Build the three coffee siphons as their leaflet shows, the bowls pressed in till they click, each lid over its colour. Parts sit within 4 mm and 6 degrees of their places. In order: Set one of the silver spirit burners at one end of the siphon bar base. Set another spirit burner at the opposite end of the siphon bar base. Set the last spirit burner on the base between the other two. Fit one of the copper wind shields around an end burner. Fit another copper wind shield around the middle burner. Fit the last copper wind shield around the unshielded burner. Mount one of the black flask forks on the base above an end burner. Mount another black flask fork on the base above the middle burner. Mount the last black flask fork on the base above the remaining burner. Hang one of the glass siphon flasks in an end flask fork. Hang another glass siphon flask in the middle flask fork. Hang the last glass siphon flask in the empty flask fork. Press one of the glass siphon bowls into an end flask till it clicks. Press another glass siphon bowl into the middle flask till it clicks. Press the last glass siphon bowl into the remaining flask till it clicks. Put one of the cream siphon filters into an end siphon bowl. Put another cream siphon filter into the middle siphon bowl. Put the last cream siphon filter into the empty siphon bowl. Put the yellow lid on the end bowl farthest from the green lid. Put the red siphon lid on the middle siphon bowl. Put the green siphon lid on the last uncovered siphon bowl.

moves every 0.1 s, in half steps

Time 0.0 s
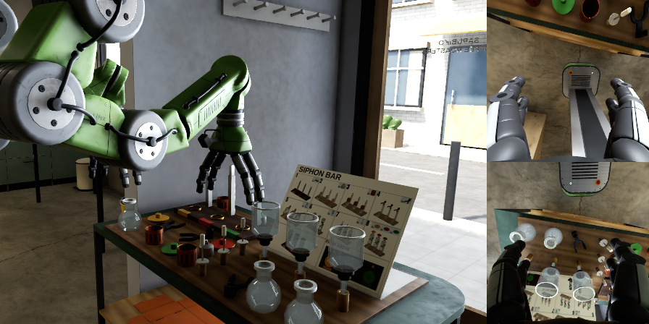C511 R493558474500600500421500561126t518426647i518574647m482574647r482426647e455521412 L417558508500600500579500439126t518574647i518426647m482426647r482574647e366523457

R499498498 L499498498
B500502498
B499507492
B499513483
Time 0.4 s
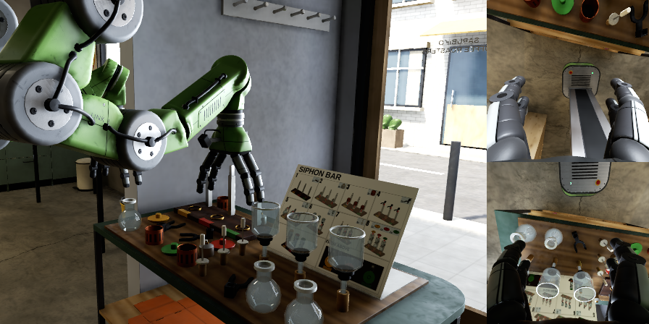C511 R493558473500600500422500563126t518426647i518574647m482574647r482426647e454521412 L418558508500600500578500437126t518574647i518426647m482426647r482574647e366523458

L494500500 B499520474
B498528467
B498534460
B498539452
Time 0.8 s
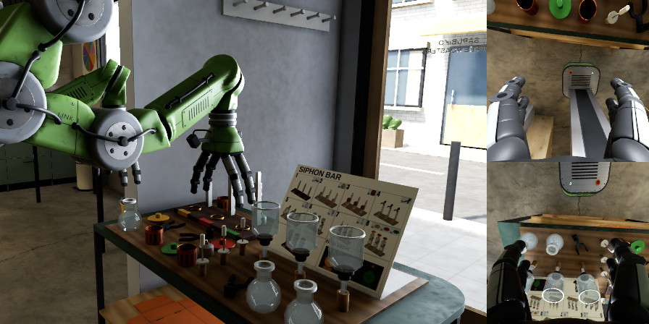C511 R488558470500600500429500571126t518426647i518574647m482574647r482426647e445521413 L417558513500600500571500429126t518574647i518426647m482426647r482574647e361523467

B498545445
B498550439
B498554434
B498557430
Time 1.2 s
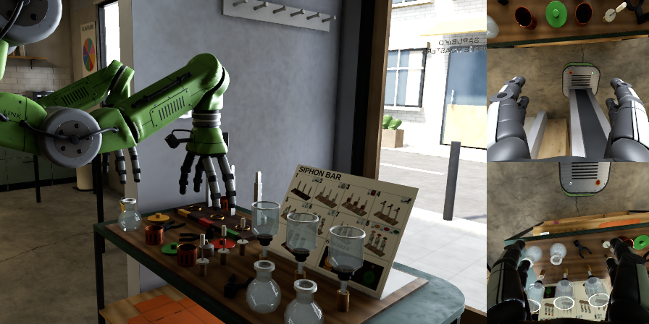C511 R480558464500600500444500583126t518426647i518574647m482574647r482426647e427521417 L418558521500600500556500417126t518574647i518426647m482426647r482574647e355523485

B498560427
B499562424
B499564421
B499565420
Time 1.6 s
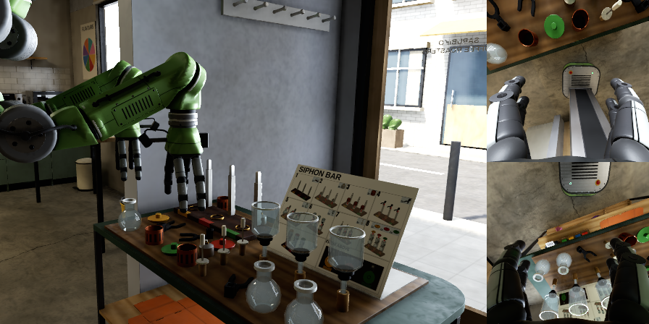C511 R468558461500600500465500593126t518426647i518574647m482574647r482426647e406521427 L421558530500600500536500407126t518574647i518426647m482426647r482574647e351523509

B498565420
B498564422
B498563423
B499561426
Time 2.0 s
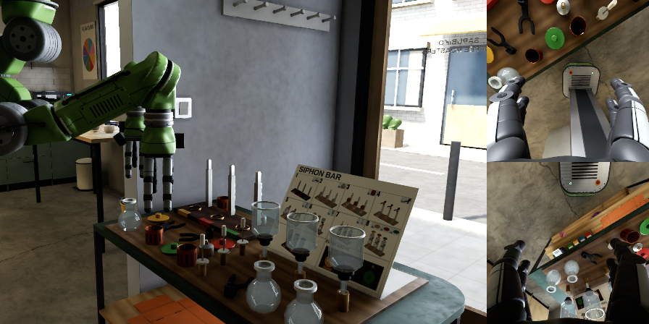C511 R455557461500600500487500599126t518426647i518574647m482574647r482426647e387521442 L426558539500600500513500401126t518574647i518426647m482426647r482574647e353523535

B499558430
B498554434
B498549439
B498545445
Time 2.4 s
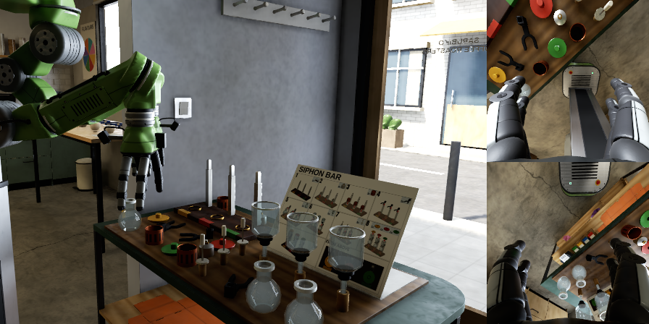C511 R446557463500600500507500600126t518426647i518574647m482574647r482426647e375521457 L432558545500600500493500400126t518574647i518426647m482426647r482574647e360523556

B498540451
B498534458
B498528466
B498521474
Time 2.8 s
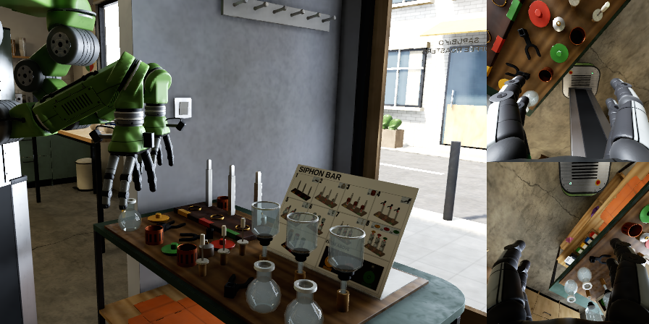C511 R440558465500600500519500598126t518426647i518574647m482574647r482426647e368521469 L436558548500600500481500402126t518574647i518426647m482426647r482574647e367523568

B499514482
B500508490
hold
hold
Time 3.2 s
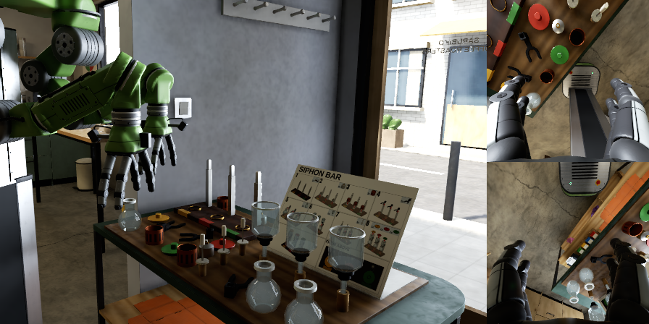C511 R439558464500600500521500598126t518426647i518574647m482574647r482426647e367521472 L437558548500600500479500402126t518574647i518426647m482426647r482574647e369523571

hold
hold
hold
hold
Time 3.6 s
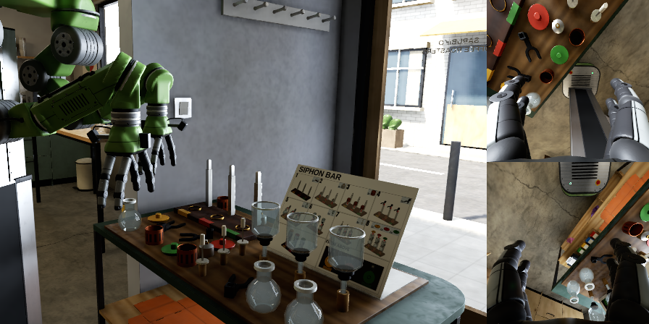C511 R439558464500600500521500598126t518426647i518574647m482574647r482426647e367521472 L437558548500600500479500402126t518574647i518426647m482426647r482574647e369523571

E508499
E532497
E564493
E592490
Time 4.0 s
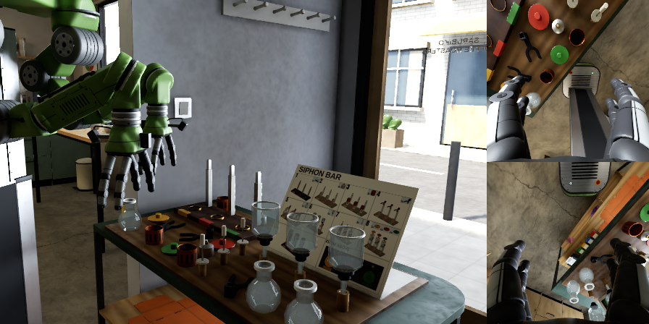C511 R439558464500600500521500598126t518426647i518574647m482574647r482426647e367521472 L437558548500600500479500402126t518574647i518426647m482426647r482574647e369523571

E603489
E594490
E566493
hold
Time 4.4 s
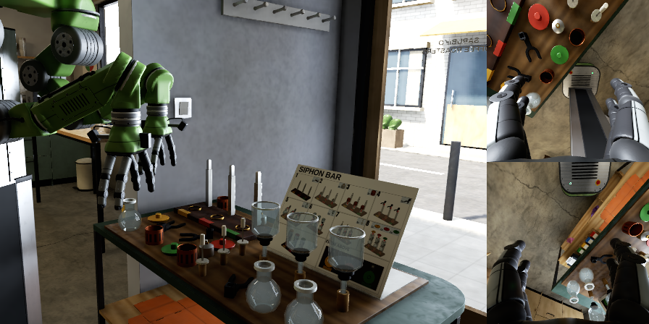C511 R439558464500600500521500598126t518426647i518574647m482574647r482426647e367521472 L437558548500600500479500402126t518574647i518426647m482426647r482574647e369523571

hold
hold
hold
hold
hold
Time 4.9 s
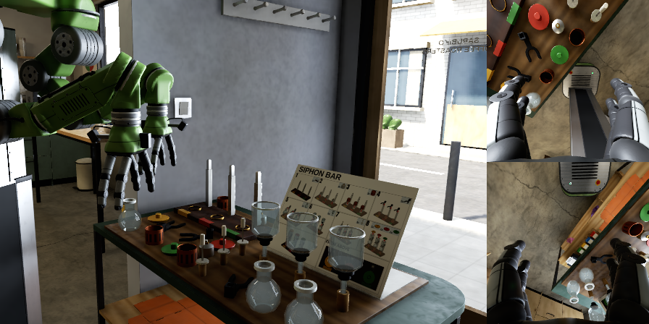C511 R439558464500600500521500598126t518426647i518574647m482574647r482426647e367521472 L437558548500600500479500402126t518574647i518426647m482426647r482574647e369523571

L506500502500494500500t500499500i500501500m500501500r500499500
L516500501500486500500t500493500i500507500m500507500r500493500
L529502501500478500500t500488500i500512500m500512500r500488500
L537506501500472500500t500489500i500512500m500512500r500488500
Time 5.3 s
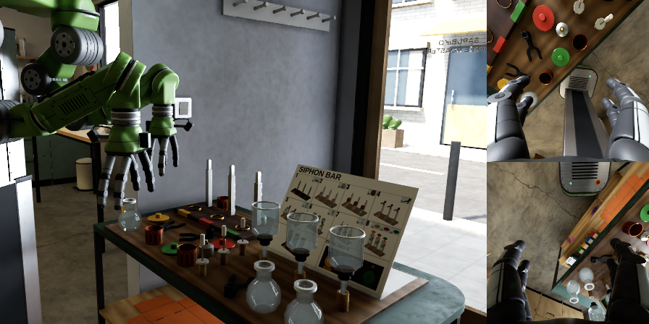C511 R439558464500600500521500598126t518426647i518574647m482574647r482426647e367521472 L442559548499600500491500400114t518565647i518435647m482435647r482565647e372523570

L543510503501466498500t500491500i500511500m500511500r500489500
L546512502501464498500t500494500i500511500m500511500r500489500
L544514501501464498500t500495500i500511500m500511500r500489500
L541518502501464498500t500495500i500511500m500511500r500489500e537514490
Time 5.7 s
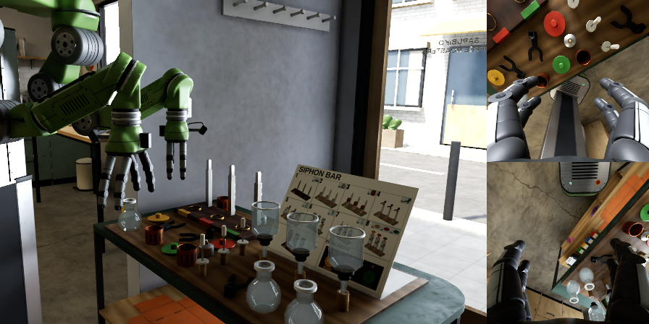C511 R439558464500600500521500598126t518426647i518574647m482574647r482426647e367521472 L452562548499600501518501402092t518556647i518448647m482448647r482552647e382526567

L541524502499464497500t500493500i500511500m500511500r500489500e533514494
L539528502499464497500t500492500i500511500m500511500r500489500
L539538502501464498500t500491500i500512500m500512500r500488500
L541548502501466498500t500491500i500511500m500511500r500489500e531518495
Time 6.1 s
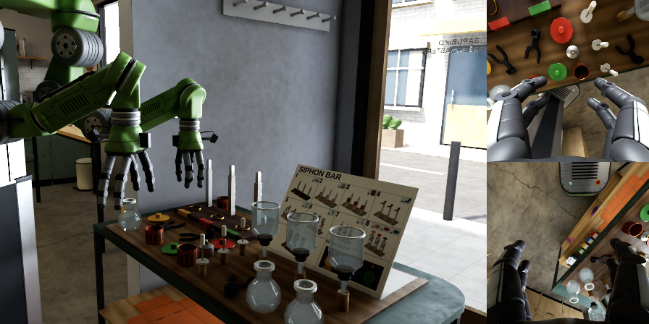C511 R439558464500600500521500598126t518426647i518574647m482574647r482426647e367521472 L461570549499600501544501410069t518547647i518461647m482461647r482539647e389531566

L544566501501468498500t500491500i500505500m500505500r500495500
L542582501499468497500t500492500i500505500m500505500r500495500
L533594502499474497500t500490500
L523598501499482497500t500491499i500516497m500516497r500484497
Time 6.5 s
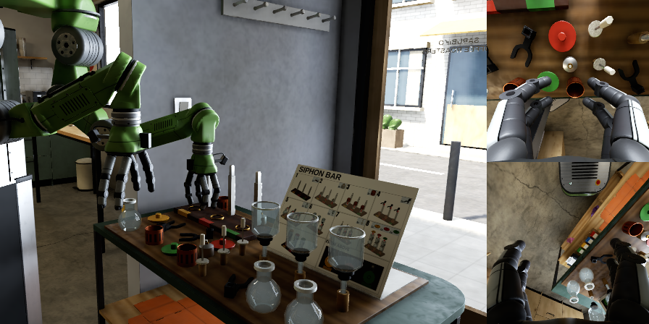C511 R439558464500600500521500598126t518426647i518574647m482574647r482426647e367521472 L470589549498600500562501421052t518536647i518467647m482467647r482533647e396538565

L515598500499488496500t500499500i500501500m500501500r500499500
L508590500499492496500t500495499i500505499m500505499r500495499
L500572500t500499500i500493501m500493501r500507501
L498548499t500499500
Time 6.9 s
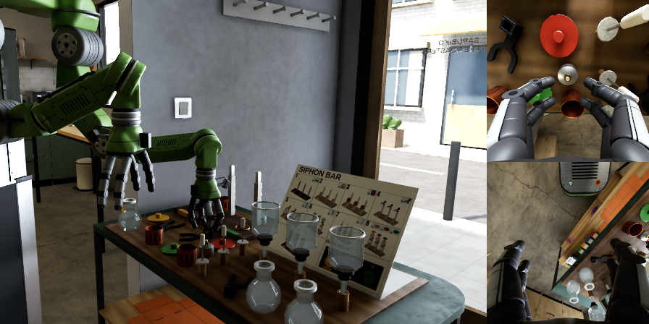C511 R439558464500600500521500598126t518426647i518574647m482574647r482426647e367521472 L472606549499600500566501425044t518531646i518471646m482471646r482529646e397544565

L498524499
hold
hold
hold
hold
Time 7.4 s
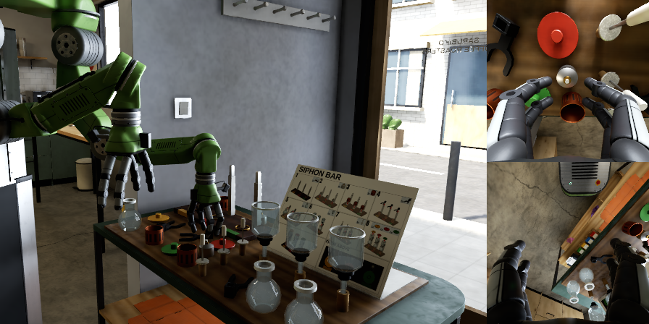C511 R439558464500600500521500598126t518426647i518574647m482574647r482426647e367521472 L472608549500600500566500425049t518532647i518468647m482468647r482532647e396545565

hold
L496498501
hold
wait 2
L501510503
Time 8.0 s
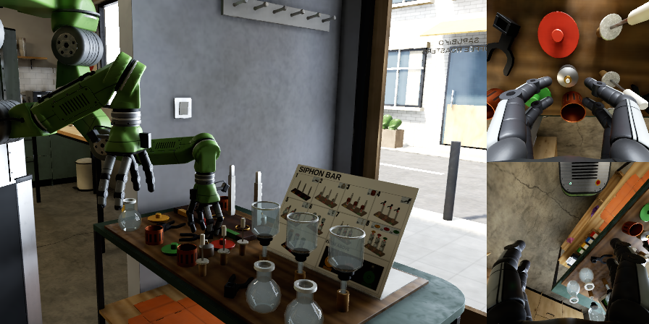C511 R439558464500600500521500598126t518426647i518574647m482574647r482426647e367521472 L471608549500600500566500425049t518532647i518468647m482468647r482532647e396545565

L503524505
L502532507
L503536505
L501538503
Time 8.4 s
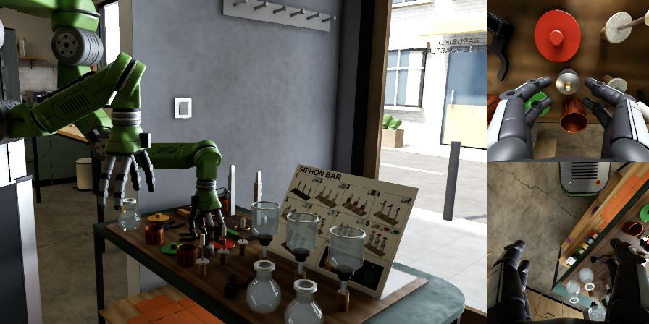C511 R439558464500600500521500598126t518426647i518574647m482574647r482426647e367521472 L472615550500600500566500425049t518532647i518468647m482468647r482532647e397546565

L499538502
L497530501
L496520501
L498508499
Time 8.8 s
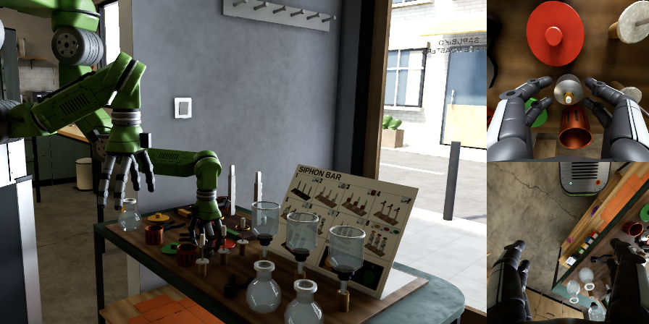C511 R439558464500600500521500598126t518426647i518574647m482574647r482426647e367521472 L472621550500600500566500425049t518532647i518468647m482468647r482532647e398547565

hold
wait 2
Lt500495500i500505500m500505500r500495500
hold
Lt500495500i500505500m500505500r500495500
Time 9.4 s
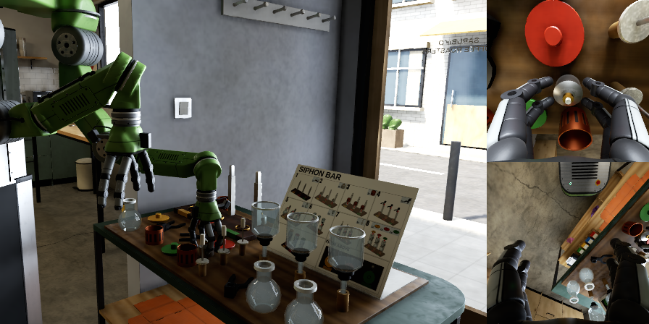C511 R439558464500600500521500598126t518426647i518574647m482574647r482426647e367521472 L473622550500600500566500425042t518529647i518471647m482471647r482529647e398547565

Lt500495500i500505500m500505500r500495500
Lt500495500i500505500m500505500r500495500
Lt500495500i500505500m500505500r500495500
Lt500498500i500505500m500505500r500495500
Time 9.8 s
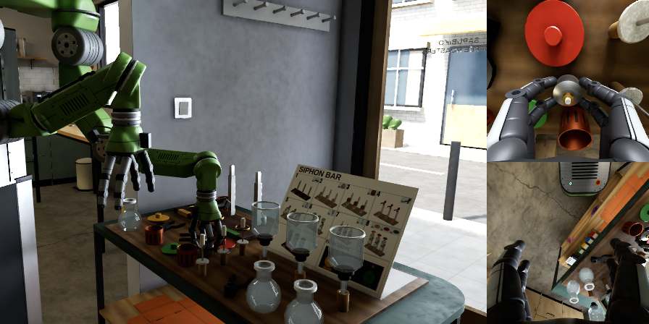C511 R439558464500600500521500598126t518426647i518574647m482574647r482426647e367521472 L473622550500600500566500425032t518524647i518476647m482476647r482524647e398547565

Lt500501500i500501500m500505500r500495500
Lt500496499i500504499m500504499r500496499
Lt500490497i500513496m500512496r500488496
Lt500486496i500517494m500516494r500484494
Lt500488496i500517494
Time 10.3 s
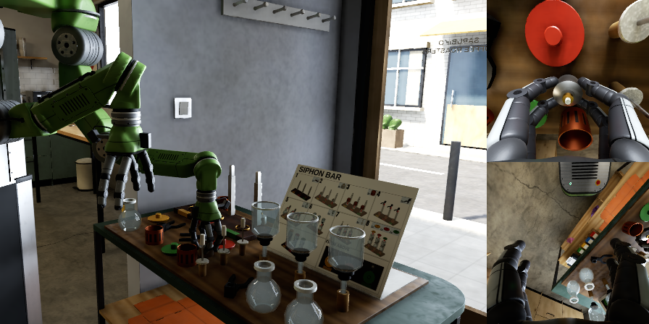C511 R439558464500600500521500598126t518426647i518574647m482574647r482426647e367521472 L472622550500600500566500425028t519522646i518478646m482479646r482521646e398547565

hold
hold
L497490501500498500500
L496472505
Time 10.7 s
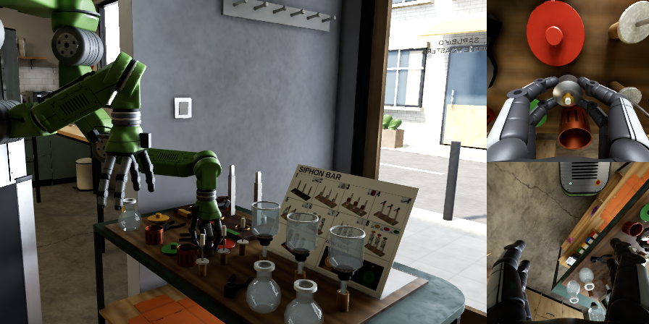C511 R439558464500600500521500598126t518426647i518574647m482574647r482426647e367521472 L472620551500600500566500425027t519521646i518478646m482479646r482521646e397547565

L497460516500490500500
L496454532500478500500
L498456547500470500500t499488496i500518494m500517494r500483494
L498462554502466501500t499486495i500520493m500519493r500481493
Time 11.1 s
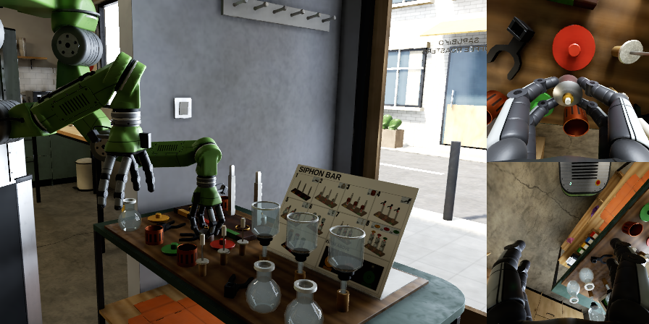C511 R439558464500600500521500598126t518426647i518574647m482574647r482426647e367521472 L472611558501600500578499437027t519521646i518478646m482479646r482521646e395546567

L497468556502464501500t499485494i500522491m500521491r500479491
L495472555500462500500
L495474555499462502500m500521492r500479492
L497474556501464503500
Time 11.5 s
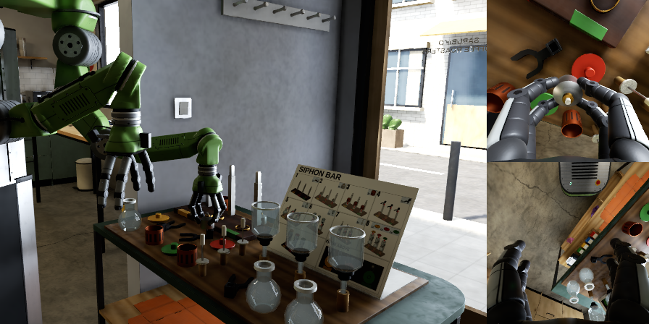C511 R439558464500600500521500598126t518426647i518574647m482574647r482426647e367521472 L471605570500600499592500462026t519521646i518479646m482480646r482520646e394545570

L497472556502464501500
L495474555502464501500
L497474556500464500500
L497474556500464500500
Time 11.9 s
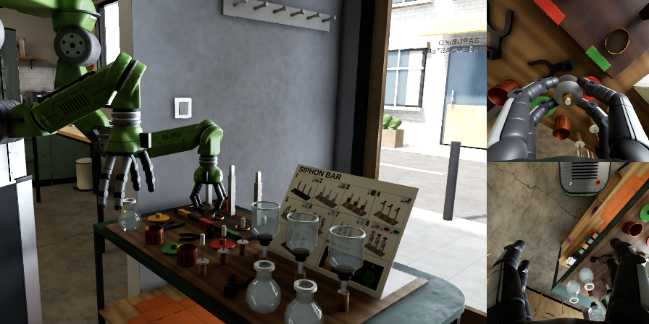C511 R439558464500600500521500598126t518426647i518574647m482574647r482426647e367521472 L471600583500600500599500488026t519521646i518479646m482480646r482520646e395544573

L495474555502464501500
L495472555502464501500
L493472555500464500500
L493472555502464501500
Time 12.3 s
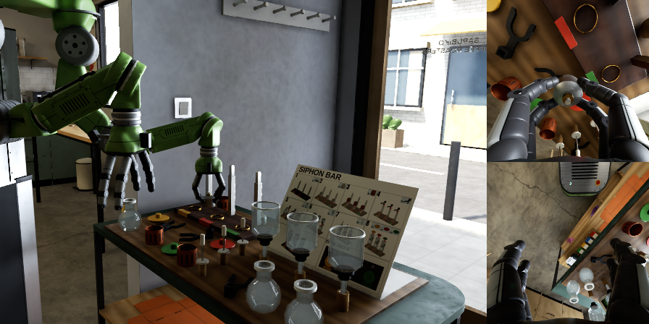C511 R439558464500600500521500598126t518426647i518574647m482574647r482426647e367521472 L470594595500600500599500516026t519521646i518479646m482480646r482520646e396543576

L493472555502464501500
L491474556500464500500
L489474555500464500500
L490472553502464501500
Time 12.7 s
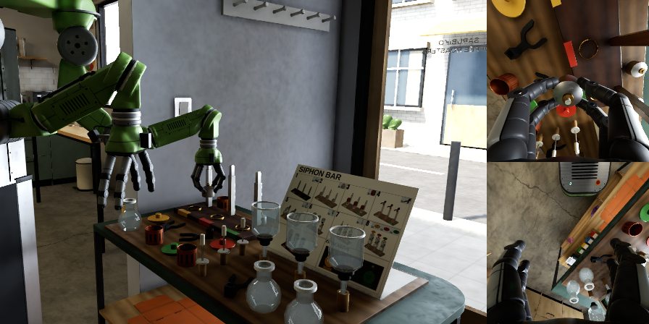C511 R439558464500600500521500598126t518426647i518574647m482574647r482426647e367521472 L468589607500600500591500542026t519521646i518479646m482480646r482520646e397541579

L490472551501464503500
L488472553499462502500
L486472550500462500500
L485472548502464501500
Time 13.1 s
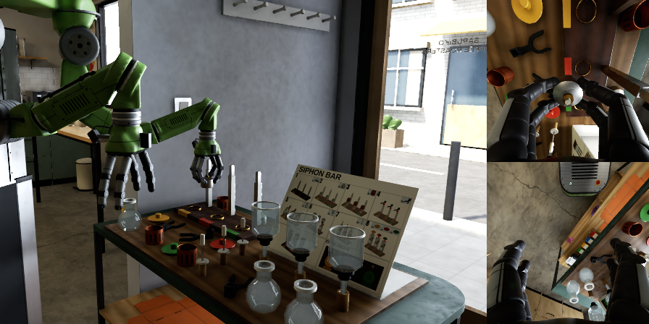C511 R439558465500600500521500598126t518426647i518574647m482574647r482426647e367521472 L466583618500600500575500566026t519521646i518479646m482480646r482520646e399539584

L485472548502464501500
L484474545500464500500
L482474545500464500500
L480474544500464500500
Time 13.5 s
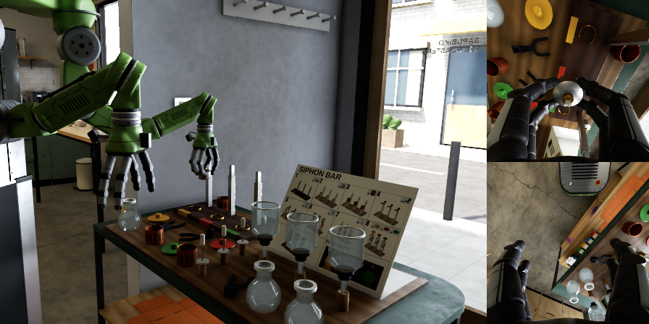C511 R439558465500600500521500598126t518426647i518574647m482574647r482426647e367521472 L463578629500600500555500584026t519521646i518479646m482480646r482520646e400537588

L480474544502464501500
L479476540502464501500
L479478540500464500500e503484518
L479482540500466500500e502484520
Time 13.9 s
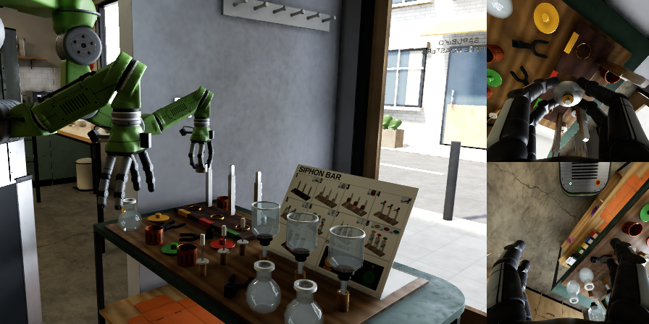C511 R439558465500600500521500598126t518426647i518574647m482574647r482426647e367521472 L459573638500600500530500595026t519521646i518479646m482480646r482520646e401534592

L480488538500470500500e501490517
L479500533502472501500e502500515
L482506532502474501500e498504512
L483514528500474500500
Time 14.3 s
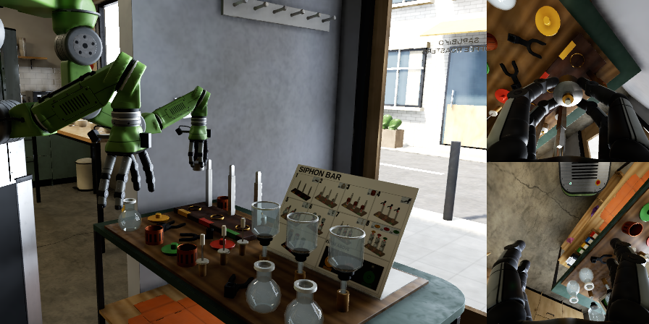C511 R439558465500600500521500598126t518426647i518574647m482574647r482426647e367521472 L455574646500600500509500600026t519521646i518479646m482480646r482520646e401533595

L483526526500472500500
L483546526502468501500
L485566527503470499500
L487586523501476498500
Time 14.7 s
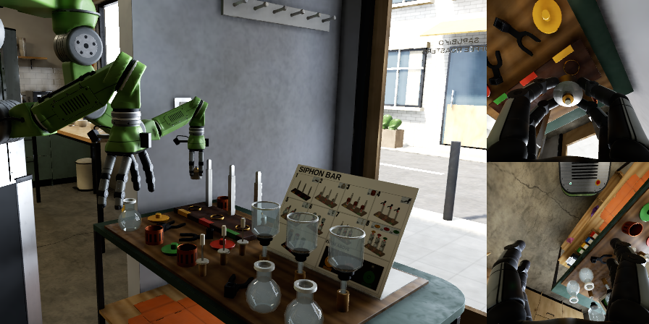C511 R439558465500600500521500598126t518426647i518574647m482574647r482426647e367521472 L452586652499600500487500599026t519521646i518479646m482480646r482520646e400538598

L489596515501482498500
L491598508503490499500
L495584503503496499500
L496560499
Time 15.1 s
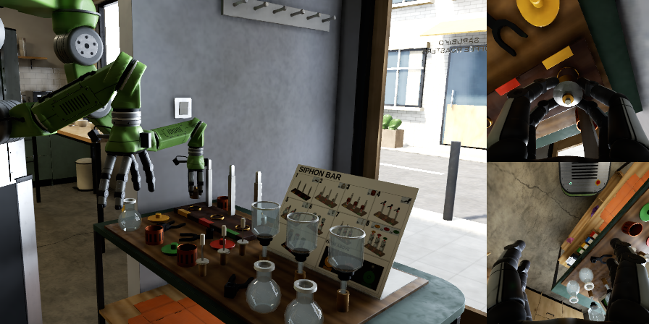C511 R439558465500600500521500598126t518426647i518574647m482574647r482426647e367521472 L451606654499600499480501598026t519521646i518479646m482480646r482520646e398543598

L499534497i501522491m501521492r501479492
L497514497i501522491m501521492r501479492
Li501522491m501521492r501479492
Li501522491m501521492r501479492
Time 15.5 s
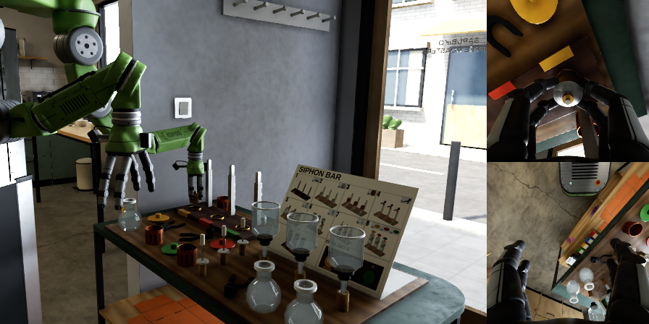C511 R439558465500600500521500598126t518426647i518574647m482574647r482426647e367521472 L451609654500600500481500598026t519521646i518479646m482480646r482520646e398544597

Li501522491m501521492r501479492
Li501522491m501521492r501479492
Li501522491m501521492r501479492
L499496497i501522491m501521492r501479492
Li501522491m501521492r501479492
Li501522491m501521492r501479492
L497498497i501522491m501521492r501479492
Li501522491m501520492r501479492
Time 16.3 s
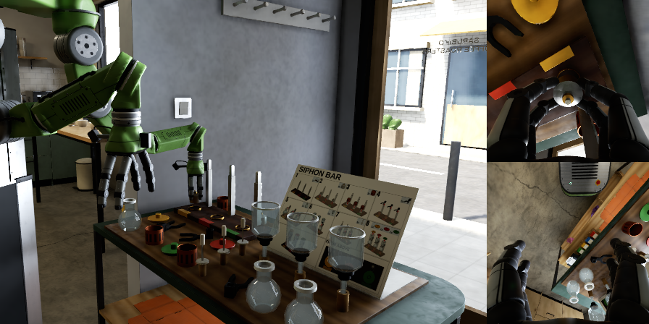C511 R439558465500600500521500598126t518426647i518574647m482574647r482426647e367521472 L451609653500600500481500598026t519521646i518479646m482480646r482520646e398544597

L498500499i501522491m501520492r501479492
L496508499501500496500i502522491m502521492r502479492
L494518498502500492500i502522491m502521492r502479492
L494524500i502522491m502521492r502479492
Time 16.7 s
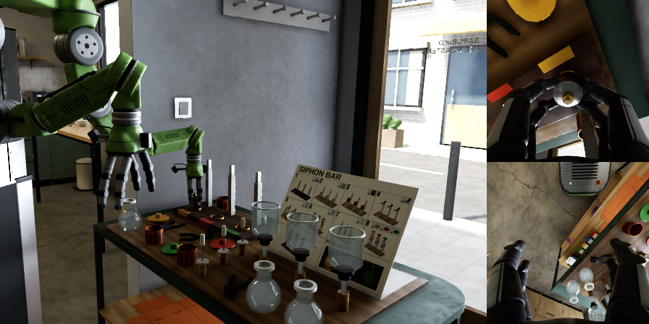C511 R439558465500600500521500598126t518426647i518574647m482574647r482426647e367521472 L450612653503600501481500598026t519521646i518479646m482480646r482520646e396545596

L497522501501500496500i502522491m502520492r502479492
L498514499i502522491m502520492r502479492
L496508499i502522491m502521492r502479492
L497504497i502522491m502521492r502479492
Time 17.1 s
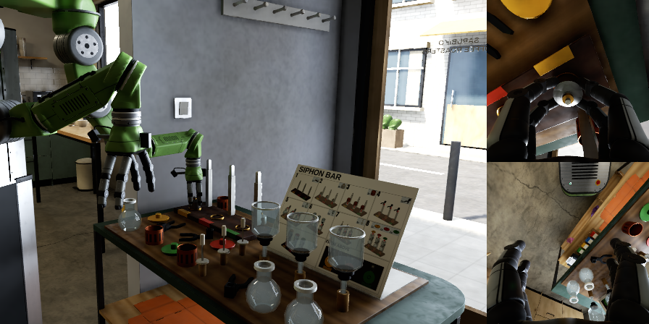C511 R439558465500600500521500598126t518426647i518574647m482574647r482426647e367521472 L450616654504600501481500598026t519521646i518479646m482480646r482520646e396546596

L497502497499500502500i502522491m502521492r502479492
L499500497498500506500i502522491m502520492r502479492
L500500500500500508500i502522491m502520492r502479492
L500500500500500506500i502522491m502520492r502479492
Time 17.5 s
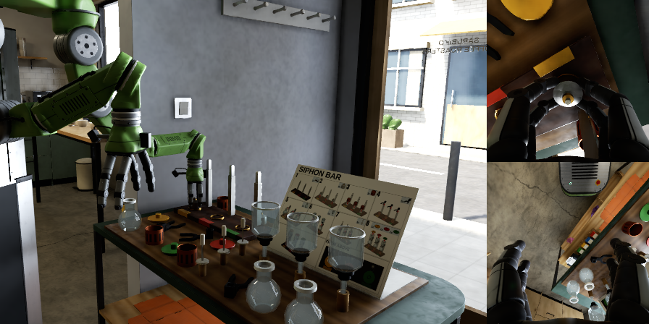C511 R439558465500600500521500598126t518426647i518574647m482574647r482426647e367521472 L450616653499600500481499598026t519521646i518479646m482480646r482520646e398545597

L501500498498500506500i502522491m502521492r502479492
Li502522491m502520492r502479492
Li502522491m502520492r502479492
Li502522491m502520492r502479492
Li502522491m502520492r502479492
Lt499489496i501517494m501516495r501484495
Lt500496499i501506499m501505499r501495499
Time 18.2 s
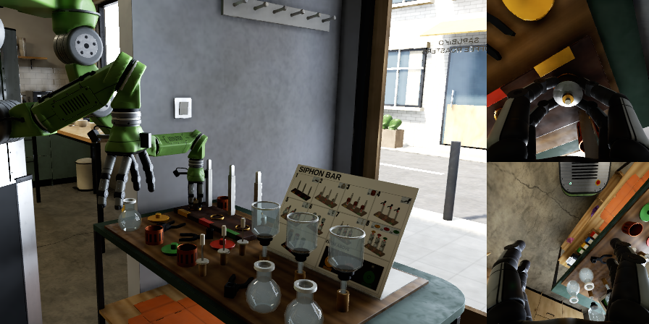C511 R439558465500600500521500598126t518426647i518574647m482574647r482426647e367521472 L451616653497600500481500598026t519521646i518479646m482480646r482521646e399544598

Lt500501500i500499500m500499500r500501500
Lt500501500i500499500m500499500r500501500
L498494499t500502500i500499500m500498500r500501500
L498478499t500502500i500498500m500498500r500502500
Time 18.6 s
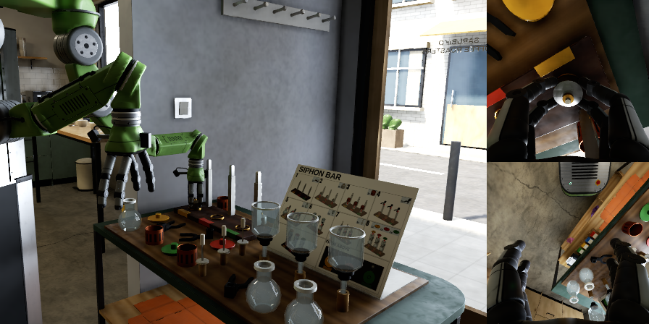C511 R439558465500600500521500598126t518426647i518574647m482574647r482426647e367521472 L451616653497600500481500598031t519523646i518476646m482477646r482523646e399544598

L498458499t500505500i500495500m500494500r500506500
L499430497t499509500i500490500m500490500r500510500
L499406496i500492500m500492500
L502392492t499504500i500495500r500505500
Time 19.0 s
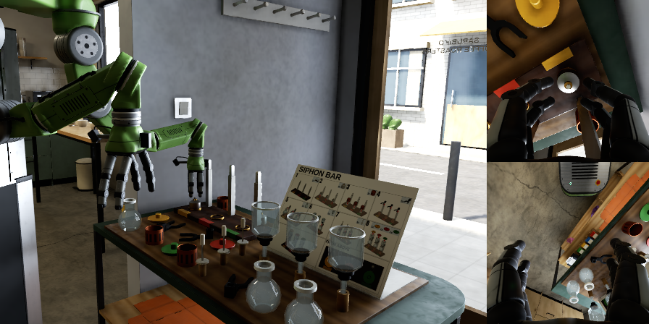C511 R439558465500600500521500598126t518426647i518574647m482574647r482426647e367521472 L451602653498600500481499598047t518531646i518469647m482469646r482531646e398543597

L506388487t500501500i500499500
L510390480
L515396471498500499500
L526414458499500497500
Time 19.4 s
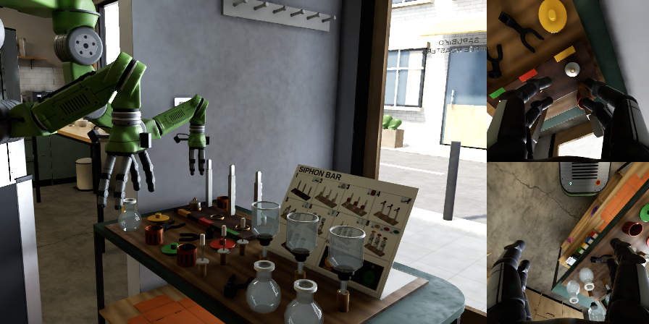C511 R439558465500600500521500598126t518426647i518574647m482574647r482426647e367521472 L453579649499600500481499598049t518532646i518467647m482468646r482533646e400537597

L534434444499500497500
L550454434499500496500
L570468432500500494500
L586476441500500494500
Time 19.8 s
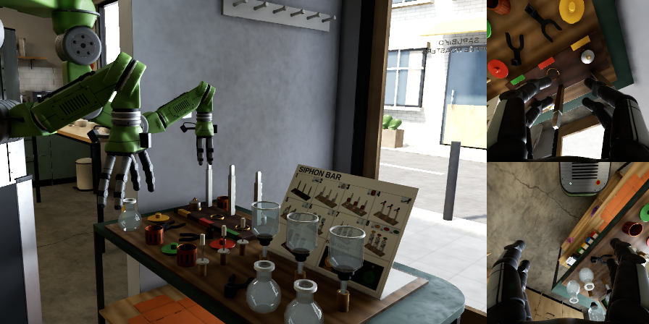C511 R439558464500600500521500598126t518426647i518574647m482574647r482426647e367521472 L464568636502600501481499598049t518532646i518467647m482468646r482533646e405533594

L596478455500500494500
L597478470500500492500
L593478479500500492500
L573482487500500494500
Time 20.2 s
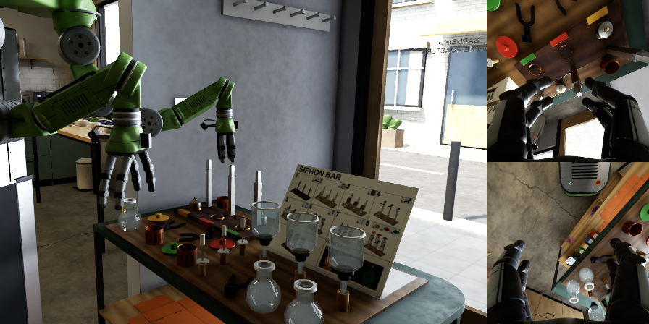C511 R439558465500600500521500598126t518426647i518574647m482574647r482426647e367521472 L486564629506600501480500598049t518532646i518467647m482468646r482533646e418530595

L548486494
L522490496501500496500
hold
hold
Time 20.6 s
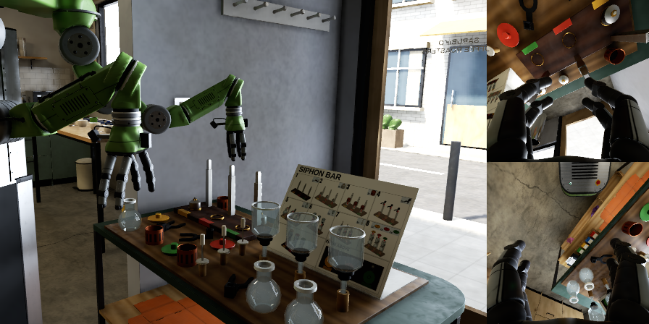C511 R439558465500600500521500598126t518426647i518574647m482574647r482426647e367521472 L493563628508600502480500598049t518532646i518467647m482468646r482533646e423527595

hold
hold
B504500500
B508501500
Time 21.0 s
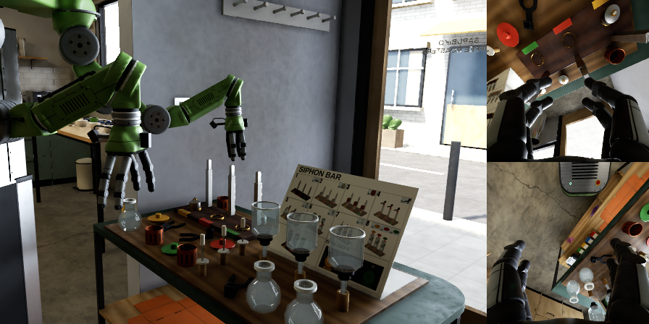C511 R439557465500600500521500598126t518426647i518574647m482574647r482426647e367521472 L493563628508600502480500598049t518532646i518467647m482468646r482533646e423527595

B508501500
hold
hold
hold
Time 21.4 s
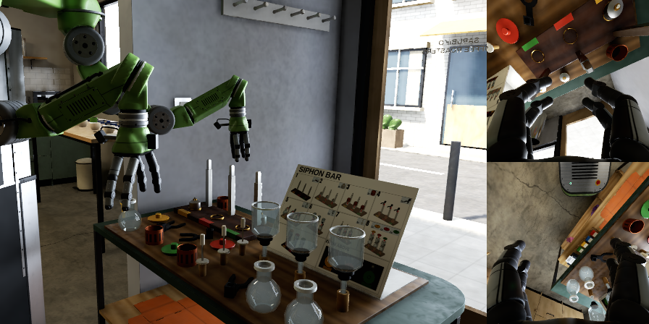C511 R443558464499600500521500598126t518426647i518574647m482574647r482426647e369521472 L496563628508600502481500598049t518532646i518467647m482468646r482533646e425527595

hold
hold
hold
hold
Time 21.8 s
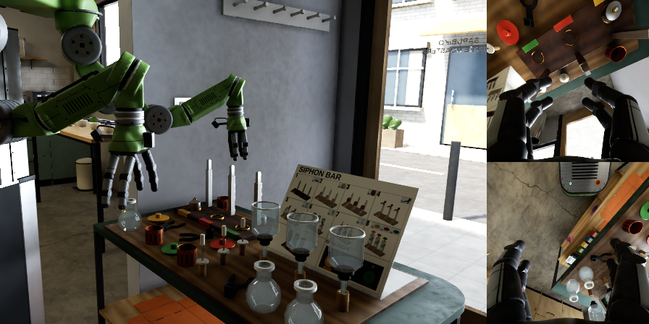C511 R441557464500600500521500598126t518426647i518574647m482574647r482426647e369521472 L495562628509600502480500598049t518532646i518467647m482468646r482533646e425527595

hold
hold
hold
L507494490
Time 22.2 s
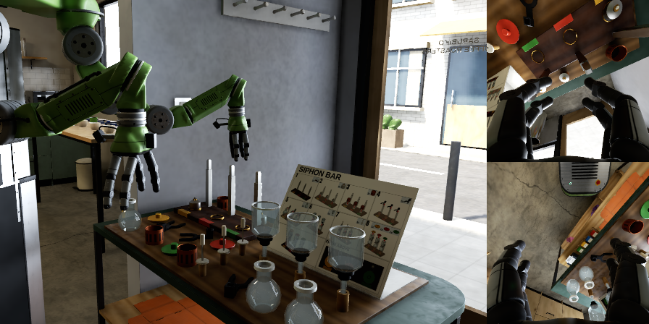C511 R442558464500600500521500598126t518426647i518574647m482574647r482426647e369521472 L496563628508600502481500598049t518532646i518467647m482468646r482533646e425527595

L526494479501500498500
L550494467501500496500
L566494458502500494500
L576490451500500492500
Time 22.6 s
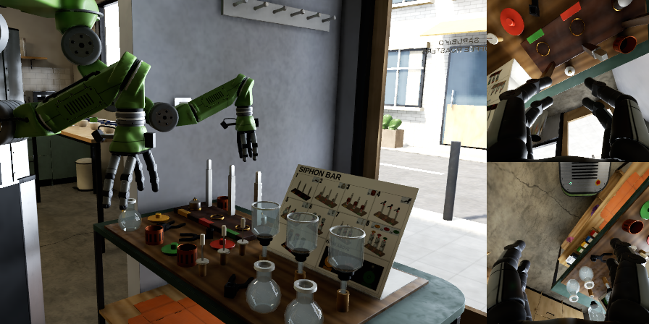C511 R442558464500600500521500598126t518426647i518574647m482574647r482426647e369521472 L506562622510599502481500598049t518532646i518467647m482468646r482533646e432525593

L579488447501500490500
L579488447503500490500
L579488447503500490500
L577488449501500490500
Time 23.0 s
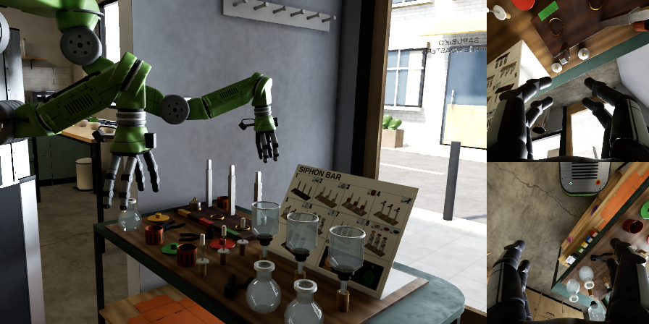C511 R442558464500600500521500598126t518426647i518574647m482574647r482426647e369521472 L524560611515599503481500598049t518532646i518467647m482468646r482533646e442517589

L571488453501500490500
L554492462500500492500
L536494473
L516494488
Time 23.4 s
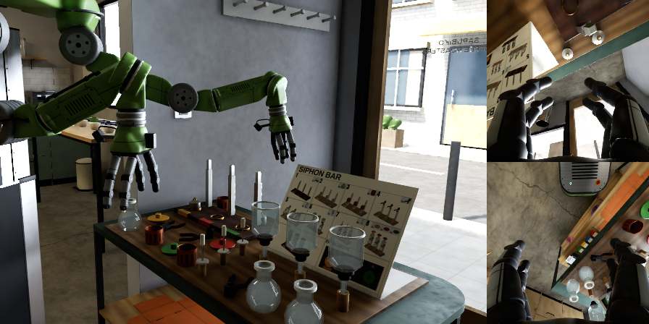C511 R442558464500600500521500598126t518426647i518574647m482574647r482426647e369521472 L537559603519598504480500598049t518532646i518467647m482468646r482533646e449508585

hold
hold
L496498499501500498500
hold
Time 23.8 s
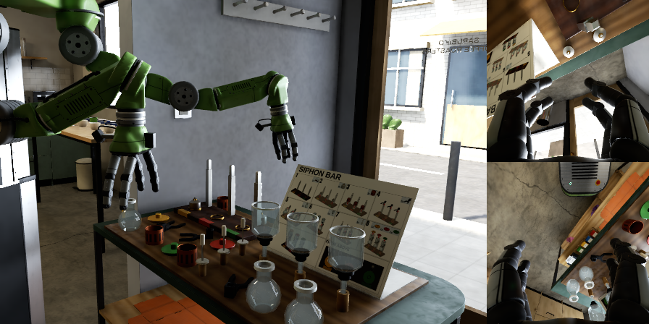C511 R442558464500600500521500598126t518426647i518574647m482574647r482426647e369521472 L537559603520598504481500598049t518532646i518467647m482468646r482533646e449508585

R499502497 L497500497
R499510497e504510499 L497508497e501508498
R498520499e504522499 L497518497e500520500
R496530499e503532499 L496530499e502532501
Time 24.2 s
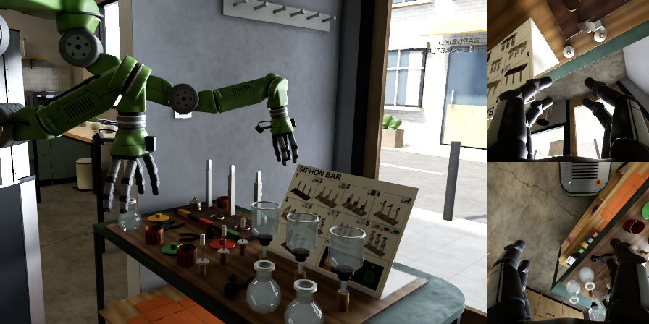C511 R442560464500600500521500598126t518426647i518574647m482574647r482426647e369523472 L537561603521598504481500598049t518532646i518467647m482468646r482533646e449510585

R496540499e503540499 L496538499e502538501
R496550499e503548499 L496546499e500542500
R498554499e503552499 L496552499e500544500
R498550499e504550499 L496550499e500544500
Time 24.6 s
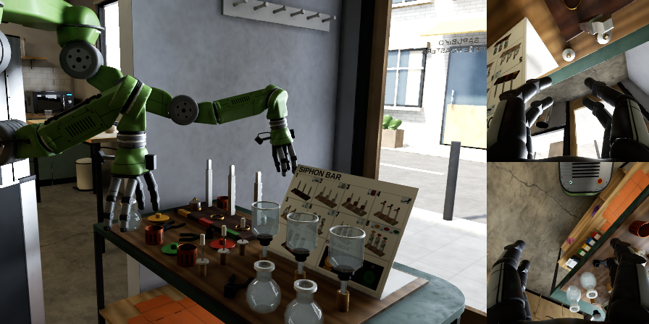C511 R442571464500600500521500598126t518426647i518574647m482574647r482426647e369533472 L537572603520598504481500598049t518532646i518467647m482468646r482533646e449520585

R498544499e504546499 L496542499e502542501
R496540499e504544499 L498538499e502540501
R496544499e503546499 L498542499e502542501
R496546499e503546499 L496542499e502542501
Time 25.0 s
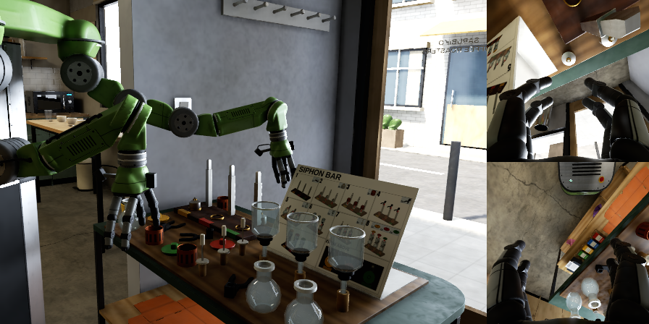C511 R442580464500600500521500598126t518426647i518574647m482574647r482426647e369543472 L537582603520598504481500598049t518532646i518467647m482468646r482533646e449529585

R498544499e504544499 L496542499e500540500
R499538497e504540499 L496536499e501538498
R499538497e503540499 L497538497e503538499
R498540499e503540499 L497538497e503538499
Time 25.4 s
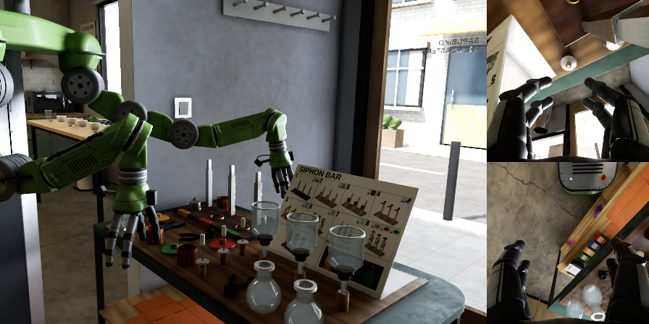C511 R442590464500600500521500598126t518426647i518574647m482574647r482426647e369553472 L537591603521598504481500598049t518532646i518467647m482468646r482533646e449539585

R496540499e503540499 L496538499e502538501
R496538499e503540499 L498536499e502536501
R498538499e504540499 L498536499e502538501
R498542499e504542499 L496540499e502540501
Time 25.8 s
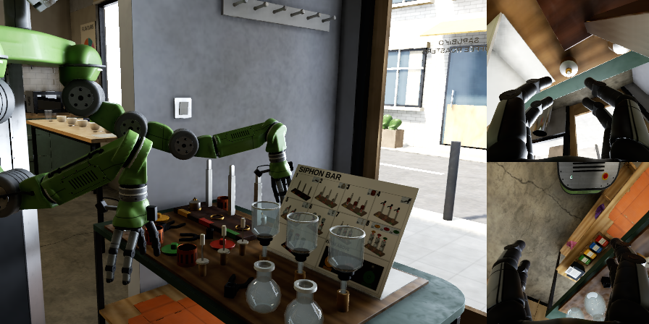C511 R442598464500600500521500598126t518426647i518574647m482574647r482426647e369561472 L537600603520598504481500598049t518532646i518467647m482468646r482533646e449548585

R498540499e503542499 L496538499e500538500
R498536499e503538499 L498534499e502536501
R496530499e504534499 L498528499e502536501
R496522499e504526499 L496520499e502530501
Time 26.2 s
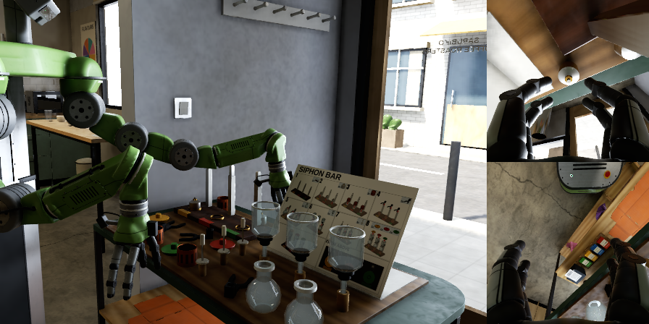C511 R442607464500600500521500598126t518426647i518574647m482574647r482426647e369570472 L537608603520598504481500598049t518532646i518467647m482468646r482533646e449556585

R499510497 L496508499
hold
hold
R496502499
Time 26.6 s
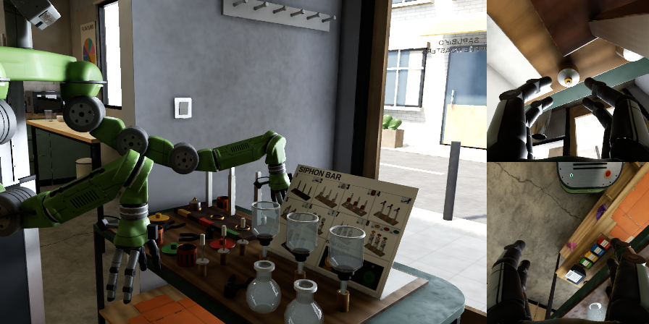C511 R442608464500600500521500598126t518426647i518574647m482574647r482426647e369571472 L537609603521598504481500598049t518532646i518467647m482468646r482533646e449558585

hold
R498500499 Lt500499500i500501500m500501500r500499500
L498508499t500498500i500504500m500503500r500497500
L500524500t500499500i500501500m500500501r500500501
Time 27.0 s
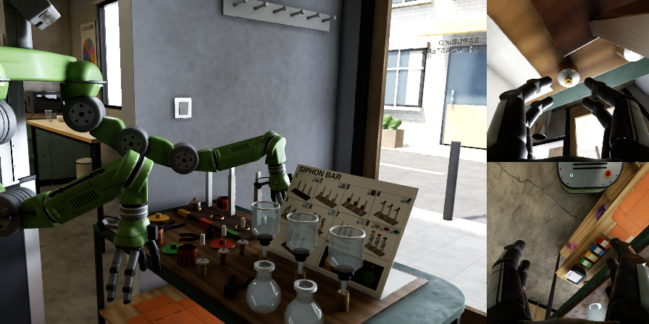C511 R442608464500600500521500598126t518426647i518574647m482574647r482426647e369571472 L537610603520598504481500598047t518532646i518468647m482468646r482532646e449558585

L500538500t500497500i500504500m500504500r500496500
L498546499t500491498i500513497m500513497r500487497
L496540499500500500500t500499500i500500501m500501500r500499500
L496530499i500497500
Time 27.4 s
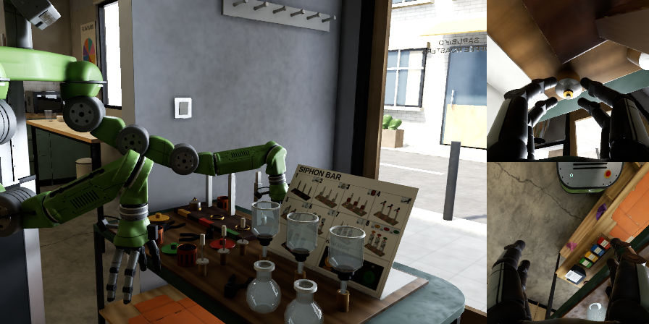C511 R442608464500600500521500598126t518426647i518574647m482574647r482426647e369571472 L538619603520598504480500598033t518526646i518477645m482476645r482524645e449559585

L496516499
L496506499i500497500
hold
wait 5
L496496499t500496500i500504500m500504500r500496500
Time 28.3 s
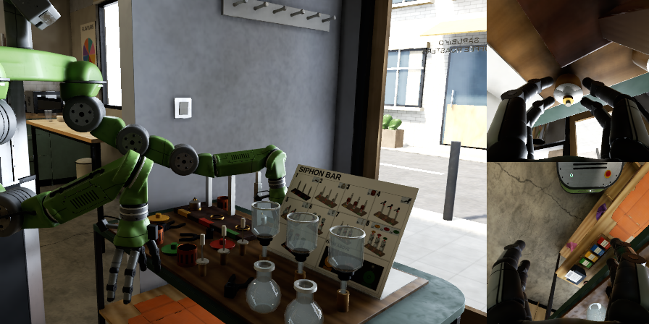C511 R442608464500600500521500598126t518426647i518574647m482574647r482426647e369571472 L538622603520598504481500598043t518530646i518470646m482470647r482530647e449559585

Lt500495500i500505500m500505500r500495500
Lm500505500r500495500
Lt500495500i500505500m500505500r500495500
Lt500495500i500505500m500505500r500495500
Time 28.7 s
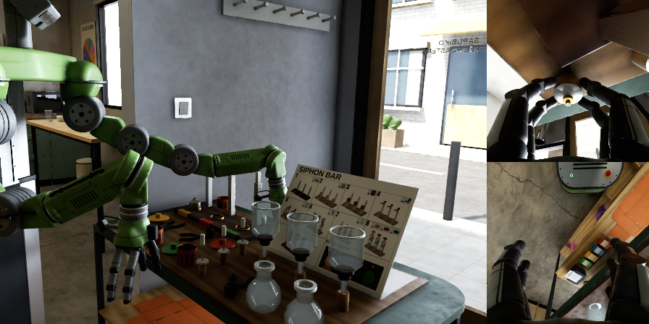C511 R442608464500600500521500598126t518426647i518574647m482574647r482426647e369571472 L537621603520598504481500598032t518524647i518476646m482476647r482525647e449560585

Lm500505500r500495500
Lt500499499i500502499m500503499r500497499
Lt500493497i500511496m500511496r500489496
Lt500487495i500519493m500520492r500480492
Lt500484495i500523492m500524491r500476491
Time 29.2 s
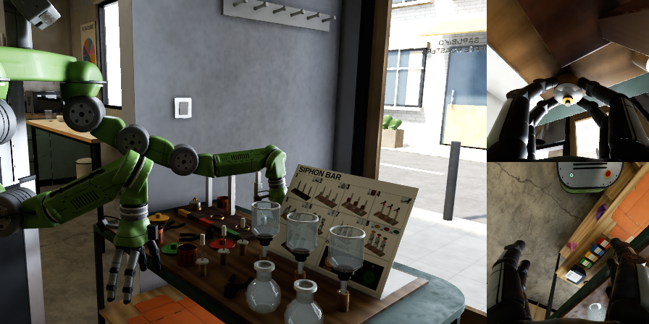C511 R442608464500600500521500598126t518426647i518574647m482574647r482426647e369571472 L537622603520598504481500598028t519522646i518478646m482478646r482522646e449560585

Lt500485495m500522492
Li500521492r500478492
L496492499
L496474499
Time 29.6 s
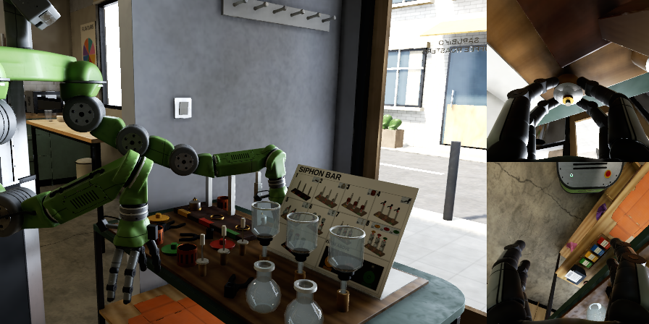C511 R442608464500600500521500598126t518426647i518574647m482574647r482426647e369571472 L537621603520598504481500598026t519521646i518479646m482479646r482521646e449560585

L496450499
L496422499
L494404498
L492392500499498502500
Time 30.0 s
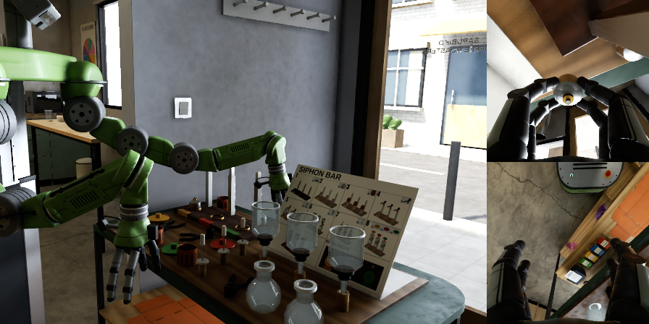C511 R442608464500600500521500598126t518426647i518574647m482574647r482426647e369571472 L537607603521598504480500598025t520520646i518479646m482480646r482521646e449558585

L488388498499496502500
L485384500500496500500
L480388498500496500500
L473388498499492502500
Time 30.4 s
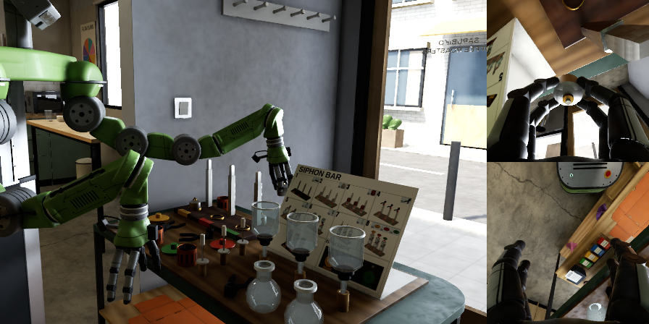C511 R442608464500600500521500598126t518426647i518574647m482574647r482426647e369571472 L534583603521598504478501597025t520520646i518479646m482480646r482521646e451550586

L463392497499488502500
L448402498499480502500
L434418498499474502500
L420438496501470503500
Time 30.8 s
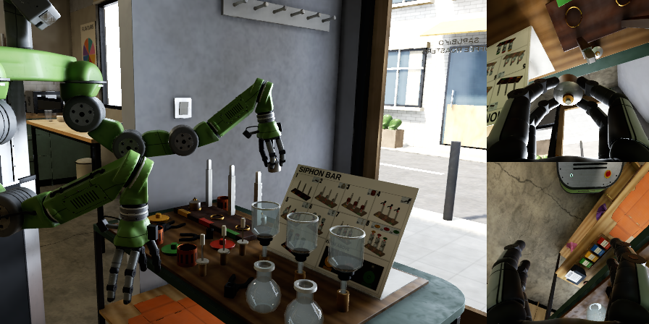C511 R442608464500600500521500598126t518426647i518574647m482574647r482426647e369571472 L524563603520598507464501593025t520520646i518479646m482480646r482521646e448543585

L413458491501468503500
L414486486499468502500
L424514482499472504500
L443548480501476504500t498486495i501521492m501520493r501479492e445524481
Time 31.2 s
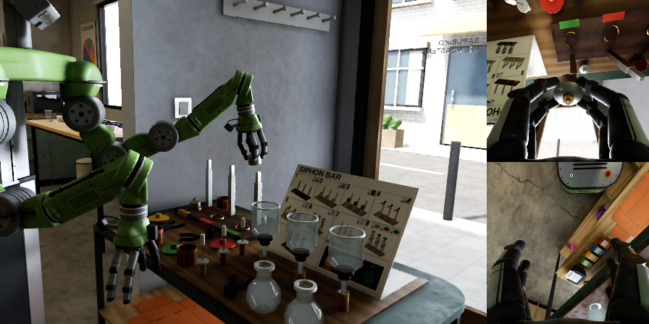C511 R442608464500600500521500598126t518426647i518574647m482574647r482426647e369571472 L507559601519598511444501583025t520520646i518479646m482480646r482521646e432540581

L460576481501480504500i501521492m501519493r501479492e453542481
L473596487499486504500i501521492m501519493r501479492
L480604492499490502500i501521492m501520493r501479492
L487608494i501521492m501520493r501479492e473572492
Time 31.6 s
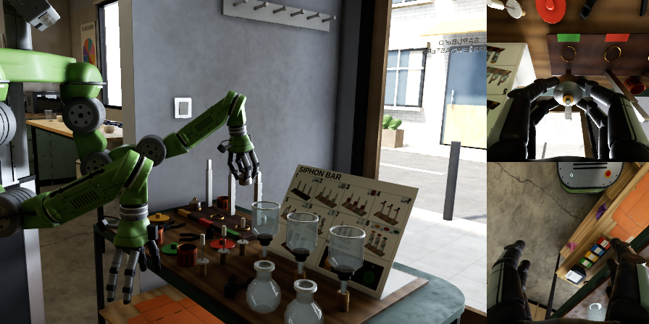C511 R442608464500600500521500598126t518426647i518574647m482574647r482426647e370571472 L501578598516598513435500576025t519520646i518479646m482480646r482521646e424554578

L489608495499498502500i501521492m501520493r501479492
L493604496i501521492m502520492r501479492
L495598496500498500500i502521492m502520492r502479492
L496576499i502521492m502520492r502479492
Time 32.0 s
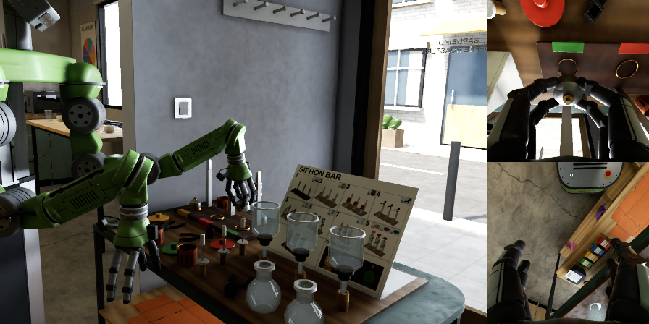C511 R442608464500600500521500598126t518426647i518574647m482574647r482426647e369572472 L500602597515598513434500575025t519520646i518479646m482480646r482521646e419568577

L496550499i502521492m502520492r502479492
L498522499i502521492m502520492r502479492
L498504499i502521492m502520492r502479492
Li502521492m502520492r502479492
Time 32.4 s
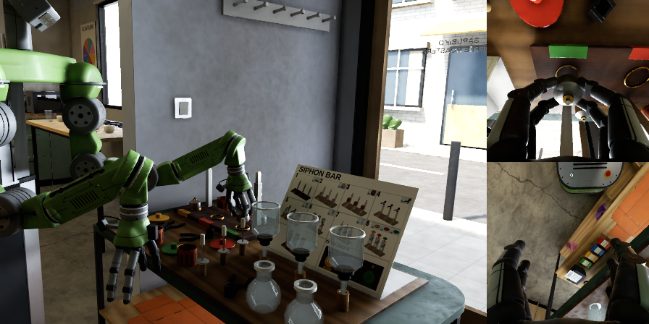C511 R442608464500600500521500598126t518426647i518574647m482574647r482426647e369572472 L500609597515598513434500575025t519520646i518479646m482480646r482521646e418572577

Li502521492m502520492r502479492
L498498499i502521492m502520492r502479492
L498504499497500503500i502521492m502520492r502479492
L498508499494500506500i502521492m502520492r502479492
L498512499493500508500i502521492m502520492r502479492
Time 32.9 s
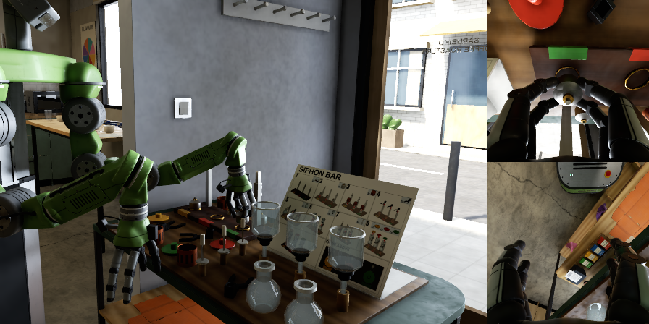C511 R442608464500600500521500598126t518426647i518574647m482574647r482426647e370572472 L500610597513599511434500575025t519520646i518479646m482480646r482521646e419572578

L500512500493500508500i502521492m502520493r502479493
L500514500494500506500i502521492m502520493r502479493
L498514499i502521492m502520492r502479492
L498512499i502521492m502520493r502479492
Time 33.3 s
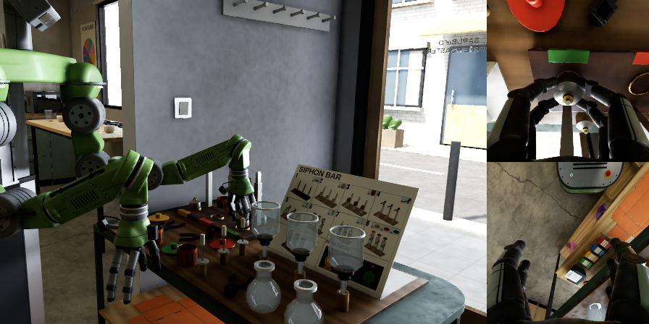C511 R442608464500600500521500598126t518426647i518574647m482574647r482426647e369572472 L500613597508599507434500575025t519520646i518479646m482480646r482521646e421571579

L498508499500500500500i502521492m502520493r502479492
L498502499i502521492m502520493r502479492
L496502499497500501500i502521492m502520493r502479492
L498502499496500505500i502521492m502520492r502479492
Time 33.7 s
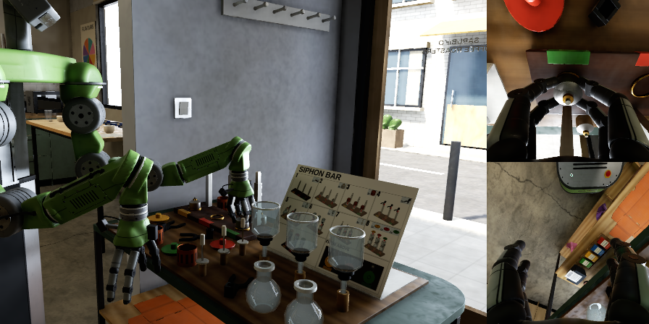C511 R442608464500600500521500598126t518426647i518574647m482574647r482426647e369572472 L500615597507600506434500575025t519520646i518479646m482480646r482521646e422572579

L500500500496500507500i502521492m502520492r502479492
L500502500494500506500i502521492m502520492r502479492
Li503521492m503520493r503479492
L496500499497500501500i503521492m503520493r503479492
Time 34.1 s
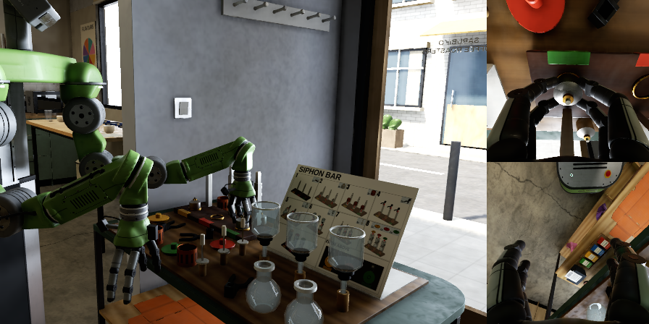C511 R442608464500600500521500598126t518426647i518574647m482574647r482426647e369572472 L500616597503600503434500575025t519520646i518479646m482480646r482521646e424570580

Li503521492m503520493r503479492
L496498499i503521492m503520492r503479492
Li503521492m503520492r503479492
Lt499489496i502516494m502515494r502484494
L496496499t500496499i501506499m501505499r501494499
Lt500501500i500499500m500499500r500501500
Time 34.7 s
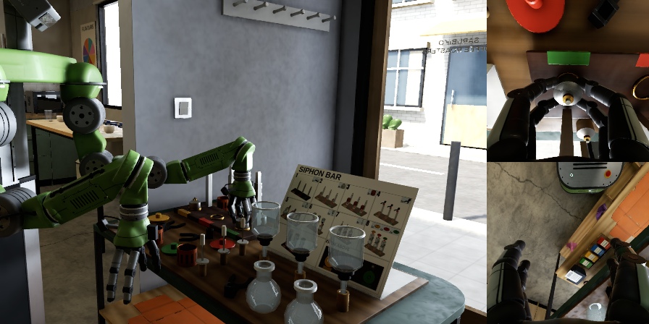C511 R442608464500600500521500598126t518426647i518574647m482574647r482426647e369572472 L500616597503600502434500575026t519521646i518479646m482479646r482521646e424570580

L496494499t500501500i500499500m500499500r500501500
L496492499t500502500i500499500m500498500r500502500
L496480499t500502500i500499500m500498500r500502500
L500462500t499506500i500495500m500494500r500506500
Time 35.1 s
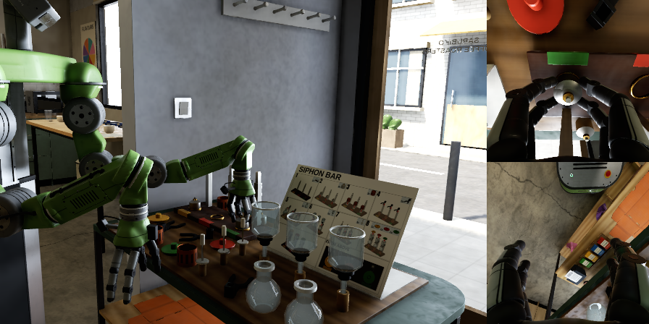C511 R442608464500600500521500598126t518426647i518574647m482574647r482426647e369572472 L500614597503600502434500575031t520523646i518476646m482476646r482524647e424569580

L507438504505496497500t499510500i500490500m500490500r500510500
L515418511510494495500t499508500i500492500
L521406515514492494500m500495500r500505500
L524402516516492495500
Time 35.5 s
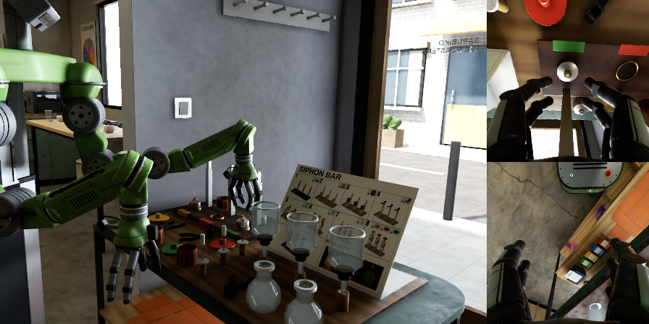C511 R442608464500600500521500598126t518426647i518574647m482574647r482426647e369572472 L503598600506599509431498572049t519532646i518468646m482468646r482533647e427560580

L522410515514494494500
L522420517513496493500
L526438525509502497500
L534452534506510500500
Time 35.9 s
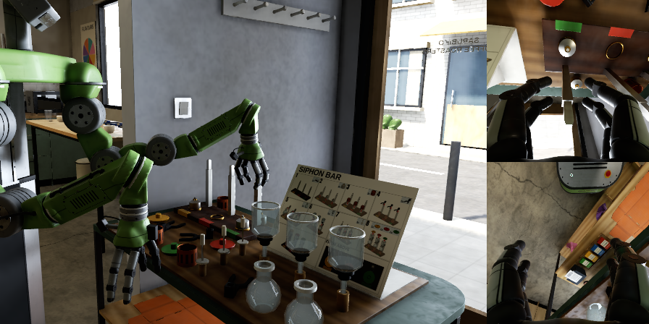C511 R442608464500600500521500598126t518426647i518574647m482574647r482426647e369572472 L509581604509598518429493570049t519533646i518467646m482467646r482533647e433550580

L542460540506516502500
L544464545503518503500e543446522
L537484543501514503500e534458525
L523506539497510503500e526480525
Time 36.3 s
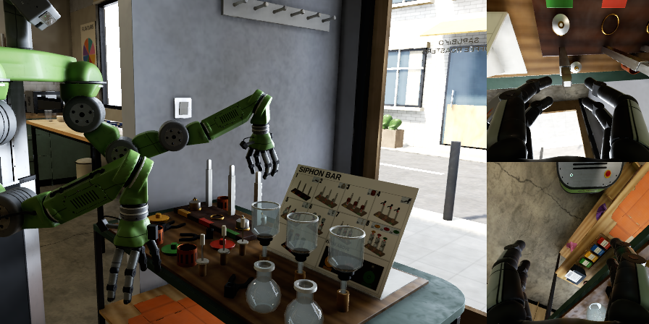C511 R442608464500600500521500598126t518426647i518574647m482574647r482426647e369571472 L518575613508598519438490578049t519533646i518467646m482467646r482533647e442539585

L511536539491504503500
L501558542486500504500
L493580542484496505500
L488592538484492505500
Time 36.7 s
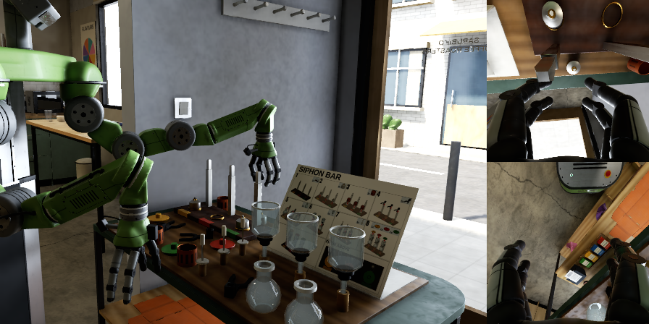C511 R442608464500600500521500598126t518426647i518574647m482574647r482426647e369571472 L519586622503599510438494579049t519533646i518467646m482467646r482533647e445541593

L486596531486490504500
L488590524489492501500
L491570516492496500500
L493546510494496500500
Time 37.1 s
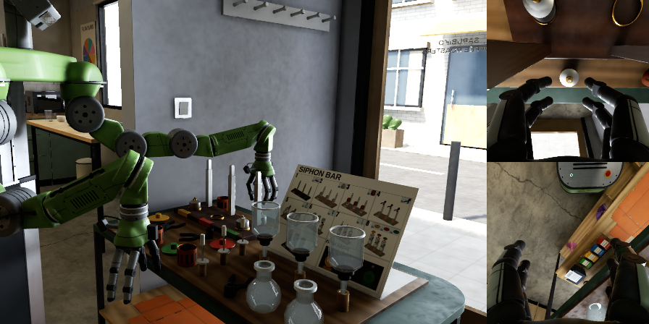C511 R442608464500600500521500598126t518426647i518574647m482574647r482426647e369571472 L517605628500600501435499576049t519533646i518467646m482467646r482533647e445548598

L494524506
hold
hold
hold
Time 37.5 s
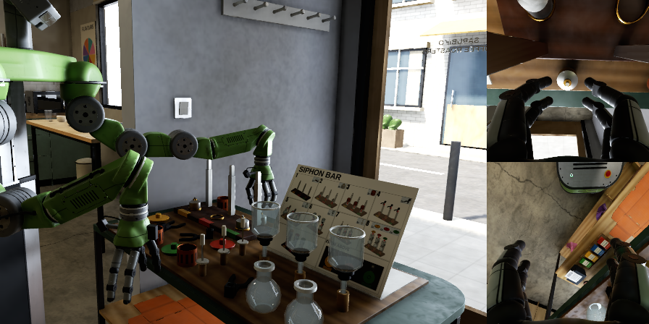C511 R442608464500600500521500598126t518426647i518574647m482574647r482426647e369571472 L517608629500600500434500575049t519533646i518467646m482467646r482533647e445549599

L497514497
L497532497
L497544497
L497546497
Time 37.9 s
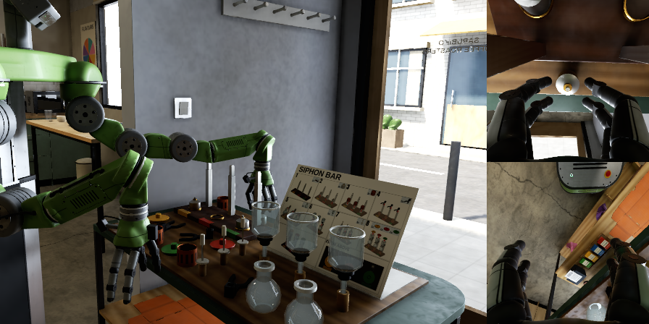C511 R442608464500600500521500598126t518426647i518574647m482574647r482426647e369571472 L517614628500600500434500575049t519533646i518467646m482467646r482533647e445552599

L497540497
L499530497
L498514499
L496502499
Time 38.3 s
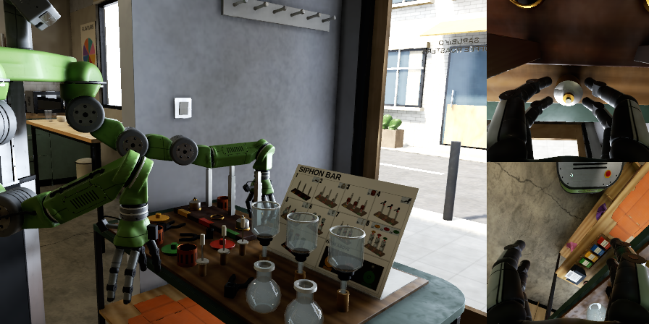C511 R442608464500600500521500598126t518426647i518574647m482574647r482426647e369571472 L517621628500600500434500575049t519533646i518467646m482467646r482533647e445554599

hold
hold
Lt500498500i500503500m500503500r500497500
Lt500496500i500505500m500505500r500495500
Lt500496500r500495500
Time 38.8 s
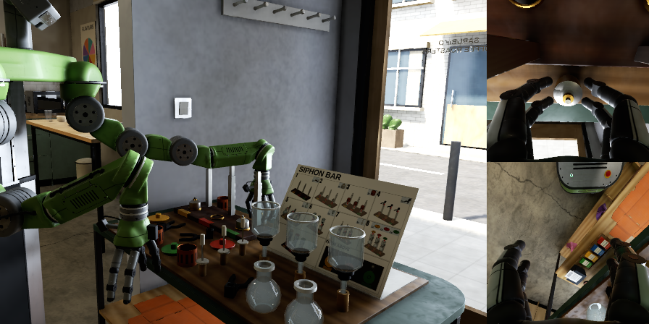C511 R442608464500600500521500598126t518426647i518574647m482574647r482426647e369571472 L517621628500600500434500575046t519531646i518469647m482469646r482531647e445554599

Lt500496500i500505500m500505500r500495500
Lt500496500i500505500m500505500r500495500
Lt500496500i500505500m500505500r500495500
Lt500496500i500505500m500505500r500495500
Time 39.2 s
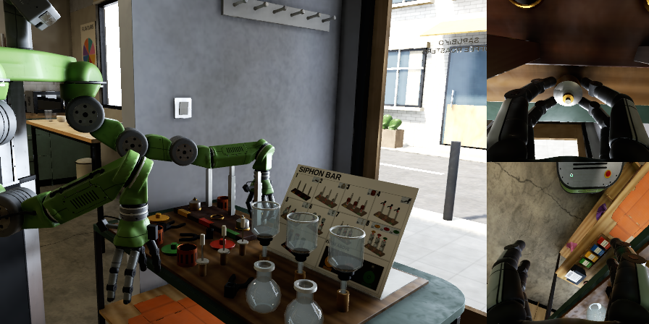C511 R442608464500600500521500598126t518426647i518574647m482574647r482426647e369571472 L517621628500600500434500575035t519526646i518475646m482475646r482525647e445554599

Lt500496500i500505500m500505500r500495500
Lt500496500i500505500m500500501r500499500
Lt500501500i500501500m500501500r500498499
Lt500495498i500509497m500510497r500489496
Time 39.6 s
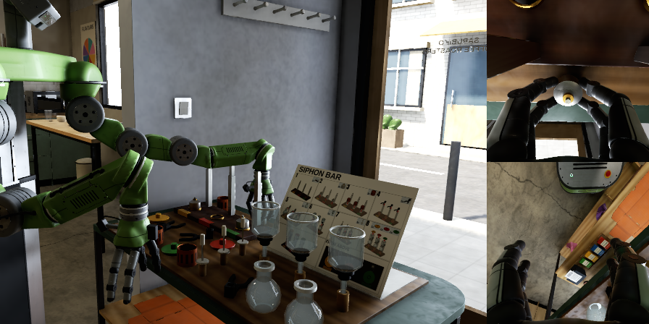C511 R442608464500600500521500598126t518426647i518574647m482574647r482426647e369571472 L517621628500600500434500575030t519524647i518477647m482477647r482524647e445554599

Lt500490497i500516494m500517494r500482494
Lt500489497i500517494m500517494r500482494
hold
hold
hold
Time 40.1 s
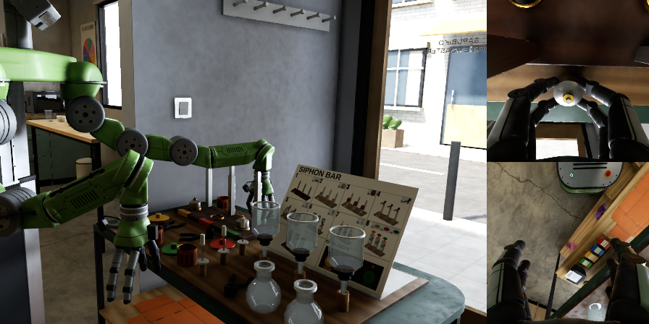C511 R442608464500600500521500598126t518426647i518574647m482574647r482426647e369571472 L517622628500600500434500575027t519522646i518479646m482479646r482522646e445554599

R496496499 L496492499e504490501
R496484499e502484501 L496482499e502478501
R498468499e503468499 L496466499e502464501
R498454499e504454499 L497452497e502452501
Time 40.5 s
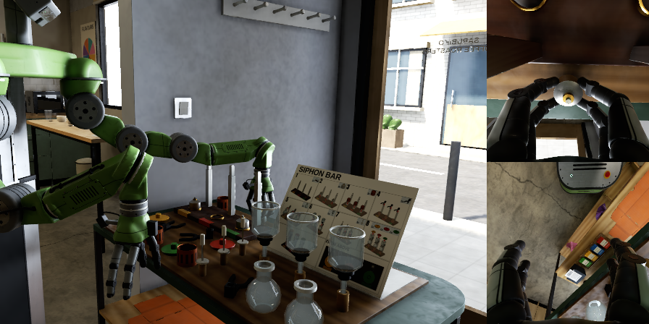C511 R442605464500600500521500598126t518426647i518574647m482574647r482426647e369568472 L517618628500600500434500575027t519522646i518479646m482479646r482522646e445550599

R497444497e504446499 L497440497t499490496i500517494m500516494r500482494e502446501
R497440497e504444499 L497436497t499488496i500519493m500518493r500480493e502446501
R498446499e504448499 L496442499t499487495i500521492m500520492r500478492e502450501
R498454499e503454499 L498452499t499486495i500523491m500522491r500477491e502452501
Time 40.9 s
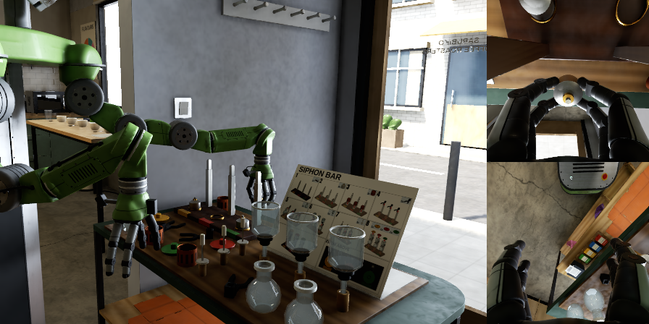C511 R442592464500600500521500598126t518426647i518574647m482574647r482426647e369556472 L517606628500600500434500575026t519521646i518479646m482479646r482521646e445539599

R498460499e502460501 L498458499e502456501
R498466499e502466501 L496464499i500522491e502460501
R496480499e502478501 L496476499e502468501
hold
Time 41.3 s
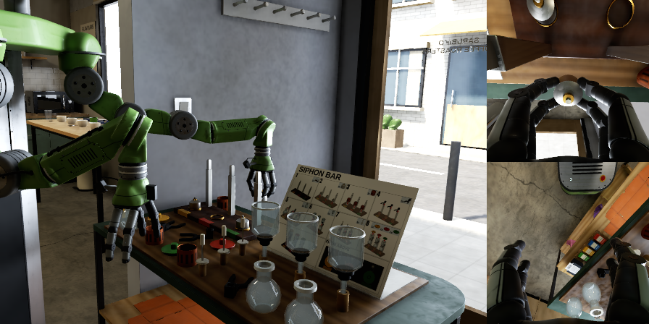C511 R442586464500600500521500598126t518426647i518574647m482574647r482426647e369549472 L517599628500600500434500575026t519521646i518479646m482480646r482521646e445531599

hold
R499498497
hold
hold
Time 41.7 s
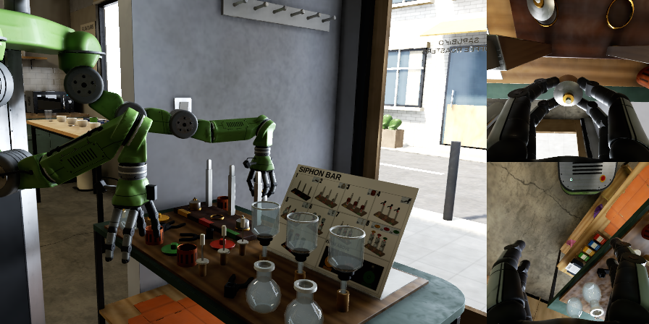C511 R442586464500600500521500598126t518426647i518574647m482574647r482426647e369549472 L517599628500600500434500575026t519521646i518479646m482480646r482521646e445531599

L497484497
L495466496
L492438498
L490414497
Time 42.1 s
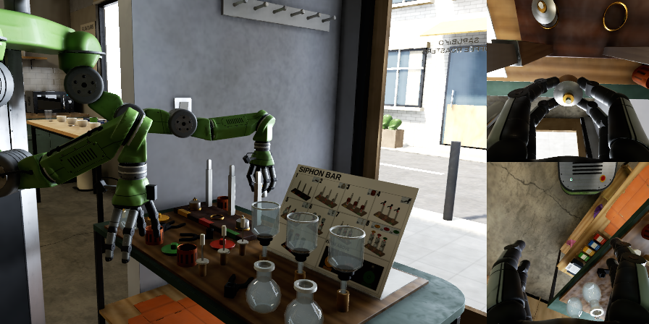C511 R442586464500600500521500598126t518426647i518574647m482574647r482426647e369549472 L516592628500600500434500575026t519521646i518479646m482480646r482521646e445530599

L490396493
L483390488
L472398481
L462418473
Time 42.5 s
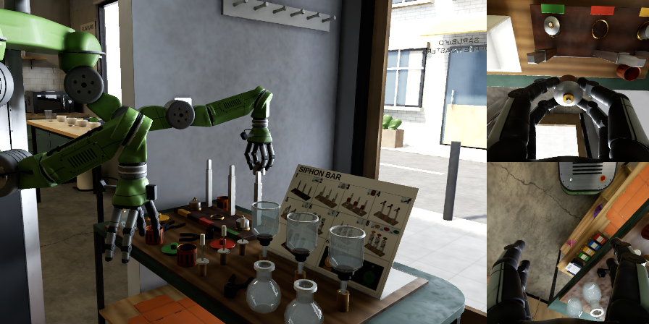C511 R442586464500600500521500598126t518426647i518574647m482574647r482426647e369549472 L513571626501600500434500575026t519521646i518479646m482480646r482521646e442522597

L449448467
L437480461
L420506467
L403518480
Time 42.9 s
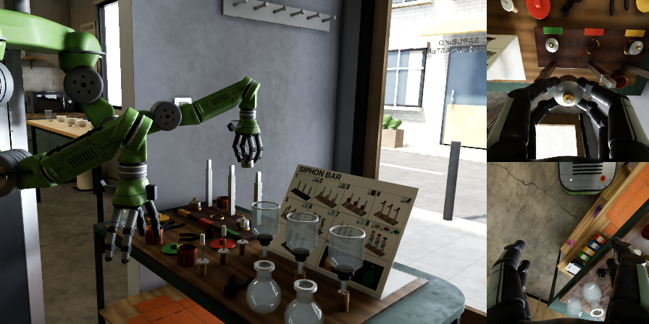C511 R442586464500600500521500598126t518426647i518574647m482574647r482426647e369549472 L501565619501600501434501575026t519521646i518479646m482480646r482521646e431525592

L399526500
L410528520
L426546529
Re502498501 L444572526e458544499
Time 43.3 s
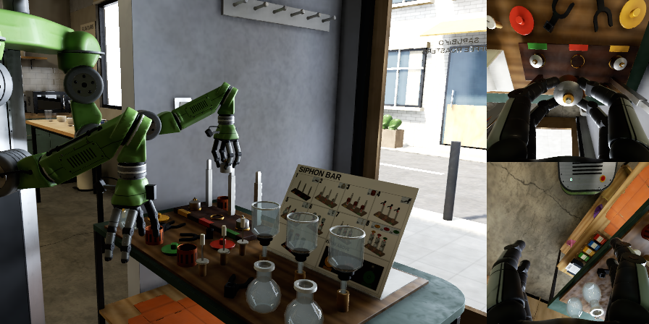C511 R441585464500600500521500598126t518426647i518574647m482574647r482426647e369549472 L482572622501600500434501575026t519521646i518479646m482480646r482521646e415533590

R500500500 L460592519
L473602513
L481604507
L487602502
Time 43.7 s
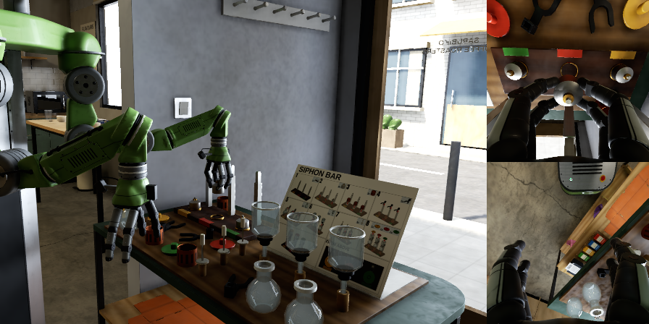C511 R442586464500600500521500598126t518426647i518574647m482574647r482426647e369548472 L476594625500600500434500575026t519521646i518479646m482480646r482521646e410546589

L491586501
L496562501e492524498
L498534499m501521492e495510496
hold
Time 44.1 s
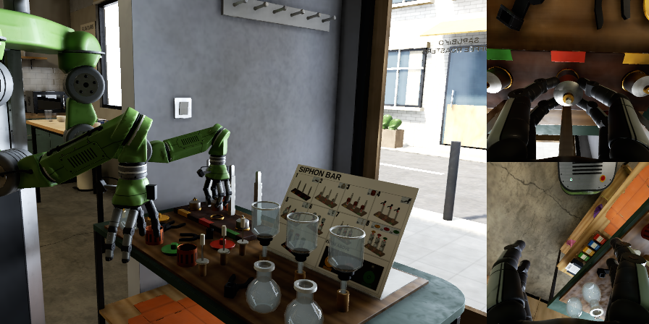C511 R442586464500600500521500598126t518426647i518574647m482574647r482426647e369548472 L475608625500600500434500575026t519521646i518479646m482480646r482521646e408553588

hold
hold
L496500499
L497508497503500497500
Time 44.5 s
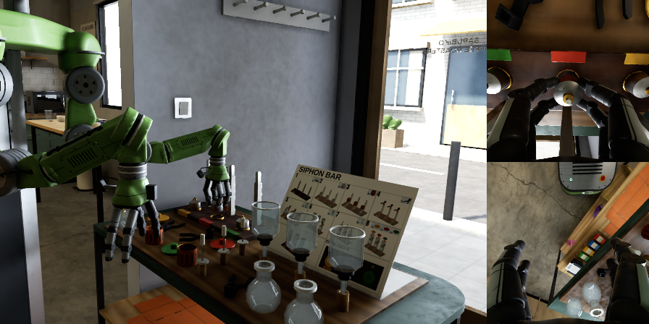C511 R442586464500600500521500598126t518426647i518574647m482574647r482426647e369548472 L475609625500600500434500575026t519521646i518479646m482480646r482521646e408553588

L497518497506500494500
L497522497
L499520497503498497500
L498516499
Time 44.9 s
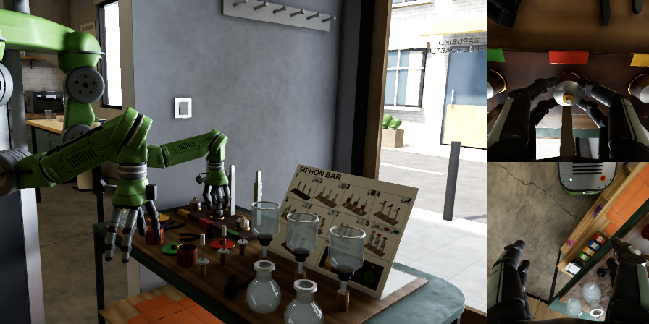C511 R442586464500600500521500598126t518426647i518574647m482574647r482426647e369548472 L475613625503600503433500574026t519521646i518479646m482480646r482521646e406557587

L498510499
L496504499
L497500497497502501500
L498500499494502505500
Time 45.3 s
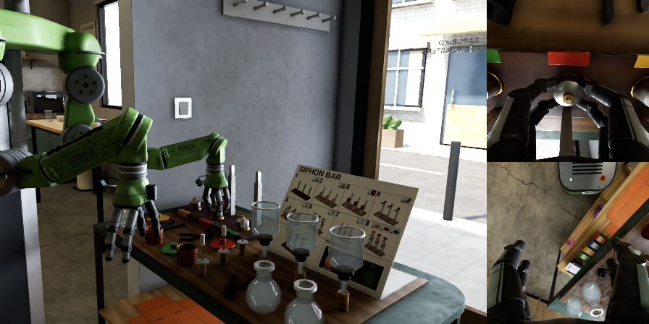C511 R442586464500600500521500598126t518426647i518574647m482574647r482426647e369548472 L475615625503600503433500575026t519521646i518479646m482480646r482521646e405557586

L500500500494500506500
L500502500496500505500
L500502500497500503500
hold
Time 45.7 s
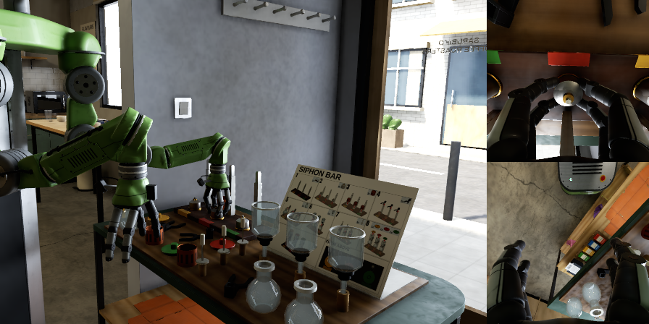C511 R442586464500600500521500598126t518426647i518574647m482574647r482426647e369548472 L475616625499600499433500575026t519521646i518479646m482480646r482521646e408556588

hold
L496496499500500500500t499485494i501522491m501521492r501478492
hold
Lt500489496i501517494m501516494r501483494
Lt500496499i500506499m500506499r500494499
L497496497t500501500i500499500m500499500r500501500
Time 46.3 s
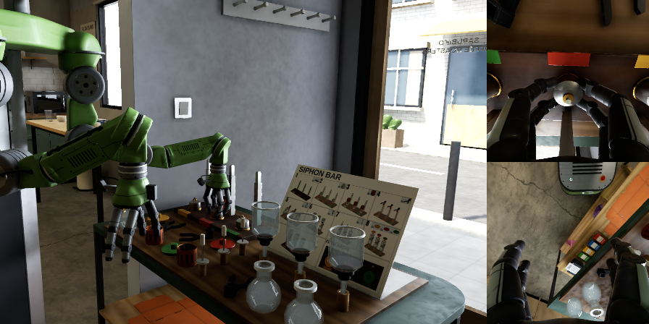C511 R442586464500600500521500598126t518426647i518574647m482574647r482426647e369548472 L475616625498600499433500575026t519521646i518479646m482479646r482522646e409556589

Lt500502500i500499500m500499500r500501500
L496494499t500502500i500499500m500498500r500501500
L496478499t500502500i500498500m500498500r500502500
L498458499t499505500i500494500m500494500r500506500
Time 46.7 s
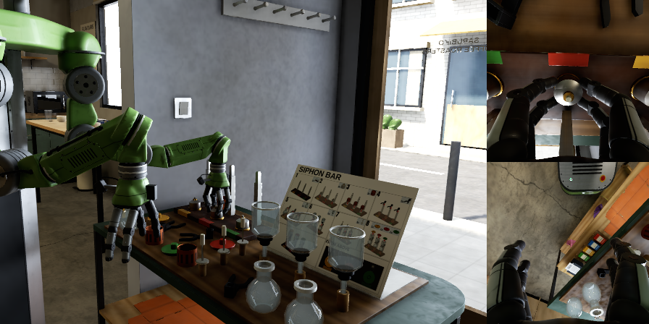C511 R442586464500600500521500598126t518426647i518574647m482574647r482426647e369548472 L475614625499600499433500575032t519524646i518476647m482477646r482524647e408555588

L498430499t499512500i500487499m500487500r500513499
L500408500500498500500t499514500i500485500m500485500r500515500
L502396501i500489500r500511500
L505390504
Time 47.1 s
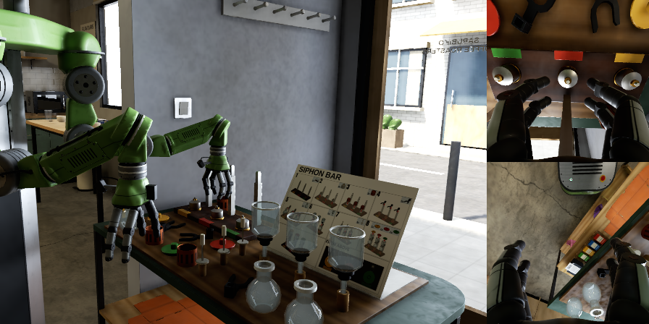C511 R442586464500600500521500598126t518426647i518574647m482574647r482426647e369548472 L475596625499600499433500574059t518538646i518463647m482463646r482538647e409548589

L510388507499498502500
L515390513499494502500
L525394520500490500500
L533402529500488500500
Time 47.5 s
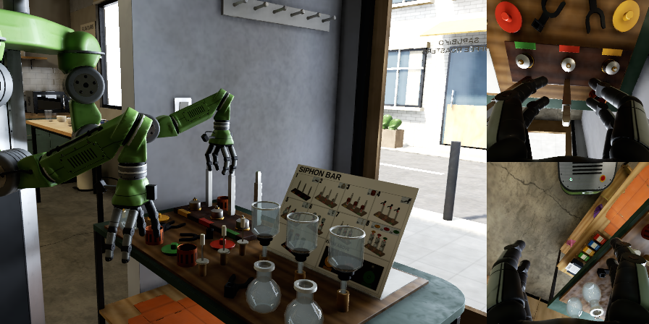C511 R442586464500600500521500598126t518426647i518574647m482574647r482426647e369548472 L479573628499600499430500571062t518539646i518461647m482461646r482539647e415533593

L545426537500484500500
L555452546500480500500
L560474563501480498500e560462548
L553488577501478496500
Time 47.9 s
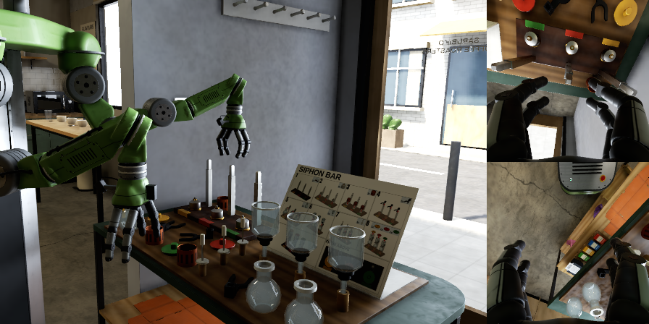C511 R442586464500600500521500598126t518426647i518574647m482574647r482426647e369548472 L491562639498600498421500561062t518539646i518461647m482461646r482539647e428520602

L528494584503478497500
L498496587503480497500
L467498584503480497500
L446506578503478497500
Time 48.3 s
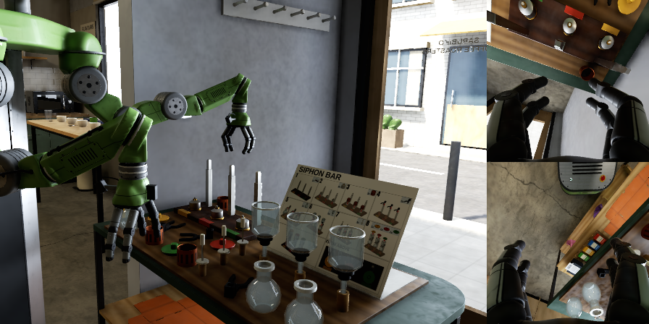C511 R442586464500600500521500598126t518426647i518574647m482574647r482426647e369548472 L492561658499600498412500548062t518539646i518461647m482461646r482539647e432516613

L444530566503480497500
L450558552503482499500
L463582539503486499500
L473596527501488498500
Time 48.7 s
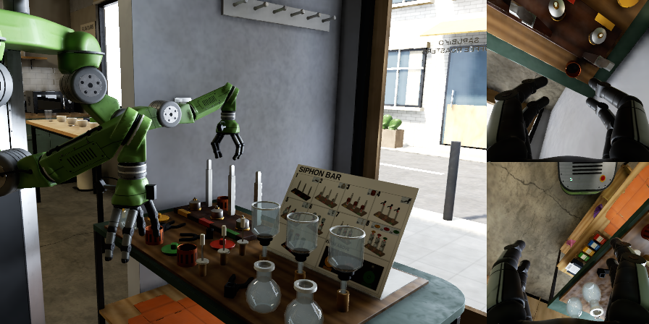C511 R442586464500600500521500598126t518426647i518574647m482574647r482426647e369548472 L482572670500600500407500536062t518539646i518461647m482461646r482539647e427526618

L482604517
L486606512502496501500
L489604507e490544497
L493596502
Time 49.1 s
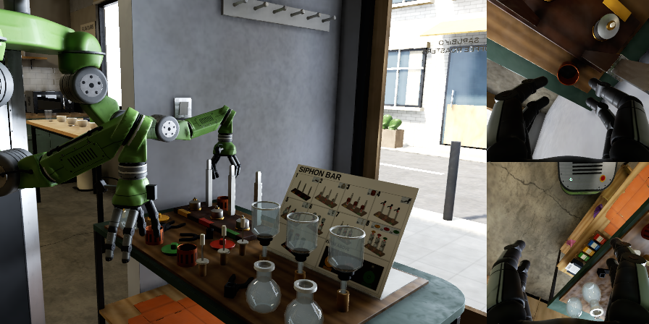C511 R442586464500600500521500598126t518426647i518574647m482574647r482426647e369548472 L479596673499600499405500532062t518539646i518461647m482461646r482539647e424538619

L496574499
L498550499
L498524499
L497506497501500498500
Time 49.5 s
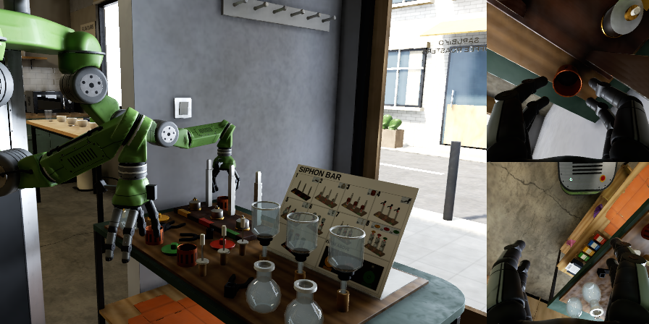C511 R442586464500600500521500598126t518426647i518574647m482574647r482426647e369548472 L479608673499600500405500532062t518539646i518461647m482461646r482539647e424542619

hold
hold
L498508499
L500520500
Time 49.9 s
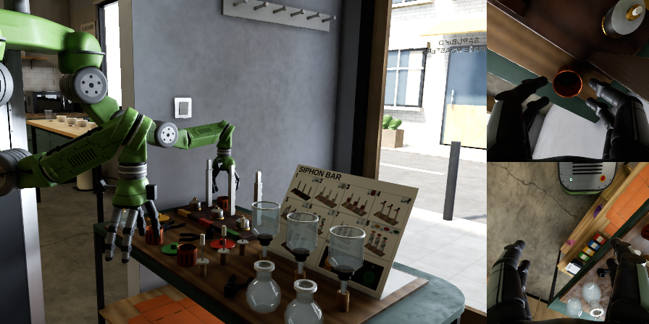C511 R442586464500600500521500598126t518426647i518574647m482574647r482426647e369548472 L479609673500600500405500532062t518539646i518461647m482461646r482539647e424543619

L501530498
L499530497
L496524499
L496518499
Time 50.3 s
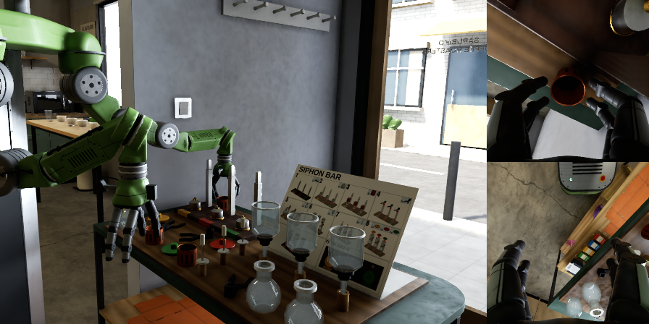C511 R442586464500600500521500598126t518426647i518574647m482574647r482426647e369548472 L479615673500600500405500532062t518539646i518461647m482461646r482539647e424543619

hold
hold
hold
L499498497
Lt500497500i500503500m500503500r500497500
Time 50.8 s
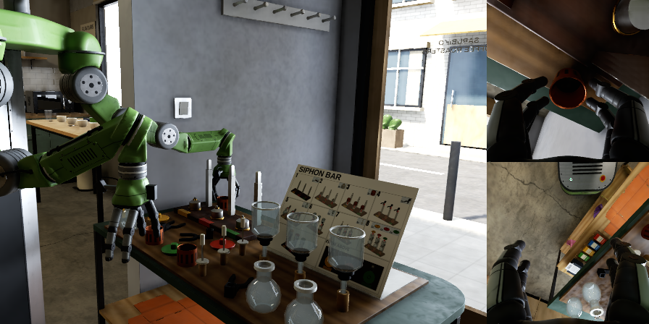C511 R442586464500600500521500598126t518426647i518574647m482574647r482426647e369548472 L479617673500600500405500532062t518539646i518461647m482461646r482539647e424544619

Lt500495500i500505500m500505500r500495500
hold
Lt500495500i500505500m500505500r500495500
Lt500496500i500505500m500505500r500495500
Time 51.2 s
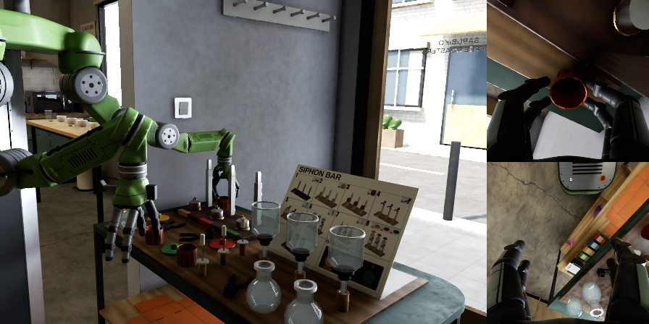C511 R442586464500600500521500598126t518426647i518574647m482574647r482426647e369548472 L479617673500600500405500532053t518534646i518466647m482466646r482535647e424544619

Lt500496500i500505500m500505500r500495500
Lt500501500i500505500m500505500r500495500
Li500505500m500501500r500495500
Lt500497499i500504499m500504499r500496499
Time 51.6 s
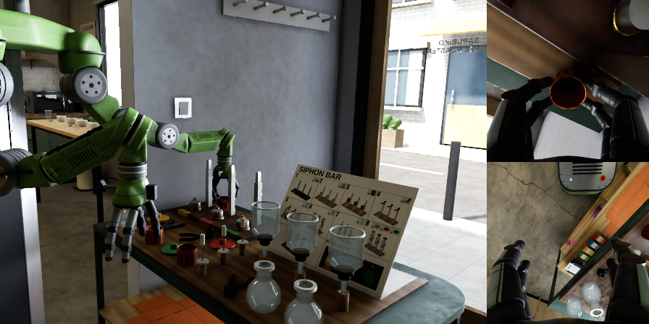C511 R442586464500600500521500598126t518426647i518574647m482574647r482426647e369548472 L479617673500600500405500532048t518533646i518470647m482469647r482531647e424544619

Lt500491498i500511497m500511497r500488497
Lt500485497i500519494m500519495r500480494
Lt500486497i500521494m500520495r500479494
hold
hold
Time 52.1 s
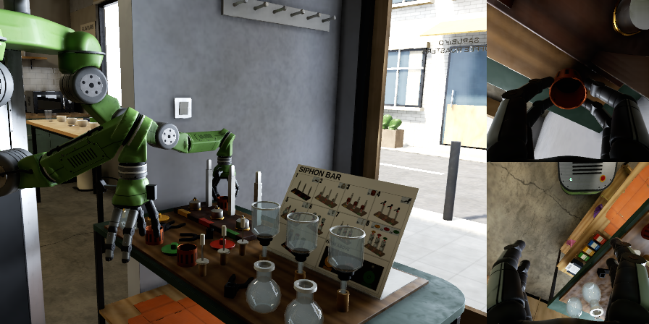C511 R442586464500600500521500598126t518426647i518574647m482574647r482426647e369548472 L479617673500600500405500532042t518530646i518472646m482472646r482530646e424544619

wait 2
R496496499e502498501 L496492499e500492500
R496484499e502488501 L496480499e500480500
R499468497e504470499 L496466499e500468500
R499454497e504456499 L497454497e500462500
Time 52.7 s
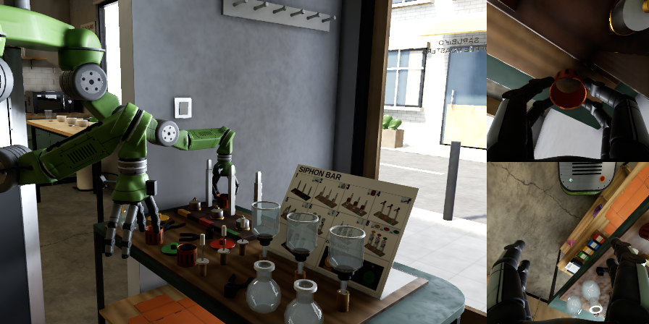C511 R442582464500600500521500598126t518426647i518574647m482574647r482426647e369545472 L479613673500600500405500532042t518530646i518472646m482472646r482530646e424540619

R497450497e502452501 L497448497e500458500
R496452499e502456501 L497450497e502456501
R496456499e502458501 L499454497e502456501
R498460499e502460501 L499460497e501458503
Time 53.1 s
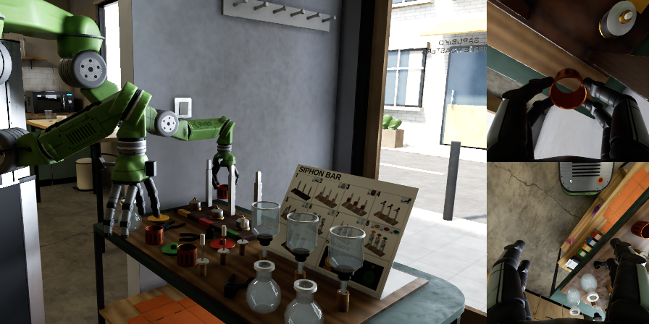C511 R442572464500600500521500598126t518426647i518574647m482574647r482426647e369535472 L479603673500600500405500532042t518530646i518472646m482472646r482530646e424531619

R498462499e502460501 L498458499e501458503
R499462497e502462501 L496458499e499458502
R497464497e502466501 L496462499e502458501
R496474499e500474500 L497474497e501462503
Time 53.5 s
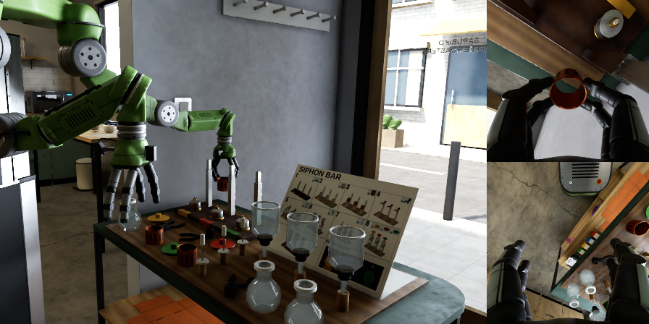C511 R442563464500600500521500598126t518426647i518574647m482574647r482426647e369527472 L479595673500600500405500532042t518530646i518472646m482472646r482530646e424523619

hold
hold
R499500497
hold
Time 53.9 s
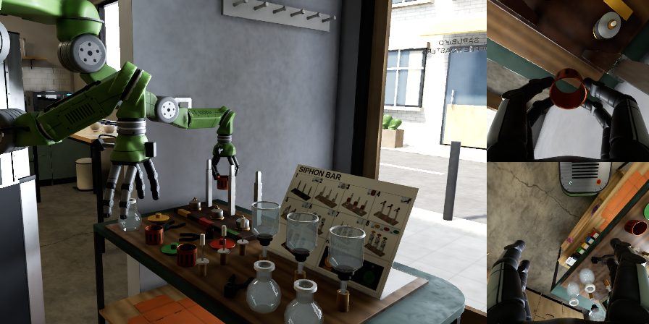C511 R442562464500600500521500598126t518426647i518574647m482574647r482426647e369526472 L479594673500600500405500532042t518530646i518472646m482472646r482530646e424520619

hold
L496476499
L497454497
L495428494
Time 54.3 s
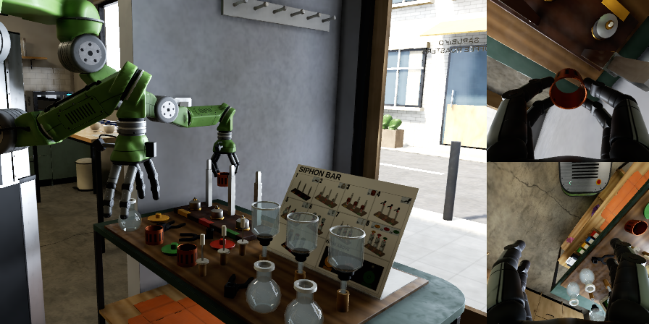C511 R442562464500600500521500598126t518426647i518574647m482574647r482426647e369526472 L479589673500600500405500532042t518530646i518472646m482472646r482530646e424520619

L494408494
L495394490500502500500
L492392485498506499500
L487398475497512501500
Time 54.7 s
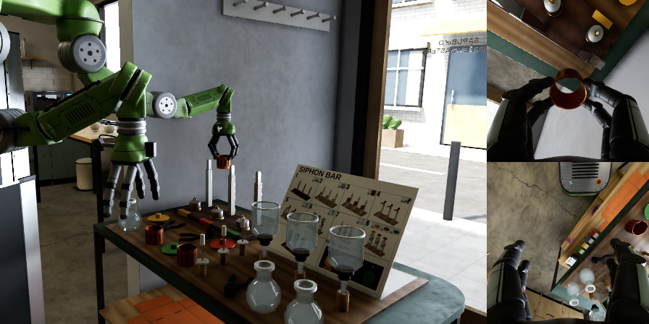C511 R442562464500600500521500598126t518426647i518574647m482574647r482426647e369526472 L478568671501600500406501534042t518530646i518472646m482472646r482530646e423516617

L482408465499516502500
L477438453499520502500
L473472445499522502500
L466510435499524502500
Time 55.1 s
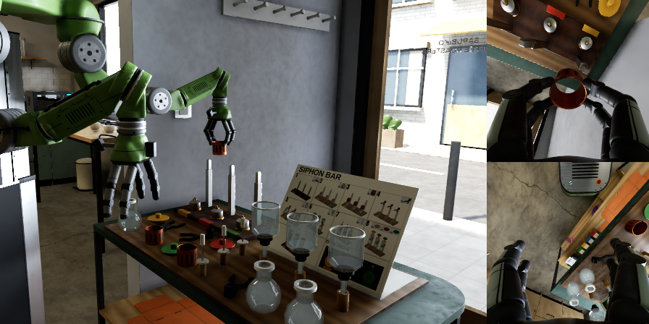C511 R442562464500600500521500598126t518426647i518574647m482574647r482426647e369526472 L474555662501600501411501547042t518530646i518472646m482472646r482530646e419513611

L459536429497528501500
L449550436497530503500
L440550450499528502500
L435546480499524502500
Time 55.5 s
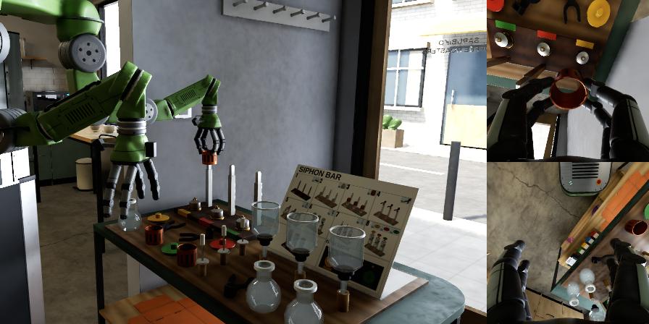C511 R442562464500600500521500598126t518426647i518574647m482574647r482426647e369526472 L464564649501600501423501564042t518530646i518472646m482472646r482530646e408523600

L437542507497520501500
L446558519497516501500
L458580520499514502500
L472592514499510502500e483536495
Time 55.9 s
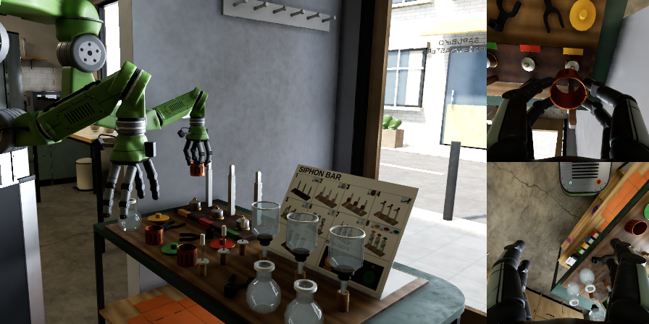C511 R442562464500600500521500598126t518426647i518574647m482574647r482426647e370526472 L453577652500600499432501573042t518530646i518472646m482472646r482530646e401530598

L483590507
L492572500
L494548498503500499500
L496524499
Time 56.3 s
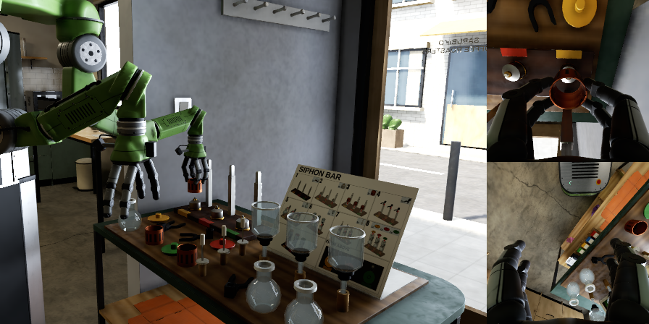C511 R442562464500600500521500598126t518426647i518574647m482574647r482426647e369526472 L451594654500600499433501575042t518530646i518472646m482472646r482530646e399536597

hold
hold
L499514497500500500500
L499534497
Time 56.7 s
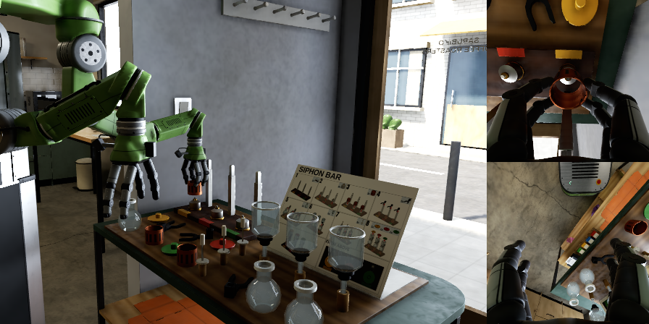C511 R442562464500600500521500598126t518426647i518574647m482574647r482426647e369526472 L451596653500600499433500574042t518530646i518472646m482472646r482530646e399537597

L499546497
L498548499500498500500
L498544499
L496536499t500487497i501519495m501518495r501480495
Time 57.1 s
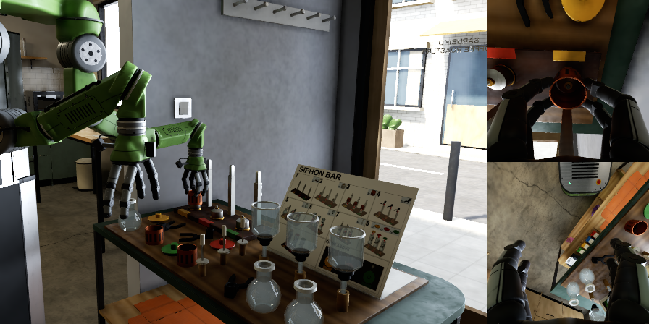C511 R442562464500600500521500598126t518426647i518574647m482574647r482426647e369526472 L451607654499600499433500574042t518530646i518472646m482472646r482530646e399540597

L497526497
L497516497
hold
L498500499
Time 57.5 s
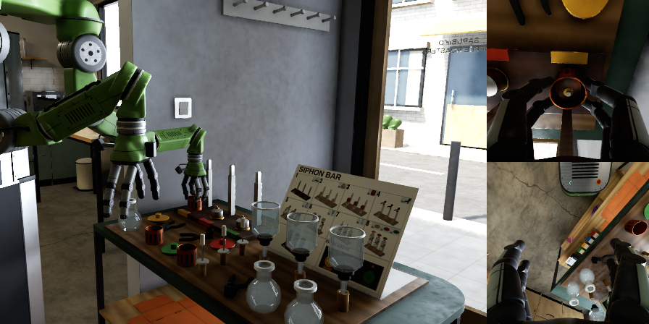C511 R442562464500600500521500598126t518426647i518574647m482574647r482426647e369526472 L450611653500600499433501574042t519530646i518471646m482472646r482529646e399542597

hold
Li501519495m501518495r501480495
Lt499490497i501515496m501514496r501485496
Lt500497499i500505499m500505499r500495499
L497494497t500501500i500499500m500499500r500501500
L497494497500498500500t500501500i500499500m500499500r500501500
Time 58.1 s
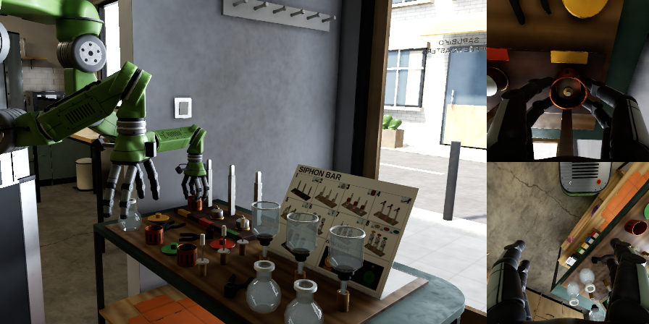C511 R442562464500600500521500598126t518426647i518574647m482574647r482426647e369526472 L451611653500600499433500574044t519531646i518471646m482470646r482531646e399542597

L499492497t500502500i500498500m500498500r500502500
L499480497t500502500i500498500m500498500r500502500
L500468494t500506500i500493500m500494500r500506500
L509464478t500507500i500491500m500492500r500508500
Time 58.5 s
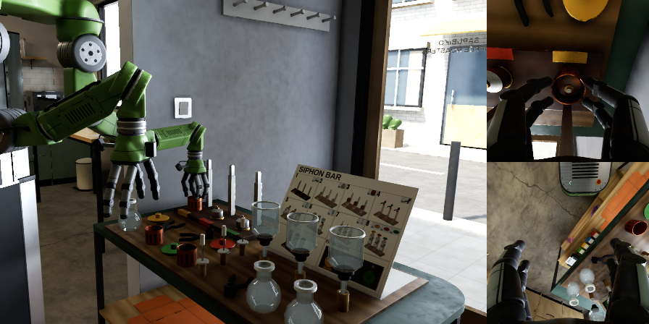C511 R442562464500600500521500598126t518426647i518574647m482574647r482426647e370526472 L451607653500600499432501573050t519534646i518468646m482468646r482533647e399541596

L520468456i500493500r500506500
L534478431
L542488413
L545496403498502499500
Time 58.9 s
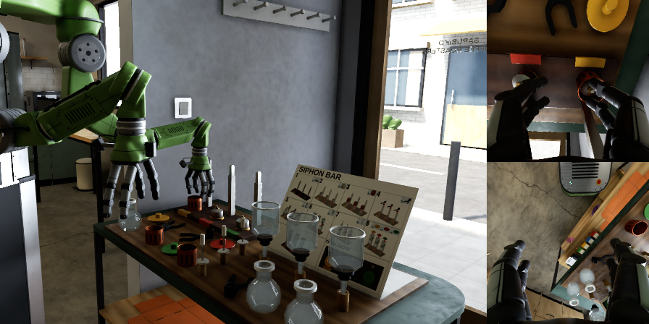C511 R442562464500600500521500598126t518426647i518574647m482574647r482426647e370526472 L458602639500600499432500573062t519540646i518461646m482461646r482539646e399541590

L548498402t500500501m500499501
L546498401
L541498402
L536500398
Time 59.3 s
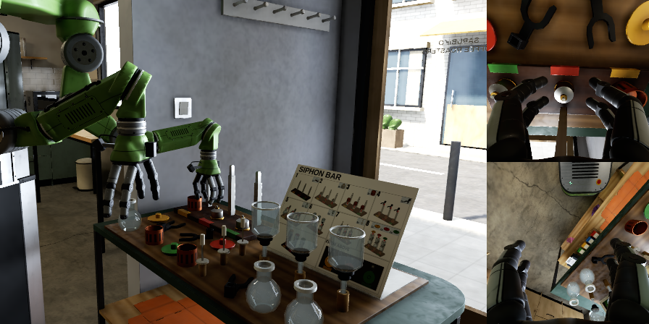C511 R442562464500600500521500598126t518426647i518574647m482574647r482426647e370526472 L468602618500600499433500574063t519540647i518461646m482460647r482539646e400543583

L531498394e501500469
L523498394e495500469
L513500393e491504470
L502500392
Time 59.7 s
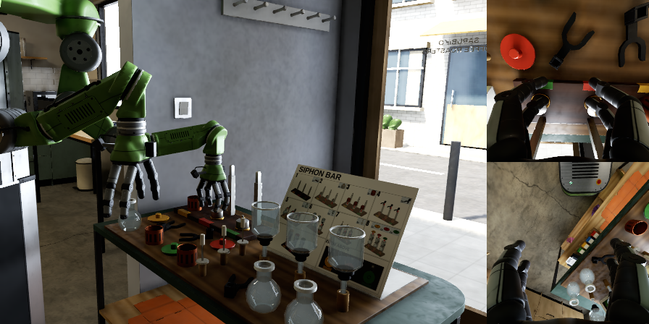C511 R442562464500600500521500598126t518426647i518574647m482574647r482426647e369525472 L474603595500600500433500574063t519540647i518461646m482460647r482539646e399543576

L496498392
L487498393501502498500
L479500393
L472500395
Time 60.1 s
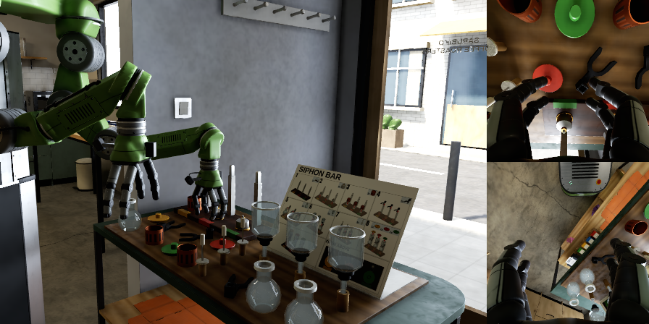C511 R442562464500600500521500598126t518426647i518574647m482574647r482426647e369525472 L472602572501600501433500574063t519540647i518461646m482460647r482539646e394545570

L467500397
L463500396
L465500399
L465506403
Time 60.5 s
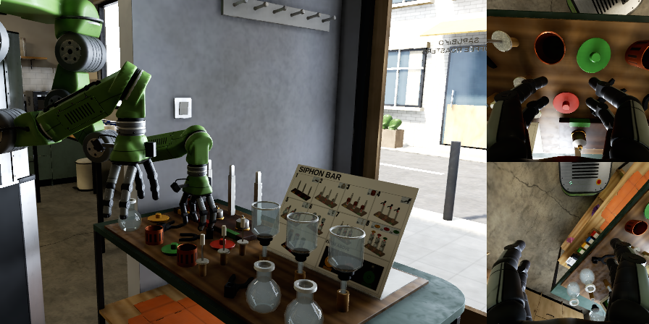C511 R442562464500600500521500598126t518426647i518574647m482574647r482426647e369525472 L465603549501600501433500574063t519540647i518461646m482460647r482539646e390547566

L469514413
L477520438
L486524464
L494516486
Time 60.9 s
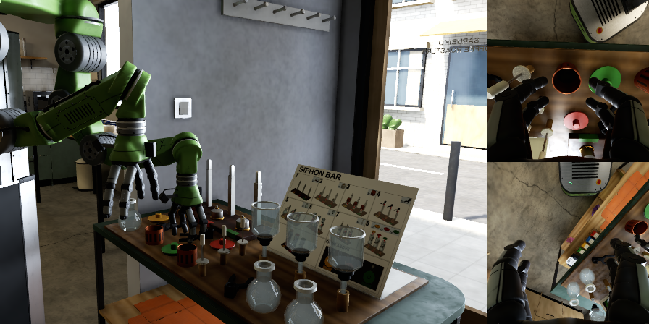C511 R442562464500600500521500598126t518426647i518574647m482574647r482426647e369525472 L460607535500600501433500574063t519540647i518461646m482460647r482539646e389549564

hold
L497500501
hold
hold
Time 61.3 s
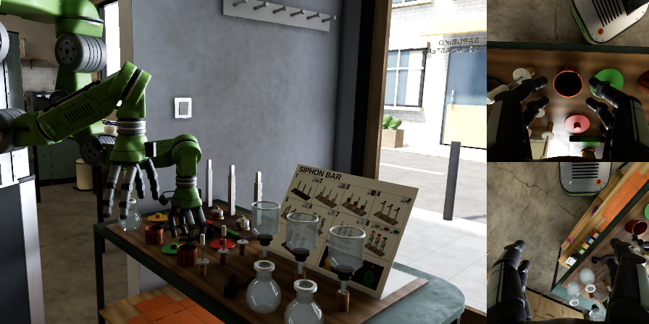C511 R442562464500600500521500598126t518426647i518574647m482574647r482426647e369525472 L460608534501600500433501574063t519540647i518461646m482460647r482539646e388549564

hold
L499500502
hold
L499500502
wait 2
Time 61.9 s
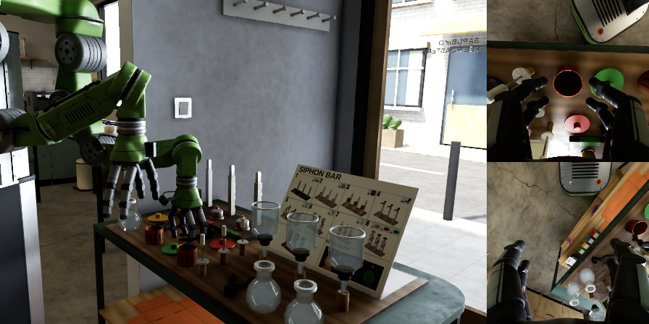C511 R442562464500600500521500598126t518426647i518574647m482574647r482426647e369525472 L460608535501600500433501574063t519540647i518461646m482460647r482539646e389549564

L498510499
L498522499
L498530499
L499532502
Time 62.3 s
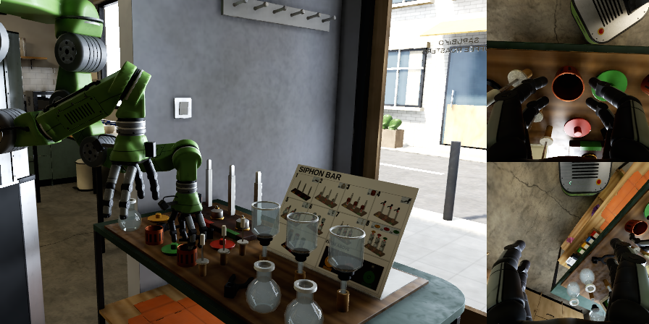C511 R442562464500600500521500598126t518426647i518574647m482574647r482426647e369525472 L460612535500600500433500575063t519540647i518461646m482460647r482539646e389550564

L500526500
L497518501
L497510501
L497502501
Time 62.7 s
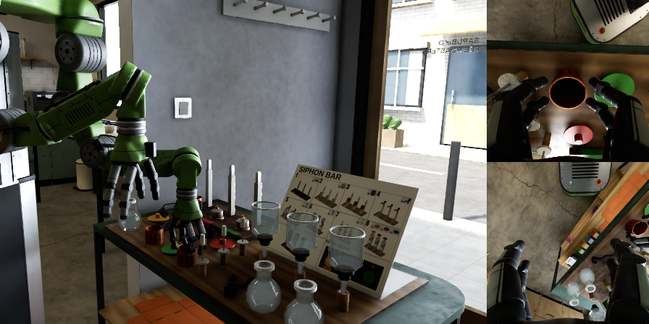C511 R442562464500600500521500598126t518426647i518574647m482574647r482426647e369525472 L460617535500600500433500574063t519540647i518461646m482460647r482539646e389551564

hold
hold
Lt500497500i500503500m500503500r500497500
Lt500495500i500505500m500505500r500495500
hold
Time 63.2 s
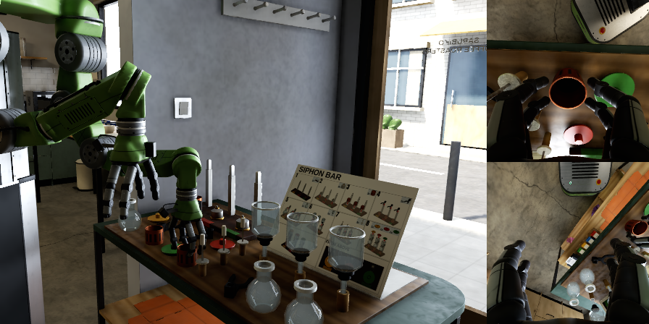C511 R442562464500600500521500598126t518426647i518574647m482574647r482426647e369525472 L460617535501600500433501574056t519536647i518464646m482463647r482536647e388551564

Lt500495500i500505500m500505500r500495500
Lt500495500i500505500m500505500r500495500
Lt500495500i500505500m500505500r500495500
Lt500494500i500505500m500506500r500495500
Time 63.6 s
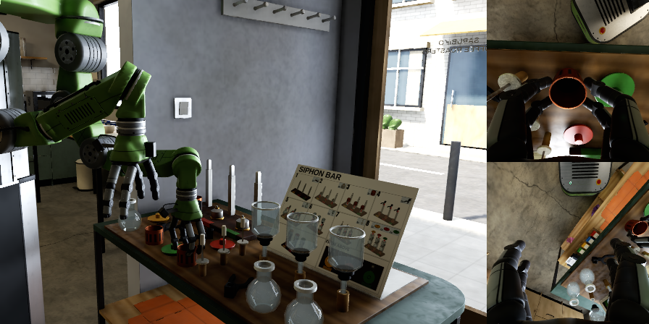C511 R442562464500600500521500598126t518426647i518574647m482574647r482426647e369525472 L460617535501600500433501574047t519531647i518468646m482468647r482531647e388551564

Lt500498500i500500501m500506500r500495500
Li500501500m500501500r500499500
Lt499494498i500509498m500509498r500492498
Lt499488497i500517496m500516496r500485496
Lt500484495i500522494m500522493r500479494
hold
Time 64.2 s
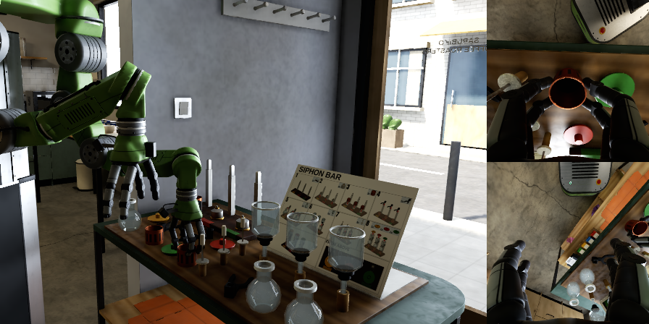C511 R442562464500600500521500598126t518426647i518574647m482574647r482426647e369525472 L460617535500600500433501575043t519529647i518470646m482471647r482529646e388551564

hold
L498496499
L499480502t499486496
L504464508
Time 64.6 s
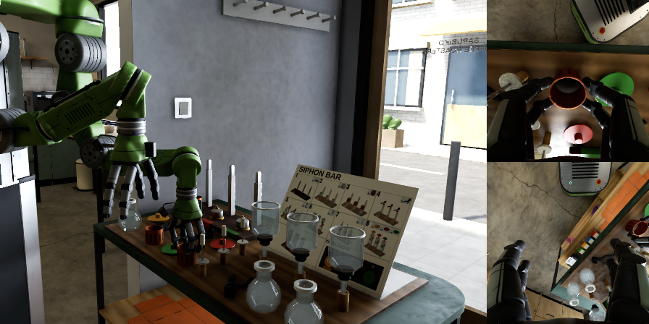C511 R442562464500600500521500598126t518426647i518574647m482574647r482426647e369525472 L460615535501600500433501575042t519528646i518470646m482471646r482529646e388551564

L518458529
L536456553e522480503
L549462572
L553472586
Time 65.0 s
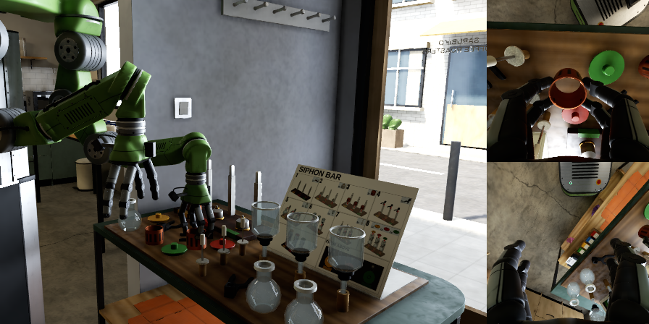C511 R442562464500600500521500598126t518426647i518574647m482574647r482426647e369525472 L467606545501600499433501575042t519529646i518470646m482471646r482529646e392547565

L545478596
L535478601
L524478604
L513480607
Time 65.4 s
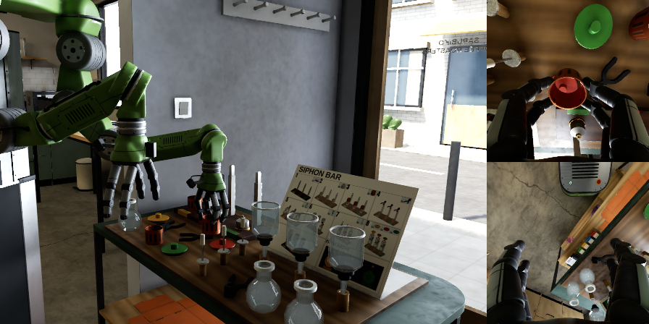C511 R442562464500600500521500598126t518426647i518574647m482574647r482426647e369525472 L476602567500600499433501575042t519529646i518470646m482471646r482529646e398545569

L506480607
L504482608
L499482609
L496482608
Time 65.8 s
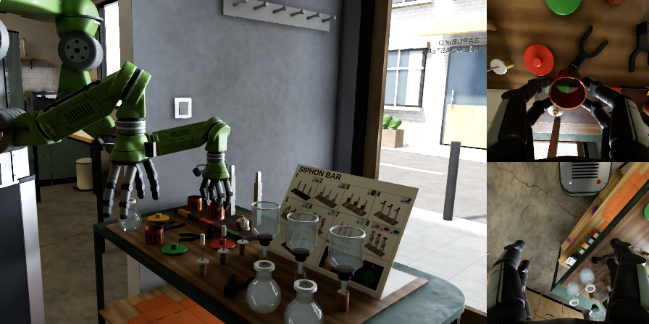C511 R442562464500600500521500598126t518426647i518574647m482574647r482426647e369525472 L477598590501600499433501575042t519529646i518470646m482471646r482529646e401543575

L496482608
L496482608
L495484603
L495488595
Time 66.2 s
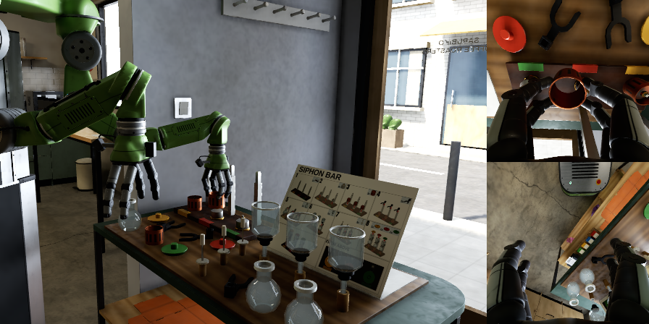C511 R442562464500600500521500598126t518426647i518574647m482574647r482426647e369525472 L476595614501600499433501575042t519529646i518470646m482471646r482529646e405540583

L496494574
L495500549
L497500522
L496500505
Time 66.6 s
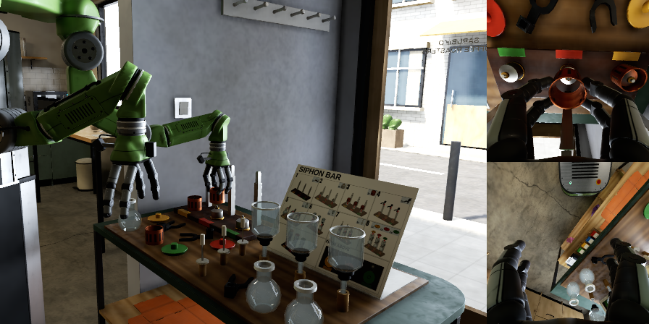C511 R442562464500600500521500598126t518426647i518574647m482574647r482426647e369525472 L475595626500600499433501575042t519529646i518470646m482471646r482529646e408538588

hold
hold
hold
hold
L499496497
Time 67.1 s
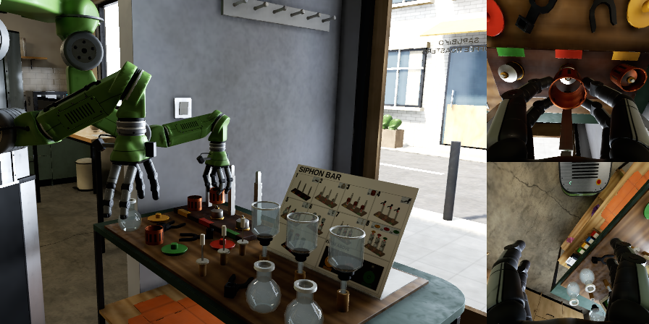C511 R442562464500600500521500598126t518426647i518574647m482574647r482426647e369525472 L475595625500600500433501574042t519529646i518470646m482471646r482529646e408539588

hold
hold
hold
L496516499
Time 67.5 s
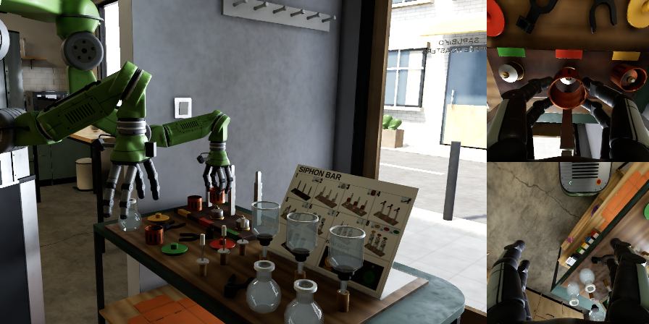C511 R442562464500600500521500598126t518426647i518574647m482574647r482426647e369525472 L476595625501600500433501575042t519529646i518470646m482471646r482529646e408539588

L496534499
L496544499498498499500
L498548499
L498544499
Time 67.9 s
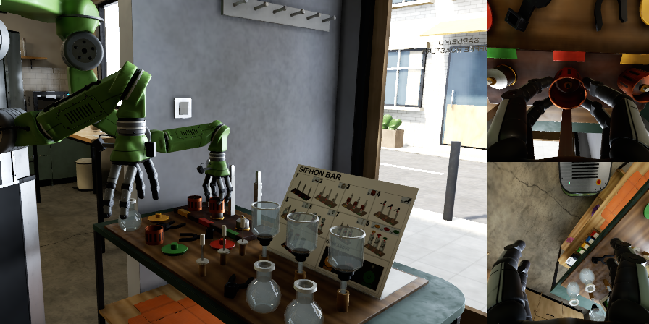C511 R442562464500600500521500598126t518426647i518574647m482574647r482426647e369525472 L475606625500600499433501574042t519529646i518470646m482471646r482529646e408541588

L498536499
L496524499
L497516497
L499508497
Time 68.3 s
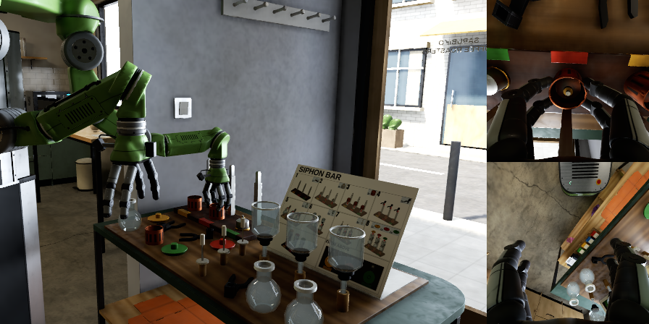C511 R442562464500600500521500598126t518426647i518574647m482574647r482426647e369525472 L475611625500600499433501574042t519529646i518470646m482471646r482529646e408543588

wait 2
Lt499490497i500516495m500515496r500486496
L499496497t500496499i500505499m500505499r500495499
Lt500501500i500499500m500499500r500501500
L498494499501498498500t500501500r500501500
L498480499t500502500i500498500m500498500r500501500
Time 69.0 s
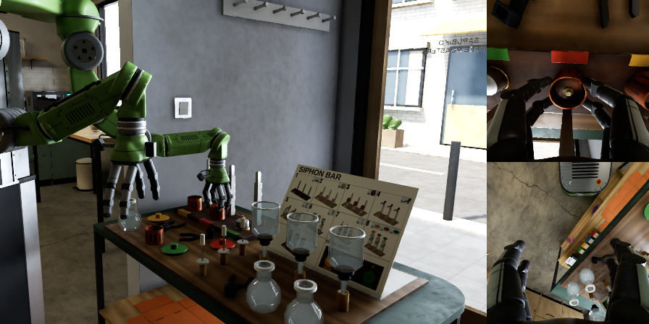C511 R442562464500600500521500598126t518426647i518574647m482574647r482426647e369525472 L475611625501600499432501574046t519530647i518469646m482470647r482531646e407543588

L497462495501498498500t500502500i500498500m500498500r500502500
L497452482501490498500t500505500i500494500m500494500r500505500
L498450468503482497500t500508500i500492500m500491500r500509500
L499460449506476495500i500494500m500493500r500507500
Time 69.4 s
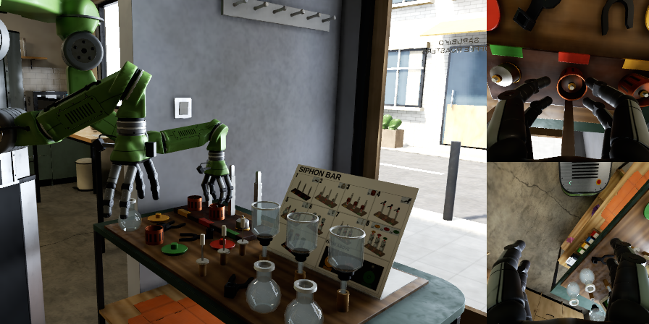C511 R442562464500600500521500598126t518426647i518574647m482574647r482426647e369525472 L475602622503600501427502568055t519535647i518464647m482465647r482535646e405543586

L500474433508472494500t499504500
L500490420508468494500
L500500412508466494500
L498506411510464495500
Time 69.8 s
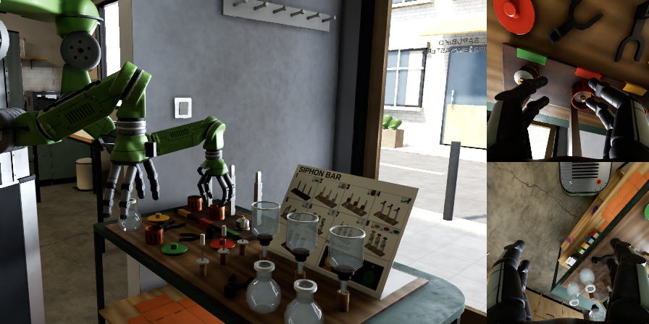C511 R442562464500600500521500598126t518426647i518574647m482574647r482426647e369525472 L476599606507599508413502550062t518539646i518461646m482461647r482539646e399546577

L495510415509464497500
L486514416509466497500
L475514419509466497500
L458512428509464497500
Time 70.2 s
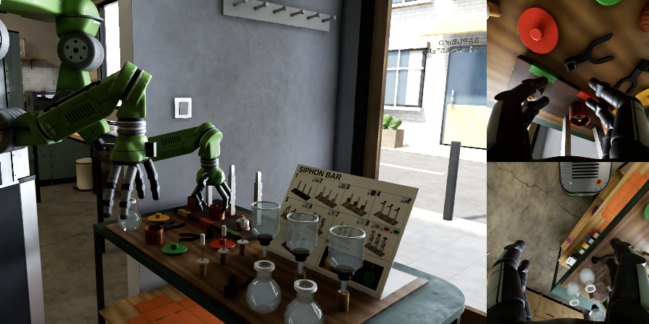C511 R442562464500600500521500598126t518426647i518574647m482574647r482426647e369525472 L474602588506598518403501525062t518539646i518461646m482461647r482539646e393549571

L444512438511464497500
L430510451511466499500
L421508465510466501500
L417508478510464501500
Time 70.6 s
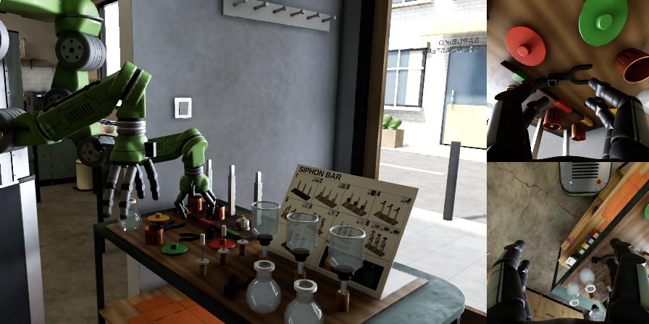C511 R442562464500600500521500598126t518426647i518574647m482574647r482426647e369525472 L459604577501596528400501499062t518539646i518461646m482461647r482539646e382551569

L414508486510464501500
L413506491510466503500
L412506493511466505500
L418510495511466505500
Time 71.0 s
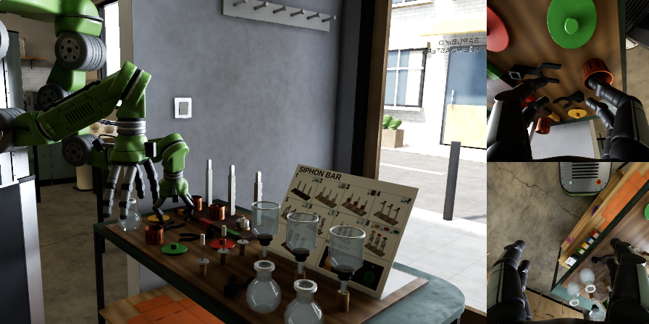C511 R442562464500600500521500598126t518426647i518574647m482574647r482426647e369525472 L440605574492594534404501473062t518539646i518461646m482461647r482539646e371551571

L426514496509468505500
L444520497507476504500
L465522497505484504500
L482514498
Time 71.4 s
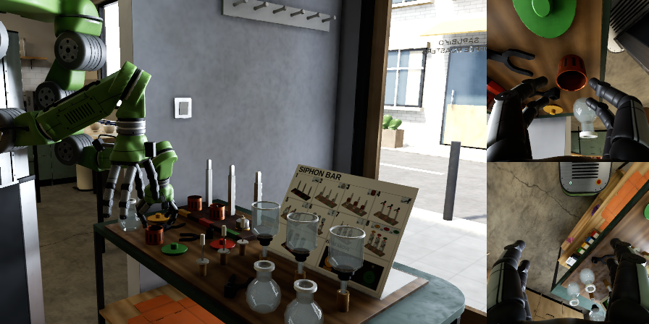C511 R442562464500600500521500598126t518426647i518574647m482574647r482426647e370525472 L428609574483591538410501456062t518539646i518461646m482461647r482539646e365551573

L494504500
hold
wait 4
L497500501
hold
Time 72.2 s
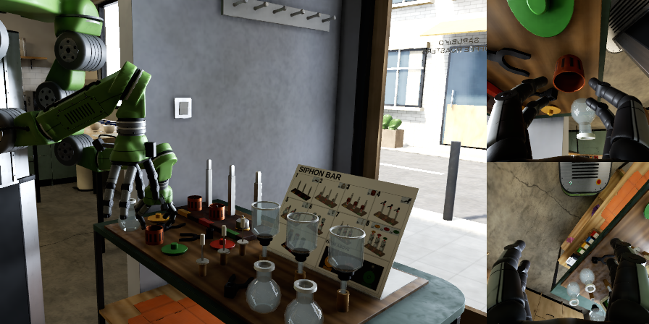C511 R442562464500600500521500598126t518426647i518574647m482574647r482426647e369525472 L428610574482591537410501456062t518539646i518461646m482461647r482539646e365551573

hold
hold
L496510501
L495522503
L497530501
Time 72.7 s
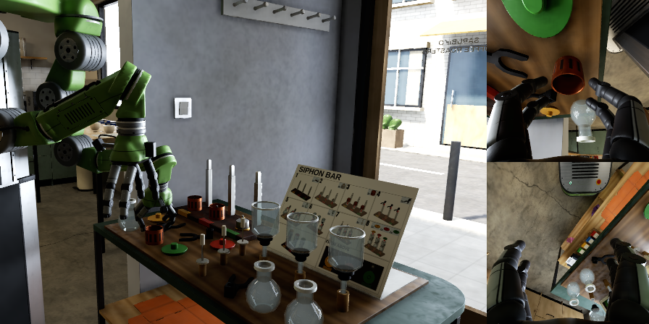C511 R442562464500600500521500598126t518426647i518574647m482574647r482426647e369525472 L427612574482591537410501456062t518539646i518461646m482461647r482539646e365552573

L498532499
L497526501
L497518501
hold
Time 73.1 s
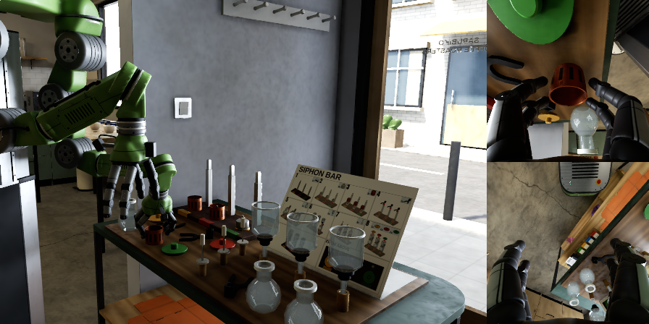C511 R442562464500600500521500598126t518426647i518574647m482574647r482426647e369525472 L427618574482591537410500455062t518539646i518461646m482461647r482539646e365554573

L498502499
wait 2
Lt500497500i500503500m500503500r500497500
Lt500495500i500505500m500505500r500495500
hold
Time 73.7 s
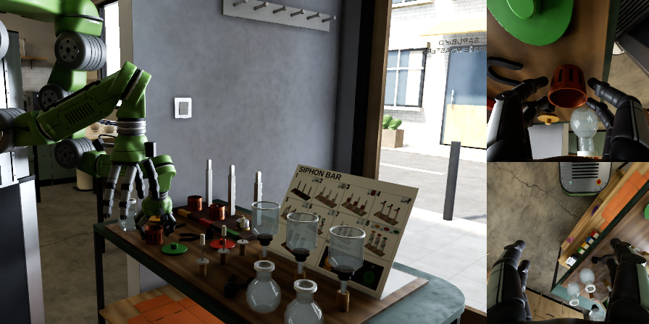C511 R442562464500600500521500598126t518426647i518574647m482574647r482426647e369525472 L427619574482591537410501456058t518537647i518463646m482463647r482537646e365554573

Lt500495500i500505500m500505500r500495500
Lt500495500i500505500m500505500r500495500
Lt500495500i500505500m500505500r500495500
Lt500495500i500505500m500505500r500495500
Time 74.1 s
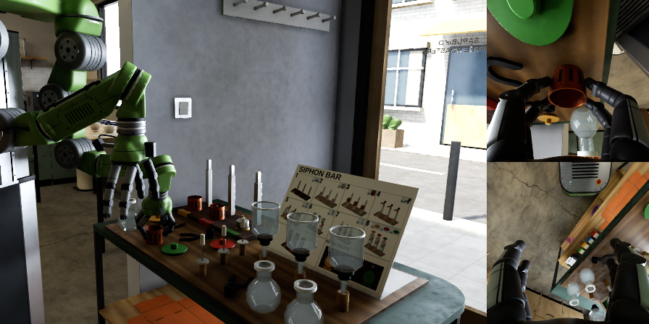C511 R442562464500600500521500598126t518426647i518574647m482574647r482426647e369525472 L427619574482591537410501456048t518532647i518468647m482468647r482532647e365554573

Lt500498500i500503500r500497500
Lt500493498i500511498m500511498r500490498
Lt500487496i500519495m500519495r500482495
Lt500485496i500521494m500521494r500479494
hold
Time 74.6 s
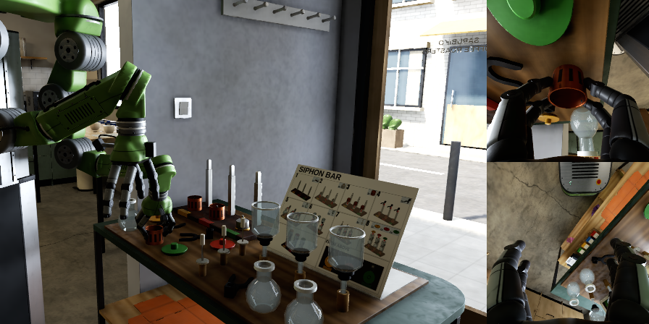C511 R442562464500600500521500598126t518426647i518574647m482574647r482426647e369525472 L427619574482591537410501456044t518530646i518470646m482470646r482530646e365554573

L499496502r500481495
L501482503
L508468502
L531460510501506498500
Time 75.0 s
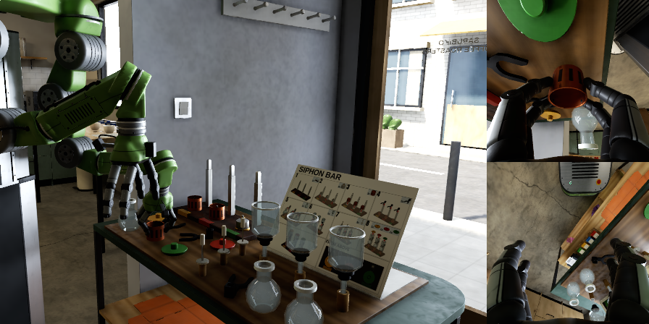C511 R442562464500600500521500598126t518426647i518574647m482574647r482426647e369525472 L429614575483591537410501456044t519530646i518470646m482470646r482530646e365553573

L555458517502512501500
L577462522502516501500
L592466527500518500500
L597470530500518500500
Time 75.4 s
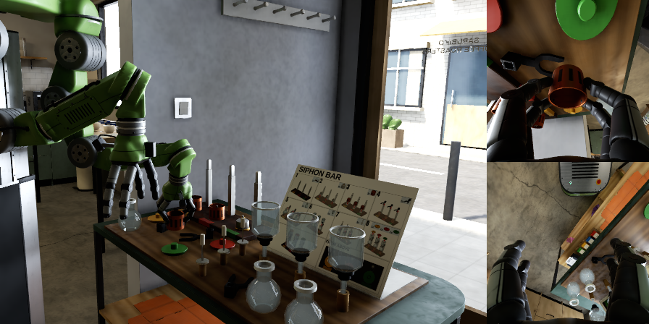C511 R442562464500600500521500598126t518426647i518574647m482574647r482426647e369525472 L447606580487591539406500467044t519530646i518470646m482470646r482530646e377552569

L595470530500520500500
L594472529501522498500
L594472529501520498500
L595472530499520497500
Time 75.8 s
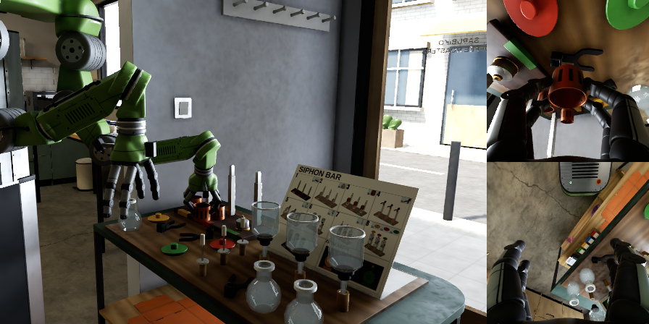C511 R442562464500600500521500598126t518426647i518574647m482574647r482426647e369525472 L468601587492591541402500481044t519530646i518470646m482470646r482530646e394550568

L596470528499522497500
L596472528501522498500
L596474528501522498500
L590480526499520497500
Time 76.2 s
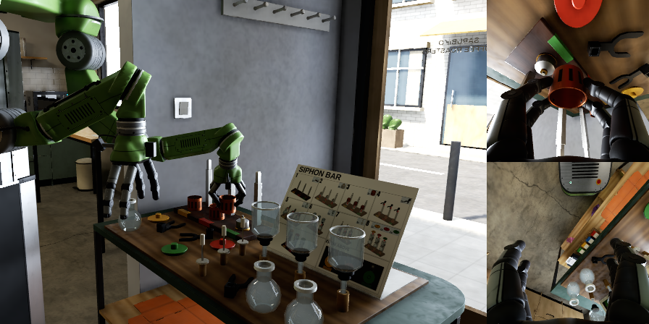C511 R442562464500600500521500598126t518426647i518574647m482574647r482426647e369525472 L489595593499591541400500497044t519530646i518470646m482470646r482530646e411545569

L578488525499518497500
L554502515501514498500
L531514508501508498500
L512512502499504497500
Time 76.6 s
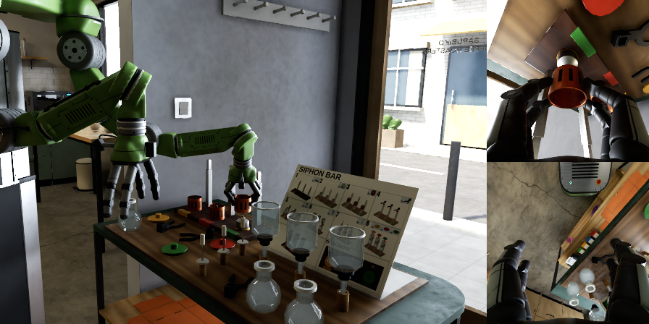C511 R442562464500600500521500598126t518426647i518574647m482574647r482426647e369525472 L500597597502591541400500505044t519530646i518470646m482470646r482530646e421541570

hold
hold
hold
L498498499
hold
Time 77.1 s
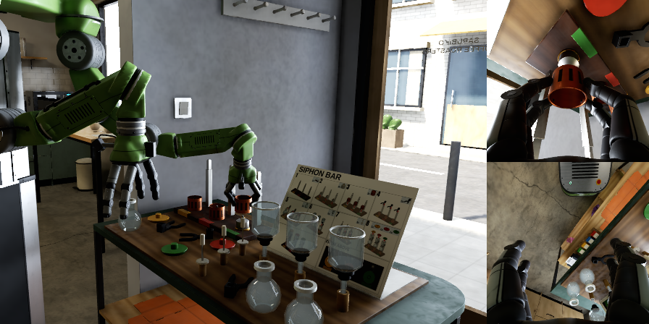C511 R442562464500600500521500598126t518426647i518574647m482574647r482426647e369525472 L500597597503591540400500506044t519530646i518470646m482470646r482530646e421541570

L498508499
L496524499
L496540499
L496548499
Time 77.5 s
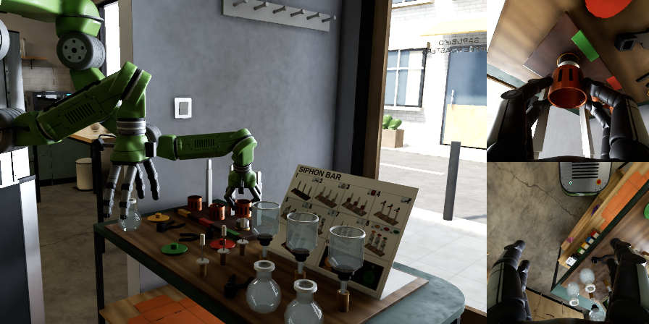C511 R442562464500600500521500598126t518426647i518574647m482574647r482426647e369525472 L500602597502591541400500506044t519530646i518470646m482470646r482530646e421542570

L499546497
L498540499
L498530499
L498520499
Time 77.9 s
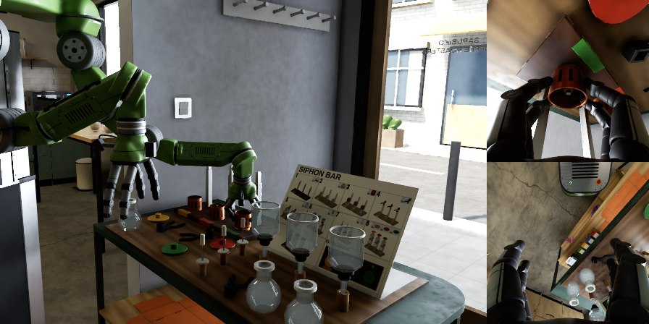C511 R442562464500600500521500598126t518426647i518574647m482574647r482426647e369525472 L500611597502591541400500505044t519530646i518470646m482470646r482530646e422543570

L496512499
hold
hold
Lt500490497i501515496m501515496r501486496
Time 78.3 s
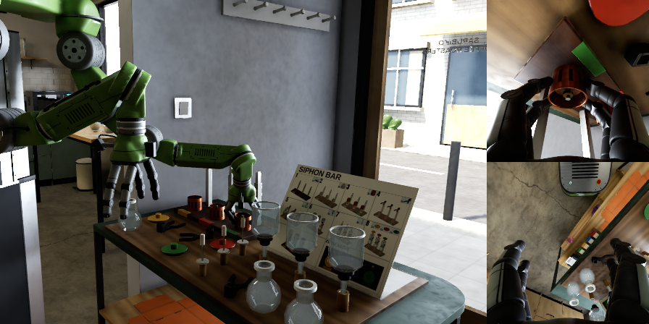C511 R442562464500600500521500598126t518426647i518574647m482574647r482426647e369525472 L500613597503591540400501506044t519530646i518470646m482470646r482530646e422543570

L498498499501498498500t500497499i500505499m500505499r500495499
Lt500501500i500499500m500499500r500501500
L498494499t500501500m500499500r500501500
L498478499t500501500i500498500m500498500r500501500
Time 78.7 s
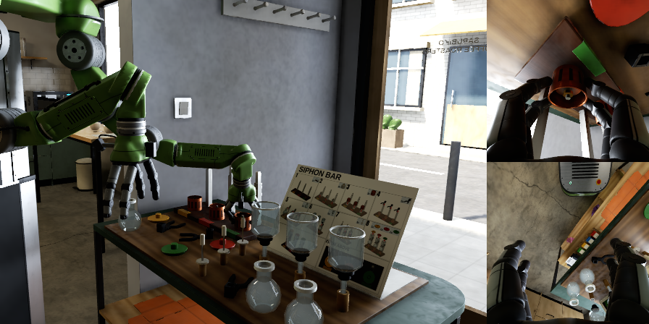C511 R442562464500600500521500598126t518426647i518574647m482574647r482426647e369525472 L500612596503591541400501505048t519532646i518468646m482468647r482532646e422543570

L496460499498500499500t500502500i500498500m500498500r500502500
L488442498492498500500t500506500i500494500m500494500r500505500
L478434495487496500500t500507500i500493500m500493500r500507500
L461450490483494501500
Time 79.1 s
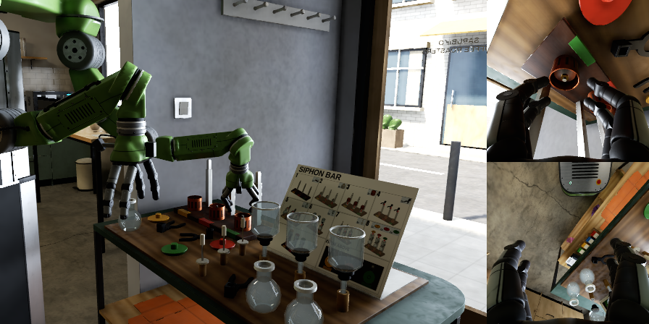C511 R442562464500600500521500598126t518426647i518574647m482574647r482426647e369525472 L497600595503594534400503503059t519538646i518462646m482462647r482537646e418543571

L444478485479492502500i500497500m500497500
L429506473472490504500
L417526464468488502500e435520507
L416542459468486501500e430524503
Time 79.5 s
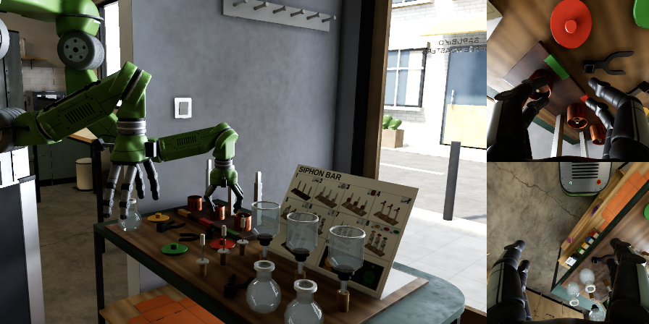C511 R442562464500600500521500598126t518426647i518574647m482574647r482426647e369525472 L482603588501599514400502495062t519539646i518461646m482461647r482539646e406547573

L425550460468488501500e435526501
L448550471477492501500e456522501
L474540483487496500500e477512499
L490524493e492504500
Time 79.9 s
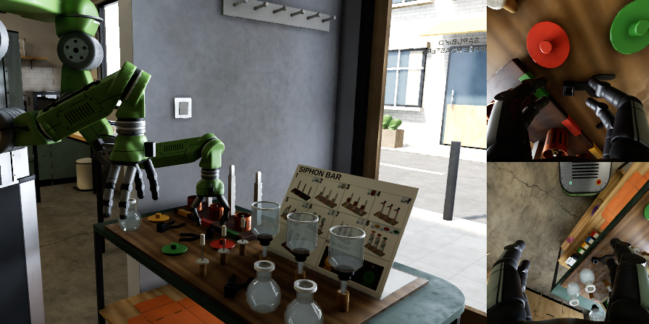C511 R442562464500600500521500598126t518426647i518574647m482574647r482426647e369525472 L472612583501600500401501490062t519539646i518461646m482461647r482539646e396552573

hold
hold
hold
hold
hold
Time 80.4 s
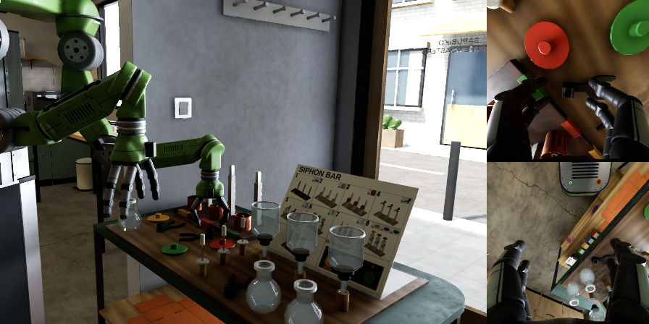C511 R442562464500600500521500598126t518426647i518574647m482574647r482426647e369525472 L472613583501600500401501490062t519539646i518461646m482461647r482539646e395552573

L497510501500498500500t500495500i500506500m500506500r500495500
L496524501t500489500i500511500m500511500r500489500
L497532501t500488500i500512500m500512500r500488500
L497532501t500495499i500507499m500507499r500492499
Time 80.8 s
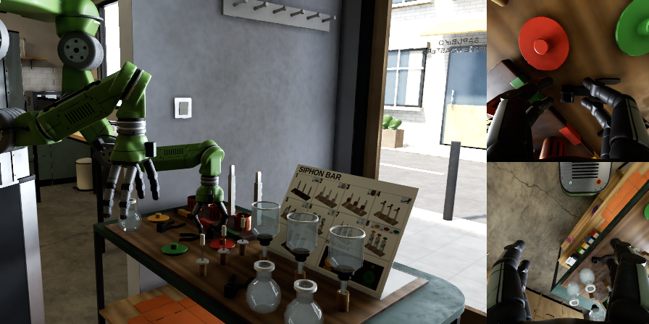C511 R442562464500600500521500598126t518426647i518574647m482574647r482426647e369525472 L472618583500600500401500489042t519529646i518471646m482471647r482529646e395552573

L498526499t500499500i500501500m500501500r500499500
L498518499t500499500i500502500m500502500r500499500
L498508499t500490498i500513497m500513497r500488497
Lt500499500i500501500m500502500r500499500
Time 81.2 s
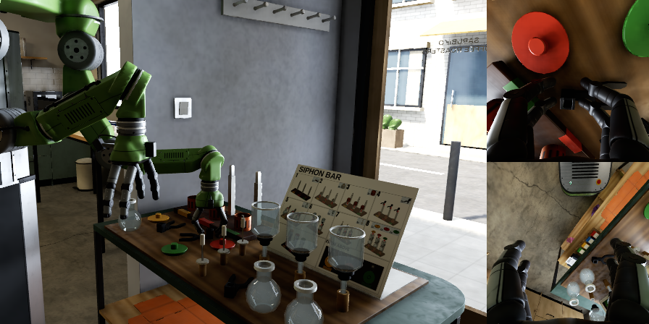C511 R442562464500600500521500598126t518426647i518574647m482574647r482426647e369525472 L472622583500600500401500489030t519524645i518477645m482477645r482523645e396553573

Lt500497500i500505499m500506499r500495500
Lt500504502i500495502m500495502r500505502
Lt500499501i500500501m500501501r500500501
Lt500496501i500503501m500503501r500497501
hold
Lt500495500i500505500m500505500r500495500
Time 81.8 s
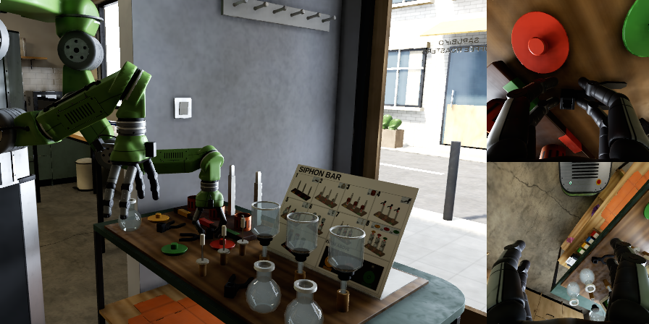C511 R442562464500600500521500598126t518426647i518574647m482574647r482426647e369525472 L472622583501600500401501489028t519522647i518478647m482479647r482522647e395553573

Lt500494500i500505500m500505500r500495500
Lt500494500i500505500m500505500r500495500
Lt500494500i500505500m500500499r500495500
Lt500494500i500505500m500500499r500500499
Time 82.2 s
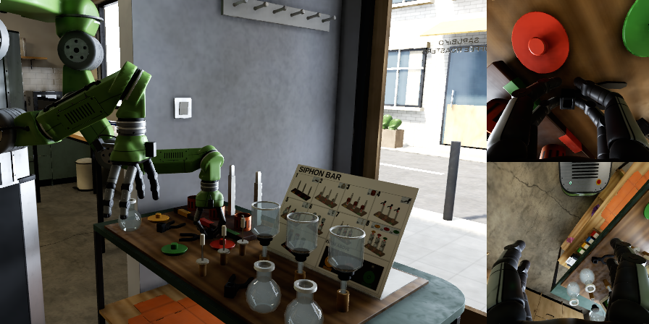C511 R442562464500600500521500598126t518426647i518574647m482574647r482426647e369525472 L472622583501600500401501489015t519515647i518484647m482481647r482519647e395553573

Lt500494499i500505500r500500499
Lt500494500i500505500
Lt500495500i500505500m500501500
Lt500495500i500505500m500500501
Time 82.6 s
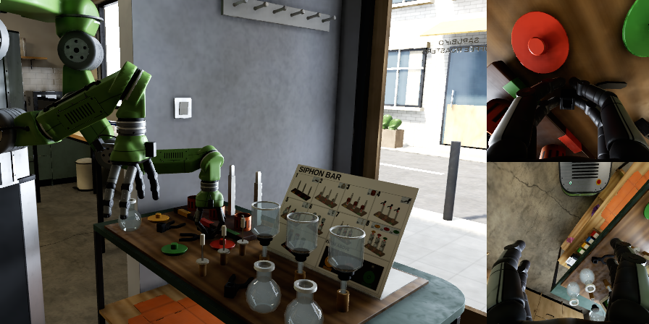C511 R442562464500600500521500598126t518426647i518574647m482574647r482426647e369525472 L472622583501600500401501489003t519508647i518489647m482480646r482519646e395553573

Lt500496500i500505500m500500501
Li500505500m500500499
Lt500497499i500504498m500506498r500495499
Lt500497498i500505497m500507498
Li500504497
Lt500496499i500505498r500494499
L498496499t500496498m500506498
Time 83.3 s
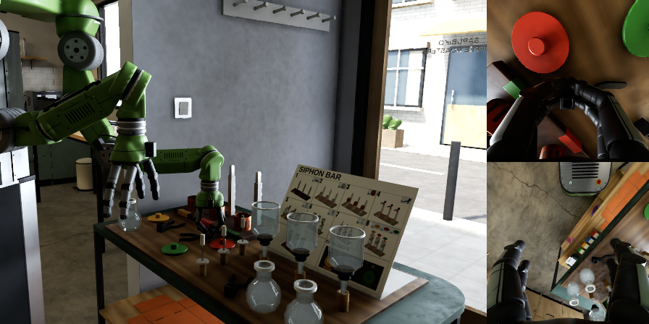C511 R442562464500600500521500598126t518426647i518574647m482574647r482426647e369525472 L472622583501600500401501489000t519505646i518492646m482482647r482519647e395553573

L498482499
L499462504501498498500
L499440516500496500500r500494498
L497424530500492500500
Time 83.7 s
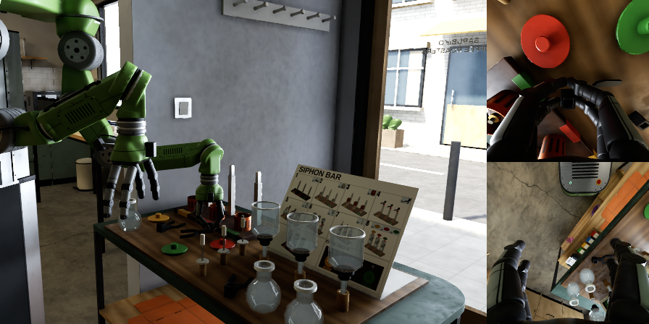C511 R442562464500600500521500598126t518426647i518574647m482574647r482426647e369525472 L472615584501600500401501488000t519505646i518492647m482482646r482519647e395552573

L499418550500490500500t500497499
L499422565499486502500i500505498
L499428575499484502500
L500434582499484502500
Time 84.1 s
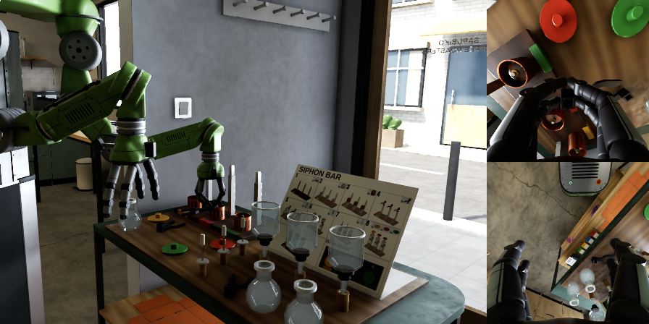C511 R442562464500600500521500598126t518426647i518574647m482574647r482426647e369525472 L472598597502600500402502478000t519505646i518492647m482482646r482519647e398548576

L498436585501482503500
L496438587502482501500t500497499
L494440586502482501500i500504498
L492442586499482502500
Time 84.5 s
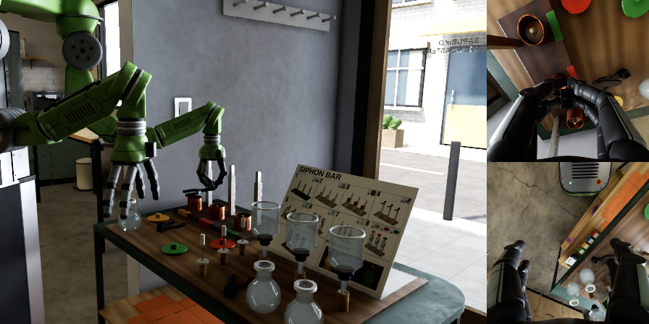C511 R442562464500600500521500598126t518426647i518574647m482574647r482426647e369525472 L472585616501600500406501465000t519505647i518492646m482482646r482519647e403543584

L491444587499482502500t500498498
L491444587502480501500
L490446587502480501500
L489446589502480501500
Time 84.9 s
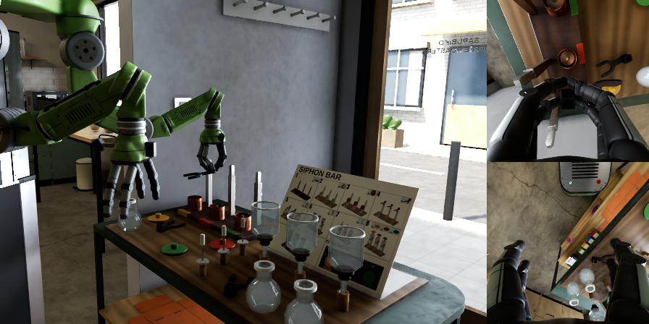C511 R442562464500600500521500598126t518426647i518574647m482574647r482426647e369525472 L470574635501600500412501452000t519505646i518492646m482482646r482519647e409535593

L489446589502478501500
L488448586500478500500
L488456580500480500500
L489468570502482501500
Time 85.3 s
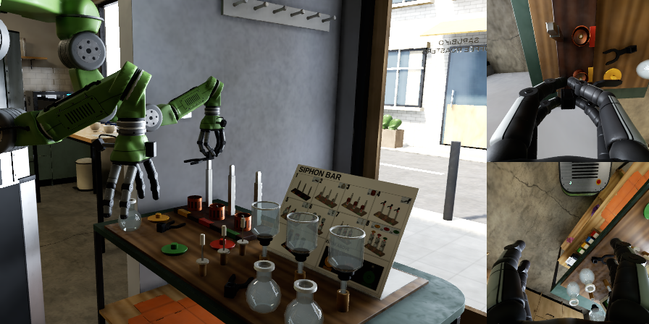C511 R442562464500600500521500598126t518426647i518574647m482574647r482426647e369525472 L468563654501600499421500439000t519505646i518492646m482482646r482519647e413526605

L491488550502486501500
L493504529503492499500
L496504511
Le498482499
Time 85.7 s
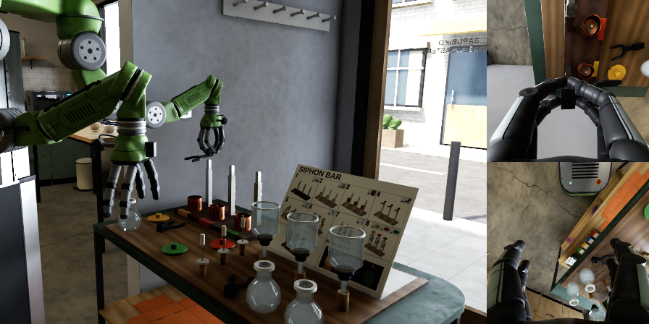C511 R442562464500600500521500598126t518426647i518574647m482574647r482426647e369525472 L467563662501600500425501434000t519505646i518492646m482482646r482519647e415524610

L497498497500500500500
hold
hold
hold
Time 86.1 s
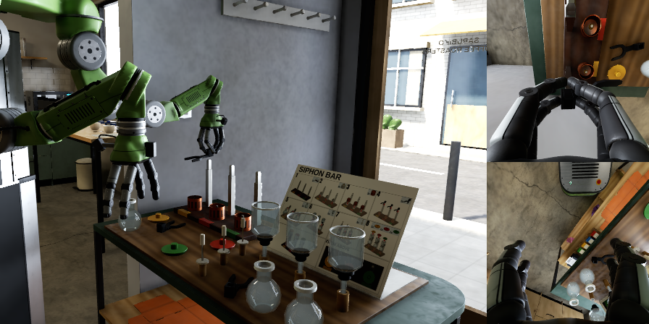C511 R442562464500600500521500598126t518426647i518574647m482574647r482426647e369525472 L467563662501600500425500434000t519505646i518492646m482482646r482519647e414524610

hold
hold
L497496497
hold
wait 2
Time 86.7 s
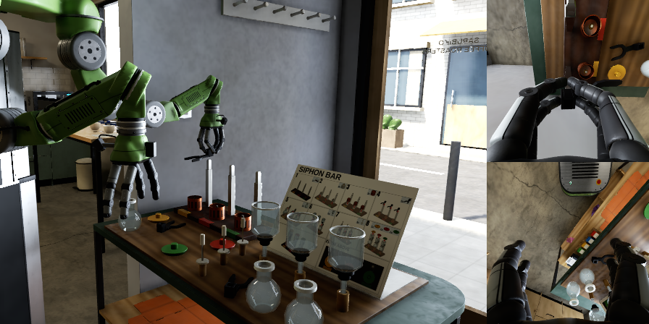C511 R442562464500600500521500598126t518426647i518574647m482574647r482426647e369525472 L467563662501600500425501434000t519505646i518492646m482482646r482519647e414524610

hold
L498508499501502504500
L496522499500504508500
L496538499
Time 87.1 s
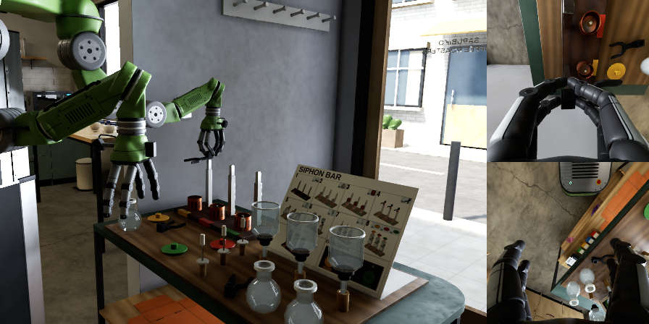C511 R442562464500600500521500598126t518426647i518574647m482574647r482426647e369525472 L466567662497600500424497435000t519505646i518492646m482482646r482519647e415524610

L498546499499500502500
L498542499
L498532499
L496522499m500505499
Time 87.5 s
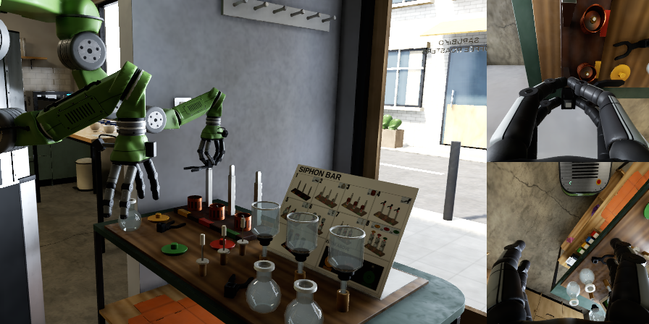C511 R442562464500600500521500598126t518426647i518574647m482574647r482426647e369525472 L467576662496600499424497435000t519505646i518492646m482483646r482519647e415529610

L496514499
L498508499
hold
Lr500494498
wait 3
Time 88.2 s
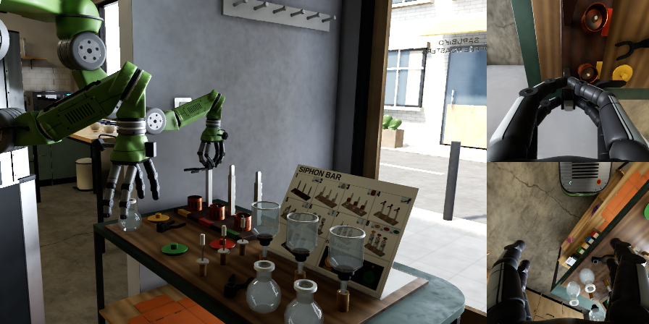C511 R442562464500600500521500598126t518426647i518574647m482574647r482426647e369525472 L467577662497600500424497435000t519505646i518492646m482483646r482519647e415530609

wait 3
L497496497t500498499i500503498
L496496499501498498500t500504500i500497500m500502499r500497499
L498496499t500515501i500487501m500496500r500503500
L498492499t500521501i500480501m500492500r500507500
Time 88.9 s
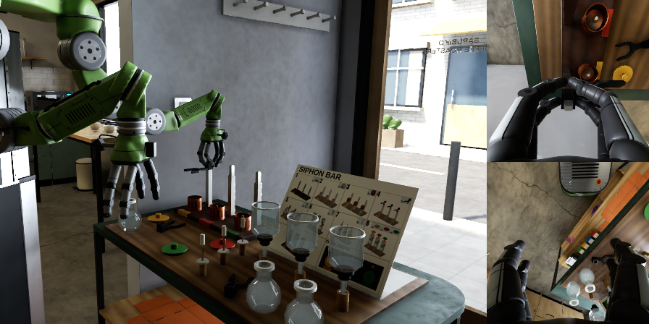C511 R442562464500600500521500598126t518426647i518574647m482574647r482426647e369525472 L467577662497600500425498434004t519510646i518489646m482482646r482520647e414530609

L499478497t500518501m500491501r500507500
L496462499m500494500
L485446500500496500500t500503500i500496500
L470440501500490500500
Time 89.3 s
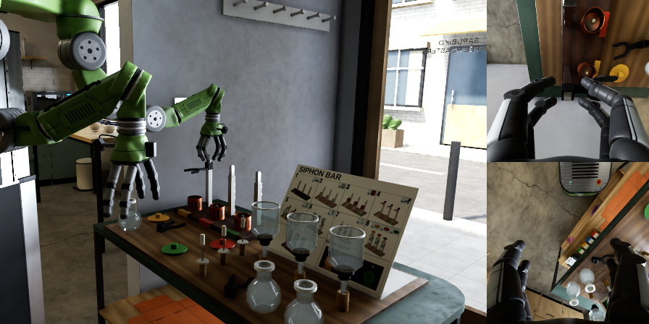C511 R442562464500600500521500598126t518426647i518574647m482574647r482426647e369525472 L466570662497600500426498433039t519528647i518473647m482474647r482526647e414527609

L448454507500486500500
L426476510500484500500t500499500i500501500
L412500514501480498500
L412518514501480498500
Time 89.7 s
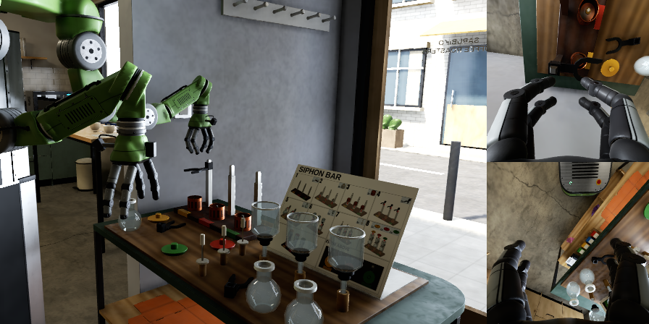C511 R442562464500600500521500598126t518426647i518574647m482574647r482426647e369525472 L452564664499600501434500425038t519527647i518473647m482474646r482527647e406527608

L436528509498484499500
L463530503499490502500
L485520502
hold
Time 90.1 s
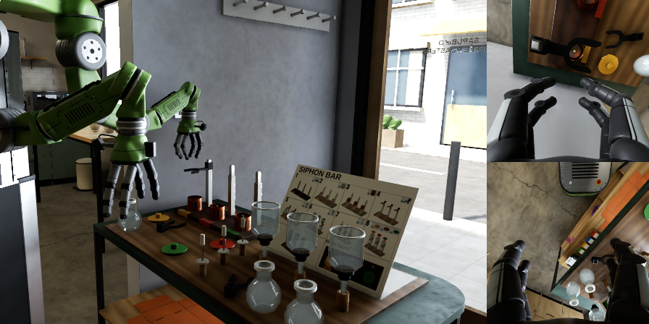C511 R442562464500600500521500598126t518426647i518574647m482574647r482426647e369525472 L443570666499600500441499419037t519527647i518473647m482474646r482527647e401532606

L499498497500500500500
hold
hold
L496496499
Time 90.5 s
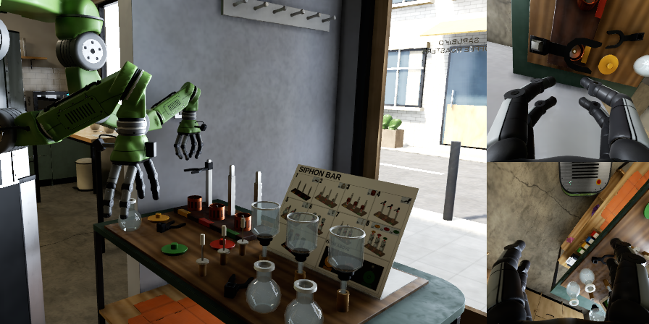C511 R442562464500600500521500598126t518426647i518574647m482574647r482426647e369525472 L443570666499600500441499419037t519527647i518473647m482474646r482527647e401532606

B501497500
B504490500
B509479500
B513468500
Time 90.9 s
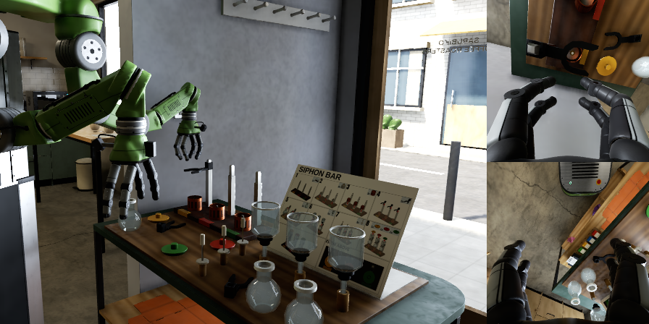C511 R442562461500600499521501598126t518426647i518574647m482574647r482426647e370525467 L443570663499600499441499419037t519527647i518473647m482474646r482527647e402532601

B517459500
B521451500
B523445500
B524441499
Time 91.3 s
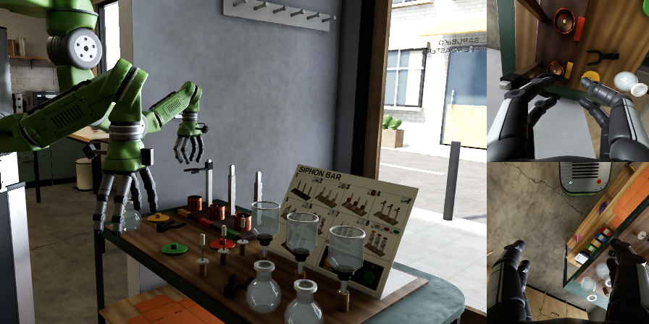C511 R446562437500600500521500598126t518426647i518574647m482574647r482426647e374525445 L447569639499600500441500419037t519527647i518473647m482474646r482527647e405532580

B525440499
B525441500
B524444500
B521449500
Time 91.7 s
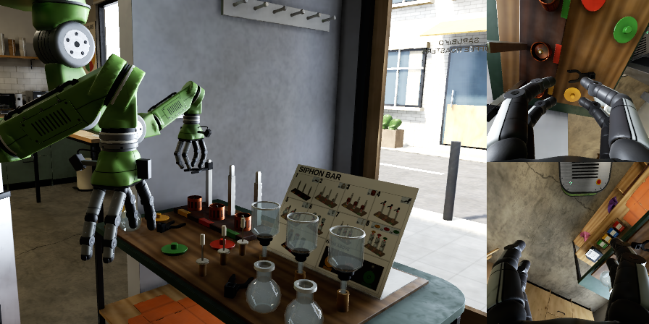C511 R452562410500600500521500598126t518426647i518574647m482574647r482426647e379525418 L453570612499600500441499420037t519527647i518473647m482474646r482527647e411532553

B518456500
B515464500
B511474500
B506485500
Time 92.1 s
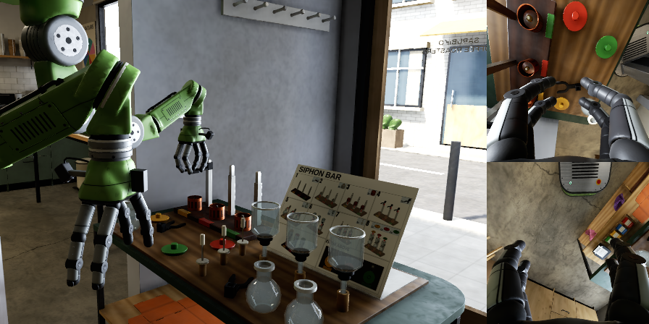C511 R455563392500600501521499598126t518426647i518574647m482574647r482426647e382525401 L456569594499600501441500420037t519527647i518473647m482474646r482527647e414532536

hold
hold
hold
hold
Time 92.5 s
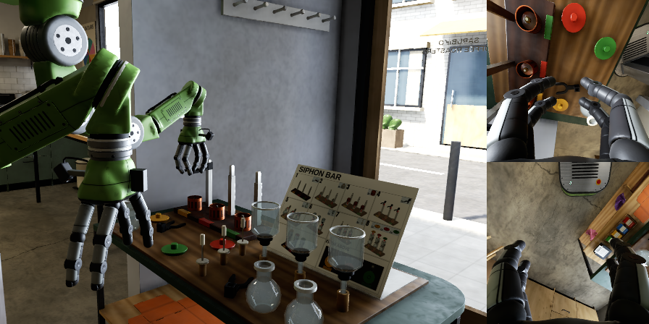C511 R455562393500600500521500598126t518426647i518574647m482574647r482426647e382525400 L456570594499600500441499420037t519527647i518473647m482474646r482527647e414532534

hold
hold
hold
hold
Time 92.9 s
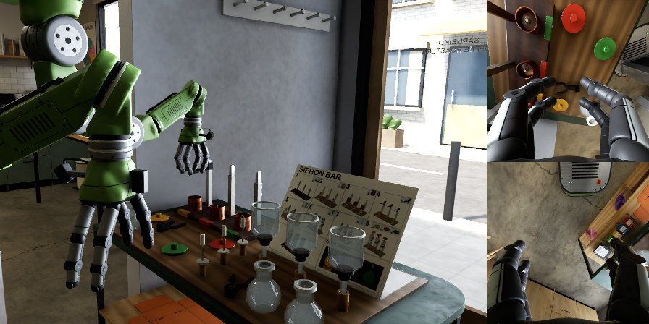C511 R455563391500600500521500598126t518426647i518574647m482574647r482426647e383525399 L456570593499600500441499420037t519527647i518473647m482474646r482527647e414532534

hold
L489514503500496500500
L481530500500494500500e488516492
L468552501501490498500e477526487
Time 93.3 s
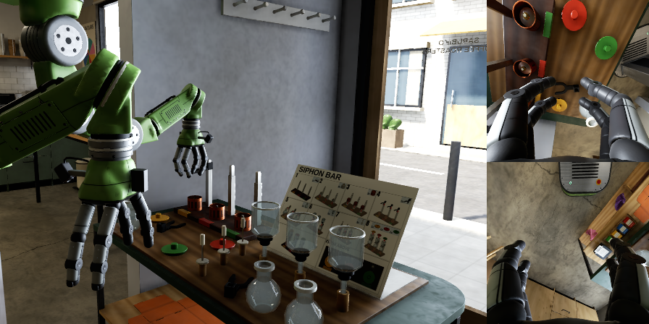C511 R455562392500600500521500598126t518426647i518574647m482574647r482426647e382525399 L454573594499600500442499418037t519527647i518473647m482474646r482527647e413534534

L457568503501488498500
L450580505501488498500
L448584507501488498500
L445586508500488500500
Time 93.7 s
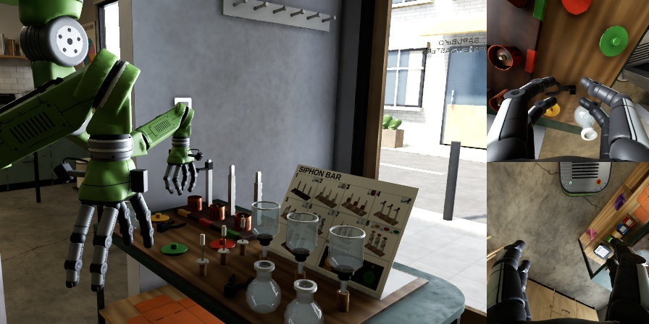C511 R455562392500600500521500598126t518426647i518574647m482574647r482426647e383525399 L445590595500600500450500413037t519527647i518474647m482474646r482527647e407542530

L445584508500490500500
L447580509501490498500
L452574506503490499500
L461556505503494499500
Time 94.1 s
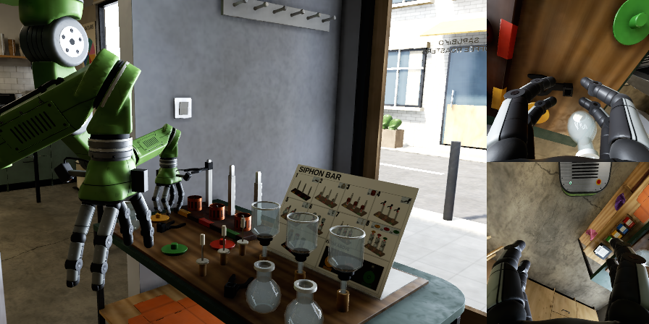C511 R455562392500600500521500598126t518426647i518574647m482574647r482426647e383525399 L434608597500600499457499410037t519527647i518474647m482474646r482527647e402548528

L474536502503496499500
L485518502
hold
L499498497500500500500
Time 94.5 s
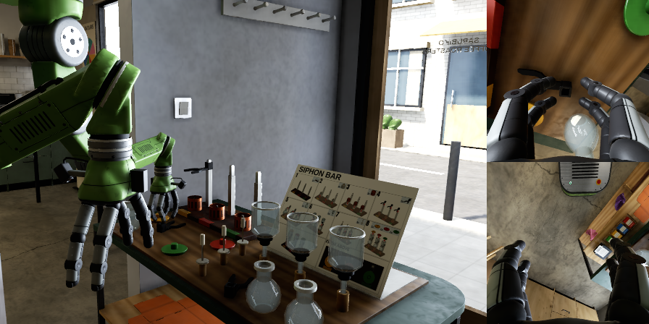C511 R455562392500600500521500598126t518426647i518574647m482574647r482426647e383525399 L430613598500600500459500409037t519527647i518474647m482474646r482527647e400550527

hold
L498498499
L499506502500506500500
L501516503500510500500
L504524501500512500500
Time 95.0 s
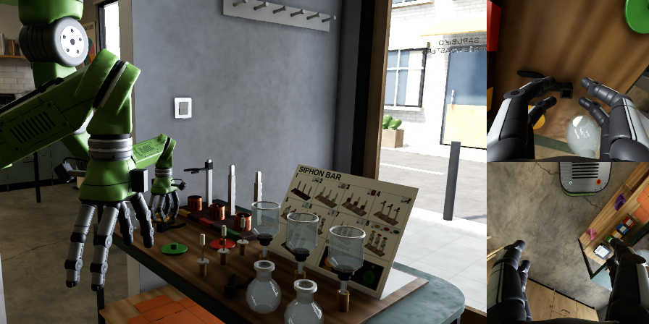C511 R455562392500600500521500598126t518426647i518574647m482574647r482426647e383525399 L431615598500600500455500410037t519527647i518474647m482474646r482527647e401550528

L503530499500510500500
L501528498
L499524497
L496512499
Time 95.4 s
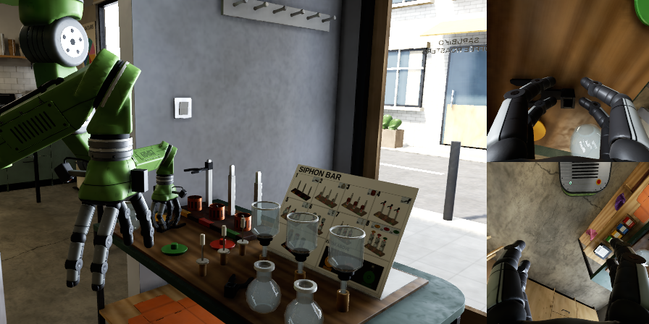C511 R455562392500600500521500598126t518426647i518574647m482574647r482426647e383525399 L431622598500600499451499413037t519527647i518474647m482474646r482527647e401550528

hold
hold
hold
Lt500496500i500503500m500503500r500497500
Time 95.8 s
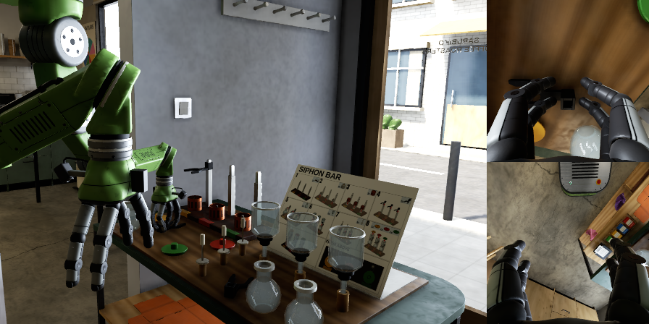C511 R455562392500600500521500598126t518426647i518574647m482574647r482426647e383525399 L431622598500600500452500413037t519526647i518474647m482474646r482527647e401550528

Lt500494500i500505500m500505500r500494500
Li500505500
Lt500494500i500505500m500505500r500494500
Lt500494500i500505500m500505500r500494500
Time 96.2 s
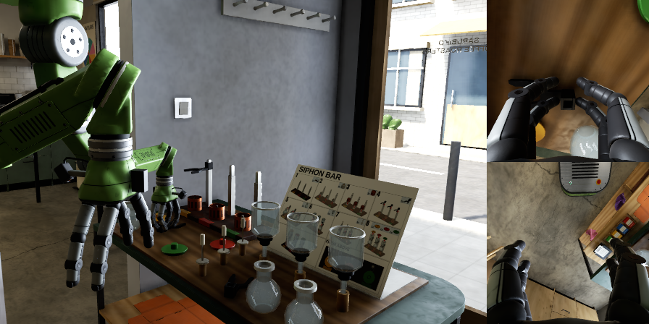C511 R455562392500600500521500598126t518426647i518574647m482574647r482426647e383525399 L431622598500600500452500413024t519519647i518479647m482479646r482520647e401550528

Lt500494500i500505500m500505500r500494500
Lt500494500i500505500m500505500r500497500
Lt500494500i500505500m500499500r500500499
Lt500494500i500505500m500499500r500500499
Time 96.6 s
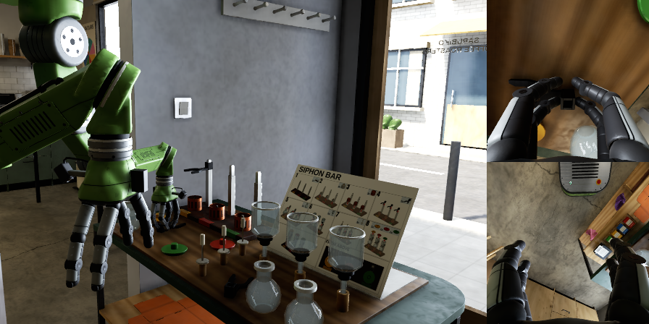C511 R455562392500600500521500598126t518426647i518574647m482574647r482426647e383525399 L431622598500600500452500413011t519512647i518485647m482481647r482519647e401550528

Lt500494500i500505500
Lt500494500i500505500
Lt500495500i500505500
Li500506500
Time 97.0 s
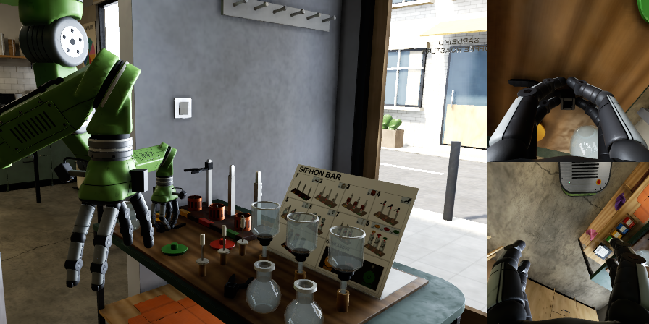C511 R455562392500600500521500598126t518426647i518574647m482574647r482426647e383525399 L431622598500600500452500412000t519505647i518490647m482480647r482520647e401550528

Li500506500
Lt500497499i500504499m500504499r500496499
Lt500495498i500505497m500506498r500494498
L498496499m500506498
L498480499500502500500t500495498i500506497m500506498r500494498
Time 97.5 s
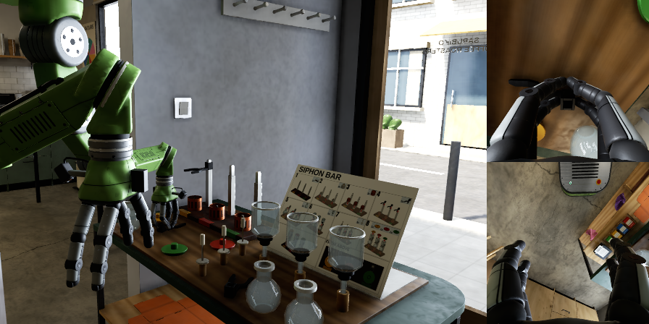C511 R455562392500600500521500598126t518426647i518574647m482574647r482426647e383525399 L431622598500600500451500413000t519504647i518492647m482482646r482518646e401550528

L500460500500504500500
L505440504500516500500
L508428507500528500500
L512432510500534500500
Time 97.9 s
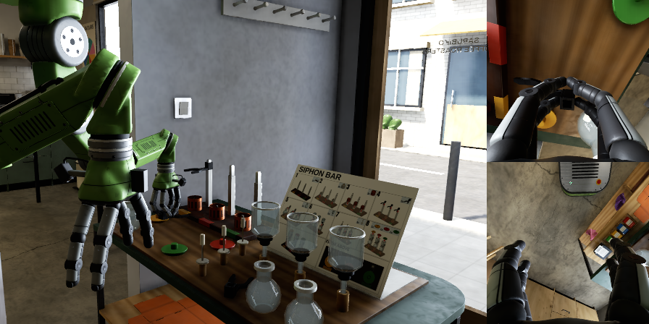C511 R455562392500600500521500598126t518426647i518574647m482574647r482426647e383525399 L433609600500600500439500421000t519504647i518492647m482482646r482518646e401548529

L512446510500536500500i500505498
L513456510500538500500
L513460510500538500500t500497498
L513462510500538500500
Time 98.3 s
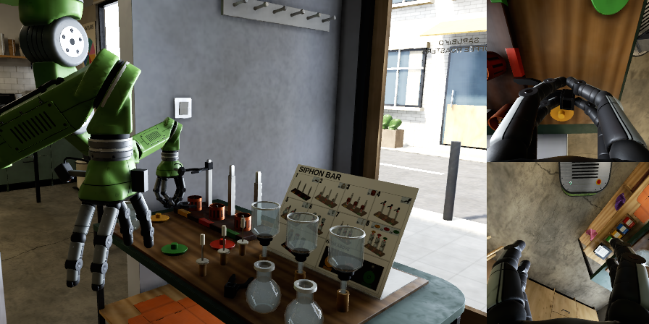C511 R455562392500600500521500598126t518426647i518574647m482574647r482426647e383525399 L436600602500600500420500441000t519504647i518491647m482482646r482518646e404545532

L512464508500538500500
L512466508500538500500
L512468508500538500500
L512470510500538500500
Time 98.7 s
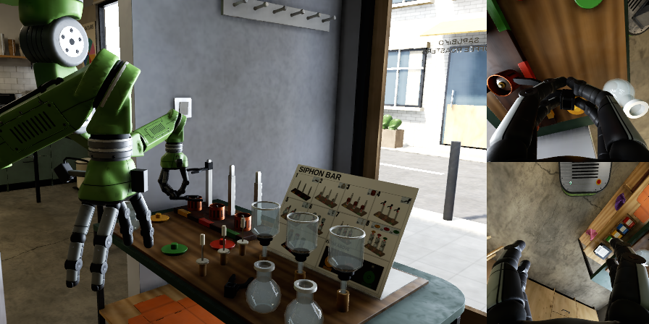C511 R455562392500600500521500598126t518426647i518574647m482574647r482426647e383525399 L439593604500600500406500466000t519504646i518491647m482482646r482518646e406541535

L512472510500538500500i500504498
L513472510500538500500
L514474509500538500500
L512474508500536500500
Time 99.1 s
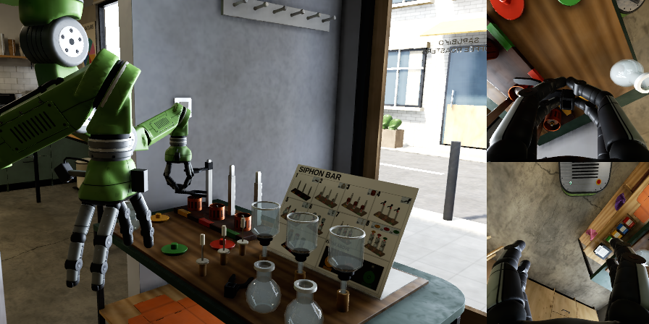C511 R455562392500600500521500598126t518426647i518574647m482574647r482426647e383525399 L442588607500600500400500494000t519504646i518491647m482482646r482518646e408537538

L512474508500536500500
L512476508501538498500t500498499
L512476510501538498500
L512476510500538500500t500498498
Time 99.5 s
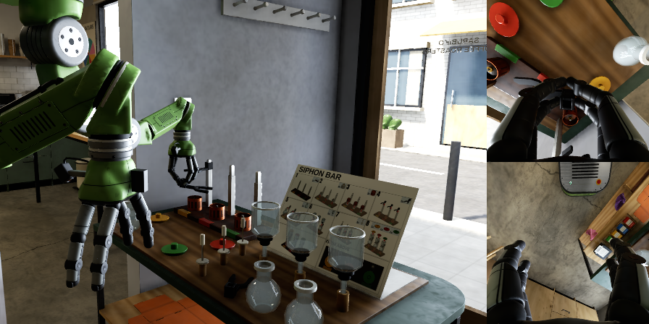C511 R455562392500600500521500598126t518426647i518574647m482574647r482426647e383525399 L445583609500600500403500523000t519504646i518491646m482482646r482518646e410534541

L514476509500538500500
L512478508500538500500
L512478510500538500500
L512478510500538500500
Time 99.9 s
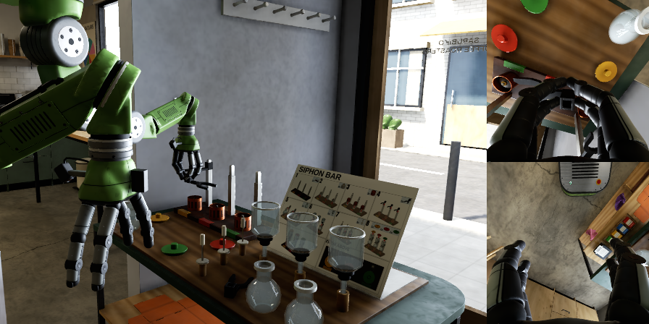C511 R455562392500600500521500598126t518426647i518574647m482574647r482426647e383525399 L449579611499600500413500550000t519504646i518492646m482482646r482518646e413529544

L512478508501536498500
L512478508501536498500
L512478508500538500500
L512478508500538500500
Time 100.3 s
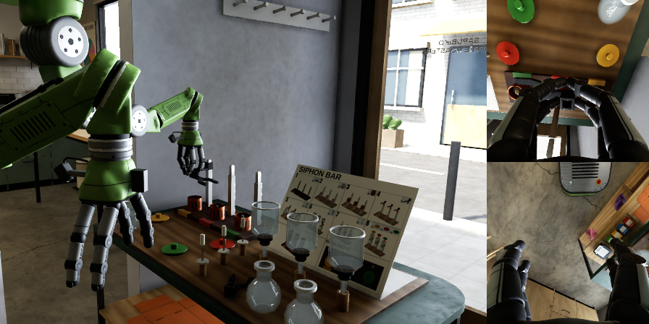C511 R455562392500600500521500598126t518426647i518574647m482574647r482426647e383525399 L452575614499600499431500572000t519504646i518492646m482482646r482518646e415525547

L512478510501538498500
L512478510501538498500
L512478508500536500500
L512478508500536500500
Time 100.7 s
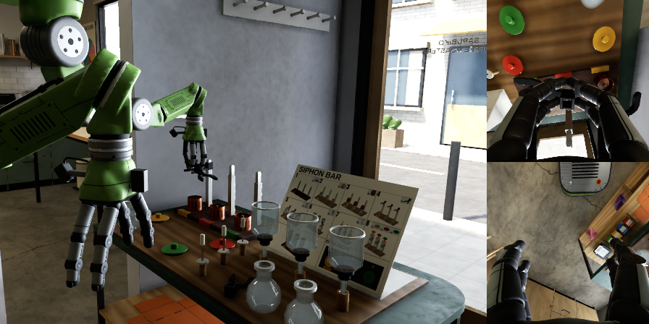C511 R455562392500600500521500598126t518426647i518574647m482574647r482426647e383525399 L455570616499600499454500589000t519504646i518492646m482482646r482518646e417520550

L510480507501538498500
L510480507501538498500
L509482505500538500500
L510480507500538500500
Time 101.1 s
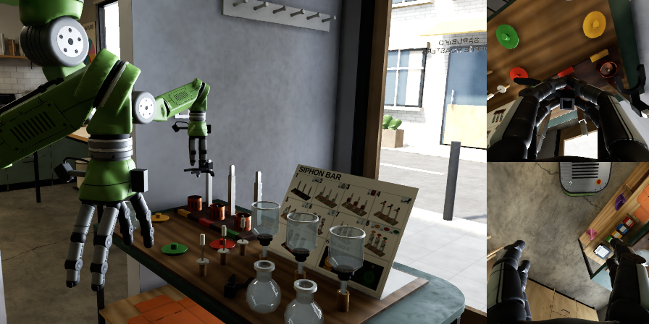C511 R455562392500600500521500598126t518426647i518574647m482574647r482426647e383525399 L458567618500600499481501598000t519504646i518492646m482482646r482518646e419515552

L510482507500538500500
L508482507501538498500
L509482505501536498500
L508482507500536500500
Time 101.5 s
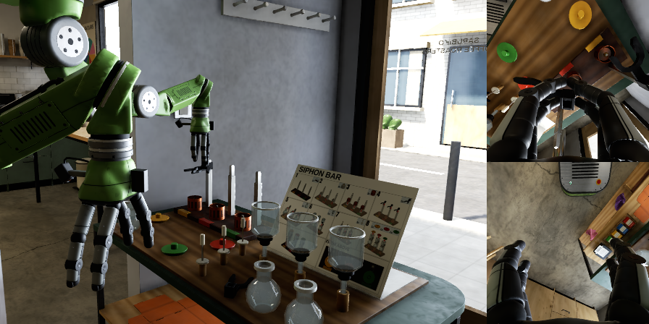C511 R455562392500600500521500598126t518426647i518574647m482574647r482426647e382525399 L461564620500600499509501600000t519504646i518492646m482482646r482518646e421511554

L508482507500538500500
L509482505501538498500
L507482504501538498500i500503498
L506484506500538500500
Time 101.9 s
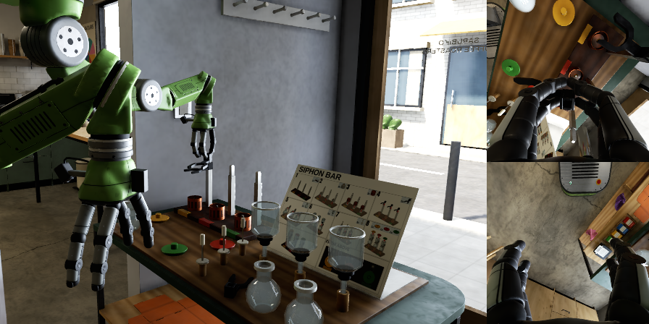C511 R455562392500600500521500598126t518426647i518574647m482574647r482426647e382525399 L463560621500600499537501593000t519504646i518492646m482482646r482518646e423507556

L508484507502538501500
L509484505500536500500i500503499
L507484504500536500500
L507484504501536498500
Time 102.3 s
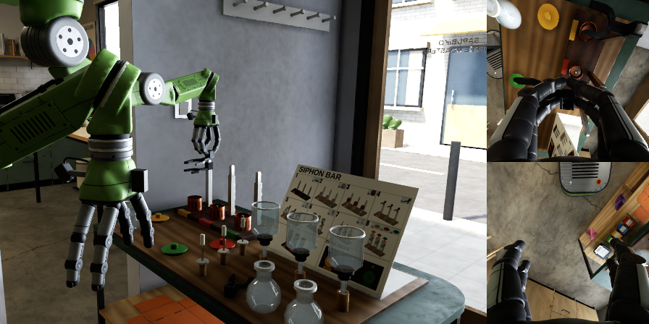C511 R455562392500600500521500598126t518426647i518574647m482574647r482426647e382525399 L465558623499600500562501579000t519504646i518491646m482482646r482518646e425502558

L505484504501534498500e506490508
L503488503500526500500e506494506
L502490501500518500500
L500494500500510500500
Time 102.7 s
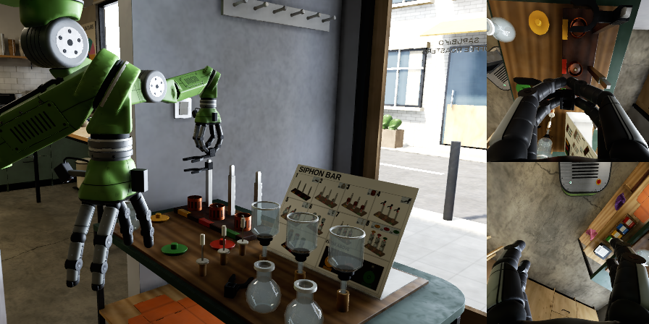C511 R455562392500600500521500598126t518426647i518574647m482574647r482426647e383525399 L466556624499600500575501567000t519504646i518491646m482482646r482518646e426500559

hold
hold
Li500504499
hold
hold
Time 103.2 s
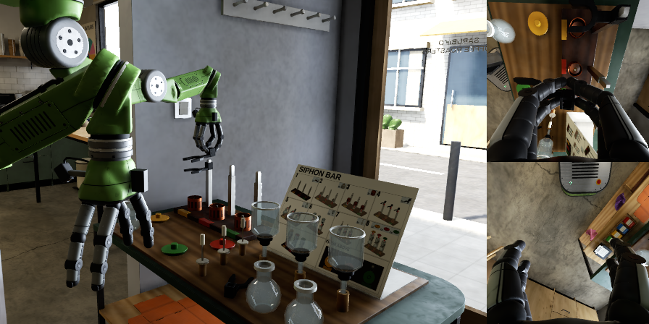C511 R455562392500600500521500598126t518426647i518574647m482574647r482426647e382525399 L466556624499600500575501566000t519504646i518491646m482482646r482518646e426500559

B503503500
B510513500
B519526499
B526536499
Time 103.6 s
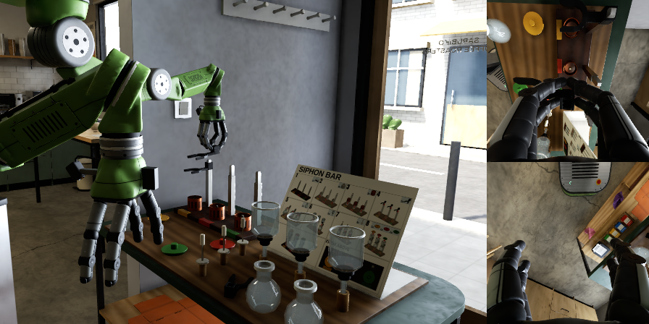C511 R460562396501600501522499598126t518426647i518574647m482574647r482426647e388525404 L472554628500600501575499566000t519504646i518491646m482482646r482518646e431500563

B528539500
B525535500
B518525500
B509512500
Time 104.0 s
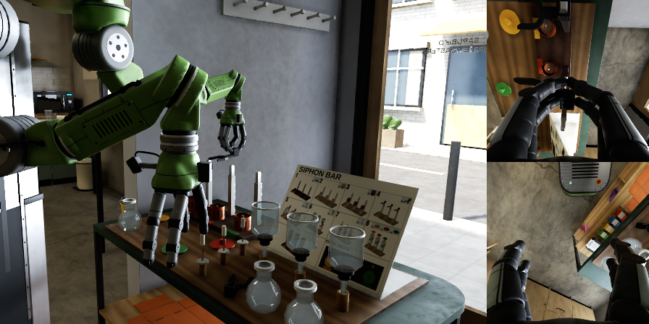C511 R476563411499600499521501598126t518426647i518574647m482574647r482426647e401525416 L488558643498600499575502566000t519504646i518491646m482482646r482518646e445500575

hold
hold
hold
hold
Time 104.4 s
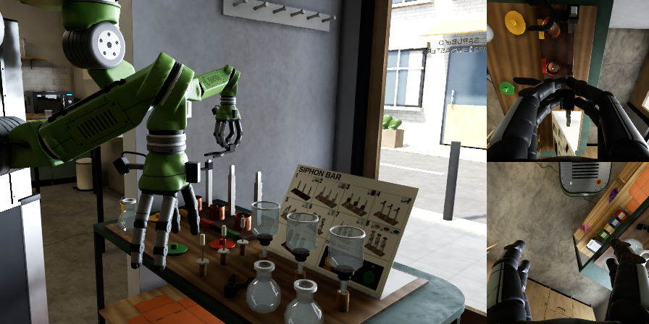C511 R472562407500600501522499598126t518426647i518574647m482574647r482426647e401525416 L484554639500600500575500566000t519504646i518491646m482482646r482518646e445500575

hold
hold
L500500500
hold
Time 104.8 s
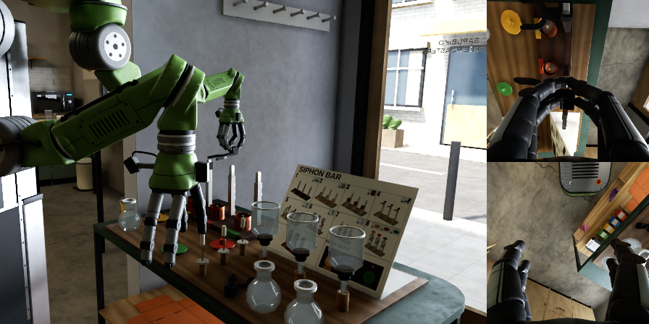C511 R475562410499600500521500598126t518426647i518574647m482574647r482426647e402525416 L487557642499600499575501566000t519504646i518491646m482482646r482518646e445500576

hold
L494492494
L499506497
L500522500
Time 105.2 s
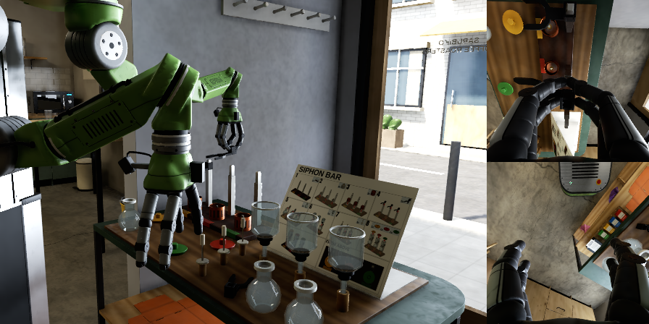C511 R473562408500600500521500598126t518426647i518574647m482574647r482426647e401525416 L486557640499600500575500566000t519504646i518491646m482482646r482518646e445500575

L498530499501500498500
L493528496
R496498499 L492518491
hold
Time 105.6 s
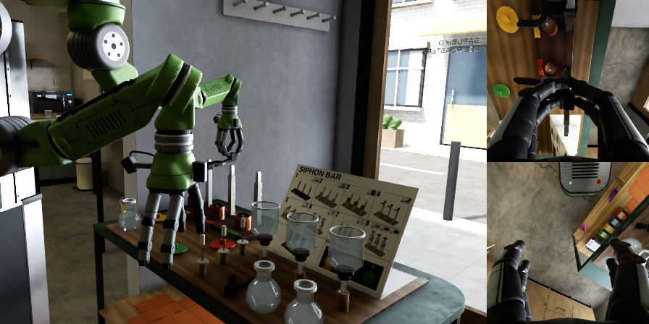C511 R474562409500600500521500598126t518426647i518574647m482574647r482426647e402525416 L485563640500600500575500566000t519504646i518491646m482482646r482518646e444505574

hold
L496496499
Lt500498499
hold
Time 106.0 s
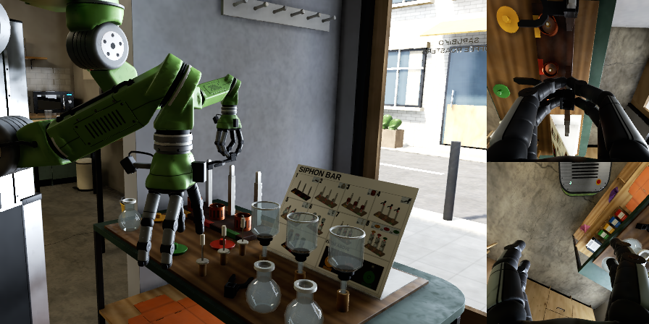C511 R474562409500600500521500598126t518426647i518574647m482574647r482426647e402525416 L485562640500600500575500566000t519504646i518491646m482482646r482518646e444505574

Li500503498
hold
L495498496498500499500i500503499
R497500497 L493500496492500500500i500503499
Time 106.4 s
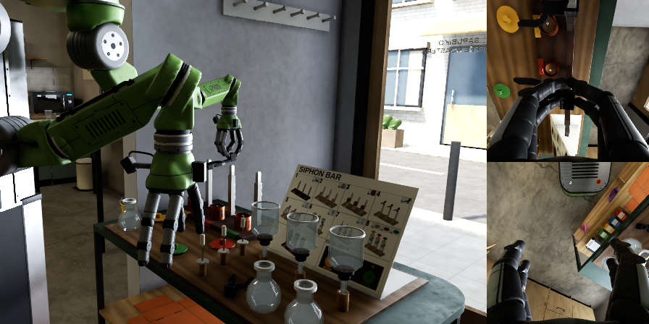C511 R474562409500600500521500598126t518426647i518574647m482574647r482426647e402525416 L485563640500600499575501566000t519504646i518491646m482482646r482518646e444505574

L494502500486500498500
L495504503484502497500
Re502498501 L496506505484502497500e508476534
L499504504484500499500
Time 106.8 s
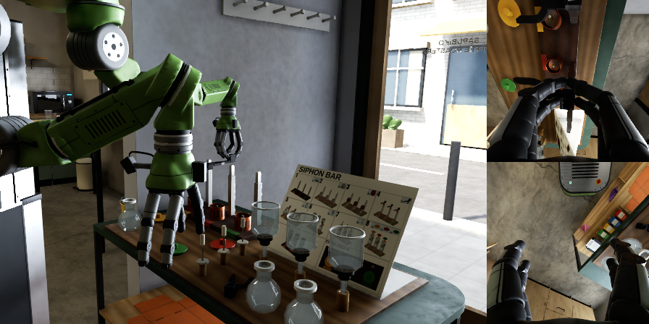C511 R474562409500600500521500598126t518426647i518574647m482574647r482426647e402525416 L484565640502599487576508565000t519504646i518491646m482482646r482518646e445500580

L499508504485500500500
L497514503490500497500
L494528498494500498500
L495538496
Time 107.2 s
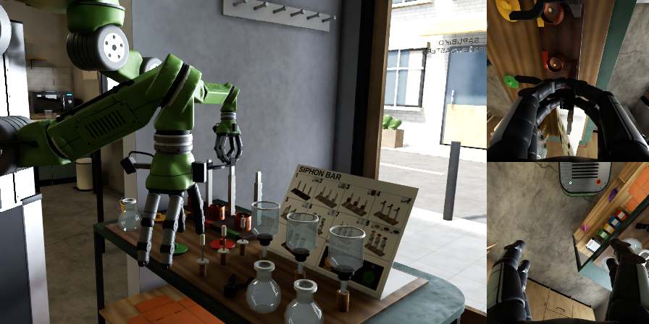C511 R474562409500600500521500598126t518426647i518574647m482574647r482426647e401525416 L484570641502598479576512564000t519504646i518491646m482482647r482518646e446495587

L497532495e503486509
L495520494501500498500e501484504
L495508496e500498500
Le499504497
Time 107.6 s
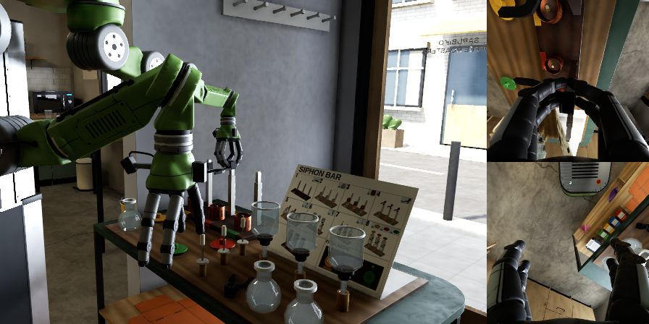C511 R474562409500600500521500598126t518426647i518574647m482574647r482426647e401525416 L485573641503598480576511564000t519504646i518491646m482482646r482519646e447493588

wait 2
Li500504499
hold
L495496496t500497499
L495492496e500512500
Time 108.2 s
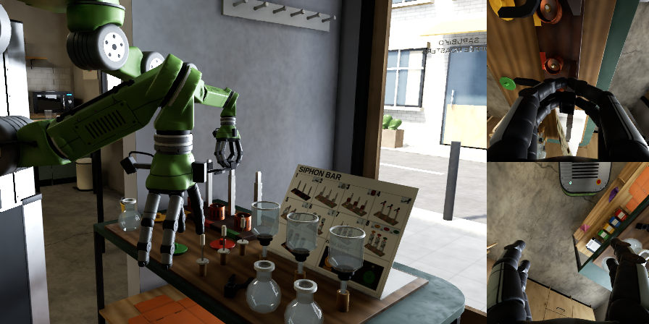C511 R474562409500600500521500598126t518426647i518574647m482574647r482426647e401525416 L485573641503598480576511564000t519504646i518492646m482482646r482519646e447493588

L495486496e501518498
L497480497e499514497
L497478495e501510496
L495480494
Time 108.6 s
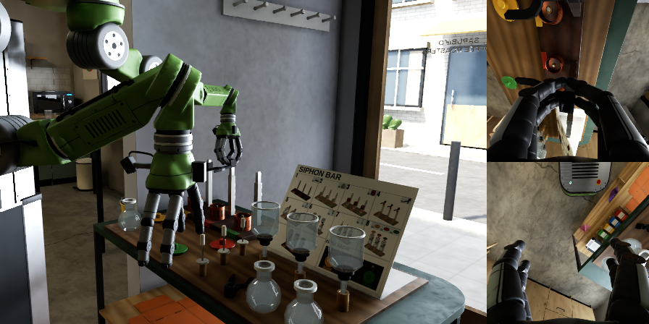C511 R474562409500600500521500598126t518426647i518574647m482574647r482426647e401525416 L484570641503598480576511564000t519504646i518491646m482482646r482519646e446496586

L495486494
hold
hold
L497496497
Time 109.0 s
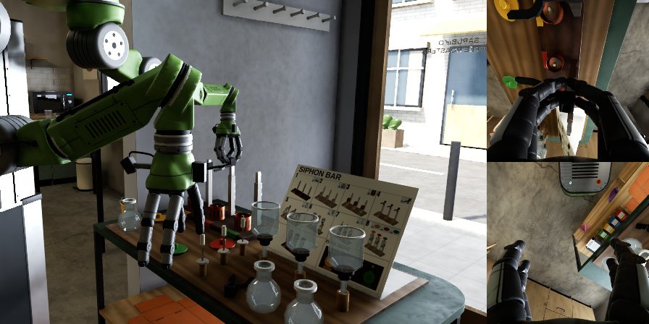C511 R474562409500600500521500598126t518426647i518574647m482574647r482426647e401525416 L484569641503598480576511564000t519504646i518491646m482482646r482519646e446497586

hold
hold
L497500497499500502500e506486506
L497502495497500503500t500498499
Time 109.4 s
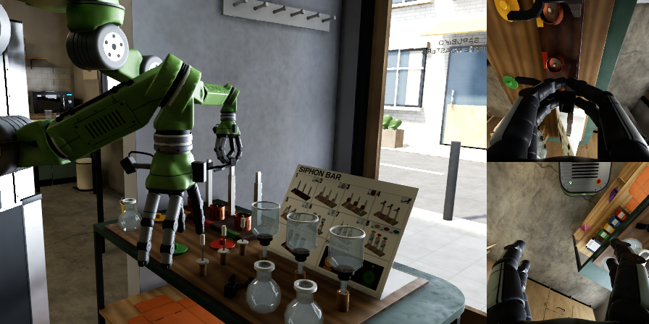C511 R474563409500600500522500598126t518426647i518574647m482574647r482426647e401525416 L484570641502598479576512564000t519504646i518491646m482482646r482519646e446495587

L499500491497500503500
L497496495
hold
hold
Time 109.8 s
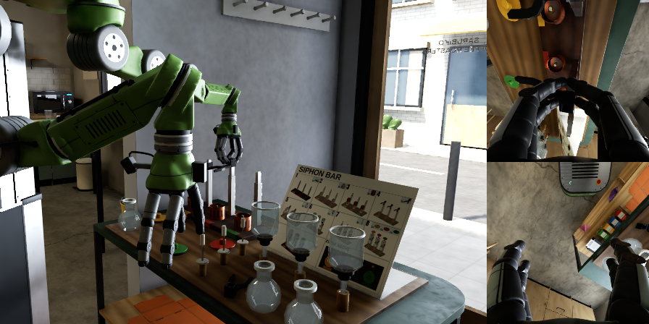C511 R474562409500600500521500598126t518426647i518574647m482574647r482426647e402525416 L485570641501598479576514564000t519505646i518492646m482482646r482519646e447493588

hold
hold
hold
L495492494e499510497
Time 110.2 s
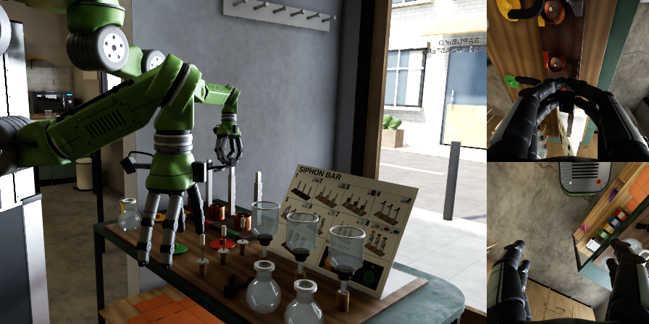C511 R474562409500600500521500598126t518426647i518574647m482574647r482426647e402525416 L485570641501598478576514564000t519505646i518492646m482482646r482519646e447493587

L495488494e497520495
L495484494e497522495
L495480494e497518495
L495480494
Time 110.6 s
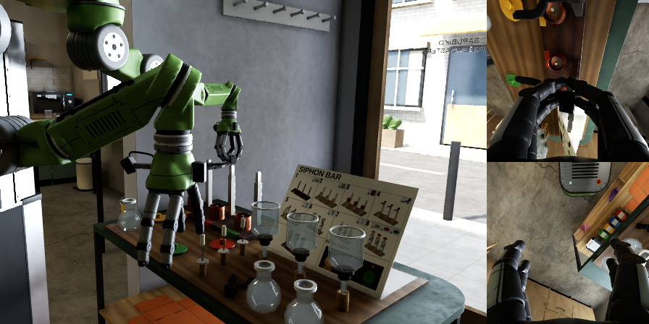C511 R474562409500600500521500598126t518426647i518574647m482574647r482426647e401525416 L485567640501598479576514564000t519505646i518492646m482482646r482519646e447498586

L495484496
hold
hold
L497496495
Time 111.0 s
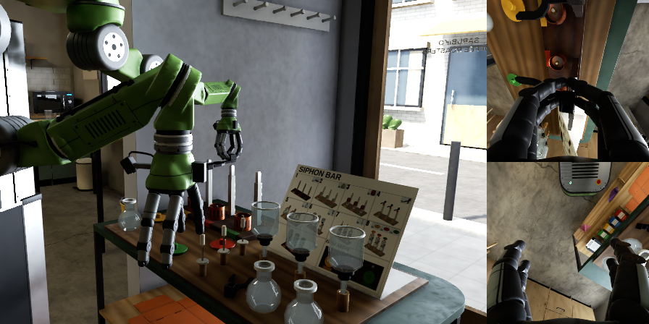C511 R474562409500600500521500598126t518426647i518574647m482574647r482426647e401525416 L485566640501598478576514564000t519505646i518492646m482482646r482519646e447498586

hold
hold
L495496496
hold
L495498496
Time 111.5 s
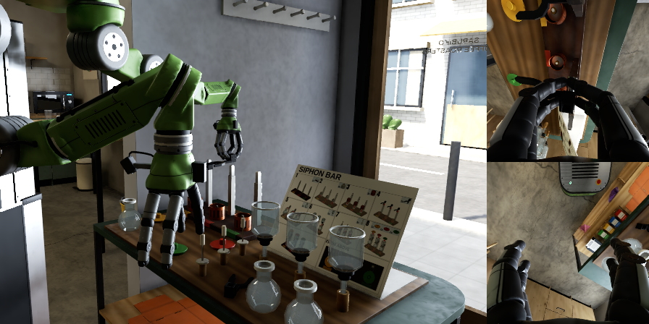C511 R474562409500600500521500598126t518426647i518574647m482574647r482426647e401525416 L485565640501598478576514564000t519505646i518492646m482482646r482519646e447498586

L497500497499498502500
L497502497
hold
Le503486503
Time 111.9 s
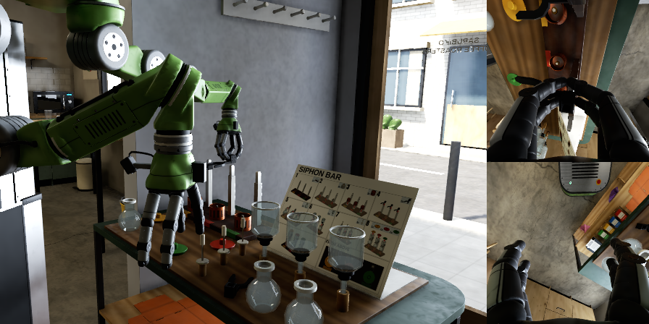C511 R474562409500600500521500598126t518426647i518574647m482574647r482426647e401525416 L485566641500598478575515565000t519505646i518492646m482482646r482519646e447495587

hold
hold
hold
hold
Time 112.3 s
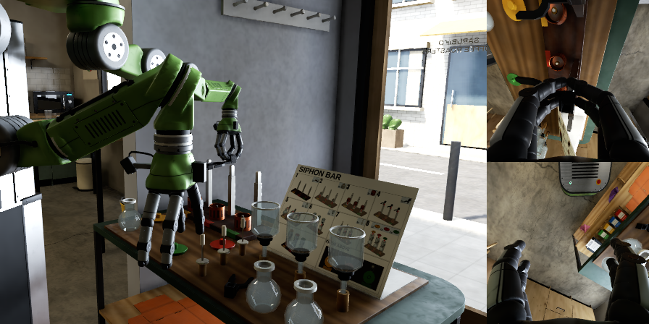C511 R474562409500600500521500598126t518426647i518574647m482574647r482426647e401525416 L485566641500598478575515565000t519505646i518492646m482482646r482519646e447493587

hold
hold
hold
hold
hold
hold
hold
hold
hold
hold
hold
hold
hold
hold
hold
hold
Li500503499
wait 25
Lt500497499
hold
hold
L495496494
L492496493e497532495 B501502500
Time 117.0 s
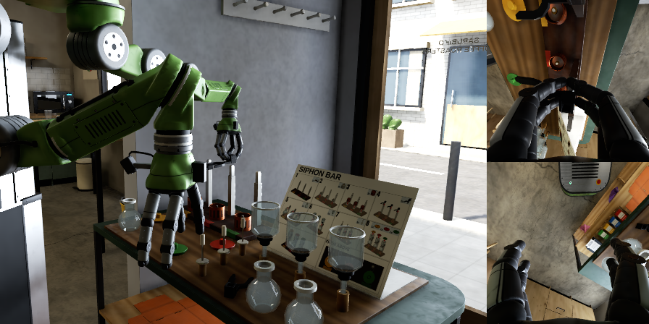C511 R474562409500600500521500598126t518426647i518574647m482574647r482426647e401525416 L485566641500598478575515565000t519504646i518491646m482482646r482519646e447493587

L488496490 B503504500
L486500485 B505506500
L483500482 B506508500
L479500481 B507510500
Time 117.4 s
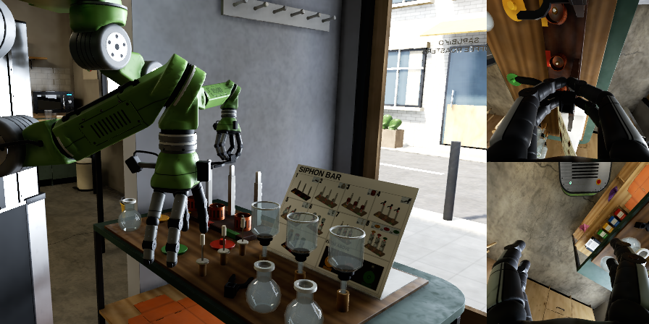C511 R476562411500600500521500598126t518426647i518574647m482574647r482426647e404525418 L484566640500598479575514565000t519504646i518491646m482482646r482519646e447505586

L477498480 B508511500
L477498480 B508511500
L479496481 B508510500
L481496481 B507509500
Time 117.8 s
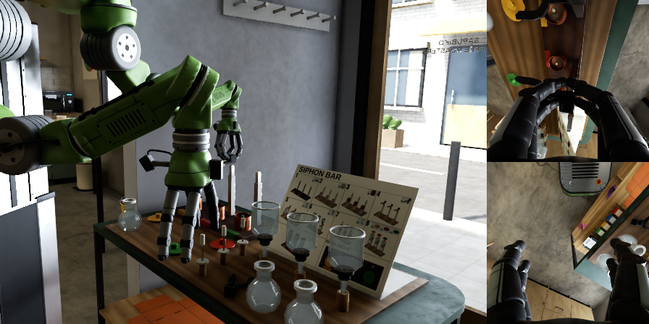C511 R481562415500600500521500598126t518426647i518574647m482574647r482426647e408525422 L485566641500598479575514565000t519504646i518491646m482482646r482519646e448512586

L484496485 B505507500
L488496490 B503505500
L492496493
hold
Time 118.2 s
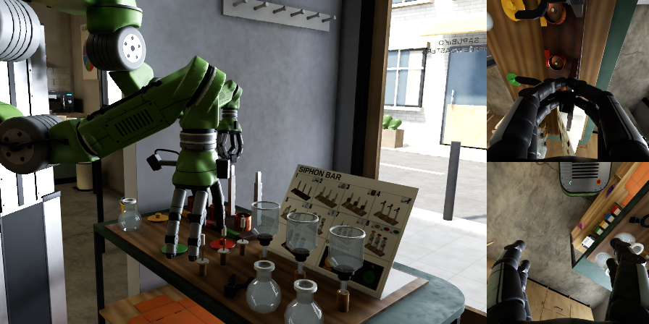C511 R483562417500600500521500598126t518426647i518574647m482574647r482426647e410525424 L485566641500598478575514565000t519504646i518491646m482482646r482519646e449514586

hold
hold
hold
L498498499
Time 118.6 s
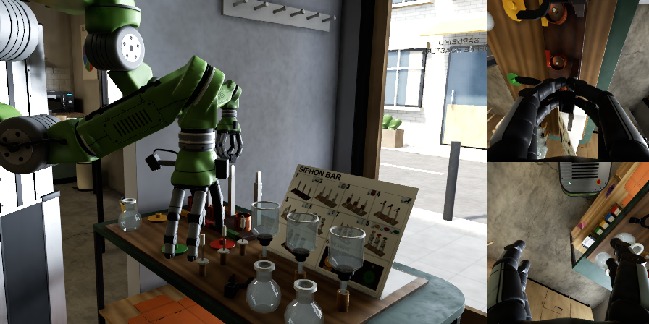C511 R482562416500600500521500598126t518426647i518574647m482574647r482426647e410525424 L485566640500598478575515565000t519504646i518491646m482482646r482519646e449514586

hold
hold
hold
L496508499499498504500t500498499
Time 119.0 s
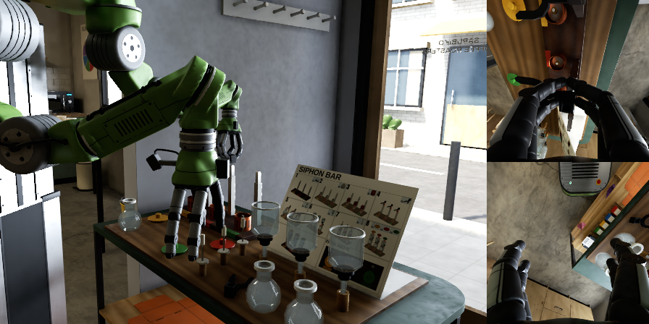C511 R483562417500600500521500598126t518426647i518574647m482574647r482426647e410525424 L485566641500598478575515565000t519504646i518491646m482482646r482519646e449514586

L497522501498498508500
L500534500498498506500
L498540499
L497536497
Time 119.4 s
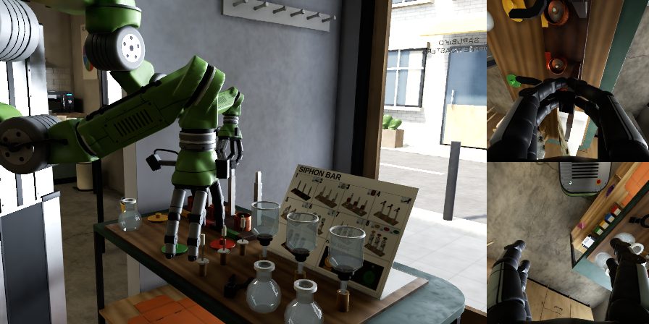C511 R483562417500600500521500598126t518426647i518574647m482574647r482426647e410525424 L485573641496597476573519565000t519504646i518491646m482482646r482519646e450514587

L497526497
L497518497
L496512499
L496506499
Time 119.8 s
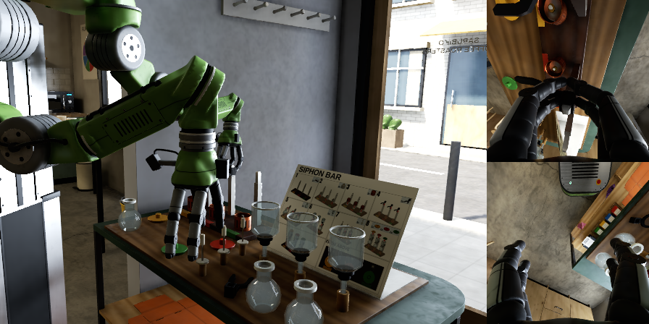C511 R482562416500600500521500598126t518426647i518574647m482574647r482426647e410525424 L485578641496597477573518565000t519504646i518491646m482482646r482519646e450516587

hold
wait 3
L497496497
Lt500504500i500498499m500502499r500497499
Lt500516501i500487501m500496500r500503500
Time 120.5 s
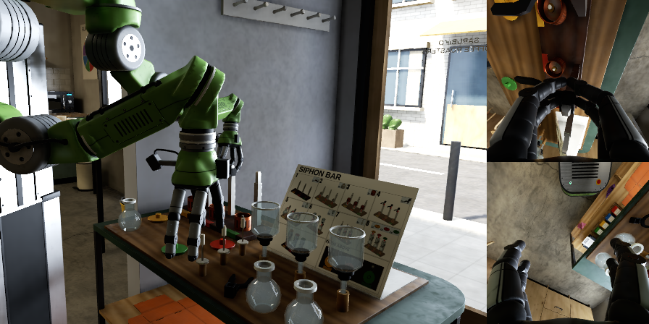C511 R483562416500600500521500598126t518426647i518574647m482574647r482426647e410525424 L485579641496597477573518565000t519505646i518491646m482482646r482519646e450516587

L497492497t500523500i500481500m500492500r500507500
L497478497i500483501m500492500r500507500
L499460496r500506500
L507438485500498500500t500503500i500496500r500503500
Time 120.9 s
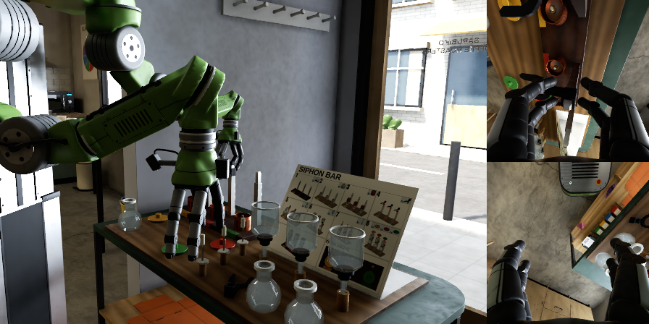C511 R482562417500600500521500598126t518426647i518574647m482574647r482426647e410525424 L485575641497597477573518566038t519527646i518474647m482474646r482526647e450516587

L516426469500496500500i500499500r500501500
L533430447503494499500t500499500
L546442426502494501500
L556458415502492501500t500499500i500501500
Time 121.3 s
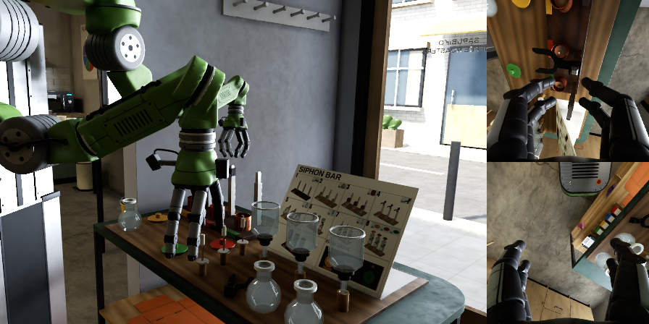C511 R482562416500600500521500598126t518426647i518574647m482574647r482426647e410525424 L492561631498598479571516569039t519527646i518472647m482473646r482527647e452513580

L559472410502490501500
L562484408502490501500
L563490406502492501500
L563492406502492501500
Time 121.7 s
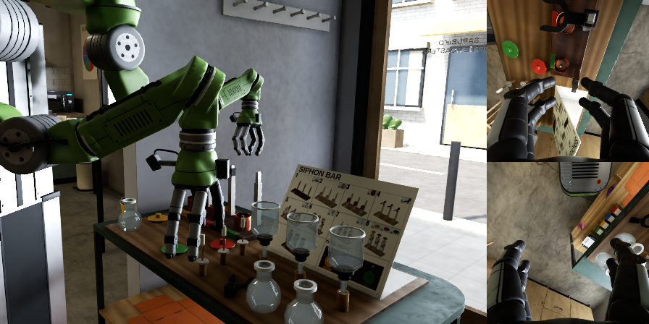C511 R483562416500600500521500598126t518426647i518574647m482574647r482426647e410525424 L506557612499598482566514574037t519527646i518473647m482473646r482527647e456513567

L560490408503490499500
L558490407503490499500
L555492404502490501500
L548492400502492501500
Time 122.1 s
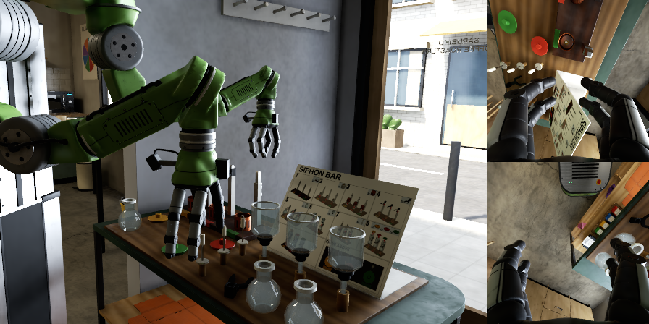C511 R482562416500600500521500598126t518426647i518574647m482574647r482426647e410525424 L519555592500599485560512579037t519527646i518473647m482473646r482527647e460515556

L540492397504492499500
L531496394504490499500
L521498391502490501500
L509498390502492501500
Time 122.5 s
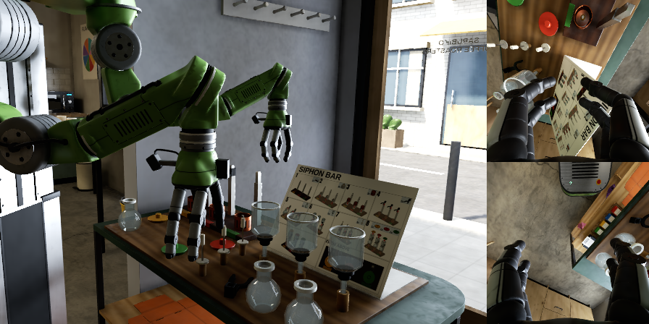C511 R483562416500600500521500598126t518426647i518574647m482574647r482426647e410525424 L527554569501599489554509584037t519527646i518473647m482473646r482527647e461517544

L499500389502492501500
L486504391502490501500
L475506392502490501500
L464506394504492501500
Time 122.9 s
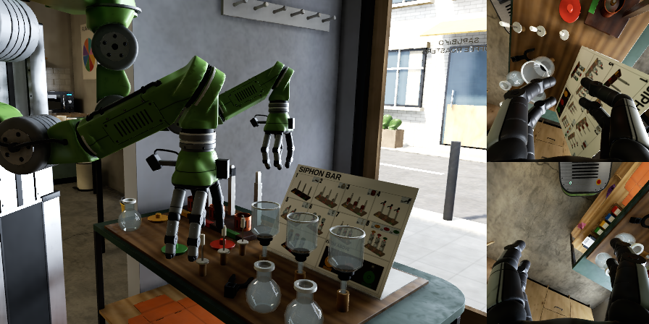C511 R482562416500600500521500598126t518426647i518574647m482574647r482426647e410525424 L525555546502600492548506587037t519527646i518473647m482473646r482527647e454521532

L456508398504492501500
L446512404501490503500
L439514408501490503500
Re502502501 L437520411503490503500e436504472
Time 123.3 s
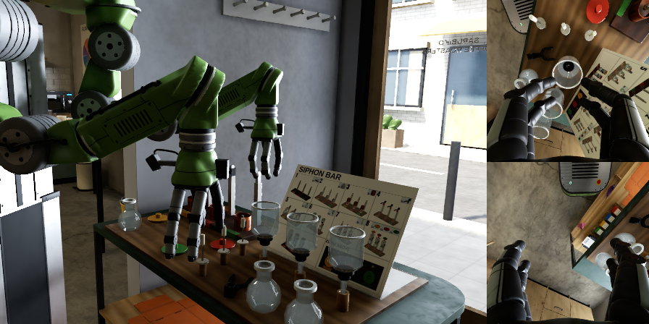C511 R482562416500600500521500598126t518426647i518574647m482574647r482426647e410525424 L515558524502600495542504591037t519527646i518473647m482473646r482527647e442524524

L437526413503492503500
L438538416501492503500
L441550421501490503500
L447562427501492503500e460540494
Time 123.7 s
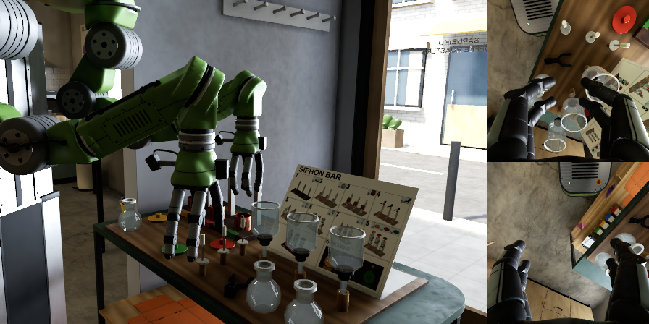C511 R482562416500600500521500598126t518426647i518574647m482574647r482426647e410525424 L502565506501600498535501594037t519527646i518473647m482473646r482527647e430530520

L451574435501494503500e461532498
L458584445501494503500
L464592453
Re500498500 L473600465500496500500e478548504
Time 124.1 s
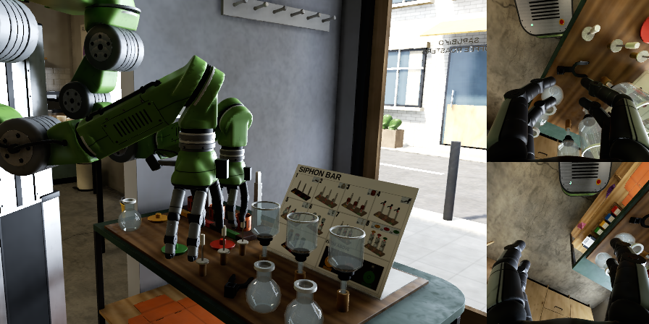C511 R482562416500600500521500598126t518426647i518574647m482574647r482426647e410526424 L493583493500600500531500595037t519527646i518473647m482473646r482527647e423539519

L479604473
L484602483498498499500
L490596491498498499500
L495578496
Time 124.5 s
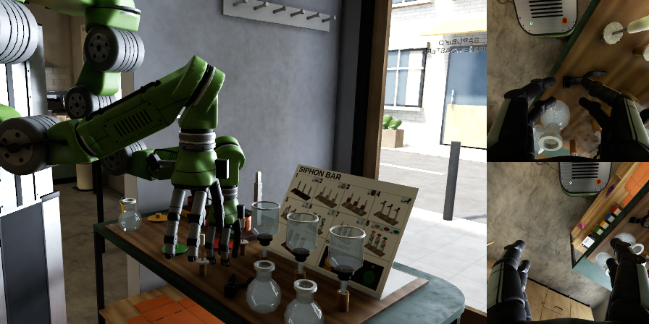C511 R482562416500600500521500598126t518426647i518574647m482574647r482426647e410525424 L490605489499600501529500596037t519527646i518473647m482473646r482527647e420547520

L498554499
L499526502
hold
hold
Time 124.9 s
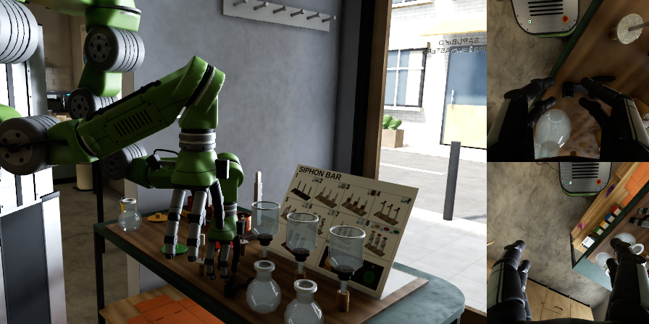C511 R482562416500600500521500598126t518426647i518574647m482574647r482426647e410525424 L490613489499600500529500596037t519527646i518473647m482473646r482527647e420550520

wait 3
L499500502
hold
L499500502
hold
hold
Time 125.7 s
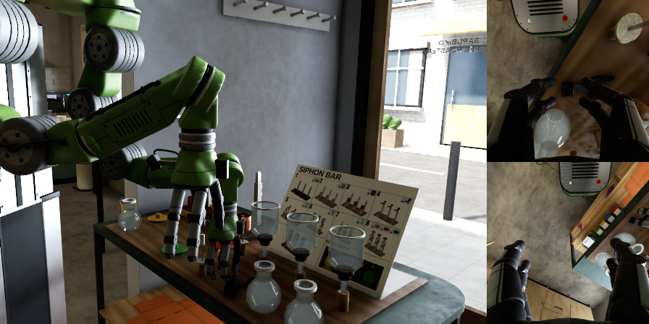C511 R482562416500600500521500598126t518426647i518574647m482574647r482426647e410525424 L490613489500600500529500596037t519527646i518473647m482473646r482527647e420550520

L498510499500502500500
L498524499
L498532499
L498532499
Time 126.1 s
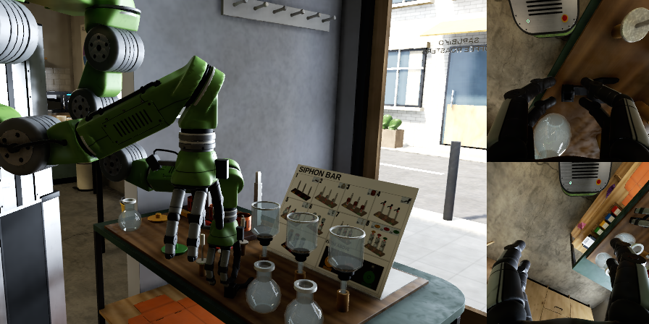C511 R482562416500600500521500598126t518426647i518574647m482574647r482426647e410525424 L490617489499600500530500595037t519527646i518473647m482473646r482527647e420551520

L497528501
L497518501
L497508501
L498502499
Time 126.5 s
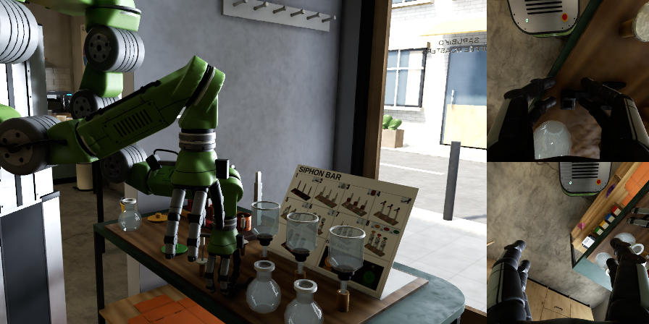C511 R482562416500600500521500598126t518426647i518574647m482574647r482426647e410525424 L490622489499600500530500595037t519527646i518473647m482473646r482527647e420552520

hold
hold
Lt500498500i500503500m500503500r500497500
Lt500496500i500505500m500505500r500495500
Li500505500
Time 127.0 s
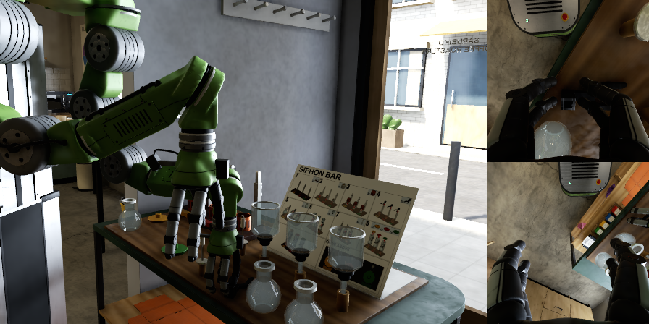C511 R482562416500600500521500598126t518426647i518574647m482574647r482426647e410525424 L490622489499600500530500595032t519524646i518476647m482476646r482524647e420552520

Lt500496500i500505500m500505500r500495500
Lt500496500i500505500m500505500r500495500
Lt500496500i500505500m500505500r500495500
Lt500496501i500505500m500505500r500495500
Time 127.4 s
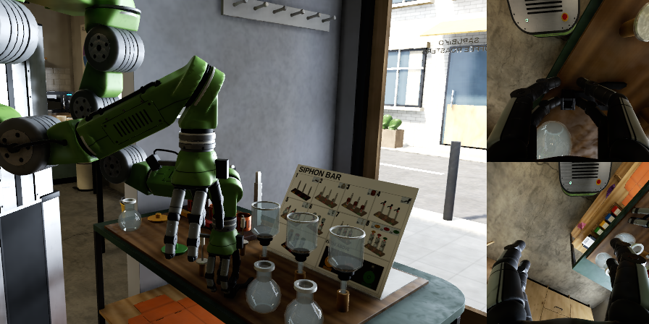C511 R482562416500600500521500598126t518426647i518574647m482574647r482426647e410525424 L490622489499600500530500595021t519519646i518482647m482481647r482519647e420552520

Lt500496501i500505500m500505500r500500499
Lt500496500i500505500m500500499r500501500
Lt500494500i500505500m500499500
Lt500494500i500506500m500499500
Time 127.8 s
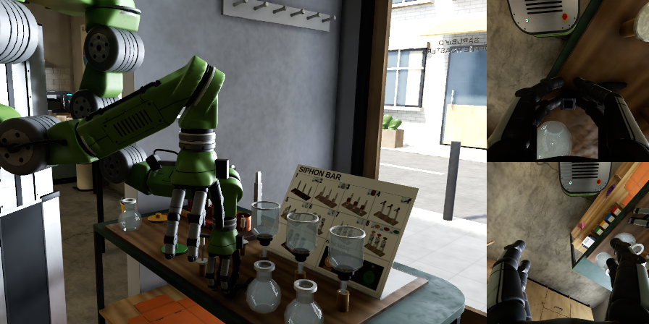C511 R482562416500600500521500598126t518426647i518574647m482574647r482426647e410525424 L490622489499600500530500595010t519514647i518488647m482481647r482521647e420552520

Lt500495500i500506500
Lt500494500i500506500
Lt500494500i500506500
Lt500495500
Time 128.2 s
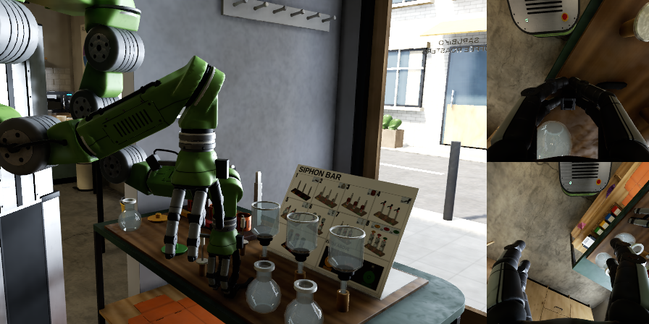C511 R482562416500600500521500598126t518426647i518574647m482574647r482426647e410525424 L490622489499600500530500595000t519507647i518493647m482481647r482521647e420552520

Lt500497498i500506497m500507498r500493498
Lt500496498i500508497m500509498r500491498
Lt500498499i500503499m500501500r500499500
Lt500495498i500507497m500505498r500495498
Li500507497m500505498r500495498
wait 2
L500496500
L500480500i500506497
L502458501501498498500
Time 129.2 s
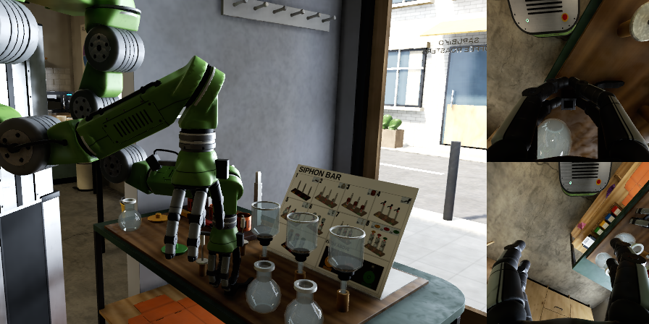C511 R482562416500600500521500598126t518426647i518574647m482574647r482426647e410525424 L490619489500600500530500595000t519507647i518495647m482483646r482519647e420552520

L506432500503496499500t500496498
L511412499503494499500
L515398498503494499500
L515394500504494499500i500505498
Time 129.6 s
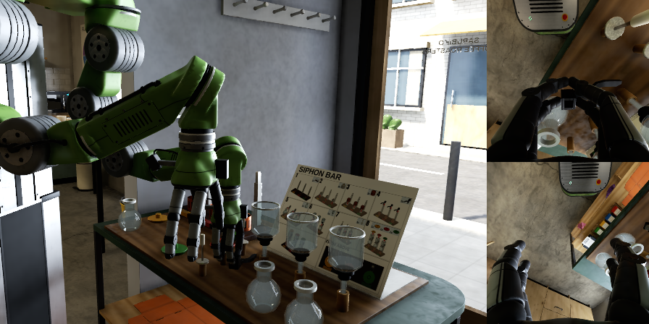C511 R482562416500600500521500598126t518426647i518574647m482574647r482426647e410525424 L493600489501600501526498597000t519507646i518494647m482483646r482519647e421547520

L515392500504492499500
L515392500504492499500t500497499
L515402500504494499500
L514414502504494499500
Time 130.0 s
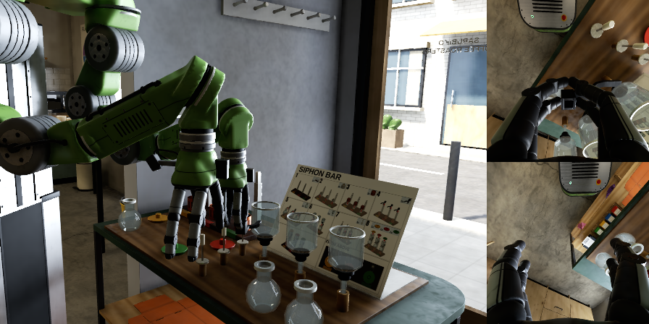C511 R482562416500600500521500598126t518426647i518574647m482574647r482426647e410525424 L496578489502600504521495598000t519507647i518494647m482483646r482519647e426539517

L513438512503490497500t500497498e514458494
Re500500500 L515462526503484497500e506466500
Re500504500 L520476544503476497500e510478503
Re502506501 L526484558503468499500i500504498e513488504
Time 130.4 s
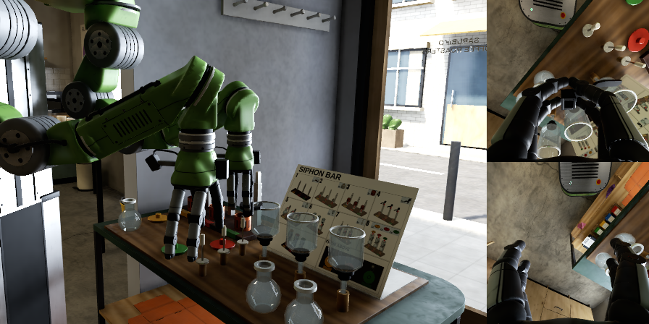C511 R482562416500600500521500598126t518426647i518574647m482574647r482426647e410525424 L500570496504600506506493600000t519507646i518494647m482483646r482519647e429532517

L528484565501464498500
L529482568503464499500
L529482568503462499500i500504498
L527484567503462499500
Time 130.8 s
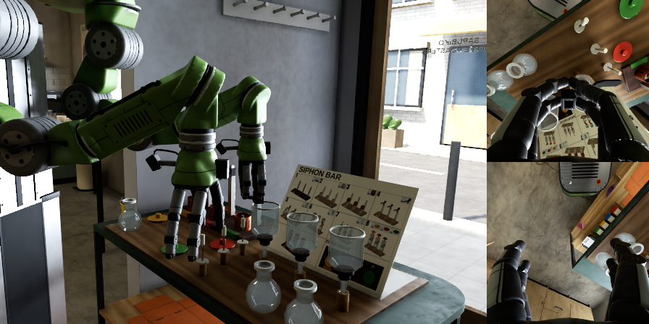C511 R482562416500600500521500598126t518426647i518574647m482574647r482426647e410526424 L507567511502600508478493597000t519507646i518494647m482483646r482519647e433530519

L525486567501464498500t500498499
L523486568500464500500
L521488567502462501500
L520488565502462501500
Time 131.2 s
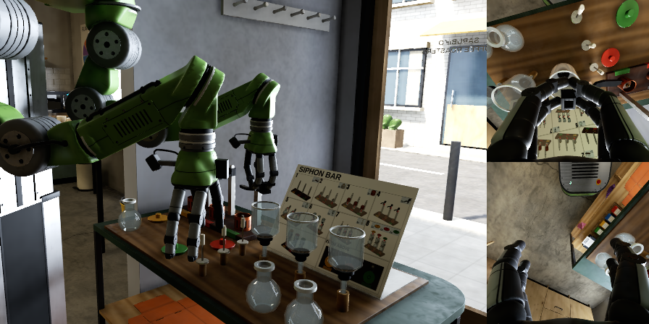C511 R482562416500600500521500598126t518426647i518574647m482574647r482426647e410526424 L512565526499600508452493587000t519507646i518494646m482483646r482519647e439528521

L520490565501464498500
L518492564501464498500
L514492563500462500500
L512492562500462500500
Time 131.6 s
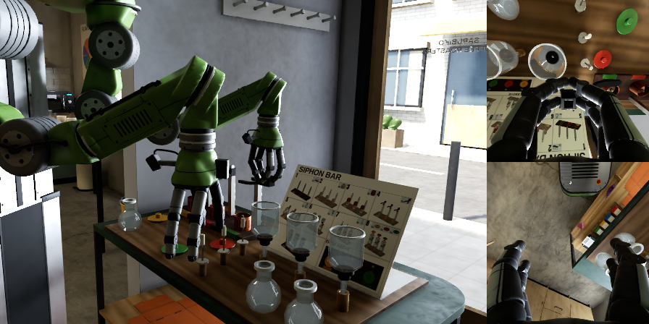C511 R482562416500600500521500598126t518426647i518574647m482574647r482426647e410526424 L516563539497600506429493571000t519507646i518494646m482483646r482519647e445526525

L512494562499464497500
L511494560499464497500
L507494559500464500500
L505494558500464500500
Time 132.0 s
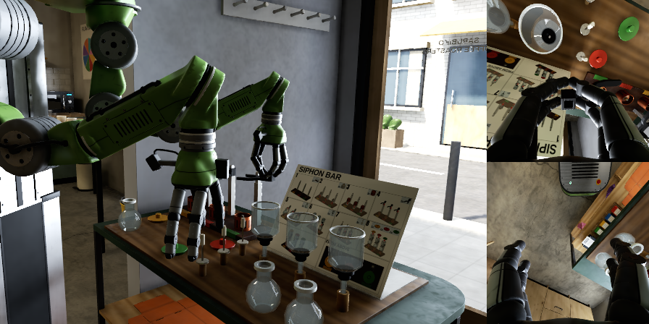C511 R482562416500600500521500598126t518426647i518574647m482574647r482426647e410526424 L519563553496600504413494549000t519507646i518494646m482483646r482519647e450525531

L503494558501462498500
L503494558499462497500
L501496557499464497500
L499496556501464498500
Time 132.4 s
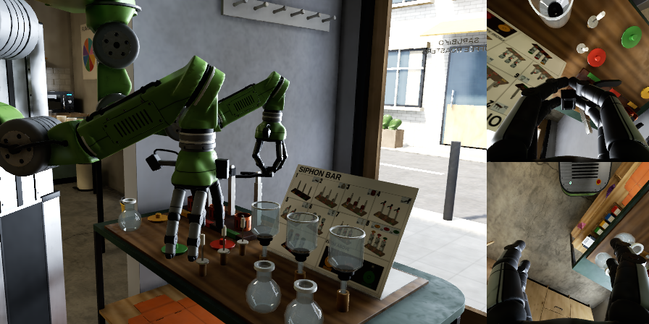C511 R482562416500600500521500598126t518426647i518574647m482574647r482426647e410526424 L520562565496600502403495523000t519507646i518494646m482483646r482519647e454525537

L497496556501464498500
L495496555501462498500
L496498553501462498500
L494498553501464498500i500503498
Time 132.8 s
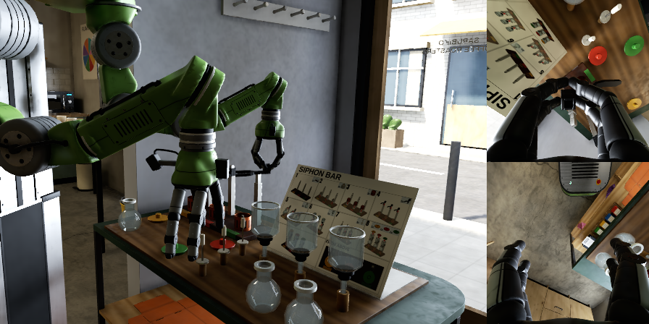C511 R482562416500600500521500598126t518426647i518574647m482574647r482426647e410526424 L519562578496600500400496494000t519507646i518494646m482483646r482519647e457525543

L494498553501464496500
L492498552501462496500
L492498552501462498500
L492498552503464499500
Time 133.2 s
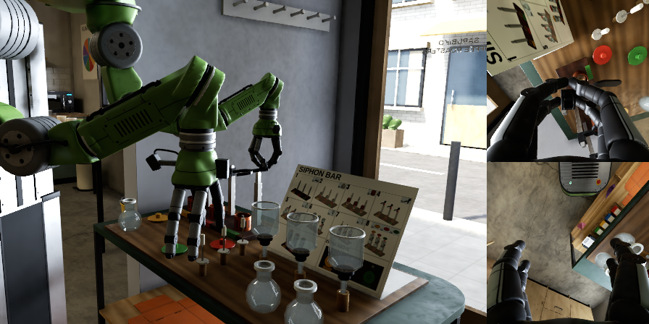C511 R482562416500600500521500598126t518426647i518574647m482574647r482426647e410526424 L518562590498600499406498467000t519507646i518494646m482483646r482519647e459526550

L490498551503464499500
L490498551501464498500
L491498550501464498500
L492498548503466497500
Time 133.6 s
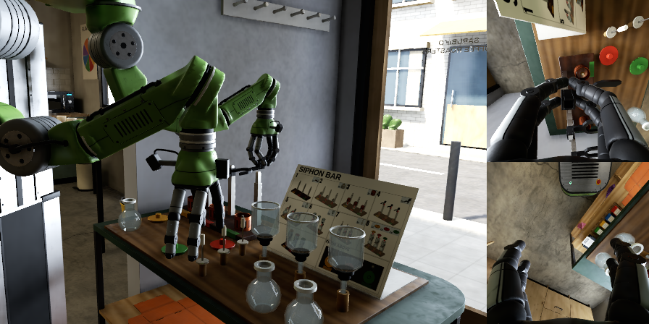C511 R483562417500600500521500598126t518426647i518574647m482574647r482426647e410526424 L517563601499600499418499443000t519507646i518494646m482483646r482519647e460527556

L491498535503474499500
L493498523503484499500
L495498511501492498500
hold
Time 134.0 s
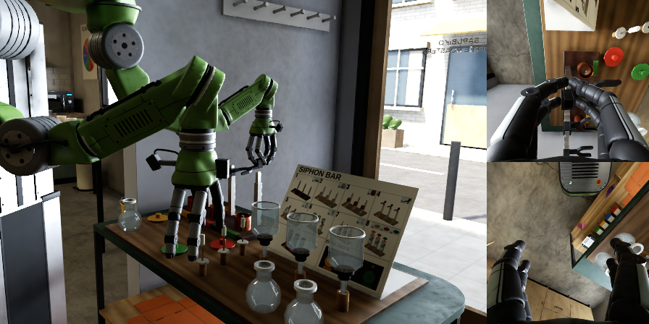C511 R482562416500600500521500598126t518426647i518574647m482574647r482426647e410526424 L516563606500600500425500434000t519507646i518494646m482483646r482519647e461527560

hold
hold
hold
hold
L497496495
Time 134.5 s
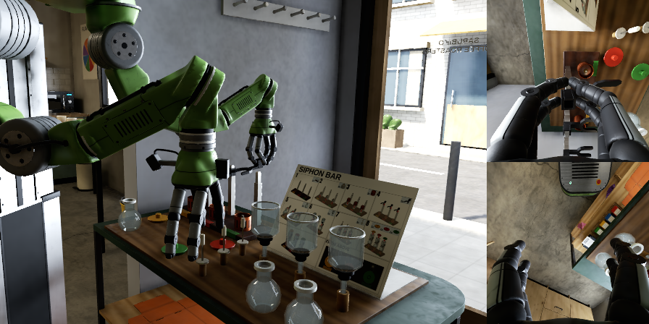C511 R482562416500600500521500598126t518426647i518574647m482574647r482426647e410526424 L516563606500600500425500434000t519507646i518494646m482483646r482519647e460528560

L495496494i500504499
hold
hold
hold
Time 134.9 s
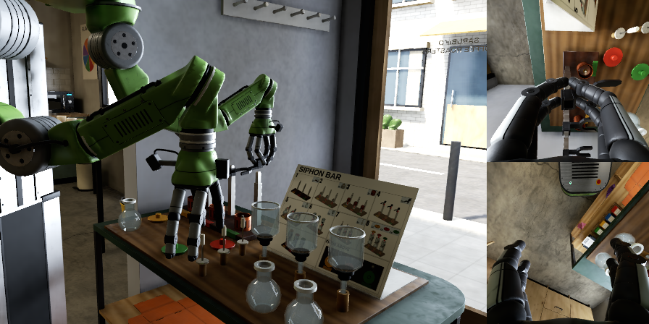C511 R482562416500600500521500598126t518426647i518574647m482574647r482426647e410526424 L516563605500600500425500434000t519507646i518494646m482483646r482519647e460528559

hold
L500504500496500505500
L500512500493500508500
L502516501493500510500
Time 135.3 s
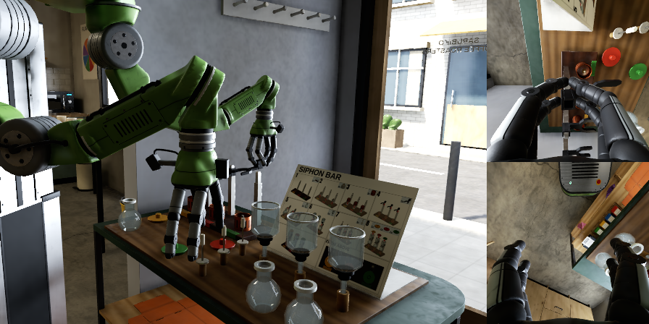C511 R482562416500600500521500598126t518426647i518574647m482574647r482426647e410526424 L516564605497600497425496434000t519507646i518494646m482483646r482519647e462526560

L501518503493500510500
L500528500e510494507
L496538499e501508498
L495536496500500500500e497514497
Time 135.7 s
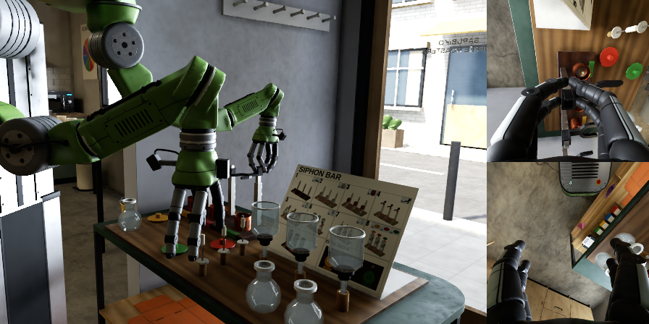C511 R483562417500600500521500598126t518426647i518574647m482574647r482426647e410526424 L517571606492599493425489435000t519507646i518494646m482483646r482520647e463525562

L497528497
L498520499
L498514499
hold
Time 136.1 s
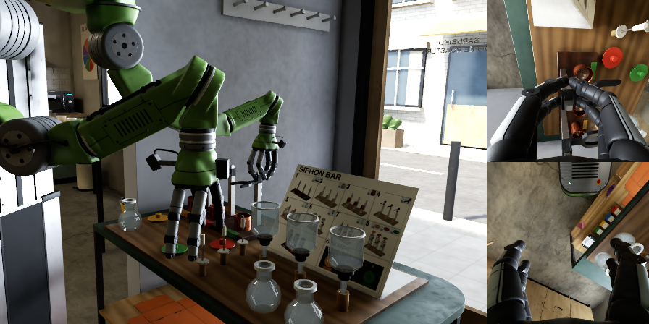C511 R483562416500600500521500598126t518426647i518574647m482574647r482426647e410526424 L517577606492599493425489434000t519507646i518494646m482483646r482520647e463528561

L496498499
hold
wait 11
Lm500504499
L497496497t500505500i500496500m500500499r500498499
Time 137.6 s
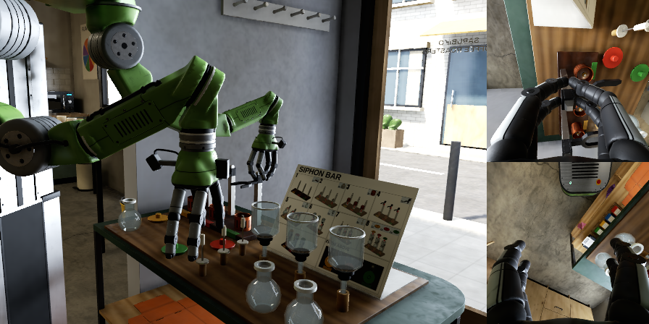C511 R482562416500600500521500598126t518426647i518574647m482574647r482426647e410526424 L516577606492599493425489434000t519507646i518494646m482483646r482520647e463528561

Lt500518501i500481501m500491500r500507500
L497494497t500527500i500471501m500484500r500513500
L496480499t500524500i500473500m500485501r500514500
L497464497t500513499i500484499r500509500
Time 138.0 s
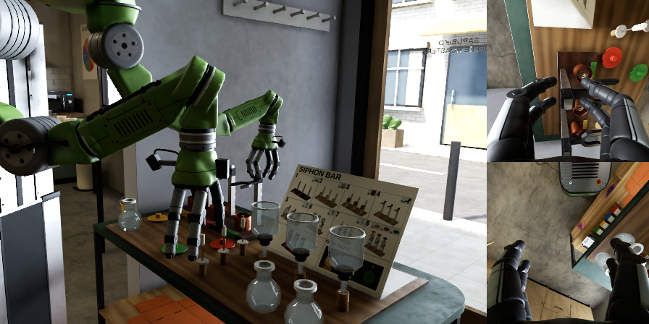C511 R482562417500600500521500598126t518426647i518574647m482574647r482426647e410526424 L516575606492599493425489435045t519532647i518471648m482471646r482530647e463527561

L497452482500506500500
L498446466500514500500
L496454438500520500500t500499500
L496468413502526501500i500501500
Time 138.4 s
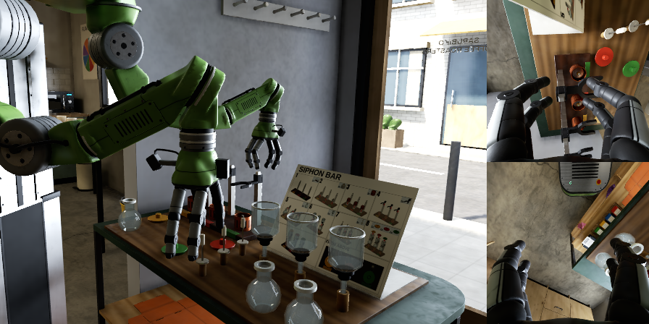C511 R483562417500600500521500598126t518426647i518574647m482574647r482426647e410526424 L516565599492600495420490441055t519536646i518464646m482467647r482534647e462523557

L494486398503528499500
L494498391501530498500
L494506391498530499500t500499501i500501500
L495508394498530499500
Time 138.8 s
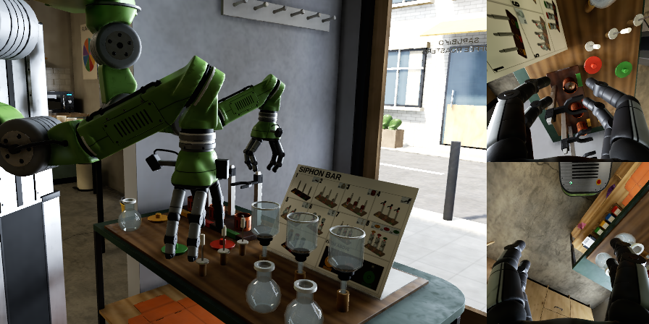C511 R482562416500600500521500598126t518426647i518574647m482574647r482426647e410526424 L516564576493600498409493460053t519535646i518465646m482467647r482534647e455524543

L495510394498530499500
L496510392500530500500
L496510392500528500500
L496510392499528497500
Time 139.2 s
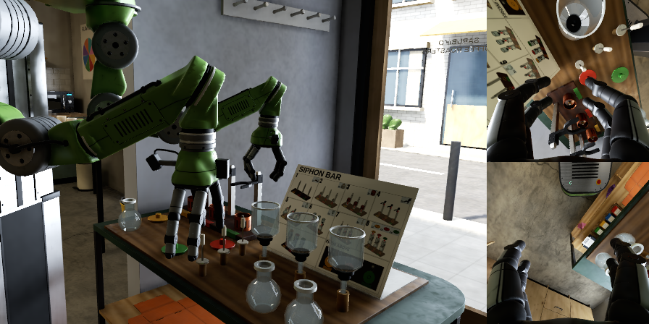C511 R482562416500600500521500598126t518426647i518574647m482574647r482426647e410526424 L515566554493600500402494481052t519534647i518466647m482467647r482534647e449527532

L495510394499530497500
L493508393498530499500
L495508394498528499500
L495510394499528497500
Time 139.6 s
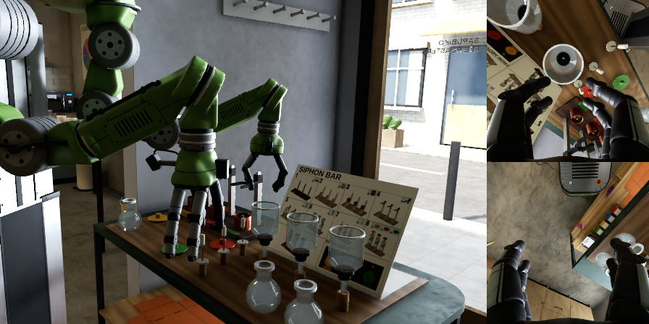C511 R482562416500600500521500598126t518426647i518574647m482574647r482426647e410526424 L515568530495600502400495503052t519534647i518466647m482467647r482534647e445530524

L495510396497530497500
L495510396497530497500
L495508396499528497500
L495510394498528499500
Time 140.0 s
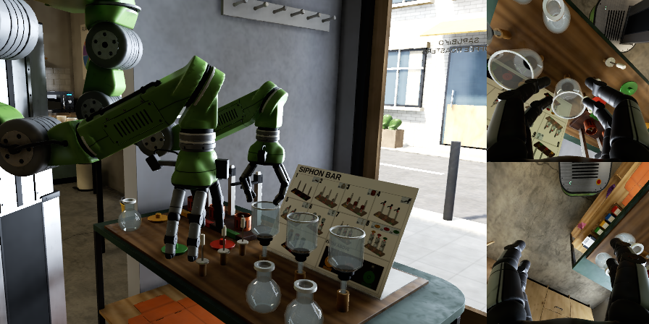C511 R482562416500600500521500598126t518426647i518574647m482574647r482426647e410526424 L514570508497600502403497524052t519534647i518466647m482467647r482534647e444533518

L495514396496528499500
L496520398497528497500
L497532403497528497500
L496546411497526497500
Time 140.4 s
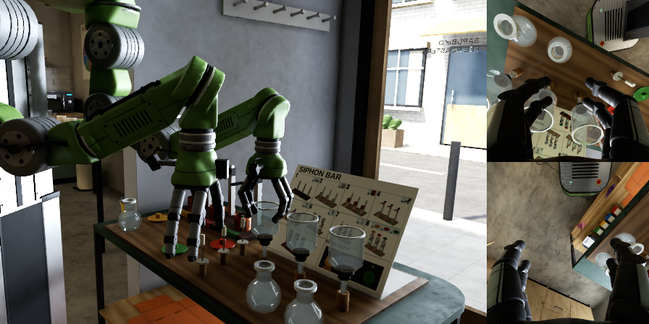C511 R482562416500600500521500598126t518426647i518574647m482574647r482426647e410526424 L514575485499600502410498544052t519534647i518466647m482466647r482534647e447538510

L495562427497520497500
L497568449496514499500
L498560472498508499500
L499544491
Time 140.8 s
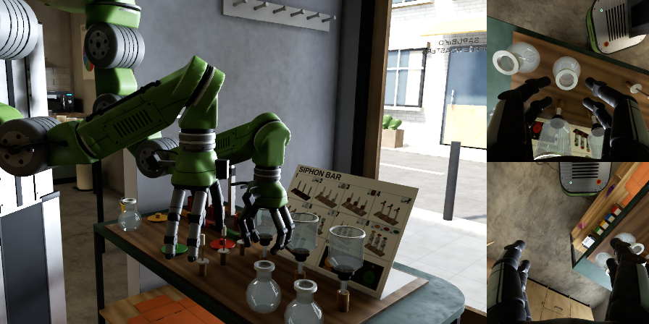C511 R482562416500600500521500598126t518426647i518574647m482574647r482426647e410526424 L514589473499600501416499555052t519534647i518466647m482466647r482534647e447545506

L498524499
Le487462507
Le489458507
Le490458505
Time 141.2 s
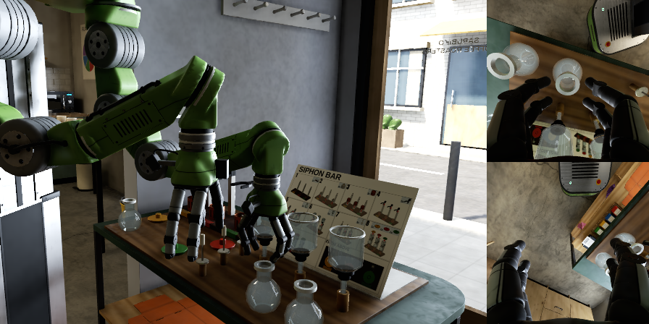C511 R482562416500600500521500598126t518426647i518574647m482574647r482426647e410526424 L514592473500600501416499555052t519534647i518466647m482466647r482534647e447546506

hold
Le492460506
L499500504
hold
Le492460506
hold
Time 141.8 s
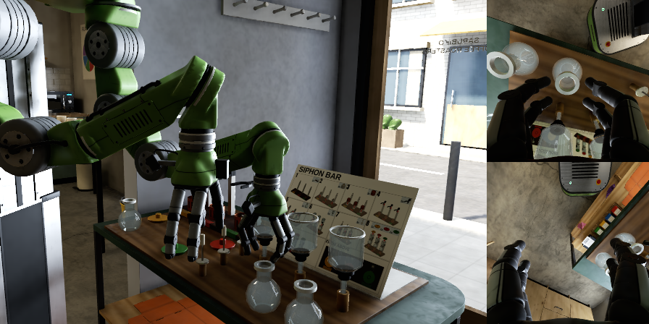C511 R482562416500600500521500598126t518426647i518574647m482574647r482426647e410526424 L514592473500600501416500555052t519534647i518466647m482466647r482534647e447546507

hold
L500516500
L500532500
L498534499
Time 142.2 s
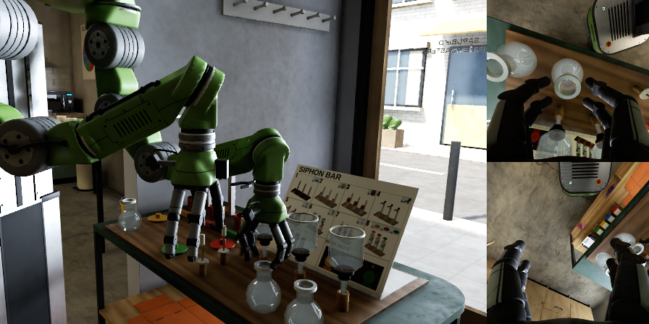C511 R482562416500600500521500598126t518426647i518574647m482574647r482426647e410526424 L514597473500600501416499555052t519534647i518466647m482466647r482534647e447547507

L498526499
L497516501
hold
hold
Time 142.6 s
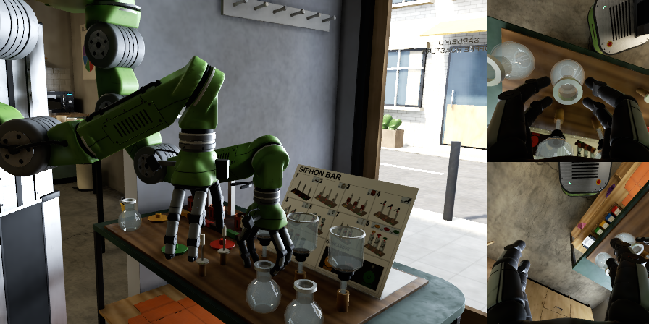C511 R482562416500600500521500598126t518426647i518574647m482574647r482426647e410526424 L514600473500600501416499555052t519534647i518466647m482466647r482534647e446548507

hold
Lt500494500i500505500m500505500r500495500
hold
Lt500494500i500505500m500505500r500495500
Lt500494500i500505500m500506500r500495500
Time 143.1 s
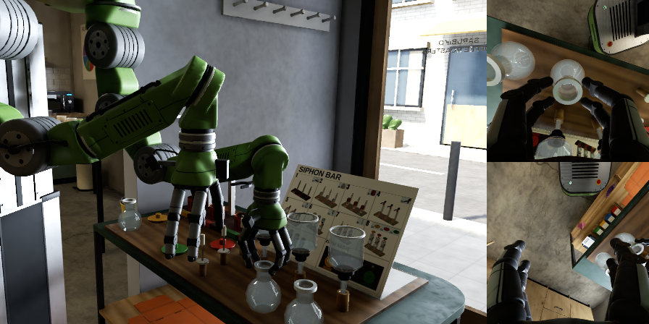C511 R482562416500600500521500598126t518426647i518574647m482574647r482426647e410526424 L514600473500600501416499555042t519528647i518470647m482471647r482530647e446548507

Lt500494500i500505500m500506500r500495500
Lt500494500i500505500m500506500r500495500
Lt500494500i500505500m500506500r500495500
Lt500499499i500505500m500501499r500495500
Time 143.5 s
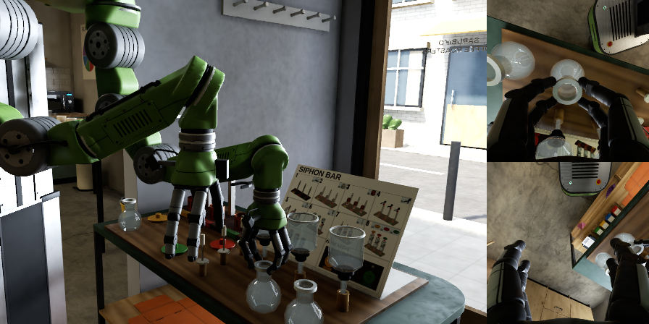C511 R482562416500600500521500598126t518426647i518574647m482574647r482426647e410526424 L514600473500600501416500555032t519523647i518475647m482476647r482524647e446548507

Li500501500m500500499r500495500
Lt499494498i500505499m500507498r500496499
Lt499487497i500513496m500516496r500487496
Lt500482494i500521492m500524492r500481492
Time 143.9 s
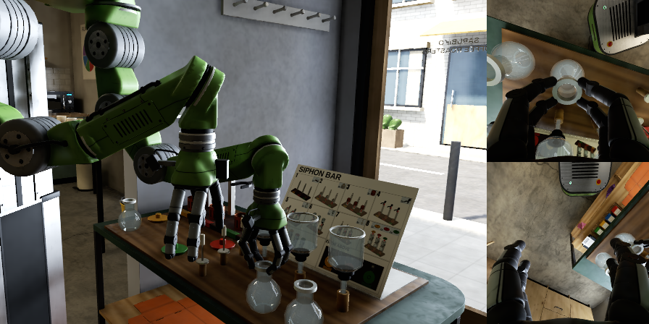C511 R482562416500600500521500598126t518426647i518574647m482574647r482426647e410526424 L514600473500600501416499555030t518522647i518476647m482476647r482522647e446548507

Lt500484494i500521492
Lr500482493
Li500520493
hold
L499488502
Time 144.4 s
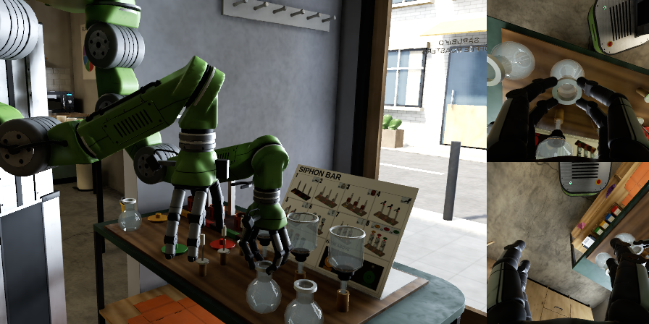C511 R482562416500600500521500598126t518426647i518574647m482574647r482426647e410526424 L514600473500600501416499555028t519520646i518476646m482477647r482521646e446548507

L499470502
L506446506500496500500
L517422514498492499500
L526406518496488499500t499484494i500523492m500524491r500480492
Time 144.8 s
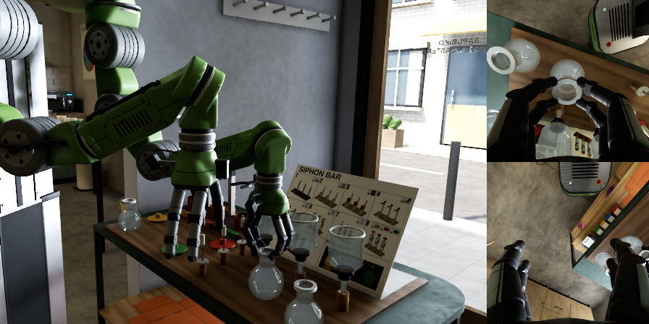C511 R482562416500600500521500598126t518426647i518574647m482574647r482426647e410526424 L516589475500600500415500552028t519520646i518476646m482477647r482521646e448545507

L529398522496486499500t499483494i500524491m500525490r500479492
L531394522496486499500
L530394524496486499500
L528400523497482497500
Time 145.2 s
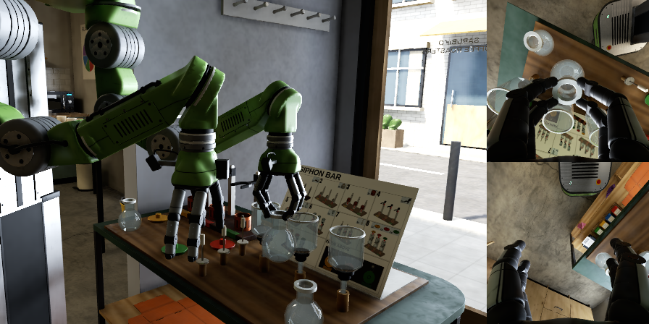C511 R482562416500600500521500598126t518426647i518574647m482574647r482426647e410526424 L523568479502600497410503543028t519521647i518477646m482477646r482521646e455534507

L529410522497478497500
L528426525495478496500
L525444529495480494500
L520458544499490491500
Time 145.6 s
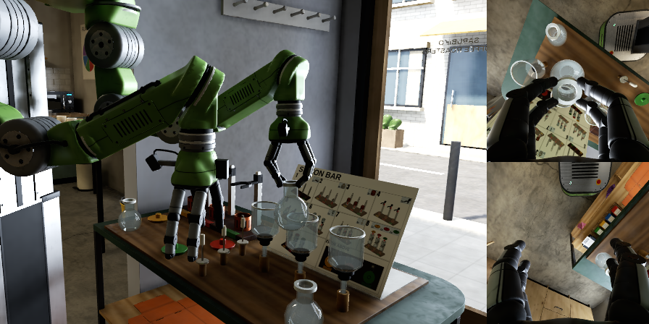C511 R482562416500600500521500598126t518426647i518574647m482574647r482426647e410526424 L529552485506600494404507528028t519521647i518477646m482477646r482521646e459522509

L517462568504506493500
L514468590508518494500
L513478600510524495500
L514486605510526495500
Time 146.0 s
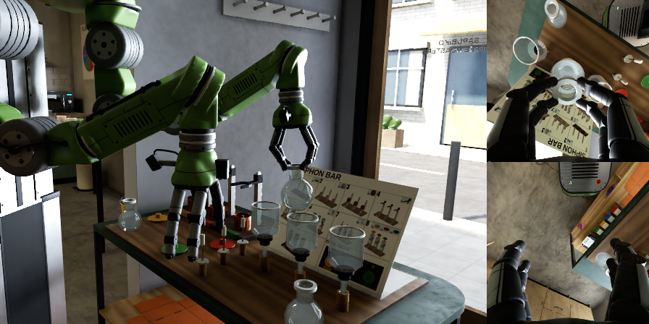C511 R482562416500600500521500598126t518426647i518574647m482574647r482426647e410526424 L533545502510599497408510538028t519521647i518477646m482477646r482521646e459518515

L515488607510524495500
L512490609508522494500
L510492608508520494500
L507496607508516496500
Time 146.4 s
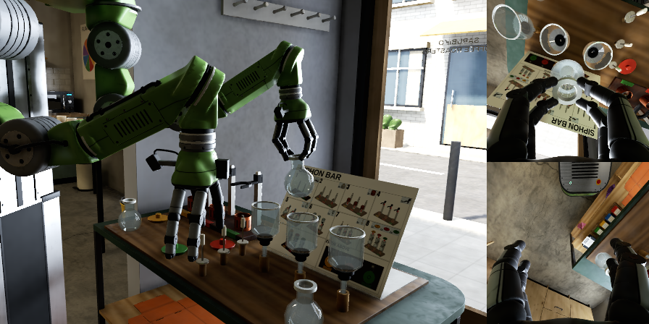C511 R483562416500600500521500598126t518426647i518574647m482574647r482426647e410526424 L536544526514599501416511554028t519521647i518477646m482477646r482521646e459517523

L500498607506514495500
L492500608503512497500
L483502608503508497500
L474502605503506497500
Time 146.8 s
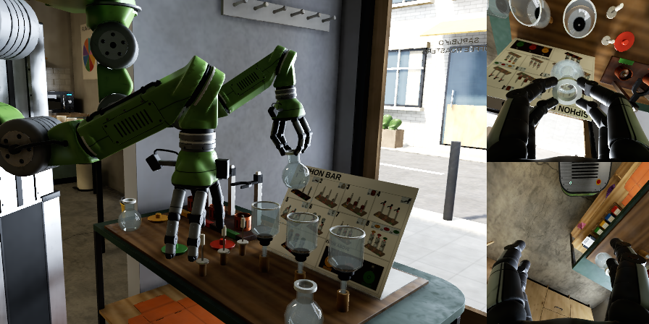C511 R483562416500600500521500598126t518426647i518574647m482574647r482426647e410526424 L535544550516599502422512561028t519521647i518477646m482477646r482521646e458517532

L462502601503506499500
L453502598502504501500
L446502594502502501500
L439502588502502501500
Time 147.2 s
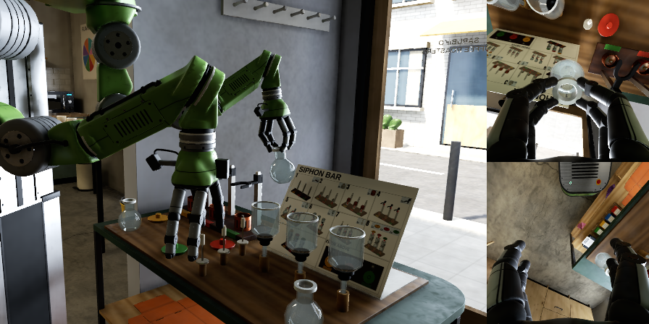C511 R482562416500600500521500598126t518426647i518574647m482574647r482426647e410526424 L526545572517599502424512564028t519521647i518477646m482477646r482521646e453518540

L432502584501502503500
L428500582
L425500579501500504500
Re502502501 L424500577e468480522
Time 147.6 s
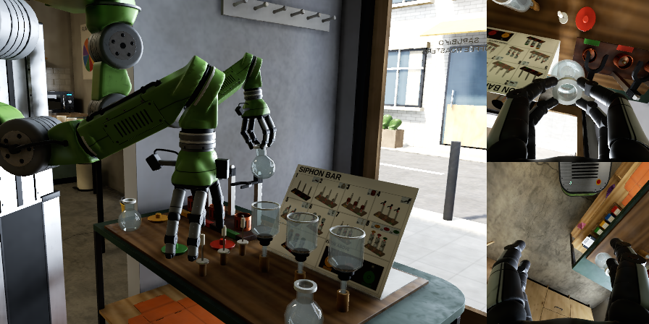C511 R482562416500600500521500598126t518426647i518574647m482574647r482426647e410526424 L511546590515599502425511565028t519521647i518477646m482477646r482521646e446517546

Re502504501 L422500574499500504500e470482522
L419500573
L417502573499500504500
L415502570501502504500e480498530
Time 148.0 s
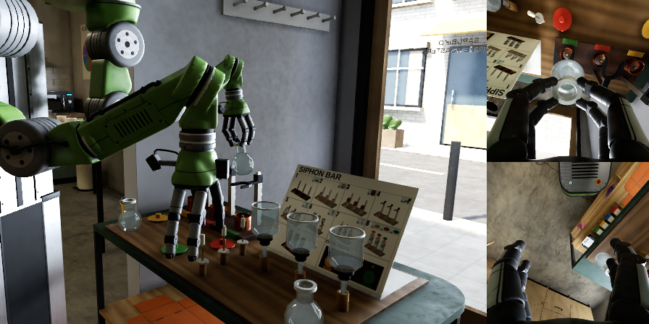C511 R482562417500600500521500598126t518426647i518574647m482574647r482426647e410526424 L494547606513599500425510565028t519521647i518477646m482477646r482521646e440514551

L415502570501502504500e480498531
L415502570499500504500
L414500568501500504500
L418502561500502506500
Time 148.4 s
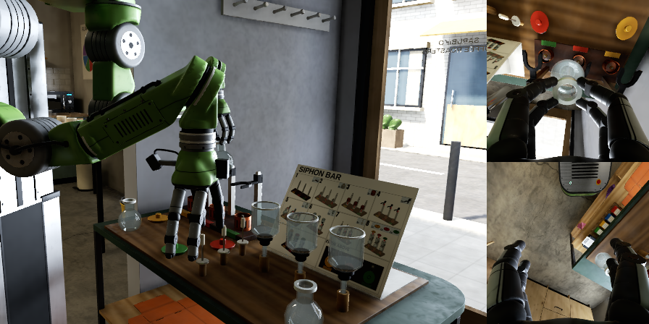C511 R482562417500600500521500598126t518426647i518574647m482574647r482426647e411526424 L476548622511599499425509566028t519521647i518477646m482477646r482521646e435512558

L427504553
L433506540501502504500
L438508525502502507500
L431514514501504509500
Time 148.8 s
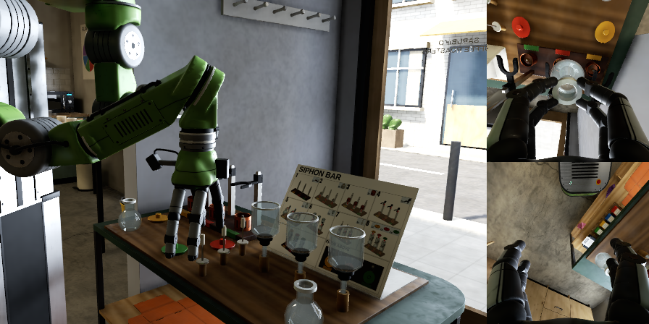C511 R482562417500600500521500598126t518426647i518574647m482574647r482426647e411526424 L461550631507600499426506567028t519521647i518477646m482477646r482521646e431511563

L415524511501506511500
L412526513503506509500
L423522512504506508500
Re500502500 L440520513502506507500e482506497
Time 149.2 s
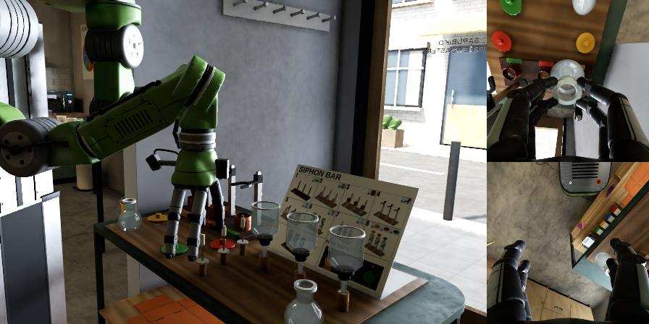C511 R482562416500600500521500598126t518426647i518574647m482574647r482426647e411526424 L444555634500600500429500571028t519521647i518477646m482477646r482521646e425513562

L457520516503504503500e489506503
L471526518502504501500e491512508
L480534517500506500500e494514513
L483548514501506498500
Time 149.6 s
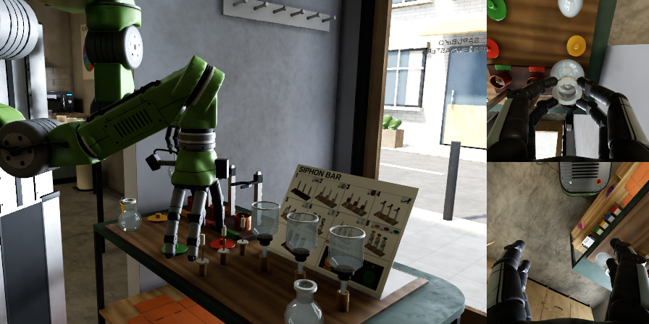C511 R482562416500600500521500598126t518426647i518574647m482574647r482426647e411527424 L437562638499600500432499573028t519521647i518477646m482477646r482521646e423515563

L488564511501504498500
L492556506
L496526501
hold
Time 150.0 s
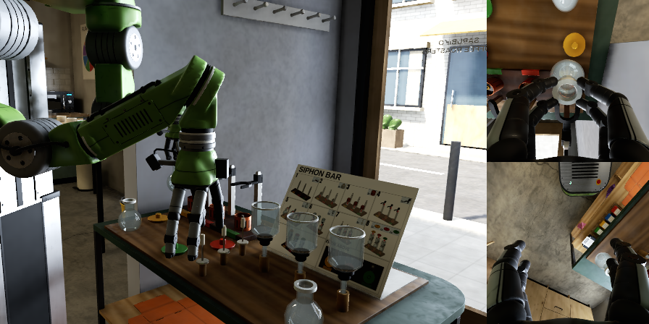C511 R482562417500600500521500598126t518426647i518574647m482574647r482426647e411527424 L435573640500600500433500575028t519521647i518477646m482477646r482521646e423520564

hold
hold
hold
hold
L497496497
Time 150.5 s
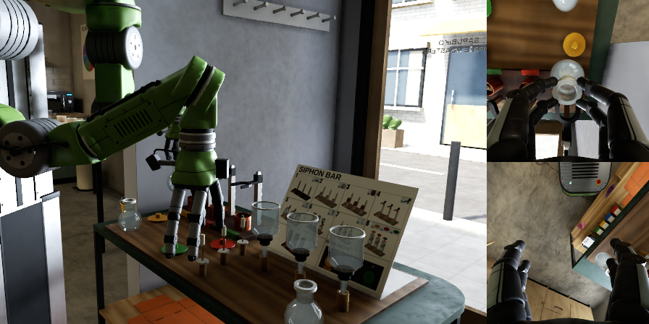C511 R482562417500600500521500598126t518426647i518574647m482574647r482426647e411527424 L435572640500600500433500575028t519521647i518477646m482477646r482521646e423521564

hold
hold
hold
L498516499m500524491
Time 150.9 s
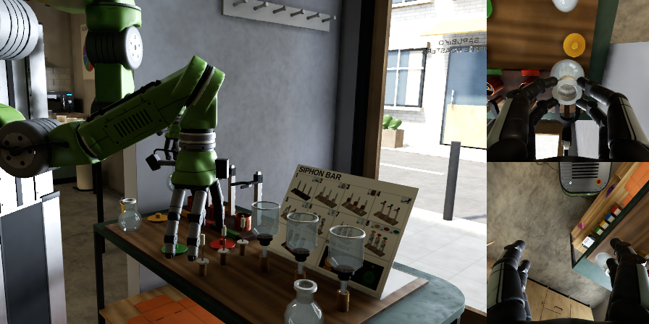C511 R482562416500600500521500598126t518426647i518574647m482574647r482426647e411527424 L435573639500600501433499574028t519521647i518477646m482477646r482521646e423521564

L496532501498502499500
L496524501
hold
hold
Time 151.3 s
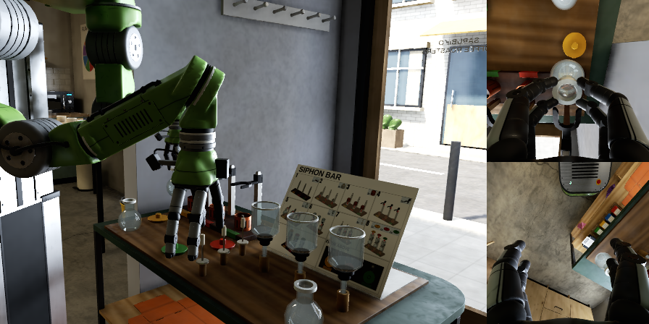C511 R482562417500600500521500598126t518426647i518574647m482574647r482426647e411527424 L435577640500600499434500575028t519521647i518477646m482477646r482521646e422523564

hold
hold
L512498510503500499500
L524500524
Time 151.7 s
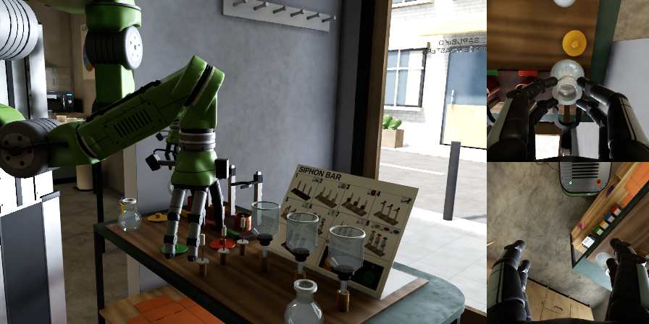C511 R482562416500600500521500598126t518426647i518574647m482574647r482426647e411527424 L436577641500600500434500575028t519521647i518477646m482477646r482521646e423523565

L534500532
L538500533
L539498531502500501500
L537496530
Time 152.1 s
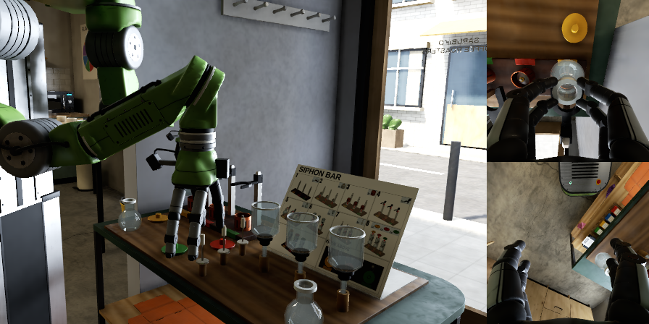C511 R482562417500600500521500598126t518426647i518574647m482574647r482426647e411527424 L445578649500600500434500575028t519521647i518477646m482477646r482521646e427520572

L530494526
L523494522
L517496514
L510498507
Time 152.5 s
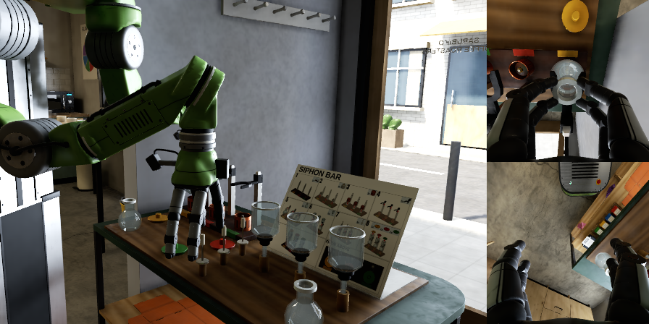C511 R482562416500600500521500598126t518426647i518574647m482574647r482426647e411527424 L450578653500600500434499575028t519521647i518477646m482477646r482521646e430518578

L503502503
L500506500
hold
hold
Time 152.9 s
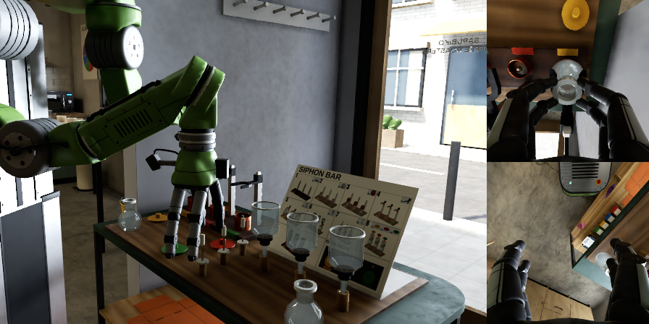C511 R482562416500600500521500598126t518426647i518574647m482574647r482426647e411527424 L450579654500600501434499575028t519521647i518477646m482477646r482521646e431518579

Lt500487496i500518494m500518495r500483494
L498496499t500496499i500506499m500506499r500494499
Lt500501500i500499500m500499500r500501500
L499494497t500501500i500499500m500499500r500501500
L497482497t500502500i500498500m500498500r500501500
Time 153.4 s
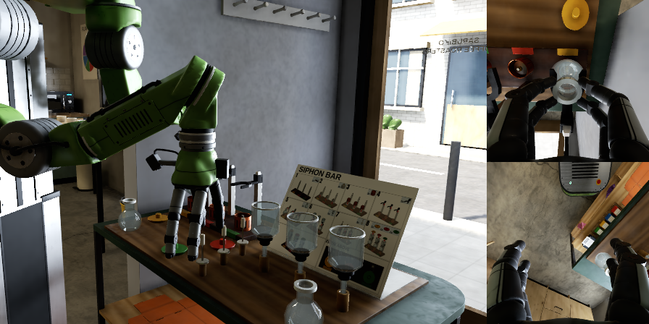C511 R482562417500600500521500598126t518426647i518574647m482574647r482426647e411527424 L451578654500600501434499575032t519523647i518474647m482475647r482523647e431518579

L494468494t500502500i500498500m500498500r500502500
L480466483t500506499i500495499m500495499r500505499
L461474469t499511500i500490500m500491500r500510500
L441486454498500499500t499509500i500493500r500509500
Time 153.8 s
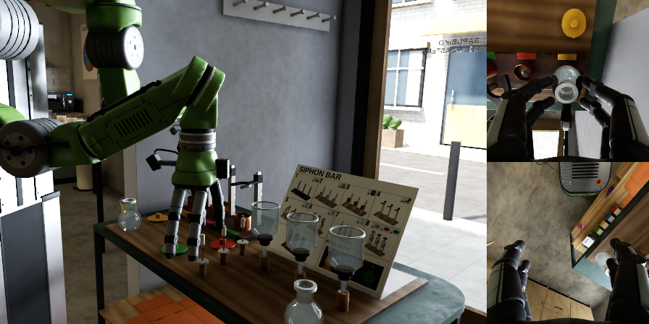C511 R483562416500600500521500598126t518426647i518574647m482574647r482426647e411527424 L445572649500600502434499575047t519531647i518468646m482469647r482529646e428518575

L425498443m500495500
L419510437r500503500
L419520437e465518439
L431536445e472520447
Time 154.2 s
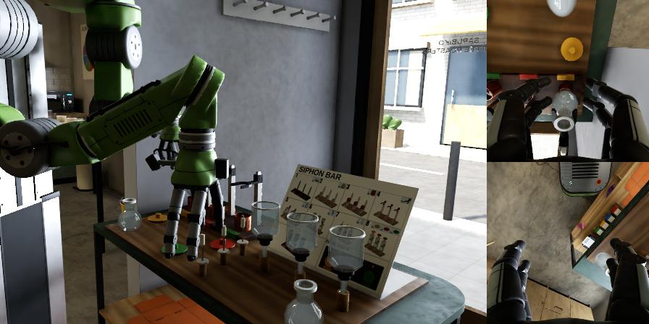C511 R482562416500600500521500598126t518426647i518574647m482574647r482426647e411527424 L429574637501600502434499575052t518534647i518466647m482466647r482533646e421522561

L448550459e481526461
L468550475e490524478
L486540490498500499500
L495524496
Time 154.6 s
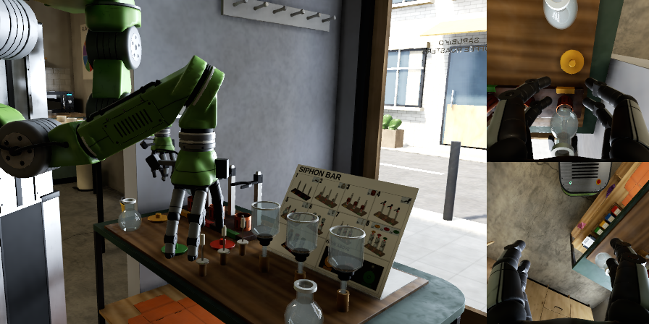C511 R482562416500600500521500598126t518426647i518574647m482574647r482426647e411527424 L423584632501600500434501575052t518534647i518466647m482466647r482534646e418527555

hold
hold
hold
hold
L499498497 B500499500
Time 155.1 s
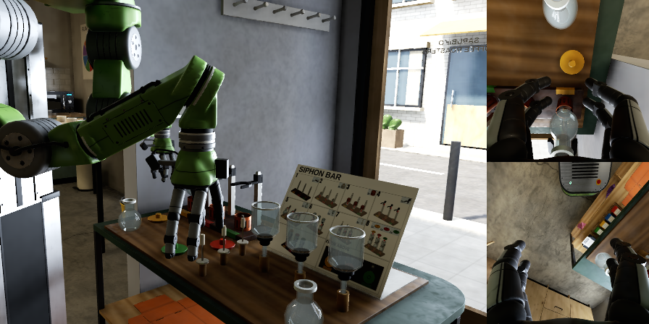C511 R482562416500600500521500598126t518426647i518574647m482574647r482426647e411527424 L423585632501600500434500575052t518534647i518466647m482466647r482534646e418527555

B496492500
B490480500
B483467500
B478456500
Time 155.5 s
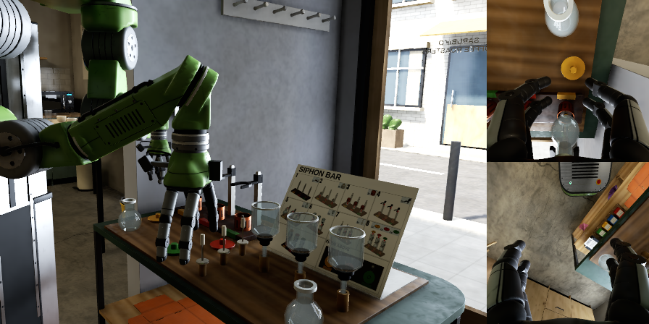C511 R478562411499600499521501598126t518426647i518574647m482574647r482426647e405527417 L419586627500600500434501575052t518534647i518466647m482466647r482534646e412527548

B475451500
B475451500
B478457500
B483467501
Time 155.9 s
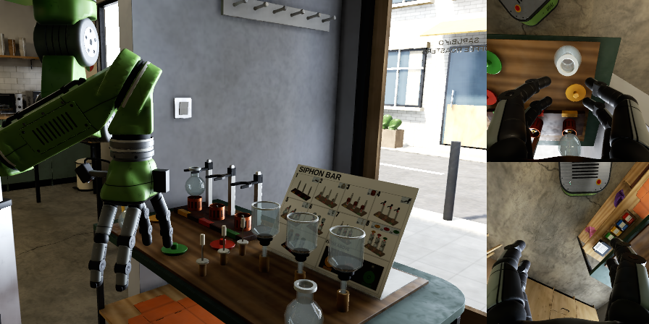C511 R461562390500600501522499598126t518426647i518574647m482574647r482426647e391527399 L402584606501600501434500575052t518534647i518466647m482466647r482534646e398527531

B490481501
hold
hold
hold
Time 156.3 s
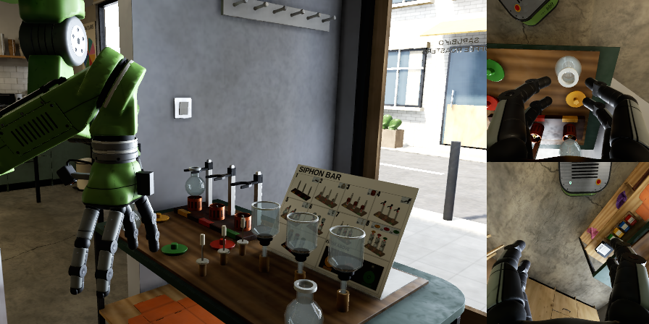C511 R459562388500600500521500598126t518426647i518574647m482574647r482426647e387527395 L399585603501600500434501575052t518534647i518466647m482466647r482534646e394527527

hold
hold
hold
hold
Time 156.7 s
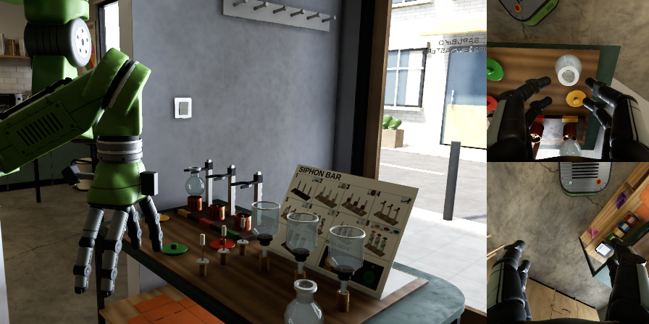C511 R459562388500600500521500598126t518426647i518574647m482574647r482426647e387527395 L399584603501600500434500575052t518534647i518466647m482466647r482534646e394527526

hold
hold
hold
L498514499
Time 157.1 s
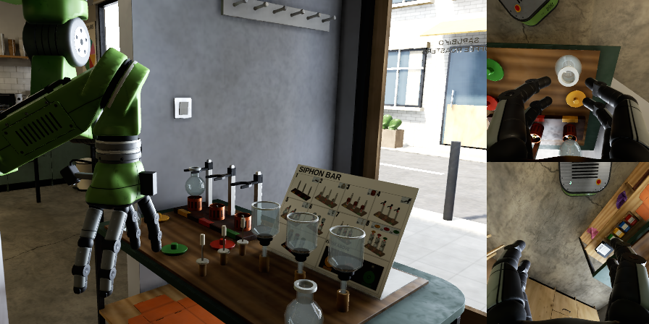C511 R459562388500600500521500598126t518426647i518574647m482574647r482426647e387527395 L399585604501600500434501575052t518534647i518466647m482466647r482534646e394527527

L497528497
L497534497499500502500
L497532497
L499520497
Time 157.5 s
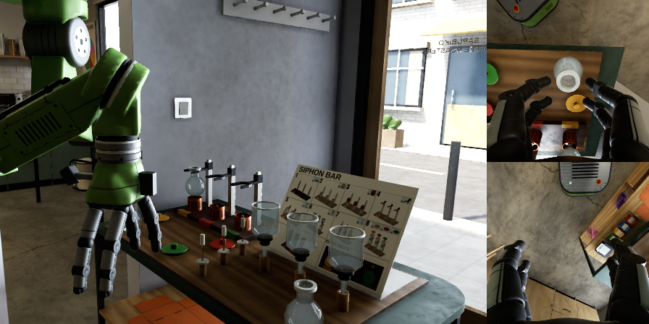C511 R459562388500600500521500598126t518426647i518574647m482574647r482426647e387527395 L399592603500600499434500575052t518534647i518466647m482466647r482534646e394530527

L498506499
hold
hold
L497514497
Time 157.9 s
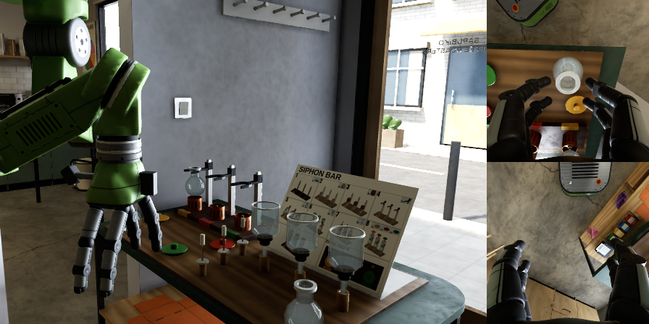C511 R459562388500600500521500598126t518426647i518574647m482574647r482426647e387527395 L399593603500600499434500575052t518534647i518466647m482466647r482534646e394531527

L495532496
L495534496
L496526499
L499514497
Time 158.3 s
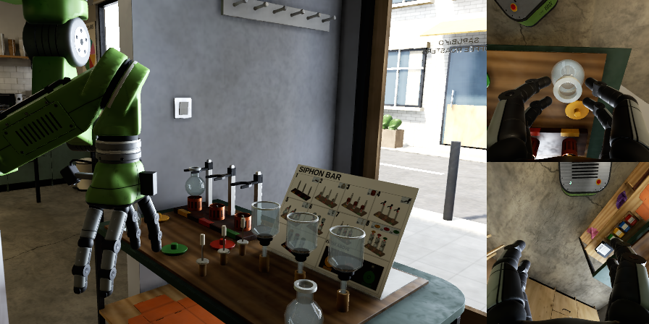C511 R459562388500600500521500598126t518426647i518574647m482574647r482426647e387527395 L398599603500600499434500575052t518534647i518466647m482466647r482534646e394533527

L499504497
hold
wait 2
Lt500497500i500503500m500503500r500497500
Lt500494500i500505500m500505500r500495500
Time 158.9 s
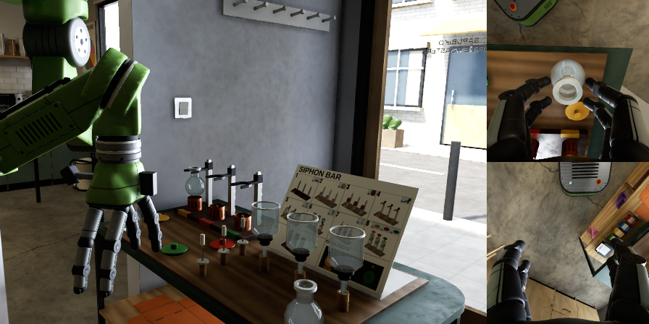C511 R459562388500600500521500598126t518426647i518574647m482574647r482426647e387527395 L398600603500600500434500575051t518533647i518466647m482466647r482533646e394533526

Li500505500
Lt500494500i500505500m500505500r500495500
Lt500494500i500505500m500505500r500495500
Lt500494500i500505500m500505500r500495500
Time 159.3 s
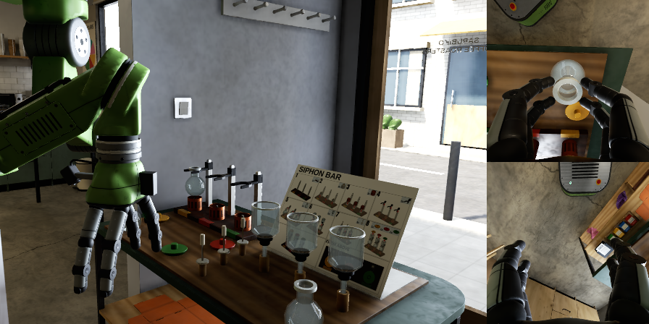C511 R459562388500600500521500598126t518426647i518574647m482574647r482426647e387527395 L398600603500600499434500575038t518526647i518472647m482472647r482527646e394533526

Lt500494500i500505500m500505500r500495500
Lt500499500i500505500m500505500r500495500
Li500501500m500500499r500495500
Lm500499500r500495500
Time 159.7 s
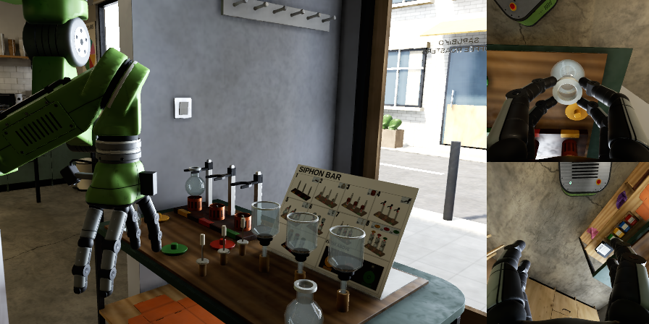C511 R459562388500600500521500598126t518426647i518574647m482574647r482426647e387527395 L398600603500600500434500575033t518524647i518475647m482475647r482523647e394533526

Lt500493498i500506498m500506498r500495498
Lt500487496i500516495m500517496r500488496
Lt500482493i500525491m500525491r500480492
Lt500482493i500526490m500525490r500479491
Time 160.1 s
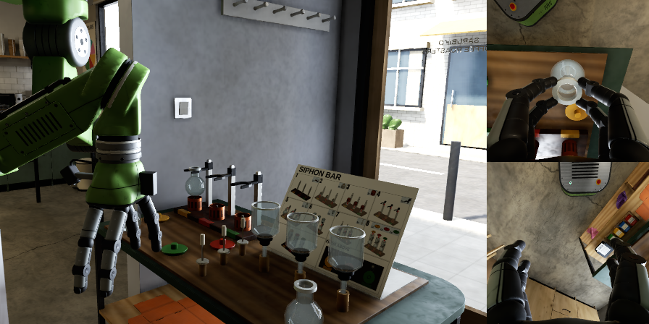C511 R459562388500600500521500598126t518426647i518574647m482574647r482426647e387527395 L398600603500600499434500575029t519522647i518477646m482477646r482521646e394534526

Li500524491m500523491
hold
hold
hold
L498494499
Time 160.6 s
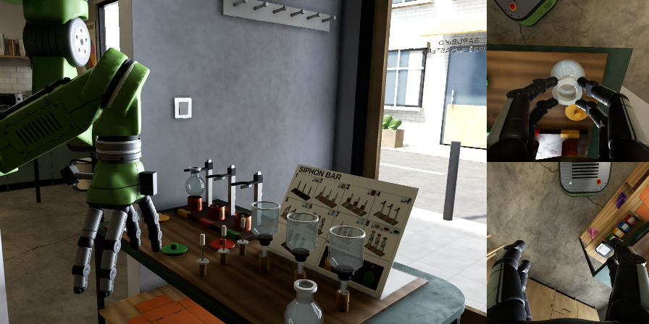C511 R459562388500600500521500598126t518426647i518574647m482574647r482426647e387527395 L398600603500600499434500575028t519521646i518477646m482477646r482520646e394534526

L500482500
L502468501
L516458501
L535454502
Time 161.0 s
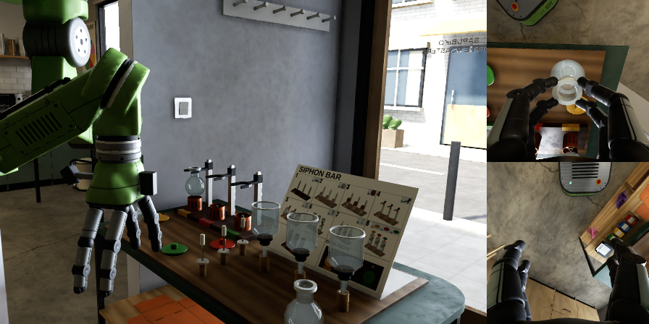C511 R459562388500600500521500598126t518426647i518574647m482574647r482426647e387527395 L401593604500600500434500575028t519521646i518477646m482477646r482520646e394532527

L559456506
L579460508
L589464509
L594468508
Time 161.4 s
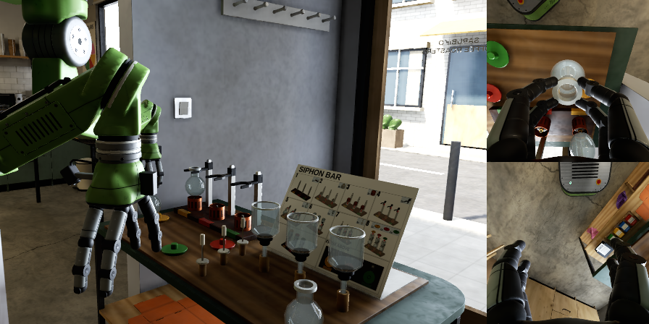C511 R459562388500600500521500598126t518426647i518574647m482574647r482426647e387527395 L418586606499600500434500575028t519521646i518477646m482477646r482520646e400528530

L594470508
L592468508
L586470508
L577474507e537478522
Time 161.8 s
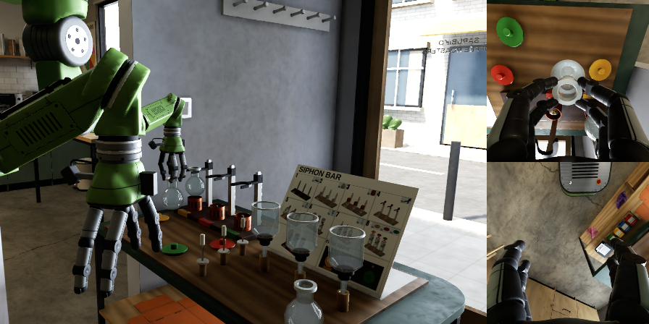C511 R459562388500600500521500598126t518426647i518574647m482574647r482426647e387527395 L438580608499600499434500575028t519521646i518477646m482477646r482520646e409524536

L560480504e528480517
L541484502e520486510
L518490502503500499500e509494505
hold
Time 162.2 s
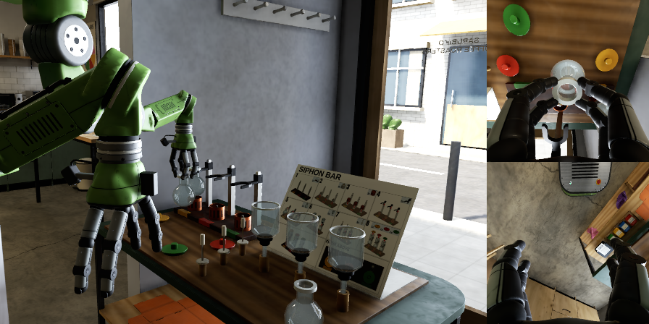C511 R459562388500600500521500598126t518426647i518574647m482574647r482426647e387527395 L446578609499600500434499575028t519521646i518477646m482477646r482520646e414521539

L496496499501500498500
L496496499
hold
B508504500
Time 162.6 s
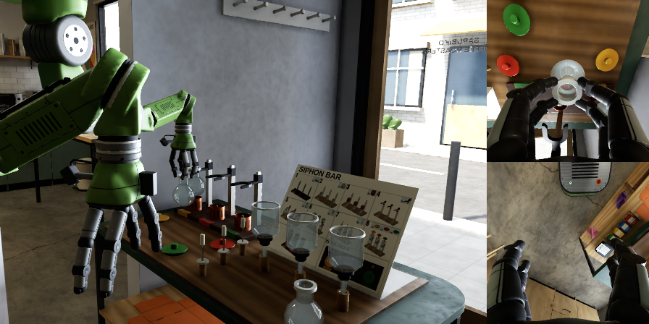C511 R459562388500600500521500598126t518426647i518574647m482574647r482426647e387527395 L446577609500600500434500575028t519521646i518477646m482477646r482520646e413521539

B520510500
B528515500
B527515500
Lt499483494i501524491m501522492r501480492 B519510500
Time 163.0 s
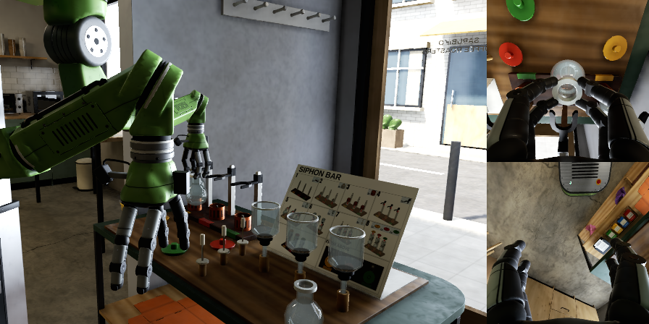C511 R472563392499600500521500598126t518426647i518574647m482574647r482426647e398527398 L459578612500600500434500575028t519521646i518477646m482477646r482520646e424521542

hold
Li501524491m501522492r501480492
Li501524491m501522492r501480492
Li501524491m501522492r501480492
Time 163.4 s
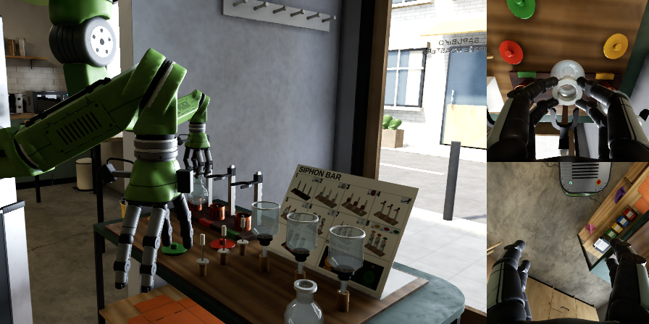C511 R470562391500600500521500598126t518426647i518574647m482574647r482426647e399527399 L457576612501600500434500575026t519520646i518478646m482478646r482520646e426521542

Li501523491m501522492r501479492
Li501523491m501522492r501479492
Li501523491m501522492r501479492
Li502523491m502522492r502479492
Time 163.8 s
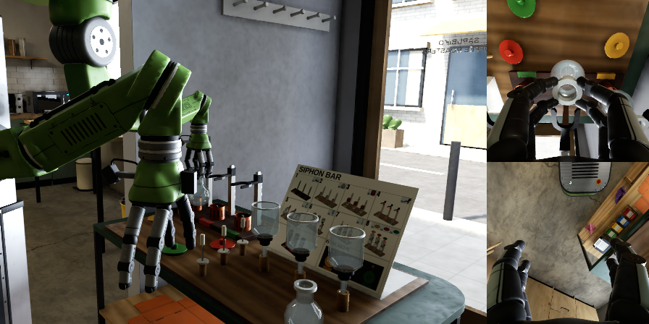C511 R473563392499600500521500598126t518426647i518574647m482574647r482426647e400527399 L460578613500600500434500575026t520520646i518478646m482478646r482520646e426521543

Li502523491m502522492r502479492
Li502523491m502522492r502479492
L501494503i502523491m502522492r502479492
R498500499 L521498515i502523491m502522492r502479492
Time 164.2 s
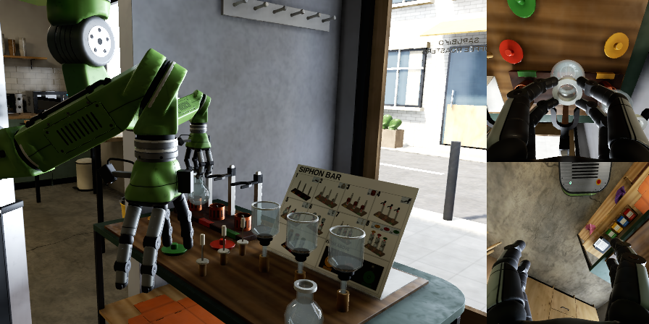C511 R471562391500600500521500598126t518426647i518574647m482574647r482426647e400527399 L460577613500600500434500575026t520520646i518478646m482478646r482520646e427521543

L534500525498500499500i502523491m502521492r502479492
L539498531i502523491m502521492r502479492
L538496533500500500500t498485494i502523491m502521492r502479492
L535496530i502523491m502521492r502479492
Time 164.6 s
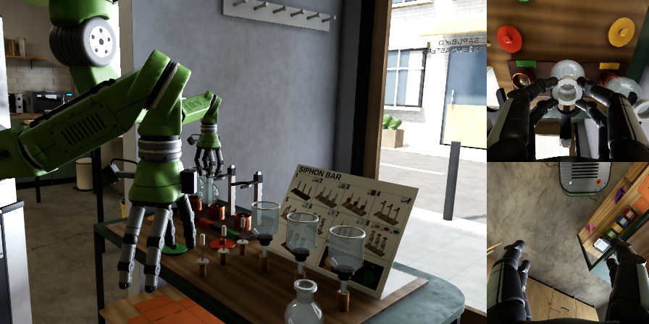C511 R472562392500600500521500598126t518426647i518574647m482574647r482426647e400527399 L469578620500600498434501575026t519520646i518478646m482478646r482520646e432516551

L528494525i502523491m502521492r502479492
L523494520i502523491m502522492r502479492
L518496516i502523491m502522492r502479492
L513496510i502523491m502522492r502479492
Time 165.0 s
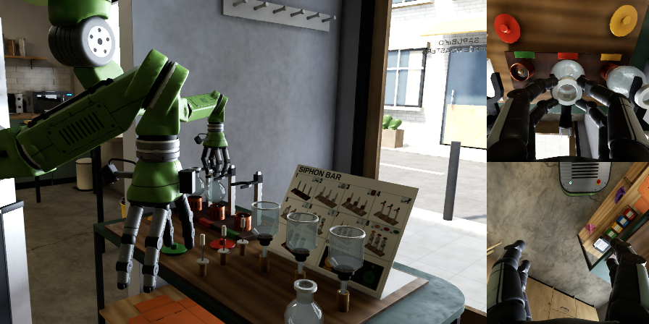C511 R472562391500600500521500598126t518426647i518574647m482574647r482426647e400527399 L474578625500600499434501575026t519520646i518478646m482478646r482520646e437512557

L506500506i502523491m502521492r502479492
L502504501i502523491m502521492r502479492
L498504499i502523490m502521492r502479491
Li502523490m502521492r502479491
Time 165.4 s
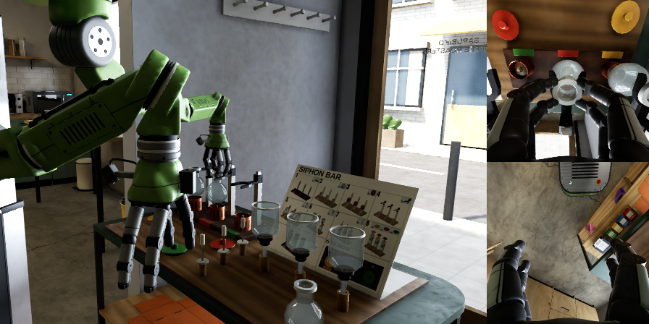C511 R472562392500600500521500598126t518426647i518574647m482574647r482426647e400527399 L475579626500600499434501575026t519520646i518478646m482478646r482520646e438511558

Li502523491m503521492r502479492
Li503523491m503521492r503479491
Li503523491m503521492r503479491
Li503523491m503521492r503479491
Lt499488496i502518494m502516495r502484494
L494496498t499496499i501506499m501506499r501494499
L492494498501500498500t500501500i500499500m500499500r500501500
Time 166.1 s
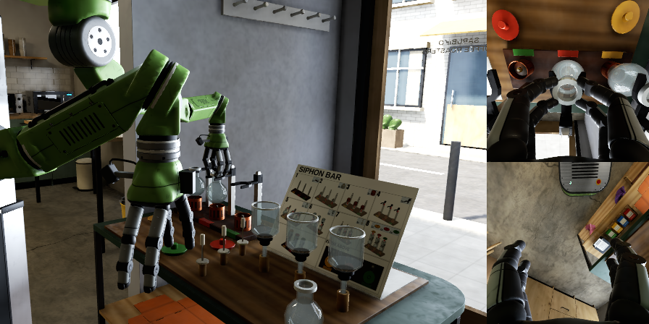C511 R472562392500600500521500598126t518426647i518574647m482574647r482426647e400527399 L474579625500600499434501575027t519521647i518477646m482478646r482520646e437512558

L493494496t500501500m500499500r500501500
Lt500502500i500499500m500499500r500502500
Lt500502500i500498500m500498500r500502500
L498496499t499506500i500495500m500495500r500505500
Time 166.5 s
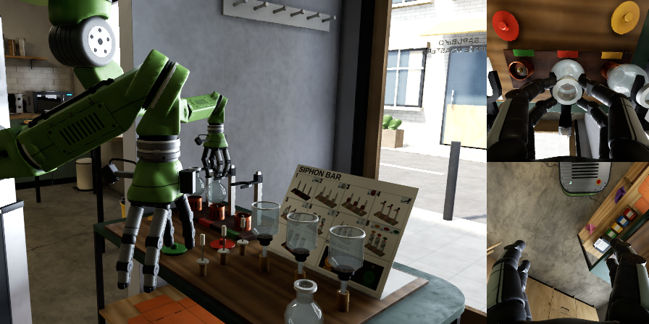C511 R472562392500600500521500598126t518426647i518574647m482574647r482426647e400527399 L474578625501600499434501575033t520523647i518475647m482475646r482523646e437512557

Lt499512500i500489500m500488500r500512500
Li500490500m500490500r500510500
Lt500506500i500495500m500495500
hold
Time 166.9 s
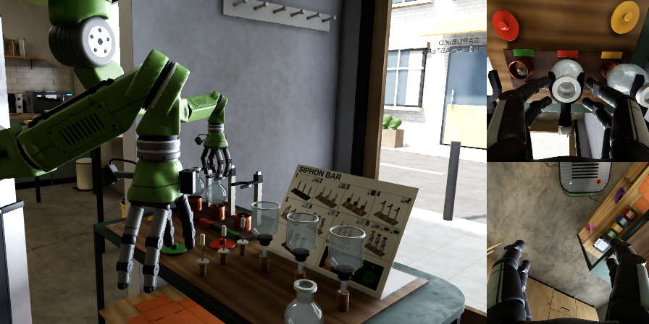C511 R472562392500600500521500598126t518426647i518574647m482574647r482426647e400527399 L474578625501600499434501575053t519535647i518465647m482465646r482533646e437512557

hold
hold
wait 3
L495478496
L494460492
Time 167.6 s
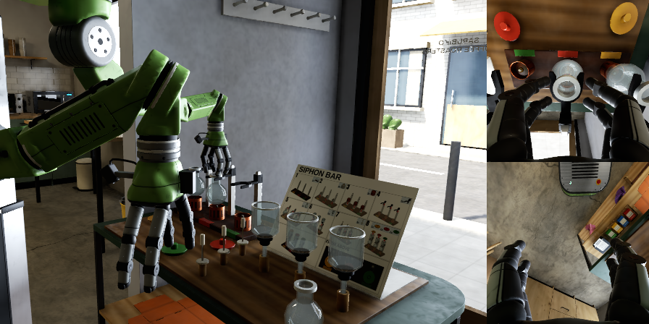C511 R472562392500600500521500598126t518426647i518574647m482574647r482426647e400527399 L474575625501600500434501575053t519535647i518465647m482466647r482534646e437512557

L500454473
L509460450
L519470424
L523480405
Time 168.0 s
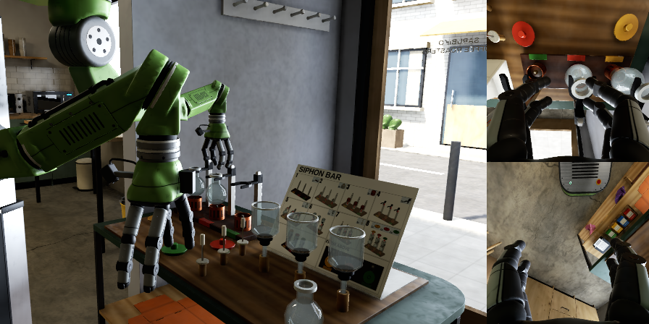C511 R472562392500600500521500598126t518426647i518574647m482574647r482426647e400527399 L477568613501600500434501575053t519535647i518465647m482466647r482534646e436513549

L526488397
L528492396498500499500
L528494396
L526494395
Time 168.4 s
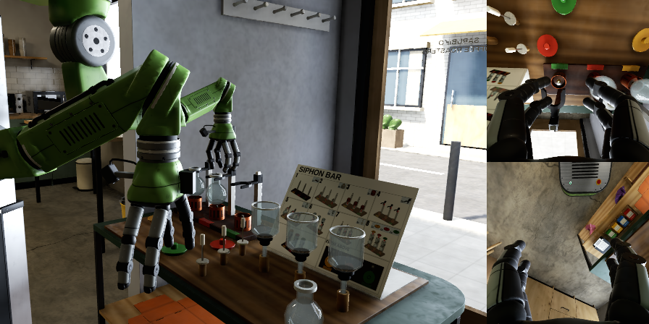C511 R472562391500600500521500598126t518426647i518574647m482574647r482426647e400527399 L483566591502600501434501575053t519535647i518465647m482466647r482534646e434519534

L526494397
L528496396
L529496394
L529494394e493502450
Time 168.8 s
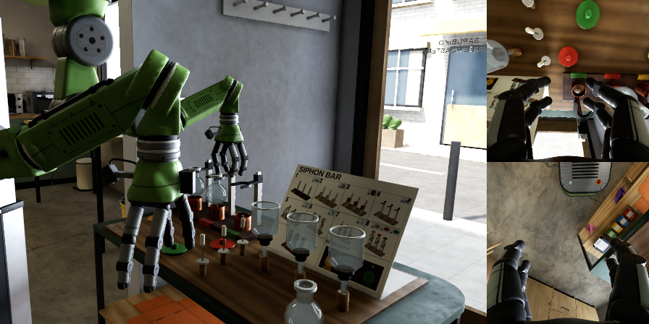C511 R472562392500600500521500598126t518426647i518574647m482574647r482426647e400527399 L490565569502600501434501575053t519535647i518465647m482466647r482534646e432523521

L528494396e493500454
L526494395e494504458
L526496395e495506461
L528496396499500502500
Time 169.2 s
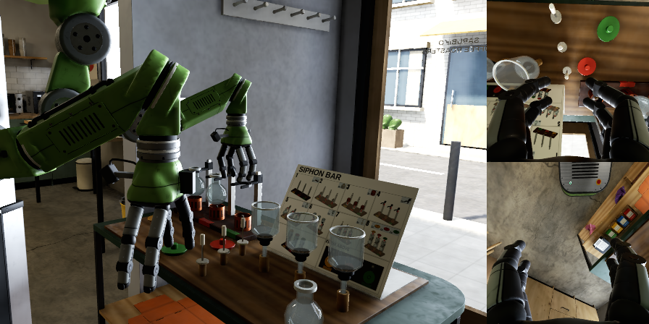C511 R472562392500600500521500598126t518426647i518574647m482574647r482426647e400527399 L496564547501600501434500575053t519535647i518465647m482466647r482534646e430523512

L528496396
L528496398
L528498398
L530500398
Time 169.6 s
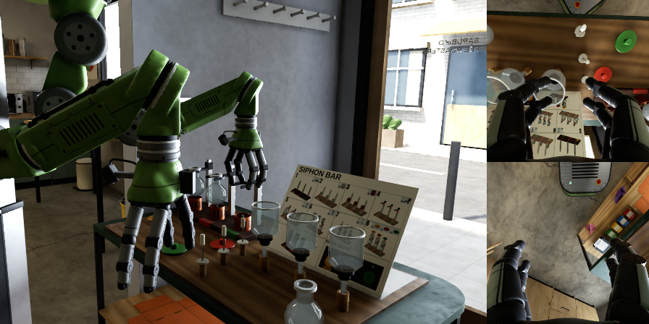C511 R472562391500600500521500598126t518426647i518574647m482574647r482426647e400527399 L503564524500600501434500575053t519535647i518465647m482466647r482534646e431524505

L530500396
L530502398
L531504401
L531508401
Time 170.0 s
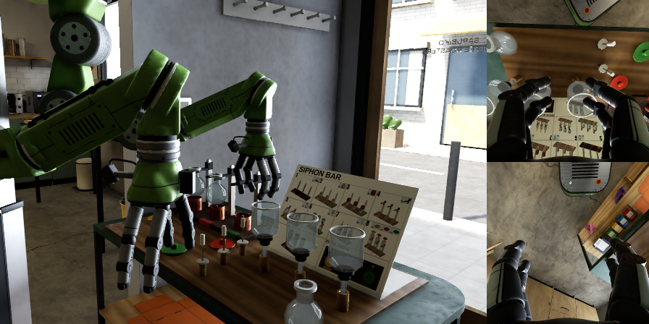C511 R472562391500600500521500598126t518426647i518574647m482574647r482426647e400527399 L510565503500600501434499575053t519535647i518465647m482466647r482534646e436526499

L531512401
L534514399
L535518402
L536526404
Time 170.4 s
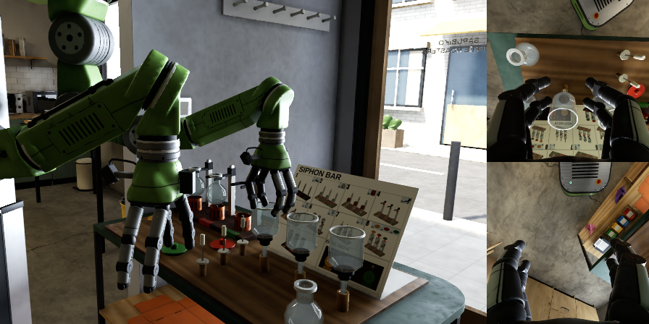C511 R472562391500600500521500598126t518426647i518574647m482574647r482426647e400527399 L518569481500600501434499575053t519535647i518466647m482466647r482534646e444528492

L539534409
L539542414
L540548420
L540554425
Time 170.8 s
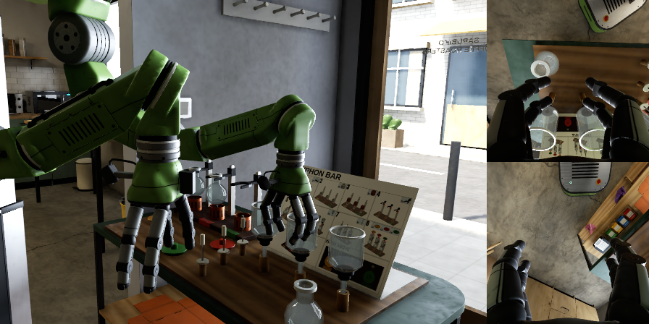C511 R472562391500600500521500598126t518426647i518574647m482574647r482426647e400527399 L527579463499600501434499575053t519534647i518466647m482466647r482534646e453531484

L539556428
L535554435
L524546455
L514536475
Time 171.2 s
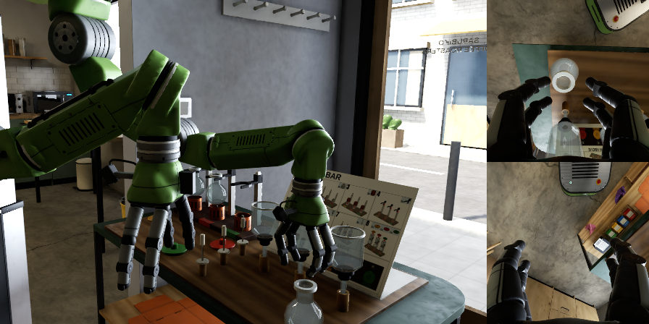C511 R472562391500600500521500598126t518426647i518574647m482574647r482426647e400527399 L534590450499600501434499575053t519534647i518466647m482466647r482534646e461529477

L505520491
hold
R497498501
Le504486499
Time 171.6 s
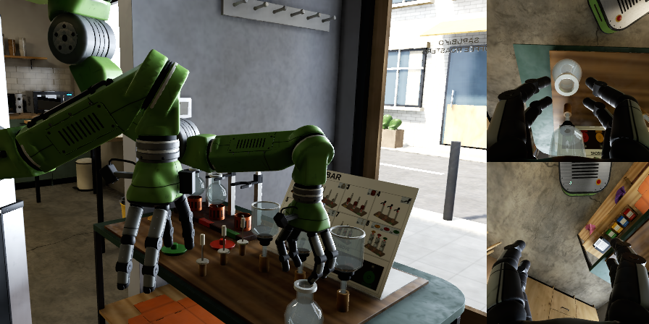C511 R472562391500600500521500598126t518426647i518574647m482574647r482426647e400527399 L534592450501600500434500575053t519534647i518466647m482466647r482534646e461529476

hold
hold
L500506500
L500516500
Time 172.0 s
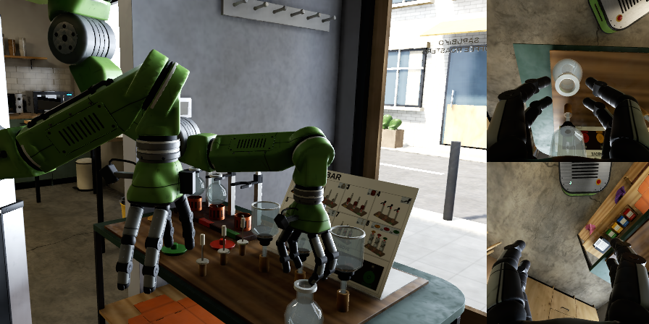C511 R472562391500600500521500598126t518426647i518574647m482574647r482426647e400527399 L534593449501600500434500575053t519534647i518466647m482466647r482534646e461529476

L500522500
L499526502
L499524502
L497518501
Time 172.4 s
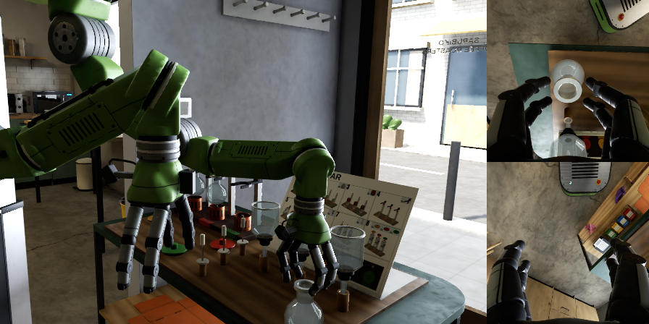C511 R472562391500600500521500598126t518426647i518574647m482574647r482426647e400527399 L535599449500600500434500575053t519534647i518466647m482466647r482534646e462529476

L497508501
hold
hold
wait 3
L499498502
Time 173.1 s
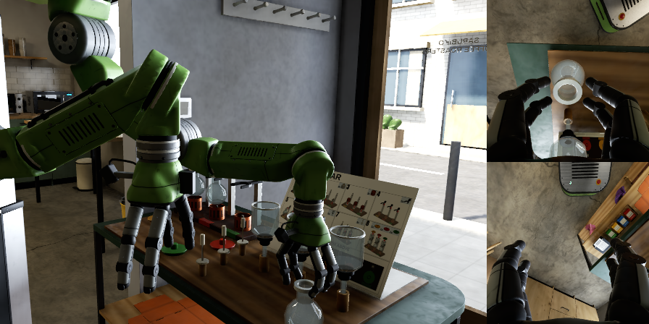C511 R472562391500600500521500598126t518426647i518574647m482574647r482426647e400527399 L535600450501600500434500575053t519534647i518466647m482466647r482534646e462530476

hold
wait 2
Lt500495500i500505500m500505500r500495500
L497498501
Lt500494500i500505500m500505500
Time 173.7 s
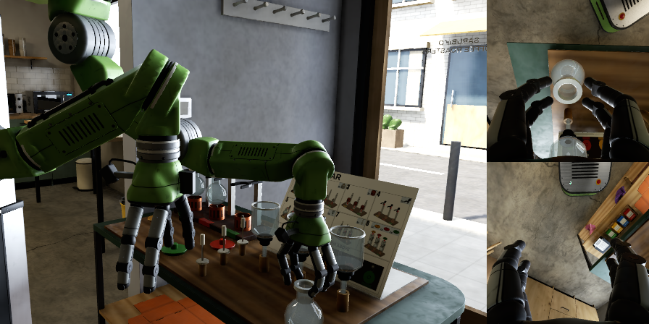C511 R472562391500600500521500598126t518426647i518574647m482574647r482426647e400527399 L535600450501600500434500575047t519531647i518468647m482469647r482531646e462530476

Lt500494500i500505500m500505500r500496500
Lt500494500i500505500m500505500r500496500
Lt500494500i500505500m500505500r500496500
Lt500494500i500505500m500505500r500496500
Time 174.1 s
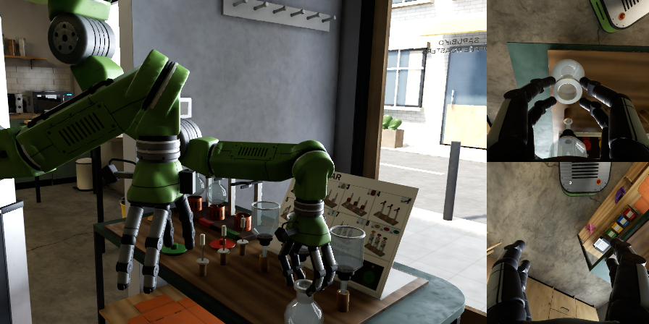C511 R472562391500600500521500598126t518426647i518574647m482574647r482426647e400527399 L535600450501600500434500575034t519524647i518474647m482474647r482527646e462530476

Lt500494500i500505500m500505500r500496500
Lt500500499i500501500m500501500r500496501
Lr500496500
Lt499497499i500503499m500502499r500499500
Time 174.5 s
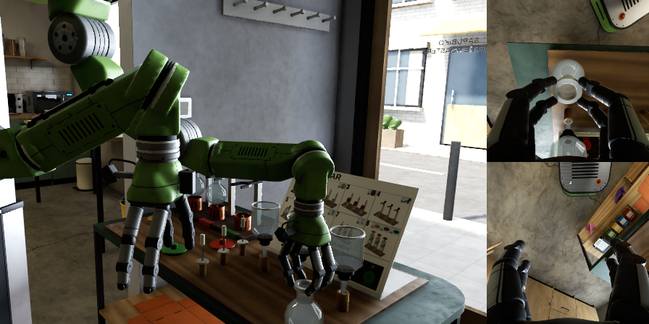C511 R472562391500600500521500598126t518426647i518574647m482574647r482426647e400527399 L535599450501600500434500575032t519523647i518475647m482475647r482523647e462530476

Lt499490498i500512497m500511497r500492497
Lt500485496i500519494m500518494r500485495
Lm500519494r500484494
L497498501t500486495
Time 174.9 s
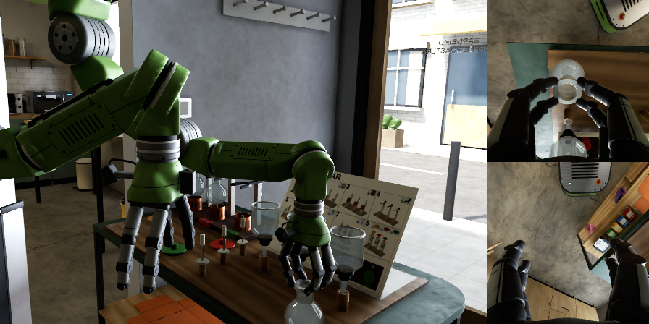C511 R472562391500600500521500598126t518426647i518574647m482574647r482426647e400527399 L535600450501600500434500575027t519521647i518477647m482477646r482522646e462530476

Li500518494r500485495
Lm500518494r500485495
Lt499486495i500519493r500484494
L497488501m500519493
L495470503501500498500i500520493r500483494
L495448515t499485495m500520493
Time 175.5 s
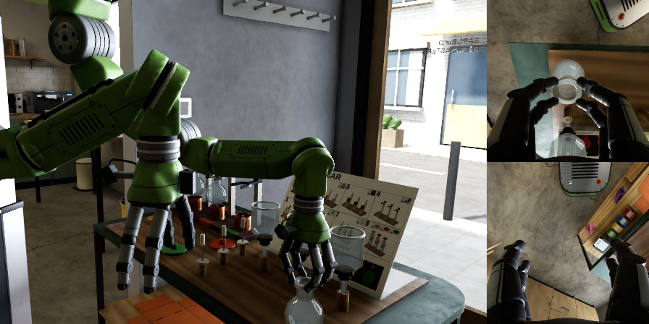C511 R472562391500600500521500598126t518426647i518574647m482574647r482426647e400527399 L535597450501600500434501575027t519520647i518478647m482478646r482521646e461530476

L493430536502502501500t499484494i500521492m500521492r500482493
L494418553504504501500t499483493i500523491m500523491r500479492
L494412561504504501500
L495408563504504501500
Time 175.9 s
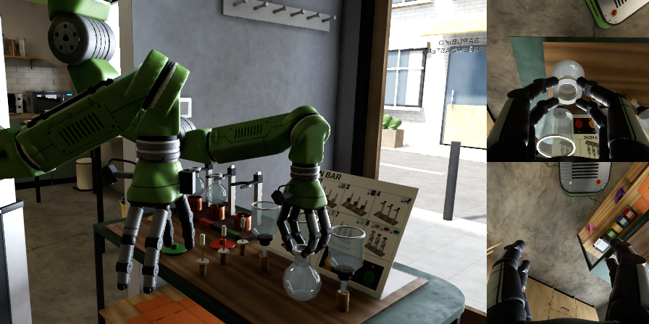C511 R472562391500600500521500598126t518426647i518574647m482574647r482426647e400526399 L534581460502600502435500576026t519520646i518478646m482478646r482521646e459528481

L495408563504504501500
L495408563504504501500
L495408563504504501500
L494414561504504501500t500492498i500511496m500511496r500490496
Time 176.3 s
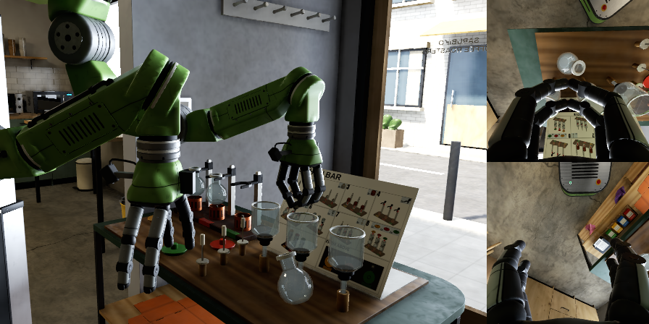C511 R472562391500600500521500598126t518426647i518574647m482574647r482426647e400526399 L533561473503600503438499578000t518507641i518495640m482494640r482506641e459520486

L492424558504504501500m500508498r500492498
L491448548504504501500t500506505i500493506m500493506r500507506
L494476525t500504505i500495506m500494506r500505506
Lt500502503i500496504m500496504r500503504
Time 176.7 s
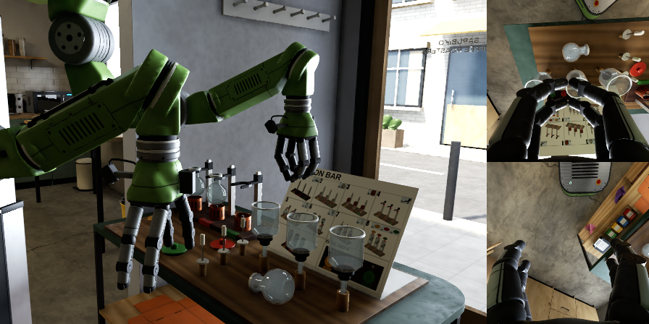C511 R472562391500600500521500598126t518426647i518574647m482574647r482426647e400527399 L532550483503600505440498580003t518510645i518491645m482491645r482510645e458513490

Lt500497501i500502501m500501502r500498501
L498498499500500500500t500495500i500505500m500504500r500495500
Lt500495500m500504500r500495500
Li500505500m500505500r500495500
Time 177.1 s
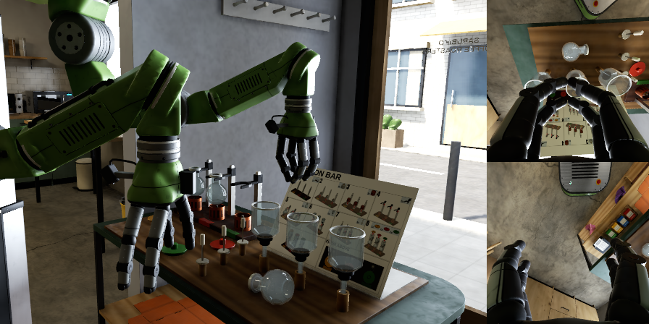C511 R472562391500600500521500598126t518426647i518574647m482574647r482426647e400527399 L532550483503600505440498580000t518506647i518492647m482492646r482508647e458513490

Lt500495498i500508497m500507497r500493497
Lt500495498m500507497
Li500506497r500494497
L496496499500502500500t500500499i500501499m500501500r500500499
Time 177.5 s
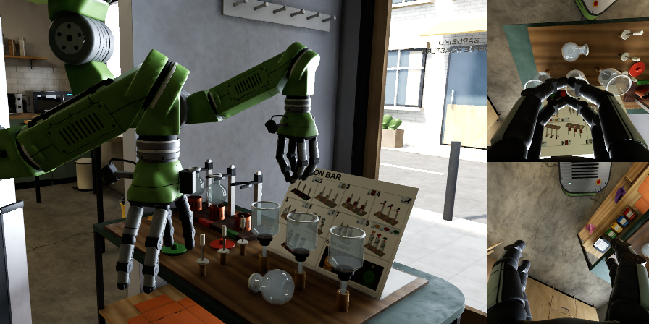C511 R472562391500600500521500598126t518426647i518574647m482574647r482426647e400527399 L532550483503600505440498580000t518505647i518493647m482494646r482506646e458513490

L496492499503506499500t500520503i500481503m500481503r500519503
L495492496503510499500t500538502i500459501m500459502r500541502
L491496495503512499500t500543500i500454499m500453500r500546500e495492496
Re502502501 L490502493504512499500t500532497e489494495
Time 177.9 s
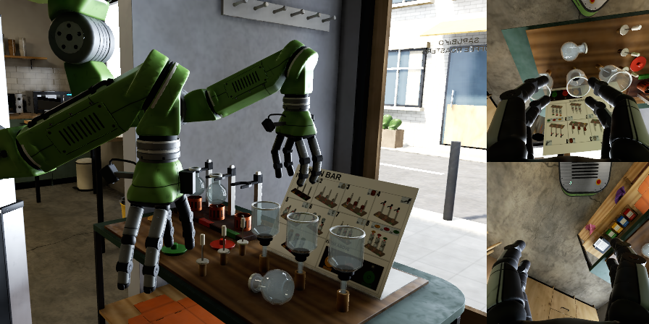C511 R472562391500600500521500598126t518426647i518574647m482574647r482426647e400526399 L531549482504600507446496584073t518544649i518455649m482456649r482544649e457512489

L492506493504514499500t500517497
L490514493505518497500
L488520490506526495500
L483528486508532496500i500499500
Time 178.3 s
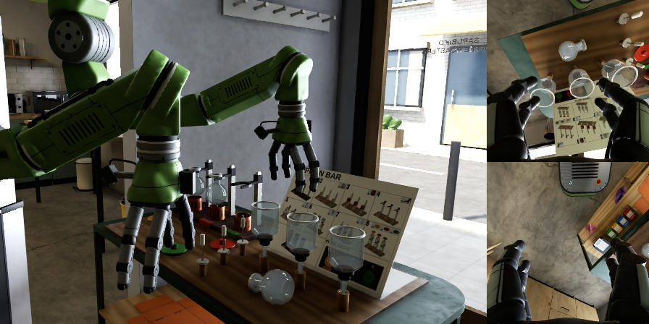C511 R472562391500600500521500598126t518426647i518574647m482574647r482426647e400527399 L529553480507599510460494592094t518555646i518445646m482445647r482555647e453514488

L481532486510534495500
L481538486508534494500
L480544483508534494500
L478550483509536492500
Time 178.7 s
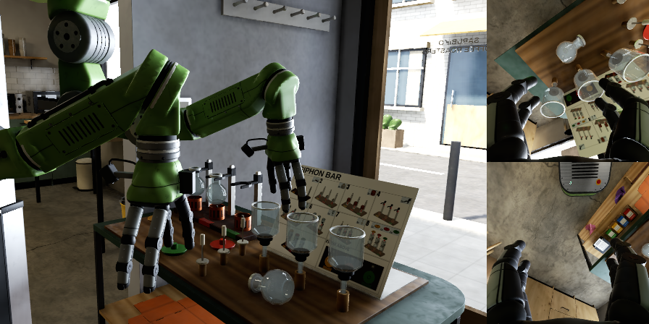C511 R472562391500600500521500598126t518426647i518574647m482574647r482426647e400527399 L526562477515598514485488598095t518555646i518445646m482445647r482555647e446522487

L477558480507536492500
L474566482505534491500
L472572483505534491500
L469576490505534491500
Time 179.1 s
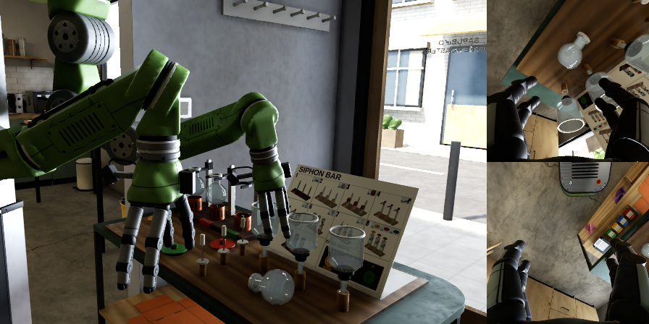C511 R472562391500600500521500598126t518426647i518574647m482574647r482426647e400527399 L521576473524596513511484598095t518555646i518445646m482445647r482555647e435533487

L468580501505534491500
L474570511505532491500
L481548519502530492500
L486534525502530492500
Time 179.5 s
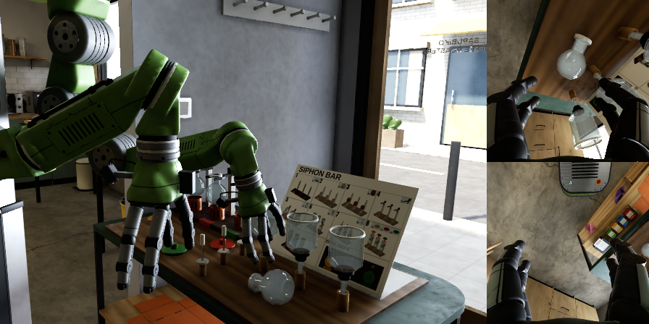C511 R472562391500600500521500598126t518426647i518574647m482574647r482426647e400527399 L516590475533594509532480592095t518555646i518445646m482445647r482555647e424541491

L487532527503534490500
L489534530501534490500
L489540530501532490500
L490542524500526492500
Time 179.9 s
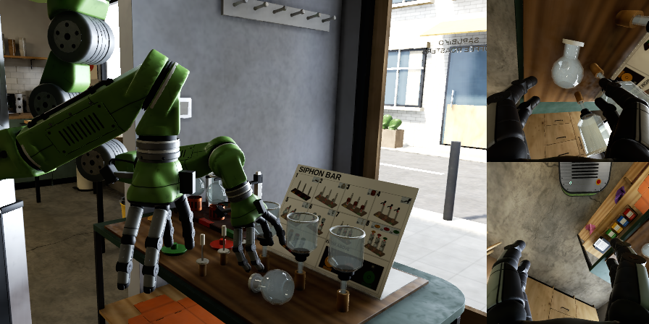C511 R472562391500600500521500598126t518426647i518574647m482574647r482426647e400527399 L514598481540592502553476581095t518555646i518445646m482445647r482555647e415545495

L493542517500518494500
L498530508501508496500
L497514501
L498502499500500500500
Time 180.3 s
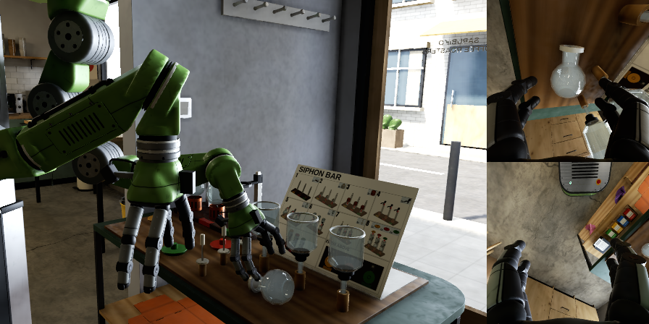C511 R472562391500600500521500598126t518426647i518574647m482574647r482426647e400527399 L514603483542591500557474578095t518555646i518445646m482445647r482555647e412546496

hold
L497498501
L502506501
L513522498
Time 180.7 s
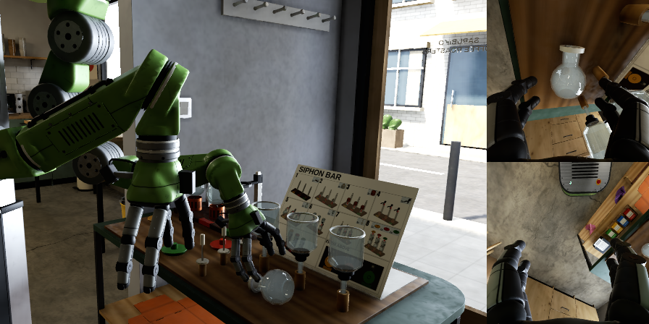C511 R472562391500600500521500598126t518426647i518574647m482574647r482426647e400527399 L515605483542591499557474578095t518555646i518445646m482445647r482555647e412547496

L521534498
L523542499
L521542500
L517538499
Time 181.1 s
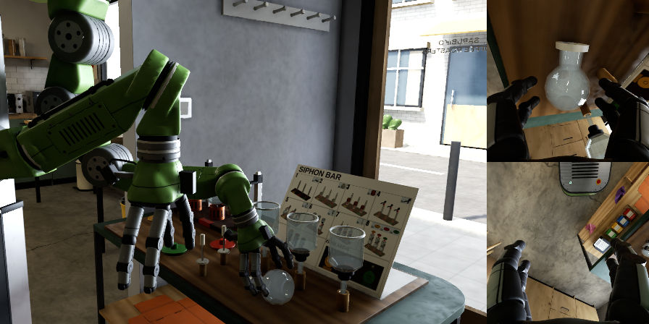C511 R472562391500600500521500598126t518426647i518574647m482574647r482426647e400527399 L520614482541591499557475578095t518555646i518445646m482445647r482555647e418548495

L513530500
L508522500
L504514501
hold
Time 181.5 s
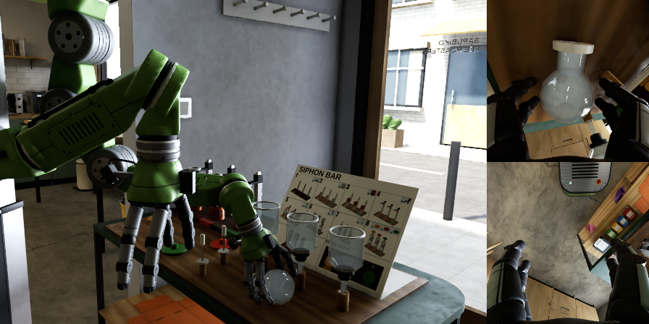C511 R472562391500600500521500598126t518426647i518574647m482574647r482426647e400527399 L522618482542591499557474578095t518555646i518445646m482445647r482555647e421549494

hold
hold
Lt500494500i500506500m500504500r500495500
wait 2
Li500506500m500504500r500495500
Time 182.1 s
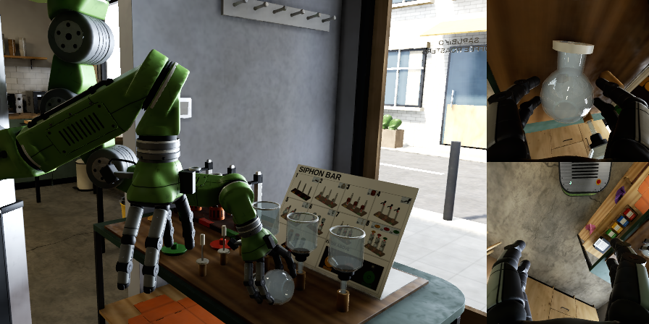C511 R472562391500600500521500598126t518426647i518574647m482574647r482426647e400527399 L522618482542591499557474578084t518550646i518450646m482448647r482551647e421549494

Lt500499500i500505500m500504500r500495500
Lt500499500i500505500m500504500r500495500
Lt500497500i500505500m500504500r500495500
Lt500496500i500505500m500504500r500495500
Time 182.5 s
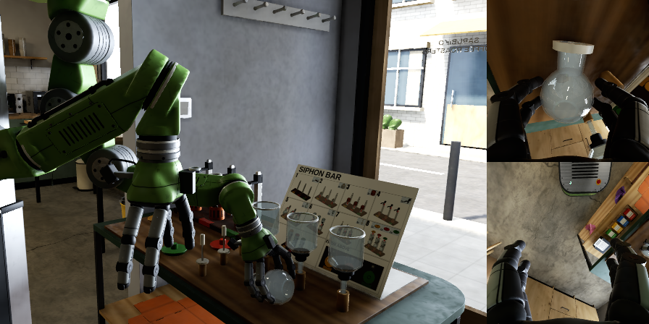C511 R472562391500600500521500598126t518426647i518574647m482574647r482426647e400527399 L522618482542591499557474578077t518549646i518455646m482452647r482545647e421549494

Li500505500m500504500r500495500
Lt500497500i500505500m500504500r500495500
Lt500496500i500500501m500504500r500501500
Lt500495500i500499500m500499500r500501500
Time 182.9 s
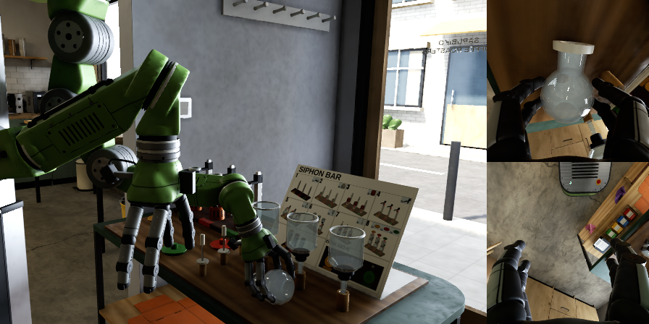C511 R472562391500600500521500598126t518426647i518574647m482574647r482426647e400527399 L522618482542591499557474578070t518543646i518457647m482455647r482544647e421549494

Lt500495500i500499500
Lt500495500
Li500508500m500508500r500492500
Lt500486498i500522497m500523497r500478497
Lt500478495i500534492m500535492r500467492
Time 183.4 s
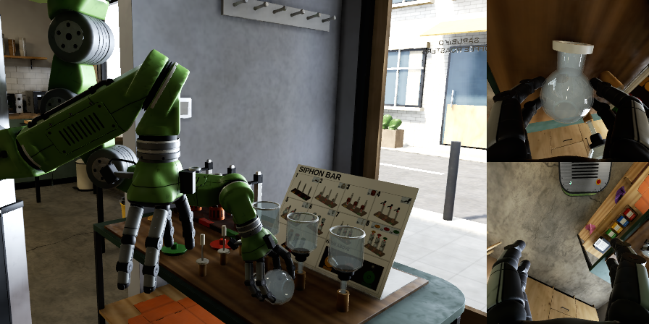C511 R472562391500600500521500598126t518426647i518574647m482574647r482426647e400527399 L522618482542591499557474578066t518540646i518459647m482456647r482542647e421549494

Lt500476495i500535491m500536492r500465492
Lm500534492
Lr500466492
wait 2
L492490498
L483474495
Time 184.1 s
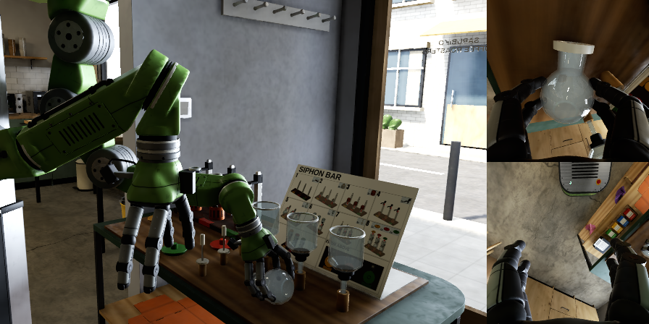C511 R472562391500600500521500598126t518426647i518574647m482574647r482426647e400527399 L522618482542591499557474578063t519539646i518460646m482457646r482541646e420549495

L480468492503504503500
L482472490507512511500
L490480493510518516500
L494488494513520519500
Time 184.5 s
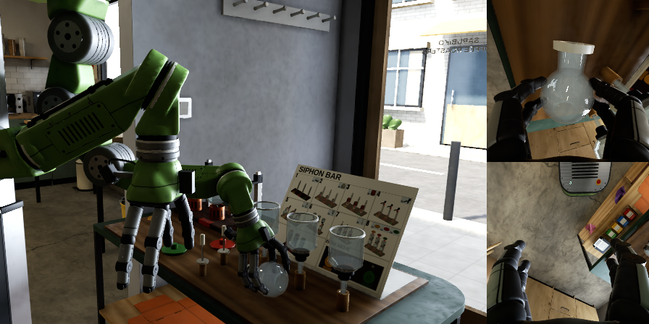C511 R472562391500600500521500598126t518426647i518574647m482574647r482426647e400527399 L518612481536593501564475572063t519539646i518460646m482457646r482541646e420547494

L495492494515522519500
L497492495516522517500
L497492495516520517500
L494492494518520516500
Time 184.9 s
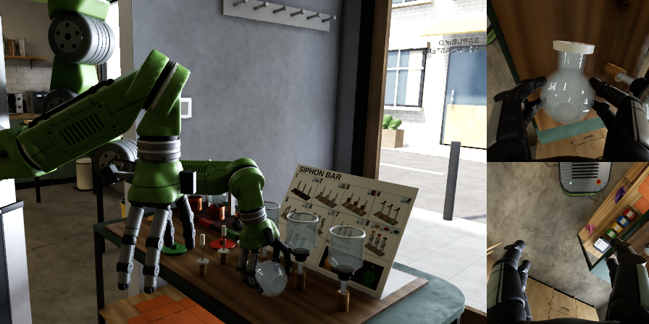C511 R472562391500600500521500598126t518426647i518574647m482574647r482426647e400527399 L517611480523597507578477558063t519539646i518460646m482457646r482541646e427544492

L494492494519520514500
L495492494517520514500
L496494492517520512500
L496494492518520510500
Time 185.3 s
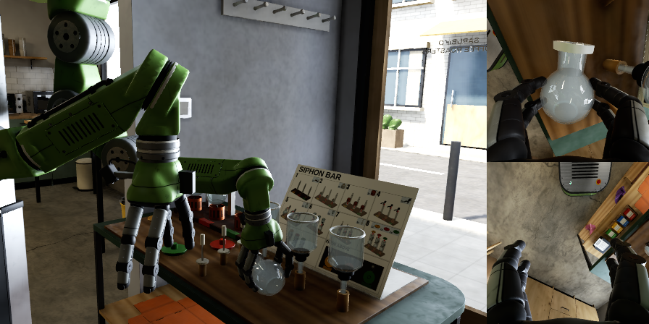C511 R472562391500600500521500598126t518426647i518574647m482574647r482426647e400527399 L516610479516597517588479543063t519539646i518460646m482457646r482541646e432541489

L495496494518518510500
L495494494518518510500
L495494494517516507500
L495496494513512504500
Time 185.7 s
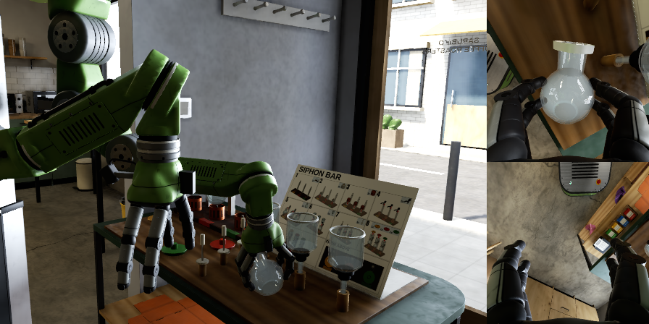C511 R472562391500600500521500598126t518426647i518574647m482574647r482426647e400527399 L516610478512595527594480527063t519539646i518460646m482457646r482541646e436539486

L495498496511510504500
L497496497510510503500
L497498497510510503500
L497498497511512504500
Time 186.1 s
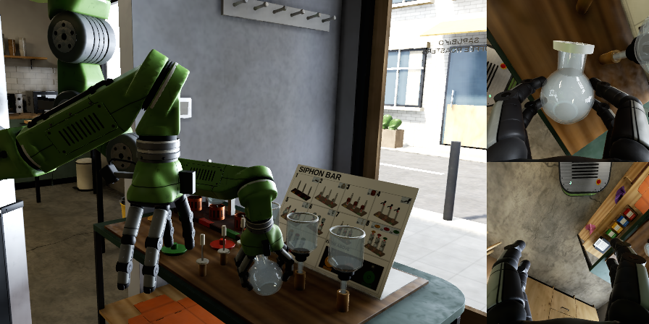C511 R472562391500600500521500598126t518426647i518574647m482574647r482426647e400527399 L515609477512593534596481519063t519539646i518460646m482457646r482541646e437538484

L495496496515514505500
L495496494516516503500
L495498494516516503500
L495498496516514503500
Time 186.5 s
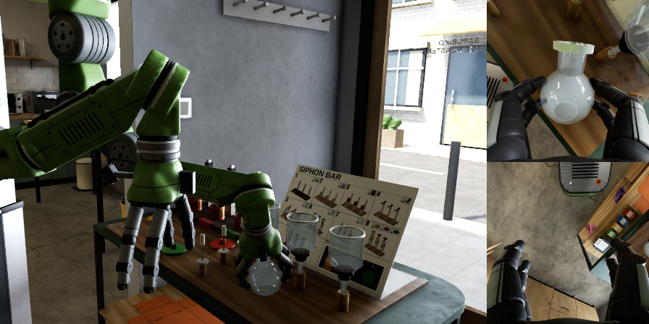C511 R472562391500600500521500598126t518426647i518574647m482574647r482426647e400527399 L515609476514589543598482505063t519539646i518460646m482457646r482541646e437538482

L495498496516514501500
L497498497515514500500
L497498497513512500500
L497498497510512501500
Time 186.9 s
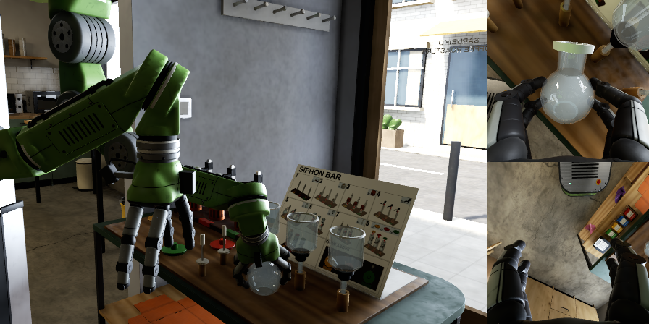C511 R472562391500600500521500598126t518426647i518574647m482574647r482426647e400527399 L514609476518584551598483494063t519539646i518460646m482457646r482541646e437538479

L497498497510512501500
L496498499511510499500
L496500499511510499500
L496500499511510499500
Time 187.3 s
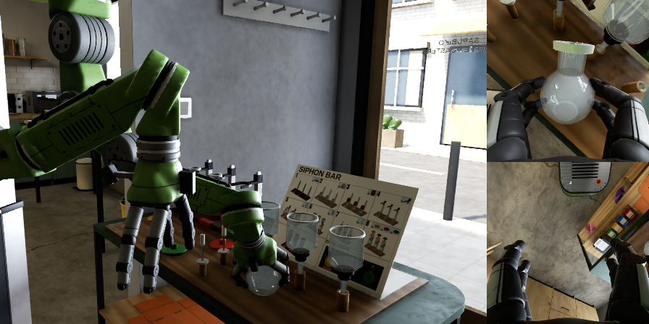C511 R472562391500600500521500598126t518426647i518574647m482574647r482426647e400527399 L514609475522580556598485484063t519539646i518460646m482457646r482541646e436538478

L497498497509508499500
L496498499509508499500
L496500499509510499500
L496500499509510499500
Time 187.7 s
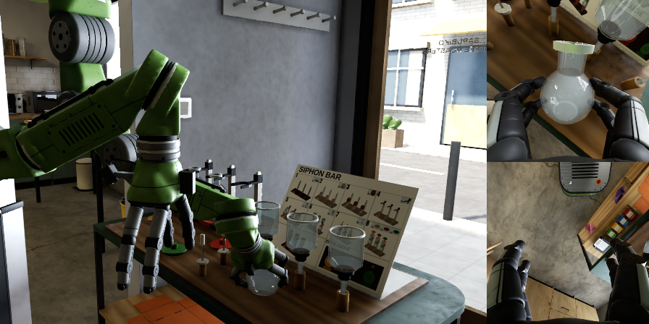C511 R472562391500600500521500598126t518426647i518574647m482574647r482426647e400527399 L514609475526576559596485476063t519539646i518460646m482457646r482541646e435538477

L496500499509508499500
L496498499509508497500
L498498499509508497500
L498498499509510499500
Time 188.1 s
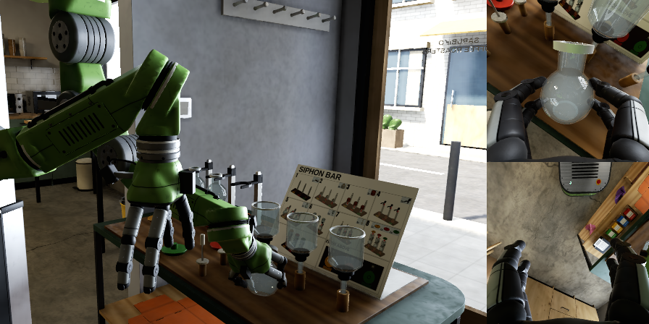C511 R472562391500600500521500598126t518426647i518574647m482574647r482426647e400527399 L514609475531571563594486469063t519539646i518460646m482457646r482541646e434539477

L498500499509510499500
L496500499509508497500
L496500499508508496500
L496500499508510496500
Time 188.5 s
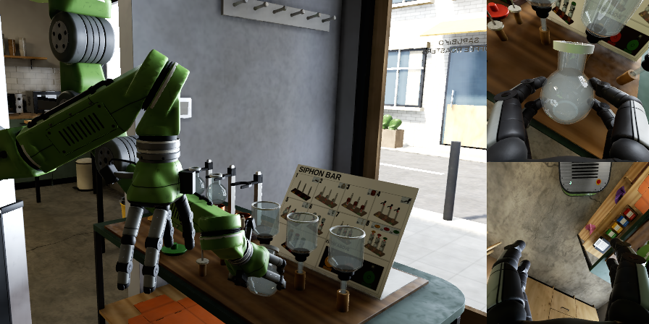C511 R472562391500600500521500598126t518426647i518574647m482574647r482426647e400527399 L514609474537567565592486462063t519539646i518460646m482457646r482541646e433540476

L496500501509510499500
L497500501509508499500
L498500499508508496500
L496500499508508496500
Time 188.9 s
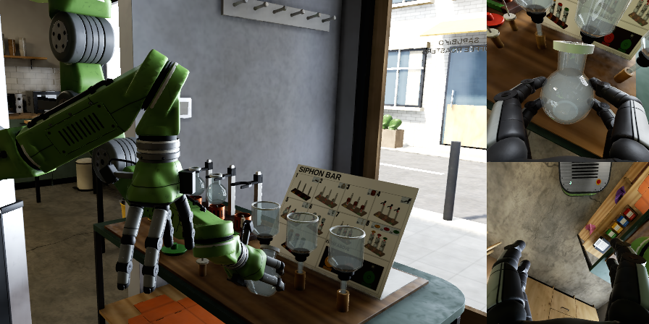C511 R472562391500600500521500598126t518426647i518574647m482574647r482426647e400527399 L514609474542562566589487455063t519539646i518460646m482457646r482541646e431541477

L498500499509510497500
L498500499509510497500
L496500501508508496500
L496500501508508496500i501534492m501534493r501466492
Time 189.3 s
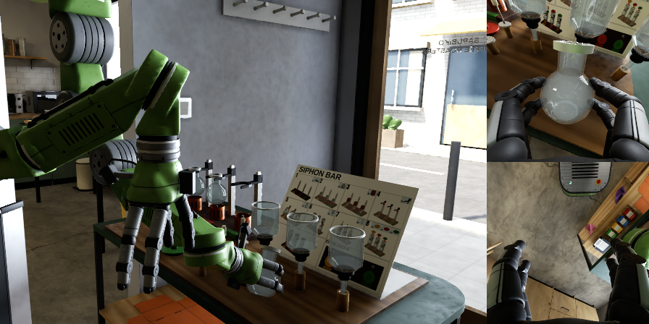C511 R472562391500600500521500598126t518426647i518574647m482574647r482426647e400527399 L514610474548557567585488449063t519539646i518460646m482457646r482541646e429542477

L497500501506508495500
Li501534492m501534493r501466492
Li501534492m501534493r501466492
Li501534492m501534493r501466492
Li501534492m501534493r501466492
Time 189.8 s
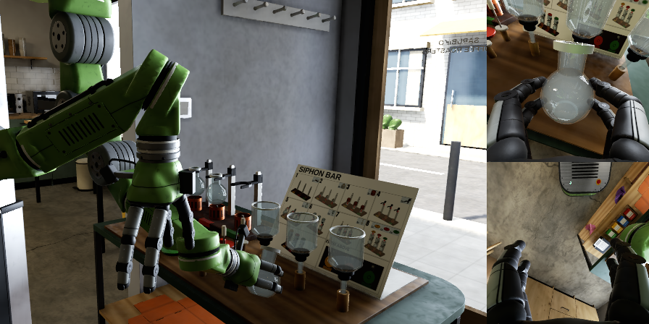C511 R472562391500600500521500598126t518426647i518574647m482574647r482426647e400527399 L514610474552554567583488445063t519539646i518460646m482457646r482541646e428543477

L498498499503502499500i501534492m501534493r501466492
L498498499505506497500i501534492m501534493r501466492
L498500499508508496500i501534492m501534493r501466492
L497500501508508494500i501534492m501534493r501466492
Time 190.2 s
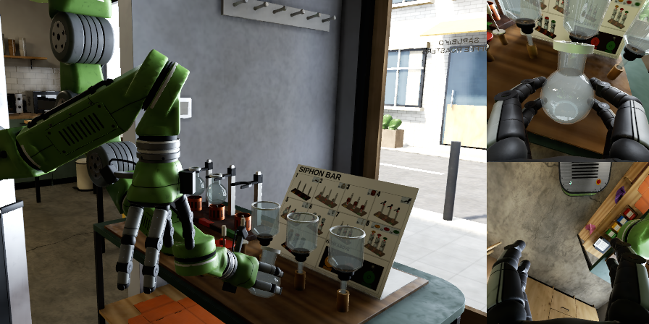C511 R472562391500600500521500598126t518426647i518574647m482574647r482426647e400527399 L514610474555550566580489441063t519539646i518460646m482457646r482541646e427543477

L497500501508510494500i501534492m501534493r501466492
L497502501508510494500i501534492m501534493r501466492
L497502501508510494500i501534492m501534493r501466492
L496502499508512494500i501534492m501534493r501466492
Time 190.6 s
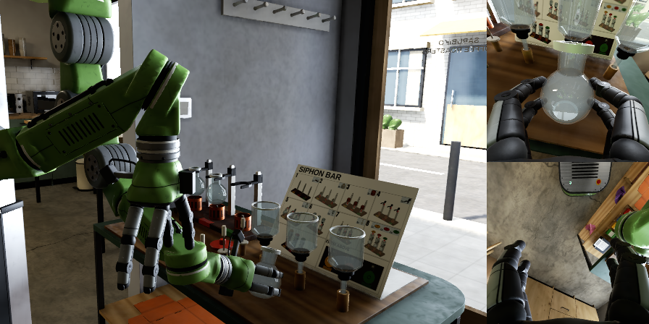C511 R472562391500600500521500598126t518426647i518574647m482574647r482426647e400527399 L514610474562544565575489435063t519539646i518460646m482457646r482541646e425545478

L496502501509512492500i501534492m501534493r501466492
L497502501509512492500i501534492m501534493r501466492
L497502501511512493500i501534492m501534493r501466492
L497502501511514491500i501534492m501534493r501466492
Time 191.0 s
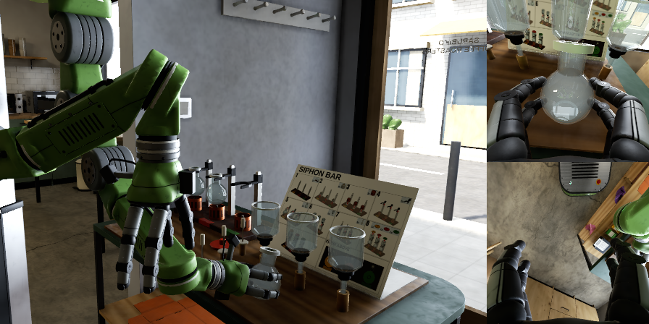C511 R472562391500600500521500598126t518426647i518574647m482574647r482426647e400527399 L514611473570535562568491427063t519539646i518460646m482457646r482541646e423547480

L497502501509516490500t499477495i501534492m501534493r501466492
L497504501510516488500i501534492m502534493r501466492
L497504501510516487500i501534492m502534493r502466492
L497506501512518487500i502533492m502534493r502466492
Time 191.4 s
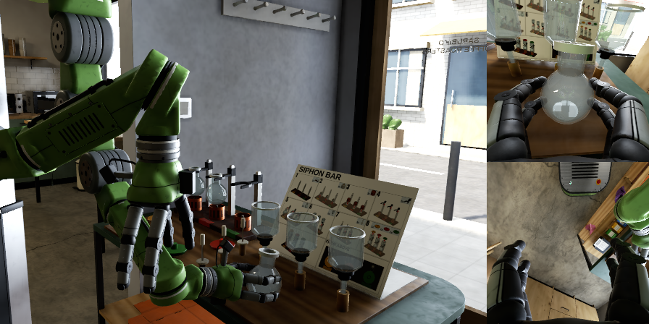C511 R472562391500600500521500598126t518426647i518574647m482574647r482426647e400527399 L514612473580524555558491419063t518539646i518460646m482457646r482541646e421549482

L497506503512518487500i502533492m502534493r502466492
L499504504510518487500i501533492m502534493r502466492
L499504504508516488500i501533492m502534493r501466492
L497504501505512491500i501533492m502534493r501466492
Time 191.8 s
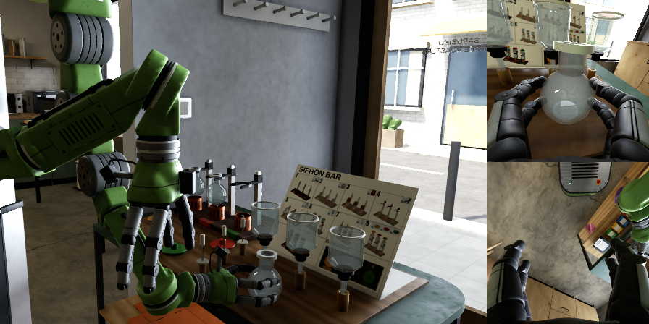C511 R472562391500600500521500598126t518426647i518574647m482574647r482426647e400527399 L514613474588513546547493412063t518539646i518460646m482457646r482541646e419551483

L498502499504508495500i501534492m502534493r501466492
L500498500i501533492m501534493r501466492
L499498502501500498500i501533492m501534493r501466492
Li501533492m501534493r501466492
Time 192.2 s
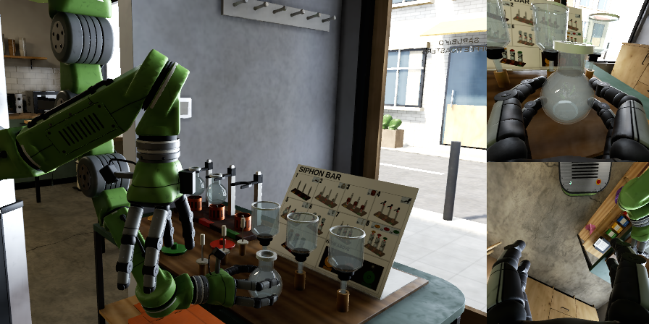C511 R472562391500600500521500598126t518426647i518574647m482574647r482426647e400527399 L514613474589511544545493411063t518539646i518460646m482457646r482541646e419552484

Li501533492m501534493r501466492
L498504499i501533492m501534493r501466492
L498516499499500497500i501533492m501534493r501466492
L497522501i501533492m501534493r501466492
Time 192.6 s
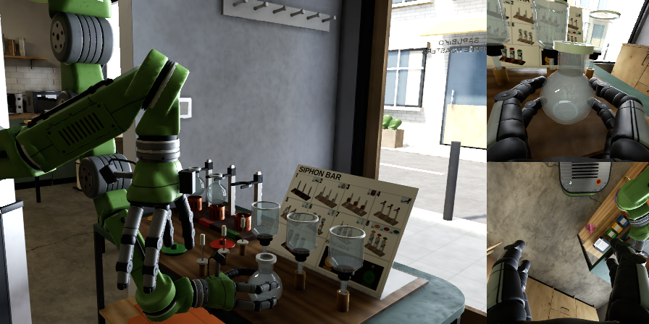C511 R472562391500600500521500598126t518426647i518574647m482574647r482426647e400527399 L514615473589510544545492411063t518539646i518460646m482457646r482541646e420552482

L497520501i501533492m501534493r501466492
L497516501498500499500i501534492m501534493r501466492
L498512499i501534492m501534493r501466492
L498508499i501533492m501534493r501466492
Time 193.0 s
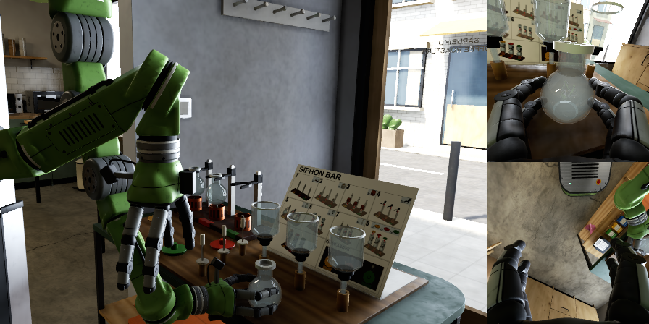C511 R472562391500600500521500598126t518426647i518574647m482574647r482426647e400527399 L514619473589510544545491411063t518539646i518460646m482457646r482541646e423552479

Li501533492m501534493r501466492
Li501533492m501534493r501466492
Li501533492m501534493r501466492
Li501533492m501534493r501466492
Li501533492m501534493r501466492
L499500502t500482497i501526495m501526496r501474495
Lt500494499i500509499m500509499r500491499
Lt500501500i500499500m500499500r500501500
Lt500501500i500499500m500499500r500501500
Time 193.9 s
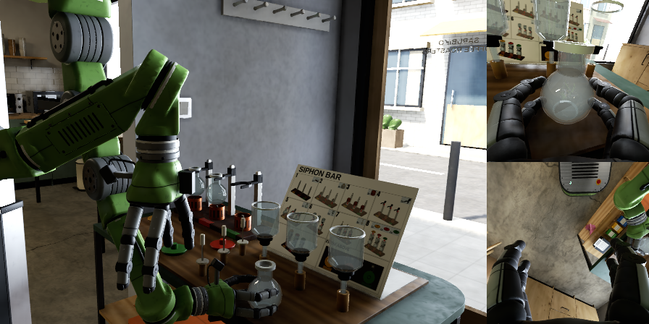C511 R472562391500600500521500598126t518426647i518574647m482574647r482426647e400527399 L514619473589510544545491411067t518541646i518458646m482456646r482543646e424552478

Lt500501500i500498500m500498500r500501500
Lt500502500i500498500m500498500r500502500
Lt500506500i500495500m500495500r500505500
Lt500513500i500489500m500490500r500511500
Lt500513500i500488500m500489500r500511500
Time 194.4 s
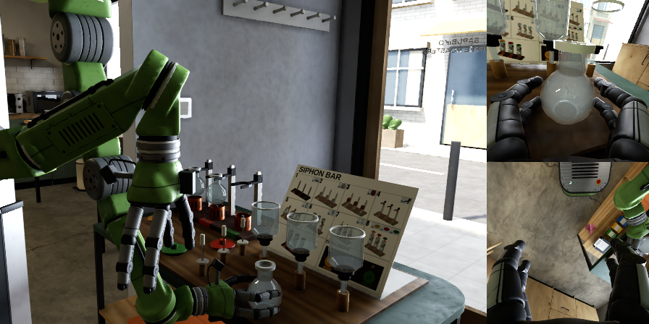C511 R472562391500600500521500598126t518426647i518574647m482574647r482426647e400527399 L514619474589510544545491411084t519551646i518451647m482448647r482551647e424552479

Lt500508500m500494500r500507500
Li500496500
hold
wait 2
L497496501
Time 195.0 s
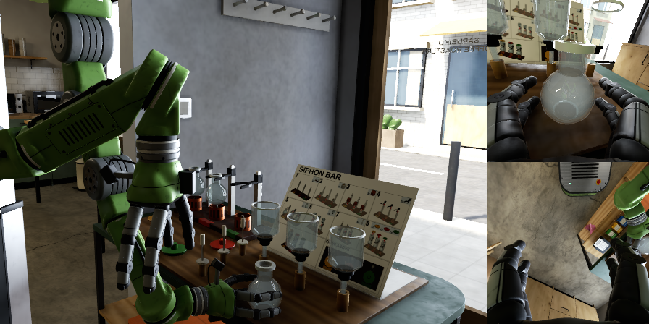C511 R472562391500600500521500598126t518426647i518574647m482574647r482426647e400527399 L514619474589510544545491411095t519555646i518444647m482444647r482555647e424552479

L498488499499498504500
L498476499495496509500
L498470499491492516500
L499468502488488524500
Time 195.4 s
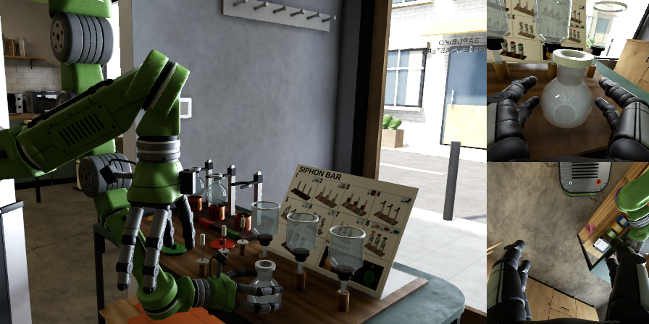C511 R472562391500600500521500598126t518426647i518574647m482574647r482426647e400527399 L514615473587518546548491413095t519555646i518444647m482444647r482555647e419551483

L500468500485486527500
L502468501483484528500
L502468501482484530500
L503470499480484529500
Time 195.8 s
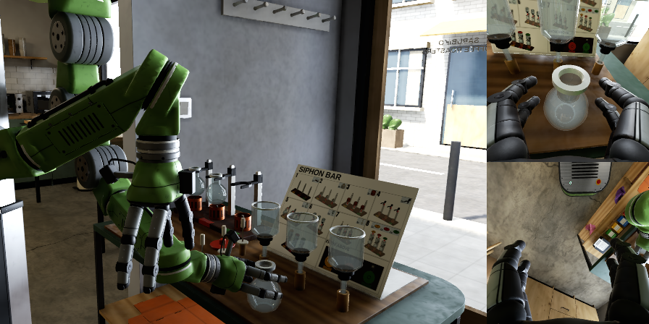C511 R472562391500600500521500598126t518426647i518574647m482574647r482426647e400527399 L514609474575542551559493420095t519555646i518444647m482444647r482555647e417547486

L503470499481484528500
L502470501479484527500
L501472503479484527500
L501474503480482525500
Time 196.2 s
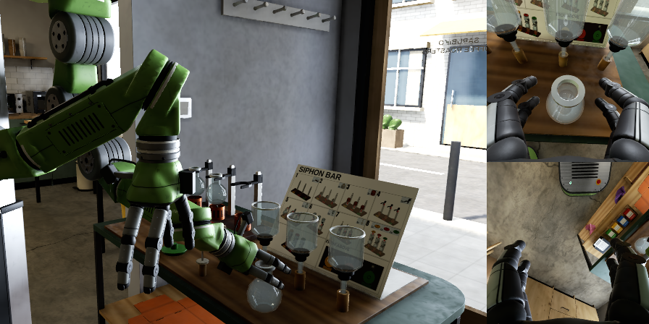C511 R472562391500600500521500598126t518426647i518574647m482574647r482426647e400527399 L515604473558563551569494428095t519556646i518444647m482444647r482555647e419542486

L501474503478482524500
L501474503476482524500
L501476503474482523500
L501478503474484523500
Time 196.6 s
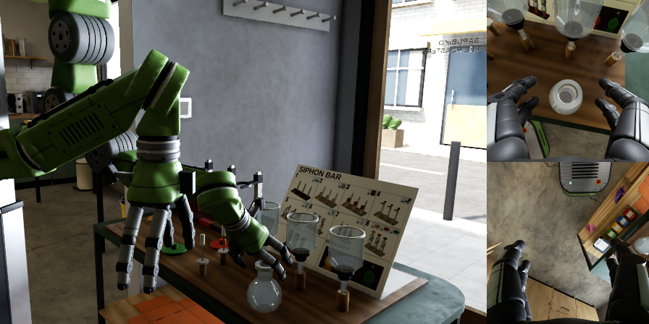C511 R472562391500600500521500598126t518426647i518574647m482574647r482426647e400527399 L514600474539581544579495439095t519556646i518444647m482444647r482555647e425537485

L503478503474484521500
L501480503474482521500
L501480503473482521500
L501482504471482518500
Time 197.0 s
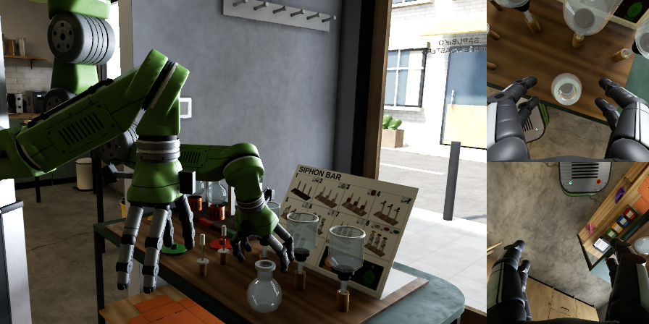C511 R472562391500600500521500598126t518426647i518574647m482574647r482426647e400527399 L515596474521593530587497450095t519556646i518444647m482444647r482555647e431532485

L503484505471482518500
L501488504471484518500
L501488504472484514500
L499490504473484513500
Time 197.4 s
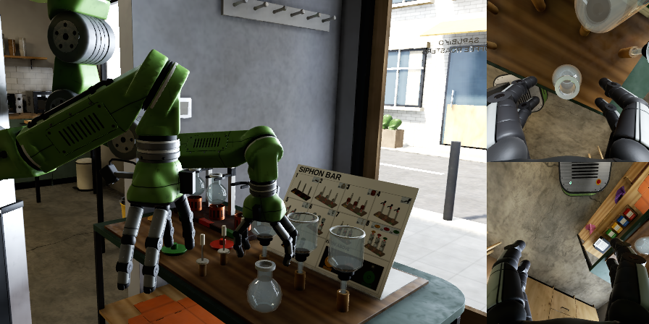C511 R472562391500600500521500598126t518426647i518574647m482574647r482426647e400527399 L515593474506599511592499462095t519556646i518444647m482444647r482555647e437530488

L497494503478486510500
L499496502486492506500
L499498502492496504500
hold
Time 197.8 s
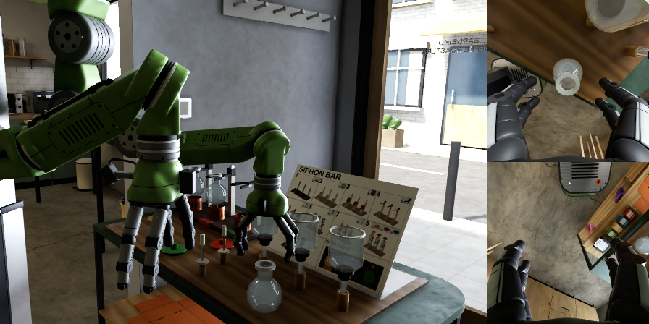C511 R472562391500600500521500598126t518426647i518574647m482574647r482426647e400527399 L515593474500600500595500469095t519556646i518444647m482444647r482555647e439529490

hold
hold
hold
L496516499t500495500i500503500m500503500r500497500
L497532497t500489500i500508500m500508500r500492500
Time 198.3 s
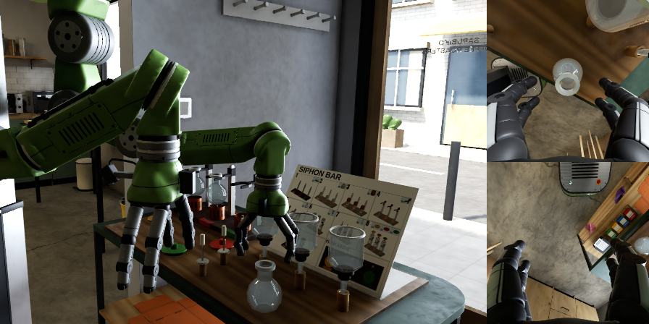C511 R472562391500600500521500598126t518426647i518574647m482574647r482426647e400527399 L515594474500600500595500469094t519555646i518445647m482445647r482555647e439529490

L498534499t500487500i500512500m500512500r500488500
L498526499i500512500m500512500r500488500
L496514499i500512500m500512500r500488500
L498504499t500498500i500511500m500511500r500489500
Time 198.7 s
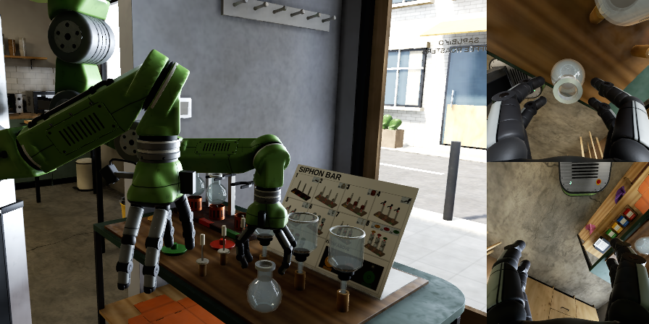C511 R472562391500600500521500598126t518426647i518574647m482574647r482426647e400527399 L515600473500600500595500469068t519542646i518458647m482458647r482542647e439531490

L497500501t500497500i500505500m500505500r500495500
Lt500496500i500505500m500505500r500496500
Lt500495500
Lt500495500
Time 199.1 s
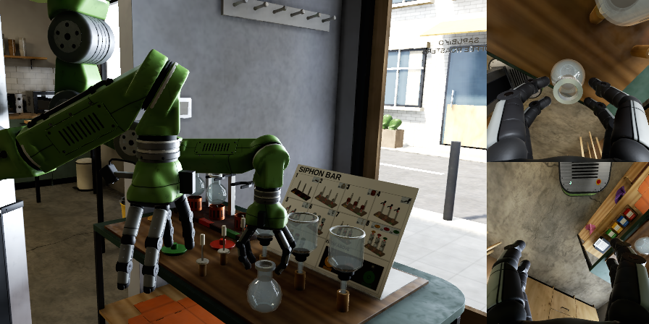C511 R472562391500600500521500598126t518426647i518574647m482574647r482426647e400527399 L515600474500600500595500469057t519538646i518465647m482465647r482535647e439532490

Lt500499500r500498500
Lt500495500i500508499m500508499r500491499
Li500505500m500505500r500495500
Lt500495500i500505500m500505500r500495500
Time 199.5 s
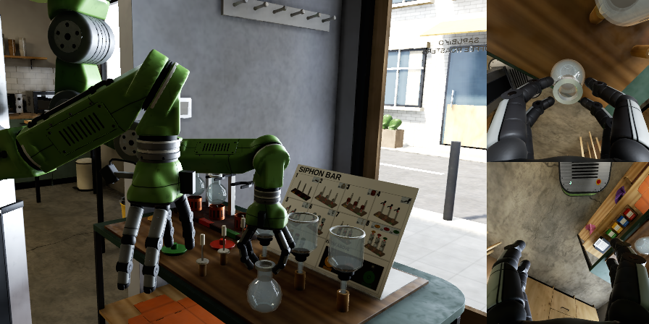C511 R472562391500600500521500598126t518426647i518574647m482574647r482426647e400527399 L515600474500600500595500469046t519533646i518471646m482471646r482529646e439532490

Lt500495500i500504500m500504500r500496500
Lt500495500i500505500m500505500r500495500
Lt500495500i500505500r500495500
Lt500495500i500504500m500504500r500495500
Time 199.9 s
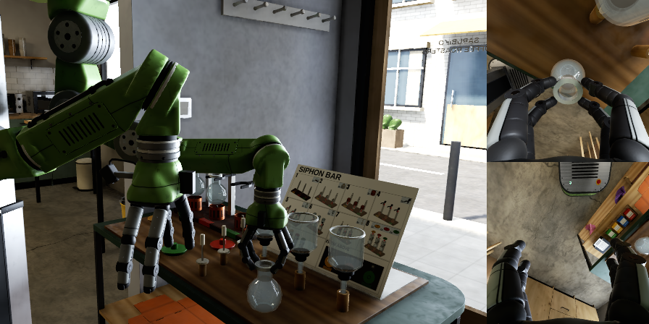C511 R472562391500600500521500598126t518426647i518574647m482574647r482426647e400527399 L515600474500600500595500469036t519527646i518475647m482475646r482525647e439532490

Lt500495500i500501500m500504500r500495500
Lt500495500i500499500m500504500r500501500
Lt500499500i500501500m500501500r500499500
Lt500494498i500511497m500509497r500490497
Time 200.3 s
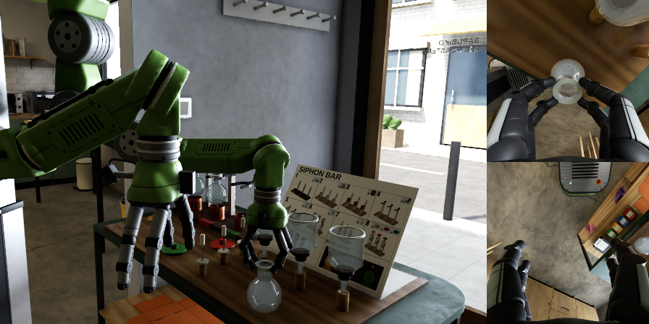C511 R472562391500600500521500598126t518426647i518574647m482574647r482426647e400527399 L515600474500600500595500469033t519524647i518475647m482477646r482523647e439532490

Lt500488496i500521494m500518494r500481494
Lt500484494i500525491m500523491r500476491
hold
Lm500520492
hold
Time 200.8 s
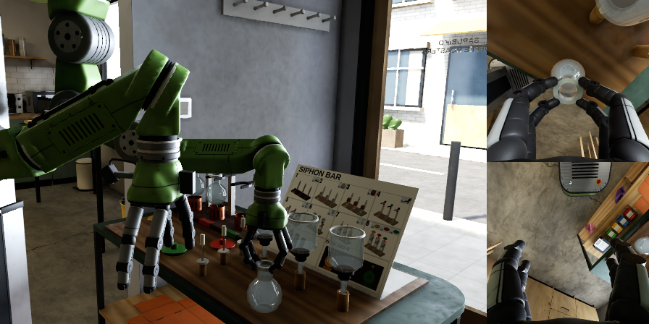C511 R472562391500600500521500598126t518426647i518574647m482574647r482426647e400527399 L515600474500600500595500469029t519523646i518477646m482480646r482521646e439532490

L498494499
L498478499
L498458499
L499432502498498499500
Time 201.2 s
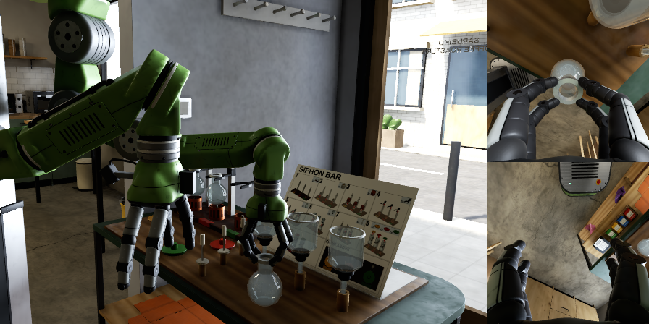C511 R472562391500600500521500598126t518426647i518574647m482574647r482426647e400527399 L515594473500600499595500469029t519523646i518477646m482480646r482521646e439530490

L500408508500496500500
L502394515500492500500
L502392521499486502500
L504396533499480502500
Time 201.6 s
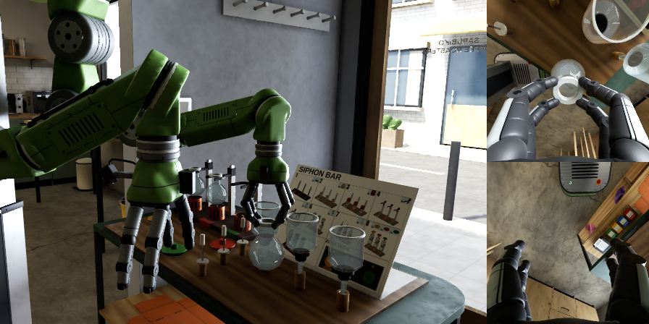C511 R472562391500600500521500598126t518426647i518574647m482574647r482426647e400527399 L515572477501600499597499477029t519523646i518477646m482480646r482521646e439522491

L507400544501474503500
L511410554501468503500
L512422556500464500500e524468516
L509438557502464501500
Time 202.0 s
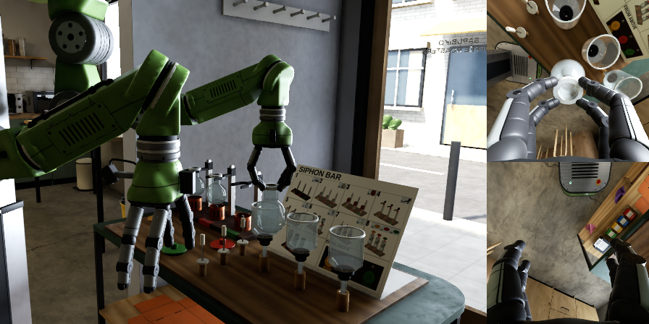C511 R472562391500600500521500598126t518426647i518574647m482574647r482426647e400527399 L518554488501600499600499501029t519523646i518477646m482480646r482521646e443514494

L509450557502462501500
L510460555500462500500
L509468553500462500500
L506472554502462501500
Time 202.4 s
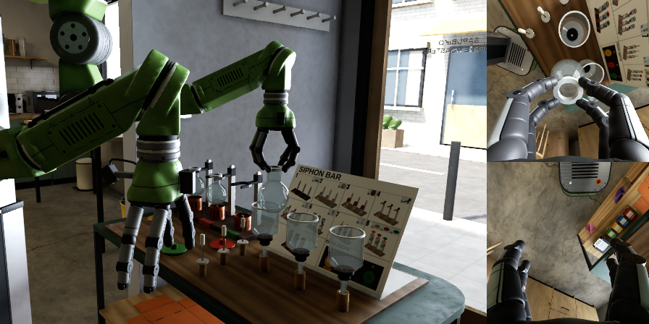C511 R472562391500600500521500598126t518426647i518574647m482574647r482426647e400527399 L520546500501600499596499529029t519523646i518477646m482480646r482521646e446509498

L504476556502462501500
L501480557500464500500
L499484558500464500500
L494486559502462501500
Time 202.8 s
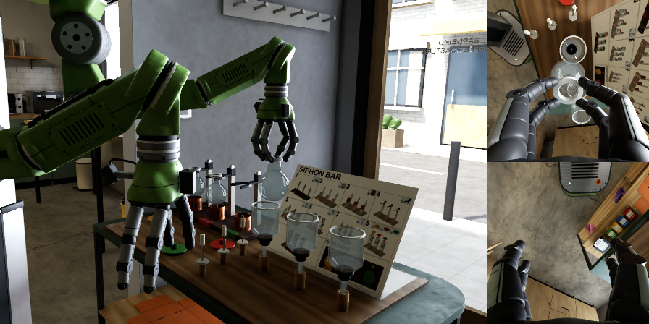C511 R472562391500600500521500598126t518426647i518574647m482574647r482426647e400527399 L521543513501600499584500554029t519523646i518477646m482480646r482521646e448507503

L492490560502462501500
L487494561500462500500
L485500560500462500500
L482504557500464500500
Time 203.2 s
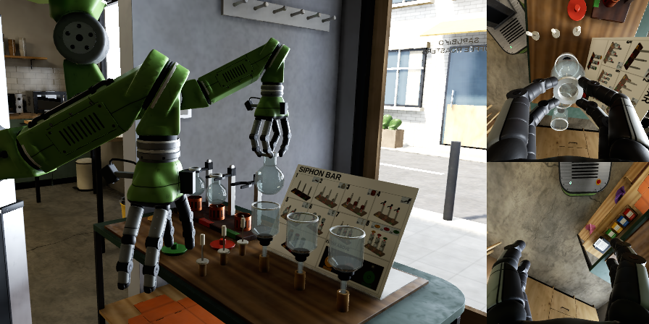C511 R472562391500600500521500598126t518426647i518574647m482574647r482426647e400527399 L518543526500600499565500576029t519523646i518477646m482480646r482521646e448507508

L478506556503464499500
L477510554502462501500
L476512551500462500500i501523491m501519493r501479492
L474514550500464500500e490510518
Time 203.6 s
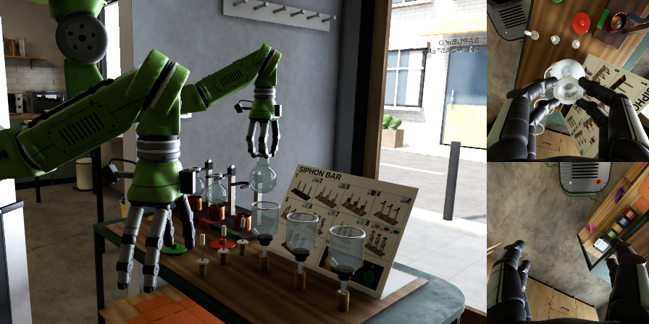C511 R472562391500600500521500598126t518426647i518574647m482574647r482426647e400527399 L514545538501600500541500591029t519523646i518477646m482480646r482521646e446510512

L472518550502464501500e486510517
L470520549502462501500t499485494i501523491m501519493r501479492e484512516
L471520547500462500500i501523491m501519493r501479492e484512516
L469520547500462500500i501523491m501519493r501479492e483512516
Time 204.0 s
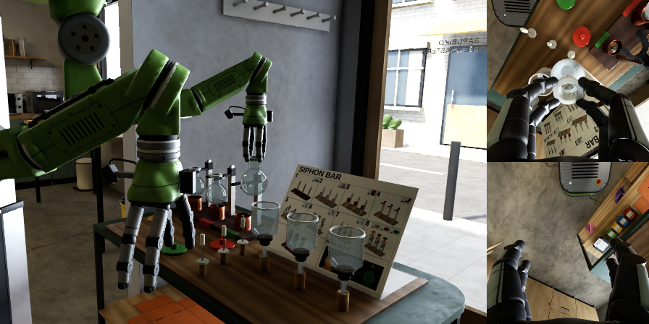C511 R472562392500600500521500598126t518426647i518574647m482574647r482426647e400527399 L508550549501600500514500599029t519522646i518477646m482480646r482521646e443512516

L466524548502462501500i501523491m501519493r501479492e481514513
L464526547502464501500i501523491m501519493r501479492e483512514
L464526547500464500500i501523491m501519493r501479492e483514514
L464528549500462500500i501523491m502519493r502479492
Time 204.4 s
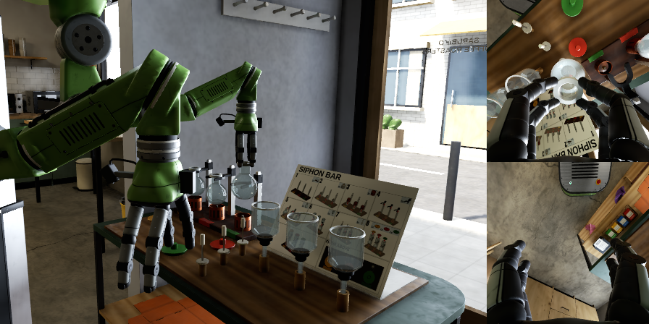C511 R472562392500600500521500598126t518426647i518574647m482574647r482426647e400527399 L501557560500600500486500599029t519522646i518477646m482480646r482521646e439515519

L461530551502462501500i502523491m502519493r502479492
L461528551502464501500i502523491m502519493r502479492
L461530551502464501500i502523491m502519493r502479492
L463532551503462499500i502523491m502519493r502479492
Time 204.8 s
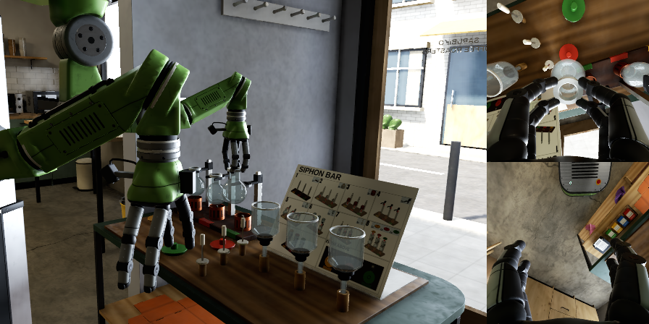C511 R472562392500600500521500598126t518426647i518574647m482574647r482426647e400527399 L493564572500600501459499591029t519522646i518477646m482480646r482521646e436521523

L461534551501462498500i502523491m502519493r502479492
L464538549500464500500i502523491m502519493r502479492
L465544546502468501500i502523491m502519493r502479492
L475544532502476501500i502523491m502519493r502479492
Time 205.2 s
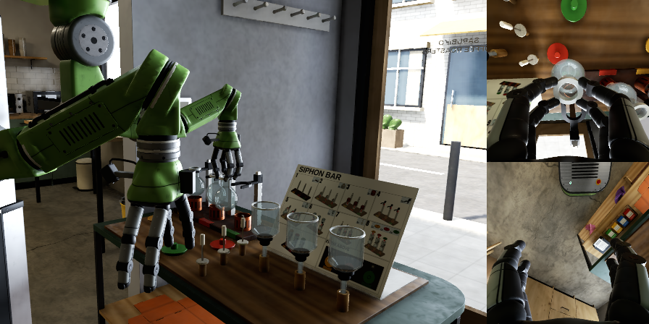C511 R472562392500600500521500598126t518426647i518574647m482574647r482426647e400527399 L485573582500600501437499578029t519522646i518477646m482480646r482521646e434527527

L484536518501486498500i502523491m502519493r502479492
L492520506501494498500i502523491m502519493r502479492
Li502523491m502519493r502479492
L499496497502500501500i502523491m502519493r502479492
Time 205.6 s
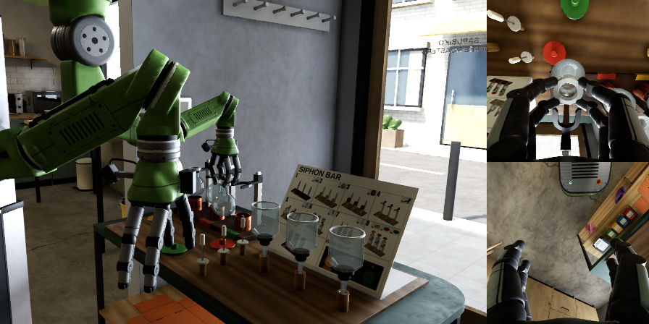C511 R472562392500600500521500598126t518426647i518574647m482574647r482426647e400527399 L484577584500600500433500575029t519522646i518477646m482480646r482521646e433530528

Li502523491m502519493r502479492
Li502523491m502519493r502479492
Li502523491m502519493r502479492
Li502523491m502519493r502479492
L497496497i502523491m502519493r502479492
Lt498485495i502523491m502519493r502479492
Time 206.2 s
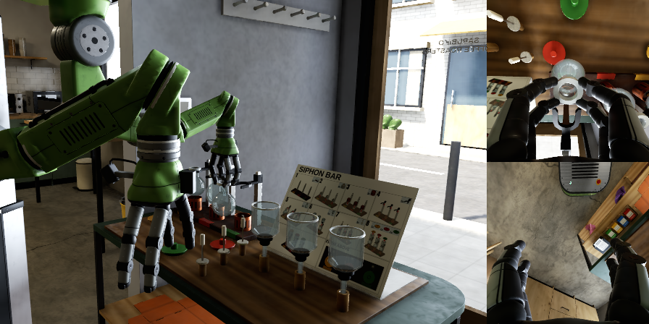C511 R472562392500600500521500598126t518426647i518574647m482574647r482426647e400527399 L484577584500600501433499575029t519522646i518477646m482480646r482521646e433530527

Li502523491m502519493r502479492
Li502523491m502519493r502479492
Li502523491m502519493r502479492
Li502523491m502519493r502479492
L505498504i502523491m502519493r502479492
L516498516i502523491m502519493r502479492
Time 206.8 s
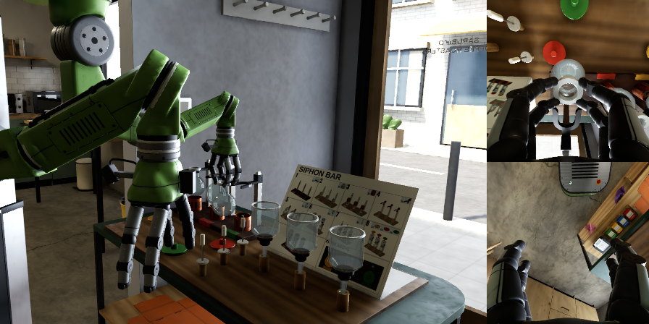C511 R472562392500600500521500598126t518426647i518574647m482574647r482426647e400527399 L485577584500600501433499575030t518523646i518477646m482480646r482521646e433530528

L528498525i502523491m502519493r502479492
L537498530501498498500i502523491m502519493r502479492
L538498533i502523491m502519493r502479492
L538498533501500498500i502523491m502519493r502479492
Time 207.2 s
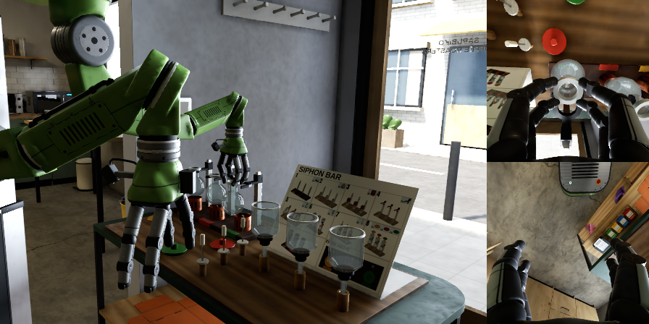C511 R472562392500600500521500598126t518426647i518574647m482574647r482426647e400527399 L492578591500600500433500574030t518523646i518477646m482480646r482521646e440526535

L533496529i502523491m502519493r502479492
L528494525i502523491m502519493r502479492
L519496519i502523491m502519493r502479492
L512496510i502523491m502519493r502479492
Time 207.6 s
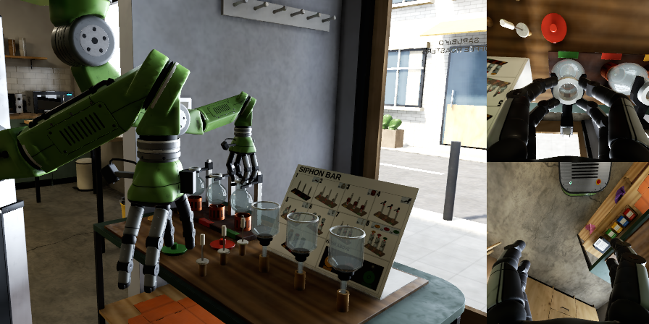C511 R472562392500600500521500598126t518426647i518574647m482574647r482426647e400527399 L499578596500600500433500574030t518523646i518477646m482480646r482521646e446522540

L505498506i502523491m502519493r502479492
L501504503i502523491m502519493r502479492
L498506499i502523491m502519493r502479492
Li502523491m502519493r502479492
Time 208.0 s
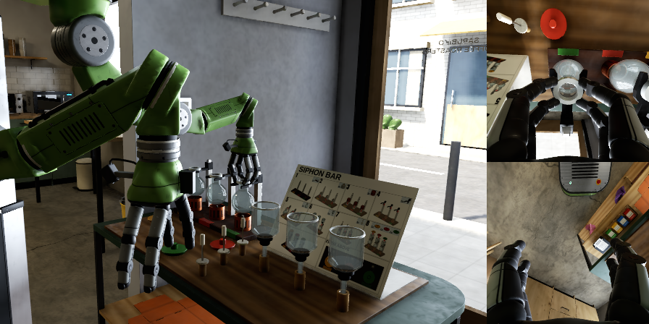C511 R472562391500600500521500598126t518426647i518574647m482574647r482426647e400527399 L500579597500600501433500574030t518523646i518477646m482480646r482521646e447522541

Li502523491m502519493r502480493
Li502523491m502519493r502480493
Li502523491m502519493r502479493
Lt500492498i501512496m501510497r501489497
L497498497t500499500i500501500m500501500r500499500
L497496497t500501500i500499500m500499500r500501500
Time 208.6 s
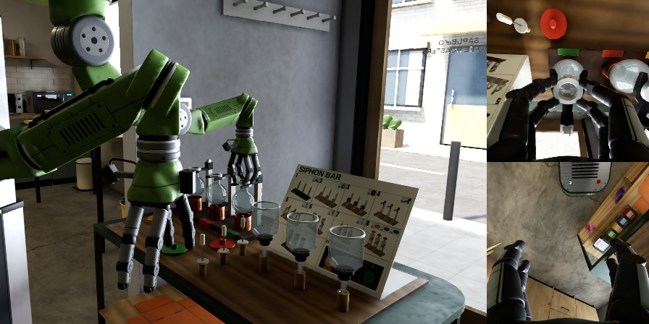C511 R472562392500600500521500598126t518426647i518574647m482574647r482426647e400527399 L500579597501600501433500574032t519524647i518476647m482478646r482522646e447522541

Lt500502500i500499500m500499500r500501500
L498488499503498499500t500502500i500499500m500498500r500502500
L499472497t500502500i500498500m500498500r500503500
L503462482t499509500i500492500m500490500r500511500
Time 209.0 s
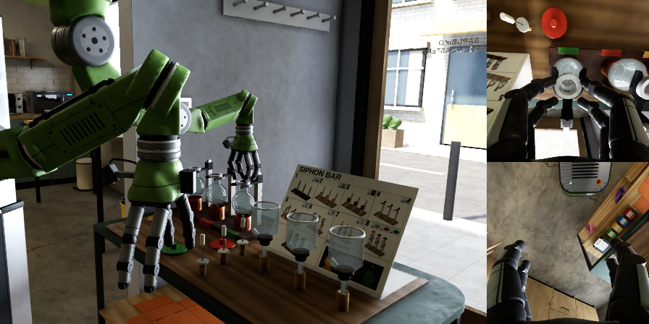C511 R472562392500600500521500598126t518426647i518574647m482574647r482426647e400527399 L501575597501600502432499574037t519526647i518474647m482476646r482525646e446522540

L511466457501502498500t500514500i500487500m500485500r500515500
L521472431501502496500t500517500i500483500m500481500r500518500
L532482411503500497500t500518500i500481500m500480500r500519500
L536490398503500497500t500513500i500485500m500484500r500515500
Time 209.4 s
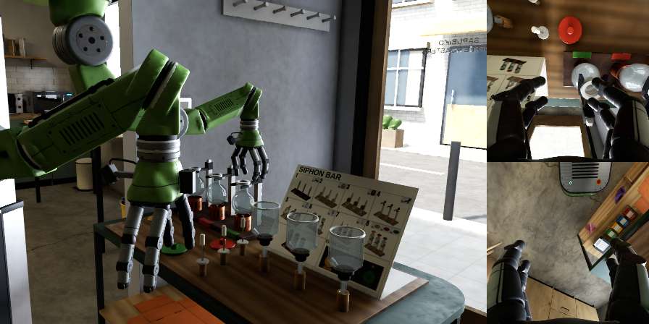C511 R472562391500600500521500598126t518426647i518574647m482574647r482426647e400527399 L506570581504600504433499574076t519547647i518455647m482455647r482545647e446524532

L537494394503500497500e498514445
L537494396503500497500
L537496396501500496500t500501500
L537498396502500494500
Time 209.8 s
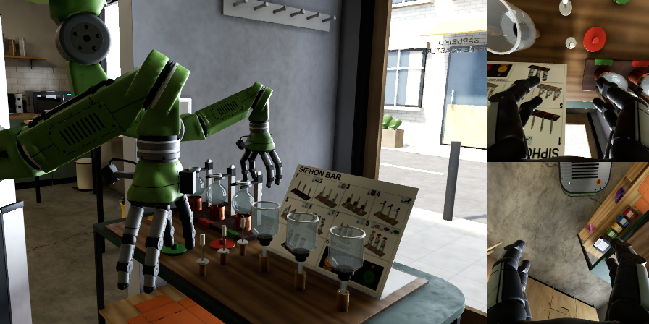C511 R472562391500600500521500598126t518426647i518574647m482574647r482426647e400527399 L515570559507600507433499574087t519552647i518449647m482449646r482551647e446528520

L539494397504502495500
L537494396504502495500
L537494396
L537496396501500496500
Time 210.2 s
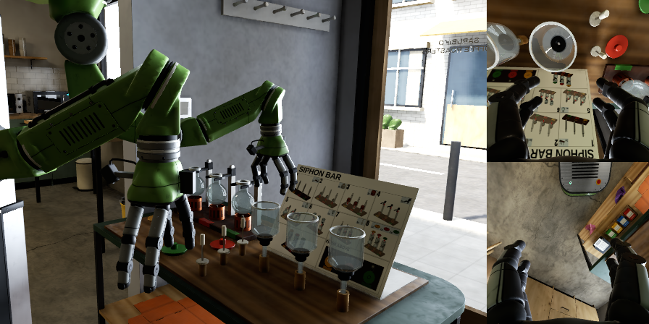C511 R472562391500600500521500598126t518426647i518574647m482574647r482426647e400527399 L524569537510599510433499574087t519552647i518449647m482449646r482551647e447530511

L537496396502500494500
L537496396504500495500
L537494396504502495500
L536500398502502494500
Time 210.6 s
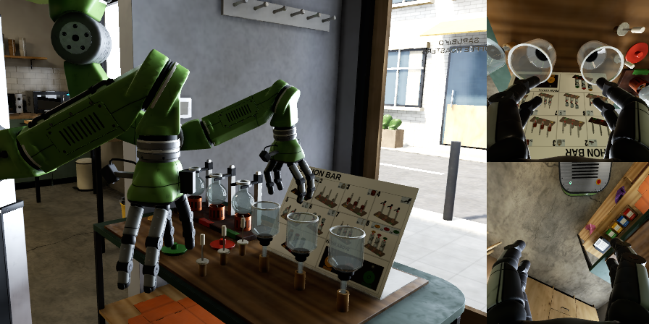C511 R472562391500600500521500598126t518426647i518574647m482574647r482426647e400527399 L533568514513598513433499575087t519552647i518448647m482448646r482551647e451531502

L534506406502500494500
L526512424502500494500
L515520450
L508518475
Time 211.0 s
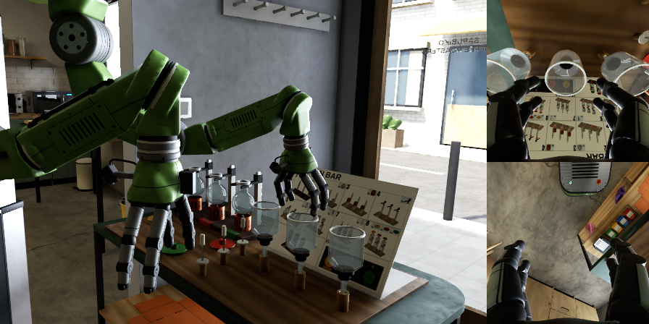C511 R472562391500600500521500598126t518426647i518574647m482574647r482426647e400527399 L538572500515598514433499575087t519552647i518448647m482448646r482551647e454531495

L500510492
hold
hold
hold
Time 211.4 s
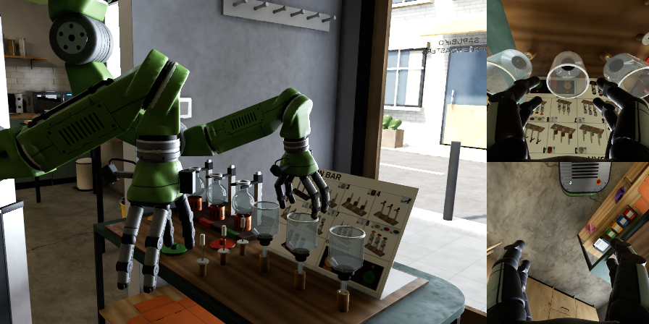C511 R472562391500600500521500598126t518426647i518574647m482574647r482426647e400527399 L539573500516598514433500575087t519552647i518448647m482448646r482551647e454532494

hold
L498514499
L500530500
L499540502
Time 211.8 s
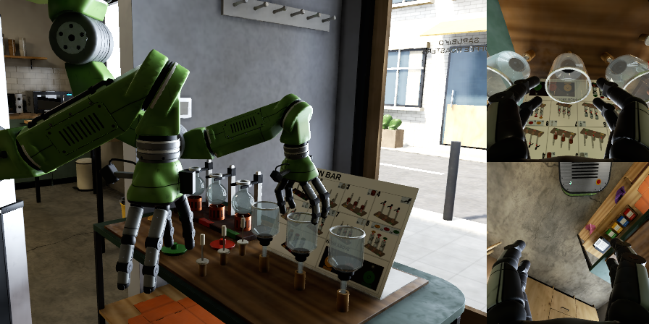C511 R472562391500600500521500598126t518426647i518574647m482574647r482426647e400527399 L539577500516598514433500575087t519552647i518448647m482448646r482551647e454533495

L497542501501500498500
L496536501
L496526499
L498512499
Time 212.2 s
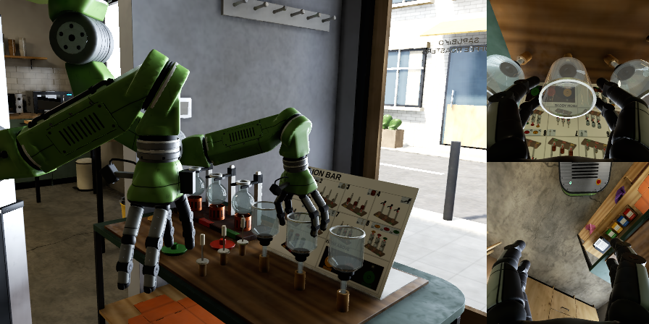C511 R472562391500600500521500598126t518426647i518574647m482574647r482426647e400527399 L539585500516598514433500575087t519552647i518448647m482448646r482551647e453536495

hold
L498498499
hold
Lt500496500i500502500m500503500r500497500
Lt500494500i500504500m500506500r500495500
Lr500495500
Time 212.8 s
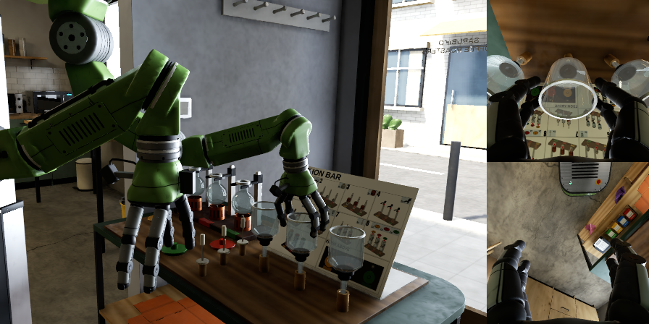C511 R472562391500600500521500598126t518426647i518574647m482574647r482426647e400527399 L539585500516598514433500575081t519547647i518451647m482452646r482548647e452536495

Li500504500m500506500r500495500
Li500505500m500505500r500495500
Lt500499500m500505500r500495500
Lt500498500i500505500m500505500r500495500
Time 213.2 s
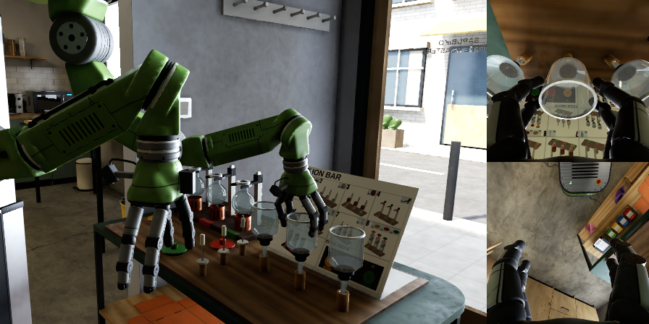C511 R472562391500600500521500598126t518426647i518574647m482574647r482426647e400527399 L539585500516598514433500575073t519545647i518456647m482457646r482544647e452536495

Lt500497500i500505500m500501500r500495500
Lt500496500i500505500r500500501
Lt500495500i500500499r500501500
Lt500493499i500511499m500512499r500488499
Lt500478496i500532493m500533493r500466492
Lt500465490i500551482m500551482r500450482
Lt500462488i500554478m500553478r500448479
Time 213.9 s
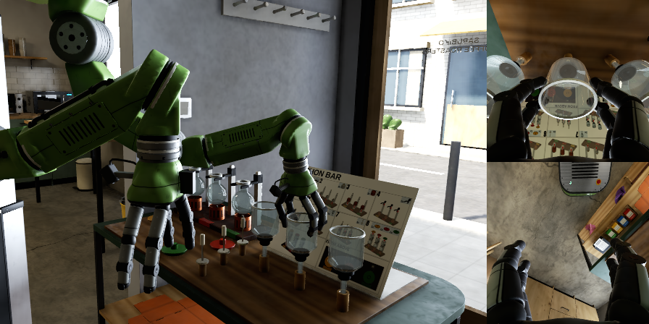C511 R472562391500600500521500598126t518426647i518574647m482574647r482426647e400527399 L539585500516598514433500575066t519541646i518459646m482460646r482540646e452536495

Lt499463489i500553479m500552479
hold
L498494499
L498478499
L498458499
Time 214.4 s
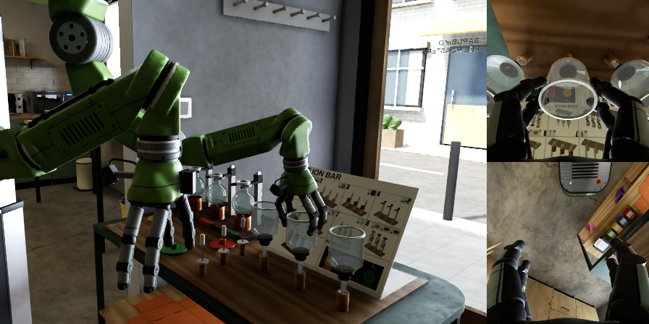C511 R472562391500600500521500598126t518426647i518574647m482574647r482426647e400527399 L539583500516598514433500575065t520541646i518459646m482460646r482540646e453536495

L498432499
L497410501
L495398509
L493396521
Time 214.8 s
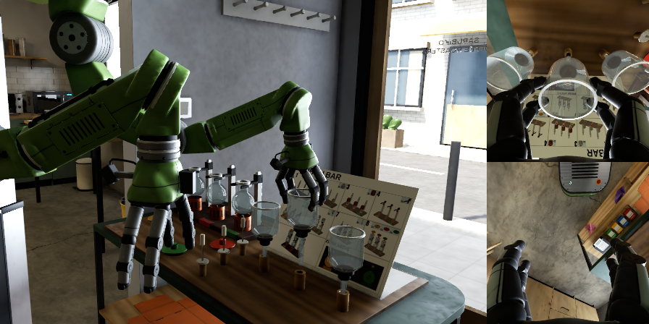C511 R472562391500600500521500598126t518426647i518574647m482574647r482426647e400527399 L539566500517598514434501575065t519541646i518459646m482460646r482540646e455530495

L493404542
L491414562
L488428578
L485438588
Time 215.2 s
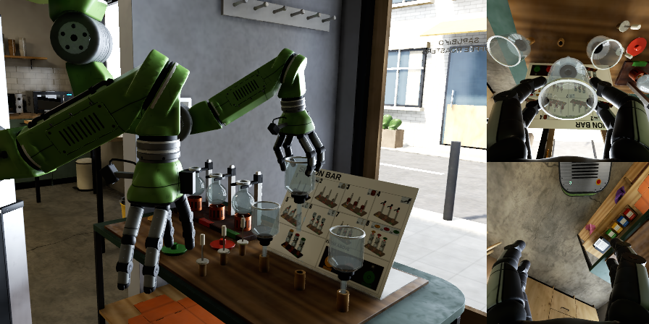C511 R472562391500600500521500598126t518426647i518574647m482574647r482426647e400527399 L537548513517598514434501575065t519541646i518459646m482460646r482540646e457520500

L485446594
L484450598
L482456597
L480460597
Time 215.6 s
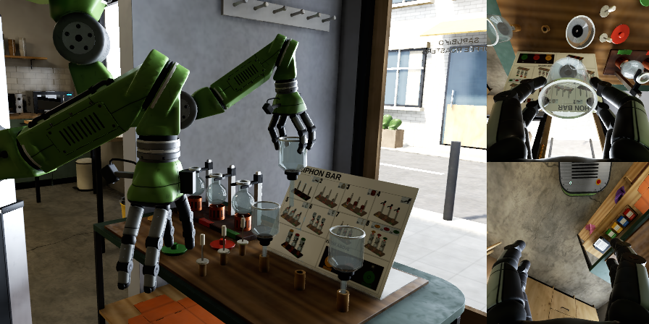C511 R472562391500600500521500598126t518426647i518574647m482574647r482426647e400527399 L534538533516598514434501575065t519541646i518459646m482460646r482540646e458513509

L476462597
L470464595
L464470596
L458474596
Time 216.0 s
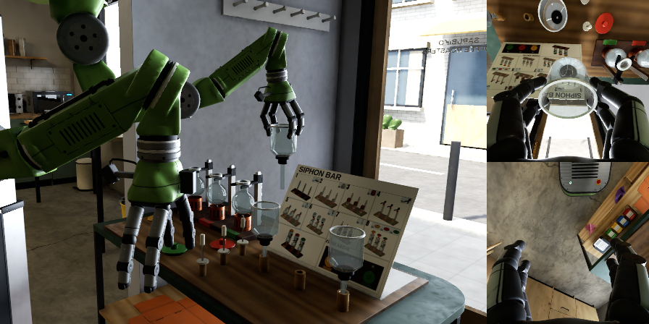C511 R472562392500600500521500598126t518426647i518574647m482574647r482426647e400527399 L528531555516598514434501575065t519541646i518459646m482460646r482540646e456508519

L452476592
L449480591
L445484590
L442486587
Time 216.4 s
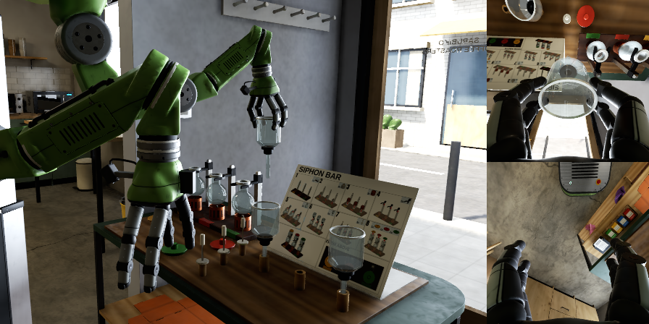C511 R472562392500600500521500598126t518426647i518574647m482574647r482426647e400527399 L518527575516598514434501575065t519541646i518459646m482460646r482540646e452504529

L438488585
L436492585
L435494582i501553479m501551479r501449480
L431496581i501553479m501551479r501449480
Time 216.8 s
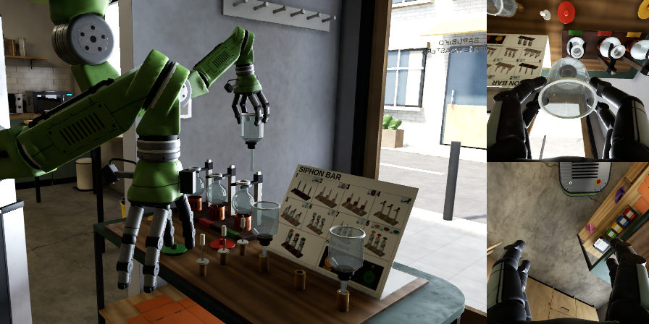C511 R472562392500600500521500598126t518426647i518574647m482574647r482426647e400527399 L505526594516598514434501575065t519541646i518459646m482460646r482540646e446503538

L429498579i501553479m501551479r501449480
L427500578i501553479m501551479r501449480
L426502577i501553479m501551479r501449480
L424502575i501553479m501551479r501449480
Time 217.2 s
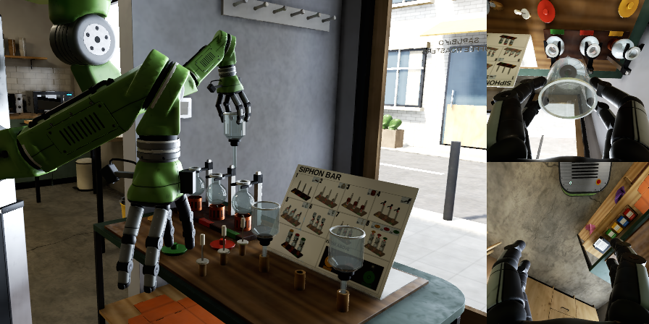C511 R472562392500600500521500598126t518426647i518574647m482574647r482426647e400527399 L489527612516598514434501575065t519541646i518459646m482460646r482540646e440502547

L424502575i501553479m501551479r501449480
L426502575i501553479m501551479r501449480
L426502575i501553479m501551479r501449480
L424502575i502553479m502551479r502449480
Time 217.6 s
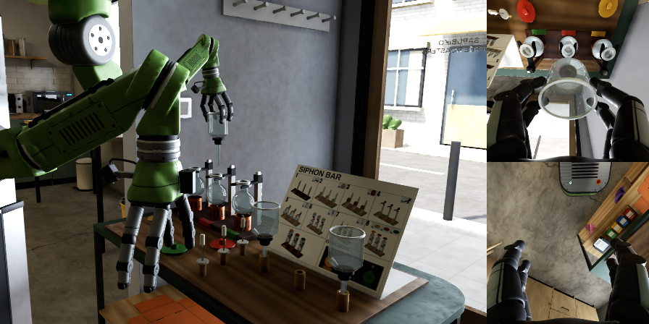C511 R472562392500600500521500598126t518426647i518574647m482574647r482426647e400527399 L474528629516598513434501575065t519541646i518459646m482460646r482540646e433499557

L424502575i502553479m502551479r502449480
L426502575i502553479m502551479r502449480
L429504572502500501500i502553479m502551479r502449480
L434504565i502553479m502551479r502449480
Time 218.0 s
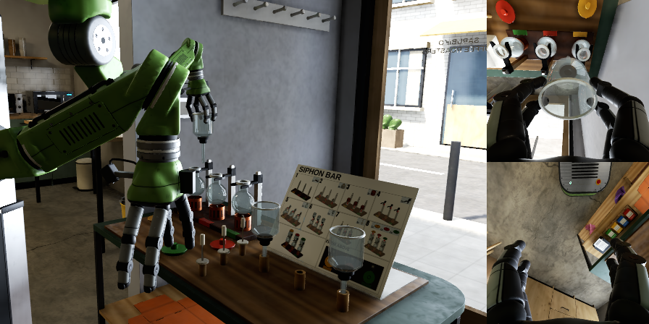C511 R472562392500600500521500598126t518426647i518574647m482574647r482426647e400527399 L458530645516598513434501575065t519541646i518459646m482460646r482540646e426494567

L449506549i502553479m502551479r502449480
L465508531i502553479m502551479r502449480
L483506514i502553479m502551479r502449480
L496500501i502553479m502551479r502449480
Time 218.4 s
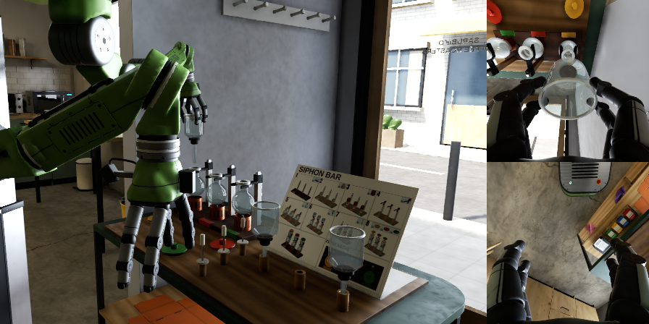C511 R472562392500600500521500598126t518426647i518574647m482574647r482426647e400527399 L450532654516598513434501575065t519541646i518459646m482460646r482540646e423491572

Li502553479m502551479r502449480
Li502553479m502551479r502449480
Li502553479m502551478r502449480
Li502553479m502551478r502449480
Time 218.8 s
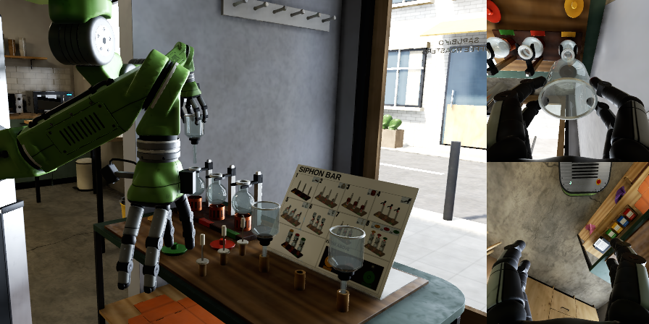C511 R472562391500600500521500598126t518426647i518574647m482574647r482426647e400527399 L450532653516598514434500575065t519541646i518459646m482461646r482540646e423491572

L497506497501500498500i502553479m502551479r502449480
L495522496503500497500i502553479m502551479r502449480
L495538496i502553479m502551479r502449480
L497546497i502553479m502551479r502449480
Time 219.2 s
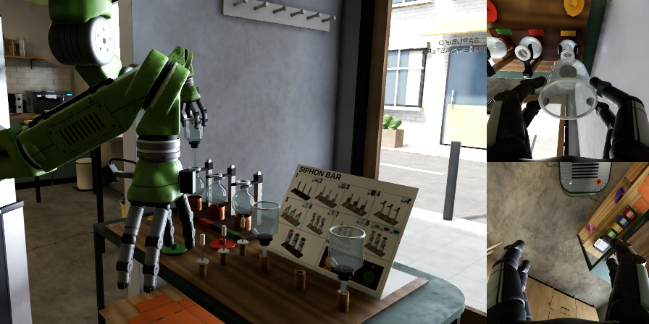C511 R472562392500600500521500598126t518426647i518574647m482574647r482426647e400527399 L450537653517597515434500575065t519541646i518459646m482461646r482540646e422496571

L497550497i502552479m502551479r502449480
L497552497i502552479m502551479r502449480
L497552497i502553479m502551479r502449480
L497552497i502553479m502551479r502449480
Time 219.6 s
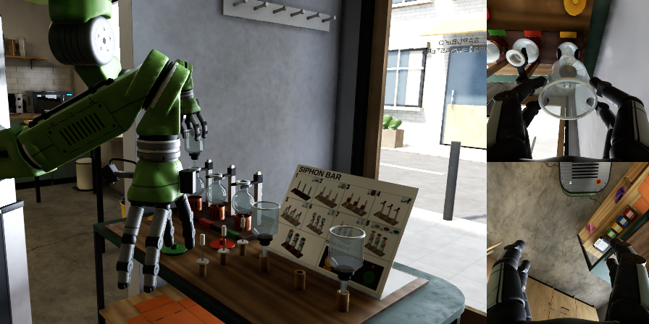C511 R472562392500600500521500598126t518426647i518574647m482574647r482426647e400527399 L450549653517597515434500575065t519541646i518459646m482461646r482540646e422503570

L497542497i502553479m502551479r502449480
L497532497i502552479m502551479r502449480
L497524497i502552479m502551479r502449480
L499518497i502553479m502551479r503449480
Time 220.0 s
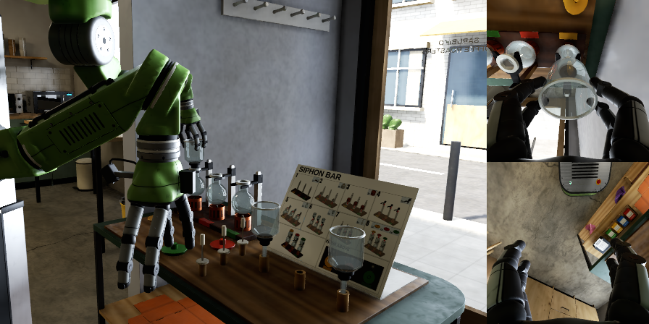C511 R472562392500600500521500598126t518426647i518574647m482574647r482426647e400527399 L450557653517597515434500575065t519541646i518459646m482461646r482540646e422507569

L499518497i503553479m503551479r503449480
L497522497i503553479m503551479r503449480
L497526497i503553479m503551479r503449480
L497536497i503553479m503551479r503449480
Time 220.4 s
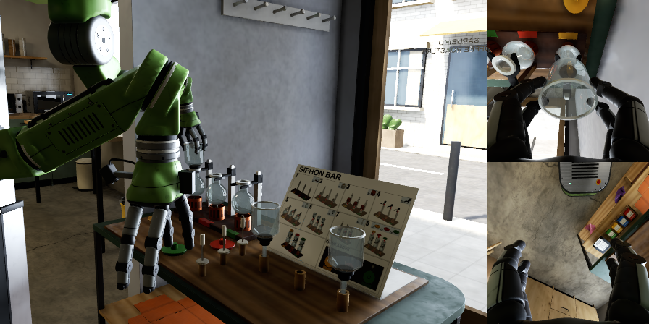C511 R472562391500600500521500598126t518426647i518574647m482574647r482426647e400527399 L450560653517597516434500575065t519541646i518459646m482461646r482540646e422508569

L499544497i503553479m503551479r503449480
L499550497
L500550500i500552480m500551480
L500550500
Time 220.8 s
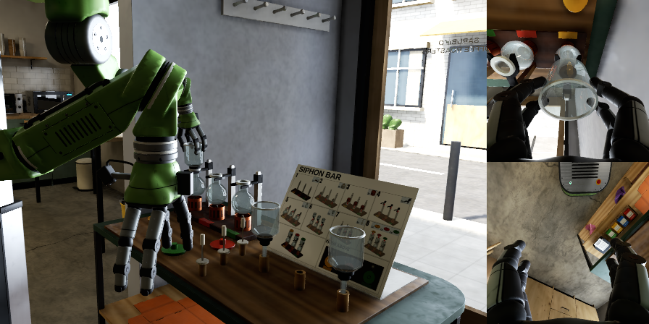C511 R471563390500600501521499598126t518426647i518574647m482574647r482426647e400527399 L450561653518597517434499575065t519541646i518459646m482461646r482540646e422508569

hold
hold
L500542500
L500526500
L500512500
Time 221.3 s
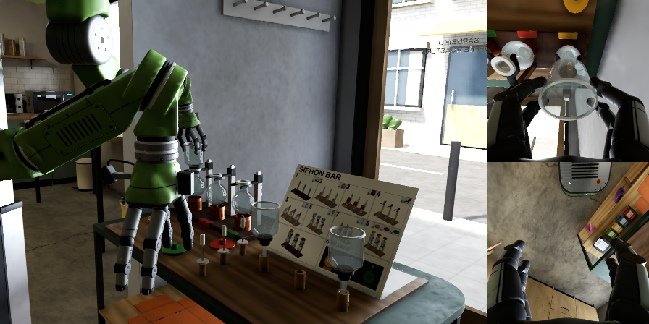C511 R472562391500600500521500598126t518426647i518574647m482574647r482426647e400527399 L450561653518597516434500575065t519541646i518459646m482461646r482540646e422508569

L500500500
L499492497
L497488497
L497486497
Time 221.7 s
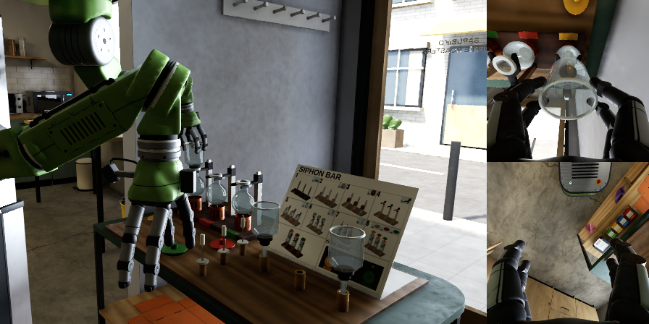C511 R472562392500600500521500598126t518426647i518574647m482574647r482426647e400527399 L450560653517597515434500575065t519541646i518459646m482461646r482540646e422508569

hold
hold
hold
hold
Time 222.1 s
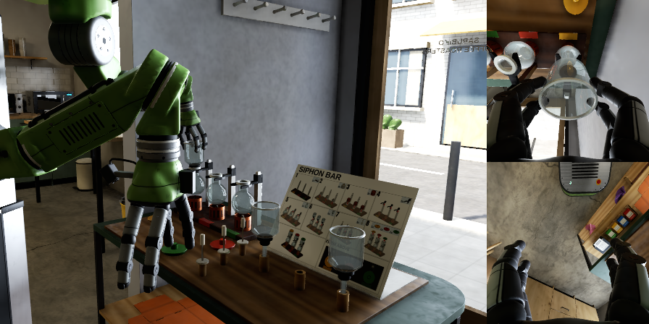C511 R472562392500600500521500598126t518426647i518574647m482574647r482426647e400527399 L450559653517597515434500575065t519541646i518459646m482461646r482540646e422507569

L501498498
L501502498
L501504498
L499504497
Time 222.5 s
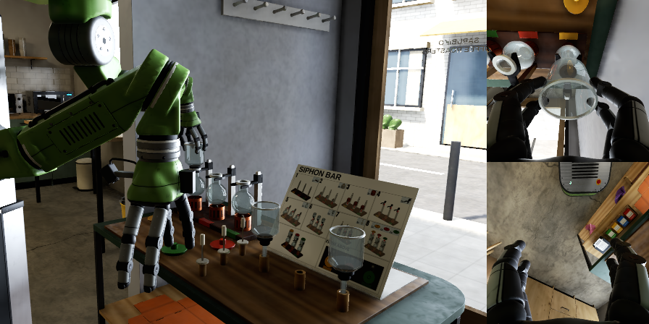C511 R472562392500600500521500598126t518426647i518574647m482574647r482426647e400527399 L450560653517597515434500575065t520541646i518459646m482461646r482540646e422508569

hold
Le497482495
Re500502500 Le499482497
hold
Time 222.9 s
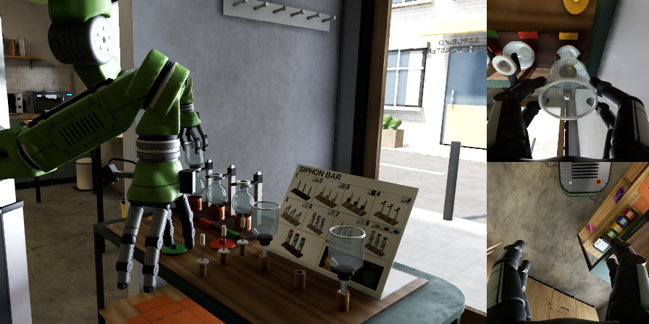C511 R472562392500600500521500598126t518426647i518574647m482574647r482426647e400527399 L450560653517597515434500575065t519541646i518459646m482461646r482540646e422506569

hold
L499500497t499472494i500541488m500540488r500459488
Lt500490499i500515498m500515498r500485498
Lt500501500i500500501m500500501r500500501
Lt500501500i500499500m500499500r500501500
Lt500501500i500499500m500499500r500501500
Lt500501500i500499500m500499500r500501500
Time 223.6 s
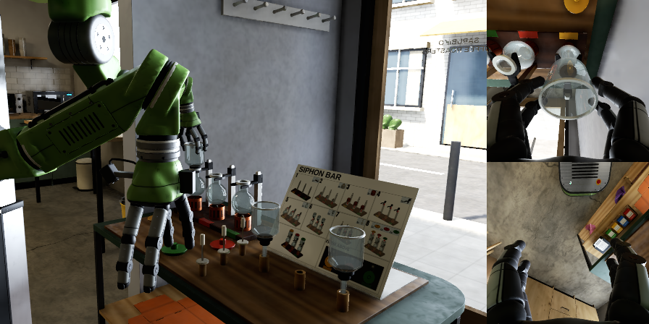C511 R472562392500600500521500598126t518426647i518574647m482574647r482426647e400527399 L450560653517597515434500575071t520544646i518457646m482458646r482543646e422505569

Lt499505500i500495500m500494500r500505500
Lt499510500i500490500m500488500r500510500
Lt499509500i500491500m500490500
Lt499504500i500495500m500494500r500505500
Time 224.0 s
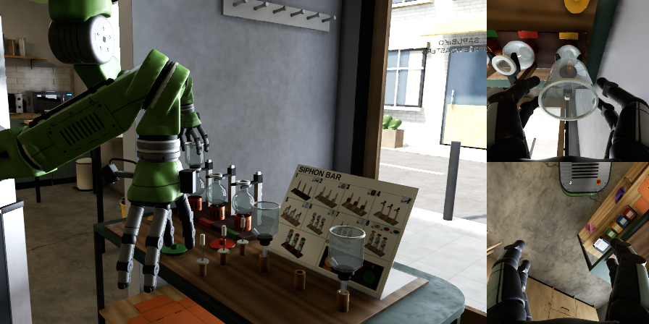C511 R472562392500600500521500598126t518426647i518574647m482574647r482426647e400527399 L451561653517597515434500575089t519553646i518448647m482448647r482552647e422506569

Lm500499500
hold
L496496499
L496480499
L497458497
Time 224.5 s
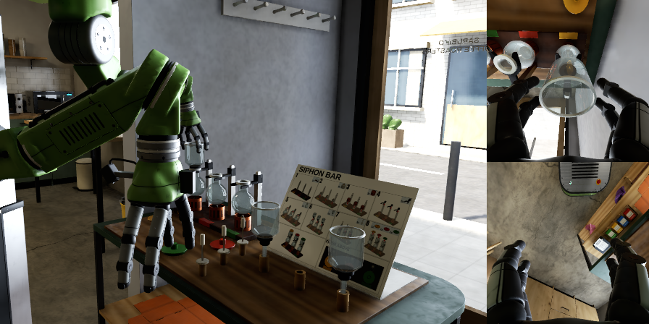C511 R472562392500600500521500598126t518426647i518574647m482574647r482426647e400527399 L450558653517597515434500575088t518552646i518448647m482448647r482552647e422505569

L501442490
L508438480
L522446457
L537462434
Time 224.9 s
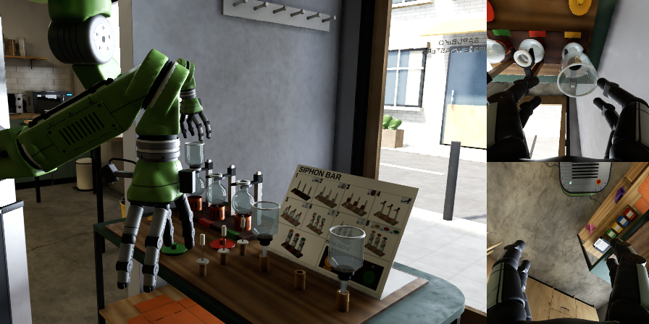C511 R472562392500600500521500598126t518426647i518574647m482574647r482426647e400527399 L454546647517597516434499575089t518552646i518448647m482448647r482552647e423503566

L549484417498500499500
L554496408
L554506406
L554512406
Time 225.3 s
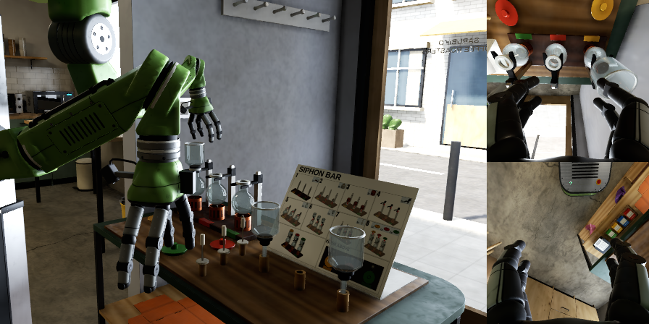C511 R472562391500600500521500598126t518426647i518574647m482574647r482426647e400527399 L466546628518597516433500575089t518552646i518448647m482448647r482552647e427512553

L554514406
L554514406
L554514406
L555512406497500501500
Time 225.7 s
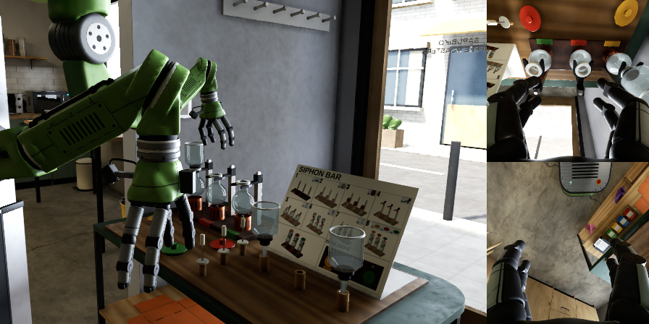C511 R472562392500600500521500598126t518426647i518574647m482574647r482426647e400527399 L478549609517597516433500575089t518552646i518448647m482448647r482552647e430519540

L555512406
L555514404
L555514406
L554512408
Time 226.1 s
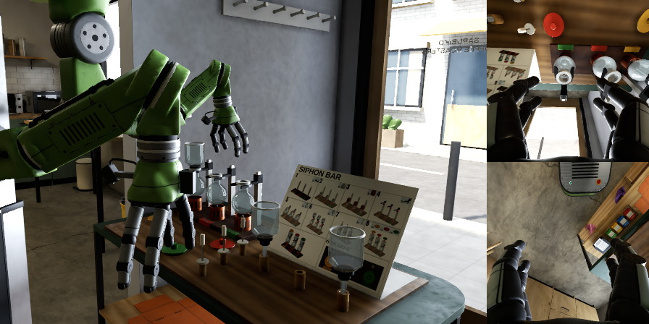C511 R472562391500600500521500598126t518426647i518574647m482574647r482426647e400527399 L490552588517597516433500574089t518552646i518448647m482448647r482552647e433525529

L554510408
L552512407
L552512407
L554510408
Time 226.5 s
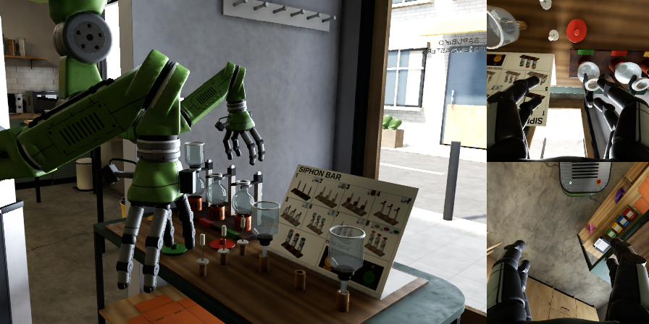C511 R472562392500600500521500598126t518426647i518574647m482574647r482426647e400527399 L503554569517597516433499574089t518552646i518448647m482448647r482552647e436528520

L554512408
L553512405
L552510407
L551512409
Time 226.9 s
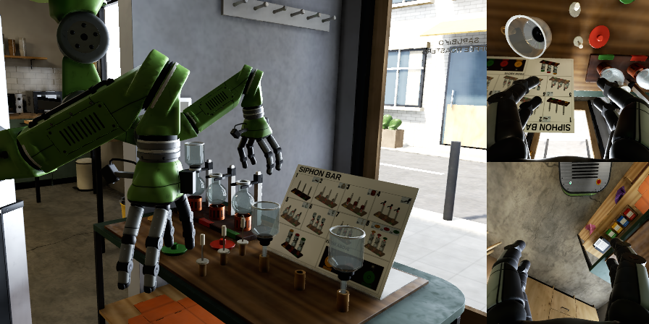C511 R472562391500600500521500598126t518426647i518574647m482574647r482426647e400527399 L515557549516597516433499574089t518552646i518448647m482448647r482552647e440530513

L553510410498502499500
L554510408
L554510408498500499500
L551510409
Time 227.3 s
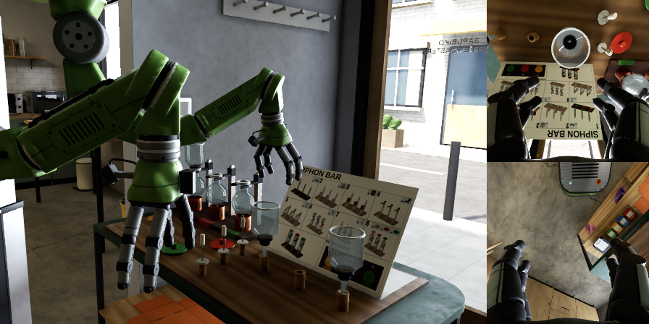C511 R472562391500600500521500598126t518426647i518574647m482574647r482426647e400527399 L527560529516598515433499575089t518552646i518448647m482448647r482552647e447530507

L552510407
L552510407
L553510410
L553510410
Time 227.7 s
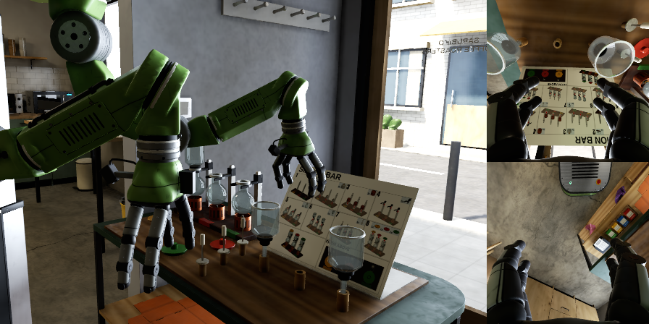C511 R472562391500600500521500598126t518426647i518574647m482574647r482426647e400527399 L539563509516598515433499574089t518552646i518448647m482448647r482552647e456529499

L553510410
L554510408
L554510408
L551512409
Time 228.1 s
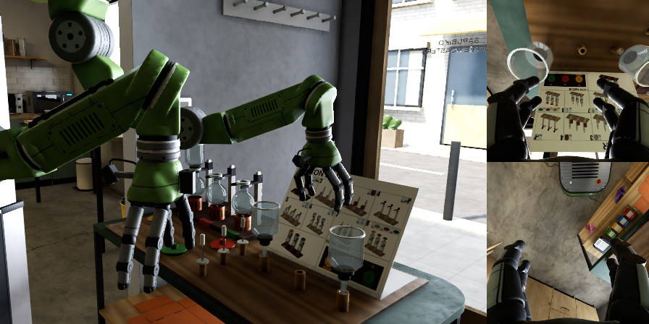C511 R472562391500600500521500598126t518426647i518574647m482574647r482426647e400527399 L552566489515598515433499574089t518552646i518448647m482448647r482552647e466523490

L550516415
L545522424
L531526447
L517526472
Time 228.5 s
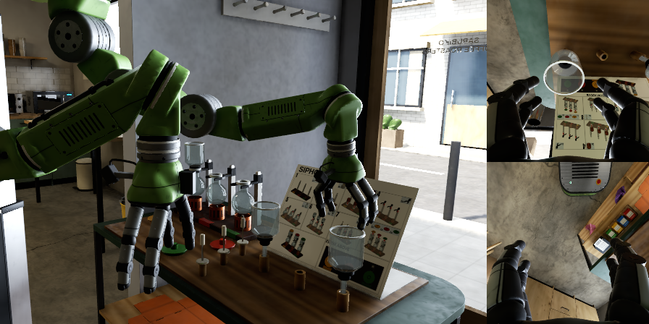C511 R472562391500600500521500598126t518426647i518574647m482574647r482426647e400527399 L560571475515598515433499574089t518552646i518448647m482448647r482552647e474516482

L505516489
hold
hold
L497498503498500499500
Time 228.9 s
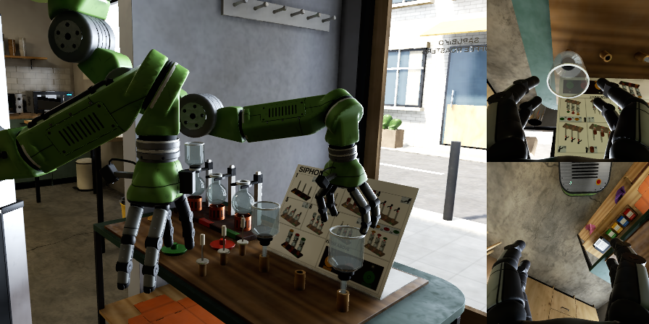C511 R472562391500600500521500598126t518426647i518574647m482574647r482426647e400527399 L561573474516598514433500575089t518552646i518448647m482448647r482552647e475515482

hold
L497502501
L499514502
L499528502
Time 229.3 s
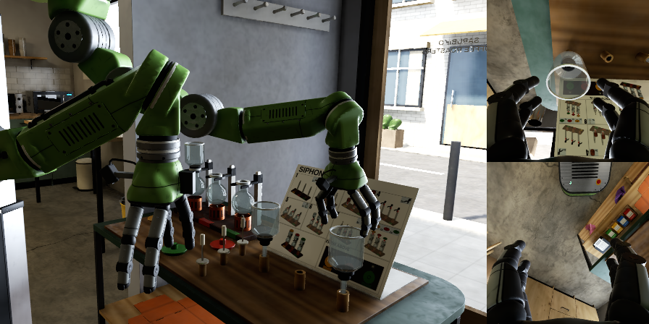C511 R472562391500600500521500598126t518426647i518574647m482574647r482426647e400527399 L561575474516598514433500575089t518552646i518448647m482448647r482552647e475515482

L497540501
L497542501
L496536501
L496524499
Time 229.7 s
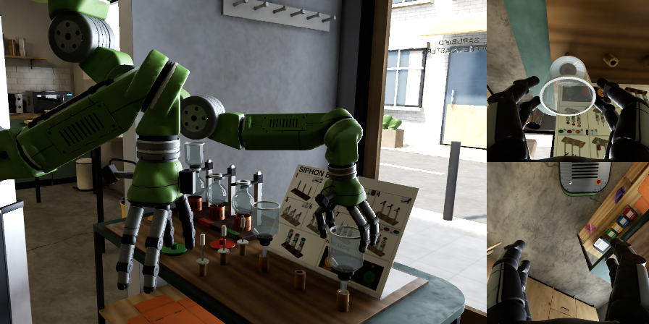C511 R472562391500600500521500598126t518426647i518574647m482574647r482426647e400527399 L561584474516598514433500575089t518552646i518448647m482448647r482552647e475516482

L496512499
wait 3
L497498501
hold
Lt500494500i500505500m500505500r500495500
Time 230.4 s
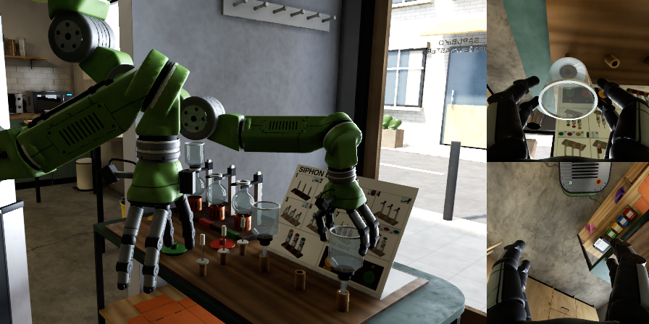C511 R472562391500600500521500598126t518426647i518574647m482574647r482426647e400527399 L561585474516598514433501575089t518552646i518448647m482448647r482552647e475517482

hold
Li500505500m500505500r500495500
Li500505500m500505500r500495500
Li500505500m500505500r500495500
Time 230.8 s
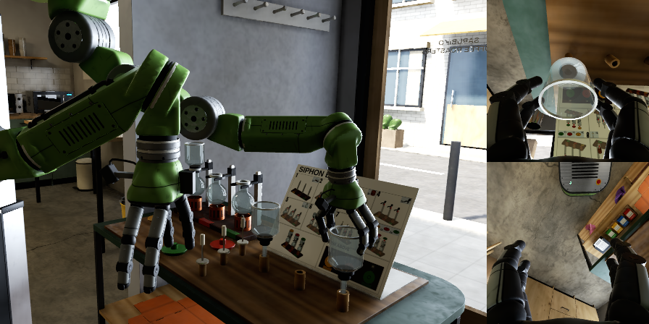C511 R472562391500600500521500598126t518426647i518574647m482574647r482426647e400527399 L561585474516598514433501575077t518547646i518453646m482453647r482547647e475517482

Lt500499500i500505500m500505500r500495500
Lt500498500i500505500m500505500r500495500
Lt500496500i500505500m500505500r500495500
Lt500496500i500501500m500505500r500499500
Lt500499500m500499500r500501500
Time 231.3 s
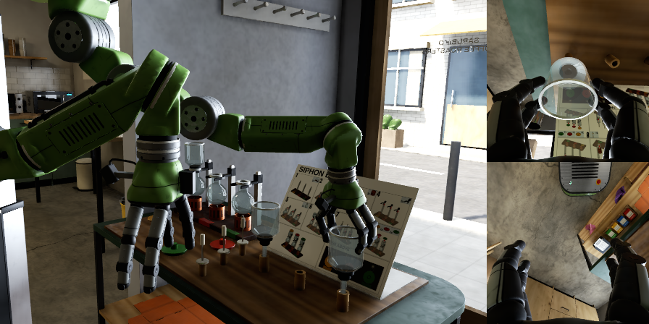C511 R472562391500600500521500598126t518426647i518574647m482574647r482426647e400527399 L561585474516598514433501575071t518544646i518457647m482458647r482544647e475517482

Lt500486499i500521497m500520497r500479497
Lt500471495i500541489m500540489r500459489
Lt500461488i500554478m500554478r500446478
Lm500552479r500447479
Lm500551479
Lt499463489
L497488501501500498500
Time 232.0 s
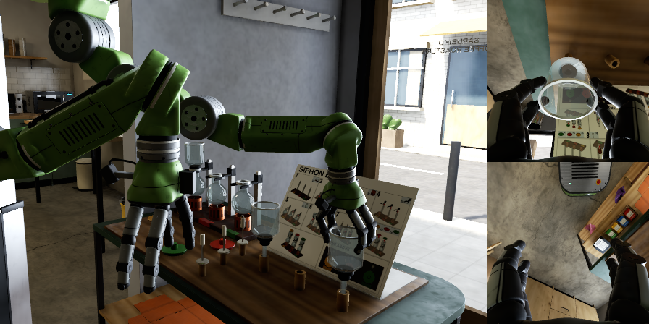C511 R472562391500600500521500598126t518426647i518574647m482574647r482426647e400527399 L561585474516598514433500575066t519541646i518459646m482461646r482540646e476517482

L496472499
L496448499
L496424499
L496418505
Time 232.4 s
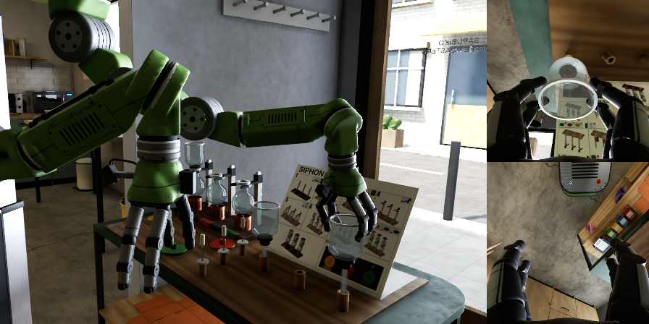C511 R472562391500600500521500598126t518426647i518574647m482574647r482426647e400527399 L561575474517598514434501575066t519541646i518459646m482461646r482540646e475516482

L495430511
L487444529
L476454555
L469462578
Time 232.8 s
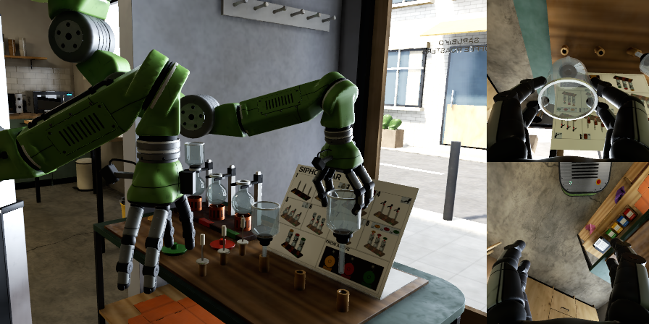C511 R472562391500600500521500598126t518426647i518574647m482574647r482426647e400527399 L559563480517598514434501575066t519541646i518459646m482461646r482540646e473517485

L465468592
L462472595
L461476597
L464476596
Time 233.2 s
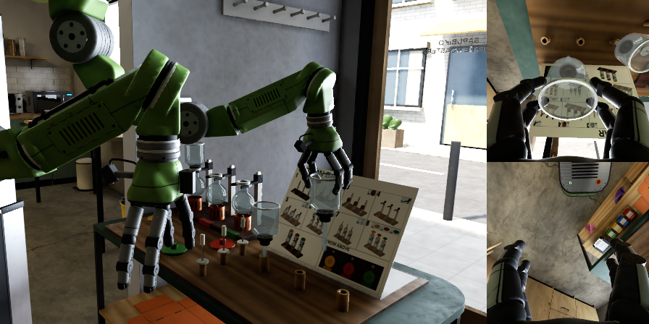C511 R472562391500600500521500598126t518426647i518574647m482574647r482426647e400527399 L551557500518598513434502575066t519541646i518459646m482461646r482540646e467521495

L464476596
L464476594
L464478589
L470480575
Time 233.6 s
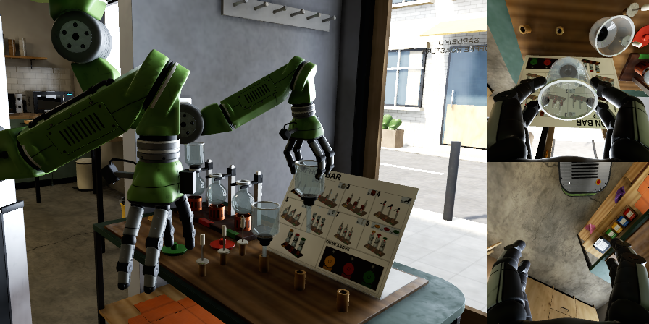C511 R472562391500600500521500598126t518426647i518574647m482574647r482426647e400527399 L544553520517598514434501575066t519541646i518459646m482461646r482540646e462522504

L476486555
L485490533
L492494512
hold
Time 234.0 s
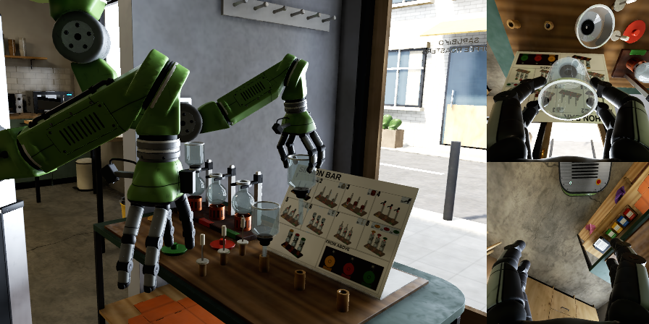C511 R472562392500600500521500598126t518426647i518574647m482574647r482426647e400527399 L541551528517598514434501575066t519541646i518459646m482461646r482540646e461521507

Li501553478m501551478r501449479
Li501553478m501551478r501449479
Li501553478m501551478r501449479 B497502500
Li501553478m501551478r501449479 B490506500
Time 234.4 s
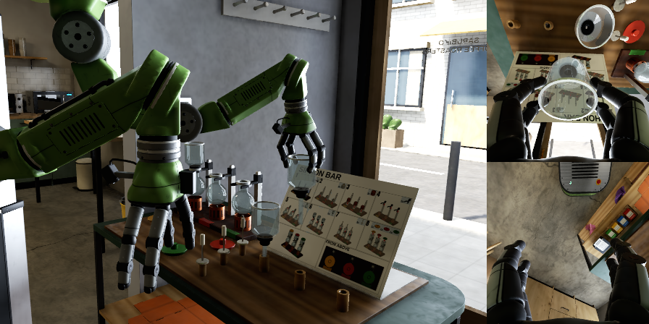C511 R472563392500600500521500598126t518426647i518574647m482574647r482426647e400527399 L541551528517598514433501575066t519541646i518459646m482461646r482540646e461521507

Li501553478m501551478r501449479 B479513500
Li501553478m501551478r501449479 B468519500
Li501553478m501551478r501449479 B458525501
Li501553478m501551478r502449479 B451529501
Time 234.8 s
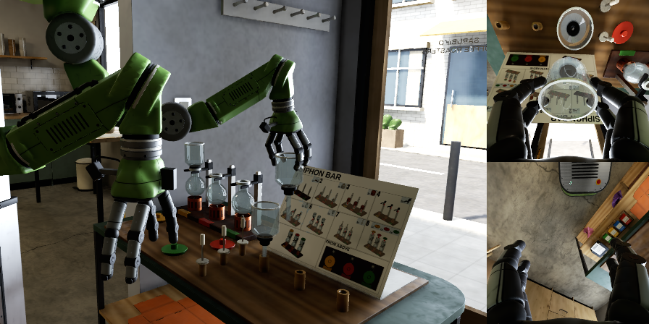C511 R461563401500600500521500598126t518426647i518574647m482574647r482426647e388527409 L531551538517598514433500575066t519541646i518459646m482461646r482540646e449522518

Li502553478m502551478r502449479 B447532501
Li502553478m502551478r502449479 B446532501
Li502553478m502551478r502449479 B448531501
Li502553478m502551478r502449479 B451530500
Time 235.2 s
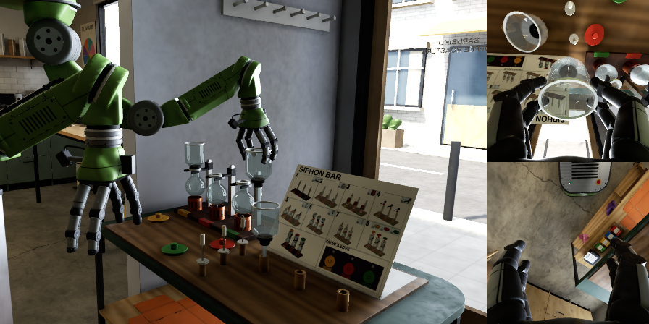C511 R441562421500600500521500598126t518426647i518574647m482574647r482426647e369527428 L509551558517598514433501574066t519541646i518459646m482461646r482540646e430521536

Li502553478m502551478r502449479 B457526500
Li502553478m502551478r502449479 B465521500
Li502553478m502551478r502449479 B475515501
Li502553478m502551478r502449479 B486509500
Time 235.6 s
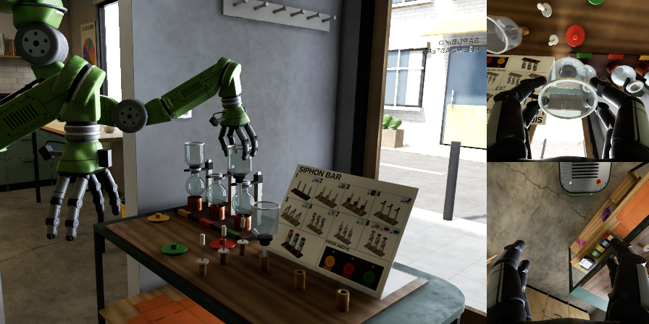C511 R427562434500600500521500598126t518426647i518574647m482574647r482426647e356527440 L496551571517598514433501574066t519541646i518459646m482461646r482540646e417521549

Li502553478m502551478r502449479
Li502553478m502551478r502449479
Li502553478m502551478r502449479
Li502553478m502551478r502449479
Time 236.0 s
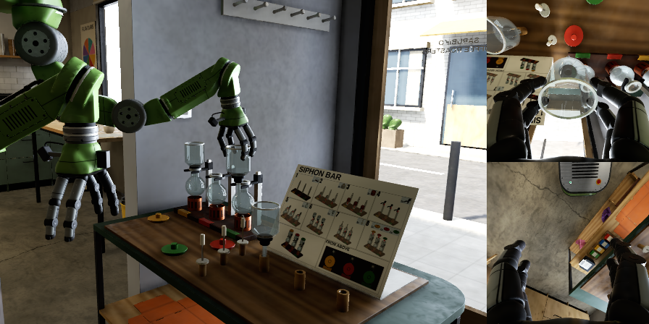C511 R428563433500600500521500598126t518426647i518574647m482574647r482426647e355527441 L496551570516598514433500574066t519541646i518459646m482461646r482540646e416521549

Li502553478m502551478r502449479
Li502553478m502551478r502449479
Li502553478m502551478r502449479
Li502553478m502551479r502449480
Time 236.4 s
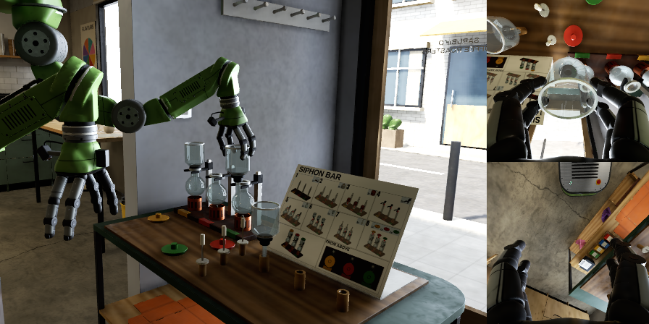C511 R427562434500600500521500598126t518426647i518574647m482574647r482426647e355527441 L495551572517598514433501574066t519541646i518459646m482461646r482540646e416521550

Li502553478m502551479r502449480
Li502553478m502551478r502449479
L492494504i502553478m502551478r502449479
L478486518i502553478m502551478r503449479
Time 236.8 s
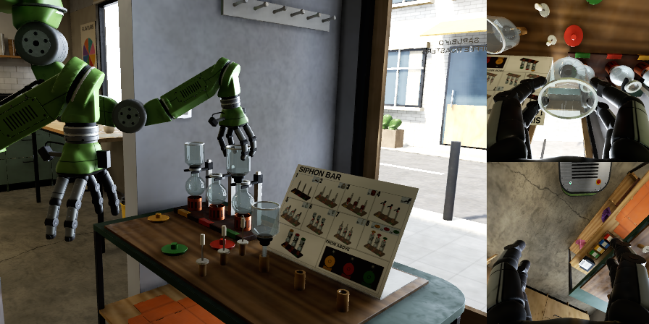C511 R428563434500600500521500598126t518426647i518574647m482574647r482426647e355527441 L496551571516598514433501574066t519541646i518459646m482461646r482540646e416521550

L461476538i503553478m503551479r503449480
L446468556i503553478m503551479r503449480
L440462569i503553478m503551478r503449479
L440460577499500502500i503553478m503551478r503449479
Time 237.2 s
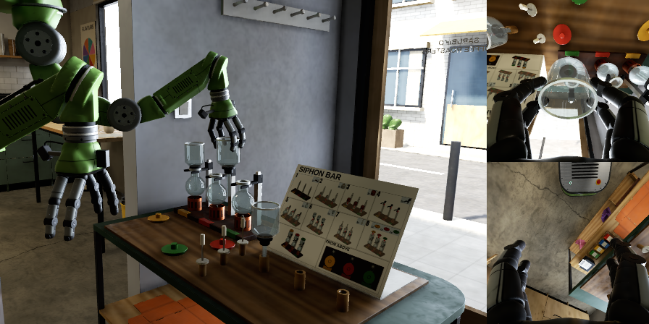C511 R427562434500600500521500598126t518426647i518574647m482574647r482426647e355527441 L486545583517597514433501574066t519541646i518459646m482461646r482540646e410520554

L444458585i503553478m503551478r503449479
L451456589i503553478m503551479r503449480
L460456594501500503500i503553478m503551479r503449480
L473456598i503553478m503551478r503449479
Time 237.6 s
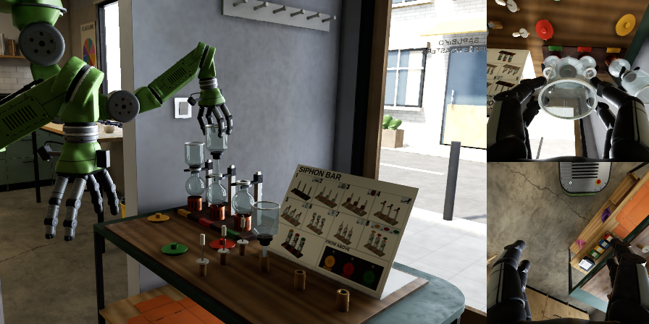C511 R427562434500600500521500598126t518426647i518574647m482574647r482426647e355527441 L476536602516598514433501575066t519541646i518459646m482461646r482540646e406514563

L486460596i503553478m503551478r503449479
L494470592i503553478m503551478r503449479
L499484575i503553478m503551479r503449480
L499500550i503553478m503551479r503449480
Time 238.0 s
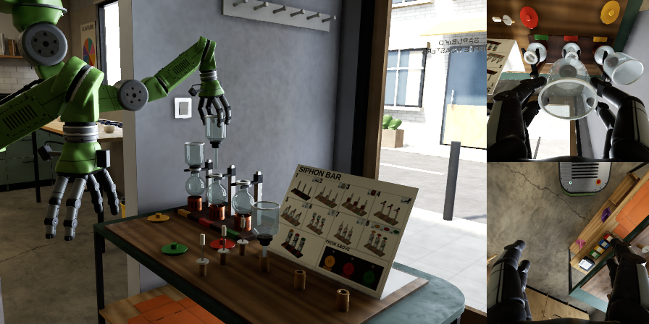C511 R427562434500600500521500598126t518426647i518574647m482574647r482426647e355527441 L474531622515598513433500575066t519541646i518459646m482461646r482540646e409507575

L497508524i503553478m503551479r503449480
L496504507i503553478m503551478r503449479
Li503553478m503551478r503449479e493476496
Li503553478m503551479r503449480e494474494
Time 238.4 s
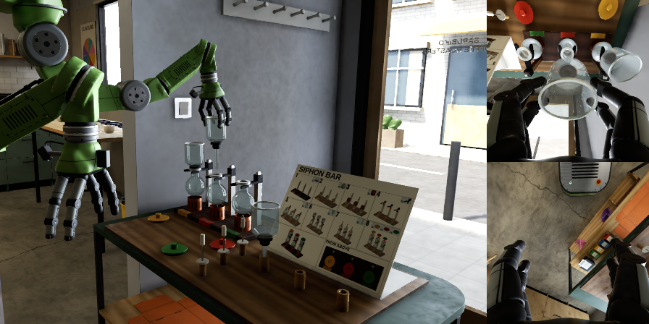C511 R427562434500600500521500598126t518426647i518574647m482574647r482426647e355527441 L474532626516598514433500574066t519541646i518459646m482461646r482540646e410508577

Li503553478m503551479r503449480
L499506496i503553478m503551479r503449480
L501520492501500498500i503553478m503551478r503449479
L499536489503500497500i503553478m503551478r504449479
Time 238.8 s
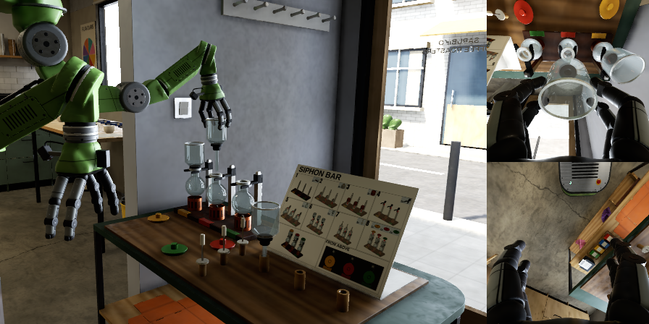C511 R427562434500600500521500598126t518426647i518574647m482574647r482426647e355527441 L475534625516598514433500575066t519541646i518459646m482461646r482540646e409510576

L498546493i504553478m504551479r504449480
L497550495501500498500i504553478m504551479r504449480
L497552497i504553478m504551479r504449480
L494554498i504553478m504551478r504449479
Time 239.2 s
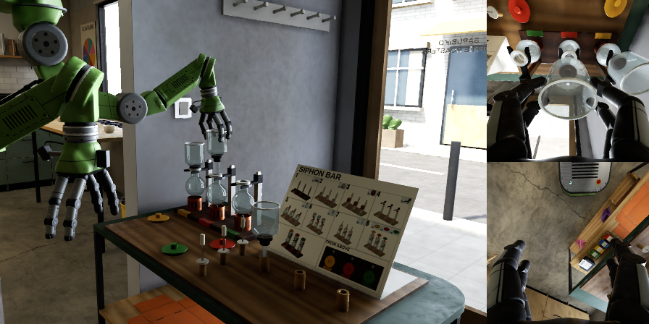C511 R427562434500600500521500598126t518426647i518574647m482574647r482426647e355527441 L475546624517597515433500575066t519541646i518459646m482461646r482540646e407518574

L496550499i504553478m504551478r504449479
L496544499i504553478m504551479r504449480
L497534497i504553478m504551479r504449480
L497524497i504553478m504551479r504449480
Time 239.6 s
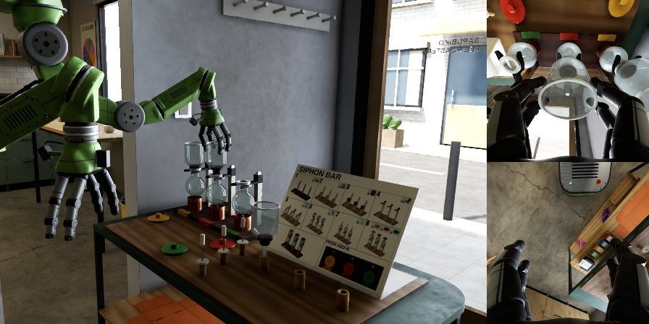C511 R427562434500600500521500598126t518426647i518574647m482574647r482426647e355527441 L475556624517597515433500575066t519541646i518459646m482461646r482540646e406524573

L497518497i504553478m504551479r504449480
L496526499t498463489i504553478m504551479r504449480
L498538499i504553479m504551479r504449480
L500548500
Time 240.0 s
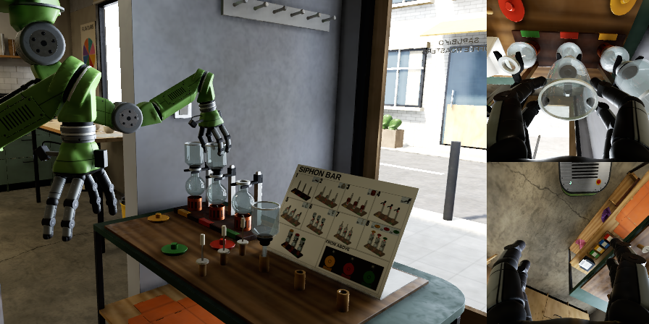C511 R426562433500600500521500598126t518426647i518574647m482574647r482426647e356527441 L474557624519597516433501574066t519541646i518459646m482461646r482540646e405525573

L500558500
L500566500
L501570503
L503572503t500462490i500551481
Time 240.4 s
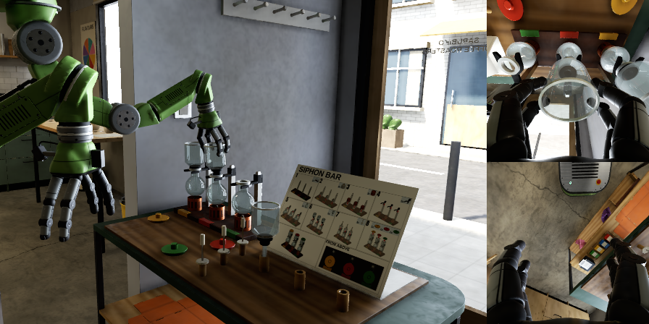C511 R425562433500600501521499598126t518426647i518574647m482574647r482426647e356527441 L474557624521596517433501574066t519542646i518460645m482463645r482540646e405526572

L505572504
Lt500461489m500546481
hold
L496526499
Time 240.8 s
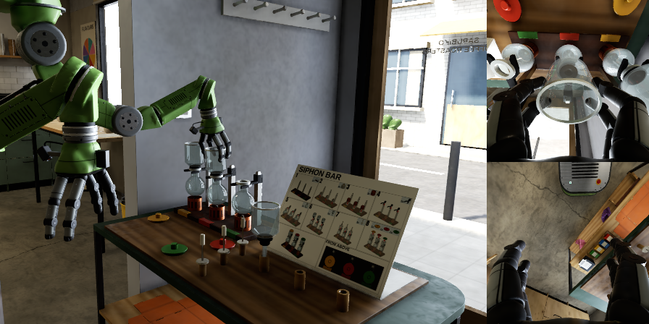C511 R427562434500600500521500598126t518426647i518574647m482574647r482426647e356527441 L475563624518597516433500574068t520543646i518459645m482465645r482538646e405527572

L496510499
L496498499
L497488501
L498482499
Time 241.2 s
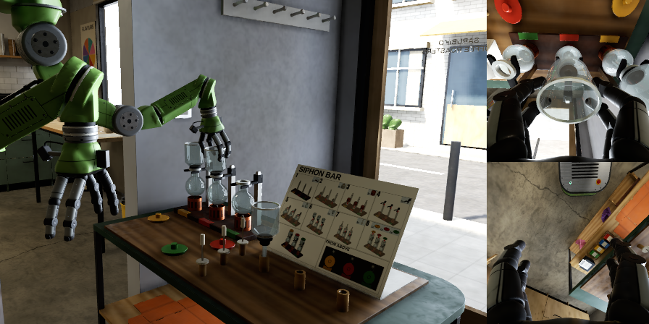C511 R427562434500600500521500598126t518426647i518574647m482574647r482426647e356527441 L475562624517597515433500575068t520543646i518459646m482465645r482538646e405527572

L496478499
L495478496
hold
hold
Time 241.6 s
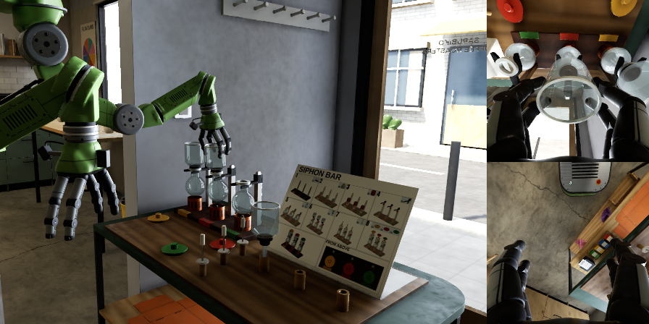C511 R427562434500600500521500598126t518426647i518574647m482574647r482426647e355527441 L475559624517597515433500575068t520543646i518459646m482465645r482538646e405526572

hold
hold
hold
hold
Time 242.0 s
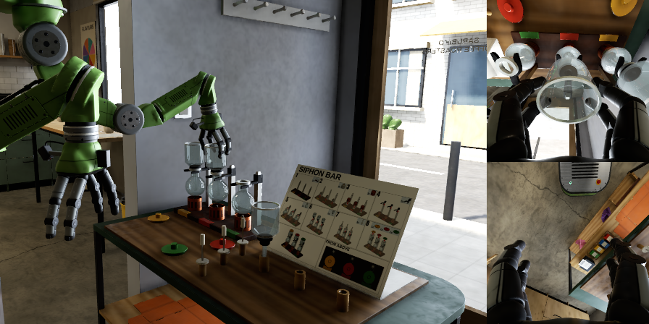C511 R427562434500600500521500598126t518426647i518574647m482574647r482426647e355527441 L475559624517597515433500575068t520543646i518459646m482465645r482538646e405526572

hold
L496496499500500500500
L503500503494500505500
L508506507491500508500
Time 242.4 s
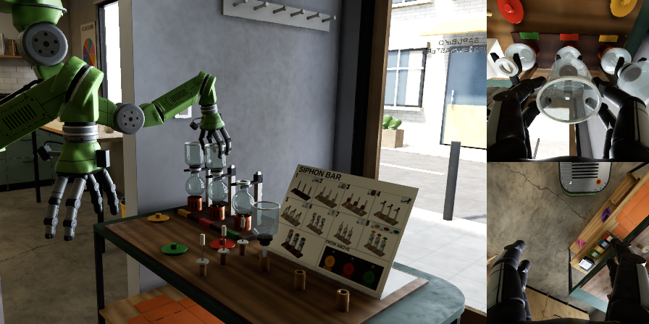C511 R427562434500600500521500598126t518426647i518574647m482574647r482426647e355527441 L475560625516598513433501575068t520543646i518459646m482465645r482538646e406524573

L506510506494500506500
L500512500
L497504497
hold
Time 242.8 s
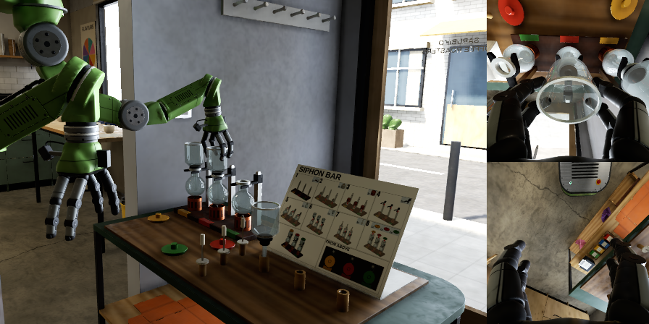C511 R427562434500600500521500598126t518426647i518574647m482574647r482426647e355527441 L476562626513599511433501574068t520543646i518459646m482465645r482538646e408523575

hold
hold
hold
hold
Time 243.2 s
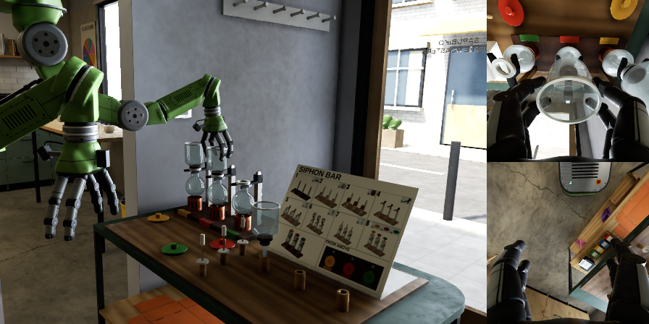C511 R427562434500600500521500598126t518426647i518574647m482574647r482426647e355527441 L476562626513599511433501575068t520543646i518459646m482465645r482538646e408523575

L499494497
L499490497
L498490499501500498500
L497494501503500497500
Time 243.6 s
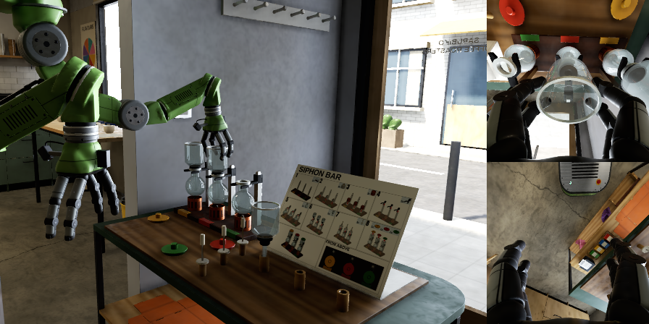C511 R427562434500600500521500598126t518426647i518574647m482574647r482426647e355527441 L476561626513599511433501575068t520543646i518459646m482465645r482538646e408523575

L498500499
L499502497
L498500499
L498500499
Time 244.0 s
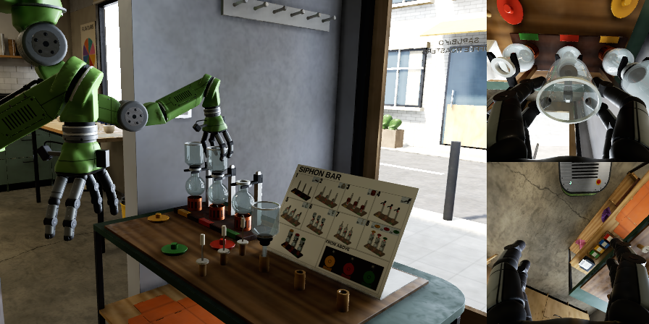C511 R427562434500600500521500598126t518426647i518574647m482574647r482426647e355527441 L476562626514598512433500575068t520543646i518459646m482465645r482538646e408523575

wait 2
L498502499t499480497i500529494m500526494r500473494
Lt500499500i500500501m500501500r500499500
Lt500501500i500499500m500499500r500501500
Lt500502500i500499500m500499500r500501500
Lt500502500i500499500m500499500r500501500
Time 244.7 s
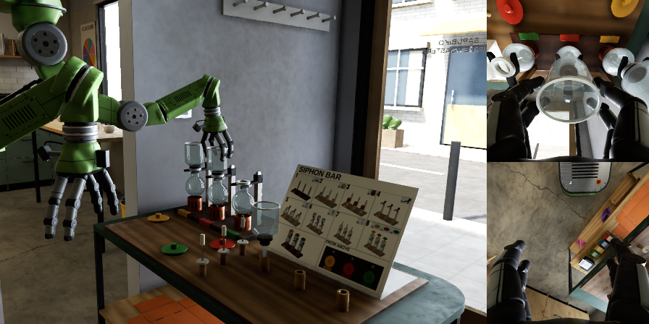C511 R427562434500600500521500598126t518426647i518574647m482574647r482426647e355527441 L476562626514598512433501575073t520546646i518456646m482462646r482540646e408523575

Lt500502500i500499500m500498500r500502500
Lt499507500i500493500m500488500r500511500
Lt499509501i500491501m500486501r500512501
Lt499505501i500493501
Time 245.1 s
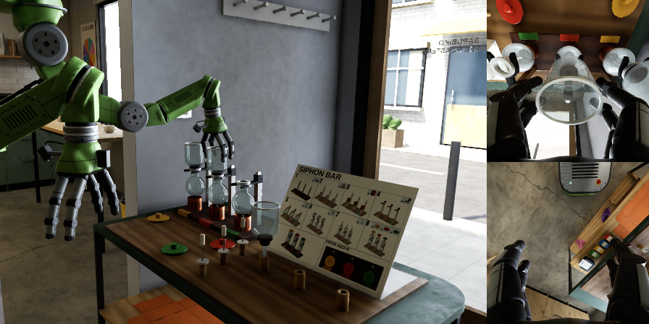C511 R427562434500600500521500598126t518426647i518574647m482574647r482426647e355527441 L477563626514598512433501575085t519552646i518451646m482454646r482548646e408524575

Lt499500500i500497500r500504500
Lt499498500
hold
L499488497
L499470496
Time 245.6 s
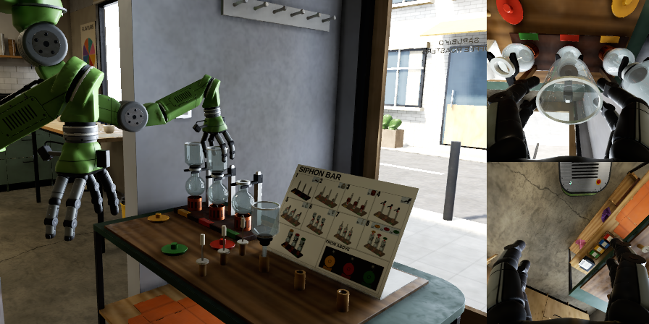C511 R427562434500600500521500598126t518426647i518574647m482574647r482426647e355527441 L476562626514598512433501575088t518553646i518448647m482448647r482552646e408523575

L501448492
L500430487
L505428472
L512438449
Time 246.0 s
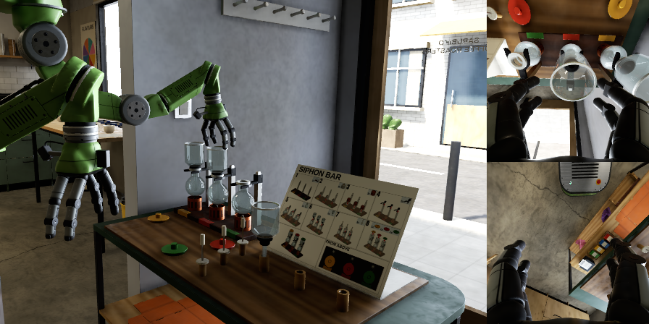C511 R427562434500600500521500598126t518426647i518574647m482574647r482426647e355527441 L477549623515598512433501574088t518553646i518448647m482448647r482552646e410518575

L519454426500500500500
L526472412
L529490402
L529498400
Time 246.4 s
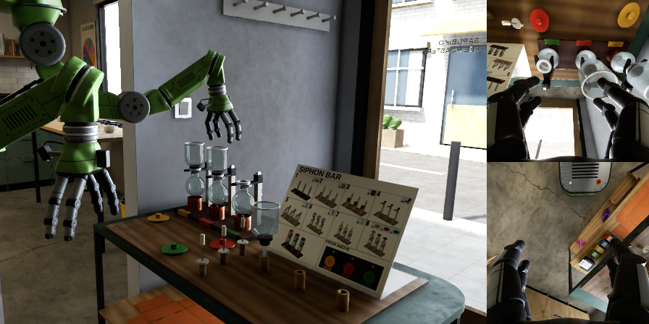C511 R427562434500600500521500598126t518426647i518574647m482574647r482426647e355527441 L483543605515598513433501574088t518553646i518448647m482448647r482552646e413516566

L529506400500500500500
L529514400
L531520403
L532524405
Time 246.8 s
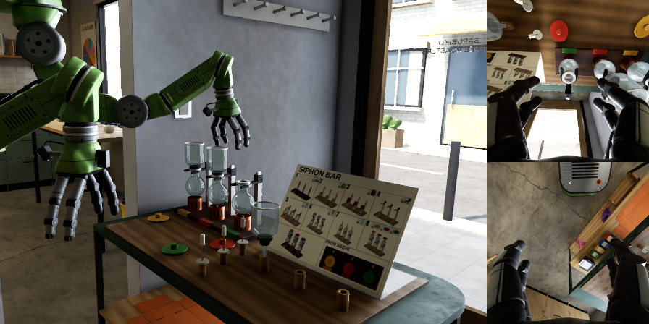C511 R427562434500600500521500598126t518426647i518574647m482574647r482426647e355527441 L491546584515598513433500574088t518553646i518448647m482448647r482552646e415519556

L534526406501500498500
L534530406
L535534408
L535536410
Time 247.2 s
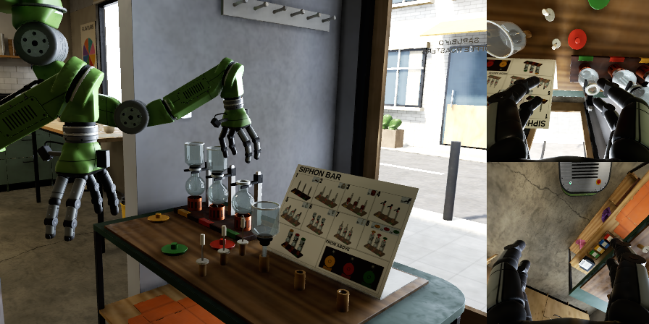C511 R427562434500600500521500598126t518426647i518574647m482574647r482426647e355527441 L499553564515598514433500574088t518553646i518448647m482448647r482552646e419522547

L534538412
L535540415
L535542415
L537542415501502496500
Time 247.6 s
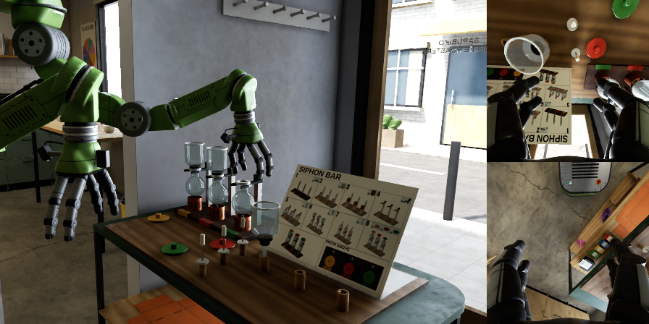C511 R427562434500600500521500598126t518426647i518574647m482574647r482426647e355527441 L507562545514598514433500574088t518553646i518448646m482448647r482552646e424522538

L537542417
L534540420
L527532433
L520524452
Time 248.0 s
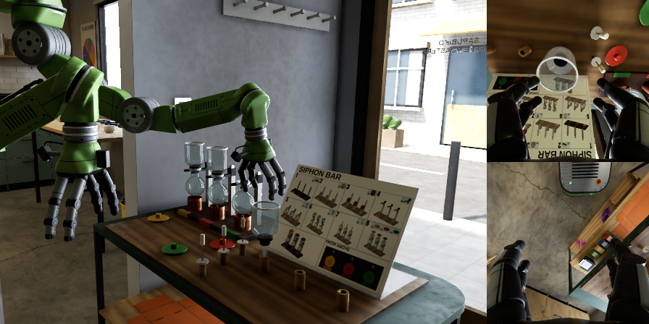C511 R427562434500600500521500598126t518426647i518574647m482574647r482426647e355527441 L515571528515598515433499575088t518553646i518448646m482448647r482552646e429518530

L511514472
hold
hold
hold
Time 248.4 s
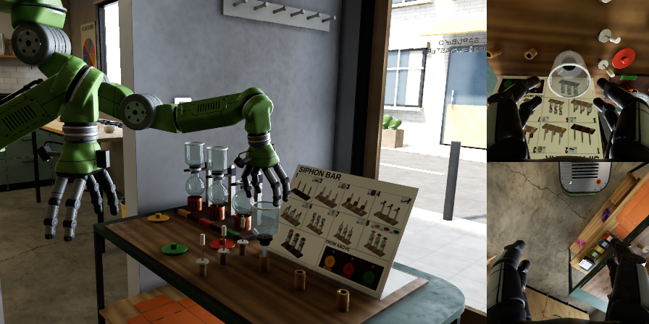C511 R427562434500600500521500598126t518426647i518574647m482574647r482426647e355527441 L517573525516598514433500575088t518553646i518448646m482448647r482552646e430517528

L497498501
L497508501
L496522501
L495534503
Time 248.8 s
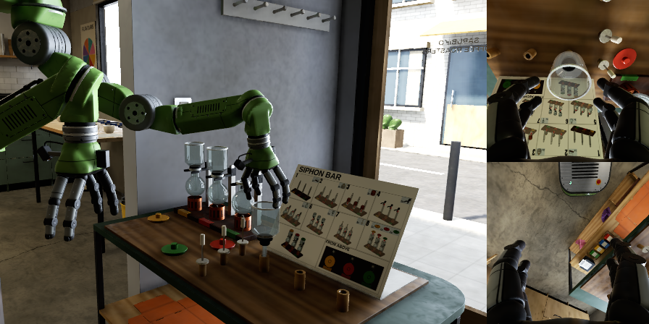C511 R427562434500600500521500598126t518426647i518574647m482574647r482426647e355527441 L517575525516598514433500575088t518553646i518448646m482448647r482552646e430518528

L495542503
L496540501
L497532501
L498518499
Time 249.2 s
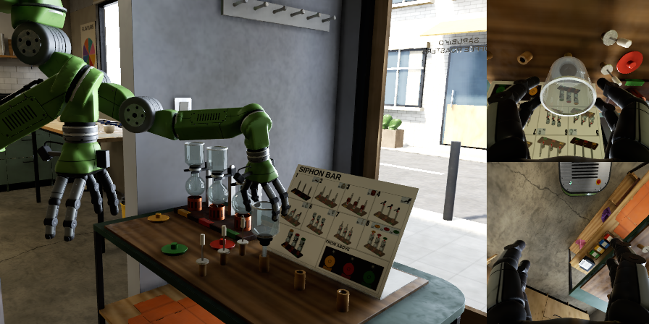C511 R427562434500600500521500598126t518426647i518574647m482574647r482426647e355527441 L517584525516598514434500575088t518553646i518448646m482448647r482552646e430519528

hold
hold
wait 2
L497498501
L497498503
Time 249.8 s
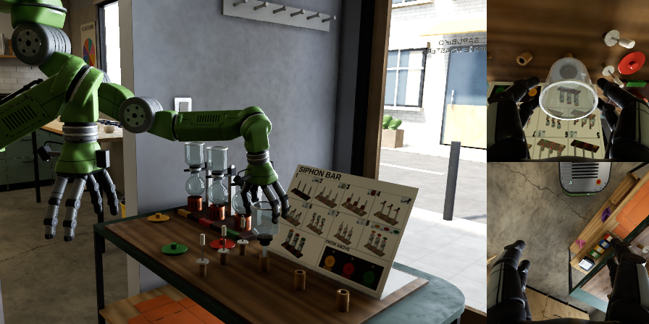C511 R427562434500600500521500598126t518426647i518574647m482574647r482426647e355527441 L517585525516598514434500575088t518553646i518448646m482448647r482552646e430519528

hold
hold
hold
L496498501t500494500i500505500m500505500r500495500
hold
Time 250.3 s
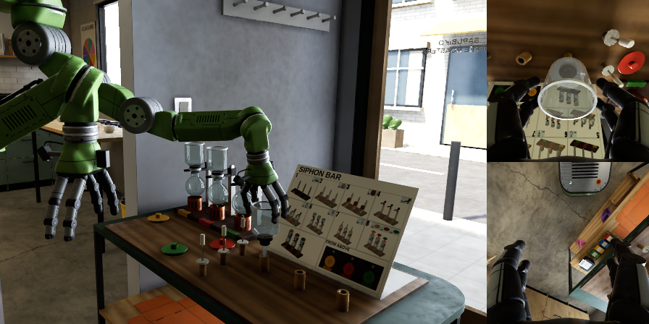C511 R427562434500600500521500598126t518426647i518574647m482574647r482426647e355527441 L517585525516598514434500575084t518550646i518450646m482450647r482550646e430519528

Li500505500m500505500r500494500
Li500505500m500505500r500494500
Lt500499500i500505500m500505500r500495500
Lt500499500i500505500m500505500r500495500
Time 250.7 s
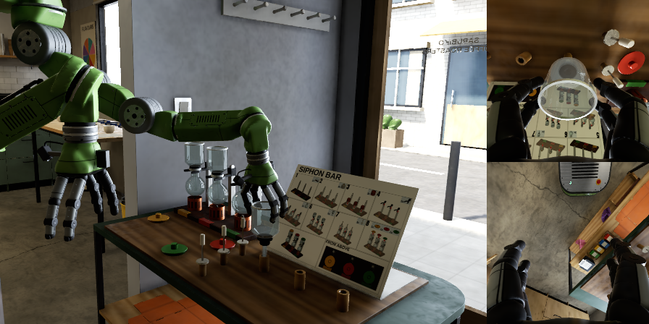C511 R427562434500600500521500598126t518426647i518574647m482574647r482426647e355527441 L517585525516598514434500575075t518547646i518456646m482456647r482544646e430519528

Lt500497500i500505500m500505500r500495500
Lt500496500i500501500m500505500r500499500
Lt500496500m500505500
Lt500499500i500502500m500502500r500498500
Lt500485499i500523497m500521497r500477497
Lt500471494i500543488m500541488r500457488
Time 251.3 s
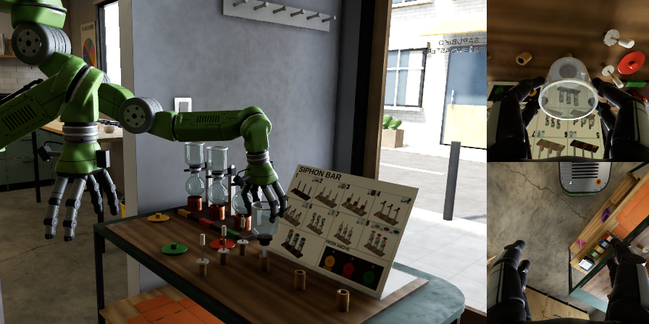C511 R427562434500600500521500598126t518426647i518574647m482574647r482426647e355527441 L517585525516598514434500575070t518544647i518458646m482459647r482542646e430519528

Lt500461488i500554478m500553478r500446478
hold
Lr500449480
hold
L498488499t499463489
L498470499
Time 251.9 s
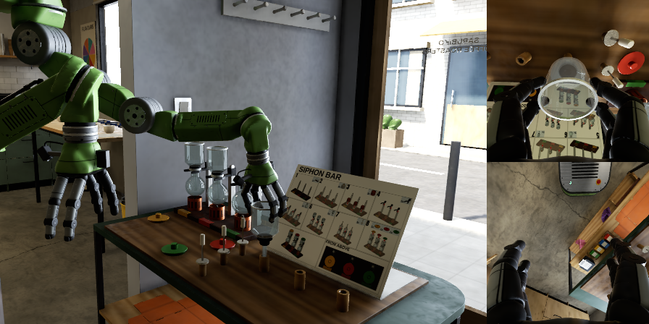C511 R427562434500600500521500598126t518426647i518574647m482574647r482426647e355527441 L517585525516598514434500575066t519541646i518459646m482461646r482539646e430519528

L498446499501498498500
L498424499
L496416505
L495422515
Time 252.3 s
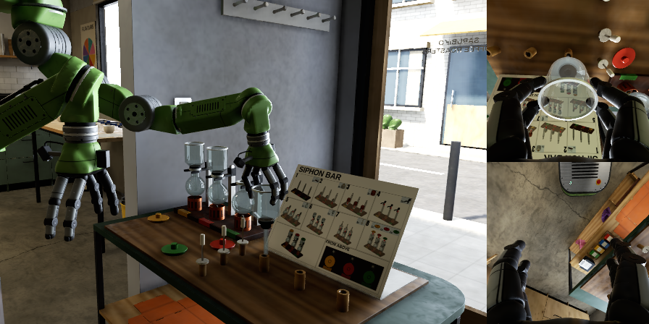C511 R427562434500600500521500598126t518426647i518574647m482574647r482426647e355527441 L517571526517598514433501574066t519541646i518459646m482461646r482539646e430518529

L489434534
L483438560
L479442579
L475446591
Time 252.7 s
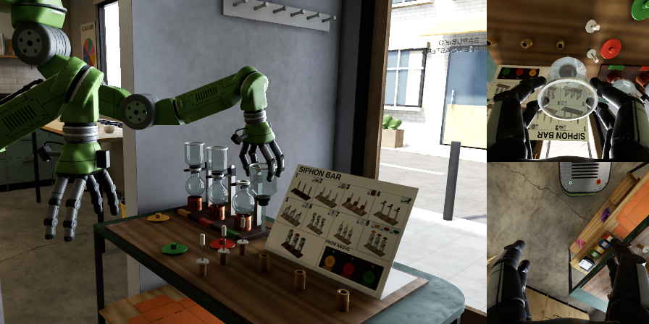C511 R427562434500600500521500598126t518426647i518574647m482574647r482426647e355527441 L514558537517598514433501574066t519541646i518459646m482461646r482539646e429517534

L475450593
L477450593
L477450591
L475450593
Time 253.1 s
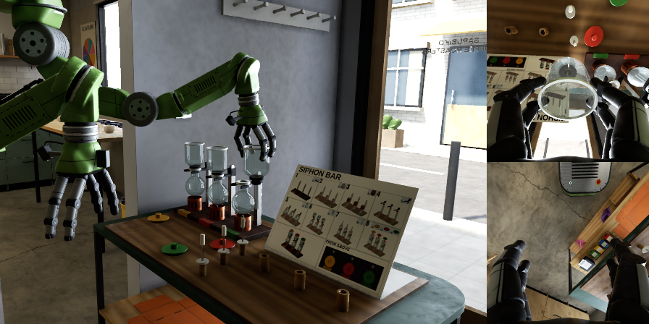C511 R427562434500600500521500598126t518426647i518574647m482574647r482426647e355527441 L509547557517598514433501574066t519541646i518459646m482461646r482539646e427515544

L475452593
L477450591499502502500
L475450591
L475450591
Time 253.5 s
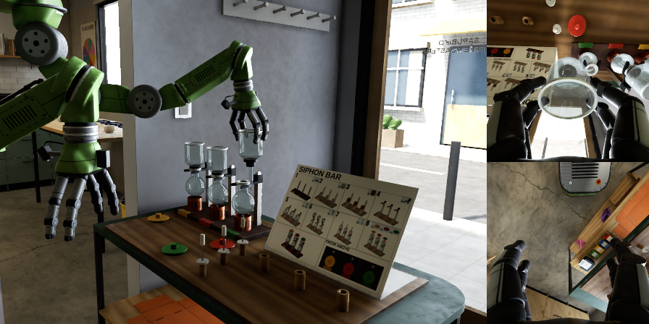C511 R427562434500600500521500598126t518426647i518574647m482574647r482426647e355527441 L505537577516598513434501575066t519541646i518459646m482461646r482539646e426510554

L477456587
L478464581
Re503502499 L482480564e493474529
L487498540
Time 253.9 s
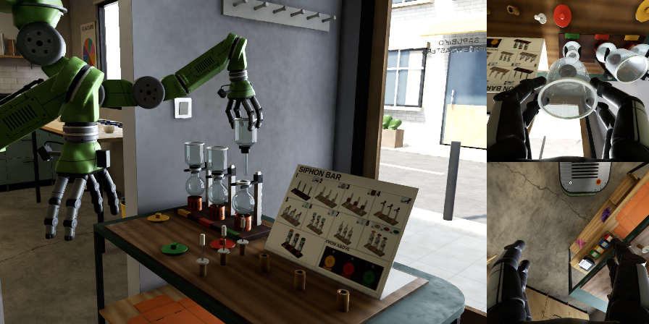C511 R427562434500600500521500598126t518426647i518574647m482574647r482426647e355527441 L501531595516598513434501575066t519541646i518459646m482461646r482539646e425504563

L490508518
hold
hold
hold
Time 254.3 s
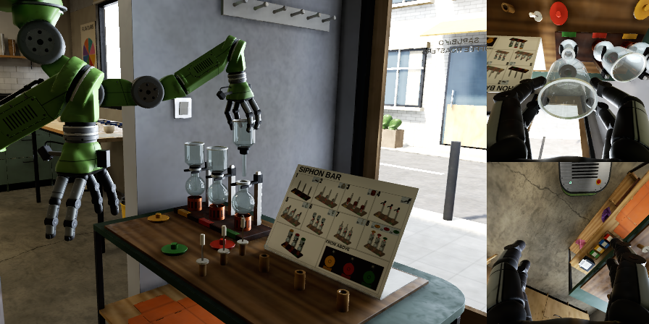C511 R427562434500600500521500598126t518426647i518574647m482574647r482426647e355527441 L500532597516598513434501575066t519541646i518459646m482461646r482539646e425504564

L496496499
hold
L496498499
L497512497503500499500
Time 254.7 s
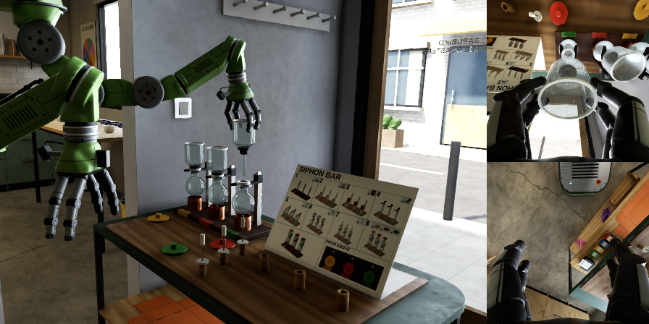C511 R427562434500600500521500598126t518426647i518574647m482574647r482426647e355527441 L500533597516598514434501575066t519541646i518459646m482461646r482539646e425504564

L495530496503500497500
L495544496
L496552499
L496554499i501554478m501551478r501450479
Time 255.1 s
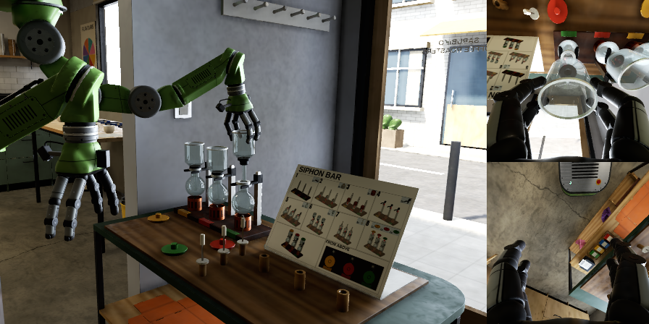C511 R427562434500600500521500598126t518426647i518574647m482574647r482426647e355527441 L500543597517597515434500575066t519541646i518459646m482461646r482539646e423511563

L496552499503498499500i501554478m501551478r501450479
L496550499i501554478m501551478r501450479
L495548496i501554478m501551479r501450480
L495538496i501554478m501551479r501450480
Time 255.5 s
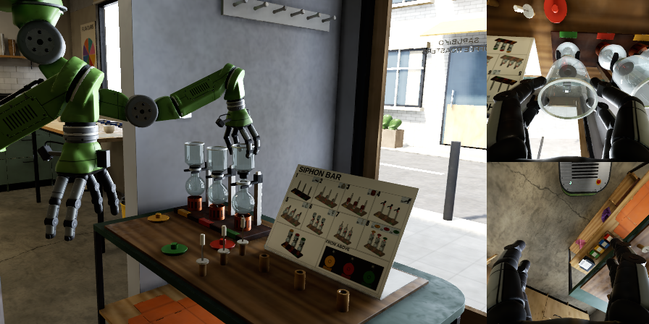C511 R427562434500600500521500598126t518426647i518574647m482574647r482426647e355527441 L500555597517597516433500574066t519541646i518459646m482461646r482539646e420518562

L497526497i501554478m501551479r501450480
L497522497i501554478m501551479r501450480
L496518499i501554478m501551479r501450480
L496520499i501554478m501551479r501450480
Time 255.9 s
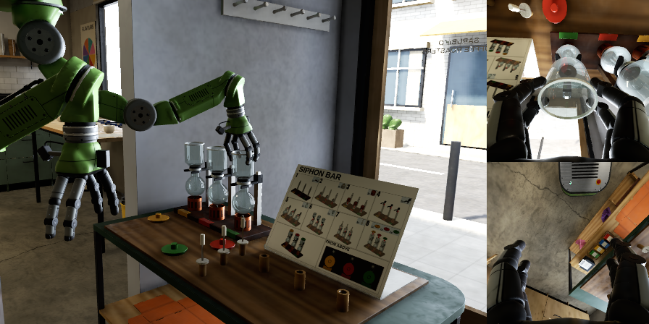C511 R427562434500600500521500598126t518426647i518574647m482574647r482426647e355527441 L500560597517597516433500574066t519541646i518459646m482461646r482539646e419521561

L498522499i502554478m502551479r502450480
L496528499i502553479m502551479r502450480
L496536499i502553479m502551479r502450480
L498542499
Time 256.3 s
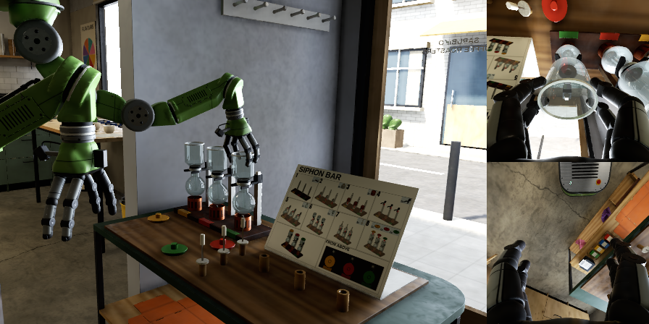C511 R426562433500600500521500598126t518426647i518574647m482574647r482426647e355527441 L500561597519597517433500574066t519541646i518459646m482461646r482539646e419522561

L498546499
L497546501
L497546501
hold
L497544501
L497530501
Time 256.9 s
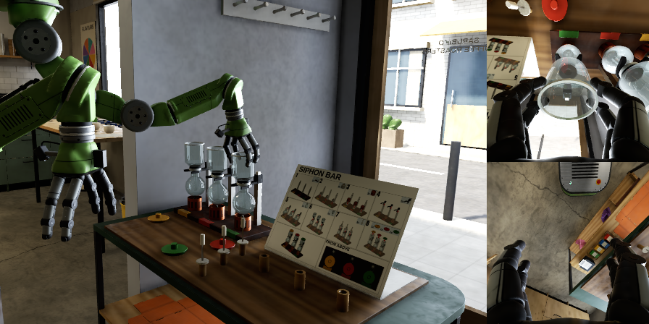C511 R426562433500600500521500598126t518426647i518574647m482574647r482426647e356527441 L500561597519597517433500574066t519541646i518459646m482461646r482539646e419522561

L497516501
L497504501
L497494501
L496490501
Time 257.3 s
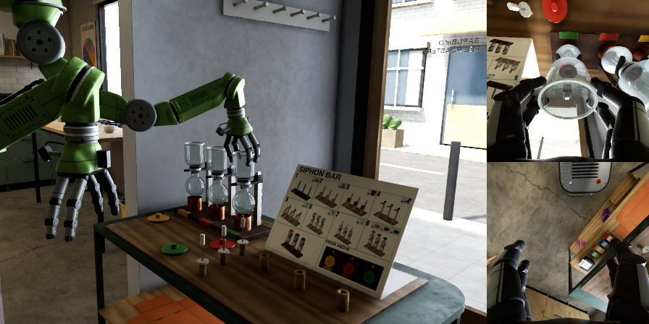C511 R428562434500600500521500598126t518426647i518574647m482574647r482426647e356527441 L500560597517597516433500574066t519541646i518459646m482461646r482539646e419522561

L496486499
L496486499
hold
hold
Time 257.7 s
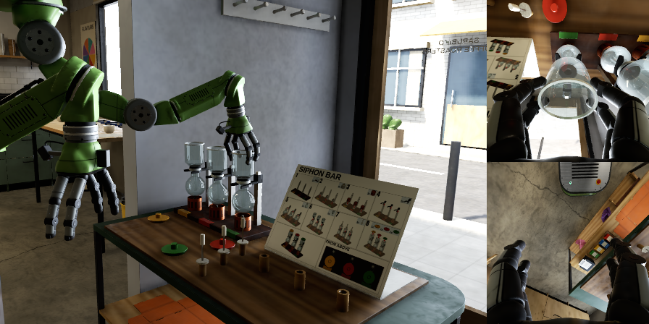C511 R427562434500600500521500598126t518426647i518574647m482574647r482426647e355527441 L500559597517597516433500574066t519541646i518459646m482461646r482539646e419521562

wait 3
L497494497
hold
hold
L497496497
hold
L497496497
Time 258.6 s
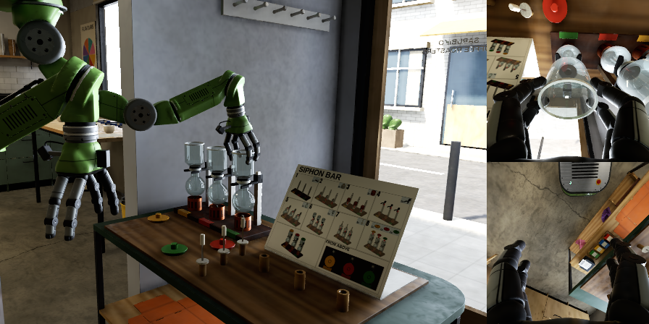C511 R427562434500600500521500598126t518426647i518574647m482574647r482426647e355527441 L500559597517597516433500574066t519541646i518459646m482461646r482539646e419521561

hold
L499498497501500498500
L499502497
L498504499501500498500
L498504499
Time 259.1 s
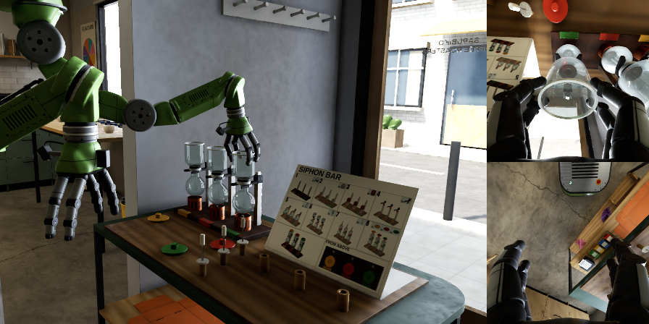C511 R427562434500600500521500598126t518426647i518574647m482574647r482426647e355527441 L500560597518597516433500574066t519541646i518459646m482461646r482539646e419522561

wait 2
L496500499t499477496i500534492m500533491r500467492
Lt500496500i500506500m500506500r500494500
Lt500501500i500499500m500499500r500501500
Lt500501500i500499500m500499500r500501500
Lt500502500i500499500m500499500r500501500
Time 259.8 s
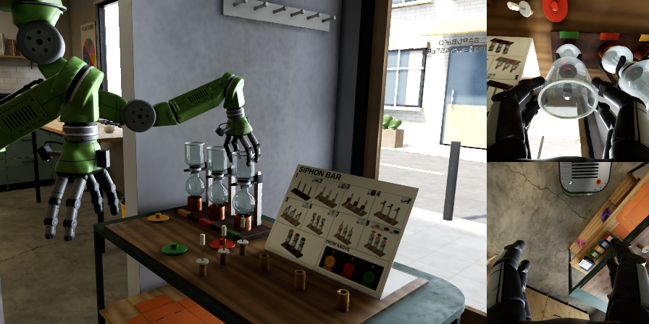C511 R427562434500600500521500598126t518426647i518574647m482574647r482426647e355527441 L500560597518597516433500574072t519544646i518456646m482458647r482542646e419522561

L499500497t500502500i500499500m500499500r500501500
Lt500507500i500494500m500492500r500508500
Lt499510500i500490500m500488500r500512500
Lt499506500i500493500m500491500r500510500
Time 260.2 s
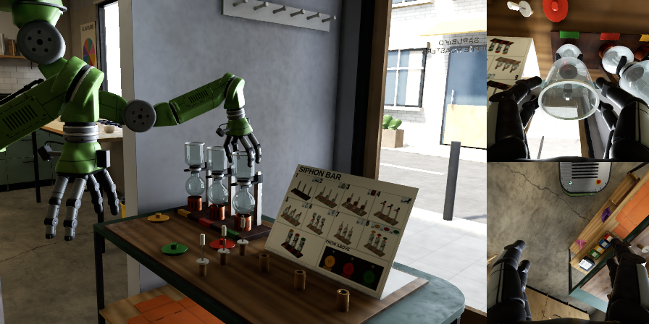C511 R427562434500600500521500598126t518426647i518574647m482574647r482426647e355527441 L500561597518597516433500574086t519552646i518450646m482450647r482550647e419522561

Lr500504500
hold
hold
L496490499
L496472499
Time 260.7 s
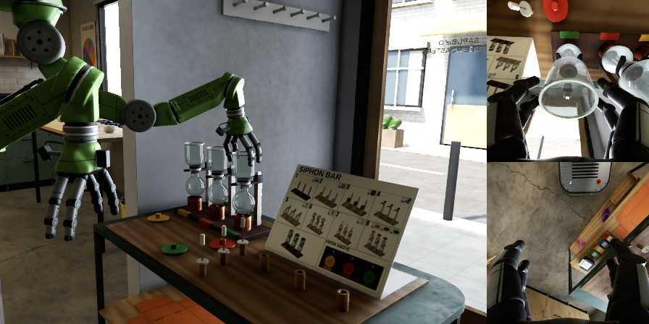C511 R427562434500600500521500598126t518426647i518574647m482574647r482426647e355527441 L500559597518597516433501574088t518552646i518448646m482448647r482553646e419522561

L497452495498498499500
L497430491
L493426481497500501500
L488444465496500505500
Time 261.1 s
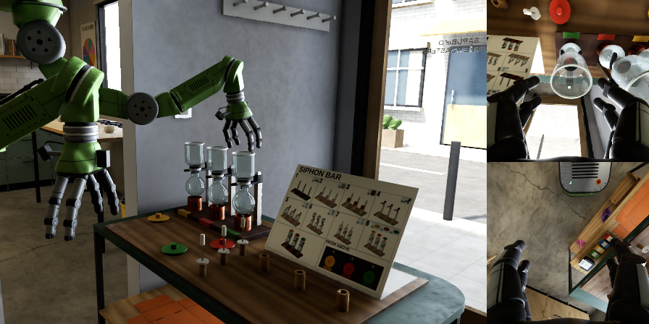C511 R427562434500600500521500598126t518426647i518574647m482574647r482426647e355527441 L499546594518597514433502574088t518552646i518448646m482448647r482553646e421517561

L481472448496500507500
L477502428496502507500
L475526414493502508500
L476546411493500510500
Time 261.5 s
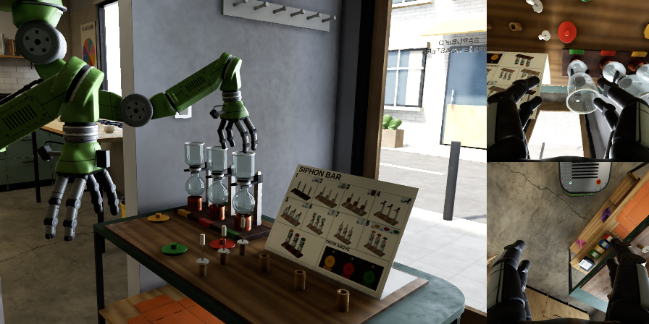C511 R427562434500600500521500598126t518426647i518574647m482574647r482426647e355527441 L495548578513599510433501574088t518552646i518448646m482448647r482553646e419518555

L480560412493500510500
L484568417493500508500
L487572422494500506500
L490574426494500506500
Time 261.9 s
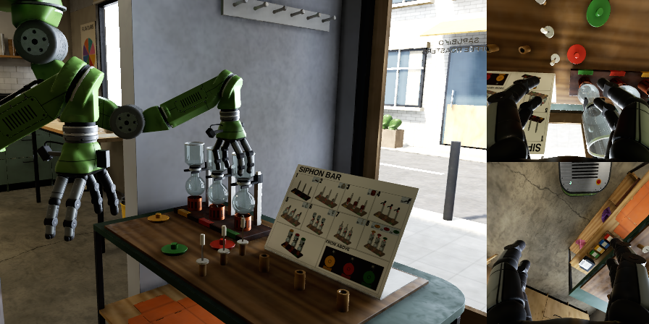C511 R427562434500600500521500598126t518426647i518574647m482574647r482426647e355527441 L492564561507600506433500574088t518552646i518448646m482448647r482553646e416526548

L492576426494502506500
L491578428494502505500
L493578431494500505500
L493574435494500505500
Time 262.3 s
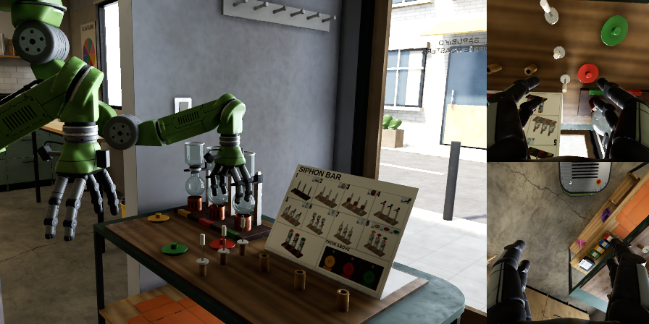C511 R427562434500600500521500598126t518426647i518574647m482574647r482426647e355527441 L491581545502600502433500574088t518552646i518448646m482448647r482553646e414532542

L495564442495500503500
L495550456
L496530473498500499500
L497512489
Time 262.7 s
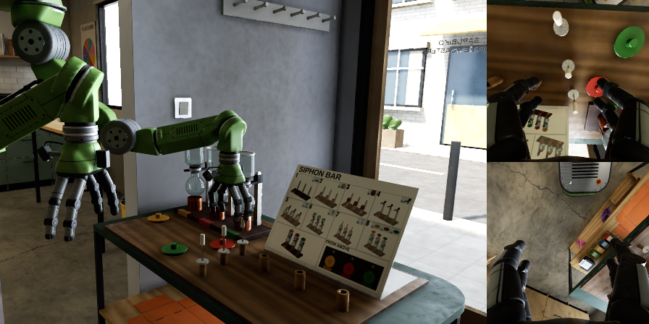C511 R427562434500600500521500598126t518426647i518574647m482574647r482426647e355527441 L491591537501600500433500574088t518552646i518448646m482448647r482553646e413535538

hold
hold
hold
hold
L497500501
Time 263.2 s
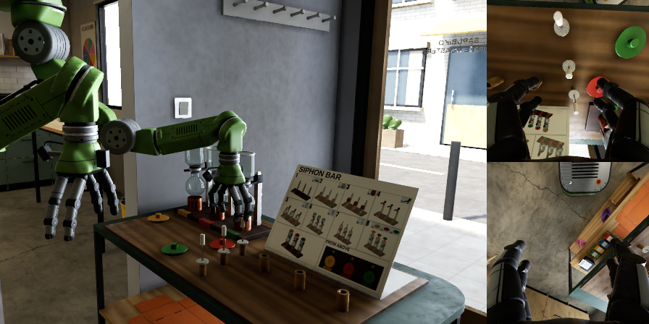C511 R427562434500600500521500598126t518426647i518574647m482574647r482426647e355527441 L491591537501600500433501574088t518552646i518448646m482448647r482553646e413535538

hold
hold
hold
Lt500482500i500516500
Lt500474501i500517501
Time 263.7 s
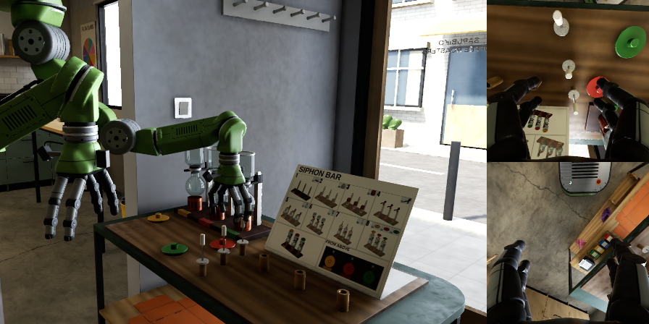C511 R427562434500600500521500598126t518426647i518574647m482574647r482426647e355527441 L491591537501600500433501574083t518549646i518450646m482448647r482553646e413535538

Lt500475501i500517501
Lt500480500i500514500
Li500514500
Li500514499
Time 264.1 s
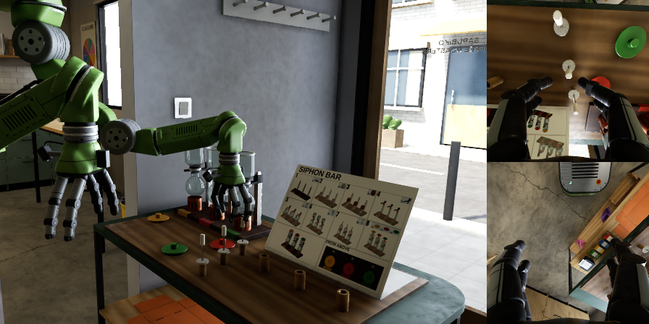C511 R427562434500600500521500598126t518426647i518574647m482574647r482426647e355527441 L491591537501600500433501574033t518520647i518471647m482448647r482553646e413535538

hold
hold
hold
L497510501i500501500
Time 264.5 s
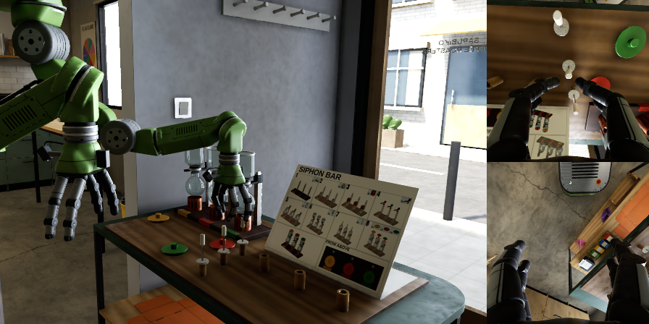C511 R427562434500600500521500598126t518426647i518574647m482574647r482426647e355527441 L491591537501600500433501574022t518518647i518480646m482448647r482553646e413535538

L496522501
L496528499
L498528499
L498524499
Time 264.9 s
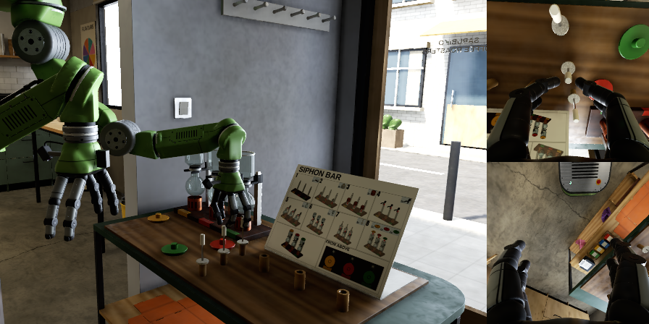C511 R427562434500600500521500598126t518426647i518574647m482574647r482426647e355527441 L490597537501600500433500574022t518518647i518480646m482448647r482553646e413536538

L498516499
hold
L498500499
hold
hold
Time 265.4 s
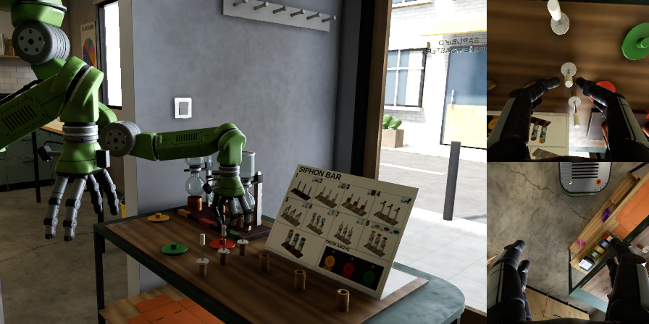C511 R427562434500600500521500598126t518426647i518574647m482574647r482426647e355527441 L491599537501600500433501574022t518518647i518480646m482448647r482553646e412537538

Lt500496500i500502500
Li500503500
Lt500496500
Li500503499
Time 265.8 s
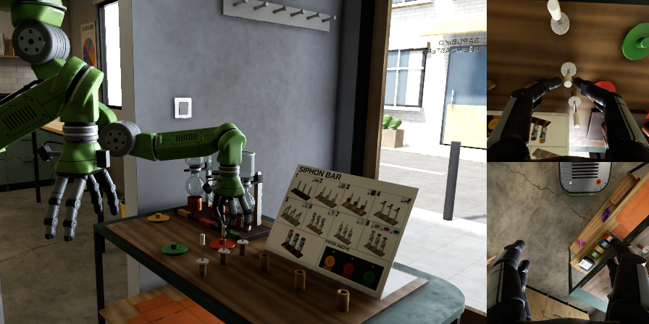C511 R427562434500600500521500598126t518426647i518574647m482574647r482426647e355527441 L491599537501600500433501574015t518514647i518483646m482448647r482553646e412537538

Li500504499
hold
Li500503500
Li500503500
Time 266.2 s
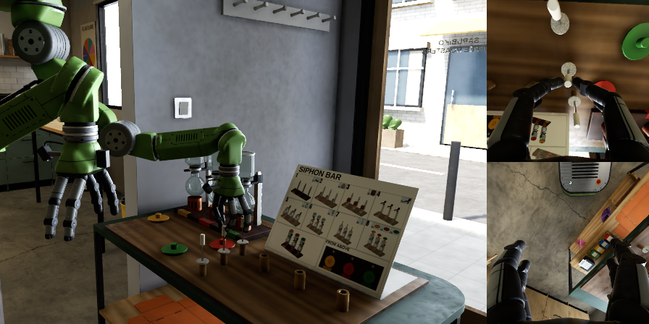C511 R427562434500600500521500598126t518426647i518574647m482574647r482426647e355527441 L491599537501600500433501574012t518514647i518486646m482448647r482553646e412537538

Lt500499500
Lt500498499i500504499
Li500504499
Lt500497499
L497496501t500497499
L498480499
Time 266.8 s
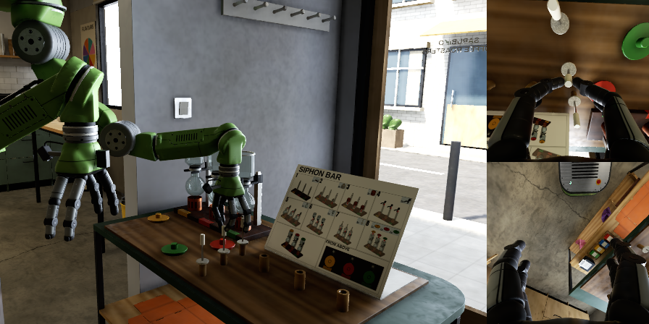C511 R427562434500600500521500598126t518426647i518574647m482574647r482426647e355527441 L491599537501600500433501574010t518513647i518487646m482448647r482553646e412537538

L498458499
L498428499499498497500
L498406499
L497394501
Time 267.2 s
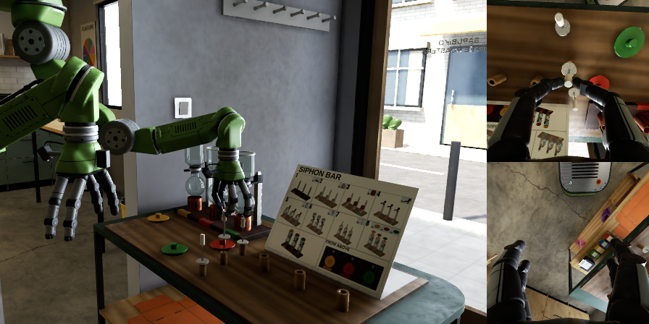C511 R427562434500600500521500598126t518426647i518574647m482574647r482426647e355527441 L491585537503600500432502574010t518513647i518487646m482448647r482553646e412535539

L499390504
L501388509
L504388514
L504388520
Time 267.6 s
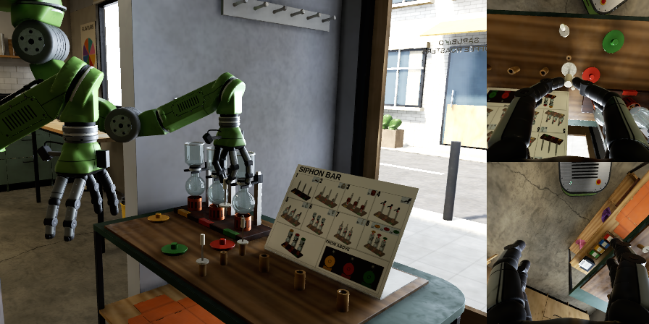C511 R427562434500600500521500598126t518426647i518574647m482574647r482426647e355527441 L491562539503600500432502574010t518513647i518487646m482448647r482552646e417525539

L506390527
L509394538
L510398547
L512408561501500503500
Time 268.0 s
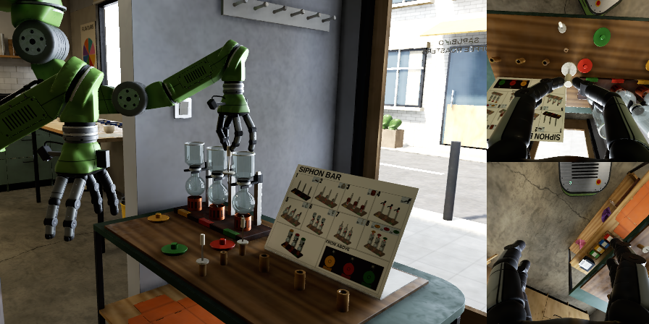C511 R427562434500600500521500598126t518426647i518574647m482574647r482426647e355527441 L493539547502600500432502574010t518513647i518487646m482448647r482552646e421506543

L517420572
L522436584
L525452594
L524470602
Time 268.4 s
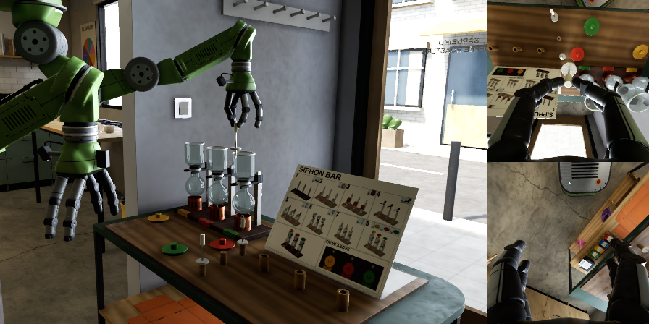C511 R427562434500600500521500598126t518426647i518574647m482574647r482426647e355527441 L498525565501600500433501574010t518513647i518487646m482448647r482552646e427491552

L523482606
L519488607501502498500
L510492608
L499492609
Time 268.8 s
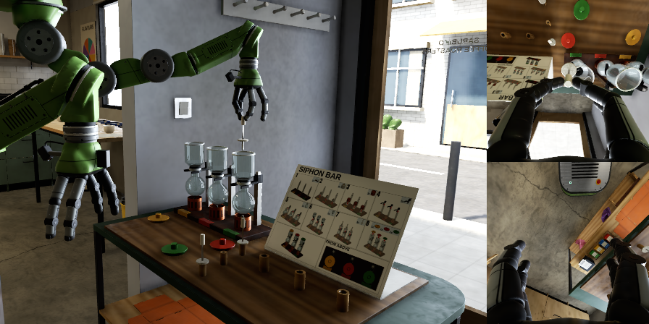C511 R427562434500600500521500598126t518426647i518574647m482574647r482426647e355527441 L503523588500600499433501574010t518513647i518487646m482448647r482552646e433485565

L489492608
L475492605
L461492603
L450492598
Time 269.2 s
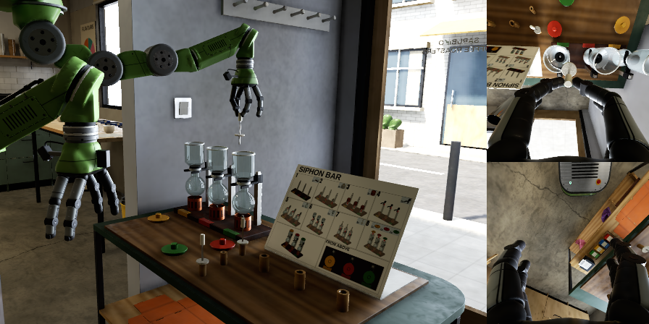C511 R427562434500600500521500598126t518426647i518574647m482574647r482426647e355527441 L499521612501600499433501574010t518513647i518487646m482448647r482552646e432480577

L439492592
L430492583
L421492576502500501500
L416492572
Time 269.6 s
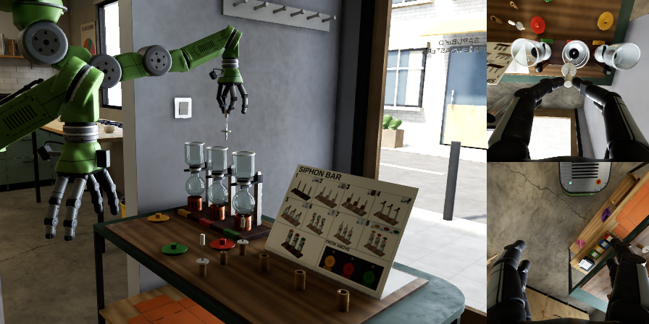C511 R427562434500600500521500598126t518426647i518574647m482574647r482426647e355527441 L484520631502600500433501574010t518513647i518487646m482448647r482552646e424480587

L414492572
L413494569
L413494569
L416498566
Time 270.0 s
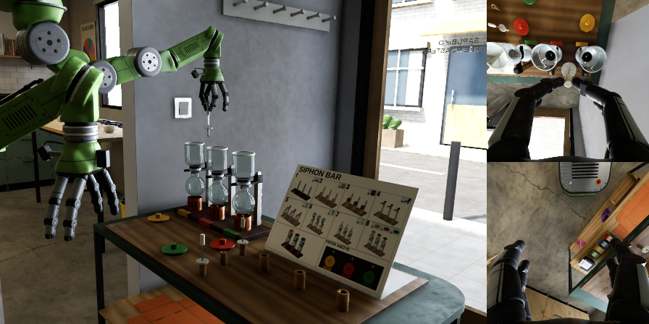C511 R427562434500600500521500598126t518426647i518574647m482574647r482426647e355527441 L466519647502600500433501574010t518513647i518487646m482448647r482552646e414481594

L425506558
L445516541
L467520523
L485514508
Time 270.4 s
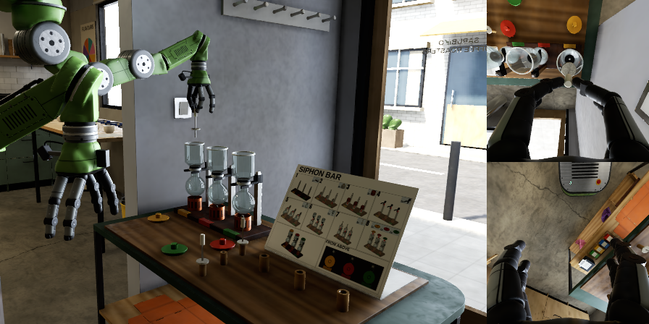C511 R427562434500600500521500598126t518426647i518574647m482574647r482426647e355527441 L454522657501600500433501574010t518513647i518487646m482448647r482552646e407483599

hold
L497498497
hold
hold
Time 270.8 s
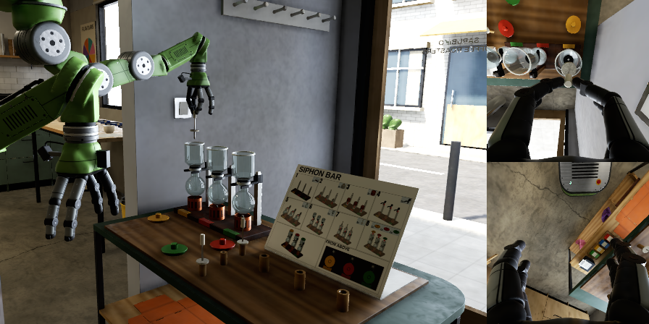C511 R427562434500600500521500598126t518426647i518574647m482574647r482426647e355527441 L454523657501600500433501574010t518513647i518487646m482448647r482552646e407484599

hold
L497496497
L495496494
hold
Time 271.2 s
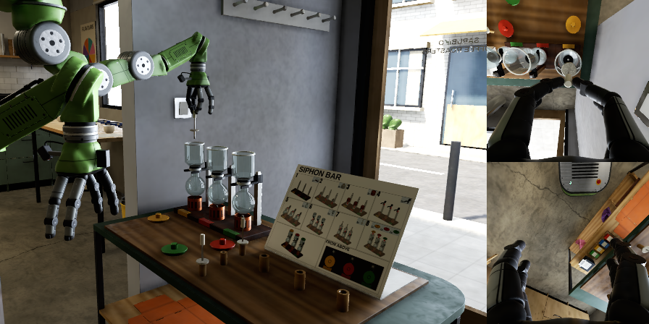C511 R427562434500600500521500598126t518426647i518574647m482574647r482426647e355527441 L454523657501600500433501574010t518513647i518487646m482448647r482552646e407484599

hold
hold
hold
Re502502501 L496518499501500498500e495508496
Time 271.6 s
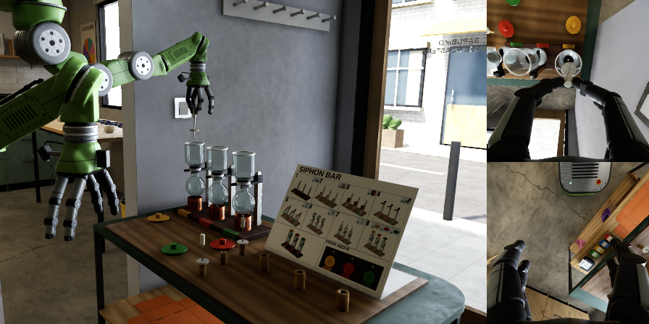C511 R427562434500600500521500598126t518426647i518574647m482574647r482426647e355527441 L454523656501600500433501574010t518513647i518487646m482448647r482552646e407484599

L495540496500500494500
L495556496500498494500
L496562499502498494500
L496568499501500496500
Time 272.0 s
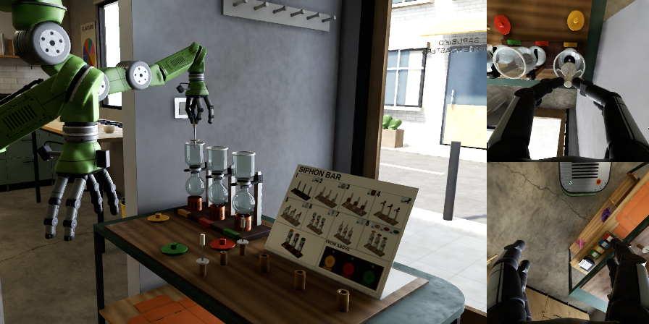C511 R427562434500600500521500598126t518426647i518574647m482574647r482426647e355527441 L454534656505600500433503574010t518513647i518487646m482448647r482552646e405493597

L497564497
L497556497
L496544499
L497536497
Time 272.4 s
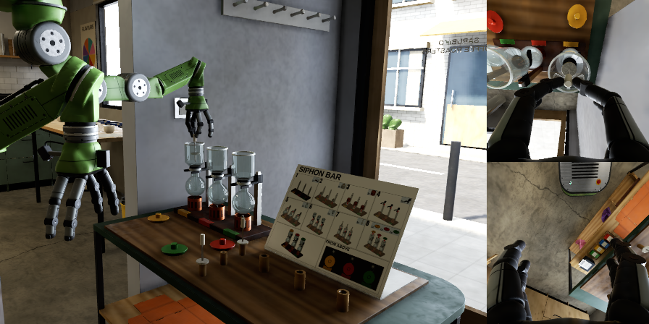C511 R427562434500600500521500598126t518426647i518574647m482574647r482426647e355527441 L454547656505600500433503574010t518513647i518487646m482448647r482552646e404502597

L497528497
L496528499
L496526499
L497526497
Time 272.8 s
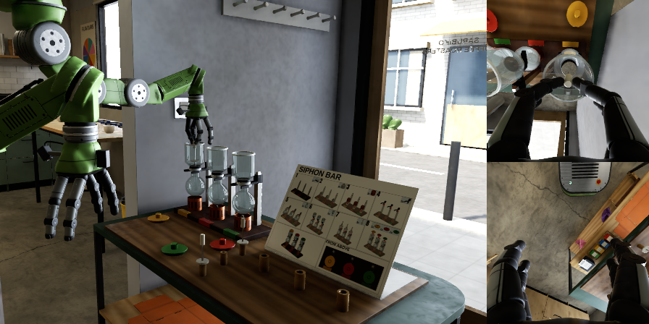C511 R427562434500600500521500598126t518426647i518574647m482574647r482426647e355527441 L454554656505600500433503574010t518513647i518487646m482448647r482552646e404506596

L497522497
L497512497
hold
hold
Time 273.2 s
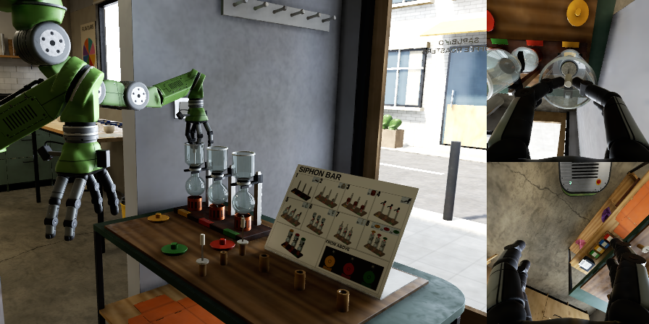C511 R427562434500600500521500598126t518426647i518574647m482574647r482426647e355527441 L454557656505600500433503574010t518513647i518487646m482448647r482552646e403508596

hold
hold
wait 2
L499498497t500503500i500498500
hold
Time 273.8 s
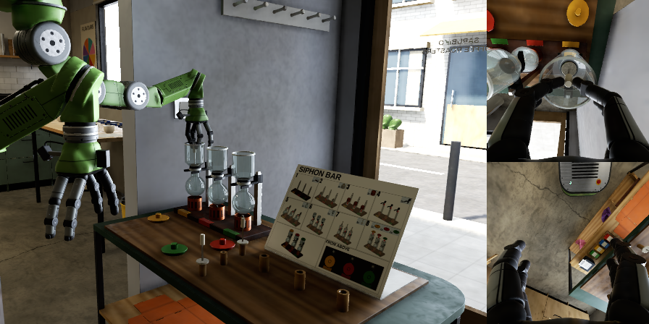C511 R427562434500600500521500598126t518426647i518574647m482574647r482426647e355527441 L454557656505600501433503574012t518515647i518487646m482448647r482552646e403508596

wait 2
Lt500499500i500498500
hold
Li500498500
Li500497500
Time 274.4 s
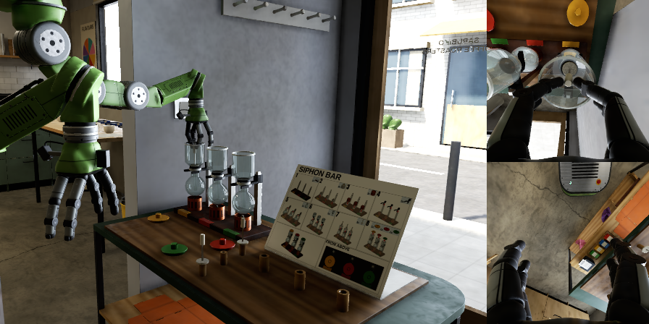C511 R427562434500600500521500598126t518426647i518574647m482574647r482426647e356527441 L454557656505600501433503574013t518515647i518486645m482448647r482552646e403508596

hold
Li500496501
hold
hold
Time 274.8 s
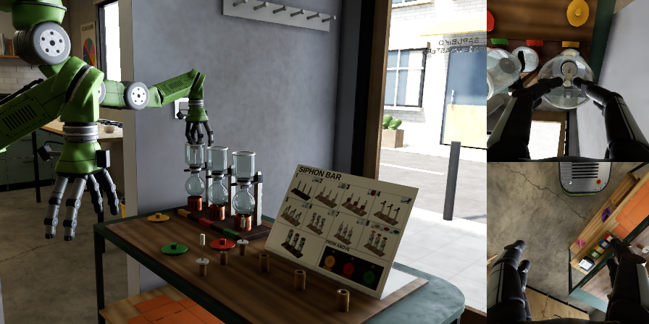C511 R427562434500600500521500598126t518426647i518574647m482574647r482426647e356527441 L454557656505600501433503574014t518515647i518485646m482448647r482552646e403508596

L499478497i500496501
L497458497501498498500
L499434491i500498501
L498422480i500501500
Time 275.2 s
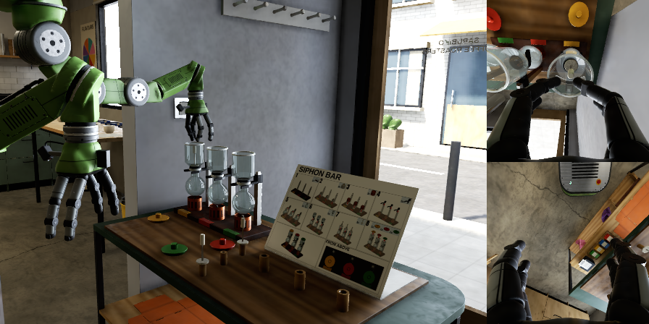C511 R427562434500600500521500598126t518426647i518574647m482574647r482426647e356527441 L454547655506600501432504574018t518515647i518481647m482448647r482552646e403505596

L503426459i500502500
L504446434500500500500
L507470412i500502500
L510490396500500500500
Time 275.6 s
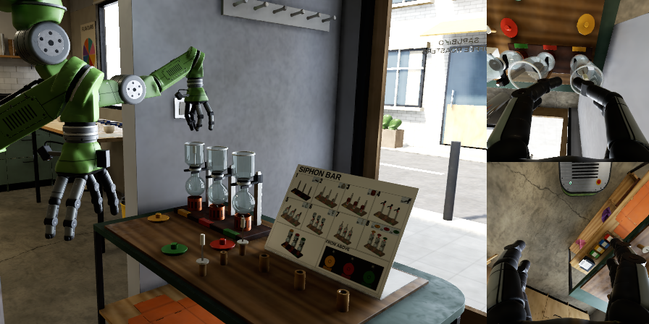C511 R427562434500600500521500598126t518426647i518574647m482574647r482426647e356527441 L456538640507600502432503573015t518515647i518483647m482448647r482552646e403503588

L512506390502502501500
L514518389502502501500
L519526393500500500500
L526532397500500500500
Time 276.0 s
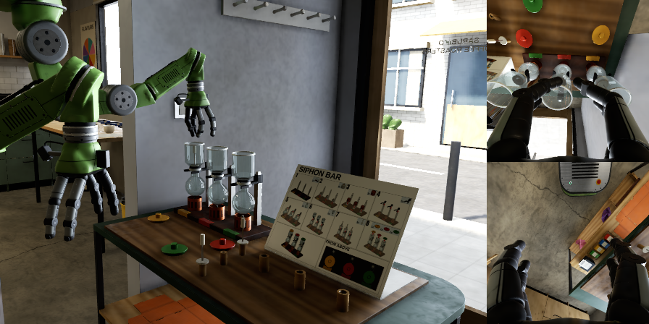C511 R427562434500600500521500598126t518426647i518574647m482574647r482426647e356527441 L460542617508600505432502574015t518515647i518484647m482448647r482552646e400511573

L533538401
L539542403500502500500
L544544409501502498500
L547546412501500498500
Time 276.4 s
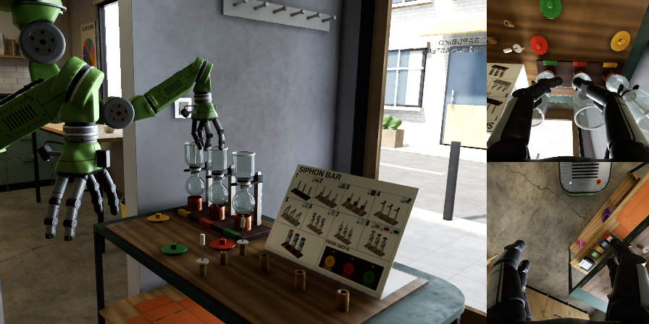C511 R427562434500600500521500598126t518426647i518574647m482574647r482426647e356527441 L469551598509599506433501574015t518515647i518484647m482448647r482552646e402520563

L550548415501500498500
L553550418
L556550423501500496500
L557552426
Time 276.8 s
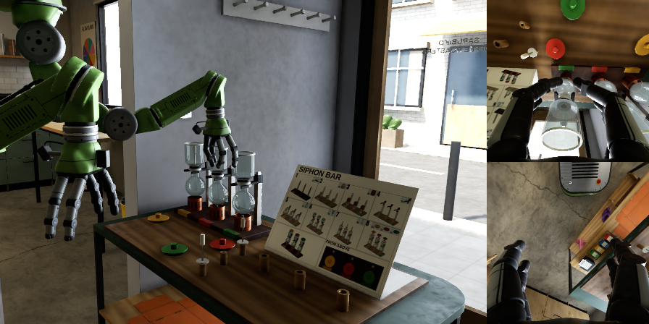C511 R427562434500600500521500598126t518426647i518574647m482574647r482426647e355527441 L482563581509599507433501574015t518515647i518484647m482448647r482552646e407528555

L559552426501500496500
L561552427503502497500
L558554428
L555556431501500496500
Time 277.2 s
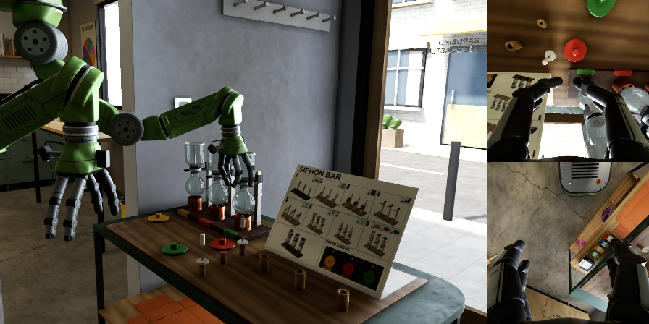C511 R427562434500600500521500598126t518426647i518574647m482574647r482426647e355527441 L495575565509599508433500575015t518515647i518484647m482448647r482552646e414531549

L551562439
L543566449501500496500
L527558467
L512542483
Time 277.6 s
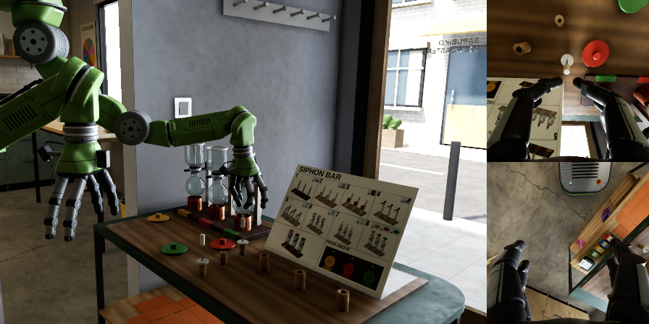C511 R427562434500600500521500598126t518426647i518574647m482574647r482426647e355527441 L504588556510599509433500574015t518515647i518484647m482448647r482552646e420529544

L502522494
hold
hold
hold
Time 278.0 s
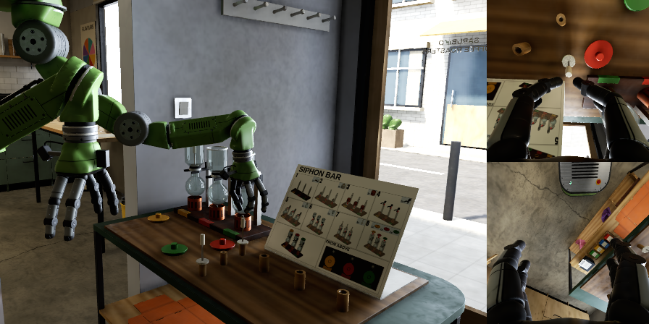C511 R427562434500600500521500598126t518426647i518574647m482574647r482426647e355527441 L504590555511599509433501574015t518515647i518484647m482448647r482552646e420530544

hold
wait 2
L497500501
hold
hold
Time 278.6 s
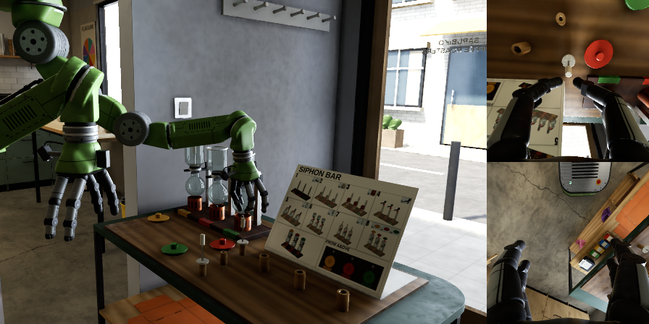C511 R427562434500600500521500598126t518426647i518574647m482574647r482426647e355527441 L504590556511599509433501574015t518515647i518484647m482448647r482552646e420530544

L498496499
hold
L498508499
L496528499
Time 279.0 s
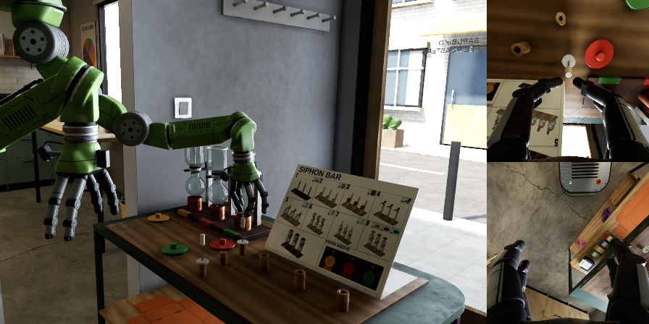C511 R427562434500600500521500598126t518426647i518574647m482574647r482426647e355527441 L504592556511599509433501575015t518515647i518484647m482448647r482552646e420530544

L496536499
L498532499
L498522499
hold
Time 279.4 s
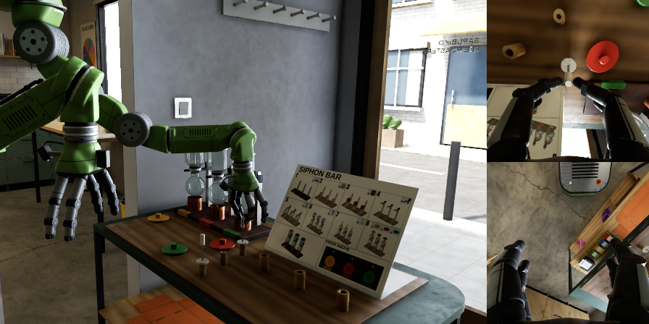C511 R427562434500600500521500598126t518426647i518574647m482574647r482426647e355527441 L504599556511599509433500575015t518515647i518484647m482448647r482552646e420531544

hold
hold
hold
Lt500498500i500502500
Li500504499
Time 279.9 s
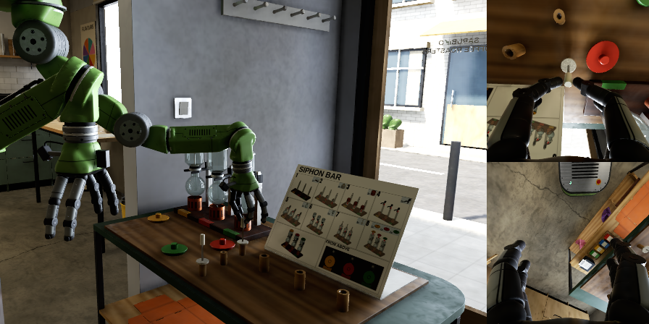C511 R427562434500600500521500598126t518426647i518574647m482574647r482426647e355527441 L504599556511599509433501574013t518514647i518485647m482448647r482552646e420531544

Li500504499
Li500505498
hold
Lt500498499
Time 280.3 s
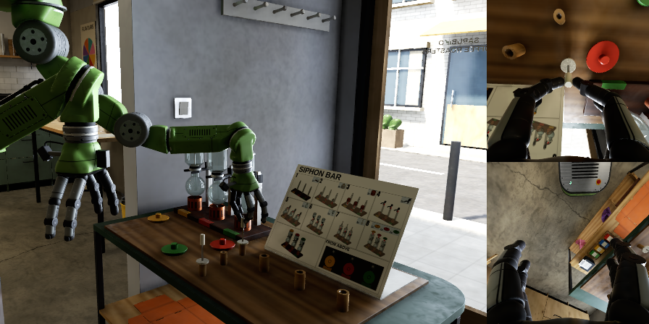C511 R427562434500600500521500598126t518426647i518574647m482574647r482426647e355527441 L504599556511599509433501575010t518514647i518487646m482448647r482552646e420531544

Li500504499
Lt500497499
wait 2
L498480499501500498500
L498456499
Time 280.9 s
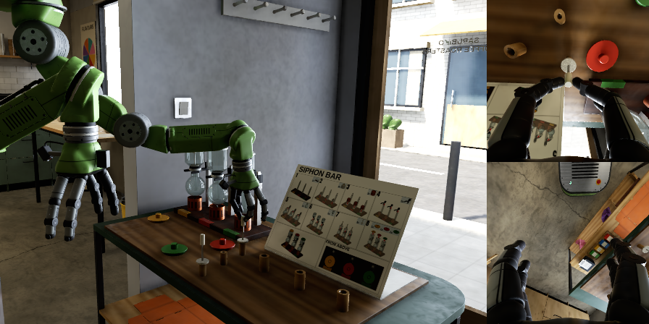C511 R427562434500600500521500598126t518426647i518574647m482574647r482426647e355527441 L504596556512599509433501574010t518513647i518487646m482448647r482552646e420531544

L498428499
L495406503
L492396512
L484394524
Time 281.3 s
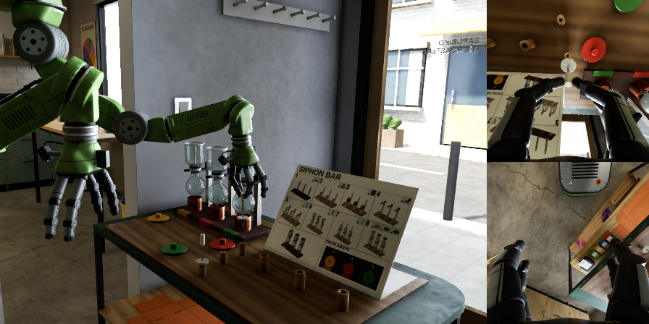C511 R427562434500600500521500598126t518426647i518574647m482574647r482426647e355527441 L503576557513599509433501575010t518513647i518487646m482448647r482552646e419529544

L477398539
L472402550
L470408555
L468410561
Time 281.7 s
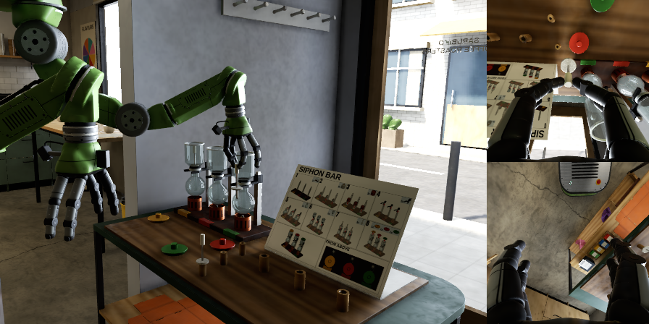C511 R427562434500600500521500598126t518426647i518574647m482574647r482426647e355527441 L497556568513599509433502575010t518513647i518487646m482448647r482552646e419524549

L465414564
L465414564
L464416566
L463416570
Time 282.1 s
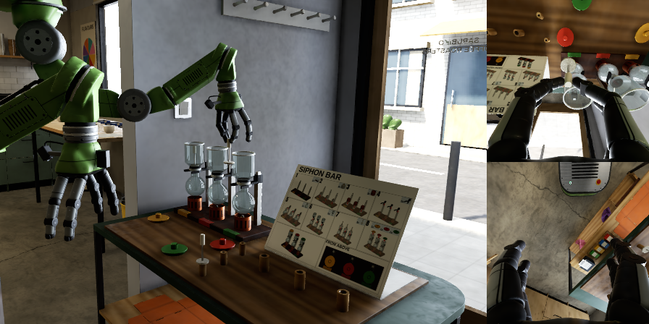C511 R427562434500600500521500598126t518426647i518574647m482574647r482426647e355527441 L490538582513599509433502575010t518513647i518487646m482448647r482552646e417514556

L464420573
L465424577
L468432582
L470440589
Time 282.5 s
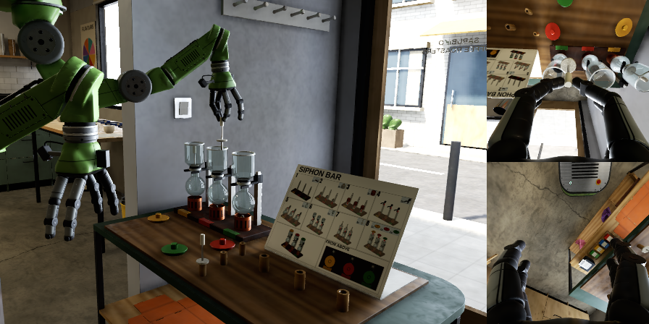C511 R427562434500600500521500598126t518426647i518574647m482574647r482426647e355527441 L483523600512599509433501575010t518513647i518487646m482448647r482552646e415500564

L474456595
L479472600
L483490600
L484504589502500501500
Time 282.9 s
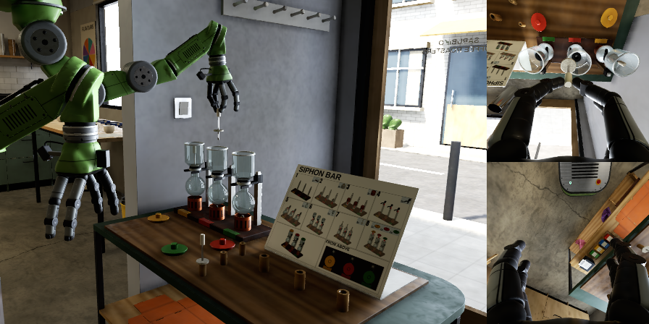C511 R427562434500600500521500598126t518426647i518574647m482574647r482426647e355527441 L480519621511599509433501575010t518513647i518487646m482448647r482552646e416493576

L489518562
L494522534
L494516511
hold
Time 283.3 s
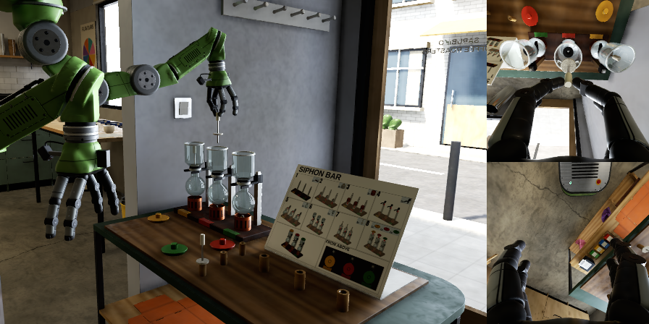C511 R427562434500600500521500598126t518426647i518574647m482574647r482426647e355527441 L479523629511599509433500575010t518513647i518487646m482448647r482552646e416495582

hold
hold
Le486454491
L498498499
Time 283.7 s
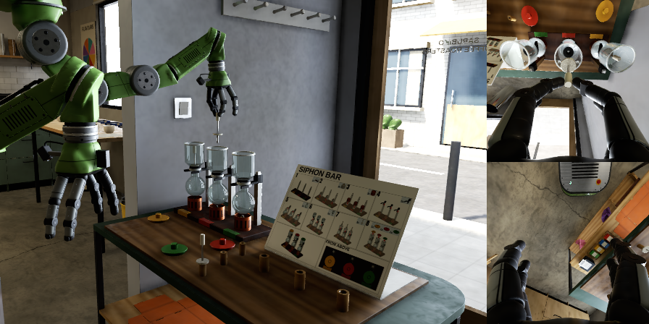C511 R427562434500600500521500598126t518426647i518574647m482574647r482426647e355527441 L479523628511599509433500575010t518513647i518487646m482448647r482552646e416496581

L496508499501500498500
L495528496501500496500
L495548496501500496500e488540492
L495558496503500497500
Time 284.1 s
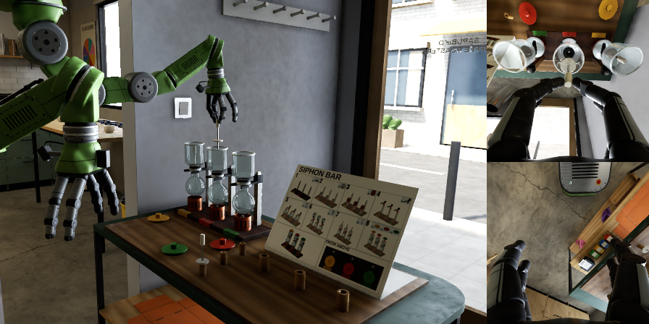C511 R427562434500600500521500598126t518426647i518574647m482574647r482426647e355527441 L478530628513599510433501575010t518513647i518487646m482448647r482552646e415501581

L495564496
L497566497
L497560497
L497550497
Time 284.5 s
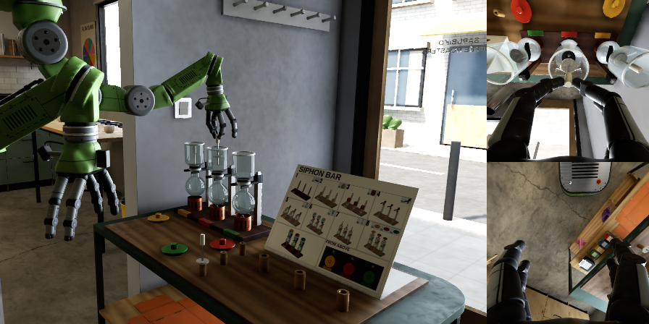C511 R427562434500600500521500598126t518426647i518574647m482574647r482426647e355527441 L478544628513599511434501575010t518513647i518487646m482448647r482552646e413511579

L496540499
L496532499
L496528499
L497526497
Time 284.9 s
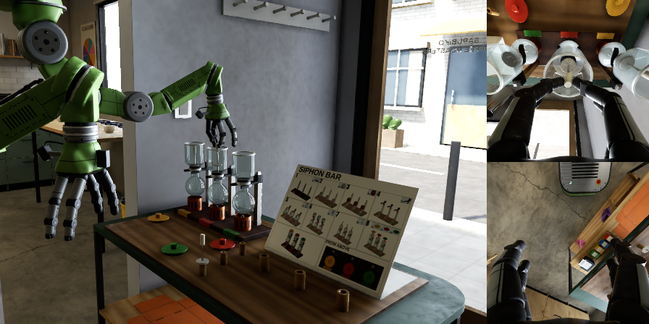C511 R427562434500600500521500598126t518426647i518574647m482574647r482426647e355527441 L478552628513599511433501575010t518513647i518487646m482448647r482552646e412516578

L497526497
L499524497
L498516499
L496506499501500498500
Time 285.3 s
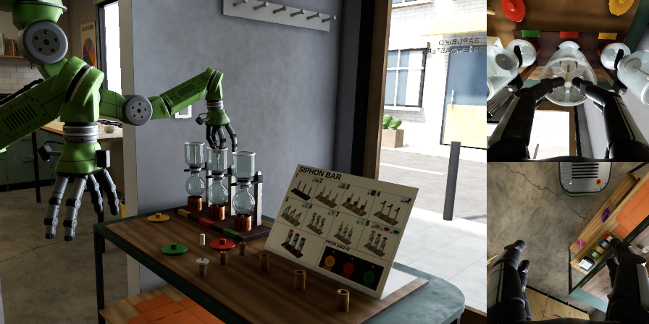C511 R427562434500600500521500598126t518426647i518574647m482574647r482426647e355527441 L478557628514598511433501575010t518513647i518488646m482448647r482552646e411519577

hold
hold
hold
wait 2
L497496497
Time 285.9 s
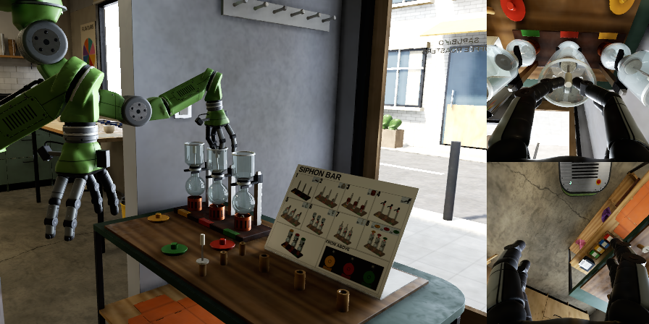C511 R427562434500600500521500598126t518426647i518574647m482574647r482426647e355527441 L478557628514598511433501575010t518513647i518488646m482448647r482552646e410520577

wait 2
L497498497
hold
Lt500502500i500498500
Lt500504500
hold
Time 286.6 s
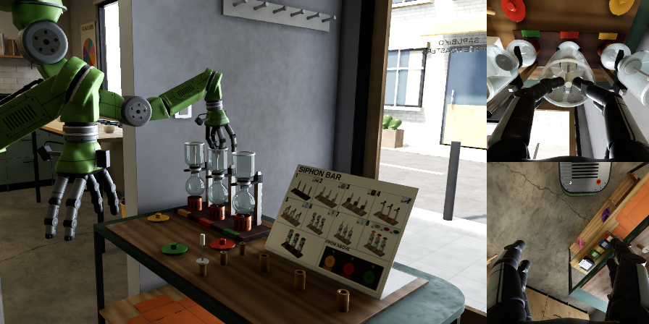C511 R427562434500600500521500598126t518426647i518574647m482574647r482426647e355527441 L478557628514598511433501575012t518515647i518487646m482448647r482552646e410520577

Lt500501500i500498500
Lt500499500
Li500498500
Lt500499500i500498500
Lt500499500i500497500
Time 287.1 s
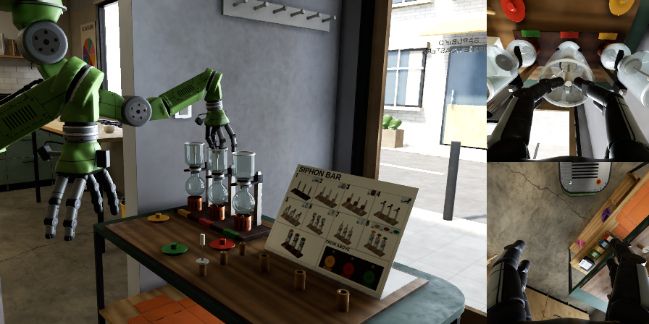C511 R427562434500600500521500598126t518426647i518574647m482574647r482426647e355527441 L478557628514598511433501575013t518516647i518486645m482448647r482552646e410520577

hold
Li500496501
hold
hold
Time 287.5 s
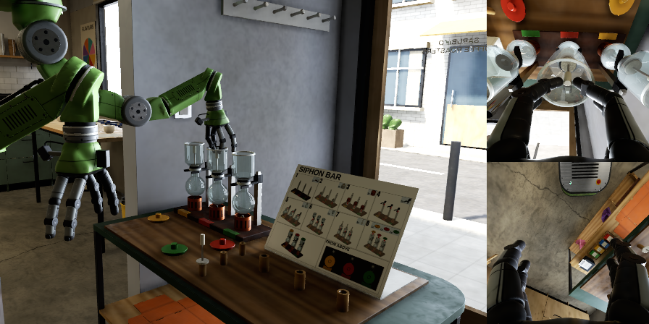C511 R427562434500600500521500598126t518426647i518574647m482574647r482426647e355527441 L478557628514598511433501575014t518515647i518485646m482448647r482552646e410520577

L499478497
L497458497501500498500t500501500
L497442491i500499501
L495438482i500501500
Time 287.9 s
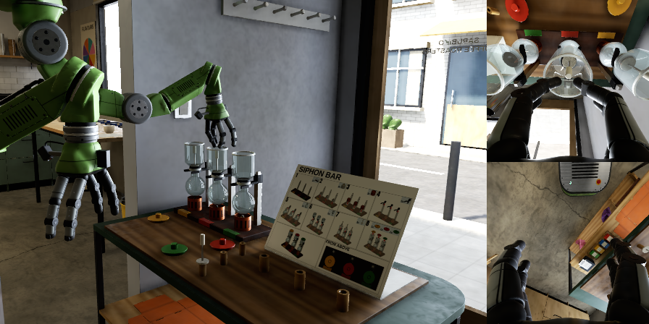C511 R427562434500600500521500598126t518426647i518574647m482574647r482426647e355527441 L478549627515598511434501575017t518515647i518482646m482448647r482552646e411517577

L494450458
L492474432t500499500
L492500412497500501500i500501500
L492518399
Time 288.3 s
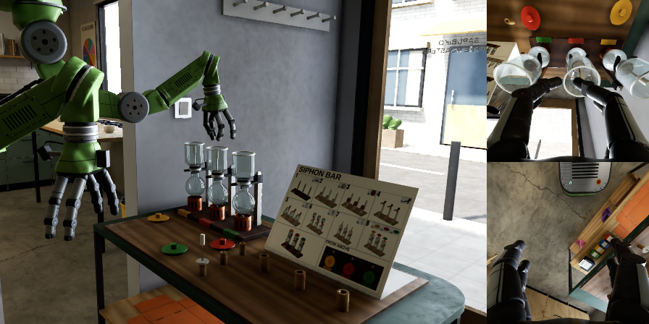C511 R427562434500600500521500598126t518426647i518574647m482574647r482426647e355527441 L477543614515598511434502575015t518515647i518483646m482448647r482552646e409517571

L492532393
L491538394499500504500
L491540396
L493542395
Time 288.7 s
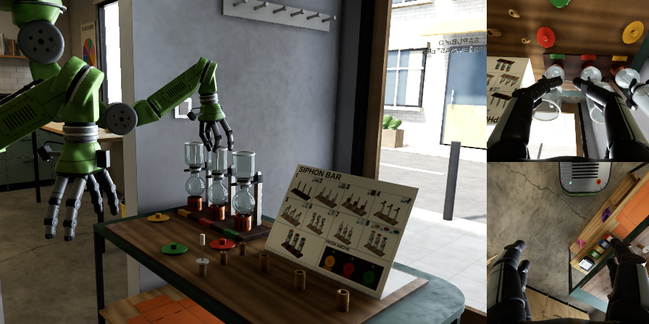C511 R427562434500600500521500598126t518426647i518574647m482574647r482426647e355527441 L476551592514598511433501575015t518514647i518484646m482448647r482552646e404525558

L495542396497500501500
L497542398
L497544398
L497546398
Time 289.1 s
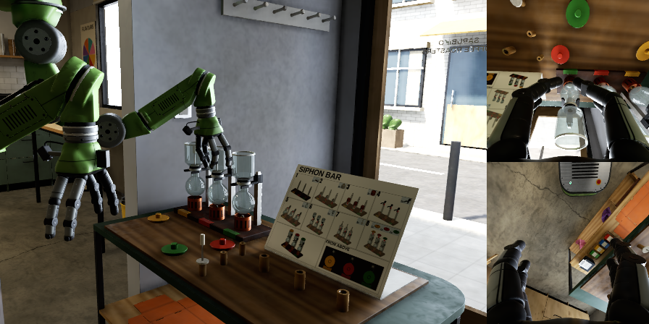C511 R427562434500600500521500598126t518426647i518574647m482574647r482426647e355527441 L476561569513599511433501575015t518514647i518484646m482448647r482552646e400533548

L498546401497500501500
L500544401
L500546399
L500546401499502502500
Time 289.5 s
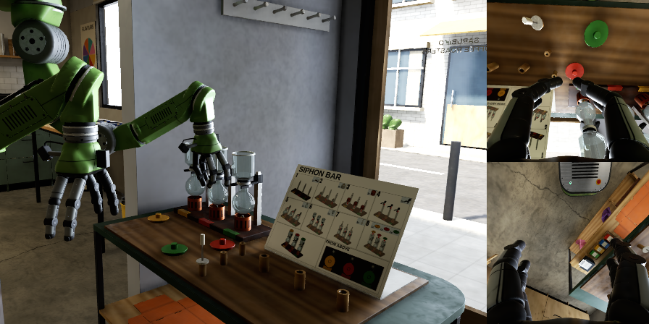C511 R427562434500600500521500598126t518426647i518574647m482574647r482426647e355527441 L476571548513599510433501574015t518514647i518484646m482448647r482552646e397540540

L498546401
L499546403
L500550408498500499500
L499552418
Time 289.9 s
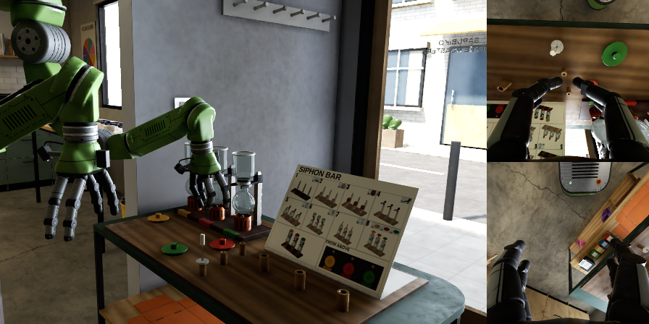C511 R427562434500600500521500598126t518426647i518574647m482574647r482426647e355527441 L477582527511599510434500575014t518514647i518484646m482448647r482552646e397543533

L497546442
L497536470
L499520489
L499506497
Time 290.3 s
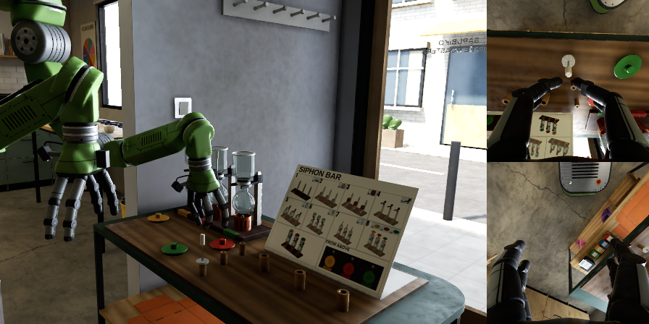C511 R427562434500600500521500598126t518426647i518574647m482574647r482426647e355527441 L477590518511599510434500575014t518514647i518484646m482448647r482552646e396545530

L497500501498500499500
L497498501
hold
hold
L499498502
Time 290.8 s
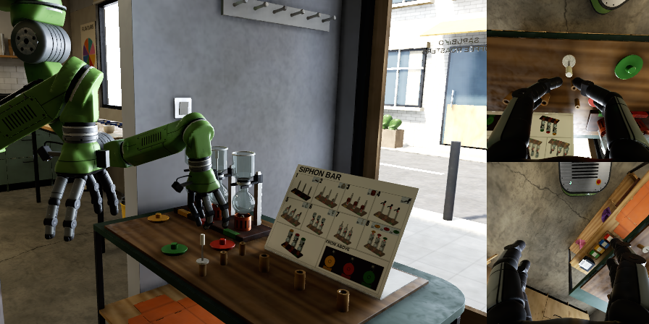C511 R427562434500600500521500598126t518426647i518574647m482574647r482426647e355527441 L477590518511599509434501575014t518514647i518484646m482448647r482552646e396545530

L499498504
hold
hold
hold
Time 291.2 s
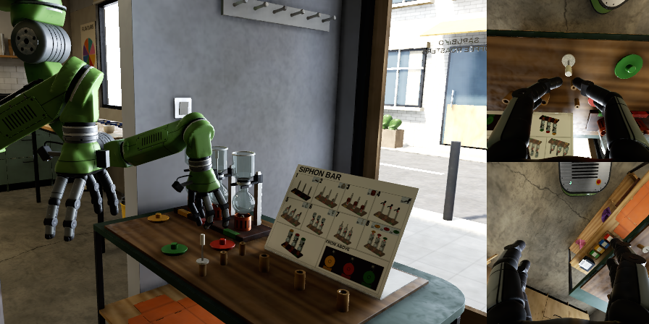C511 R427562434500600500521500598126t518426647i518574647m482574647r482426647e355527441 L477590518511599509434501575014t518514647i518484646m482448647r482552646e396545530

L498510499
L498520499
L498528499
L496530501
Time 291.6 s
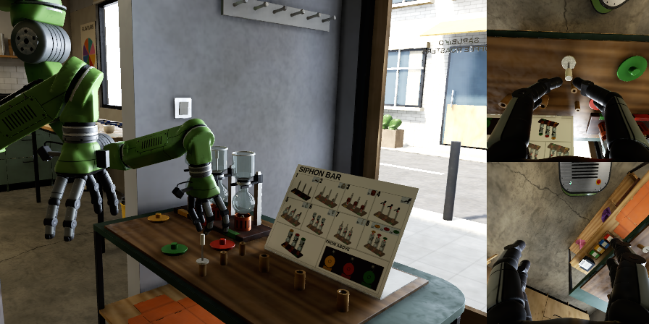C511 R427562434500600500521500598126t518426647i518574647m482574647r482426647e355527441 L477595518511599509434500575014t518514647i518484646m482448647r482552646e396546530

L497526501
L497518501
hold
L498500499
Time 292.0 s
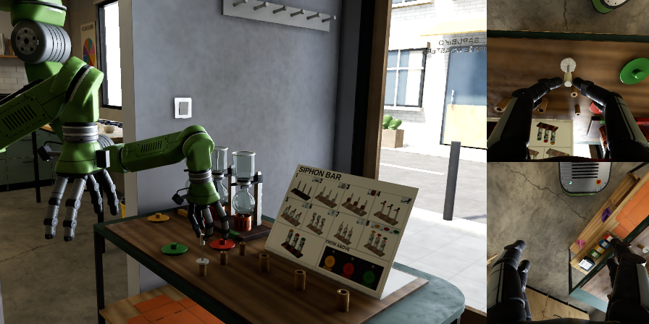C511 R427562434500600500521500598126t518426647i518574647m482574647r482426647e355527441 L477598518511599509434501575015t518514647i518484646m482448647r482552646e395546531

hold
hold
Lt500499500i500504499
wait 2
Lt500499500i500504499
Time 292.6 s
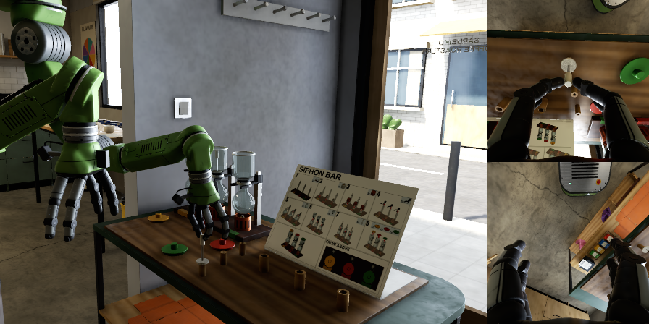C511 R427562434500600500521500598126t518426647i518574647m482574647r482426647e355527441 L477598518511599509434501575011t518514647i518486646m482448647r482552646e395546531

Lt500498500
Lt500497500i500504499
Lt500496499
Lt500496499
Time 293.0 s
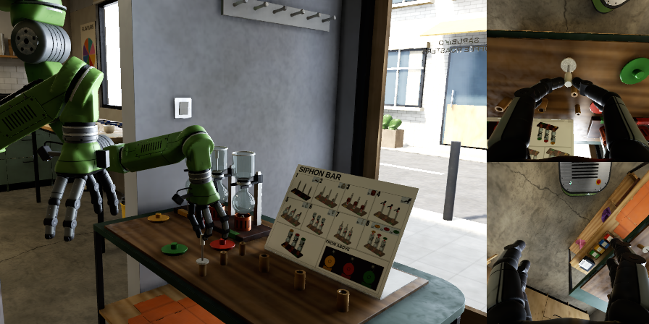C511 R427562434500600500521500598126t518426647i518574647m482574647r482426647e355527441 L477598518511599509434501575010t518513647i518487646m482448647r482552646e395546531

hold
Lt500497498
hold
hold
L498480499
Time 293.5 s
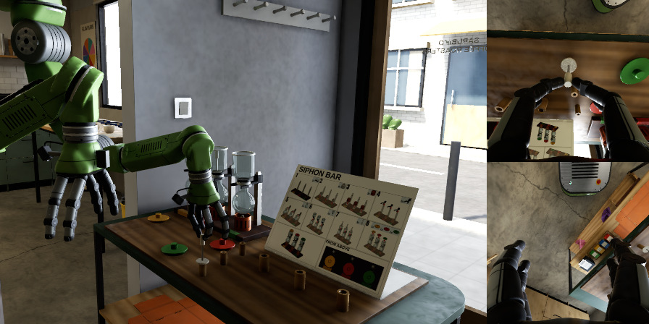C511 R427562434500600500521500598126t518426647i518574647m482574647r482426647e355527441 L477598518511599509434501575010t518513646i518487646m482448647r482552646e395546531

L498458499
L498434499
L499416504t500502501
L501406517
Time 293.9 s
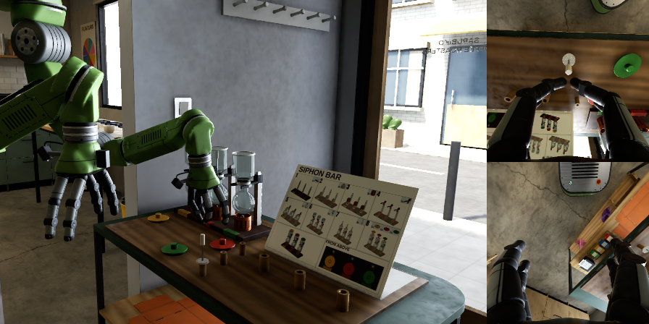C511 R427562434500600500521500598126t518426647i518574647m482574647r482426647e355527441 L477585519512599509434501575004t518510645i518490645m482448647r482552646e397544530

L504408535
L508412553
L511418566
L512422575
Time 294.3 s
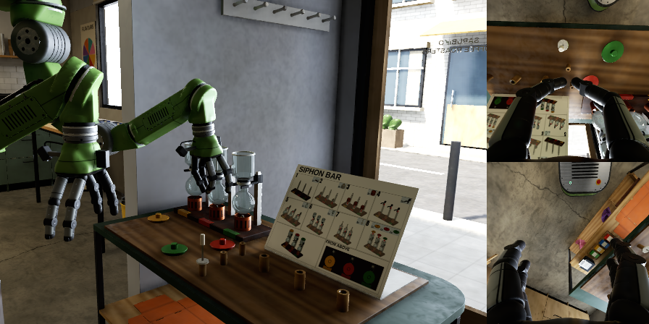C511 R427562434500600500521500598126t518426647i518574647m482574647r482426647e355527441 L479566529512599509434501575006t518512646i518490645m482448647r482552646e401536533

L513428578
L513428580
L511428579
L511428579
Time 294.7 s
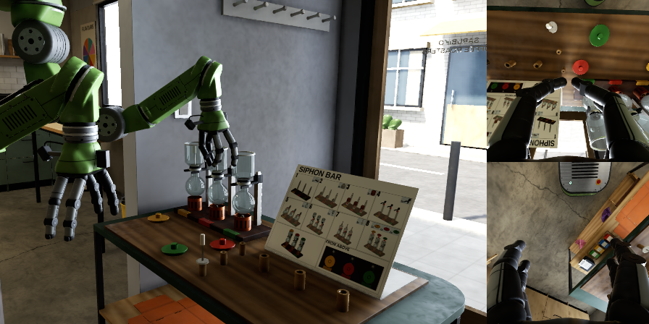C511 R427562434500600500521500598126t518426647i518574647m482574647r482426647e355527441 L482551546512599509434501575006t518512646i518490645m482448647r482552646e406525540

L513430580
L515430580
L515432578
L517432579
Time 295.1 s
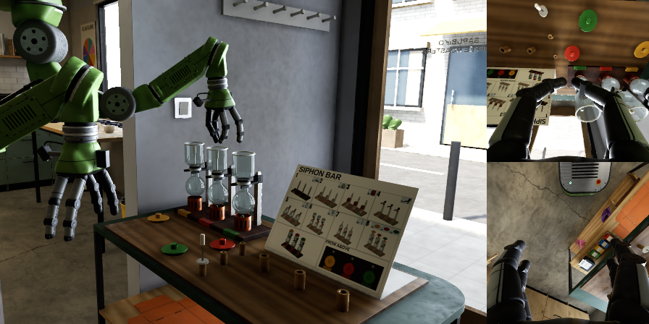C511 R427562434500600500521500598126t518426647i518574647m482574647r482426647e355527441 L485536563511599509434501575006t518512646i518490645m482448647r482552646e411511547

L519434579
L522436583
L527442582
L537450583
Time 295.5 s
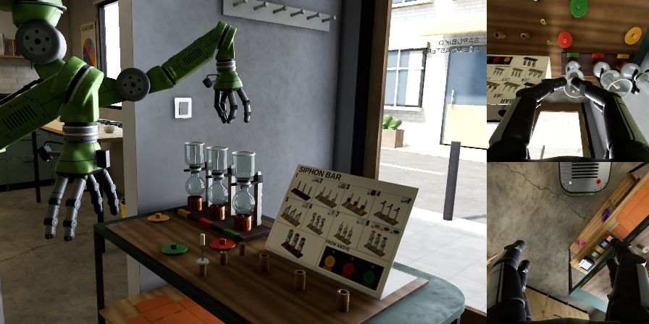C511 R427562434500600500521500598126t518426647i518574647m482574647r482426647e355527441 L490523581511599509434501575006t518512646i518490645m482448647r482552646e418498557

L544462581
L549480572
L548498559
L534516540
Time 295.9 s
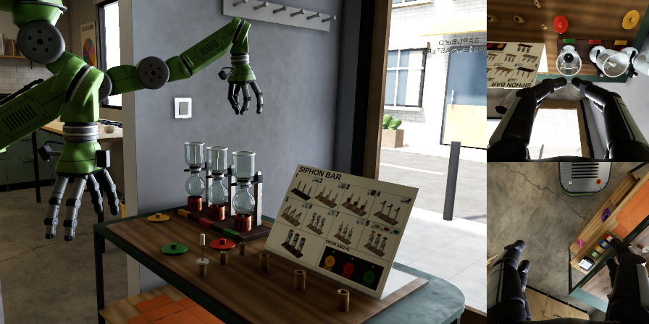C511 R427562434500600500521500598126t518426647i518574647m482574647r482426647e355527441 L501519597510599508434500575006t518512646i518490645m482448647r482552646e429490567

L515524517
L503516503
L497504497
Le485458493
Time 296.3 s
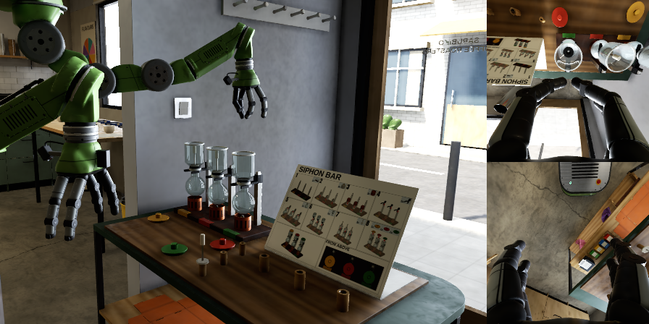C511 R427562434500600500521500598126t518426647i518574647m482574647r482426647e355527441 L503522600511599509434501575006t518512646i518490645m482448647r482552646e431492568

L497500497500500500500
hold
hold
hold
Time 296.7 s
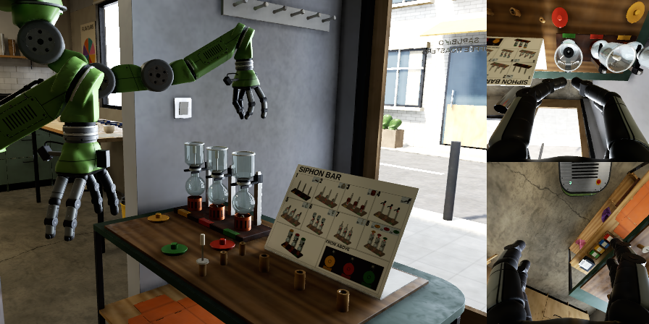C511 R427562434500600500521500598126t518426647i518574647m482574647r482426647e355527441 L503523600511599509434501575006t518512646i518490645m482448647r482552646e431492568

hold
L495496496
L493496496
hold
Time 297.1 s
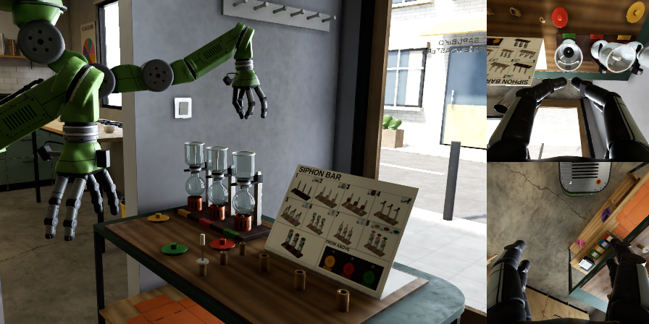C511 R427562434500600500521500598126t518426647i518574647m482574647r482426647e355527441 L503522600511599509434501575006t518512646i518490645m482448647r482552646e431492568

hold
hold
L492508485
L485520468501500498500
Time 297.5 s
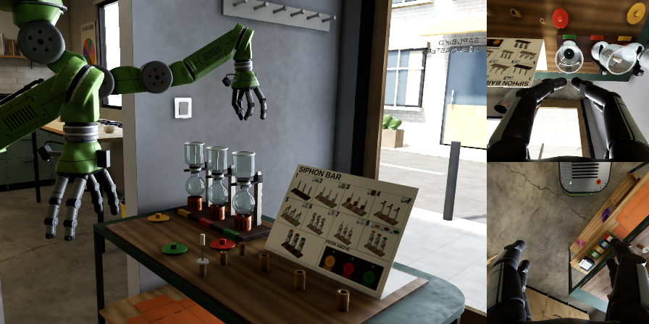C511 R427562434500600500521500598126t518426647i518574647m482574647r482426647e355527441 L502524598511599509434501575006t518512646i518490645m482448647r482552646e430493567

L478536449e480546471
Re503502499 L475550433e472548462
L474558425
L472562422
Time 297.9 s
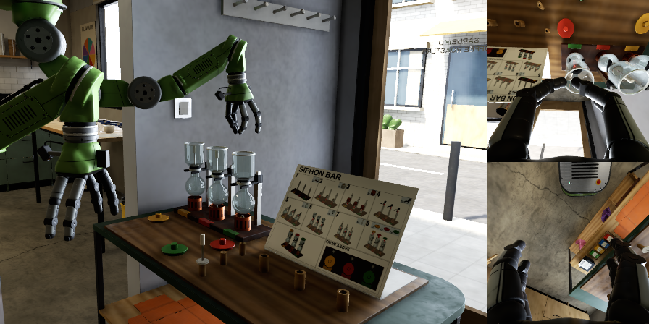C511 R427562434500600500521500598126t518426647i518574647m482574647r482426647e355527441 L498535584512599509434501575006t518512646i518490645m482448647r482552646e424505559

L471564419
L470564421
L472564422
L472564422
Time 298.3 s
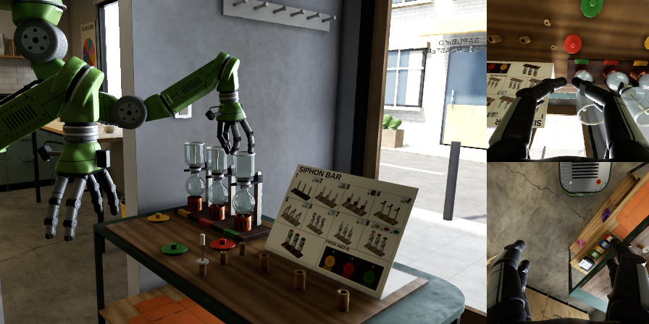C511 R427562434500600500521500598126t518426647i518574647m482574647r482426647e355527441 L492550567512599510434501575006t518512646i518490645m482448647r482552646e416519550

L473562420
L471564419
L470564421
L472564422
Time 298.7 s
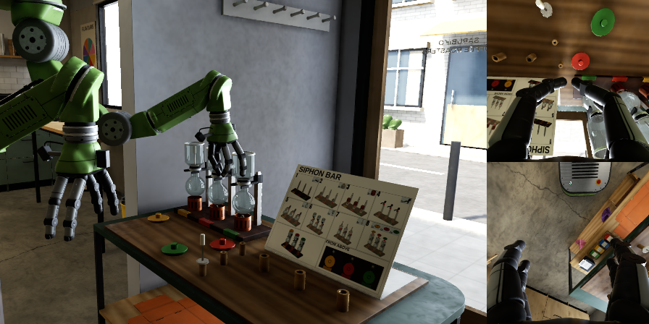C511 R427562434500600500521500598126t518426647i518574647m482574647r482426647e355527441 L487564550512599510434501575006t518512646i518490645m482448647r482552646e409530542

L472564422
L472564422
L472562422
L472562424
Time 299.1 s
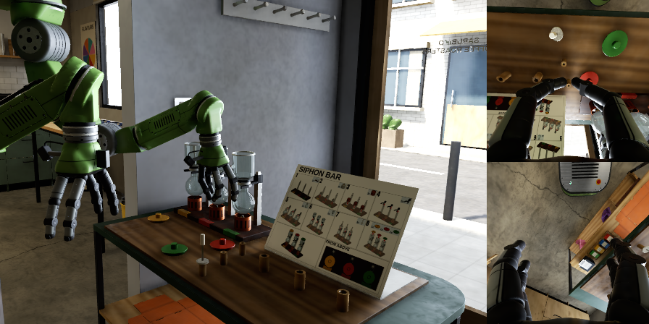C511 R427562434500600500521500598126t518426647i518574647m482574647r482426647e355527441 L481578533512599510433501575006t518512646i518490645m482448647r482552646e402538535

L473560426
L474556431
L479542447
L486528464
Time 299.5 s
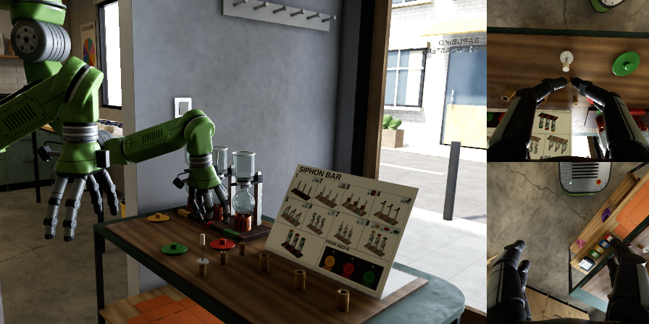C511 R427562434500600500521500598126t518426647i518574647m482574647r482426647e355527441 L477589519512599510434501575006t518512646i518490645m482448647r482552646e396543531

L493514483
hold
hold
L497498501499500502500
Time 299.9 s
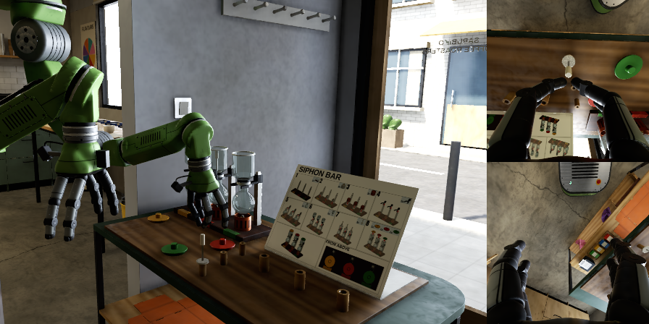C511 R427562434500600500521500598126t518426647i518574647m482574647r482426647e355527441 L476590518512599509434501575006t518512646i518490645m482448647r482552646e396544530

hold
hold
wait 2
L499500502
hold
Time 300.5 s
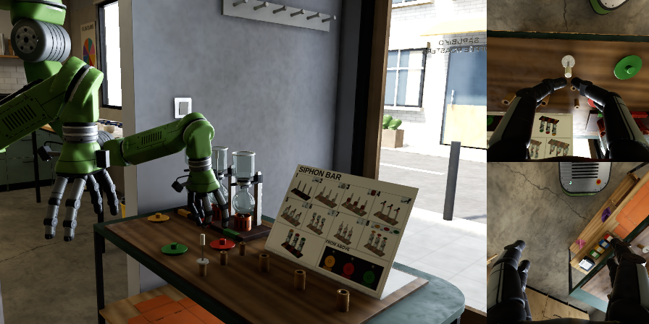C511 R427562434500600500521500598126t518426647i518574647m482574647r482426647e355527441 L476590518511599509434500575006t518512646i518490645m482448647r482552646e396544530

L499500502
hold
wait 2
Lt500504500i500496501
hold
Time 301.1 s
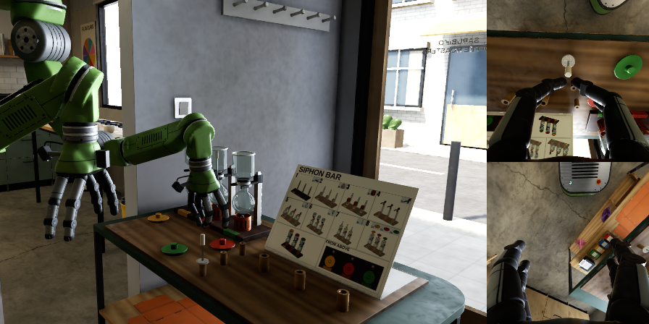C511 R427562434500600500521500598126t518426647i518574647m482574647r482426647e355527441 L477590518511599509434500575009t518514646i518489645m482448647r482552646e396544530

Lt500504500
Lt500503500i500497500
Li500497500
Li500497500
Li500496501
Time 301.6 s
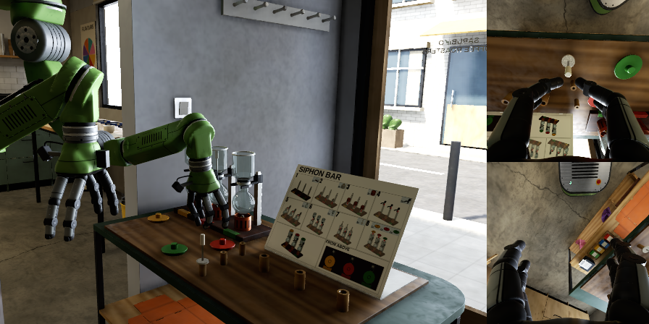C511 R427562434500600500521500598126t518426647i518574647m482574647r482426647e355527441 L477590518511599509434500575017t518518646i518485646m482448647r482552646e396544530

Li500496501
hold
hold
L498516499
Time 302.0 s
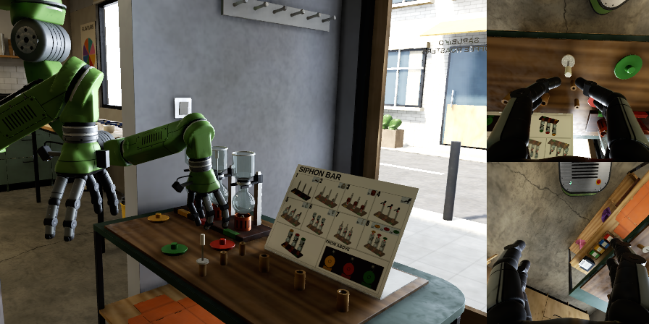C511 R427562434500600500521500598126t518426647i518574647m482574647r482426647e355527441 L477590518511599509434500575021t518518646i518481646m482448647r482552646e396544530

L500534500i500499500
L499538502
L497530501
L497516501
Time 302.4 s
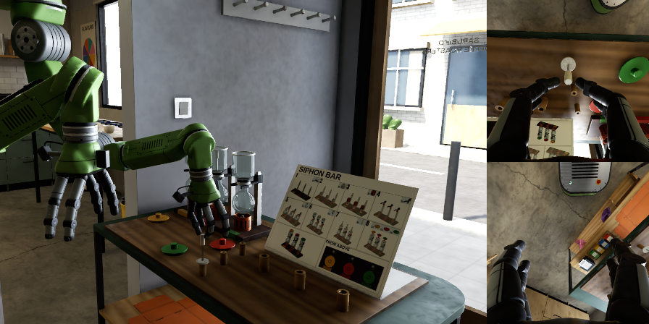C511 R427562434500600500521500598126t518426647i518574647m482574647r482426647e355527441 L477598518511599509433500575021t518518646i518481647m482448647r482552646e396545531

L498504499
hold
hold
Lt500497501i500502501
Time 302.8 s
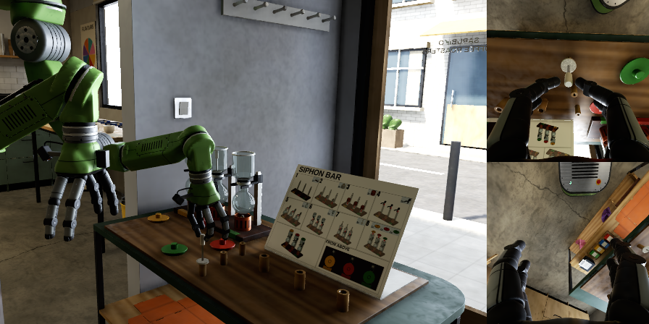C511 R427562434500600500521500598126t518426647i518574647m482574647r482426647e355527441 L477598518511599509434500575021t518518646i518481647m482448647r482552646e395545531

Li500503500
Lt500497500i500504499
Lt500497500i500505499
Li500504499
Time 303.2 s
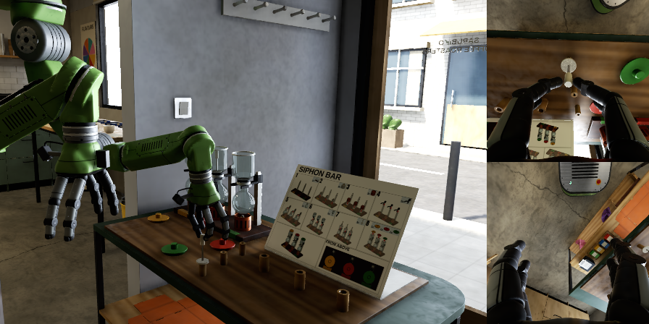C511 R427562434500600500521500598126t518426647i518574647m482574647r482426647e355527441 L477598518511599509434500575013t518514647i518485646m482448647r482552646e395545531

Lt500498500i500504499
Li500504499
Lt500499499i500504499
Lt500498499i500504499
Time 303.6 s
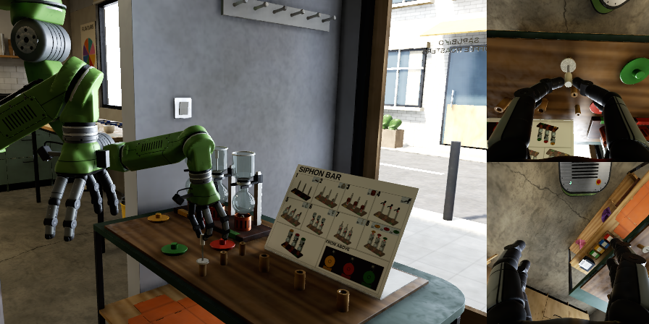C511 R427562434500600500521500598126t518426647i518574647m482574647r482426647e355527441 L477598518511599509434500575010t518514647i518487646m482448647r482552646e395545531

Lt500497498
hold
hold
L497488501t500497499
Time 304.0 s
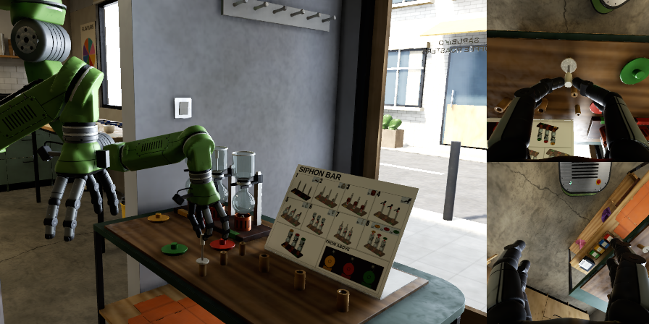C511 R427562434500600500521500598126t518426647i518574647m482574647r482426647e355527441 L477598518511599509434500575010t518513646i518487646m482448647r482552646e395545531

L497478501501498498500t500497500
L498470499
L498468499
L498468499
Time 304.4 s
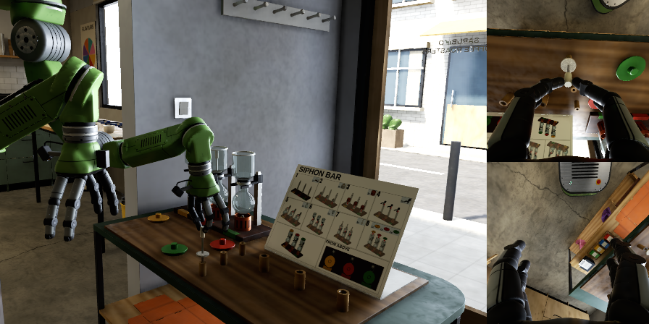C511 R427562434500600500521500598126t518426647i518574647m482574647r482426647e355527441 L477592518512599510433501574010t518513647i518487646m482448647r482552646e395544531

L498468499
L500470500
L499472502
L497482501
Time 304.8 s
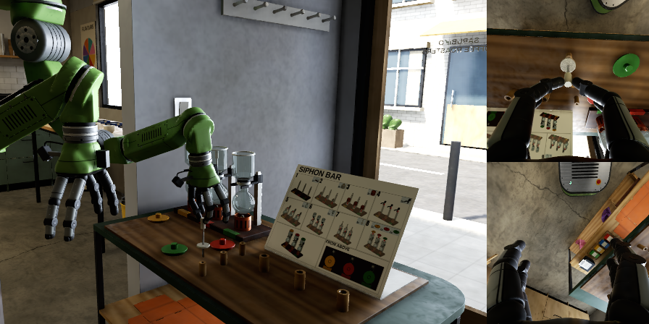C511 R427562434500600500521500598126t518426647i518574647m482574647r482426647e355527441 L477586518512599509433501574010t518513647i518487646m482448647r482552646e397543530

hold
hold
hold
L502486513
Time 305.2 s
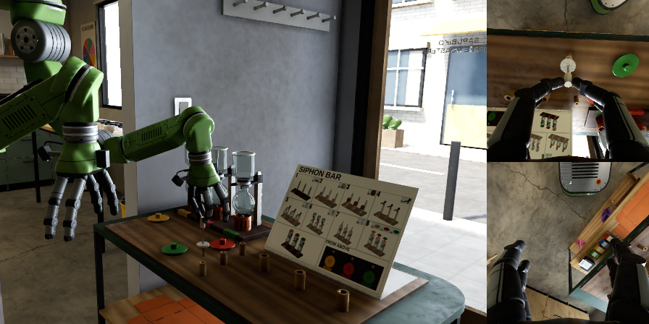C511 R427562434500600500521500598126t518426647i518574647m482574647r482426647e355527441 L477586518511599510433501574010t518513647i518487646m482448647r482552646e397543530

L506474527499498497500
L513456546
L516444562500500500500
L522434570
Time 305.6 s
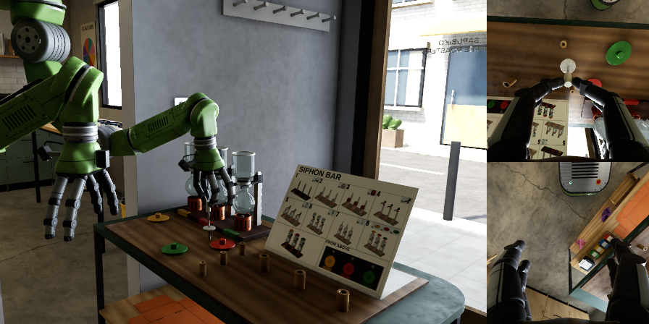C511 R427562434500600500521500598126t518426647i518574647m482574647r482426647e355527441 L480576529512599509433502574010t518513647i518487646m482448647r482552646e399540533

L523432572
L523430574
L523430574
L523430574
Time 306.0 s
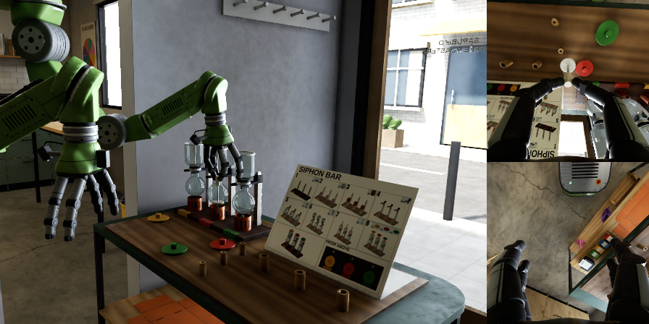C511 R427562434500600500521500598126t518426647i518574647m482574647r482426647e355527441 L486561545512599509433502574010t518513647i518487646m482448647r482552646e406532539

L523430574
L523428574
L523430574
L523430574502502501500
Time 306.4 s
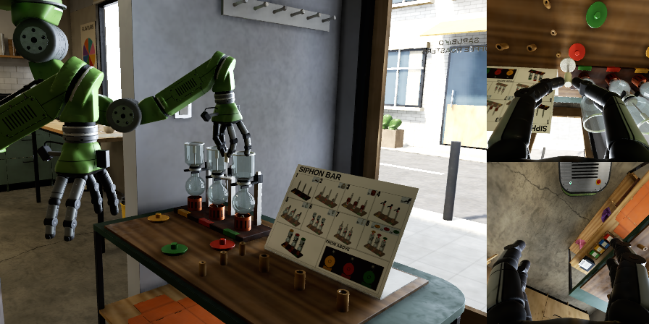C511 R427562434500600500521500598126t518426647i518574647m482574647r482426647e355527441 L491546562512599509433502574010t518513647i518487646m482448647r482552646e414521546

L523428574
L521428574
L521430574
L521430574
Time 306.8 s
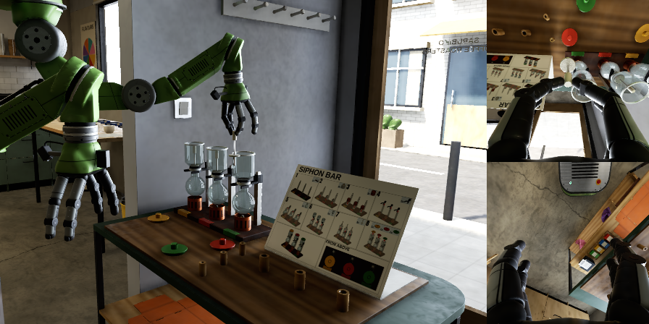C511 R427562434500600500521500598126t518426647i518574647m482574647r482426647e355528441 L496531578511599509433501574010t518513647i518487646m482448647r482552646e422507554

L521430572500500500500
L521434572
L521444574
L516466562
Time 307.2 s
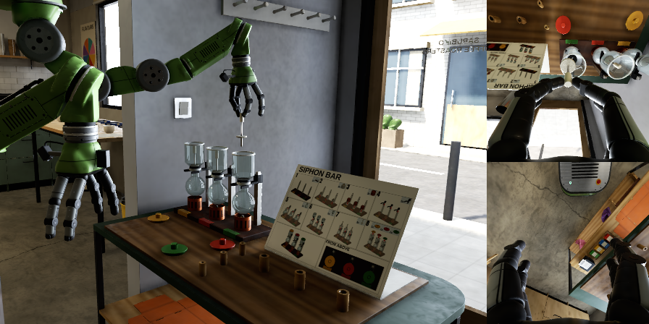C511 R427562434500600500521500598126t518426647i518574647m482574647r482426647e355528441 L501519595511599509433501575010t518513647i518487646m482448647r482552646e429492564

L512490548
L508512528
L503524511
L497518501
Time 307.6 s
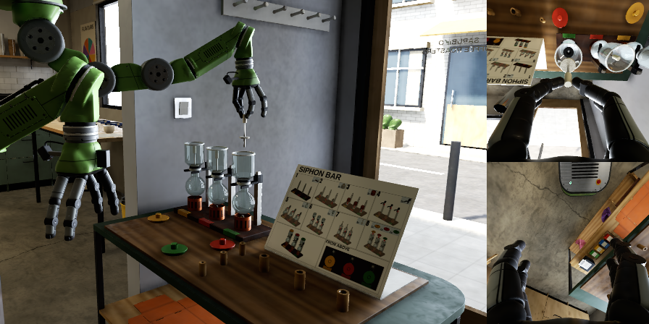C511 R427562434500600500521500598126t518426647i518574647m482574647r482426647e355528441 L503522600511599509433501575010t518513647i518487646m482448647r482552646e431491568

hold
hold
hold
hold
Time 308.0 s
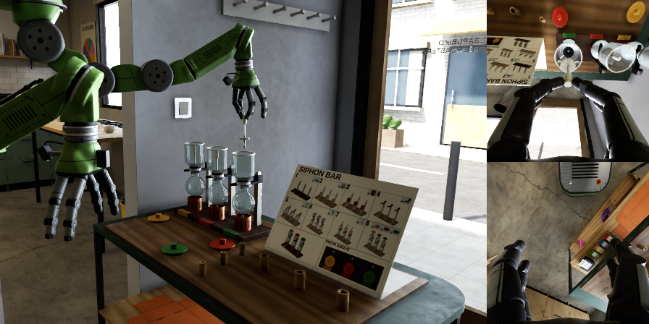C511 R427562434500600500521500598126t518426647i518574647m482574647r482426647e355527441 L503522600511599509433501574010t518513647i518487646m482448647r482552646e431492568

L497498497
L495498496
hold
hold
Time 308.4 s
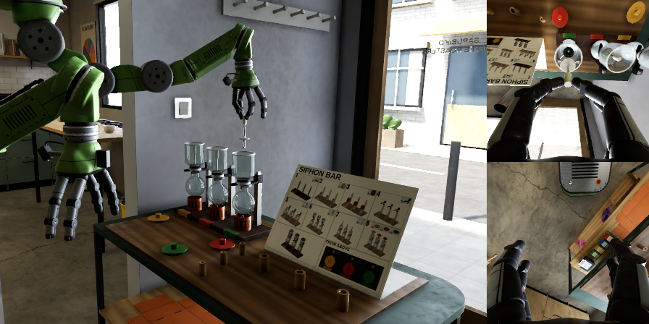C511 R427562434500600500521500598126t518426647i518574647m482574647r482426647e355527441 L503523600511599509433501574010t518513647i518487646m482448647r482552646e431493568

hold
L495518496503500499500
L495540496503498497500
L495558496
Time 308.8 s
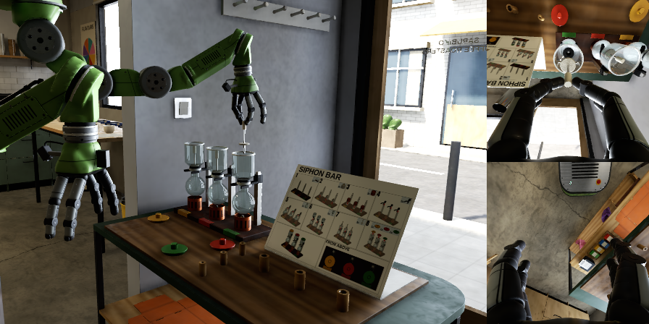C511 R427562434500600500521500598126t518426647i518574647m482574647r482426647e355528441 L503528600513599511433501574010t518513647i518487646m482448647r482552646e430497567

L495562496503500499500
L495566496
L497564497
L496554499
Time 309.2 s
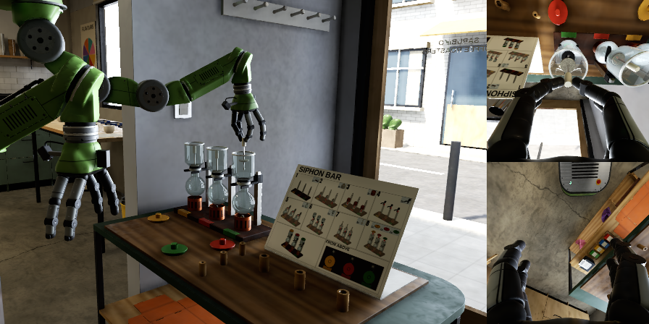C511 R427562434500600500521500598126t518426647i518574647m482574647r482426647e355527441 L503543600512599511433500574010t518513647i518487646m482448647r482552646e428507566

L496544499
L496534499
L497530497
L497526497
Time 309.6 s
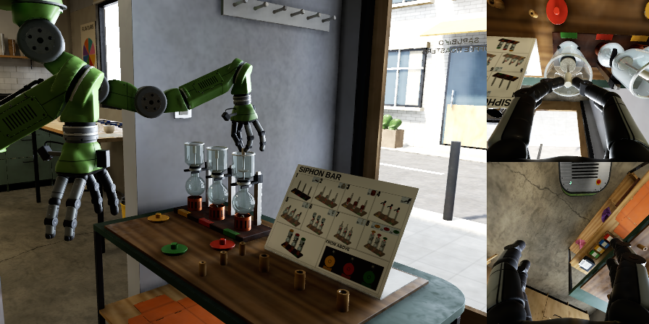C511 R427562434500600500521500598126t518426647i518574647m482574647r482426647e355527441 L503551600512599511433500574010t518513647i518487646m482448647r482552646e426512566

L496526499
L496526499
L496522499
L497510497
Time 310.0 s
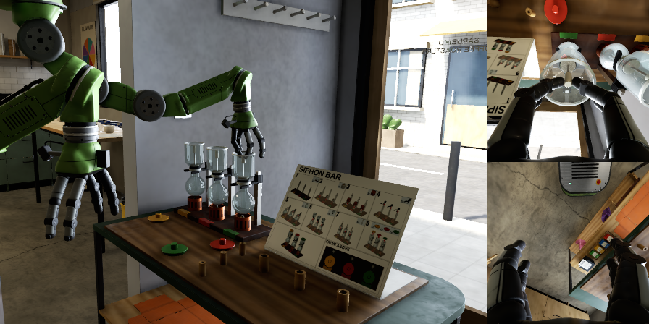C511 R427562434500600500521500598126t518426647i518574647m482574647r482426647e355527441 L503556600513599511433500574010t518513647i518487646m482448647r482552646e425514565

L497502497
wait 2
Lt500503500i500498500
Lt500502499
Lt500502499
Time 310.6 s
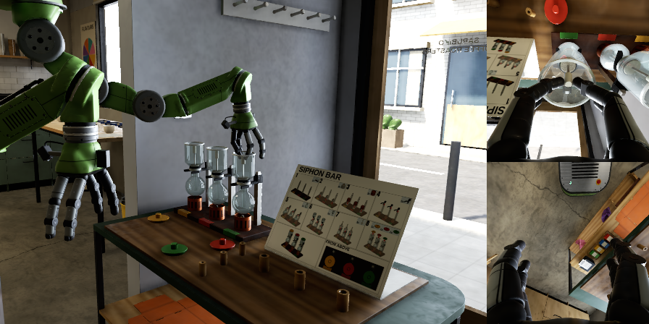C511 R427562434500600500521500598126t518426647i518574647m482574647r482426647e355527441 L503557600513599511433500574012t518515647i518487646m482448647r482552646e425515565

Lt500502500i500498500
hold
Lt500501501i500498500
hold
Li500497500
Lt500499500
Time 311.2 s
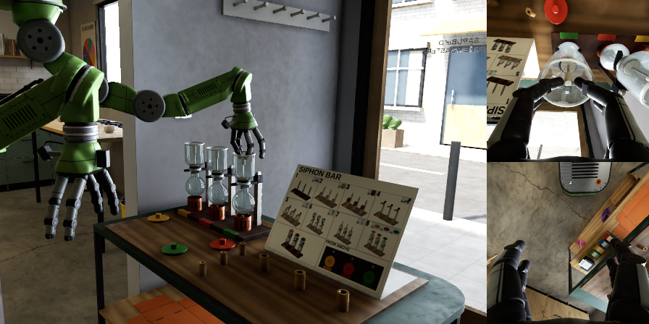C511 R427562434500600500521500598126t518426647i518574647m482574647r482426647e355527441 L503557600513599511433500574014t518516647i518486645m482448647r482552646e425515565

Li500496501
Li500495501
hold
L497494497i500500501m500503500r500497500
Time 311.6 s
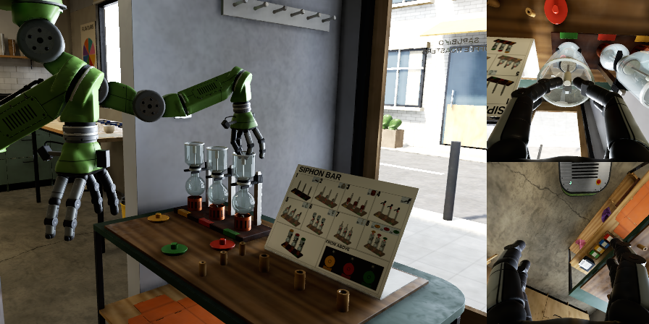C511 R427562434500600500521500598126t518426647i518574647m482574647r482426647e355527441 L503557600513599511433500574015t518515647i518484645m482448647r482552646e425515565

L497480497m500508500r500491500
L494462498501500498500m500512500r500488500
L492438499501502498500m500512500r500488500
L485424501501506498500m500512500r500488500
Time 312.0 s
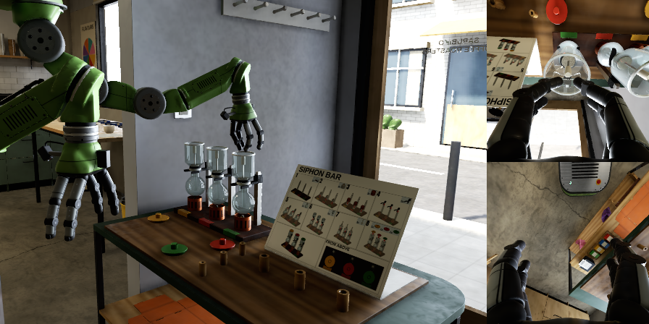C511 R427562434500600500521500598126t518426647i518574647m482574647r482426647e355527441 L502547600514598511434501575014t518515647i518485646m482460647r482540646e425513565

L466424508500514500500m500512500r500488500
L443438514500522500500m500512500r500488500
L421456519500530500500m500512500r500488500
L407476523500534500500m500512500r500488500
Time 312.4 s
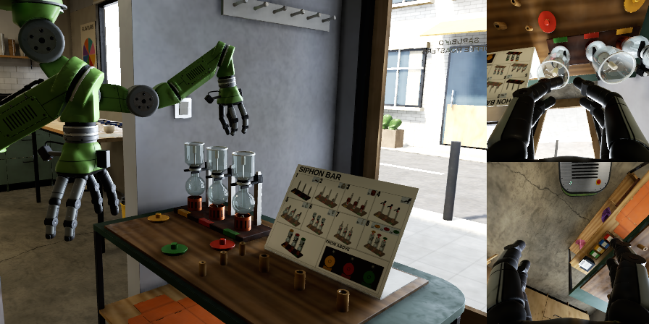C511 R427562434500600500521500598126t518426647i518574647m482574647r482426647e355527441 L489536603517598509449501586014t518515647i518485646m482474647r482527647e419511567

L402498526500536500500m500512500r500488500
L401518527499536502500t500496498i500505498m500505498r500496498
L404536531499536502500t500490495i500515494m500512495r500488495
L413548531499534502500t500501500i500499500m500503500r500497500
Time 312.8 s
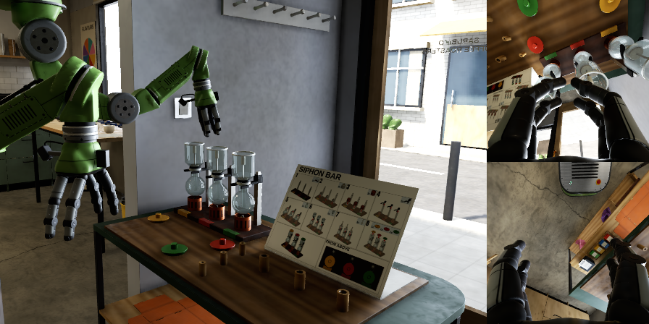C511 R427562434500600500521500598126t518426647i518574647m482574647r482426647e356527441 L469540609520598504473501596001t518509644i518493643m482485644r482515644e404517568

L416556532501532503500i500495502r500498502
L421562532500532500500
L423566532500528500500
L425570531500526500500
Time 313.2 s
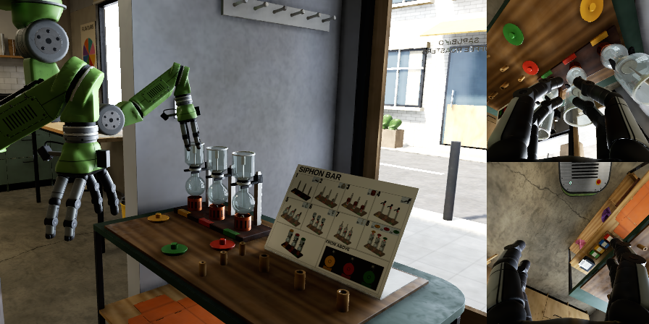C511 R427562434500600500521500598126t518426647i518574647m482574647r482426647e356527441 L452554616521598500495501600014t518515647i518485646m482484646r482516647e391526568

L430570530500524500500
L432572531500524500500
L433574531500522500500
L437576528500522500500
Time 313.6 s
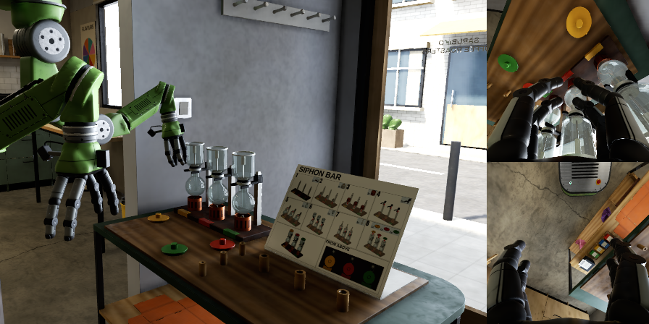C511 R427562434500600500521500598126t518426647i518574647m482574647r482426647e356527441 L438571623521598496513502599015t518515647i518485646m482484646r482516647e382533568

L442578526503520499500
L444582524503518499500
L449586522502516501500
L457588518500514500500
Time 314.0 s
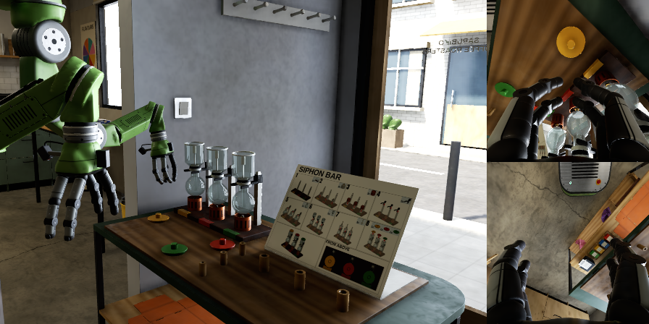C511 R427562434500600500521500598126t518426647i518574647m482574647r482426647e356528441 L427589628520598493526501596015t518515647i518485646m482484646r482516647e376539567

L467590513501512498500
L476586509503508499500
L486566506
L493544502
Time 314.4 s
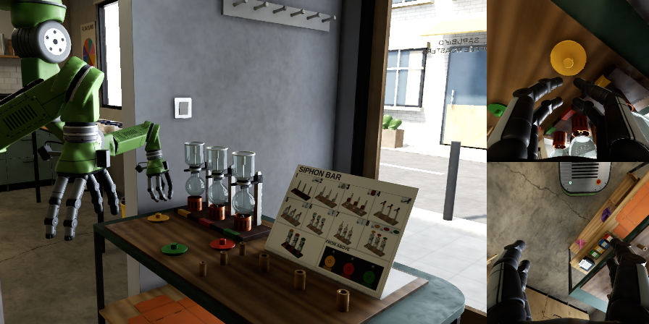C511 R427562434500600500521500598126t518426647i518574647m482574647r482426647e356528441 L423606630520598492531501595015t518515647i518485646m482484646r482516647e374543567

L496520499
L497504497
L499498497
hold
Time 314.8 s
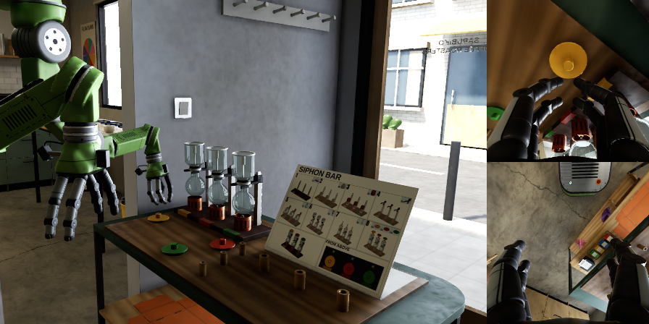C511 R427562434500600500521500598126t518426647i518574647m482574647r482426647e356528441 L423608630520598493531501595015t518515647i518485646m482484646r482516647e374544566

Le503468505
Le503466505
L498498499
L500498500
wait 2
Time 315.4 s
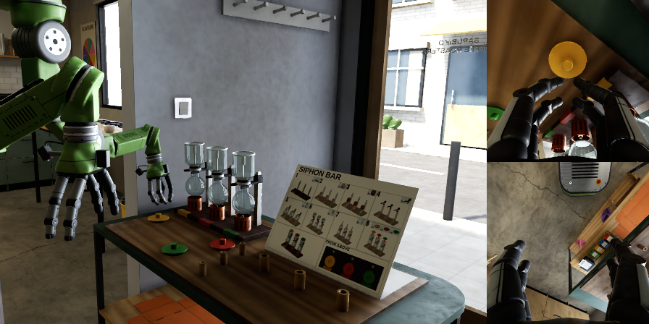C511 R427562434500600500521500598126t518426647i518574647m482574647r482426647e356528441 L423608630520598493531501595015t518515647i518485646m482484646r482516647e374544567

Le503466505
Le503466505
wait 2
R496504499 L496502499
R496514499e500514500 L496512499e500514500
R496524499e500524500 L499524497e502528501
R499526497e500526500 L499524497e502528501
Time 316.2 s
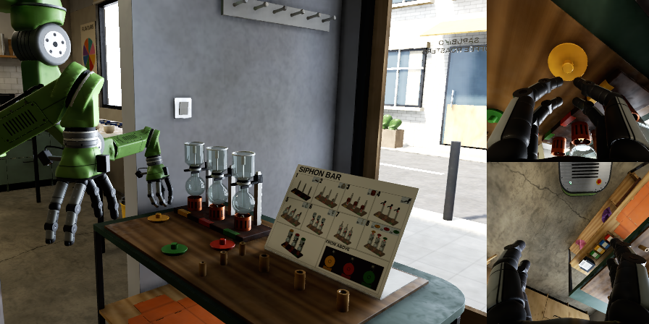C511 R427565434500600500521500598126t518426647i518574647m482574647r482426647e356531441 L423611630520598493531501595015t518515647i518485646m482484646r482516647e374547567

R499514497 L498510499e501516503
hold
hold
L492510498t500502500i500498500m500499500r500502500
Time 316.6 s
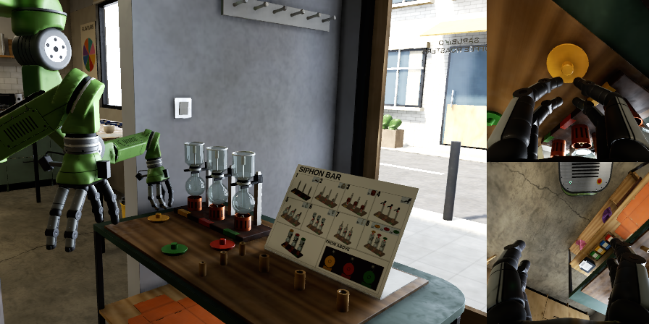C511 R427567434500600500521500598126t518426647i518574647m482574647r482426647e356532441 L423613630520598493531501595015t518515647i518485646m482484646r482516647e374549567

L488522498t500507500i500492500m500493500r500507500
L490528499t500510500i500490500m500490500r500510500
L494530500r500508500
L496526499t500504500m500495500
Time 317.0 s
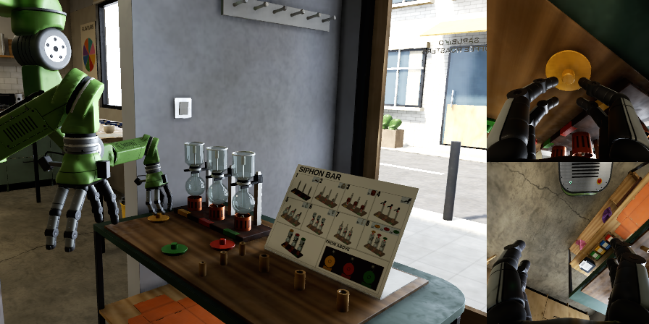C511 R427567434500600500521500598126t518426647i518574647m482574647r482426647e356532441 L421619630520598492531501595032t518524647i518476646m482476646r482524647e374550567

L497518497
L499508497
hold
hold
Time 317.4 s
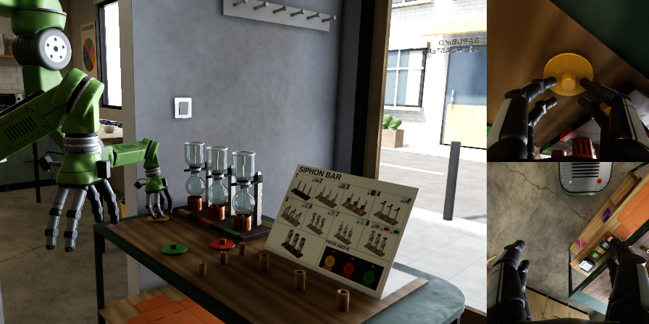C511 R427567434500600500521500598126t518426647i518574647m482574647r482426647e356532441 L421621630520598493531501595035t518525647i518475646m482474647r482525647e374550567

hold
Lt500497500i500502500m500503500r500497500
Lt500495500i500505500m500505500r500495500
Lr500495500
Lt500495500i500505500m500505500r500495500
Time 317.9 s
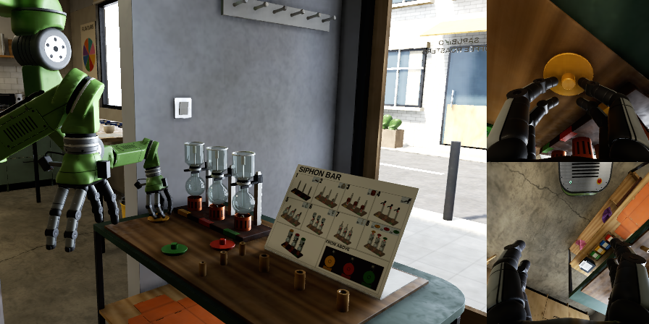C511 R427567434500600500521500598126t518426647i518574647m482574647r482426647e356532441 L422621630520598493531501595027t518522647i518478646m482478647r482522647e374550567

Lt500495500i500505500m500505500r500495500
Lt500495500i500505500m500505500r500495500
Lt500495500i500505500m500505500r500495500
Lt500500499i500502500m500505500r500495500
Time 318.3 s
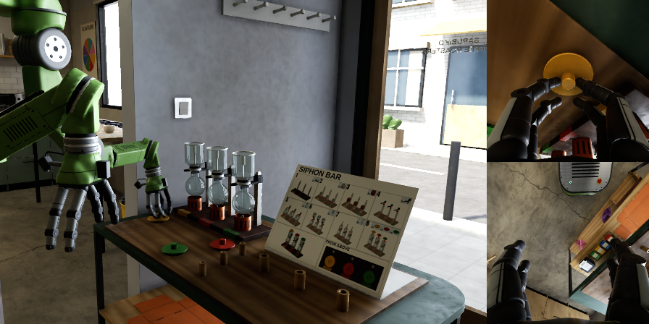C511 R427567434500600500521500598126t518426647i518574647m482574647r482426647e356532441 L422621630520598493531500595019t518518647i518482647m482484647r482516647e374550567

Lt500501500i500500499m500505500r500495500
Lm500505500r500494500
Li500499500m500505500r500494500
Lm500505500r500494500
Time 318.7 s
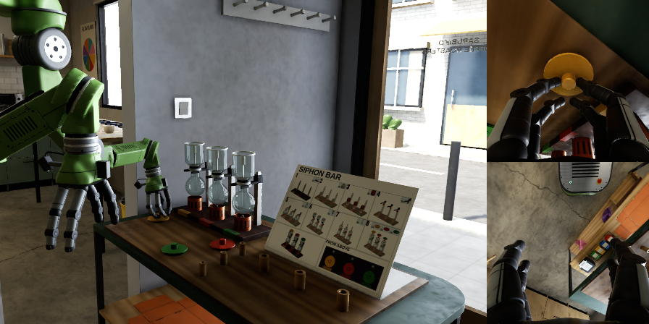C511 R427567434500600500521500598126t518426647i518574647m482574647r482426647e356532441 L422621630520598493531501595020t518518647i518482646m482489647r482510647e374550567

Lm500505500r500494500
Lm500505500
Lt500496498i500505498m500505497r500494497
Lt500489496i500515494m500514492r500485492
Lt500482492i500524489m500522486r500477485
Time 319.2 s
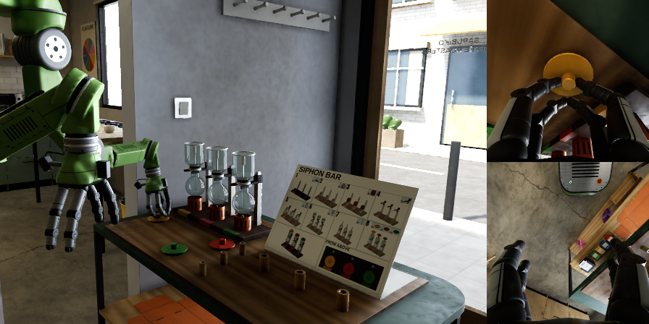C511 R427567434500600500521500598126t518426647i518574647m482574647r482426647e356532441 L422621630520598493531501595017t518517646i518484646m482494646r482505646e374550567

Lt500482492i500525489m500524486r500476485
Lt500488496i500517494m500516492r500484491
Lt500493498i500510497m500510496r500490496
L498494499
L498482499498500499500r500490495
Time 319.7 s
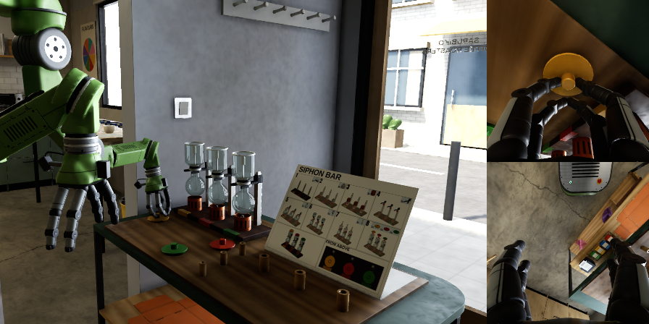C511 R427567434500600500521500598126t518426647i518574647m482574647r482426647e356532441 L422621630520598492531501595017t518517646i518483646m482494646r482505646e374550567

L498462499
L497434501500498500500
L497414501500496500500t500491497i500512496m500511495r500488494
L500400506500496500500t500490496i500515494m500514493r500486493
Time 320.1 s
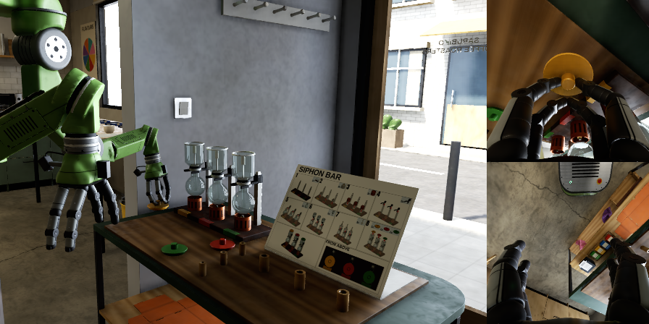C511 R427567434500600500521500598126t518426647i518574647m482574647r482426647e356532441 L422606631521598493529501596017t518516646i518483646m482494646r482505646e373549566

L501396509498494499500t500488495i500518493m500517492r500483491
L503396516498490499500t500486494i500520491m500519490r500481489
L505396518497488501500t500485493i500522490m500521488r500479487
L505396523499486502500t500483493i500525489m500523487r500476486
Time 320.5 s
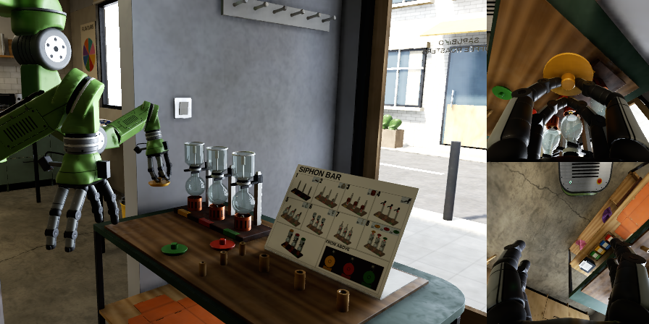C511 R427567434500600500521500598126t518426647i518574647m482574647r482426647e356532441 L423584634521598494521501598016t518516646i518484646m482494645r482504645e375543570

L507398525500484500500
L507396530500482500500
L509398532498478499500t500486494i500520491m500519490r500480489
L514402536500474500500t500491496i500513495m500512494r500488494
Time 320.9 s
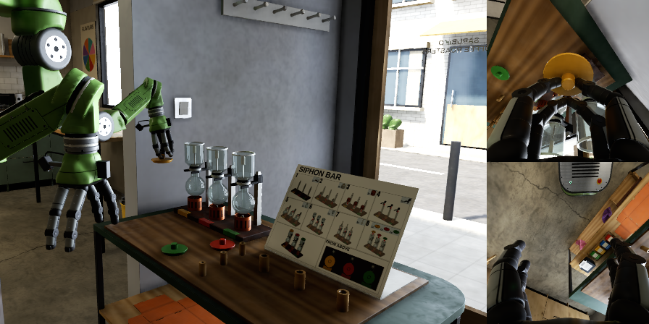C511 R427567434500600500521500598126t518426647i518574647m482574647r482426647e356532441 L425562641522597498506501600016t518516646i518484646m482494645r482504646e379532578

L522408536499472502500t500493498i500510497m500509496r500490496
L528420532499468502500t500493497i500510496r500490495
L531432527500466500500
L535448522500466500500t500491497i500512496m500511495r500488494
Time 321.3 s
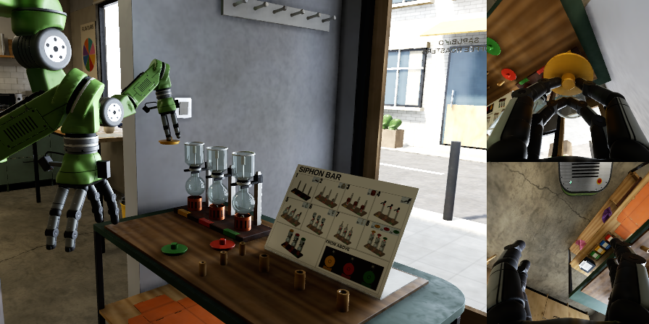C511 R427567434500600500521500598126t518426647i518574647m482574647r482426647e356532441 L432546649521598502482501598017t518517646i518484646m482494646r482505646e385521586

L538460518502466501500t500492497i500511496m500510495r500490495
L539472515503466499500
L544480514503466499500
L546484513500464500500
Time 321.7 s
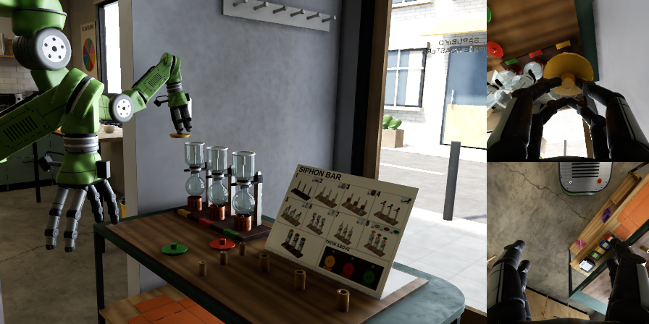C511 R427567434500600500521500598126t518426647i518574647m482574647r482426647e356532441 L441541653519598508457501590017t518517646i518484646m482494645r482505646e392518590

L549486511500464500500i500512495m500511495r500488494
L547492511503468499500t500490496i500515494m500514494r500486493
L541494509503472499500t500488495i500517493m500516492r500483491
L530496505501478498500t500486494i500519491m500519490r500481489
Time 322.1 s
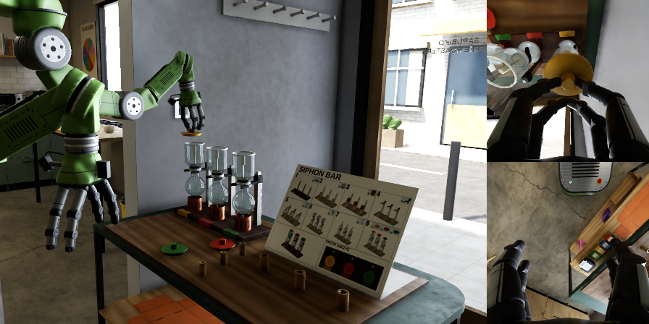C511 R427567434500600500521500598126t518426647i518574647m482574647r482426647e355532441 L451540655517598513437501578016t518516646i518484646m482494645r482505646e400516593

L518500504501486498500t500484493i500522490m500521488r500479487
L506500500503492499500t500486495i500519492m500518491r500481490
Lt500492497i500511496m500511495r500489495e493470487
L496498499500500500500t500493498i500510497m500510496r500490496
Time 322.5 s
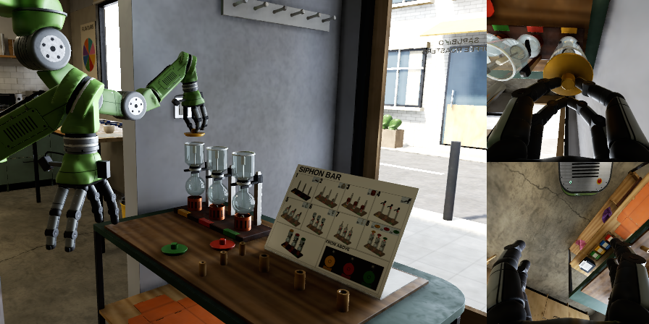C511 R427567434500600500521500598126t518426647i518574647m482574647r482426647e355532441 L453540656516598514433500575017t518516646i518484646m482494645r482505646e401516593

L496498499
hold
Lt500492497
hold
hold
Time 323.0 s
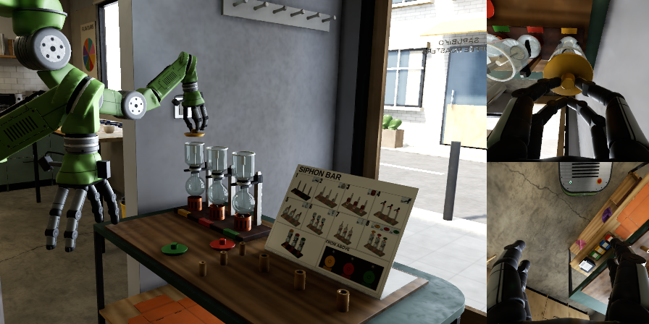C511 R427567434500600500521500598126t518426647i518574647m482574647r482426647e355532441 L453541656516598514434501575017t518517646i518483646m482494646r482505646e401516594

L495496496
hold
hold
hold
L496506499504500495500
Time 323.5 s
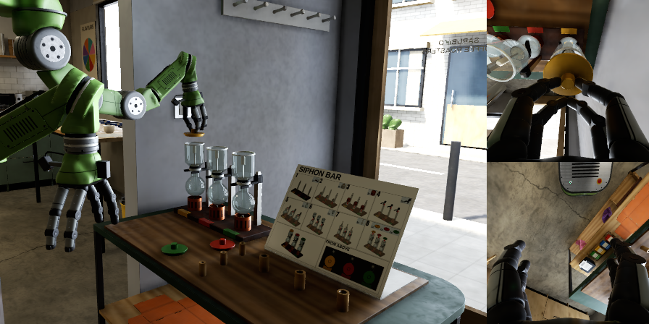C511 R427567434500600500521500598126t518426647i518574647m482574647r482426647e355532441 L453540656516598514434501575017t518516646i518483646m482494646r482505646e401516594

L497514497507500490500
L495516496510500488500
L495514496510500488500
L495516494509500492500
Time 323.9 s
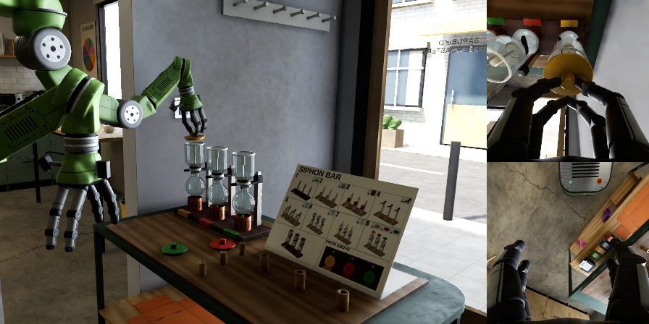C511 R427567434500600500521500598126t518426647i518574647m482574647r482426647e355532441 L453544656524595520434501575017t518516646i518483646m482494646r482505646e398524590

L497518495506500494500
L499514497
L496508499
L496506499499500502500
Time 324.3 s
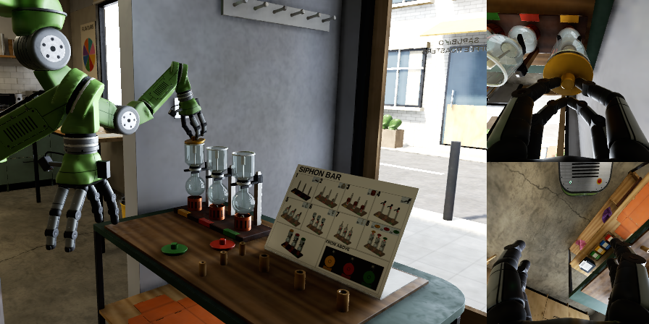C511 R427567434500600500521500598126t518426647i518574647m482574647r482426647e355532441 L453547656526594523434501575017t518516646i518483646m482494646r482505646e397528588

L497504497496500505500
L499504497494500506500
L500504500493500508500
L501502503493500508500
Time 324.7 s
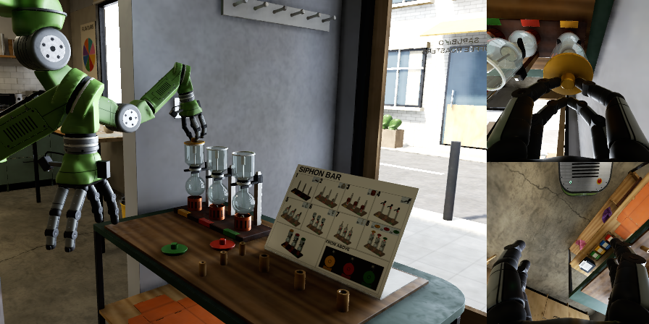C511 R427567434500600500521500598126t518426647i518574647m482574647r482426647e355532441 L453549656522596519434500575017t518516646i518483646m482494646r482505646e398526590

L501500503494500506500
hold
L497500497
L497502497
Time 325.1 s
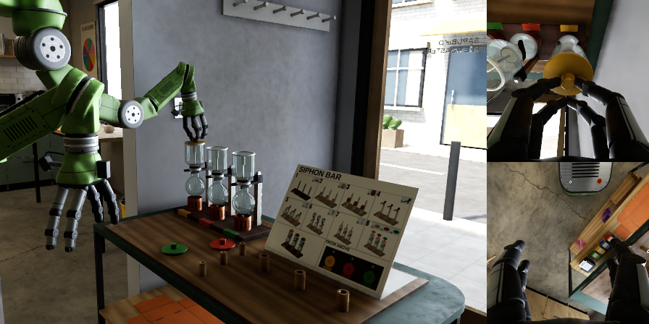C511 R427567434500600500521500598126t518426647i518574647m482574647r482426647e355532441 L453549656519597516434500575017t518516646i518483646m482494646r482505646e399523591

Lt500492497i500513495m500511495r500488494
L498500499t500490496i500515494m500514493r500485492
Lt500488495i500518493m500516492r500483491
Lt500490496i500514494m500513493r500486493
Lt500497499i500505498m500505498r500495498
L497498497501500498500t500501500i500499500m500499500r500501500
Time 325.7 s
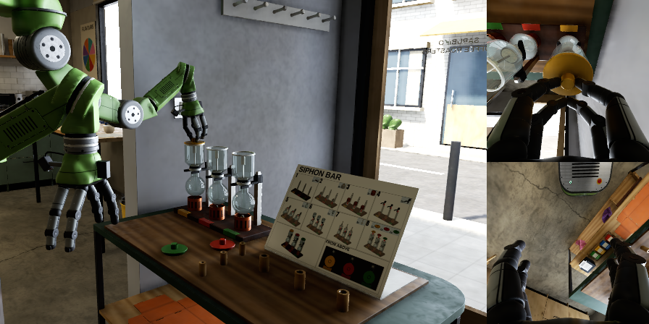C511 R427567434500600500521500598126t518426647i518574647m482574647r482426647e356532441 L453549656519597516434500575017t518516646i518483646m482494646r482505646e399523591

Lt500502500i500499500m500499500r500502500
L496494499t500502500i500498500m500498500r500502500
L496480499t500503500i500498500m500498500r500502500
L497464497t500506500i500494500m500493500r500507500
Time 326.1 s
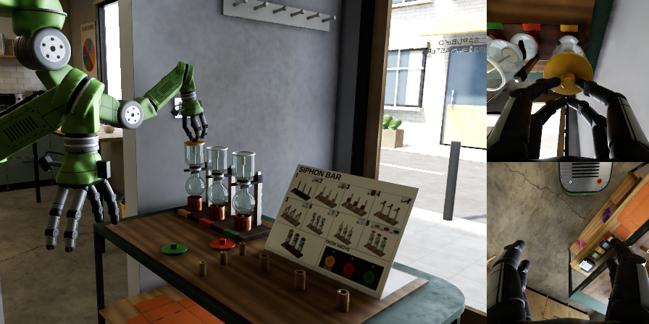C511 R427567434500600500521500598126t518426647i518574647m482574647r482426647e355532441 L453548656519597516434501575022t518519646i518481646m482491646r482507646e399523591

L497446489t500509500i500491500m500484500r500517500
L496438473t500506500i500493500r500516500
L496452453t500502500i500497500r500512500
L496476434497500501500i500501500
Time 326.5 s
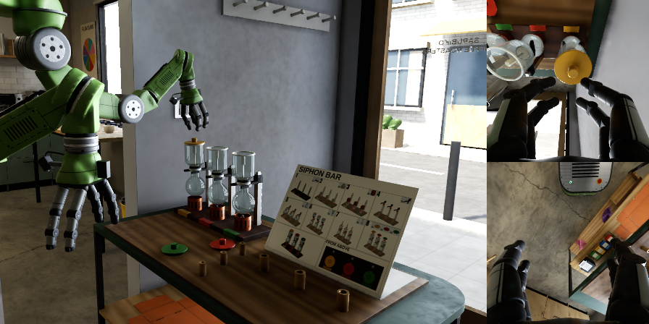C511 R427567434500600500521500598126t518426647i518574647m482574647r482426647e355532441 L453537651520597517434501575037t518527646i518473646m482477646r482523646e400519590

L495504417i500501500m500498500
L494526406
L498542401
L503550404497500503500
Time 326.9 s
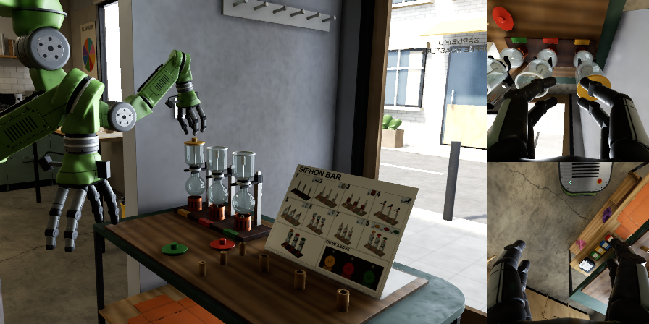C511 R427567434500600500521500598126t518426647i518574647m482574647r482426647e356532441 L453541632520597517434501575036t518526646i518474646m482475646r482525646e396526577

L509556411
L516560415
L523566419
L529568423
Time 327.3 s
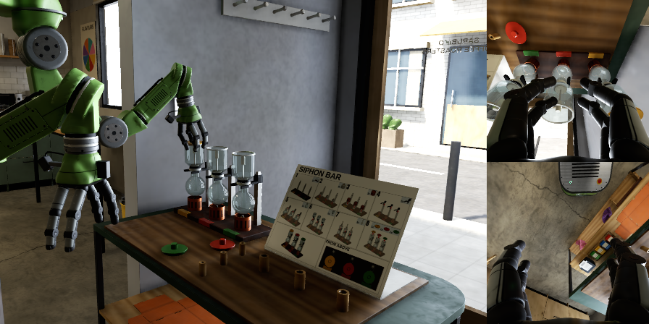C511 R427567434500600500521500598126t518426647i518574647m482574647r482426647e356532441 L457554613518597516433501575036t518526646i518474646m482475646r482525646e394537565

L532568426
L536568427497500501500
L538568432
L541570435
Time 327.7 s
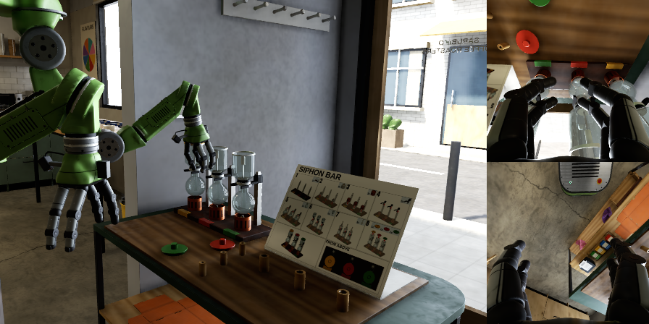C511 R427567434500600500521500598126t518426647i518574647m482574647r482426647e355532441 L465570598517597515433500574036t518526646i518474646m482475646r482525646e395546558

L543572438
L544570441
L544570441
L544572441
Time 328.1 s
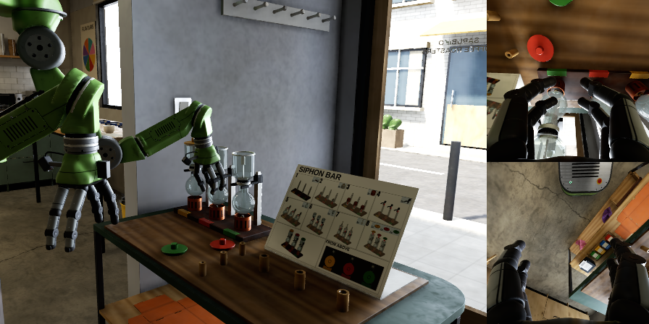C511 R427567434500600500521500598126t518426647i518574647m482574647r482426647e355532441 L475586585517598515433500574035t518526646i518474646m482475646r482525646e396550552

L543574442498502499500
L542574446
L537576451
L529574461
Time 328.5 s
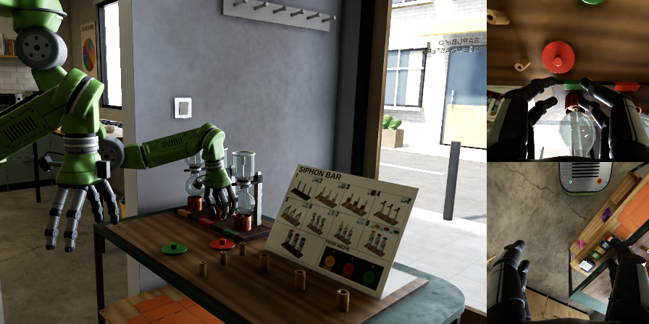C511 R427567434500600500521500598126t518426647i518574647m482574647r482426647e355532441 L484603573516598514434500575035t518526646i518474646m482475646r482525646e400550548

L518562476
L506542487
L499522496
hold
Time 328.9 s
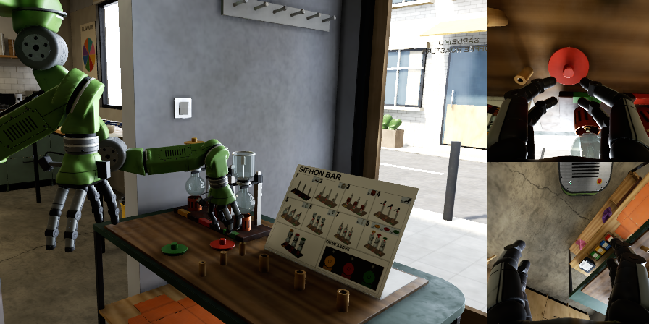C511 R427567434500600500521500598126t518426647i518574647m482574647r482426647e355532441 L487613570516598514434501575035t518526646i518474646m482475646r482525646e401550547

Le504482501
hold
Le506480502
Le506480502
L499498502
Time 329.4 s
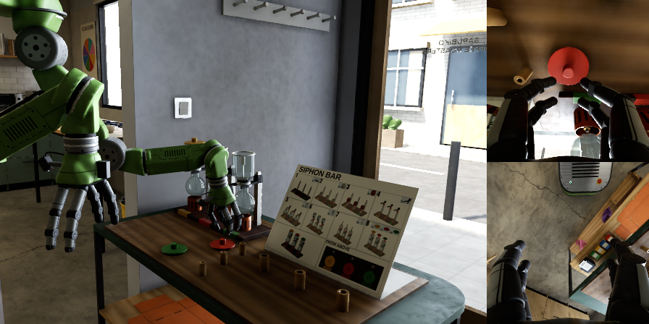C511 R427567434500600500521500598126t518426647i518574647m482574647r482426647e355532441 L487613570517598514434501575035t518526646i518474646m482475646r482525646e401550547

Le508480502
hold
L498498499
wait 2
L499510497
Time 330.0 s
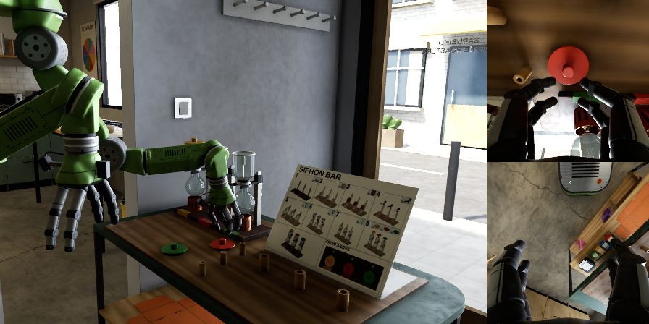C511 R427567434500600500521500598126t518426647i518574647m482574647r482426647e355532441 L488613570517598514434501575035t518526646i518474646m482475646r482525646e401550547

L497522497
L497530497
L498528499
L498524499
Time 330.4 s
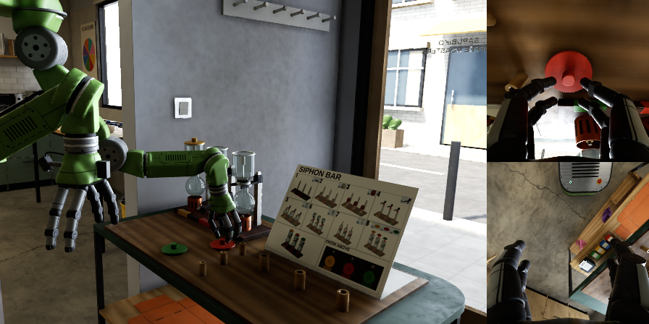C511 R427567434500600500521500598126t518426647i518574647m482574647r482426647e355532441 L487620570517598514434501575035t518526646i518474646m482475646r482525646e401550547

L498516499
L496508499
hold
L496500499500498500500
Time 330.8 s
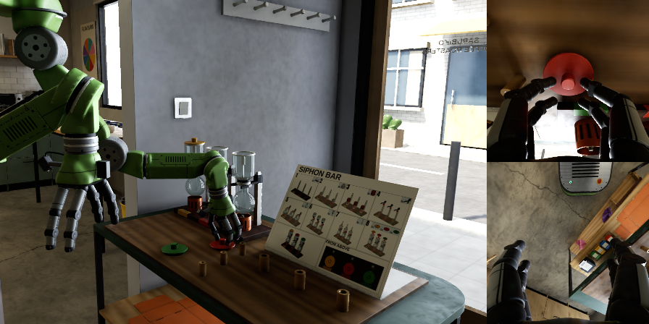C511 R427567434500600500521500598126t518426647i518574647m482574647r482426647e355532441 L487621570517598514434501575035t518526646i518474646m482475646r482525646e401550547

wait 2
Lt500498500i500502500m500502500r500498500
Lt500496500i500504500m500504500r500496500
hold
Lt500496500i500504500m500504500r500496500
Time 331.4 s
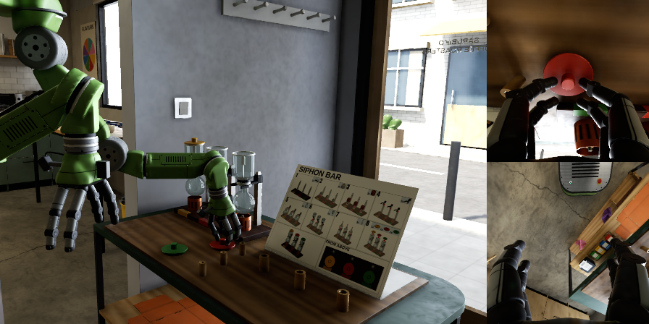C511 R427567434500600500521500598126t518426647i518574647m482574647r482426647e355532441 L487621570516598514433501574030t518523646i518477646m482478646r482522646e402550547

Lt500496500i500504500m500504500r500496500
Lt500496500i500504500r500496500
Lt500496500i500504500m500503500r500496500
Lt500496500i500504500m500504500r500496500
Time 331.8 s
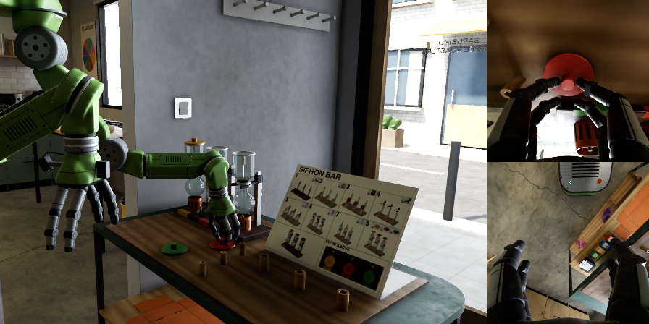C511 R427567434500600500521500598126t518426647i518574647m482574647r482426647e355532441 L487621570516598514433501574022t518519646i518481646m482482646r482518646e402550547

Lt500496500i500504500r500496500
Lt500501500i500499500m500504500r500496500
Lt500501500r500496500
Lm500504500r500496500
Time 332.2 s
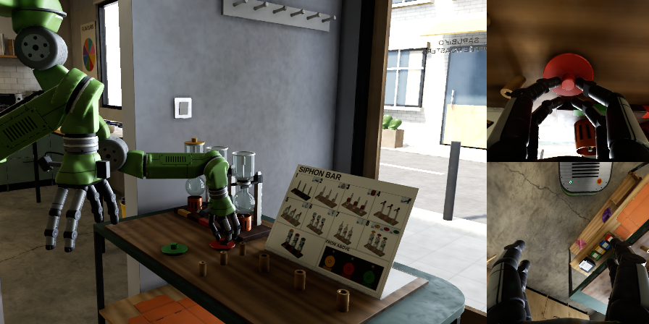C511 R427567434500600500521500598126t518426647i518574647m482574647r482426647e355532441 L487621570516598514433501574020t518518646i518482646m482486646r482513646e402550547

Lr500496500
Lm500504500r500496500
Lr500496500
Lm500504500r500496500
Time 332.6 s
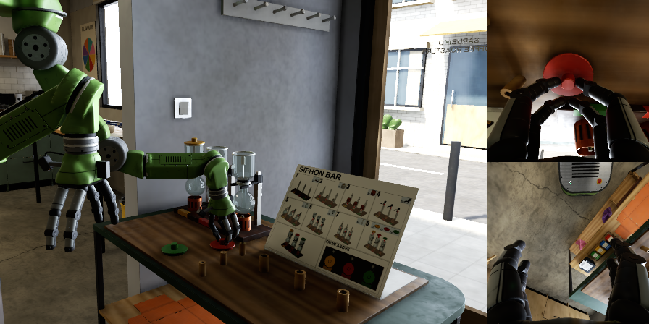C511 R427567434500600500521500598126t518426647i518574647m482574647r482426647e355532441 L487621570516598514433501574021t518518646i518481646m482490646r482509646e402550547

Lr500496500
Lm500504500r500496500
Lm500504500
Lm500502500r500499500
Lt500494498i500509497m500509496r500490495
Lt500487495i500519493m500518490r500481489
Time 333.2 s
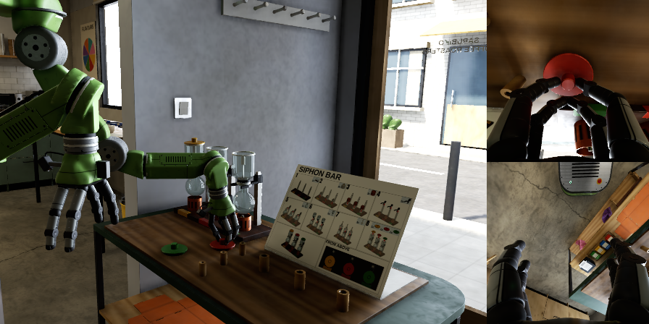C511 R427567434500600500521500598126t518426647i518574647m482574647r482426647e355532441 L487621570516598514433501574020t518518646i518482646m482493647r482506647e402550547

Lt500482492i500525488m500524485r500474484
L500498500t500486494i500520491m500520488r500479488
L500494500t500492497i500512496m500512494r500486494
L498478499t500494498i500509497m500510496r500489495
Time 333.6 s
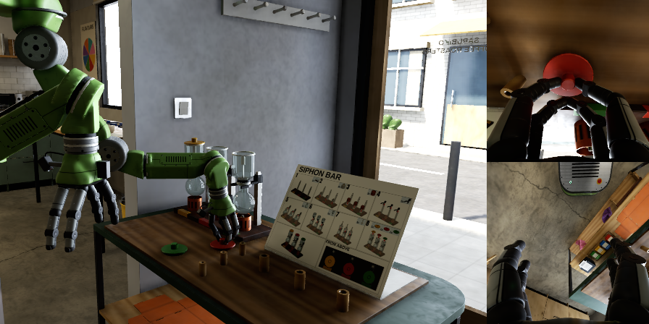C511 R427567434500600500521500598126t518426647i518574647m482574647r482426647e355532441 L487621570516598514433501574017t518516646i518483646m482494645r482505646e402550547

L497458501501500498500
L496430505i500510497
L493406510t500491497i500513496m500513494r500486493
L488394517t500489496i500515494m500516492r500484491
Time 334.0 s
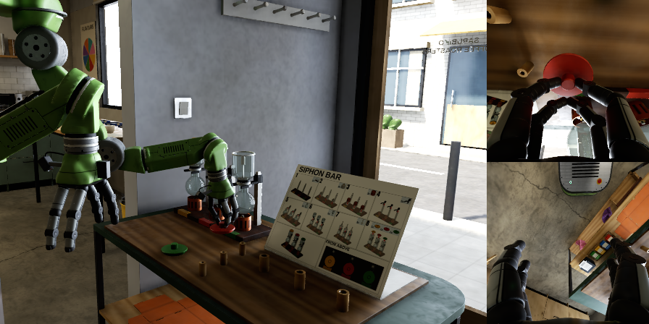C511 R427567434500600500521500598126t518426647i518574647m482574647r482426647e355532441 L486605572518597514433501575017t518516646i518483646m482493646r482504646e400550547

L486394525t500487495i500518493m500518491r500481490
L483394533t500486494i500520491m500521489r500479488
L479396540t500484493i500523490m500523487r500477487
L475398547i500524489m500524486r500476486
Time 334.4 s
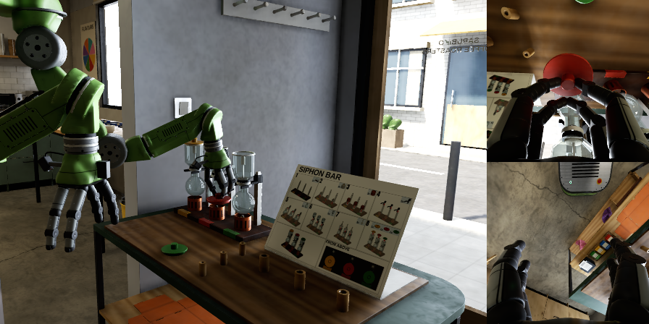C511 R427567434500600500521500598126t518426647i518574647m482574647r482426647e355532441 L482582579518597514433502575016t518516646i518484646m482494646r482504646e401548550

L471402552t500483493
L470406555
L469408559
L470410562
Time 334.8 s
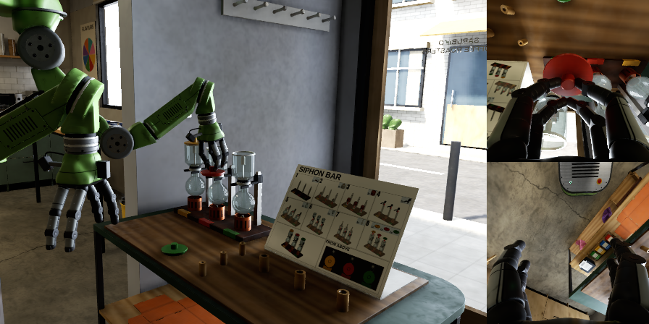C511 R427567434500600500521500598126t518426647i518574647m482574647r482426647e355532441 L476563591518597514433502575016t518516646i518484646m482494646r482504646e403542556

L471412566
L473414571
L477420572499500502500t500486494i500520491m500520489r500479488
L486428577t500492497i500513496m500513494r500487494
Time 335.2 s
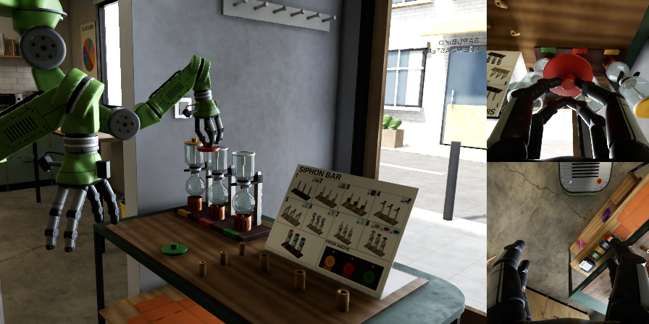C511 R427567434500600500521500598126t518426647i518574647m482574647r482426647e355532441 L471545607517598513433501575016t518516646i518484646m482494646r482504646e405529565

L497442581t500493497i500510496m500511495r500489495
L517466579502500501500
L529488574t500491497i500513495m500513494r500486493
L530500558t500489496i500516494m500516492r500483491
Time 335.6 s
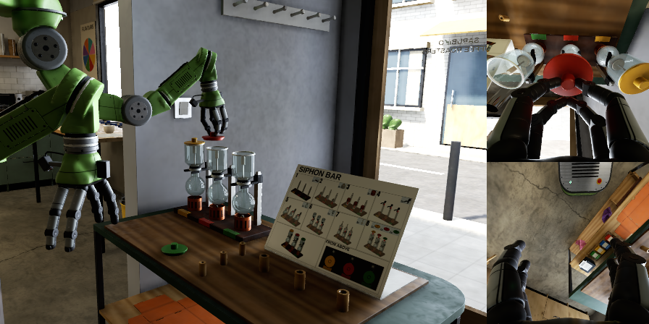C511 R427567434500600500521500598126t518426647i518574647m482574647r482426647e355532441 L475540624516598513433501575017t518516646i518483646m482493646r482504646e411519576

L523504541t500487495i500518493m500519491r500481490
L510502520t500486494i500521491m500521489r500479488
Lt500484493i500523489m500523487r500477486e489466494
Lt500486494i500521491m500521489r500479488
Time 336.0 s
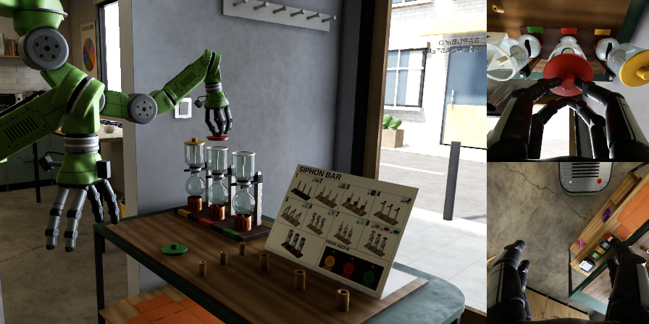C511 R427567434500600500521500598126t518426647i518574647m482574647r482426647e355532441 L478541628516598514433501575016t518516646i518484646m482494646r482504646e414518580

Lt500491497i500513496m500513494r500486494
Lt500493498i500510497m500511495r500489495
Le488464492
Lt500493497
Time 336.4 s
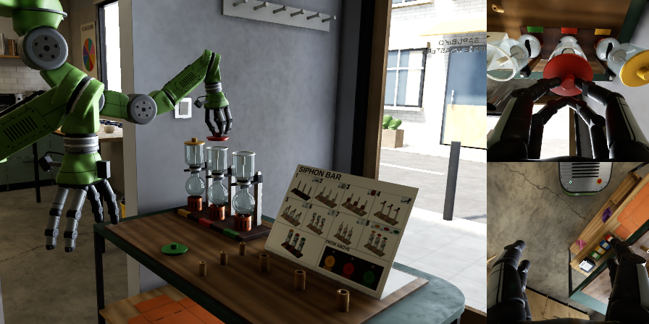C511 R427567434500600500521500598126t518426647i518574647m482574647r482426647e355532441 L478541628516598514433501575017t518516646i518483646m482493646r482505646e414518580

L497498497500502500500
hold
L497498497500500500500
hold
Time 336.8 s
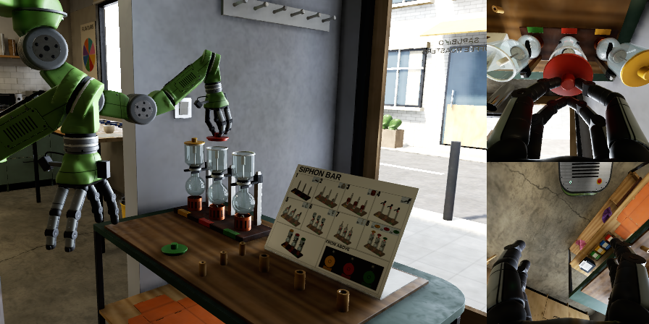C511 R427567434500600500521500598126t518426647i518574647m482574647r482426647e355532441 L478541628516598514434501575017t518516646i518483646m482493646r482505646e414518579

hold
L497506497504500495500
L495514496507500490500
L494518494508500488500
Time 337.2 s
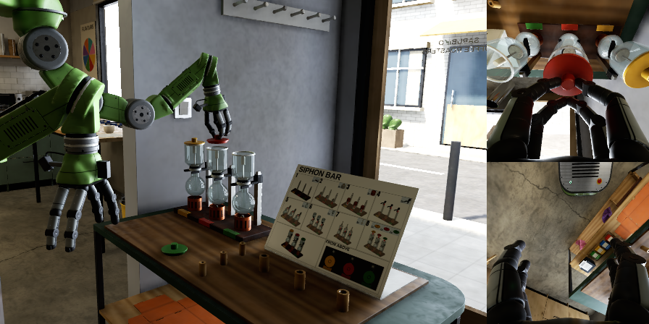C511 R427567434500600500521500598126t518426647i518574647m482574647r482426647e355532441 L478543628521596517434501575017t518516646i518483646m482493646r482505646e412522578

L492514493508500488500
L493514496507500492500
L495516496504500495500
L497514497
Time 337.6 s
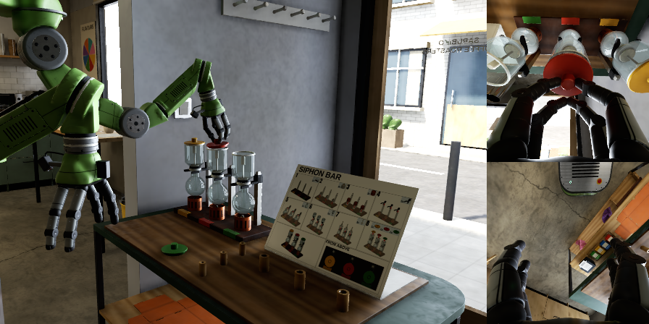C511 R427567434500600500521500598126t518426647i518574647m482574647r482426647e355532441 L477547627526594521434502575017t518516646i518483646m482493646r482505646e409529576

L496510499
L496506499499500502500
L497504497499500504500
L499502497496500507500
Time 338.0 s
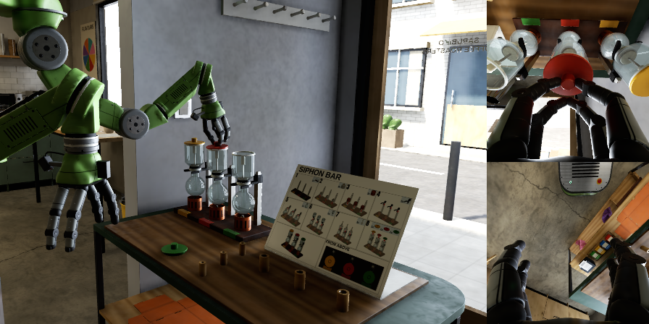C511 R427567434500600500521500598126t518426647i518574647m482574647r482426647e355532441 L477549627524595520434501575017t518516646i518483646m482493646r482505646e409529575

L500504500491500508500
L501502503491500508500
L501500503494500506500
L499502502
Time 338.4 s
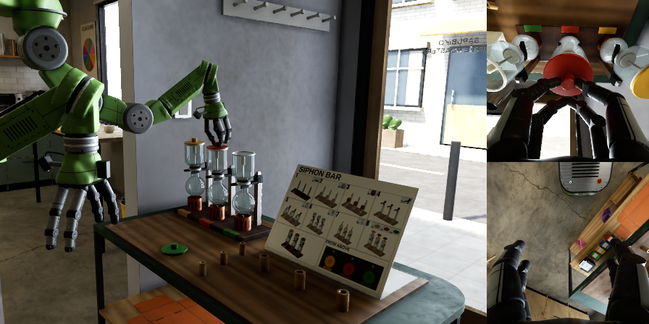C511 R427567434500600500521500598126t518426647i518574647m482574647r482426647e355532441 L478549627519597515434502575017t518516646i518483646m482493646r482505646e411525578

hold
L497502497t500491497i500514495m500514494r500486493
Lt500489496i500516493m500516492r500483491
Lt500488495i500519492m500519490r500481489
L498502499t500486494i500521490m500521488r500478487
Lt500489496i500517493m500517491r500483491
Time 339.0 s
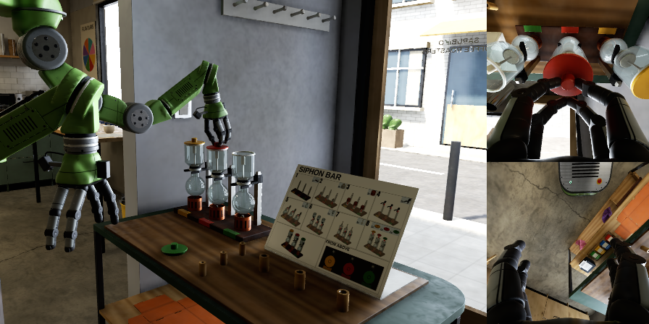C511 R427567434500600500521500598126t518426647i518574647m482574647r482426647e355532441 L478550627519597515434501575016t518516646i518484646m482494646r482504646e412525578

Lt500496499i500506498m500506498r500494498
L499500497499500497500t500501500i500499500m500499500r500501500
Lt500502500i500499500m500498500r500501500
L498496499t500502500i500498500m500498500r500502500
L497482497t500503500i500498500m500498500r500502500
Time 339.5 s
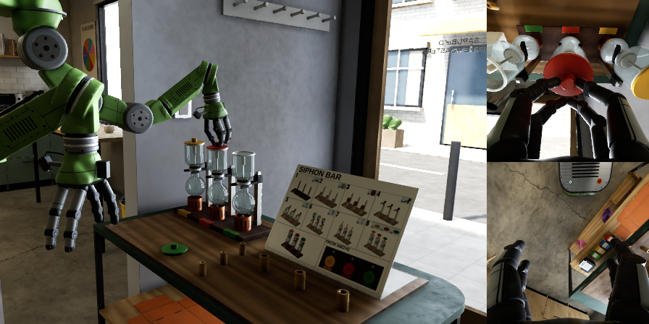C511 R427567434500600500521500598126t518426647i518574647m482574647r482426647e355532441 L478549627519597514434502575020t518518646i518481646m482491646r482506647e411525578

L497464495503498499500t500506500i500494500m500493500r500507500
L493450483503490499500t500510500i500491500m500484500r500517500
L487448469503482499500t500507501i500493500r500517500
L481464446503476497500t500503501i500497500r500513500
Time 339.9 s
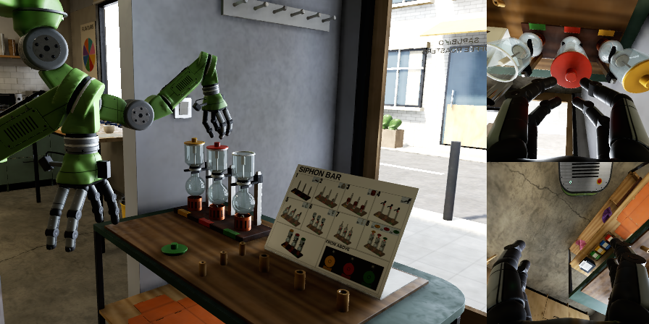C511 R427567434500600500521500598126t518426647i518574647m482574647r482426647e355532441 L477541624519597517429502570037t518527646i518474646m482479647r482519647e412522576

L475484427503470497500t500499500i500501500
L472504416505466497500t500498500
L471516411505464497500
L470526409504462499500
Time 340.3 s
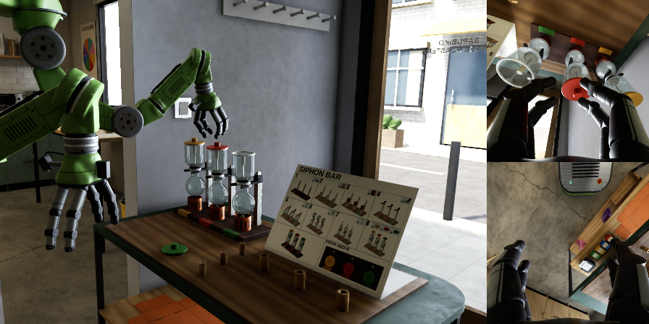C511 R427567434500600500521500598126t518426647i518574647m482574647r482426647e355532441 L472540608518595525414502551035t518525646i518475646m482475647r482525647e406527564

L470532409504462499500
L468538408504462499500
L468542410504462499500
L465550411506464500500
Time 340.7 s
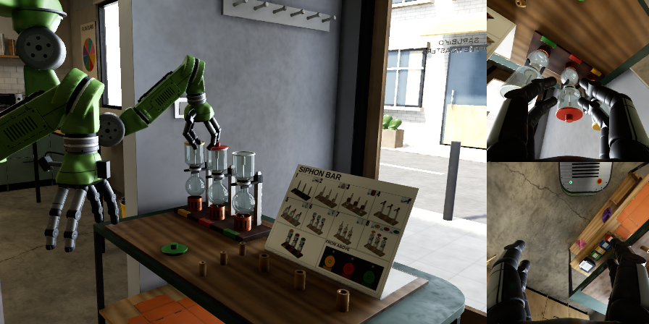C511 R427567434500600500521500598126t518426647i518574647m482574647r482426647e355532441 L466548588511594533403502525034t518525646i518475646m482475647r482525647e398533550

L465558413506464502500
L462568421504468501500
L460574429504470501500
L460584441504474501500
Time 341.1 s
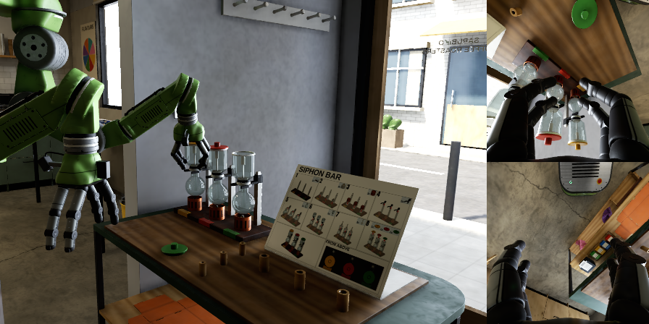C511 R427567434500600500521500598126t518426647i518574647m482574647r482426647e355532441 L458562571502592538400502501034t518525646i518475646m482475647r482525647e388539542

L461590452502478501500
L463596463502482501500
L467600471502484501500
L472602476502486501500
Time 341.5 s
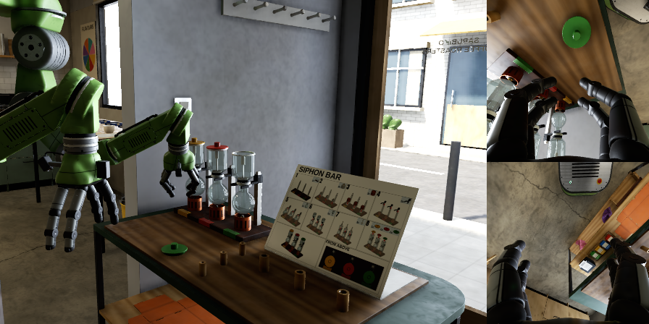C511 R427567434500600500521500598126t518426647i518574647m482574647r482426647e355532441 L450583563496591541401501487034t518525646i518475646m482475647r482525647e380551539

L478604478500490500500
L482600484500494500500
L487594489500496500500
L491574495
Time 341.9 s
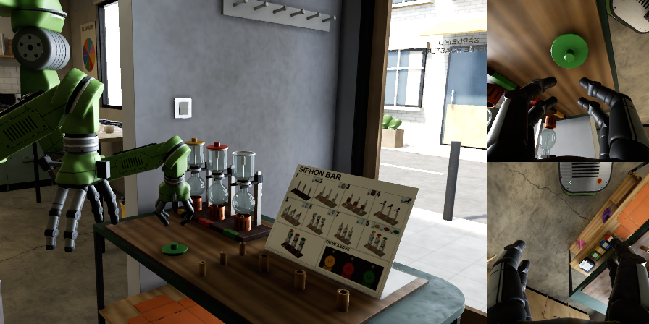C511 R427567434500600500521500598126t518426647i518574647m482574647r482426647e355532441 L446605559492591541402500481034t518525646i518475646m482475647r482525647e375558538

L496552499
L498526499
L498506499499500497500
Le500476500
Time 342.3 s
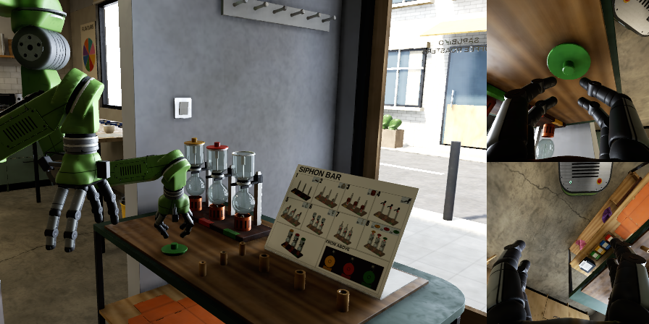C511 R427567434500600500521500598126t518426647i518574647m482574647r482426647e355532441 L446612559493591541402501480034t518525646i518475646m482475647r482525647e374559538

L497498501
L499502502
L498518499
L498536499
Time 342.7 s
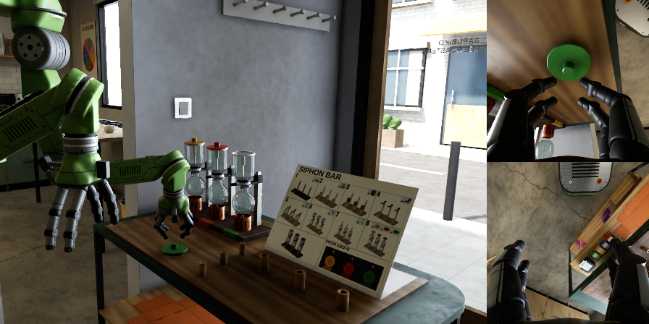C511 R427567434500600500521500598126t518426647i518574647m482574647r482426647e355532441 L446614559493591541402501480034t518525646i518475646m482475647r482525647e374559538

L498538499
L498530499
L498516499
hold
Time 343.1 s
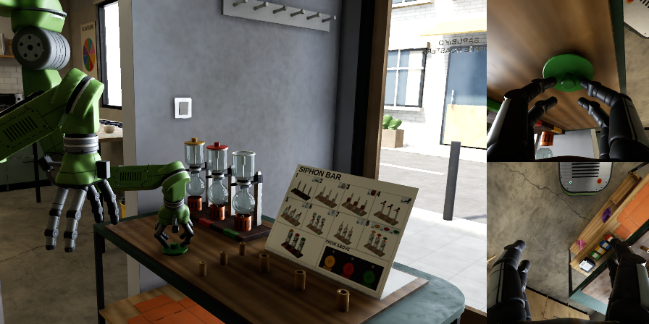C511 R427567434500600500521500598126t518426647i518574647m482574647r482426647e355532441 L446620559493591541402501480034t518525646i518475646m482475647r482525647e374559538

hold
hold
Lt500498500i500502500m500503500r500497500
Lt500496500i500504500m500505500r500495500
hold
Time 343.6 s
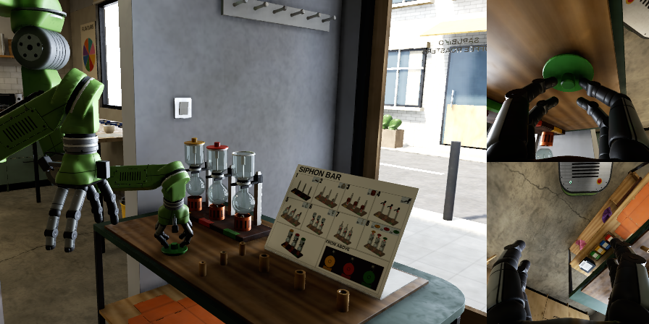C511 R427567434500600500521500598126t518426647i518574647m482574647r482426647e356532441 L446620559493591540402501480030t518523646i518477646m482478647r482522647e374559538

Lt500495500i500504500m500505500r500495500
Lt501496500i500504500m500505500r500495500
Lt501496500m500505500r500495500
Lt501496500i500504500m500505500r500495500
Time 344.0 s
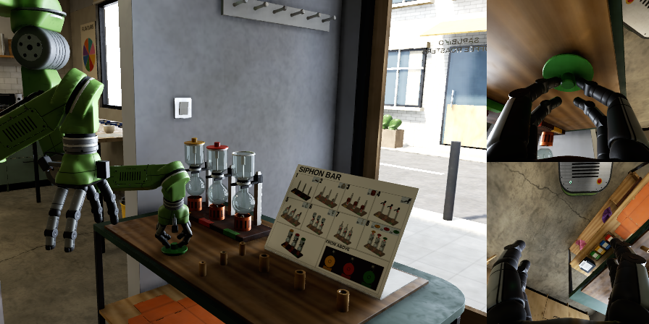C511 R427567434500600500521500598126t518426647i518574647m482574647r482426647e356532441 L446620559493591540402501480022t518519646i518481646m482483647r482517647e374559538

Lt500495500i500504500m500505500r500495500
Lm500505500r500495500
Lt500500501i500499500m500505500r500495500
Lt500501500m500505500r500495500
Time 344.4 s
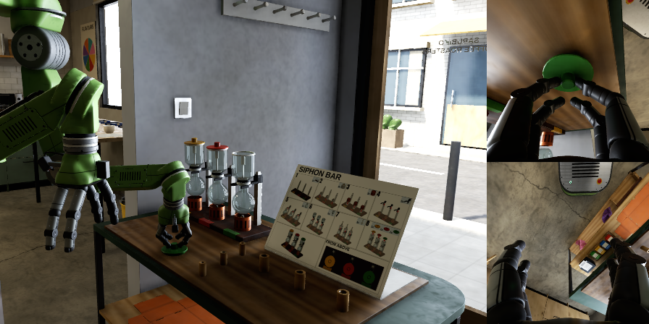C511 R427567434500600500521500598126t518426647i518574647m482574647r482426647e356532441 L446620559493591540402501480020t518517647i518481647m482489647r482511647e374559538

Lm500505500r500495500
Lm500505500r500495500
Lt500499500m500503500r500497500
Lt500493498i500510497m500509496r500491496
Lt500486495i500520493m500518490r500482490
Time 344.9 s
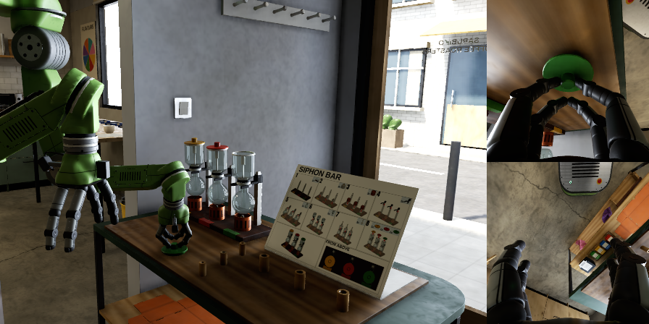C511 R427567434500600500521500598126t518426647i518574647m482574647r482426647e356532441 L446620559493591540402501480018t518517646i518483646m482494646r482506646e374559538

Lt500481492i500526488m500524485r500476485
hold
L497498501t500482492
L500482500
L501460503501500498500t501485494i500521491m500519490r500481490
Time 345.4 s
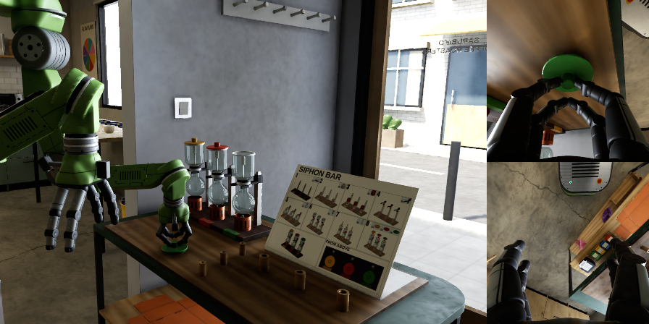C511 R427567434500600500521500598126t518426647i518574647m482574647r482426647e356532441 L446618559493591540402501480016t518515646i518484646m482495645r482505645e374559538

L506432508501504498500t501490496i500513495m500512494r500488494
L512410514502508501500t500491497i500512496m500511495r500489495
L522400524502514501500t500489496i500515495m500513494r500487494
L530400532500518500500t500487495i500518493m500516492r500484492
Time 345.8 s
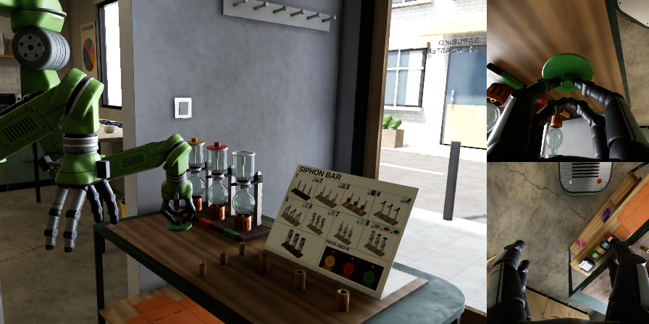C511 R427567434500600500521500598126t518426647i518574647m482574647r482426647e355532441 L450599563497591541401502489017t518516646i518483646m482494646r482506646e376558539

L537402537499520502500t500485494i500521491m500519490r500481490
L540404540501522503500t500484493i500523490m500521488r500479488
L539406542502522501500t500482492i500526488m500523487r500477487
L539408544502522501500
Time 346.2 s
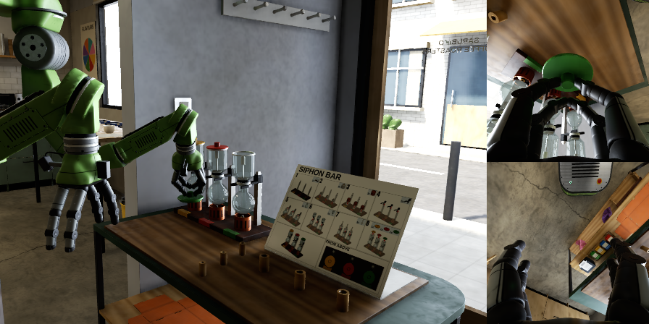C511 R427567434500600500521500598126t518426647i518574647m482574647r482426647e356532441 L459579572504591541400502505016t518515646i518483646m482495645r482505645e385553541

L539406542500524500500t500488495i500518493m500516492r500484492
L541406542500526500500t500492497i500511496m500509496r500491496
L545410544502526501500i500513496m500511495r500489495
L547412542502526501500t500492497i500511496m500510495r500490495
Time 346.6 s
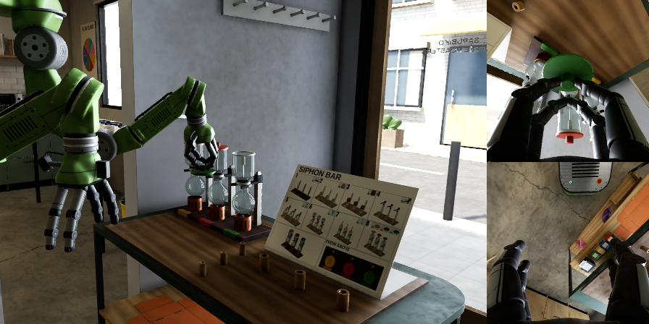C511 R427567434500600500521500598126t518426647i518574647m482574647r482426647e355532441 L469559581511591540403501524017t518516647i518483646m482494646r482506646e396544545

L552414542500528500500
L556418543500532500500
Re502502501 L560428542501536498500t500491497i501513495m500511495r500489495e549444530
L561440538501538498500t500489496i501516494m500514493r500486493
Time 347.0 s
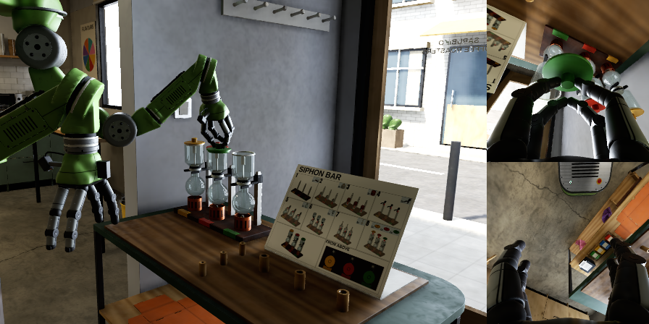C511 R427567434500600500521500598126t518426647i518574647m482574647r482426647e355532441 L483543591520591536412501547017t518516647i518483646m482494646r482506646e408532551

L567452534501538498500t500487494i501519492m500516491r500484491
L570468531501536498500t500485494i501521491m500519490r500481490
L567480527501534498500t500484492i501523489m500521488r500479488
L558494523501530498500t500482492i501526488m500523487r500477487
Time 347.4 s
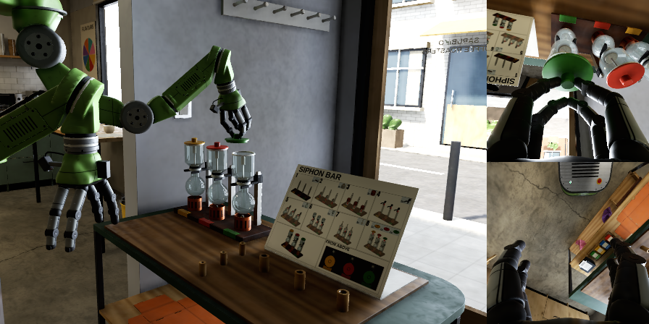C511 R427567434500600500521500598126t518426647i518574647m482574647r482426647e355533441 L498537597528592529427500568016t518515646i518483646m482495645r482505645e418523558

L539508516501522498500i501526488
L520518509501514496500i501525488
L506514500501508496500i501525488
Lt500485494i501522491m500519490r500481490
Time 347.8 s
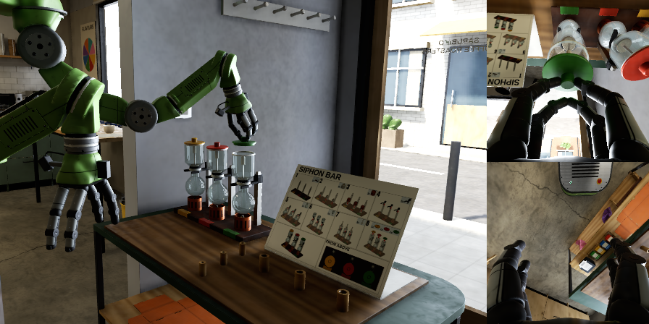C511 R427567434500600500521500598126t518426647i518574647m482574647r482426647e355533441 L503540600531591527434500575016t518515646i518483646m482495645r482505645e420522561

Lt500491496i501514495m500512494r500488494
Lt500493497i501511496m500509496r500491496
Li501511496
Lt500492497i501511496
L496504499501500496500i501511496
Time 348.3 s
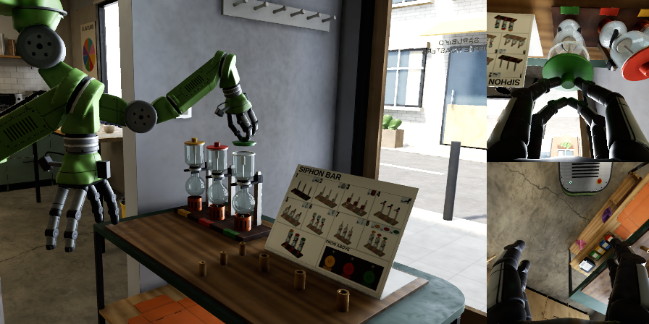C511 R427567434500600500521500598126t518426647i518574647m482574647r482426647e355532441 L503540599531591527434501575017t518516646i518483646m482494646r482506646e420523561

L495516496507500492500
L493526496509500490500i501511496
L495528496507500492500i501511496
L497522497504500495500i501511496
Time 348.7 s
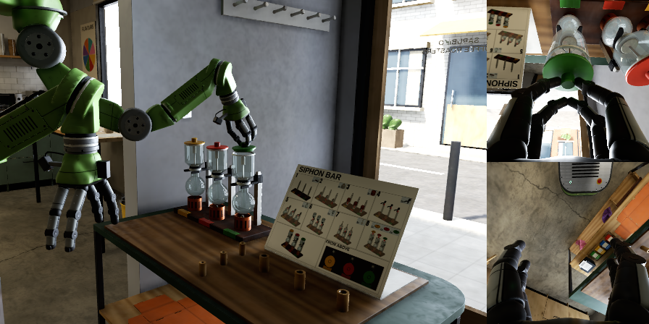C511 R427567434500600500521500598126t518426647i518574647m482574647r482426647e355532441 L502545599537588531434501575017t518516646i518483646m482494646r482506646e416529558

L497512497i501511496
L497506497i501511496
L496506499499500504500i502511496
L496504499496500507500i502511496
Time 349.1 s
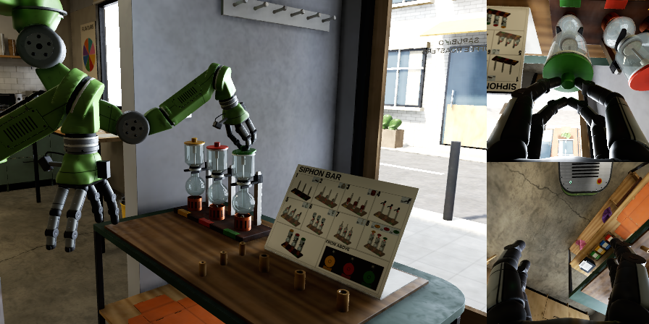C511 R427567434500600500521500598126t518426647i518574647m482574647r482426647e355532441 L502547599536588532434501575017t518516646i518483646m482494646r482506646e415530558

L497506501493500508500t500491497i502513496m500511495r500489495
L501506503491500508500i502511496m500510495r500490495
L503500503494500506500i502511496
L502500501496500505500t500492497i502512496
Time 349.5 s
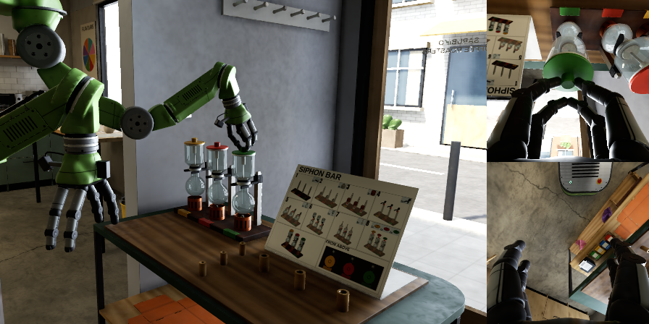C511 R427567434500600500521500598126t518426647i518574647m482574647r482426647e355533441 L502549599531591527434501575017t518516646i518483646m482494646r482506646e418527560

L500504500i502512496
L498504499t500490496i502514494m500513494r500487494
Lt500488495i502517493m500515492r500485492
Lt500486494i502520492m500518491r500482491
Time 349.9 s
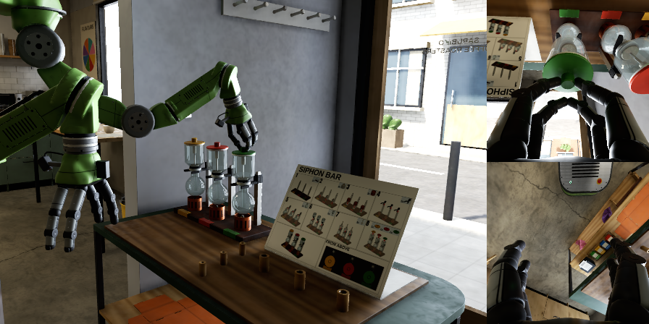C511 R427567434500600500521500598126t518426647i518574647m482574647r482426647e355533441 L502549599530592526434500575016t518515646i518483646m482495645r482505645e419526560

Lt500485493i502522490m500520489r500480489
Lt500483493i502524489m500522488r500478488
L498502499t500492497i501513496m500511495r500489495
L498500499499500497500t500501500i500500501m500500501r500500501
Li500499500m500499500r500501500
L498500499t500502500i500498500m500498500r500502500
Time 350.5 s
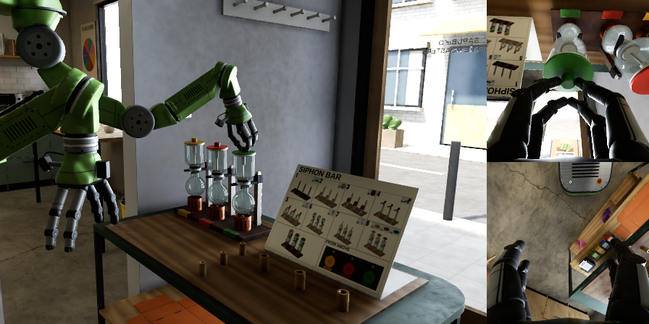C511 R427567434500600500521500598126t518426647i518574647m482574647r482426647e355533441 L502549599531592526434501575019t518517646i518482647m482493646r482507646e418526560

L498492499t500502500i500498500m500498499r500502499
L498480499t500503500i500497500m500498499r500502499
L493464496t500509500i500491500m500487500r500513500
L481450488t500513500i500486500m500479501r500521501
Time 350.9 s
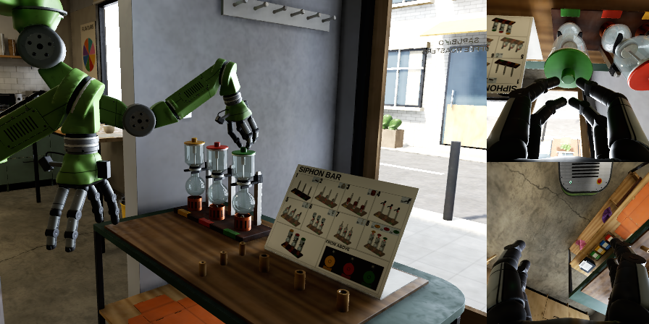C511 R427567434500600500521500598126t518426647i518574647m482574647r482426647e355532441 L502545599531592526434501575026t518521646i518478646m482490645r482510645e419525560

L468442475t500517500i500482500m500476501r500524501
L456438461t500514500i500485500m500480500r500520500
L449442455t500508500i500492500m500487500r500513500
L451450457t500502500i500498500
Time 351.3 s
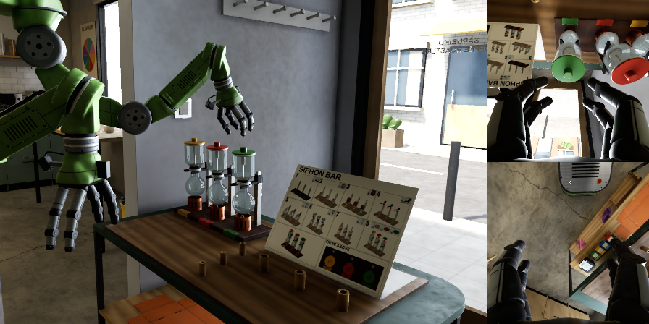C511 R427567434500600500521500598126t518426647i518574647m482574647r482426647e355532441 L494533592532591526434502575061t518538646i518461647m482465646r482535646e416523557

L459462464i500501500
L469472473
L480482483
hold
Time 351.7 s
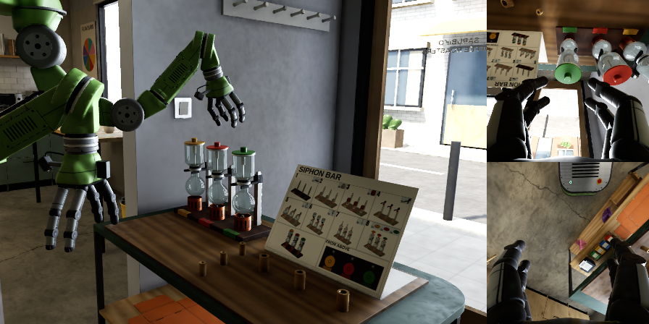C511 R427567434500600500521500598126t518426647i518574647m482574647r482426647e355532441 L488526586532591526434502575060t518538646i518462647m482462646r482538646e413521554

hold
hold
L496498499
hold
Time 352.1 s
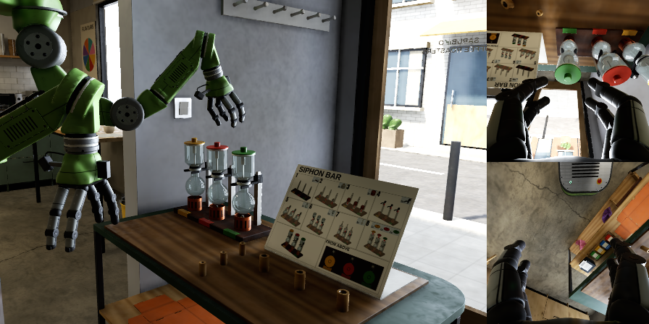C511 R427567434500600500521500598126t518426647i518574647m482574647r482426647e355532441 L488527586531591526434501575060t518538646i518462647m482462646r482538646e413520554

hold
hold
hold
hold
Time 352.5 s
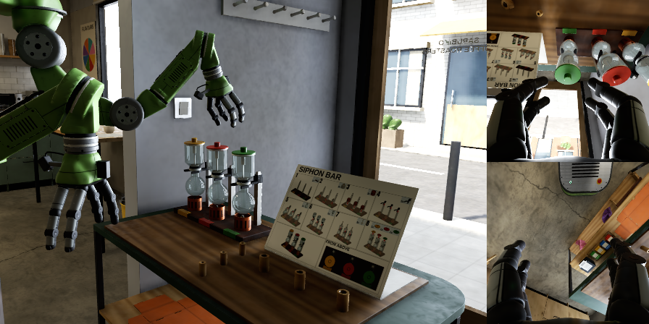C511 R427567434500600500521500598126t518426647i518574647m482574647r482426647e355532441 L487527586531591526434501575060t518538646i518462647m482462646r482538646e413520554

hold
hold
hold
hold
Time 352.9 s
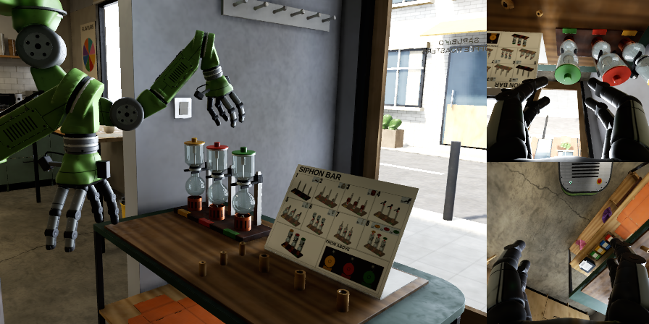C511 R427567434500600500521500598126t518426647i518574647m482574647r482426647e355532441 L487527586531591526434501575060t518538646i518462647m482462646r482538646e413520554

done
